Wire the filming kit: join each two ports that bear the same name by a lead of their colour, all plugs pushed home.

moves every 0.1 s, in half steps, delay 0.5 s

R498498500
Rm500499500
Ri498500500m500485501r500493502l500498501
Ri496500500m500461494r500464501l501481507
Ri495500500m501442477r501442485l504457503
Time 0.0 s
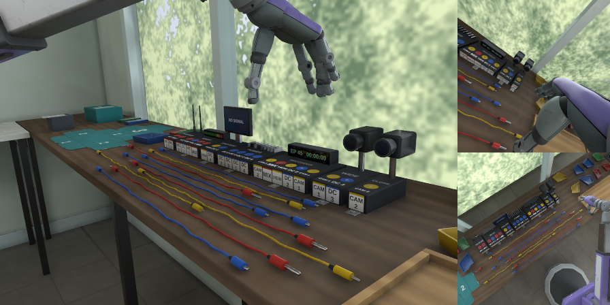C513 R524509391500600500588500548093t515490622i521603619m504605623r487605619l472601598e477466375

Rm502449466r503439464l509440482
Rm502470471r504461462l509452467
Rm501489484r503484472l507474470
Rm501497493l503492484
Rl502498495
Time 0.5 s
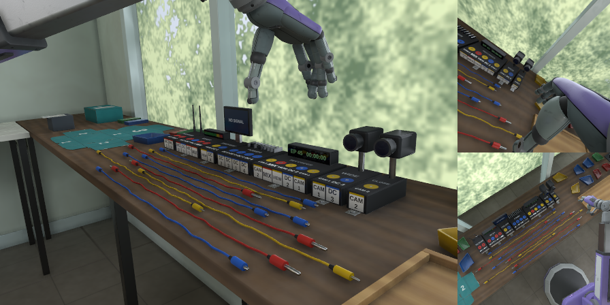C513 R524509391500600500588500548086t515490622i518603619m504578621r487583623l472590603e477466375

R502508508498498496500t500504500i499497501r500500497l501500498
R504524524492494492500t500508500i499494502
R506536538488492490500t500510500i499491503
R508540544486490488500t500510499i500490502
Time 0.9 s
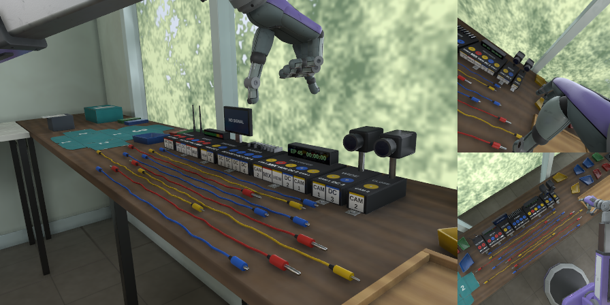C513 R524509391500600500588500548065t515490622i516603619m506537589r491532582l481533574e477466375

R507542546486490484500t500510496i500490497
R507544546484488484500t500511489i500490491
R507542546484488482500t500510487i500490486
R508542544484486482500t501510489i501490487
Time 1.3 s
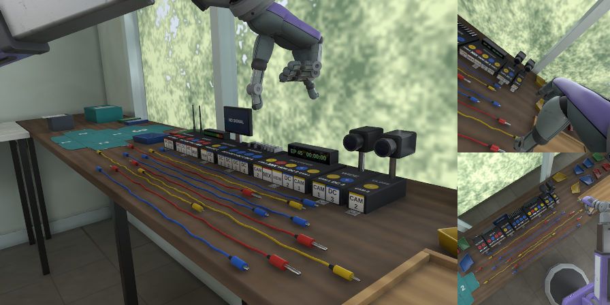C513 R525512394503600497587499550057t515496622i515599620m507536587r491532579l482532571e477468377

R508540542484486482500t501509493i502490492
R508540544482486482500t502510495i502490497
R508538542482488482500t501510497i501491499
R506540542482488484500t501511498
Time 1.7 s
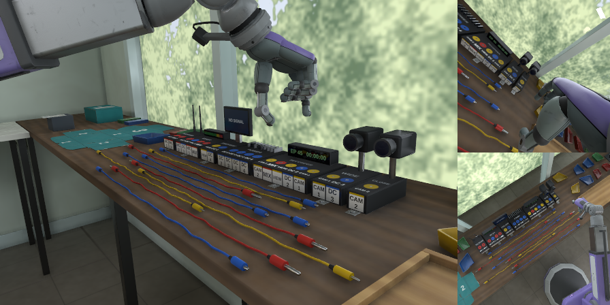C513 R527521403513598487582496557036t515510615i515585616m507536587r491532578l482533571e475476387

R506540540484488484500t500504499i500495499
R506540540484486482500i501495500
R506540538484486482500t500499500
R506540538482488482500t500501500i500498500
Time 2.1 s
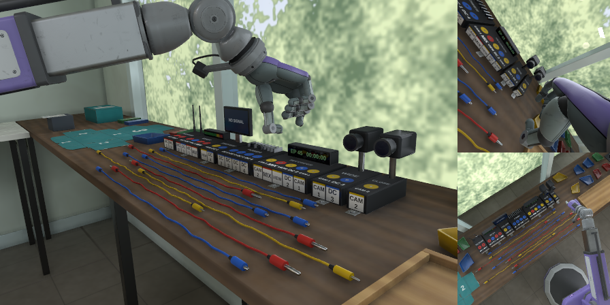C513 R529529411527594478576493565018t517522605i517573606m507536587r491532578l482533571e472485396

R506544538482488482500t500502500
R506546536484486482500t500503499i500495498m500499499r500499498l501500499
R506550536484486484500t500501500i500500499m499500500r500499499l501500500
R506550532484488484500t500501500i500501500
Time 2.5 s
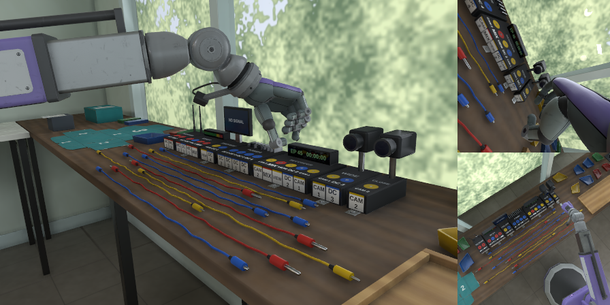C513 R531537419540587471569493572008t517528604i518566605m507536587r491532578l482533571e470494404

R506552532484488484500m500501501
R504554528484488484500
R504556524486490486500
R502558522488490488500
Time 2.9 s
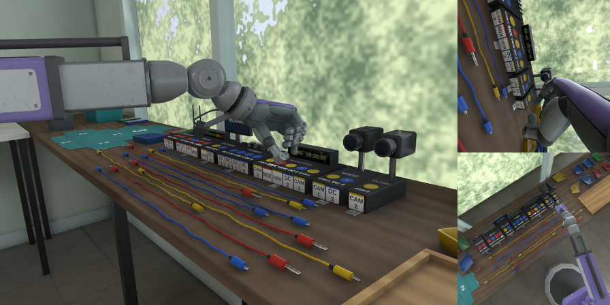C513 R533546426552578465562493578004t517530604i518563604m507536586r491531578l482532570e468504412

R502552518492492490500
R502542512496496494500
R500528506
R500514502
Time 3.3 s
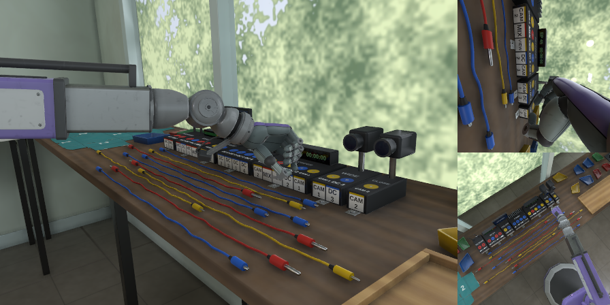C513 R534556432563567462555496583005t517531604i518565605m506537587r491531578l482532570e466516418

hold
hold
R498498498
hold
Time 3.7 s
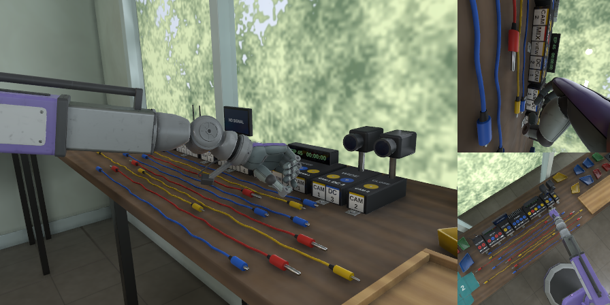C513 R535566436569561461551497586005t517531604i518565605m506537587r491531578l482532570e465527421

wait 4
R498496498
hold
hold
hold
R502510498
R506520496
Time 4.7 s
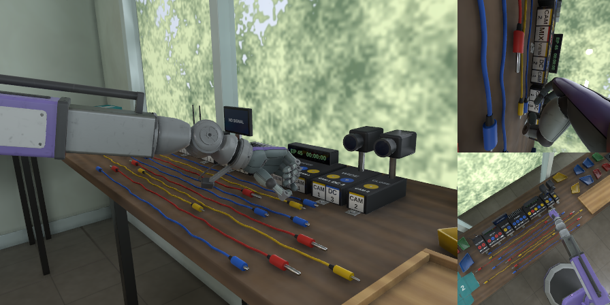C513 R535567436569562461551497586005t517531604i518565605m506537587r491531578l482532570e465529421

R506528496
R504528496
R500524498
R500516498
R498510498
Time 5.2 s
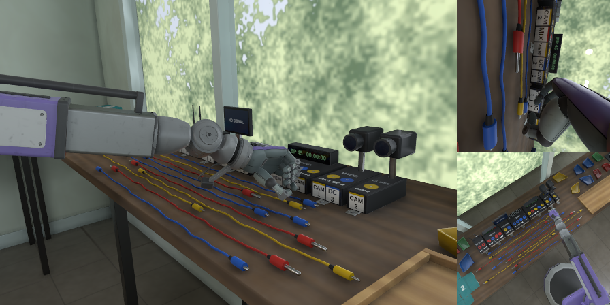C513 R535567436569562461551497586005t517531604i518565605m506537587r491531578l482532570e465529421

R498508498
hold
hold
Rt501501501i500498500
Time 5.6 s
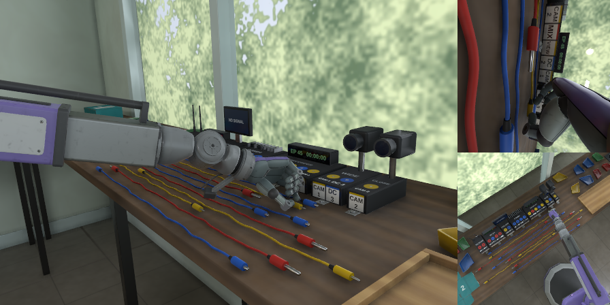C513 R536573436569561461551497586005t517531604i518565605m506537587r491531578l482532570e467534421

Rt501504500i501495499
hold
R500502498t501504500i501495499
Ri501495499
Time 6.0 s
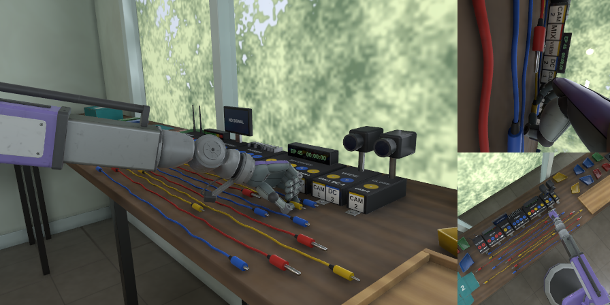C513 R536574435569561461551497586005t516531603i518565605m506537587r491531578l482532570e467535421

Rt501498500i500499500
Rt501503497i501495497m500499498r500500498l501500499
Rt502509495i502490494m500498496r500499496l501499496
R500500498t502514493i503486491m500498496l502499496
R500486498m500498496r500499496l502499496
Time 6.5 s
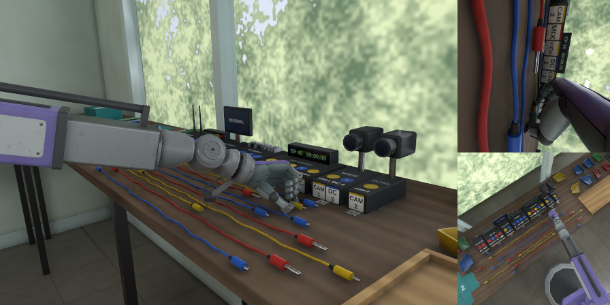C513 R536574436569561461551497586000t517534604i519561604m506537587r491531578l482532570e467535421

R500470498t502515492i502487493m500498496r500499496l502499496
R498456498t501512494i501491496m500498496r500499496l501499496
R498454498t501507496i500495498m500499496r500499496l501499496
R498468498m500499496r500499496l501500496
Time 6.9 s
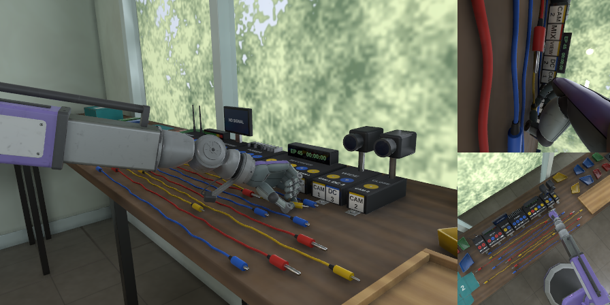C513 R536574436569562461551497586000t517536603i519558602m506535584r492531576l482532568e467535421

R500484498m500499496r500499496
Rm500499496r500499496l500500498
Rm500499496r500499496l500500498
hold
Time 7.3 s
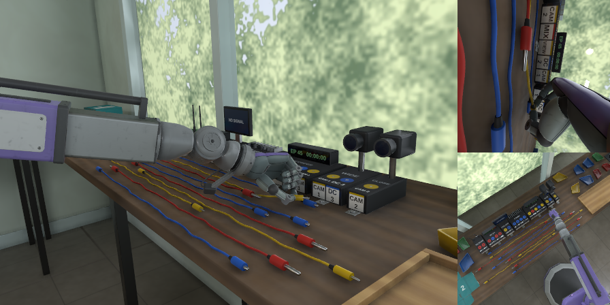C513 R536569436569562461551497586000t517537604i519557603m507533580r492529572l483530563e467531421

Rm500500497r500500497l500501499
hold
hold
R506490508508506506500m500501498r500501498
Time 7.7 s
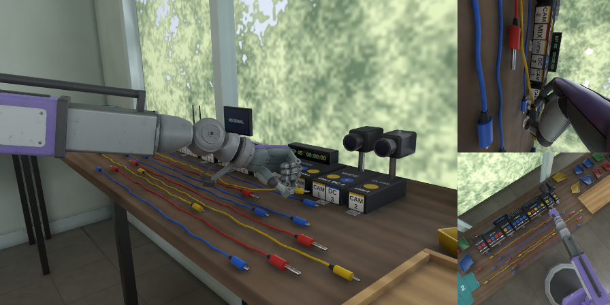C513 R536566435569562461551497586000t517537604i519558603m507532575r492528568l484530559e466528421

R514480518516510514500
R522472526526514520500
R524470530532518522500
R526468532538522526500
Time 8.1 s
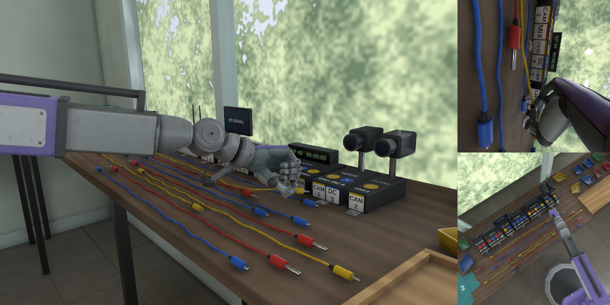C513 R536566435569562461551497586000t517537604i519558603m507532571r492528565l483531557e466528421

R526466534540522528500
R526466534542524530500
R524468532542524530500t501507495r499500498
R520470532542524530500i501494498
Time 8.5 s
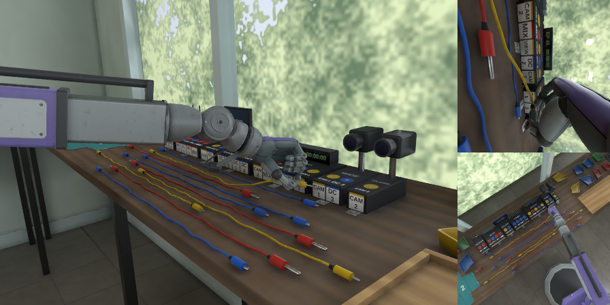C513 R539563439559572465558492581000t517537604i519558603m507533570r492529565l483531557e471523423

R518472534544524530500i501494497
R516472536544524530500t501509494i502492496
R514474536544524530500t501511492i502490494
R508478540542524532500t501512491i502489493
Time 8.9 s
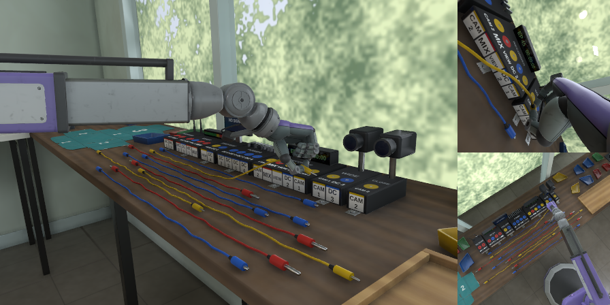C513 R543558447538590478572486568000t517537604i519558603m507533570r492529564l483531557e481514427

R502480542542524530500t502514490i502488492
R495484546542524530500t503515489i503487492
R491488546544524530500
R483494548544524530500
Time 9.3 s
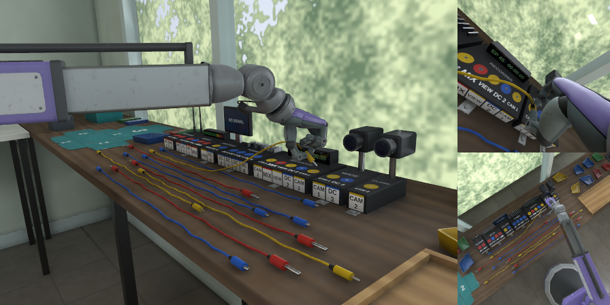C513 R546553455516599501585485550000t517537604i520558604m507533570r492529564l483531557e491507428

R479500548542524530500i503487492
R475506548540522528500
R478512544534518524500
R480522536526514518500t502511492i502491496l501500500
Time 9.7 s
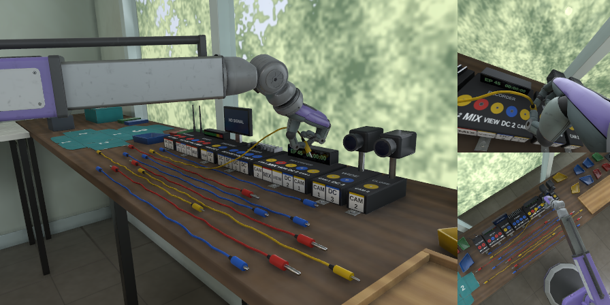C513 R545550465497596528594493532000t517537604i519558603m507533570r492529564l483531557e498504430

R486532530518510512500t501506495i501495499r500500498
R490532518i501495498
R494528506
R498516498500500500500
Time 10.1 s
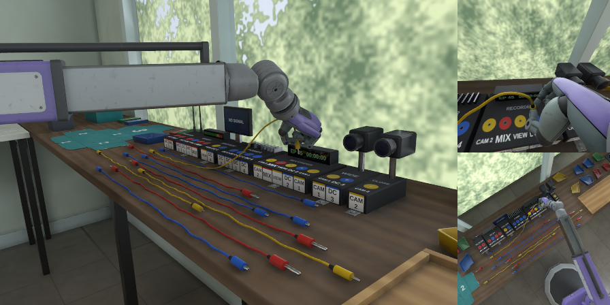C513 R541550476485583554598506517000t517537604i519558603m507533570r492529564l483531557e498507432

R500506498
hold
hold
R498498498
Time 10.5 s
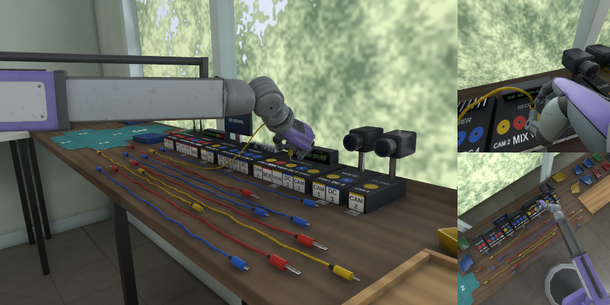C513 R539556481483576563598512512000t517537604i519559605m507533570r492528564l483531556e497514434

hold
hold
R500500498502500500500
R502502500502500498500
R500504500502500498500
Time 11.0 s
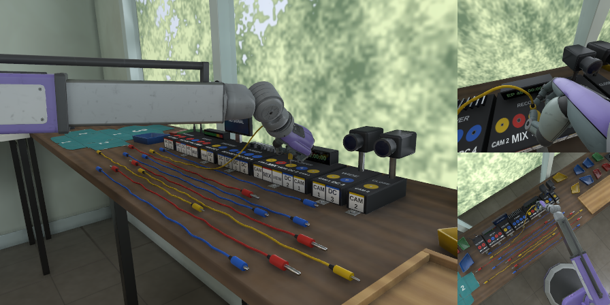C513 R539558481483576563598513512000t517537603i519559604m507533570r492528564l483531556e497516434

R498506500
R498506498
R500506498
R498506498
R498506498t501507495i501493496
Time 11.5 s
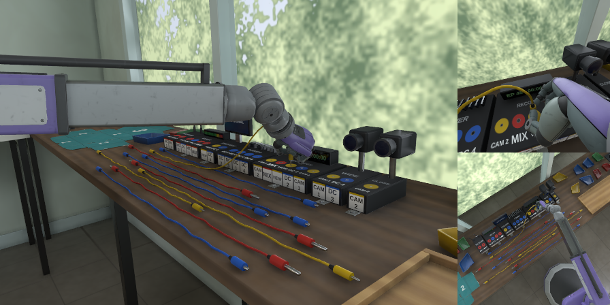C513 R539558481483575564599512512000t517537603i519559604m507533570r492528564l483531556e497517434

R498506498t501509494i501492495
Rt501510493i501490495
Rt501512492i502489494
Rt501513491
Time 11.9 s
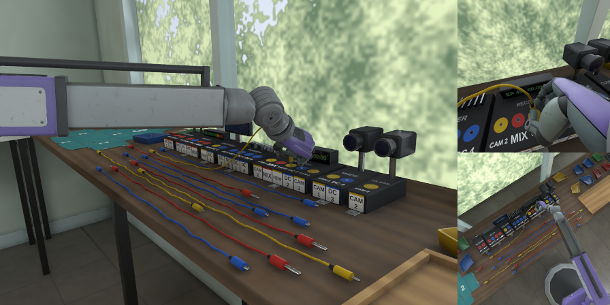C513 R539560481483575564599512512000t518537603i519558604m507533570r492528564l483531556e497518434

Rt501515490i503487493
hold
R500502500t501515489
R498504498
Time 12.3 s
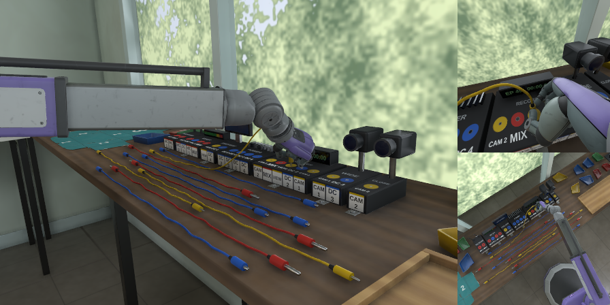C513 R539560481483575564599511512000t519537603i519558603m507533570r492528564l483531556e497519434

R498506498
R498506498
R500506500
hold
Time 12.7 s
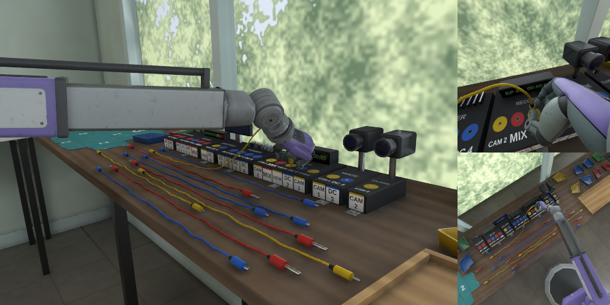C513 R539561481483575564599512512000t518537604i519557604m507533570r492528564l483531556e497519434

hold
hold
R498506500t502522481i505481485m500500501r500501500l501500502
Rt504528473i507475477
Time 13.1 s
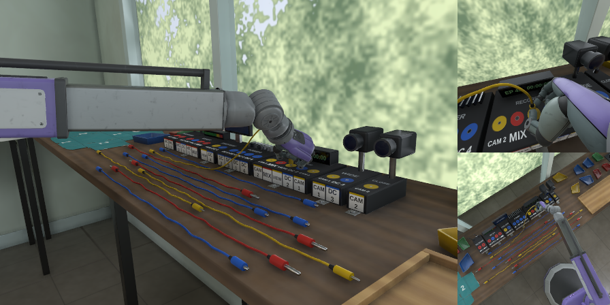C513 R539561481484575564599511512000t519537604i519557604m507533570r492528564l483531556e497520434

R498510500t504529472i507475476
R498512500t503531470i507474475r499500498l500500501
R498514500i507474476
R498516502m500500499
R498520502
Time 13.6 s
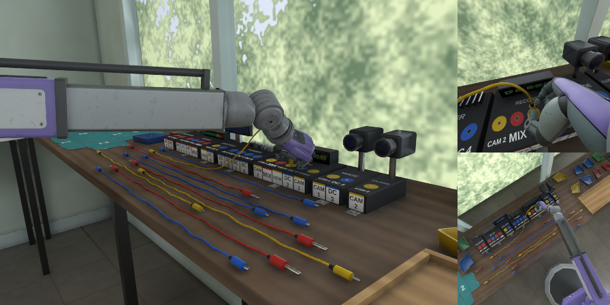C513 R539561481484575564599511512000t519537603i519557603m507533570r492529564l483531556e497520434

R498520504
Rt508522482l501500500
R494510506r500500499
hold
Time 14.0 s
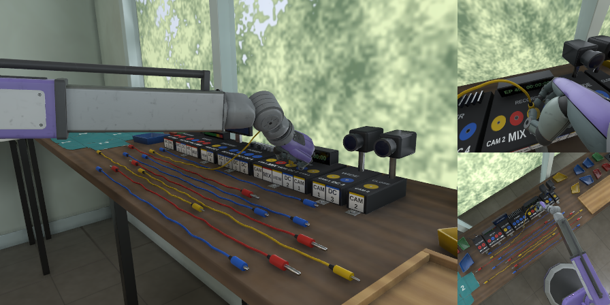C513 R539562481484575564599511512000t519538603i519557603m507533571r492529564l483531557e497521434

Rt507522481
Rt507522480i506477477
R496504504t507519483i505479480m500500502r500500501l501500502
R498498496502500500500t505506495i502490493m500500506r500500504l500500505
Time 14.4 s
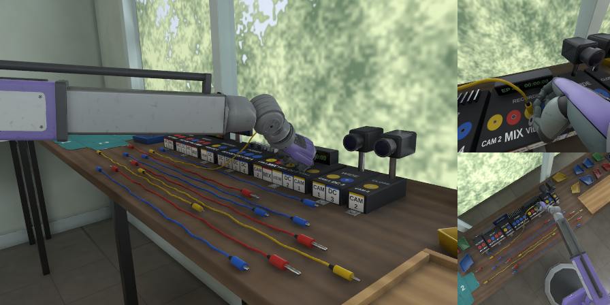C513 R540564480484576563599511512000t515546599i520553599m507533570r492529564l483531556e497522433

R500494492t503490503i499506502m500503513r499501510l499501511
R500494492500500500500t502483504i497513504m500502509
Rt501486504l499501508
Rt501488504m499501503r500501503l500501505
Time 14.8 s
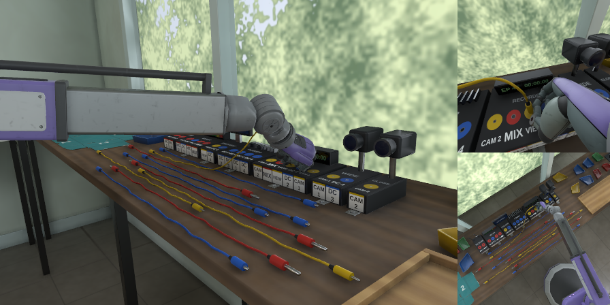C513 R540564480484576563599511512000t515547600i520553601m507533570r492529564l483531556e497522434

Rt501495501r500501503l500502506
Rt501498500m500501503l500502506
Rm500501503r500501501l499503507
R498498500m500501503
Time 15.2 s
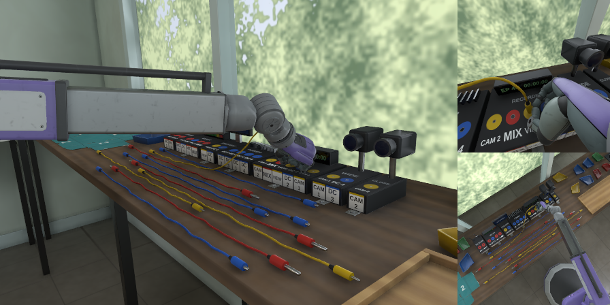C513 R540563479484576563599511512000t517539602i519558603m507534580r491529573l483531564e497521433

R496494504500500494500l499502505
R494488510498500486500m500501502r500500499
R494484512498498484500l501501501
R494484510498498486500l501500498
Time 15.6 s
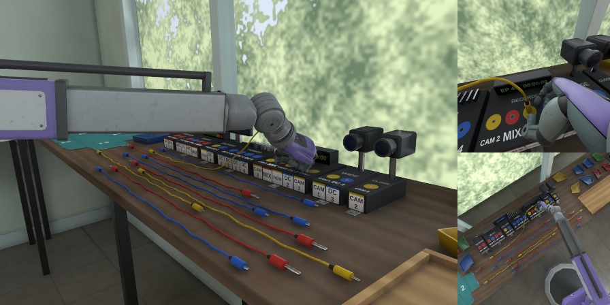C513 R540563479484576562599511512007t518529604i518566605m506535584r491531578l482532570e497521433

R496488506500500490500l501499498
Rl501499498
R498496500500500498500l501499498
R498498498
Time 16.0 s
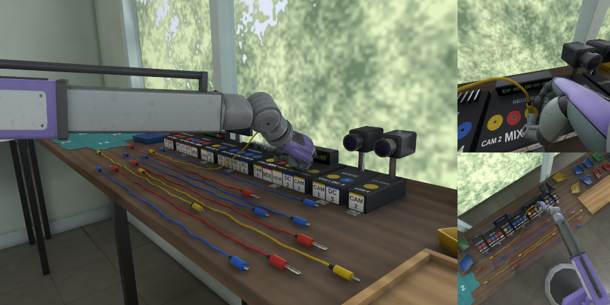C513 R539562481488578562599506512007t518529604i518566605m506536586r491532579l481534575e495521434

Rl501500499
hold
hold
Rt500504500i501497500
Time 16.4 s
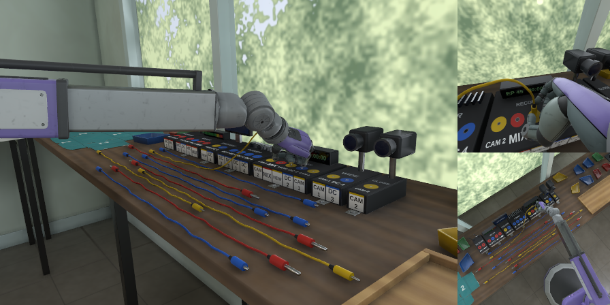C513 R539560482493579561599500512007t518529604i518566605m506536587r492532578l481532572e492520435

Rt500505500i501495500
hold
Ri500495499
Rt499502500i500495499
Rt500502500i501495499
Rt500503500i500500499
Rt500501498i500497498
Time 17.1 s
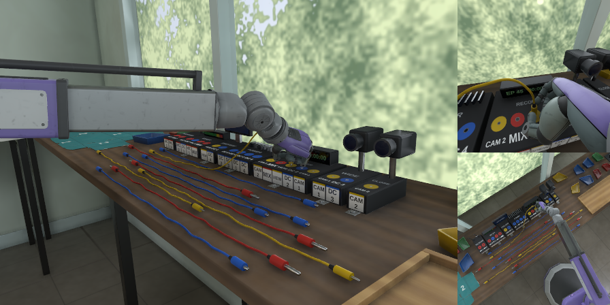C513 R539561482492579561599500512002t518532604i519563605m506537587r491532578l481532571e492520435

Rt501508495i502490494m500498497r500499496l501499497
R500498498t502513492i504484490m500498496l502499496
Rt502515491i504484489m500498496r500499496
R498498500t502517490i504484488m500498496r500499496l502500496
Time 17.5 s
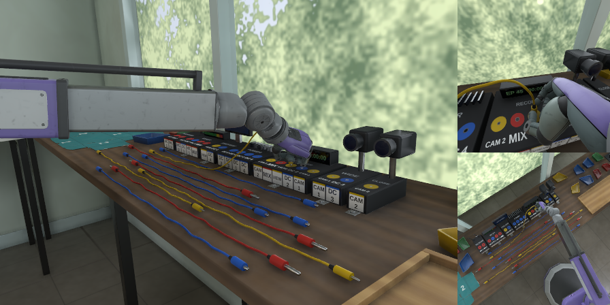C513 R539561482492579561599500512000t518535605i519559605m506537587r491532578l481532571e492520435

Rt502518489m500498496r500499496l502500496
R498498500m500499496r500499496
Rm500499496r500499496l501499496
Rm500499496r500499496l501499496
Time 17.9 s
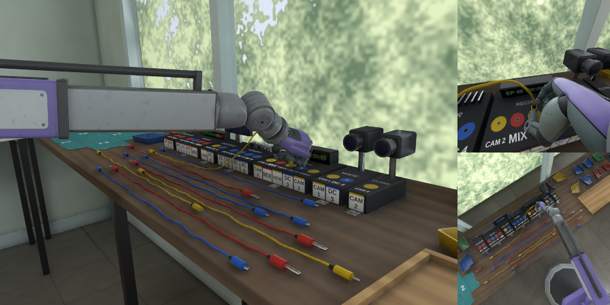C513 R539561482492579561599500512000t518536604i519557603m506535584r492531575l482531568e492520435

Rm500499496r500499496
Rt502520485i504481485m500499496r500499496l501500497
Rt504529475i507475475m500500496r500500496
R498500498t504530473i507474473
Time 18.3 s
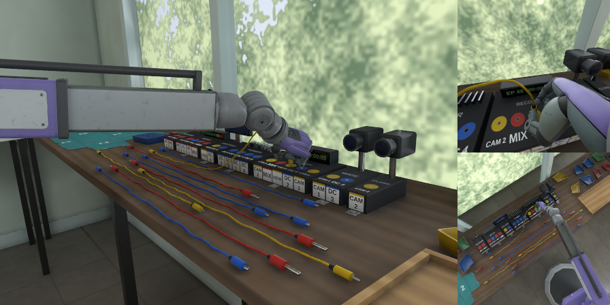C513 R539561482492579561599500512000t518536604i519557603m507533579r492530571l483531563e492520435

R498502498t505531472i508473472m500500497r500500497l500501499
R500506498m500500497
R500508498
R500512498
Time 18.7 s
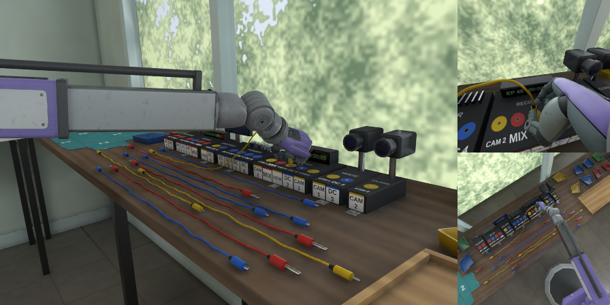C513 R539561482492579561599500512000t518536604i519557603m507532574r492528567l483530559e492520435

R498516500
R498518500t503531471i507474474r499500498
R498520500
R498522502
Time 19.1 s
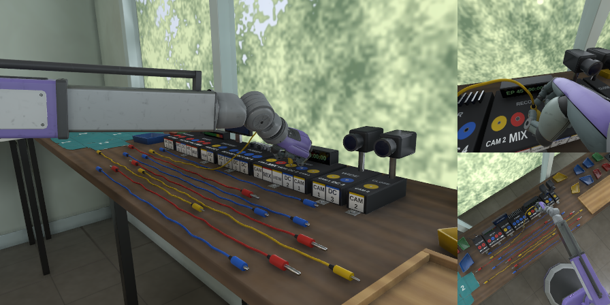C513 R539561482492579561599500512000t519537604i519557603m507532571r492528565l483531557e492520435

Rt502530473
hold
hold
hold
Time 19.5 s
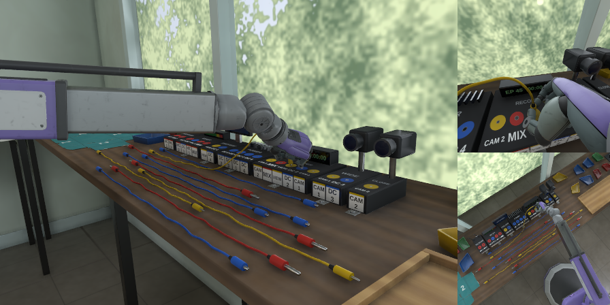C513 R539561481493579561599500512000t521537604i519557601m507532570r492528564l483531557e492521435

hold
R498510500
R498512500
hold
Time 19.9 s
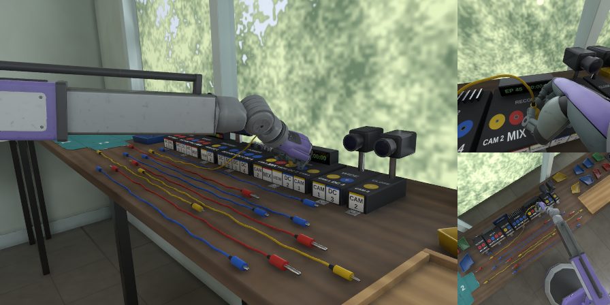C513 R539563482493579561599500512000t523538604i520557601m507532570r492528564l483531557e493522435

hold
R496516502
hold
R496518502
hold
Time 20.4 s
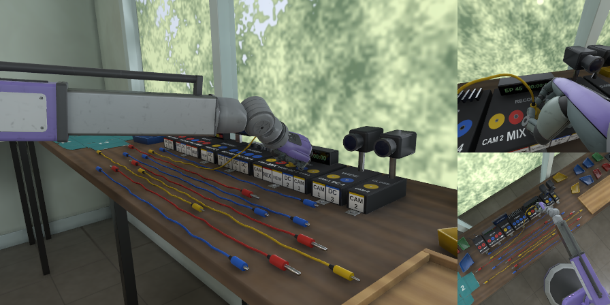C513 R539563482493579561599500512000t523538604i519557601m507532570r492528564l483531557e493523435

hold
R498504500t499517489i503484491r500500499
R498494498500500500500t500500501i500500501r500500501
R498490498t500499500i500501500r499500500
R498492500r500500499
Rt500500499i500500499r500500499
Rt500499499i500500499
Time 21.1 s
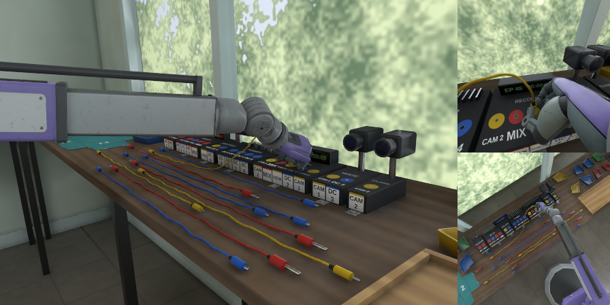C513 R539563482493579561599499512000t524538603i520557600m507532570r492528564l483531557e493523435

Rt500496500i499503500
R498496498t500496500
Ri500503500
Rt498498499i500501501m500501507r500500503l500499504
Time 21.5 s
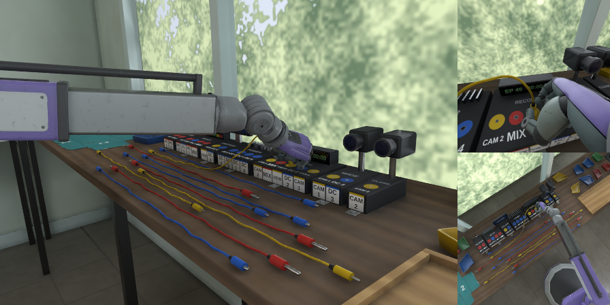C513 R539562482493579561599500512000t524536604i519560601m507532570r492528564l483531557e492522435

R500496494t496499500i500501502r500499506l500500504
R500486480t495499500i499501503m500502511r499502509l500501507
R500470466m500502507r499502506l500501505
R496446456t498500500m500502506r499503507l500501509
R488424460t499500500r500501503l500500505
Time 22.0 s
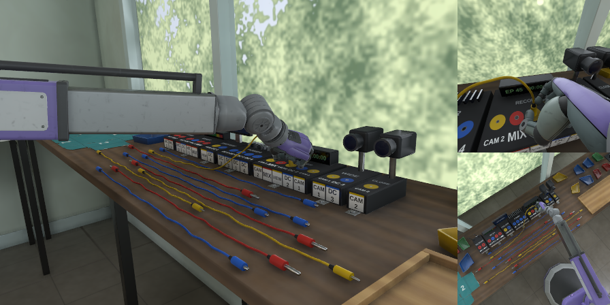C513 R539562482493579561599500512000t524532604i519563601m507532570r492528564l483531557e492522435

R470404478498496500500m499501503r500501503l500500504
R452396505498492500500m499501503l500501502
R428414543498490498500l500501502
R411440573498490498500m500501502l500501502
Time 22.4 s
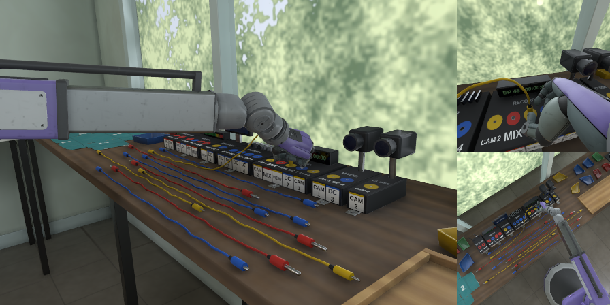C513 R539560478493579561599500512003t519531604i518564604m507534581r491530573l482531563e492520432

R401466593496488500500m500501502
R399480599496488500500
R399490599496486498500
R397494599498486498500
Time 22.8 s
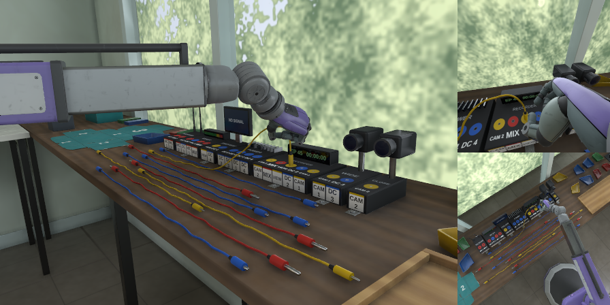C513 R534543474492579560599500514004t518531604i518564605m506535584r491531577l482531569e488505428

R399496597498486500500
R399496597496486500500
R399496597496486498500
R399498597496486498500
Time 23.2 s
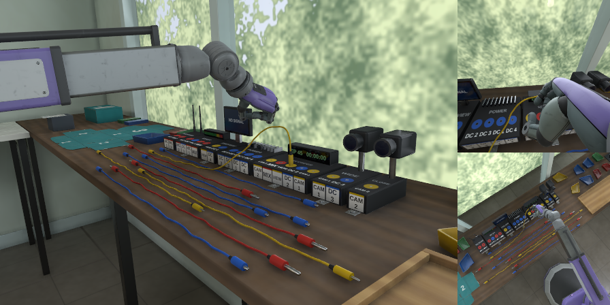C513 R516535490488581558598499521004t518531604i518564605m506536587r491531578l482532570e473497441

R399498597496486500500
R399498597496486500500
R399496597496486500500
R399496595498486498500
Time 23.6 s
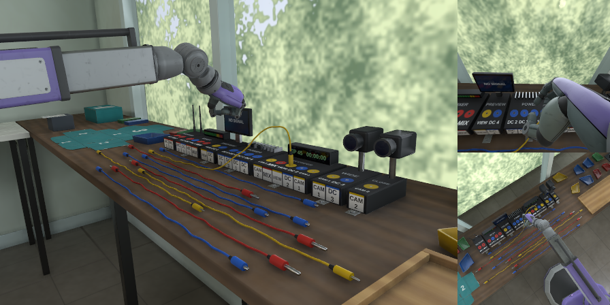C513 R496534510484583554595499530004t518531604i518564605m506536587r491531578l482532570e458496456

R399496597498486498500
R399498597498486498500
R399504597496486500500
R401516595496488500500
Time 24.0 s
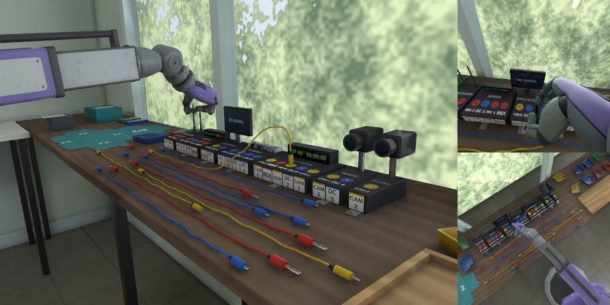C513 R476534529480585550592499539004t518531604i518564605m506536587r491531578l482532570e444495472

R409542587496488500500
R421568575498488500500
R441590555498490500500
R462602536498492498500
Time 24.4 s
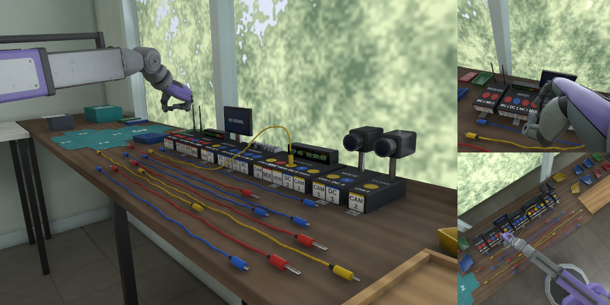C513 R456534548477586546588498547004t518531604i518564605m506536587r491531578l482532570e430495489

R478600520498492498500
R486586510
R492564504500496500500
R494544502
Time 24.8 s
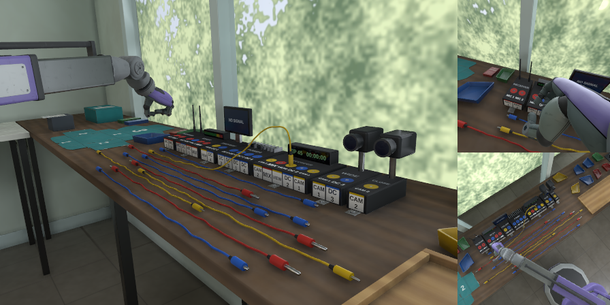C513 R437542566474587541584500554004t518531604i518564605m506536587r491531578l482532570e417500505

R498524500
R500510498
hold
hold
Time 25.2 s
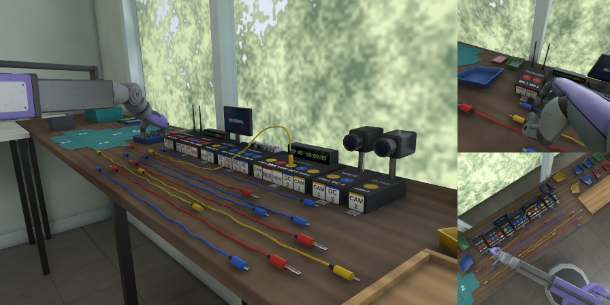C513 R431562571473588538581500558004t518531604i518564605m506536587r491531578l482532570e414517510

hold
hold
hold
R492506508
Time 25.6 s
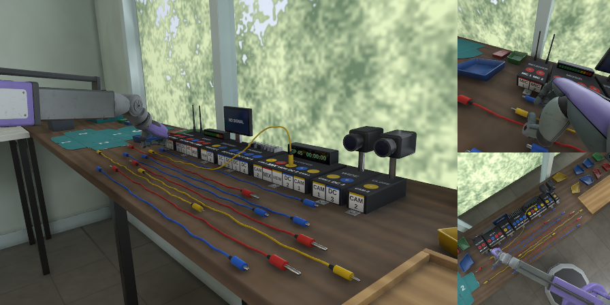C513 R431568572472588538581500559004t518531604i518564605m506536587r491531578l482532570e414522511

R484514518500498500500
R482524522
R486526516
R492524508
R496520502
R500516500
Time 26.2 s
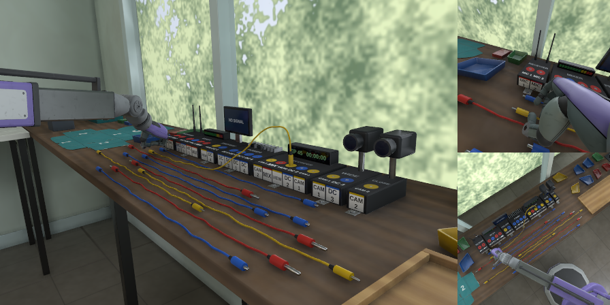C513 R430569573472588538581500559004t518531604i518564605m506536587r491531578l482532570e413523511

R500510498
hold
Rt499500501
hold
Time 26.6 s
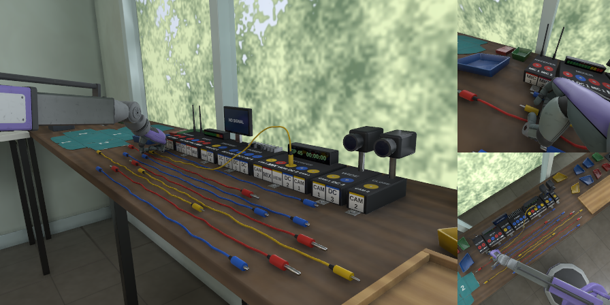C513 R428574576472588538580500560004t518531604i518564605m506536587r491531578l482532570e411527515

hold
Rt499503501i500497500
Rt499504501i501496500
Ri501496500
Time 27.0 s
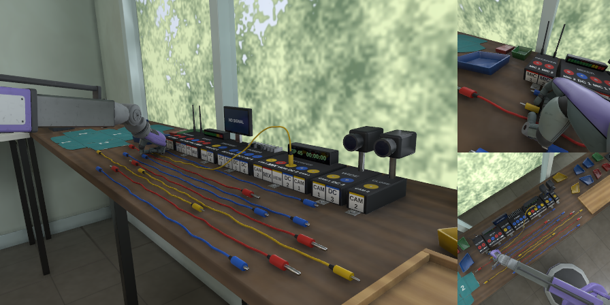C513 R428576576472588538580500560004t519531603i518564604m506536587r491531578l482532570e411529515

Rt499499500i501496499
Ri500495499
hold
Rt499499501i500496499
Ri501496499
Ri500498499
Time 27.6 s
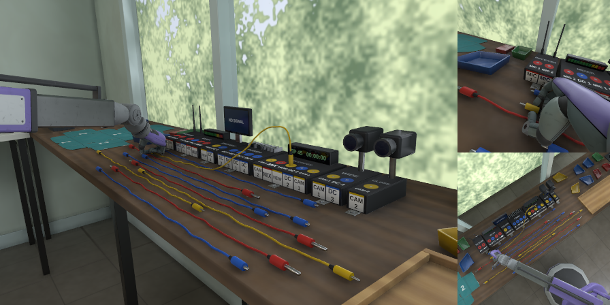C513 R427576576472588538580500560001t519533604i519561604m506536587r491531578l482532570e411529515

Rt500508498i502493495m500499498r500499498l501500499
Rt500517493i503486489m500498496r500499496l501499497
Rt502524487i505481483m500498496l502499496
R500494500t502523486m500498496r500499496l502499496
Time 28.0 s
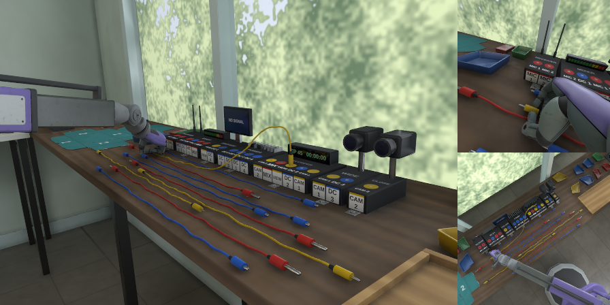C513 R428576576472588538580500560000t519532603i519556603m506536587r491531578l482532570e411529515

R500482500t502523484i505480483m500498496r500499496l502500496
R500466500t502523483m500498496r500499496l501499496
R500452498m501499496r500499496l501499496
R500456496i505479481m501499496r500499496l500499496
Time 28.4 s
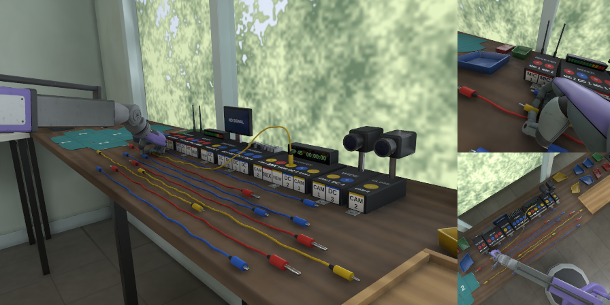C513 R427576576472588538580500560000t519534604i521554602m506536585r491531577l482532568e411529515

Rm500499496r500499496
R500492498t502522482m500499496r500499496
Rm500499496r500500496l500501499
hold
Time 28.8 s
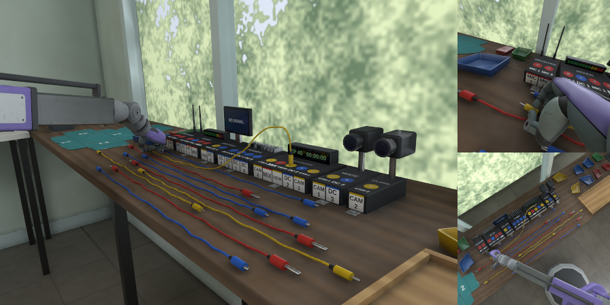C513 R427573576472588538580500560000t519536605i519555603m506533580r491530573l484531563e411526515

R504496498500498500500m500500497r500500496l500501499
R520484500492496492500
R538470502486494482500
R552458505478490474500m500501498r500501497
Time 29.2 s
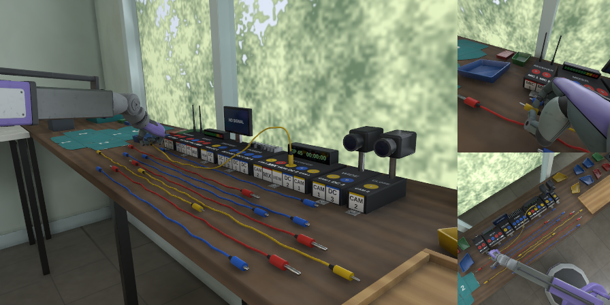C513 R428568576472588538580500560000t519537605i520555604m507532575r492528568l483530559e411522515

R560454505472488468500
R566452505468488462500
R570450505466486458500
R570454499464486456500
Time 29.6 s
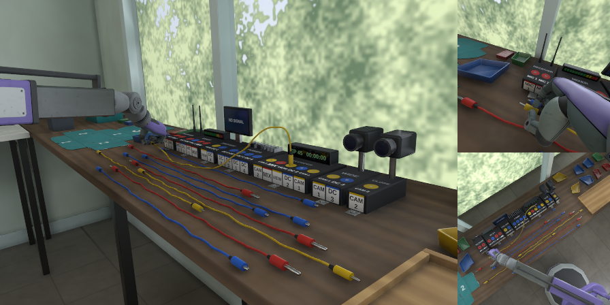C513 R430566576474590534579499561000t519537605i520555604m507532571r492528565l483531557e412521516

R570458491462484456500
R566464481462486456500
R564470475464484456500
R562478467464484456500
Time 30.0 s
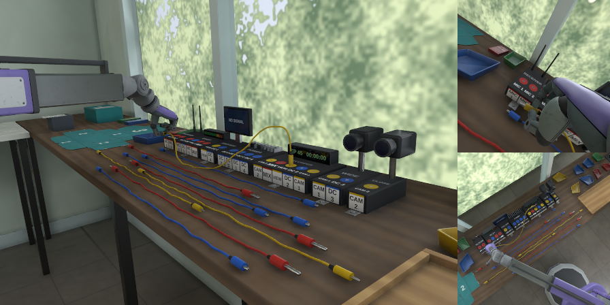C513 R443558577494599516573494568000t519537605i520555604m507533570r492529564l483531556e417511523

R562484459464484456500
R559490451464486456500
R557494447462486456500
R557496443462486456500
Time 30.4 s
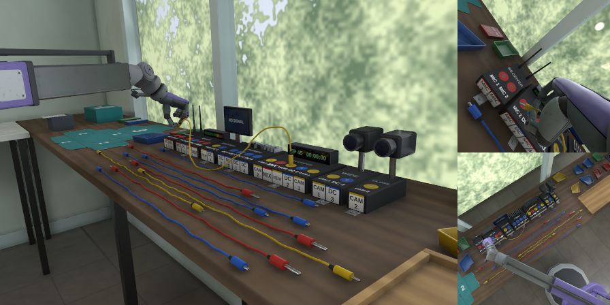C513 R457551575523597492563491577000t519537605i520555604m507533570r492529564l483531556e421504531

R559498441464484456500
R557506441466486460500
R555512443470488464500
R547522451478490472500
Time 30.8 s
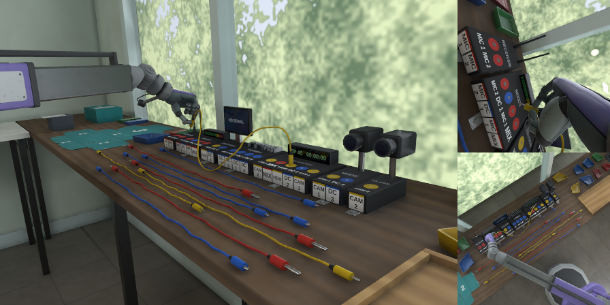C513 R471548566552582474552494585000t519537605i520555604m507533570r492529564l483531556e422505531

R536530460486494482500
R522532474492498490500
R510528488
R502518496
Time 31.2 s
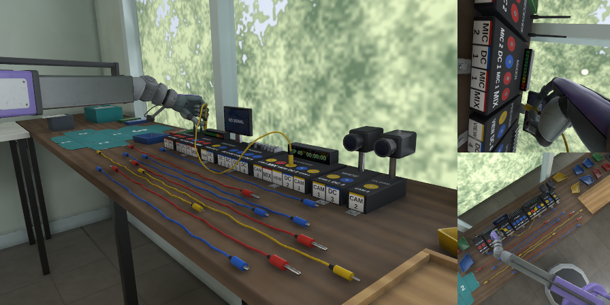C513 R483548555575556464542501591000t519537605i520555604m507533570r492529564l483531556e424513525

R498508498
hold
hold
hold
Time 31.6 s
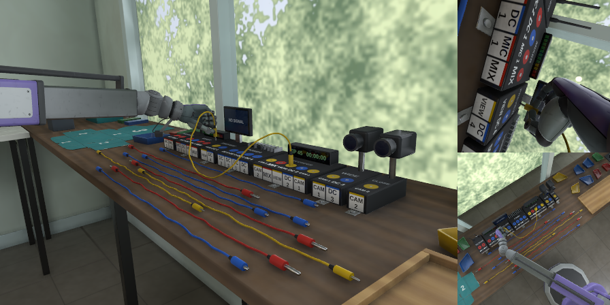C513 R490553548582543463539505592000t519537605i520555604m507533570r492529564l483531556e428522519

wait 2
R500500496
R500502494
R500504494
R500504496
R500506498
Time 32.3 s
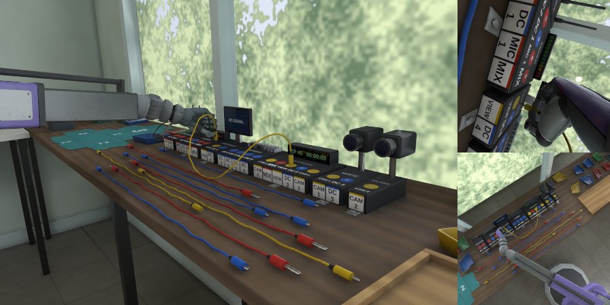C513 R490555548582543462540505592000t519537605i520555604m507533570r492529564l483531556e428525519

R500506498
R498506498
R498504498
R500504498
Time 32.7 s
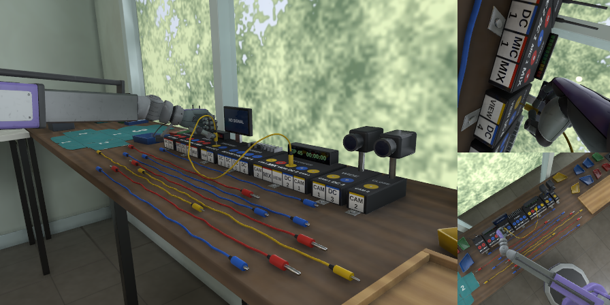C513 R490556548582543462540505592000t519537605i520555604m507533570r492529564l483531556e428526519

hold
hold
hold
hold
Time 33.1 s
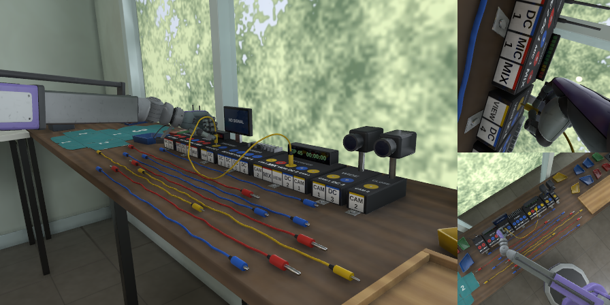C513 R490558548582543463540504592000t519537605i519555604m507533570r492529564l483531556e428527519

hold
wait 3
R498502498t504528474i507474472
Rt505529471i508473469
R498506498t505530471
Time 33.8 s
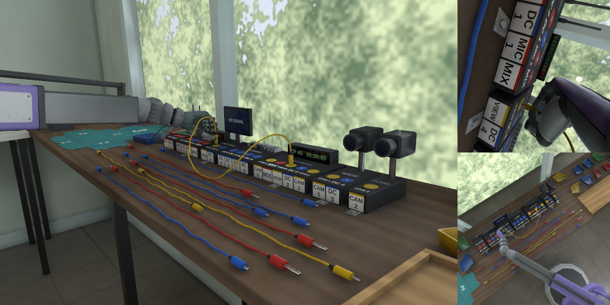C513 R490558548582543463540504592000t518537605i519555604m507533570r492529564l483531556e428527519

R500508498
R500512498
R500510498
R498512498
R500514498
R500518498t506529473
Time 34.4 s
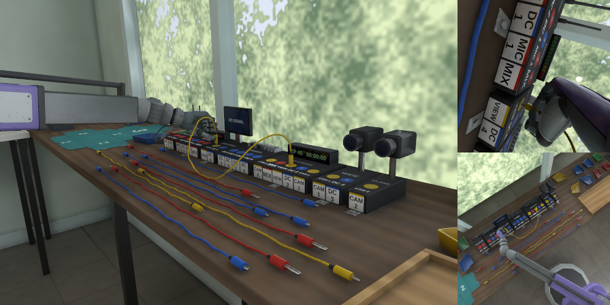C513 R490558548582543463540504592000t518537605i519555603m507533570r492529564l483531556e428528519

R500518498
R500518498
hold
hold
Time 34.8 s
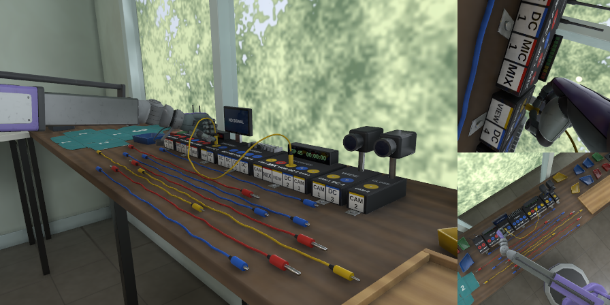C513 R490559548582543463540504592000t517537604i519556603m507533570r492529564l483531556e428529519

hold
R500510498
R500512498
hold
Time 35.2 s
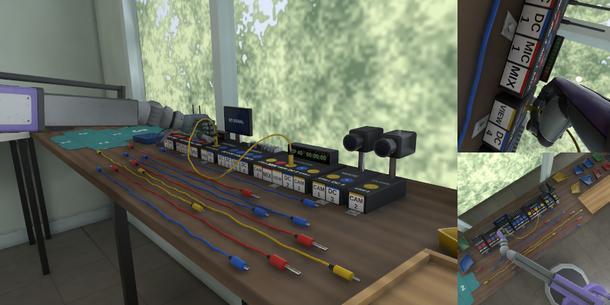C513 R490561548582543463540504592000t516538604i519556603m507533570r492529564l483531556e428530519

hold
R500502498t503517488i504483487r500500499
R500494498t500499500i500499500r500500501l501500500
R500490498500500500500i500501500r499500500l499500500
Ri500501500r500500499l499500500
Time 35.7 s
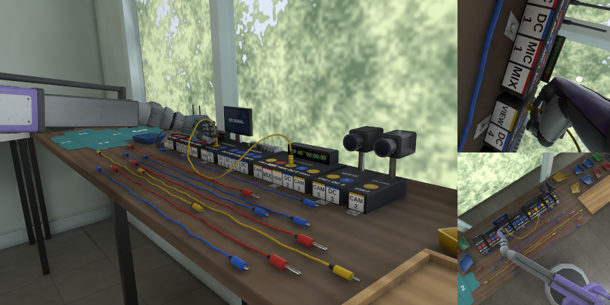C513 R490561548582543463540504592000t516538604i519556603m507533570r492529564l483531556e428531519

R500492496t500499499i500501500r500500499l500500501
Ri500502500l501500500
Rt500495500i499505501m500500501r500500501l501500501
Rt500493500i498509501m500500503r500501505l500500506
R500498498t501495500i499507501m500501511r500501506l500500509
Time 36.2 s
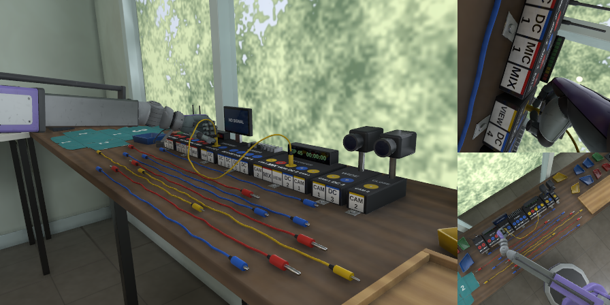C513 R490561548582544463540504592000t516536605i519557603m507533570r492529565l483531556e428530519

Rt501499500i499503501m500501508l500501510
R494494500t501503500i500497500m499504513r499502509l500502509
R480484506t501505500i501496500
R468470510502500504500t501505500i501495499
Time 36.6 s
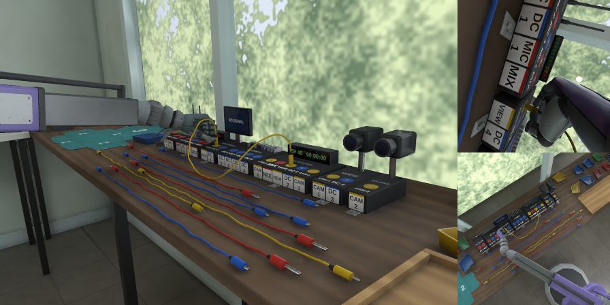C513 R490560548582543463540504592000t516534604i519559604m507533570r492529564l482531556e428529519

R466456508508500516500i501495499
R470446502514500530500i500496499
R476444498518498542500t500501500
R482444496519494548500t500502500
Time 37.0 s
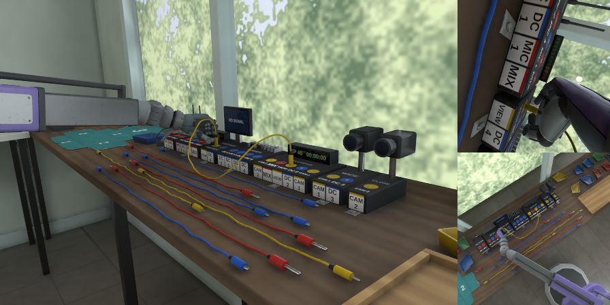C513 R490560548582543463540504592004t517530604i518565605m507534580r492530573l482531567e428529519

R486444494519490554500t500500499i500499499
R486442494519486556500t500504497i501494497m500499498r500499498l501500499
R490442496517484556500t500501500i500499500m500500501r500499500l501500501
R488444500515484558500t500503499i500498499m500499500l501500500
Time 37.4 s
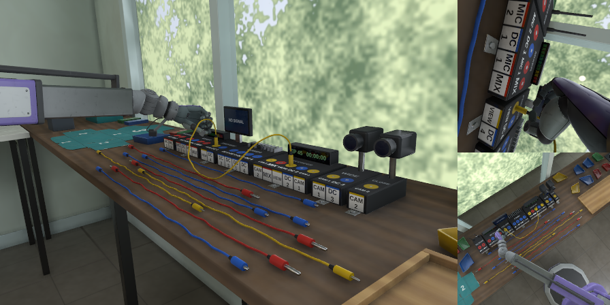C513 R484553550577553465539504592000t518535604i519559604m506536586r491532578l481532570e425519519

R480452512513482558500t500500502i500503502m500501501r500500501l500500501
R464462530509476550500i500502501
R437474555504466528500t500499501
R417488573500456504500
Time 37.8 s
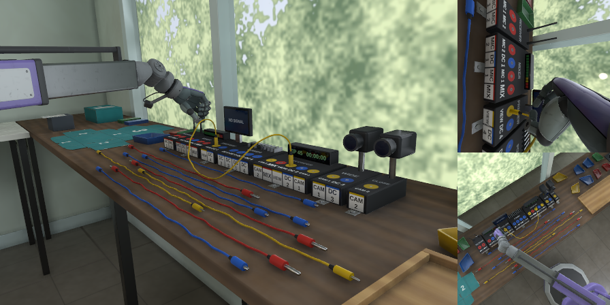C513 R480544550556580477532506595000t518537603i519557603m506536586r491532578l482532570e433500513

R409496577502452482500
R415504571504454468500
R421516563508456462500
R427532557512456460500
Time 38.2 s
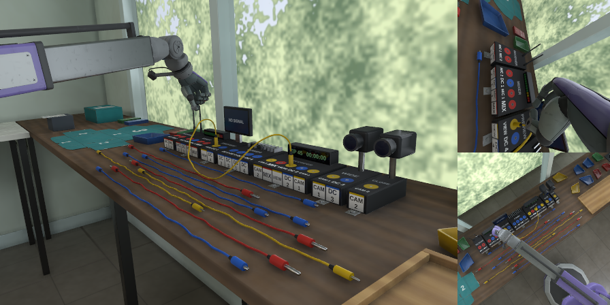C513 R474535553525596489517507598000t518539604i519557603m506536587r491531578l481532570e446486510

R437552549516458460500
R448568541520460460500
R458586532522462464500
R470592520520464472500
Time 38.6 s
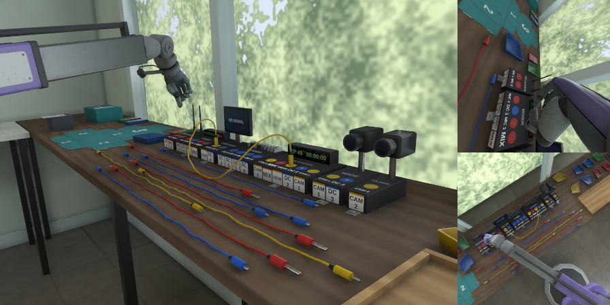C513 R458534568534594498488506599000t518538604i519558604m506537587r491531578l481532570e436486520

R482590512514470486500
R490578506508478496500
R494562502504486502500
R496542500
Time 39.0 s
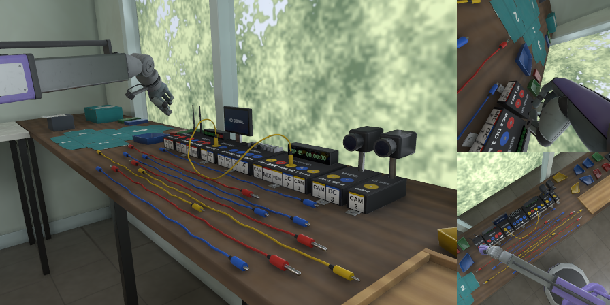C513 R446543579555581520461504592000t518538604i519558604m506537587r491531578l481532570e421499522

R498520500
R498506498
hold
hold
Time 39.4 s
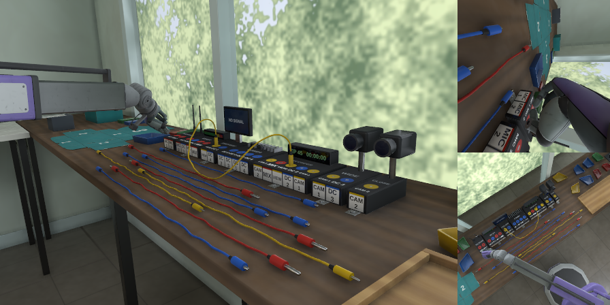C513 R442560584559571540444501583000t518538604i519558604m506537587r491531578l481532570e420519520

R500498498
hold
hold
hold
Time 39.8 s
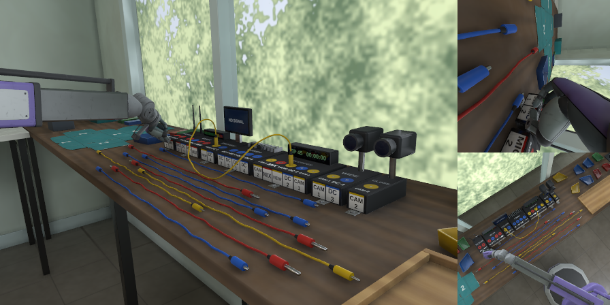C513 R441566584557571542441500581000t518538604i519558604m506537587r491531578l481532570e420524520

R504514498
R508532500
R508538500
R502528498
R492516492
R486504488
R482498484
R480498484
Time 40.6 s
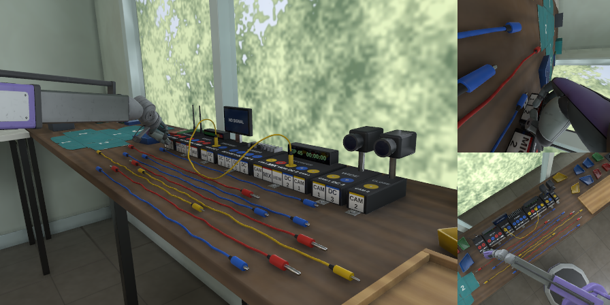C513 R442569584557571542441500581000t518538604i519558604m506537587r491531578l481532570e421527520

R480498484
R480498486i499500500
R480498486
R482496486
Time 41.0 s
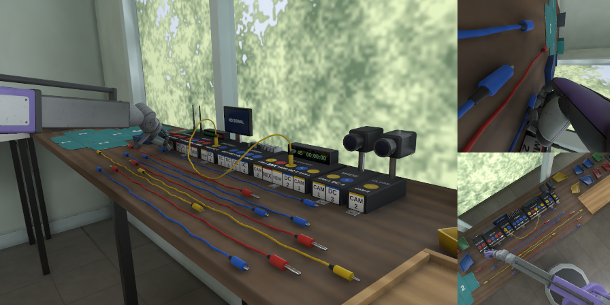C513 R441574584557571542441499581000t518538604i519558604m506537587r491531578l481532570e420531519

R488496490
R496494494
R500486498
R502474500
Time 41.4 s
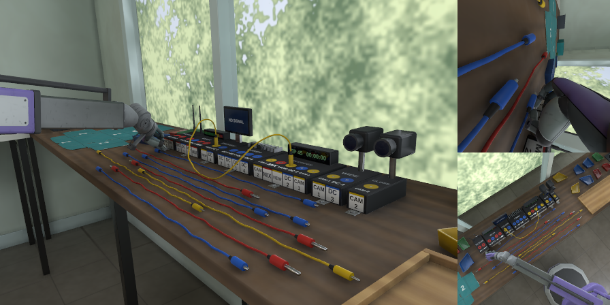C513 R438574581557571542441500581000t518538604i519558604m506537587r491531578l481532570e417531516

R504464502
R504462502
R502474500
R500486498
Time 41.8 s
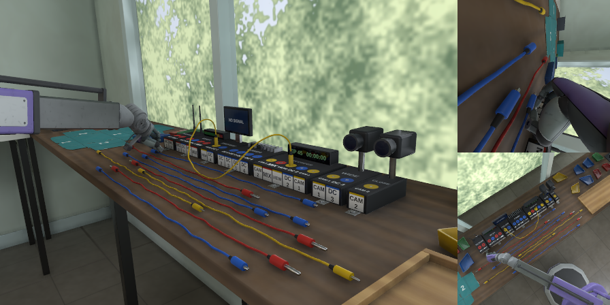C513 R435573579557571542441500581000t518538604i519558604m506537587r491531578l481532570e415531515

hold
hold
hold
R500492498500506506500t500496500i500504501
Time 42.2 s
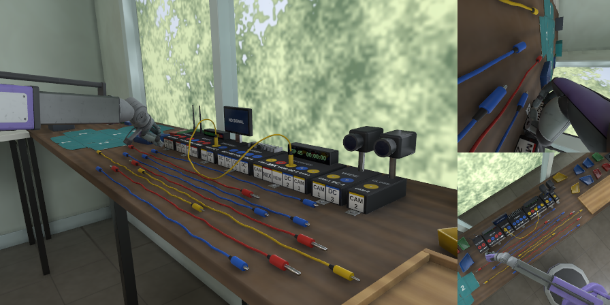C513 R436568580557571542441500581000t518538604i519558604m506537587r491531578l481532570e415526515

R502484498502514516500t500493501i499507501
R502478496504522524500t500493501
R502478496504526530500t500496500
R500478496504532534500
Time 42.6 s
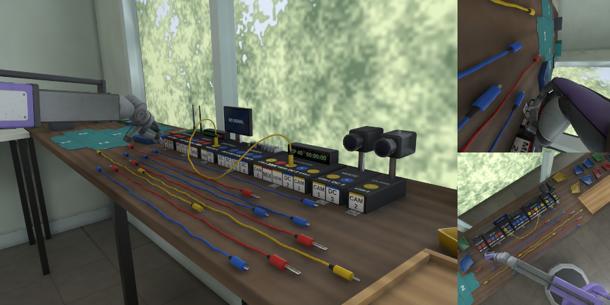C513 R436567580557571542441500581000t518538604i519558604m506537587r491531578l481532570e416525515

R500476496506536538500
R500474494506538540500
R502474494506538542500
R502476492506538542500
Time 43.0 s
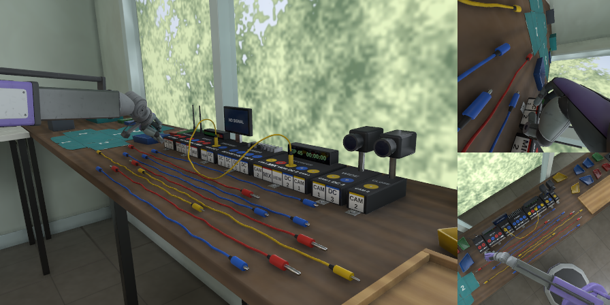C513 R436564579553577537450492587004t517531605i518564605m506537587r491531578l481532570e416522515

R502478492506538542500
R500478490506538542500
R502478488506538542500
R502486484504538540500
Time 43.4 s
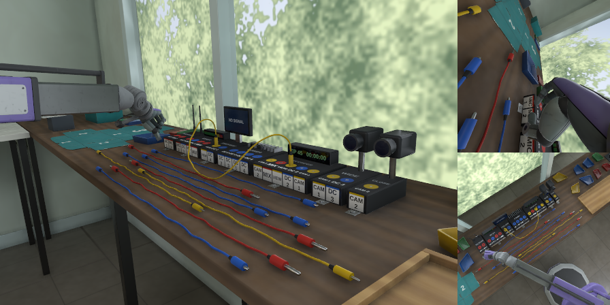C513 R436560579539588528476480595005t518531604i518565605m506537587r491531578l481532570e416518516

R502498480504538542500
R502508482506540542500
R502514486506538542500
R502520488506538542500
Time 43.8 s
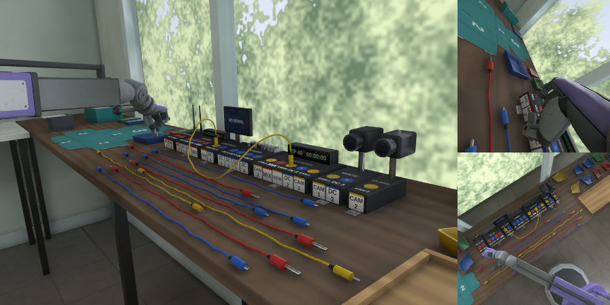C513 R436557577519595524508475596005t518531604i518565605m506537587r491531578l481532570e417514515

R502520490504538540500
R500522492504536538500
R498520494504534536500
R500518494504528530500
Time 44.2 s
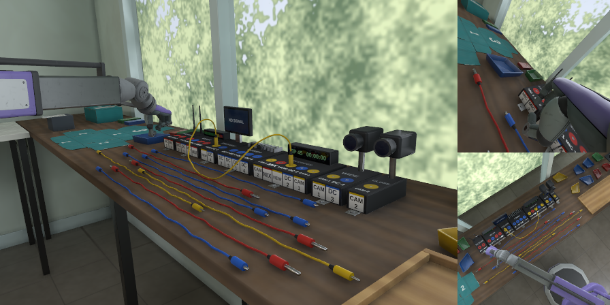C513 R435557574497597524539479589005t518531604i518565605m506537587r491531578l481532570e418513513

R500516496504522524500
R500522496502514514500
R498526496
R500520496
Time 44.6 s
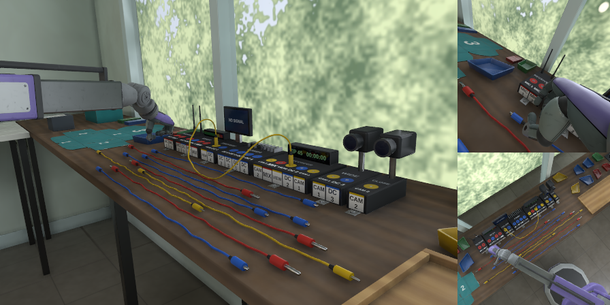C513 R435562573478593530564491576005t518531604i518565605m506537587r491531578l481532570e419516512

hold
hold
hold
R498498498
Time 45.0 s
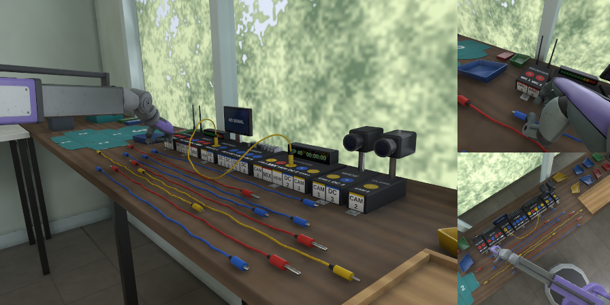C513 R435566573469588535575500566005t518531604i518565605m506537587r491531578l481532570e420520512

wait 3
R490506506
R482514516
R478522520
R482526516502500502500
R490526510
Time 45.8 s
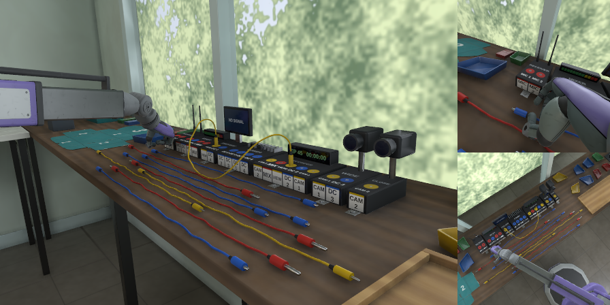C513 R435568573469589535575500566005t518531604i518565605m506537587r491531578l481532570e420522512

R496520504
R498514500
R498508498
hold
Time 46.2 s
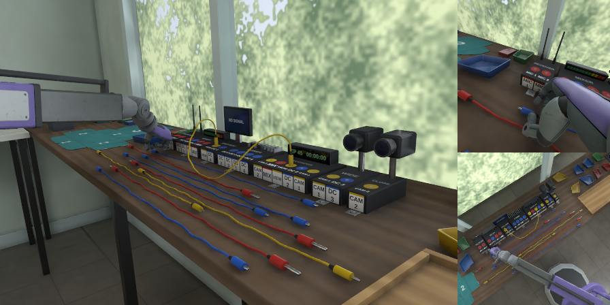C513 R431572576469589535575500566005t518531604i518565605m506537587r491531578l481532570e418525514

R500504498
hold
hold
Rt500501500
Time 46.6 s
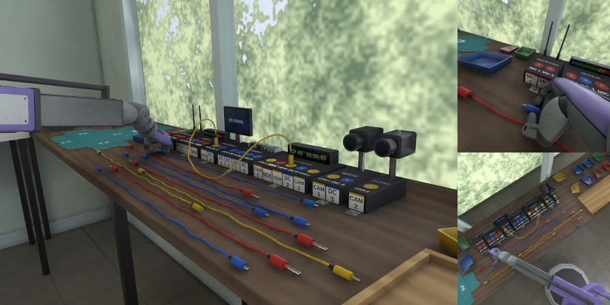C513 R431576577468588535575500566005t518531604i518565604m506537587r491531578l481532570e417529516

Rt499504500i500497500
Rt499505500i500496500
hold
Ri500496500
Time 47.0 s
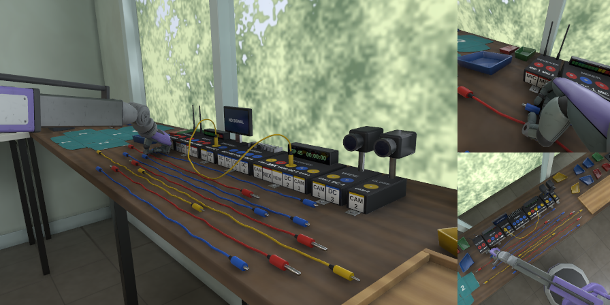C513 R431576577468588535575500567005t518531604i518565604m506537587r491531578l481532570e417529516

Ri500496499
Ri501496499
Rt500506497i501494496m500499499r500500498l501500499
Rt501515492i503486491m500498496r500499496l502500497
R500502498t502523486i505480484r500499496l502499496
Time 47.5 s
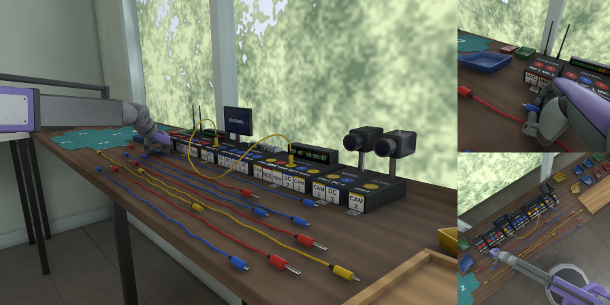C513 R430576577468588535575500567001t518533604i518561604m506537587r491531578l481532570e417529516

R500500498t502523486i505480485m500498496r500499496l502499496
R500490498t502523484m500498496r500499496l502499496
R500476498t502524484m500498496r500499496l501499496
R500458498t502523484m500499496r500499496l501499496
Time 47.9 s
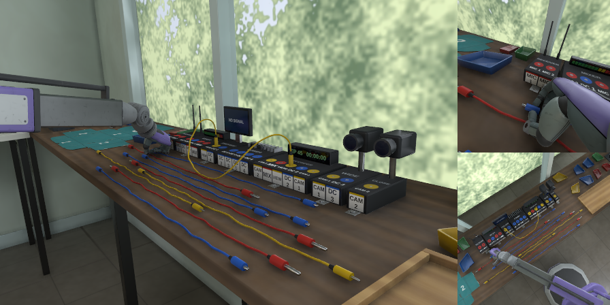C513 R430576577468588535575500566000t518534603i519558604m506537586r491531578l482532570e417529516

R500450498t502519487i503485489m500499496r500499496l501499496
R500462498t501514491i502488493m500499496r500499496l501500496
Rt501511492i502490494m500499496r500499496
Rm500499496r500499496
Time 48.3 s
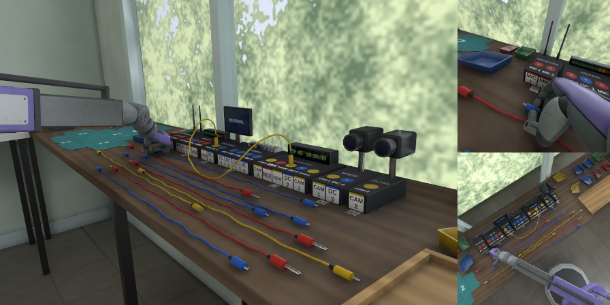C513 R430576577468588535575500566000t518536604i519556602m506534582r492530574l483531565e417529516

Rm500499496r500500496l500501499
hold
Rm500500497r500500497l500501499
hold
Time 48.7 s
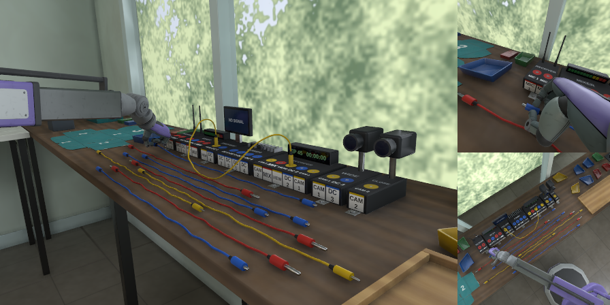C513 R431568577469588535575500567000t518536605i520556603m507533577r492529569l484530560e417522515

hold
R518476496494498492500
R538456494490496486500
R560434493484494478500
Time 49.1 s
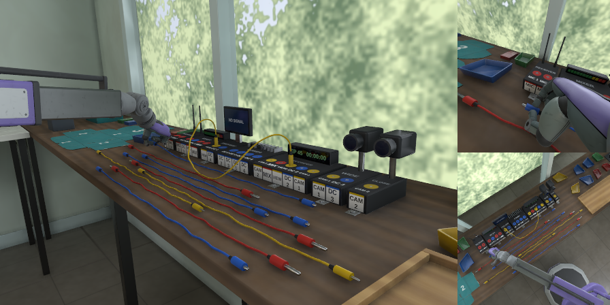C513 R431568577468588535575500567000t518536605i519556603m507531571r492528565l483531557e417522515

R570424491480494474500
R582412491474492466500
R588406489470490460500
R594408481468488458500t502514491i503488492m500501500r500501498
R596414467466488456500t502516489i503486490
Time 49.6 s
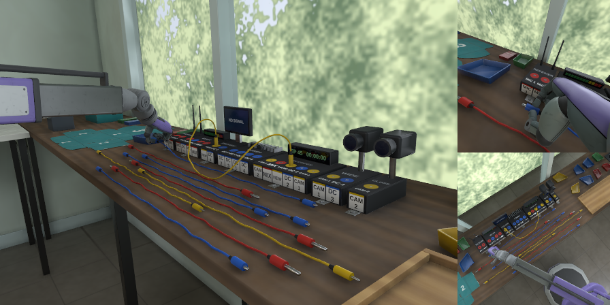C513 R434564577472590532574499567000t518536605i519556603m507532570r492528565l483531556e419518516

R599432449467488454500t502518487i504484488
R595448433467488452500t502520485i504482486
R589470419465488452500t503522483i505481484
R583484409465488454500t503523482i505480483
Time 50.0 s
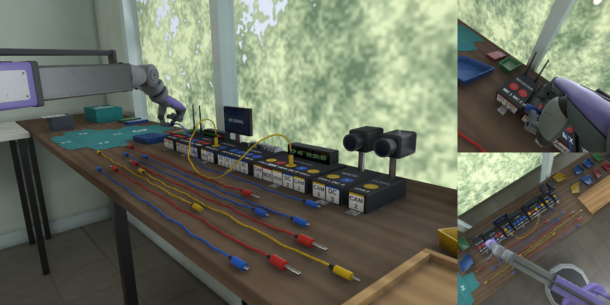C513 R450549575491598516569495572000t518536605i519556603m507532570r492528565l483531556e426502521

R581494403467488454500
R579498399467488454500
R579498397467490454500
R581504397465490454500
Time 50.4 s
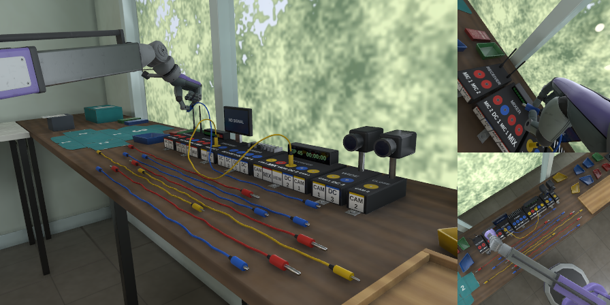C513 R470536566521598494561491579000t518537605i519556603m507532570r492529564l483531556e433490522

R579520399466488456500
R573538407468488458500
R555564427472490462500
R537582452478492468500
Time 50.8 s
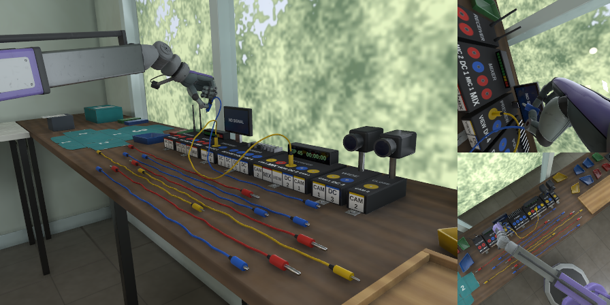C513 R488533547551583477551493586000t518537605i519556603m507533570r492529564l483531556e437493512

R516584476484496478500
R506572490490498488500t502519486i504483487m500500499
R500552496496498494500t501515489i503486490r499500498
R498536498t501514490i503487491
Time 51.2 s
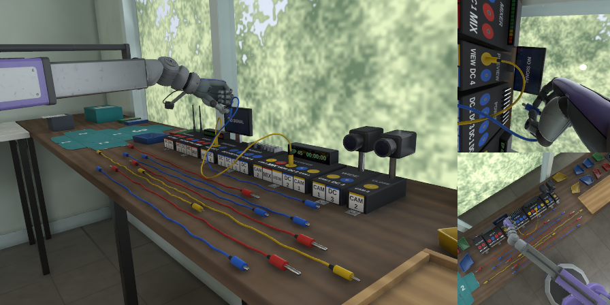C513 R505536528574558466543498590000t518537605i519556603m507533570r492529564l483531556e442504498

R498518498500500500500t501511493i502490493
R498508498r500500499
hold
hold
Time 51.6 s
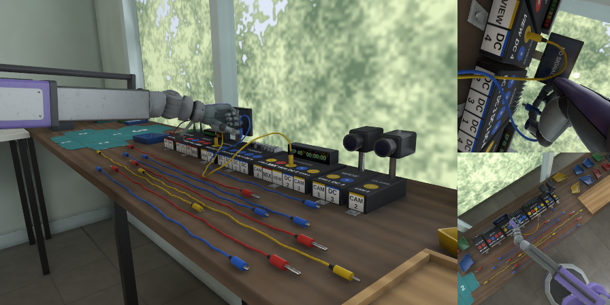C513 R510551522584540463540502592000t518537605i519556603m507533570r492529564l483531556e443523494

hold
hold
hold
R500500496502500498500
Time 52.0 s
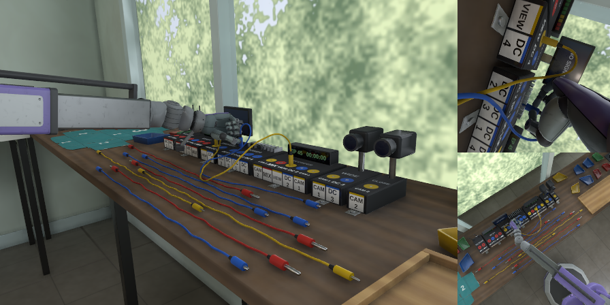C513 R510556522584539463539502592000t518537605i520557603m507532569r492529564l483531556e443528494

R502502496
R502504496
R500504498502500500500
R498506498
R500506498
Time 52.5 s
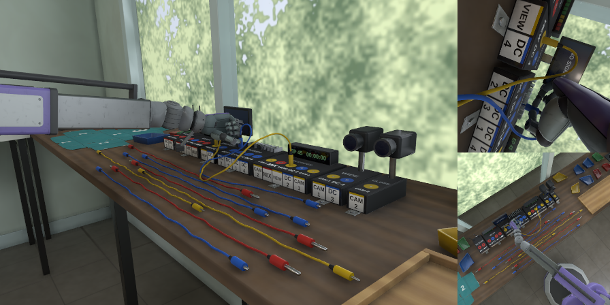C513 R510556522584539463539502592000t518537605i520556603m507532569r492529564l483531556e443528494

R500506498
R500506498
Rt502512492i501488492
Rt503515490i502486490
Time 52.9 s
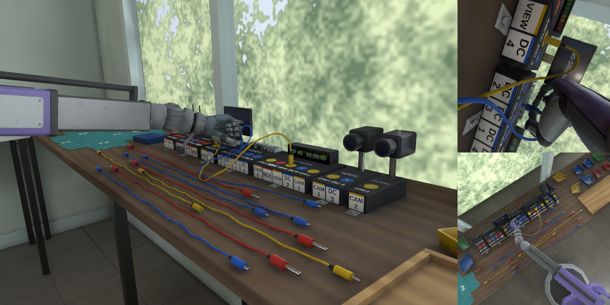C513 R510557522585539464539501592000t518537605i520556603m507532569r492529564l483531556e443529494

R500502496t503517488i502485488
Rt503519486i503483486
Rt503521484i504482485
Rt504523482i505480483
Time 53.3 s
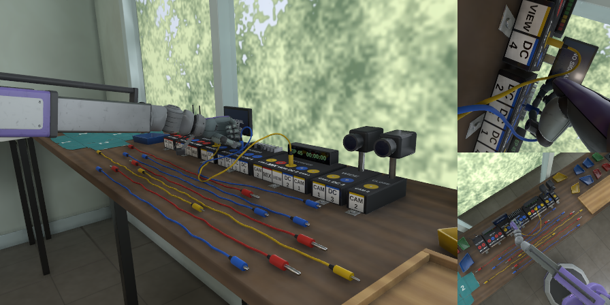C513 R510559522585539464539501592000t517537605i520557603m507532569r492529564l483531556e443531494

hold
hold
hold
hold
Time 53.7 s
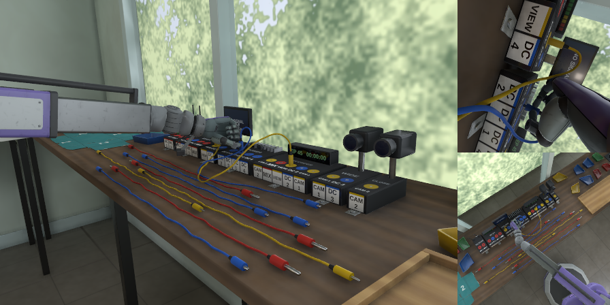C513 R510559521585539464539501592000t517537605i520556603m507532569r492529564l483531556e443531494

hold
hold
R500500500t505529474i507475475m500500501
R500502500t505531472i507475473
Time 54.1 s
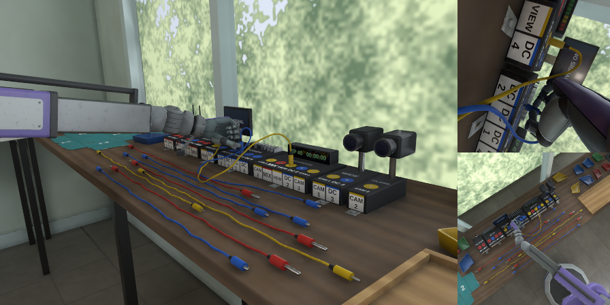C513 R510559521584539464539501592000t518537605i519556603m507532569r492529564l483531556e443531494

R500504498t505531471
R500508498i508474472
R500512498
R500514500
R500516500
R500518500
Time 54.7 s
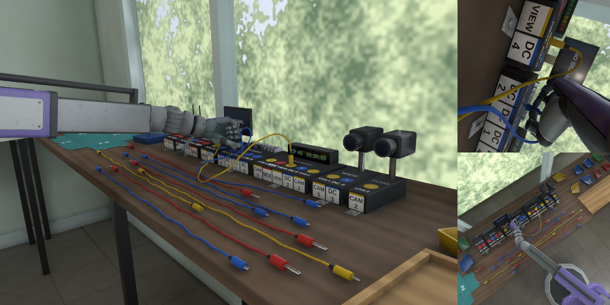C513 R510559521585539464539501592000t517537605i519556603m507532570r492529564l483531556e443531494

R502514500
hold
hold
R500502498t504518488i504483488
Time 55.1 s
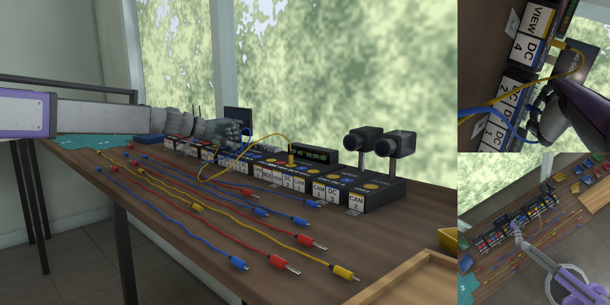C513 R510560521585539464539501592000t516538605i519557603m507532570r492529564l483531556e443532494

R500494498t501500500i500499500r500500501
R500492498t500499500i500501500r500500501
R500490498r500500499
Rt499499499i500502500r500500499
hold
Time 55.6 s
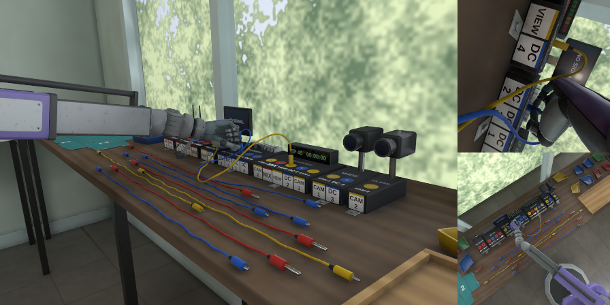C513 R510561521585539464539501592000t516538604i519557603m507532570r492529564l483531556e443533494

Rt499495500i499506501m500500501r499500500l500500501
R500498496t500492500i499508501m500502505r499501506l500500502
Rt501494500i499506501m500501506l499500507
Rt501498499i499502501m500502511r500503507l500501510
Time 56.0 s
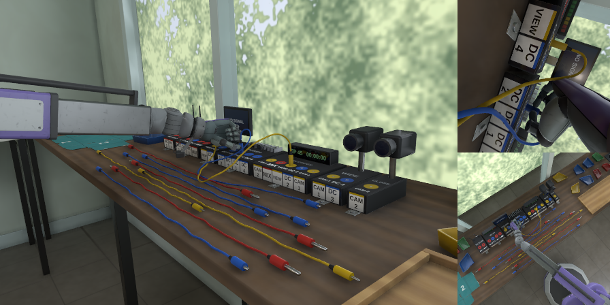C513 R510560522584539464539501592000t517536605i519558603m507532570r492528565l483531556e443532494

Rt502501499m500501507r500502508l499501508
R492492502i500500501m500502505l500501507
R476480508i500501500m500501503r500500504
R464460510m500501503l500501504
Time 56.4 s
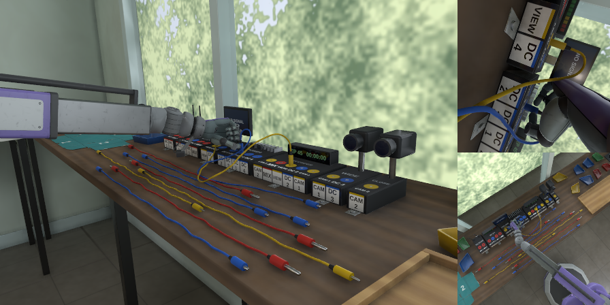C513 R510560521585539464539501592002t516531605i518564604m507533572r492529566l483531557e443532494

R458436506i500500499m499501503
R462416488502500502500m499501503
R472404458504500504500l500500501
R491410424504500504500m500501502
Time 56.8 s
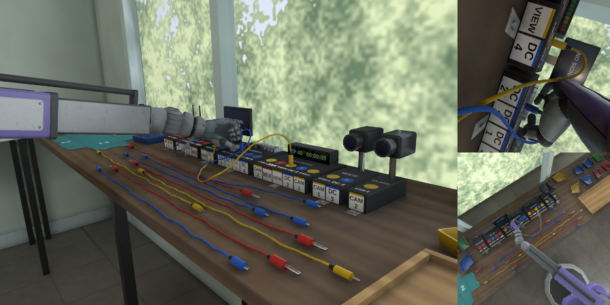C513 R510560521585539464539501592006t518529604i518566605m507535581r492531576l482532567e443531494

R511428392504500506500
R529454372504502506500
R544474366504502508500
R556484367504502508500
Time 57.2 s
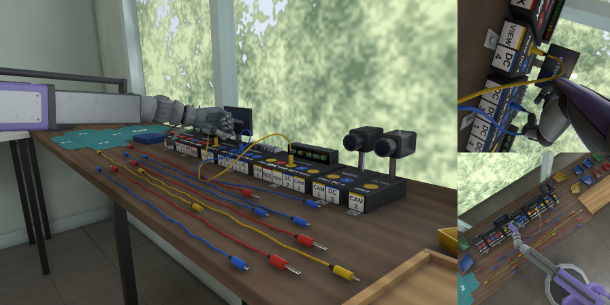C513 R503549522584540464539501592006t518530604i518567605m506536585r492531578l482533570e436522494

R563496371506502508500
R569504375506502508500
R573510379506500508500
R577514381504500508500
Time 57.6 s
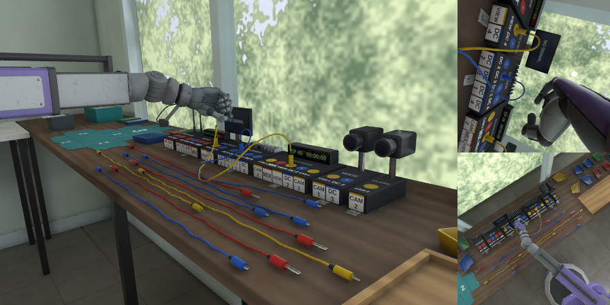C513 R504536504583544465539500592007t518530604i518567605m506536586r492531578l482532570e437509476

R579518379504502508500
R577526383506502508500
R573540387506502508500
R565560399504500508500
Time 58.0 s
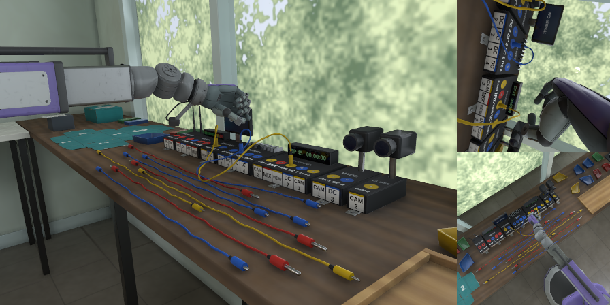C513 R516535479580550466540499592007t518530604i518567605m506536586r492531578l482532570e447506454

R553580417504500506500
R537588440504500506500
R522588460
R512574476502500504500
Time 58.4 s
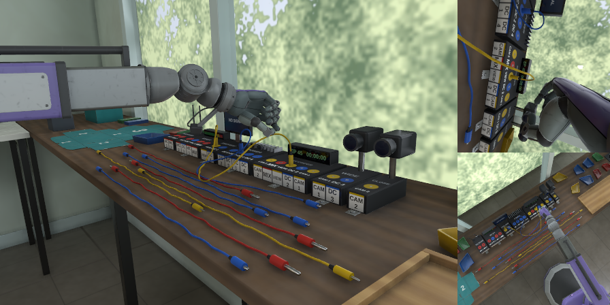C513 R531539457577556468540498592007t518530604i518567605m506536586r492531578l482532570e461507435

R504556486
R502536490
R500516496
R498506498
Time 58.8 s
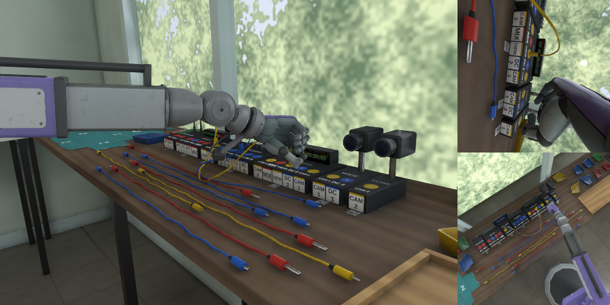C513 R542553440574560469540497591007t518530604i518567605m506536586r492531578l482532570e473518420

hold
hold
hold
hold
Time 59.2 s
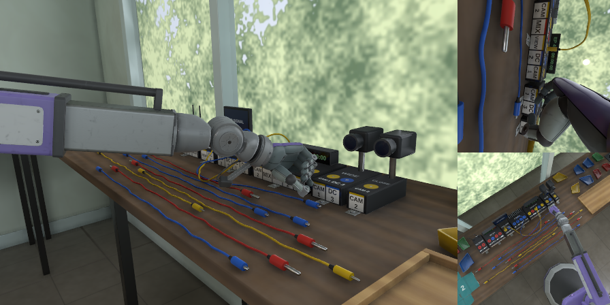C513 R544566437573562470540497591007t518530604i518567605m506536586r492531578l482532570e475528417

hold
R502510498
R504522498
R504528496
R502526498
R502522498
R500518500
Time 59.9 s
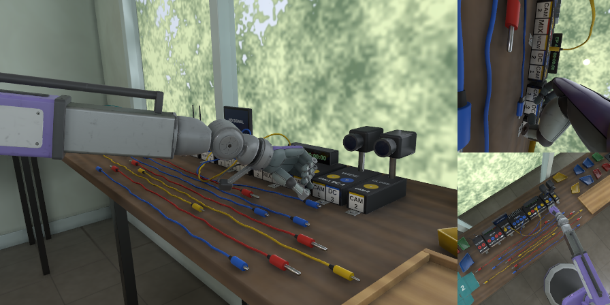C513 R544567436573562470540497591007t518530604i518567605m506536586r492531578l482532570e475529417

R498512498
R498508498
hold
Rt501499501
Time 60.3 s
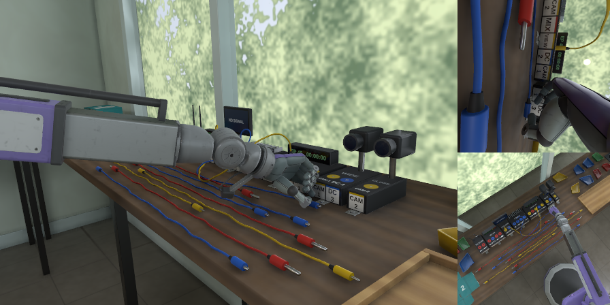C513 R545572436573562470540497591007t518530604i518567605m506536586r492531578l482532570e476533417

hold
hold
Rt501502501i500497500
Rt501504501i500496500
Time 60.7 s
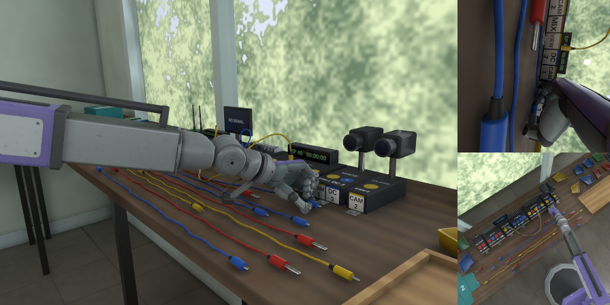C513 R545574436573562470540497591006t517530603i518567605m506536586r492531578l482532570e476535417

hold
Ri501495499
Rt501502500i501495499
Rt501502500i501495499
Rt501502500i501495499
Rt501502500i501495499
Rt501503500i501495499
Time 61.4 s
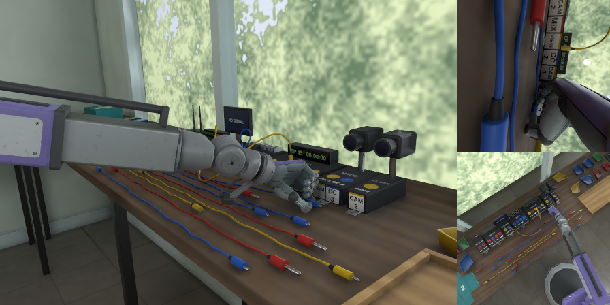C513 R545574436573562470540497591003t516533604i518565605m506536586r492531578l482532570e476535417

Rt501501500i500498499
Rt501503497i501494497m500499499r500500498l501500499
Rt502509494i502489493m500498496r500499496l501499496
Rt503514491i504484490l502499496
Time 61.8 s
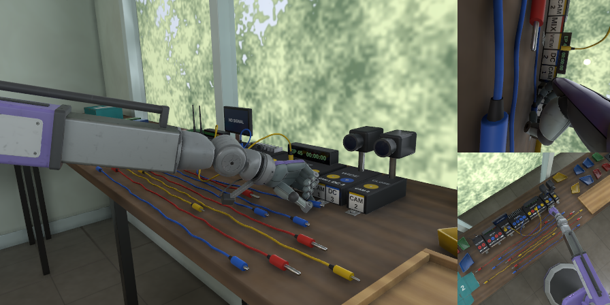C513 R545574436573562470540497591000t516535604i518563605m506536586r492531578l482532570e476535417

Rt502513493i503487492m500498496r500499496l502499496
R500494498t503515492i503487493m500498496r500499496l502500496
R500480498m500499496r500499496l501499496
R500462498m500499496r500499496l501499496
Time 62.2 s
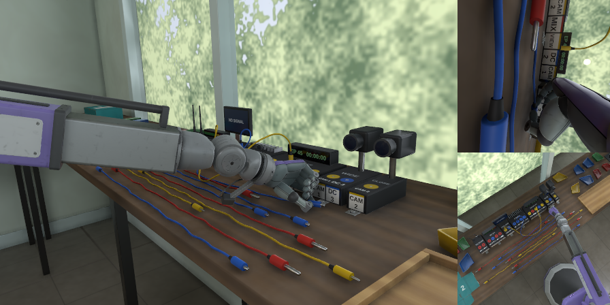C513 R545574436573562470540497591000t517536603i518561604m506536586r492531577l482532570e476535417

R498452498t502511493i502491495m500499496r500499496l500499496
R498460500t501506495i501495498m500499496r500499496
R500476500m500499496r500499496l500500498
Rm501499496r500499496l500501498
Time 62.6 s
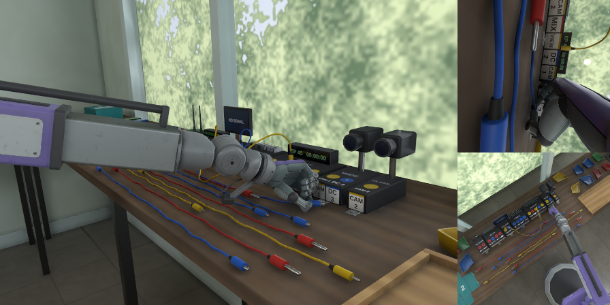C513 R545574436573562470540497591000t517537604i519558603m506533581r492530573l484531564e476535417

R498498498m501500496r500500496
R498498498
R498496498500502500500
R500486498508508504500m500500498r500501498l501500500
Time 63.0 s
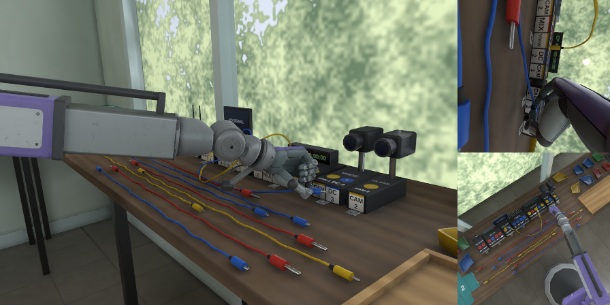C513 R545567436573562470540497591000t518537604i519559604m506532576r492528568l483530559e476529417

R502474498518514508500
R502462498528520512500
R502458500532524516500
R502456500538528520500
R506454500542532520500
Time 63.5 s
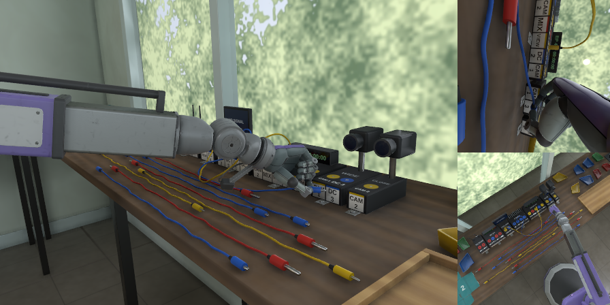C513 R545566436573562470541497591000t518537604i519559604m507532571r492528565l483531557e476528417

R506454498544534520500
R508454500544534522500
R510458500544532522500
R514460502544532522500
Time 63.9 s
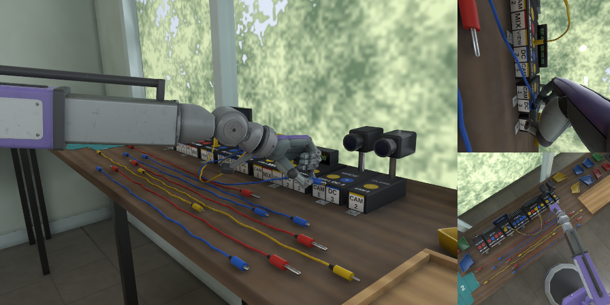C513 R545561436564572472552487584000t518537604i519559604m507532570r493529564l483531557e478522417

R516464504542534522500
R520466506542534522500
R524472508544534522500
R528476508544534520500t500507495i501494497r499500498
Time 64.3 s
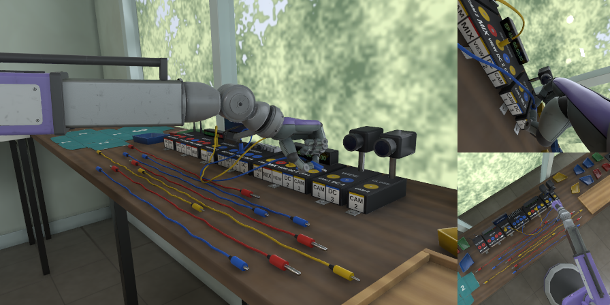C513 R546553437546587483572475565000t518537604i519559604m507532570r493529564l483531557e481513417

R532484510544534520500t500509494i501492496
R534492512544534520500t501511493i502491495
R536498512544532522500t501512492i502489494
R536504512544532522500t502514491i503488493l500500501
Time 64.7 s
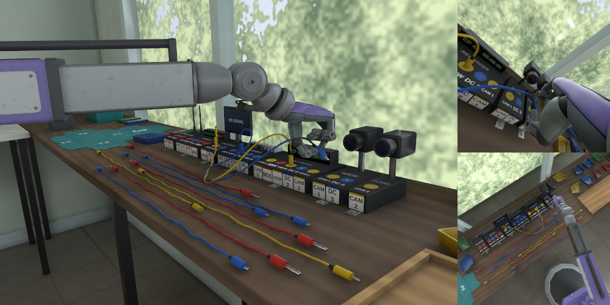C513 R549546439530596501588473539000t518537604i519559604m507532570r493529564l483531557e487505417

R536514512544532522500t502515490i503487492
R532524512544534520500t502514491i502488493
R524530508540532518500t502515490i503487492
R518534506536528516500t502511493i501491495l501500500
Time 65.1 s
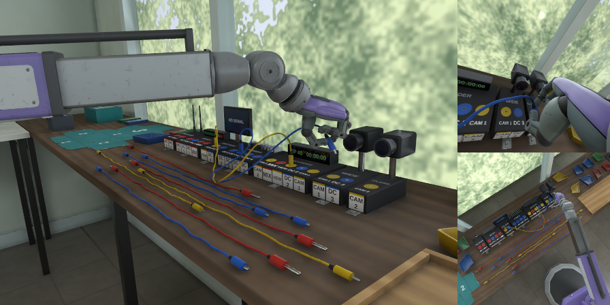C513 R555543442518595524597479510000t517537604i519559604m507532570r492529564l483531556e495502417

R510540502528520514500t503506496i497496498
R506544502518514510500
R502538500
R498530500502502500500
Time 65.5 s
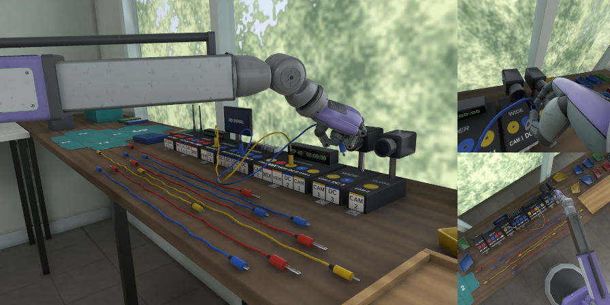C513 R562546446512587548599496484000t517537604i520558604m507532570r492529564l483531557e504505416

R498518500
R498508500500500500500
hold
hold
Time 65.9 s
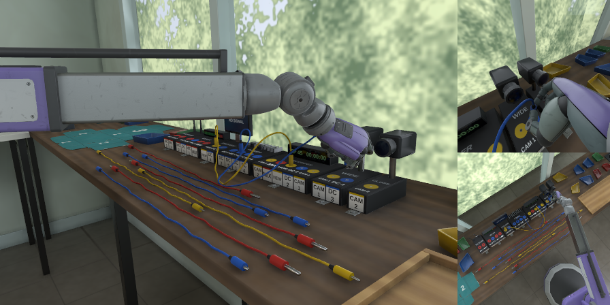C513 R564553447512577562595510470000t517537604i519560604m507532570r492528564l483531556e507512416

hold
hold
hold
R500498498
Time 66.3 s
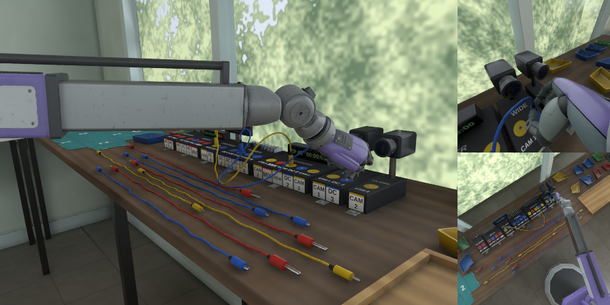C513 R565558448512577563594511469000t517537603i519560604m507532570r492528564l483531556e507516416

R502500498
R502504498
R500504498
R498504498
R496504498
R498506500
R498506500
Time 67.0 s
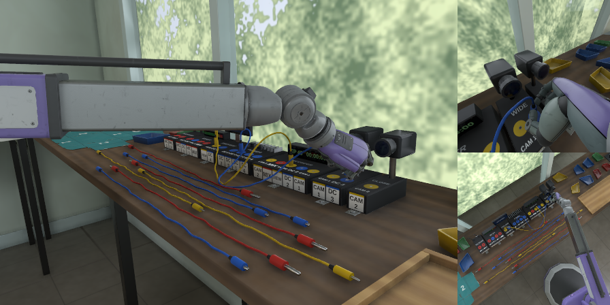C513 R565558448512577563594511469000t517537603i519560604m507532570r492528564l483531556e507517416

Ri501493496
R498504498t501509495i501492496l501500501
Rt501510494i502491495
Rt501512492i502489494
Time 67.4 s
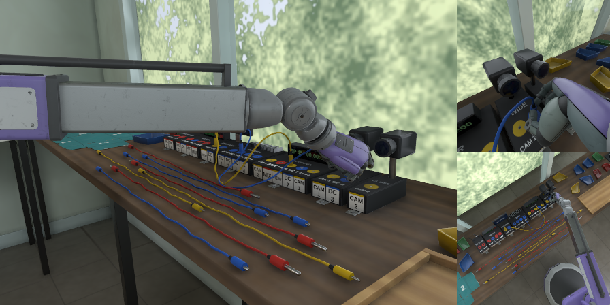C513 R565560447512577563594511469000t518537603i519560604m507532570r492528564l483531556e507518416

Rt501514491i502488493
Rt502522484i502481485m500500502r500501500l501500502
R498502500t504529475i505474476
R498504500t505530473m500500501r500500499
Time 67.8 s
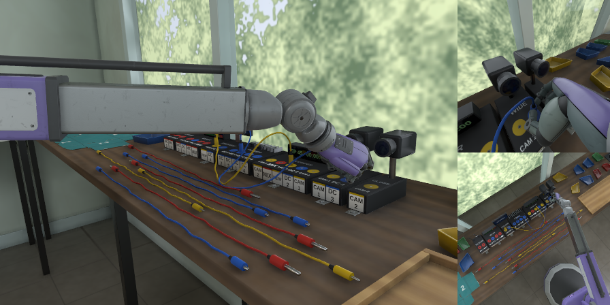C513 R565560447512577563594511469000t518537603i519559604m507532570r492528564l483531556e507518416

R500506500t505531471i507474476m500500499
R500510500
R500512500l501500500
R500514500
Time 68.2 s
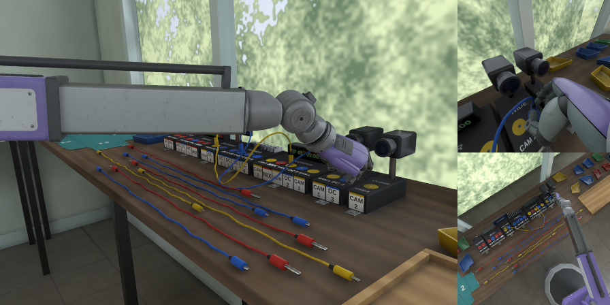C513 R565560447512577563594511469000t518537603i519558603m507532570r492529564l483531556e507519416

R500516500
R500516500
R500516500
R500518500
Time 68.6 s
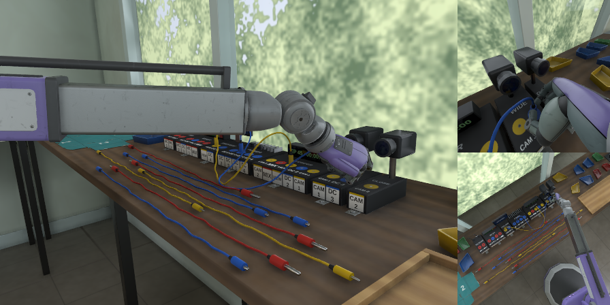C513 R565561448512577563594511469000t518537604i519558603m507532570r492529565l483531557e507519416

Rt504531473i507474474
hold
hold
R500504500t503526479i505477481
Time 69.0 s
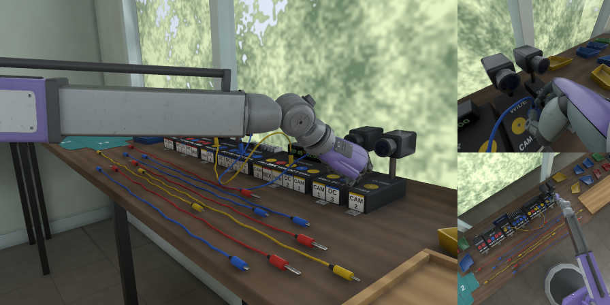C513 R565562448512577563594511469000t518537604i519558603m507532570r492529564l483531557e507520416

R500494498500500500500t501511493i502490494r500500499l500500501
R500492498t500499500i500501500r500500501l500500501
R500490500r499500500l501500500
Rt500499499i499501500r500500499l501500500
Rt500499499i499500500r500500499
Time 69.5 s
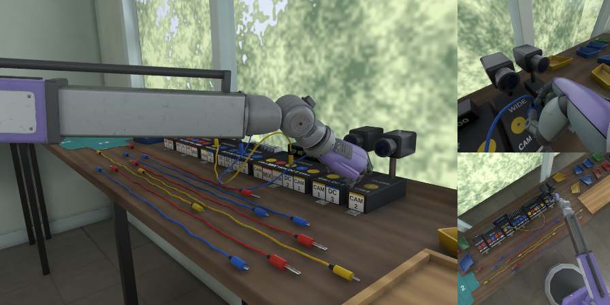C513 R565562447512577563594511469000t519538604i519558602m507532570r492529564l483531557e507521416

Rt500497501i499502500
R498496498t499494500i499505501m500501504r500500503l500500502
Rt499493499i499506501m499501506r499501506l500500505
Rt499497499i499503501m499500509l499501510
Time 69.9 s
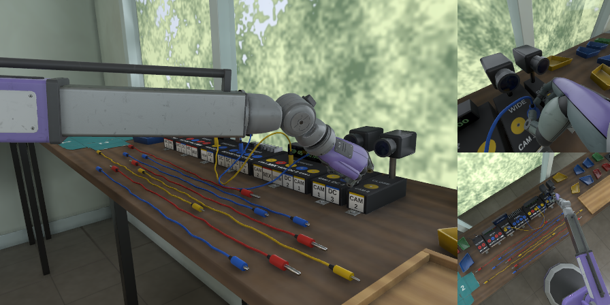C513 R565562447512577563594511469000t519536605i520560603m507532570r492528565l483531557e507520416

R498496496t500499500i500502501m499502509l499501507
R494488482r500502505
R490474468m500503506r500502505l500501502
R486452460498498498500m500501503r500501503l500501502
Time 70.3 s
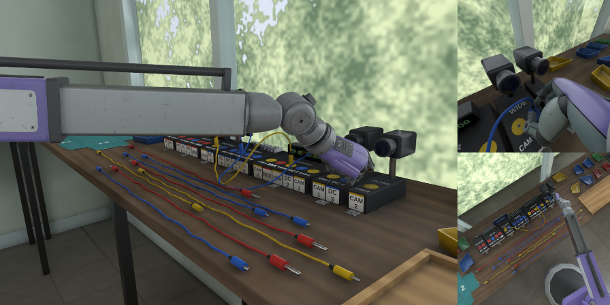C513 R565561447512577563594511469000t518533605i518562603m507532571r492528565l483530557e507519416

R482436460494496498500m500501503r500501503l500501505
R476426468480490494500m500501503
R466430476464482492500r500500502
R454444485454476489500
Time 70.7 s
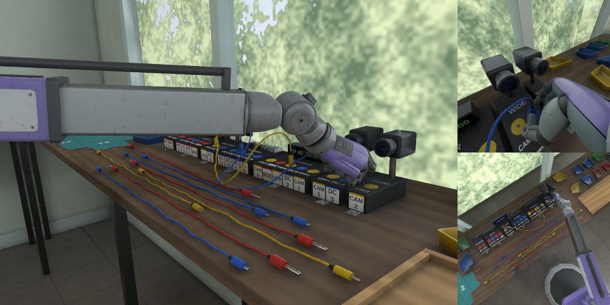C513 R565561446512577563594511469006t518529604i518566605m506534581r492530572l482531565e507519415

R442460491450474487500l500500501
R434478497450474487500
R434486499450474487500
R434494503450472487500
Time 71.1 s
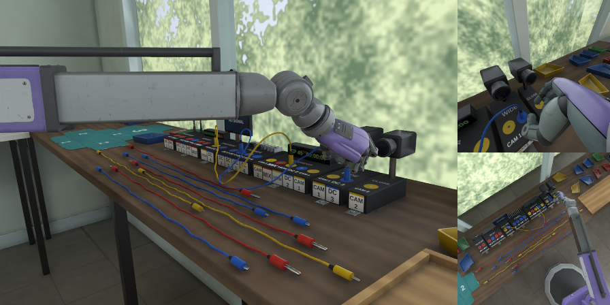C513 R561550439512580559595507471007t518529604i518566605m506535585r492532577l482532569e503509409

R436498503450472487500
R436498505450474487500
R436498505448474487500
R436500505448474487500
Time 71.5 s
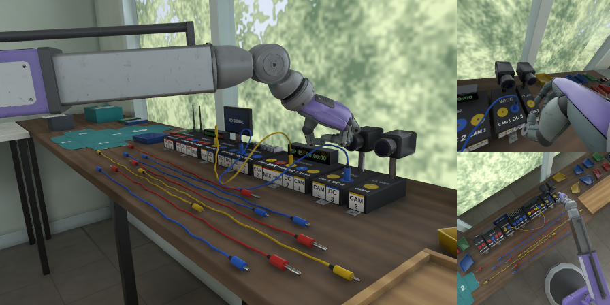C513 R551542436512594533599492487007t518529604i518566605m507536587r492531578l482532570e493499413

R438504507450474489500
R440510509450474489500
R442520515450474487500
R448534521450474487500
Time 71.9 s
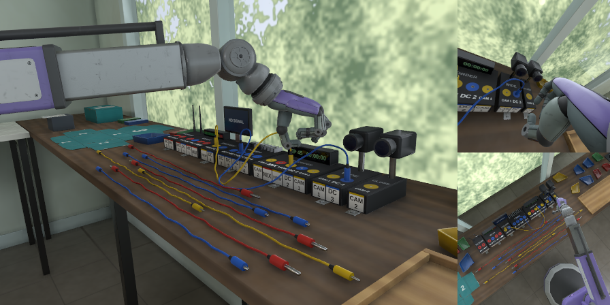C513 R539542435517598502598482510007t518529604i518566605m507536587r492531578l482532570e480498420

R458544526450474487500
R470556530450474487500
R478566534452474487500
R480572544460480492500
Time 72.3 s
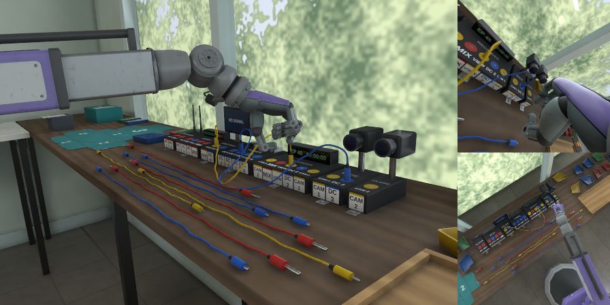C513 R527542436528592473592482534007t518529604i518566605m507536587r492531578l482532570e466500427

R475570550474486494500
R469558554486494498500
R465542554
R467524546
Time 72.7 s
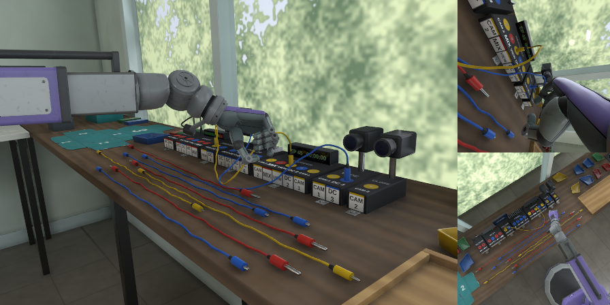C513 R519550440543575450583489555007t518529604i518566605m507536587r492531578l482532570e454511435

R474512532
R484504518
hold
hold
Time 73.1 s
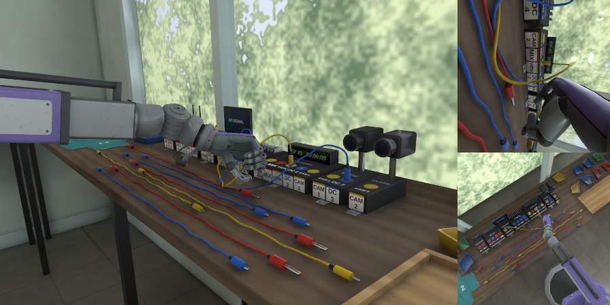C513 R515563449552561441576497565007t518529604i518566605m507536587r492531578l482532570e449525445

hold
hold
hold
hold
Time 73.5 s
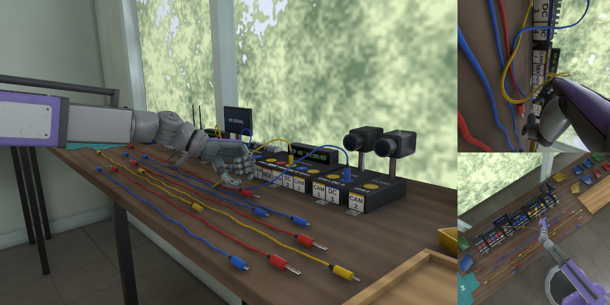C513 R510567456552561440576498564007t518529604i518566605m507536587r492531578l482532570e445528451

R500510496
R502522494502498500500
R502528494
R502528494
R500522496
R500516498
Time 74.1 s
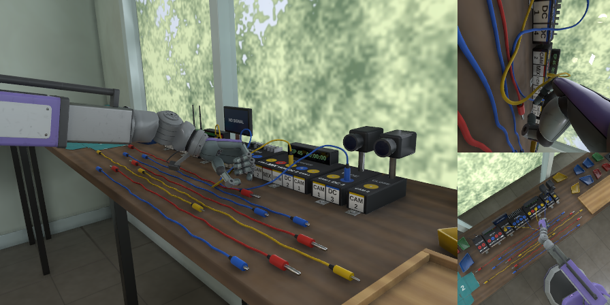C513 R510567457552561441576498564007t518529604i518566605m507536587r492531578l482532570e445528451

R500512500
R500510500
R500508498
hold
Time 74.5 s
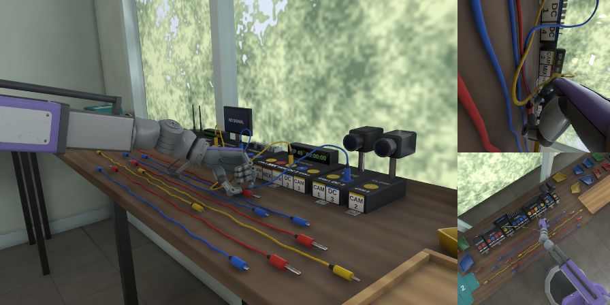C513 R510572456552562441576497565007t518529604i518566605m507536587r492531578l482532570e445532450

Rt504500501
hold
Rt505499502
Rt503502501i500497500
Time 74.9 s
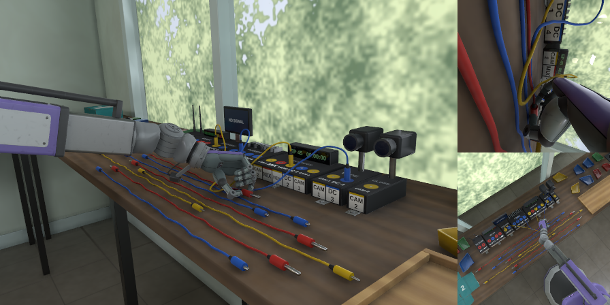C513 R510574456552562441576497565006t515530603i518566605m507536587r492531578l482532570e445535450

Rt503504501i500496500
Ri500496500
Rt503499501i501495499
Ri501495499
Ri501495499
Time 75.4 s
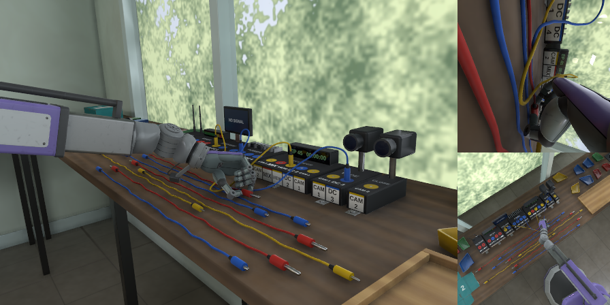C513 R510574456552562441576497565006t515530603i518566605m507536587r492531578l482532570e445535450

Ri501495499
Ri501495499
Ri500498499
Rt503506499i501495497m500500498r500500498l501500499
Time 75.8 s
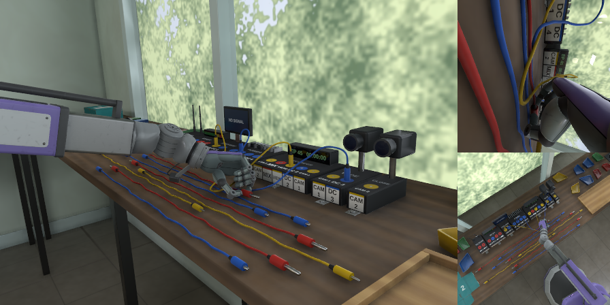C513 R510574456552562441576497565003t514530603i519561604m507536587r492531578l482532570e445535450

Rt504512496i502490493m500498496r500499496l501499496
Rt504517493i503486490m500498496l502499496
R504496498i503485489m500498496r500499496l502499496
R504482498t505516491m500498496r500499496l502500496
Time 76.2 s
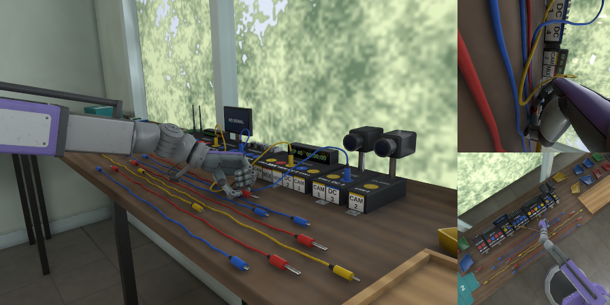C513 R510574456552562441576497565001t515530603i519557604m507536587r492531578l482532570e445535450

R504468498m500498496r500499496l501499496
R500454498t503514491i503485490m500499496r500499496l501499496
R498458498t501509494i502489494m500499496r500499496l500499496
R498476498t501507495i502491495m500499496r500499496
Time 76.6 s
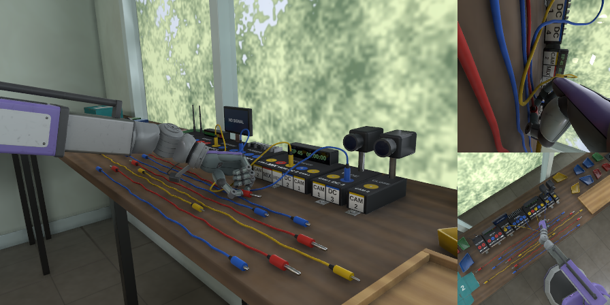C513 R510574456552562441576497565000t515533604i519557603m507534583r492530575l483531567e445535450

Rm500499496r500499496l500500498
Rm500499496r500499496l501501498
Ri498490494m500500497r500500496
hold
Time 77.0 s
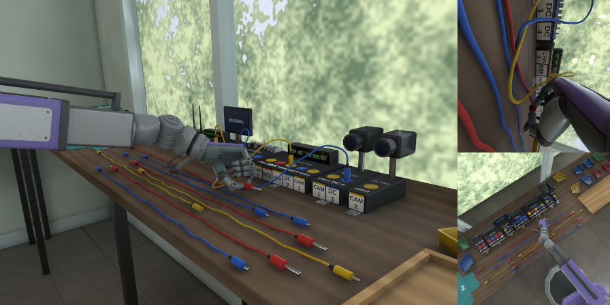C513 R510568456552562442576497565000t518534606i519557604m507533578r492529571l484530561e445530450

Rm500501498r500500497l500501500
hold
hold
R488490488500502500500
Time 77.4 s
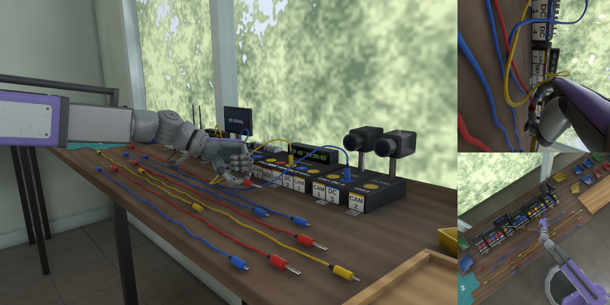C513 R510566456552562441576497565000t517534606i524557604m507531573r492528567l484530558e445528450

R474480478500506500500
R460470470500508500500
R452464465500512500500
R448458465500514500500
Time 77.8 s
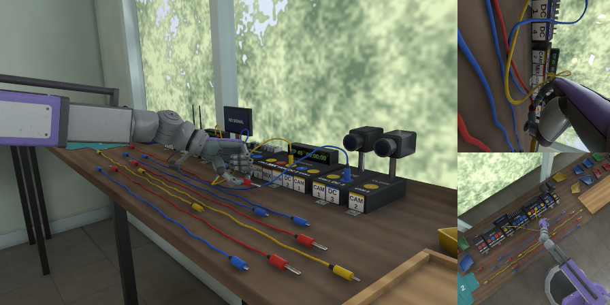C513 R510566456552562441576497565000t518534606i520557605m507532571r492528565l483531557e445528450

R448450465500516500500t500508494i501489493m500500499r499501498
R452446469500516500500t500510493i501487492
R454444473498514500500t501512492i502486491
R458442478498514500500t501513491i503485490
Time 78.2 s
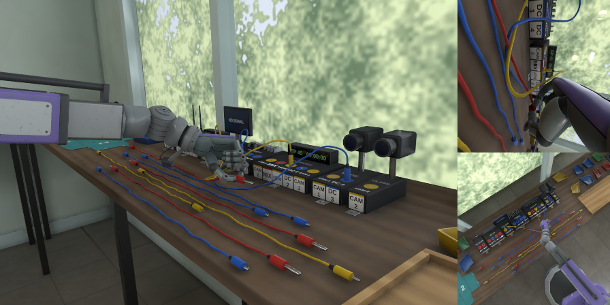C513 R505562452550562440578497562000t518534606i520557605m507532571r492528565l483531557e441525448

R460446478500514500500t501515490i503484488
R466452482500512500500t502516489i504482487
R474462486
R484478492i504483488
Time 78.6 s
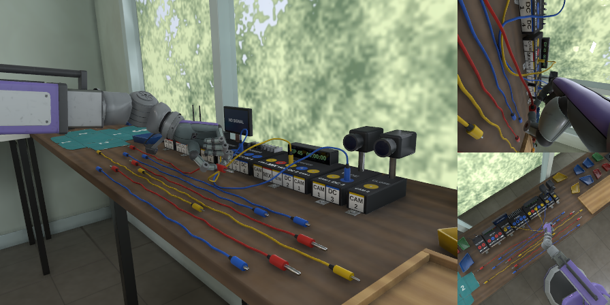C513 R495553445544562435584497554000t518534606i519557604m507532570r492529564l483531557e433518445

R494490494500502500500t501512491i503487491
Rt500508494i502491495l500499500
hold
R500500498
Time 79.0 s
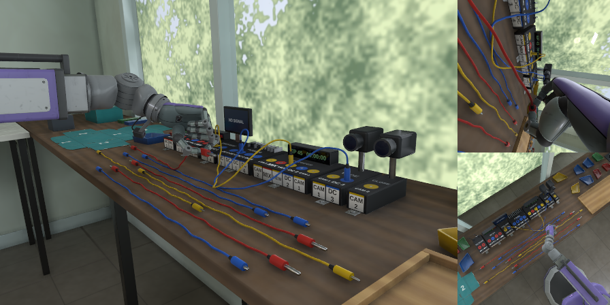C513 R487543442539562432588497547000t518534606i519557604m507532570r492529564l483531557e426509444

Ri501490494l501500501
hold
R500500498
hold
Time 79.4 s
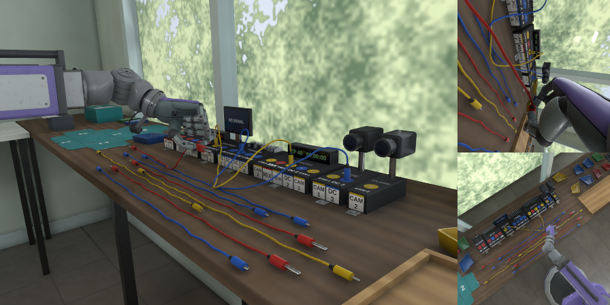C513 R486541441538562431589497546000t519534606i520557604m507532570r492529564l483531556e425507443

hold
hold
R508494524
R515488552
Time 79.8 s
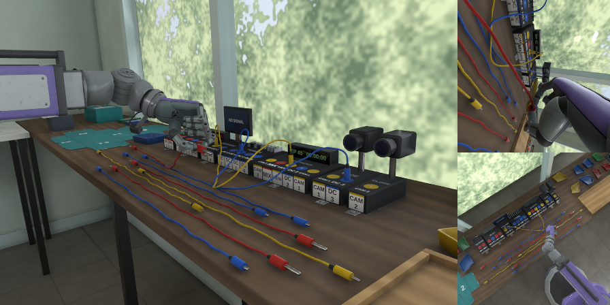C513 R486541441538562431589497546000t518534606i523557605m507532570r492529564l483531556e425507444

R523484580508502504500
R525480594518504506500
R531476608528506510500
R531474618532508512500t503508494i498489492
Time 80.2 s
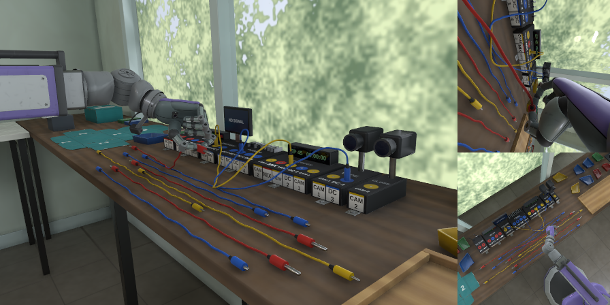C513 R486541441538562431589497546000t517534606i523557605m507532570r492529564l483531556e425507444

R529476624536508514500t503510493i498487491
R521478626540508514500t503512492i500486490
R509482626542510514500t502514491i502485490
R495486626544510516500t502515489i503484489
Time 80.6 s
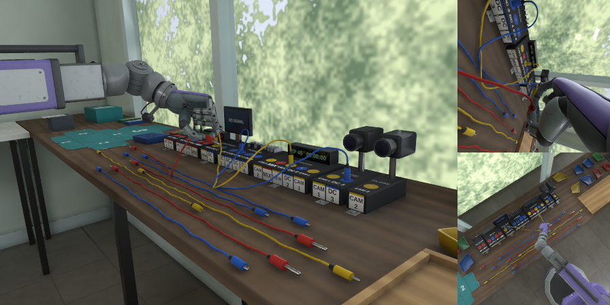C513 R490539458535568435590496544000t517534606i523557605m507532570r492529564l483531556e430504456

R479490628544510516500t501517488i504484489
R467494628546510517500
R459498624546510517500
R455498621548510517500
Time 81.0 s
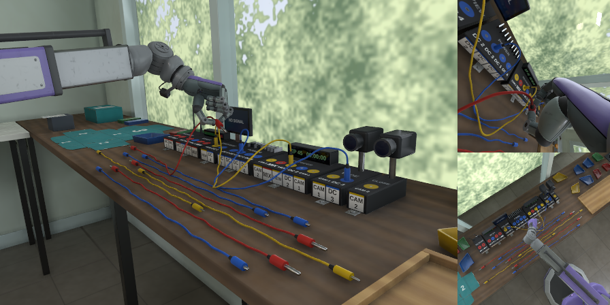C513 R495535483524584452593496538000t520534606i519557604m507532570r492529564l483531556e441494473

R453498621548512517500
R453500621548512519500
R455500621546510519500
R455500621544510516500
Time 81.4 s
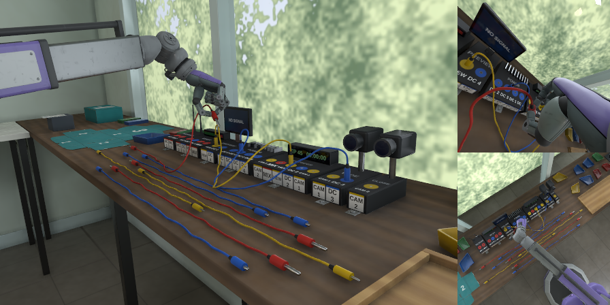C513 R490534510510597477596497529000t520534606i519556604m507532570r492529564l483531556e444488489

R453498623544510516500
R453500623544510516500
R453506621542510514500
R455518617538510514500
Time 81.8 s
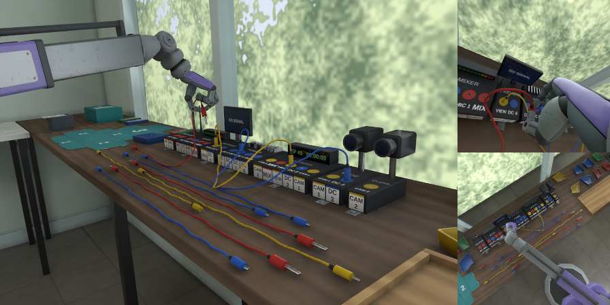C513 R480535536498600507598501521000t520534606i519556604m507532570r492529564l483531556e441487501

R461538598534508512500
R471558576530506510500
R482568544522504506500t500517487
R490568520514502504500
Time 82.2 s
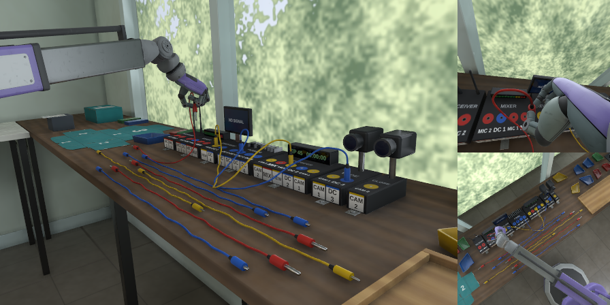C513 R471535562488593535599507515000t520534606i519556604m507532570r492529564l483531556e437489513

R496554502508502502500
R498538496t499513490i503488492
R498518496t498508493i502492495l501500500
R498508496
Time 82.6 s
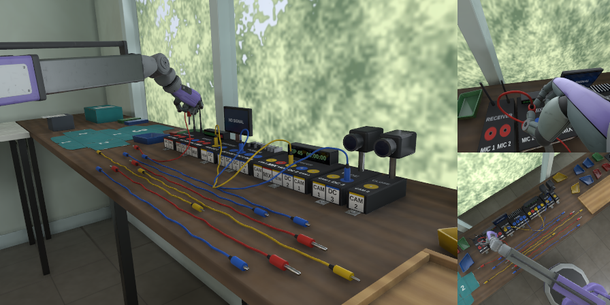C513 R464543581483583554598512512000t520534606i519556604m507532570r492529564l483531556e433498525

Ri502491495l501500501
hold
hold
hold
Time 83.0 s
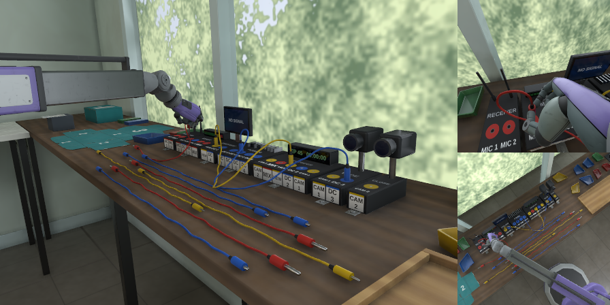C513 R463553583482580558598513512000t520534606i519557604m507532570r492529564l483531556e432509525

hold
hold
hold
R500494498
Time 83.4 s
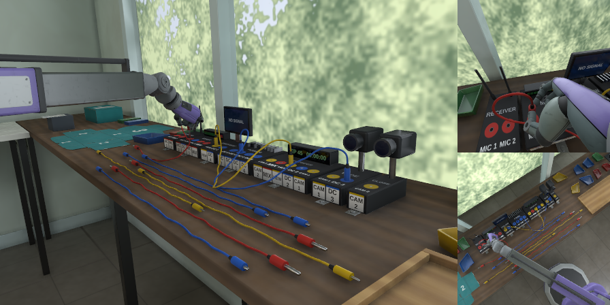C513 R463554583482580558598513512000t518535605i521558605m507532570r492529564l483531556e432511525

hold
hold
R498496496
hold
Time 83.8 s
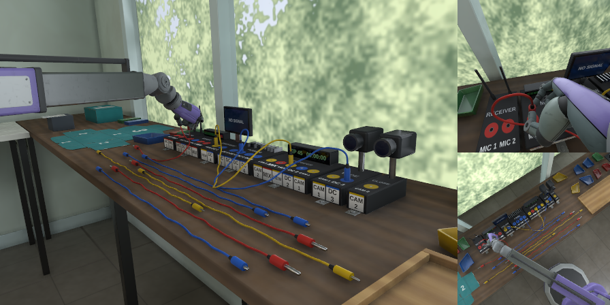C513 R463553583482580558598513512000t518535605i521558605m507532570r492529564l483531556e432510525

hold
R500500498
R500502498
R498504496t501507495i500489494
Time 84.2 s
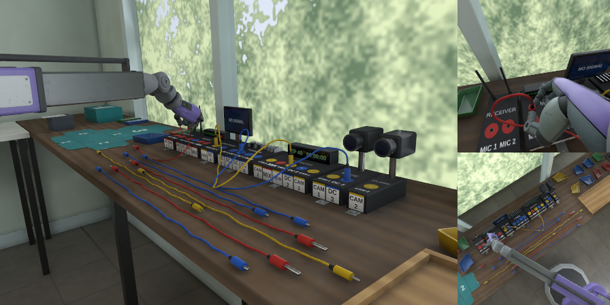C513 R463553583482580558598513512000t518535605i521558605m507532570r492529564l483531556e432510525

R498504496
R498504496
R500506498
R500508498t500509494
R500508498t500510493i503488493
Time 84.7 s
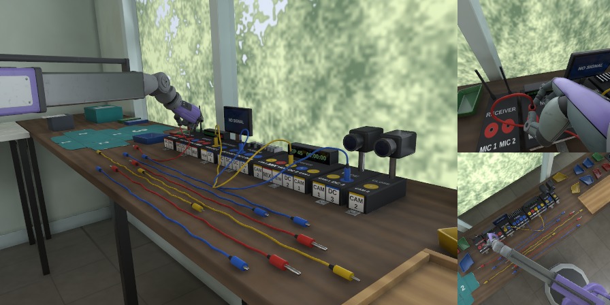C513 R463554583482580558598513512000t518535605i521558605m507532570r492529564l483531556e432511525

Rt500512492i503487492
R498504500t500513491i503486491
R498498498t500509493i502490494
Rt500508494i502491495
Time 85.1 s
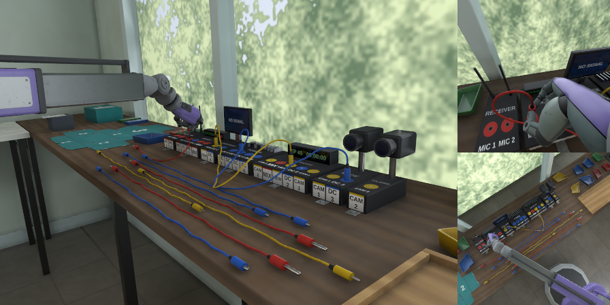C513 R463555582483580558598513512000t519534606i519557604m507532570r492529564l483531556e432512525

hold
Rt501512491i503487492m500500501l501500502
R498498498t501516488i503483488
R498500500l501500501
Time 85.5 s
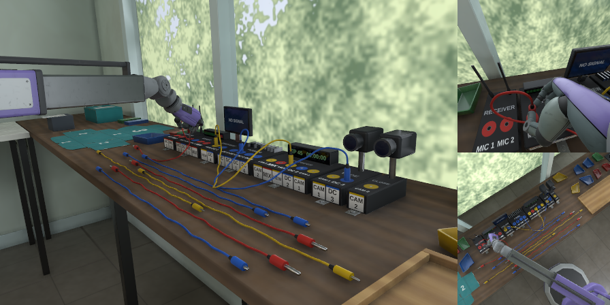C513 R463556583483580558598513512000t519534606i519557604m507532570r492529564l483531556e432513525

R498504498t501517488
R498506498m500500499
R498508498
R498512498t501518486i504482487
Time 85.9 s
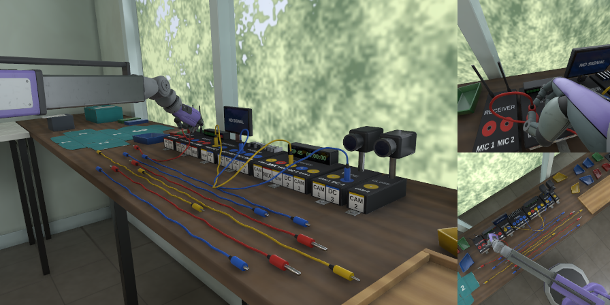C513 R463556582483580558598513512000t519534606i520557604m507532570r492529564l483531556e432513525

R498514498t502521483i505480484
R498516498t503524480i506477481
R498512498t503527477i506475478
R498514498t503529474i507474475
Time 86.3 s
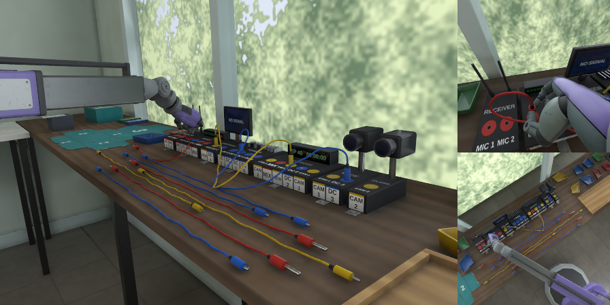C513 R463557583483580558598513512000t518534606i519557604m507532571r492529564l483531557e432514525

R498518498t504531470i508472471
R498520498t503531470
R500522500i508472472
R500522500t502530472i507472474
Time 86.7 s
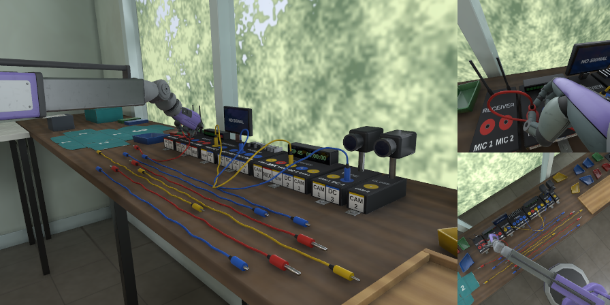C513 R463559583483580558598513512000t519535606i519557603m507532570r492529564l483531557e432516525

R500520498
R500516498
hold
hold
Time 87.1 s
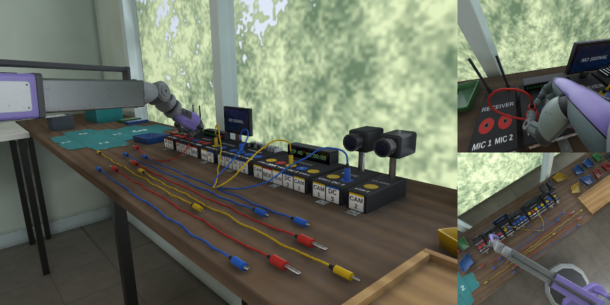C513 R463560582483580558599513512000t520535605i519557602m507532570r492529564l483531557e432517525

R500514498
R500516498
hold
Ri507472472
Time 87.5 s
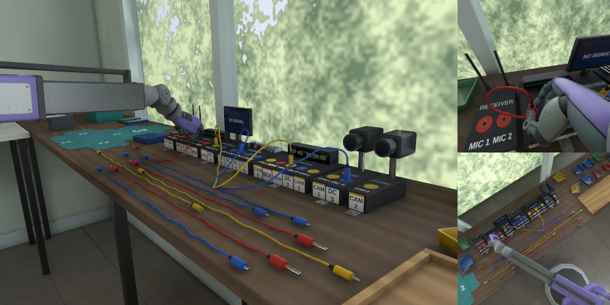C513 R463562583483580558598513512000t520535605i519557602m507532570r492529564l483531557e432519525

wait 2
R500504498t500518488i503483488r500500499
R500492496500500500500t500500501i500500501r500500499l500500499
R500490496t500499500r499500500l499500500
R500488498i500501500r499500500l500500501
Rt500499498i500500499r500500501l501500501
Rt500499499i500501499r501500500l501500500
Rt500495500i499504500m500500501l501500501
Rt498493500i498507502m500501508r500500503l500500502
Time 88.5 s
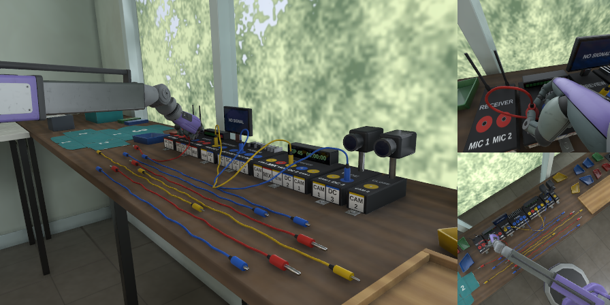C513 R463562582483580558598513512000t520535605i520558602m507532570r492529564l483531556e432518525

Rt498496499m500501511r500499506l500501508
R500496494t498500499i499502501m500502508r499502509l500500508
R502486482m500501504r499502507l500501509
R504474468m500501503r499501504l500501505
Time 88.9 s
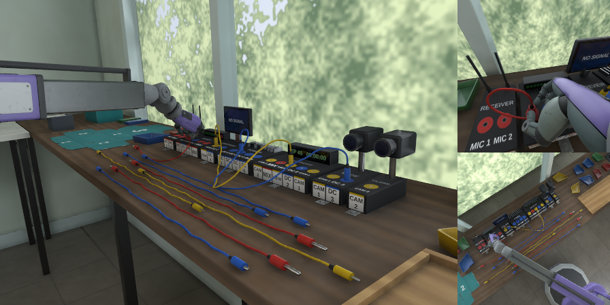C513 R463561582483580558598513512000t520533605i519560603m507532570r492529565l482531557e432517525

R502452460m500501503r500501503l500502504
R496432458500498498500i500500501m500501503r500501503l500501502
R472418470498492496500m499501503l500501502
R446416485496486494500m499501503l500500502
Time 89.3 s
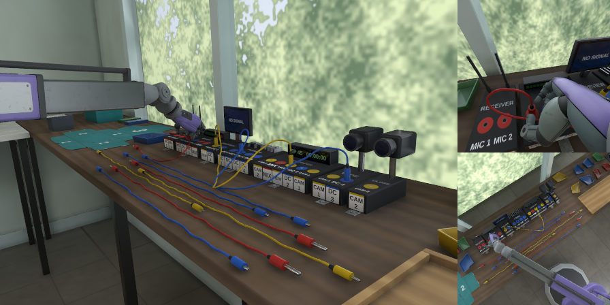C513 R463561582483580558598513512007t518528604i518566605m507533579r492529571l482531563e432517525

R412438509494480494500m500501503l500500502
R390466531494478492500m500501503
R375490545494476490500m500501502
R373502549496474490500
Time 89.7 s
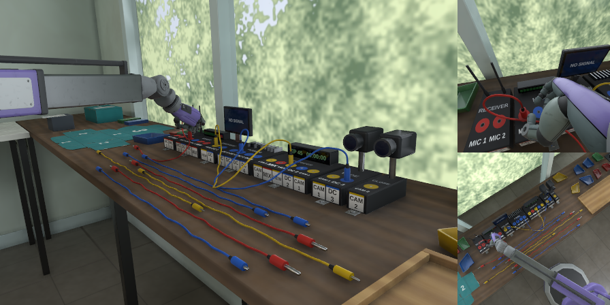C513 R463553576483580558599512512006t518529604i518566605m507534582r492531577l482532568e432511518

R377522545496474492500
R386542543494474492500
R406566535494476492500
R430582525496478492500
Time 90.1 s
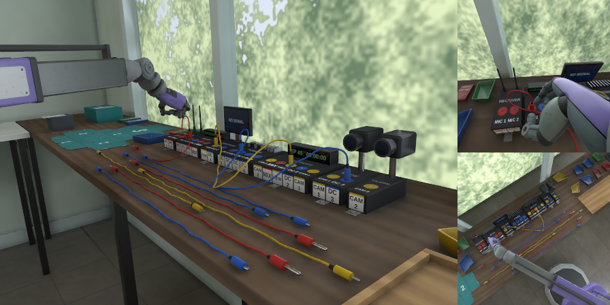C513 R448542577480582553597508523006t518529604i518566606m506535586r491531578l482532570e421500518

R454584515498482494500
R472576508498488496500
R486560504498492498500
R492544500
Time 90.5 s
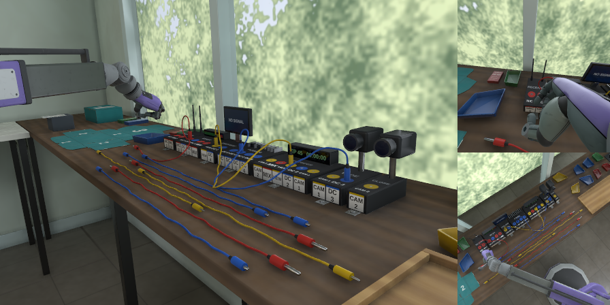C513 R424546586478586546592503539006t518529604i518566606m506536587r491531578l482532570e403503524

R496524500
R498510498
hold
hold
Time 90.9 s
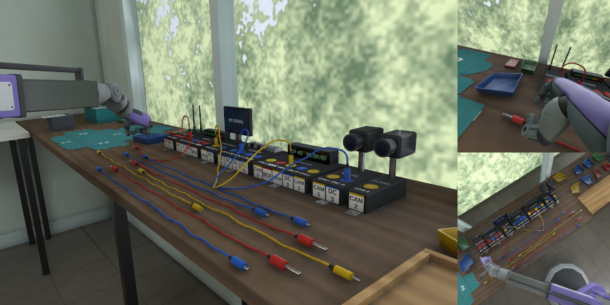C513 R413562589476588541587500550006t518529604i518566606m506536587r491531578l482532570e396517528

hold
hold
hold
R492504510
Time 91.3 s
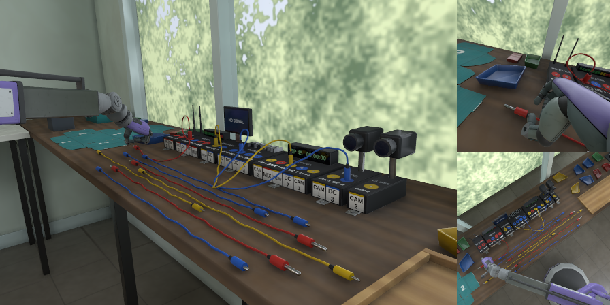C513 R412568590476588540586500552006t518529604i518566606m506536587r491531578l482532570e395522528

R486514520
R484524524
R490528518
R494526510
R498520504
R500514498
R500508498
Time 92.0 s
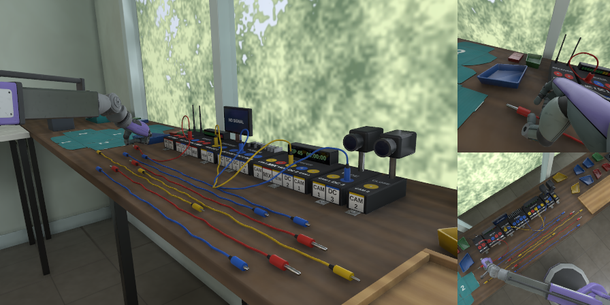C513 R411570592476588540586500552006t518529604i518566606m506536587r491531578l482532570e394524530

hold
hold
Rt500502500i500499500
Rt499505500i500496500
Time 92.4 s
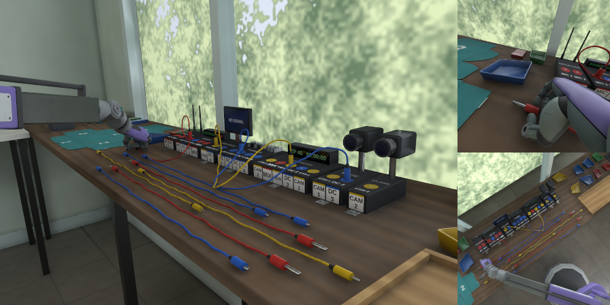C513 R409575595476588540586500551006t518529604i518566606m506536587r491531578l482532570e393528533

hold
Ri500496500
Rt500502500i501495499
R500504498t500502500i500499500
Rt500506497i501492496m500500498r500499498l501500499
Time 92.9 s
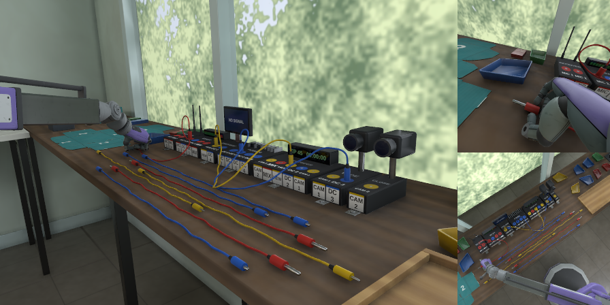C513 R410576595476588541586499551005t518530604i518565605m506536587r491531578l482532570e393529533

Rt501516491i503484489m500498496r500499496l501499497
R500500498t502522486i505478483m500498496l502499496
R500486498t502522487m500498496r500499496l502499496
R500470498t502522486m500498496r500499496l502500496
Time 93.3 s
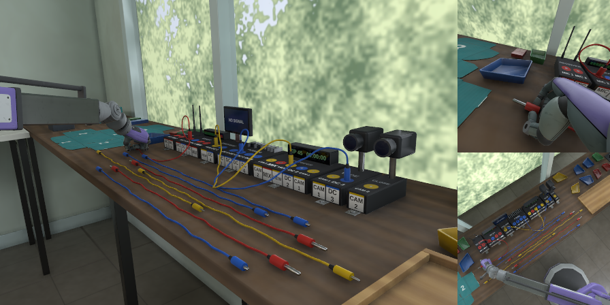C513 R409576595476588540586500551000t518533604i519560604m506536587r491531578l482532570e393529533

R500456496t503521486i504482487m500499496r500499496l501500496
R500452496t503517489i503486491m500499496r500499496l501499496
R500466498t502512492i502490494m500499496r500499496l501499496
R500484498500498500500t501510493i502491495m500499496r500499496l501500496
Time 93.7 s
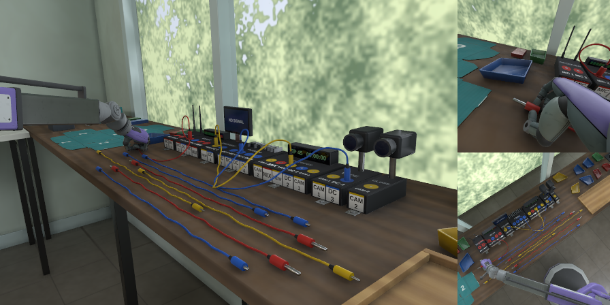C513 R409576595476588540586500551000t518535604i520558603m506534583r492530575l483531567e393529533

Ri502490494m500499496r500499496
Rm500499496r500499496
Rm500500496r500500496l500501499
hold
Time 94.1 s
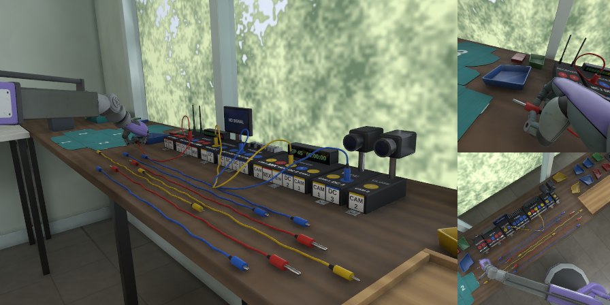C513 R409569595476588540586500551000t518535605i519558603m506533578r492529571l484530561e393524533

R500498496
R502498494m500501498r500500497 B500502500
R504498492 B500504500
R504498490 B500505500
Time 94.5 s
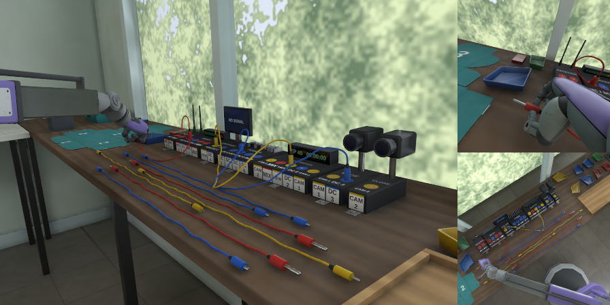C513 R409568595476588540585500552000t518535605i519558604m507531573r492528566l484531557e393522533

R506498486 B500506500
R508496482 B500507500
R508496482 B500509500
R510498480 B500510500
R510498478 B500511500
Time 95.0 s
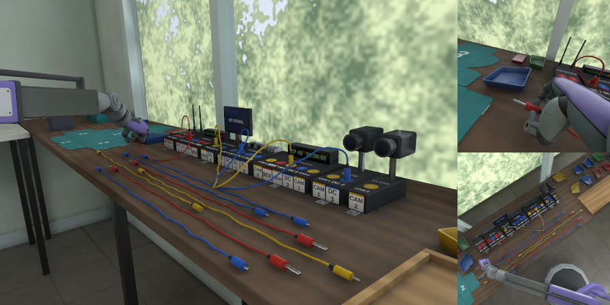C513 R409568595476588540585500552000t518535605i519558604m507533570r492528565l483531556e393522533

R512498474 B500512500
R512496472 B500513500
R514498472 B500514500
R514498470 B500515500
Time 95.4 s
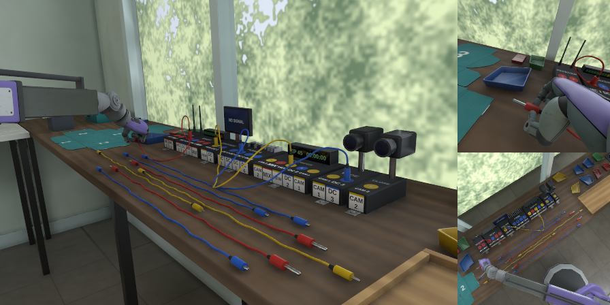C513 R409568595476588540585500552000t518535605i519558604m507533570r492528564l483531556e393522533

R516498468t500510494i502489493r500501498 B500516500
R514498468 B500516500
R516496468 B500517500
R516496466 B500517499
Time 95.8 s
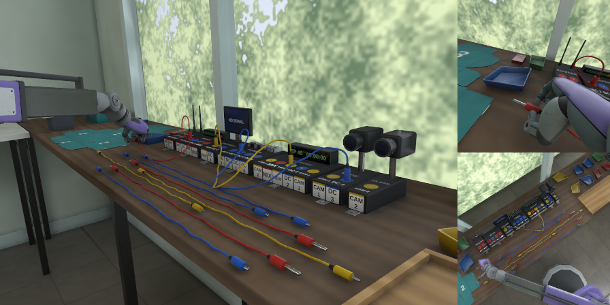C513 R409568595476588540585500552000t518535605i519558604m507533570r492528564l483531556e392522533

R516498466 B500517499
R518498464 B500517500
R516498464 B500518500
R516498466 B500518500
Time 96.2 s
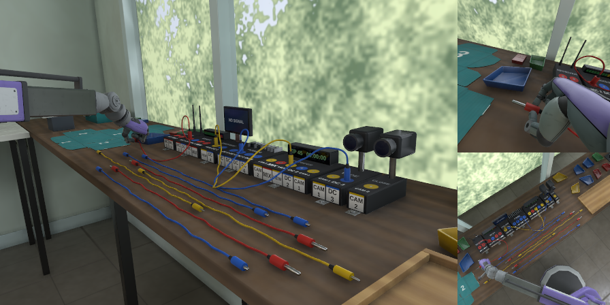C513 R409568595476588540585500552000t517535605i520558604m507533570r492529564l483531556e392522533

R518498466 B500517500
R516496466 B500516500
R516496466 B500516500
R514498468 B500516500
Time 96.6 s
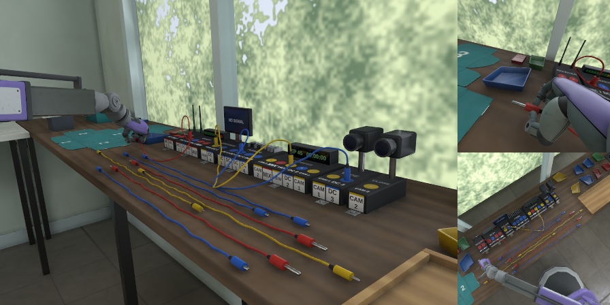C513 R410568595476588540585500552000t516535605i520558604m507533570r492529564l483531556e391522534

R516498470 B500516500
R514498472 B500514500
R512496472 B500513500
R512496472 B500512500
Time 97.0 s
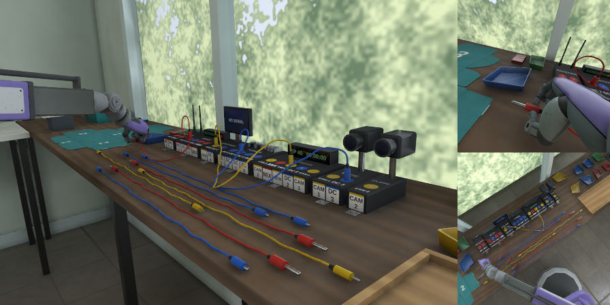C513 R410568595476588540585500552000t516535605i520558604m507533570r492529564l483531556e390522534

R510498476 B500512500
R510498480 B500511500
R508498482 B500509500
R508496484 B500507500
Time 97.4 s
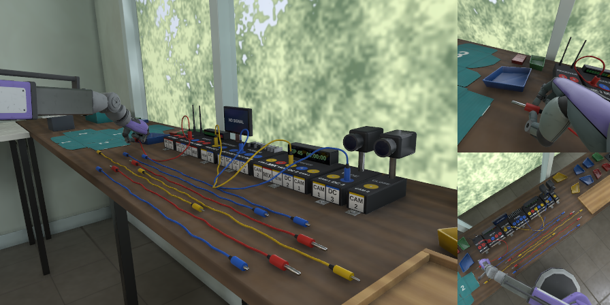C513 R410568595476588540585500552000t516535605i520558604m507533570r492529564l483531556e390522535

R506496484 B500506500
R506498488 B500506500
R504498490
B500502500
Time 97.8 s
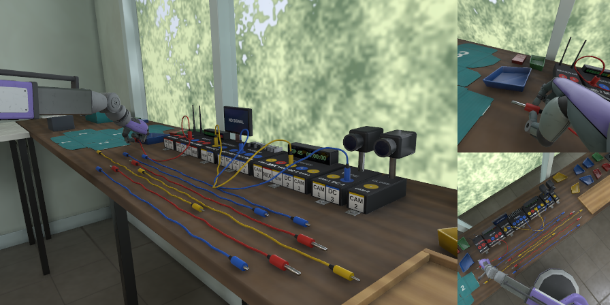C513 R409568595476588540585500552000t516535605i520558604m507533570r492529564l483531556e389522535

hold
Rt502509495i501488492
hold
hold
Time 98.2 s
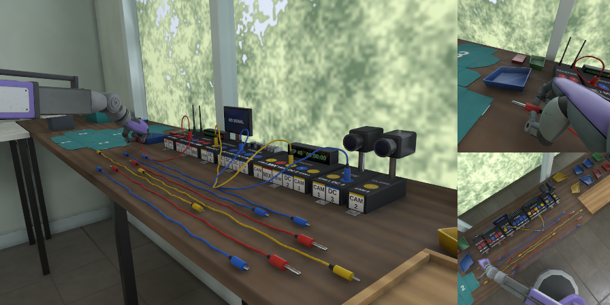C513 R409568595476588540585500552000t516535605i520558604m507533570r492529564l483531556e389522535

R502476498492496492500
R504456500484492482500
R506438502476490474500
R508432502472488470500
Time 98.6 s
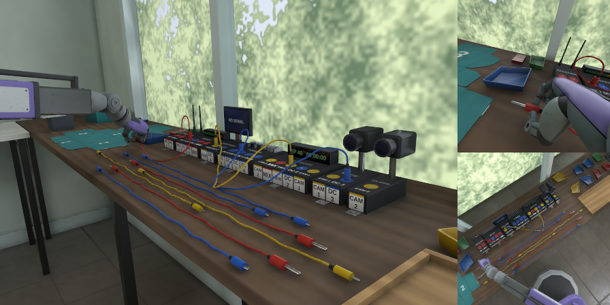C513 R410568595476588540585500552000t517535605i522558603m507533570r492529564l483531556e389522535

R512426504466484464500t503510494
R520428506464484460500
R528432510462482458500t504511493i499488492
R536440512462482458500t503514491i499486490
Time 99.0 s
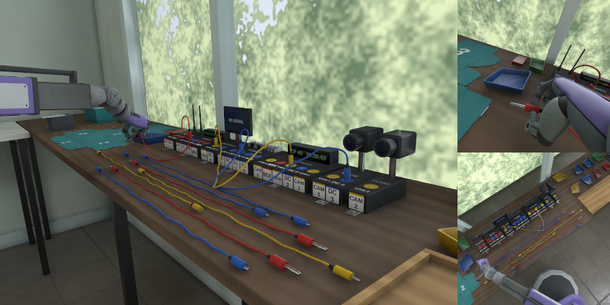C513 R410563595481592533583497555000t516535605i523557603m507533570r492529564l483531556e388517536

R544452514462482458500t504516489i501484488
R550462519462484458500t502514491i502487491
R554474521462484458500t502516489i503485489
R560482521462484458500t502519487i503483487
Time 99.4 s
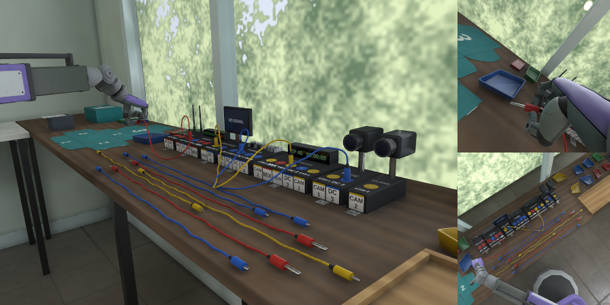C513 R414550595503599511576490564000t517535605i523558603m507533570r492529564l483531556e385504544

R562490521462482458500t502521485i503482485
R564496523462482458500t503523484i504480484
R566502523462482458500
R566510523462482458500i504481485
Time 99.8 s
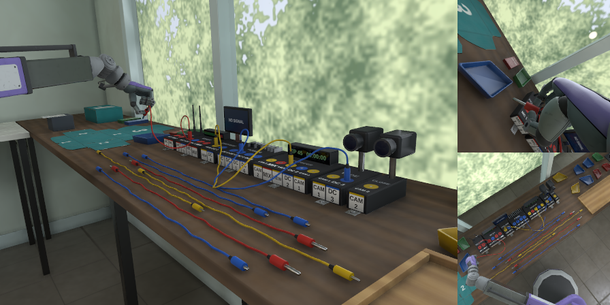C513 R424541598531594488564488576000t519535606i520558603m507533570r492529564l483531556e384497555

R562518521466484462500
R554530519470486466500
R542540512478490474500
R526548506484492482500
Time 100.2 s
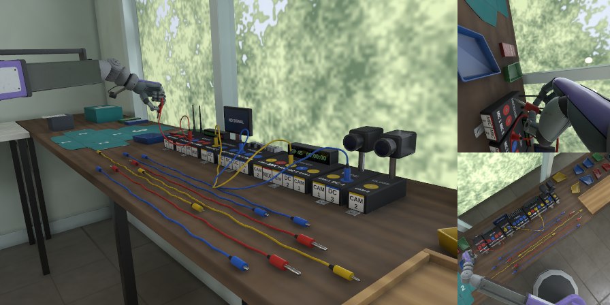C513 R437539602559576471552493585000t518535605i520557602m507533570r492529564l483531556e387499566

R512544502t502519487i504484489l500499500
R504534498498498496500t501515490i502488492m500499499r499500498l500500499
R500518498t501510493i502491495
R498506498
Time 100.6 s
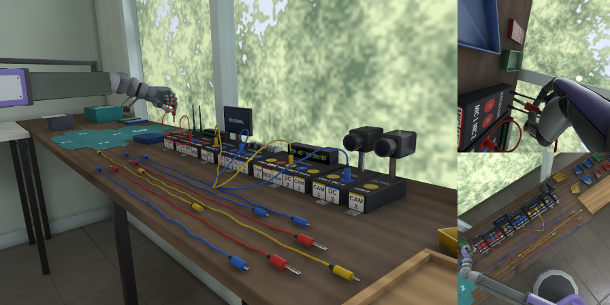C513 R450542607578551464542501591000t518535606i519557602m507533570r492529564l483531556e391510574

R498498498l501500501
hold
hold
hold
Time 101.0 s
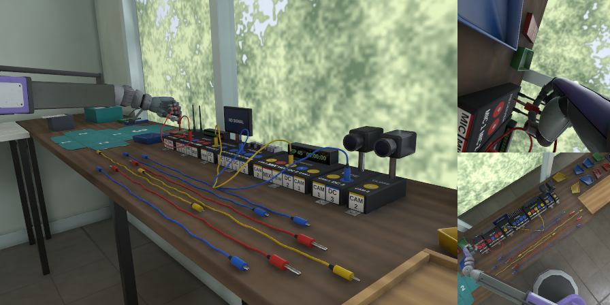C513 R453551607582544463539503592000t518535606i520557602m507532569r492529563l483531556e393521576

hold
hold
hold
hold
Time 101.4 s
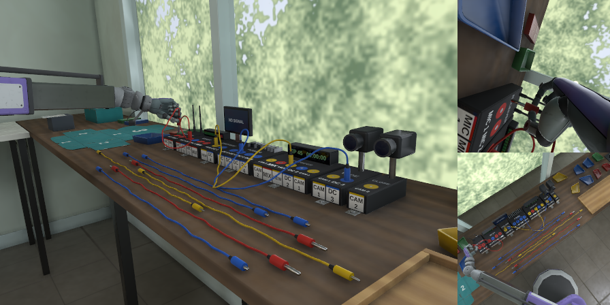C513 R453551607582544464539503592000t518535606i522558603m507532569r492529563l483531555e393522576

hold
R504498490
R510498482
R516498474502500498500
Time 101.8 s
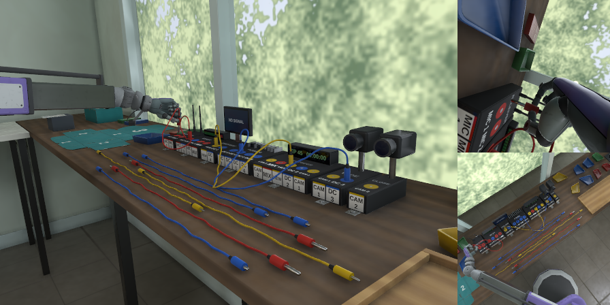C513 R453551607582544464539503592000t518535606i522558603m507532569r492529563l483531555e393522576

R516496474502500496500
R516496474502500496500
R516496474502500496500
R514498472t500512492i499489494m500501501l501500502
R510500472502500498500
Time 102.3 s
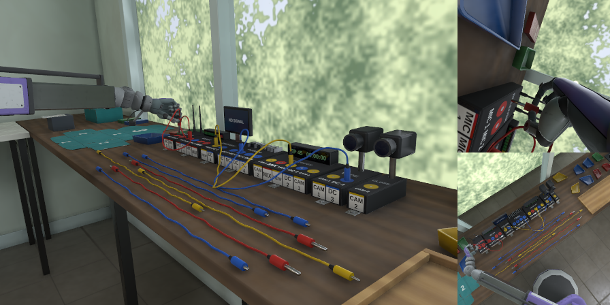C513 R454551606582544464539503592000t518535606i522558603m507532569r492529563l483531555e394522575

R502500472502500498500
R496502472502500496500
R490502472
R490502476502500498500
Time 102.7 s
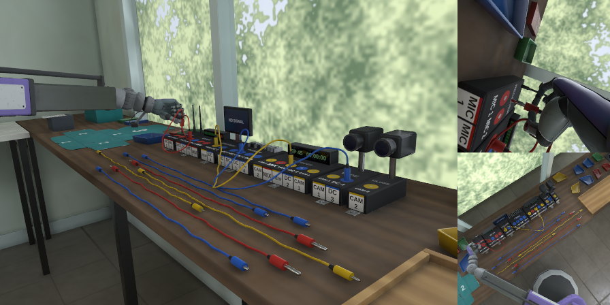C513 R457551602583543464539500592000t518535606i522558603m507532569r492529563l483531555e396523570

hold
R496498492
hold
hold
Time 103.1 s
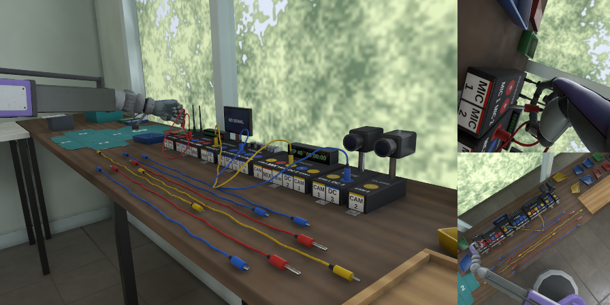C513 R458552597584542465539499592000t516535605i525557603m507533570r492529563l483531556e396524565

hold
hold
hold
R502496502506500496500
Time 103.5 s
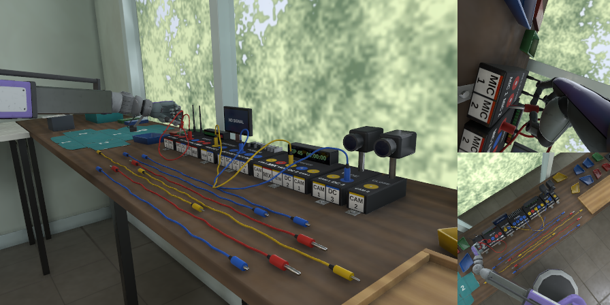C513 R457552594584541465539498592000t516536605i525557604m507533570r492529563l483531556e395525562

R502496506512500492500
R504496508516500492500
R504496506514500492500
R504496502510500494500
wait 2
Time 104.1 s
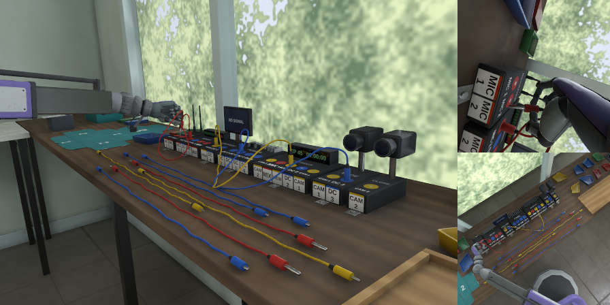C513 R457552594585541466539495592000t516536605i525557604m507533570r492529563l483531556e395525562

hold
hold
hold
hold
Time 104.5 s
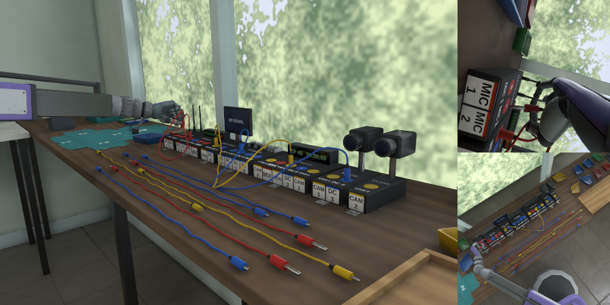C513 R458552596586540469539486591000t515536605i525557604m507533570r492529563l483531556e395528562

R498500498
R498504498
R498506498
R500504496
R498502494
R496500492
R494498490
R494498490t503513491i496489493r500500499
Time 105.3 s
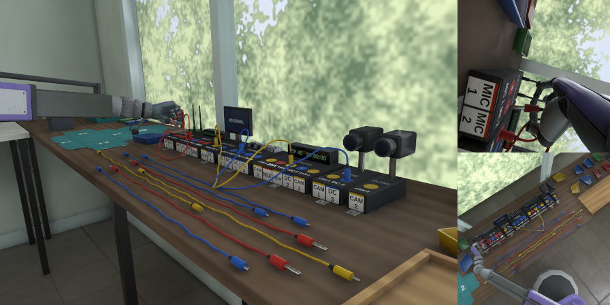C513 R458552596586540469539485591000t515536605i525557604m507533570r492529563l483531556e395529562

R494498490t504515489i497487491
R496498490t504518487i498485489
R496500494t503517488l500500501
R498502496t503513491i502487492m500500499l501500500
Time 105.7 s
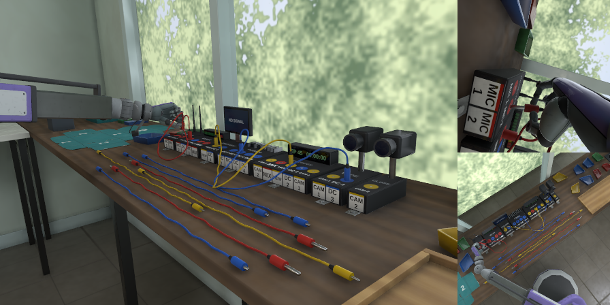C513 R457554595586540469539485591000t515536605i525557604m507533570r492529563l483531556e394530561

R500504498t503512492i502488493
R500504498
hold
Rl500500501
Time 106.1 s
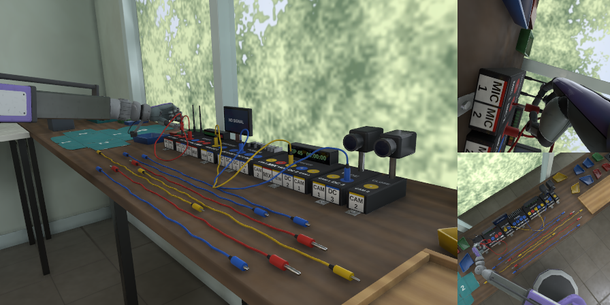C513 R457554594586540469539485591000t516536605i520558604m507533570r492529564l483531556e394530560

hold
hold
R500498498t504516489i503485490m500500501
R500500498t504517488i503484489l501500501
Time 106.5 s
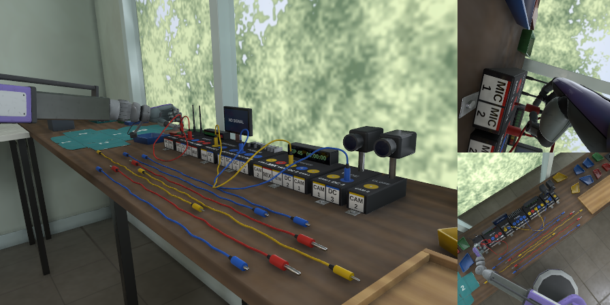C513 R456555594586540469539486591000t516535605i519558604m507532569r492529564l483531556e393531560

R500504498
R500508498t504521485i504481486
R500512498t505524482i505479483
R500514498t506526479i505477480
R500516498t507529476i506475477
R502516498t508531472i507474474
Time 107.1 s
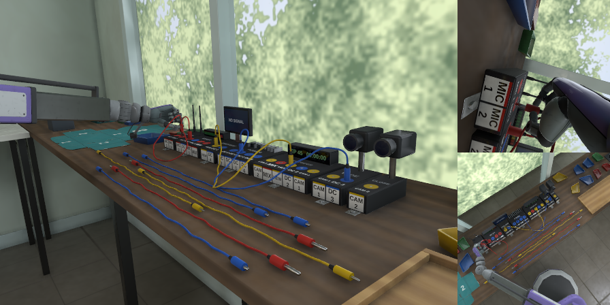C513 R456555594586540469539486591000t515535605i519558604m507532570r492529564l483531556e393531560

R500514498t509532471i507474474
R502516496t509531471m500500499
R502518498i507473474
R502522498
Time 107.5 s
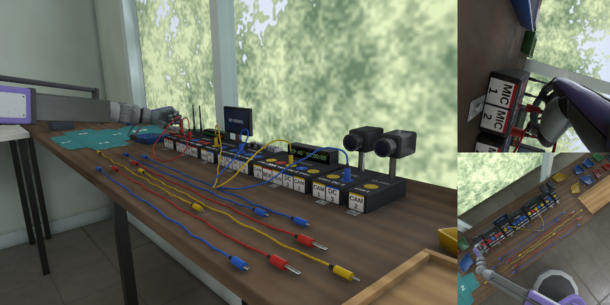C513 R456557594586540470539485591000t514536605i519557603m507532570r492529564l483531556e393533560

R502524498
R502526498
hold
hold
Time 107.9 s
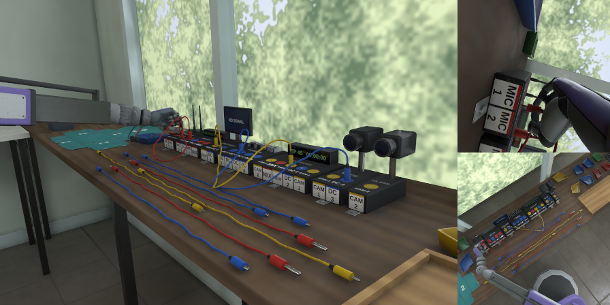C513 R456558594586540470539485591000t513537604i519558602m507532570r492529564l483531556e393534560

R500508498
hold
hold
R500510498
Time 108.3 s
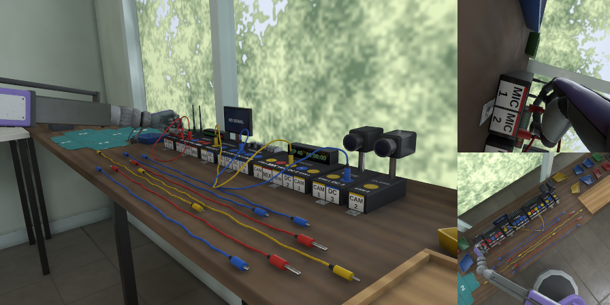C513 R456561594586540470539485591000t510538603i519558602m507532569r492529564l483531556e394536560

R500514498
hold
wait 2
R500512498
R500514498
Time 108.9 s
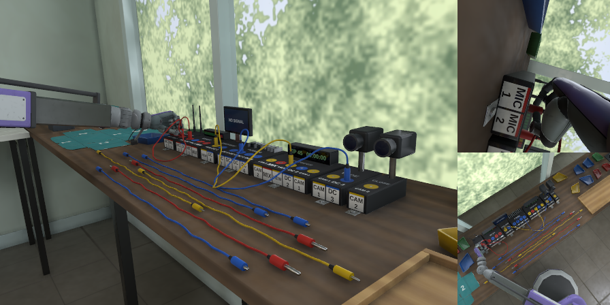C513 R456561594586540470539485591000t510538603i519558602m507532569r492529564l483531556e394537560

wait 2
R500504498t507517489i504484489
R500494498500500500500t501500500i501500500r500499500l500499500
R500490498t500499500i500501500r500500499l500500499
R500490498i500501500r500501500l500501500
Rt500500499r500501500l500501500
Rt500499498i500501500
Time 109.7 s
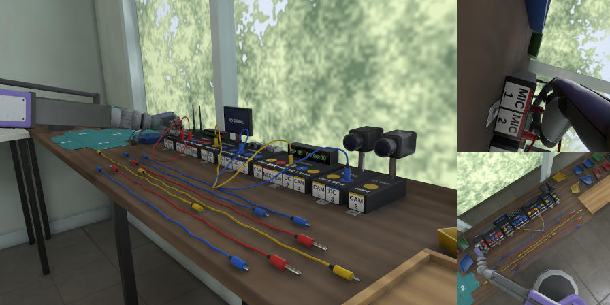C513 R456562594586540470539485591000t510538603i519558602m507532569r492529564l483531556e394537560

Rt499495500i499504501m500500501r500500501l500500501
R500496496t502493499i498507501m500501508r500499505l500500505
Rt505493500i498507502m500502509r499501510l500500507
Rt506497500i499503502m500502512l500500510
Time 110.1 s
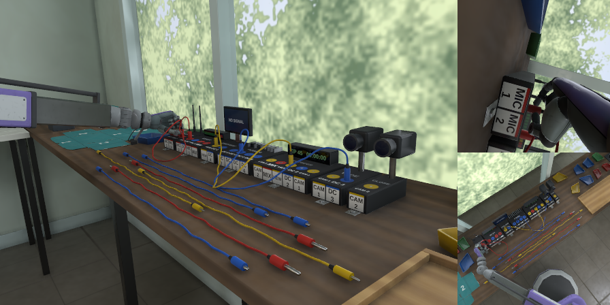C513 R456561594586541470539485591000t511536605i519560603m507532569r492529564l482531556e393536560

R498496500t505502500i500499501m499503511r499503509l500501511
R484486504t503503499i500497499l500501507
R468472508t502510496i502490495m500501501r500500499l501501501
R458448506t501500500i500499500m500501501r500500501l500501502
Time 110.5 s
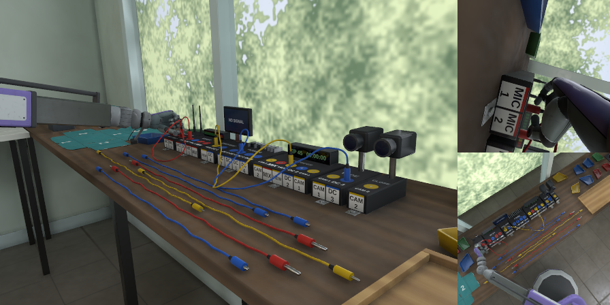C513 R456561594586540470539485591004t511530604i518565604m507533574r492528567l482531559e393536560

R460426498t501505499i501494498m500500499r500499498l501500500
R472408474500504502500t500496502i499504502m500501502r500500501l500501502
R489398448500506502500l500500502
R517412414502508504500i499504502
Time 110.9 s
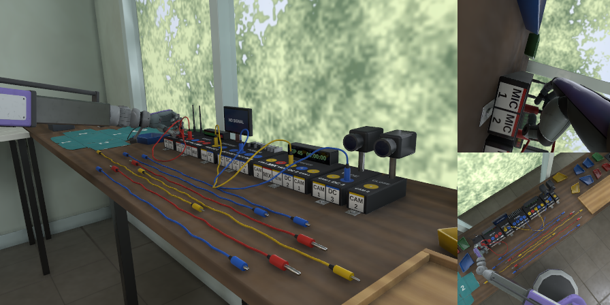C513 R455559594586540470539485591005t517530603i518566604m506536586r491531578l482532569e393535560

R541436392502508504500
R557460379500508504500
R561472377500508504500
R561484373500508504500
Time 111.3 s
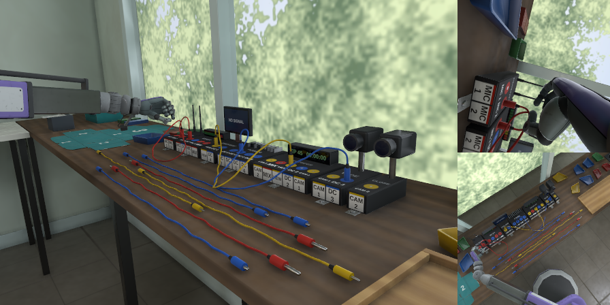C513 R448545592586541469540485590001t518533603i518562604m506536586r491531578l482532569e386524559

R559490373502510504500
R561494373502510504500
R561496373500510504500
R561498373500510504500
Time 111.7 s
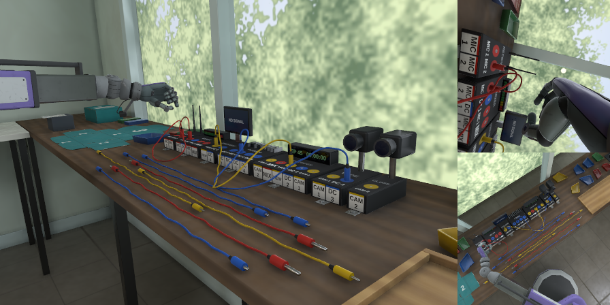C513 R456534572583544465545486588005t518530604i518565605m506537587r491531578l482532570e391511543

R561498371500510504500
R561498371502510506500
R559498373502510506500
R561498373500512506500
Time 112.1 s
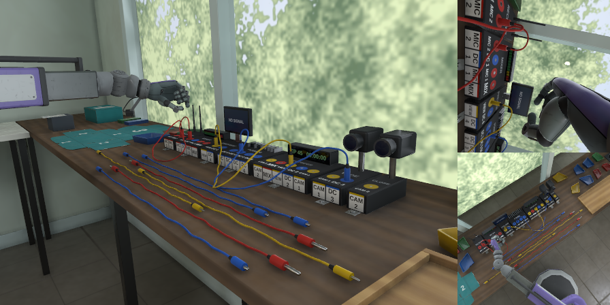C513 R468532547579547461550486585005t518530604i518565605m506537587r491531578l482532570e401508523

R561498373500512504500
R561498373500512504500
R561496371502510504500
R561496373502510506500
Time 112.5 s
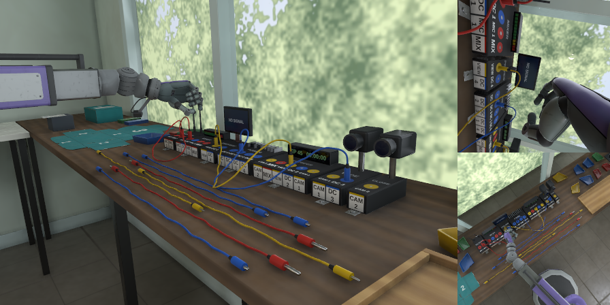C513 R480532522575550456556488582005t518530604i518565605m506537587r491531578l482532570e410507504

R559496375502510506500
R561498373500510506500
R561498373500510504500
R561498371500510504500
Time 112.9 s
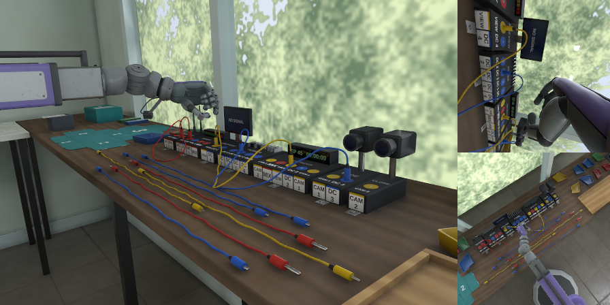C513 R493532497570552451562490578005t518530604i518565605m506537587r491531578l482532570e420505486

R559498373500510504500
R559498373500510504500
R559500375500510504500
R559506375502510504500
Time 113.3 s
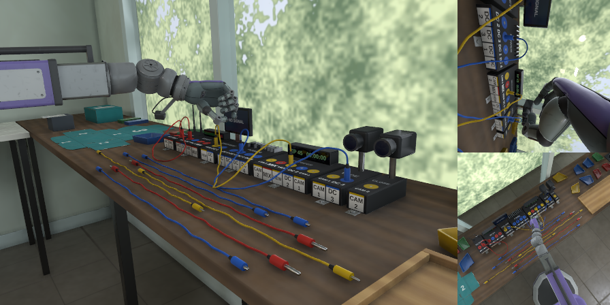C513 R505532473564556447567492573005t518530604i518565605m506537587r491531578l482532570e431503468

R559518377502510504500
R555544387500508504500
R547572403500508504500
R535594426500508504500
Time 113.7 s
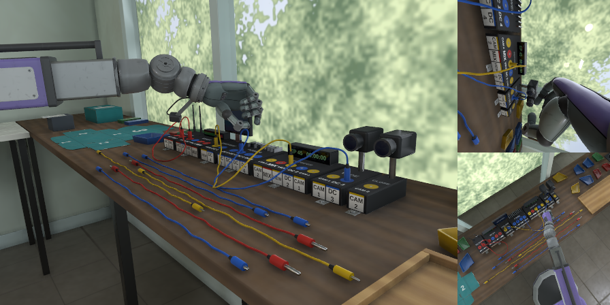C513 R517532448559558443572494569005t518530604i518565605m506537587r491531578l482532570e443502450

R521604450500508504500
R510598472
R506584486500504502500
R502564492
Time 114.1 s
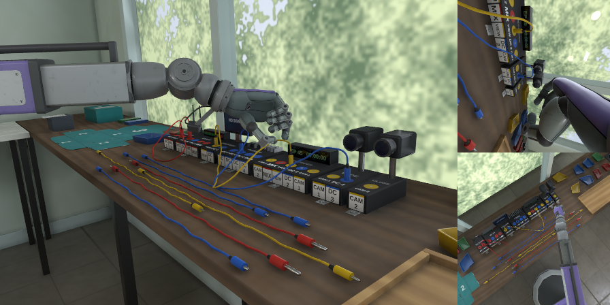C513 R529538425554560441576495564005t518530604i518565605m506537587r491531578l482532570e456504433

R502546494
R500526496
hold
hold
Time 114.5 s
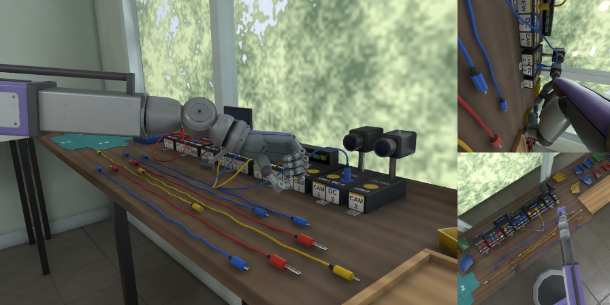C513 R533558416550561438579497561005t518530604i518565605m506537587r491531578l482532570e462520426

hold
hold
hold
hold
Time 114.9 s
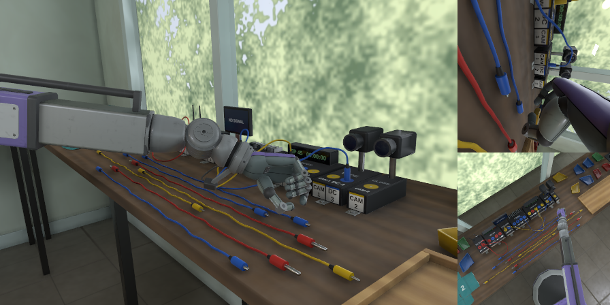C513 R534566415549561438580498560005t518530604i518565605m506537587r491531578l482532570e464528425

hold
hold
R498500500
R498500502
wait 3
R500510498
R500522498
R500530498
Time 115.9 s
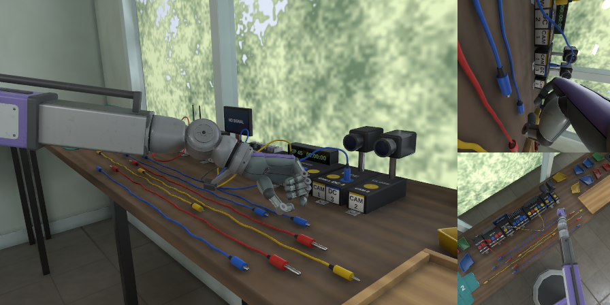C513 R533567415549561438580498560005t518530604i518565605m506537587r491531578l482532570e464529425

R500526498
R500522498
R500516500
R498512500
R498508500
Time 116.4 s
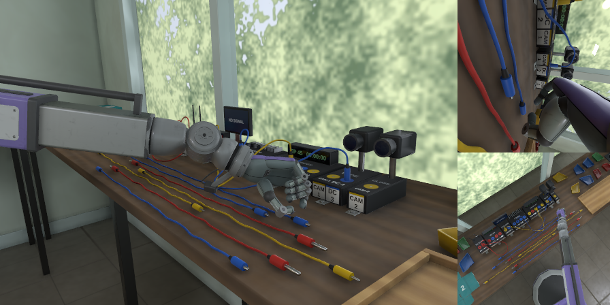C513 R534569415549561438580498560005t518530604i518565605m506537587r491531578l482532570e464531425

hold
hold
Rt501501501i500498500
Rt501504501i501495499
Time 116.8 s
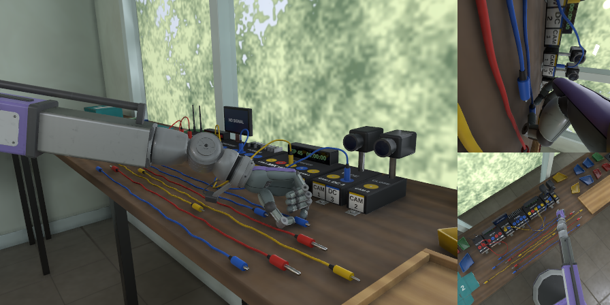C513 R534574415549561438580498560005t518530604i518565605m506537587r491531578l482532570e464535425

R500504498
Rt501504500i501495499
Ri501495499
Rt501502500
Rt501502500i501495499
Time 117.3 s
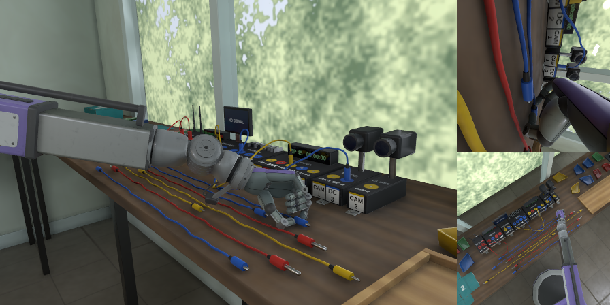C513 R534574415549561438580497560005t517531603i518565605m506537587r491531578l482532570e464535425

Rt501502500
Rt501503500i501495498
Rt501501499i501496498
Rt502506496i502491495m500498497r500499497l501500498
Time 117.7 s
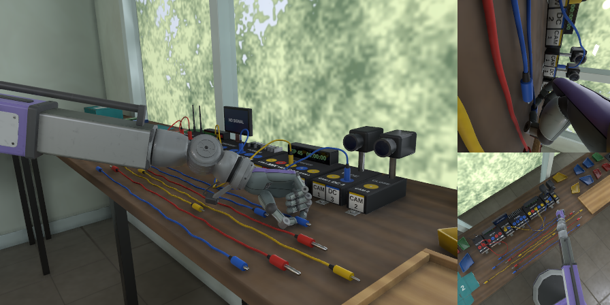C513 R534574415549561438580497560000t517535604i518563605m506537587r491531578l482532570e464535425

Rt502512492i503486491m500498496r500499496l502499496
R498502498t502513492i503485490m500498496r500499496
R498488498t502514492i503485491m500498496r500499496l502499496
R498474498i502486492m500498496r500499496l501499496
R498458498t502513493i501488494m500499496r500499496l501499496
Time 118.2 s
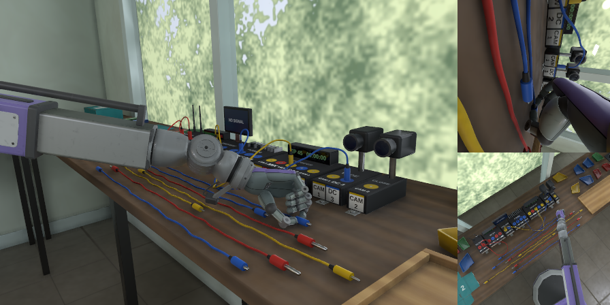C513 R534574415549561438580497560000t517537604i518562605m506537587r491531578l482532570e464535425

R498454500t502508495i501493497m500499496r500499496l501499496
R498466500t501506496i498495497m500499496r500499496l501500497
R500484500i496494496m500499496r500499496
Ri499494497m500499496r500499496l500501498
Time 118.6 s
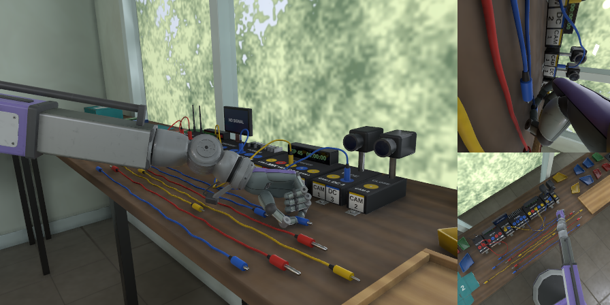C513 R534574415549562438580497560000t517537603i520559603m506534582r492530575l483531566e464535425

Rt501506496m500499496r500499496
hold
R502486506506502502500m500500497r500500497l500501499
R512466518516506506500
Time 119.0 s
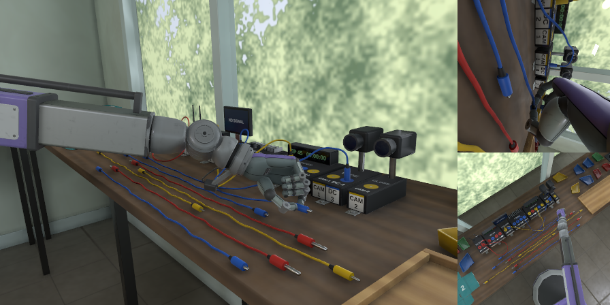C513 R534567415549561438580498560000t517537603i521559604m506533577r492529570l484530561e464529425

R522446530526510512500
R528434540534512516500
R529426546542512518500m500501499r500501498
R531422548546514521500
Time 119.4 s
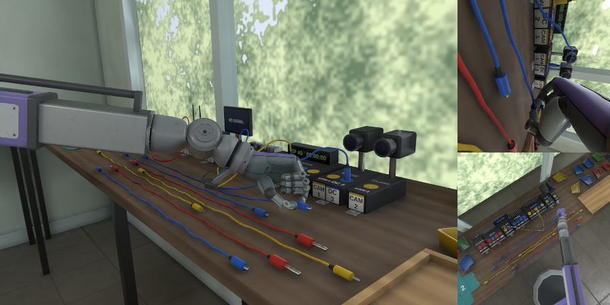C513 R534566415549561438580498560000t518537603i519560604m507531572r492528567l483530558e464528425

R531424548550516523500
R531426552552516525500r500501498
R527434556552516525500t501507496
R521442564552516525500t501509495i501492496
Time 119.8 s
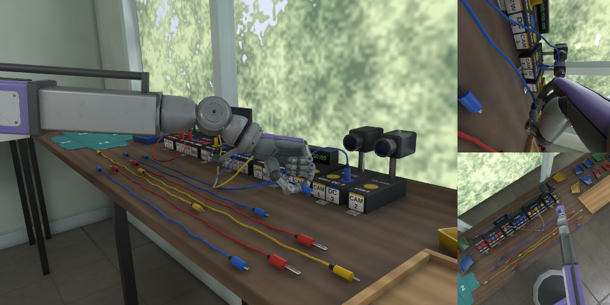C513 R537558420540574445583495555000t518537603i519560604m507532571r492528566l483531557e470518428

R515454570550516523500t501511494i502490495
R511464578552518523500t502512493i503489494
R505476582552518523500t502514491i502488492
R499490586552516525500t502515490i501487491
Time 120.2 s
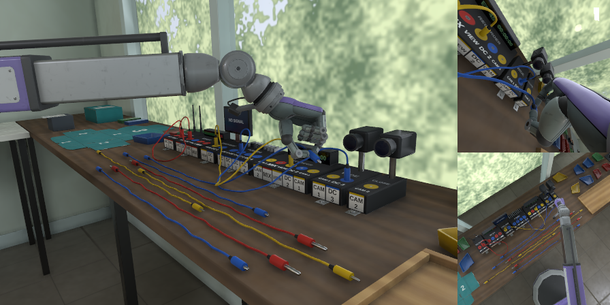C513 R543545431523592469590492544000t518537603i519560604m507533570r492529565l483531557e483500429

R495510588552516525500i497487491
R495530586552516525500t505516491i496487491
R495552572548516523500
R495570554546514521500
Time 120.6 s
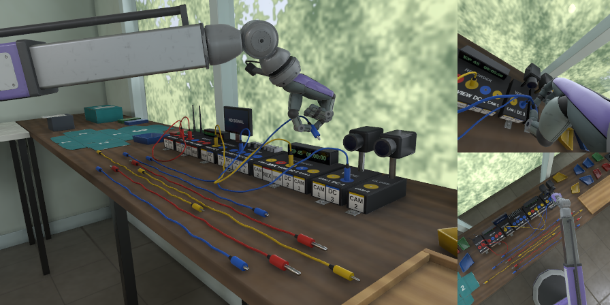C513 R546536446505600501595495531000t517537603i520559604m507533570r492529564l483531557e493489431

R496578532538512516500
R498576514526510510500
R498564504514506506500t503515489i503488493l501500500
R498546500t502511493i501493497r499500498
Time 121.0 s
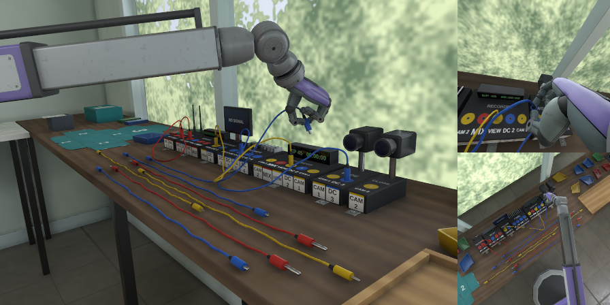C513 R545537465491593535598503519000t516538604i520559604m507533570r492529564l483531557e498492435

R498528498502500500500t501508496i502493496
hold
R498504498
Rr500500499l500500501
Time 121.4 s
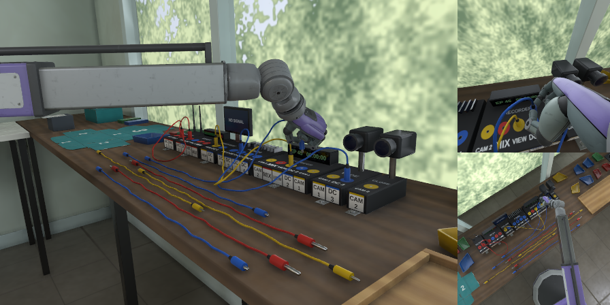C513 R544551474484580558599511513000t518537604i519558604m507533570r492529564l483531557e500509435

hold
hold
hold
hold
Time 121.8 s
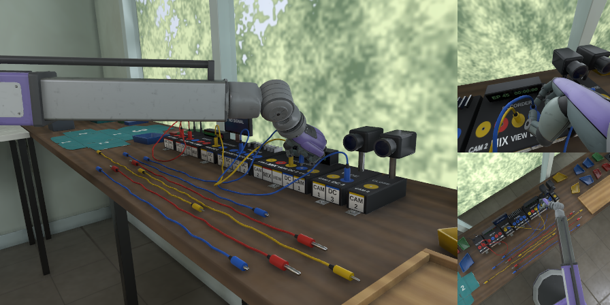C513 R544558474484578560599511512000t518537604i520559604m507533570r492529564l483531556e500516434

hold
hold
R498500498
R500502498
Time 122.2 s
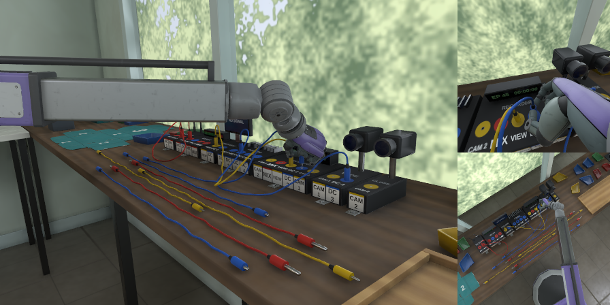C513 R544558474484578560599511512000t518537604i520559604m507533570r492529564l483531556e500516434

R500506498
R500506500
R498506500
R498504500
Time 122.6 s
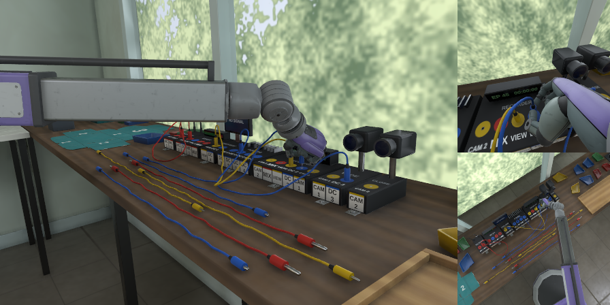C513 R544558474484578560599511512000t518537604i520559604m507533570r492529564l483531556e500516434

R498506498
R498508498t501509495i501491495
Rt501510494i501490494
Rt501512493i501489493
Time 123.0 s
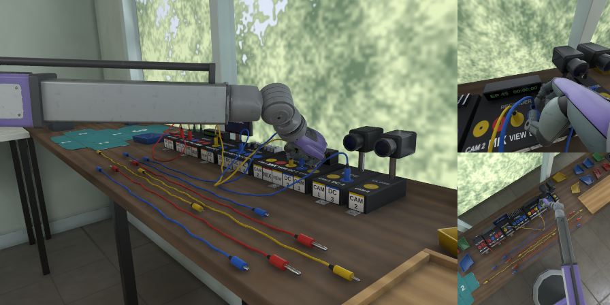C513 R545560474484578560599511512000t518537604i520559604m507533570r492529564l483531556e500517434

Rt501514492i501488492
Rt501515491i500486491
Rt502517490i501485490
hold
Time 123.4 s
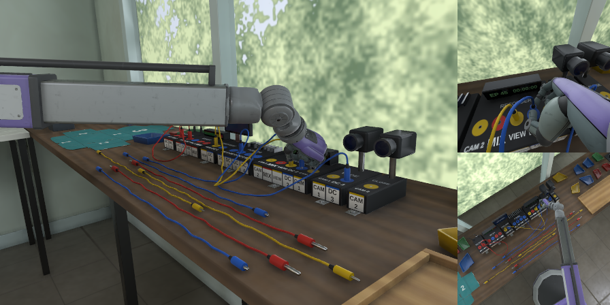C513 R544560474484578560599511512000t518537604i521559604m507533570r492529564l483531556e500518434

hold
hold
hold
R500502500
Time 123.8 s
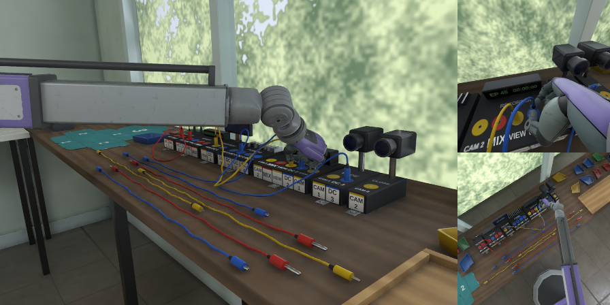C513 R544561474484578560599511512000t518537604i520558603m507533570r492529564l483531556e500518434

R500504502t503524482i505479484m500500501l501500502
R500508502t505531473i507474475l501500501
R500510500t505531472i507474474
R500514500
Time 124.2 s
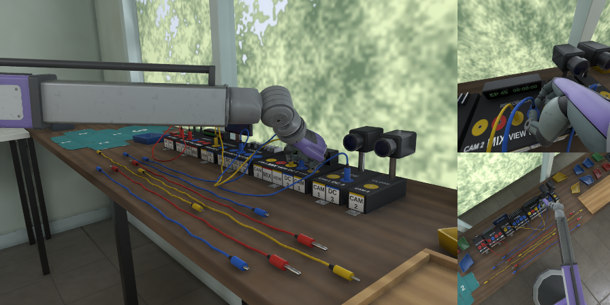C513 R544561474484578560599511512000t518537604i519558603m507533570r492529564l483531556e500518434

R500518500
R500520502m500500499
R500518502
hold
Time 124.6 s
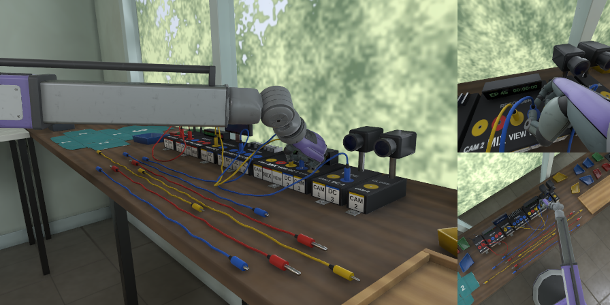C513 R544561474484578560599511512000t518537604i519558603m507532570r492529564l483531557e501518434

R500516500
hold
hold
R500504500t503529476i506476479m500500502r499500500l500500502
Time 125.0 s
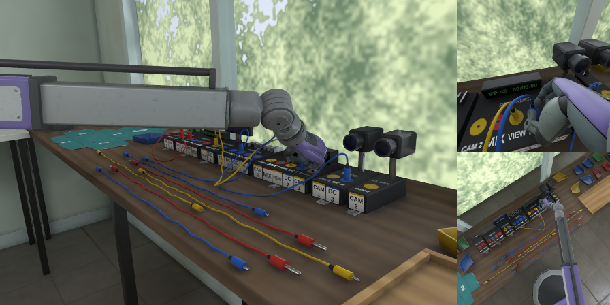C513 R545562474484578560599511512000t519537604i519558602m507532570r492529564l483531557e501520434

R498494500500500500500t500517488i503486491m500500506r499501506l501500506
R498490500t498500497i499501500m500503513l500501510
R498490500t498493500i499508502m500502509r500502511l500501511
Rt499491501i499508502
R498494498t499492502i499507502m500501503l500501505
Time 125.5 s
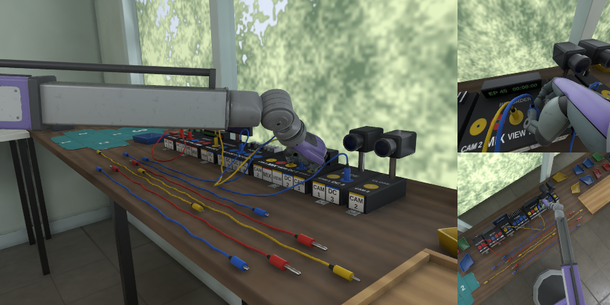C513 R545562474484578560599511512000t520537604i519558602m507532570r492529564l483531557e501520434

Rt500497500i500502501m500501503r499501502
Rt500501499l500501502
Ri500499500m499501503
R500492490t500502499i500499499m499501503
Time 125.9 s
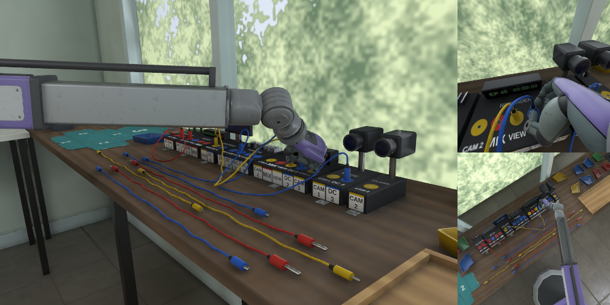C513 R545561474484578560599511512000t518534604i518562604m507534581r492530574l482531566e500519434

R504480474t500504498i500496498m500500501r500499498l501500499
R502460462t500501500i500499500m500501502r500499499l500500501
R498438458t500503499i500496499m500500499r500499498l501500499
R484416468500498498500t500499501i500501501m500501501r501500500l500500501
R466402484498496498500
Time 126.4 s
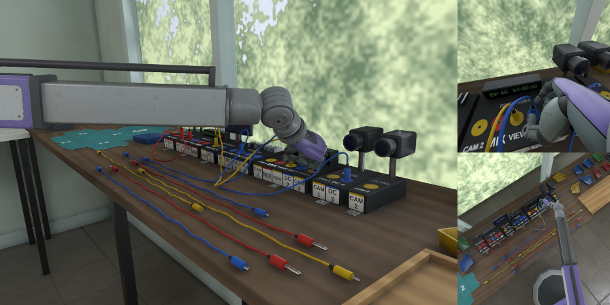C513 R545561474484578560599511512006t517529604i518566605m507535584r491532578l482532570e500518434

R442406511498494498500t500498501
R418426543498492498500m500500501
R401456569498490498500r499500500
R391474581498490496500
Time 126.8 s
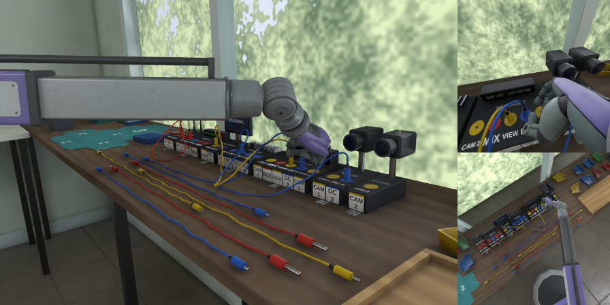C513 R545554468484578560599511512003t517532603i518564604m506536586r491531578l482532570e501513429

R389486581498490496500
R387492581496490496500
R389496581496488498500
R389496583498488496500
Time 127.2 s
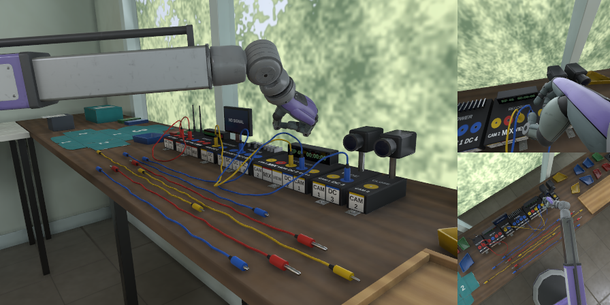C513 R535537469483579559598509515005t517531604i518565605m506536586r492531578l482532570e491498430

R389498583498488496500
R389498581498488496500
R389498581496488498500
R391498581496488498500
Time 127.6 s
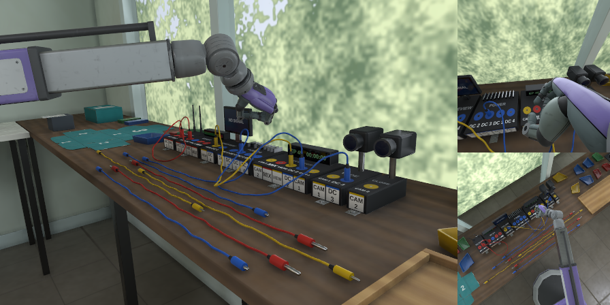C513 R514534484482581556598507521005t517531604i518565605m506536587r491531578l481532570e472495443

R391498581496488496500
R391498579498488496500
R389498581498488496500
R391498581498490496500
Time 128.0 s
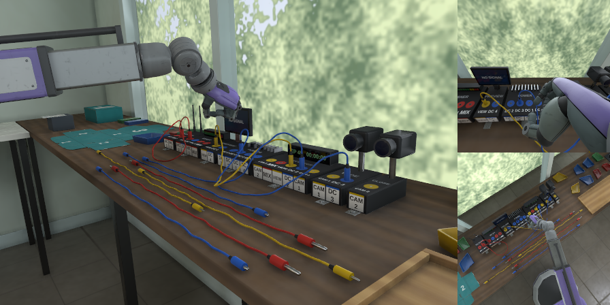C513 R492534501480583553596505528005t517531604i518565605m506536587r491531578l481532570e452495455

R391502579498490496500
R391512579498490498500
R399534573496488498500
R411562567496490498500
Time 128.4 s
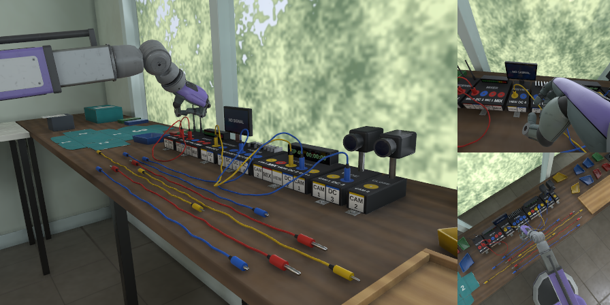C513 R470534516479585549593503535005t517531604i518565605m506536587r491531578l481532570e434495468

R429586551498490498500
R450600535500492498500
R470600520498494498500
R484588508498496498500
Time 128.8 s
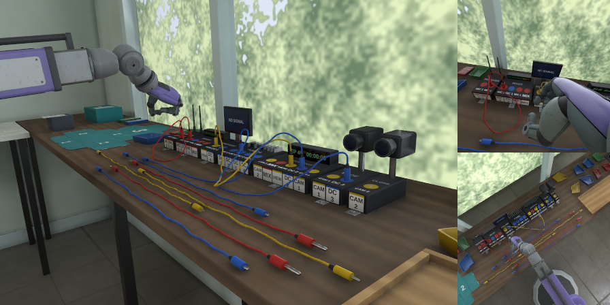C513 R449535532478586546591501541005t517531604i518565605m506536587r491531578l481532570e416495480

R490570504498496498500
R494552502
R498534500
R498516498
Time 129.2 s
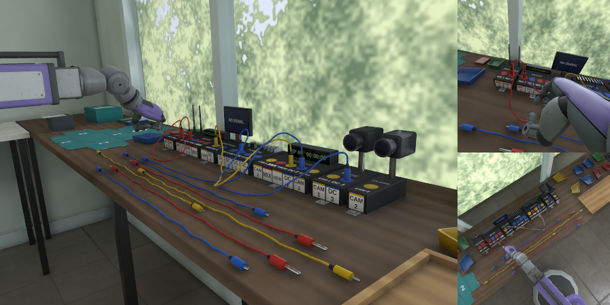C513 R434551543477588542588500547005t517531604i518565605m506536587r491531578l481532570e405507488

R500504498
hold
hold
hold
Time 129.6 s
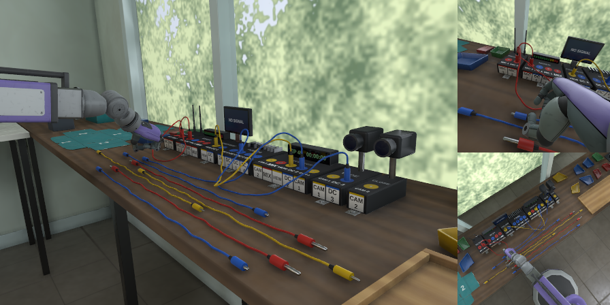C513 R431566545477588541587500550005t517531604i518565605m506536587r491531578l481532570e403519490

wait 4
R500498496
hold
hold
hold
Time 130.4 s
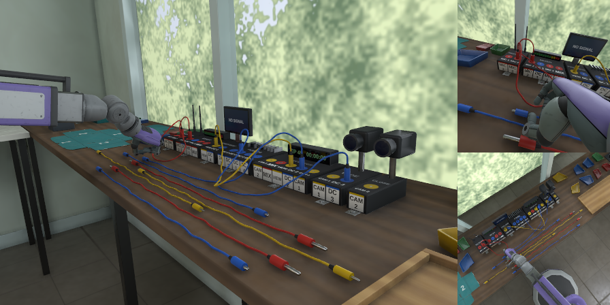C513 R431568545477589540587500550005t517531604i518565605m506536587r491531578l481532570e403521490

R494506508
R490516520502498500500
R488524524
R490528518
R492526510
R496522502
R500514498
R500510498
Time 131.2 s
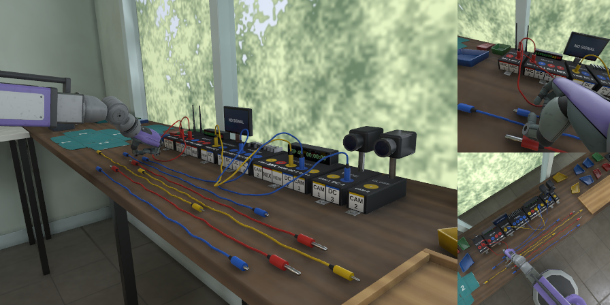C513 R430570547477588541587500550005t517531604i518565605m506536587r491531578l481532570e402523492

hold
hold
R500504498
Rt500502500i500498500
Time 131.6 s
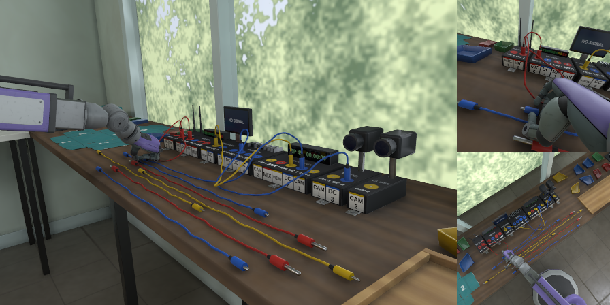C513 R429575550477588541586500550005t517531604i518565605m506536587r491531578l481532570e402527494

Rt499505501i500496500
Ri500496500
Rt499504500i500496499
Rt499503500i501495499
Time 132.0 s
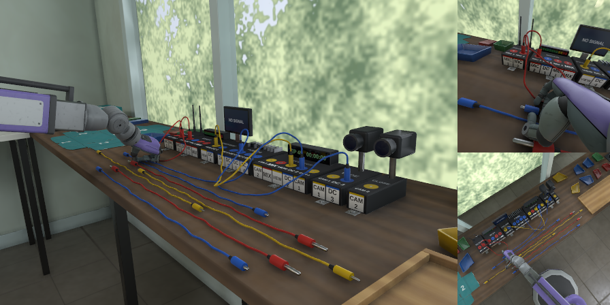C513 R429576549477588541586499550005t518531604i518565605m506536587r491531578l481532570e402528494

hold
Rt499501499i500498499
Rt500511494i502489493m500499497r500499497l501500498
Rt501520489i504482487m500498496r500499496l502499496
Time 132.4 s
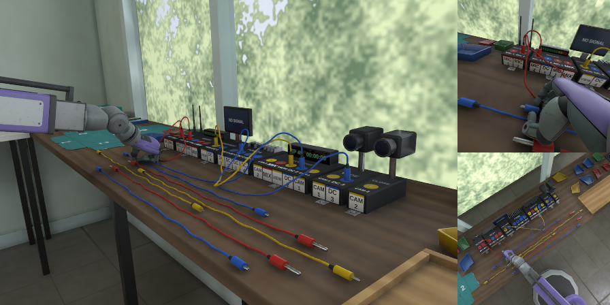C513 R429576549477588541586500550001t518533604i519561604m506536587r491531578l481532570e402528494

R500502500500500500500t502523486i505480484m500498496r500499496
R500496500t502523485i505481485m500498496r500499496l502500496
R500484500t502524484m500498496r500499496l502500496
R502468498t502524483m500499496r500499496l501500496
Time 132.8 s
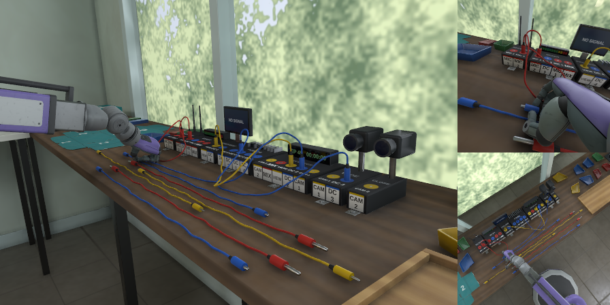C513 R429576549477588541586500550000t519534604i519559604m506536587r491531578l481532570e402528494

R500456498t502521485i504483488m500499496r500499496l501499496
R500456496t501517489i503487491m500499496r500499496l500499496
R500472498t500512492i502490494m500499496r500499496l500500496
Rm500499496r500499496
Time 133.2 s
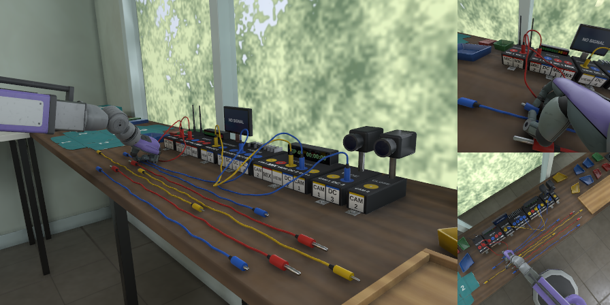C513 R429576549476588541586500550000t519535604i520555602m506534582r491530574l483531566e402528494

Ri502490494m500499496r500500496l501501498
hold
R500496498m500500497r500500497
R514480498494498494500
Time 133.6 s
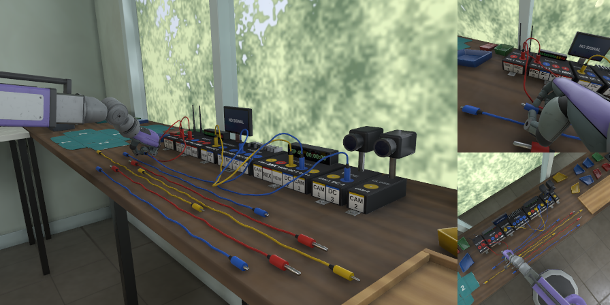C513 R429569549477588541586500550000t519536605i519556603m507533577r491529570l483530560e401522494

R534458500488494488500
R554436505480490478500
R566422507474488470500
R572412507466486464500i503489493m500501499r500501498l500500501
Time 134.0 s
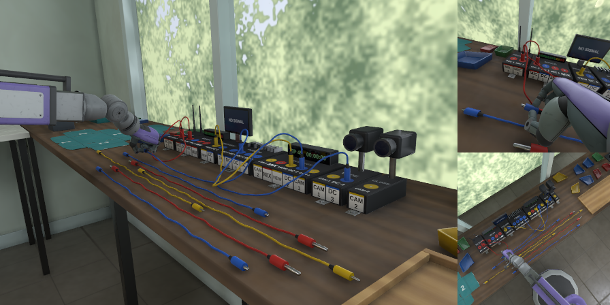C513 R429568550477588541586500550000t518536605i519556603m507531573r492528566l484531557e402521494

R576408505464484460500t502515490i503487491
R580412501462482458500t502517488i503485489
R586422493460482458500t503520486i504483487
R590438483460482458500t503522483i504482485r500500498
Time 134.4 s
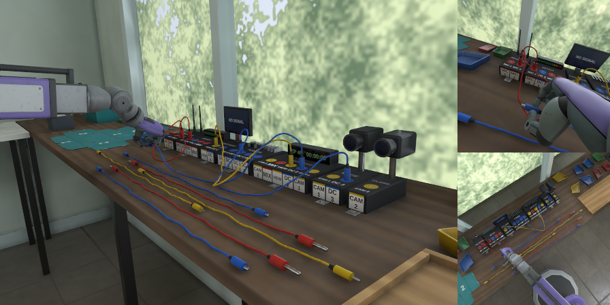C513 R435561550482592534584497553000t518536605i519556603m507532571r492528565l484531556e405515497

R594452475461482456500t503524481i504480483
R594468465462482456500i505480483
R594482457462482456500
R597492451462482458500
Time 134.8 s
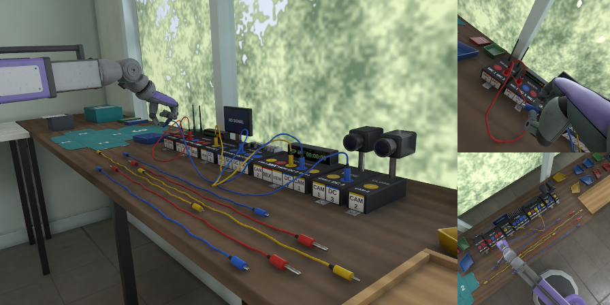C513 R450545550505599510576490564000t518536605i519556603m507533570r492529565l483531556e412499506

R597498447460482458500
R599512447461482456500
R597530447462482456500
R581556455464484460500
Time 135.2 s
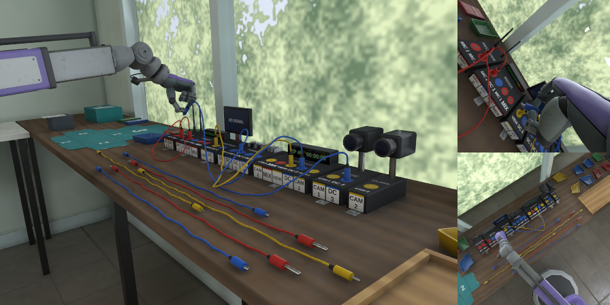C513 R470535546534593487564488576000t518536605i520556603m507533570r492529564l483531556e420492511

R560580465468484464500
R534588480476488472500
R514582488484492480500
R502562494492496490500t503522482i505481484
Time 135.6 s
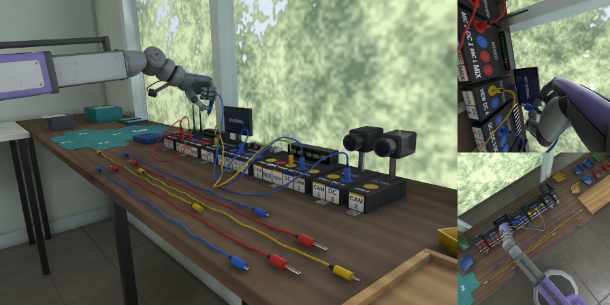C513 R490533536561574470551493586000t518536605i519556603m507533570r492529564l483531556e430497508

R498544496t503518486i504484488
R498526498t502521484i504482486
R498510498500500500500
R498502498t501517488i503485490m500499499r500500498l500500499
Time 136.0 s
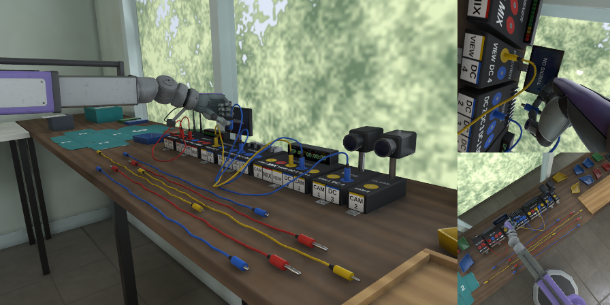C513 R504546529579549464541500591000t518537605i519556603m507533570r492529564l483531556e436515505

Rt501512492i502489493
R500498498
Rl501500501
hold
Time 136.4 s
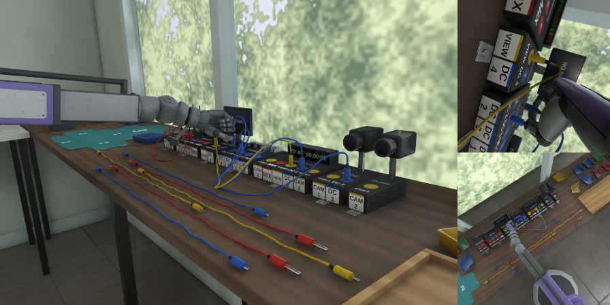C513 R505556529582544464539502592000t519536605i519556603m507533570r492529564l483531556e435525505

hold
R500500498
R502504498m500501501
R502506498
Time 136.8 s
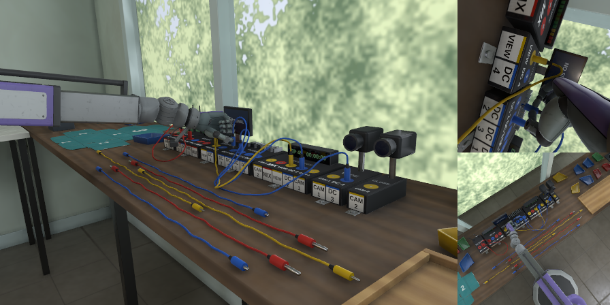C513 R505556529582544464539502592000t518536605i520556603m507532569r492529563l483531555e435526505

R500506498
R498504498
R498506498
R500506498
R500506498t501514491i502488492l500500502
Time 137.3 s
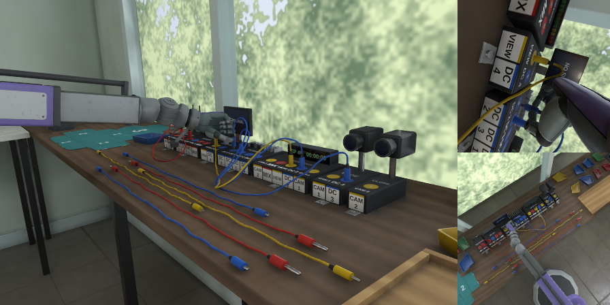C513 R505557529582544464539502592000t518536605i520556603m507532569r492529563l483531555e436526505

R500504496t502516489i503486490
Rt502518487i503484488
Rt503520486i504483487l501500501
Rt503522483i504481485
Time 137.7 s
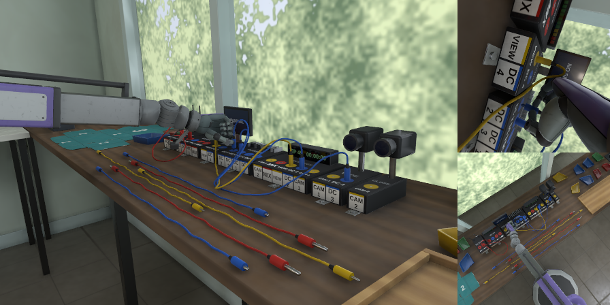C513 R505558529582544464539502592000t518536605i520556603m507533570r492529563l483531555e436527505

Rt504524481i505479483
R500502498t505530473i507475475
R498502498t505531470i507474472
R498504498t506532470
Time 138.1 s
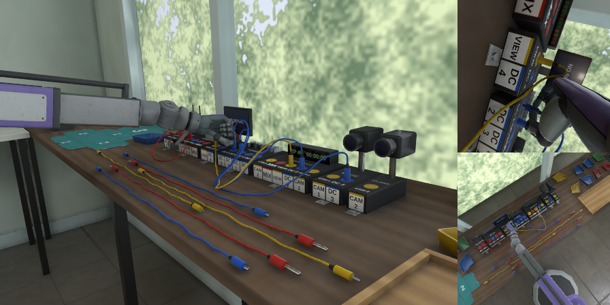C513 R505559529582544464539502592000t517536605i519556603m507533570r492529563l483531556e436528505

R498508498
R500510498
R500514498
R500516500
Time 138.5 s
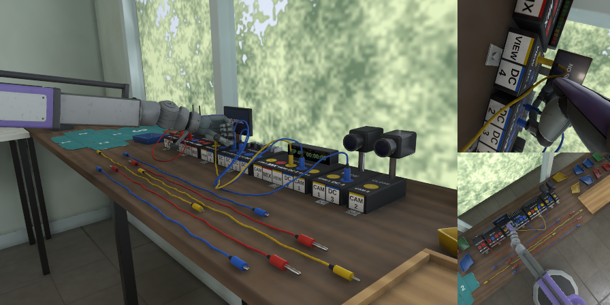C513 R505559529582544464539502592000t517537605i519556603m507533570r492529563l483531556e436528505

R500518500
R500514500
hold
R502512500
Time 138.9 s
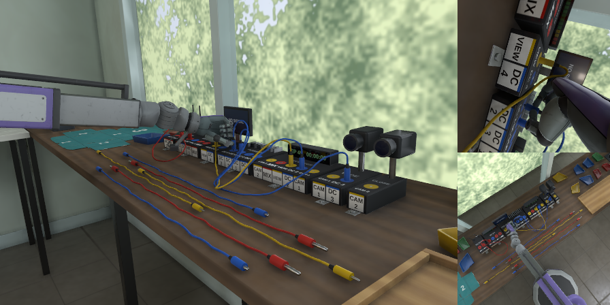C513 R505559529582544464539502592000t517538605i519557603m507533570r492529563l483531556e435529505

hold
hold
R500502498t506528474i507474475m500500501r499500501l500500502
R500494498500500500500t504518488i504485489m500500506r499501506l501500506
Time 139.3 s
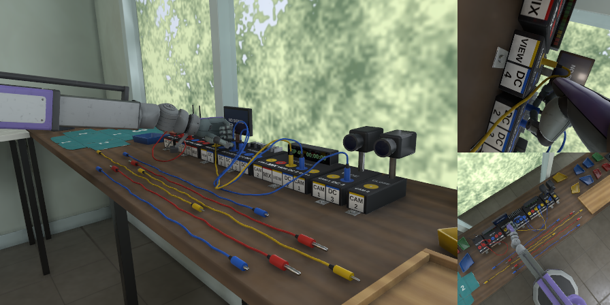C513 R505561529582544464539501592000t516538605i519557603m507533570r492529563l483531556e435530505

R500492498t502501498i500501499m500502509r499502512l500501508
R500490498t501493499i499508501m500502510l500500508
Rt499491499i498510502
Rt499491500i499509503r500501504l499501506
Rt500497500i499506502m499501503l500501502
Rt500501500m499501503l500501502
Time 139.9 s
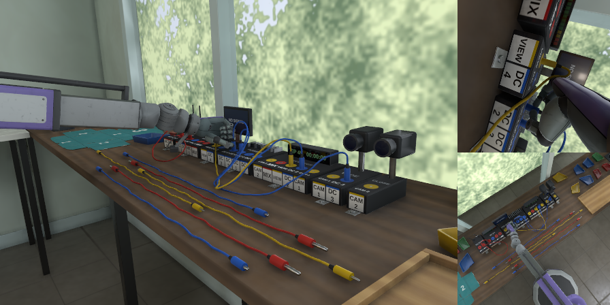C513 R505560529582545464539501592000t517537605i519557603m507532573r492529568l483531560e435530504

Rm500501503l500501503
R490492500t500501499i500500499m500501504
R476482506t501504498i501494497m500500502r500500499l500500501
R464462510t501500500i500498499m500501502r500500499l500500501
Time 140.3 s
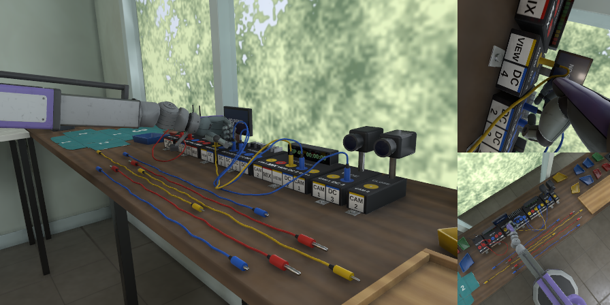C513 R505560529582544464539501592007t517528604i518567605m507534581r491531577l482532568e435529504

R458438508t500501500i500497499
R460418492502504500500t501508497i502491496m500499497r500499497l501499498
R464408464502508502500t500499500i500499500m500500501r499500500l500500501
R475416430504512504500t500505498i501494498m500499498r500500498l501500499
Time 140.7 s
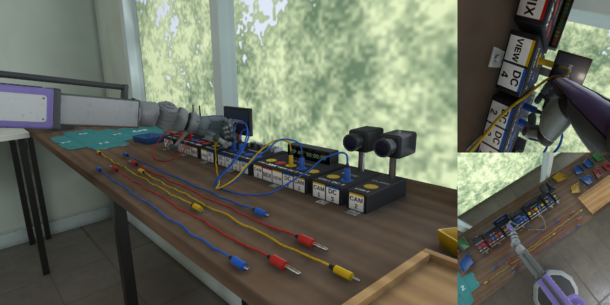C513 R504559529582544464539501592007t517530604i517569605m506536586r491531578l482533570e435529504

R487436396504514504500t499495502i499504503m500501502r500501501l500501502
R499458374504514504500
R506472366504516504500r500500501
R514480364506518504500
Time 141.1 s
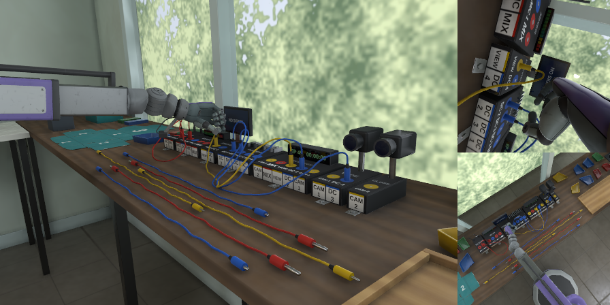C513 R496547529582545463541501591000t518535602i519561602m506535585r492531577l482532569e428520505

R522490364506518504500
R528496366504518504500
R534504366504518504500
R538508366504520504500
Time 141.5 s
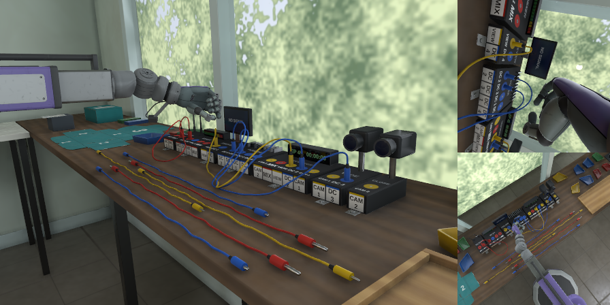C513 R494536509577548458548500588003t517531604i518564605m506536586r491532578l482532570e424508492

R541512368506520504500
R541514370506518504500
R541518372504518504500
R539530374504518504500
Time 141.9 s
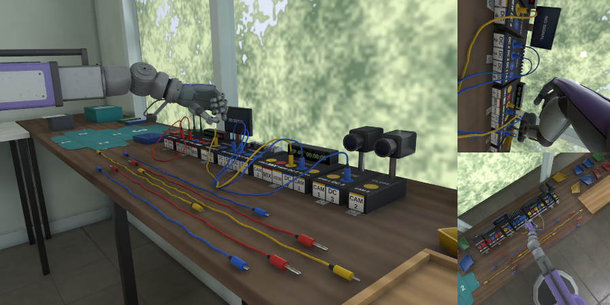C513 R498534483570552451558498581005t517530604i518564605m506536587r491531579l482532570e426505473

R537548382504518504500
R531568398504516504500
R525584418504514504500
R517588444504510502500
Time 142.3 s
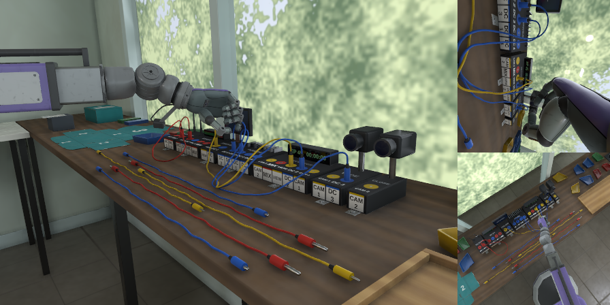C513 R506537457562556445568497574005t517530604i518564605m506536587r491531579l482532570e433506456

R508582466502508502500
R502568480502506502500
R500552488
R500532492
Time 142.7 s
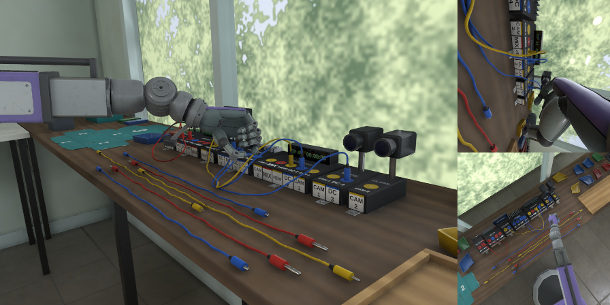C513 R513548435554560441576497565005t517530604i518564605m506536587r491531579l482532570e442512441

R500516496
hold
hold
hold
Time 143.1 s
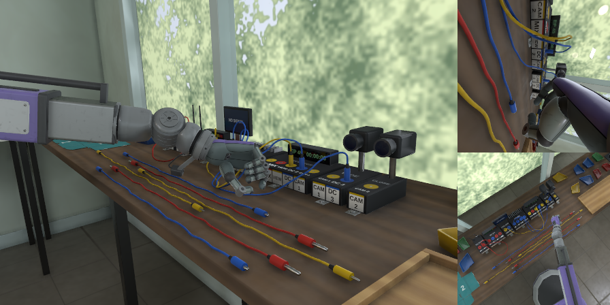C513 R515563428550562439579497561005t517530604i518564605m506536587r491531579l482532570e445524436

hold
hold
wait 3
R498500500
hold
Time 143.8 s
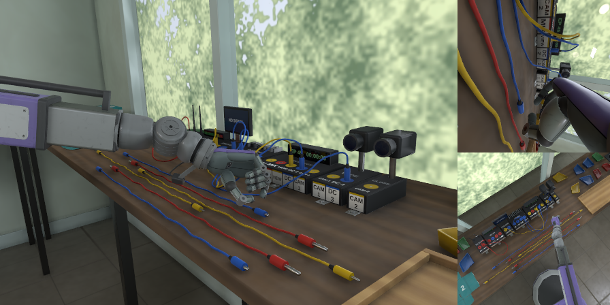C513 R515567428550562439579497561005t517530604i518564605m506536587r491531579l482532570e446528435

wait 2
R500510500
R502522498
R502528498
R500528498
R500522500
R498518500
R498512498
R498508498
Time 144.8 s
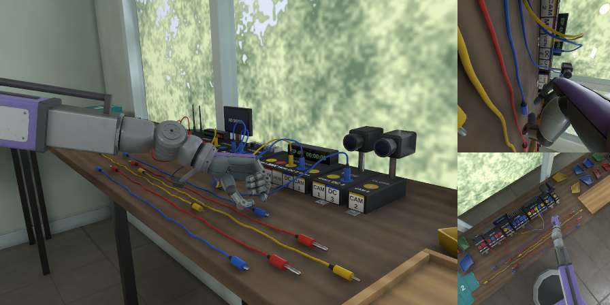C513 R516570428550562439579497561005t517530604i518564605m506536587r491531579l482532570e446530435

R500506498500502500500
hold
Rt502500501i500501500
hold
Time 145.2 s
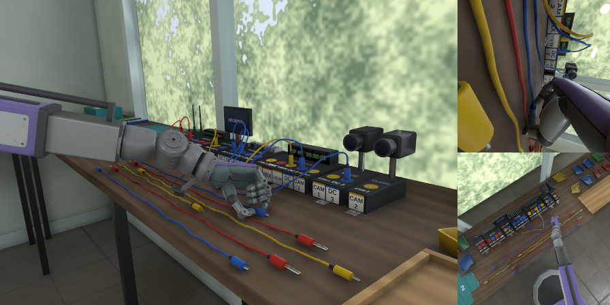C513 R516574428550562439579497561005t517530604i518564605m506536587r491531579l482532570e446534435

R500504498
Rt501503501i500497500
Rt501504501i500496500
hold
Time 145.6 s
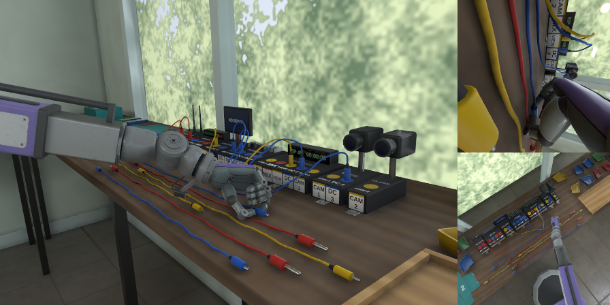C513 R516574428549562439579497561004t516531603i518565605m506536587r491531579l482532570e447535436

Rt502504500i501495499
Ri501495499
hold
Ri501495498
Rt501503499i501495498
hold
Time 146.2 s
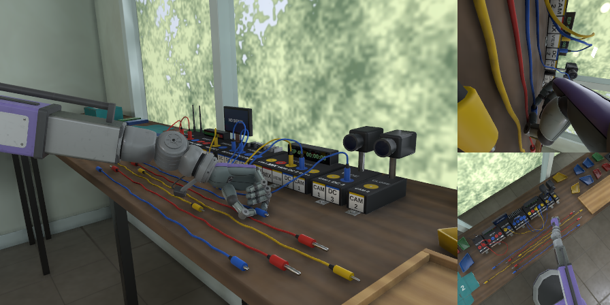C513 R516574428549562439579497561002t516533605i518564605m506536587r491531579l482532570e446535436

Rt501500499i500499499
Rt502504497i501493497m500499498r500499497l501500499
Rt503511494i503488493m500498496r500499496l501499496
Rt503514491i503484490m500498496r500499496l502499496
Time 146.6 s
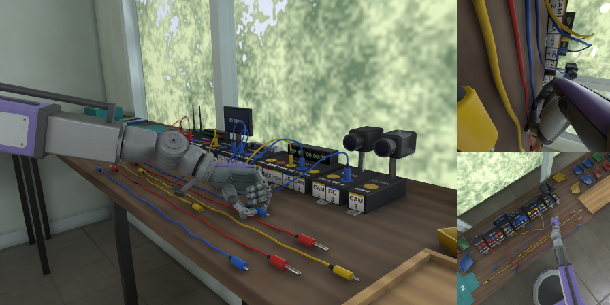C513 R516574428549562439579497561000t516535604i518562605m506536587r491531579l482532570e446535436

Rt503514492m500498496r500499496l502499496
R498498498m500498496r500499496l502500496
R498484498i501486492m500498496r500499496l501499496
R498466498t502514491m500499496r500499496l501499496
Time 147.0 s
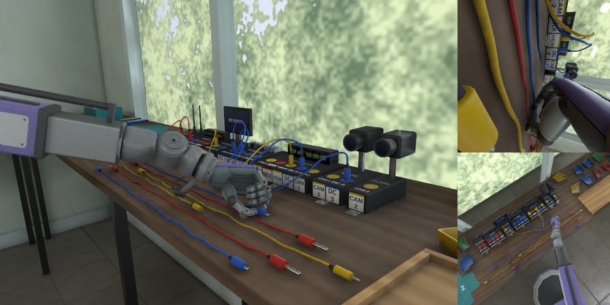C513 R516574428549562439579497561000t516536603i518561604m507536586r491531578l482532570e447535436

R498452498t502511494i501489495m500499496r500499496l500499496
R498458500t501506496i500494497m500499496r500499496
R500478500m500499496r500499496l500500498
Rm500499496r500499496l500501498
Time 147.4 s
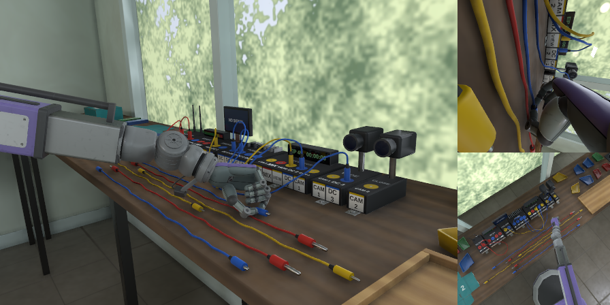C513 R516574428549562439579497561000t517538603i521559603m507533581r492530574l483531565e447535435

R500498498i499493496m500500497r500500496
hold
Rm500501498r500500497
R500496500
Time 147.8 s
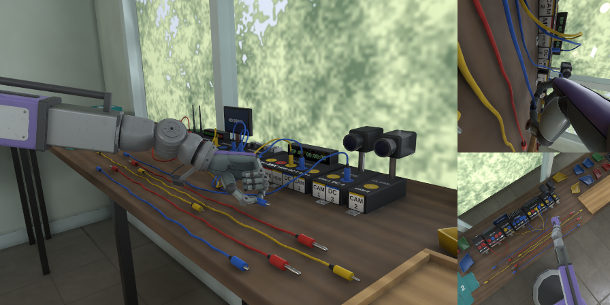C513 R515567428549562439579497561000t516537604i525558604m507532576r492529569l483530560e446529435

R504480514506502502500
R512460532514504506500
R519436550526508512500t499506496m500500499r500501498l501500500
R523422562534510516500
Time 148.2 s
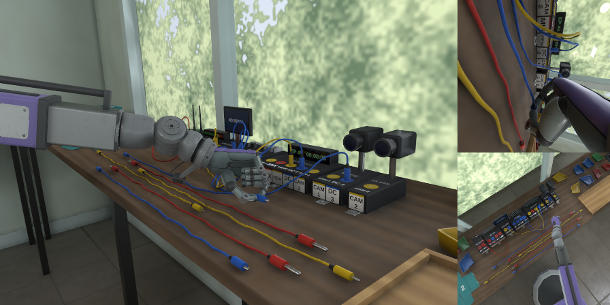C513 R516566428549562439579497561000t517537604i519559604m507531572r492528566l483531557e446528435

R525408574544514520500
R527404580548516523500
R525408588552518525500i502491495
R521422596554516525500t500508496i502490494l500500501
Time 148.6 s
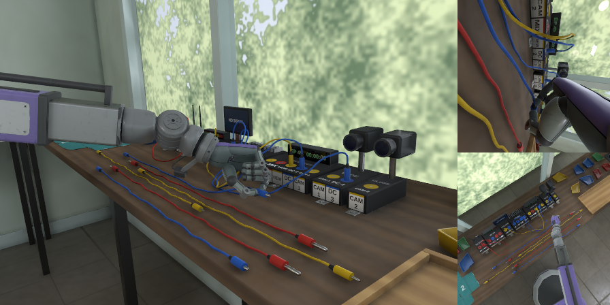C513 R517563430547565440580496560000t517537604i519559604m507532571r492528565l483531557e448524437

R511440602554516525500t500510494i502488492
R505456608554518525500t501512493i503487491
R495476612554518525500t502513492
R491488616554518525500t504514491i499488492
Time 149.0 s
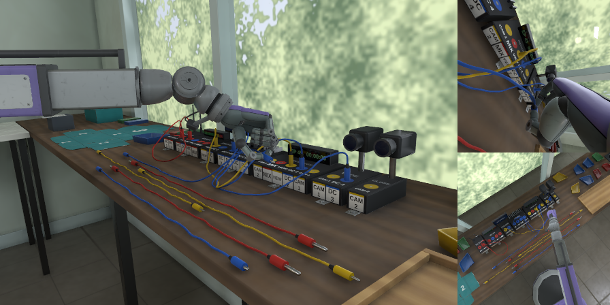C513 R521547445533584457586493550000t516537604i519559604m507532570r492529564l483531556e458505444

R487498618554516525500t504514491i503486490
R485502620554516525500i503485489
R483512624556518527500
R483526626554518525500
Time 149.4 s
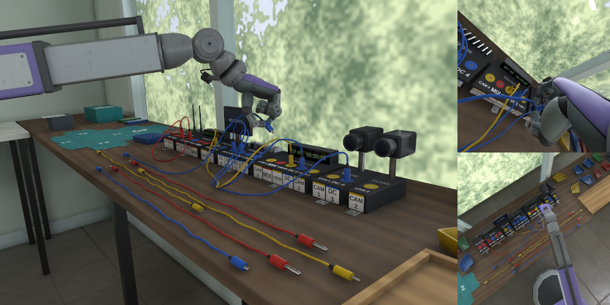C513 R523536466513598487593493537000t513537603i523557603m507532570r492529564l483531556e468490452

R485554604550516523500
R489580576544514518500
R494590542534512514500
R496584518522508510500
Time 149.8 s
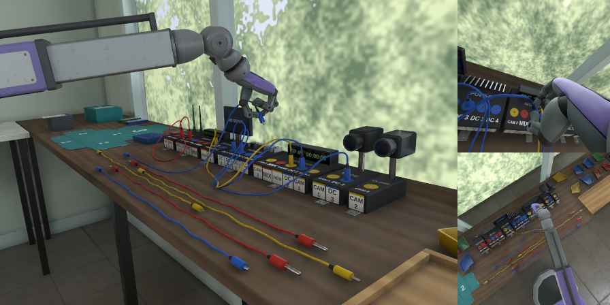C513 R520534491497598521597498524000t514537604i519558603m507532570r492529564l483531557e472489462

R496566504512504506500t505516490i502485490
R498548498t505513493i501488493l501500500
R498526496t504508496i500492496
R500510496i500493496
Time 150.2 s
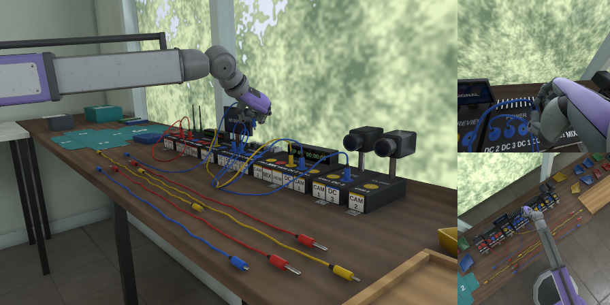C513 R517543513485584553599508515000t514537604i520558603m507532570r492529564l483531557e473501470

hold
hold
R498498498
hold
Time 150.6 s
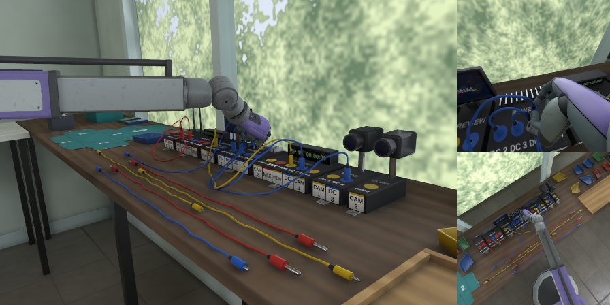C513 R516556516483577562599512512000t515537604i520558603m507532570r492529564l483531556e474515470

hold
R492502498
R488504496
R484504496
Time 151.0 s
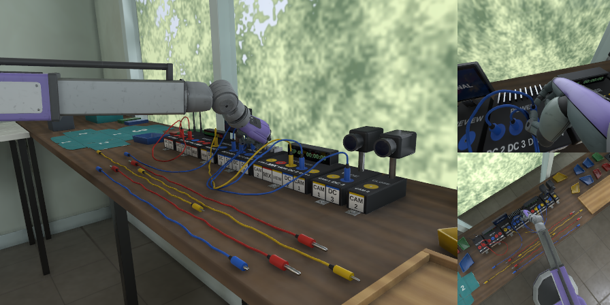C513 R516558516483577561599512512000t517537604i519559604m507532570r492529564l483531556e474516470

R484500496
R488498498
R492498498
hold
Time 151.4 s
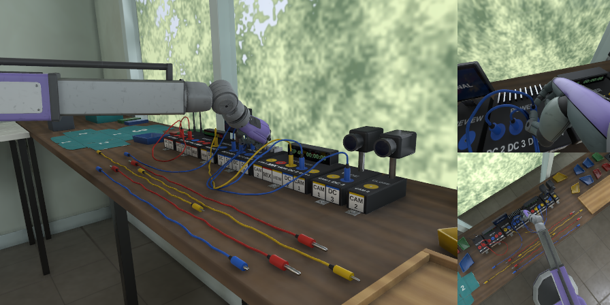C513 R516558516483577561599512512000t517537604i519558604m507532570r492529564l483531556e474516470

hold
hold
hold
hold
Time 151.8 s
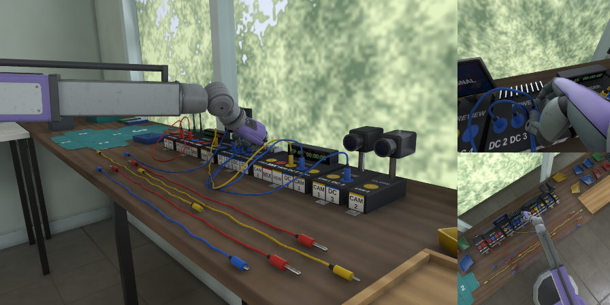C513 R514559515484577561599512512000t517537604i519558604m507532570r492529564l483531556e471517469

hold
R500496500
R500498500
R500502500
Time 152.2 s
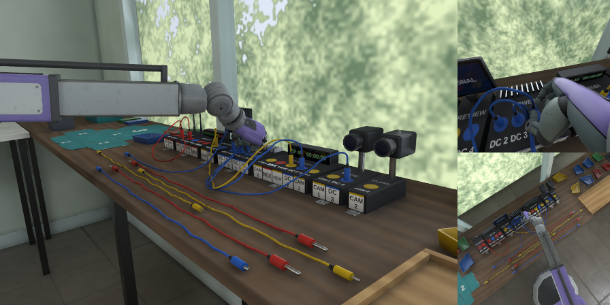C513 R513559515483577561599512512000t517537604i519558604m507532570r492529564l483531556e471517469

R498506498
R498506498
R498506498
R500506498t502510495i502491495l500500501
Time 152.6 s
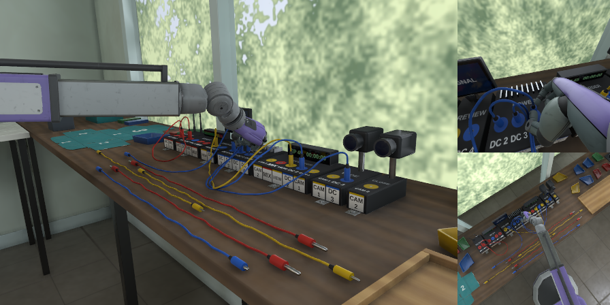C513 R513559516483577561599512512000t517537604i519558604m507532570r492529564l483531556e471517469

Rt502512494i502490494
Rt502513492i503488493
Rt502515491i503487492
Rt502516490i503486491
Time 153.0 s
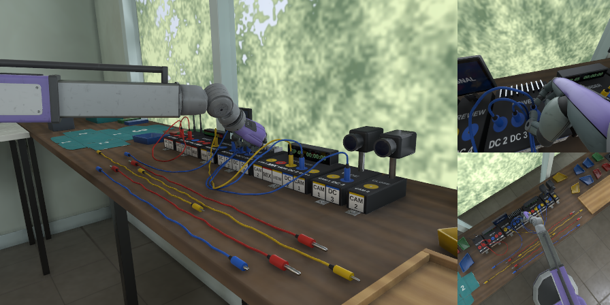C513 R513560516483577561599512512000t517537604i519558604m507532570r492529564l483531556e471518469

Rt502517490
R498502500t503525482i505479483m500501501l501500502
R498504500t505531473i507474475l501500501
Rt505532472i507474474
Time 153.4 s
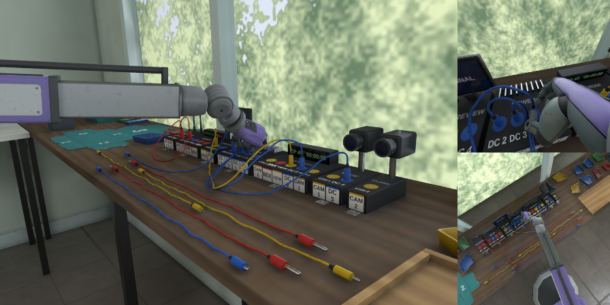C513 R514560515483577561599512512000t518536604i519558603m507532570r492529564l483531556e471518469

R498508500t505532471
R498510500m500500499
R500512500
R500514500
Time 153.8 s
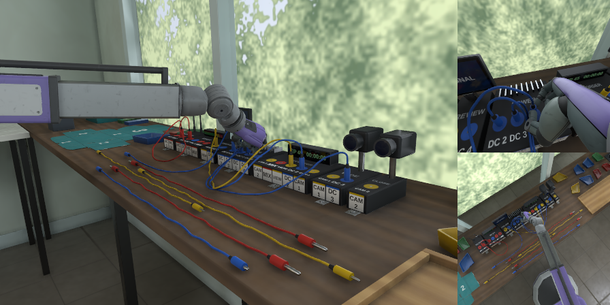C513 R513560515483577561599512512000t518536604i519557603m507532570r492529564l483531557e471518469

R500516500
R500514502
R500516502
R500518502
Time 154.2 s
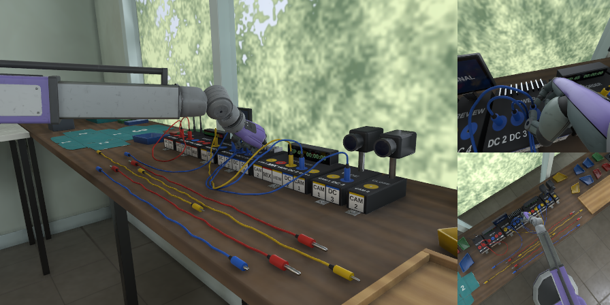C513 R513561515484577562599511512000t518537604i519558603m507533570r492529564l483531557e471519469

hold
Rt505531470i507475477
Ri506476479
hold
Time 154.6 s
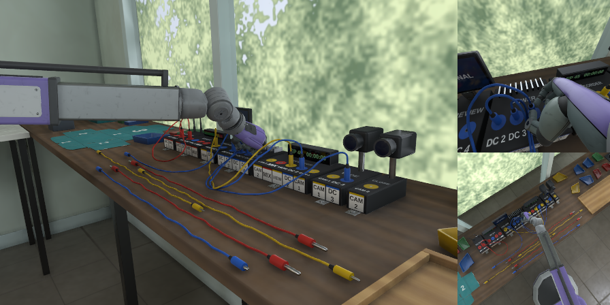C513 R513562515484577562599511512000t518537605i519557601m507533570r492529564l483531557e471520469

R498510504t505531471
R498504502t503525480i504482487m500500503r499500502l500500502
R498496500500500500500t501510493i501496499m500502510r499501507l500501509
R500492500t500495499i499508504m500502511r499502512l499501509
R500492500t499492500i498510505m500501507l500501511
Rt499490501i497511504m500501503r500502506l500501507
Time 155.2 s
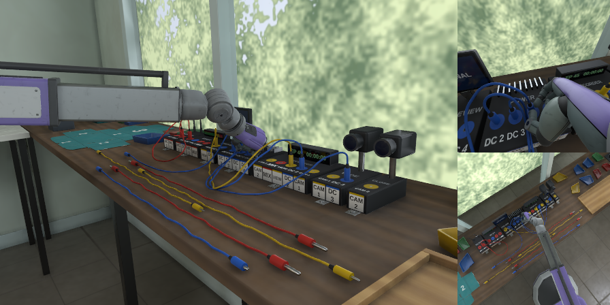C513 R513563515484577562599511512000t518537605i520556600m507533570r492529564l483531557e471520469

R498496498t500494500i499505502m500501503r500501503
Rt500499499i500501500l500501502
Ri500498499m500501503
Rm499501503
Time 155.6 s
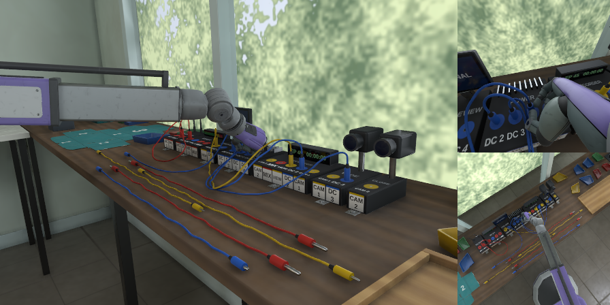C513 R513562515483577562599512512000t518537604i520557602m507534578r492530572l482531563e471520469

Ri500499500
R500496496t500501500i500499500m500501503
R502486482t500502499i500498499m500500501r500500499
R504470466t501500500i500499500m500501501
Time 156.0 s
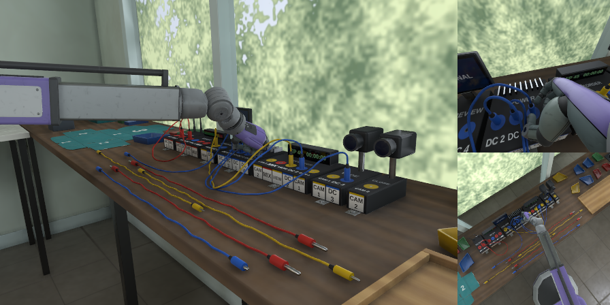C513 R513562515483577562599512512006t517530604i518566605m507535583r491532578l482532570e471519469

R500448458
R490428460500498498500
R468412474498494498500m500500501
R440410489498490498500
R408426515498488496500
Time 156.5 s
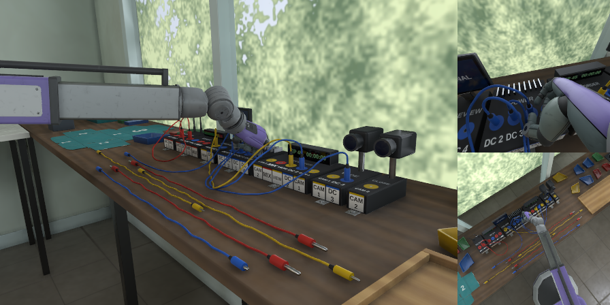C513 R514560513484577562599512512004t517531603i518565605m506536586r491532578l482532570e471519468

R386450535498486496500t499500500
R377468549496484496500
R375476555496484496500
R375484561496482494500
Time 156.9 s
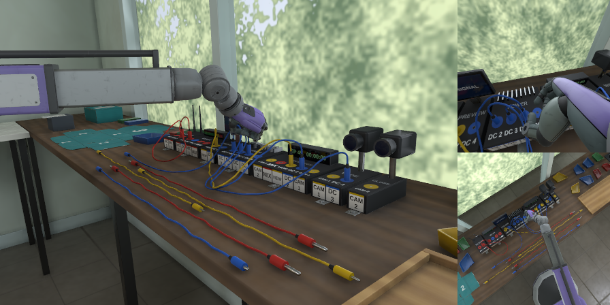C513 R511546506483578561598511514005t518530604i518565605m506536587r491532578l482532570e469508461

R377488565496482494500
R381494571496482496500
R383498577496482496500
R387504581496480496500
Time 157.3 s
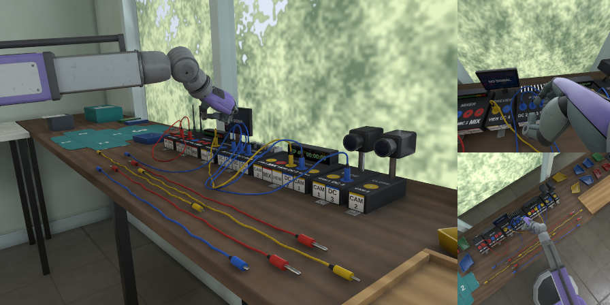C513 R489537513480580557597508523005t517530604i518565605m506536587r491532578l482532570e452498464

R389504581496480494500
R389506581496482496500
R389506581496482496500
R391510581498482496500
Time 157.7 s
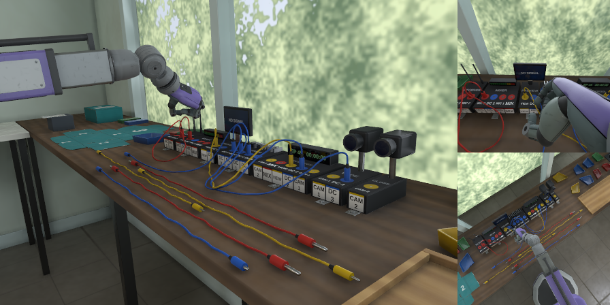C513 R465535526477582552594505533005t517530604i518565605m506536587r491532578l482532570e432496473

R393518581498482494500
R397538577496484496500
R407560567496484496500
R427582551498486496500
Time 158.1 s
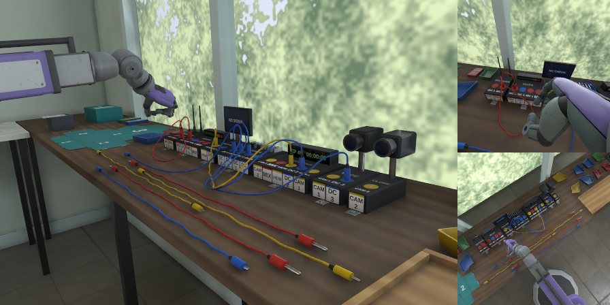C513 R443537542474585547590503544005t517530604i518565605m506536587r491532578l482532570e415497485

R448594535498488496500
R470590520498490498500
R482580512498492498500
R490562504
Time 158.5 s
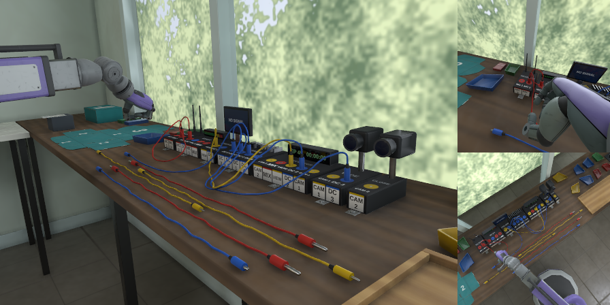C513 R422542557472587541584501554005t517530604i518565605m506536587r491532578l482532570e400500498

R494544502
R496522500
R500510498
R500500498
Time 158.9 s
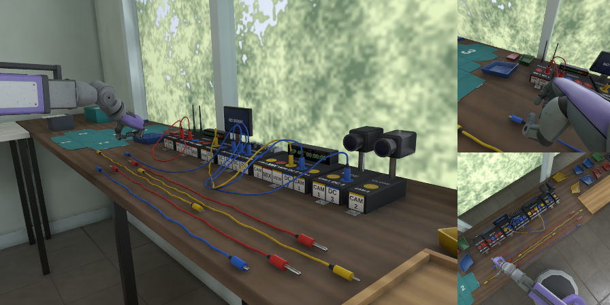C513 R412560564471588537579500561005t517530604i518565605m506536587r491532578l482532570e392513505

R500498498
hold
hold
hold
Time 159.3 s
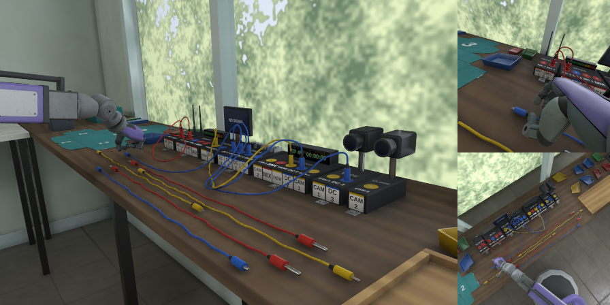C513 R411568565471588537579500562005t517530604i518565605m506536587r491532578l482532570e392521506

hold
hold
R502498496
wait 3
R492506508
R486514518502498500500
R482524522
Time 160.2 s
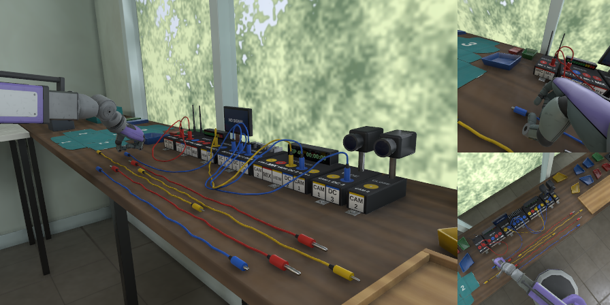C513 R411569565471589537579500562005t517530604i518565605m506536587r491532578l482532570e392522506

R486528518
R492526508
R498522502
R500514498
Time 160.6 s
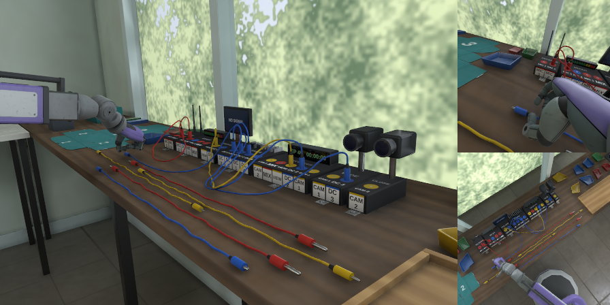C513 R410570566471589537579500562005t517530604i518565605m506536587r491532578l482532570e391522506

R500510498
hold
hold
Rt500501501i500499501
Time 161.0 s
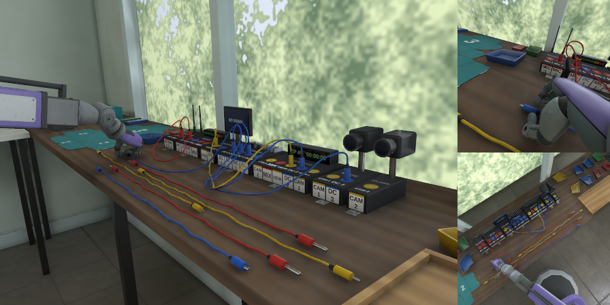C513 R408575569471588537578499562005t517530604i518565605m506536587r491532578l482532570e390527510

Rt500505501i500496500
hold
Ri500496499
Ri501496499
Ri501496499
Rt499502499i501496499m500500499
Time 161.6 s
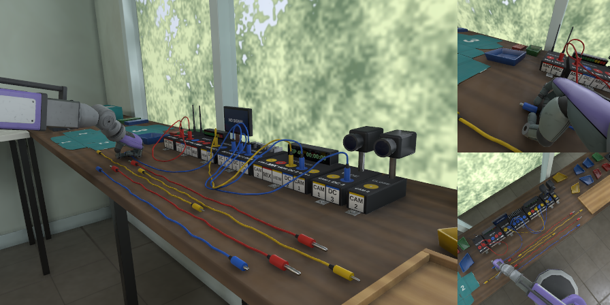C513 R408576569471588537578499562005t518531603i518564604m506536587r491532578l482532570e390528510

R500504500t500512494i502488493m500499496r500499496l501499498
Rt501520488i504481486m500498496l501499496
Rt502522486i504479483m500498496r500499496l502499496
R500502500t502523485i504480484m500498496r500499496l502499496
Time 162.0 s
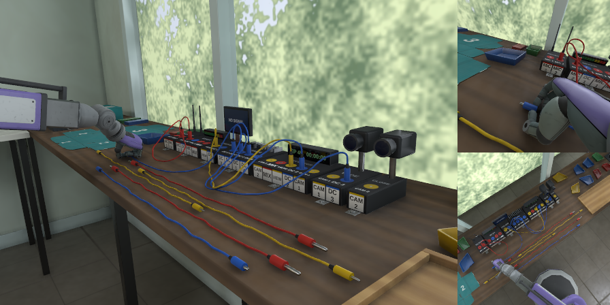C513 R408576569471588537578499562000t519535603i519560604m506536587r491532578l482532570e390528510

R500490500i504481485m500498496r500499496l501500496
R500474498i504482486m500499496r500499496l501499496
R500458498t503521484i504483487m500499496r500499496l501499496
R500452498t502517488i503486491m500499496r500499496l501500496
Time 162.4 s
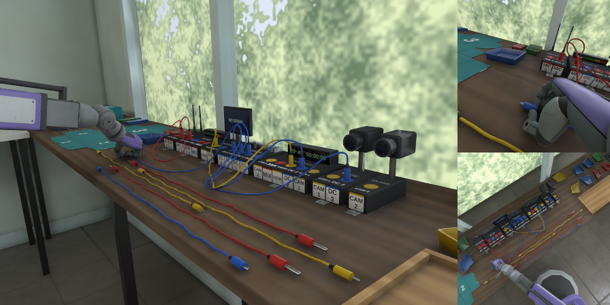C513 R408576569471588537578499562000t519536603i520557603m506535584r492531576l482532568e390528510

R500466498t501512492i502490494m500499496r500499496l501500496
R500484498t501511493i502491495m500499496r500499496
Rm501499496r500500496l500500498
Ri502490494m500500496r500500496l500501499
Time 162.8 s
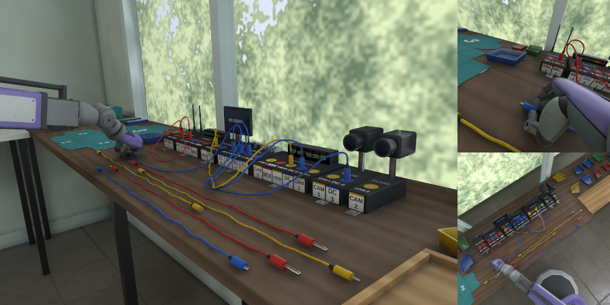C513 R408574569471588537578500562000t518536605i520556602m506533579r492530572l483531563e390527510

hold
R508486500496498496500
R522466506488498490500
R536448512480496482500
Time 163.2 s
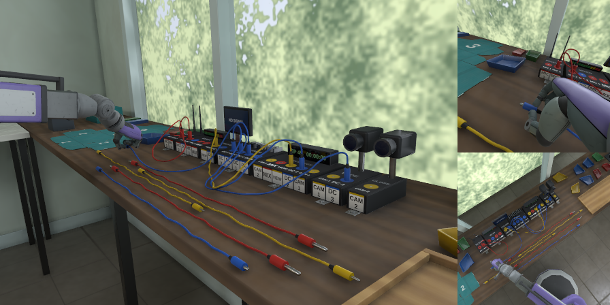C513 R408568569471588537578499562000t518536605i519557603m507532574r492529567l484530558e390521510

R544434516474494476500
R552424519468494470500
R556418519464494466500t502512492i501489493m500500499r500500498
R558420519462494462500t502514490i501487491l500500501
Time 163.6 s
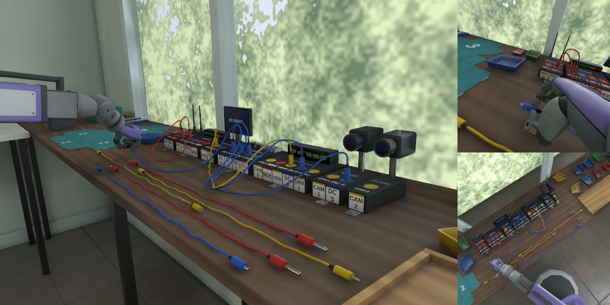C513 R409567569472589536578499563000t518536605i521557603m507532571r492529565l484531556e390521510

R560424519460492460500t503516488i503485489
R566432517460492460500t503519486i504484487
R572442513460494462500t503521485i504482486
R578454507458494462500t503523483i505481485
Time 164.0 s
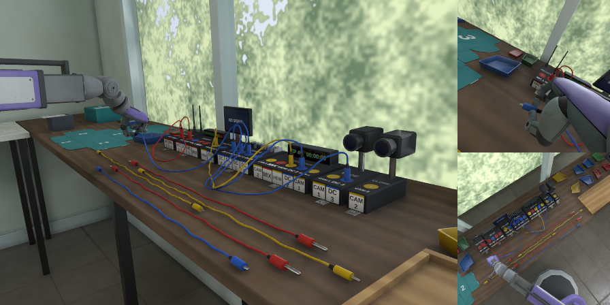C513 R417556572485597520575498566000t518536605i521557603m507532571r492529565l484531556e393508519

R582464505458492460500
R586476501460492460500
R590490497460492460500
R592510495460492460500
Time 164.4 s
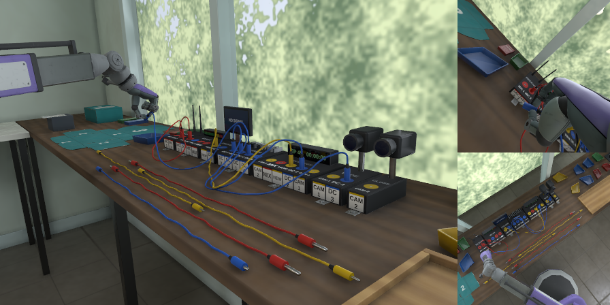C513 R430542575510599494571497570000t518536605i519556603m507532570r492528564l483531556e395494533

R590530495460492460500
R576554495462492464500
R556572495464494466500
R534578496472494474500
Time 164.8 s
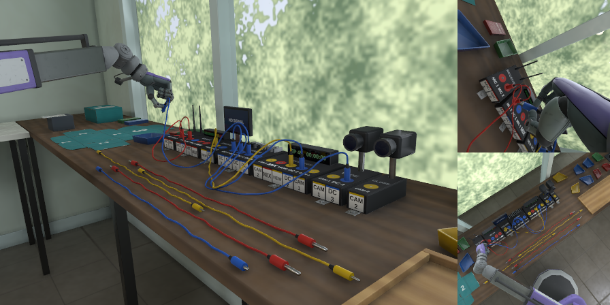C513 R447534576536588470567498574000t518536605i519556603m507532570r492528564l483531556e401490546

R514576498482496482500
R504560498490496490500t503521484i504482486
R500544496t502517488i503486490m500500499r500500498l501500500
R500528496t502515489i503487491
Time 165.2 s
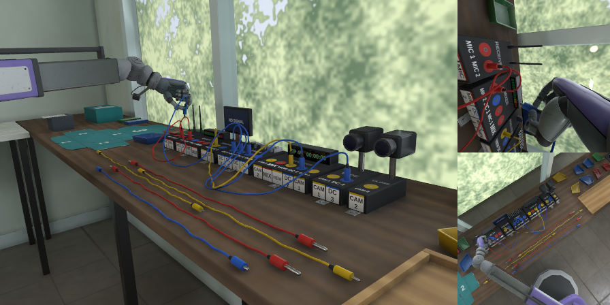C513 R465538575558565451564501577000t518537605i519556603m507532570r492528564l483531556e408502554

R500512496t501512492i502489494
Ri502490494
Rm500500501l500500501
hold
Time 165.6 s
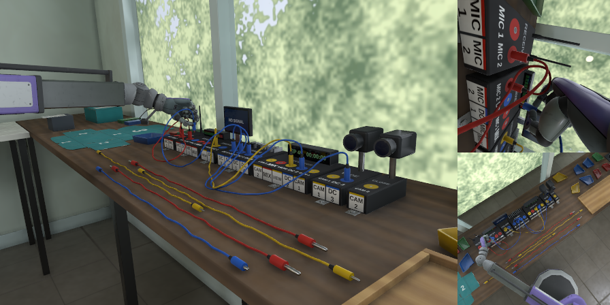C513 R470551574568549445562503579000t518537605i519556603m507532570r492528564l483531556e408520557

hold
hold
hold
R498500498
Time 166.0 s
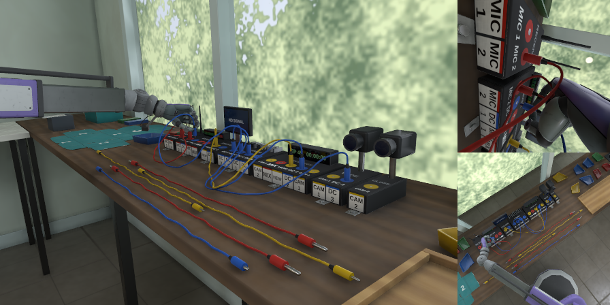C513 R470555574568548445561503579000t518536605i519557603m507532569r493528563l483531556e408523557

R500504496
R500506496
R500506496
R498506498
R500506498
R500506498t501513492i502488493r499501499
R500506498
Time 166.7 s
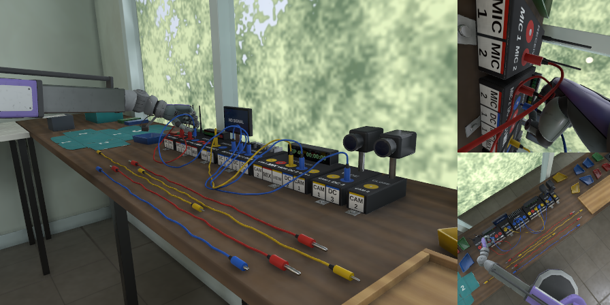C513 R470556574568549445561503579000t518536605i519557603m507532570r492528563l483531556e408524557

Rt502515490i503486491
Rt503518488i502484489
Rt503520486i503483487r500500499l501500501
R500502496t504522484i505481485
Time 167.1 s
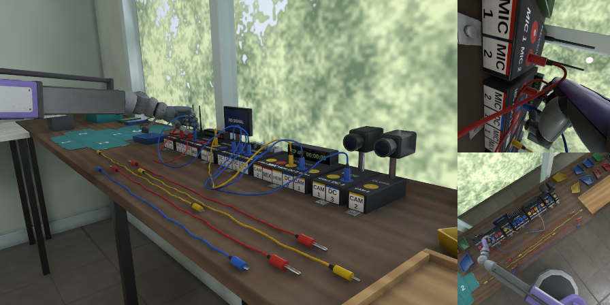C513 R470558574568549445561503579000t518536605i519557603m507532570r492528563l483531556e408525557

Rt504524482i505480483
Rt506530473i507475475
R502502494t506531471i507474473
R502504494
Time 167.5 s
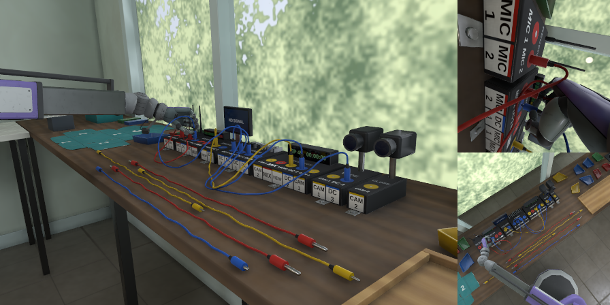C513 R470558574568549445561503579000t517537605i519556603m507532570r492529564l483531556e408526557

R502508494
R500510496
R500512496
R500514496
R502514496
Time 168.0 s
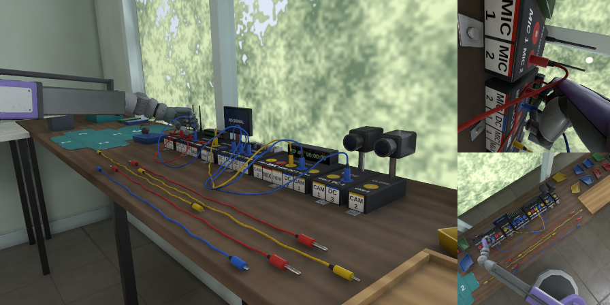C513 R470558574568549445561503579000t517537605i519557603m507532570r492529564l483531556e408526557

R502516496
R500514496
R500516496
hold
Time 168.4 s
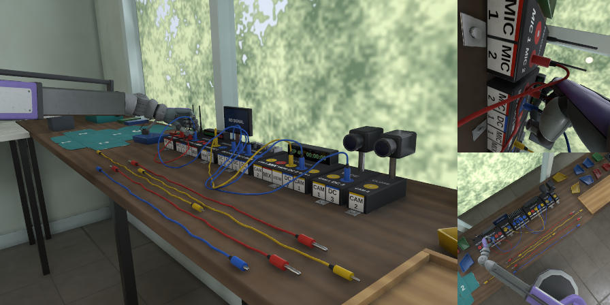C513 R470559574568549445561503579000t516538604i519558603m507532570r492529564l483531556e408527557

hold
hold
R500504498t504517488i504483488
R500494498500500500500t501500500i500499500r500500499l501500500
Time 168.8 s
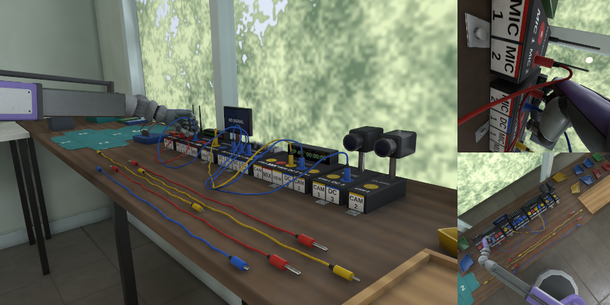C513 R470560574568549445561503579000t515538604i519558603m507532570r492529564l483531556e408528556

R500490498t500499500i500501500r500500501l501500500
R500490496r499500500l500500501
Rt500500499i500501500r499500500l500500501
Rt500499500i500501500r500500499
Rt499495499i499505501m500500501r501500500
Rt500493500i499506502m500500503r500500503l500500502
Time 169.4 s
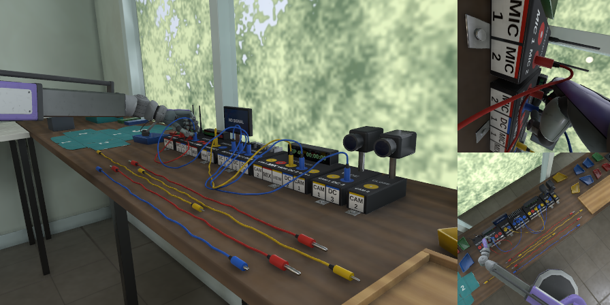C513 R470560574568549446561503579000t515538604i519558603m507532570r492529564l483531556e408527556

Rt502494500i499506502m500502511r499501510l500501507
R498496500t503498500i500501501m500502508l500501511
R486486508t502499500i499500500m500503509r499502509l499501508
R474474516502500502500i500499500m500502505
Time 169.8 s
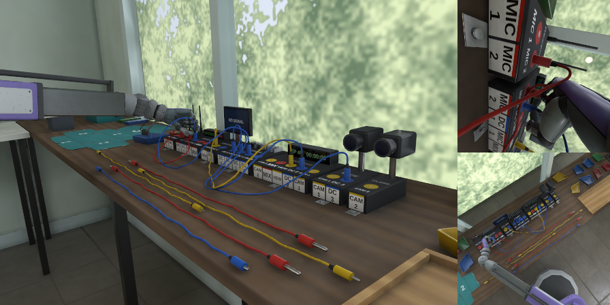C513 R470559574568549446561503579000t515536605i519560603m507532570r492529564l483531556e408527556

R468460516508500510500m500502504l500501502
R472450510518502522500m500501503r500501501l500501504
R476442502526502532500m499501503
R482440498532502538500r500500501l500500503
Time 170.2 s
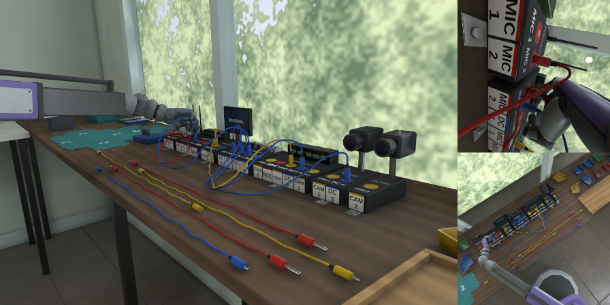C513 R470559574568549446561503579005t517530604i518566605m507533578r492529572l483531563e408527556

R484440496536502544500m500501502
R486440496539504546500
R490438492539504546500m500500501
R496440482539504546500r500500499
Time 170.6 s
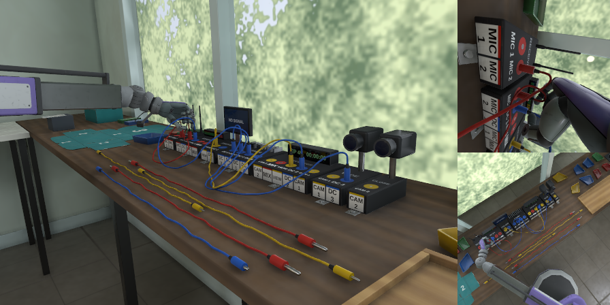C513 R465553577564556448561503579006t517529604i518566605m507536583r491531577l482532568e405518557

R509454452534502540500
R521470418528504532500
R527486388506504506500
R531492374484504480500
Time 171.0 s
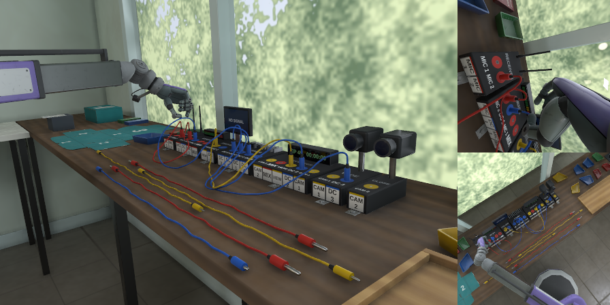C513 R460543578544582463562503578007t517529604i518566605m506536586r491531579l482532570e411499551

R527498378468502462500
R527498386462504456500
R525498390459504452500
R527498392457504452500
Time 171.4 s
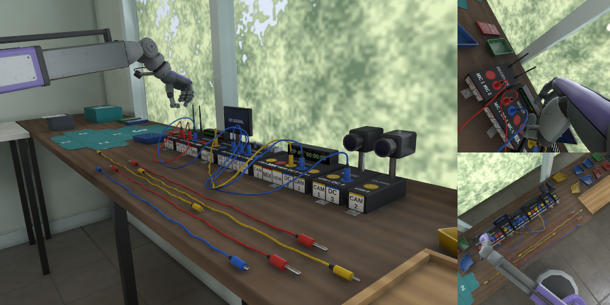C513 R461535571519597483563502578007t517529604i518566605m506536587r491531579l482532570e421487535

R531498386457504454500
R535498380461504456500
R541500372470504468500
R545498371484506482500
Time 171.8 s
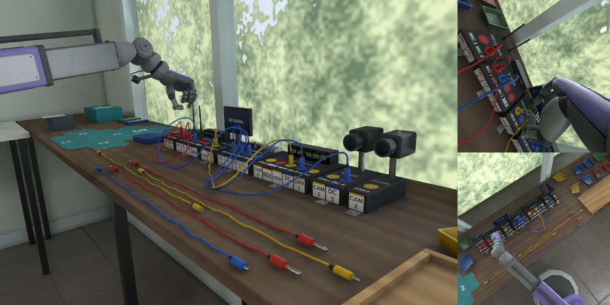C513 R467534547535588469565501576007t517529604i518566605m506536587r491531579l482532570e418490520

R549498369494506492500
R553498371500506498500
R555498369502506500500
R557498371502506500500
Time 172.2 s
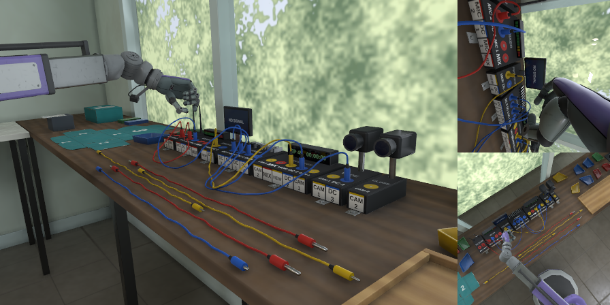C513 R474533525558563447567501574007t517529604i518566605m506536587r491531579l482532570e412499510

R555498373502506500500
R557498373502506500500
R557498371502506500500
R555498373502506500500
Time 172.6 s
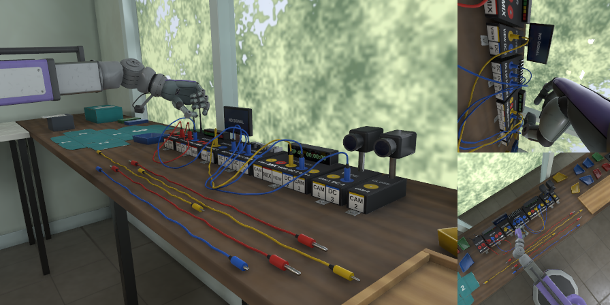C513 R484533500560555442570500572007t517529604i518566605m506536587r491531579l482532570e417502491

R555498373502506502500
R555498373504506502500
R557498373
R557498371502504500500
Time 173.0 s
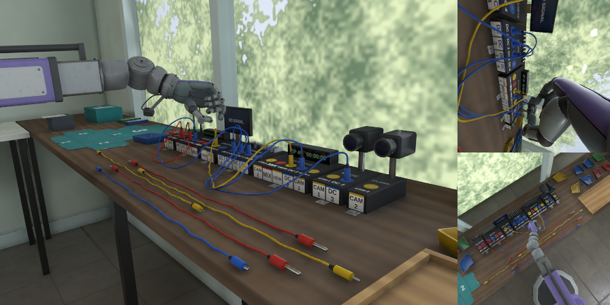C513 R496533475558556440572499569007t517529604i518566605m506536587r491531579l482532570e426502471

R555498373502506500500
R555500375502506500500
R555506375502506500500
R555518375502504500500
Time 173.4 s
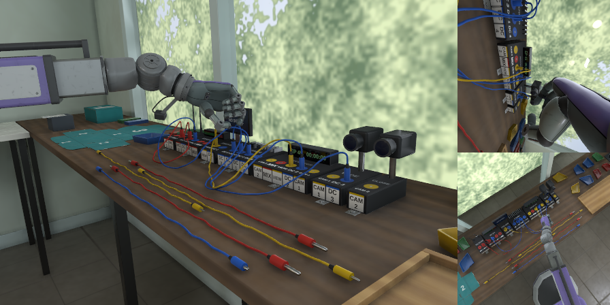C513 R507533450555558439575499566007t517529604i518566605m506536587r491531579l482532570e437501452

R549544387502504500500
R543570400502504500500
R529594428502504500500
R519604452502504500500
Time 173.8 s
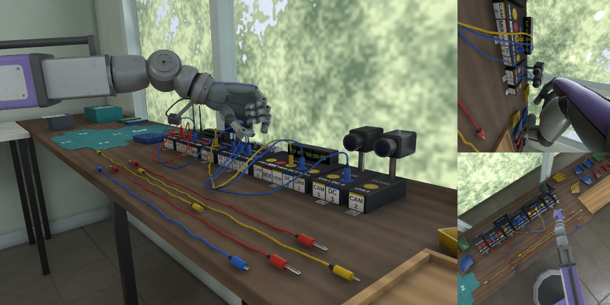C513 R518533426552559439577498564007t517529604i518566605m506536587r491531579l482532570e447501433

R510600472
R506584484500502502500
R502564492500502502500
R500546494
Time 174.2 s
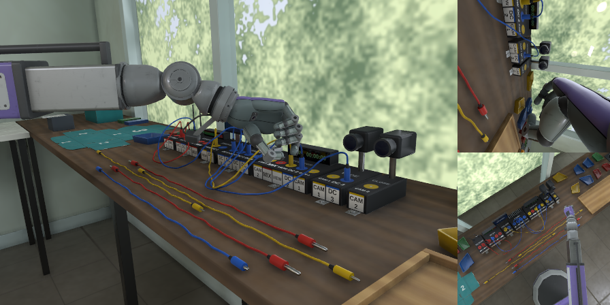C513 R529541403550561438579497562007t517529604i518566605m506536587r491531579l482532570e458507415

R498526498
R498512498
hold
hold
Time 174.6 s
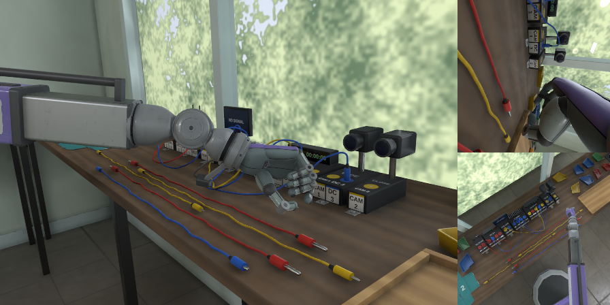C513 R532560396549561438580497560007t517529604i518566605m506536587r491531579l482532570e462523409

hold
hold
hold
hold
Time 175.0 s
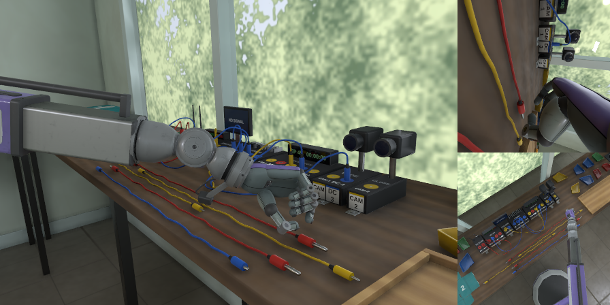C513 R532567395548562438580498559007t517529604i518566605m506536587r491531579l482532570e462529409

hold
R498498502
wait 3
R500510498
R502522498500502498500
R502530498
R502528500
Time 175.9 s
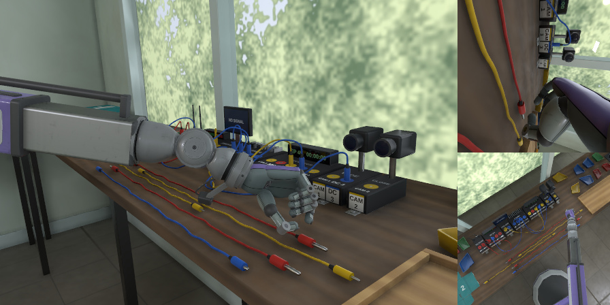C513 R532567395548562438580498559007t517529604i518566605m506536587r491531579l482532570e462529409

R500522500
R500516500
R498510500
R498508500
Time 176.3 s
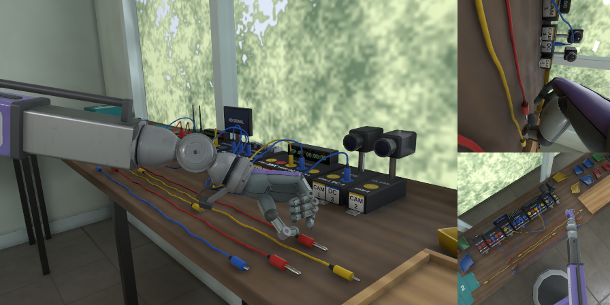C513 R532570395548562437581497559007t517529604i518566605m506536587r491531579l482532570e463531409

Rt501500500
Rt502500500
hold
hold
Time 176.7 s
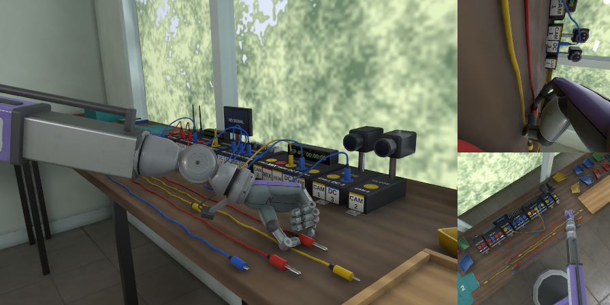C513 R533574395548561437581497559007t517529604i518566605m506536587r491531579l482532570e463535409

Rt502503500i501497499
Rt502505500i501495499
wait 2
Ri501495499
hold
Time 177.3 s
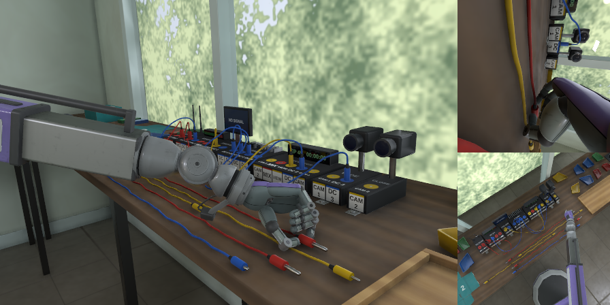C513 R533574395548561437581497559006t516530604i518566605m506536587r491531579l482532570e463536409

R500506498t501503500
Ri501495499
Rt501500500i500498499
Rt502504497i501494497m500500499r500500498l501500499
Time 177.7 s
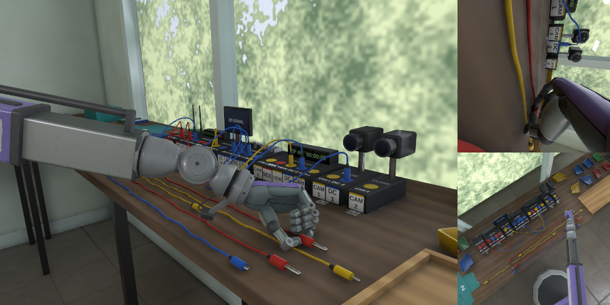C513 R533574395548561437581497559002t516533604i518564605m506536586r491531579l482532570e463536410

Rt503511494i503488493m500498496r500499496l501499496
Rt503515491i504484490l502499496
R498498498m500498496r500499496l502499496
R498482498t503514492m500498496r500499496l502500496
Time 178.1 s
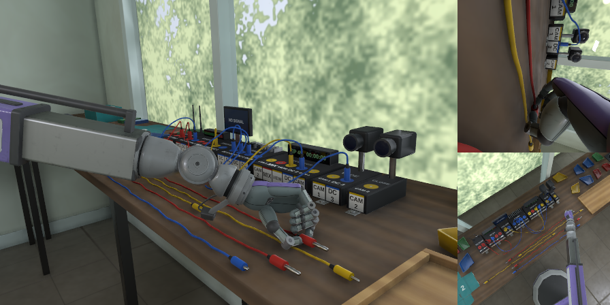C513 R533574396548561437581496559000t516534604i518562605m506536586r491531579l482532570e463536410

R498464498t503515492i503486492m500499496r500499496l501499496
R498452498t502511494i502490495m500499496r500499496l501499496
R498460500t501507497i501494498m501499496r500499496l500499496
R500476500m501499496r500499496
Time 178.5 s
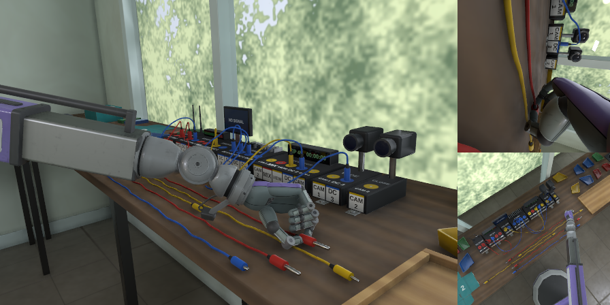C513 R533575395548561437581496559000t516536603i519560603m506534583r491531576l483531566e463536409

Rm500499496r500499496l500500498
Ri501492496m500499496r500499496l500501498
hold
R498496502m500500497r500500496
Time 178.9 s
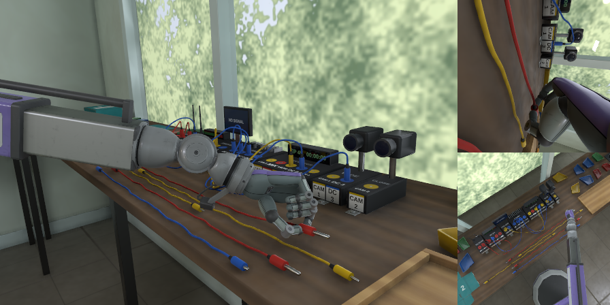C513 R533568395548562437581497559000t517536604i519560603m506533578r492529571l484530561e463531409

R496480520504502502500
R492460544508504504500
R489440568514504506500t501507496m500501498r500501497
R489428582518504508500
R487418594522506510500
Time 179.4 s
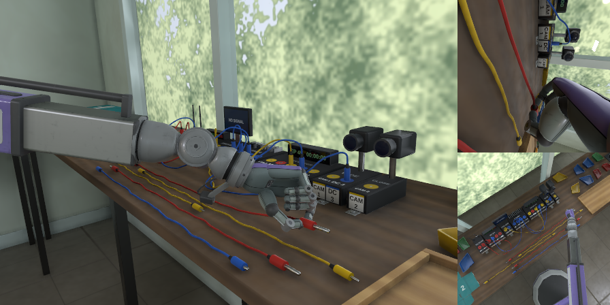C513 R533566395548561437581497559000t517535604i519560604m507531573r492528567l483531557e463529409

R485412602524508510500
R483412606526508512500
R479414610526508512500
R469424614528508512500t501508495i502491494
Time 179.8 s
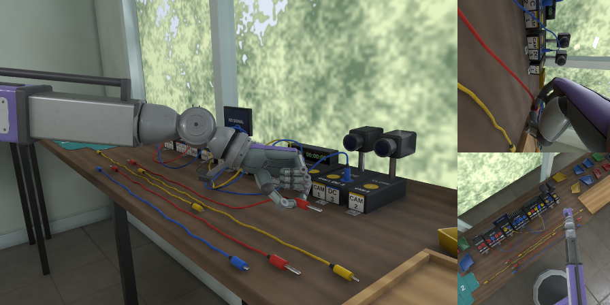C513 R531559405545567440582496557000t517535604i519560604m507532570r492529565l483531557e463522415

R457438618530508512500t501510494i502490493
R443456619532508514500t502512493i503488492
R433470619532510514500t502513492i503487492
R425484615532510514500t502515491i503486491
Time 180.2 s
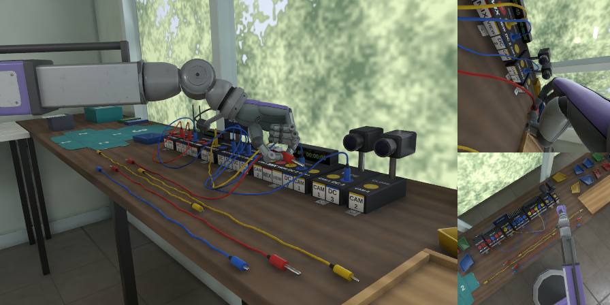C513 R528542425536579450585494552000t517535604i519560604m507533570r492529564l483531557e463505428

R421494615532510514500
R419500611532508514500
R417502613534508516500
R417500613534510516500
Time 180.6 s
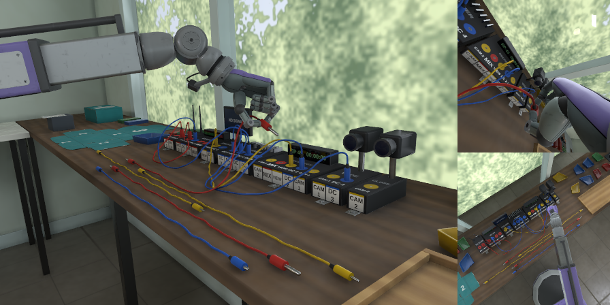C513 R518532449526590465589492545000t517535604i519559603m507533570r492529564l483531557e459491443

R419500613534510516500
R419500613534510516500
R419500613534510516500
R417500613534510514500
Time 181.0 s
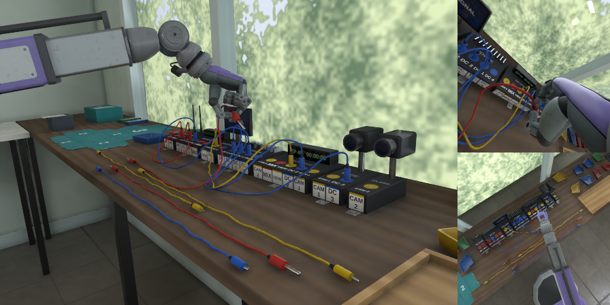C513 R503531472515597483592492537000t517536604i519559603m507533570r492529564l483531557e448487457

R417500613534508514500
R419500611532508514500
R421500615532508514500
R431500617532510514500
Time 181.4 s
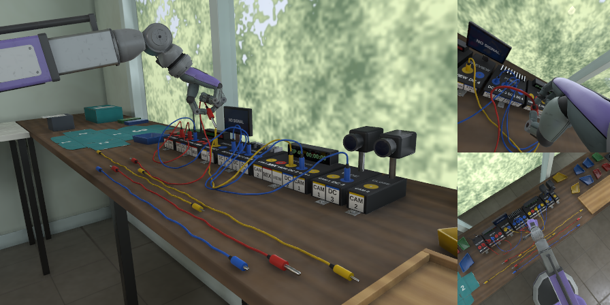C513 R486531495504600504595495529000t517536604i519559603m507533570r492529564l483531557e438486468

R445500623532508514500
R475500632530508514500
R509500632528508512500
R545504625528508512500
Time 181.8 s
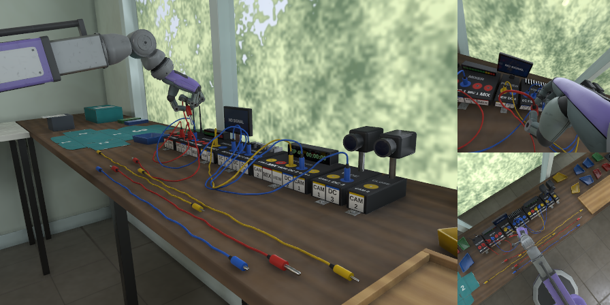C513 R469531519495597525597499522000t517536604i519559603m507533570r492529564l483531557e426487480

R567516613526508510500
R565544587524506510500
R551570563522506508500
R532580530516504506500
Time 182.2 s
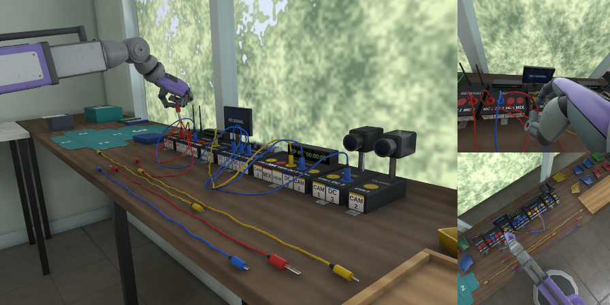C513 R460531544489589544598504517000t517536604i519559603m507533570r492529564l483531557e420489495

R516576510510504502500
R506560498506502500500
R502542496t502511494i502489494l501500500
R500522496t502506496i501494497
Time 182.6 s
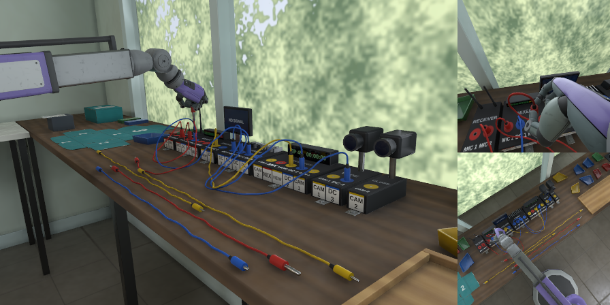C513 R470537566484580558599510513000t517536604i519559603m507533570r492529564l483531557e431495512

R500508496
Ri500493496
hold
hold
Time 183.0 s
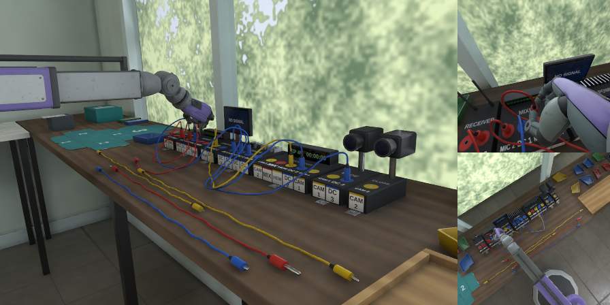C513 R473550569483575564599511512000t517536604i519559603m507533570r492529564l483531557e436509514

hold
hold
hold
hold
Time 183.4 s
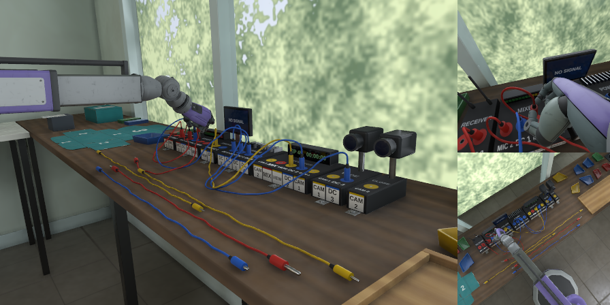C513 R473553569484575564599511512000t518535604i519560604m507533570r492529564l483531556e436512514

R500496496
hold
hold
hold
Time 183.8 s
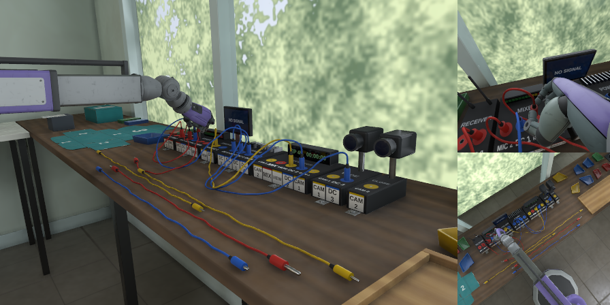C513 R473553569484575564599511512000t518535604i519560604m507533570r492529564l483531556e436512514

R500500494498500496500
R500500494494500492500
R500502494
hold
R500502496
R500504498t499506497
R500506498
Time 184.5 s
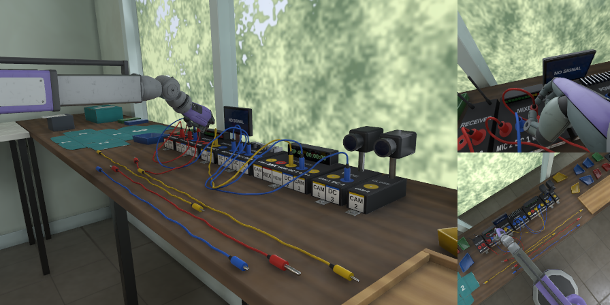C513 R474553569484576563599511512000t518535604i519560604m507533570r492529564l483531556e436512514

R500506498
R500504498
R500504498
hold
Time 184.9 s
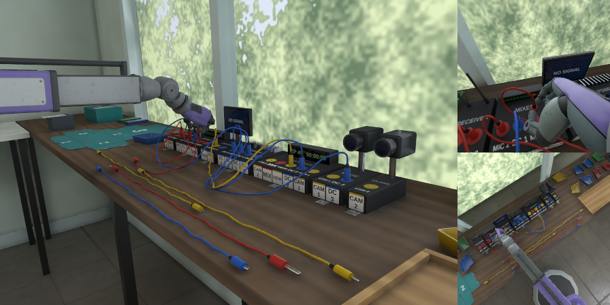C513 R474553568486578562599508512000t518535604i519560604m507533570r492529564l483531556e435513514

hold
hold
R498498498t501511494i502489493m500500501r500500499l500500502
R496500498t502515491i504485490
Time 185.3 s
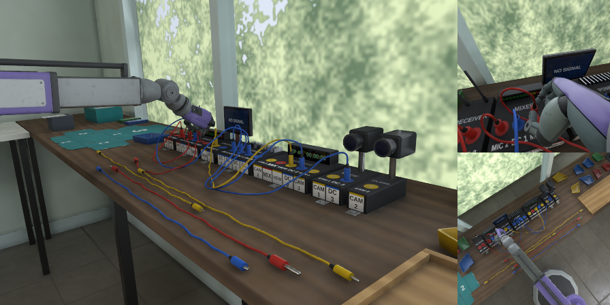C513 R474555569486578562599508512000t517535604i519560604m507533570r492529564l483531556e435514514

R496502498
R498506498t502516490i504485490l501500501
R500508498i503485490l501500500
R500512498
R500514498t502520487i504482487
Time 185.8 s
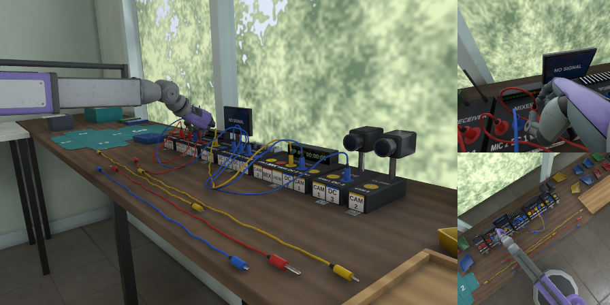C513 R474556569486578562599508512000t517535604i519560604m507533570r492529564l483531556e435515514

R500516498t502523485i504480485m500500499
R500516498t503526482i505478482
R500514498t504528478i506476479
R500518498t505530475i507474476
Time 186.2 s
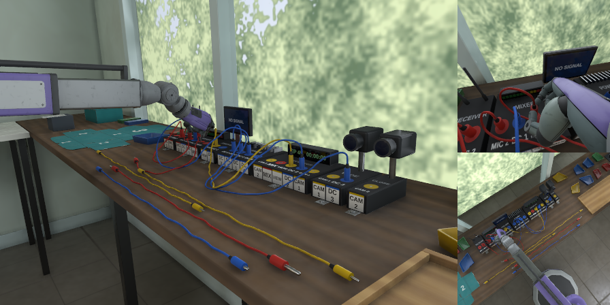C513 R473557569486577562599508512000t517535604i519559603m507532570r492529564l483531557e435516514

R498522498t504532473i507474475
R498522498
R498522500t502531472
R498520500
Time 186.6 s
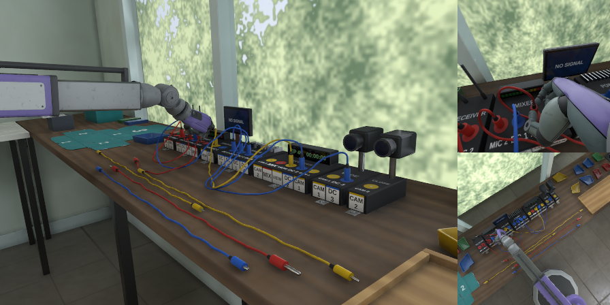C513 R473559569486577562599508512000t518535604i519559603m507532570r492529564l483531557e435517514

R498518498
R498514498500500500500
hold
hold
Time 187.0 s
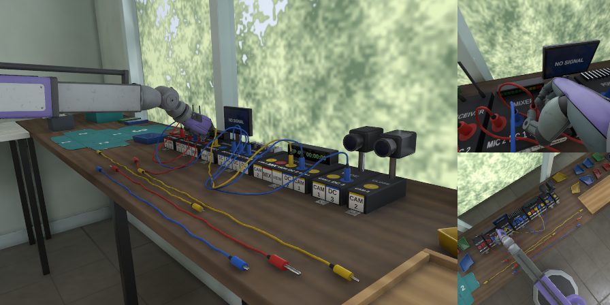C513 R474561569487577562599508512000t520536605i519558602m507532570r492529564l483531557e435519514

R500502498t500518488i503484490
R500494498t500499500i500499500r500500501
R498492498i500501500r500500501
R498492498r500500499
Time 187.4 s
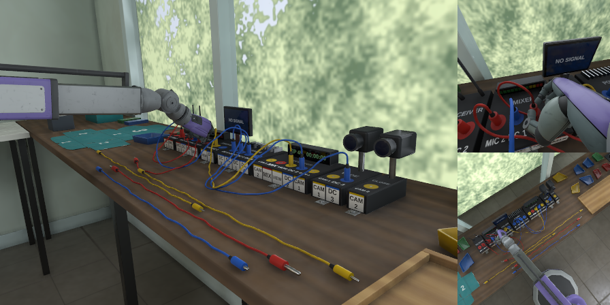C513 R473562569487577562599507512000t521536604i519559602m507532570r492529564l483531557e435521514

Rt500499499i500500499r500500499
Ri500500499
R500494496t500495499i499504500m500500501r500500501l500500501
Rt499493501i499506502m500500503r499500503l500500502
Rt498495500m499502511r499501509l500500508
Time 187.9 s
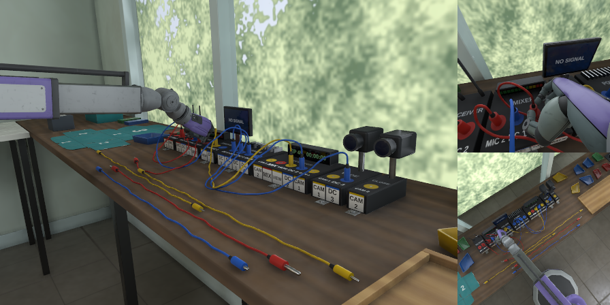C513 R473562569487578562599508512000t520535605i519561603m507532570r492529565l483531557e435520514

R500492490t498499500i500502502m500501508l500500506
R502482474t498501499i500499501m500503509r500501506l500501509
R502462462r500501503
R498440456m499502507r500501503l499502506
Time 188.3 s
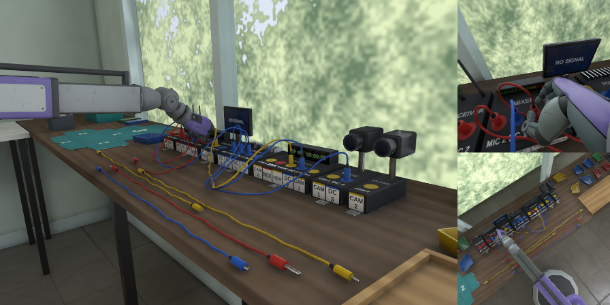C513 R473561569487578562599508512001t520532604i518564603m507532570r493529565l483531557e435519514

R482424456500496498500m499501503r499501503l500501502
R461414454496490496500m500501503l500501502
R431428451494484494500m500501502l500500502
R401454451492480494500
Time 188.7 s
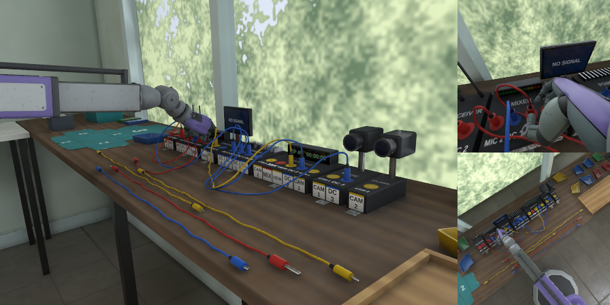C513 R474559566487578562599508512006t518529604i518567605m507534580r492530574l483531566e435518513

R381482453492478494500
R373498455490478494500
R375514455490476492500
R380536459490476492500
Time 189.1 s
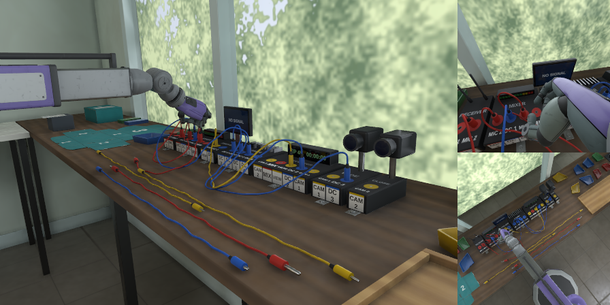C513 R469545557486579560599506515007t518529604i518566605m506536585r491531578l482532569e431507505

R398560463490478494500
R420580471490480496500
R444586479492484496500
R466580488494488496500
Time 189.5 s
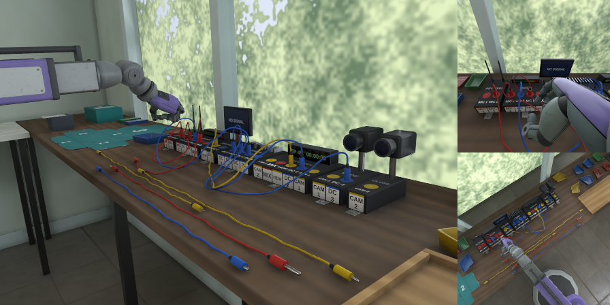C513 R446542548482583553596502529007t517529604i518566605m506536586r491531578l482532570e414502494

R480566492496492498500
R490550494
R494532496500498500500
R496516496
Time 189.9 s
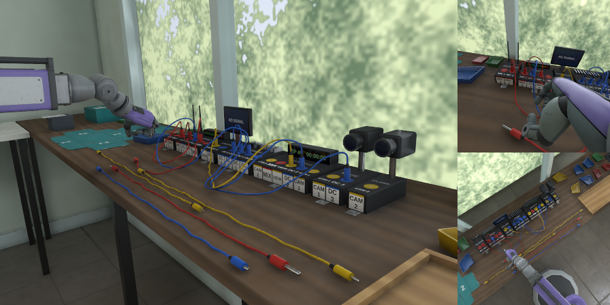C513 R428554541479587545591500542007t517529604i518566605m506536586r491531578l482532570e398509486

hold
R500500498
hold
hold
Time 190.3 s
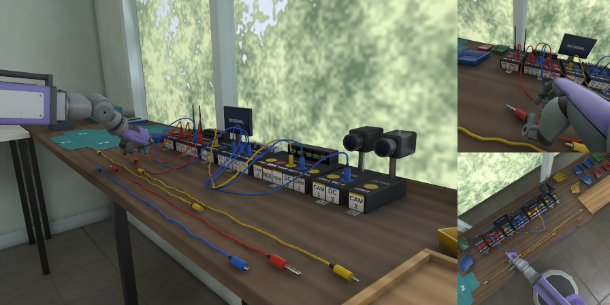C513 R424567540478588542589500546007t517529604i518566605m506536586r491531578l482532570e395519485

hold
hold
R494506510
R490516520
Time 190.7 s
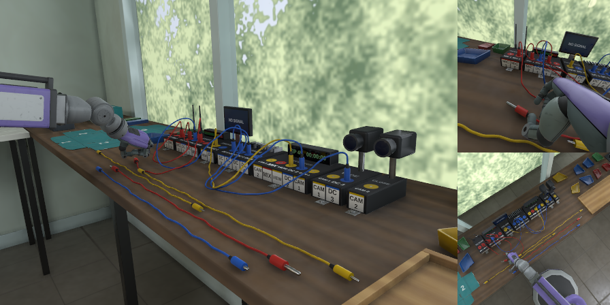C513 R424568540479588542589499546007t517529604i518566605m506536586r491531578l482532570e394521485

R488524524
R490528520
R494526512
R498522504
R500514498
R500508498
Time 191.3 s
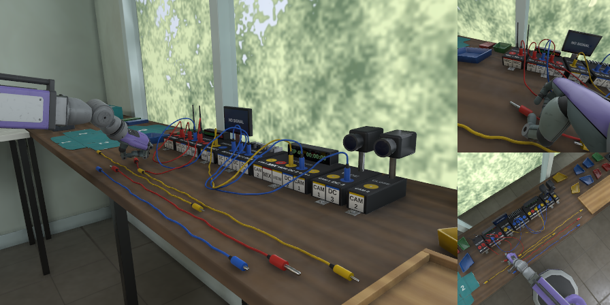C513 R422571542478588542589500546007t517529604i518566605m506536586r491531578l482532570e394522487

hold
hold
Rt500501501
Rt500505500i500496500
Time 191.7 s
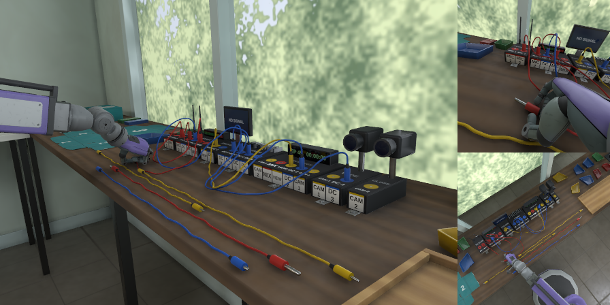C513 R421576545479588542589500546007t517529604i518566605m506536586r491531578l482532570e393527489

hold
R500504498i500496500
R500504498i500496500
Rt499502501i500496500
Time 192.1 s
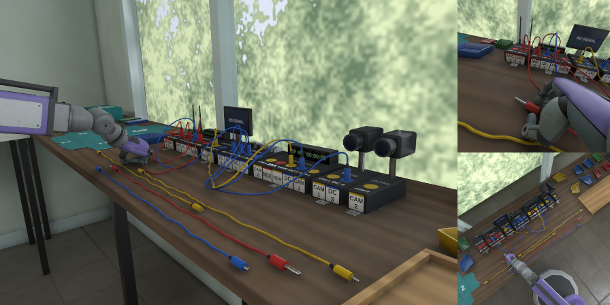C513 R421576545479588542589499546007t518529604i518566604m506536586r491531578l482532570e393527490

Rt500505498i501493497m500499499r500500498l501500499
Rt501515492i503485490m500498496r501499496l501500497
R500502498t502523486i505479484l502499496
R500488498m500498496r500499496l502499496
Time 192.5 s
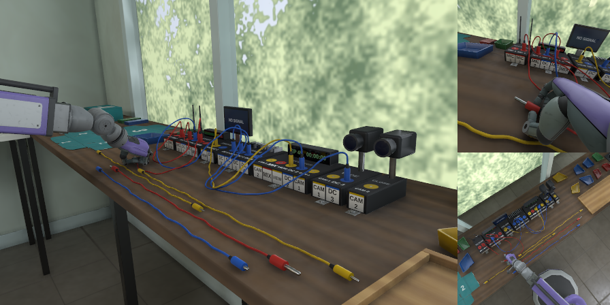C513 R421576545479588542589499546001t518533603i518562604m506536586r491531578l482532570e393528489

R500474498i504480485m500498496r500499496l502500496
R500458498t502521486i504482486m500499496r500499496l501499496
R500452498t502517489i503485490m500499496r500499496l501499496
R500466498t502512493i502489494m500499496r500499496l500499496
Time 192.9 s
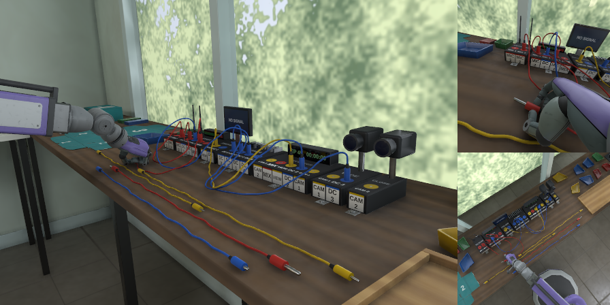C513 R421576545479588542589499546000t519535603i520559603m506535584r492531576l482532568e393528489

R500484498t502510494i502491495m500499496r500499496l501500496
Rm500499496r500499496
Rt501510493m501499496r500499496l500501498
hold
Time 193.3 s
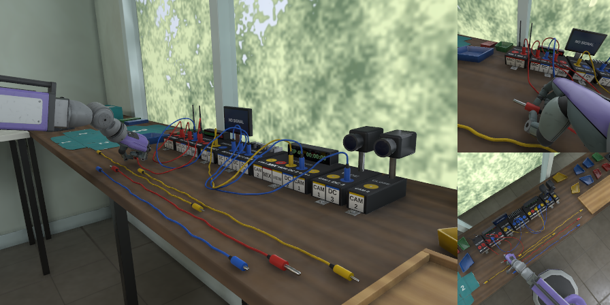C513 R421571545479588542589500546000t517535604i519558603m506533579r492529572l484531563e393524489

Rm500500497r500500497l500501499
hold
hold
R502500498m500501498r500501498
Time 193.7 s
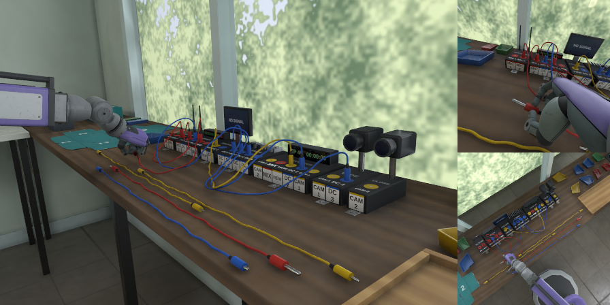C513 R421568545479588542589500546000t518536605i521558603m506532574r492528568l484530558e393521489

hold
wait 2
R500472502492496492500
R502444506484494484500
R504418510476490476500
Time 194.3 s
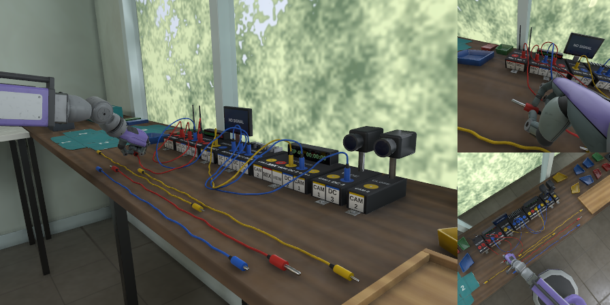C513 R421568545479588542589500546000t518536605i521558603m507532570r492528565l484531556e393521489

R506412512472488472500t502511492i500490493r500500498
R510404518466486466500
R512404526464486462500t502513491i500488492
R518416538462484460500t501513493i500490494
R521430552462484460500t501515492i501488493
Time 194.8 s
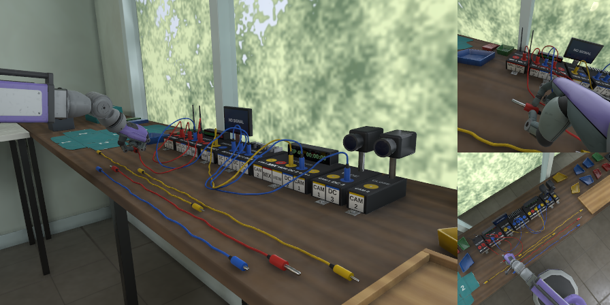C513 R422564545482591537588498548000t518536605i521558603m507533570r492529565l484531556e392517491

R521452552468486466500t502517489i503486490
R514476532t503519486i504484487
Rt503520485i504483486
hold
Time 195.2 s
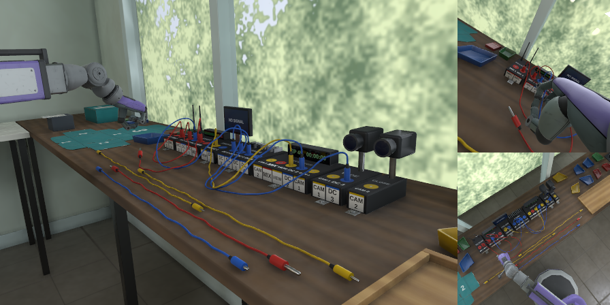C513 R424546548501599516582490557000t519542600i522552599m507533570r492529564l484531556e389500501

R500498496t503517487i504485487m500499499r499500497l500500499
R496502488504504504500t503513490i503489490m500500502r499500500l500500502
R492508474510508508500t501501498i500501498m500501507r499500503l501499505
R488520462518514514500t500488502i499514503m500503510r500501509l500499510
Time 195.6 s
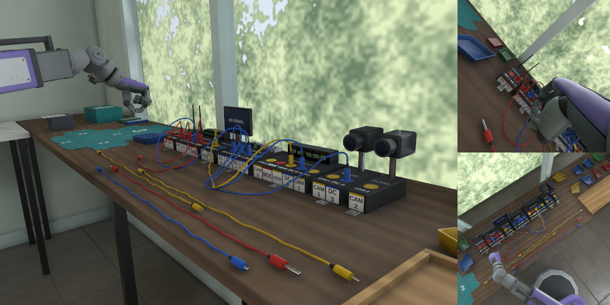C513 R429536557522597497573485567000t518543602i520551601m507533570r492529564l484531556e387493515

R488532462524518518500t499484502i498517504m500502510l500500511
R490544468528520524500t499486502l499502510
R494554474530522526500t500493501i499506501m499502507r500501503
R494560478532526528500m499502506r499501503
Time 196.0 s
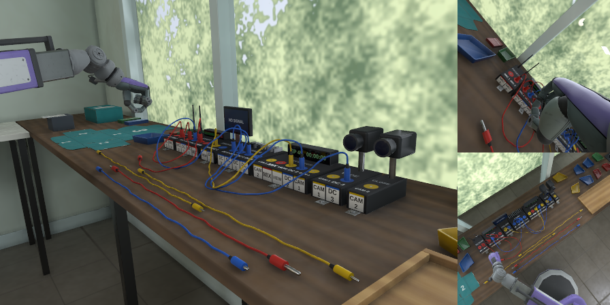C513 R428536556522598497574485566000t517543602i520551601m507532570r492528564l483531555e387493515

R496562482534526528500t501500500i500499500r499501503
R496562486534526526500l500501502
R498558490530522524500t500501500r500501501
R498554494524520520500
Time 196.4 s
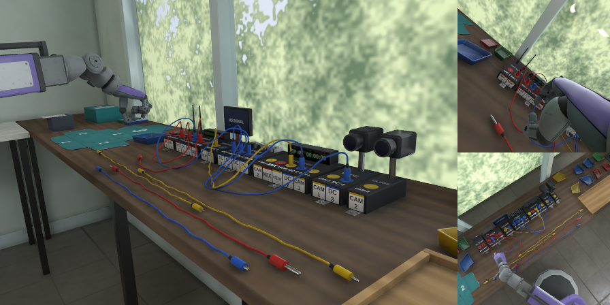C513 R426542550510599510582486555006t516529604i518567605m507534581r492530574l483531566e387498506

R498550494520516518500t500501500
R498544496514510512500
R500536494
R500524496
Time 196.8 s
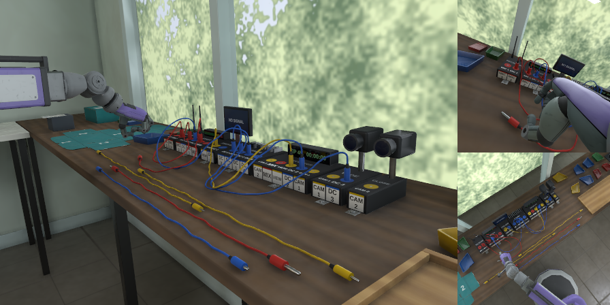C513 R425555548495595531592492538009t517528604i518568605m506536587r491531577l482532570e388509498

hold
hold
R500498498
hold
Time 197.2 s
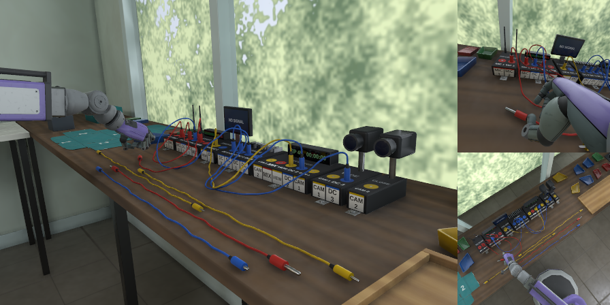C513 R424565548488589545596500527008t517529604i518568605m506536587r491532578l481533570e389518495

hold
Rt500501500
hold
hold
R498506510500502500500
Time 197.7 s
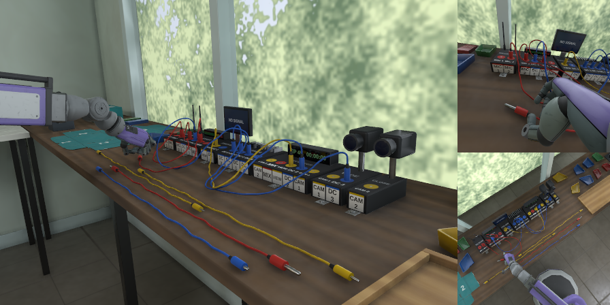C513 R424568548488588545596500526008t517529604i518568605m506536587r491532578l481533570e389521494

R496516522
R494524526
R494528522
R496526512502502500500
R498522504
R500516498
R500510498
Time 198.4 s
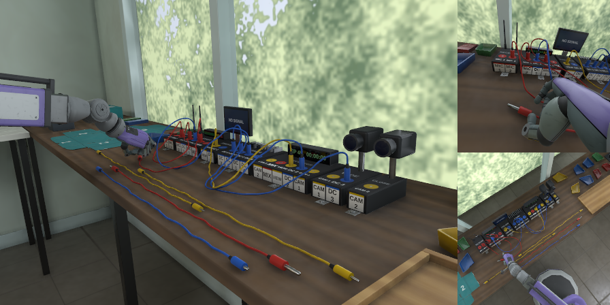C513 R423570550488588545597500526007t517530604i518568605m506536587r491532578l481533570e389522497

hold
Rt500505498i500496498m500499498r500499497l501499498
Rt501510496i501490496m500498496r500499496l502499496
Rt501513495i502488495r500499496
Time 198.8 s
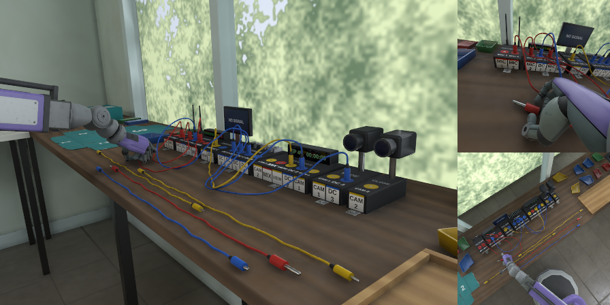C513 R423576553488588546597500525007t517530604i518568605m506536587r491532578l481533570e388527500

Rt500509497i501492497m501498496r500499496l502500496
Rt500503500i500497500m501498496r500499496l502499496
R502502498t499498502i499502502m500499496r500499496l501499496
R502504498t499496502i499503502m500499496r500499496l501499496
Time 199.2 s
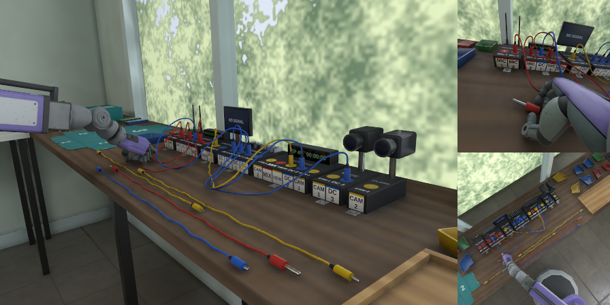C513 R423576553489588546597500525004t518532603i519565603m506536586r491531577l482532569e388528500

Rm500500498r500500497l500501500
Ri499503502m500501502r500500501l500501504
Rm500502504r500501503l500501505
Rm500502504r500501503l500501505
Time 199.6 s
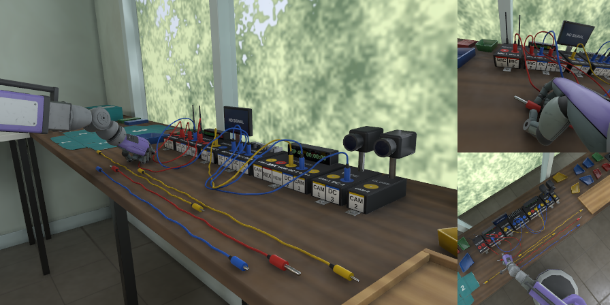C513 R423576553488588546597500525000t519536602i519561602m507533580r492530573l483531564e388528500

hold
Rt499503500i500499500m500501502r500500501
Rt500511496i501491496m500499499r500499498l501500500
Rt501518491i503484491m500499496r500499496l501499497
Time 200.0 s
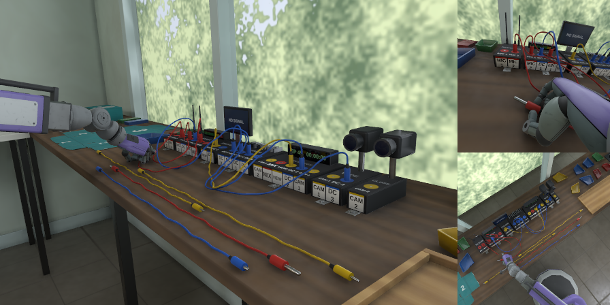C513 R423576553489588546597500525000t519534602i519561603m507533579r492530572l483531563e388528500

Rt502519489i504482488l501499496
R500498498t502521488i504481487m500499496r500499496l501499496
R500484498m500499496r500499496l501500496
R500466500m500499496r500499496
R500452498t502518489i503484490m500499496r500499496l500500497
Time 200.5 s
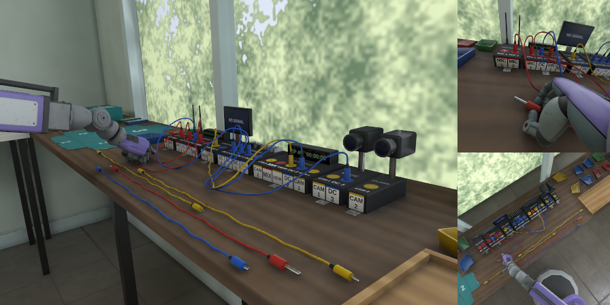C513 R423576553489588546597500525000t519536602i519561602m507535582r492531575l483532566e388528500

R500458498t501514492i502487493m500499496r500499496l500500497
R500474498t500509495i501491496m500499496r500500496l500500497
Rt501509495m500500496r500500496
hold
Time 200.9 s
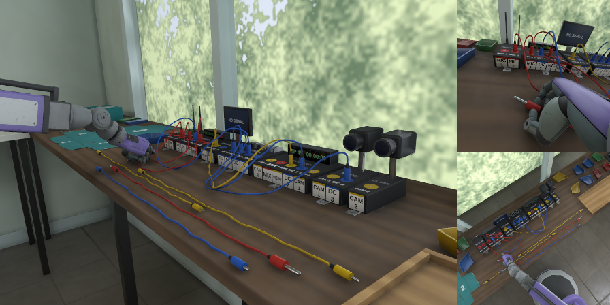C513 R423576553488588546597500525000t518537603i519560603m507533577r492529570l484530561e388527500

hold
R502474500492494494500
R504448502482490486500
R504426506474486478500
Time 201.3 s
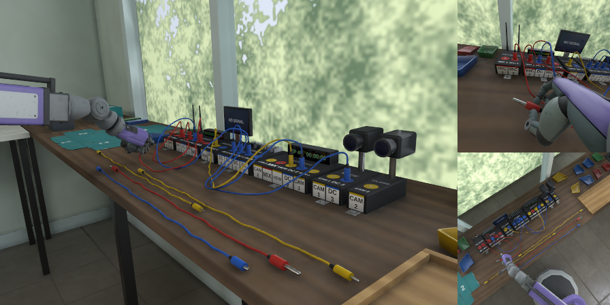C513 R423569553488588546597500525000t517537603i520561604m507532572r492528566l483531557e388522500

R504418510470484474500
R506412514464482470500t502511494i503489493r499501499l501500501
R510410518462480468500t502513493i503487492
R514416528460478466500t502515491i503485490
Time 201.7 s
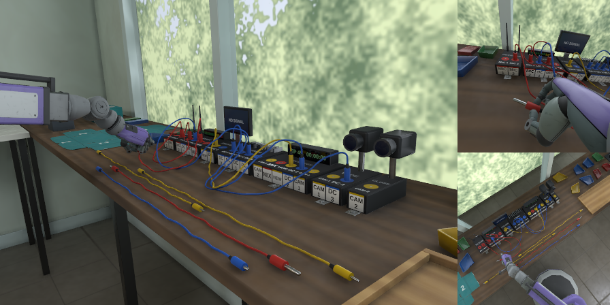C513 R423567553489589544597499526000t517537603i518561604m507533570r492528564l483531556e388520500

R520426538458478466500t502517489i500483489l500500501
R525440550458478466500t504520486i500482487
R531456560460478466500t505522485i504481486
R535472566460478466500
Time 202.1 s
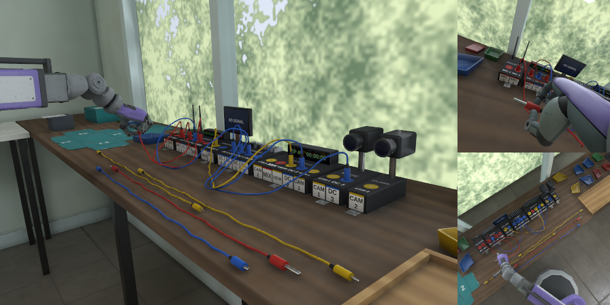C513 R424552554501597525592489537000t518537603i519561604m507533570r492528564l483531556e386507507

R535484570458478466500
R535492570460478466500
R535496572460478464500
R537498572460478464500
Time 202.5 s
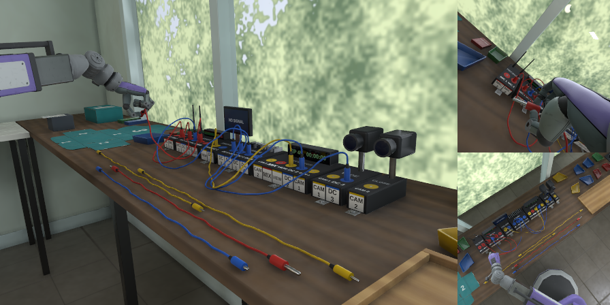C513 R428538561522597499582482554000t517537603i519560603m507533570r492529564l483531556e385495520

R537502576460478466500
R537510576460478466500
R537524574460478466500
R531540562464480468500
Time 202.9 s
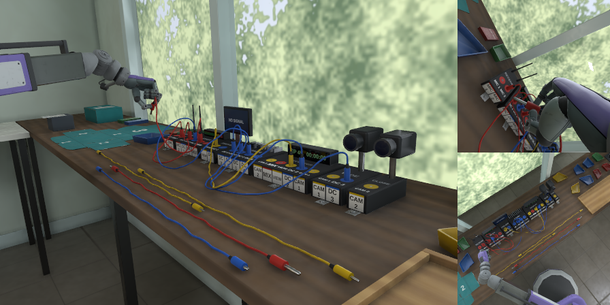C513 R436533574546586479568482571000t518537603i519560603m507532570r492529564l483531556e386495539

R523556550468482472500
R514562530476486480500
R508562514484490486500t503520485i504483488
R502550502t502516489i503487492r500500498l501500499
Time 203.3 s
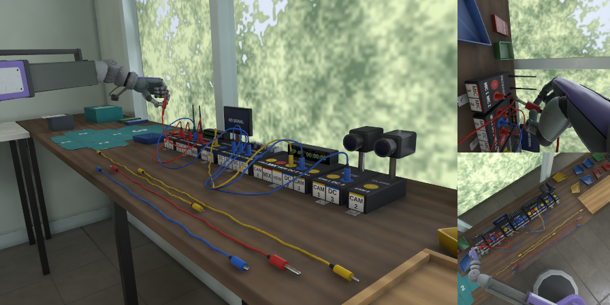C513 R444534589568565466553489584000t518537603i519560603m507532570r492529564l483531556e388501557

R500536498498498498500t502512492i502491495m500499499r500500497
R500518498t502511493m500500499r500500498
Rt502510494i502492496l501500501
Rm500500501
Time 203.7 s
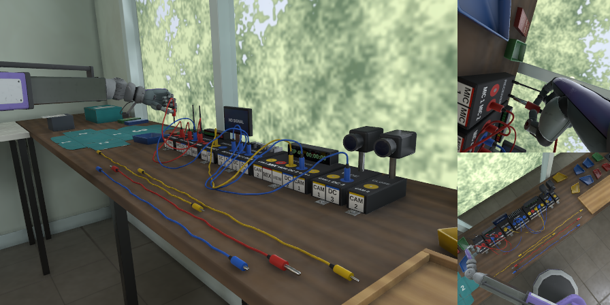C513 R450543600583542463541499591000t518537603i519560603m507532570r492529564l483531556e389516569

Ri501491495
hold
hold
hold
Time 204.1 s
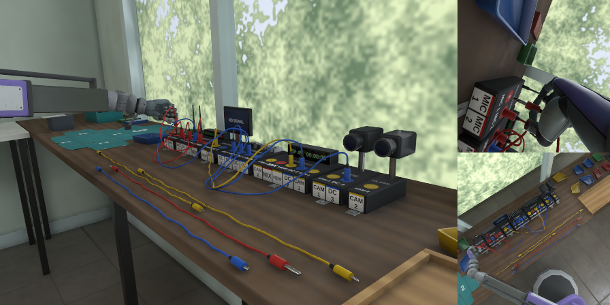C513 R450551601585538463539501592000t518537603i519560604m507532569r492529563l483531555e389524569

hold
hold
hold
hold
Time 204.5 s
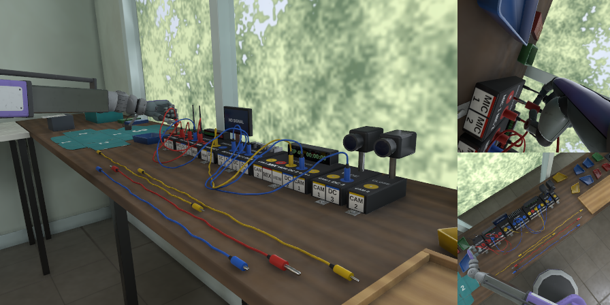C513 R451551600585538463539501592000t519537603i519561604m507532570r492529563l483531555e389524569

R502498496498500502500
R504500494
R504502494498500502500
R500502496
R498502498
R498504498
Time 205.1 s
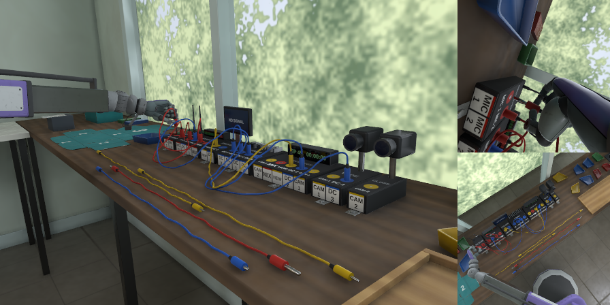C513 R451551600585538463539501592000t519537603i519561604m507532570r492529563l483531555e389524569

R500506498
R500506498
R500504498
R498504498
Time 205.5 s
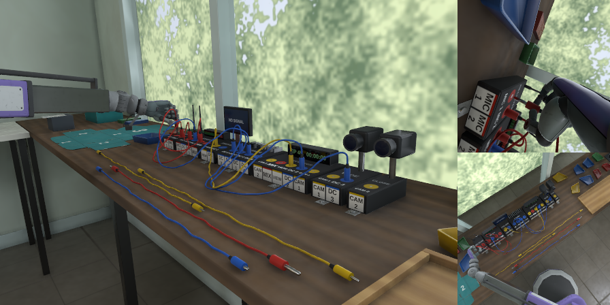C513 R451552600584539463539503592000t519537603i519561604m507532570r492529563l483531555e390524569

hold
R500500496t500509495
hold
hold
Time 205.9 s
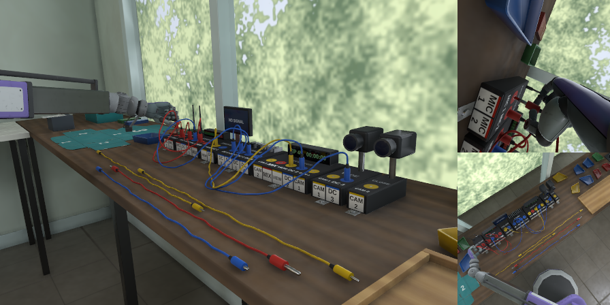C513 R451553600584539463539503592000t519537603i519561604m507532570r492529563l483531555e390526569

hold
R498498500t501513493i503487491l501500502
Rt501514492i503486490
R500502500t501516492i503485490
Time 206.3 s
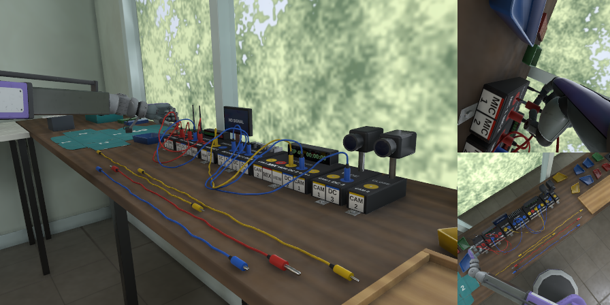C513 R451554600584539463539503592000t519537603i519561604m507532570r492529563l483531555e390527569

R500504498r500500499
R500508498t502517490i503483489
R498508498t502520487i503481486
R498512498t503523484i504478483
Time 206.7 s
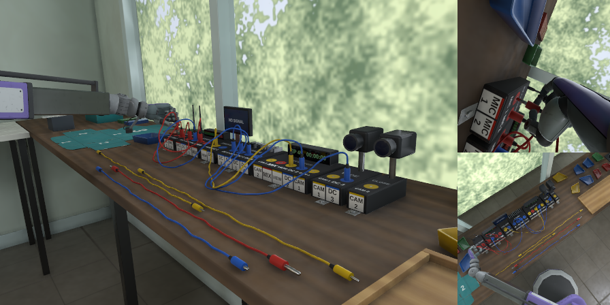C513 R451555600584539463539503592000t518537603i519561604m507532570r492529563l483531556e390527569

R500514498t504526481i506476480
R500516496t506528478i507474477
R502512496t506530474i507473474
R500512496
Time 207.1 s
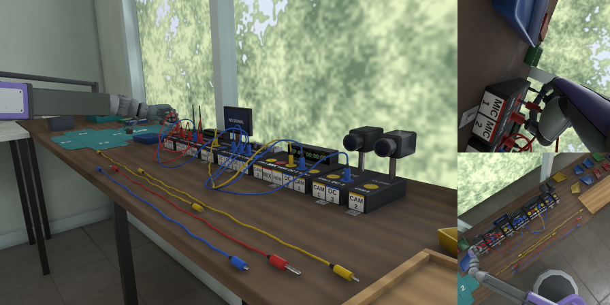C513 R451556600584539463539503592000t518537603i519560604m507532570r492529564l483531556e390528569

R500516498
R500518498
R502522496
R502524496
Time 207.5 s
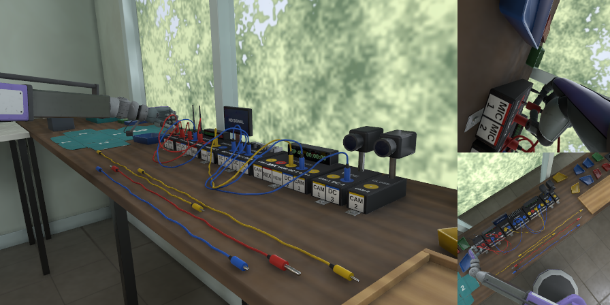C513 R451558600584539463539503592000t517538603i519560603m507532570r492529564l483531556e390530570

R502526498
hold
Ri507473477
hold
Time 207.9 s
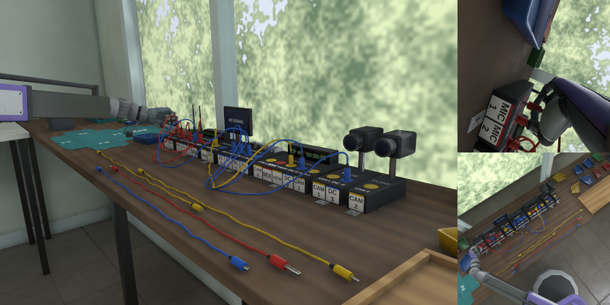C513 R451558600585539463539502592000t515539603i519561603m507532570r492529564l483531556e390531570

hold
R502512498
R502514498
hold
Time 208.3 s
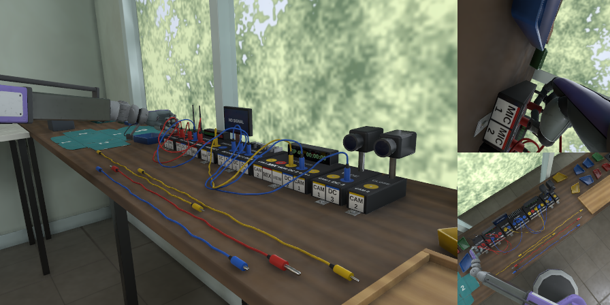C513 R451561600584539463539502592000t515539603i519561602m507532570r492529564l483531556e390533570

hold
R500502498500500500500t506523482i505478484l500500501
R500494498t502509495i502491496r500500499l500500501
R500490496t500499500i500501500r500500501l501500500
R500490496r500500501l501500500
Rt499500499i499501499r500500499
Rt499500499r500500499
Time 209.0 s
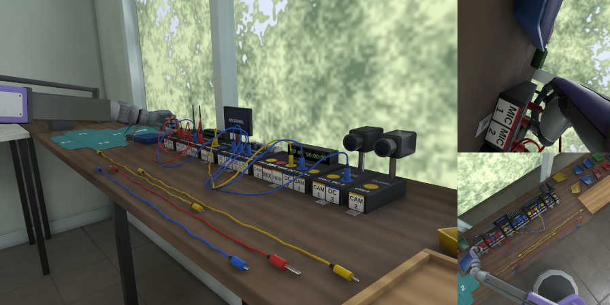C513 R451561600584539463539502592000t515539603i519561602m507532570r492529564l483531556e390533570

Rt499498500i499502500
Rt500496499i500503500
Rt500496499i500503500
R496496500t501497500i500502501m500500503r500500502l500500502
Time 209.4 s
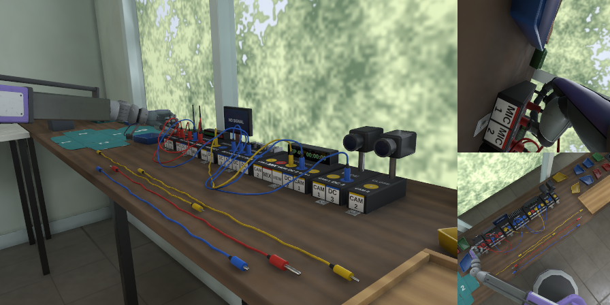C513 R451561600584539463539502592000t516537604i519563603m507532570r493529564l483530556e390532569

R484486504t502496501m500502509r499501505l500500508
R468470510i500500502r499501505l500500507
R460446508m499502509r499502509l499502510
R456428502t501499500m499503508
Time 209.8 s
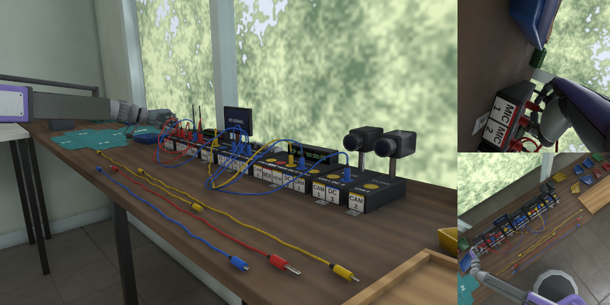C513 R451560600584539463539502592000t515535603i518565603m507532570r493529564l483530556e390532569

R446416485m499502507r499501506l500501505
R432418469l500501504
R421436449r500501502l500501502
R413464439m500501502l500501502
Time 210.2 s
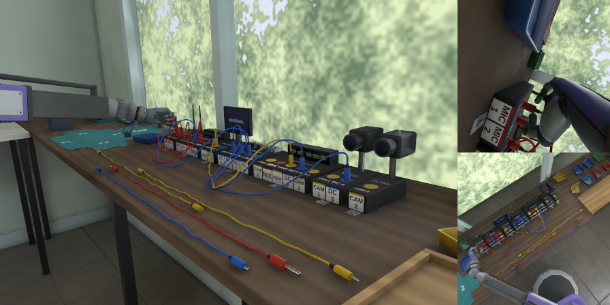C513 R448558601584539463539502592005t516530604i518567604m507533577r492529569l483530561e388530570

R419482439
R431490449
R458494468
hold
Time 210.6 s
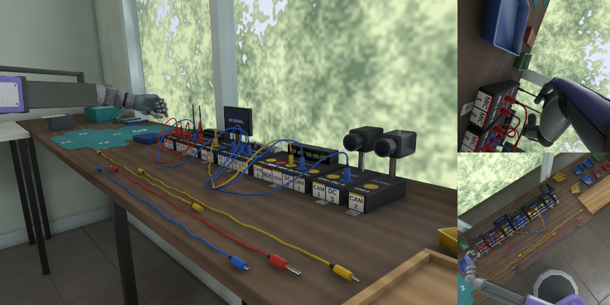C513 R438543599584539463539502592007t517529604i518567605m506536585r491531577l482532569e378517567

hold
R502500498
hold
hold
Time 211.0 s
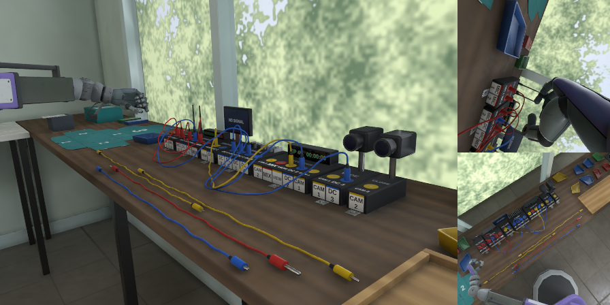C513 R422538589585539464539502592007t517529604i518567605m506536587r492532578l482532570e364512556

hold
hold
R500500498
hold
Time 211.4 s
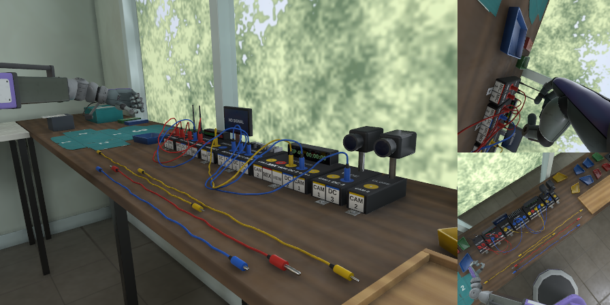C513 R420538587585539463539502592007t517529604i518567605m506536587r492532578l482532570e362512554

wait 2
B500497500
B500488500
B500474500
B500460499
B500450499
B499442499
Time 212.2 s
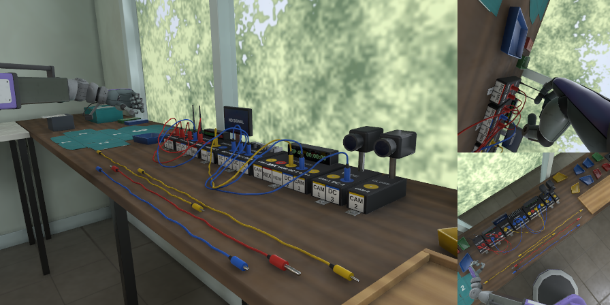C513 R420538587584539463539502592007t517529604i518567605m506536587r492532578l482532570e363513554

B499438500
B500436500
B500438499
B500443499
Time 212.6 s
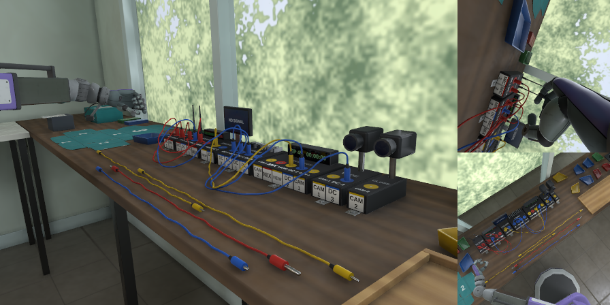C513 R425538578584539463539502592007t517529604i518567605m506536587r492532578l482532570e367512546

B500451499
B500462500
B499475500
B499489500
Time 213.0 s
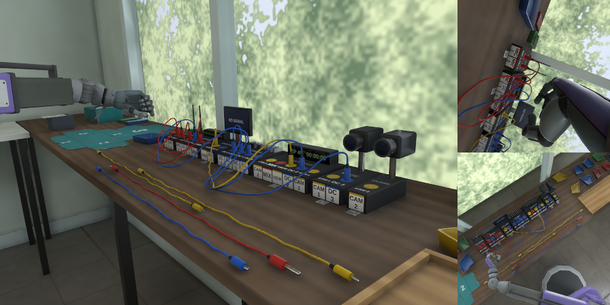C513 R437538555584539463539502592007t517529604i518567605m506536587r492532578l482532570e380512523

hold
hold
hold
hold
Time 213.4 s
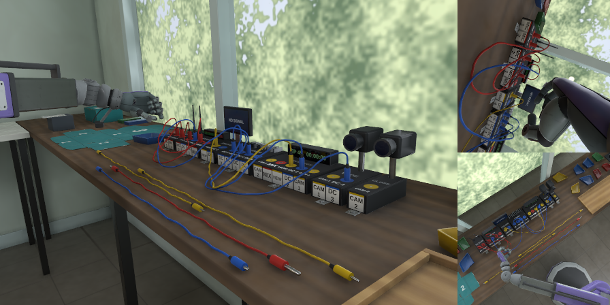C513 R448538537584539463539502592007t517529604i518567605m506536587r492532578l482532570e390513505

R496496484508502508500t500501500i499499500
R492498474514506516500i500498500
R490498464522508526500t501507498i501492497m500499497r500499497l501499498
R488498460526510532500t500501500i500499500m501500500r500499500l501500501
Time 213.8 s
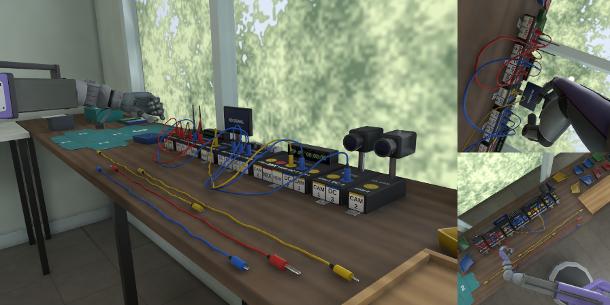C513 R448538535584539463539502592007t517529604i518567605m506536587r492532578l482532570e391513502

R488498456532512536500t501506498i501494497m500499498r500499498l501500499
R487504454534514540500t500498501i500503501m500500501r500500501l500501502
R489508454536516542500
R488512456538516544500i499503502
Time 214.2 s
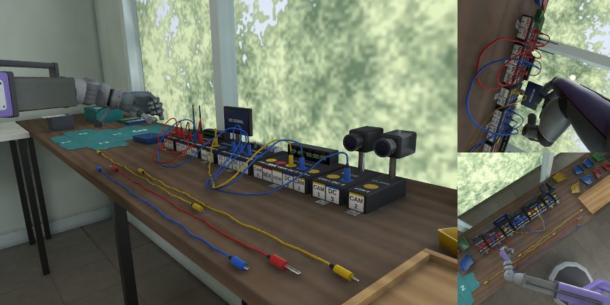C513 R448538532582545463541500591007t517530604i518566605m506536587r492532578l482532570e391511500

R488516458538516544500
R490520460536514544500
R492524466536514542500
R492528468538514542500
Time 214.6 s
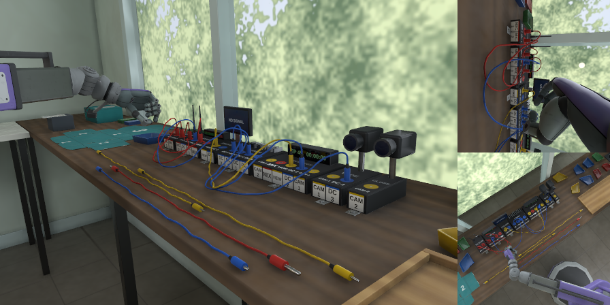C513 R445540525566569469548493587000t518534602i519561603m506536585r492531577l482532569e394504490

R492532472538516544500
R494536474538516544500
R494540476536514544500
R496542478536514542500
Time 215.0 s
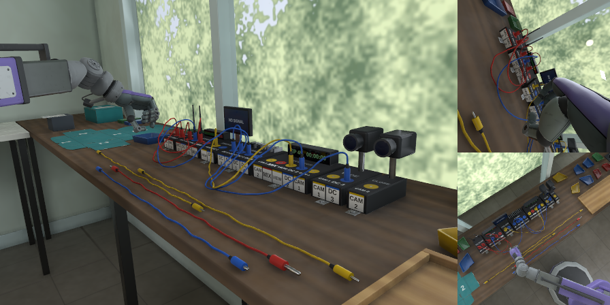C513 R442544517539591483560489579004t518531604i518564605m506536586r492531578l482533571e400500478

R496542482536514540500
R498544486534512538500
R498540488528510532500
R498536490522508526500
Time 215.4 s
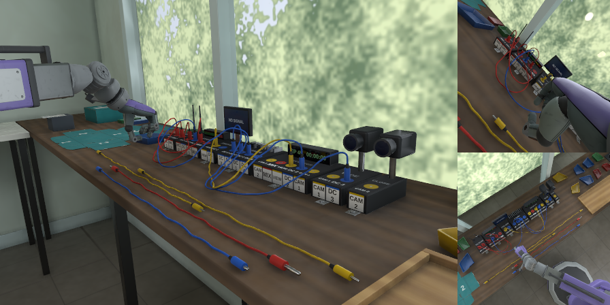C513 R439551513509599505571490570004t518531604i518564605m506536586r492531578l482533571e407504465

R498534492514506516500
R498532492
R498520494
R498510496
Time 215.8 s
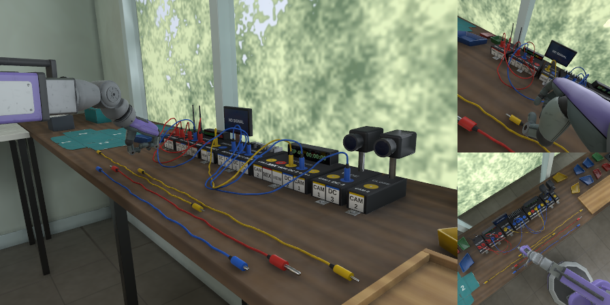C513 R437560510483595528579496561004t518531604i518564605m506536586r492531578l482533571e413512455

R500502498500500500500
hold
hold
hold
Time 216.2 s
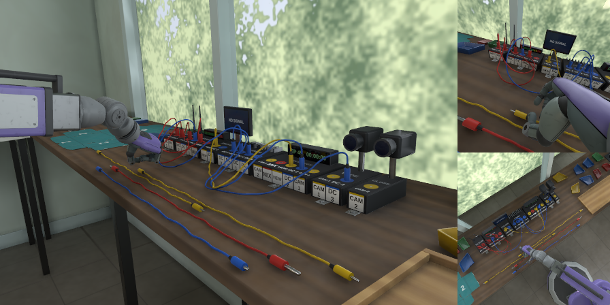C513 R437567510473588539582500558004t518531604i518564605m506536586r492531578l482533571e416520451

hold
R492506508
R486514518
R484524524
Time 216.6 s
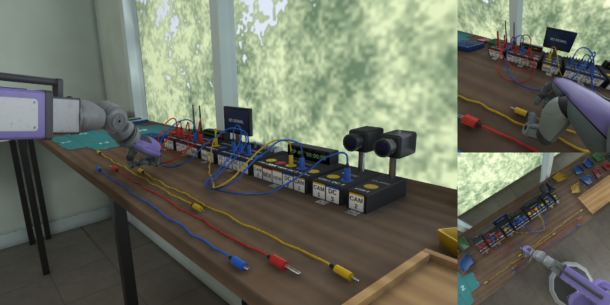C513 R437568509473588538582500558004t518531604i518564605m506536586r492531578l482533571e416521451

R488528520
R492528510
R496522502
R498514498
R500508498
R500504498
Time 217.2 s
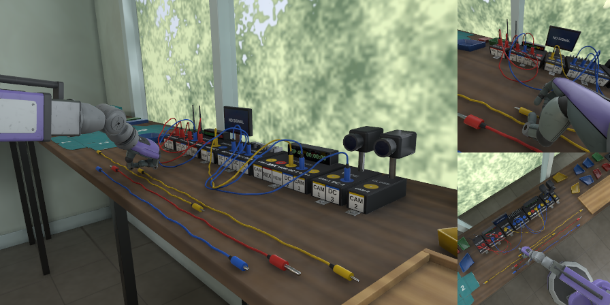C513 R435571512473588538582500558004t518531604i518564605m506536586r492531578l482533571e414524453

R500504498
Rt499499501
R500504498i500501501
hold
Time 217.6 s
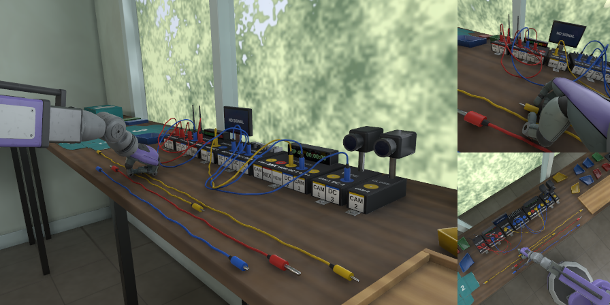C513 R433576514473588539582500558004t518531603i518564605m506536586r492531578l482533571e413528455

Rt499503501i500497500
Rt499504501i500496500
hold
Rt499504500i500496499
R502504500500498500500i501495499
Rt499503500
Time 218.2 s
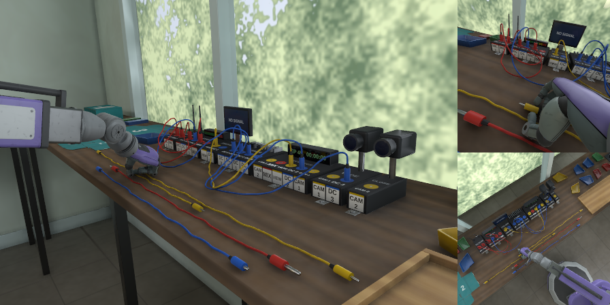C513 R434576514473588539582500558004t518531604i518564604m506536586r492531578l482533571e413528455

Rt499501500i500499500
Rt500509496i502492495m500500498r500500497l501499498
Rt501518490i503484488m500498496r500499496l501499496
Rt502523485i505479483m500498496r500499496l502499496
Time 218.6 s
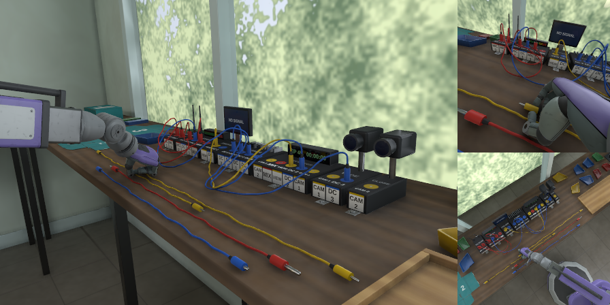C513 R433576514473588538582500558000t518533604i519560604m506536586r492531578l482533571e413528455

R502494500t502523485m500498496r500499496l502499496
R502480500t502524484m500498496r500499496l502500496
R500464498t502524483m500499496r500499496l501499496
R500454496t502520486i504484487m500499496r500499496l501499496
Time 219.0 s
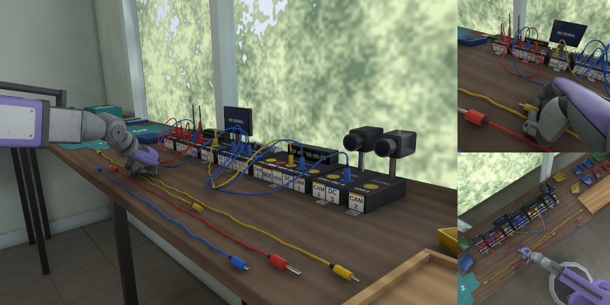C513 R433576514473588538581500558000t519535603i519557604m506536586r492531578l482532570e414528455

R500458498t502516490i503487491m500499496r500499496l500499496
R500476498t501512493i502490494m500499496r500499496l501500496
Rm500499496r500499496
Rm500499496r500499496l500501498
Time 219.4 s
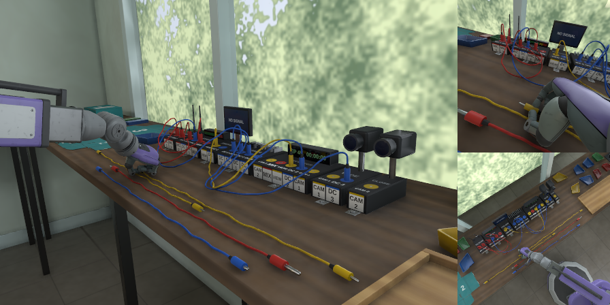C513 R434575514473588538581500558000t518536605i519555602m506533581r492530573l483531565e414527455

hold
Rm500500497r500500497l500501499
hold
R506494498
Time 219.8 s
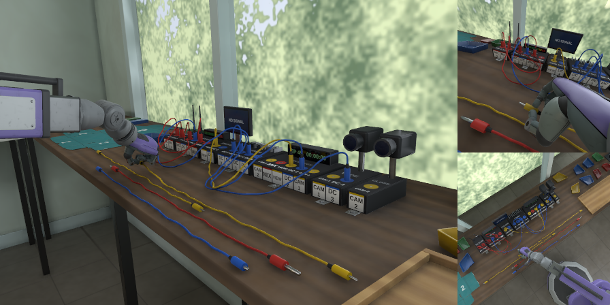C513 R434568514473588538581500558000t518537605i519556603m507532576r492529569l484530559e414521455

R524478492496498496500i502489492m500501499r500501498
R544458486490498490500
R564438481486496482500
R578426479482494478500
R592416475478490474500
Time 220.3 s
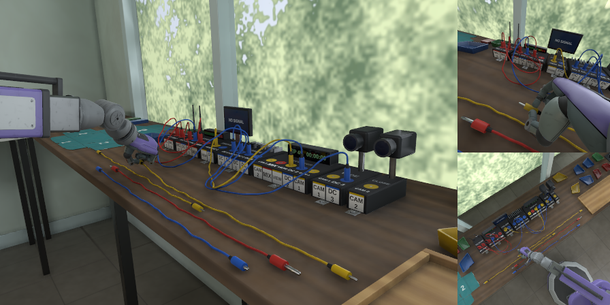C513 R434568514473588538581500558000t518537605i520556603m507532571r492528565l483531556e414521455

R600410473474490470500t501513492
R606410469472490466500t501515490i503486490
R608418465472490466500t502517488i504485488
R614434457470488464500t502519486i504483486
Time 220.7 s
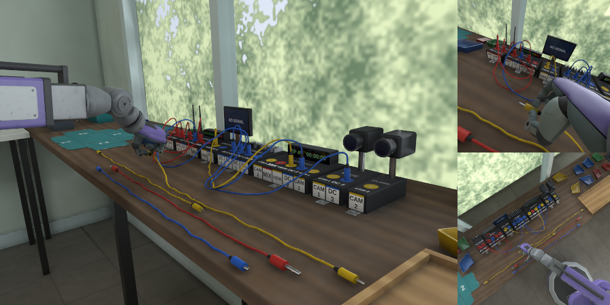C513 R443559511479593532580497560000t518537605i519556603m507532570r492529564l483531556e418514455

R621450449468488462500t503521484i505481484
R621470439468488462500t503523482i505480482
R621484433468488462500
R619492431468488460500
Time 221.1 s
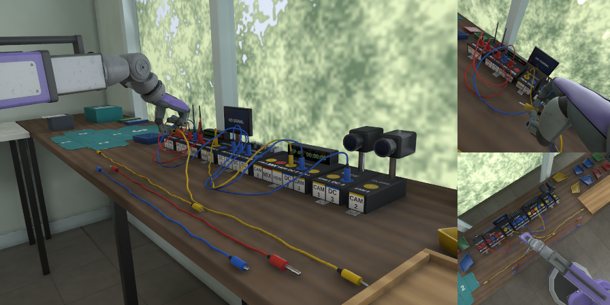C513 R464543506498599514574492566000t518537605i519556603m507532570r492529564l483531556e430499457

R619498431468488460500
R621500429466488460500
R623500427466488460500
R621500429468488460500
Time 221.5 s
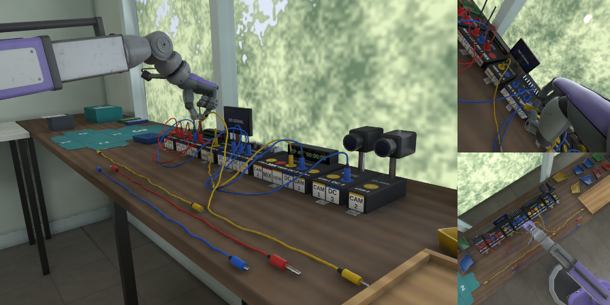C513 R488534495522597495566490574000t518537605i519555603m507532570r492529564l483531556e443490457

R619500429470488462500
R619502427470488462500
R621502427470488464500
R617514431472488466500
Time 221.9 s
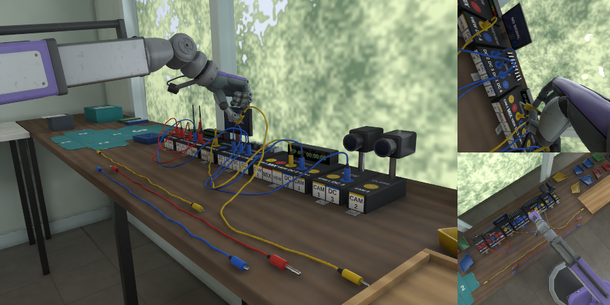C513 R513533482547585477557490582000t518537605i519555603m507532570r492529564l483531556e456492452

R611530435474490468500
R589556447478490470500
R560578463480492476500
R530586480486494482500
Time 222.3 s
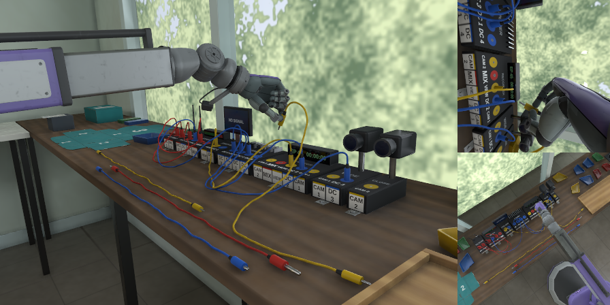C513 R538532468569565467548495588000t518537605i519555603m507532570r492529564l483531556e470498445

R512578490492496488500
R502558496t502519486i504483486m500500499r499500498
R498540498t501514490i503486489l500500499
R498520498500500500500t501513491i503488492
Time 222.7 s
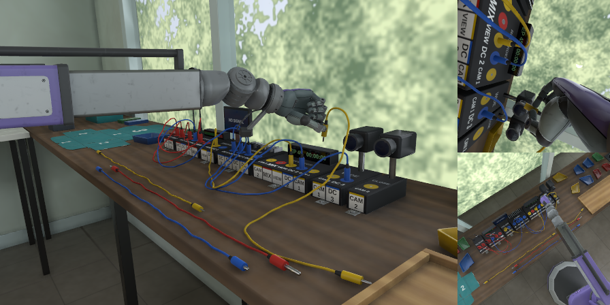C513 R559539456582543462541500591000t518537605i519555603m507532570r492529564l483531556e485509437

Rt501512492i502489493l500500501
R500500498
hold
R498498498
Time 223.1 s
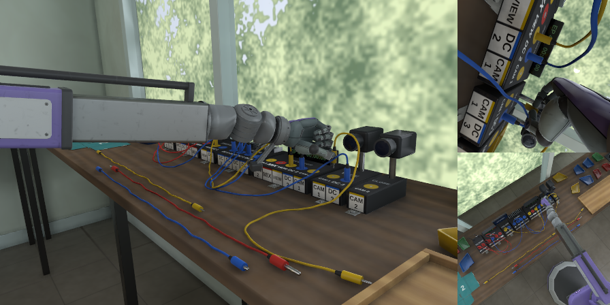C513 R562553455586535462539502592000t518537605i519556603m507532569r492529564l483531556e487526435

hold
hold
hold
hold
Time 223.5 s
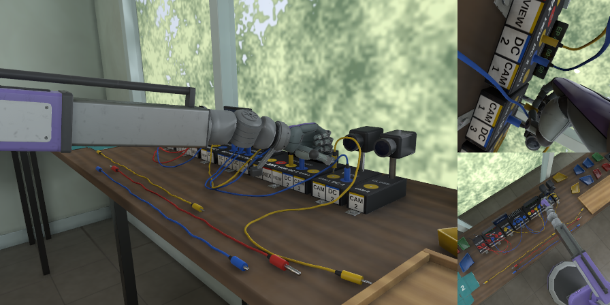C513 R562555455586535462539502592000t518537605i520556604m507532569r492529564l483531556e487528435

hold
R498496498
hold
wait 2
R498498498
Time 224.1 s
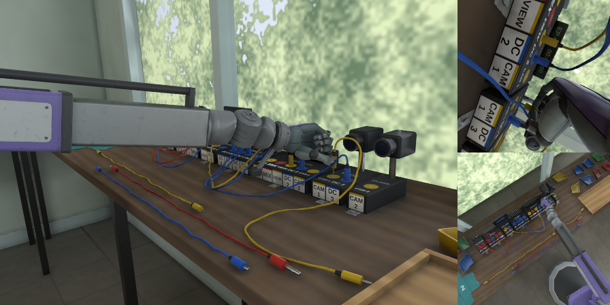C513 R562555455586535462539502592000t518537605i520556604m507532569r492529564l483531556e487528435

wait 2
R500500494502500504500
R500502488504500508500
hold
R498500492
R498502498
R498504498
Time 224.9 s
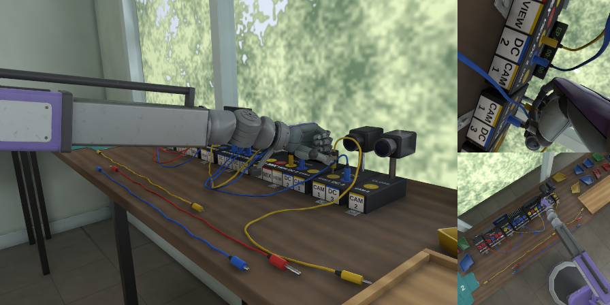C513 R561555455586535462539502592000t518537605i520556604m507532569r492529564l483531556e487528435

R498506498
R498506498
R500506498
R500506498t501514491i502487491m500500501
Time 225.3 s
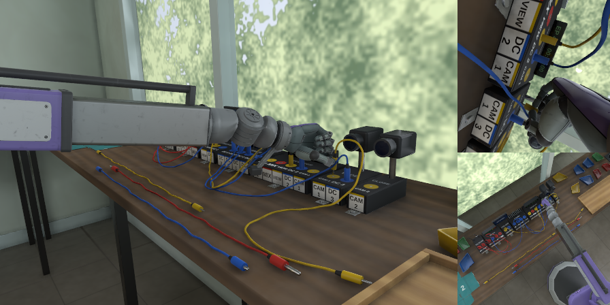C513 R562555453584539463539502592000t518537605i520556604m507532569r492529564l483531556e488527434

Rt501513491i502488491
R498502498t502516490i503486490
Rt502518487i503484487
Rt503520486i504482486
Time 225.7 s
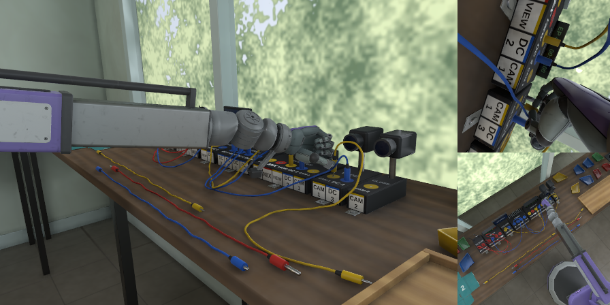C513 R561557453584539463539502592000t518537605i520556604m507532569r492529564l483531556e488529434

Rt503522483i505481483
Rt505528476i507476476l501500502
R498500498t506531470i508474471
R496502498
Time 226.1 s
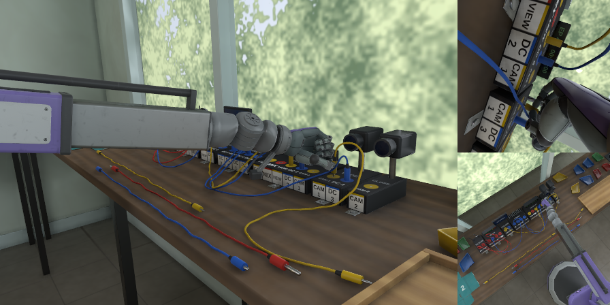C513 R561558453584539463539502592000t517537605i519556604m507532570r492529564l483531556e488529434

R496504498l501500501
R498508498t506531470
R500510500
R500510500
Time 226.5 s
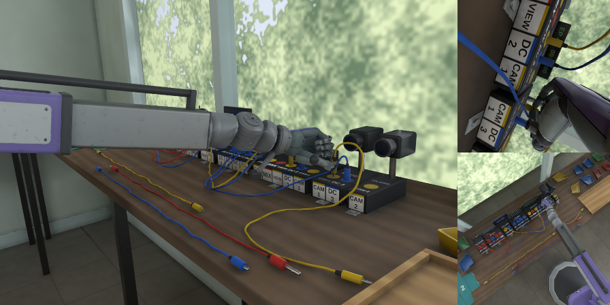C513 R561558453584539463539502592000t517537605i519556604m507532570r492529564l483531556e488530434

R498512500
R498514498
R500516498
R500514498
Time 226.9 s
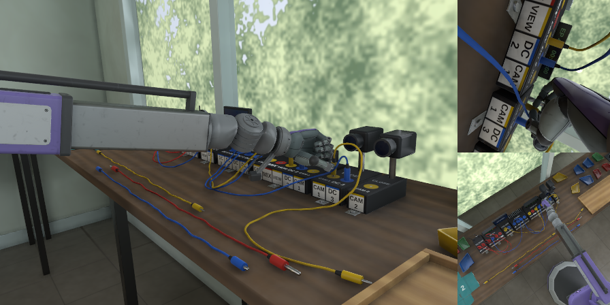C513 R561559453584539463539502592000t517538605i519557604m507532570r492529564l483531556e488530434

hold
hold
R500502498i508472471
R498494498t506525478i507475477m500500503r500500501l501500503
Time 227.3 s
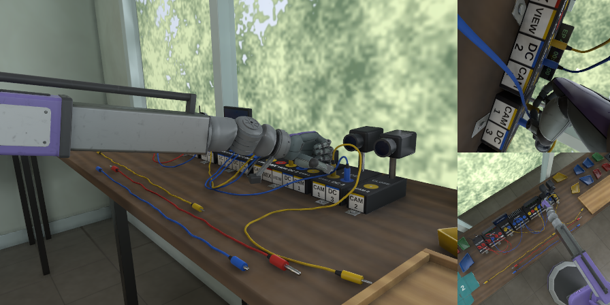C513 R561560453584539463539502592000t516539605i519557604m507532570r492529564l483531556e488532434

R498490498t503511492i502489492m500502506r500500503l500500505
R498490498t501495499i499504500m500503510r500502510l500501512
Rt500491501i499508502m500503513r500501508l500501512
Rt499490501i496509502m499503511l500501509
Rt500491500r499501503l500500504
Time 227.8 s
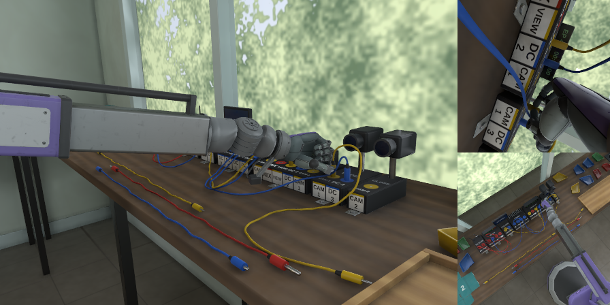C513 R561560453584539463539502592000t516539604i519558603m507532570r492529564l483531556e488532434

Ri499502500r499501503l500501502
Rl500501502
Ri500499500
R494492500t500502500
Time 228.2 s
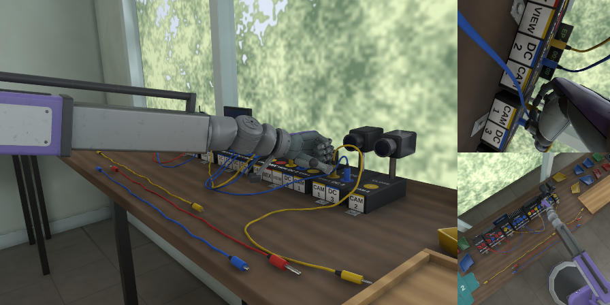C513 R561559453584539463539502592000t517536604i520560604m507535580r492530573l483532566e487531434

R480482506t500503499i500497498m500499499r500500499
R468466510t501500500i500499500m500499500r500500499
R460446508t500502500
R458428496502502500500t501505499i501495498m500500499r500500498l501500499
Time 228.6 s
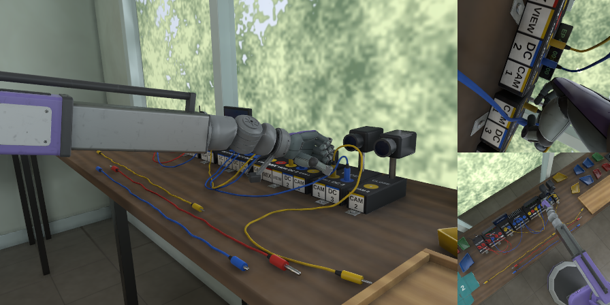C513 R561559453584539463539502592009t517527604i518566605m506537587r491531578l482532570e487531434

R456414476502504502500t500500501i500501500m500501500r500501500l500500501
R459412448504506504500t500501500i500501500r500500501
R461428416506506506500t500499501r500500501
R463448388506508506500
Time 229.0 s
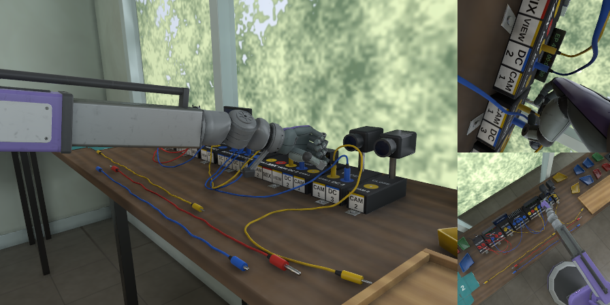C513 R557555455584539463539502592006t518529603i518564604m506536586r491531578l482532570e484528435

R469466374506510508500r500500499
R475480370506510508500
R484490366508510508500
R490500364506510508500
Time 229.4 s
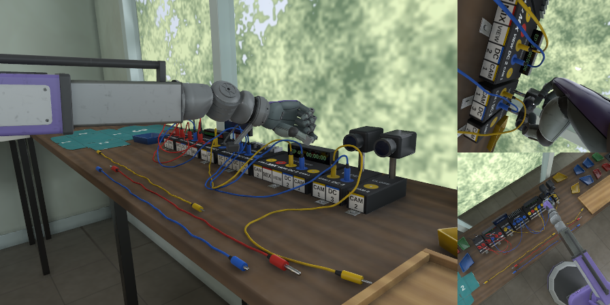C513 R549540449583541462542501591004t518531604i518564604m506537586r491532579l481532570e476515431

R496506364506512508500
R500514366506512508500
R502522366508512508500
R503532370506510508500
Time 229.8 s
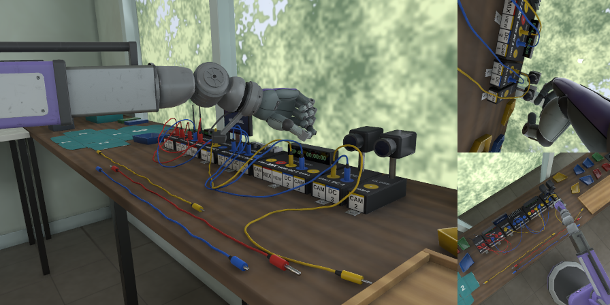C513 R543534424578547459546500589005t518531604i518564604m506537587r491532578l481532571e470507412

R503550380506510508500
R501568394506510506500
R499582418506508506500
R499588442504506506500
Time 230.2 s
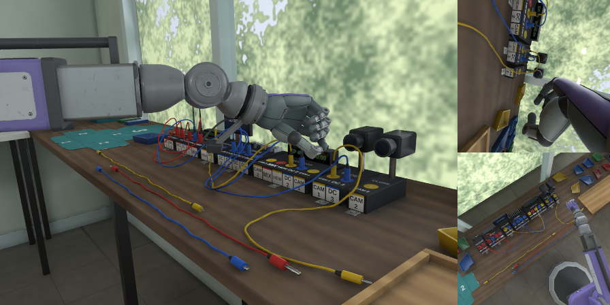C513 R542536398572553456553498585005t518531604i518564604m506537587r491532578l481532571e469506392

R498582464502506504500
R498570478502504504500
R498552486
R498536490
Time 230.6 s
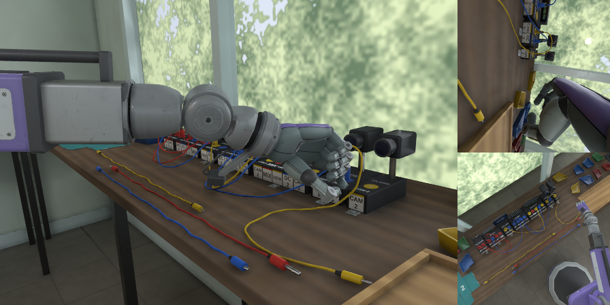C513 R543547376567559455558497581005t518531604i518564604m506537587r491532578l481532571e470512374

R498518496
R498506498
hold
hold
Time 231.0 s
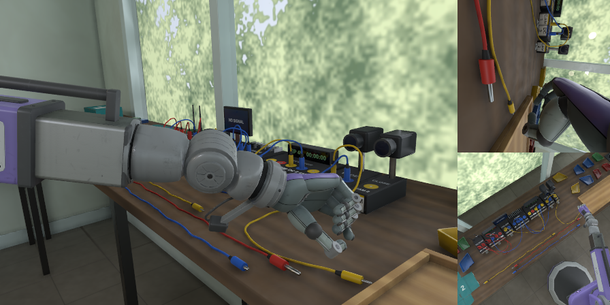C513 R543563369564562454560497580005t518531604i518564604m506537587r491532578l481532571e471524368

hold
hold
hold
hold
hold
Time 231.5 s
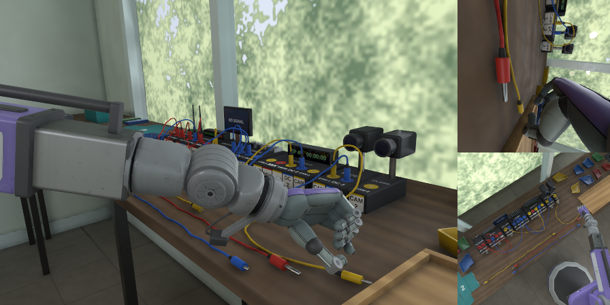C513 R543567368564562454560497580005t518531604i518564604m506537587r491532578l481532571e471528367

R500500502
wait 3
R500510498500502500500
R502522498
R502530500
R502528500
R500522500
R498516498
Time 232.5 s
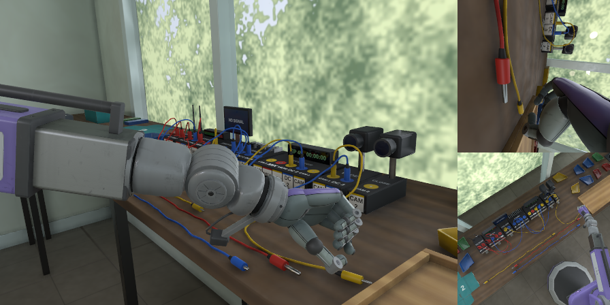C513 R543567368564562454560497580005t518531604i518564604m506537587r491532578l481532571e472528367

R498512498
R500508500
R500506500
hold
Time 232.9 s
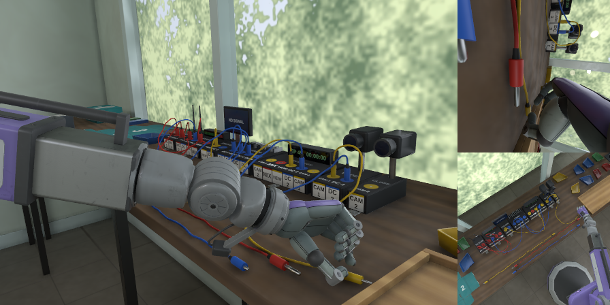C513 R543572368563562453561498579005t518531604i518564604m506537587r491532578l481532571e472532367

R500504500
Ri500500501
hold
Rt501503500i500497500
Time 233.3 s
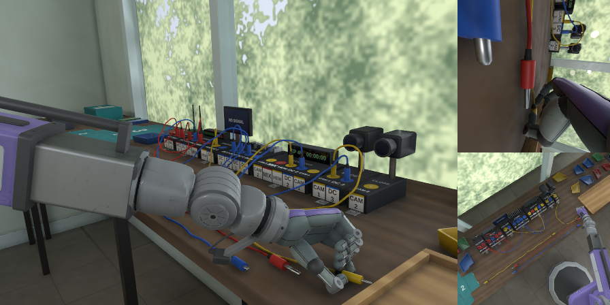C513 R543574368563562453561498579004t517531604i518564604m506537587r491532578l481532571e472535367

Rt501505501i501496500
Rt501505500
Ri501495499
Rt501502500
Ri501495499
Rt501502500i501495499
Rt501502500
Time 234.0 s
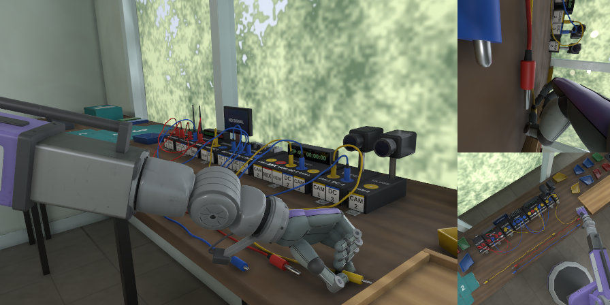C513 R543574368563562453561497579001t517534604i518563605m506537587r491532578l481532571e472535367

Rt500498500i500497499
Rt501503497i501494496m500499499r500499498l501500499
Rt502509494i503488493m500498496r500499496l502499496
Rt502515491i503484490
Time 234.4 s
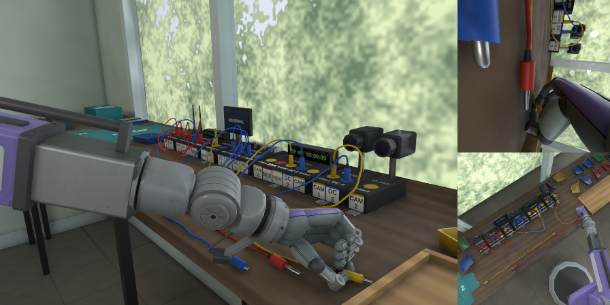C513 R543574368563562453561497579000t517536604i518562605m506537587r491532578l481532571e472535367

R498496498500500500500t502513493i503486492m500498496r500499496l502499496
R498484498t502514492i501486492m501498496r500499496l502500496
R500466498m501499496r500499496l502500496
R500452500t502511493i502491495m500499496r500499496l501499496
R498458500t501506496i500495498m500499496r500499496l500499496
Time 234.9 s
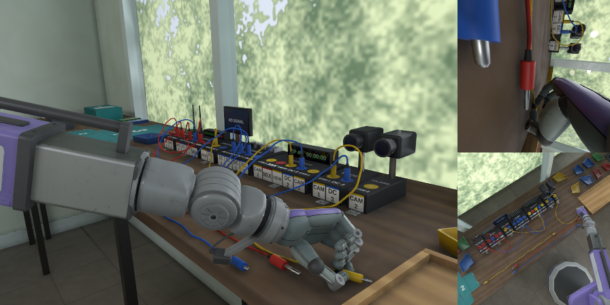C513 R543574368563562453561497579000t517538603i519560603m506536585r491531577l482532569e472535367

R498476500m500499496r500499496
Rm500499496r500499496l500500498
Rm500499496r500499496l501501498
hold
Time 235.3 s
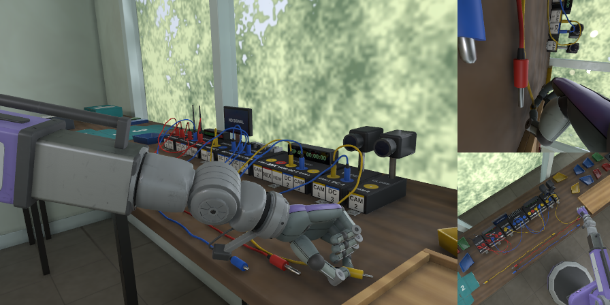C513 R543572368563562453561497579000t517538604i520558603m507533580r492530573l484531563e472532367

R500496502500502500500m500500497r500500496l500501499
R504478516508506502500
R512458534516510506500
R517438550524516508500
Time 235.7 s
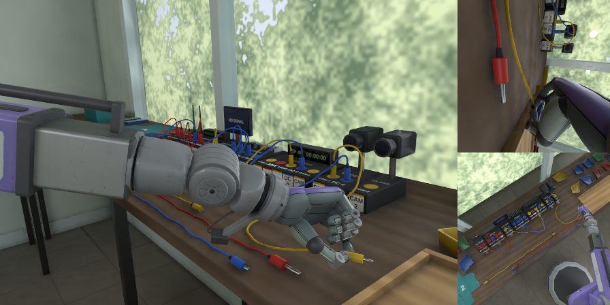C513 R543566368563562453561497579000t517537604i519559604m507532575r492529569l483530559e472528367

R519428560532520512500
R521416568540524514500
R523412574544526514500
R523416578546528515500
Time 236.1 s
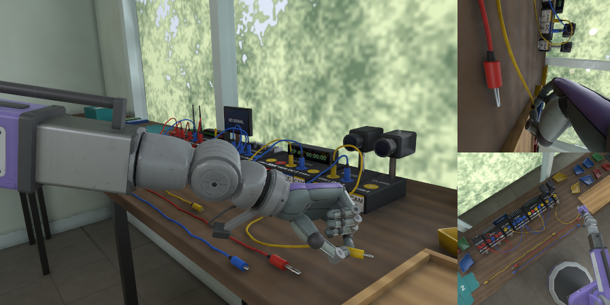C513 R544564370562564454563495577000t517537603i519559604m507532571r492528565l483531557e472527368

R521426582546530517500t502508495i501494496m500500499r500501498l501500500
R517440588548530517500t501509494i501492495
R513454592548530517500t502511493i502491494
R509468598548528517500t502512492i502490494
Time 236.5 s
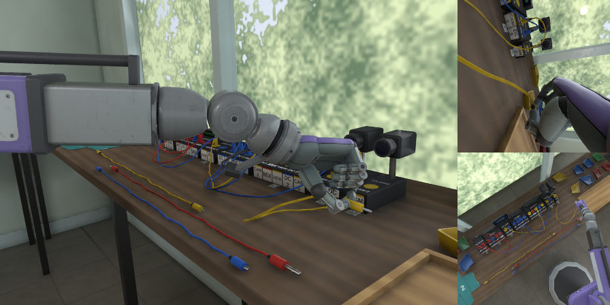C513 R548550383549578462574486566000t517537603i519559604m507532571r492528565l483531557e478513377

R505478602548528517500t502514491i502489493
R501490600548528517500t502515490i502487492
R499496602548530517500
R499498604548530517500t503516490i500486492
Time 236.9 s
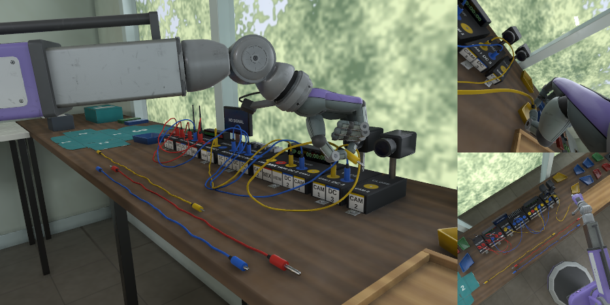C513 R551538400533592480587478543000t517537603i519558604m507532570r492529565l483531556e486498388

R499500606546530517500
R499500608546528517500
R499502610548528517500
R499516610548528517500
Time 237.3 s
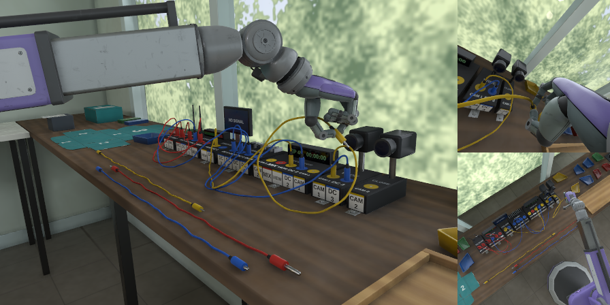C513 R551534421520598505596479518000t517538603i521558603m507532570r492529564l483531556e491493401

R497534606546528517500
R497558586542526514500
R497574558536522512500
R498580530526516508500
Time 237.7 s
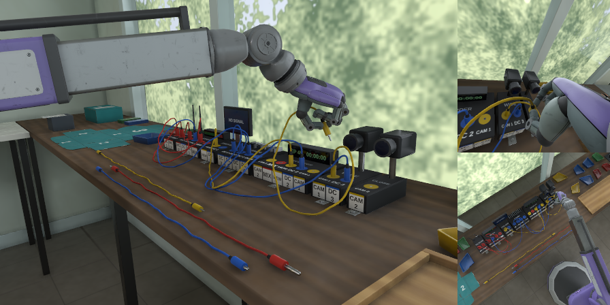C513 R551535443513594532599489493000t517538604i520558604m507532570r492529564l483531556e493493415

R498568512516510506500
R498550502t504515490i502488493r500500498
R500534498t503511493i500492495m500500499
R500520496t503509495i501495498
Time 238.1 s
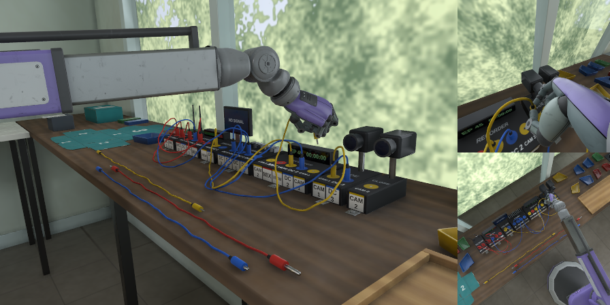C513 R550543463511582556596505474000t517538604i520558604m507532570r492529564l483531556e494500428

Rt502509495
R498498498
Ri501494497
hold
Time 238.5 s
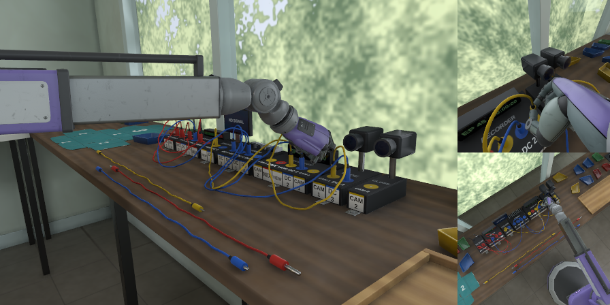C513 R550555467512577563594511469000t518538604i519558604m507532570r492529564l483531556e494513430

hold
hold
hold
hold
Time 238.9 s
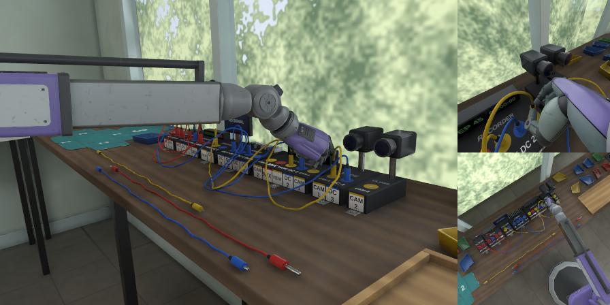C513 R550557467512577563594511469000t518538604i519559605m507532569r492529564l483531556e495516430

R498496496
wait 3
R500500498
R500502498
R500504498
R500506498
R498506498
R498506498
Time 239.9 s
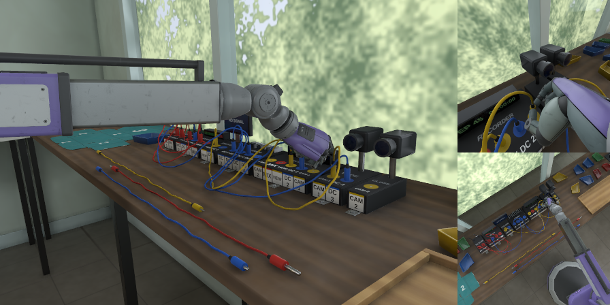C513 R550557466512577563594511469000t518538604i519559605m507532569r492529564l483531556e494515430

R498506498
R498508498
Rt500509494i501493496
Rt500511493i502492495
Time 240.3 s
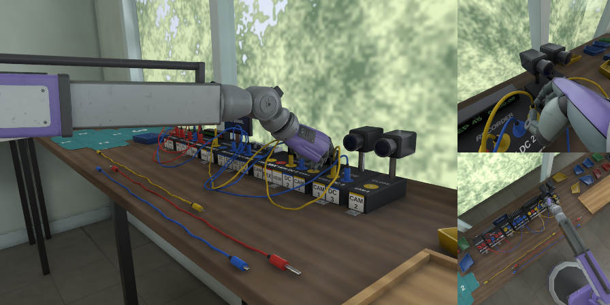C513 R551558466512577563594511469000t518538604i519559605m507532569r492529564l483531556e495516430

Rt501512492i502490494
Rt501514491i502489493
R500500498t501515490i502488492
Rt502517488i503486491
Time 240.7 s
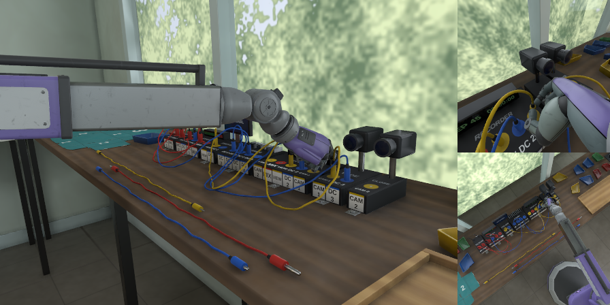C513 R550559466512577563594511469000t519538604i519559605m507532569r492529564l483531556e495518430

hold
R500502498
R500504498
R498506500
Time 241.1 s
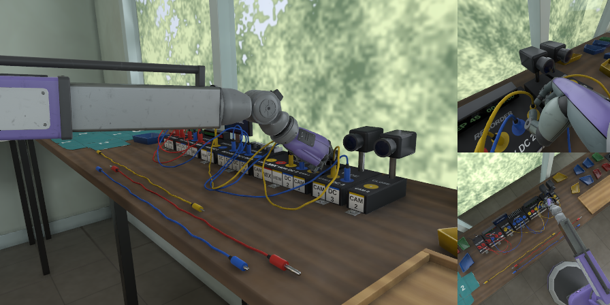C513 R550560466512577563594511469000t518538604i519558604m507532569r492529564l483531556e495518430

R498506500
hold
hold
hold
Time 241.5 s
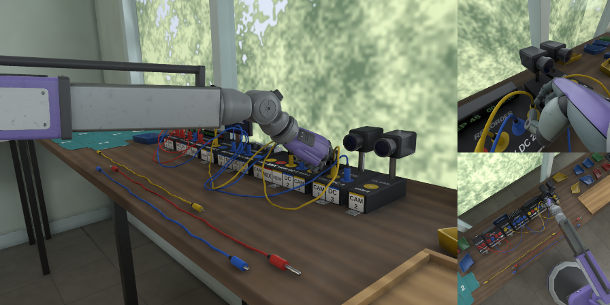C513 R550560466512577563594511469000t519538604i519558604m507532569r492529564l483531556e495518430

R500500498t500512493i501491495r500500499
R500496498t500504498i500497499
R500494498t500499500i501500500r499500500
Ri500501500r499500500
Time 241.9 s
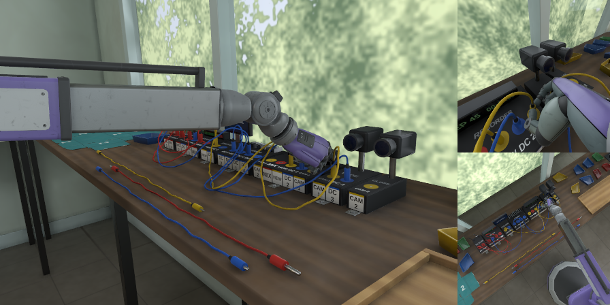C513 R550561466512577563594511469000t519538604i519558604m507532569r492529564l483531556e494519430

Rt500499500r500500499
Ri500501500r500500499
Rt501496499i500503500
Rt500493499i500506500m500501506r500500503l500500502
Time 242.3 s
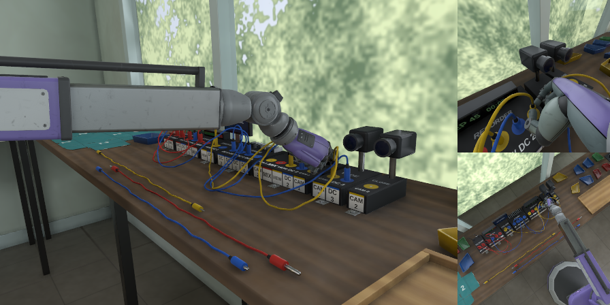C513 R550560466512577563594511469000t519538604i519558604m507532569r492529564l483531556e494518430

Ri499505501m500501511r500501506l499500509
R498498498500500498500t499498501i499502501m500503513l500500507
R500498500494500490500i499500500m499503510r499503506l499501509
R500496504490500482500m499503507r499502505l500501505
R500496504492500484500m500501503l500501504
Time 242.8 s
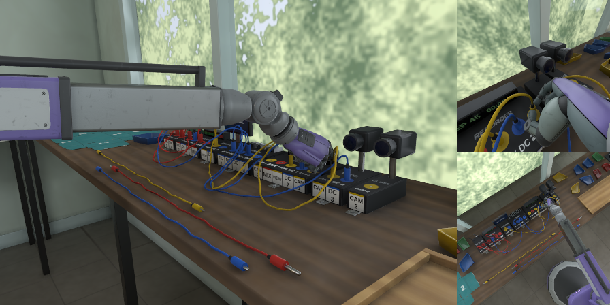C513 R550560466512577563594511469000t519535604i519561604m507532569r492529564l483531556e495518430

R498496502496500490500m500501502r500500502l500501502
Rr500500502l500501502
Rm500501501r500500502l500501502
Rr500500502
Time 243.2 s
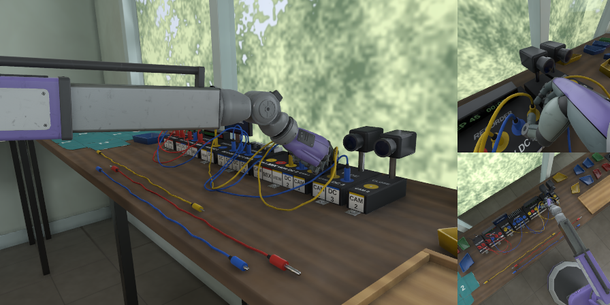C513 R550560466513577562595509469005t518530604i518565605m507535582r492530571l482531564e494519430

Rm500500501
Rl500500501
Rl500500502
hold
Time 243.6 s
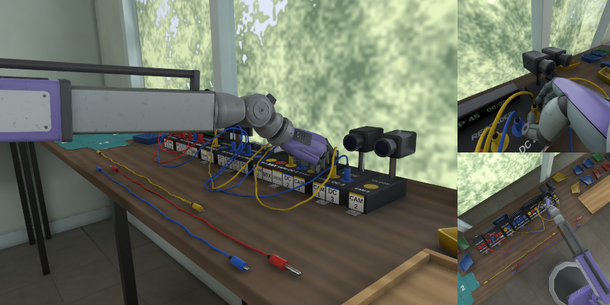C513 R551560467519579559595500469005t518531604i518565605m506536586r492531576l482532568e491520432

hold
Rt500503500i501497500
Rt500505500i501495500
hold
Ri500495499
Ri500495499
Rt500499499i500499499
Rt500504496i501494496m500499498r500499498l501500499
Rt501511493i502489492m500498496r500499496l501499496
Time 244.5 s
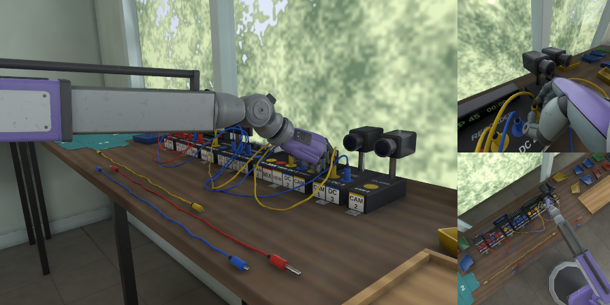C513 R551560467519578559595500469001t518533604i519563605m506536587r492531578l482532571e491520432

Rt502516490i504485489m500498496l502499496
Rt502515491i503486490m500498496r500499496l502499496
Rt502517490i504484490m500498496r500499496l502500496
R502498498m500498496r500499496l501499496
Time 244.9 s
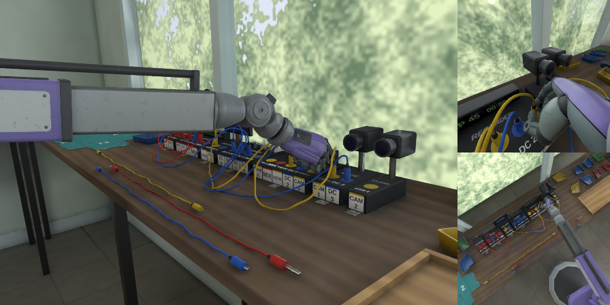C513 R551560467519578559595500469000t518535605i519559605m506536587r492531578l482532571e491520432

Rm500499496r500499496l501499496
Rm500499496r500499496l501499496
R500500498m500499496r500499496
Rt501517488m500499496r500499496l500500498
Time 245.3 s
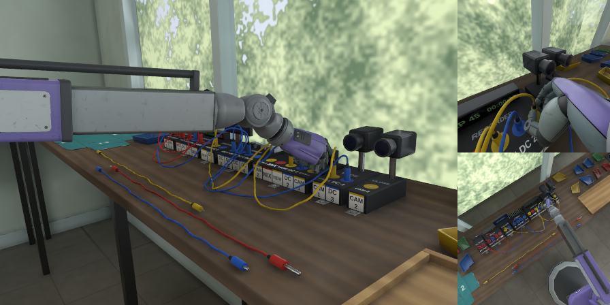C513 R551560467519578559595500469000t518536603i519557603m506534583r492530575l483531566e491520432

Rm500499496r500499496l500500498
Rt502521485i504482486m500500497l500501499
Rt504529475i507475476m500501498r500500497
R500502498t504530472i507474473m500501498l500501500
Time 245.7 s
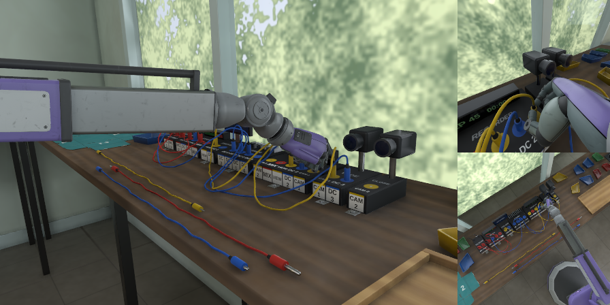C513 R551560467519578559595500469000t518536604i519557604m507532577r492529570l484530560e492520432

R500504498t504532470i507474472m500501498
R500508498r500501498
R500512498
R500514498
R502518498t504531471i507474474m500500499r499500498l501500500
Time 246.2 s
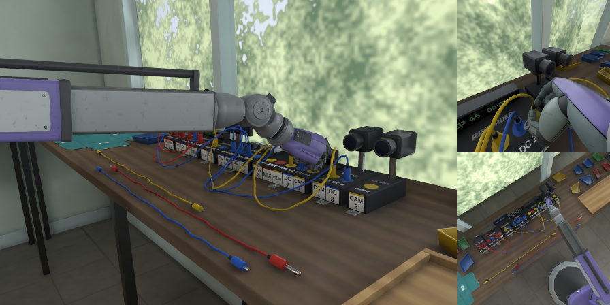C513 R551560467519578559595500469000t519536605i519556604m507532572r492528566l483531557e491520432

R502520498
R500522498i507474477
R500522498
R500520500
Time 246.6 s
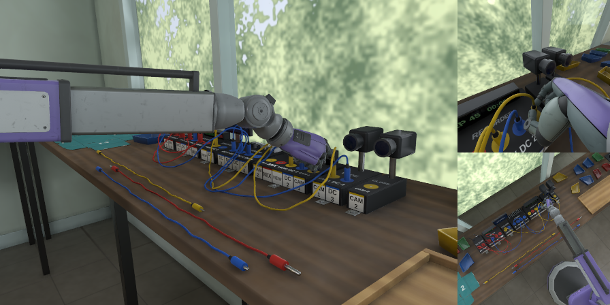C513 R550561467520578559595500469000t519536604i520557602m507533571r492529565l483531557e491521432

hold
Rt502532470i507475479
hold
hold
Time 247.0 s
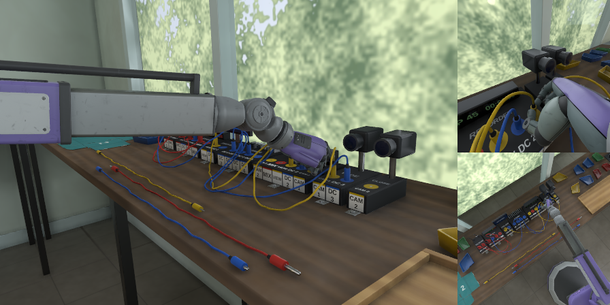C513 R551562467520578559595500469000t521536604i520556601m507532570r492528564l483531557e492522432

R498518500
R498520500
Rt502531472i507474476
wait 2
R500506500t500518488i504485490r500500499l500500501
R500494498500500500500t499500500i499500500r501500500l501500500
R500490498t500499500i500501500r499500500l501500500
R498490498i500501500r499500500l501500500
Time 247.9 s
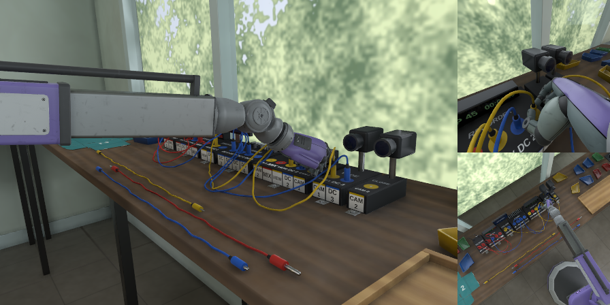C513 R551562467520578559595499469000t522537604i520556601m507532570r492528564l483531557e492523432

Rt500499499i500500499l499500500
Rt500499499i500500499l500500501
Rt500495499i499504500m500500501
Rt498494500i499506502m500500503r500501506l501500505
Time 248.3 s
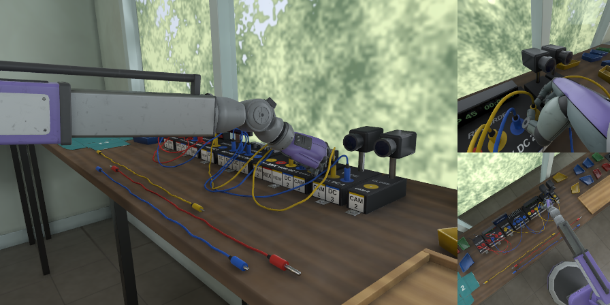C513 R551562467519578559595500469000t522536605i519556601m507532570r492528564l483531557e492522432

Rt497496500i499506503m500502511l500500509
R498496498t497500500i499503502m500501507l500500506
R496482490t498500500i500502502m499503511r500502505l500501508
R492466480i500501501r500502505
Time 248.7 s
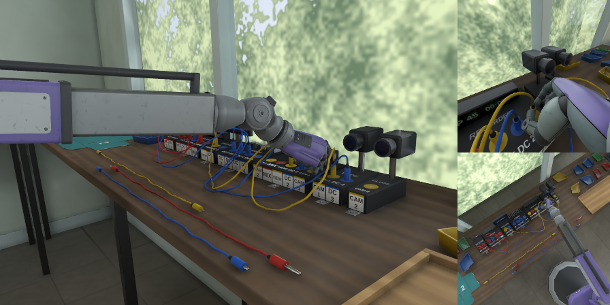C513 R551561467520578559595500469000t522534605i519559602m507532570r492528565l482531556e491521431

R486446468m500502507l500501506
R478434462498498498500r500501503l500501502
R469424450484492496500m500501502l500501502
R463418436468486494500l500501502
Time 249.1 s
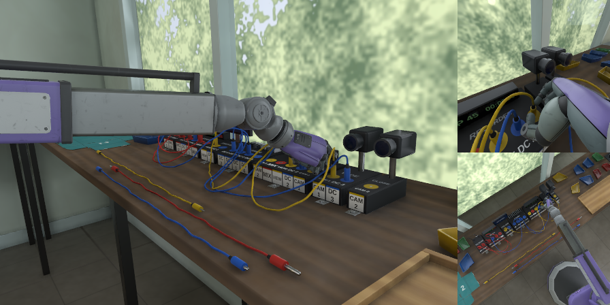C513 R551561467520578559595500469005t519529604i518565604m507533578r492529571l482531563e491521432

R455428419456480494500
R449446409452478493500
R447464403448476491500
R451476403448476491500
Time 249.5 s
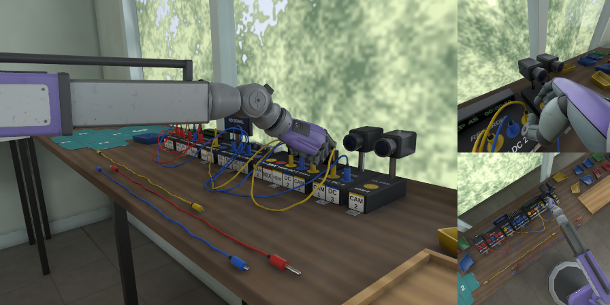C513 R548552462520578559595499469006t518529604i518566605m506536586r492531577l482532569e489514427

R455486405448476491500
R459492406448476491500
R463498406448478491500
R465502406448478491500
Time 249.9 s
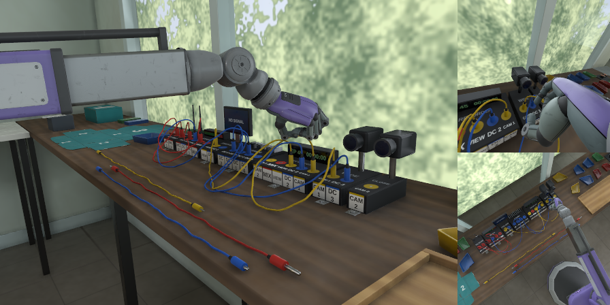C513 R540539447518590539598488482007t518529604i518566605m506536586r492532578l482532570e481499418

R467506406446476491500
R469512406448476491500
R471520408448478491500
R473528408448478491500
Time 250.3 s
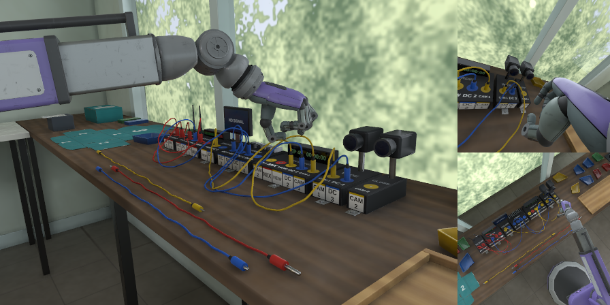C513 R532536427521597509598479504007t518529604i518566605m506536586r492532578l482532570e471495408

R473544412448478491500
R475560418448478491500
R477576430452478491500
R483584448456480492500
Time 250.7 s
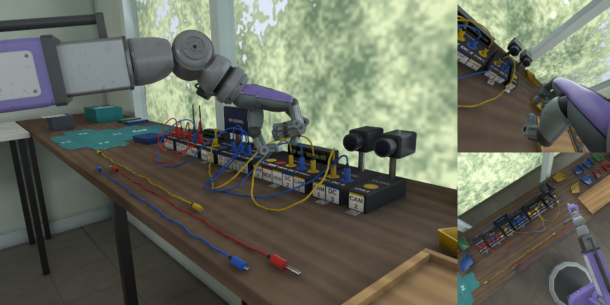C513 R526537408528594479594478527007t518529604i518566605m506536586r492532578l482532570e463497399

R486584464464484494500
R490576478472488496500
R494560486482492498500
R496542492
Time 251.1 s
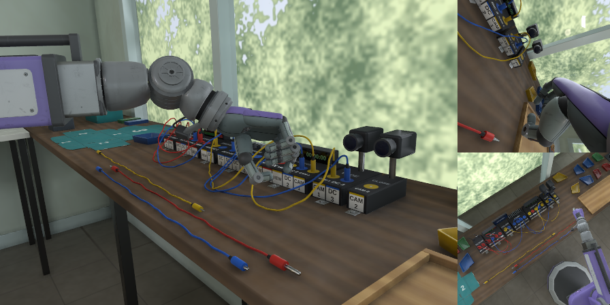C513 R521545389539580454587486548007t518529604i518566605m506536586r492532578l482532570e455506390

R498524496
R498510498
hold
hold
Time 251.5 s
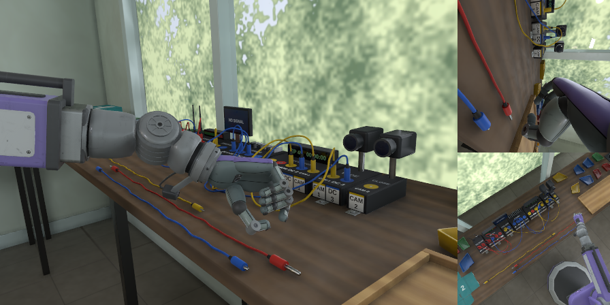C513 R519561381549564440580495560007t518529604i518566605m506536586r492532578l482532570e450522386

R500500498
hold
hold
hold
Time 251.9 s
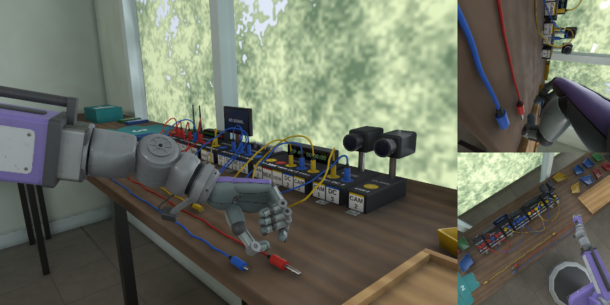C513 R519567380550561439579497561007t518529604i518566605m506536586r492532578l482532570e449527386

hold
hold
R500500500
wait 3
R500510498500502500500
R500522498
R502530498500504500500
R502528498
R500522498
R498516498
R498512498
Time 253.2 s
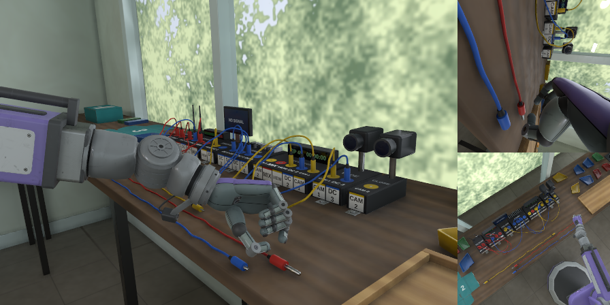C513 R519568379550562439579497561007t518529604i518566605m506536586r492532578l482532570e450528386

R500510498
hold
hold
Rt501501501i500498500
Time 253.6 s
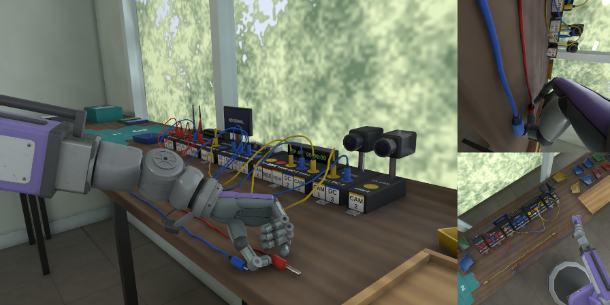C513 R519573379548561438580497560007t518529604i518566605m506536586r492532578l482532570e450533386

Rt501505500i501495499
hold
hold
Ri501495499
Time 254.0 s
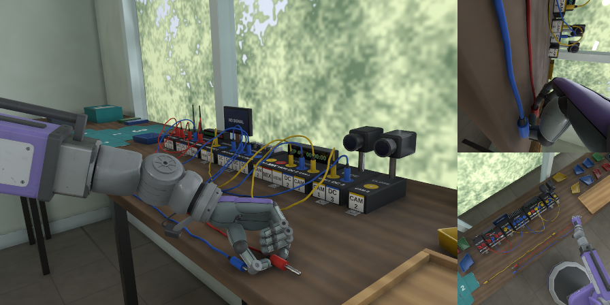C513 R519574379549562438580497560006t516530603i518566605m506536586r492532578l482532570e450534386

hold
Rt501501500
Rt501502500i501495499
hold
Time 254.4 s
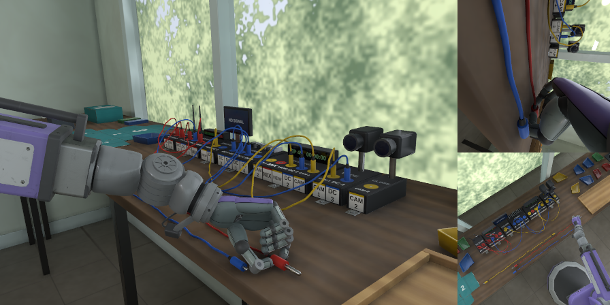C513 R519574379549562438580497560002t516533604i518565605m506536586r492532578l482532570e451534386

Rt501502501
Rt501502500i500499499
hold
Rt501502500
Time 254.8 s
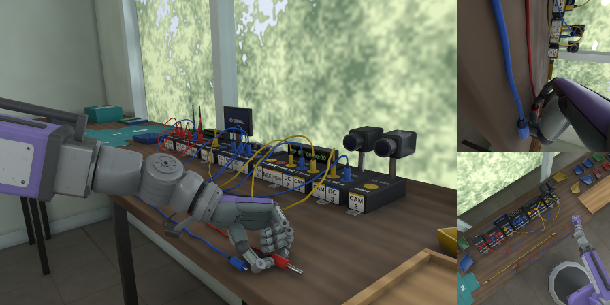C513 R519574379549562438580497560001t517535603i518565605m506536586r492532578l482532570e451534386

Ri500499500
Ri500499500
Rt501502498i501494498m500499499r500499498l501500499
Rt502508495i502488494m500498496r500499496l501499496
Rt503513492i504484491l502499496
R498502498t502512493i503485491m500498496r500499496l502499496
R498490498t502512493i502485492m500498496r500499496l502500496
R498478500t502512493i500486493m500499496r500499496l501499496
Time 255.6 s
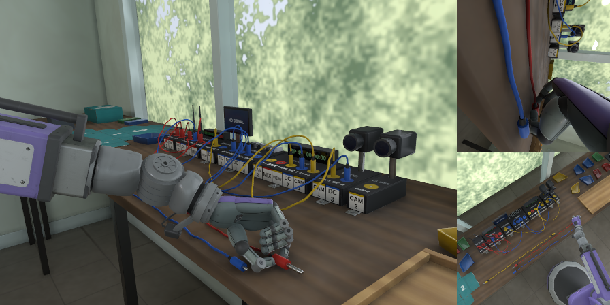C513 R519574379549562438580497560000t517537603i518566605m506536586r492532578l482532570e450534386

R500458498t502511493i502489495m500499496r500499496l501499496
R500454500t501507496i500494497m501499496r500499496l500499496
R500468498t501505497i498495498m501499496r500499496
Rt501505497i500495498m500499496r500499496l500500498
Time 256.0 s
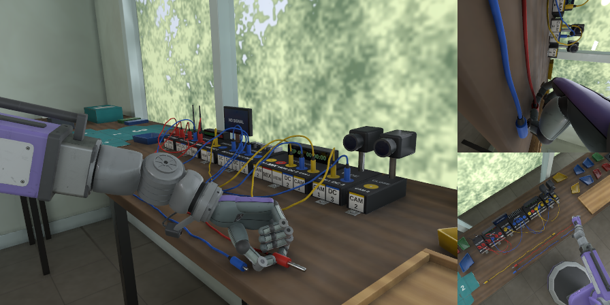C513 R519574379549562438580496560000t517539602i521563603m506534583r492531575l483531566e451534386

Rm500499496r500499496l500501498
Rm500500496r500500496
hold
R502488508504504498500
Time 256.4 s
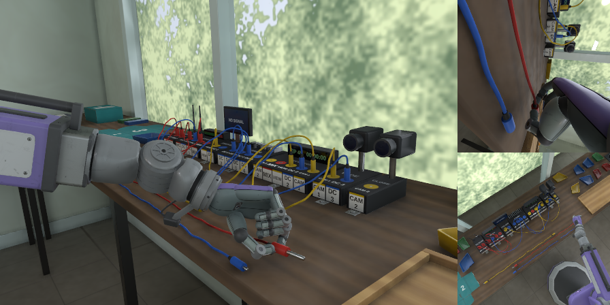C513 R519568379548562438580497560000t517538603i520562604m506533578r492529570l484530561e450529386

R510466526512510496500t501507497i501493496m500501498r500500497l501500500
R520444544522518494500
R525428556532526492500
R527418564538532490500
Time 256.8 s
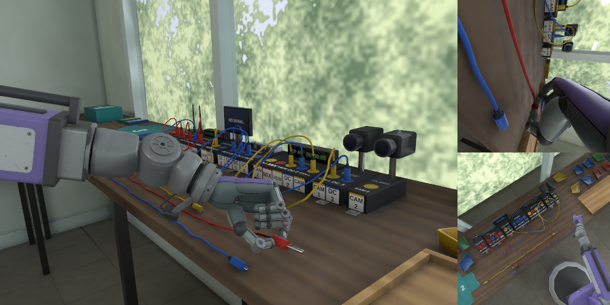C513 R519566379548562438580497560000t517537603i519563604m507532573r492528566l483531557e450527386

R529412568542536488500
R529414574544538486500t500507497i501493497
R527424578546538487500t500508496i501492496
R523436584546538487500t501510495i502490495
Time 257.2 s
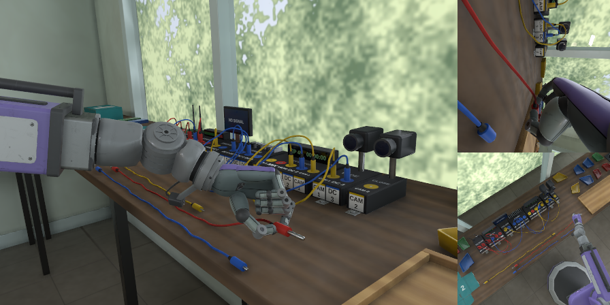C513 R521561384546565440584491554000t517537603i519562604m507533570r492529564l483531557e452523390

R521448586544538486500t501511494i502488494
R517458592544538486500t502513493i503487493
R513470596546538487500t502514492i502486492
R509480598546538487500t503515491i502486491
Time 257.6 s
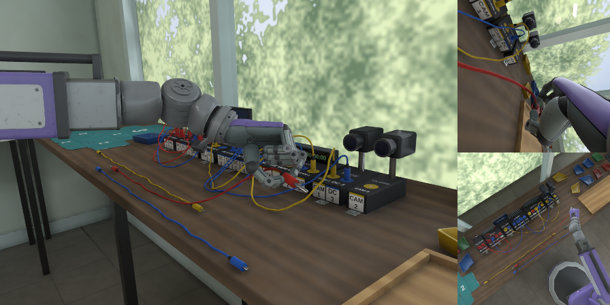C513 R526546397537578450592474528000t517537603i519562604m507533570r492528564l483531556e458510402

R507490598546538487500t504515491i497487492
R507496598546538487500i494489493
R505500598546538489500i499487491
R505500600546538489500t505515491i502485490
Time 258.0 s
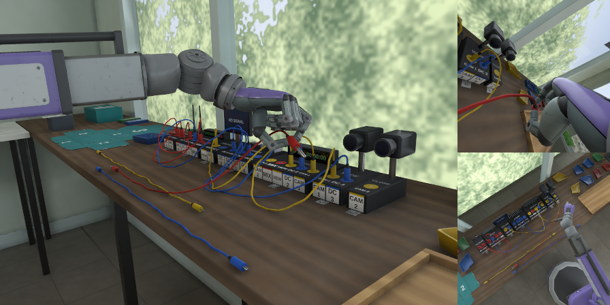C513 R530535415533588466593463494000t515538603i519561604m507533570r492528564l483531556e464501419

R505500602548538489500
R505498604548538487500
R505498606546538487500
R505500612546538487500
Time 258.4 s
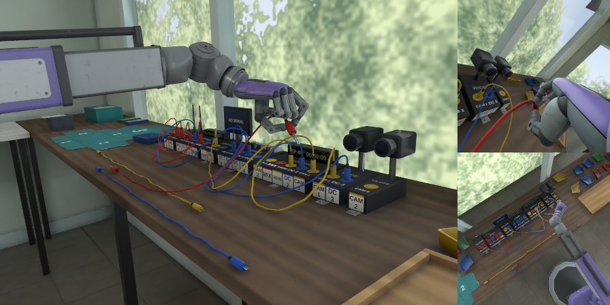C513 R532533436535592486583462459000t514538603i520561605m507533570r492528564l483531556e468498437

R505504616546538489500
R505522608546536489500
R503550592542534488500
R503570564534528490500
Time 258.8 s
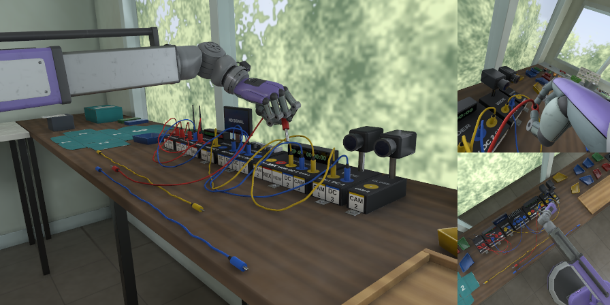C513 R533533457542591505565474429000t515538603i518561604m507533570r492528564l483531556e472497455

R500574534524518494500
R500564510516510496500
R500548498
R500528496t504515492i503487492
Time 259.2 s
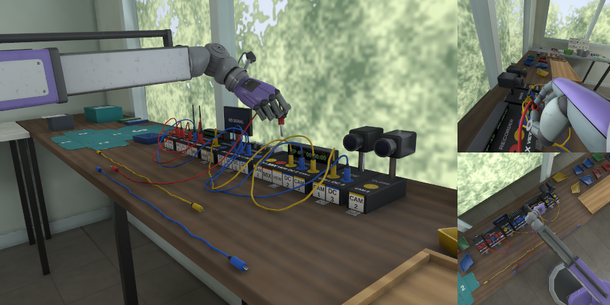C513 R534535480552583520543495410000t515538603i518561604m507533570r492528564l483531556e475497476

R500512496t504510495i502492495
R498502498t504507497i501494497
hold
R500498498i500493496
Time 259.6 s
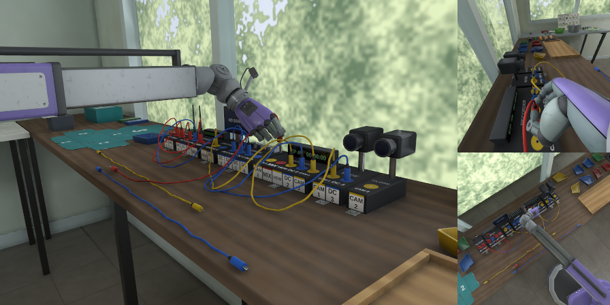C513 R535549490560576526529510405000t515538603i518561604m507533570r492528564l483531556e476509484

hold
R500498496
hold
hold
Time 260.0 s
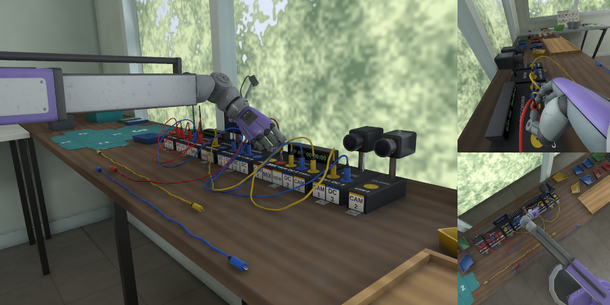C513 R535553489560575527529511405000t516538603i520562604m507533570r492528564l483531556e476513484

hold
hold
hold
R500496496
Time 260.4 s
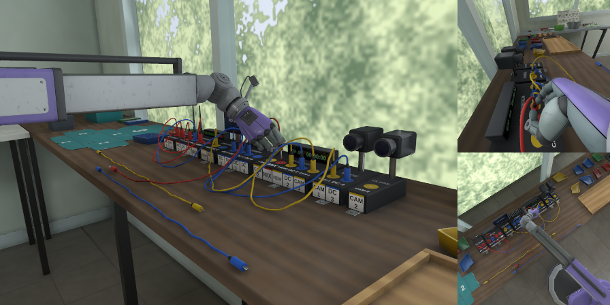C513 R535553489560576527529511405000t517537604i518562604m507533570r492528564l483531556e476513484

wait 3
R500498494498500500500
hold
R500500494498500502500
R500500496
R500502496
R500504496
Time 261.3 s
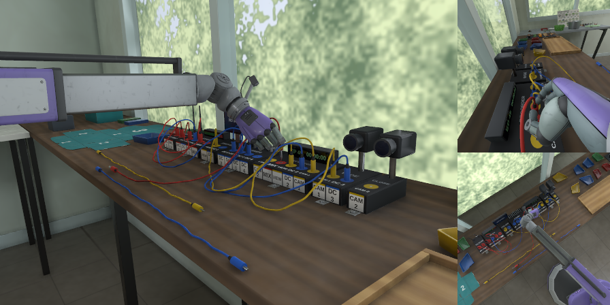C513 R535553489560576527529511405000t517537604i518562604m507533570r492528564l483531556e476513484

R498506496
R498506498
R498506498
R500506498
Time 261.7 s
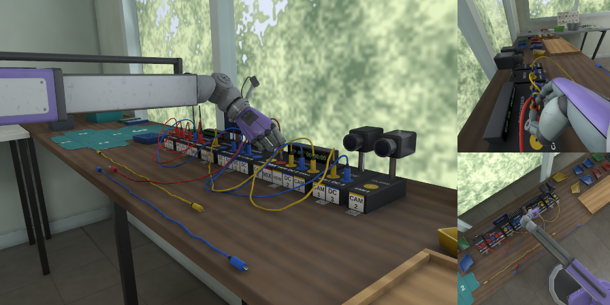C513 R535553489559576526529510405000t517537604i518562604m507533570r492528564l483531556e477513484

hold
hold
hold
R500500498t501510495i502491496m500500501
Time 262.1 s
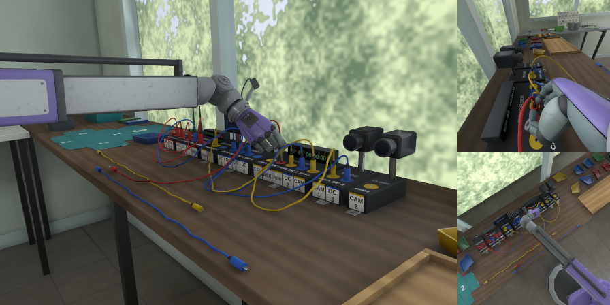C513 R535554489559576526529509405000t518537604i518562604m507533570r492528564l483531556e476514484

R500500500t502515491i503487492r499501499l500500502
R500504500t502517490i503485491l500500501
R500506498i502485490
R500508496t503520487i502482487m500500499
R500510496t503523484i503479484
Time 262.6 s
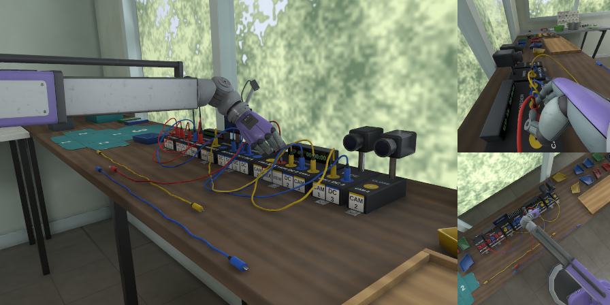C513 R535556489559576526529509405000t518537604i518562604m507533570r492528564l483531556e477515484

R500512498t504526481i505477482r500500498
R500514498t504528477i506476479
R502514496t505530474i506474477
R500514496t505531472i506473475
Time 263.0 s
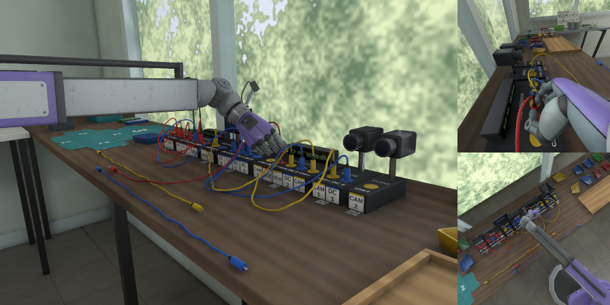C513 R535557489559576526529510405000t517537604i520561604m507533571r492529565l483531557e477516484

R500516496
R500518496
R502520496
R502522498
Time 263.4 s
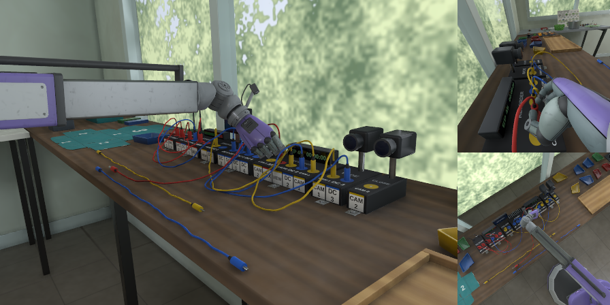C513 R535558489559576526529510405000t518537604i519560603m507533570r492529564l483531557e477517484

R502524498
R500518498
R502514498
hold
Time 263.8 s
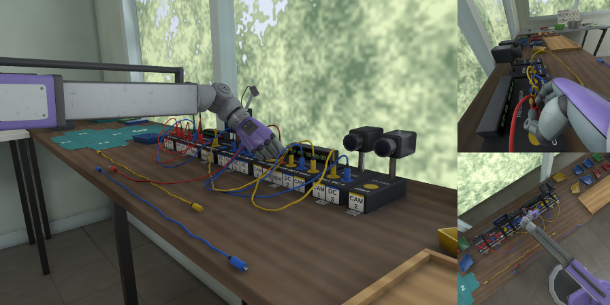C513 R535560489559576526529510405000t520538604i519560603m507533570r492529564l483531557e477519484

hold
R502512496
R502514498
R502516498
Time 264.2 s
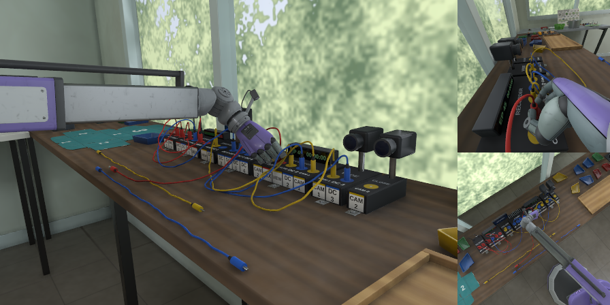C513 R535562489559576526529509405000t520538604i519560602m507533570r492529564l483531557e477521484

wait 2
R500504498t502528475i505475480m500500501r499500500l500500502
R500494498t499516488i502485492m500501507r500500504l501499505
R500490498t498499499i499500501m499501513r499501510l500500509
R500490496t497491500i498506503m499503511r500501508l500502512
R500492496500500498500t497490500i498506502m499503509
Rt498491500i498506501m500503506r500501503
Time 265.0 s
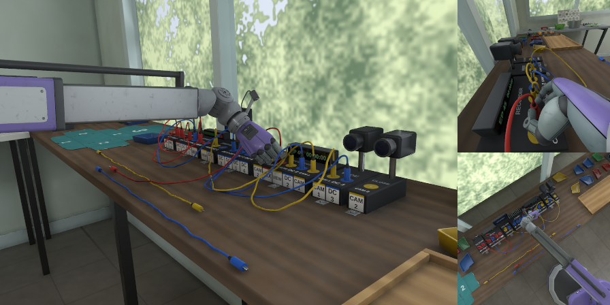C513 R535562489559576526529509405000t521538604i519561602m507533570r492529564l483531557e477521484

R498498498t500497500m500501503r500501503
Rt501501500m500500502l500501502
Rm500500501
R492492494i500499500l500500501
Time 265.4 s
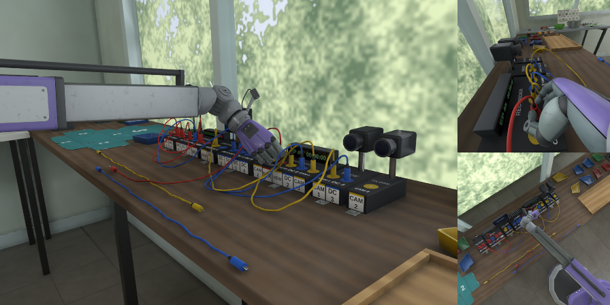C513 R535561489559576526529510405001t518533604i518564605m506534582r492530574l482531566e477520484

R476480488t501504498i501495498m500500499r500500499l501500500
R464460482t500501500i500499500m500501500r499500500l500500501
R458440478500498500500t500502499i500497499m500500499
R452424479498488500500t500507497i501493497m500499497r500499496l501499497
R438412481496474500500t500499500i500499500m500500501r500500499l501500500
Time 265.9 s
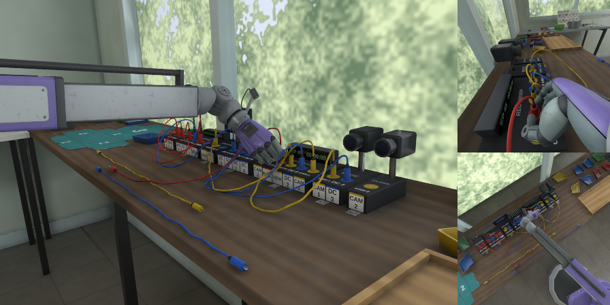C513 R535561489560576525529509405009t517528604i517569605m506536587r492531578l482532570e476520484

R414418489496462500500i500502501r500500501
R392438501494454500500i499504502r500501502l500501502
R376458511494450500500
R370470517492446498500
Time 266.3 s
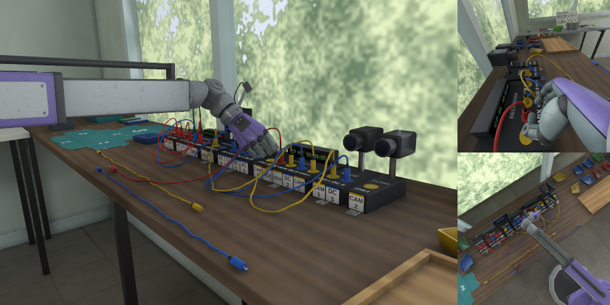C513 R529555486559576526529509405006t518531604i518566605m506537586r491531578l481532570e471514481

R370478521494444498500
R372486527492442500500
R374492531492442500500
R380498535492442500500
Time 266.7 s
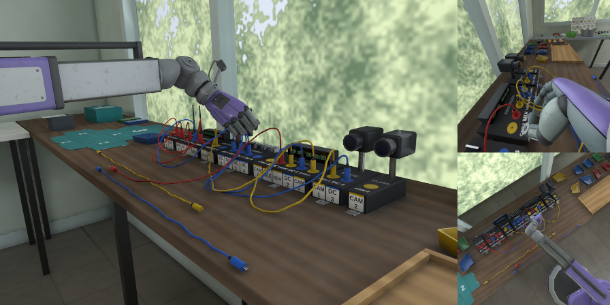C513 R513540485552577536550506414005t518530603i518565605m506536587r491531578l482532570e454502471

R382502541494440500500
R383506545494440502500
R383508545492440502500
R383508547492440500500
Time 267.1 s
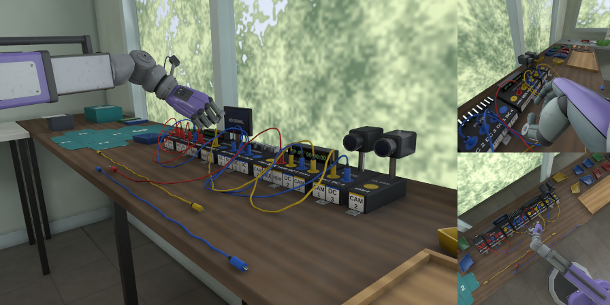C513 R487536490537579549578502438006t518530604i518566605m506537587r491532578l482532570e430498460

R383510549492440500500
R381516551494440502500
R383530549494442502500
R389550547494444502500
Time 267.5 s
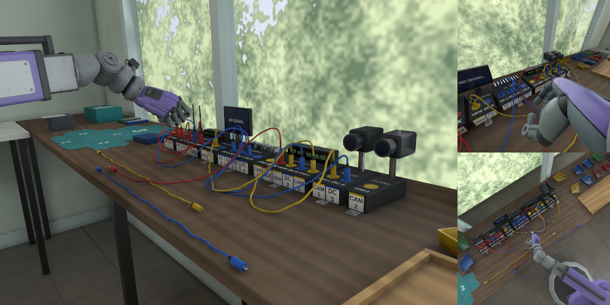C513 R463536498517582555596498472006t518530604i518566605m506537587r491532578l482532570e413498453

R408570539494448502500
R428586531494452502500
R452590519494460502500
R470588512496468500500
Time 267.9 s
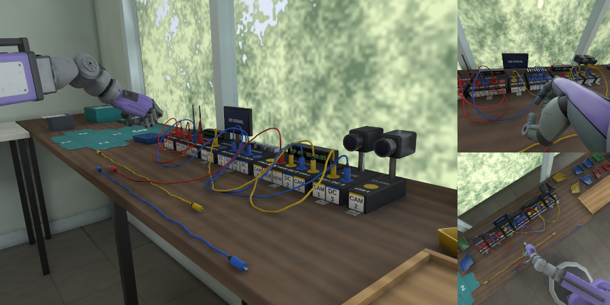C513 R439538507496585552599497512006t518530604i518566605m506537587r491532578l482532570e402499452

R484572506498480500500
R492554502498490502500
R496534500
R498518500
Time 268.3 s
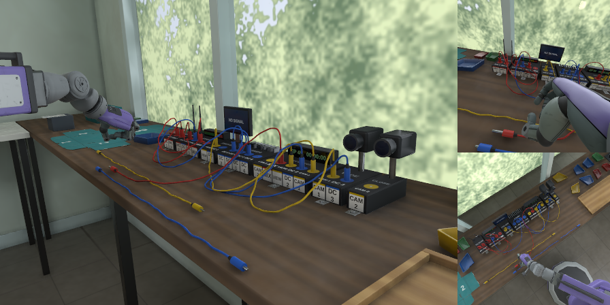C513 R419551514479587544589498545006t518530604i518566605m506537587r491532578l482532570e396508454

hold
hold
hold
hold
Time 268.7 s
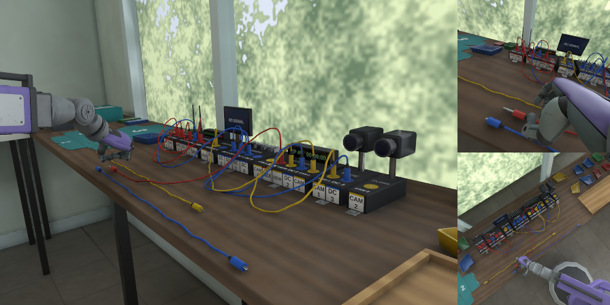C513 R414566516473588538581499559006t518530604i518566605m506537587r491532578l482532570e397519455

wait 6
R494508510
R488516520502498500500
R486526522
R488528518
R492528510
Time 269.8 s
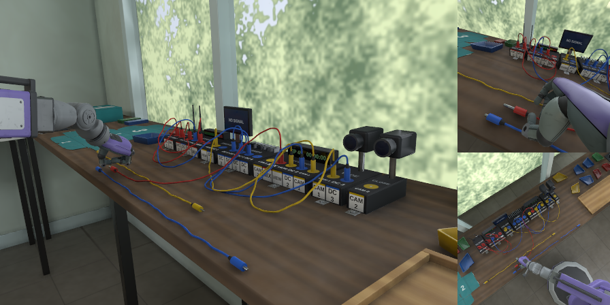C513 R414568516472588538581500559006t518530604i518566605m506537587r491532578l482532570e398521455

R496522504
R498516498
R500508498
R500506498
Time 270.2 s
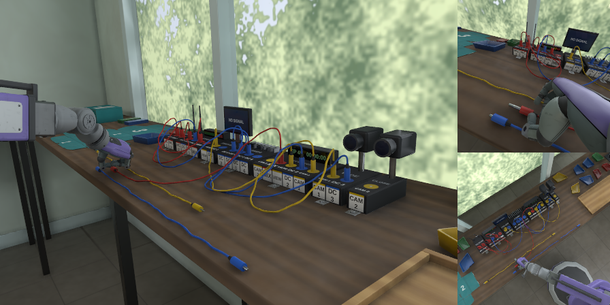C513 R412572520472588538580500560006t518530604i518566605m506537587r491532578l482532570e397524458

hold
hold
Rt499501501i500500501
Rt499505500i500496500
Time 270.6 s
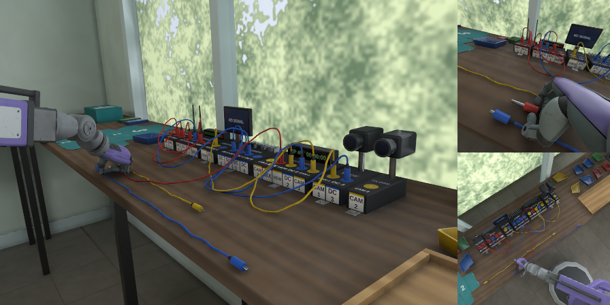C513 R411576521472588538580500560006t518530603i518565604m506537587r491532578l482532570e396528460

Rt499505500
Ri500496500
Ri500496500
Ri501496500
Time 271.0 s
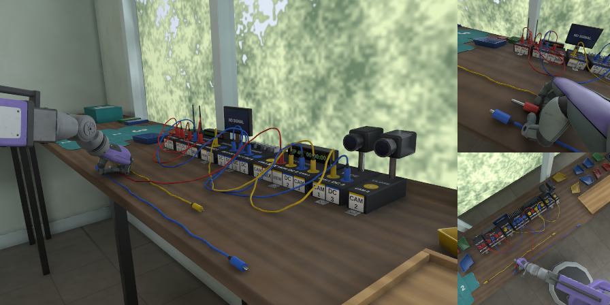C513 R411576521472588538580500560006t518530604i518565604m506537587r491532578l482532570e396528460

Ri500498500
Rt500508497i502493496m500499498r500499498l501500499
Rt501517492i503485490m500498496r500499496l501499496
Rt502523486i505479483m500498496l502499496
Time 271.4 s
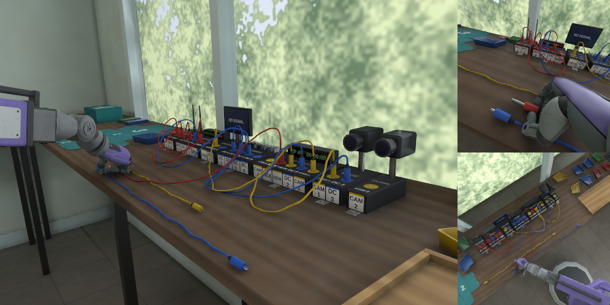C513 R411576521472588538580500560002t519532604i518561604m506537587r491532578l482532570e396528460

R502500500m500498496r500499496l502499496
R502488500t502523485m500498496r500499496l502500496
R502474500m500498496r500499496l501499496
R500458498t501522486i504481486m500499496r500499496l501499496
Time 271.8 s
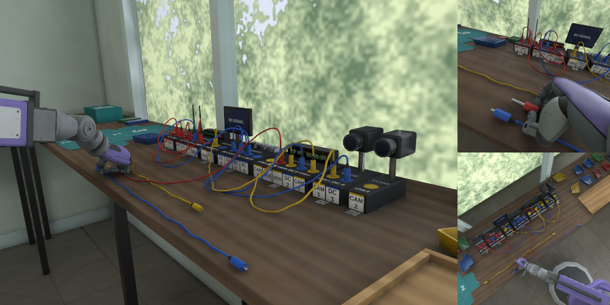C513 R411576521472588538580500560000t519534603i519559604m506536586r491531578l482532570e396528460

R500454496t501518489i504484489m500499496r500499496l500499496
R500464498t500513492i502488493m500499496r500499496l501500496
Rt501511492i502490494m500499496r500499496
Rm500499496r500499496l500500498
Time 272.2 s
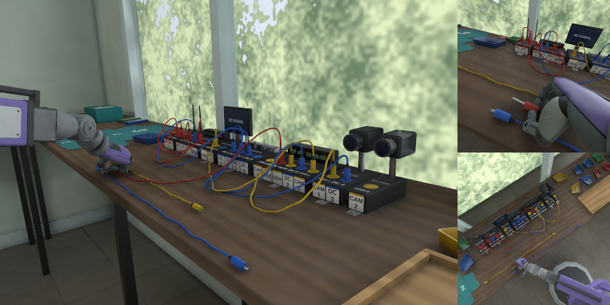C513 R411575521472588538580500560000t519535604i519558603m507533581r492530573l484531564e396527460

Rm500499496r500500496
hold
R502488500500496494500t501511493i500489493m500501498r500500497l500501500
R508464506500490486500
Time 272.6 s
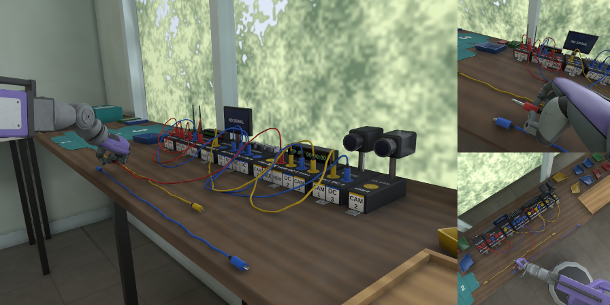C513 R411568521472588538580500560000t518535605i520558603m507532576r492529569l484530559e396521459

R514440510498482476500
R518426514498476468500t502511493m500501499r500501498
R522418518498472462500
R528414522500468458500
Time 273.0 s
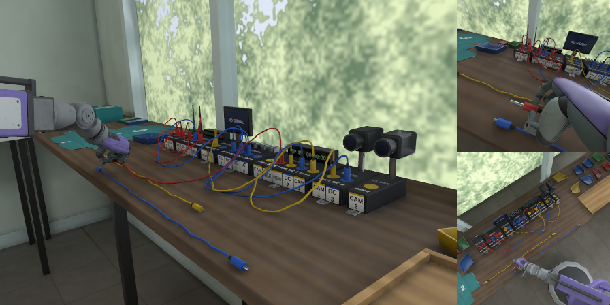C513 R411568521472588538580500560000t518535605i521558604m507531572r492528566l483530557e396521459

R534418526500466456500t502514491i503487492
R544426530501466454500t501516489i503485490
R552438533501466452500t502518487i504483488
R558448533501466452500t502520485i504481486
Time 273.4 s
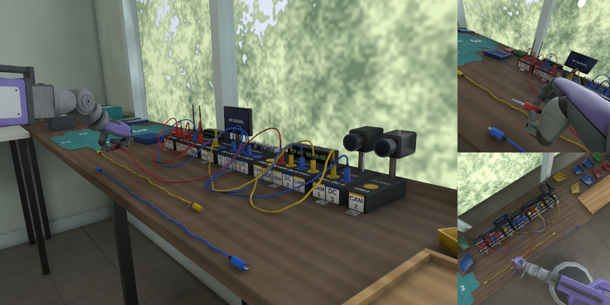C513 R414557523483592534571487570000t518535605i519558603m507533570r492529564l483531556e396514461

R562460535499464452500t503522484i505480484
R566472537499464452500t503523483i505479483
R570482537501464452500
R570490537501464454500i505480484
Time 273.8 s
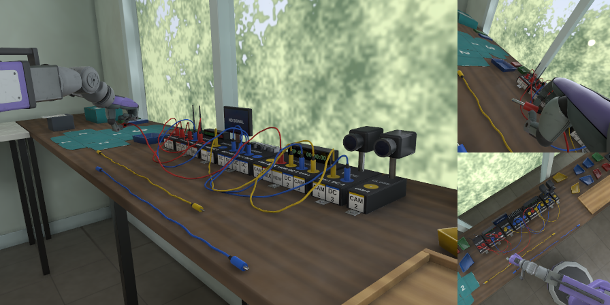C513 R422541529504595532547470583000t518535605i519558603m507533570r492529564l483531556e400504464

R572494535501464452500
R572498535499466452500
R572498535499466452500
R572498537499464452500
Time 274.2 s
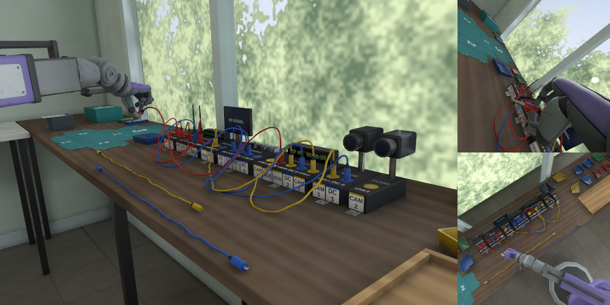C513 R435534537526590535514461591000t518535605i519557603m507533570r492529564l483531556e409500470

R574496539501464452500
R576498539501464452500
R576500539499464452500
R580508539499464452500
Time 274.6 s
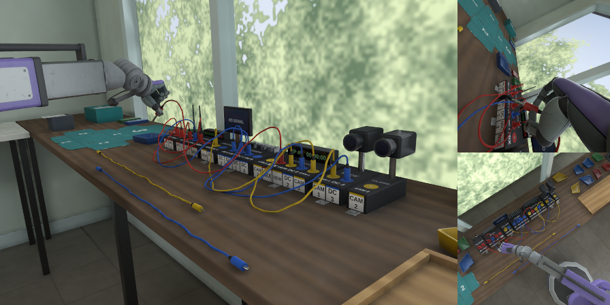C513 R450533545543579543480462590000t518535605i519557603m507533570r492529564l483531556e422502475

R576522537499466452500
R564542531500468456500
R544558522500472464500
R524564510500480474500
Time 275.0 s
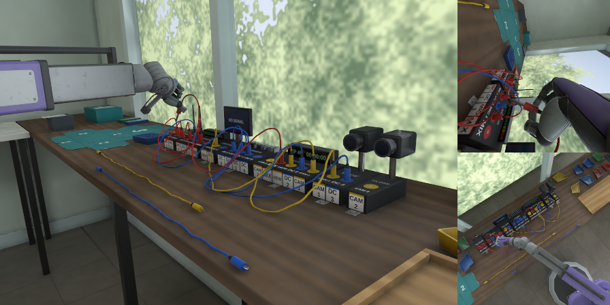C513 R465533553554564555448474581000t518535605i519557603m507533570r492529564l483531556e438504482

R510558502500490484500t503520486i504482487m500500499l501500500
R502544498500496492500t502516490i503486491m500499498r500499498l501500499
R500528498t501511493i502490494
R498514498m500500499r499500498
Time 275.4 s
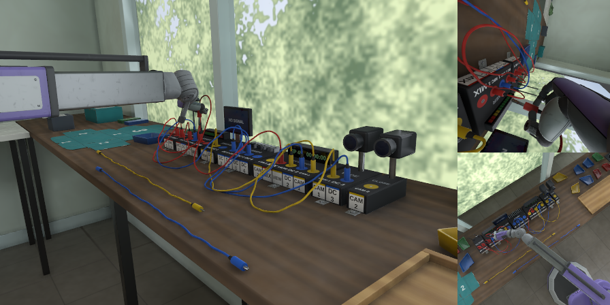C513 R478538561557547567426494567000t518535605i519557603m507533570r492529564l483531556e454510489

Ri502489493m500500501l500500501
hold
hold
hold
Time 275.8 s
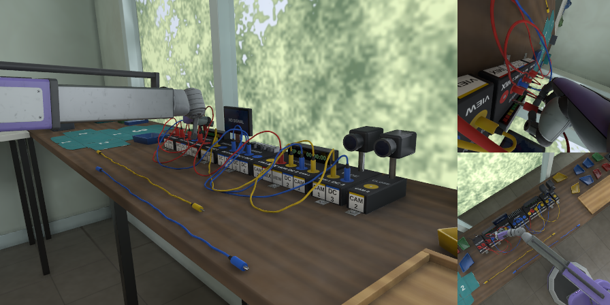C513 R481549563557541571421501562000t518535605i519558603m507532569r492528563l483531556e459521491

hold
hold
Rt503511493i498489493r500501500l501500501
hold
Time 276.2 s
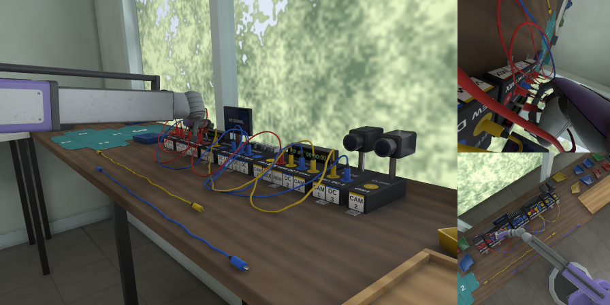C513 R481550563557541571421501562000t517535605i523558604m507532569r492528563l483531555e459523491

hold
R498496496
hold
hold
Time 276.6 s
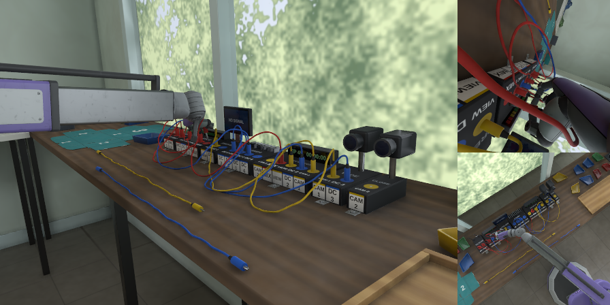C513 R481550563557541571421501562000t517535605i523558604m507532570r492528563l483531556e459523491

R500496498
hold
R500498498498500500500
R502500496
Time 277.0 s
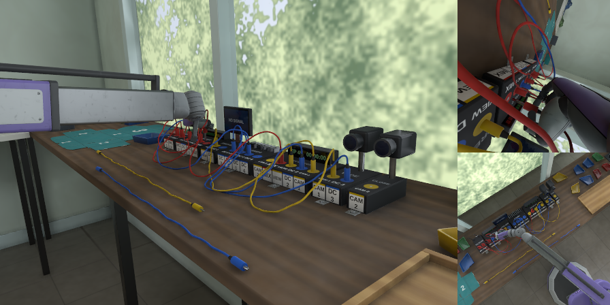C513 R480550563557541571421501562000t519535605i519558603m507532570r492529564l483531556e459523491

R502500496496500498500
R502500496
R500500498
R498504498
R498506498
R498506498
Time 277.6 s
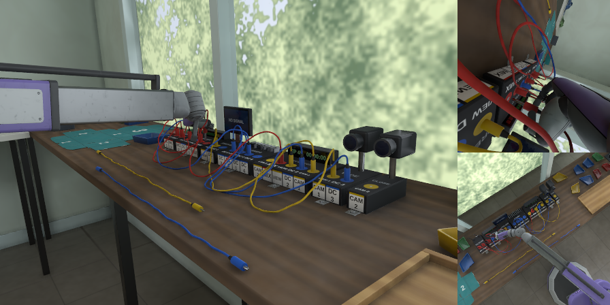C513 R481551563557542571421502562000t519535605i519558603m507532570r492529564l483531556e459522491

R500504498
R500504496
R500504496
hold
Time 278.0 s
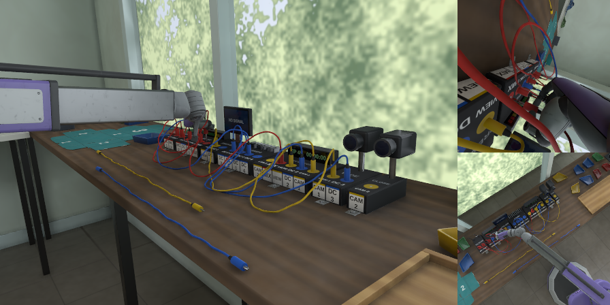C513 R481551563557542570421503562000t519535605i519558603m507532570r492529564l483531556e459523492

hold
hold
R498498498t502514491i503488492l501500501
R498500500t502516489i503485490
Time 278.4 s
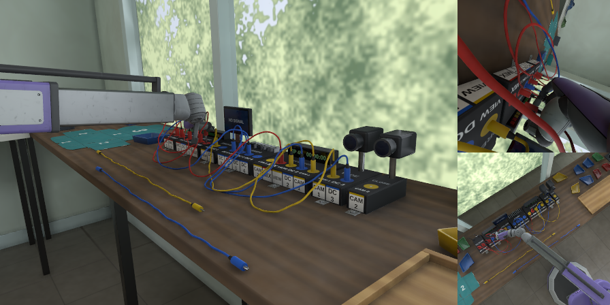C513 R481553563557542570421503562000t519535605i519558603m507532570r492529564l483531556e459524492

R498502500t502517489r500500499
R500506498
R500508498
R500510498
R500512498t503520487i504482487
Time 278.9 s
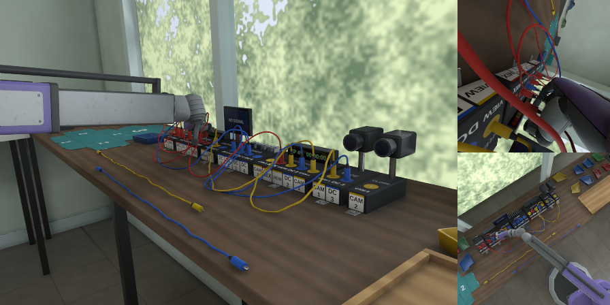C513 R481554562557542570421503562000t519535605i519558603m507532570r492529564l483531556e460525492

R500514498t504523484i505480484
R500512498t504526481i505478481
R500512498t504528477i506476478
R500514498t505531474i507475476
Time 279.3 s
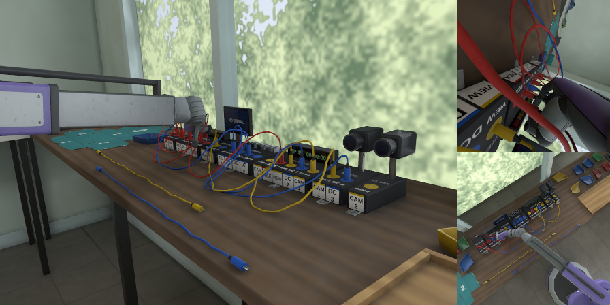C513 R481555563557542570421503562000t518535605i519558603m507532570r492529564l483531556e460526492

R500518498t506532472i507474474
R502520498i507474475
R502522498t507531472
R502524500
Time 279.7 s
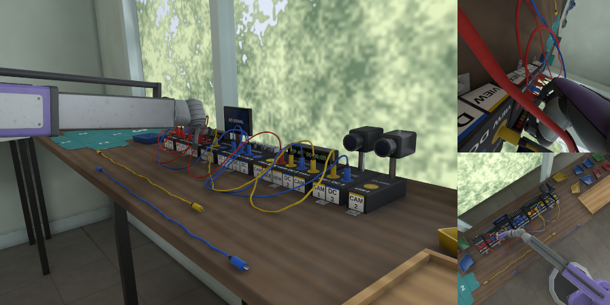C513 R481557563557542570421503562000t517535605i519557603m507532570r492529564l483531556e460528492

R500526500
hold
R500512500
hold
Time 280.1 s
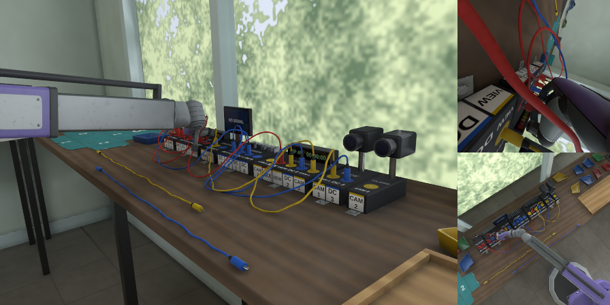C513 R481558562557542570422503562000t515537605i519558602m507532570r492529564l483531556e460529492

hold
R500500500t504518488i503484489
R500492498500500500500t500499500i500499500r500500499l499500500
R500490498i500501500r500500499l499500500
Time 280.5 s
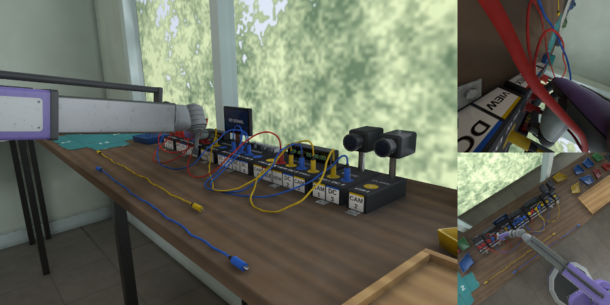C513 R481561562557542570422503562000t514537604i519558602m507532570r492529564l483531556e460531492

Rr500500501l501500500
R500492498t500500499i500501500r500500501l501500500
Rt499499499
Rt499495499i499504501m500500501l500500501
Rt500493500i498507502m500501508r500500505l500499505
Rt502494499i498508502m500503510r500499506l500500509
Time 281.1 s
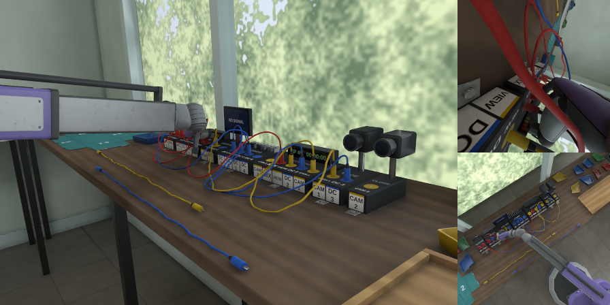C513 R481560562557543570421503562000t515535606i519559603m507532570r492529564l482531556e460530492

R498496496t503500499i500501501m500503512r499501509l500500506
R488490486t502503499i500498500l500502508
R474482474m500501506r499502505
R460474466490500508500m499501503l500501503
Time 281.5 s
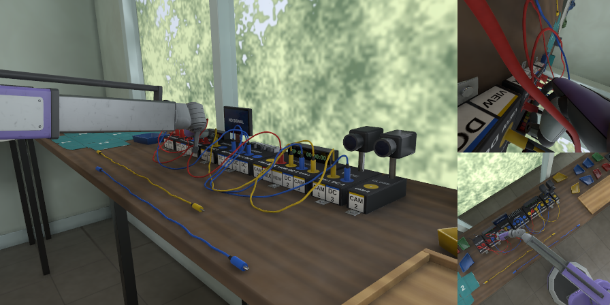C513 R481559562557542570421503562000t514533605i519561603m507532570r492529565l483531556e460530492

R456468466478500518500m499501503r500501502l500501502
R454464469470502528500r500501502l500501502
R456464474466506534500
R460462478466510542500m500501501l500500502
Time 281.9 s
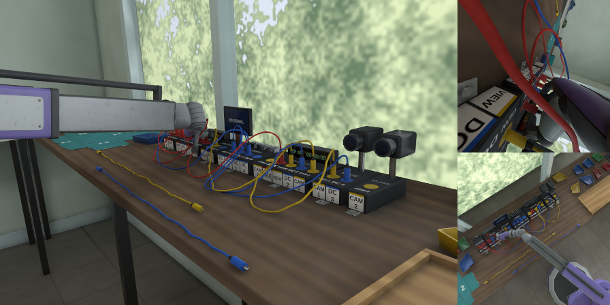C513 R480559562557543570421503562006t517529604i518566605m507535582r492529574l483531564e459529491

R466462484465512546500
R468462488467514550500
R470460494469514550500l500500501
R468456496473514552500
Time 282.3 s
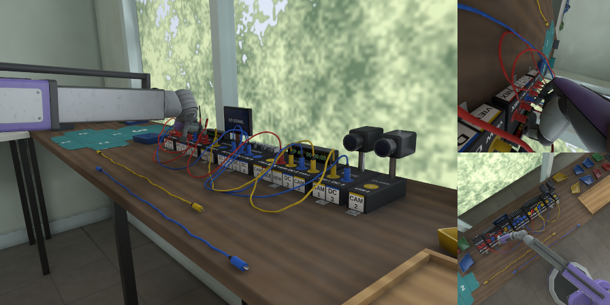C513 R472554555552556564421502562004t517531604i518565605m506536586r491531577l482532568e454520488

R466454498477514552500
R454452501485518552500
R440452507493526548500
R422466517506536538500
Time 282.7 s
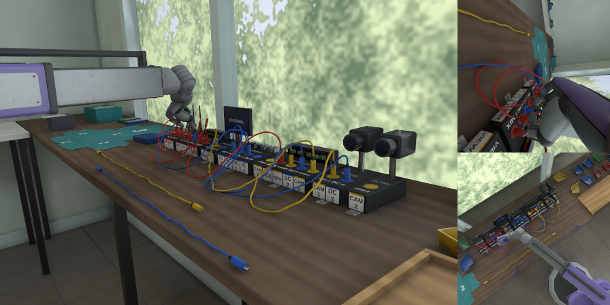C513 R464548551536582545427495568004t517531604i518565605m506536587r491532579l482532570e454506492

R410480525514546528500
R408500529518552518500
R408512533518556512500
R412518533514556508500
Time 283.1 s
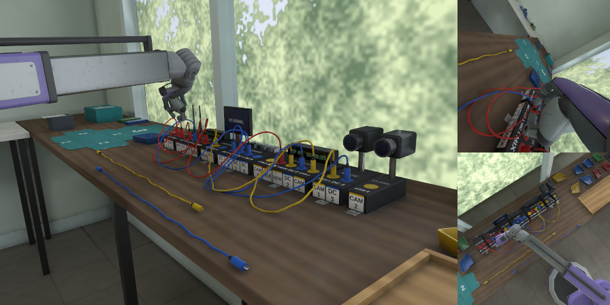C513 R457541551509595528438483577004t517531604i518565605m506536587r491532579l482532570e457497497

R414518531510558506500
R414518531504558506500
R412518533500558508500
R410518535496556514500
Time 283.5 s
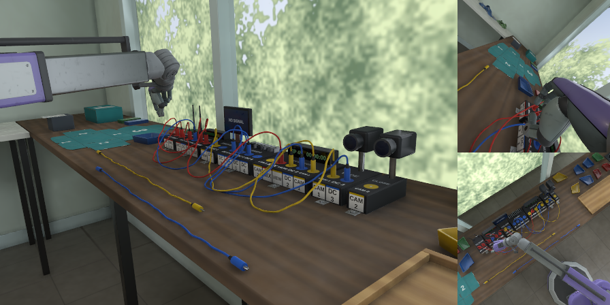C513 R440536556497594533467468589004t517531604i518565605m506536587r491532579l482532570e440498494

R410516535494554518500
R412518535496550528500
R416520535500544538500
R420530533502538544500
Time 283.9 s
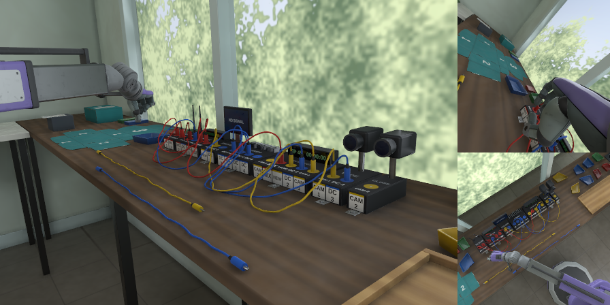C513 R423540562506592538505462592004t517531604i518565605m506536587r491532579l482532570e413504494

R420540531503536546500
R426552527503534546500
R436560523502532542500
R450564519502528536500
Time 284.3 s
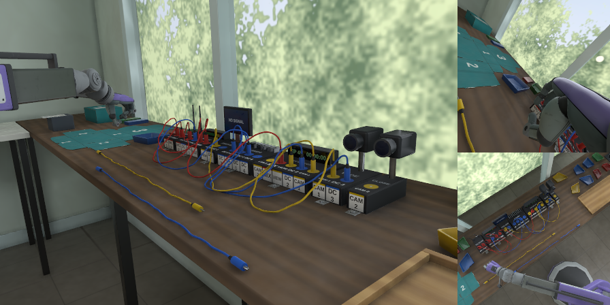C513 R406545569507594532542468585004t517531604i518565605m506536587r491532579l482532570e389506503

R464566514502522530500
R478554508502514520500
R488542502
R494522500
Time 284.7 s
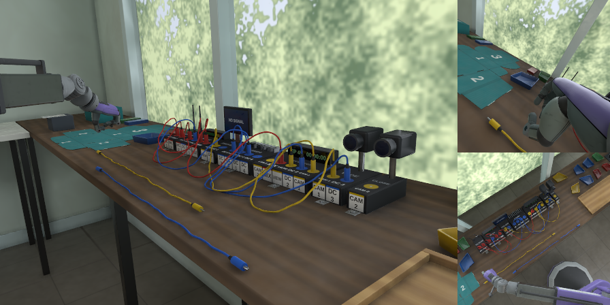C513 R389552575486593534569484571004t517531604i518565605m506536587r491532579l482532570e376510511

R498510498
hold
hold
hold
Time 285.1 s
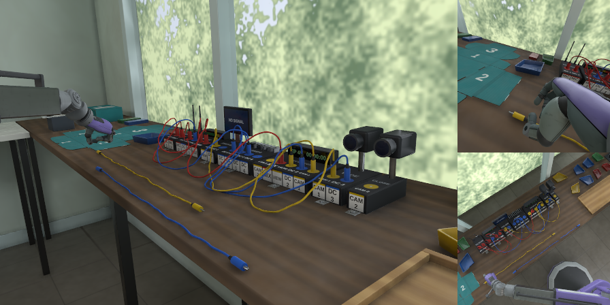C513 R381565579473588538581499559004t517531604i518565605m506536587r491532579l482532570e371519515

hold
hold
hold
hold
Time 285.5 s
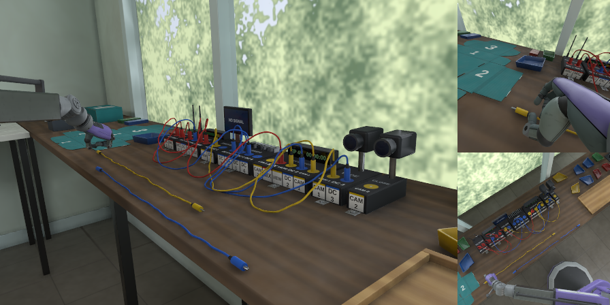C513 R380568579473588538581500558004t517531604i518565605m506536587r491532579l482532570e371522516

R502498500
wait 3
R494506508
R488516518
R484524522
R488526518
R492524510
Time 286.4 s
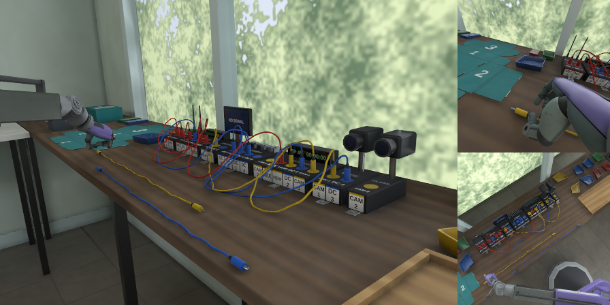C513 R380568579473588538581500559004t517531604i518565605m506536587r491532579l482532570e371522516

R496520504
R498514500
R500510498
hold
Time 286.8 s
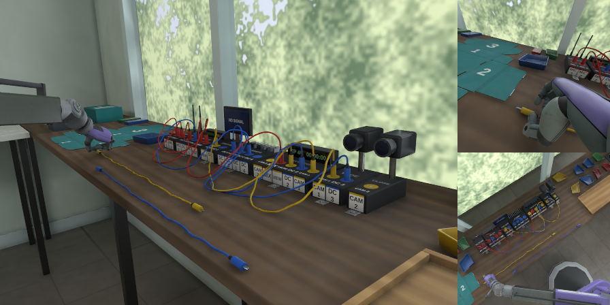C513 R378572583473588538581500559004t517531604i518565605m506536587r491532579l482532570e369525519

hold
Rt500500501
Ri500500501
hold
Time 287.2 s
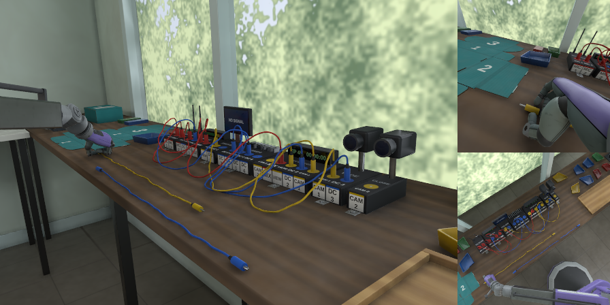C513 R377576584473588538581500558004t517531604i518565605m506536587r491532579l482532570e369529521

Rt500503500i500497500
Rt500505500i500496500
Ri500496500
Ri500496500
Ri500496500
Rt499497500i500500501
Rt500507497i502492496m500499498r500499497l500500499
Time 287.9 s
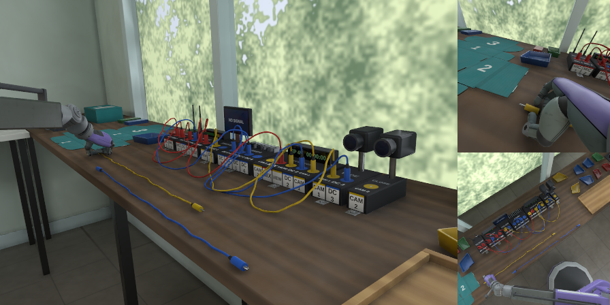C513 R377576584473588538581500559003t518532604i518564604m506536587r491532579l482532570e369529521

Rt501516491i503484489m500498496r500499496l501499496
Rt502522487i504480484m500498496r500499496
Rt502522486i504480484m501498496r500499496l502499496
R500496500t502522484m501498496r500499496l502500496
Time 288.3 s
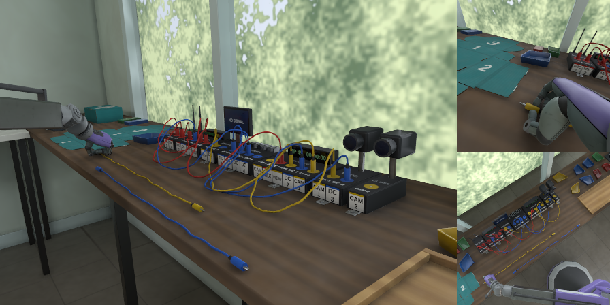C513 R377576584473588538581500558000t518536603i519559604m506536587r491532579l482532570e369529521

R500482500m500499496r500499496l501500496
R502464500500498500500m500499496r500499496l501499496
R502450498t503518487i504484489m500499496r500499496l500499496
R500456496t502514491i503488492m500499496r500499496l500500496
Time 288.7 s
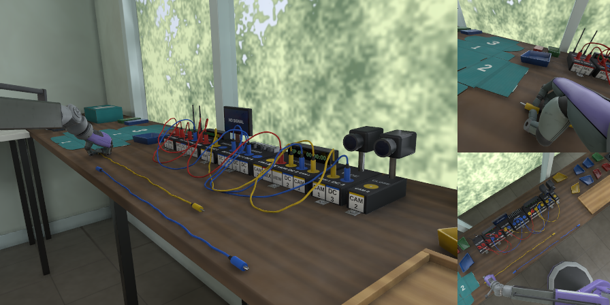C513 R377576584473588538581500558000t519537603i520556602m506535583r492531576l482531567e369529521

Rt501510493i502491495m500499496r500499496l500500497
R500492498m500499496r500499496l500500498
Rm500499496r500500496l500501498
hold
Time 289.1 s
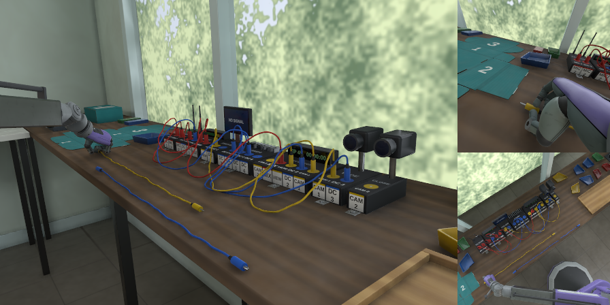C513 R377573584473588538581500559000t518537604i519556602m507533579r492530571l484531562e369527521

R504494496
R520480490496500496500m500501498r500500498l501500501
R540462480494498492500
R562442473490496488500
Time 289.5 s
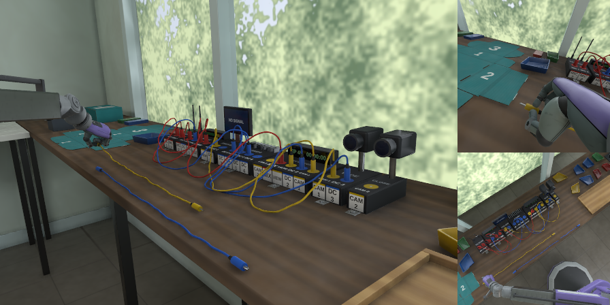C513 R377568584472588538581500559000t518537605i519556603m507532574r492528567l483530558e369522520

R576430467488494486500
R588420463484494482500
R596416457482492478500
R603416449480492476500t501511492i502490493
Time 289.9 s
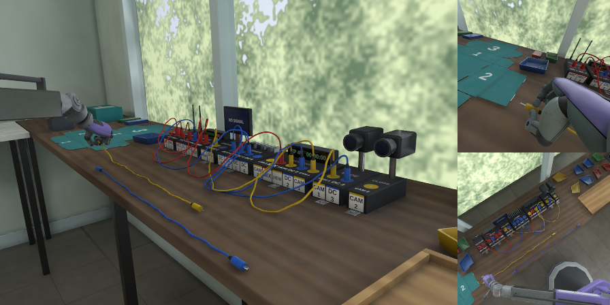C513 R380566583474589536581500559000t518537604i519556603m507532570r492529565l483531556e370521520

R605422441478492476500t502513490i503488491
R607434433478492474500t502516489i503486490
R605448427478490474500t502518487i503484488
R605460419476490472500t503520485i504482486
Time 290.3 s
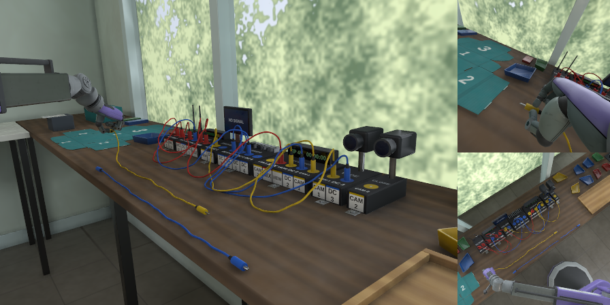C513 R395553576482594528578496563000t518537604i519556603m507532570r492528564l483531556e379509517

R605472411476492472500t503522483i505481484
R603482407476492470500
R601492403476490472500
R597496403476490472500
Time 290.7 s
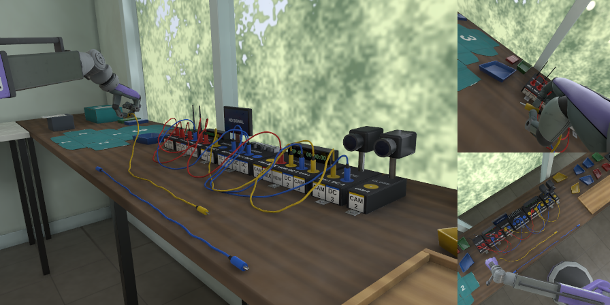C513 R416539565497599514573493568000t518537604i519556603m507532570r492528564l483531556e392494512

R597498401474490470500t503520485i504482486
R597498401474490470500t503521484i504482485
R599498401474490470500t503522483i505481484
R599498403476490470500
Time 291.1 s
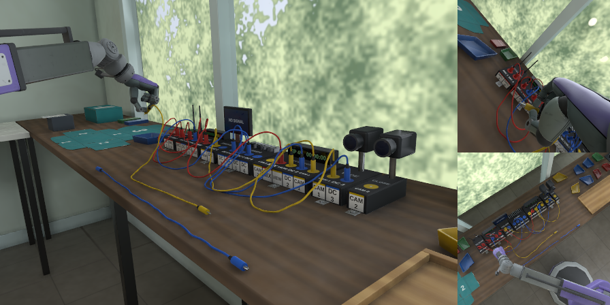C513 R438534547516599498567490574000t518537605i519556603m507532570r492528564l483531556e404489502

R601498405476490470500
R605498411476490472500
R611496417476492472500
R619498429476492472500
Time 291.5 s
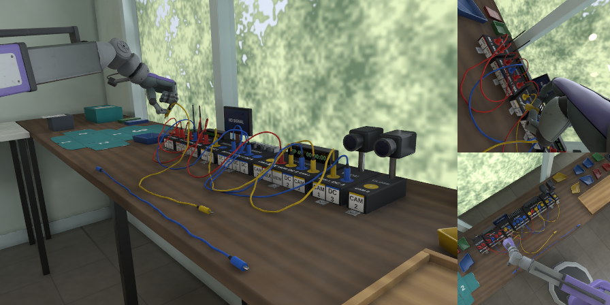C513 R458534528535592485559491580000t518537605i520556603m507532570r492528564l483531556e415490490

R625498439478492472500
R629498453478490474500
R632498463480490474500
R632508471480492476500
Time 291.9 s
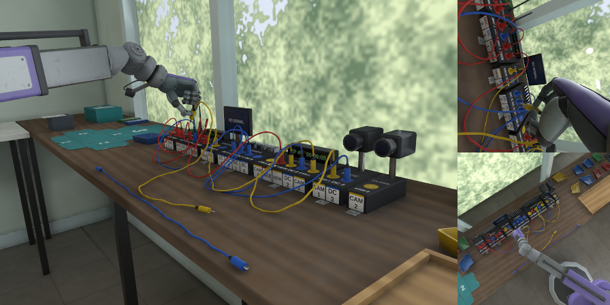C513 R479533510554580474552493585000t518537605i519556603m507532570r492528564l483531556e426494477

R626524477482492476500
R600552483484492478500
R564578489486494482500
R530584494490496486500
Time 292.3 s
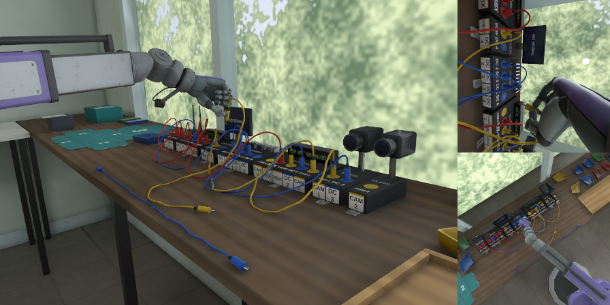C513 R505533499569565467545498589000t518537605i519556603m507532570r492528564l483531556e441498470

R510576498494496490500
R500558498i505481485
R498540498t502518488i503484489m500500499r500500497l500500499
R500520498t501513491i502488492
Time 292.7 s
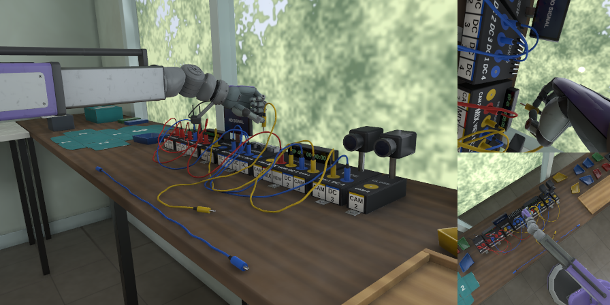C513 R528539495579549464541502591000t518537605i519556603m507532570r492528564l483531556e460507469

R500506498t501512492i502489493
Rr500500499l500500501
hold
hold
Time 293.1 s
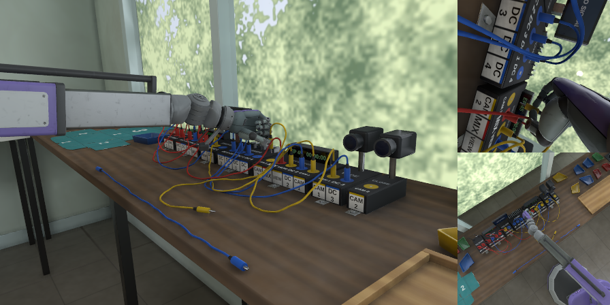C513 R530553495583543463539503592000t518537605i519556603m507532570r492528564l483531556e462523469

hold
hold
hold
hold
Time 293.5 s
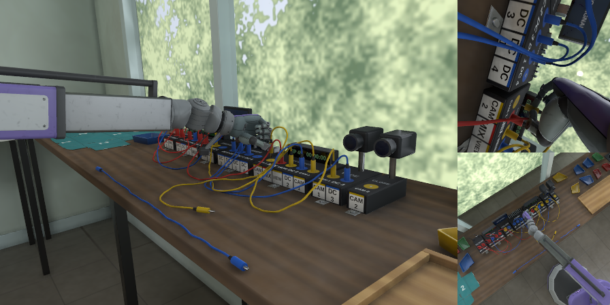C513 R530555495582543463539503592000t517537605i521556603m507532569r492528563l483531555e462525469

hold
hold
hold
R500500498504500498500
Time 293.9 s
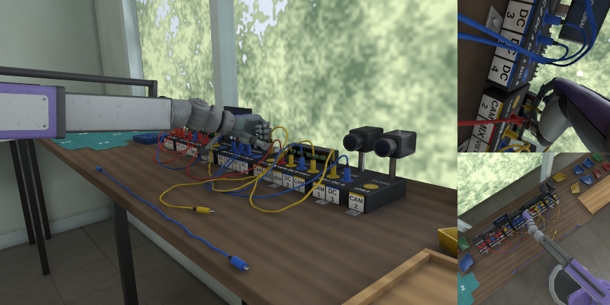C513 R530555495582543463539503592000t517537605i521556603m507532569r492528563l483531555e462525469

R500502498506500496500
R500504496
R500504496
R500506496502500500500
R500506498
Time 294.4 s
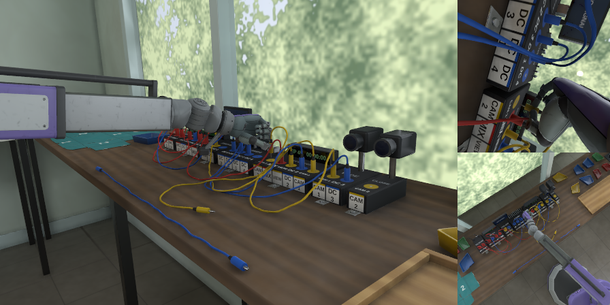C513 R530555495582543463539503592000t517537605i521556603m507532569r492528563l483531555e462525469

R498504498
R498504498
R500504496
R500504496
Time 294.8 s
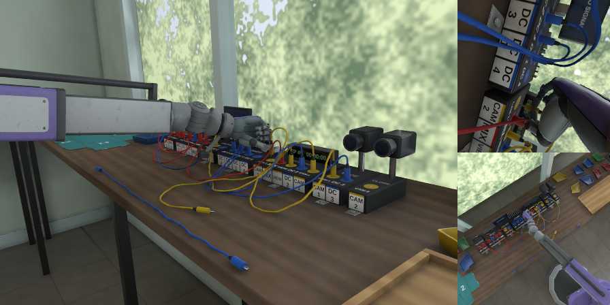C513 R530556495583543465539500592000t517537605i521556603m507532569r492528563l483531555e462527469

Rt503514490i502487491m500500501l501500502
Rt503517489i502485490
Rt503519487i503483488
Rt504521485i505482486
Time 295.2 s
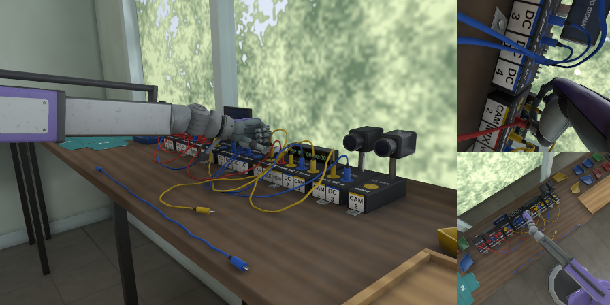C513 R530558495583543465539500592000t517537605i520556603m507532569r492528563l483531555e462528469

Rt504523482i505480483
R500500498t506530473i507475474
R500502498t507531471i508474472
R500504498t507531470i508474471r499501499
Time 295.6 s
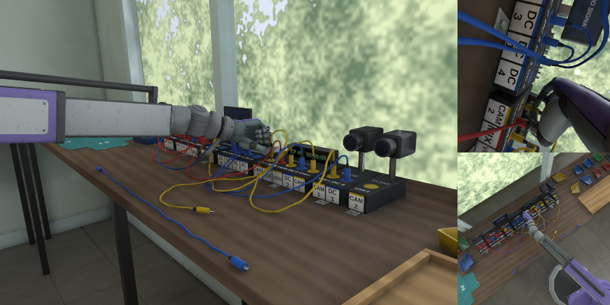C513 R530558495583543465539500592000t516537605i519556603m507532570r492528563l483531556e462529468

R500506498
R500510500
R500512500
R500512500
R500514500
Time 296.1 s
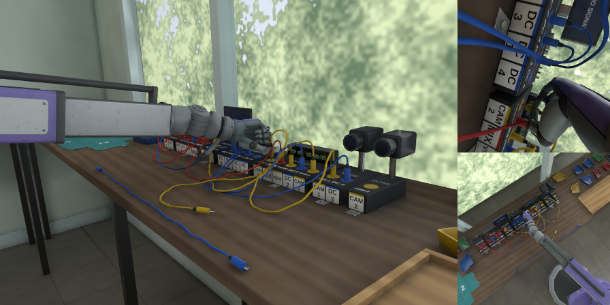C513 R530558495583543465539500592000t516538605i519556604m507532570r492528563l483531556e462529468

R502516500
R502518498
R502518498
hold
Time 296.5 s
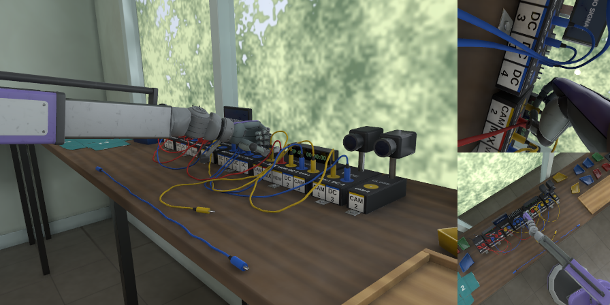C513 R530559495583543465539500592000t516538604i519557603m507532570r492529564l483531556e462530469

Rt509530473
R502512500
hold
hold
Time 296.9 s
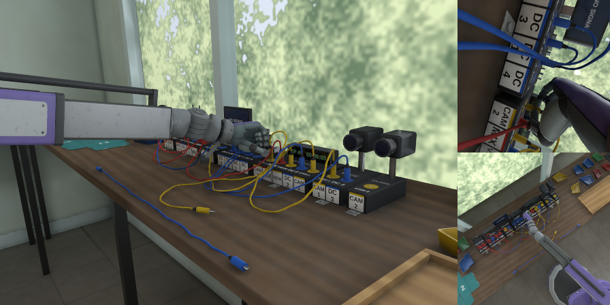C513 R530560495583543465539500592000t515539604i519557603m507532570r492529564l483531556e462531469

R502510500
R502512500
hold
R502512500
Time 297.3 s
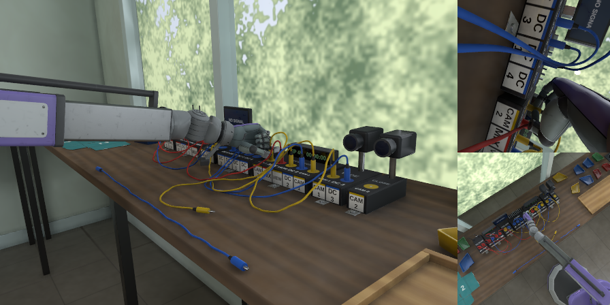C513 R530561495583543465539500592000t514539604i519558603m507532570r492529564l483531556e462532468

hold
hold
R500502498t509527476i507474475m500500501r500500501l500500502
R500494498t507516489i504484488m500501507r500500504l501500506
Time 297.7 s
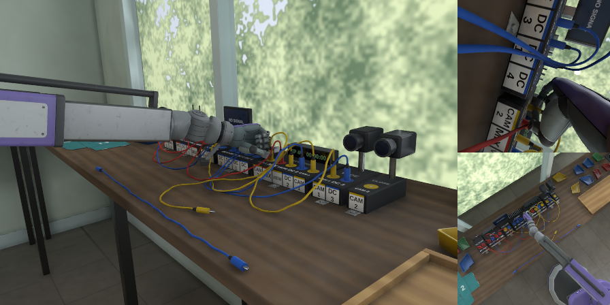C513 R530561495583543465539499592000t514539604i519558603m507532570r492529564l483531556e462532469

R500490498t504498498i500500499m499503514r500501509l500500508
Rt502491501i499507502m499503510l500500507
R498492498t502490501i499509502m500502505
Rt501491502i498509502m500501503r499501503l500500502
Rt501495500i499503501m500501503r499501503l500501502
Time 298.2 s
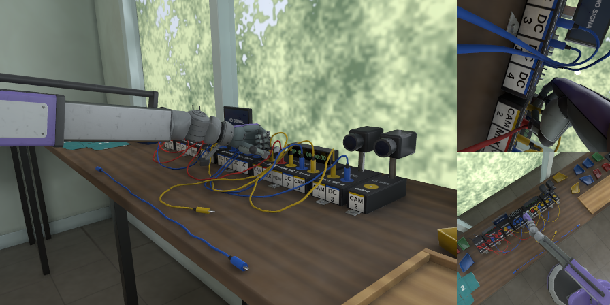C513 R530561495583543465539500592000t514539604i519558603m507532570r492529565l483531557e462532468

R500498496t500500499m500501503l500501502
Rt500502499i500498500m500501503r500501503l500501502
Rl500501502
R496496498l500501504
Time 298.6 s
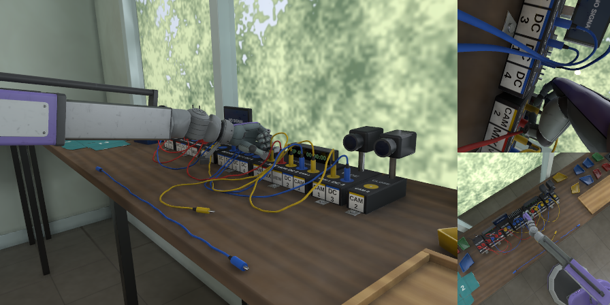C513 R530560495583543465539500592004t517530605i518564605m506535582r492530573l482531565e461531468

R484486504t500501500
R470472510
R460448508
R456428502l500500501
R444416485
R434416469
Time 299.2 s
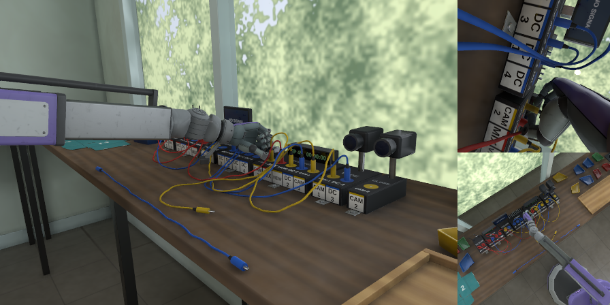C513 R530560495583543465539500592006t518530604i518565605m506536586r491531578l482532568e461530468

R421436451
R413460441
R419480439
R433490447
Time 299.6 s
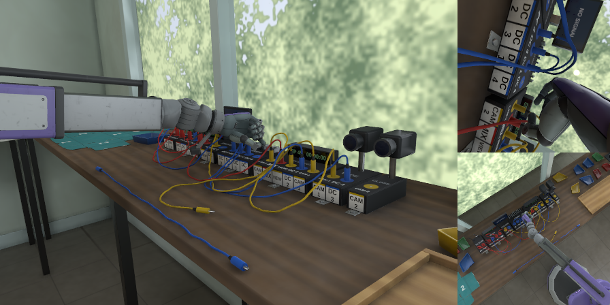C513 R523552496583543465539500592005t518531604i518565605m506536586r491532578l482533570e455523469

R458496466
hold
hold
hold
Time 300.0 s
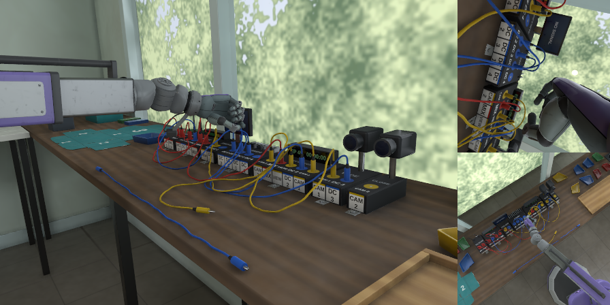C513 R508539488583543465539500592005t518531604i518565605m506536586r491532578l482532570e441512460

hold
hold
B498492500
B493478500
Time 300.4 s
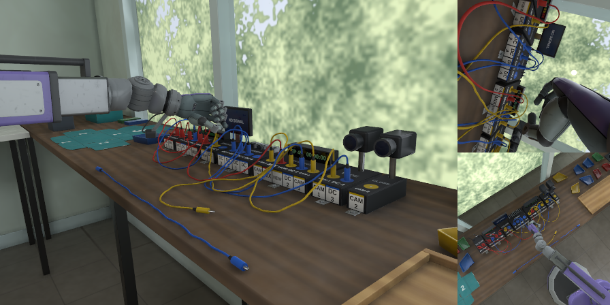C513 R499538481583543465539500592005t518531604i518565605m506536586r491532578l482532570e432511453

B489463500
B485452500
B484446500
B484446500
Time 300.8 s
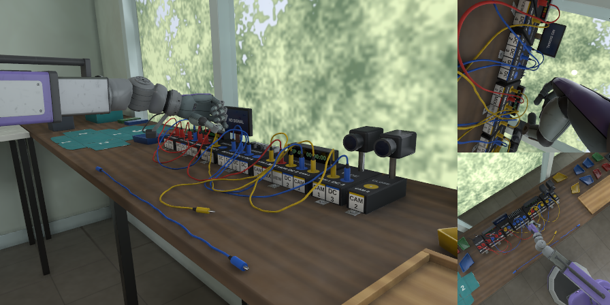C513 R499538481583543465539500592005t518531604i518565605m506536586r491532578l482532570e432511453

B485450500
B487459500
B492473500
B497487500
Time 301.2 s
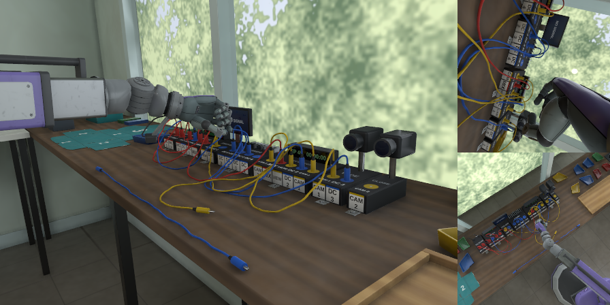C513 R503538464583543465539500592005t518531604i518565605m506536586r491532578l482532570e435511439

hold
hold
hold
hold
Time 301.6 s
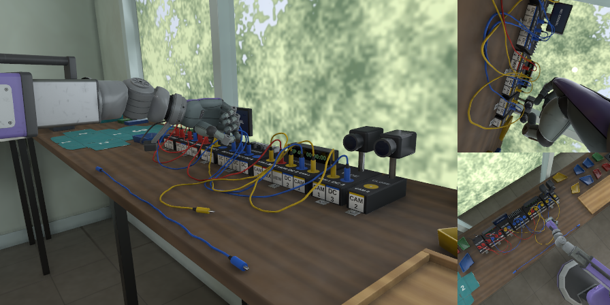C513 R507538444583543465539499592005t518531604i518565605m506536586r491532578l482532570e439511418

hold
hold
R476500488502500504500
R450506477504502506500
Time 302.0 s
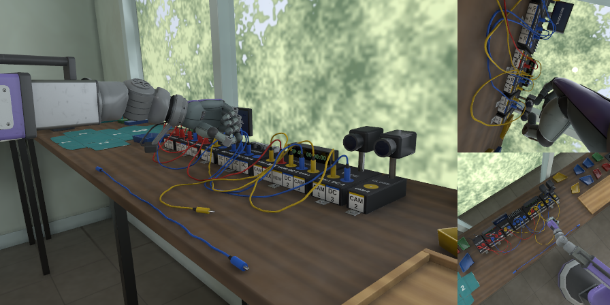C513 R507538443583543465539500592005t518531604i518565605m506536586r491532578l482532570e440511415

R426522467508502512500
R420540465510502516500
R428566469510502518500
R442586473510504518500
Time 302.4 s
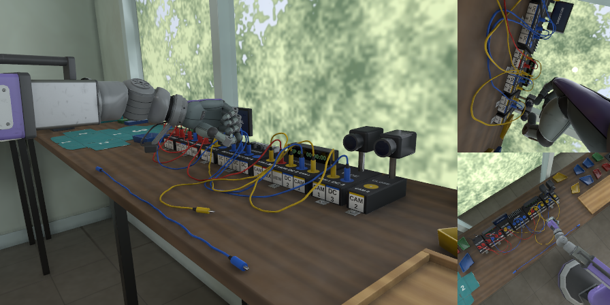C513 R507538443583543465539500592005t518531604i518565605m506536586r491532578l482532570e440511415

R462592482510504516500
R478582488508502514500
R488564494
R494546494
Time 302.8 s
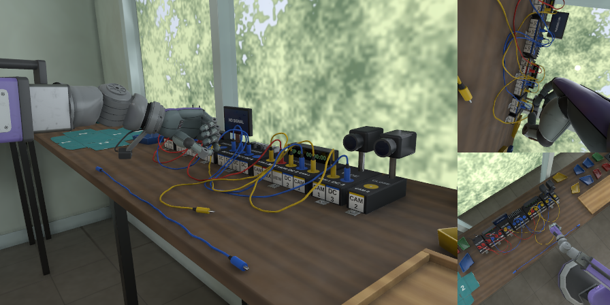C513 R493544437579552467540498592005t518531604i518565605m506536586r491532578l482532570e430512409

R496524496
R498510498
hold
hold
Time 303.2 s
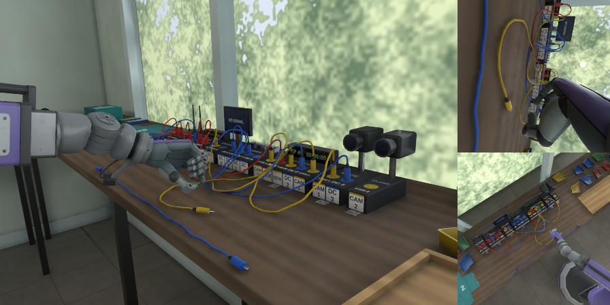C513 R486562435573561468542497591005t518531604i518565605m506536586r491532578l482532570e425523405

hold
hold
hold
R504510498
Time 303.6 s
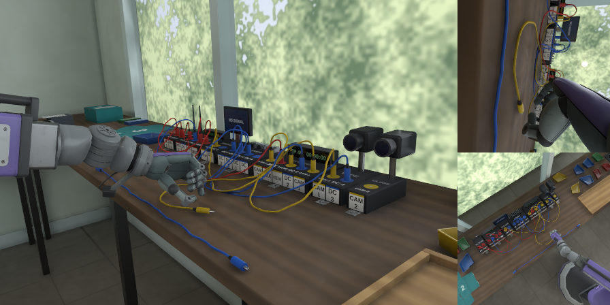C513 R485567434573561468542497591005t518531604i518565605m506536586r491532578l482532570e425528404

R506522498
R506528496500498502500
R502528496
R502522498
R500516498
R500512498
R500508498
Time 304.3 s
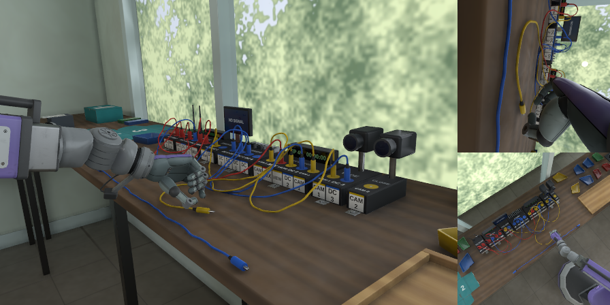C513 R486569434572561468542497591005t518531604i518565605m506536586r491532578l482532570e425529404

R500504498
hold
hold
Rt501503500i501496499
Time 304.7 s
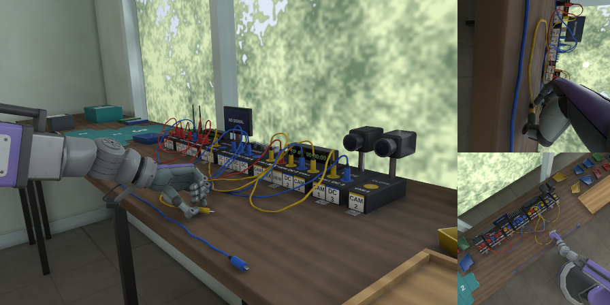C513 R486574434572562469541498591005t518531604i518565605m506536586r491532578l482532570e426533404

Rt501505501i501495499
hold
Rt501503500i501495499
Ri501495499
Ri501495499
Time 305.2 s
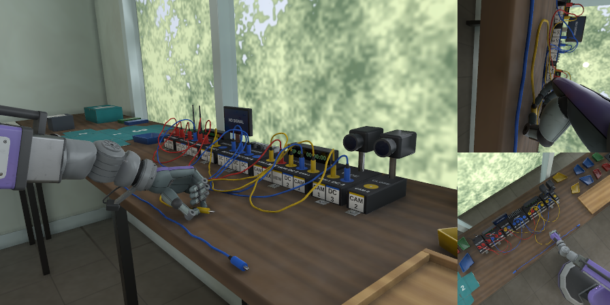C513 R486574434572562469541498591005t517531604i518565605m506536586r491532578l482532570e426534404

R500504496500500500500t501502500
Ri501495498
Rt500503500i501495498
R502504498
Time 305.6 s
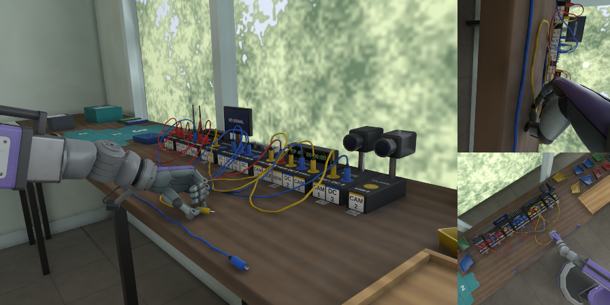C513 R486574434572562469541498591000t517535604i518563605m506536586r491532578l482532570e426534404

Rt500501500i500499499
Rt501503498i501494497m500500499r500499498l501500499
Rt502509494i502489493m500498496r500499496l501499496
Rt503513491i504484490
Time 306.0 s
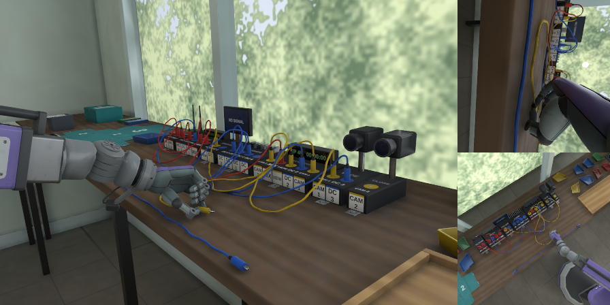C513 R486574434572562469541497591000t517536604i518562605m506536586r491532578l482532570e426534404

R500494496i503485491m500498496r500499496l501499496
R500480496t503513492m500498496r500499496l502500496
R500464496t502514491i502487493m500499496r500499496
R500454498t501510494i501492496m500499496r500499496l501500496
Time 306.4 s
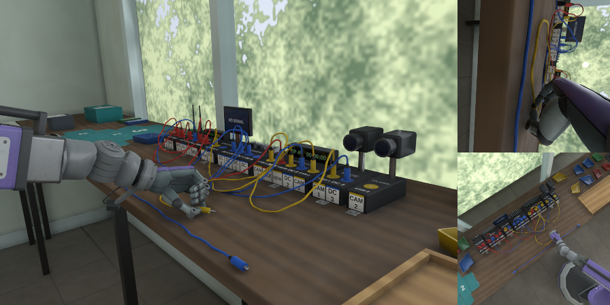C513 R486574434572562469541497591000t517538603i518561604m506536586r491531578l482532569e426534404

R500460498t500506496i499496498m500499496r500499496l500499496
R500476498m500499496r500499496l500499496
Rt501506496m500499496r500499496l500500497
Rm500499496r500499496l500500498
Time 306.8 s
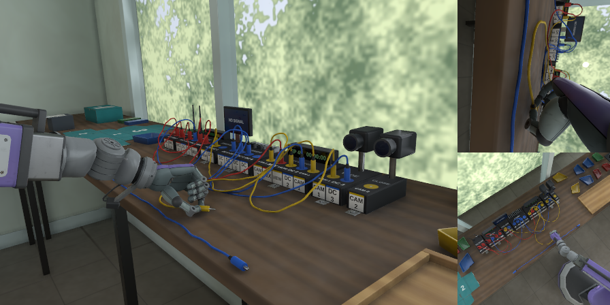C513 R486572434572562469541498591000t518538603i520558603m507533580r492530573l483531564e426533404

R500498498i501495498m500500496r500500496
R500494498502500500500
R506470498508506504500
R512442498516512508500t502506497m500501498r500500497
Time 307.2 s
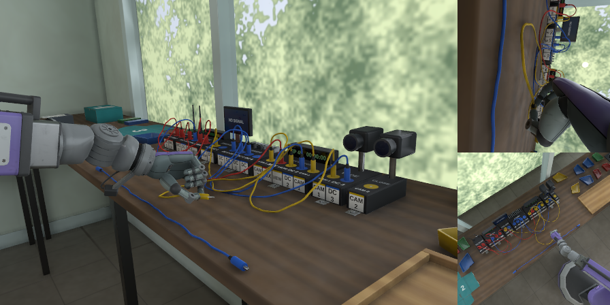C513 R486566434572562469541498591000t517538603i519559603m507532576r492529569l483531559e426527404

R520416496526520512500t502507496i501493497
R524402496532524514500
R538392494538530518500
R552394495542532520500t501509495i501492496r500501498
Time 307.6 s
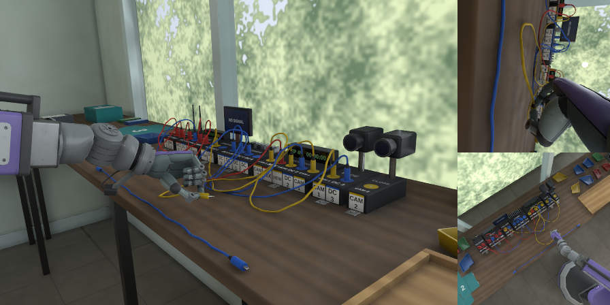C513 R486566434572562469541497591000t517538603i519559604m507532571r492528566l483531557e426527404

R574414495544534522500t502511494i502491495
R590436493544534522500t502513493i502490494
R602462493544534520500t502514491i502488493
R604482493542534520500t502515490i503487492
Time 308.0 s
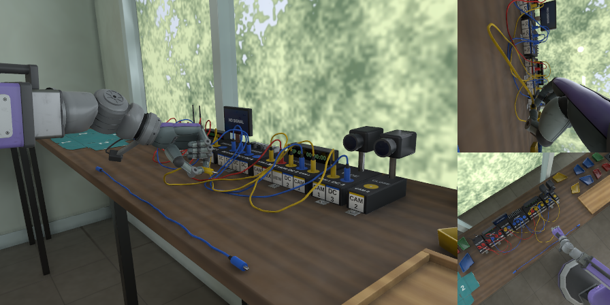C513 R490550434562574472554486583000t518537603i519559604m507533570r492528564l483531557e429514404

R604494493542534520500t502514491i501488493
R604498493544534520500t503515490i498487491
R604498493546534521500t504516489i503487492
R604500493544534520500
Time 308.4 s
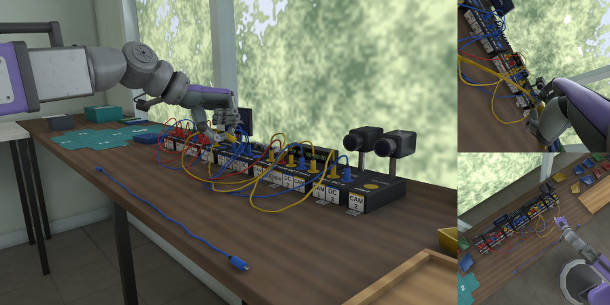C513 R504535434543589484574475562000t518538603i519559604m507533570r492529564l483531557e443498404

R604500493544534522500
R606500493544534522500
R608498493544534520500
R610500495544534520500
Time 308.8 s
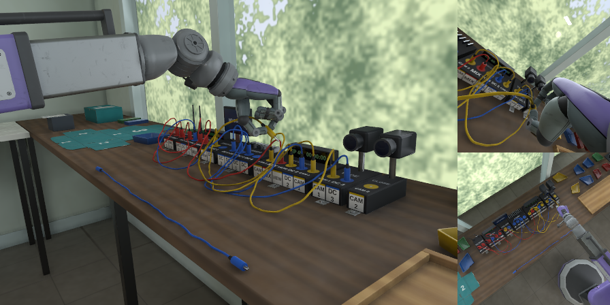C513 R524534434527596503590474535000t517538604i520558604m507533570r492529564l483531557e464495404

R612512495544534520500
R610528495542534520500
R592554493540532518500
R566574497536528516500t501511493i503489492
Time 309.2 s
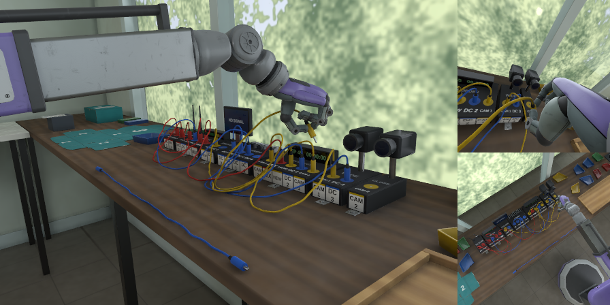C513 R545534435515595527598483506000t518538604i519558604m507533570r492529564l483531557e486494403

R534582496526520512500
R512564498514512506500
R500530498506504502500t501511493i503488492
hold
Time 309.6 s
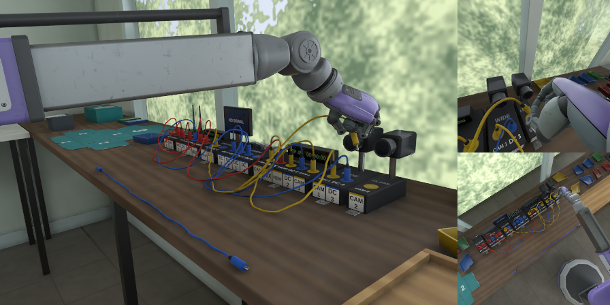C513 R566538435510586550598500481000t519544601i520554601m507533570r492529564l483531557e509497401

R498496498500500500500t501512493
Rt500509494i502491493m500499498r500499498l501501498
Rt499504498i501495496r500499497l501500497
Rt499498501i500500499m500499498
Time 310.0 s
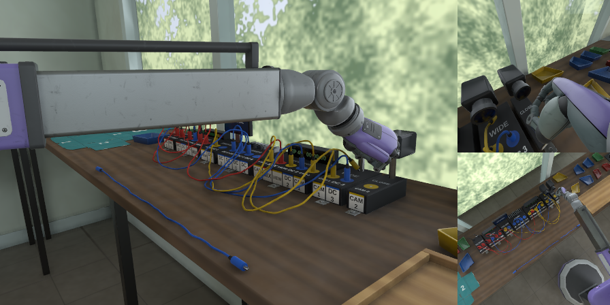C513 R573552435511578562595511470000t519545601i520554602m507533570r492529564l483531557e518510399

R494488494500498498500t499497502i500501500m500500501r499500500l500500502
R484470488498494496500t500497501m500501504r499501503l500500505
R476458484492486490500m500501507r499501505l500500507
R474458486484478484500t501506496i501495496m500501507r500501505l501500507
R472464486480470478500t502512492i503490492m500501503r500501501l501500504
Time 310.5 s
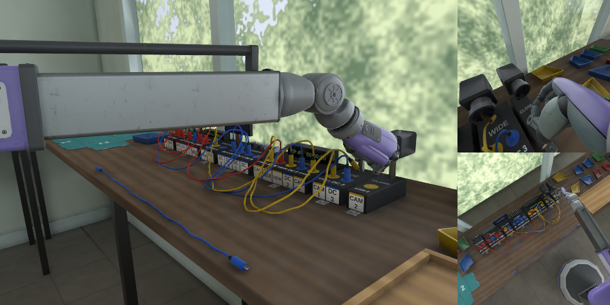C513 R573552435511578562595511470000t518544602i520554602m507532568r493528562l483531554e518511399

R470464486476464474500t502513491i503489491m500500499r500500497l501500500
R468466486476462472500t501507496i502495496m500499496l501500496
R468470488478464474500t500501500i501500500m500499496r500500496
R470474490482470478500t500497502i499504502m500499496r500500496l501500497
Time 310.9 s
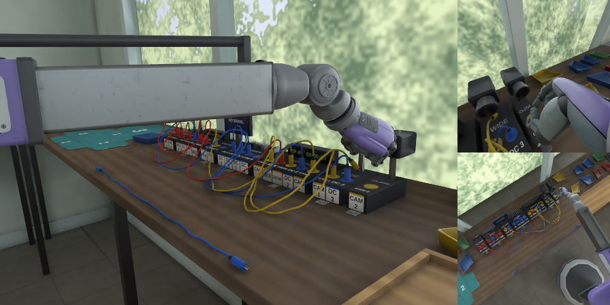C513 R570547434510579560597506475000t518541603i520555602m507532573r492529567l483531559e515508397

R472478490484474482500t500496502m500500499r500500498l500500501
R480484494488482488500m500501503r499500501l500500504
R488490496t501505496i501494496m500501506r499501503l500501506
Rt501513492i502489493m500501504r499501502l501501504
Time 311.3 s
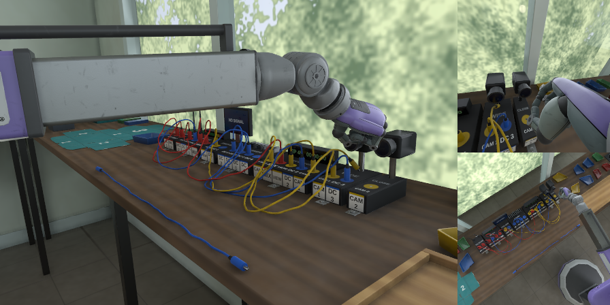C513 R565541431512586549599486499000t518544601i522553600m507532573r492529566l483530558e509503393

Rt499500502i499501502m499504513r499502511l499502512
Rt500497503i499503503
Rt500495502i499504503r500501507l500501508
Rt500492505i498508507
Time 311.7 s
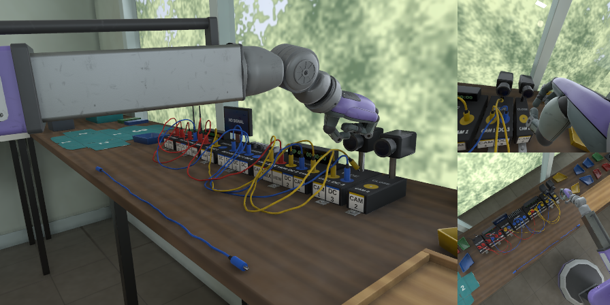C513 R560538429515589543596476516000t518541603i520557602m507532572r492529566l483530558e504501389

Rt500481513i496523516
Rt501463518i496539516
Rt498461513i497540507
Rt500469506i500524500
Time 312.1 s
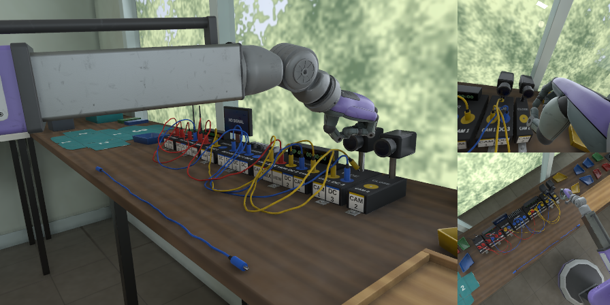C513 R560538429515589543596476516000t517541604i520556603m506536585r491531577l481532569e504501389

Rt498483500i501511497
Rt499492499
Rt498497499
R498496500500498498500t499501500i500498501
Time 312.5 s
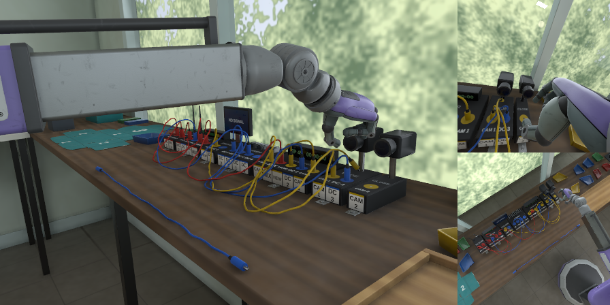C513 R560538429515589543596476516032t518514620i515587621m506537586r492531578l482532570e504501389

R496494506494490492500t500505500i500495502
R494494512488482484500t500508500i500492502
R492494514484474480500t500511500i500490503
R490494516482472480500t500511500i500491502
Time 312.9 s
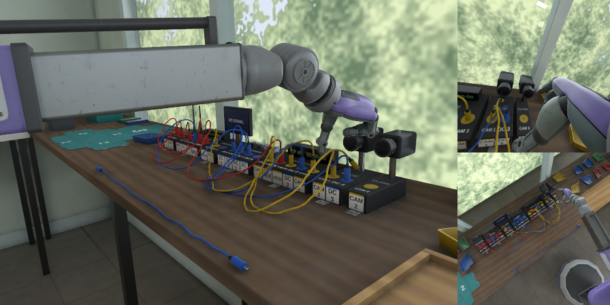C513 R560538429515589543596476516065t516491622i516604618m506537586r492531578l482532570e504501389

R492492514482472480500t500511500
R492492514484472480500t500511500i499493501
R492494512484472478500t499509500i499493501
R492494512484472478500t500507500i500491501
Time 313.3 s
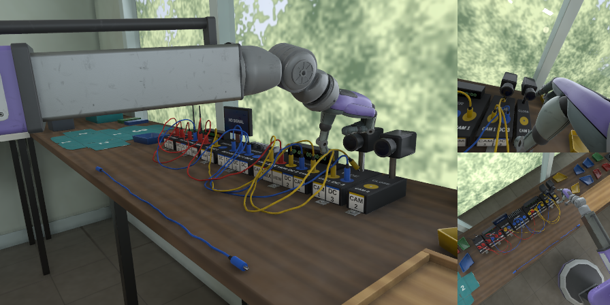C513 R560537431518590539592471525056t515497622i516598620m506537586r492531578l482532570e504501390

R492494514482472478500t500505500i500490501
R492494512482472480500t500504500i500489500
R492494512482472480500t500504500i500489500
R494496512484474480500t500505500
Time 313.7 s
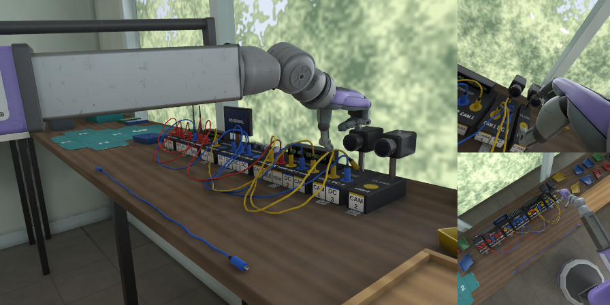C513 R558536434523592533581463546037t515510622i515589622m506537586r492531578l482532570e503501391

R494496512484474478500t500506500i500495500
R494496512482472478500t500507500i500495500
R494496512482472480500t500507500i500495500
R494498512482472480500t500504500i500495500
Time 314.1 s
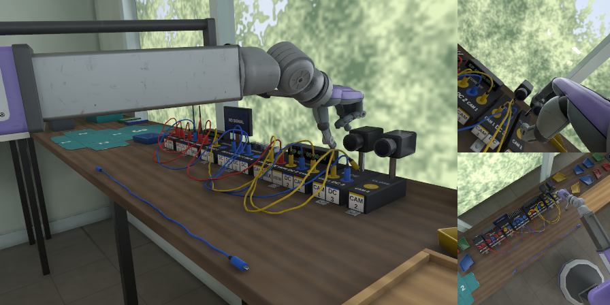C513 R557536437531591527564459565024t515517622i515576623m506537586r492531578l482532570e503501391

R494498512484472480500t500505500
R494498510482472478500t500502500i500499500
R496500510482472480500t501509497i501491498m500499499r500500499l501500500
R496500512482472480500t500502500i500499500m500500501r499500500l500501501
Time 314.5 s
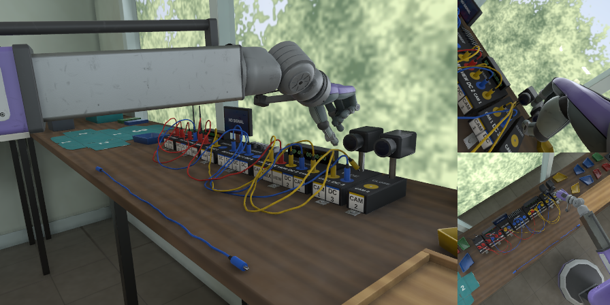C513 R557535439540589523545459580014t515524622i515568623m506537586r492531578l482532570e504501392

R496500512484472480500t500505498i500496499m501500500r500500499l500501500
R496502512484472478500t501513496i502488497m500499497r500499496l501500498
R498504512482472478500t502523490i504476492m500498496l502499496
R500504512482474480500t503524489i504476490m500498496r500499496
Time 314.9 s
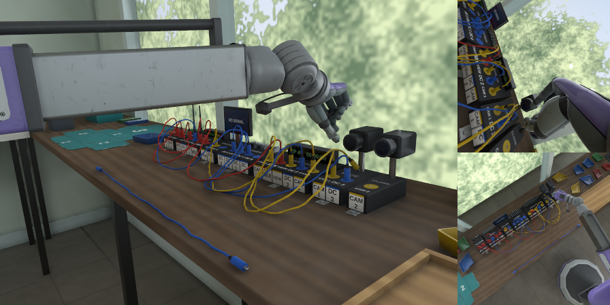C513 R556535442549585520523465591007t515528622i516565623m506537586r492531578l482532570e505501393

R500504512482474480500t499490504i498512503m500501503r500501502l500501502
R500504510484472480500t499488504i497514503m500501503l500501502
R502506510482472480500m500501503l500501502
R504510512482474480500l500500502
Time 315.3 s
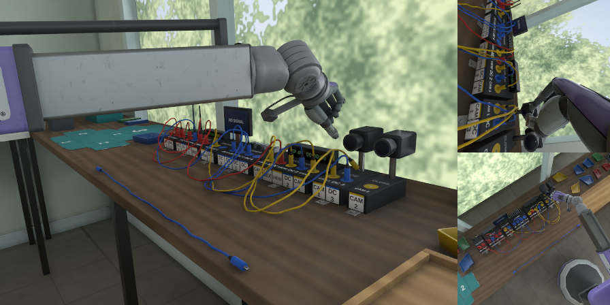C513 R556536444557580521501474596000t516539619i517554620m506536585r491531576l482532568e507501395

R506512516484476482500t500498500
R508516518488480486500t500501500i499500500
R512518516t500501500
R510518514l500501501
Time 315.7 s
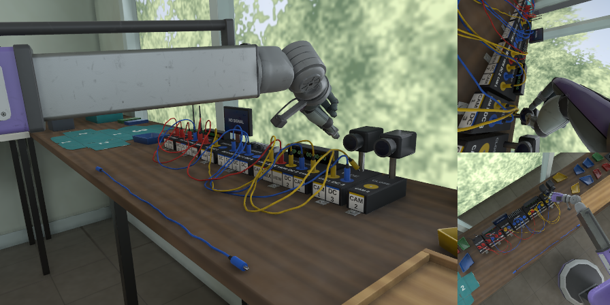C513 R556537447564574523480487597000t515534621i517562622m506536586r491531577l482532568e510501397

R506510508500500500500
R502502504
hold
hold
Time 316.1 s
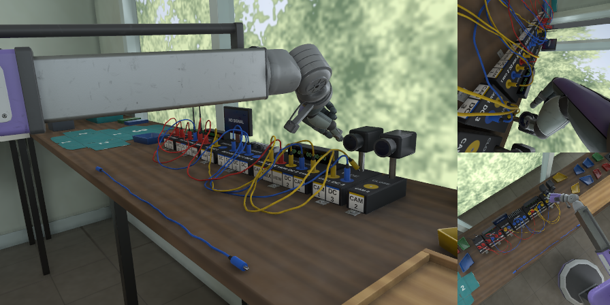C513 R558540451568568526465500594004t515531622i516565623m506536586r491532578l482532570e513502401

hold
hold
hold
R504510500
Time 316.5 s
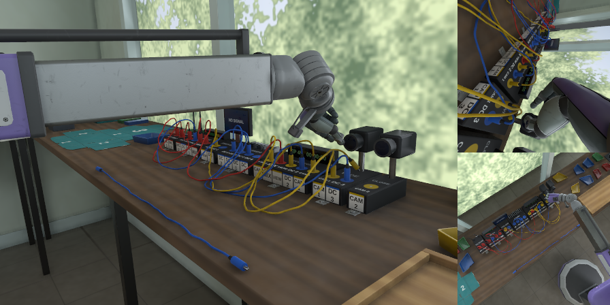C513 R559542453568568526464500593004t515531622i515564623m506536586r491532578l482533570e515505403

R508522502
R510530502
R508524502
R504514500
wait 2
R498498498
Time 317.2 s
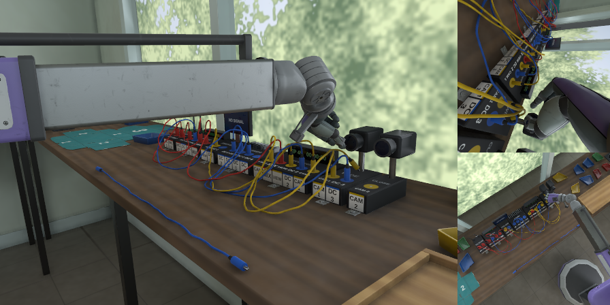C513 R560545453568568526464500593004t515531622i515564623m506536586r491532578l482533570e516507403

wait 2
Rt500501500i500498500
Rt500504500i501495499
Rt500504500
Rt500504500
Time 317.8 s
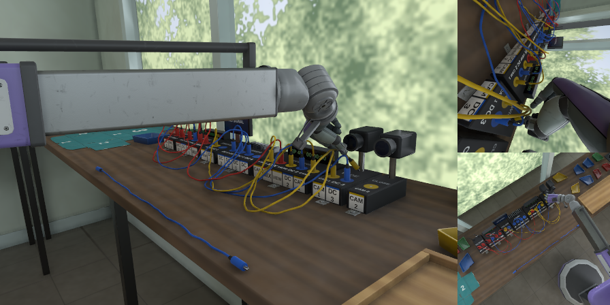C513 R561548454568568526464500593004t515531622i515564623m506536586r491532578l482533570e517510404

Rt500504500i499503500
Ri499504501
Rt500504500i499504501
Rt500504500
Rt500504500i500499500
Rt500504500i501496499
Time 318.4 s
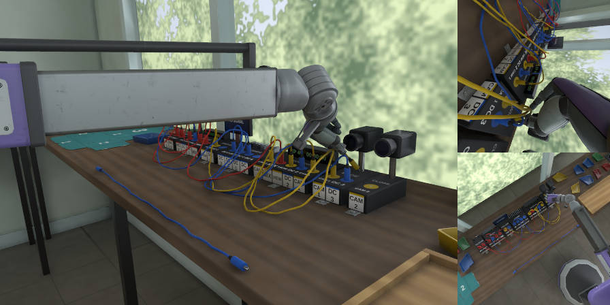C513 R561548454568568526464500593000t515535622i516560622m506536586r491532578l482533570e517510404

Rt500505500i501495499
hold
Rt499506499i499504501
Rt499507499i499504501
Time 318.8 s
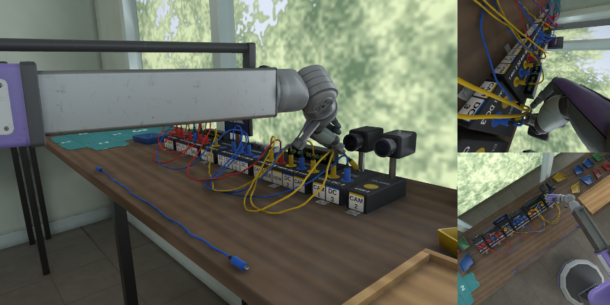C513 R561548454568568526464500593000t515539622i515564622m506536587r491532578l482533570e517510404

hold
Rt499507499i500498500
Rt499507498i500496499
Ri500495499
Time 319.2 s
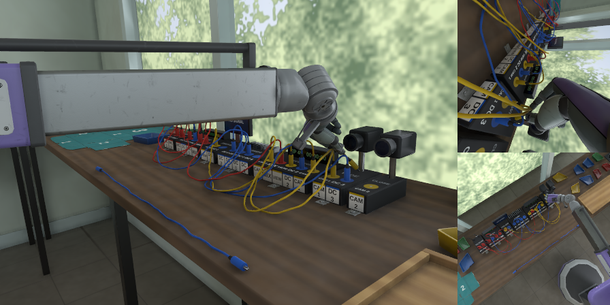C513 R561548454568568526464500593000t516540623i516560622m506537587r491532578l482533570e517510404

Ri500497500
Ri500503501
Ri500501500
Ri500497499
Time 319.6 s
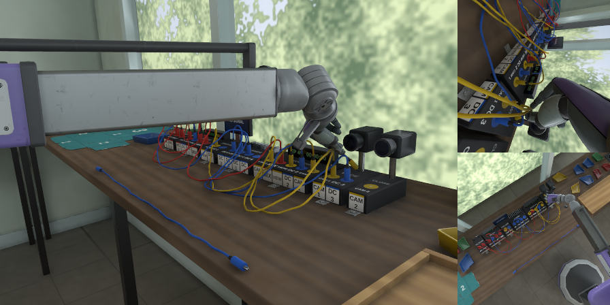C513 R561548454568568526464500593000t516541624i516562622m506538588r491532578l482533570e517510404

Ri500497499
Ri500503501
Rt499503498i499505501
hold
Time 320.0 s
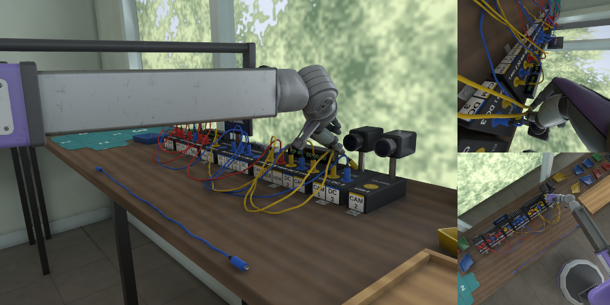C513 R561548454568568526464500593000t516542624i516561622m506538588r491532578l482533570e517510404

Ri500499500
Rt499502499i501496499
R496494496i501495499
R494490494t499502499m500499500
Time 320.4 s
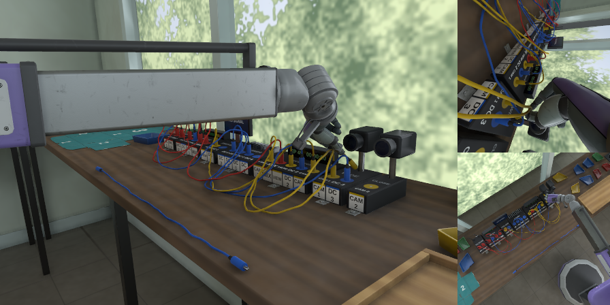C513 R561548454568568526464500593000t516542624i516561622m506538588r491532578l482533570e517510404

R494488494t499502499i499504501
Rt499502499
Ri499503501
Ri500497500
Rt499501499i501496499
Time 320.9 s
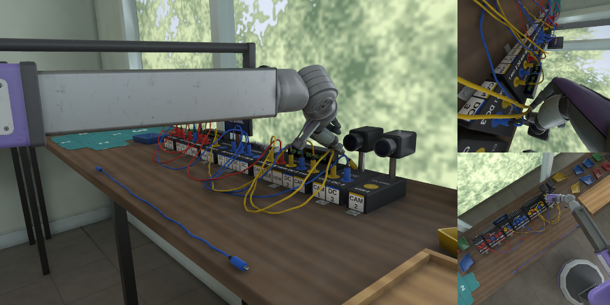C513 R561548454568568526464500593000t516541623i516560622m506537587r491532578l482533570e517510404

Ri501495499
hold
Rt499500500i499504501
hold
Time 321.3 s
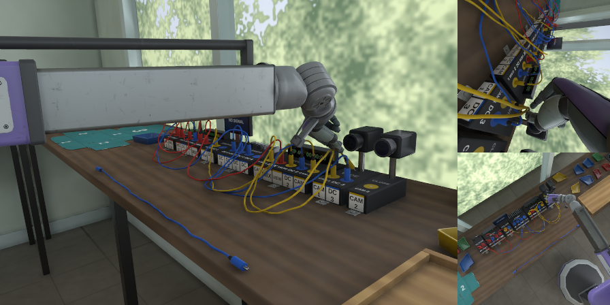C513 R560547453568568526464500593000t516541623i516564622m506537587r491532578l482533570e516509403

Ri499502501
Ri500496499
Rt499501499
hold
Ri500499500
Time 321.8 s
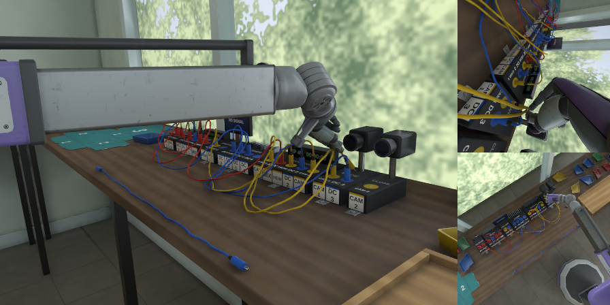C513 R560547453568568526464500593000t516540622i516559622m506537587r491532578l482533570e516509403

Rt499500500i499505501
Ri499504501
Rt500497500i500501500
Rt500494499i500501500
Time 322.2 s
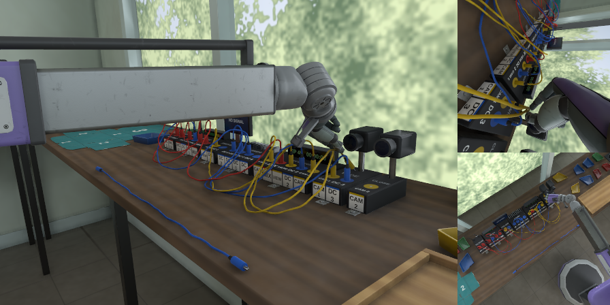C513 R560547453568568526464500593000t516539622i516558621m506537587r491532578l482533570e516509403

hold
Rt500496500
hold
hold
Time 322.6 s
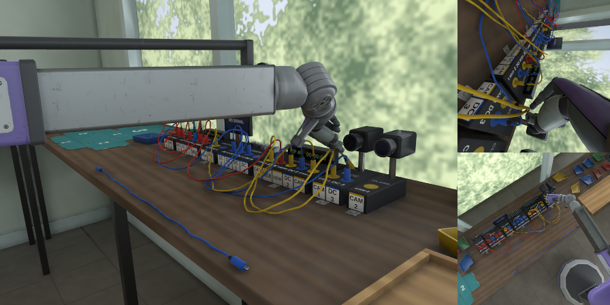C513 R560547453568568526464500593000t515539622i516562622m506536587r491532578l482533570e516509403

hold
hold
hold
R500500498
R502504500
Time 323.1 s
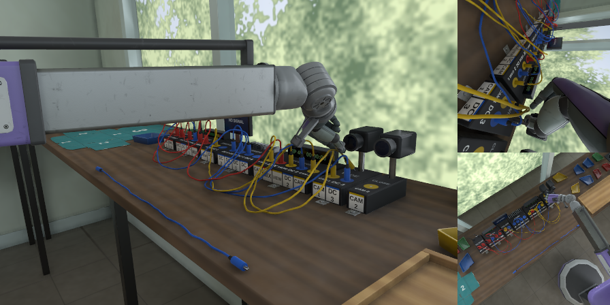C513 R560547453568568526464500593001t515533622i516562622m506536587r491532578l482533570e516509403

R504506500
R504508502
hold
hold
R500498498
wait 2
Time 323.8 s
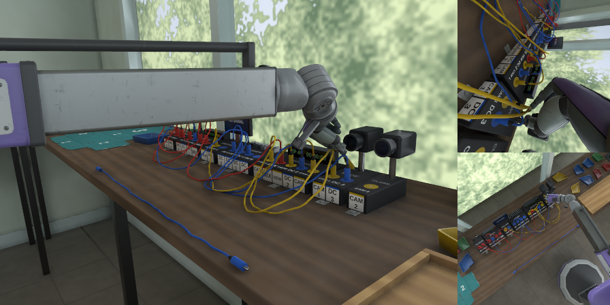C513 R561548454568568526464500593001t515533622i516562622m506536587r491532578l482533570e517510404

Rt500503500i499504501
Rt500506500i500502500
hold
Rt500505500i500499500
Rt500504500i500501500
Rt500504500
Rt500504500i500499500
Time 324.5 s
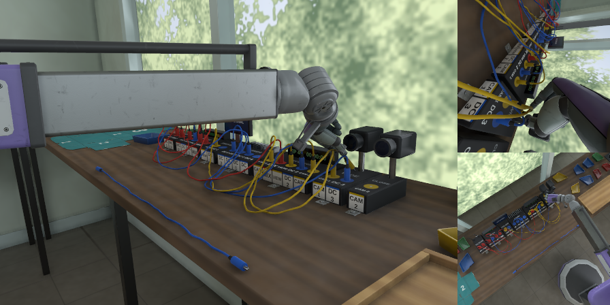C513 R561549454568568526464500593001t515534622i515564622m506536587r491532578l482533570e517510404

Rt500505499i500501500
hold
Ri500499500
Ri499501500
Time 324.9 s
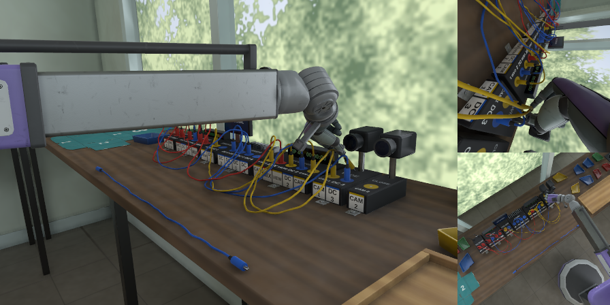C513 R561549454568568526464500593000t515539622i516564622m506536587r491532578l482533570e517510404

Rt499503499i499500500
Ri500499500
Ri500499500
Ri500499500
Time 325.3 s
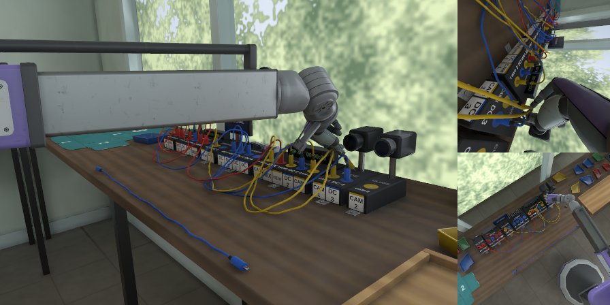C513 R561549454568568526464500593000t516541623i516565622m506537587r491532578l482533570e517510404

Rt499501499i500497499
Ri500495499
Ri500498500
Rt499500500i500503501
Ri500502501
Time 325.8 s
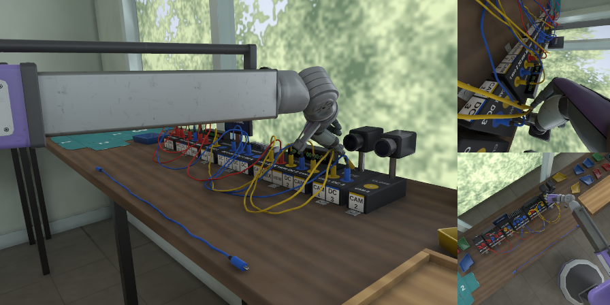C513 R561549454568568526464500593000t516541623i515564623m506537587r491532578l482533570e517510404

Ri500498500
Ri501495499
Rt500501499
Ri501496499
Ri500499500
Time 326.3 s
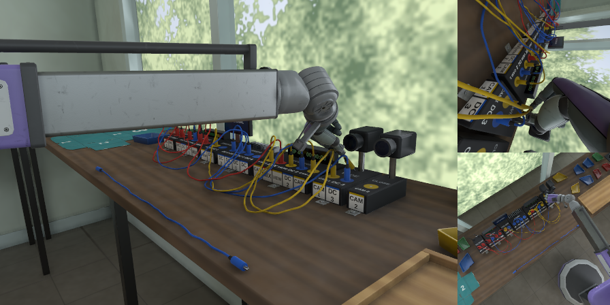C513 R561549454568568526464500593000t515540622i516563622m506537587r491532578l482533570e517510404

Rt499500500i499503501
Ri499504501
Ri499500500
Ri501496499
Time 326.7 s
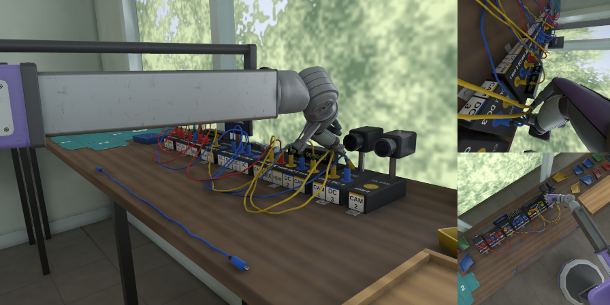C513 R561549454568568526464500593000t515539622i517558621m506537587r491532578l482533570e517510404

hold
Ri500497499
Rt500501500
Ri499504501
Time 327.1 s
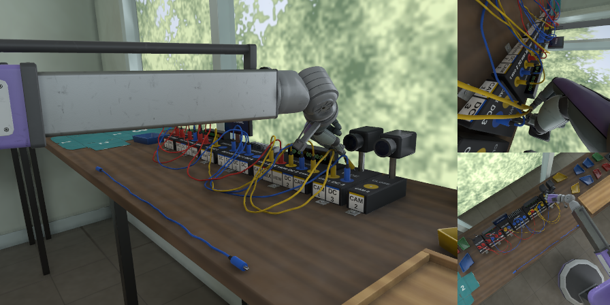C513 R561549454568568526464500593000t515539622i516561622m506536587r491532578l482533570e517510404

Ri499507502
Ri499506501
Ri500499500
hold
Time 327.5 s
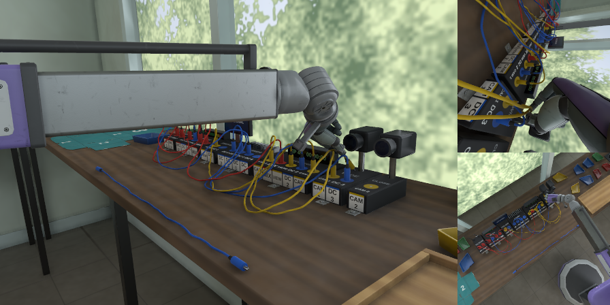C513 R561549454568568526464500593000t515538622i517557621m506536587r491532578l482533570e517510404

Ri500501500
Ri500499500
Ri501496499
Ri500497499
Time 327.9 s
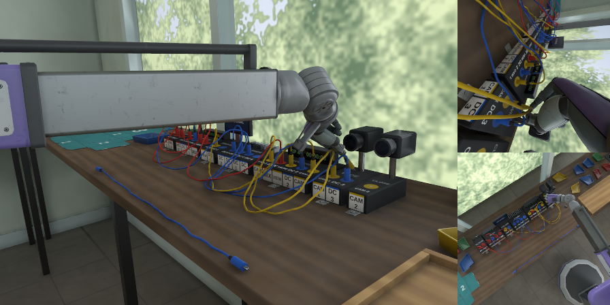C513 R561549454568568526464500593000t515538623i516563622m506536587r491532578l482533570e517510404

Ri500497499
Ri499503501
Ri499507501
Ri499505501
Ri500499500
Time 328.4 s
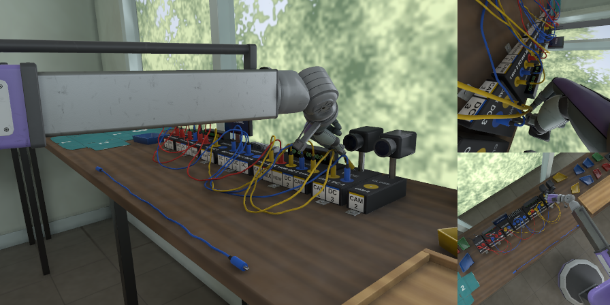C513 R561549454568568526464500593000t515538623i516558621m506536587r491532578l482533570e517510404

Ri501496499
Ri500497499
Ri500497499
Ri499505501
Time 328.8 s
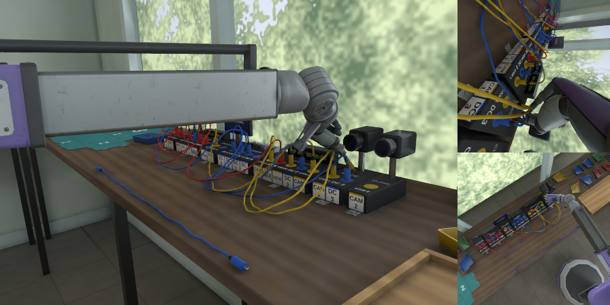C513 R561549454568568526464500593000t515538623i516562622m506536587r491532578l482533570e517510404

Ri499506501
Ri499505501
Ri500501500
hold
hold
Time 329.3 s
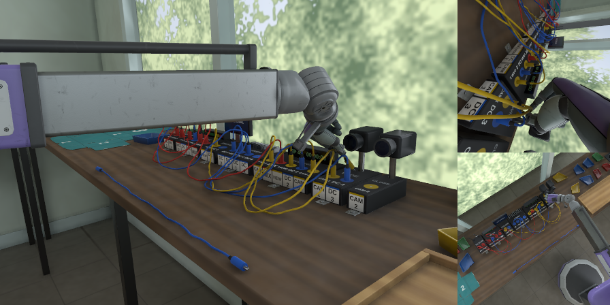C513 R561549454568568526464500593000t515538623i516559621m506536587r491532578l482533570e517510404

Ri500501500
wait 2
Ri500501500
hold
Rt502518492i502488497m500499498r500499498l501500499
Rt500502499i499506501m500500499r500499500l500500501
Rt499502500i499504501m500499500
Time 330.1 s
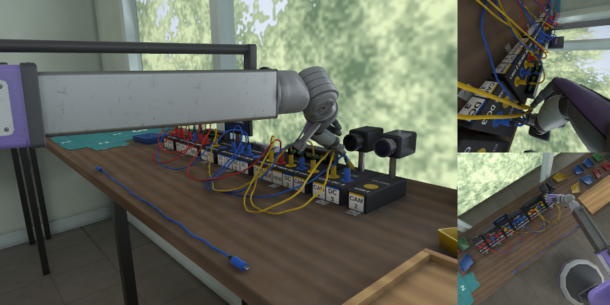C513 R561549454568568526464500593000t515538623i516564622m506536587r491532578l482533570e517510404

Rt499500501i499505501m500499500l500500501
Ri500497500
Rt499505500i500496500
hold
Ri500496499
Rt500507499i501495499
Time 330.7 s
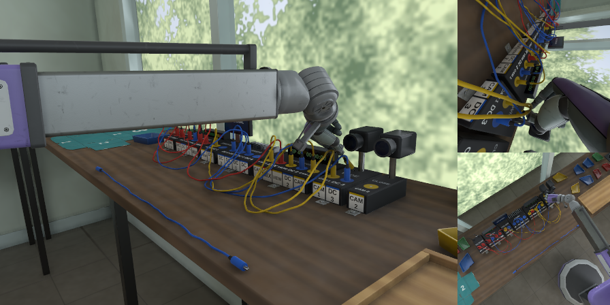C513 R561549454568568526464500593000t516541621i515566623m506537586r491531578l482532570e517510404

Rt499507498i500497499
Rt499507498i499503500
Ri499504501
Ri499504501
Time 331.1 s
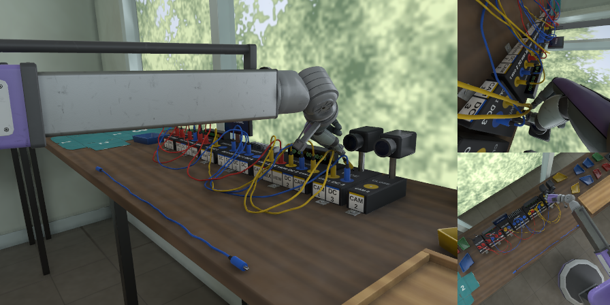C513 R561549454568568526464500593000t516541623i516563622m506537587r491531578l482532570e517510404

hold
Ri500499500
Ri501496499
Ri501495499
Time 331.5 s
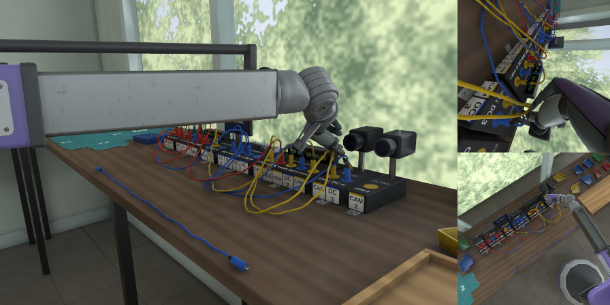C513 R561549454568568526464500593000t516542624i516561622m506537587r491531578l482532570e517510404

Rt499504499i500498500
Rt498505499i499503501
hold
Rt499506498i500499500
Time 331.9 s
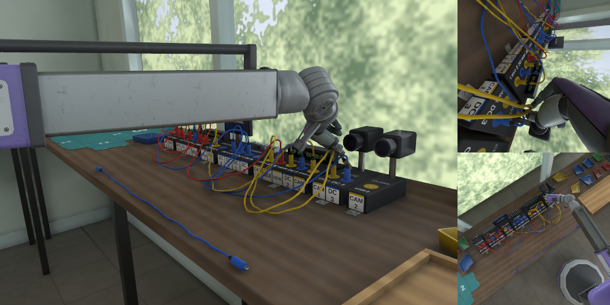C513 R561549454568568526464500593000t516543623i515564623m506537587r491531578l482532570e517510404

Ri501496499
Ri501495499
hold
Ri499503501
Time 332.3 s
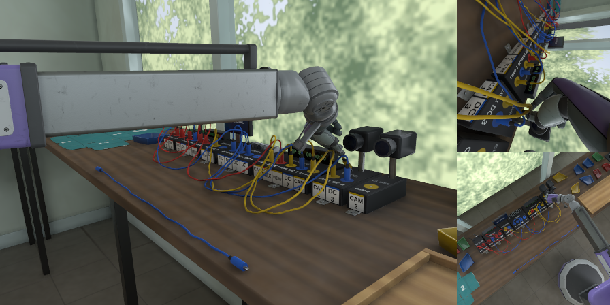C513 R561549454568568526464500593000t516542624i516562622m506537587r491531578l482532570e517510404

hold
R498496496i500502500
R496494496i500497500
R494492494t498501499i500498500
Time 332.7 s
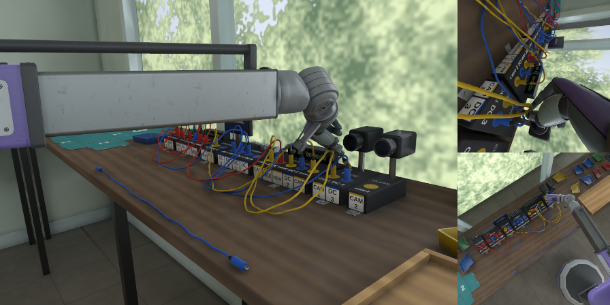C513 R561549454568568526464500593000t517544623i516561622m506537587r491531578l482532570e517510404

R490492492i500501500
R490492492i500499500
R490490492i501496499
R492490492t498502499
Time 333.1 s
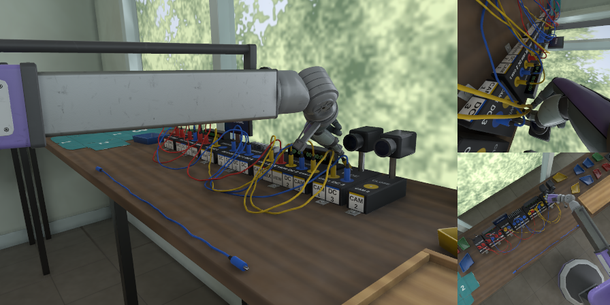C513 R561549454568568526464500593000t517544623i516563622m506537587r491531578l482532570e517510404

R492492492
Rt498502499i499504501
hold
hold
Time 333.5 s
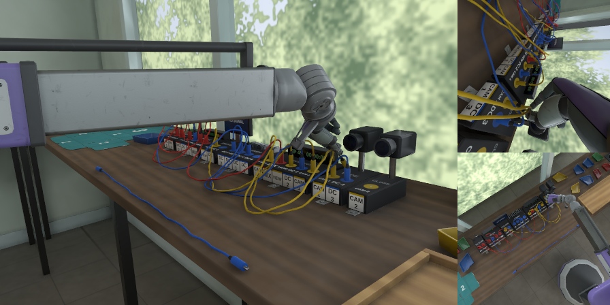C513 R560548453568568526464500593000t517543623i516562622m506537587r491531578l482532570e516509403

Ri500498500
Ri500496499
Ri501495499
Rt498501499
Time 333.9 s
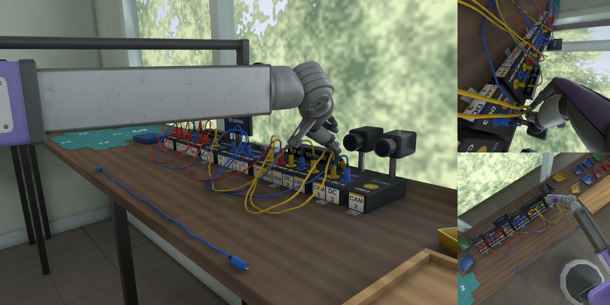C513 R559547452568568526464500593000t517542623i516560622m506537587r491531578l482532570e515508402

Ri499503501
hold
hold
Rt498501499i500497499
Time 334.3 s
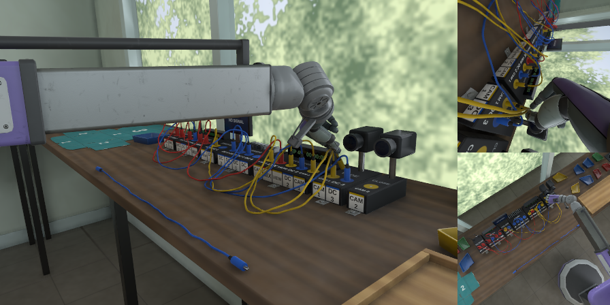C513 R559547452568568526464500593000t517542623i516561622m506537587r491531578l482532570e515508402

Ri501496499
Rt498500500
Ri499504501
Ri499505501
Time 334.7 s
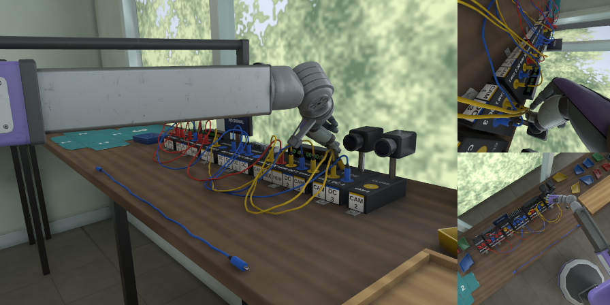C513 R559547452568568526464500593000t517542623i516562622m506536586r491531578l482532570e515509402

hold
Ri500498500
Ri501496499
R498494498i501495499
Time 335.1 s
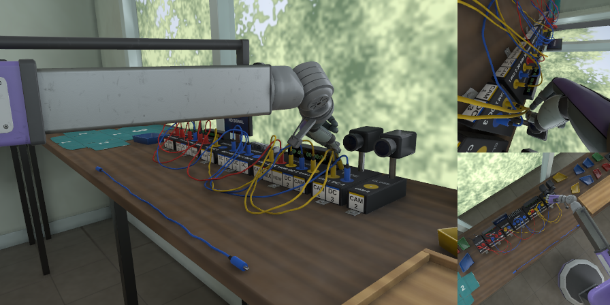C513 R559547452568568526464500593000t516541622i516559621m506536586r491531578l482532570e515509402

R494484494500498500500
R488472488500494500500i499504501
R480462476500490502500
R474458466500488502500i500503500
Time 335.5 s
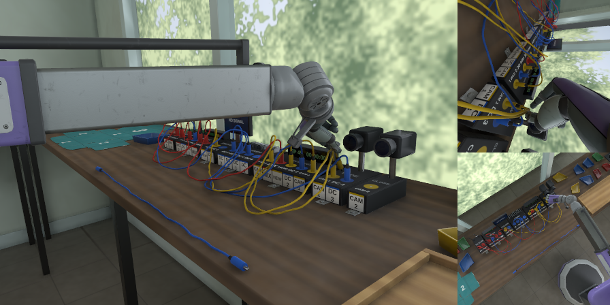C513 R559547452568568526464500593000t516541623i516564622m506536587r491531578l482532570e515508402

R470462456498486504500i501497499
R469470452498486504500i500499500
R472478456498488504500i499503501
R476482466500492502500
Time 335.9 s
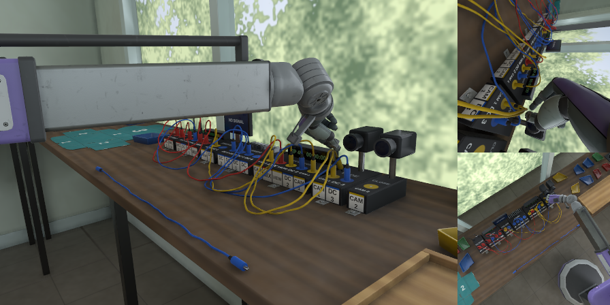C513 R558544451568568527463500593000t516541623i516560622m506536587r491531578l482532570e514506401

R486490480i500499500
Ri501496499
Ri501495499
hold
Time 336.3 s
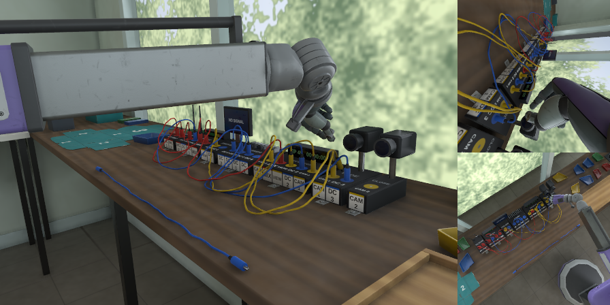C513 R552538444564570532455500589000t516541623i516561622m506536587r491531578l482532570e513500393

Ri499504501
hold
Ri500503500
R496496498i501498500
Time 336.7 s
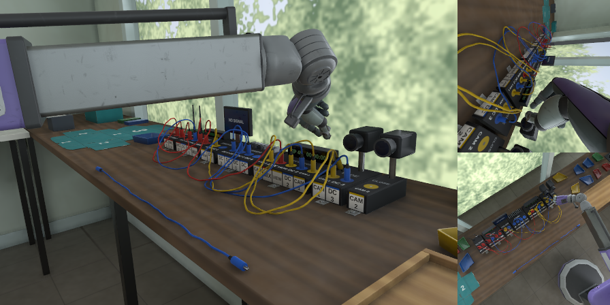C513 R549536439562570534452500588000t516541623i516562622m506536587r491531578l482532570e511498389

Ri500499500
Ri500501500
Ri500499500
Ri501496499
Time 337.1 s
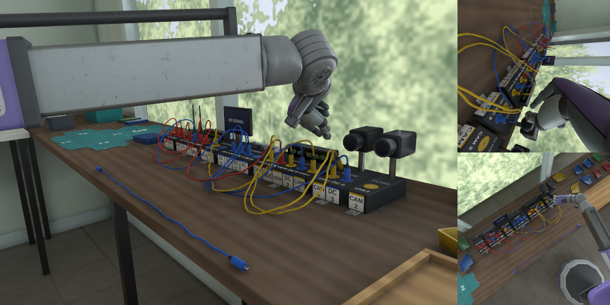C513 R550536439562571534452500588000t516541623i515564622m506536587r491531578l482532570e511498389

Ri500495499
hold
Ri499504501
Ri500503501
Rt498497500i499507501
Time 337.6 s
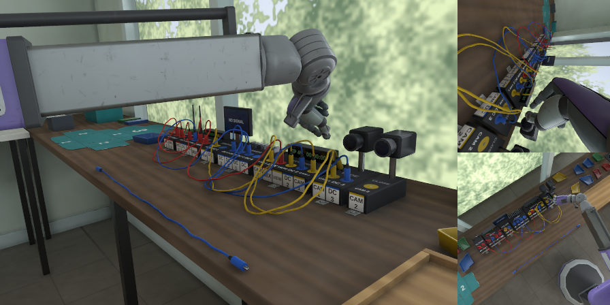C513 R549536439562571534452500588000t516541623i516563622m506536587r491531578l482532570e511498389

Rt498484503i499517501
Rt498470503i499526500
Rt499460501i500534496
Rt501468498
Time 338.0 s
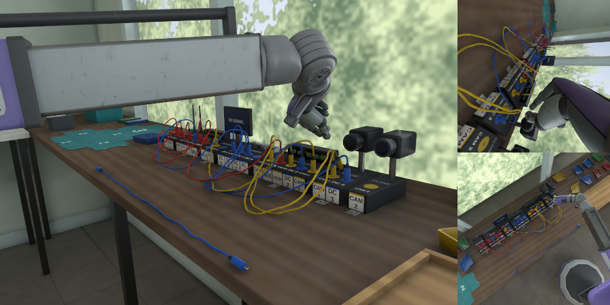C513 R549536439562571534452500588000t516541623i516561622m506536587r491531578l482532570e511498389

Rt501477496i501515496
hold
Rt500494498
R498498496t500499499i500499500
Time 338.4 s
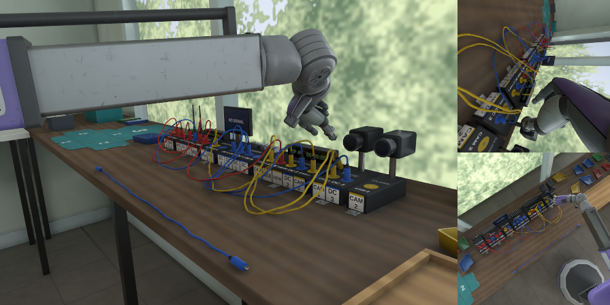C513 R549536439562571534452500588024t514520626i515582623m506536586r491531578l482532570e511498389

R500502496500498500500t500503499i500496501
R500508496500494500500t500507500i500493502
R500512496500492500500t500510500i500491502
R500512496500492500500t500510500i499491501
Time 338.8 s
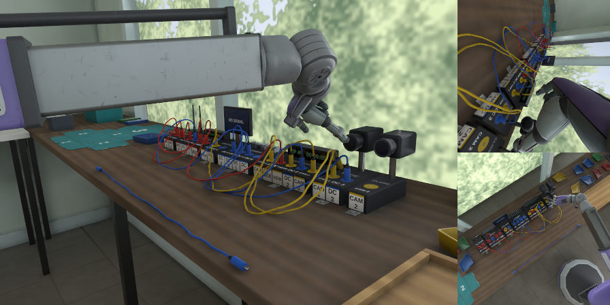C513 R549536439562571534452500588062t515492623i516603619m506536586r491531578l482532570e511498389

R500510496498492500500t500510495i499490494
R500508496498492502500t500511488i500490489
R500508496500492502500t500510487i501490485
R500510496500492502500t501509489i502490489
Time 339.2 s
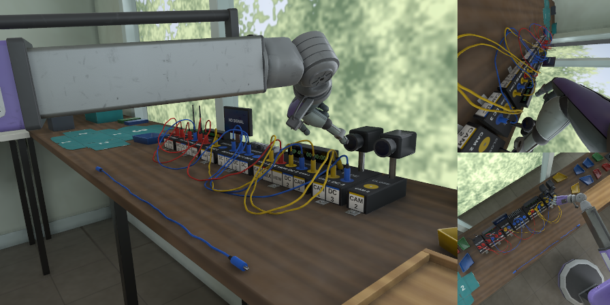C513 R549537439561571536450500586056t515496622i516597620m506536586r491531578l482532570e512499389

R500510496500492500500t501509493i501490494
R500508496500490500500t501509495i501489498
R500508496500490500500t501510497i501495500
R500510496500492502500t501504499i501495500
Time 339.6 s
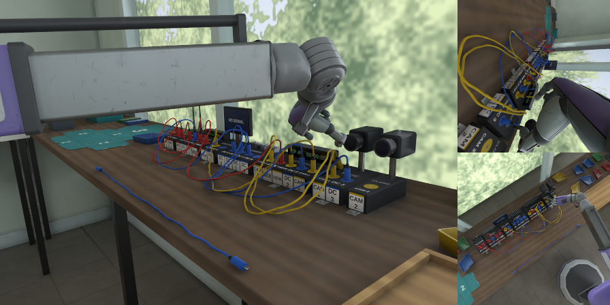C513 R550539439559571538445500584035t516510614i515584614m506536586r491531578l482532570e514501388

R500510496498492502500t500504500i500498500
R500510496498492502500t500502499i500495498r500500499l501500500
R502508496500492500500t500498500i500499500
R500510496500492500500t500501500
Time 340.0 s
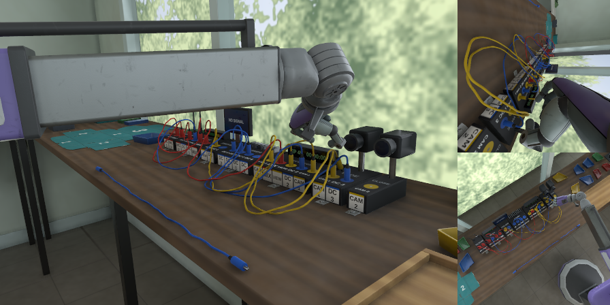C513 R550542439556572542440500580017t517521605i517571605m506536586r491531578l482532570e517503387

R500510496500492500500t500505499i501495499m500500499r500500498l500500499
R500510496500492500500t500500499i500501500m500501501r499500500l500500501
R502510496500492502500t501500500
R502512496500492502500t500499501
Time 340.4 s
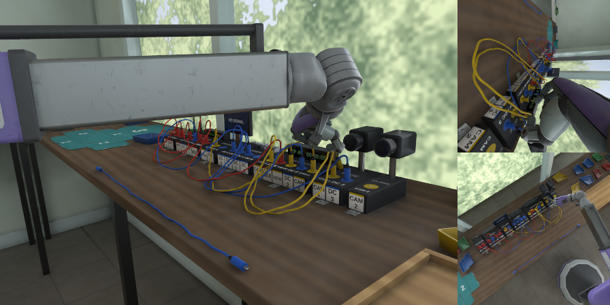C513 R550544438553573544436500577010t517526604i518567605m506536586r491531578l482532570e520504387

hold
R498504498r501500499
hold
hold
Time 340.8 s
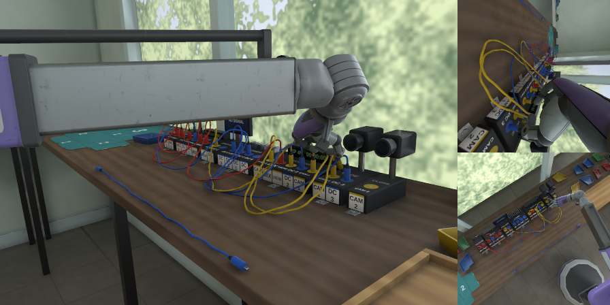C513 R550546438550572547432500573009t517528603i518566605m506536586r491531578l482532570e522506387

hold
hold
hold
R500508496
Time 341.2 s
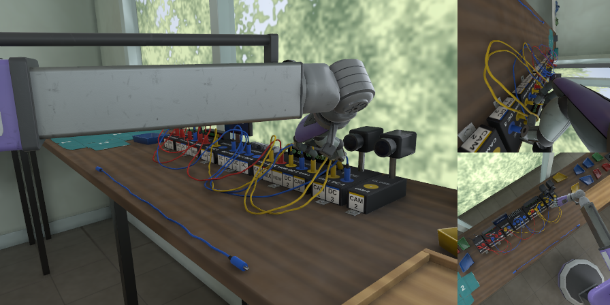C513 R550548438548573548430499571010t517527604i518568605m506537587r491531578l481532571e524508386

R500518496
R502524496
R502522496498498500500
R500512496
R498504498
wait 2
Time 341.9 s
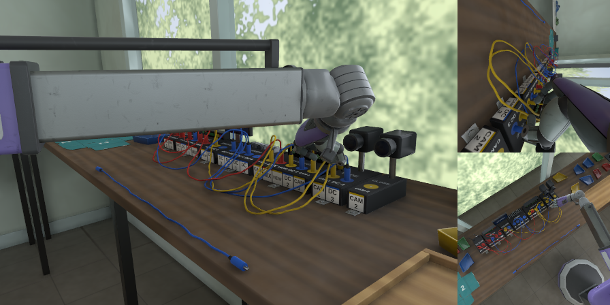C513 R550551438548573548430499571010t517527604i518568605m506537587r492531578l482532571e524510386

hold
Rt500504500i500497500
Rt500505500i500495500
hold
Ri500495499
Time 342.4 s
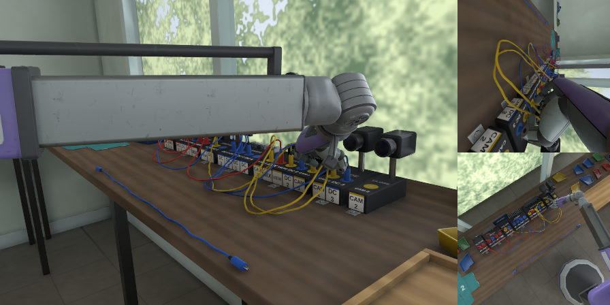C513 R551554437548573548429500570010t517527604i518568605m506537587r492531578l482532571e525512386

Ri501495499
Rt500501500i501495499
Rt500502500i501495499
Rt500504500i500495499
Ri500495499
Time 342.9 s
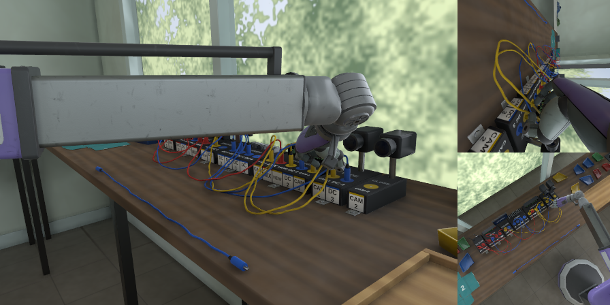C513 R551554437548573548429500570004t517532604i518564605m506537587r492531578l482532571e525512386

Rt500504500i500496499
Rt500504499
Ri501496499
R500494500t501503500i501496499
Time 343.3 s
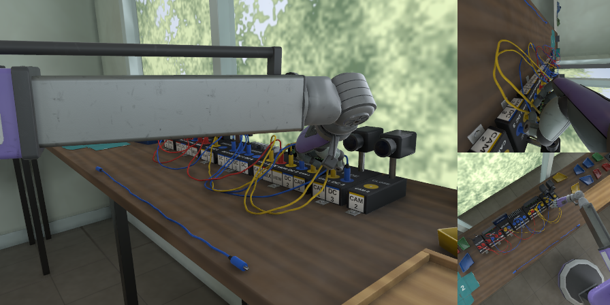C513 R551554437548573548429500570000t517534604i519558604m506537587r492531578l482532571e525512386

R500486500t501504500i501495499
R500480502i500496498
R500478502t501508494i501492493m500499498r500499498l501500499
R502478504502500498500t503517487i504484486m500498496r500499496l501499497
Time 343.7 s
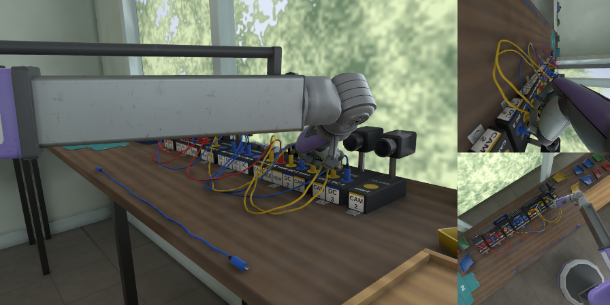C513 R551554437548573548429500570000t517538604i520554603m506537587r492531578l482532571e525512386

R502478504t504523481i506480480m500498496l502499496
R500484502i504481482m500498496r500499496l502499496
Rt504520485m500498496r500499496l502500496
R498496498i504483484m500498496r500499496l501499496
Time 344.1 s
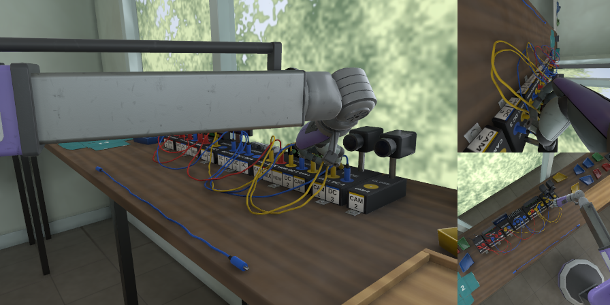C513 R551551438548574548429500571000t517539605i519553604m506537587r492531578l482532571e525511387

Rt504520485m501499496r500499496l501499496
Rm501499496r500499496l501499496
Rm500499496r500499496l501500497
Ri505482483m500499496r500499496
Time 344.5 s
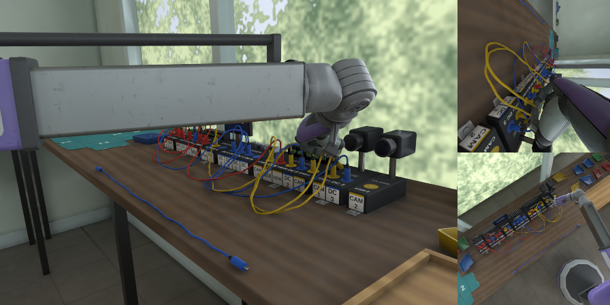C513 R551548439548573549429500571000t517542602i520550601m506534582r492530574l483531566e525508387

Rm500499496r500499496l500501498
R500490504500502500500m500500496r500500496
R502478512500506500500t505520484l500501499
R502464520500508500500m500501498r499500497l500501499
R504454524500510498500m500501498r499500497
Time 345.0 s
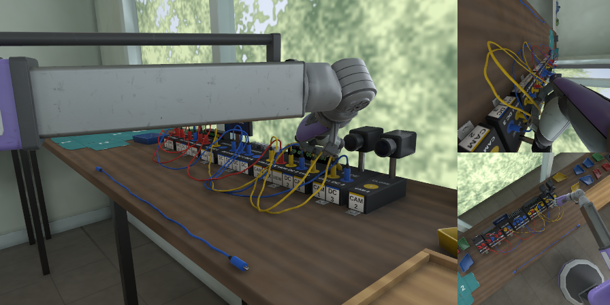C513 R551548439548573549429500571000t517542602i520550601m507532576r492529569l484530560e525508387

R504448526502512498500m500500498r500501498
R504448526502514498500m500500499r500501498
R504448524502514498500
R506446520502514498500
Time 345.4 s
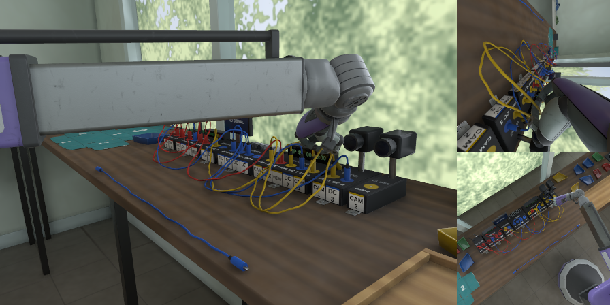C513 R552546440549573547431500572000t517542602i520550602m507532572r492528565l483531557e525507388

R506444516502514498500
R504442510502514498500
R502440504502514498500
R500440498502514498500
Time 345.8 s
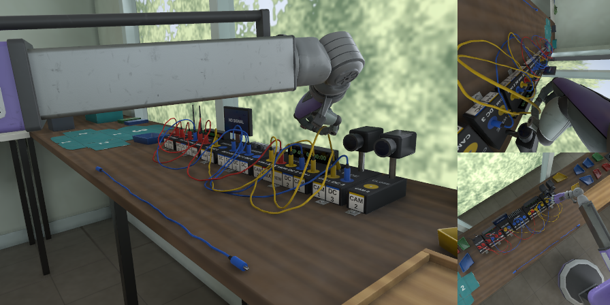C513 R553536446554572543437500578000t517542602i520550602m507533570r492529564l483531556e523499393

R498444494502512498500
R498454494500510498500
R498466494
R498482496500502500500
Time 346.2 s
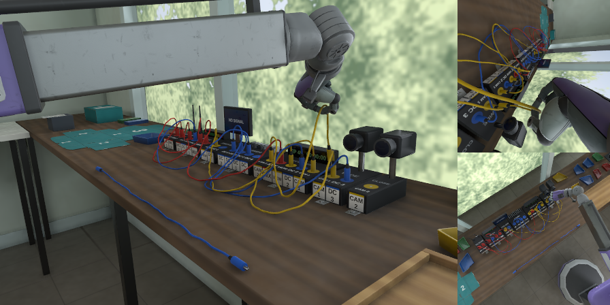C513 R554526449558571539445500583000t517542602i520550602m507533570r492529564l483531556e520490397

hold
hold
hold
hold
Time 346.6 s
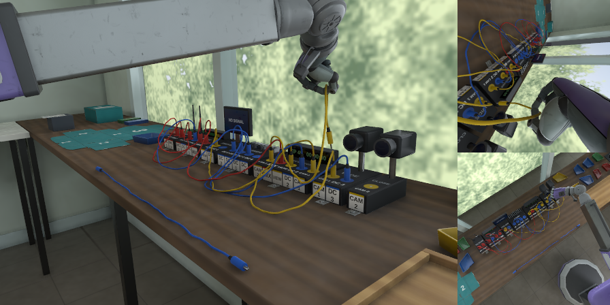C513 R554516448562571534451500587000t517542602i520550602m507533570r492529564l483531556e517482397

hold
hold
hold
hold
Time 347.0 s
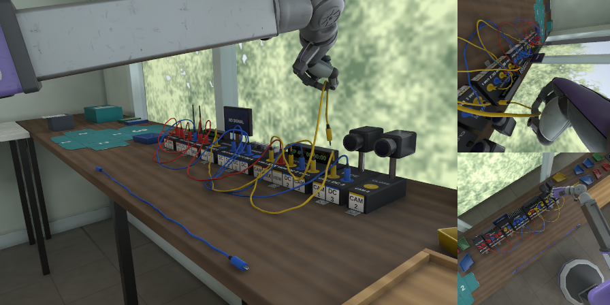C513 R554515448562571534451500587000t517542602i520550602m507533570r492529564l483531556e516480397

hold
hold
hold
hold
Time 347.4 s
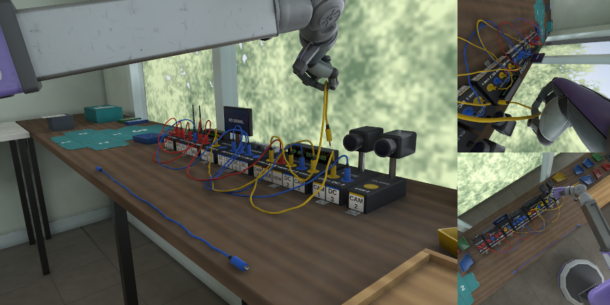C513 R554515448562571534451500587000t517542602i520550602m507533570r492529564l483531556e516480397

hold
hold
hold
R494490490
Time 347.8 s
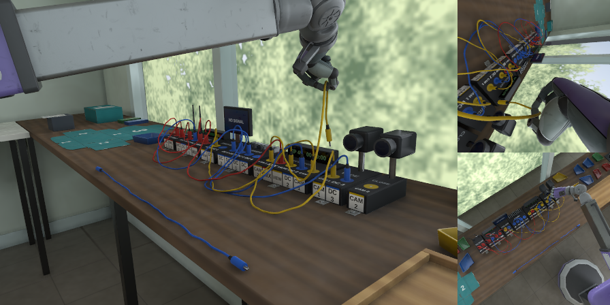C513 R554515448562571534451500587000t517542602i520550602m507533570r492529564l483531556e516480397

R488482480
R482476468500502500500
R478478460500506500500
R477486454500514500500
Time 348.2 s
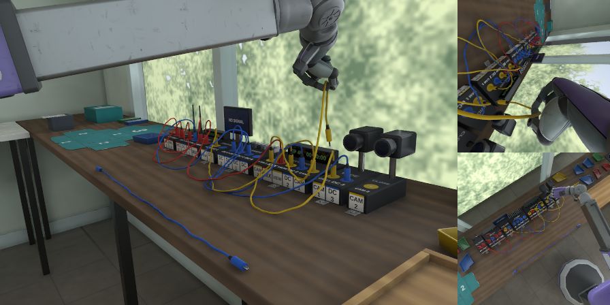C513 R554515448562571534451500587000t517542602i520550602m507533570r492529564l483531556e516480397

R475492448500524498500
R475498446500532498500
R475502446500536498500
R477504450500536498500
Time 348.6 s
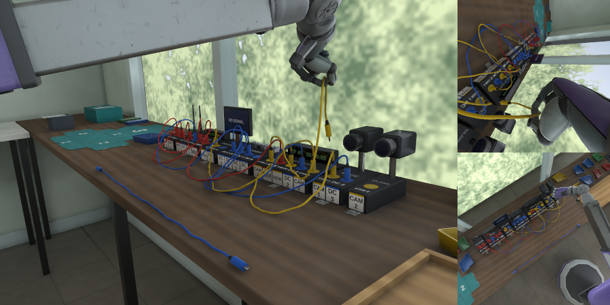C513 R552512444562571534452500588000t517542602i520550602m507533570r492529564l483531556e514478394

R479506452500536498500
R479506454500538498500
R478506456500538498500
R478508456498536498500
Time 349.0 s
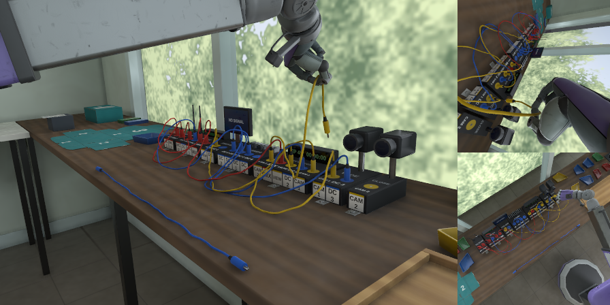C513 R548511434567570523468500595000t517542602i520550602m507533570r492529564l483531556e504477387

R480508458498536498500
R482512458500536498500
R480514460500536498500
R480516460500536498500
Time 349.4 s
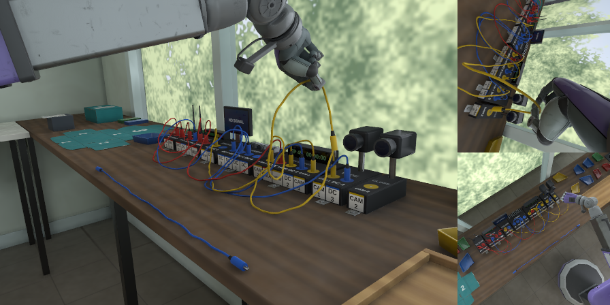C513 R544513424572569506492500600000t517542602i520550602m507533570r492529564l483531556e492479383

R480518460498536498500
R480522460498536500500
R480524462500536500500
R480526464500536498500
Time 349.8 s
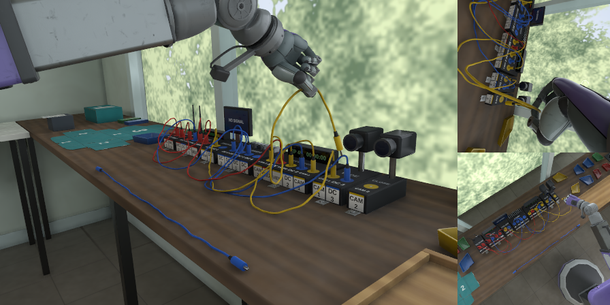C513 R541515415572569488517500599000t517542602i520550602m507533570r492529564l483531556e482481382

R480530464500536498500
R480534462500538498500
R480538460500536498500
R480540462498530498500
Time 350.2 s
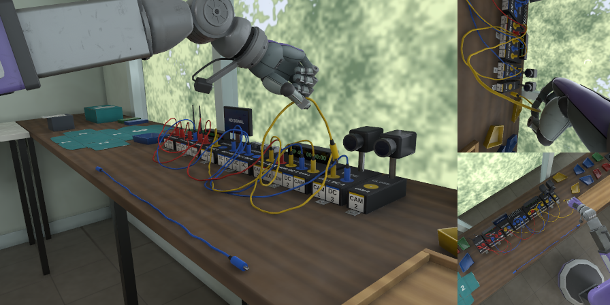C513 R537519407567568471540501592000t517542602i520550602m507533570r492529564l483531556e474485383

R482544464498522500500
R486544470
R490542478500506500500
R494536486
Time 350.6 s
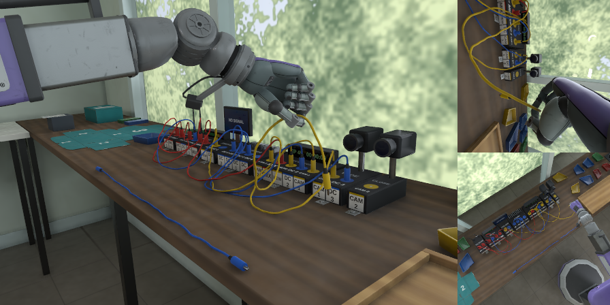C513 R533526399559567455561500579000t517542602i520550602m507533570r492529564l483531556e468491385

R496530492
R500516496
hold
hold
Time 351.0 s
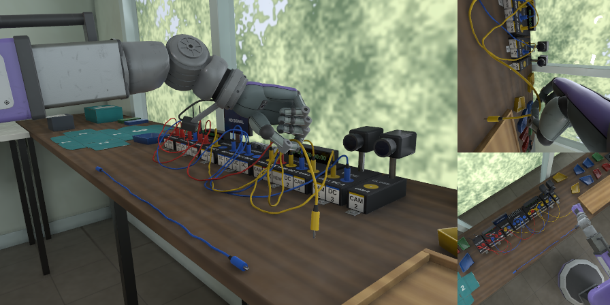C513 R530534393553567448570500571000t517542602i520550602m507533570r492529564l483531556e464498385

R498498498
hold
hold
hold
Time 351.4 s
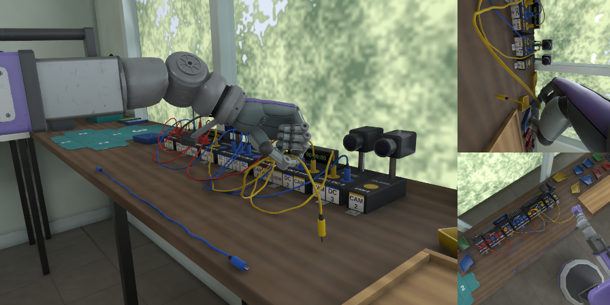C513 R530540391553567447571500570000t517542602i520550602m507533570r492529564l483531556e464503384

hold
hold
hold
hold
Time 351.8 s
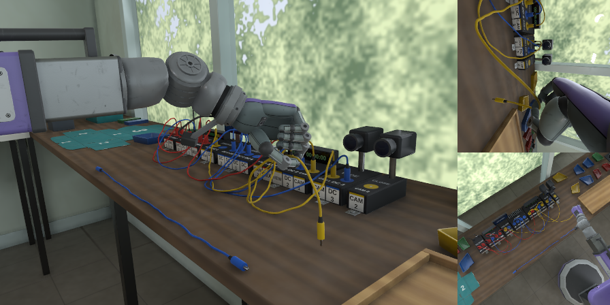C513 R530540391553567447571500570000t517542602i520550602m507533570r492529564l483531556e464503384

hold
hold
hold
hold
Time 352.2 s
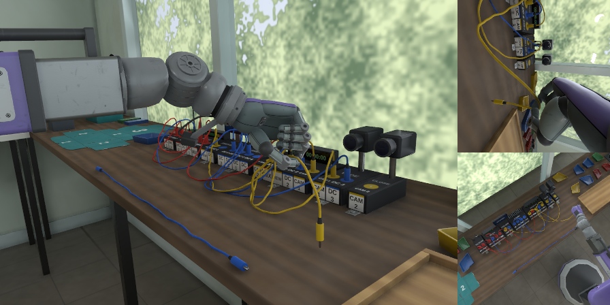C513 R530540391553567447571500570000t517542602i520550602m507533570r492529564l483531556e464503384

hold
hold
hold
hold
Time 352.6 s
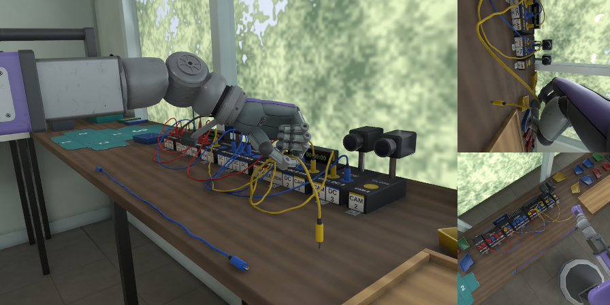C513 R530540391553567447571500570000t517542602i520550602m507533570r492529564l483531556e464503384

hold
hold
R494506506
R488516516500502500500
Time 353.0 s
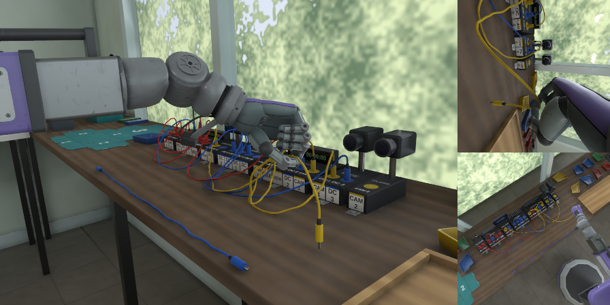C513 R530540391553567447571500570000t517542602i520550602m507533570r492529564l483531556e464503384

R482524524500504500500
R480528530500504500500
R480532532500506498500
R482534530498506498500
R484536528498506500500
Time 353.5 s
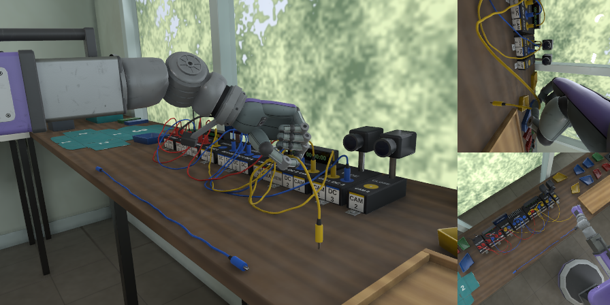C513 R529540392553567447571500570000t517542602i520550602m507533570r492529564l483531556e463504384

R484538526500506500500
R484540526500506500500
R486538524498506500500
R488540524498506500500
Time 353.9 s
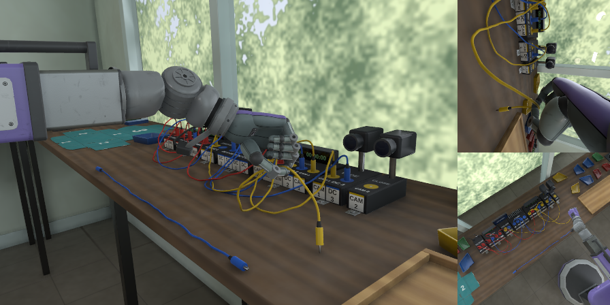C513 R526546397551566446573500568000t517542602i520550602m507533570r492529564l483531556e461508390

R490540522500506498500
R490544520500506498500
R490542518500506500500
R492536516
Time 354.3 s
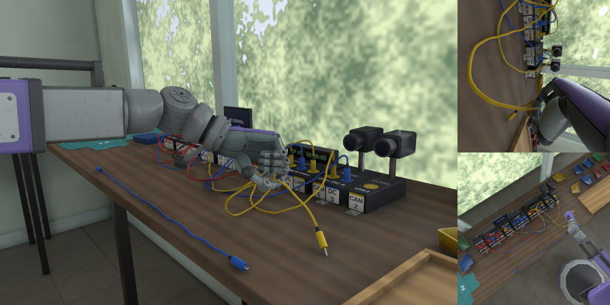C513 R522553403549566443576500565000t517542602i520550602m507533570r492529564l483531556e458515396

R494528512500502500500
R496516506
hold
hold
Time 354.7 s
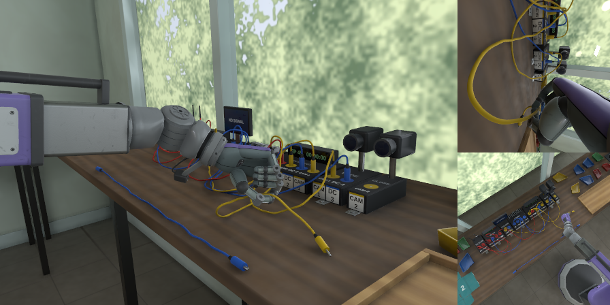C513 R520562408548564440579500562000t517542602i520550602m507533570r492529564l483531556e457522402

hold
Rt505520485
Rt503512494i502491491m500500503r500500503l500500502
Rt501495501i499509501m500501507l500500508
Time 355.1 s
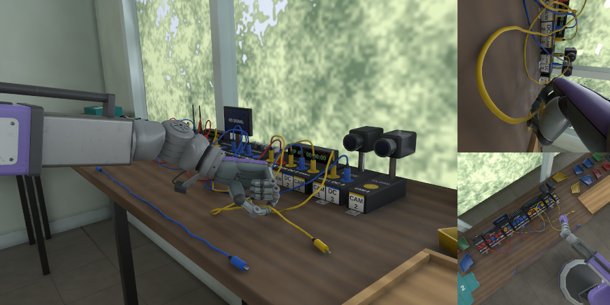C513 R519568410546564439580500560000t517542602i520550602m507533570r492529564l483531556e456528406

Rt500480503i497523503m499501512r499501508l500500511
Ri496524504m499503513l500500507
Rt499484503
Rt500493500m500503505r500501503l500501502
Rt500497500r500501503l500501502
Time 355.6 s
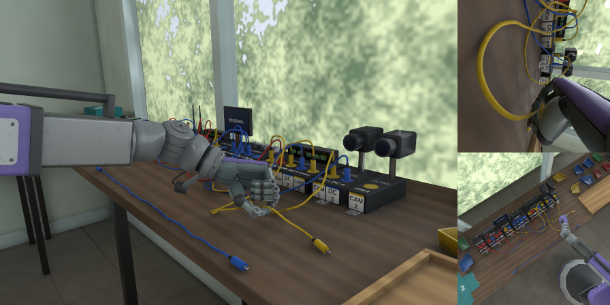C513 R519568410546564439580500560000t517542602i520551602m507533572r492529565l483531557e456528406

Rt500499499r500501503l500501502
Rr500501503l500501502
Rl500501502
Rl501500503
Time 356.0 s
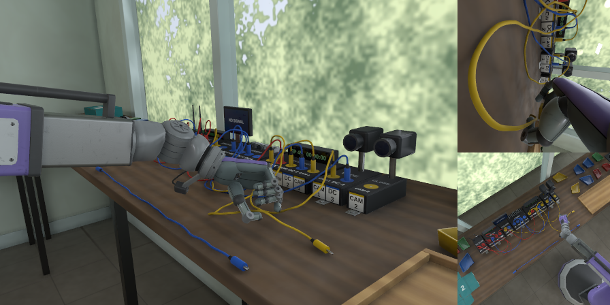C513 R519568410546564439580500560018t516522606i517575605m506535585r491530573l482531565e456528406

hold
Rl500500501
Rl500500501
hold
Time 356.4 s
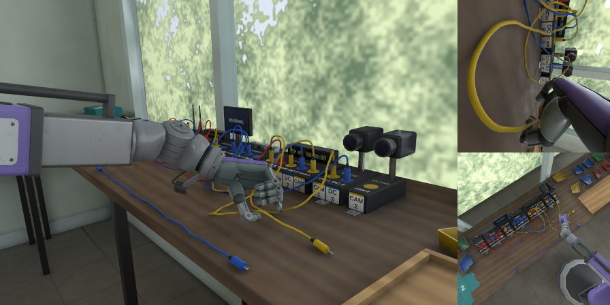C513 R519568410546564439580500560020t517521605i517576605m506536586r492531577l482532568e456528406

R500498494t500497501i500503500
R502500488t499492504i499507505
R506500482502500502500t498490508i498509509
R506500480t498490510i499507511
R506500480i499506508
R506500480502500500500t500497504i500503504
R508500480t500499502
R508500480504502502500
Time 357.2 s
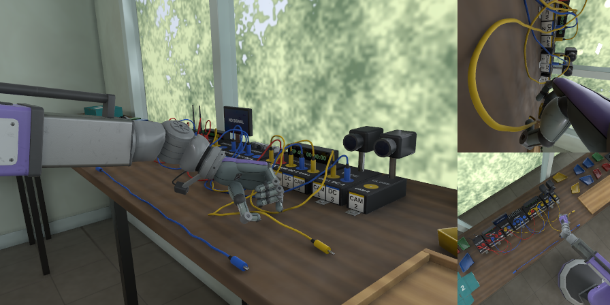C513 R519568409546564439580500560025t516518607i516579607m506537586r492532578l482532570e457528405

R506500482
R506500482502500502500
R504500484
hold
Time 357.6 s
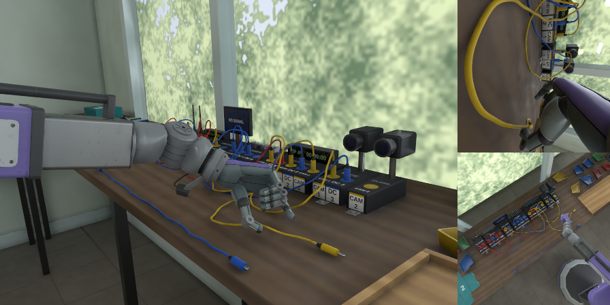C513 R520569406546565440580500560039t515508616i515588618m506537587r492532578l482532570e458528402

R500498496
hold
hold
hold
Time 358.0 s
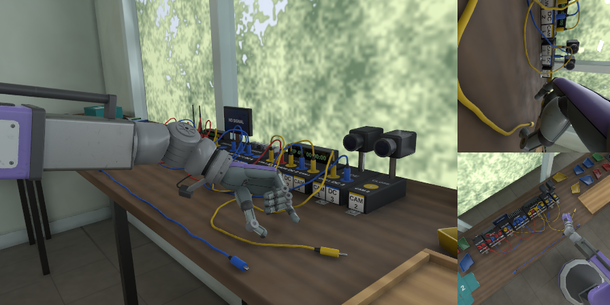C513 R522569403545567440580500560040t515507618i515588618m506537587r492532578l482532570e459527399

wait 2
R502476494500494498500t500504494i500497495
R506456490500486498500t501507490i501493490
R510442484500480496500t501510490i501491488
R516444480498478496500t502510492i502490492
R524452472498476496500t502510495i502490496
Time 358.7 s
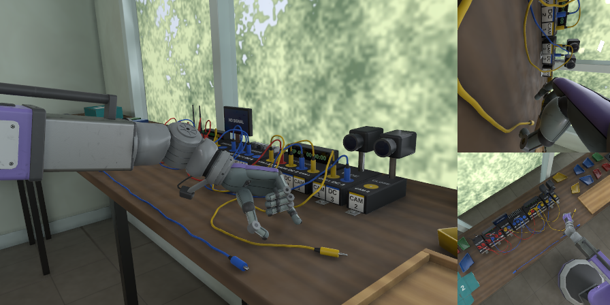C513 R522569402545567441580500560040t515507618i515588618m506537587r492532578l482532570e460527398

R530462466498474496500t501510497i501490499
R536476458500474496500t501510499
R538492456500474496500t500503500i500495500
R538510456500474496500i500495499
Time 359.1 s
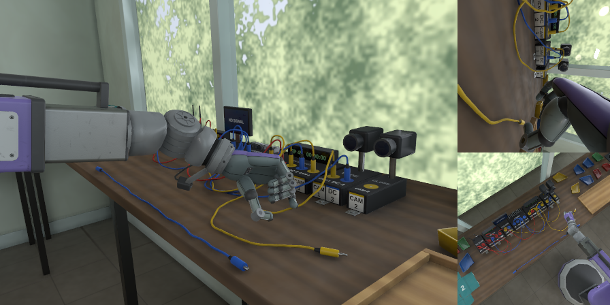C513 R524561400551566445574499567026t516516608i516579607m506537586r492532578l482532570e459522394

R536526460498476496500t500499500
R530538466498478496500t500502500i500498500
R522546474498480496500t500500499i500499500
R514544482t501504498i501494498m500499499r500499498l501500499
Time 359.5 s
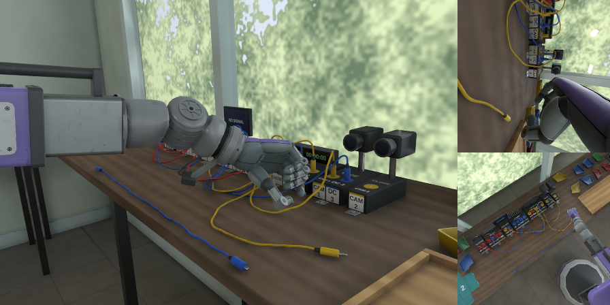C513 R531555394561564454561498579009t517528604i517569605m506537586r492532578l482532570e462517383

R508534488t500501500i500499500m500500501r499500500l500501500
R504520494t500502500i500498499m500500501
R500508496t500500501i500503501m500500501
hold
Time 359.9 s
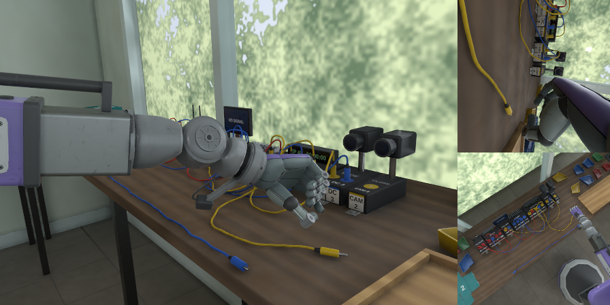C513 R538560388569562464548498588007t517529604i518565605m506537586r492532578l482532570e469521372

Rr501500500l501500501
hold
hold
hold
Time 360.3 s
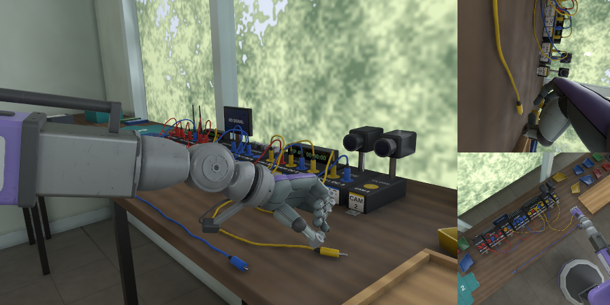C513 R540566386571561466545498589003t517531604i518562604m506536587r491532578l481533570e471528368

R502510498
R504522496
R504530496
R502530496
R500522498
R500516498
R500512500
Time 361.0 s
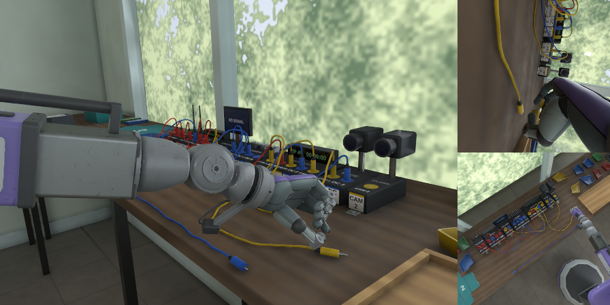C513 R540567386571562466545498589004t518531604i518564605m506536587r492532579l482532571e471528368

R500510500
hold
Rt501500500
hold
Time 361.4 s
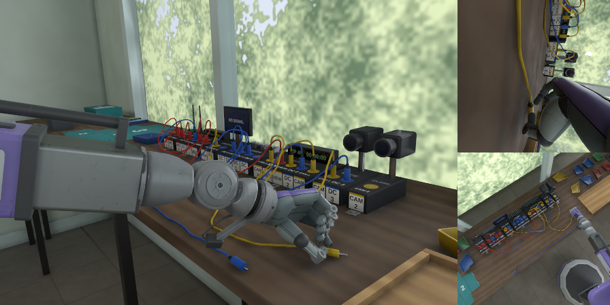C513 R540573386571561466545498589004t518531604i518564605m506536587r492532579l482532571e472533368

hold
Rt501503500i500497499
Rt501505500i501495499
hold
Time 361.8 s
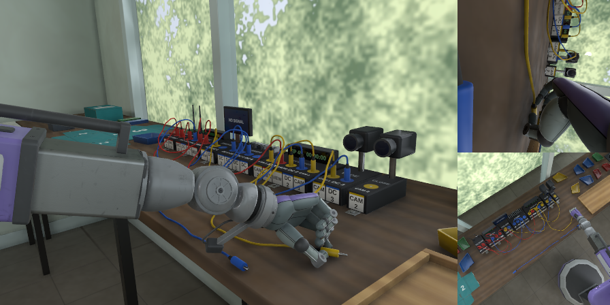C513 R540574386571562466545497589004t517531604i518564605m506536587r492532579l482532571e472535368

hold
Ri501495499
Rt501502500
Rt501502500i501495499
Rt501503500
Ri501495498
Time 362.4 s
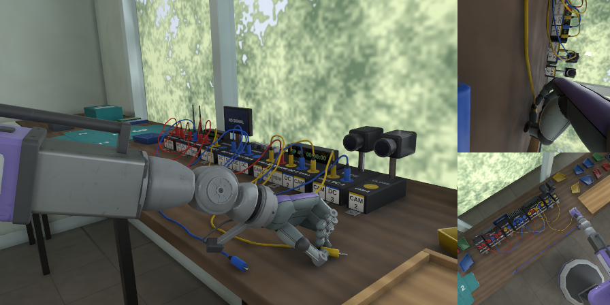C513 R541574386571562466545497589000t517535604i518563605m506536587r492532579l482532571e472535368

Rt500498500i500499499
Rt501503497i501493496m500500498r500499497l500500499
Rt502509494i503488493m500498496r500499496l501499496
Rt502514492i503484490m500498496
Rm500498496r500499496l502499496
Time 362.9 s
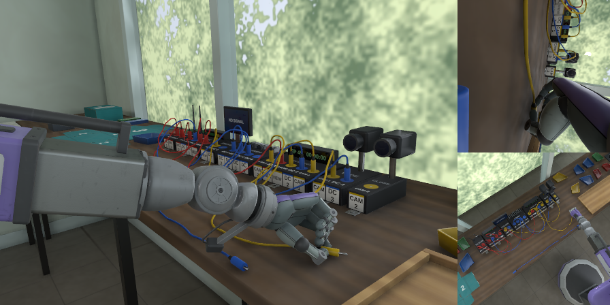C513 R540574386571562466545497589000t517537604i518562605m506536587r492532579l482532571e472535368

R498498496t502514492m500498496r500499496l502500496
R498484496i501487493m500498496r500499496l501500496
R498466496500498500500t503514491m500499496r500499496l501499496
R500452498t502510493i500490495m500499496r500499496l500499496
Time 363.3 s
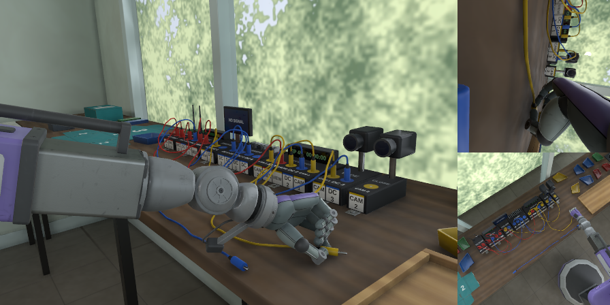C513 R541574386571562466545497589000t518538602i520560603m506535584r492531576l482532568e472535368

R500458498t501506496i500495498m500499496r500499496l501500496
Ri501495498m500499496r500499496
Rm500499496r500499496l500500498
Ri501494497r500500496l500500498
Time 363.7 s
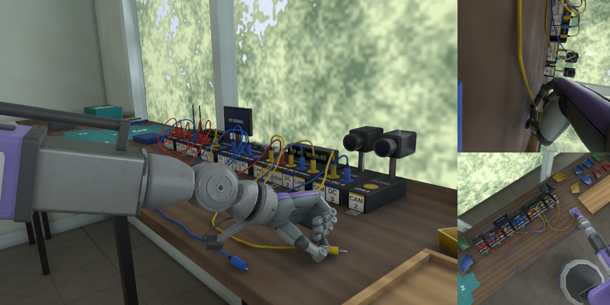C513 R540573386571562466545497589000t517538604i520559603m506533580r492530572l483531563e472534368

Rm500500497
hold
Rm500501498r499500497
hold
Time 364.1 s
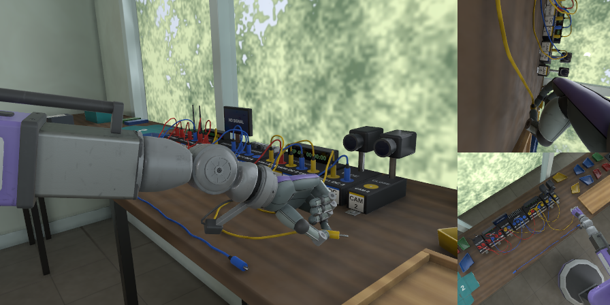C513 R540566386571562467544497590000t517538604i519559604m507532575r492529568l484531558e472528367

hold
R500498500
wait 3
R504488504508506504500
R510476510516512508500
R514466514524518510500
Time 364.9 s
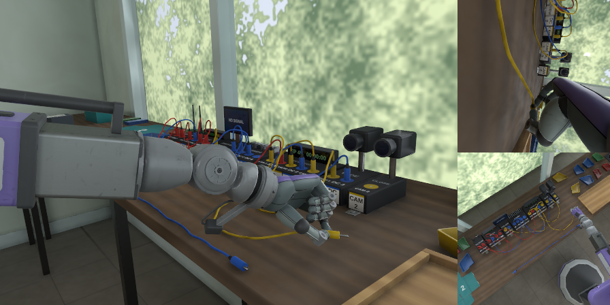C513 R541566386571562467544497590000t517538603i519559604m507532570r492528564l483531556e472528367

R516462516526520512500
R518462518530522514500
R520466520530524514500
R520468522532524514500
R520472524532522514500
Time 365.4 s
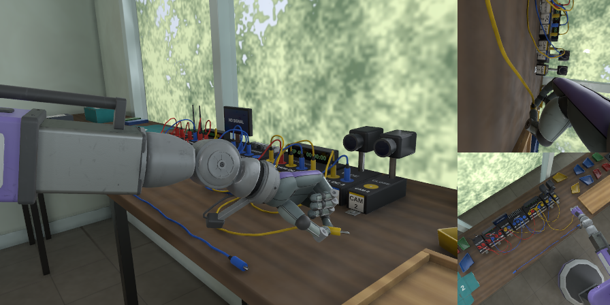C513 R541565387568565467548494588000t517538603i519559604m507532570r492528564l483531556e473526368

R520474524532522514500
R520478524530522514500
R520482524530522514500
R520482524532522514500
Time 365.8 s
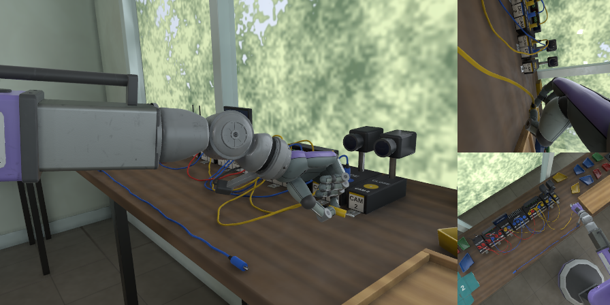C513 R545558391557577471561483577000t517538603i519559604m507532570r492528564l483531556e478519372

R520486524532524514500
R520488526530524514500
R520490526530522514500
R520492526532522514500
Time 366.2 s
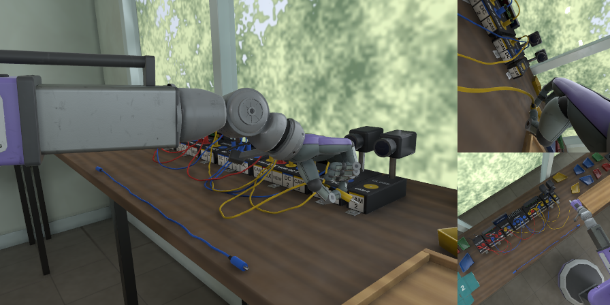C513 R548554396545587481574476563000t517538603i519559604m507532570r492528564l483531556e484513376

R520494526532522514500t501508495
R520494526530522514500t502507495i501495497
R520494526530522514500
R520496528532524516500
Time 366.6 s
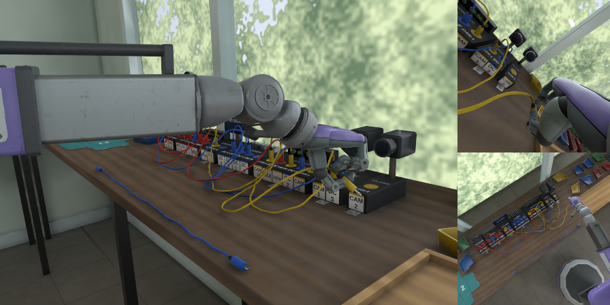C513 R552552402533594494585473544000t517538603i519559604m507532570r492528564l483531556e490510379

R520498528532524516500t501507496m500500499
R520496528532522514500
R520496528530522514500
R520496530530522514500
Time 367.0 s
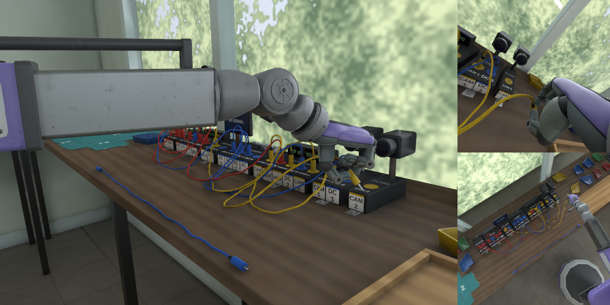C513 R556551408523597509593475525000t517538603i519559604m507532570r492528564l483531556e496508383

R522496530532524514500
R522494532532524514500t501508495i501494497
R522494532532524514500t501509494i501492496
R524496534530522514500t501508495i501493497
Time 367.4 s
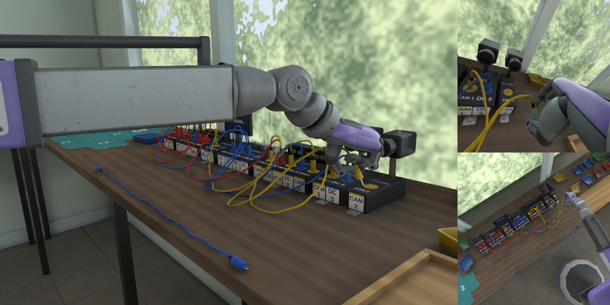C513 R559551415516595527598482505000t518538603i519559604m507532570r492528564l483531556e502508386

R526500536530522514500t501509494i501492496
R528506538530520514500t501508495i501494497
R528518538522516510500t501507496i501495498
R526530532512508504500
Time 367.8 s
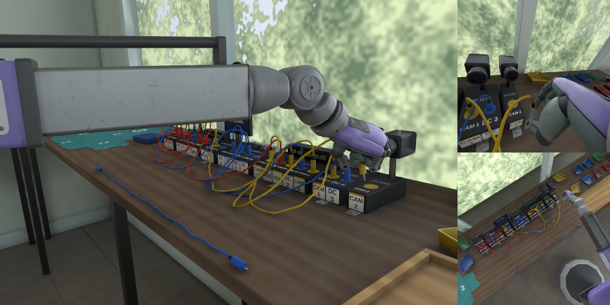C513 R564550422512589544599493487000t518538603i519559604m507532570r492528564l483531556e507508390

R520532522
R514526510
R506516502500500500500
hold
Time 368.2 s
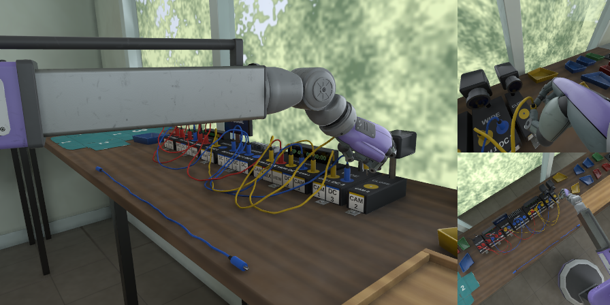C513 R569550430511580559596508472000t517538603i519559604m507532570r492528564l483531556e513509394

hold
R498498498
hold
hold
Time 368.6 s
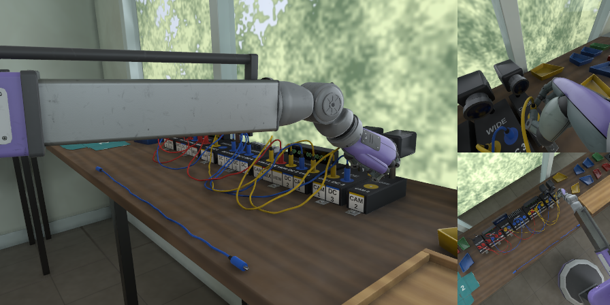C513 R573556435511577563595511469000t517538603i519559604m507532570r492528564l483531556e517515398

hold
R500498500
R502502502
R502504502
R500506500
R498504498
R498504498
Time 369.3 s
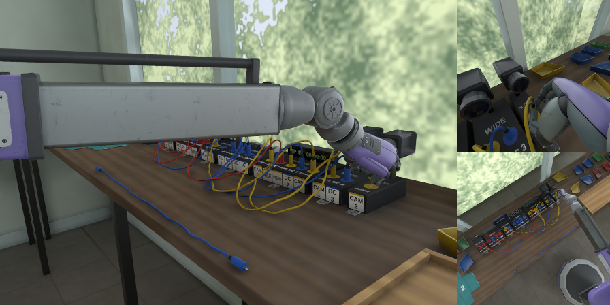C513 R573557435511577563595511469000t517538603i519559604m507532570r492528564l483531556e518516399

R498506498
R498506498
Rt501508495i501494497
R500504498t501509494i501492496
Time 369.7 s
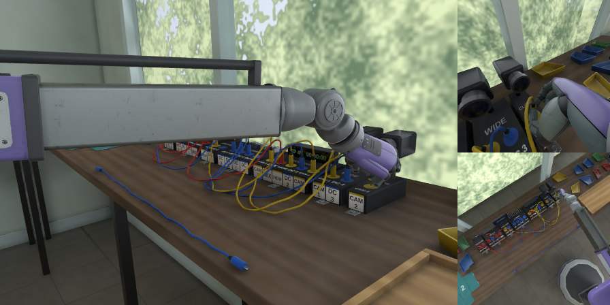C513 R574559436511577563595511469000t517538603i519559604m507532570r492528564l483531556e518517399

Rt502511493i502491495
Rt502513492i502490494
Rt502514491i502488493
Rt502515490i502487493
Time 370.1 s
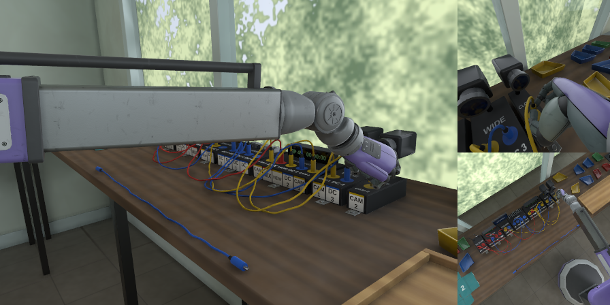C513 R574560436511577563595511469000t518538603i519559604m507532570r492528564l483531556e518518399

R498504498
R498504498t502516489i498488492
R498508498
R498510498
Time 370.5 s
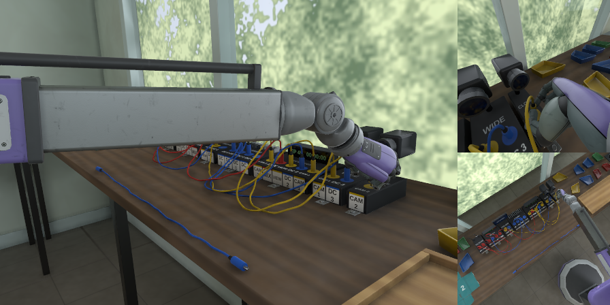C513 R574560436511577563595511469000t518538603i519559604m507532570r492528564l483531556e518518399

Ri502490495
hold
R498504500
hold
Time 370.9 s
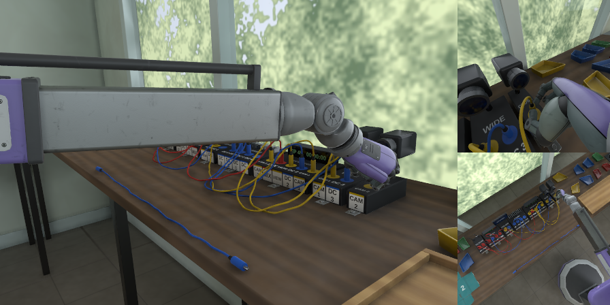C513 R573560436511577563595511469000t518538603i520558603m507532570r492528564l483531556e518519399

hold
R500500498t501509494i501495497r500500499
R500498498t500499500i500499500r500500501l501500500
R500496498i500501500r499500500l499500500
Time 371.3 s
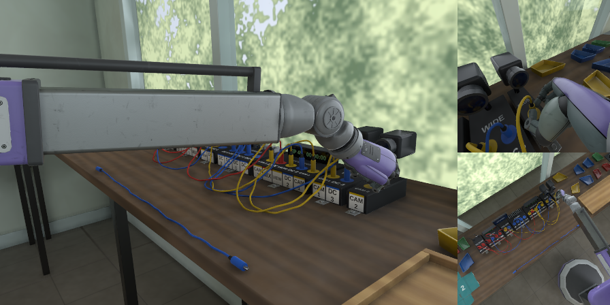C513 R573561436511577563595511469000t519538604i519557603m507532569r492528564l483531556e518519399

Rt500499500r500500499l499500500
Rt500499500i500501500r500500499l500500501
Ri500501500l501500500
Rt500495501i499505501m500500501r500500501l501500501
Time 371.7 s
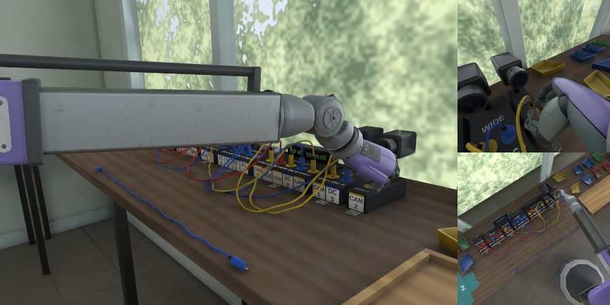C513 R573561436511577563595511469000t519538604i519558603m507532569r492528564l483531556e518519399

Rt499493500i499507502m500501508r500501505l501500505
Rt499495500m500502513r500501506l500500510
Ri499502501m500503513l500500506
R500496500498492494500m500503509r499502507l499501508
R500494500496482488500i500499500m500501503r499502506
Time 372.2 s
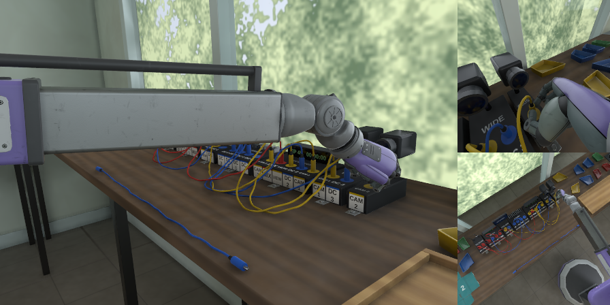C513 R574561436511577563595511469000t519536604i519559603m507532569r492528564l482531556e518519399

R500494500494476486500m499501503r500502506l500501505
R502494500494478486500m499501502
R502496500494484490500r500500501l500501502
Rm500501501l500501502
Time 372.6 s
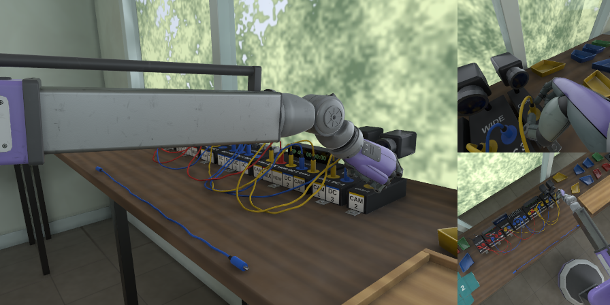C513 R574561436511577563595511469005t518530604i518566605m507534581r492529571l483530563e518519399

hold
hold
hold
hold
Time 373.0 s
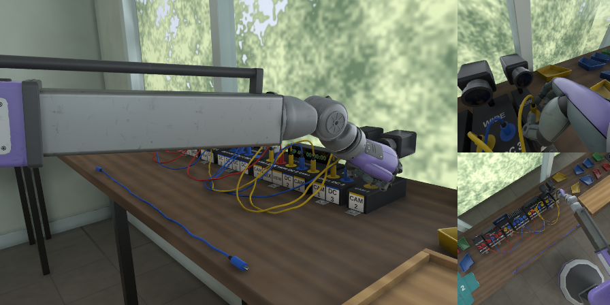C513 R574560436509578562598503482005t518530604i518565605m506535586r492532578l482531568e518520397

hold
R498496500
hold
R498496500
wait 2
Rt499504500i500496499
Rt500505500i501495499
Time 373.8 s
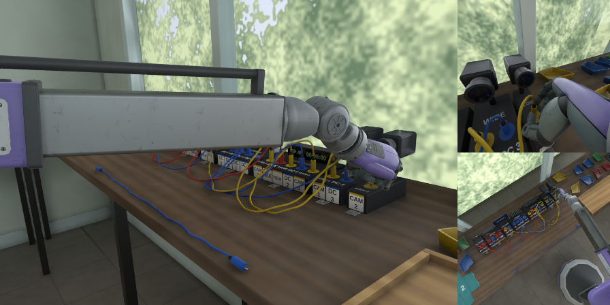C513 R574560436509579561599500485006t518530604i518565605m506536587r491531578l482532570e519520396

Ri501495499
Rt500503500i500495499
Ri500495499
Rt500500499i500499500
Rt501504497i501495497m500499498r500499498l501500499
Rt502511493i503489493m500498496r500499496l501499497
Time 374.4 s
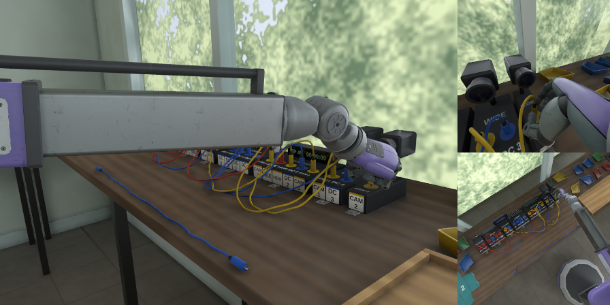C513 R574560436509579561599500485001t517533604i518562605m506536587r491531578l482532570e519520396

Rt502515490i504485489m500498496l502499496
Ri501486489m500498496r500499496l502499496
Rt502517490i499484488m501498496r500499496l502500496
Ri502485490m501499496r500499496l501499496
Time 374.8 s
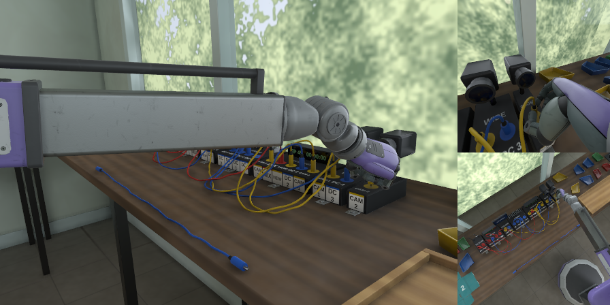C513 R574560436509579561599500485000t517534604i519559604m506536587r491531578l482532570e519520396

R500496498500498498500t501513492i502489493m500499496r500499496l501499496
Rt500508495i501493496m500499496r500499496l500499496
Ri501493496m500499496r500499496
Rm500499496r500499496l500500498
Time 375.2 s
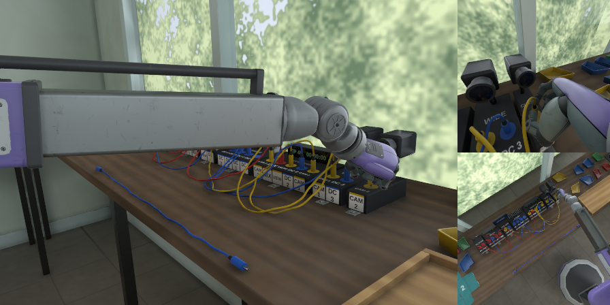C513 R574560437509579561599500485000t518536603i520557603m506534582r491530575l483531566e519520397

Rm500499496r500499496l500501498
hold
R498500498m500500497r500500497
R498504496
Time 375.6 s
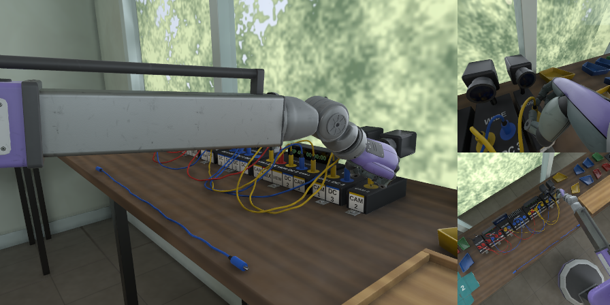C513 R574560437509579561599500486000t518536604i519557603m507532577r492529571l484530560e519520396

R498506496
R498506496t501509494i502490495m500501498r500501498
Rt501511493i502489494m500501499
Rt501513492i503488493r500501498
Rt501514491i502486491r500500498
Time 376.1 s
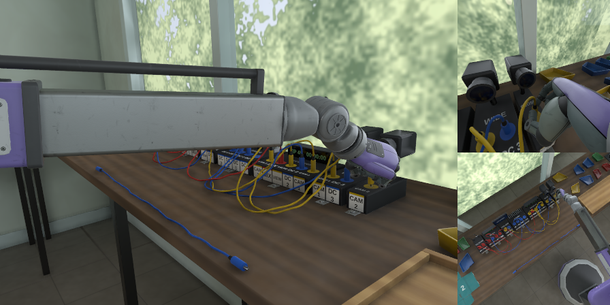C513 R574560437509579561599500486000t518536604i519558603m507531572r492528566l483531557e519520396

Rt500516490i502485490
Rt501517489
Rt501520486i504482487
R500506498t503528476i506475477m500500501
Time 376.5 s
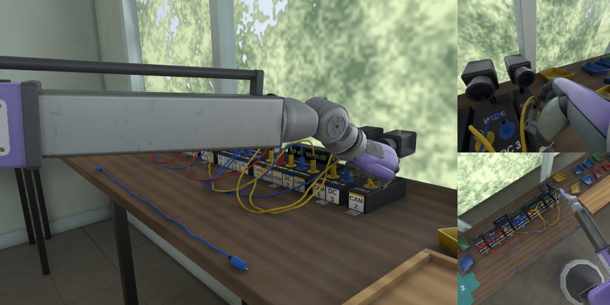C513 R574560436509579561599499486000t519536604i520557603m507532570r492529565l483531557e519521396

Rt504530474i507474475
R500508498t504531472i507474474
R498512498m500500499
R498516498
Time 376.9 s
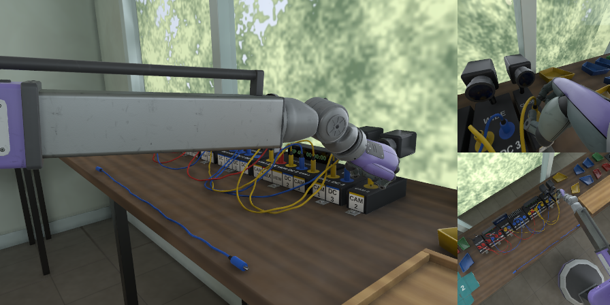C513 R574560436509579561599499486000t519537604i520557603m507532570r492529564l483531557e519521396

R498518498
R500520498500500502500
R500522498t502530474i507474477
Rt502529475i507473476
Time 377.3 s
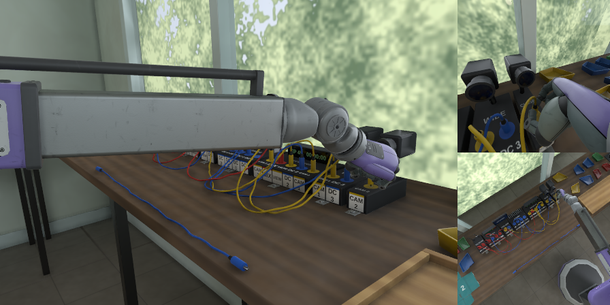C513 R574561436509579561599499486000t519537604i519556602m507532571r492529564l483531557e519521396

R498518500
hold
R498518500
hold
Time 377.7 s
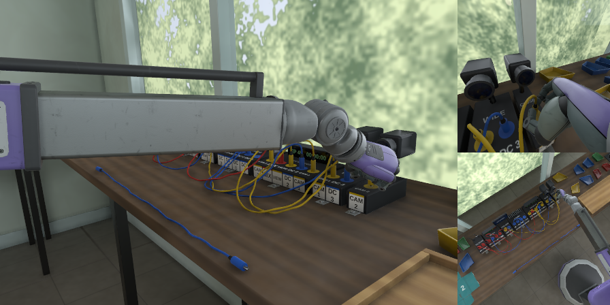C513 R574561436509579561599499486000t521538603i520557601m507532570r492529564l483531557e519522396

R498520500
R498522500
R498524500
hold
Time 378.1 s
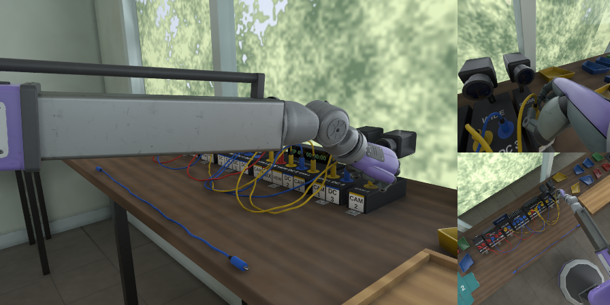C513 R574562436509579561599500486000t522538603i520557601m507532570r492529564l483531557e519522396

hold
hold
R498526500
R498528500
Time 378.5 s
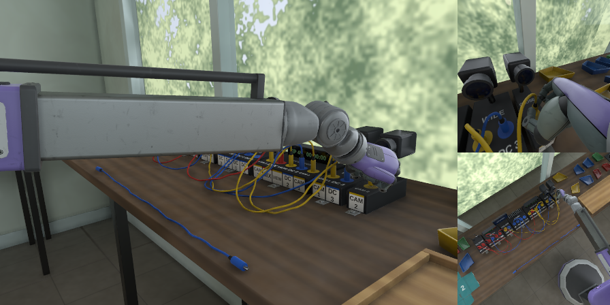C513 R574562436509579561599499486000t523538603i520557600m507532570r492529564l483531557e519522396

hold
R496516498
hold
Rt497519481i506477480
hold
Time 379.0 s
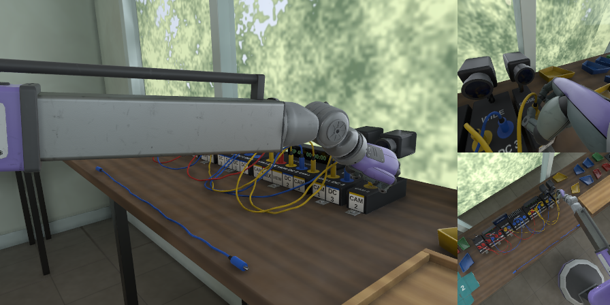C513 R574562436509579561599499486000t523538602i520557600m507532570r492529564l483531557e519523396

R494500488t496516486i505479483m500500502r499500500l500500502
R496498492t494504494i502490494m500502505r499501504
R498496494500500500500t495488502i499506503m500502509r500501506l500500508
Rt494482503i498513505m499502509r500502511l500501512
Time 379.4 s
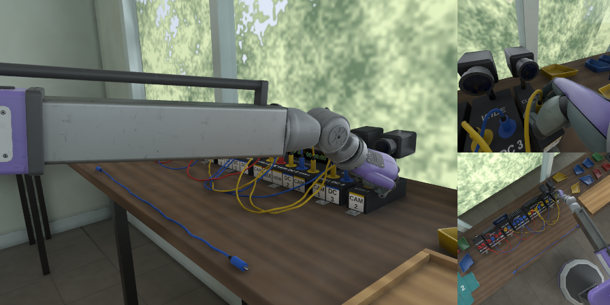C513 R575565438508579560599500486000t527549599i520553599m507532570r492529564l483531557e520524397

Rt493484502i498513504m499501507
Rt494487502r499502506
Rt495495500m500501503
Rt498499500m500501503l500501502
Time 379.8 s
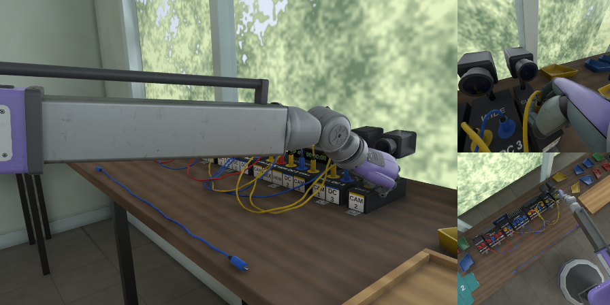C513 R575565438508579560599500486000t527548601i520553601m507533572r492529566l483531557e520524397

Rm500501503
Rt500501500m500501503
hold
R498494498m500501502
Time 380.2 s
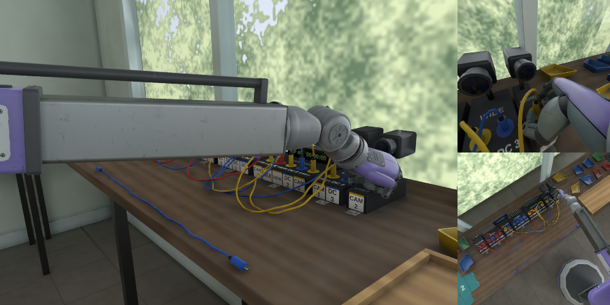C513 R574565437508579560599500486006t519529604i518566605m506535581r492531577l482531569e520524397

R496486496
R496478494502500498500
R496476494m500500501
R496482496
R496490498
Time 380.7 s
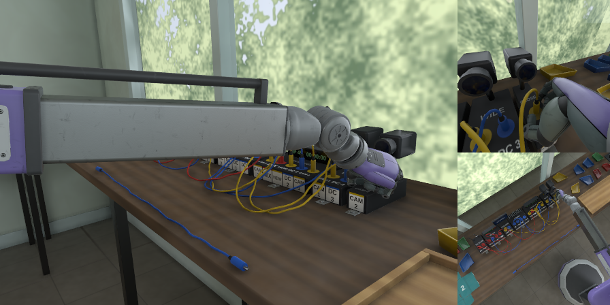C513 R574565437508579560599500486008t517528604i518567605m506536585r491532578l482532570e520524397

R498496498
hold
hold
hold
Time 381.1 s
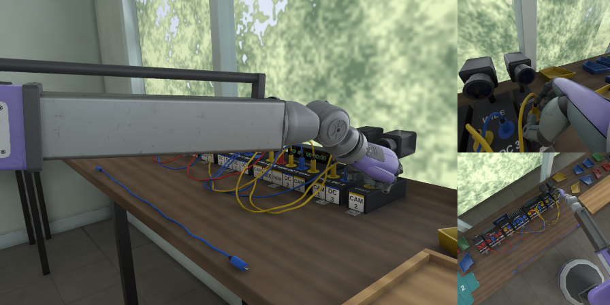C513 R574561436509579561599500486008t517529604i518567605m506536586r491532578l482532570e519522396

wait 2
Rt500503500i500497500
Rt500505500i500495500
Ri500495499
Ri501495499
Ri501495499
Rt500501500i501495499
Rt500502500i499500500
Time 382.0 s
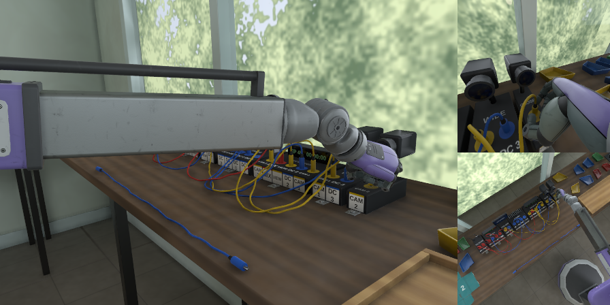C513 R574561436509579561599500486006t517530604i518565605m506536587r491532578l482532570e519521396

R498496498t500504500
Rt501502499i501497498
Rt501507495i502489493m500499497r500499496l501500498
Rt502513491i504483489m500498496l501499496
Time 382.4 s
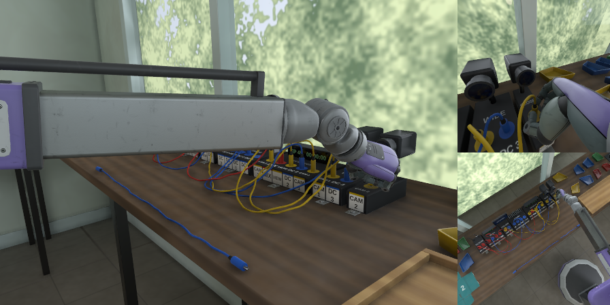C513 R574561436509579561599500486000t517534604i519560604m506536587r491532578l482532570e519521396

Rt502515490i504483488m500498496r500499496l502499496
Rt502517490m500498496r500499496l502500496
Rm500498496r500499496l502500496
R498494498m500499496r500499496l501499496
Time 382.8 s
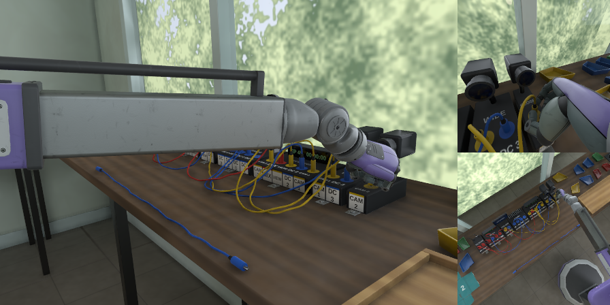C513 R574561436509579561599500486000t517536604i519560604m506536587r491532578l482532570e519521396

Rt502517489m500499496r500499496l500499496
Rm500499496r500499496l500499496
Rm500499496r500499496
Rm500499496r500499496l501501498
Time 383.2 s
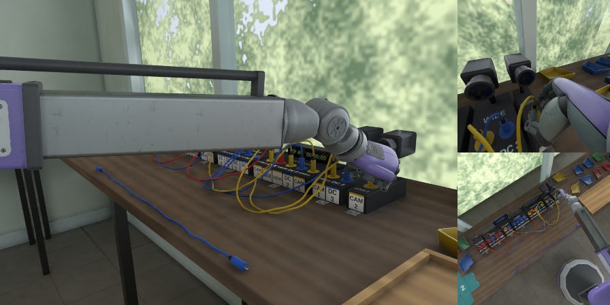C513 R574561436508579561599500486000t518536604i519557603m507534582r491531574l483531564e519521396

Rt503520485i505481485m500499496r500500496
Rt505528475i507475475m500500497r500500496l500501500
R500498498t505530473i507474473m500500497
R500500498t505531472i507473472m500501498r500500496
R500504498m500501498l501500500
R500506498
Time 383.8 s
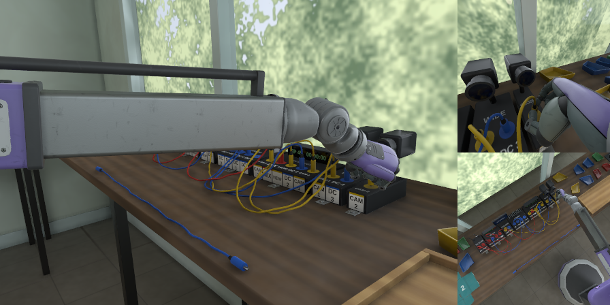C513 R574561436508579561599500486000t517537604i519557604m507532575r491529568l483530558e519521396

R500510498
R500514498
R500516498
R500518498
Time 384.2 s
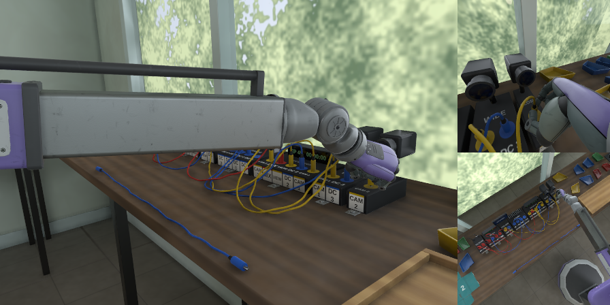C513 R573561436508579561599500486000t518537604i519557603m507532571r492529566l483531557e519521396

R500520498i507473474l500500501
R500520498
hold
hold
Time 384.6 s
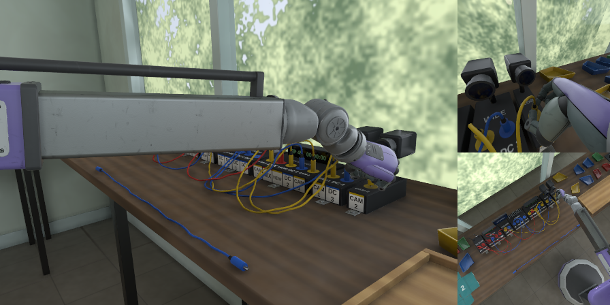C513 R573561436509579561599500486000t518537604i520557603m507533570r492529564l483531556e519521396

hold
R500520498
R500522498
hold
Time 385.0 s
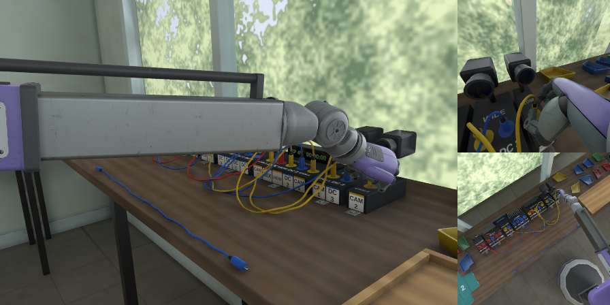C513 R574562436509578561599499486000t520537603i520557602m507533570r492529564l483531556e519522396

R498518498
hold
hold
R498520498
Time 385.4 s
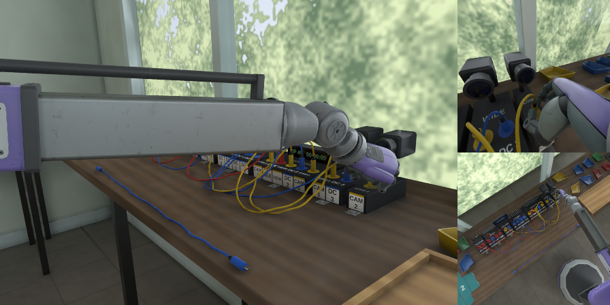C513 R574562436509579561599499486000t520537603i519557601m507533570r492529564l483531556e519522396

R498522498
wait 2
R498506498t501524481i505478483r500500499
R498494498500500500500t500509495i502492496
R498490500t500499500i500501500r500500499l500500499
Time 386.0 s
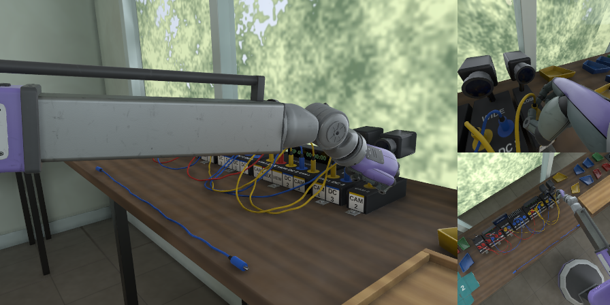C513 R574563436509579561599499486000t521538603i519557601m507533570r492529564l483531556e519523396

R498490500r499500500l500500499
Rt500499499r499500500l500500501
Ri499500499r500500501l500500501
Rt500497501i499502500r501500500
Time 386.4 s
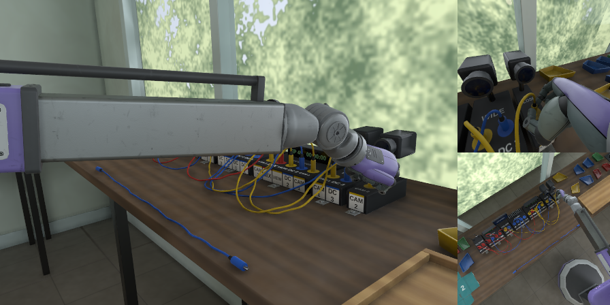C513 R574563436509579561599500486000t521537604i520557601m507533570r492529564l483531556e519523396

Rt500495500i500503500
Ri500503500r500500499
R500496496m500500503r500500502l500500502
R498490484t498499500i499501502m500502508r499501507l500500508
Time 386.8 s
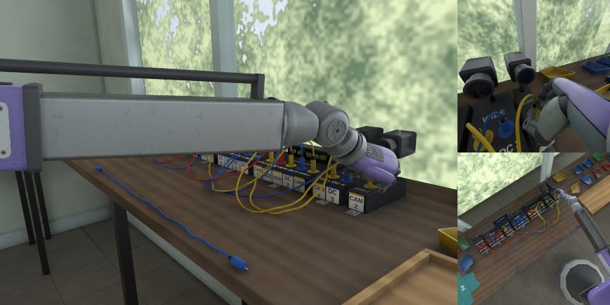C513 R574562436509579561599499486000t521536604i519560602m507533570r491529564l482531556e519522396

R496482468t497500500i499501502m500502509r500501506l500501510
R497474450m500501505l500500505
R499468436i500501501m500500507r500501503l500500505
R495458422m500501506r499501503l500501506
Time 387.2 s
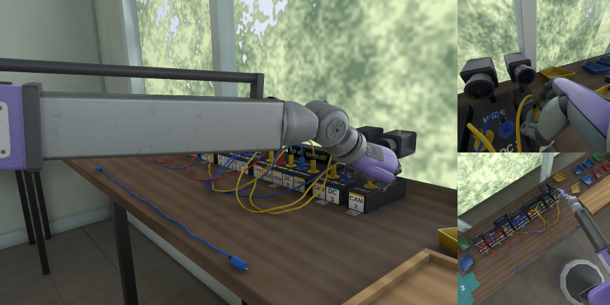C513 R574562436509579561599499486002t521531604i519563602m507533570r492529565l482531556e518522396

R489448416m499502507
R473438420m499501503r499501503l500501502
R457432432m500501503r500501502l501501502
R437436443r500500502l501501502
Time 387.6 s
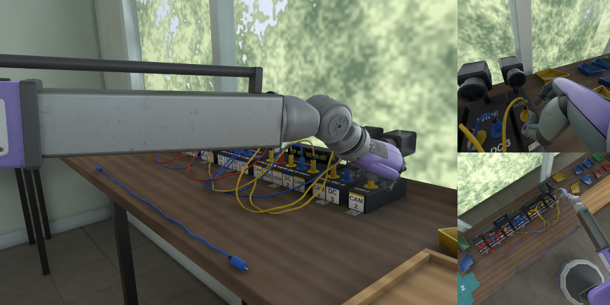C513 R573558430509579561599499486003t518531604i518564604m507534579r492530571l482531564e518519391

R423446451m500501501
R410460459
R406470467
R412480475
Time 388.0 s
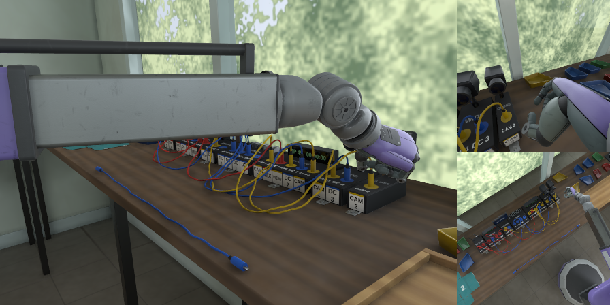C513 R570548414509579561599499486004t518531604i518565605m506535586r491531576l481532569e515511378

R424486481
R452492487
hold
hold
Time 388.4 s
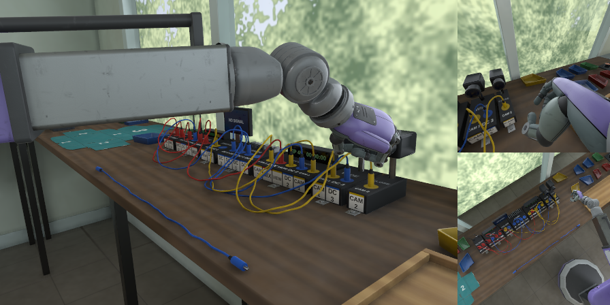C513 R555538405509579561599499486005t518531604i518565605m506536587r491531578l482532570e501502369

hold
B500502500
B499510500
B499523500
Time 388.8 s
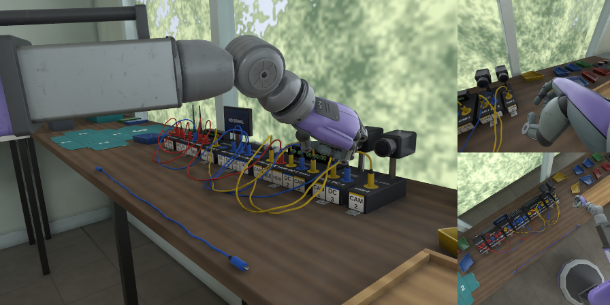C513 R543536402509579561599499486005t518531604i518565605m506536587r491531578l482532570e487500364

B498536500
B497547500
R496498502 B497555500
B497562500
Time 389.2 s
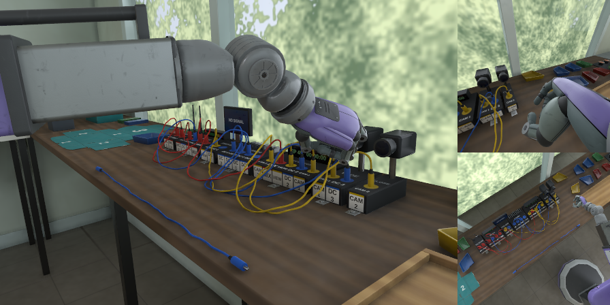C513 R543536402509579561599499486005t518531604i518565605m506536587r491531578l482532570e487500364

B497565501
B496566501
B496564500
B497558500
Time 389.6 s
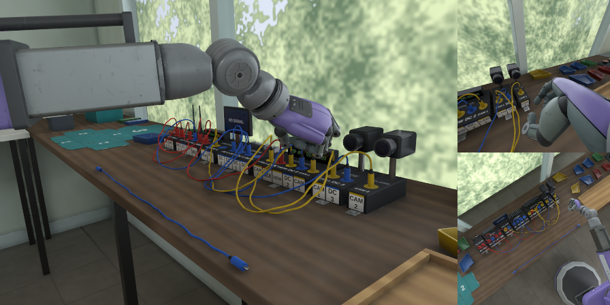C513 R534536416509579561599499486005t518531604i518565605m506536587r491531578l482532570e479500376

B497551500
B497542500
B498530500
R500498494502500500500 B499517500
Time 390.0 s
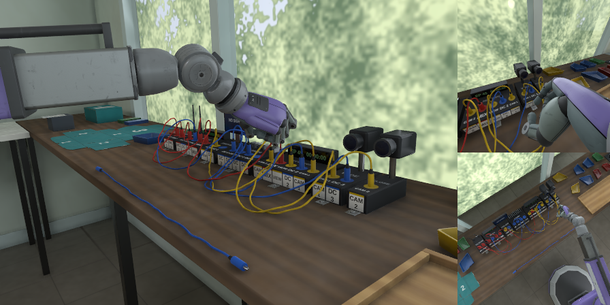C513 R520536440509579561599499486005t518531604i518565605m506536587r491531578l482532570e465500399

hold
hold
hold
hold
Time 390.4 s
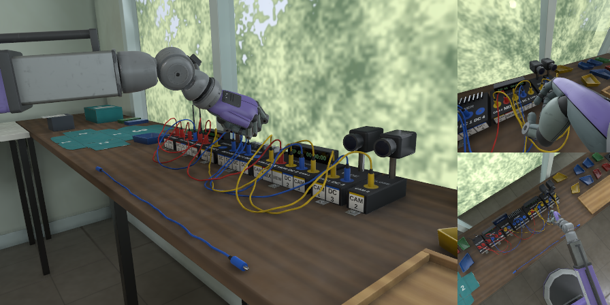C513 R509536457509579561599499486005t518531604i518565605m506536587r491531578l482532570e454500418

R478498514500496500500
R456498530498492500500
R433498547498488500500
R421498557496486498500
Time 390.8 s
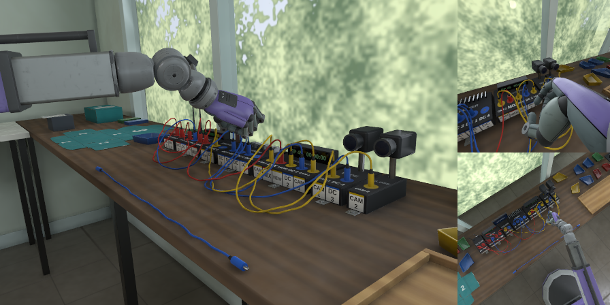C513 R508536459509578562599499486005t518531604i518565605m506536587r491531578l482532570e452500421

R407498567496482498500
R397498573496478500500
R393498579496474500500
R391498581494472500500
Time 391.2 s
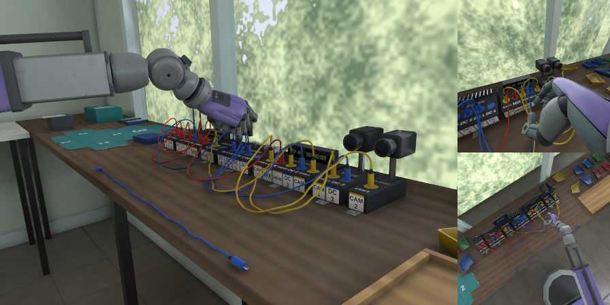C513 R503536463507579561599499490005t518531604i518565605m506536587r491531578l482532570e449500423

R389502581494472498500
R389506579494470500500
R389514577494470500500
R391520577494470500500
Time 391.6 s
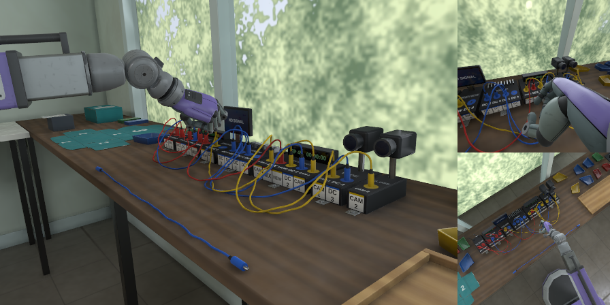C513 R484536476500580559600498502005t518531604i518565605m506536587r491531578l482532570e435499431

R391528577494470500500
R391532575494470500500
R391538573494470500500
R393542571496472500500
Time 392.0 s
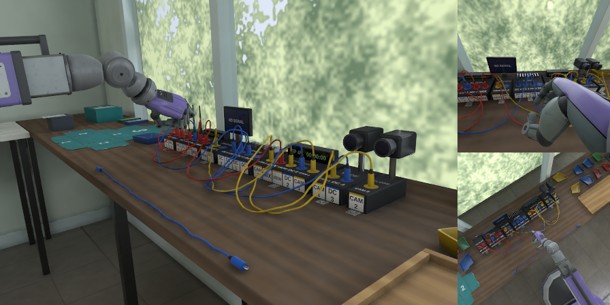C513 R462537491491583555598497521005t518531604i518565605m506536587r491531578l482532570e421499440

R393550567496472500500
R395552559496474500500
R399558545496476500500
R408560531496480500500
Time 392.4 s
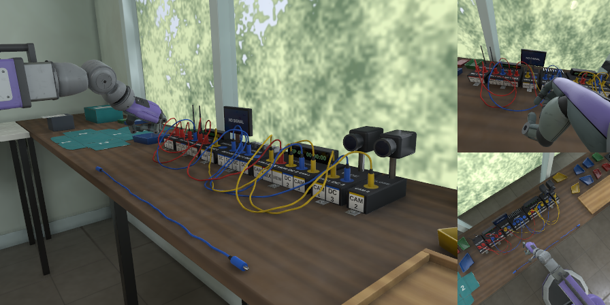C513 R440543506481586548592498539005t518531604i518565605m506536587r491531578l482532570e408502450

R424560513496484500500
R440554501498488500500
R456544494500492500500
R470532492
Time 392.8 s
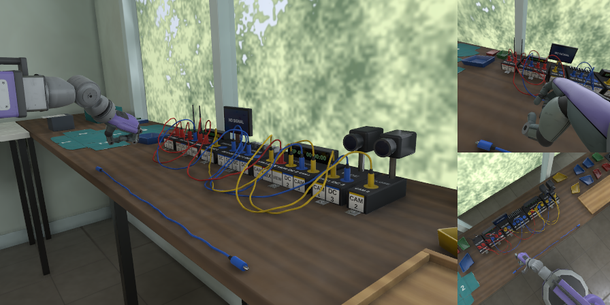C513 R419553518474587541583499555005t518531604i518565605m506536587r491531578l482532570e396509459

R484518492
hold
R498500498
hold
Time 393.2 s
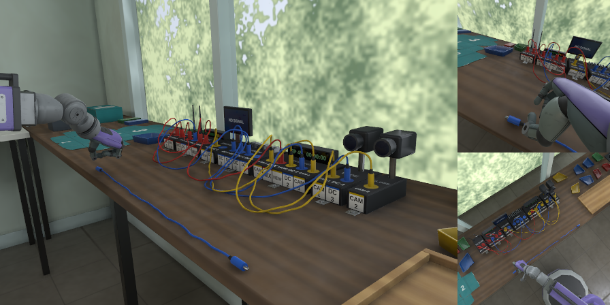C513 R405565521471588537578499563005t518531604i518565605m506536587r491531578l482532570e386518462

R500498498
hold
hold
hold
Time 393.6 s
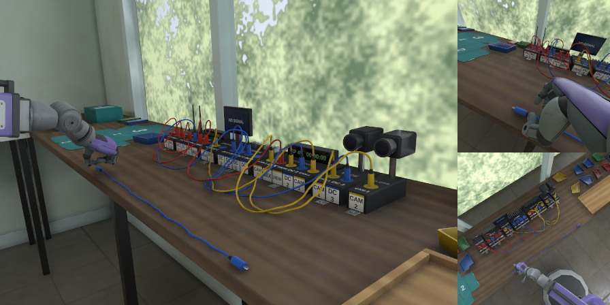C513 R402568520470588536577499564005t518531604i518565605m506536587r491531578l482532570e383521461

R492508508
R486516518
R484524520
R486528516
R492526508
R498522502
R500514500
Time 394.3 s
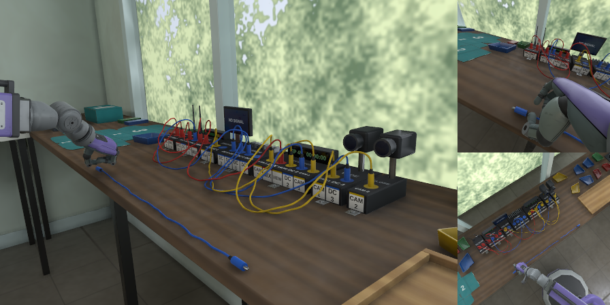C513 R401569521470588536577500564005t518531604i518565605m506536587r491531578l482532570e383522461

R500508498
R500506498
Rt499499501
hold
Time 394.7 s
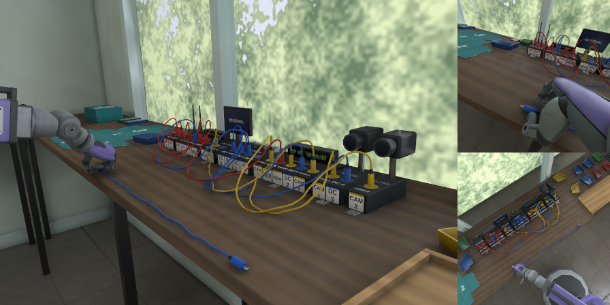C513 R398574524470588536577500564005t518531604i518565605m506536587r491531578l482532570e381526465

Ri499501502
hold
Rt499503501i500498501
Rt499504500i500496500
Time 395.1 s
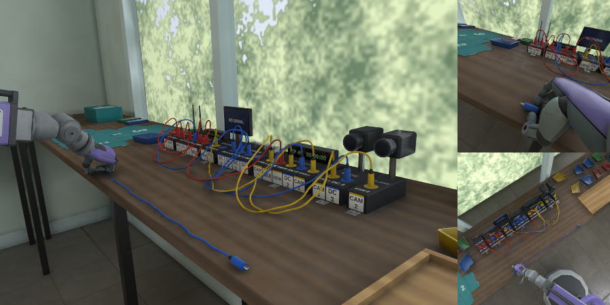C513 R398576524470588537577499564004t518531603i519565604m506536587r491531578l482532570e381528465

hold
Rt499504500i500496500
Ri500496500
Ri501496500
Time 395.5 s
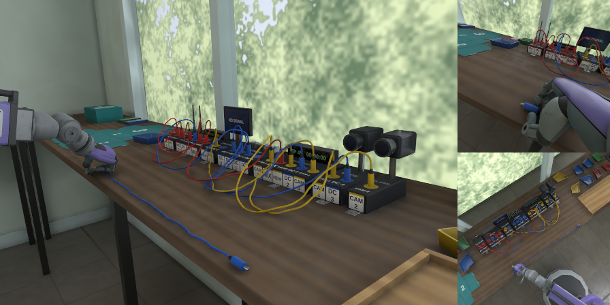C513 R398576524470588537577499564004t518531603i518564604m506536587r491531578l482532570e381527465

Rt500502499i501496498m500500499r500500499
Rt500512494i502487492m500499496r500499496l501499497
Rt501521488i504481486m500498496
Rt501522486i503479484m500498496r500499496l502499496
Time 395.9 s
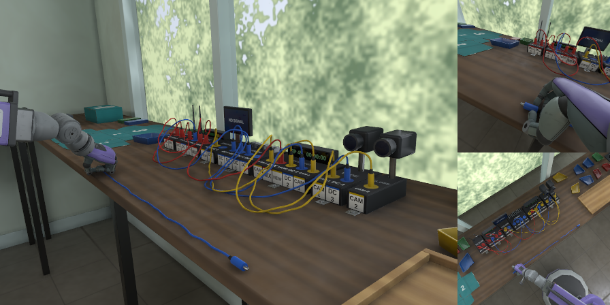C513 R398576524470588536577499564000t519534603i519561604m506536587r491531578l482532570e381528465

R500496500t502523485m500498496r500499496l502500496
R500482500m500498496r500499496l502500496
R500466498500498500500i504482486m500499496r500499496l501499496
R500452498t502519486i503485489m501499496r500499496l501499496
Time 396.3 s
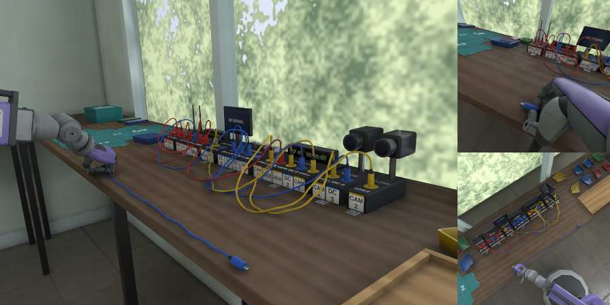C513 R398576524470588536577500564000t519536603i521558603m506536585r491531578l482532570e381528465

R500458496t501515490i502488492m501499496r500499496l500499496
R500476498t501511493i502491495m500499496r500499496l501500496
Rm500499496r500499496
Rm500499496r500500496l500501498
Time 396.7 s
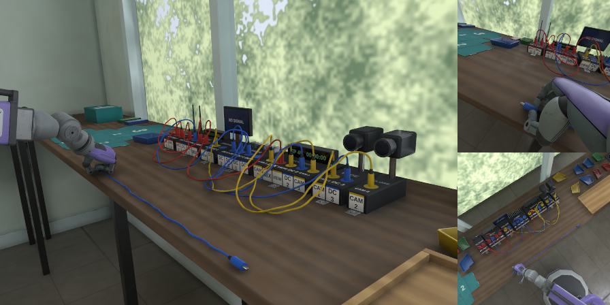C513 R398575524470588536577500564000t518536605i520556602m506534580r492530573l483531564e381527465

hold
Rm500500497r500500497
R508490500498500498500
R524470502492500492500
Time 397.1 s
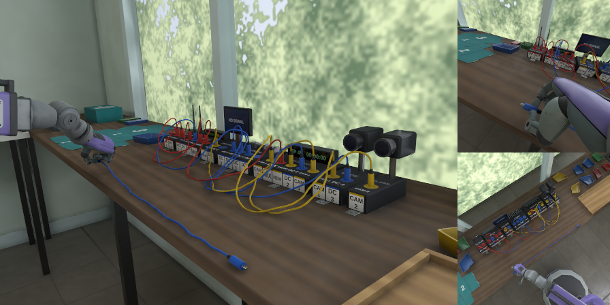C513 R398568524470588536576500565000t517536605i520556603m507532575r492529569l483530559e381521465

R544450504486498486500
R558434507482496480500
R570422511478494476500
R578412513472492470500
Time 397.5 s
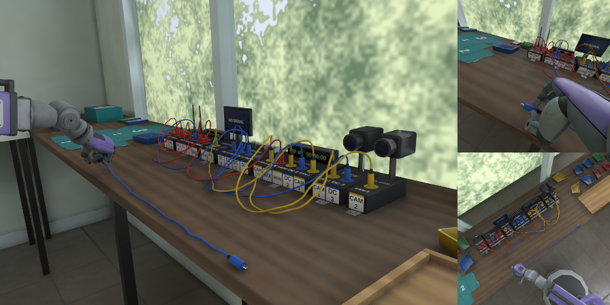C513 R398568524470588536576500565000t517536605i519557603m507531571r492528565l483531556e381521465

R588410515468492466500t502513491i502488492m500501500r500501498
R598414517466492464500t503515489i503486490
R608424519464492460500t503518487i503484488
R614440521462492460500t503520485i503483486
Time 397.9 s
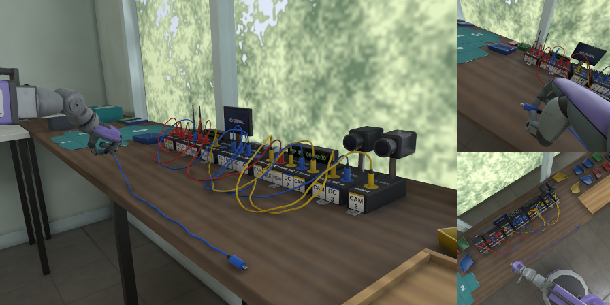C513 R406560525477593528576499566000t517536605i519557603m507532570r492528565l483531556e385513469

R620458523462492458500t503522483i504482485
R624474523462490458500i505481484
R626486523462490458500
R628494523460490458500t504522483i505481485
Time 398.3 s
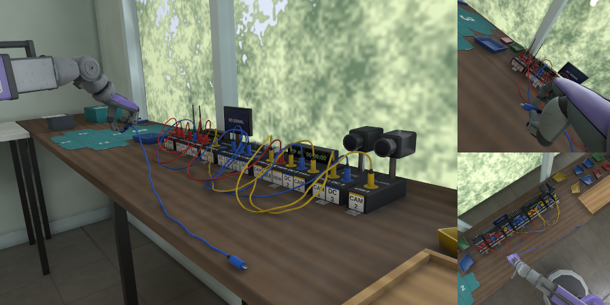C513 R423544528497600508571496570000t517536605i520556603m507532570r492529564l483531556e394496480

R628500525462492458500
R628502525462490458500
R624510525464490460500
R618526523466490462500
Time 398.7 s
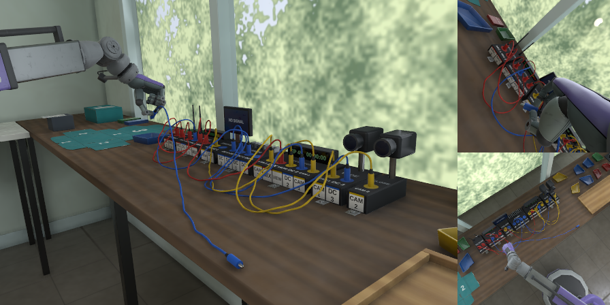C513 R447534532524596484566496575000t517537605i519556602m507533570r492529564l483531556e406489495

R598550517470492466500
R568574511474492470500
R536586506480494476500
R512584502488494484500
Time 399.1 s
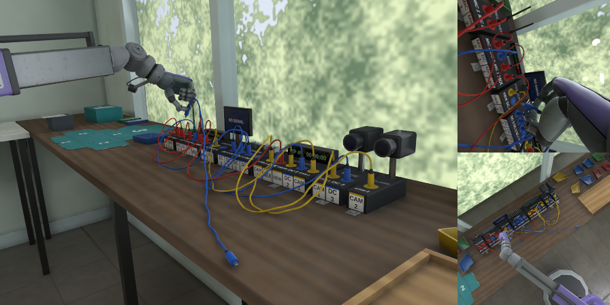C513 R473533536550579464561498580000t518537605i519556603m507533570r492529564l483531556e420493510

R502566500494496490500t503521484i504482486
R498548498t502517488i503485490m500500499r500500498l501500500
R498530498t502512491i503489493
R498514498t502512492i502490494
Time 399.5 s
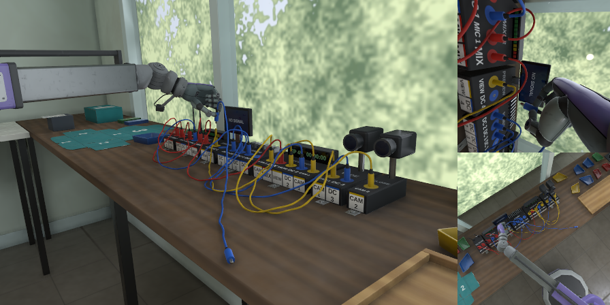C513 R494540540567556452557502582000t518537605i519556603m507533570r492529564l483531556e431507519

Rt501513491i502489493
R498500498t500512492i502490494l500500501
Rt501512492
R498498498498500500500
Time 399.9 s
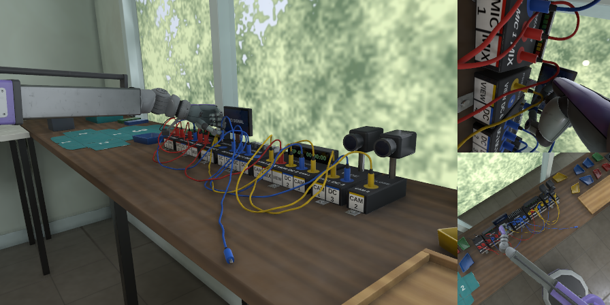C513 R496554540573548451555502584000t518537605i520556603m507533570r492529564l483531556e431523520

hold
hold
hold
R500500498506500496500
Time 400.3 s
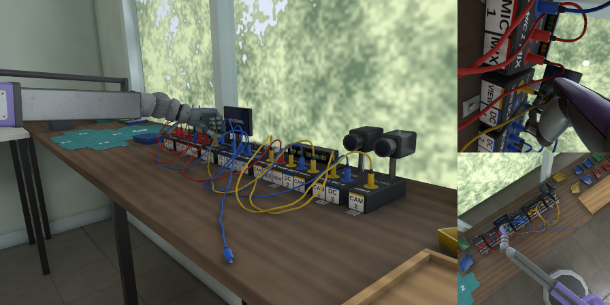C513 R496556540573548451555502584000t517537605i521557603m507532569r492529564l483531556e431524520

R500504498510500492500
R500506496t502513491i500488493r499500499
R498506498t502516489i500486491
R498504498t503518487i502485489
R498506498t503520485i503483487
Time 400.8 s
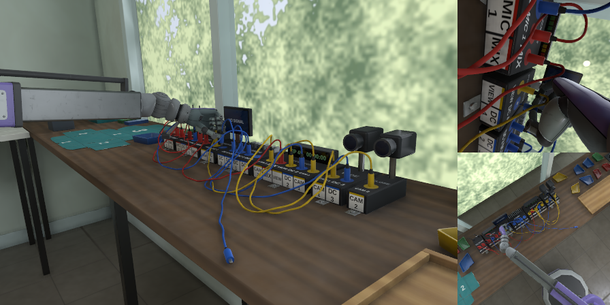C513 R496556540573548451555503584000t517537605i522557603m507532569r492529563l483531556e431524520

R500506498t504522483i504481485
R500506498t504524481i505480483
hold
hold
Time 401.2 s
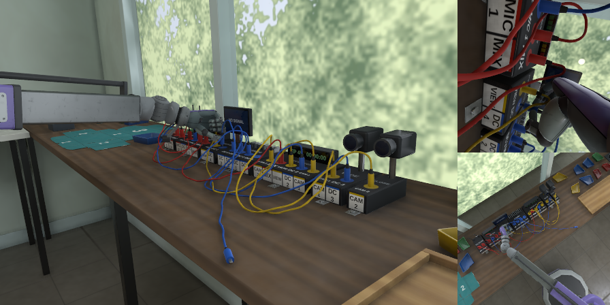C513 R496557540574548453555497584000t517537605i520556603m507532569r492529563l483531556e430527519

hold
hold
hold
hold
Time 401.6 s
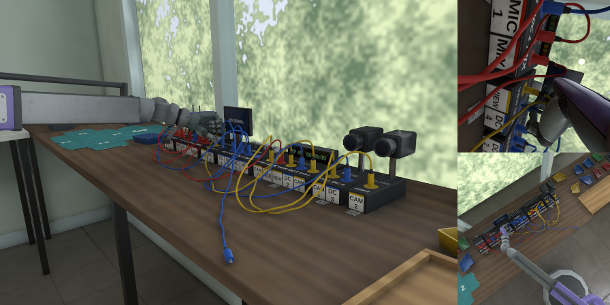C513 R496558540574548453555497584000t516537605i519556603m507532569r492529563l483531556e430528519

R500504498t506530473i507475475m500500501l501500501
Rt507531471i507474473
R500506498t507531470
R500508498t507531470
R500512498
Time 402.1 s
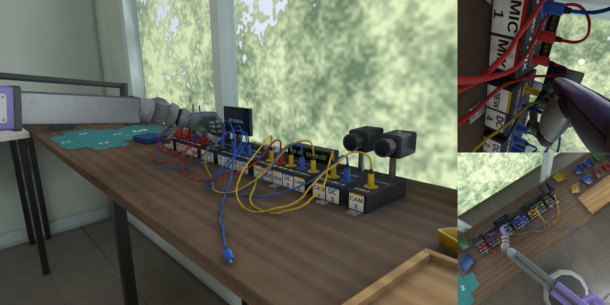C513 R496558540574548453554497584000t516537605i519556603m507532569r492529563l483531556e430528519

R500514498
R500516498
R500518498500500500500
R500520498
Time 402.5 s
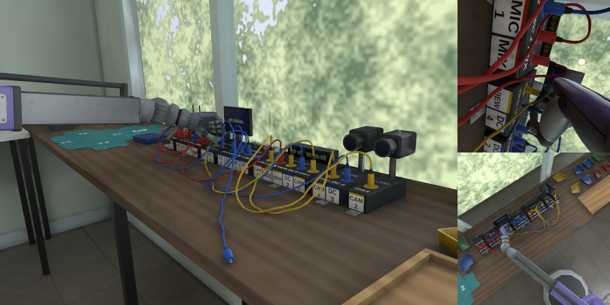C513 R496559540574548453554497584000t516537605i519557603m507532570r492529563l483531556e430528519

R502522498
hold
Rt510530473m500500499
hold
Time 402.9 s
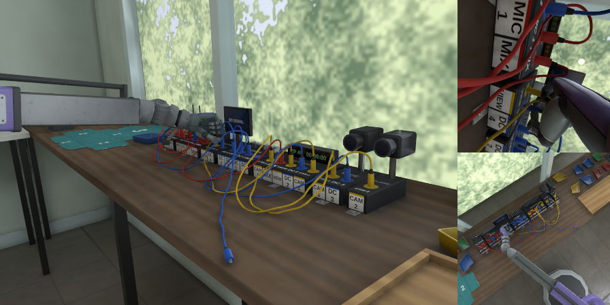C513 R495559540574548453554497584000t514538604i519557603m507532570r492529564l483531556e430529519

hold
hold
R502514498
hold
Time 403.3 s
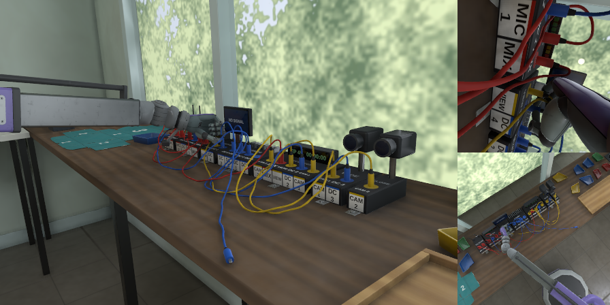C513 R495561540574548454554497584000t513538603i519558603m507532570r492529564l483531556e430530519

R502516500
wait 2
R500504498t510527477i507474476m500500502r500500501l500500502
R500496498500500500500t507516489i503484489m500502505r500500504l500501505
R500492498t505500499i500501500m499503512r500501510l500501511
R500492498t504492500i498508502m499503514l500501513
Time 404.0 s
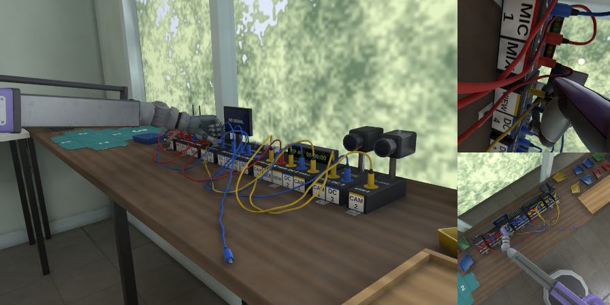C513 R495561540574548454554497584000t512539603i519558603m507532570r492529564l483531556e430531519

Rt503491500i498509502m499503513
R500494498t502490501i498508502m500501507r499501503l500501505
Rt501497500i500502501m500501502r499501502
Rr499501502
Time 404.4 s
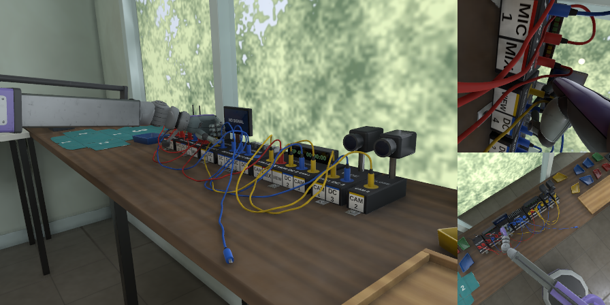C513 R495561540574549454554496584000t514538604i520558603m507533573r492529567l482531559e430530519

Rt499502500
Rt499501500
hold
R498496496
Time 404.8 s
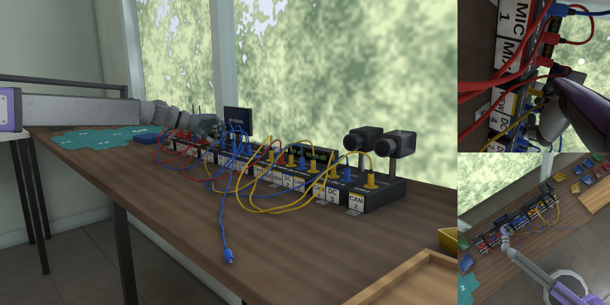C513 R495560540574548454554497584008t518528604i518567605m506536588r492530576l482532569e430529519

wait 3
R496478500t500501500i500499500
R494456500t500502499i500497499m500500499
R486430498t500501500i500499500m501500500
R480416492m500500501
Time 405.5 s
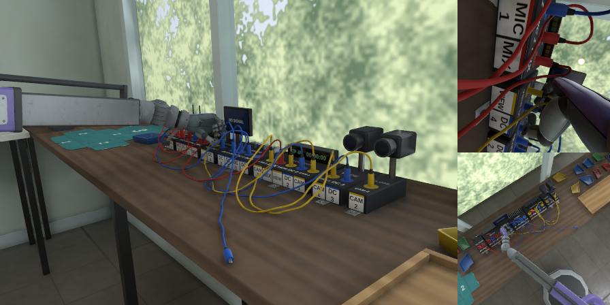C513 R495560540574548454554497584006t517530604i518566605m506536587r491531578l481532570e430529519

R472406476500506500500m500500501
R471404452502510500500
R477426416502514502500
R487454382502516502500
R496478364502518502500
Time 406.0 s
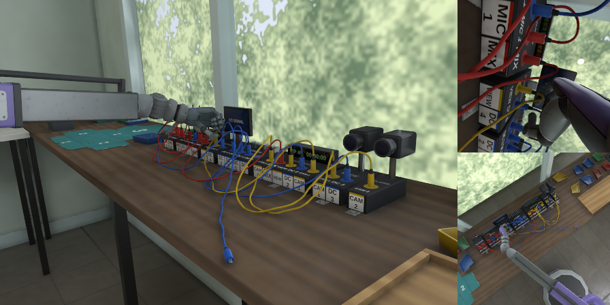C513 R494553541574548454554497584004t517531604i518564605m506536586r491531578l481532570e429523519

R496486360504520502500
R498490358504522502500
R500494358502522502500
R504500360502522502500
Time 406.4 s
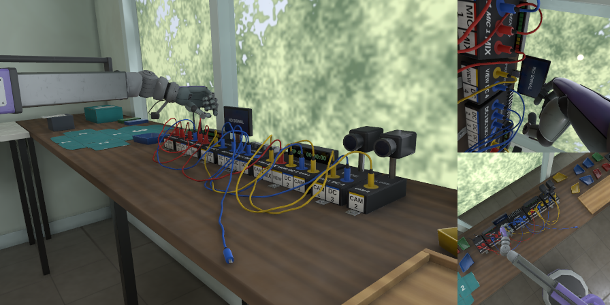C513 R489536532572549450559496581004t517531604i518565605m506536587r491531578l481532570e424508512

R506506362502522502500
R510512362504522502500
R512516362504522502500
R514520362504524502500
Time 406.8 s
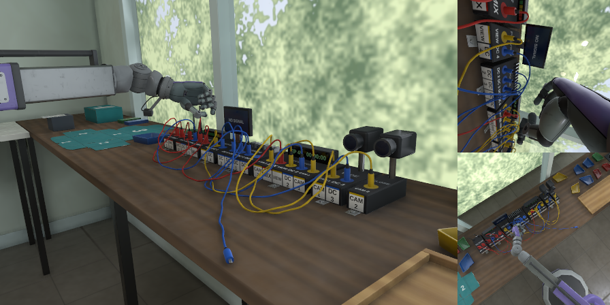C513 R488533505564552443568495573004t517531604i518565605m506536587r491531578l481532570e422505492

R514524362502524504500
R516526364502522504500
R516528364502522502500
R516526364504522502500
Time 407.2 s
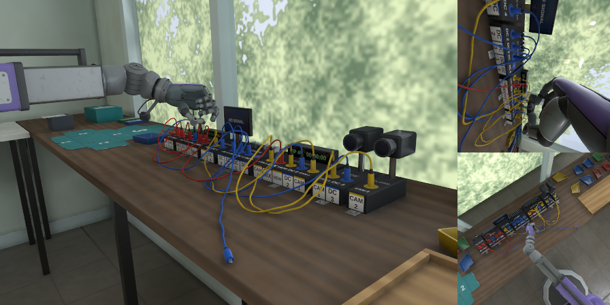C513 R489534478555554436578495563004t517531604i518565605m506536587r491531578l481532570e423505473

R516526366504522502500
R516526364504522502500
R516526366502520502500
R516528366502520502500
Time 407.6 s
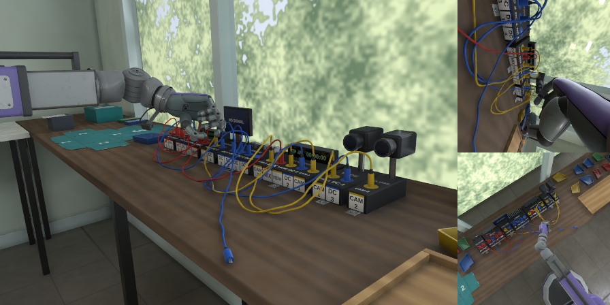C513 R492539451543556430587496550004t517531604i518565605m506536587r491531578l481532570e427508456

R515532368502518502500
R513544380502516502500
R509554396502514502500
R507560422502512502500
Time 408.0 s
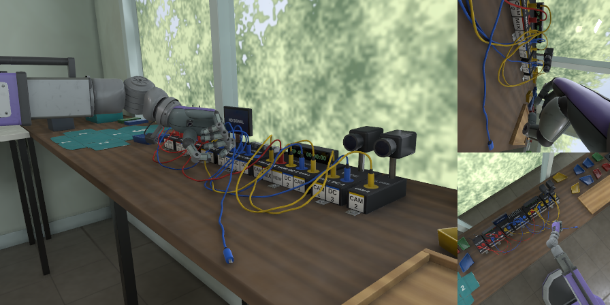C513 R495545425532559426593496537004t517531604i518565605m506536587r491531578l481532570e432511438

R503560444500510502500
R502552466500506500500
R500540478
R498522488
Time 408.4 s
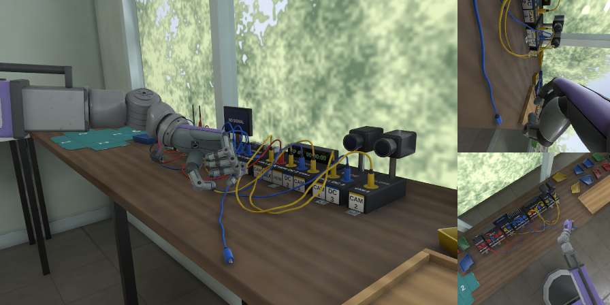C513 R498552400522561424597497525004t517531604i518565605m506536587r491531578l481532570e437516420

R498510494
hold
hold
hold
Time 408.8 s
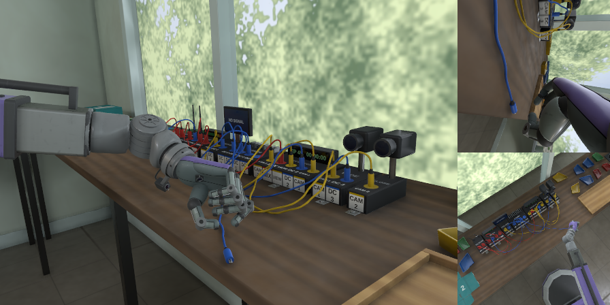C513 R499563387516561423598498518004t517531604i518565605m506536587r491531578l481532570e440525412

hold
hold
hold
hold
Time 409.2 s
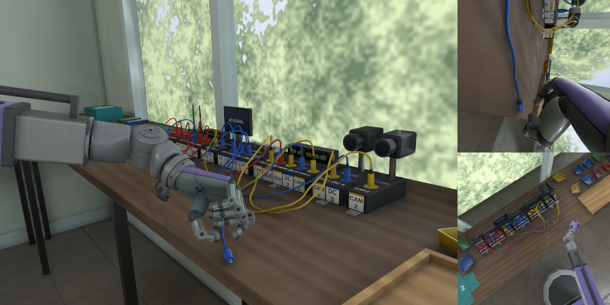C513 R499567386516561423598497518004t517531604i518565605m506536587r491531578l481532570e440528411

R500500502
hold
hold
R498498498
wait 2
R500510498
R502522496
R502530494
R500528496
R500522498
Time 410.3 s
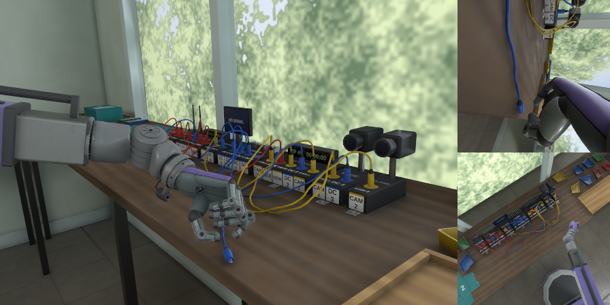C513 R499567386516561423598497518004t517531604i518565605m506536587r491531578l481532570e440528411

R498518498
R500512498
R500508498
R500504500t501499500
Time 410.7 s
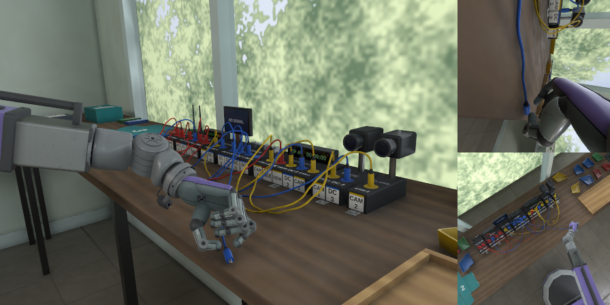C513 R499571385516561423598497518004t517531604i518565605m506536587r491531578l481532570e441531411

hold
hold
Rt501503501i500497500
Rt501504500i501495499
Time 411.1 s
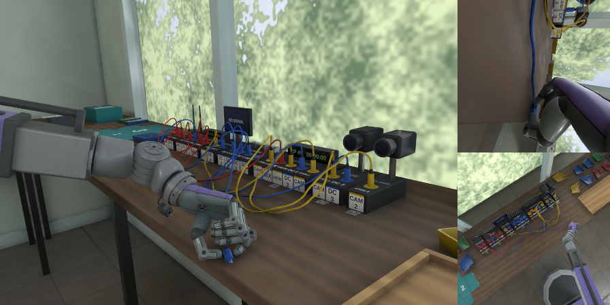C513 R499574385516561423598497518004t517531604i518565605m506536587r491531578l481532570e441535411

hold
Rt501504500i501495499
Ri501495499
R498504498
Rt501502500i501495498
Rt501502500i501495498
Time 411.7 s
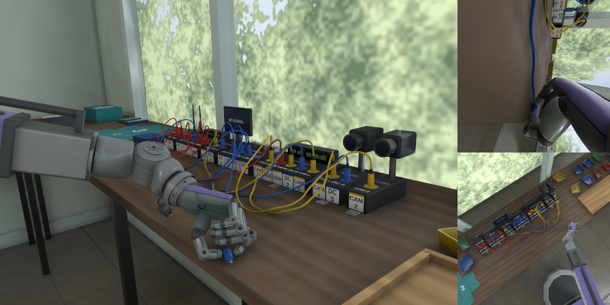C513 R499574385516561423598497518003t517532604i518564605m506536587r491531578l481532570e441535411

Rt501499500
Rt501503498i501494497m500499498r500500499l501500499
Rt502509494i503489493m500498496r501499496l502499497
Rt502514492i503484490m500498496l502499496
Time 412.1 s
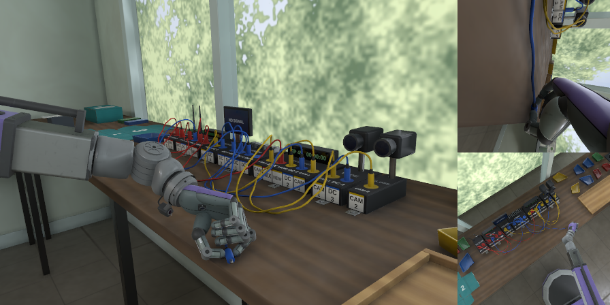C513 R499574385516561423598497518000t517536604i518563605m506536587r491531578l481532570e441535411

R498496500i503485491m500498496r500499496l502499496
R498482500m500498496r500499496l502499496
R500466500t502514492m500498496r500499496l501500496
R500452498t502511494i502491496m500499496r500499496l501500496
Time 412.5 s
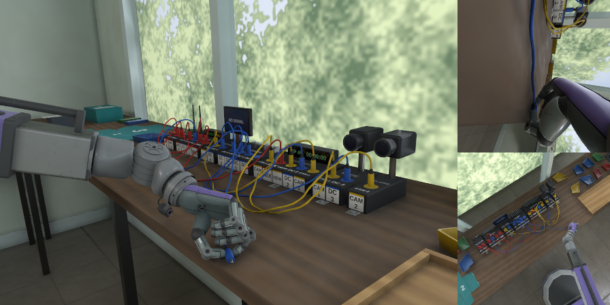C513 R499574385516561423598497518000t517536603i518562605m506536587r491531578l481532570e441535411

R498460498t502506496i501495498m500499496r500499496l501500496
R498476498t501506496m500499496r500499496l501500496
Rm500499496r500499496
R500498500m500499496r500500496l500500498
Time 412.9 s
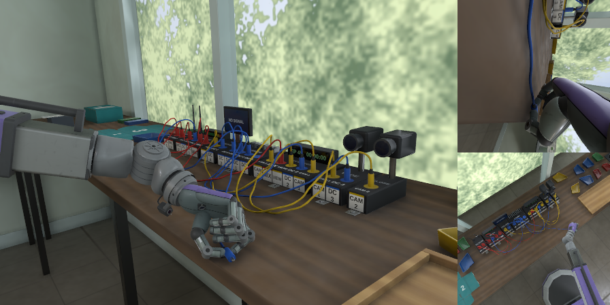C513 R499573385516561423598497518000t517537603i519559603m506533582r492530573l483531565e441534411

hold
R502496502m500500497r500500497l500501499
R510480518504502500500
R520460538510504500500
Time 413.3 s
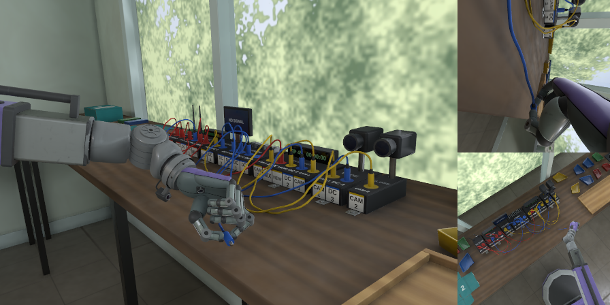C513 R499566385516561423598497518000t518537604i519560604m507532577r492528569l484530560e440528410

R529440556520506498500m500501498r500501498
R535428568528508498500
R541416580534510498500
R545412589540512498500
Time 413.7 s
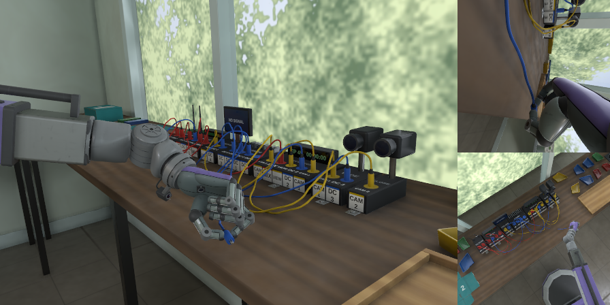C513 R499566386516561423598497518000t518537603i519560604m507531572r492528565l483531557e441528411

R543414598544512498500
R539422604548512499500t501508495i501494497
R533436614550514499500t501509494i501492496
R529450624552514499500t502511493i502491495
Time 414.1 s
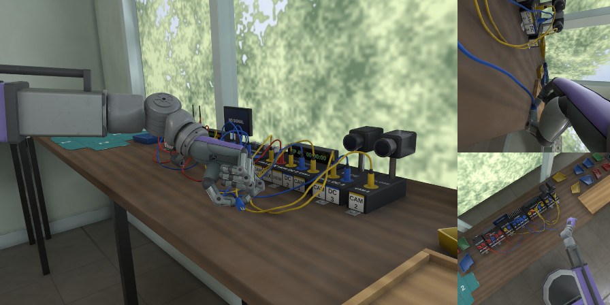C513 R505555398513572432599495513000t517537603i519560604m507532570r492529564l483531556e446517417

R521468632552516499500t502512492i502489494
R512482634552516497500t502514491i502488493
R506494636554516497500t502515490i502487492
R504498636554514497500
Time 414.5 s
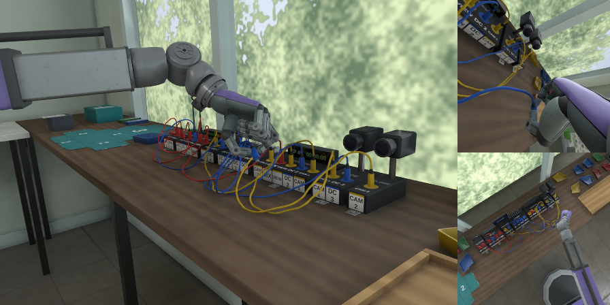C513 R513539418508589455600492502000t517537603i519559604m507532570r492529564l483531556e457498427

R504500636554514499500
R504502636552514499500
R504502638550514499500
R504504638550514497500
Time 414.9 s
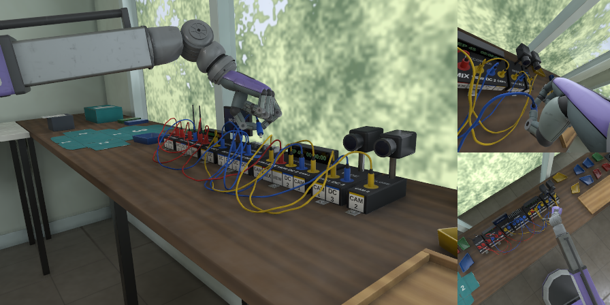C513 R517534446506599488599493488000t518537603i519559604m507532570r492529564l483531556e463489440

R504514636548514497500
R505530624546512497500
R503558594540510498500
R501584562534510498500
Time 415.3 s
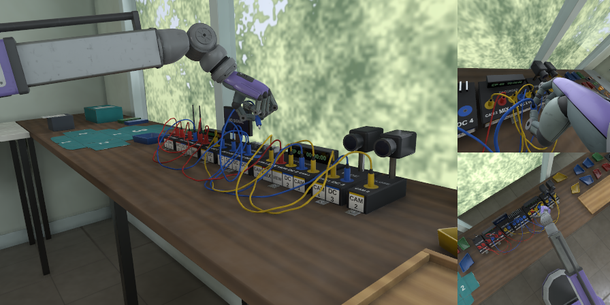C513 R518534474507597522597498477000t517538603i522559604m507532570r492529564l483531556e464488453

R500590526526508498500
R498582508518504498500t504515490i499487492
R498560496
R498540496t504513491i499489493
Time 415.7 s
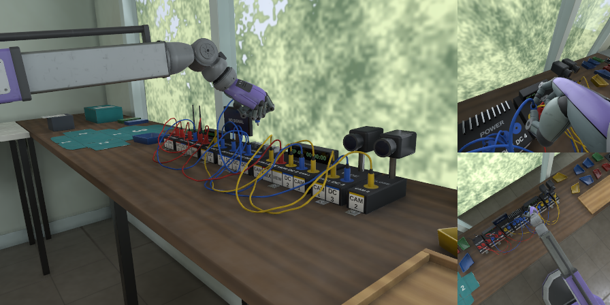C513 R519538502511586550595506469000t517538603i522559604m507532570r492529564l483531556e465494467

R498522496t503509495i499494497
Rt502507495i500496498
hold
R500498498
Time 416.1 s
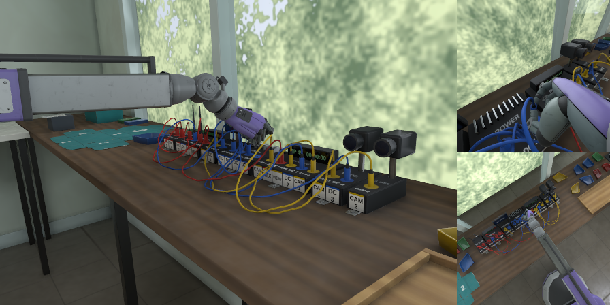C513 R519554508514577562593510466000t517538603i521559604m507532570r492529564l483531556e464511470

hold
hold
hold
hold
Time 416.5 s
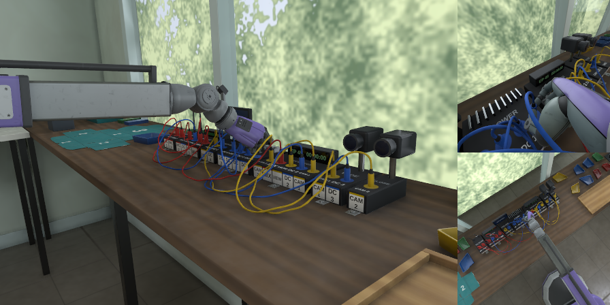C513 R519558508514577562594510466000t519537603i519560604m507532570r492529564l483531556e464517470

hold
R498496496
hold
R500496496
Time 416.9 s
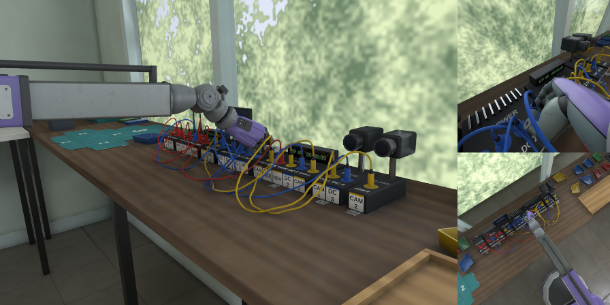C513 R519558508514577562594510466000t519537603i519560604m507532570r492529564l483531556e464517470

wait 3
R498498498496500496500
R500500500494500492500
R500504500494500492500
R500506500
R498508498
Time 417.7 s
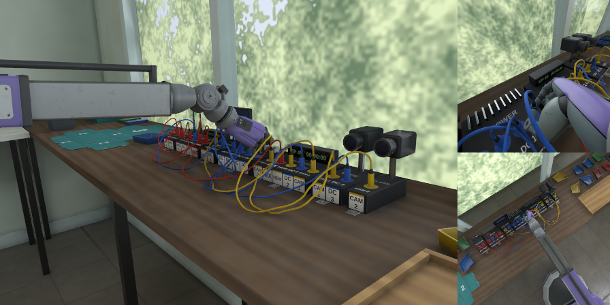C513 R519558508514577562594510466000t519537603i519560604m507532570r492529564l483531556e464517470

R498508498
R498508498
R500506498t500507496
Ri501494497
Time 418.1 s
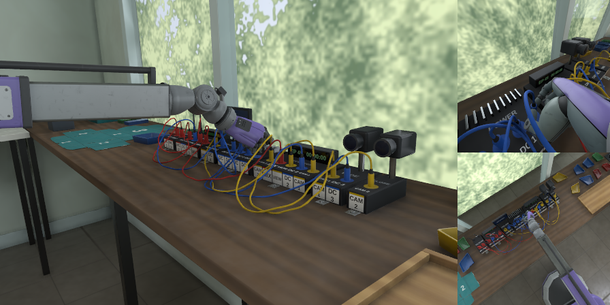C513 R520559508517579559594505466000t519537603i519560604m507532570r492529564l483531556e463517471

R500502496t500509495i502492496
Rt500511494i502491496
Rt501512493i502489495
Rt501514491i502488493
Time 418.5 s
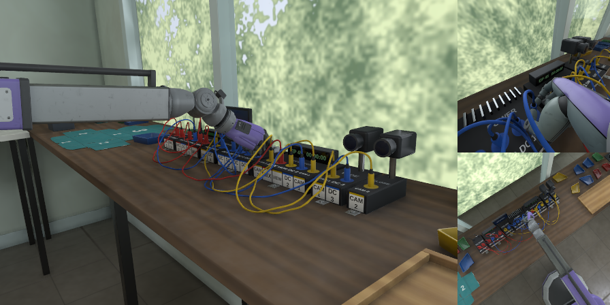C513 R519561508517579559594505466000t519537603i519560604m507532570r492529564l483531556e463519471

Rt503522484i504481486m500500501l501500502
R498502500t504529474i505474476
Rt504530473i504474475r499500499l501500501
R500506498t504532470i506474476
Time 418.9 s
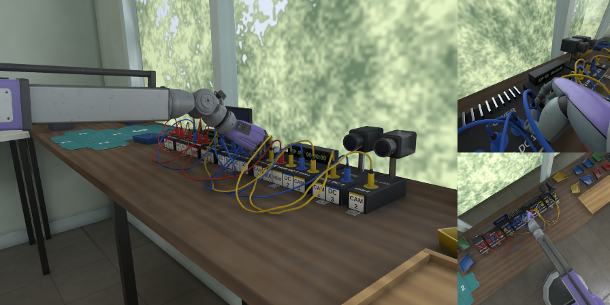C513 R519561508517579559594505466000t519537603i520560604m507532570r492529564l483531556e463520471

R500508498m500500499
R500512498
R500514498
R500518498
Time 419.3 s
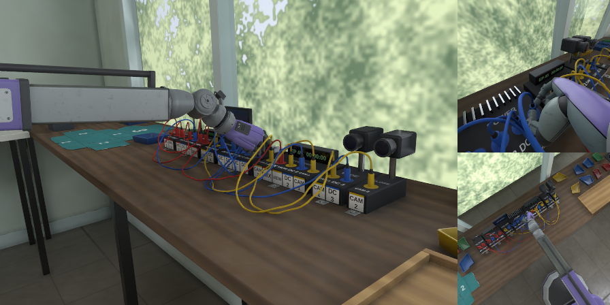C513 R519561508517579559594505466000t519537604i519558603m507532571r493529564l483531557e463520471

R502518498
R502518498
R502518498
R502518500t505531472i507474474
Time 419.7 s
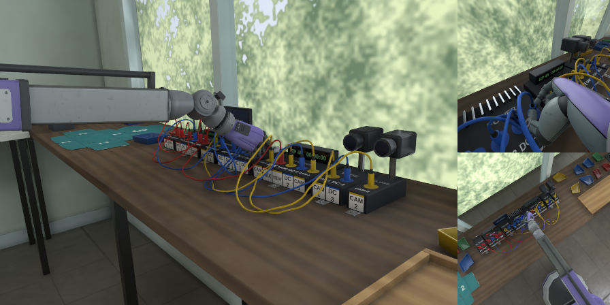C513 R519562508518578559594505466000t519537604i519558603m507532570r492529564l483531557e462520471

hold
hold
R500504498t502518488i503484489r500500499l500499500
R500492498500500500500t500499500i500499500r500500501l501500500
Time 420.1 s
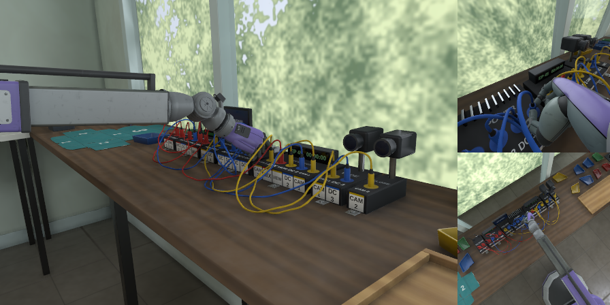C513 R519563508518578560594505466000t518538604i519558603m507532570r492529564l483531557e462522471

R500488498i500501500r499500500l500501500
R500486498t500499500r499500500l500501500
Rt500499500i500501500r500500499
Rt500498499
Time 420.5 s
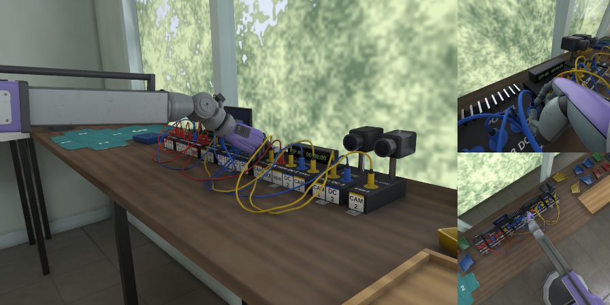C513 R519563508517578560594505466000t519538603i519559602m507532570r492529564l483531557e463522471

Rt499494500i499504501m500500501r501500500l501500501
Rt500494501i499506501m500501508r500500503l500500504
Rt500496500i499505501m500501511r499501510l500500509
Rt500499500i500502501m500503512l500500510
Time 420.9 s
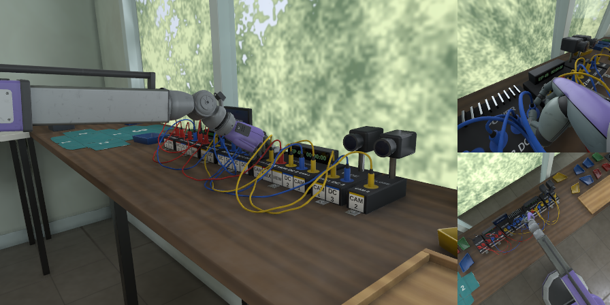C513 R519562508517579559594505466000t518536604i519560603m507532570r491529565l483532556e462520471

Ri500500501m500500506l500500506
R494490492t499500500m500501503r500501503
R488478482m499502504r500501502l500501502
R484466464r500501502
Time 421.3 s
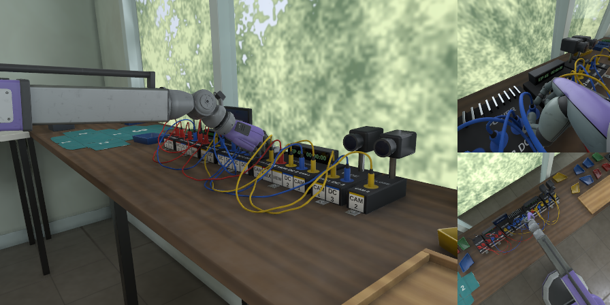C513 R519561508517578559594505466003t518531604i518565604m507532574r492529567l483531559e462520471

R481460448r500501502l500501502
R477454432i499500500l500500504
R473444420l500500503
R467434422
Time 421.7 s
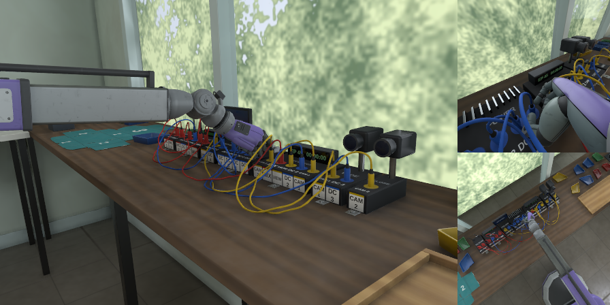C513 R518560507517578560594505466004t518530604i518566605m507534583r491530575l482531566e462520470

R463426430
R463426442
R465434452
R474454466
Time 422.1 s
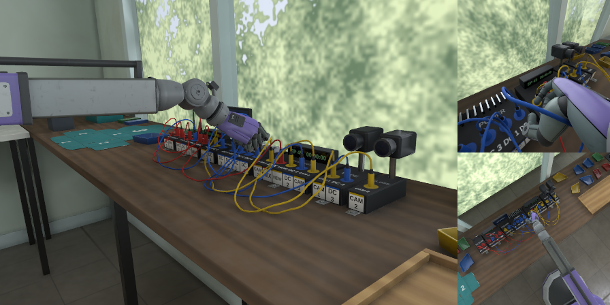C513 R515553497518578560594505466005t517530604i518565605m506536586r491531578l482532569e458514462

R486476482
hold
hold
R500498500
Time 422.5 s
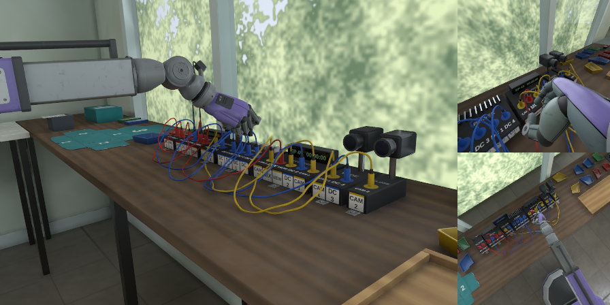C513 R508539484518578560594505466005t517530604i518565605m506536586r491531578l482532570e451502450

hold
hold
R500498500
hold
hold
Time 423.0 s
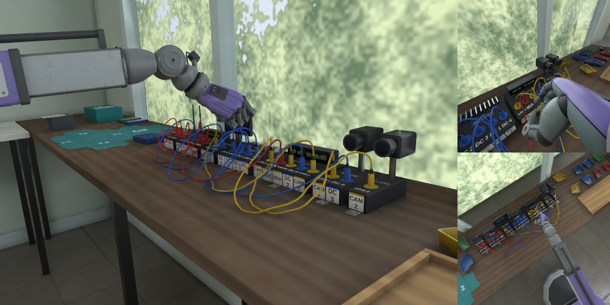C513 R506535481517578559594505466005t517530604i518565605m506536586r491531578l482532570e447497445

hold
R482492486t500498500i500502500
R466486474t500494500i499505500
R454482463t500491502i499508500
R452482463t499490502i499510500
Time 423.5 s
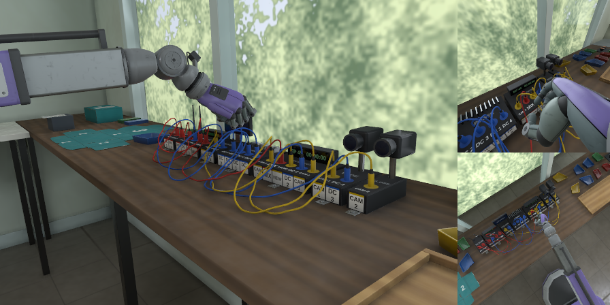C513 R506535481517578559594505466005t517530604i518565605m506536586r491531578l482532570e448497446

R452484465t498489503i498511503
R454484465t498489507i498511508
R454484465t499489511i499511512
R454482465t499491512i499507512
R454482465i500503508
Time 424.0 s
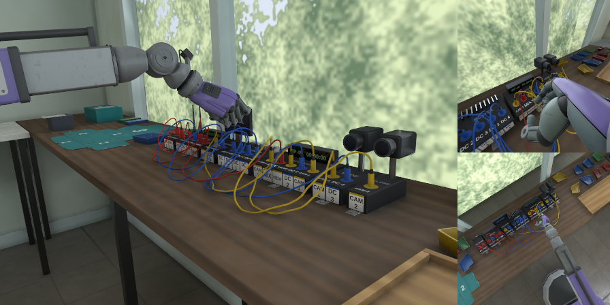C513 R501533477518578560594505466013t517525604i517570605m506536586r491531578l482532570e442496442

R456484466t500497504i500503504
R458486468
R464486472
R478490484
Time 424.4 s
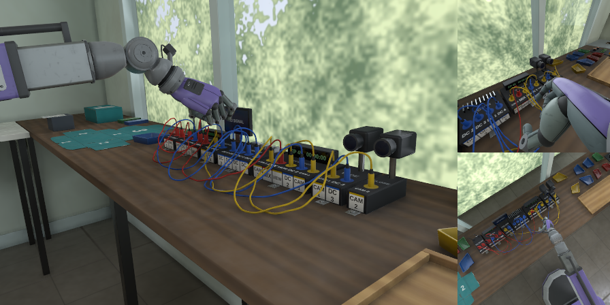C513 R492530471518578560594505466034t516511612i515584613m506536586r491531578l482532570e433494436

hold
hold
hold
hold
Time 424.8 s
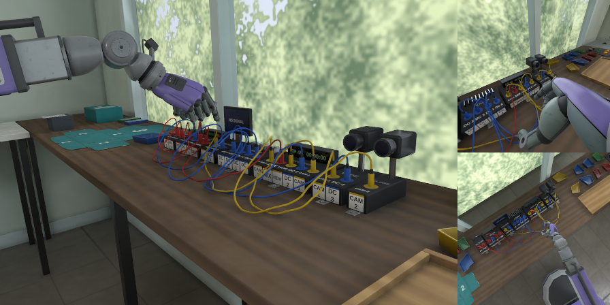C513 R483527464518578559594505466042t515505621i515590621m506536586r491531578l482532570e425491430

R498500518492496496500t500503496i500496495
R498500540484490492500t500507490i500493490
R497502560478484490500t500510487i501491485
R497502566474482488500t501510489i502490488
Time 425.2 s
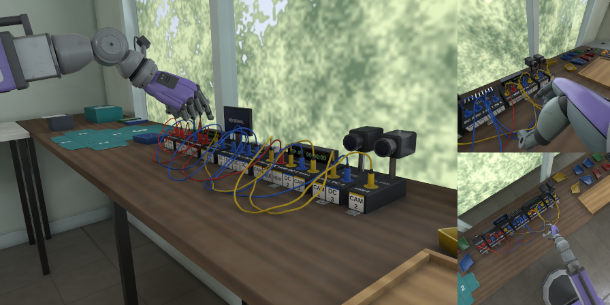C513 R481526462518578560594505466043t515505621i515590621m506536586r491531578l482532570e422491428

R497502572468478486500t501510493i502490493
R495502576464476482500t501510496i501490498
R495502580462472482500t501509498i500494499
R495502584458470480500t501504499i501494500
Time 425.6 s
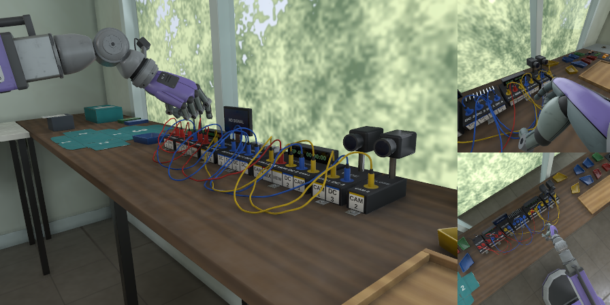C513 R480526466518581556595501469037t515509617i515586618m506536586r491531578l482532570e422491432

R497502584456470480500t501502499i501496499
R495504584456470480500
R495504582456470480500t500502500
R495504580456468480500t499500500i500497499r500500499
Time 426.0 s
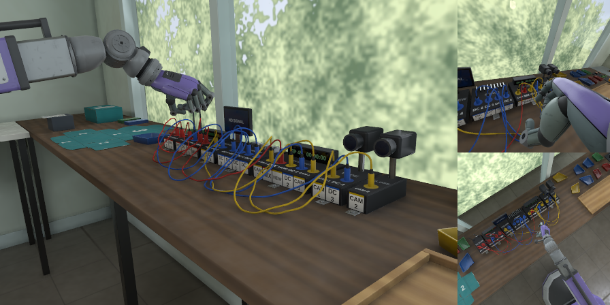C513 R480528479519589541598486484018t517522605i517574606m506536586r491531578l482532570e422491446

R495502580456468478500t500506498i501491497m501499497r500499496l501500498
R495502580456468480500t500501500i499500500m500501501r500500499l500500501
R495502580456468480500m500501501
R497502580456470480500t500498501r500500501
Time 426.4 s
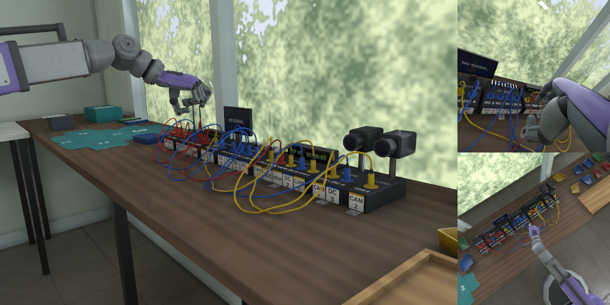C513 R479529495526595518595472510010t518526604i518568605m506536586r491531578l482532570e421492463

R495502580456470478500i500502501l500501501
R495504580456470480500
R495504582456468480500
R495504584458468480500
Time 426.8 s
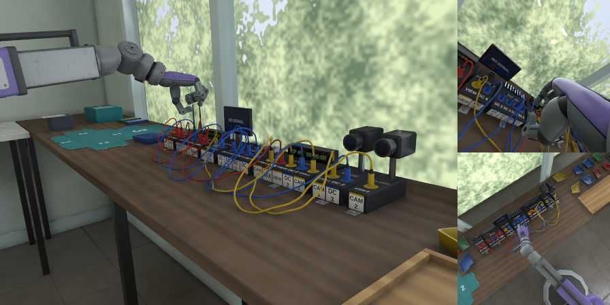C513 R479530511538592496586466539004t517530603i518563603m506535585r491531577l482532569e420494480

R495506590456468478500
R495514590456470480500
R495530588458470480500
R497546580462472482500
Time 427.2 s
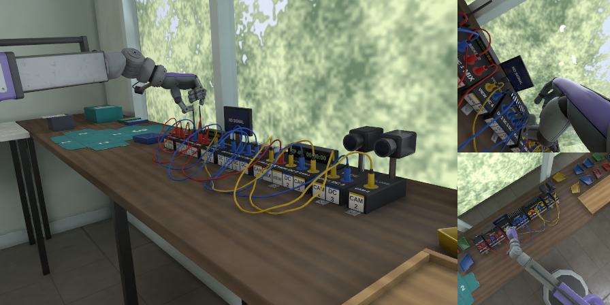C513 R478530527554581478570471565009t517528604i518567605m506537586r491531578l482532570e418496497

R499566564472478488500
R501578546484488492500
R504578528
R504570520
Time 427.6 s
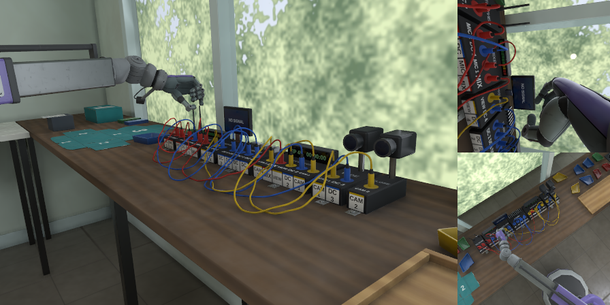C513 R478532544570564469551485585009t517528604i518568605m506537586r491531578l482532570e417501513

R510558508
R512548498
R514534494
R510526494498500500500i500499500
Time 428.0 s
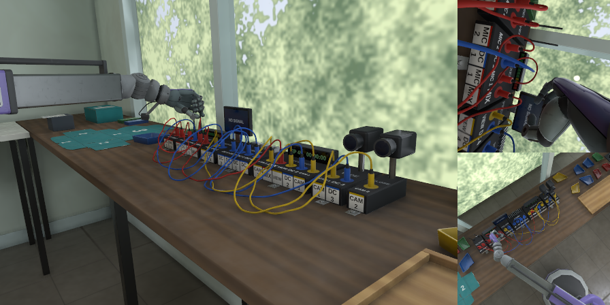C513 R478543558580550468537500593009t517528604i518568605m506537586r491531578l482532570e417513525

R506516496
hold
hold
hold
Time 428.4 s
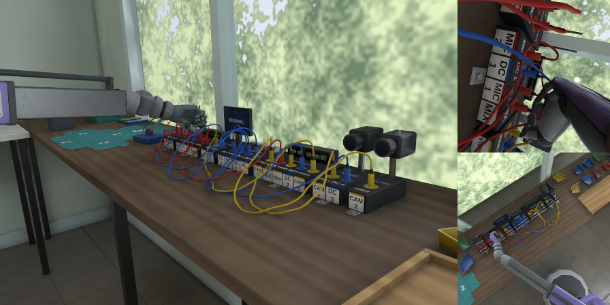C513 R480555561581550469537499593009t517528604i518568605m506537586r491531578l482532570e418524528

hold
hold
Rm500499501
hold
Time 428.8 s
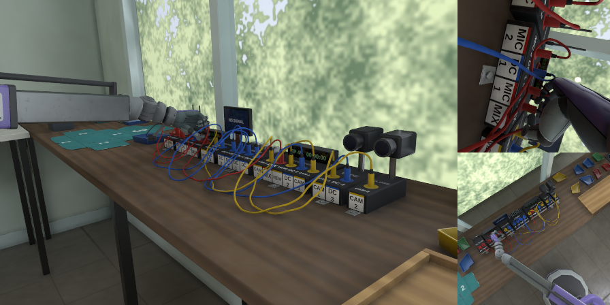C513 R481559560581550469537499593009t517528604i518567605m506537587r491531578l482532570e420527528

hold
Rt500503500i500496499m500500499
Rt500505500i501495499
Ri501495499
Ri501495499
Rt500502500i501495499
hold
Rt500497500i500496499
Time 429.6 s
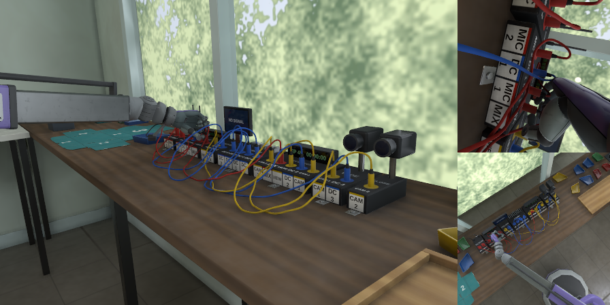C513 R481559560581550469537500593006t517529604i518565605m506536587r491531578l482532570e420527528

Rt500499500i500499500
Rt501507497i501493497m500499498r500499497l501500499
Rt502514493i503488492m500498496r500499496l501499496
Rt502518490i504484488m500498496r500499496l502499496
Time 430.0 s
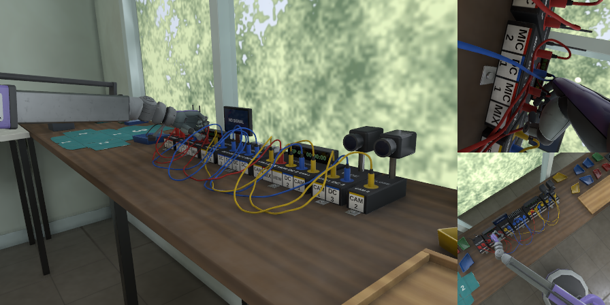C513 R481559560581550469536500593000t517533604i519560604m506536587r491531578l482532570e420527528

Rt502518490i504484489m500498496r500499496l502499496
Rm500498496r500499496l502500496
Rt502518488m500498496r500499496l501499496
Rt502519488m500499496r500499496l501499496
Ri504484488m500499496r500499496l500499496
Rm500499496r500499496
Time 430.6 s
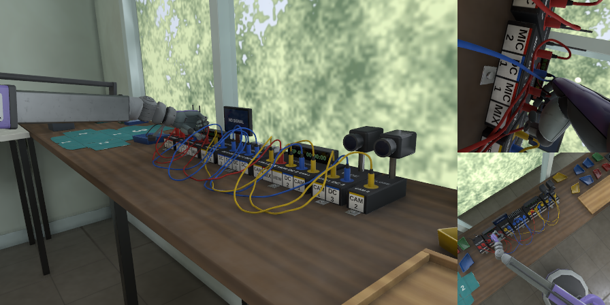C513 R481559560581550469537500593000t518534604i519557603m506535583r492530575l482532567e420527528

Rm500499496r500499496l500500498
Rm500499496r500500496l501501498
Rr500500497l500501499
Rt502514491i503489492m500499500r500500501l500500502
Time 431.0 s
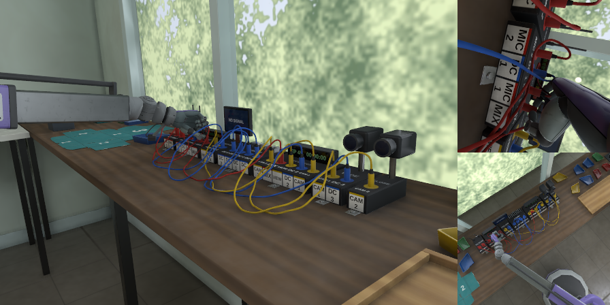C513 R481559560581550468537500593000t517535605i519557604m507534580r492529571l484530562e420527528

Rt501504496i501499498m500501503r500500503l500501509
Rt500497499i499506501m500502509r499502509l500500508
Rt500496499i499507502m499502509l499502510
Rt500495500i499507502m499501507r499502505
Rt500497500i499505501m499502506r500501503
Rt500499500m500502504r500501502
hold
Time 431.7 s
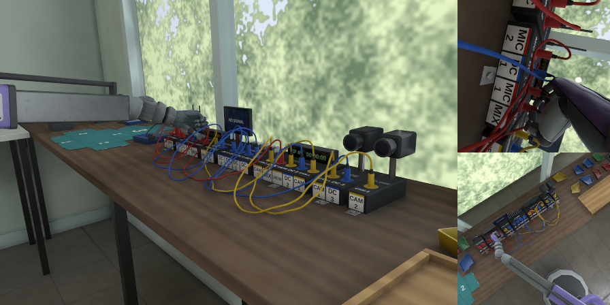C513 R481559560580550468537500593000t517535605i519558603m507534577r492528568l483531560e420527528

R502496496t500501500
R504496496
Ri500499500m500500499
R504498496
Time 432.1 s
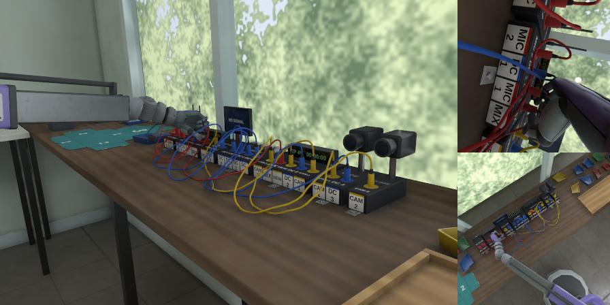C513 R481559560581550468537500593005t518530604i518565605m506536587r491531577l482532569e420527528

Ri500498500m500500498
R502498496m500499498
hold
Ri500499499
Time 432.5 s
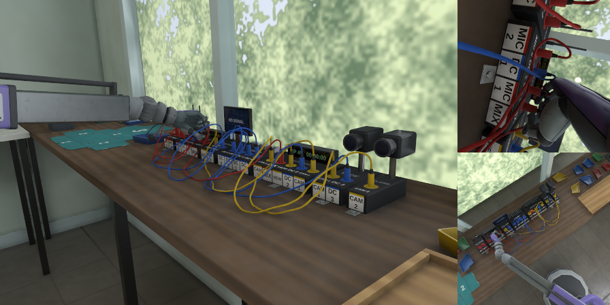C513 R482559560581550469536500593006t518531604i518567605m506537590r491531578l482532570e420527528

Ri500499499
Rt500502500i501496499
Rt500504500i501495500
Rt500504500i501496500
Rt500503500i500495499
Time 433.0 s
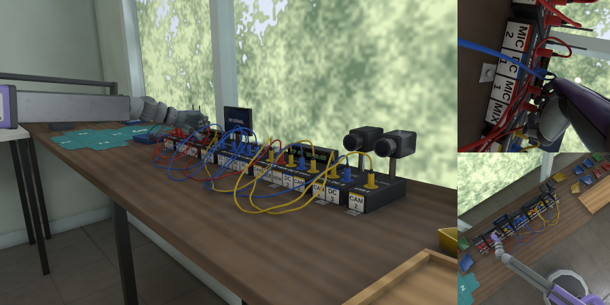C513 R482559560581550469536500593004t517531604i518565605m506536587r491531578l482532570e420527527

Rt500502498i500496498r500500499
Rt501509495i502490494m500499496r500499496l501499498
Rt502516490i504484489m500498496l501499496
Rt502517490i504483488m500498496r500499496l502499496
Rt502517490m500498496r500499496l502500496
Rm500498496r500499496l502500496
Rm500499496r500499496l501499496
Rt502518489m500499496r500499496l501499496
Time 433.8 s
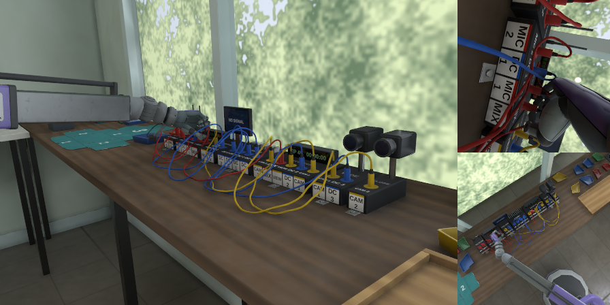C513 R482559560581550469536500593000t517534604i519560604m506536586r491531578l482532569e420527527

Rm500499496r500499496l500499496
Ri504483488m500499496r500499496
Rm500499496r500499496l500500498
Rt503521486i505480485m500499496r500500496l500501499
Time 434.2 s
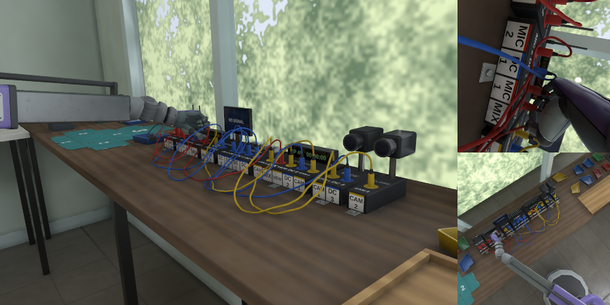C513 R482559560581550468537500593000t517535604i519559604m507534581r491530573l483531564e420527527

R500498498t505529476i507474475m500499496
R500500498t505531474i507473473m500499496r500500497
R500502498t505532473m500499496r500500497
R500506498i507473473
R500508498
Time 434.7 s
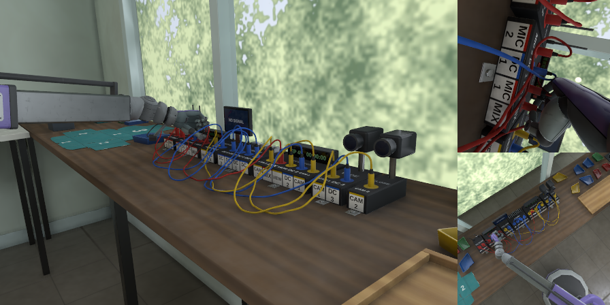C513 R482559560581550468537500593000t517535604i519558604m507533575r492528567l483530558e420527528

R502512498
R502516498
R502518498
R502518498
hold
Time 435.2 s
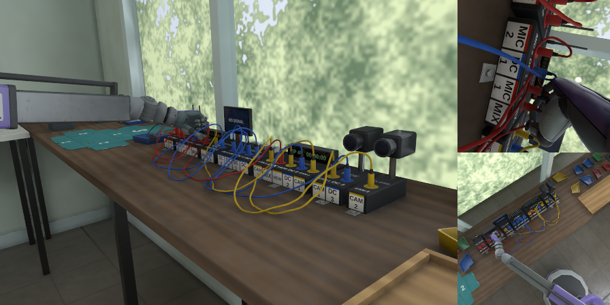C513 R482559560581550468537500593000t517536605i519558603m507533572r492528565l483531557e420527528

hold
R502518498
hold
R504520498
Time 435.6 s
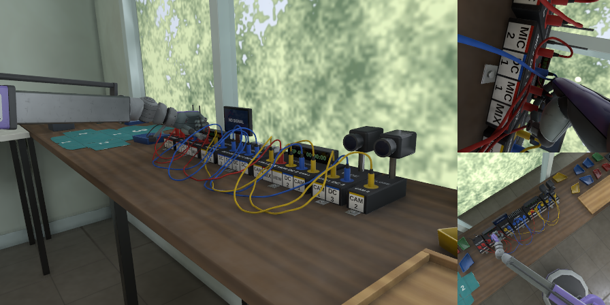C513 R482560560580550469537499593000t515537604i519558602m507533572r492528565l483531557e420528528

hold
hold
R504520498
R502522498
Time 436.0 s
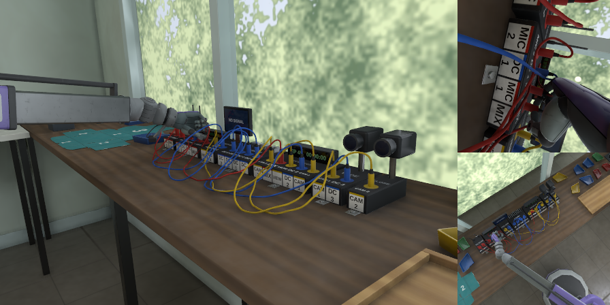C513 R482560560580551469537499593000t514537604i519558602m507533572r492528565l483531557e420528528

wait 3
R502506498498500500500t509528476i507475479m500500499r500501499
R502494498500500500500t506516488i503485491m500501503r500500503l500500506
R500488498t504499498i500501501m499502510r499502510l500501510
R500488498t503492501i499508503m499503513r499501508l499501508
Rt502491501i498509503m499503511
Rt501492501i498509503m500502508r500501503l500500502
Rt500497499m500501504r500501503l500501502
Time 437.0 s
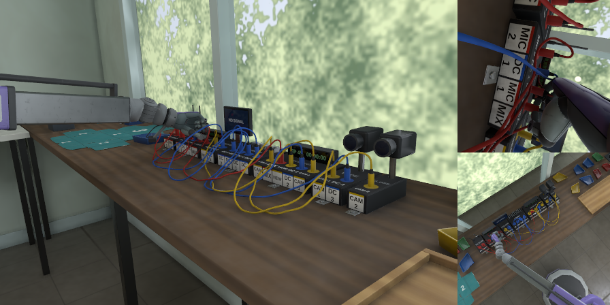C513 R482560560580551469537498593000t513537604i519558602m507533571r492529565l483531557e420528528

Rt500501499m500500501r500501503l500501502
Rt500502499l500501504
hold
Ri499500500
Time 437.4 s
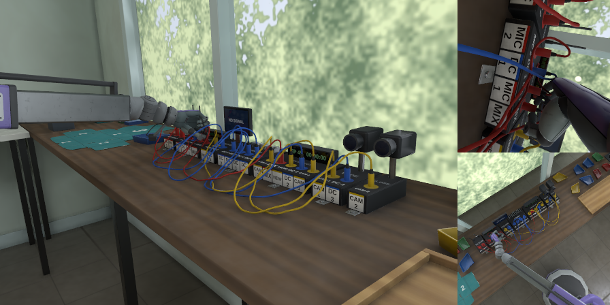C513 R482559560580551469537499593005t517530605i518564604m506536584r491530574l482532565e420527527

R498496496i499499500
Rl500500501
Ri500498499
hold
Ri500498499
hold
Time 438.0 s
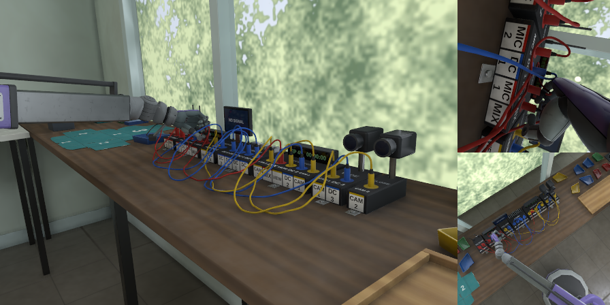C513 R482559560580551469537499593009t517529604i517569606m506537588r491531578l482533570e420527527

R496488498
R492470500
R484448500
R474432500
R460420496
R448418489
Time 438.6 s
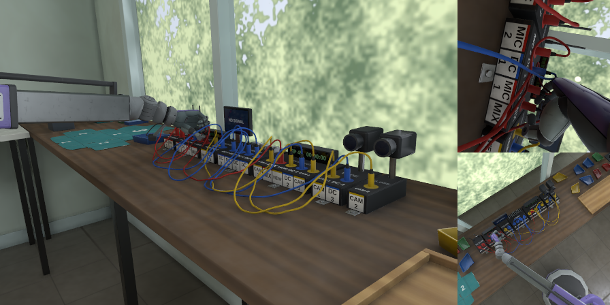C513 R482559559580551469537499593007t517529604i518567605m506537587r491531578l482532570e420527527

R444418481
R448424475
R454434473
R464446476
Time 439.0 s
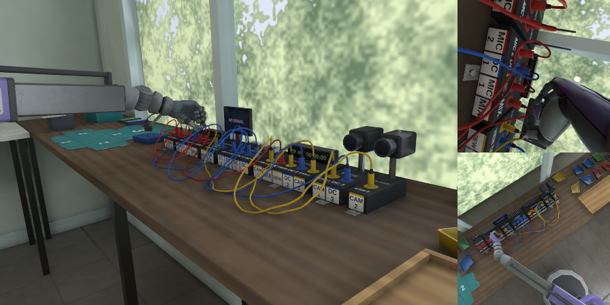C513 R478549560580551469537498593007t517529604i518566605m506537587r491531578l482532570e418519527

R476464482
R488480490
hold
R500498498
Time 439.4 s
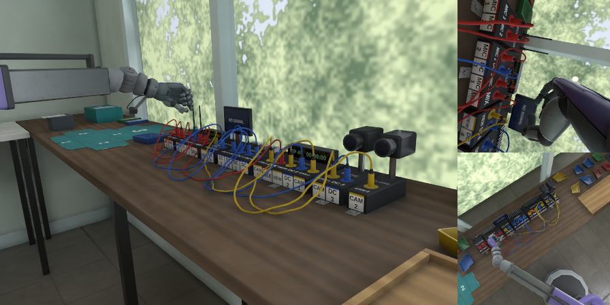C513 R468534556580551469537498593007t517529604i518566605m506537587r491531578l482532570e408506524

hold
hold
hold
R480494484t500496500i500504500
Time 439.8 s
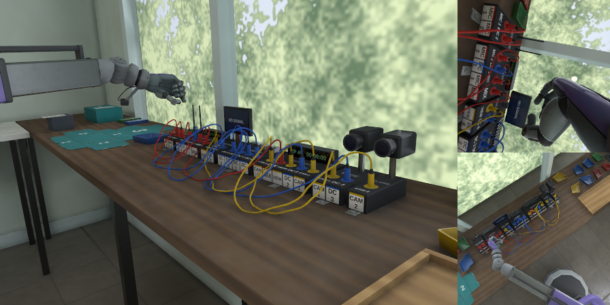C513 R464528554580551469537498593007t517529604i518566605m506537587r491531578l482532570e403500520

R460492468t499493500i499507500
R439490453t499491502i499510500
R429488445t498489503i498511502
R421488439t498489506i498511507
R419488437t499488511i499511512
R423490441t499490512i499509513
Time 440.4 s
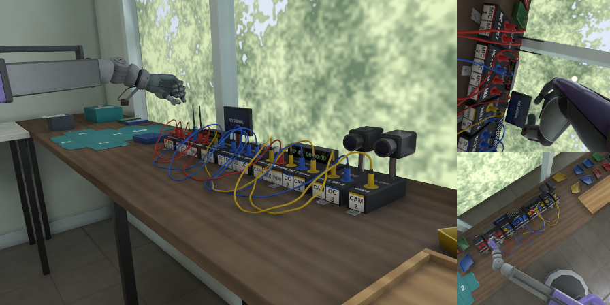C513 R463528553580551469537499593008t517528604i518567605m506537587r491531578l482532570e403500520

R435490449t500494509i500505509
R448492459i500502504
R460492470t500498502i500501501
R478494482t500499501
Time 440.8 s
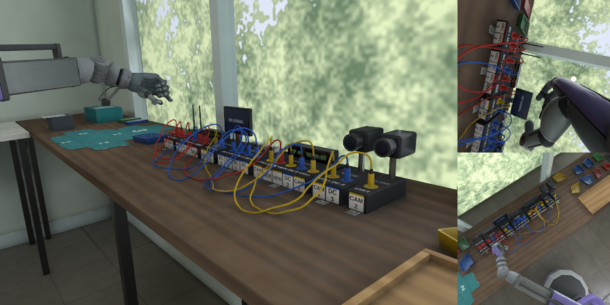C513 R450526543580551469537498593027t516516608i516580608m506537587r491531578l482532570e391498509

R490496492
hold
hold
hold
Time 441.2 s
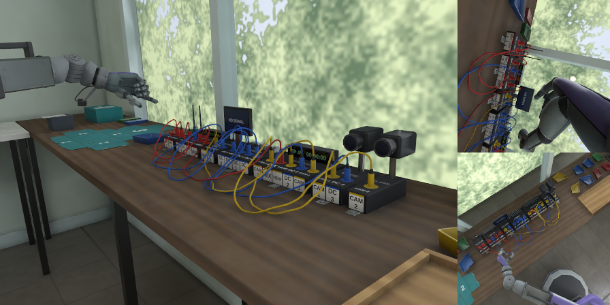C513 R437525533581551469537498593042t515506620i515589621m506537587r491531578l482532570e379497499

hold
hold
R502500496
hold
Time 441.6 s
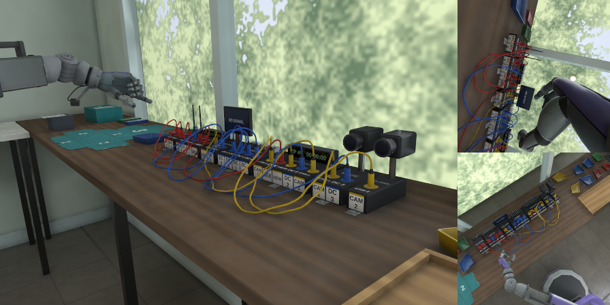C513 R434524531580551469537498593043t515505621i515590621m506537587r491531578l482532570e376497497

hold
hold
hold
hold
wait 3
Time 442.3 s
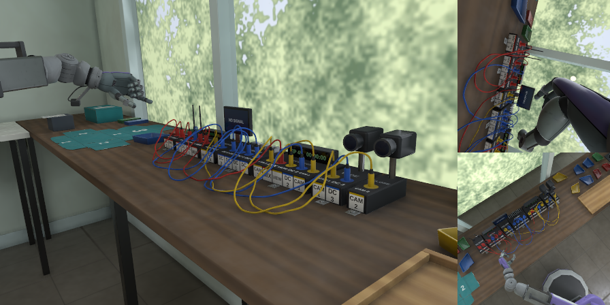C513 R434524531580551469537499593043t515505621i515590621m506537587r491531578l482532570e376497497

hold
hold
hold
hold
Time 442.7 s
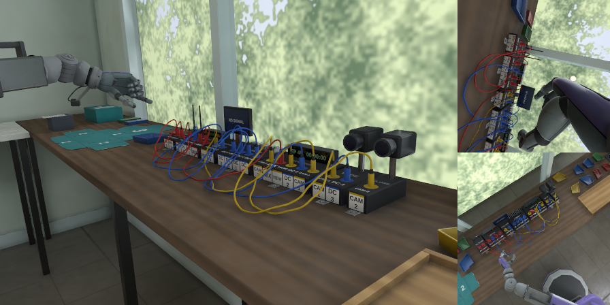C513 R434524531580551469537499593043t515505621i515590621m506537587r491531578l482532570e376497497

hold
hold
hold
hold
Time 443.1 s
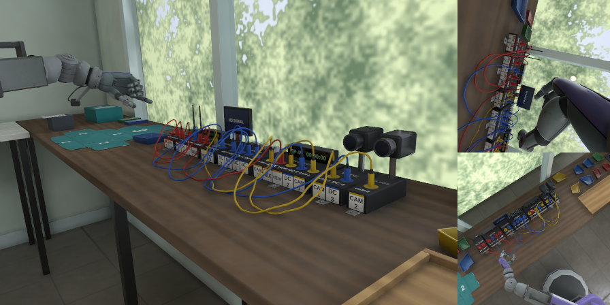C513 R434524531580551469537499593043t515505621i515590621m506537587r491531578l482532570e376497497

done
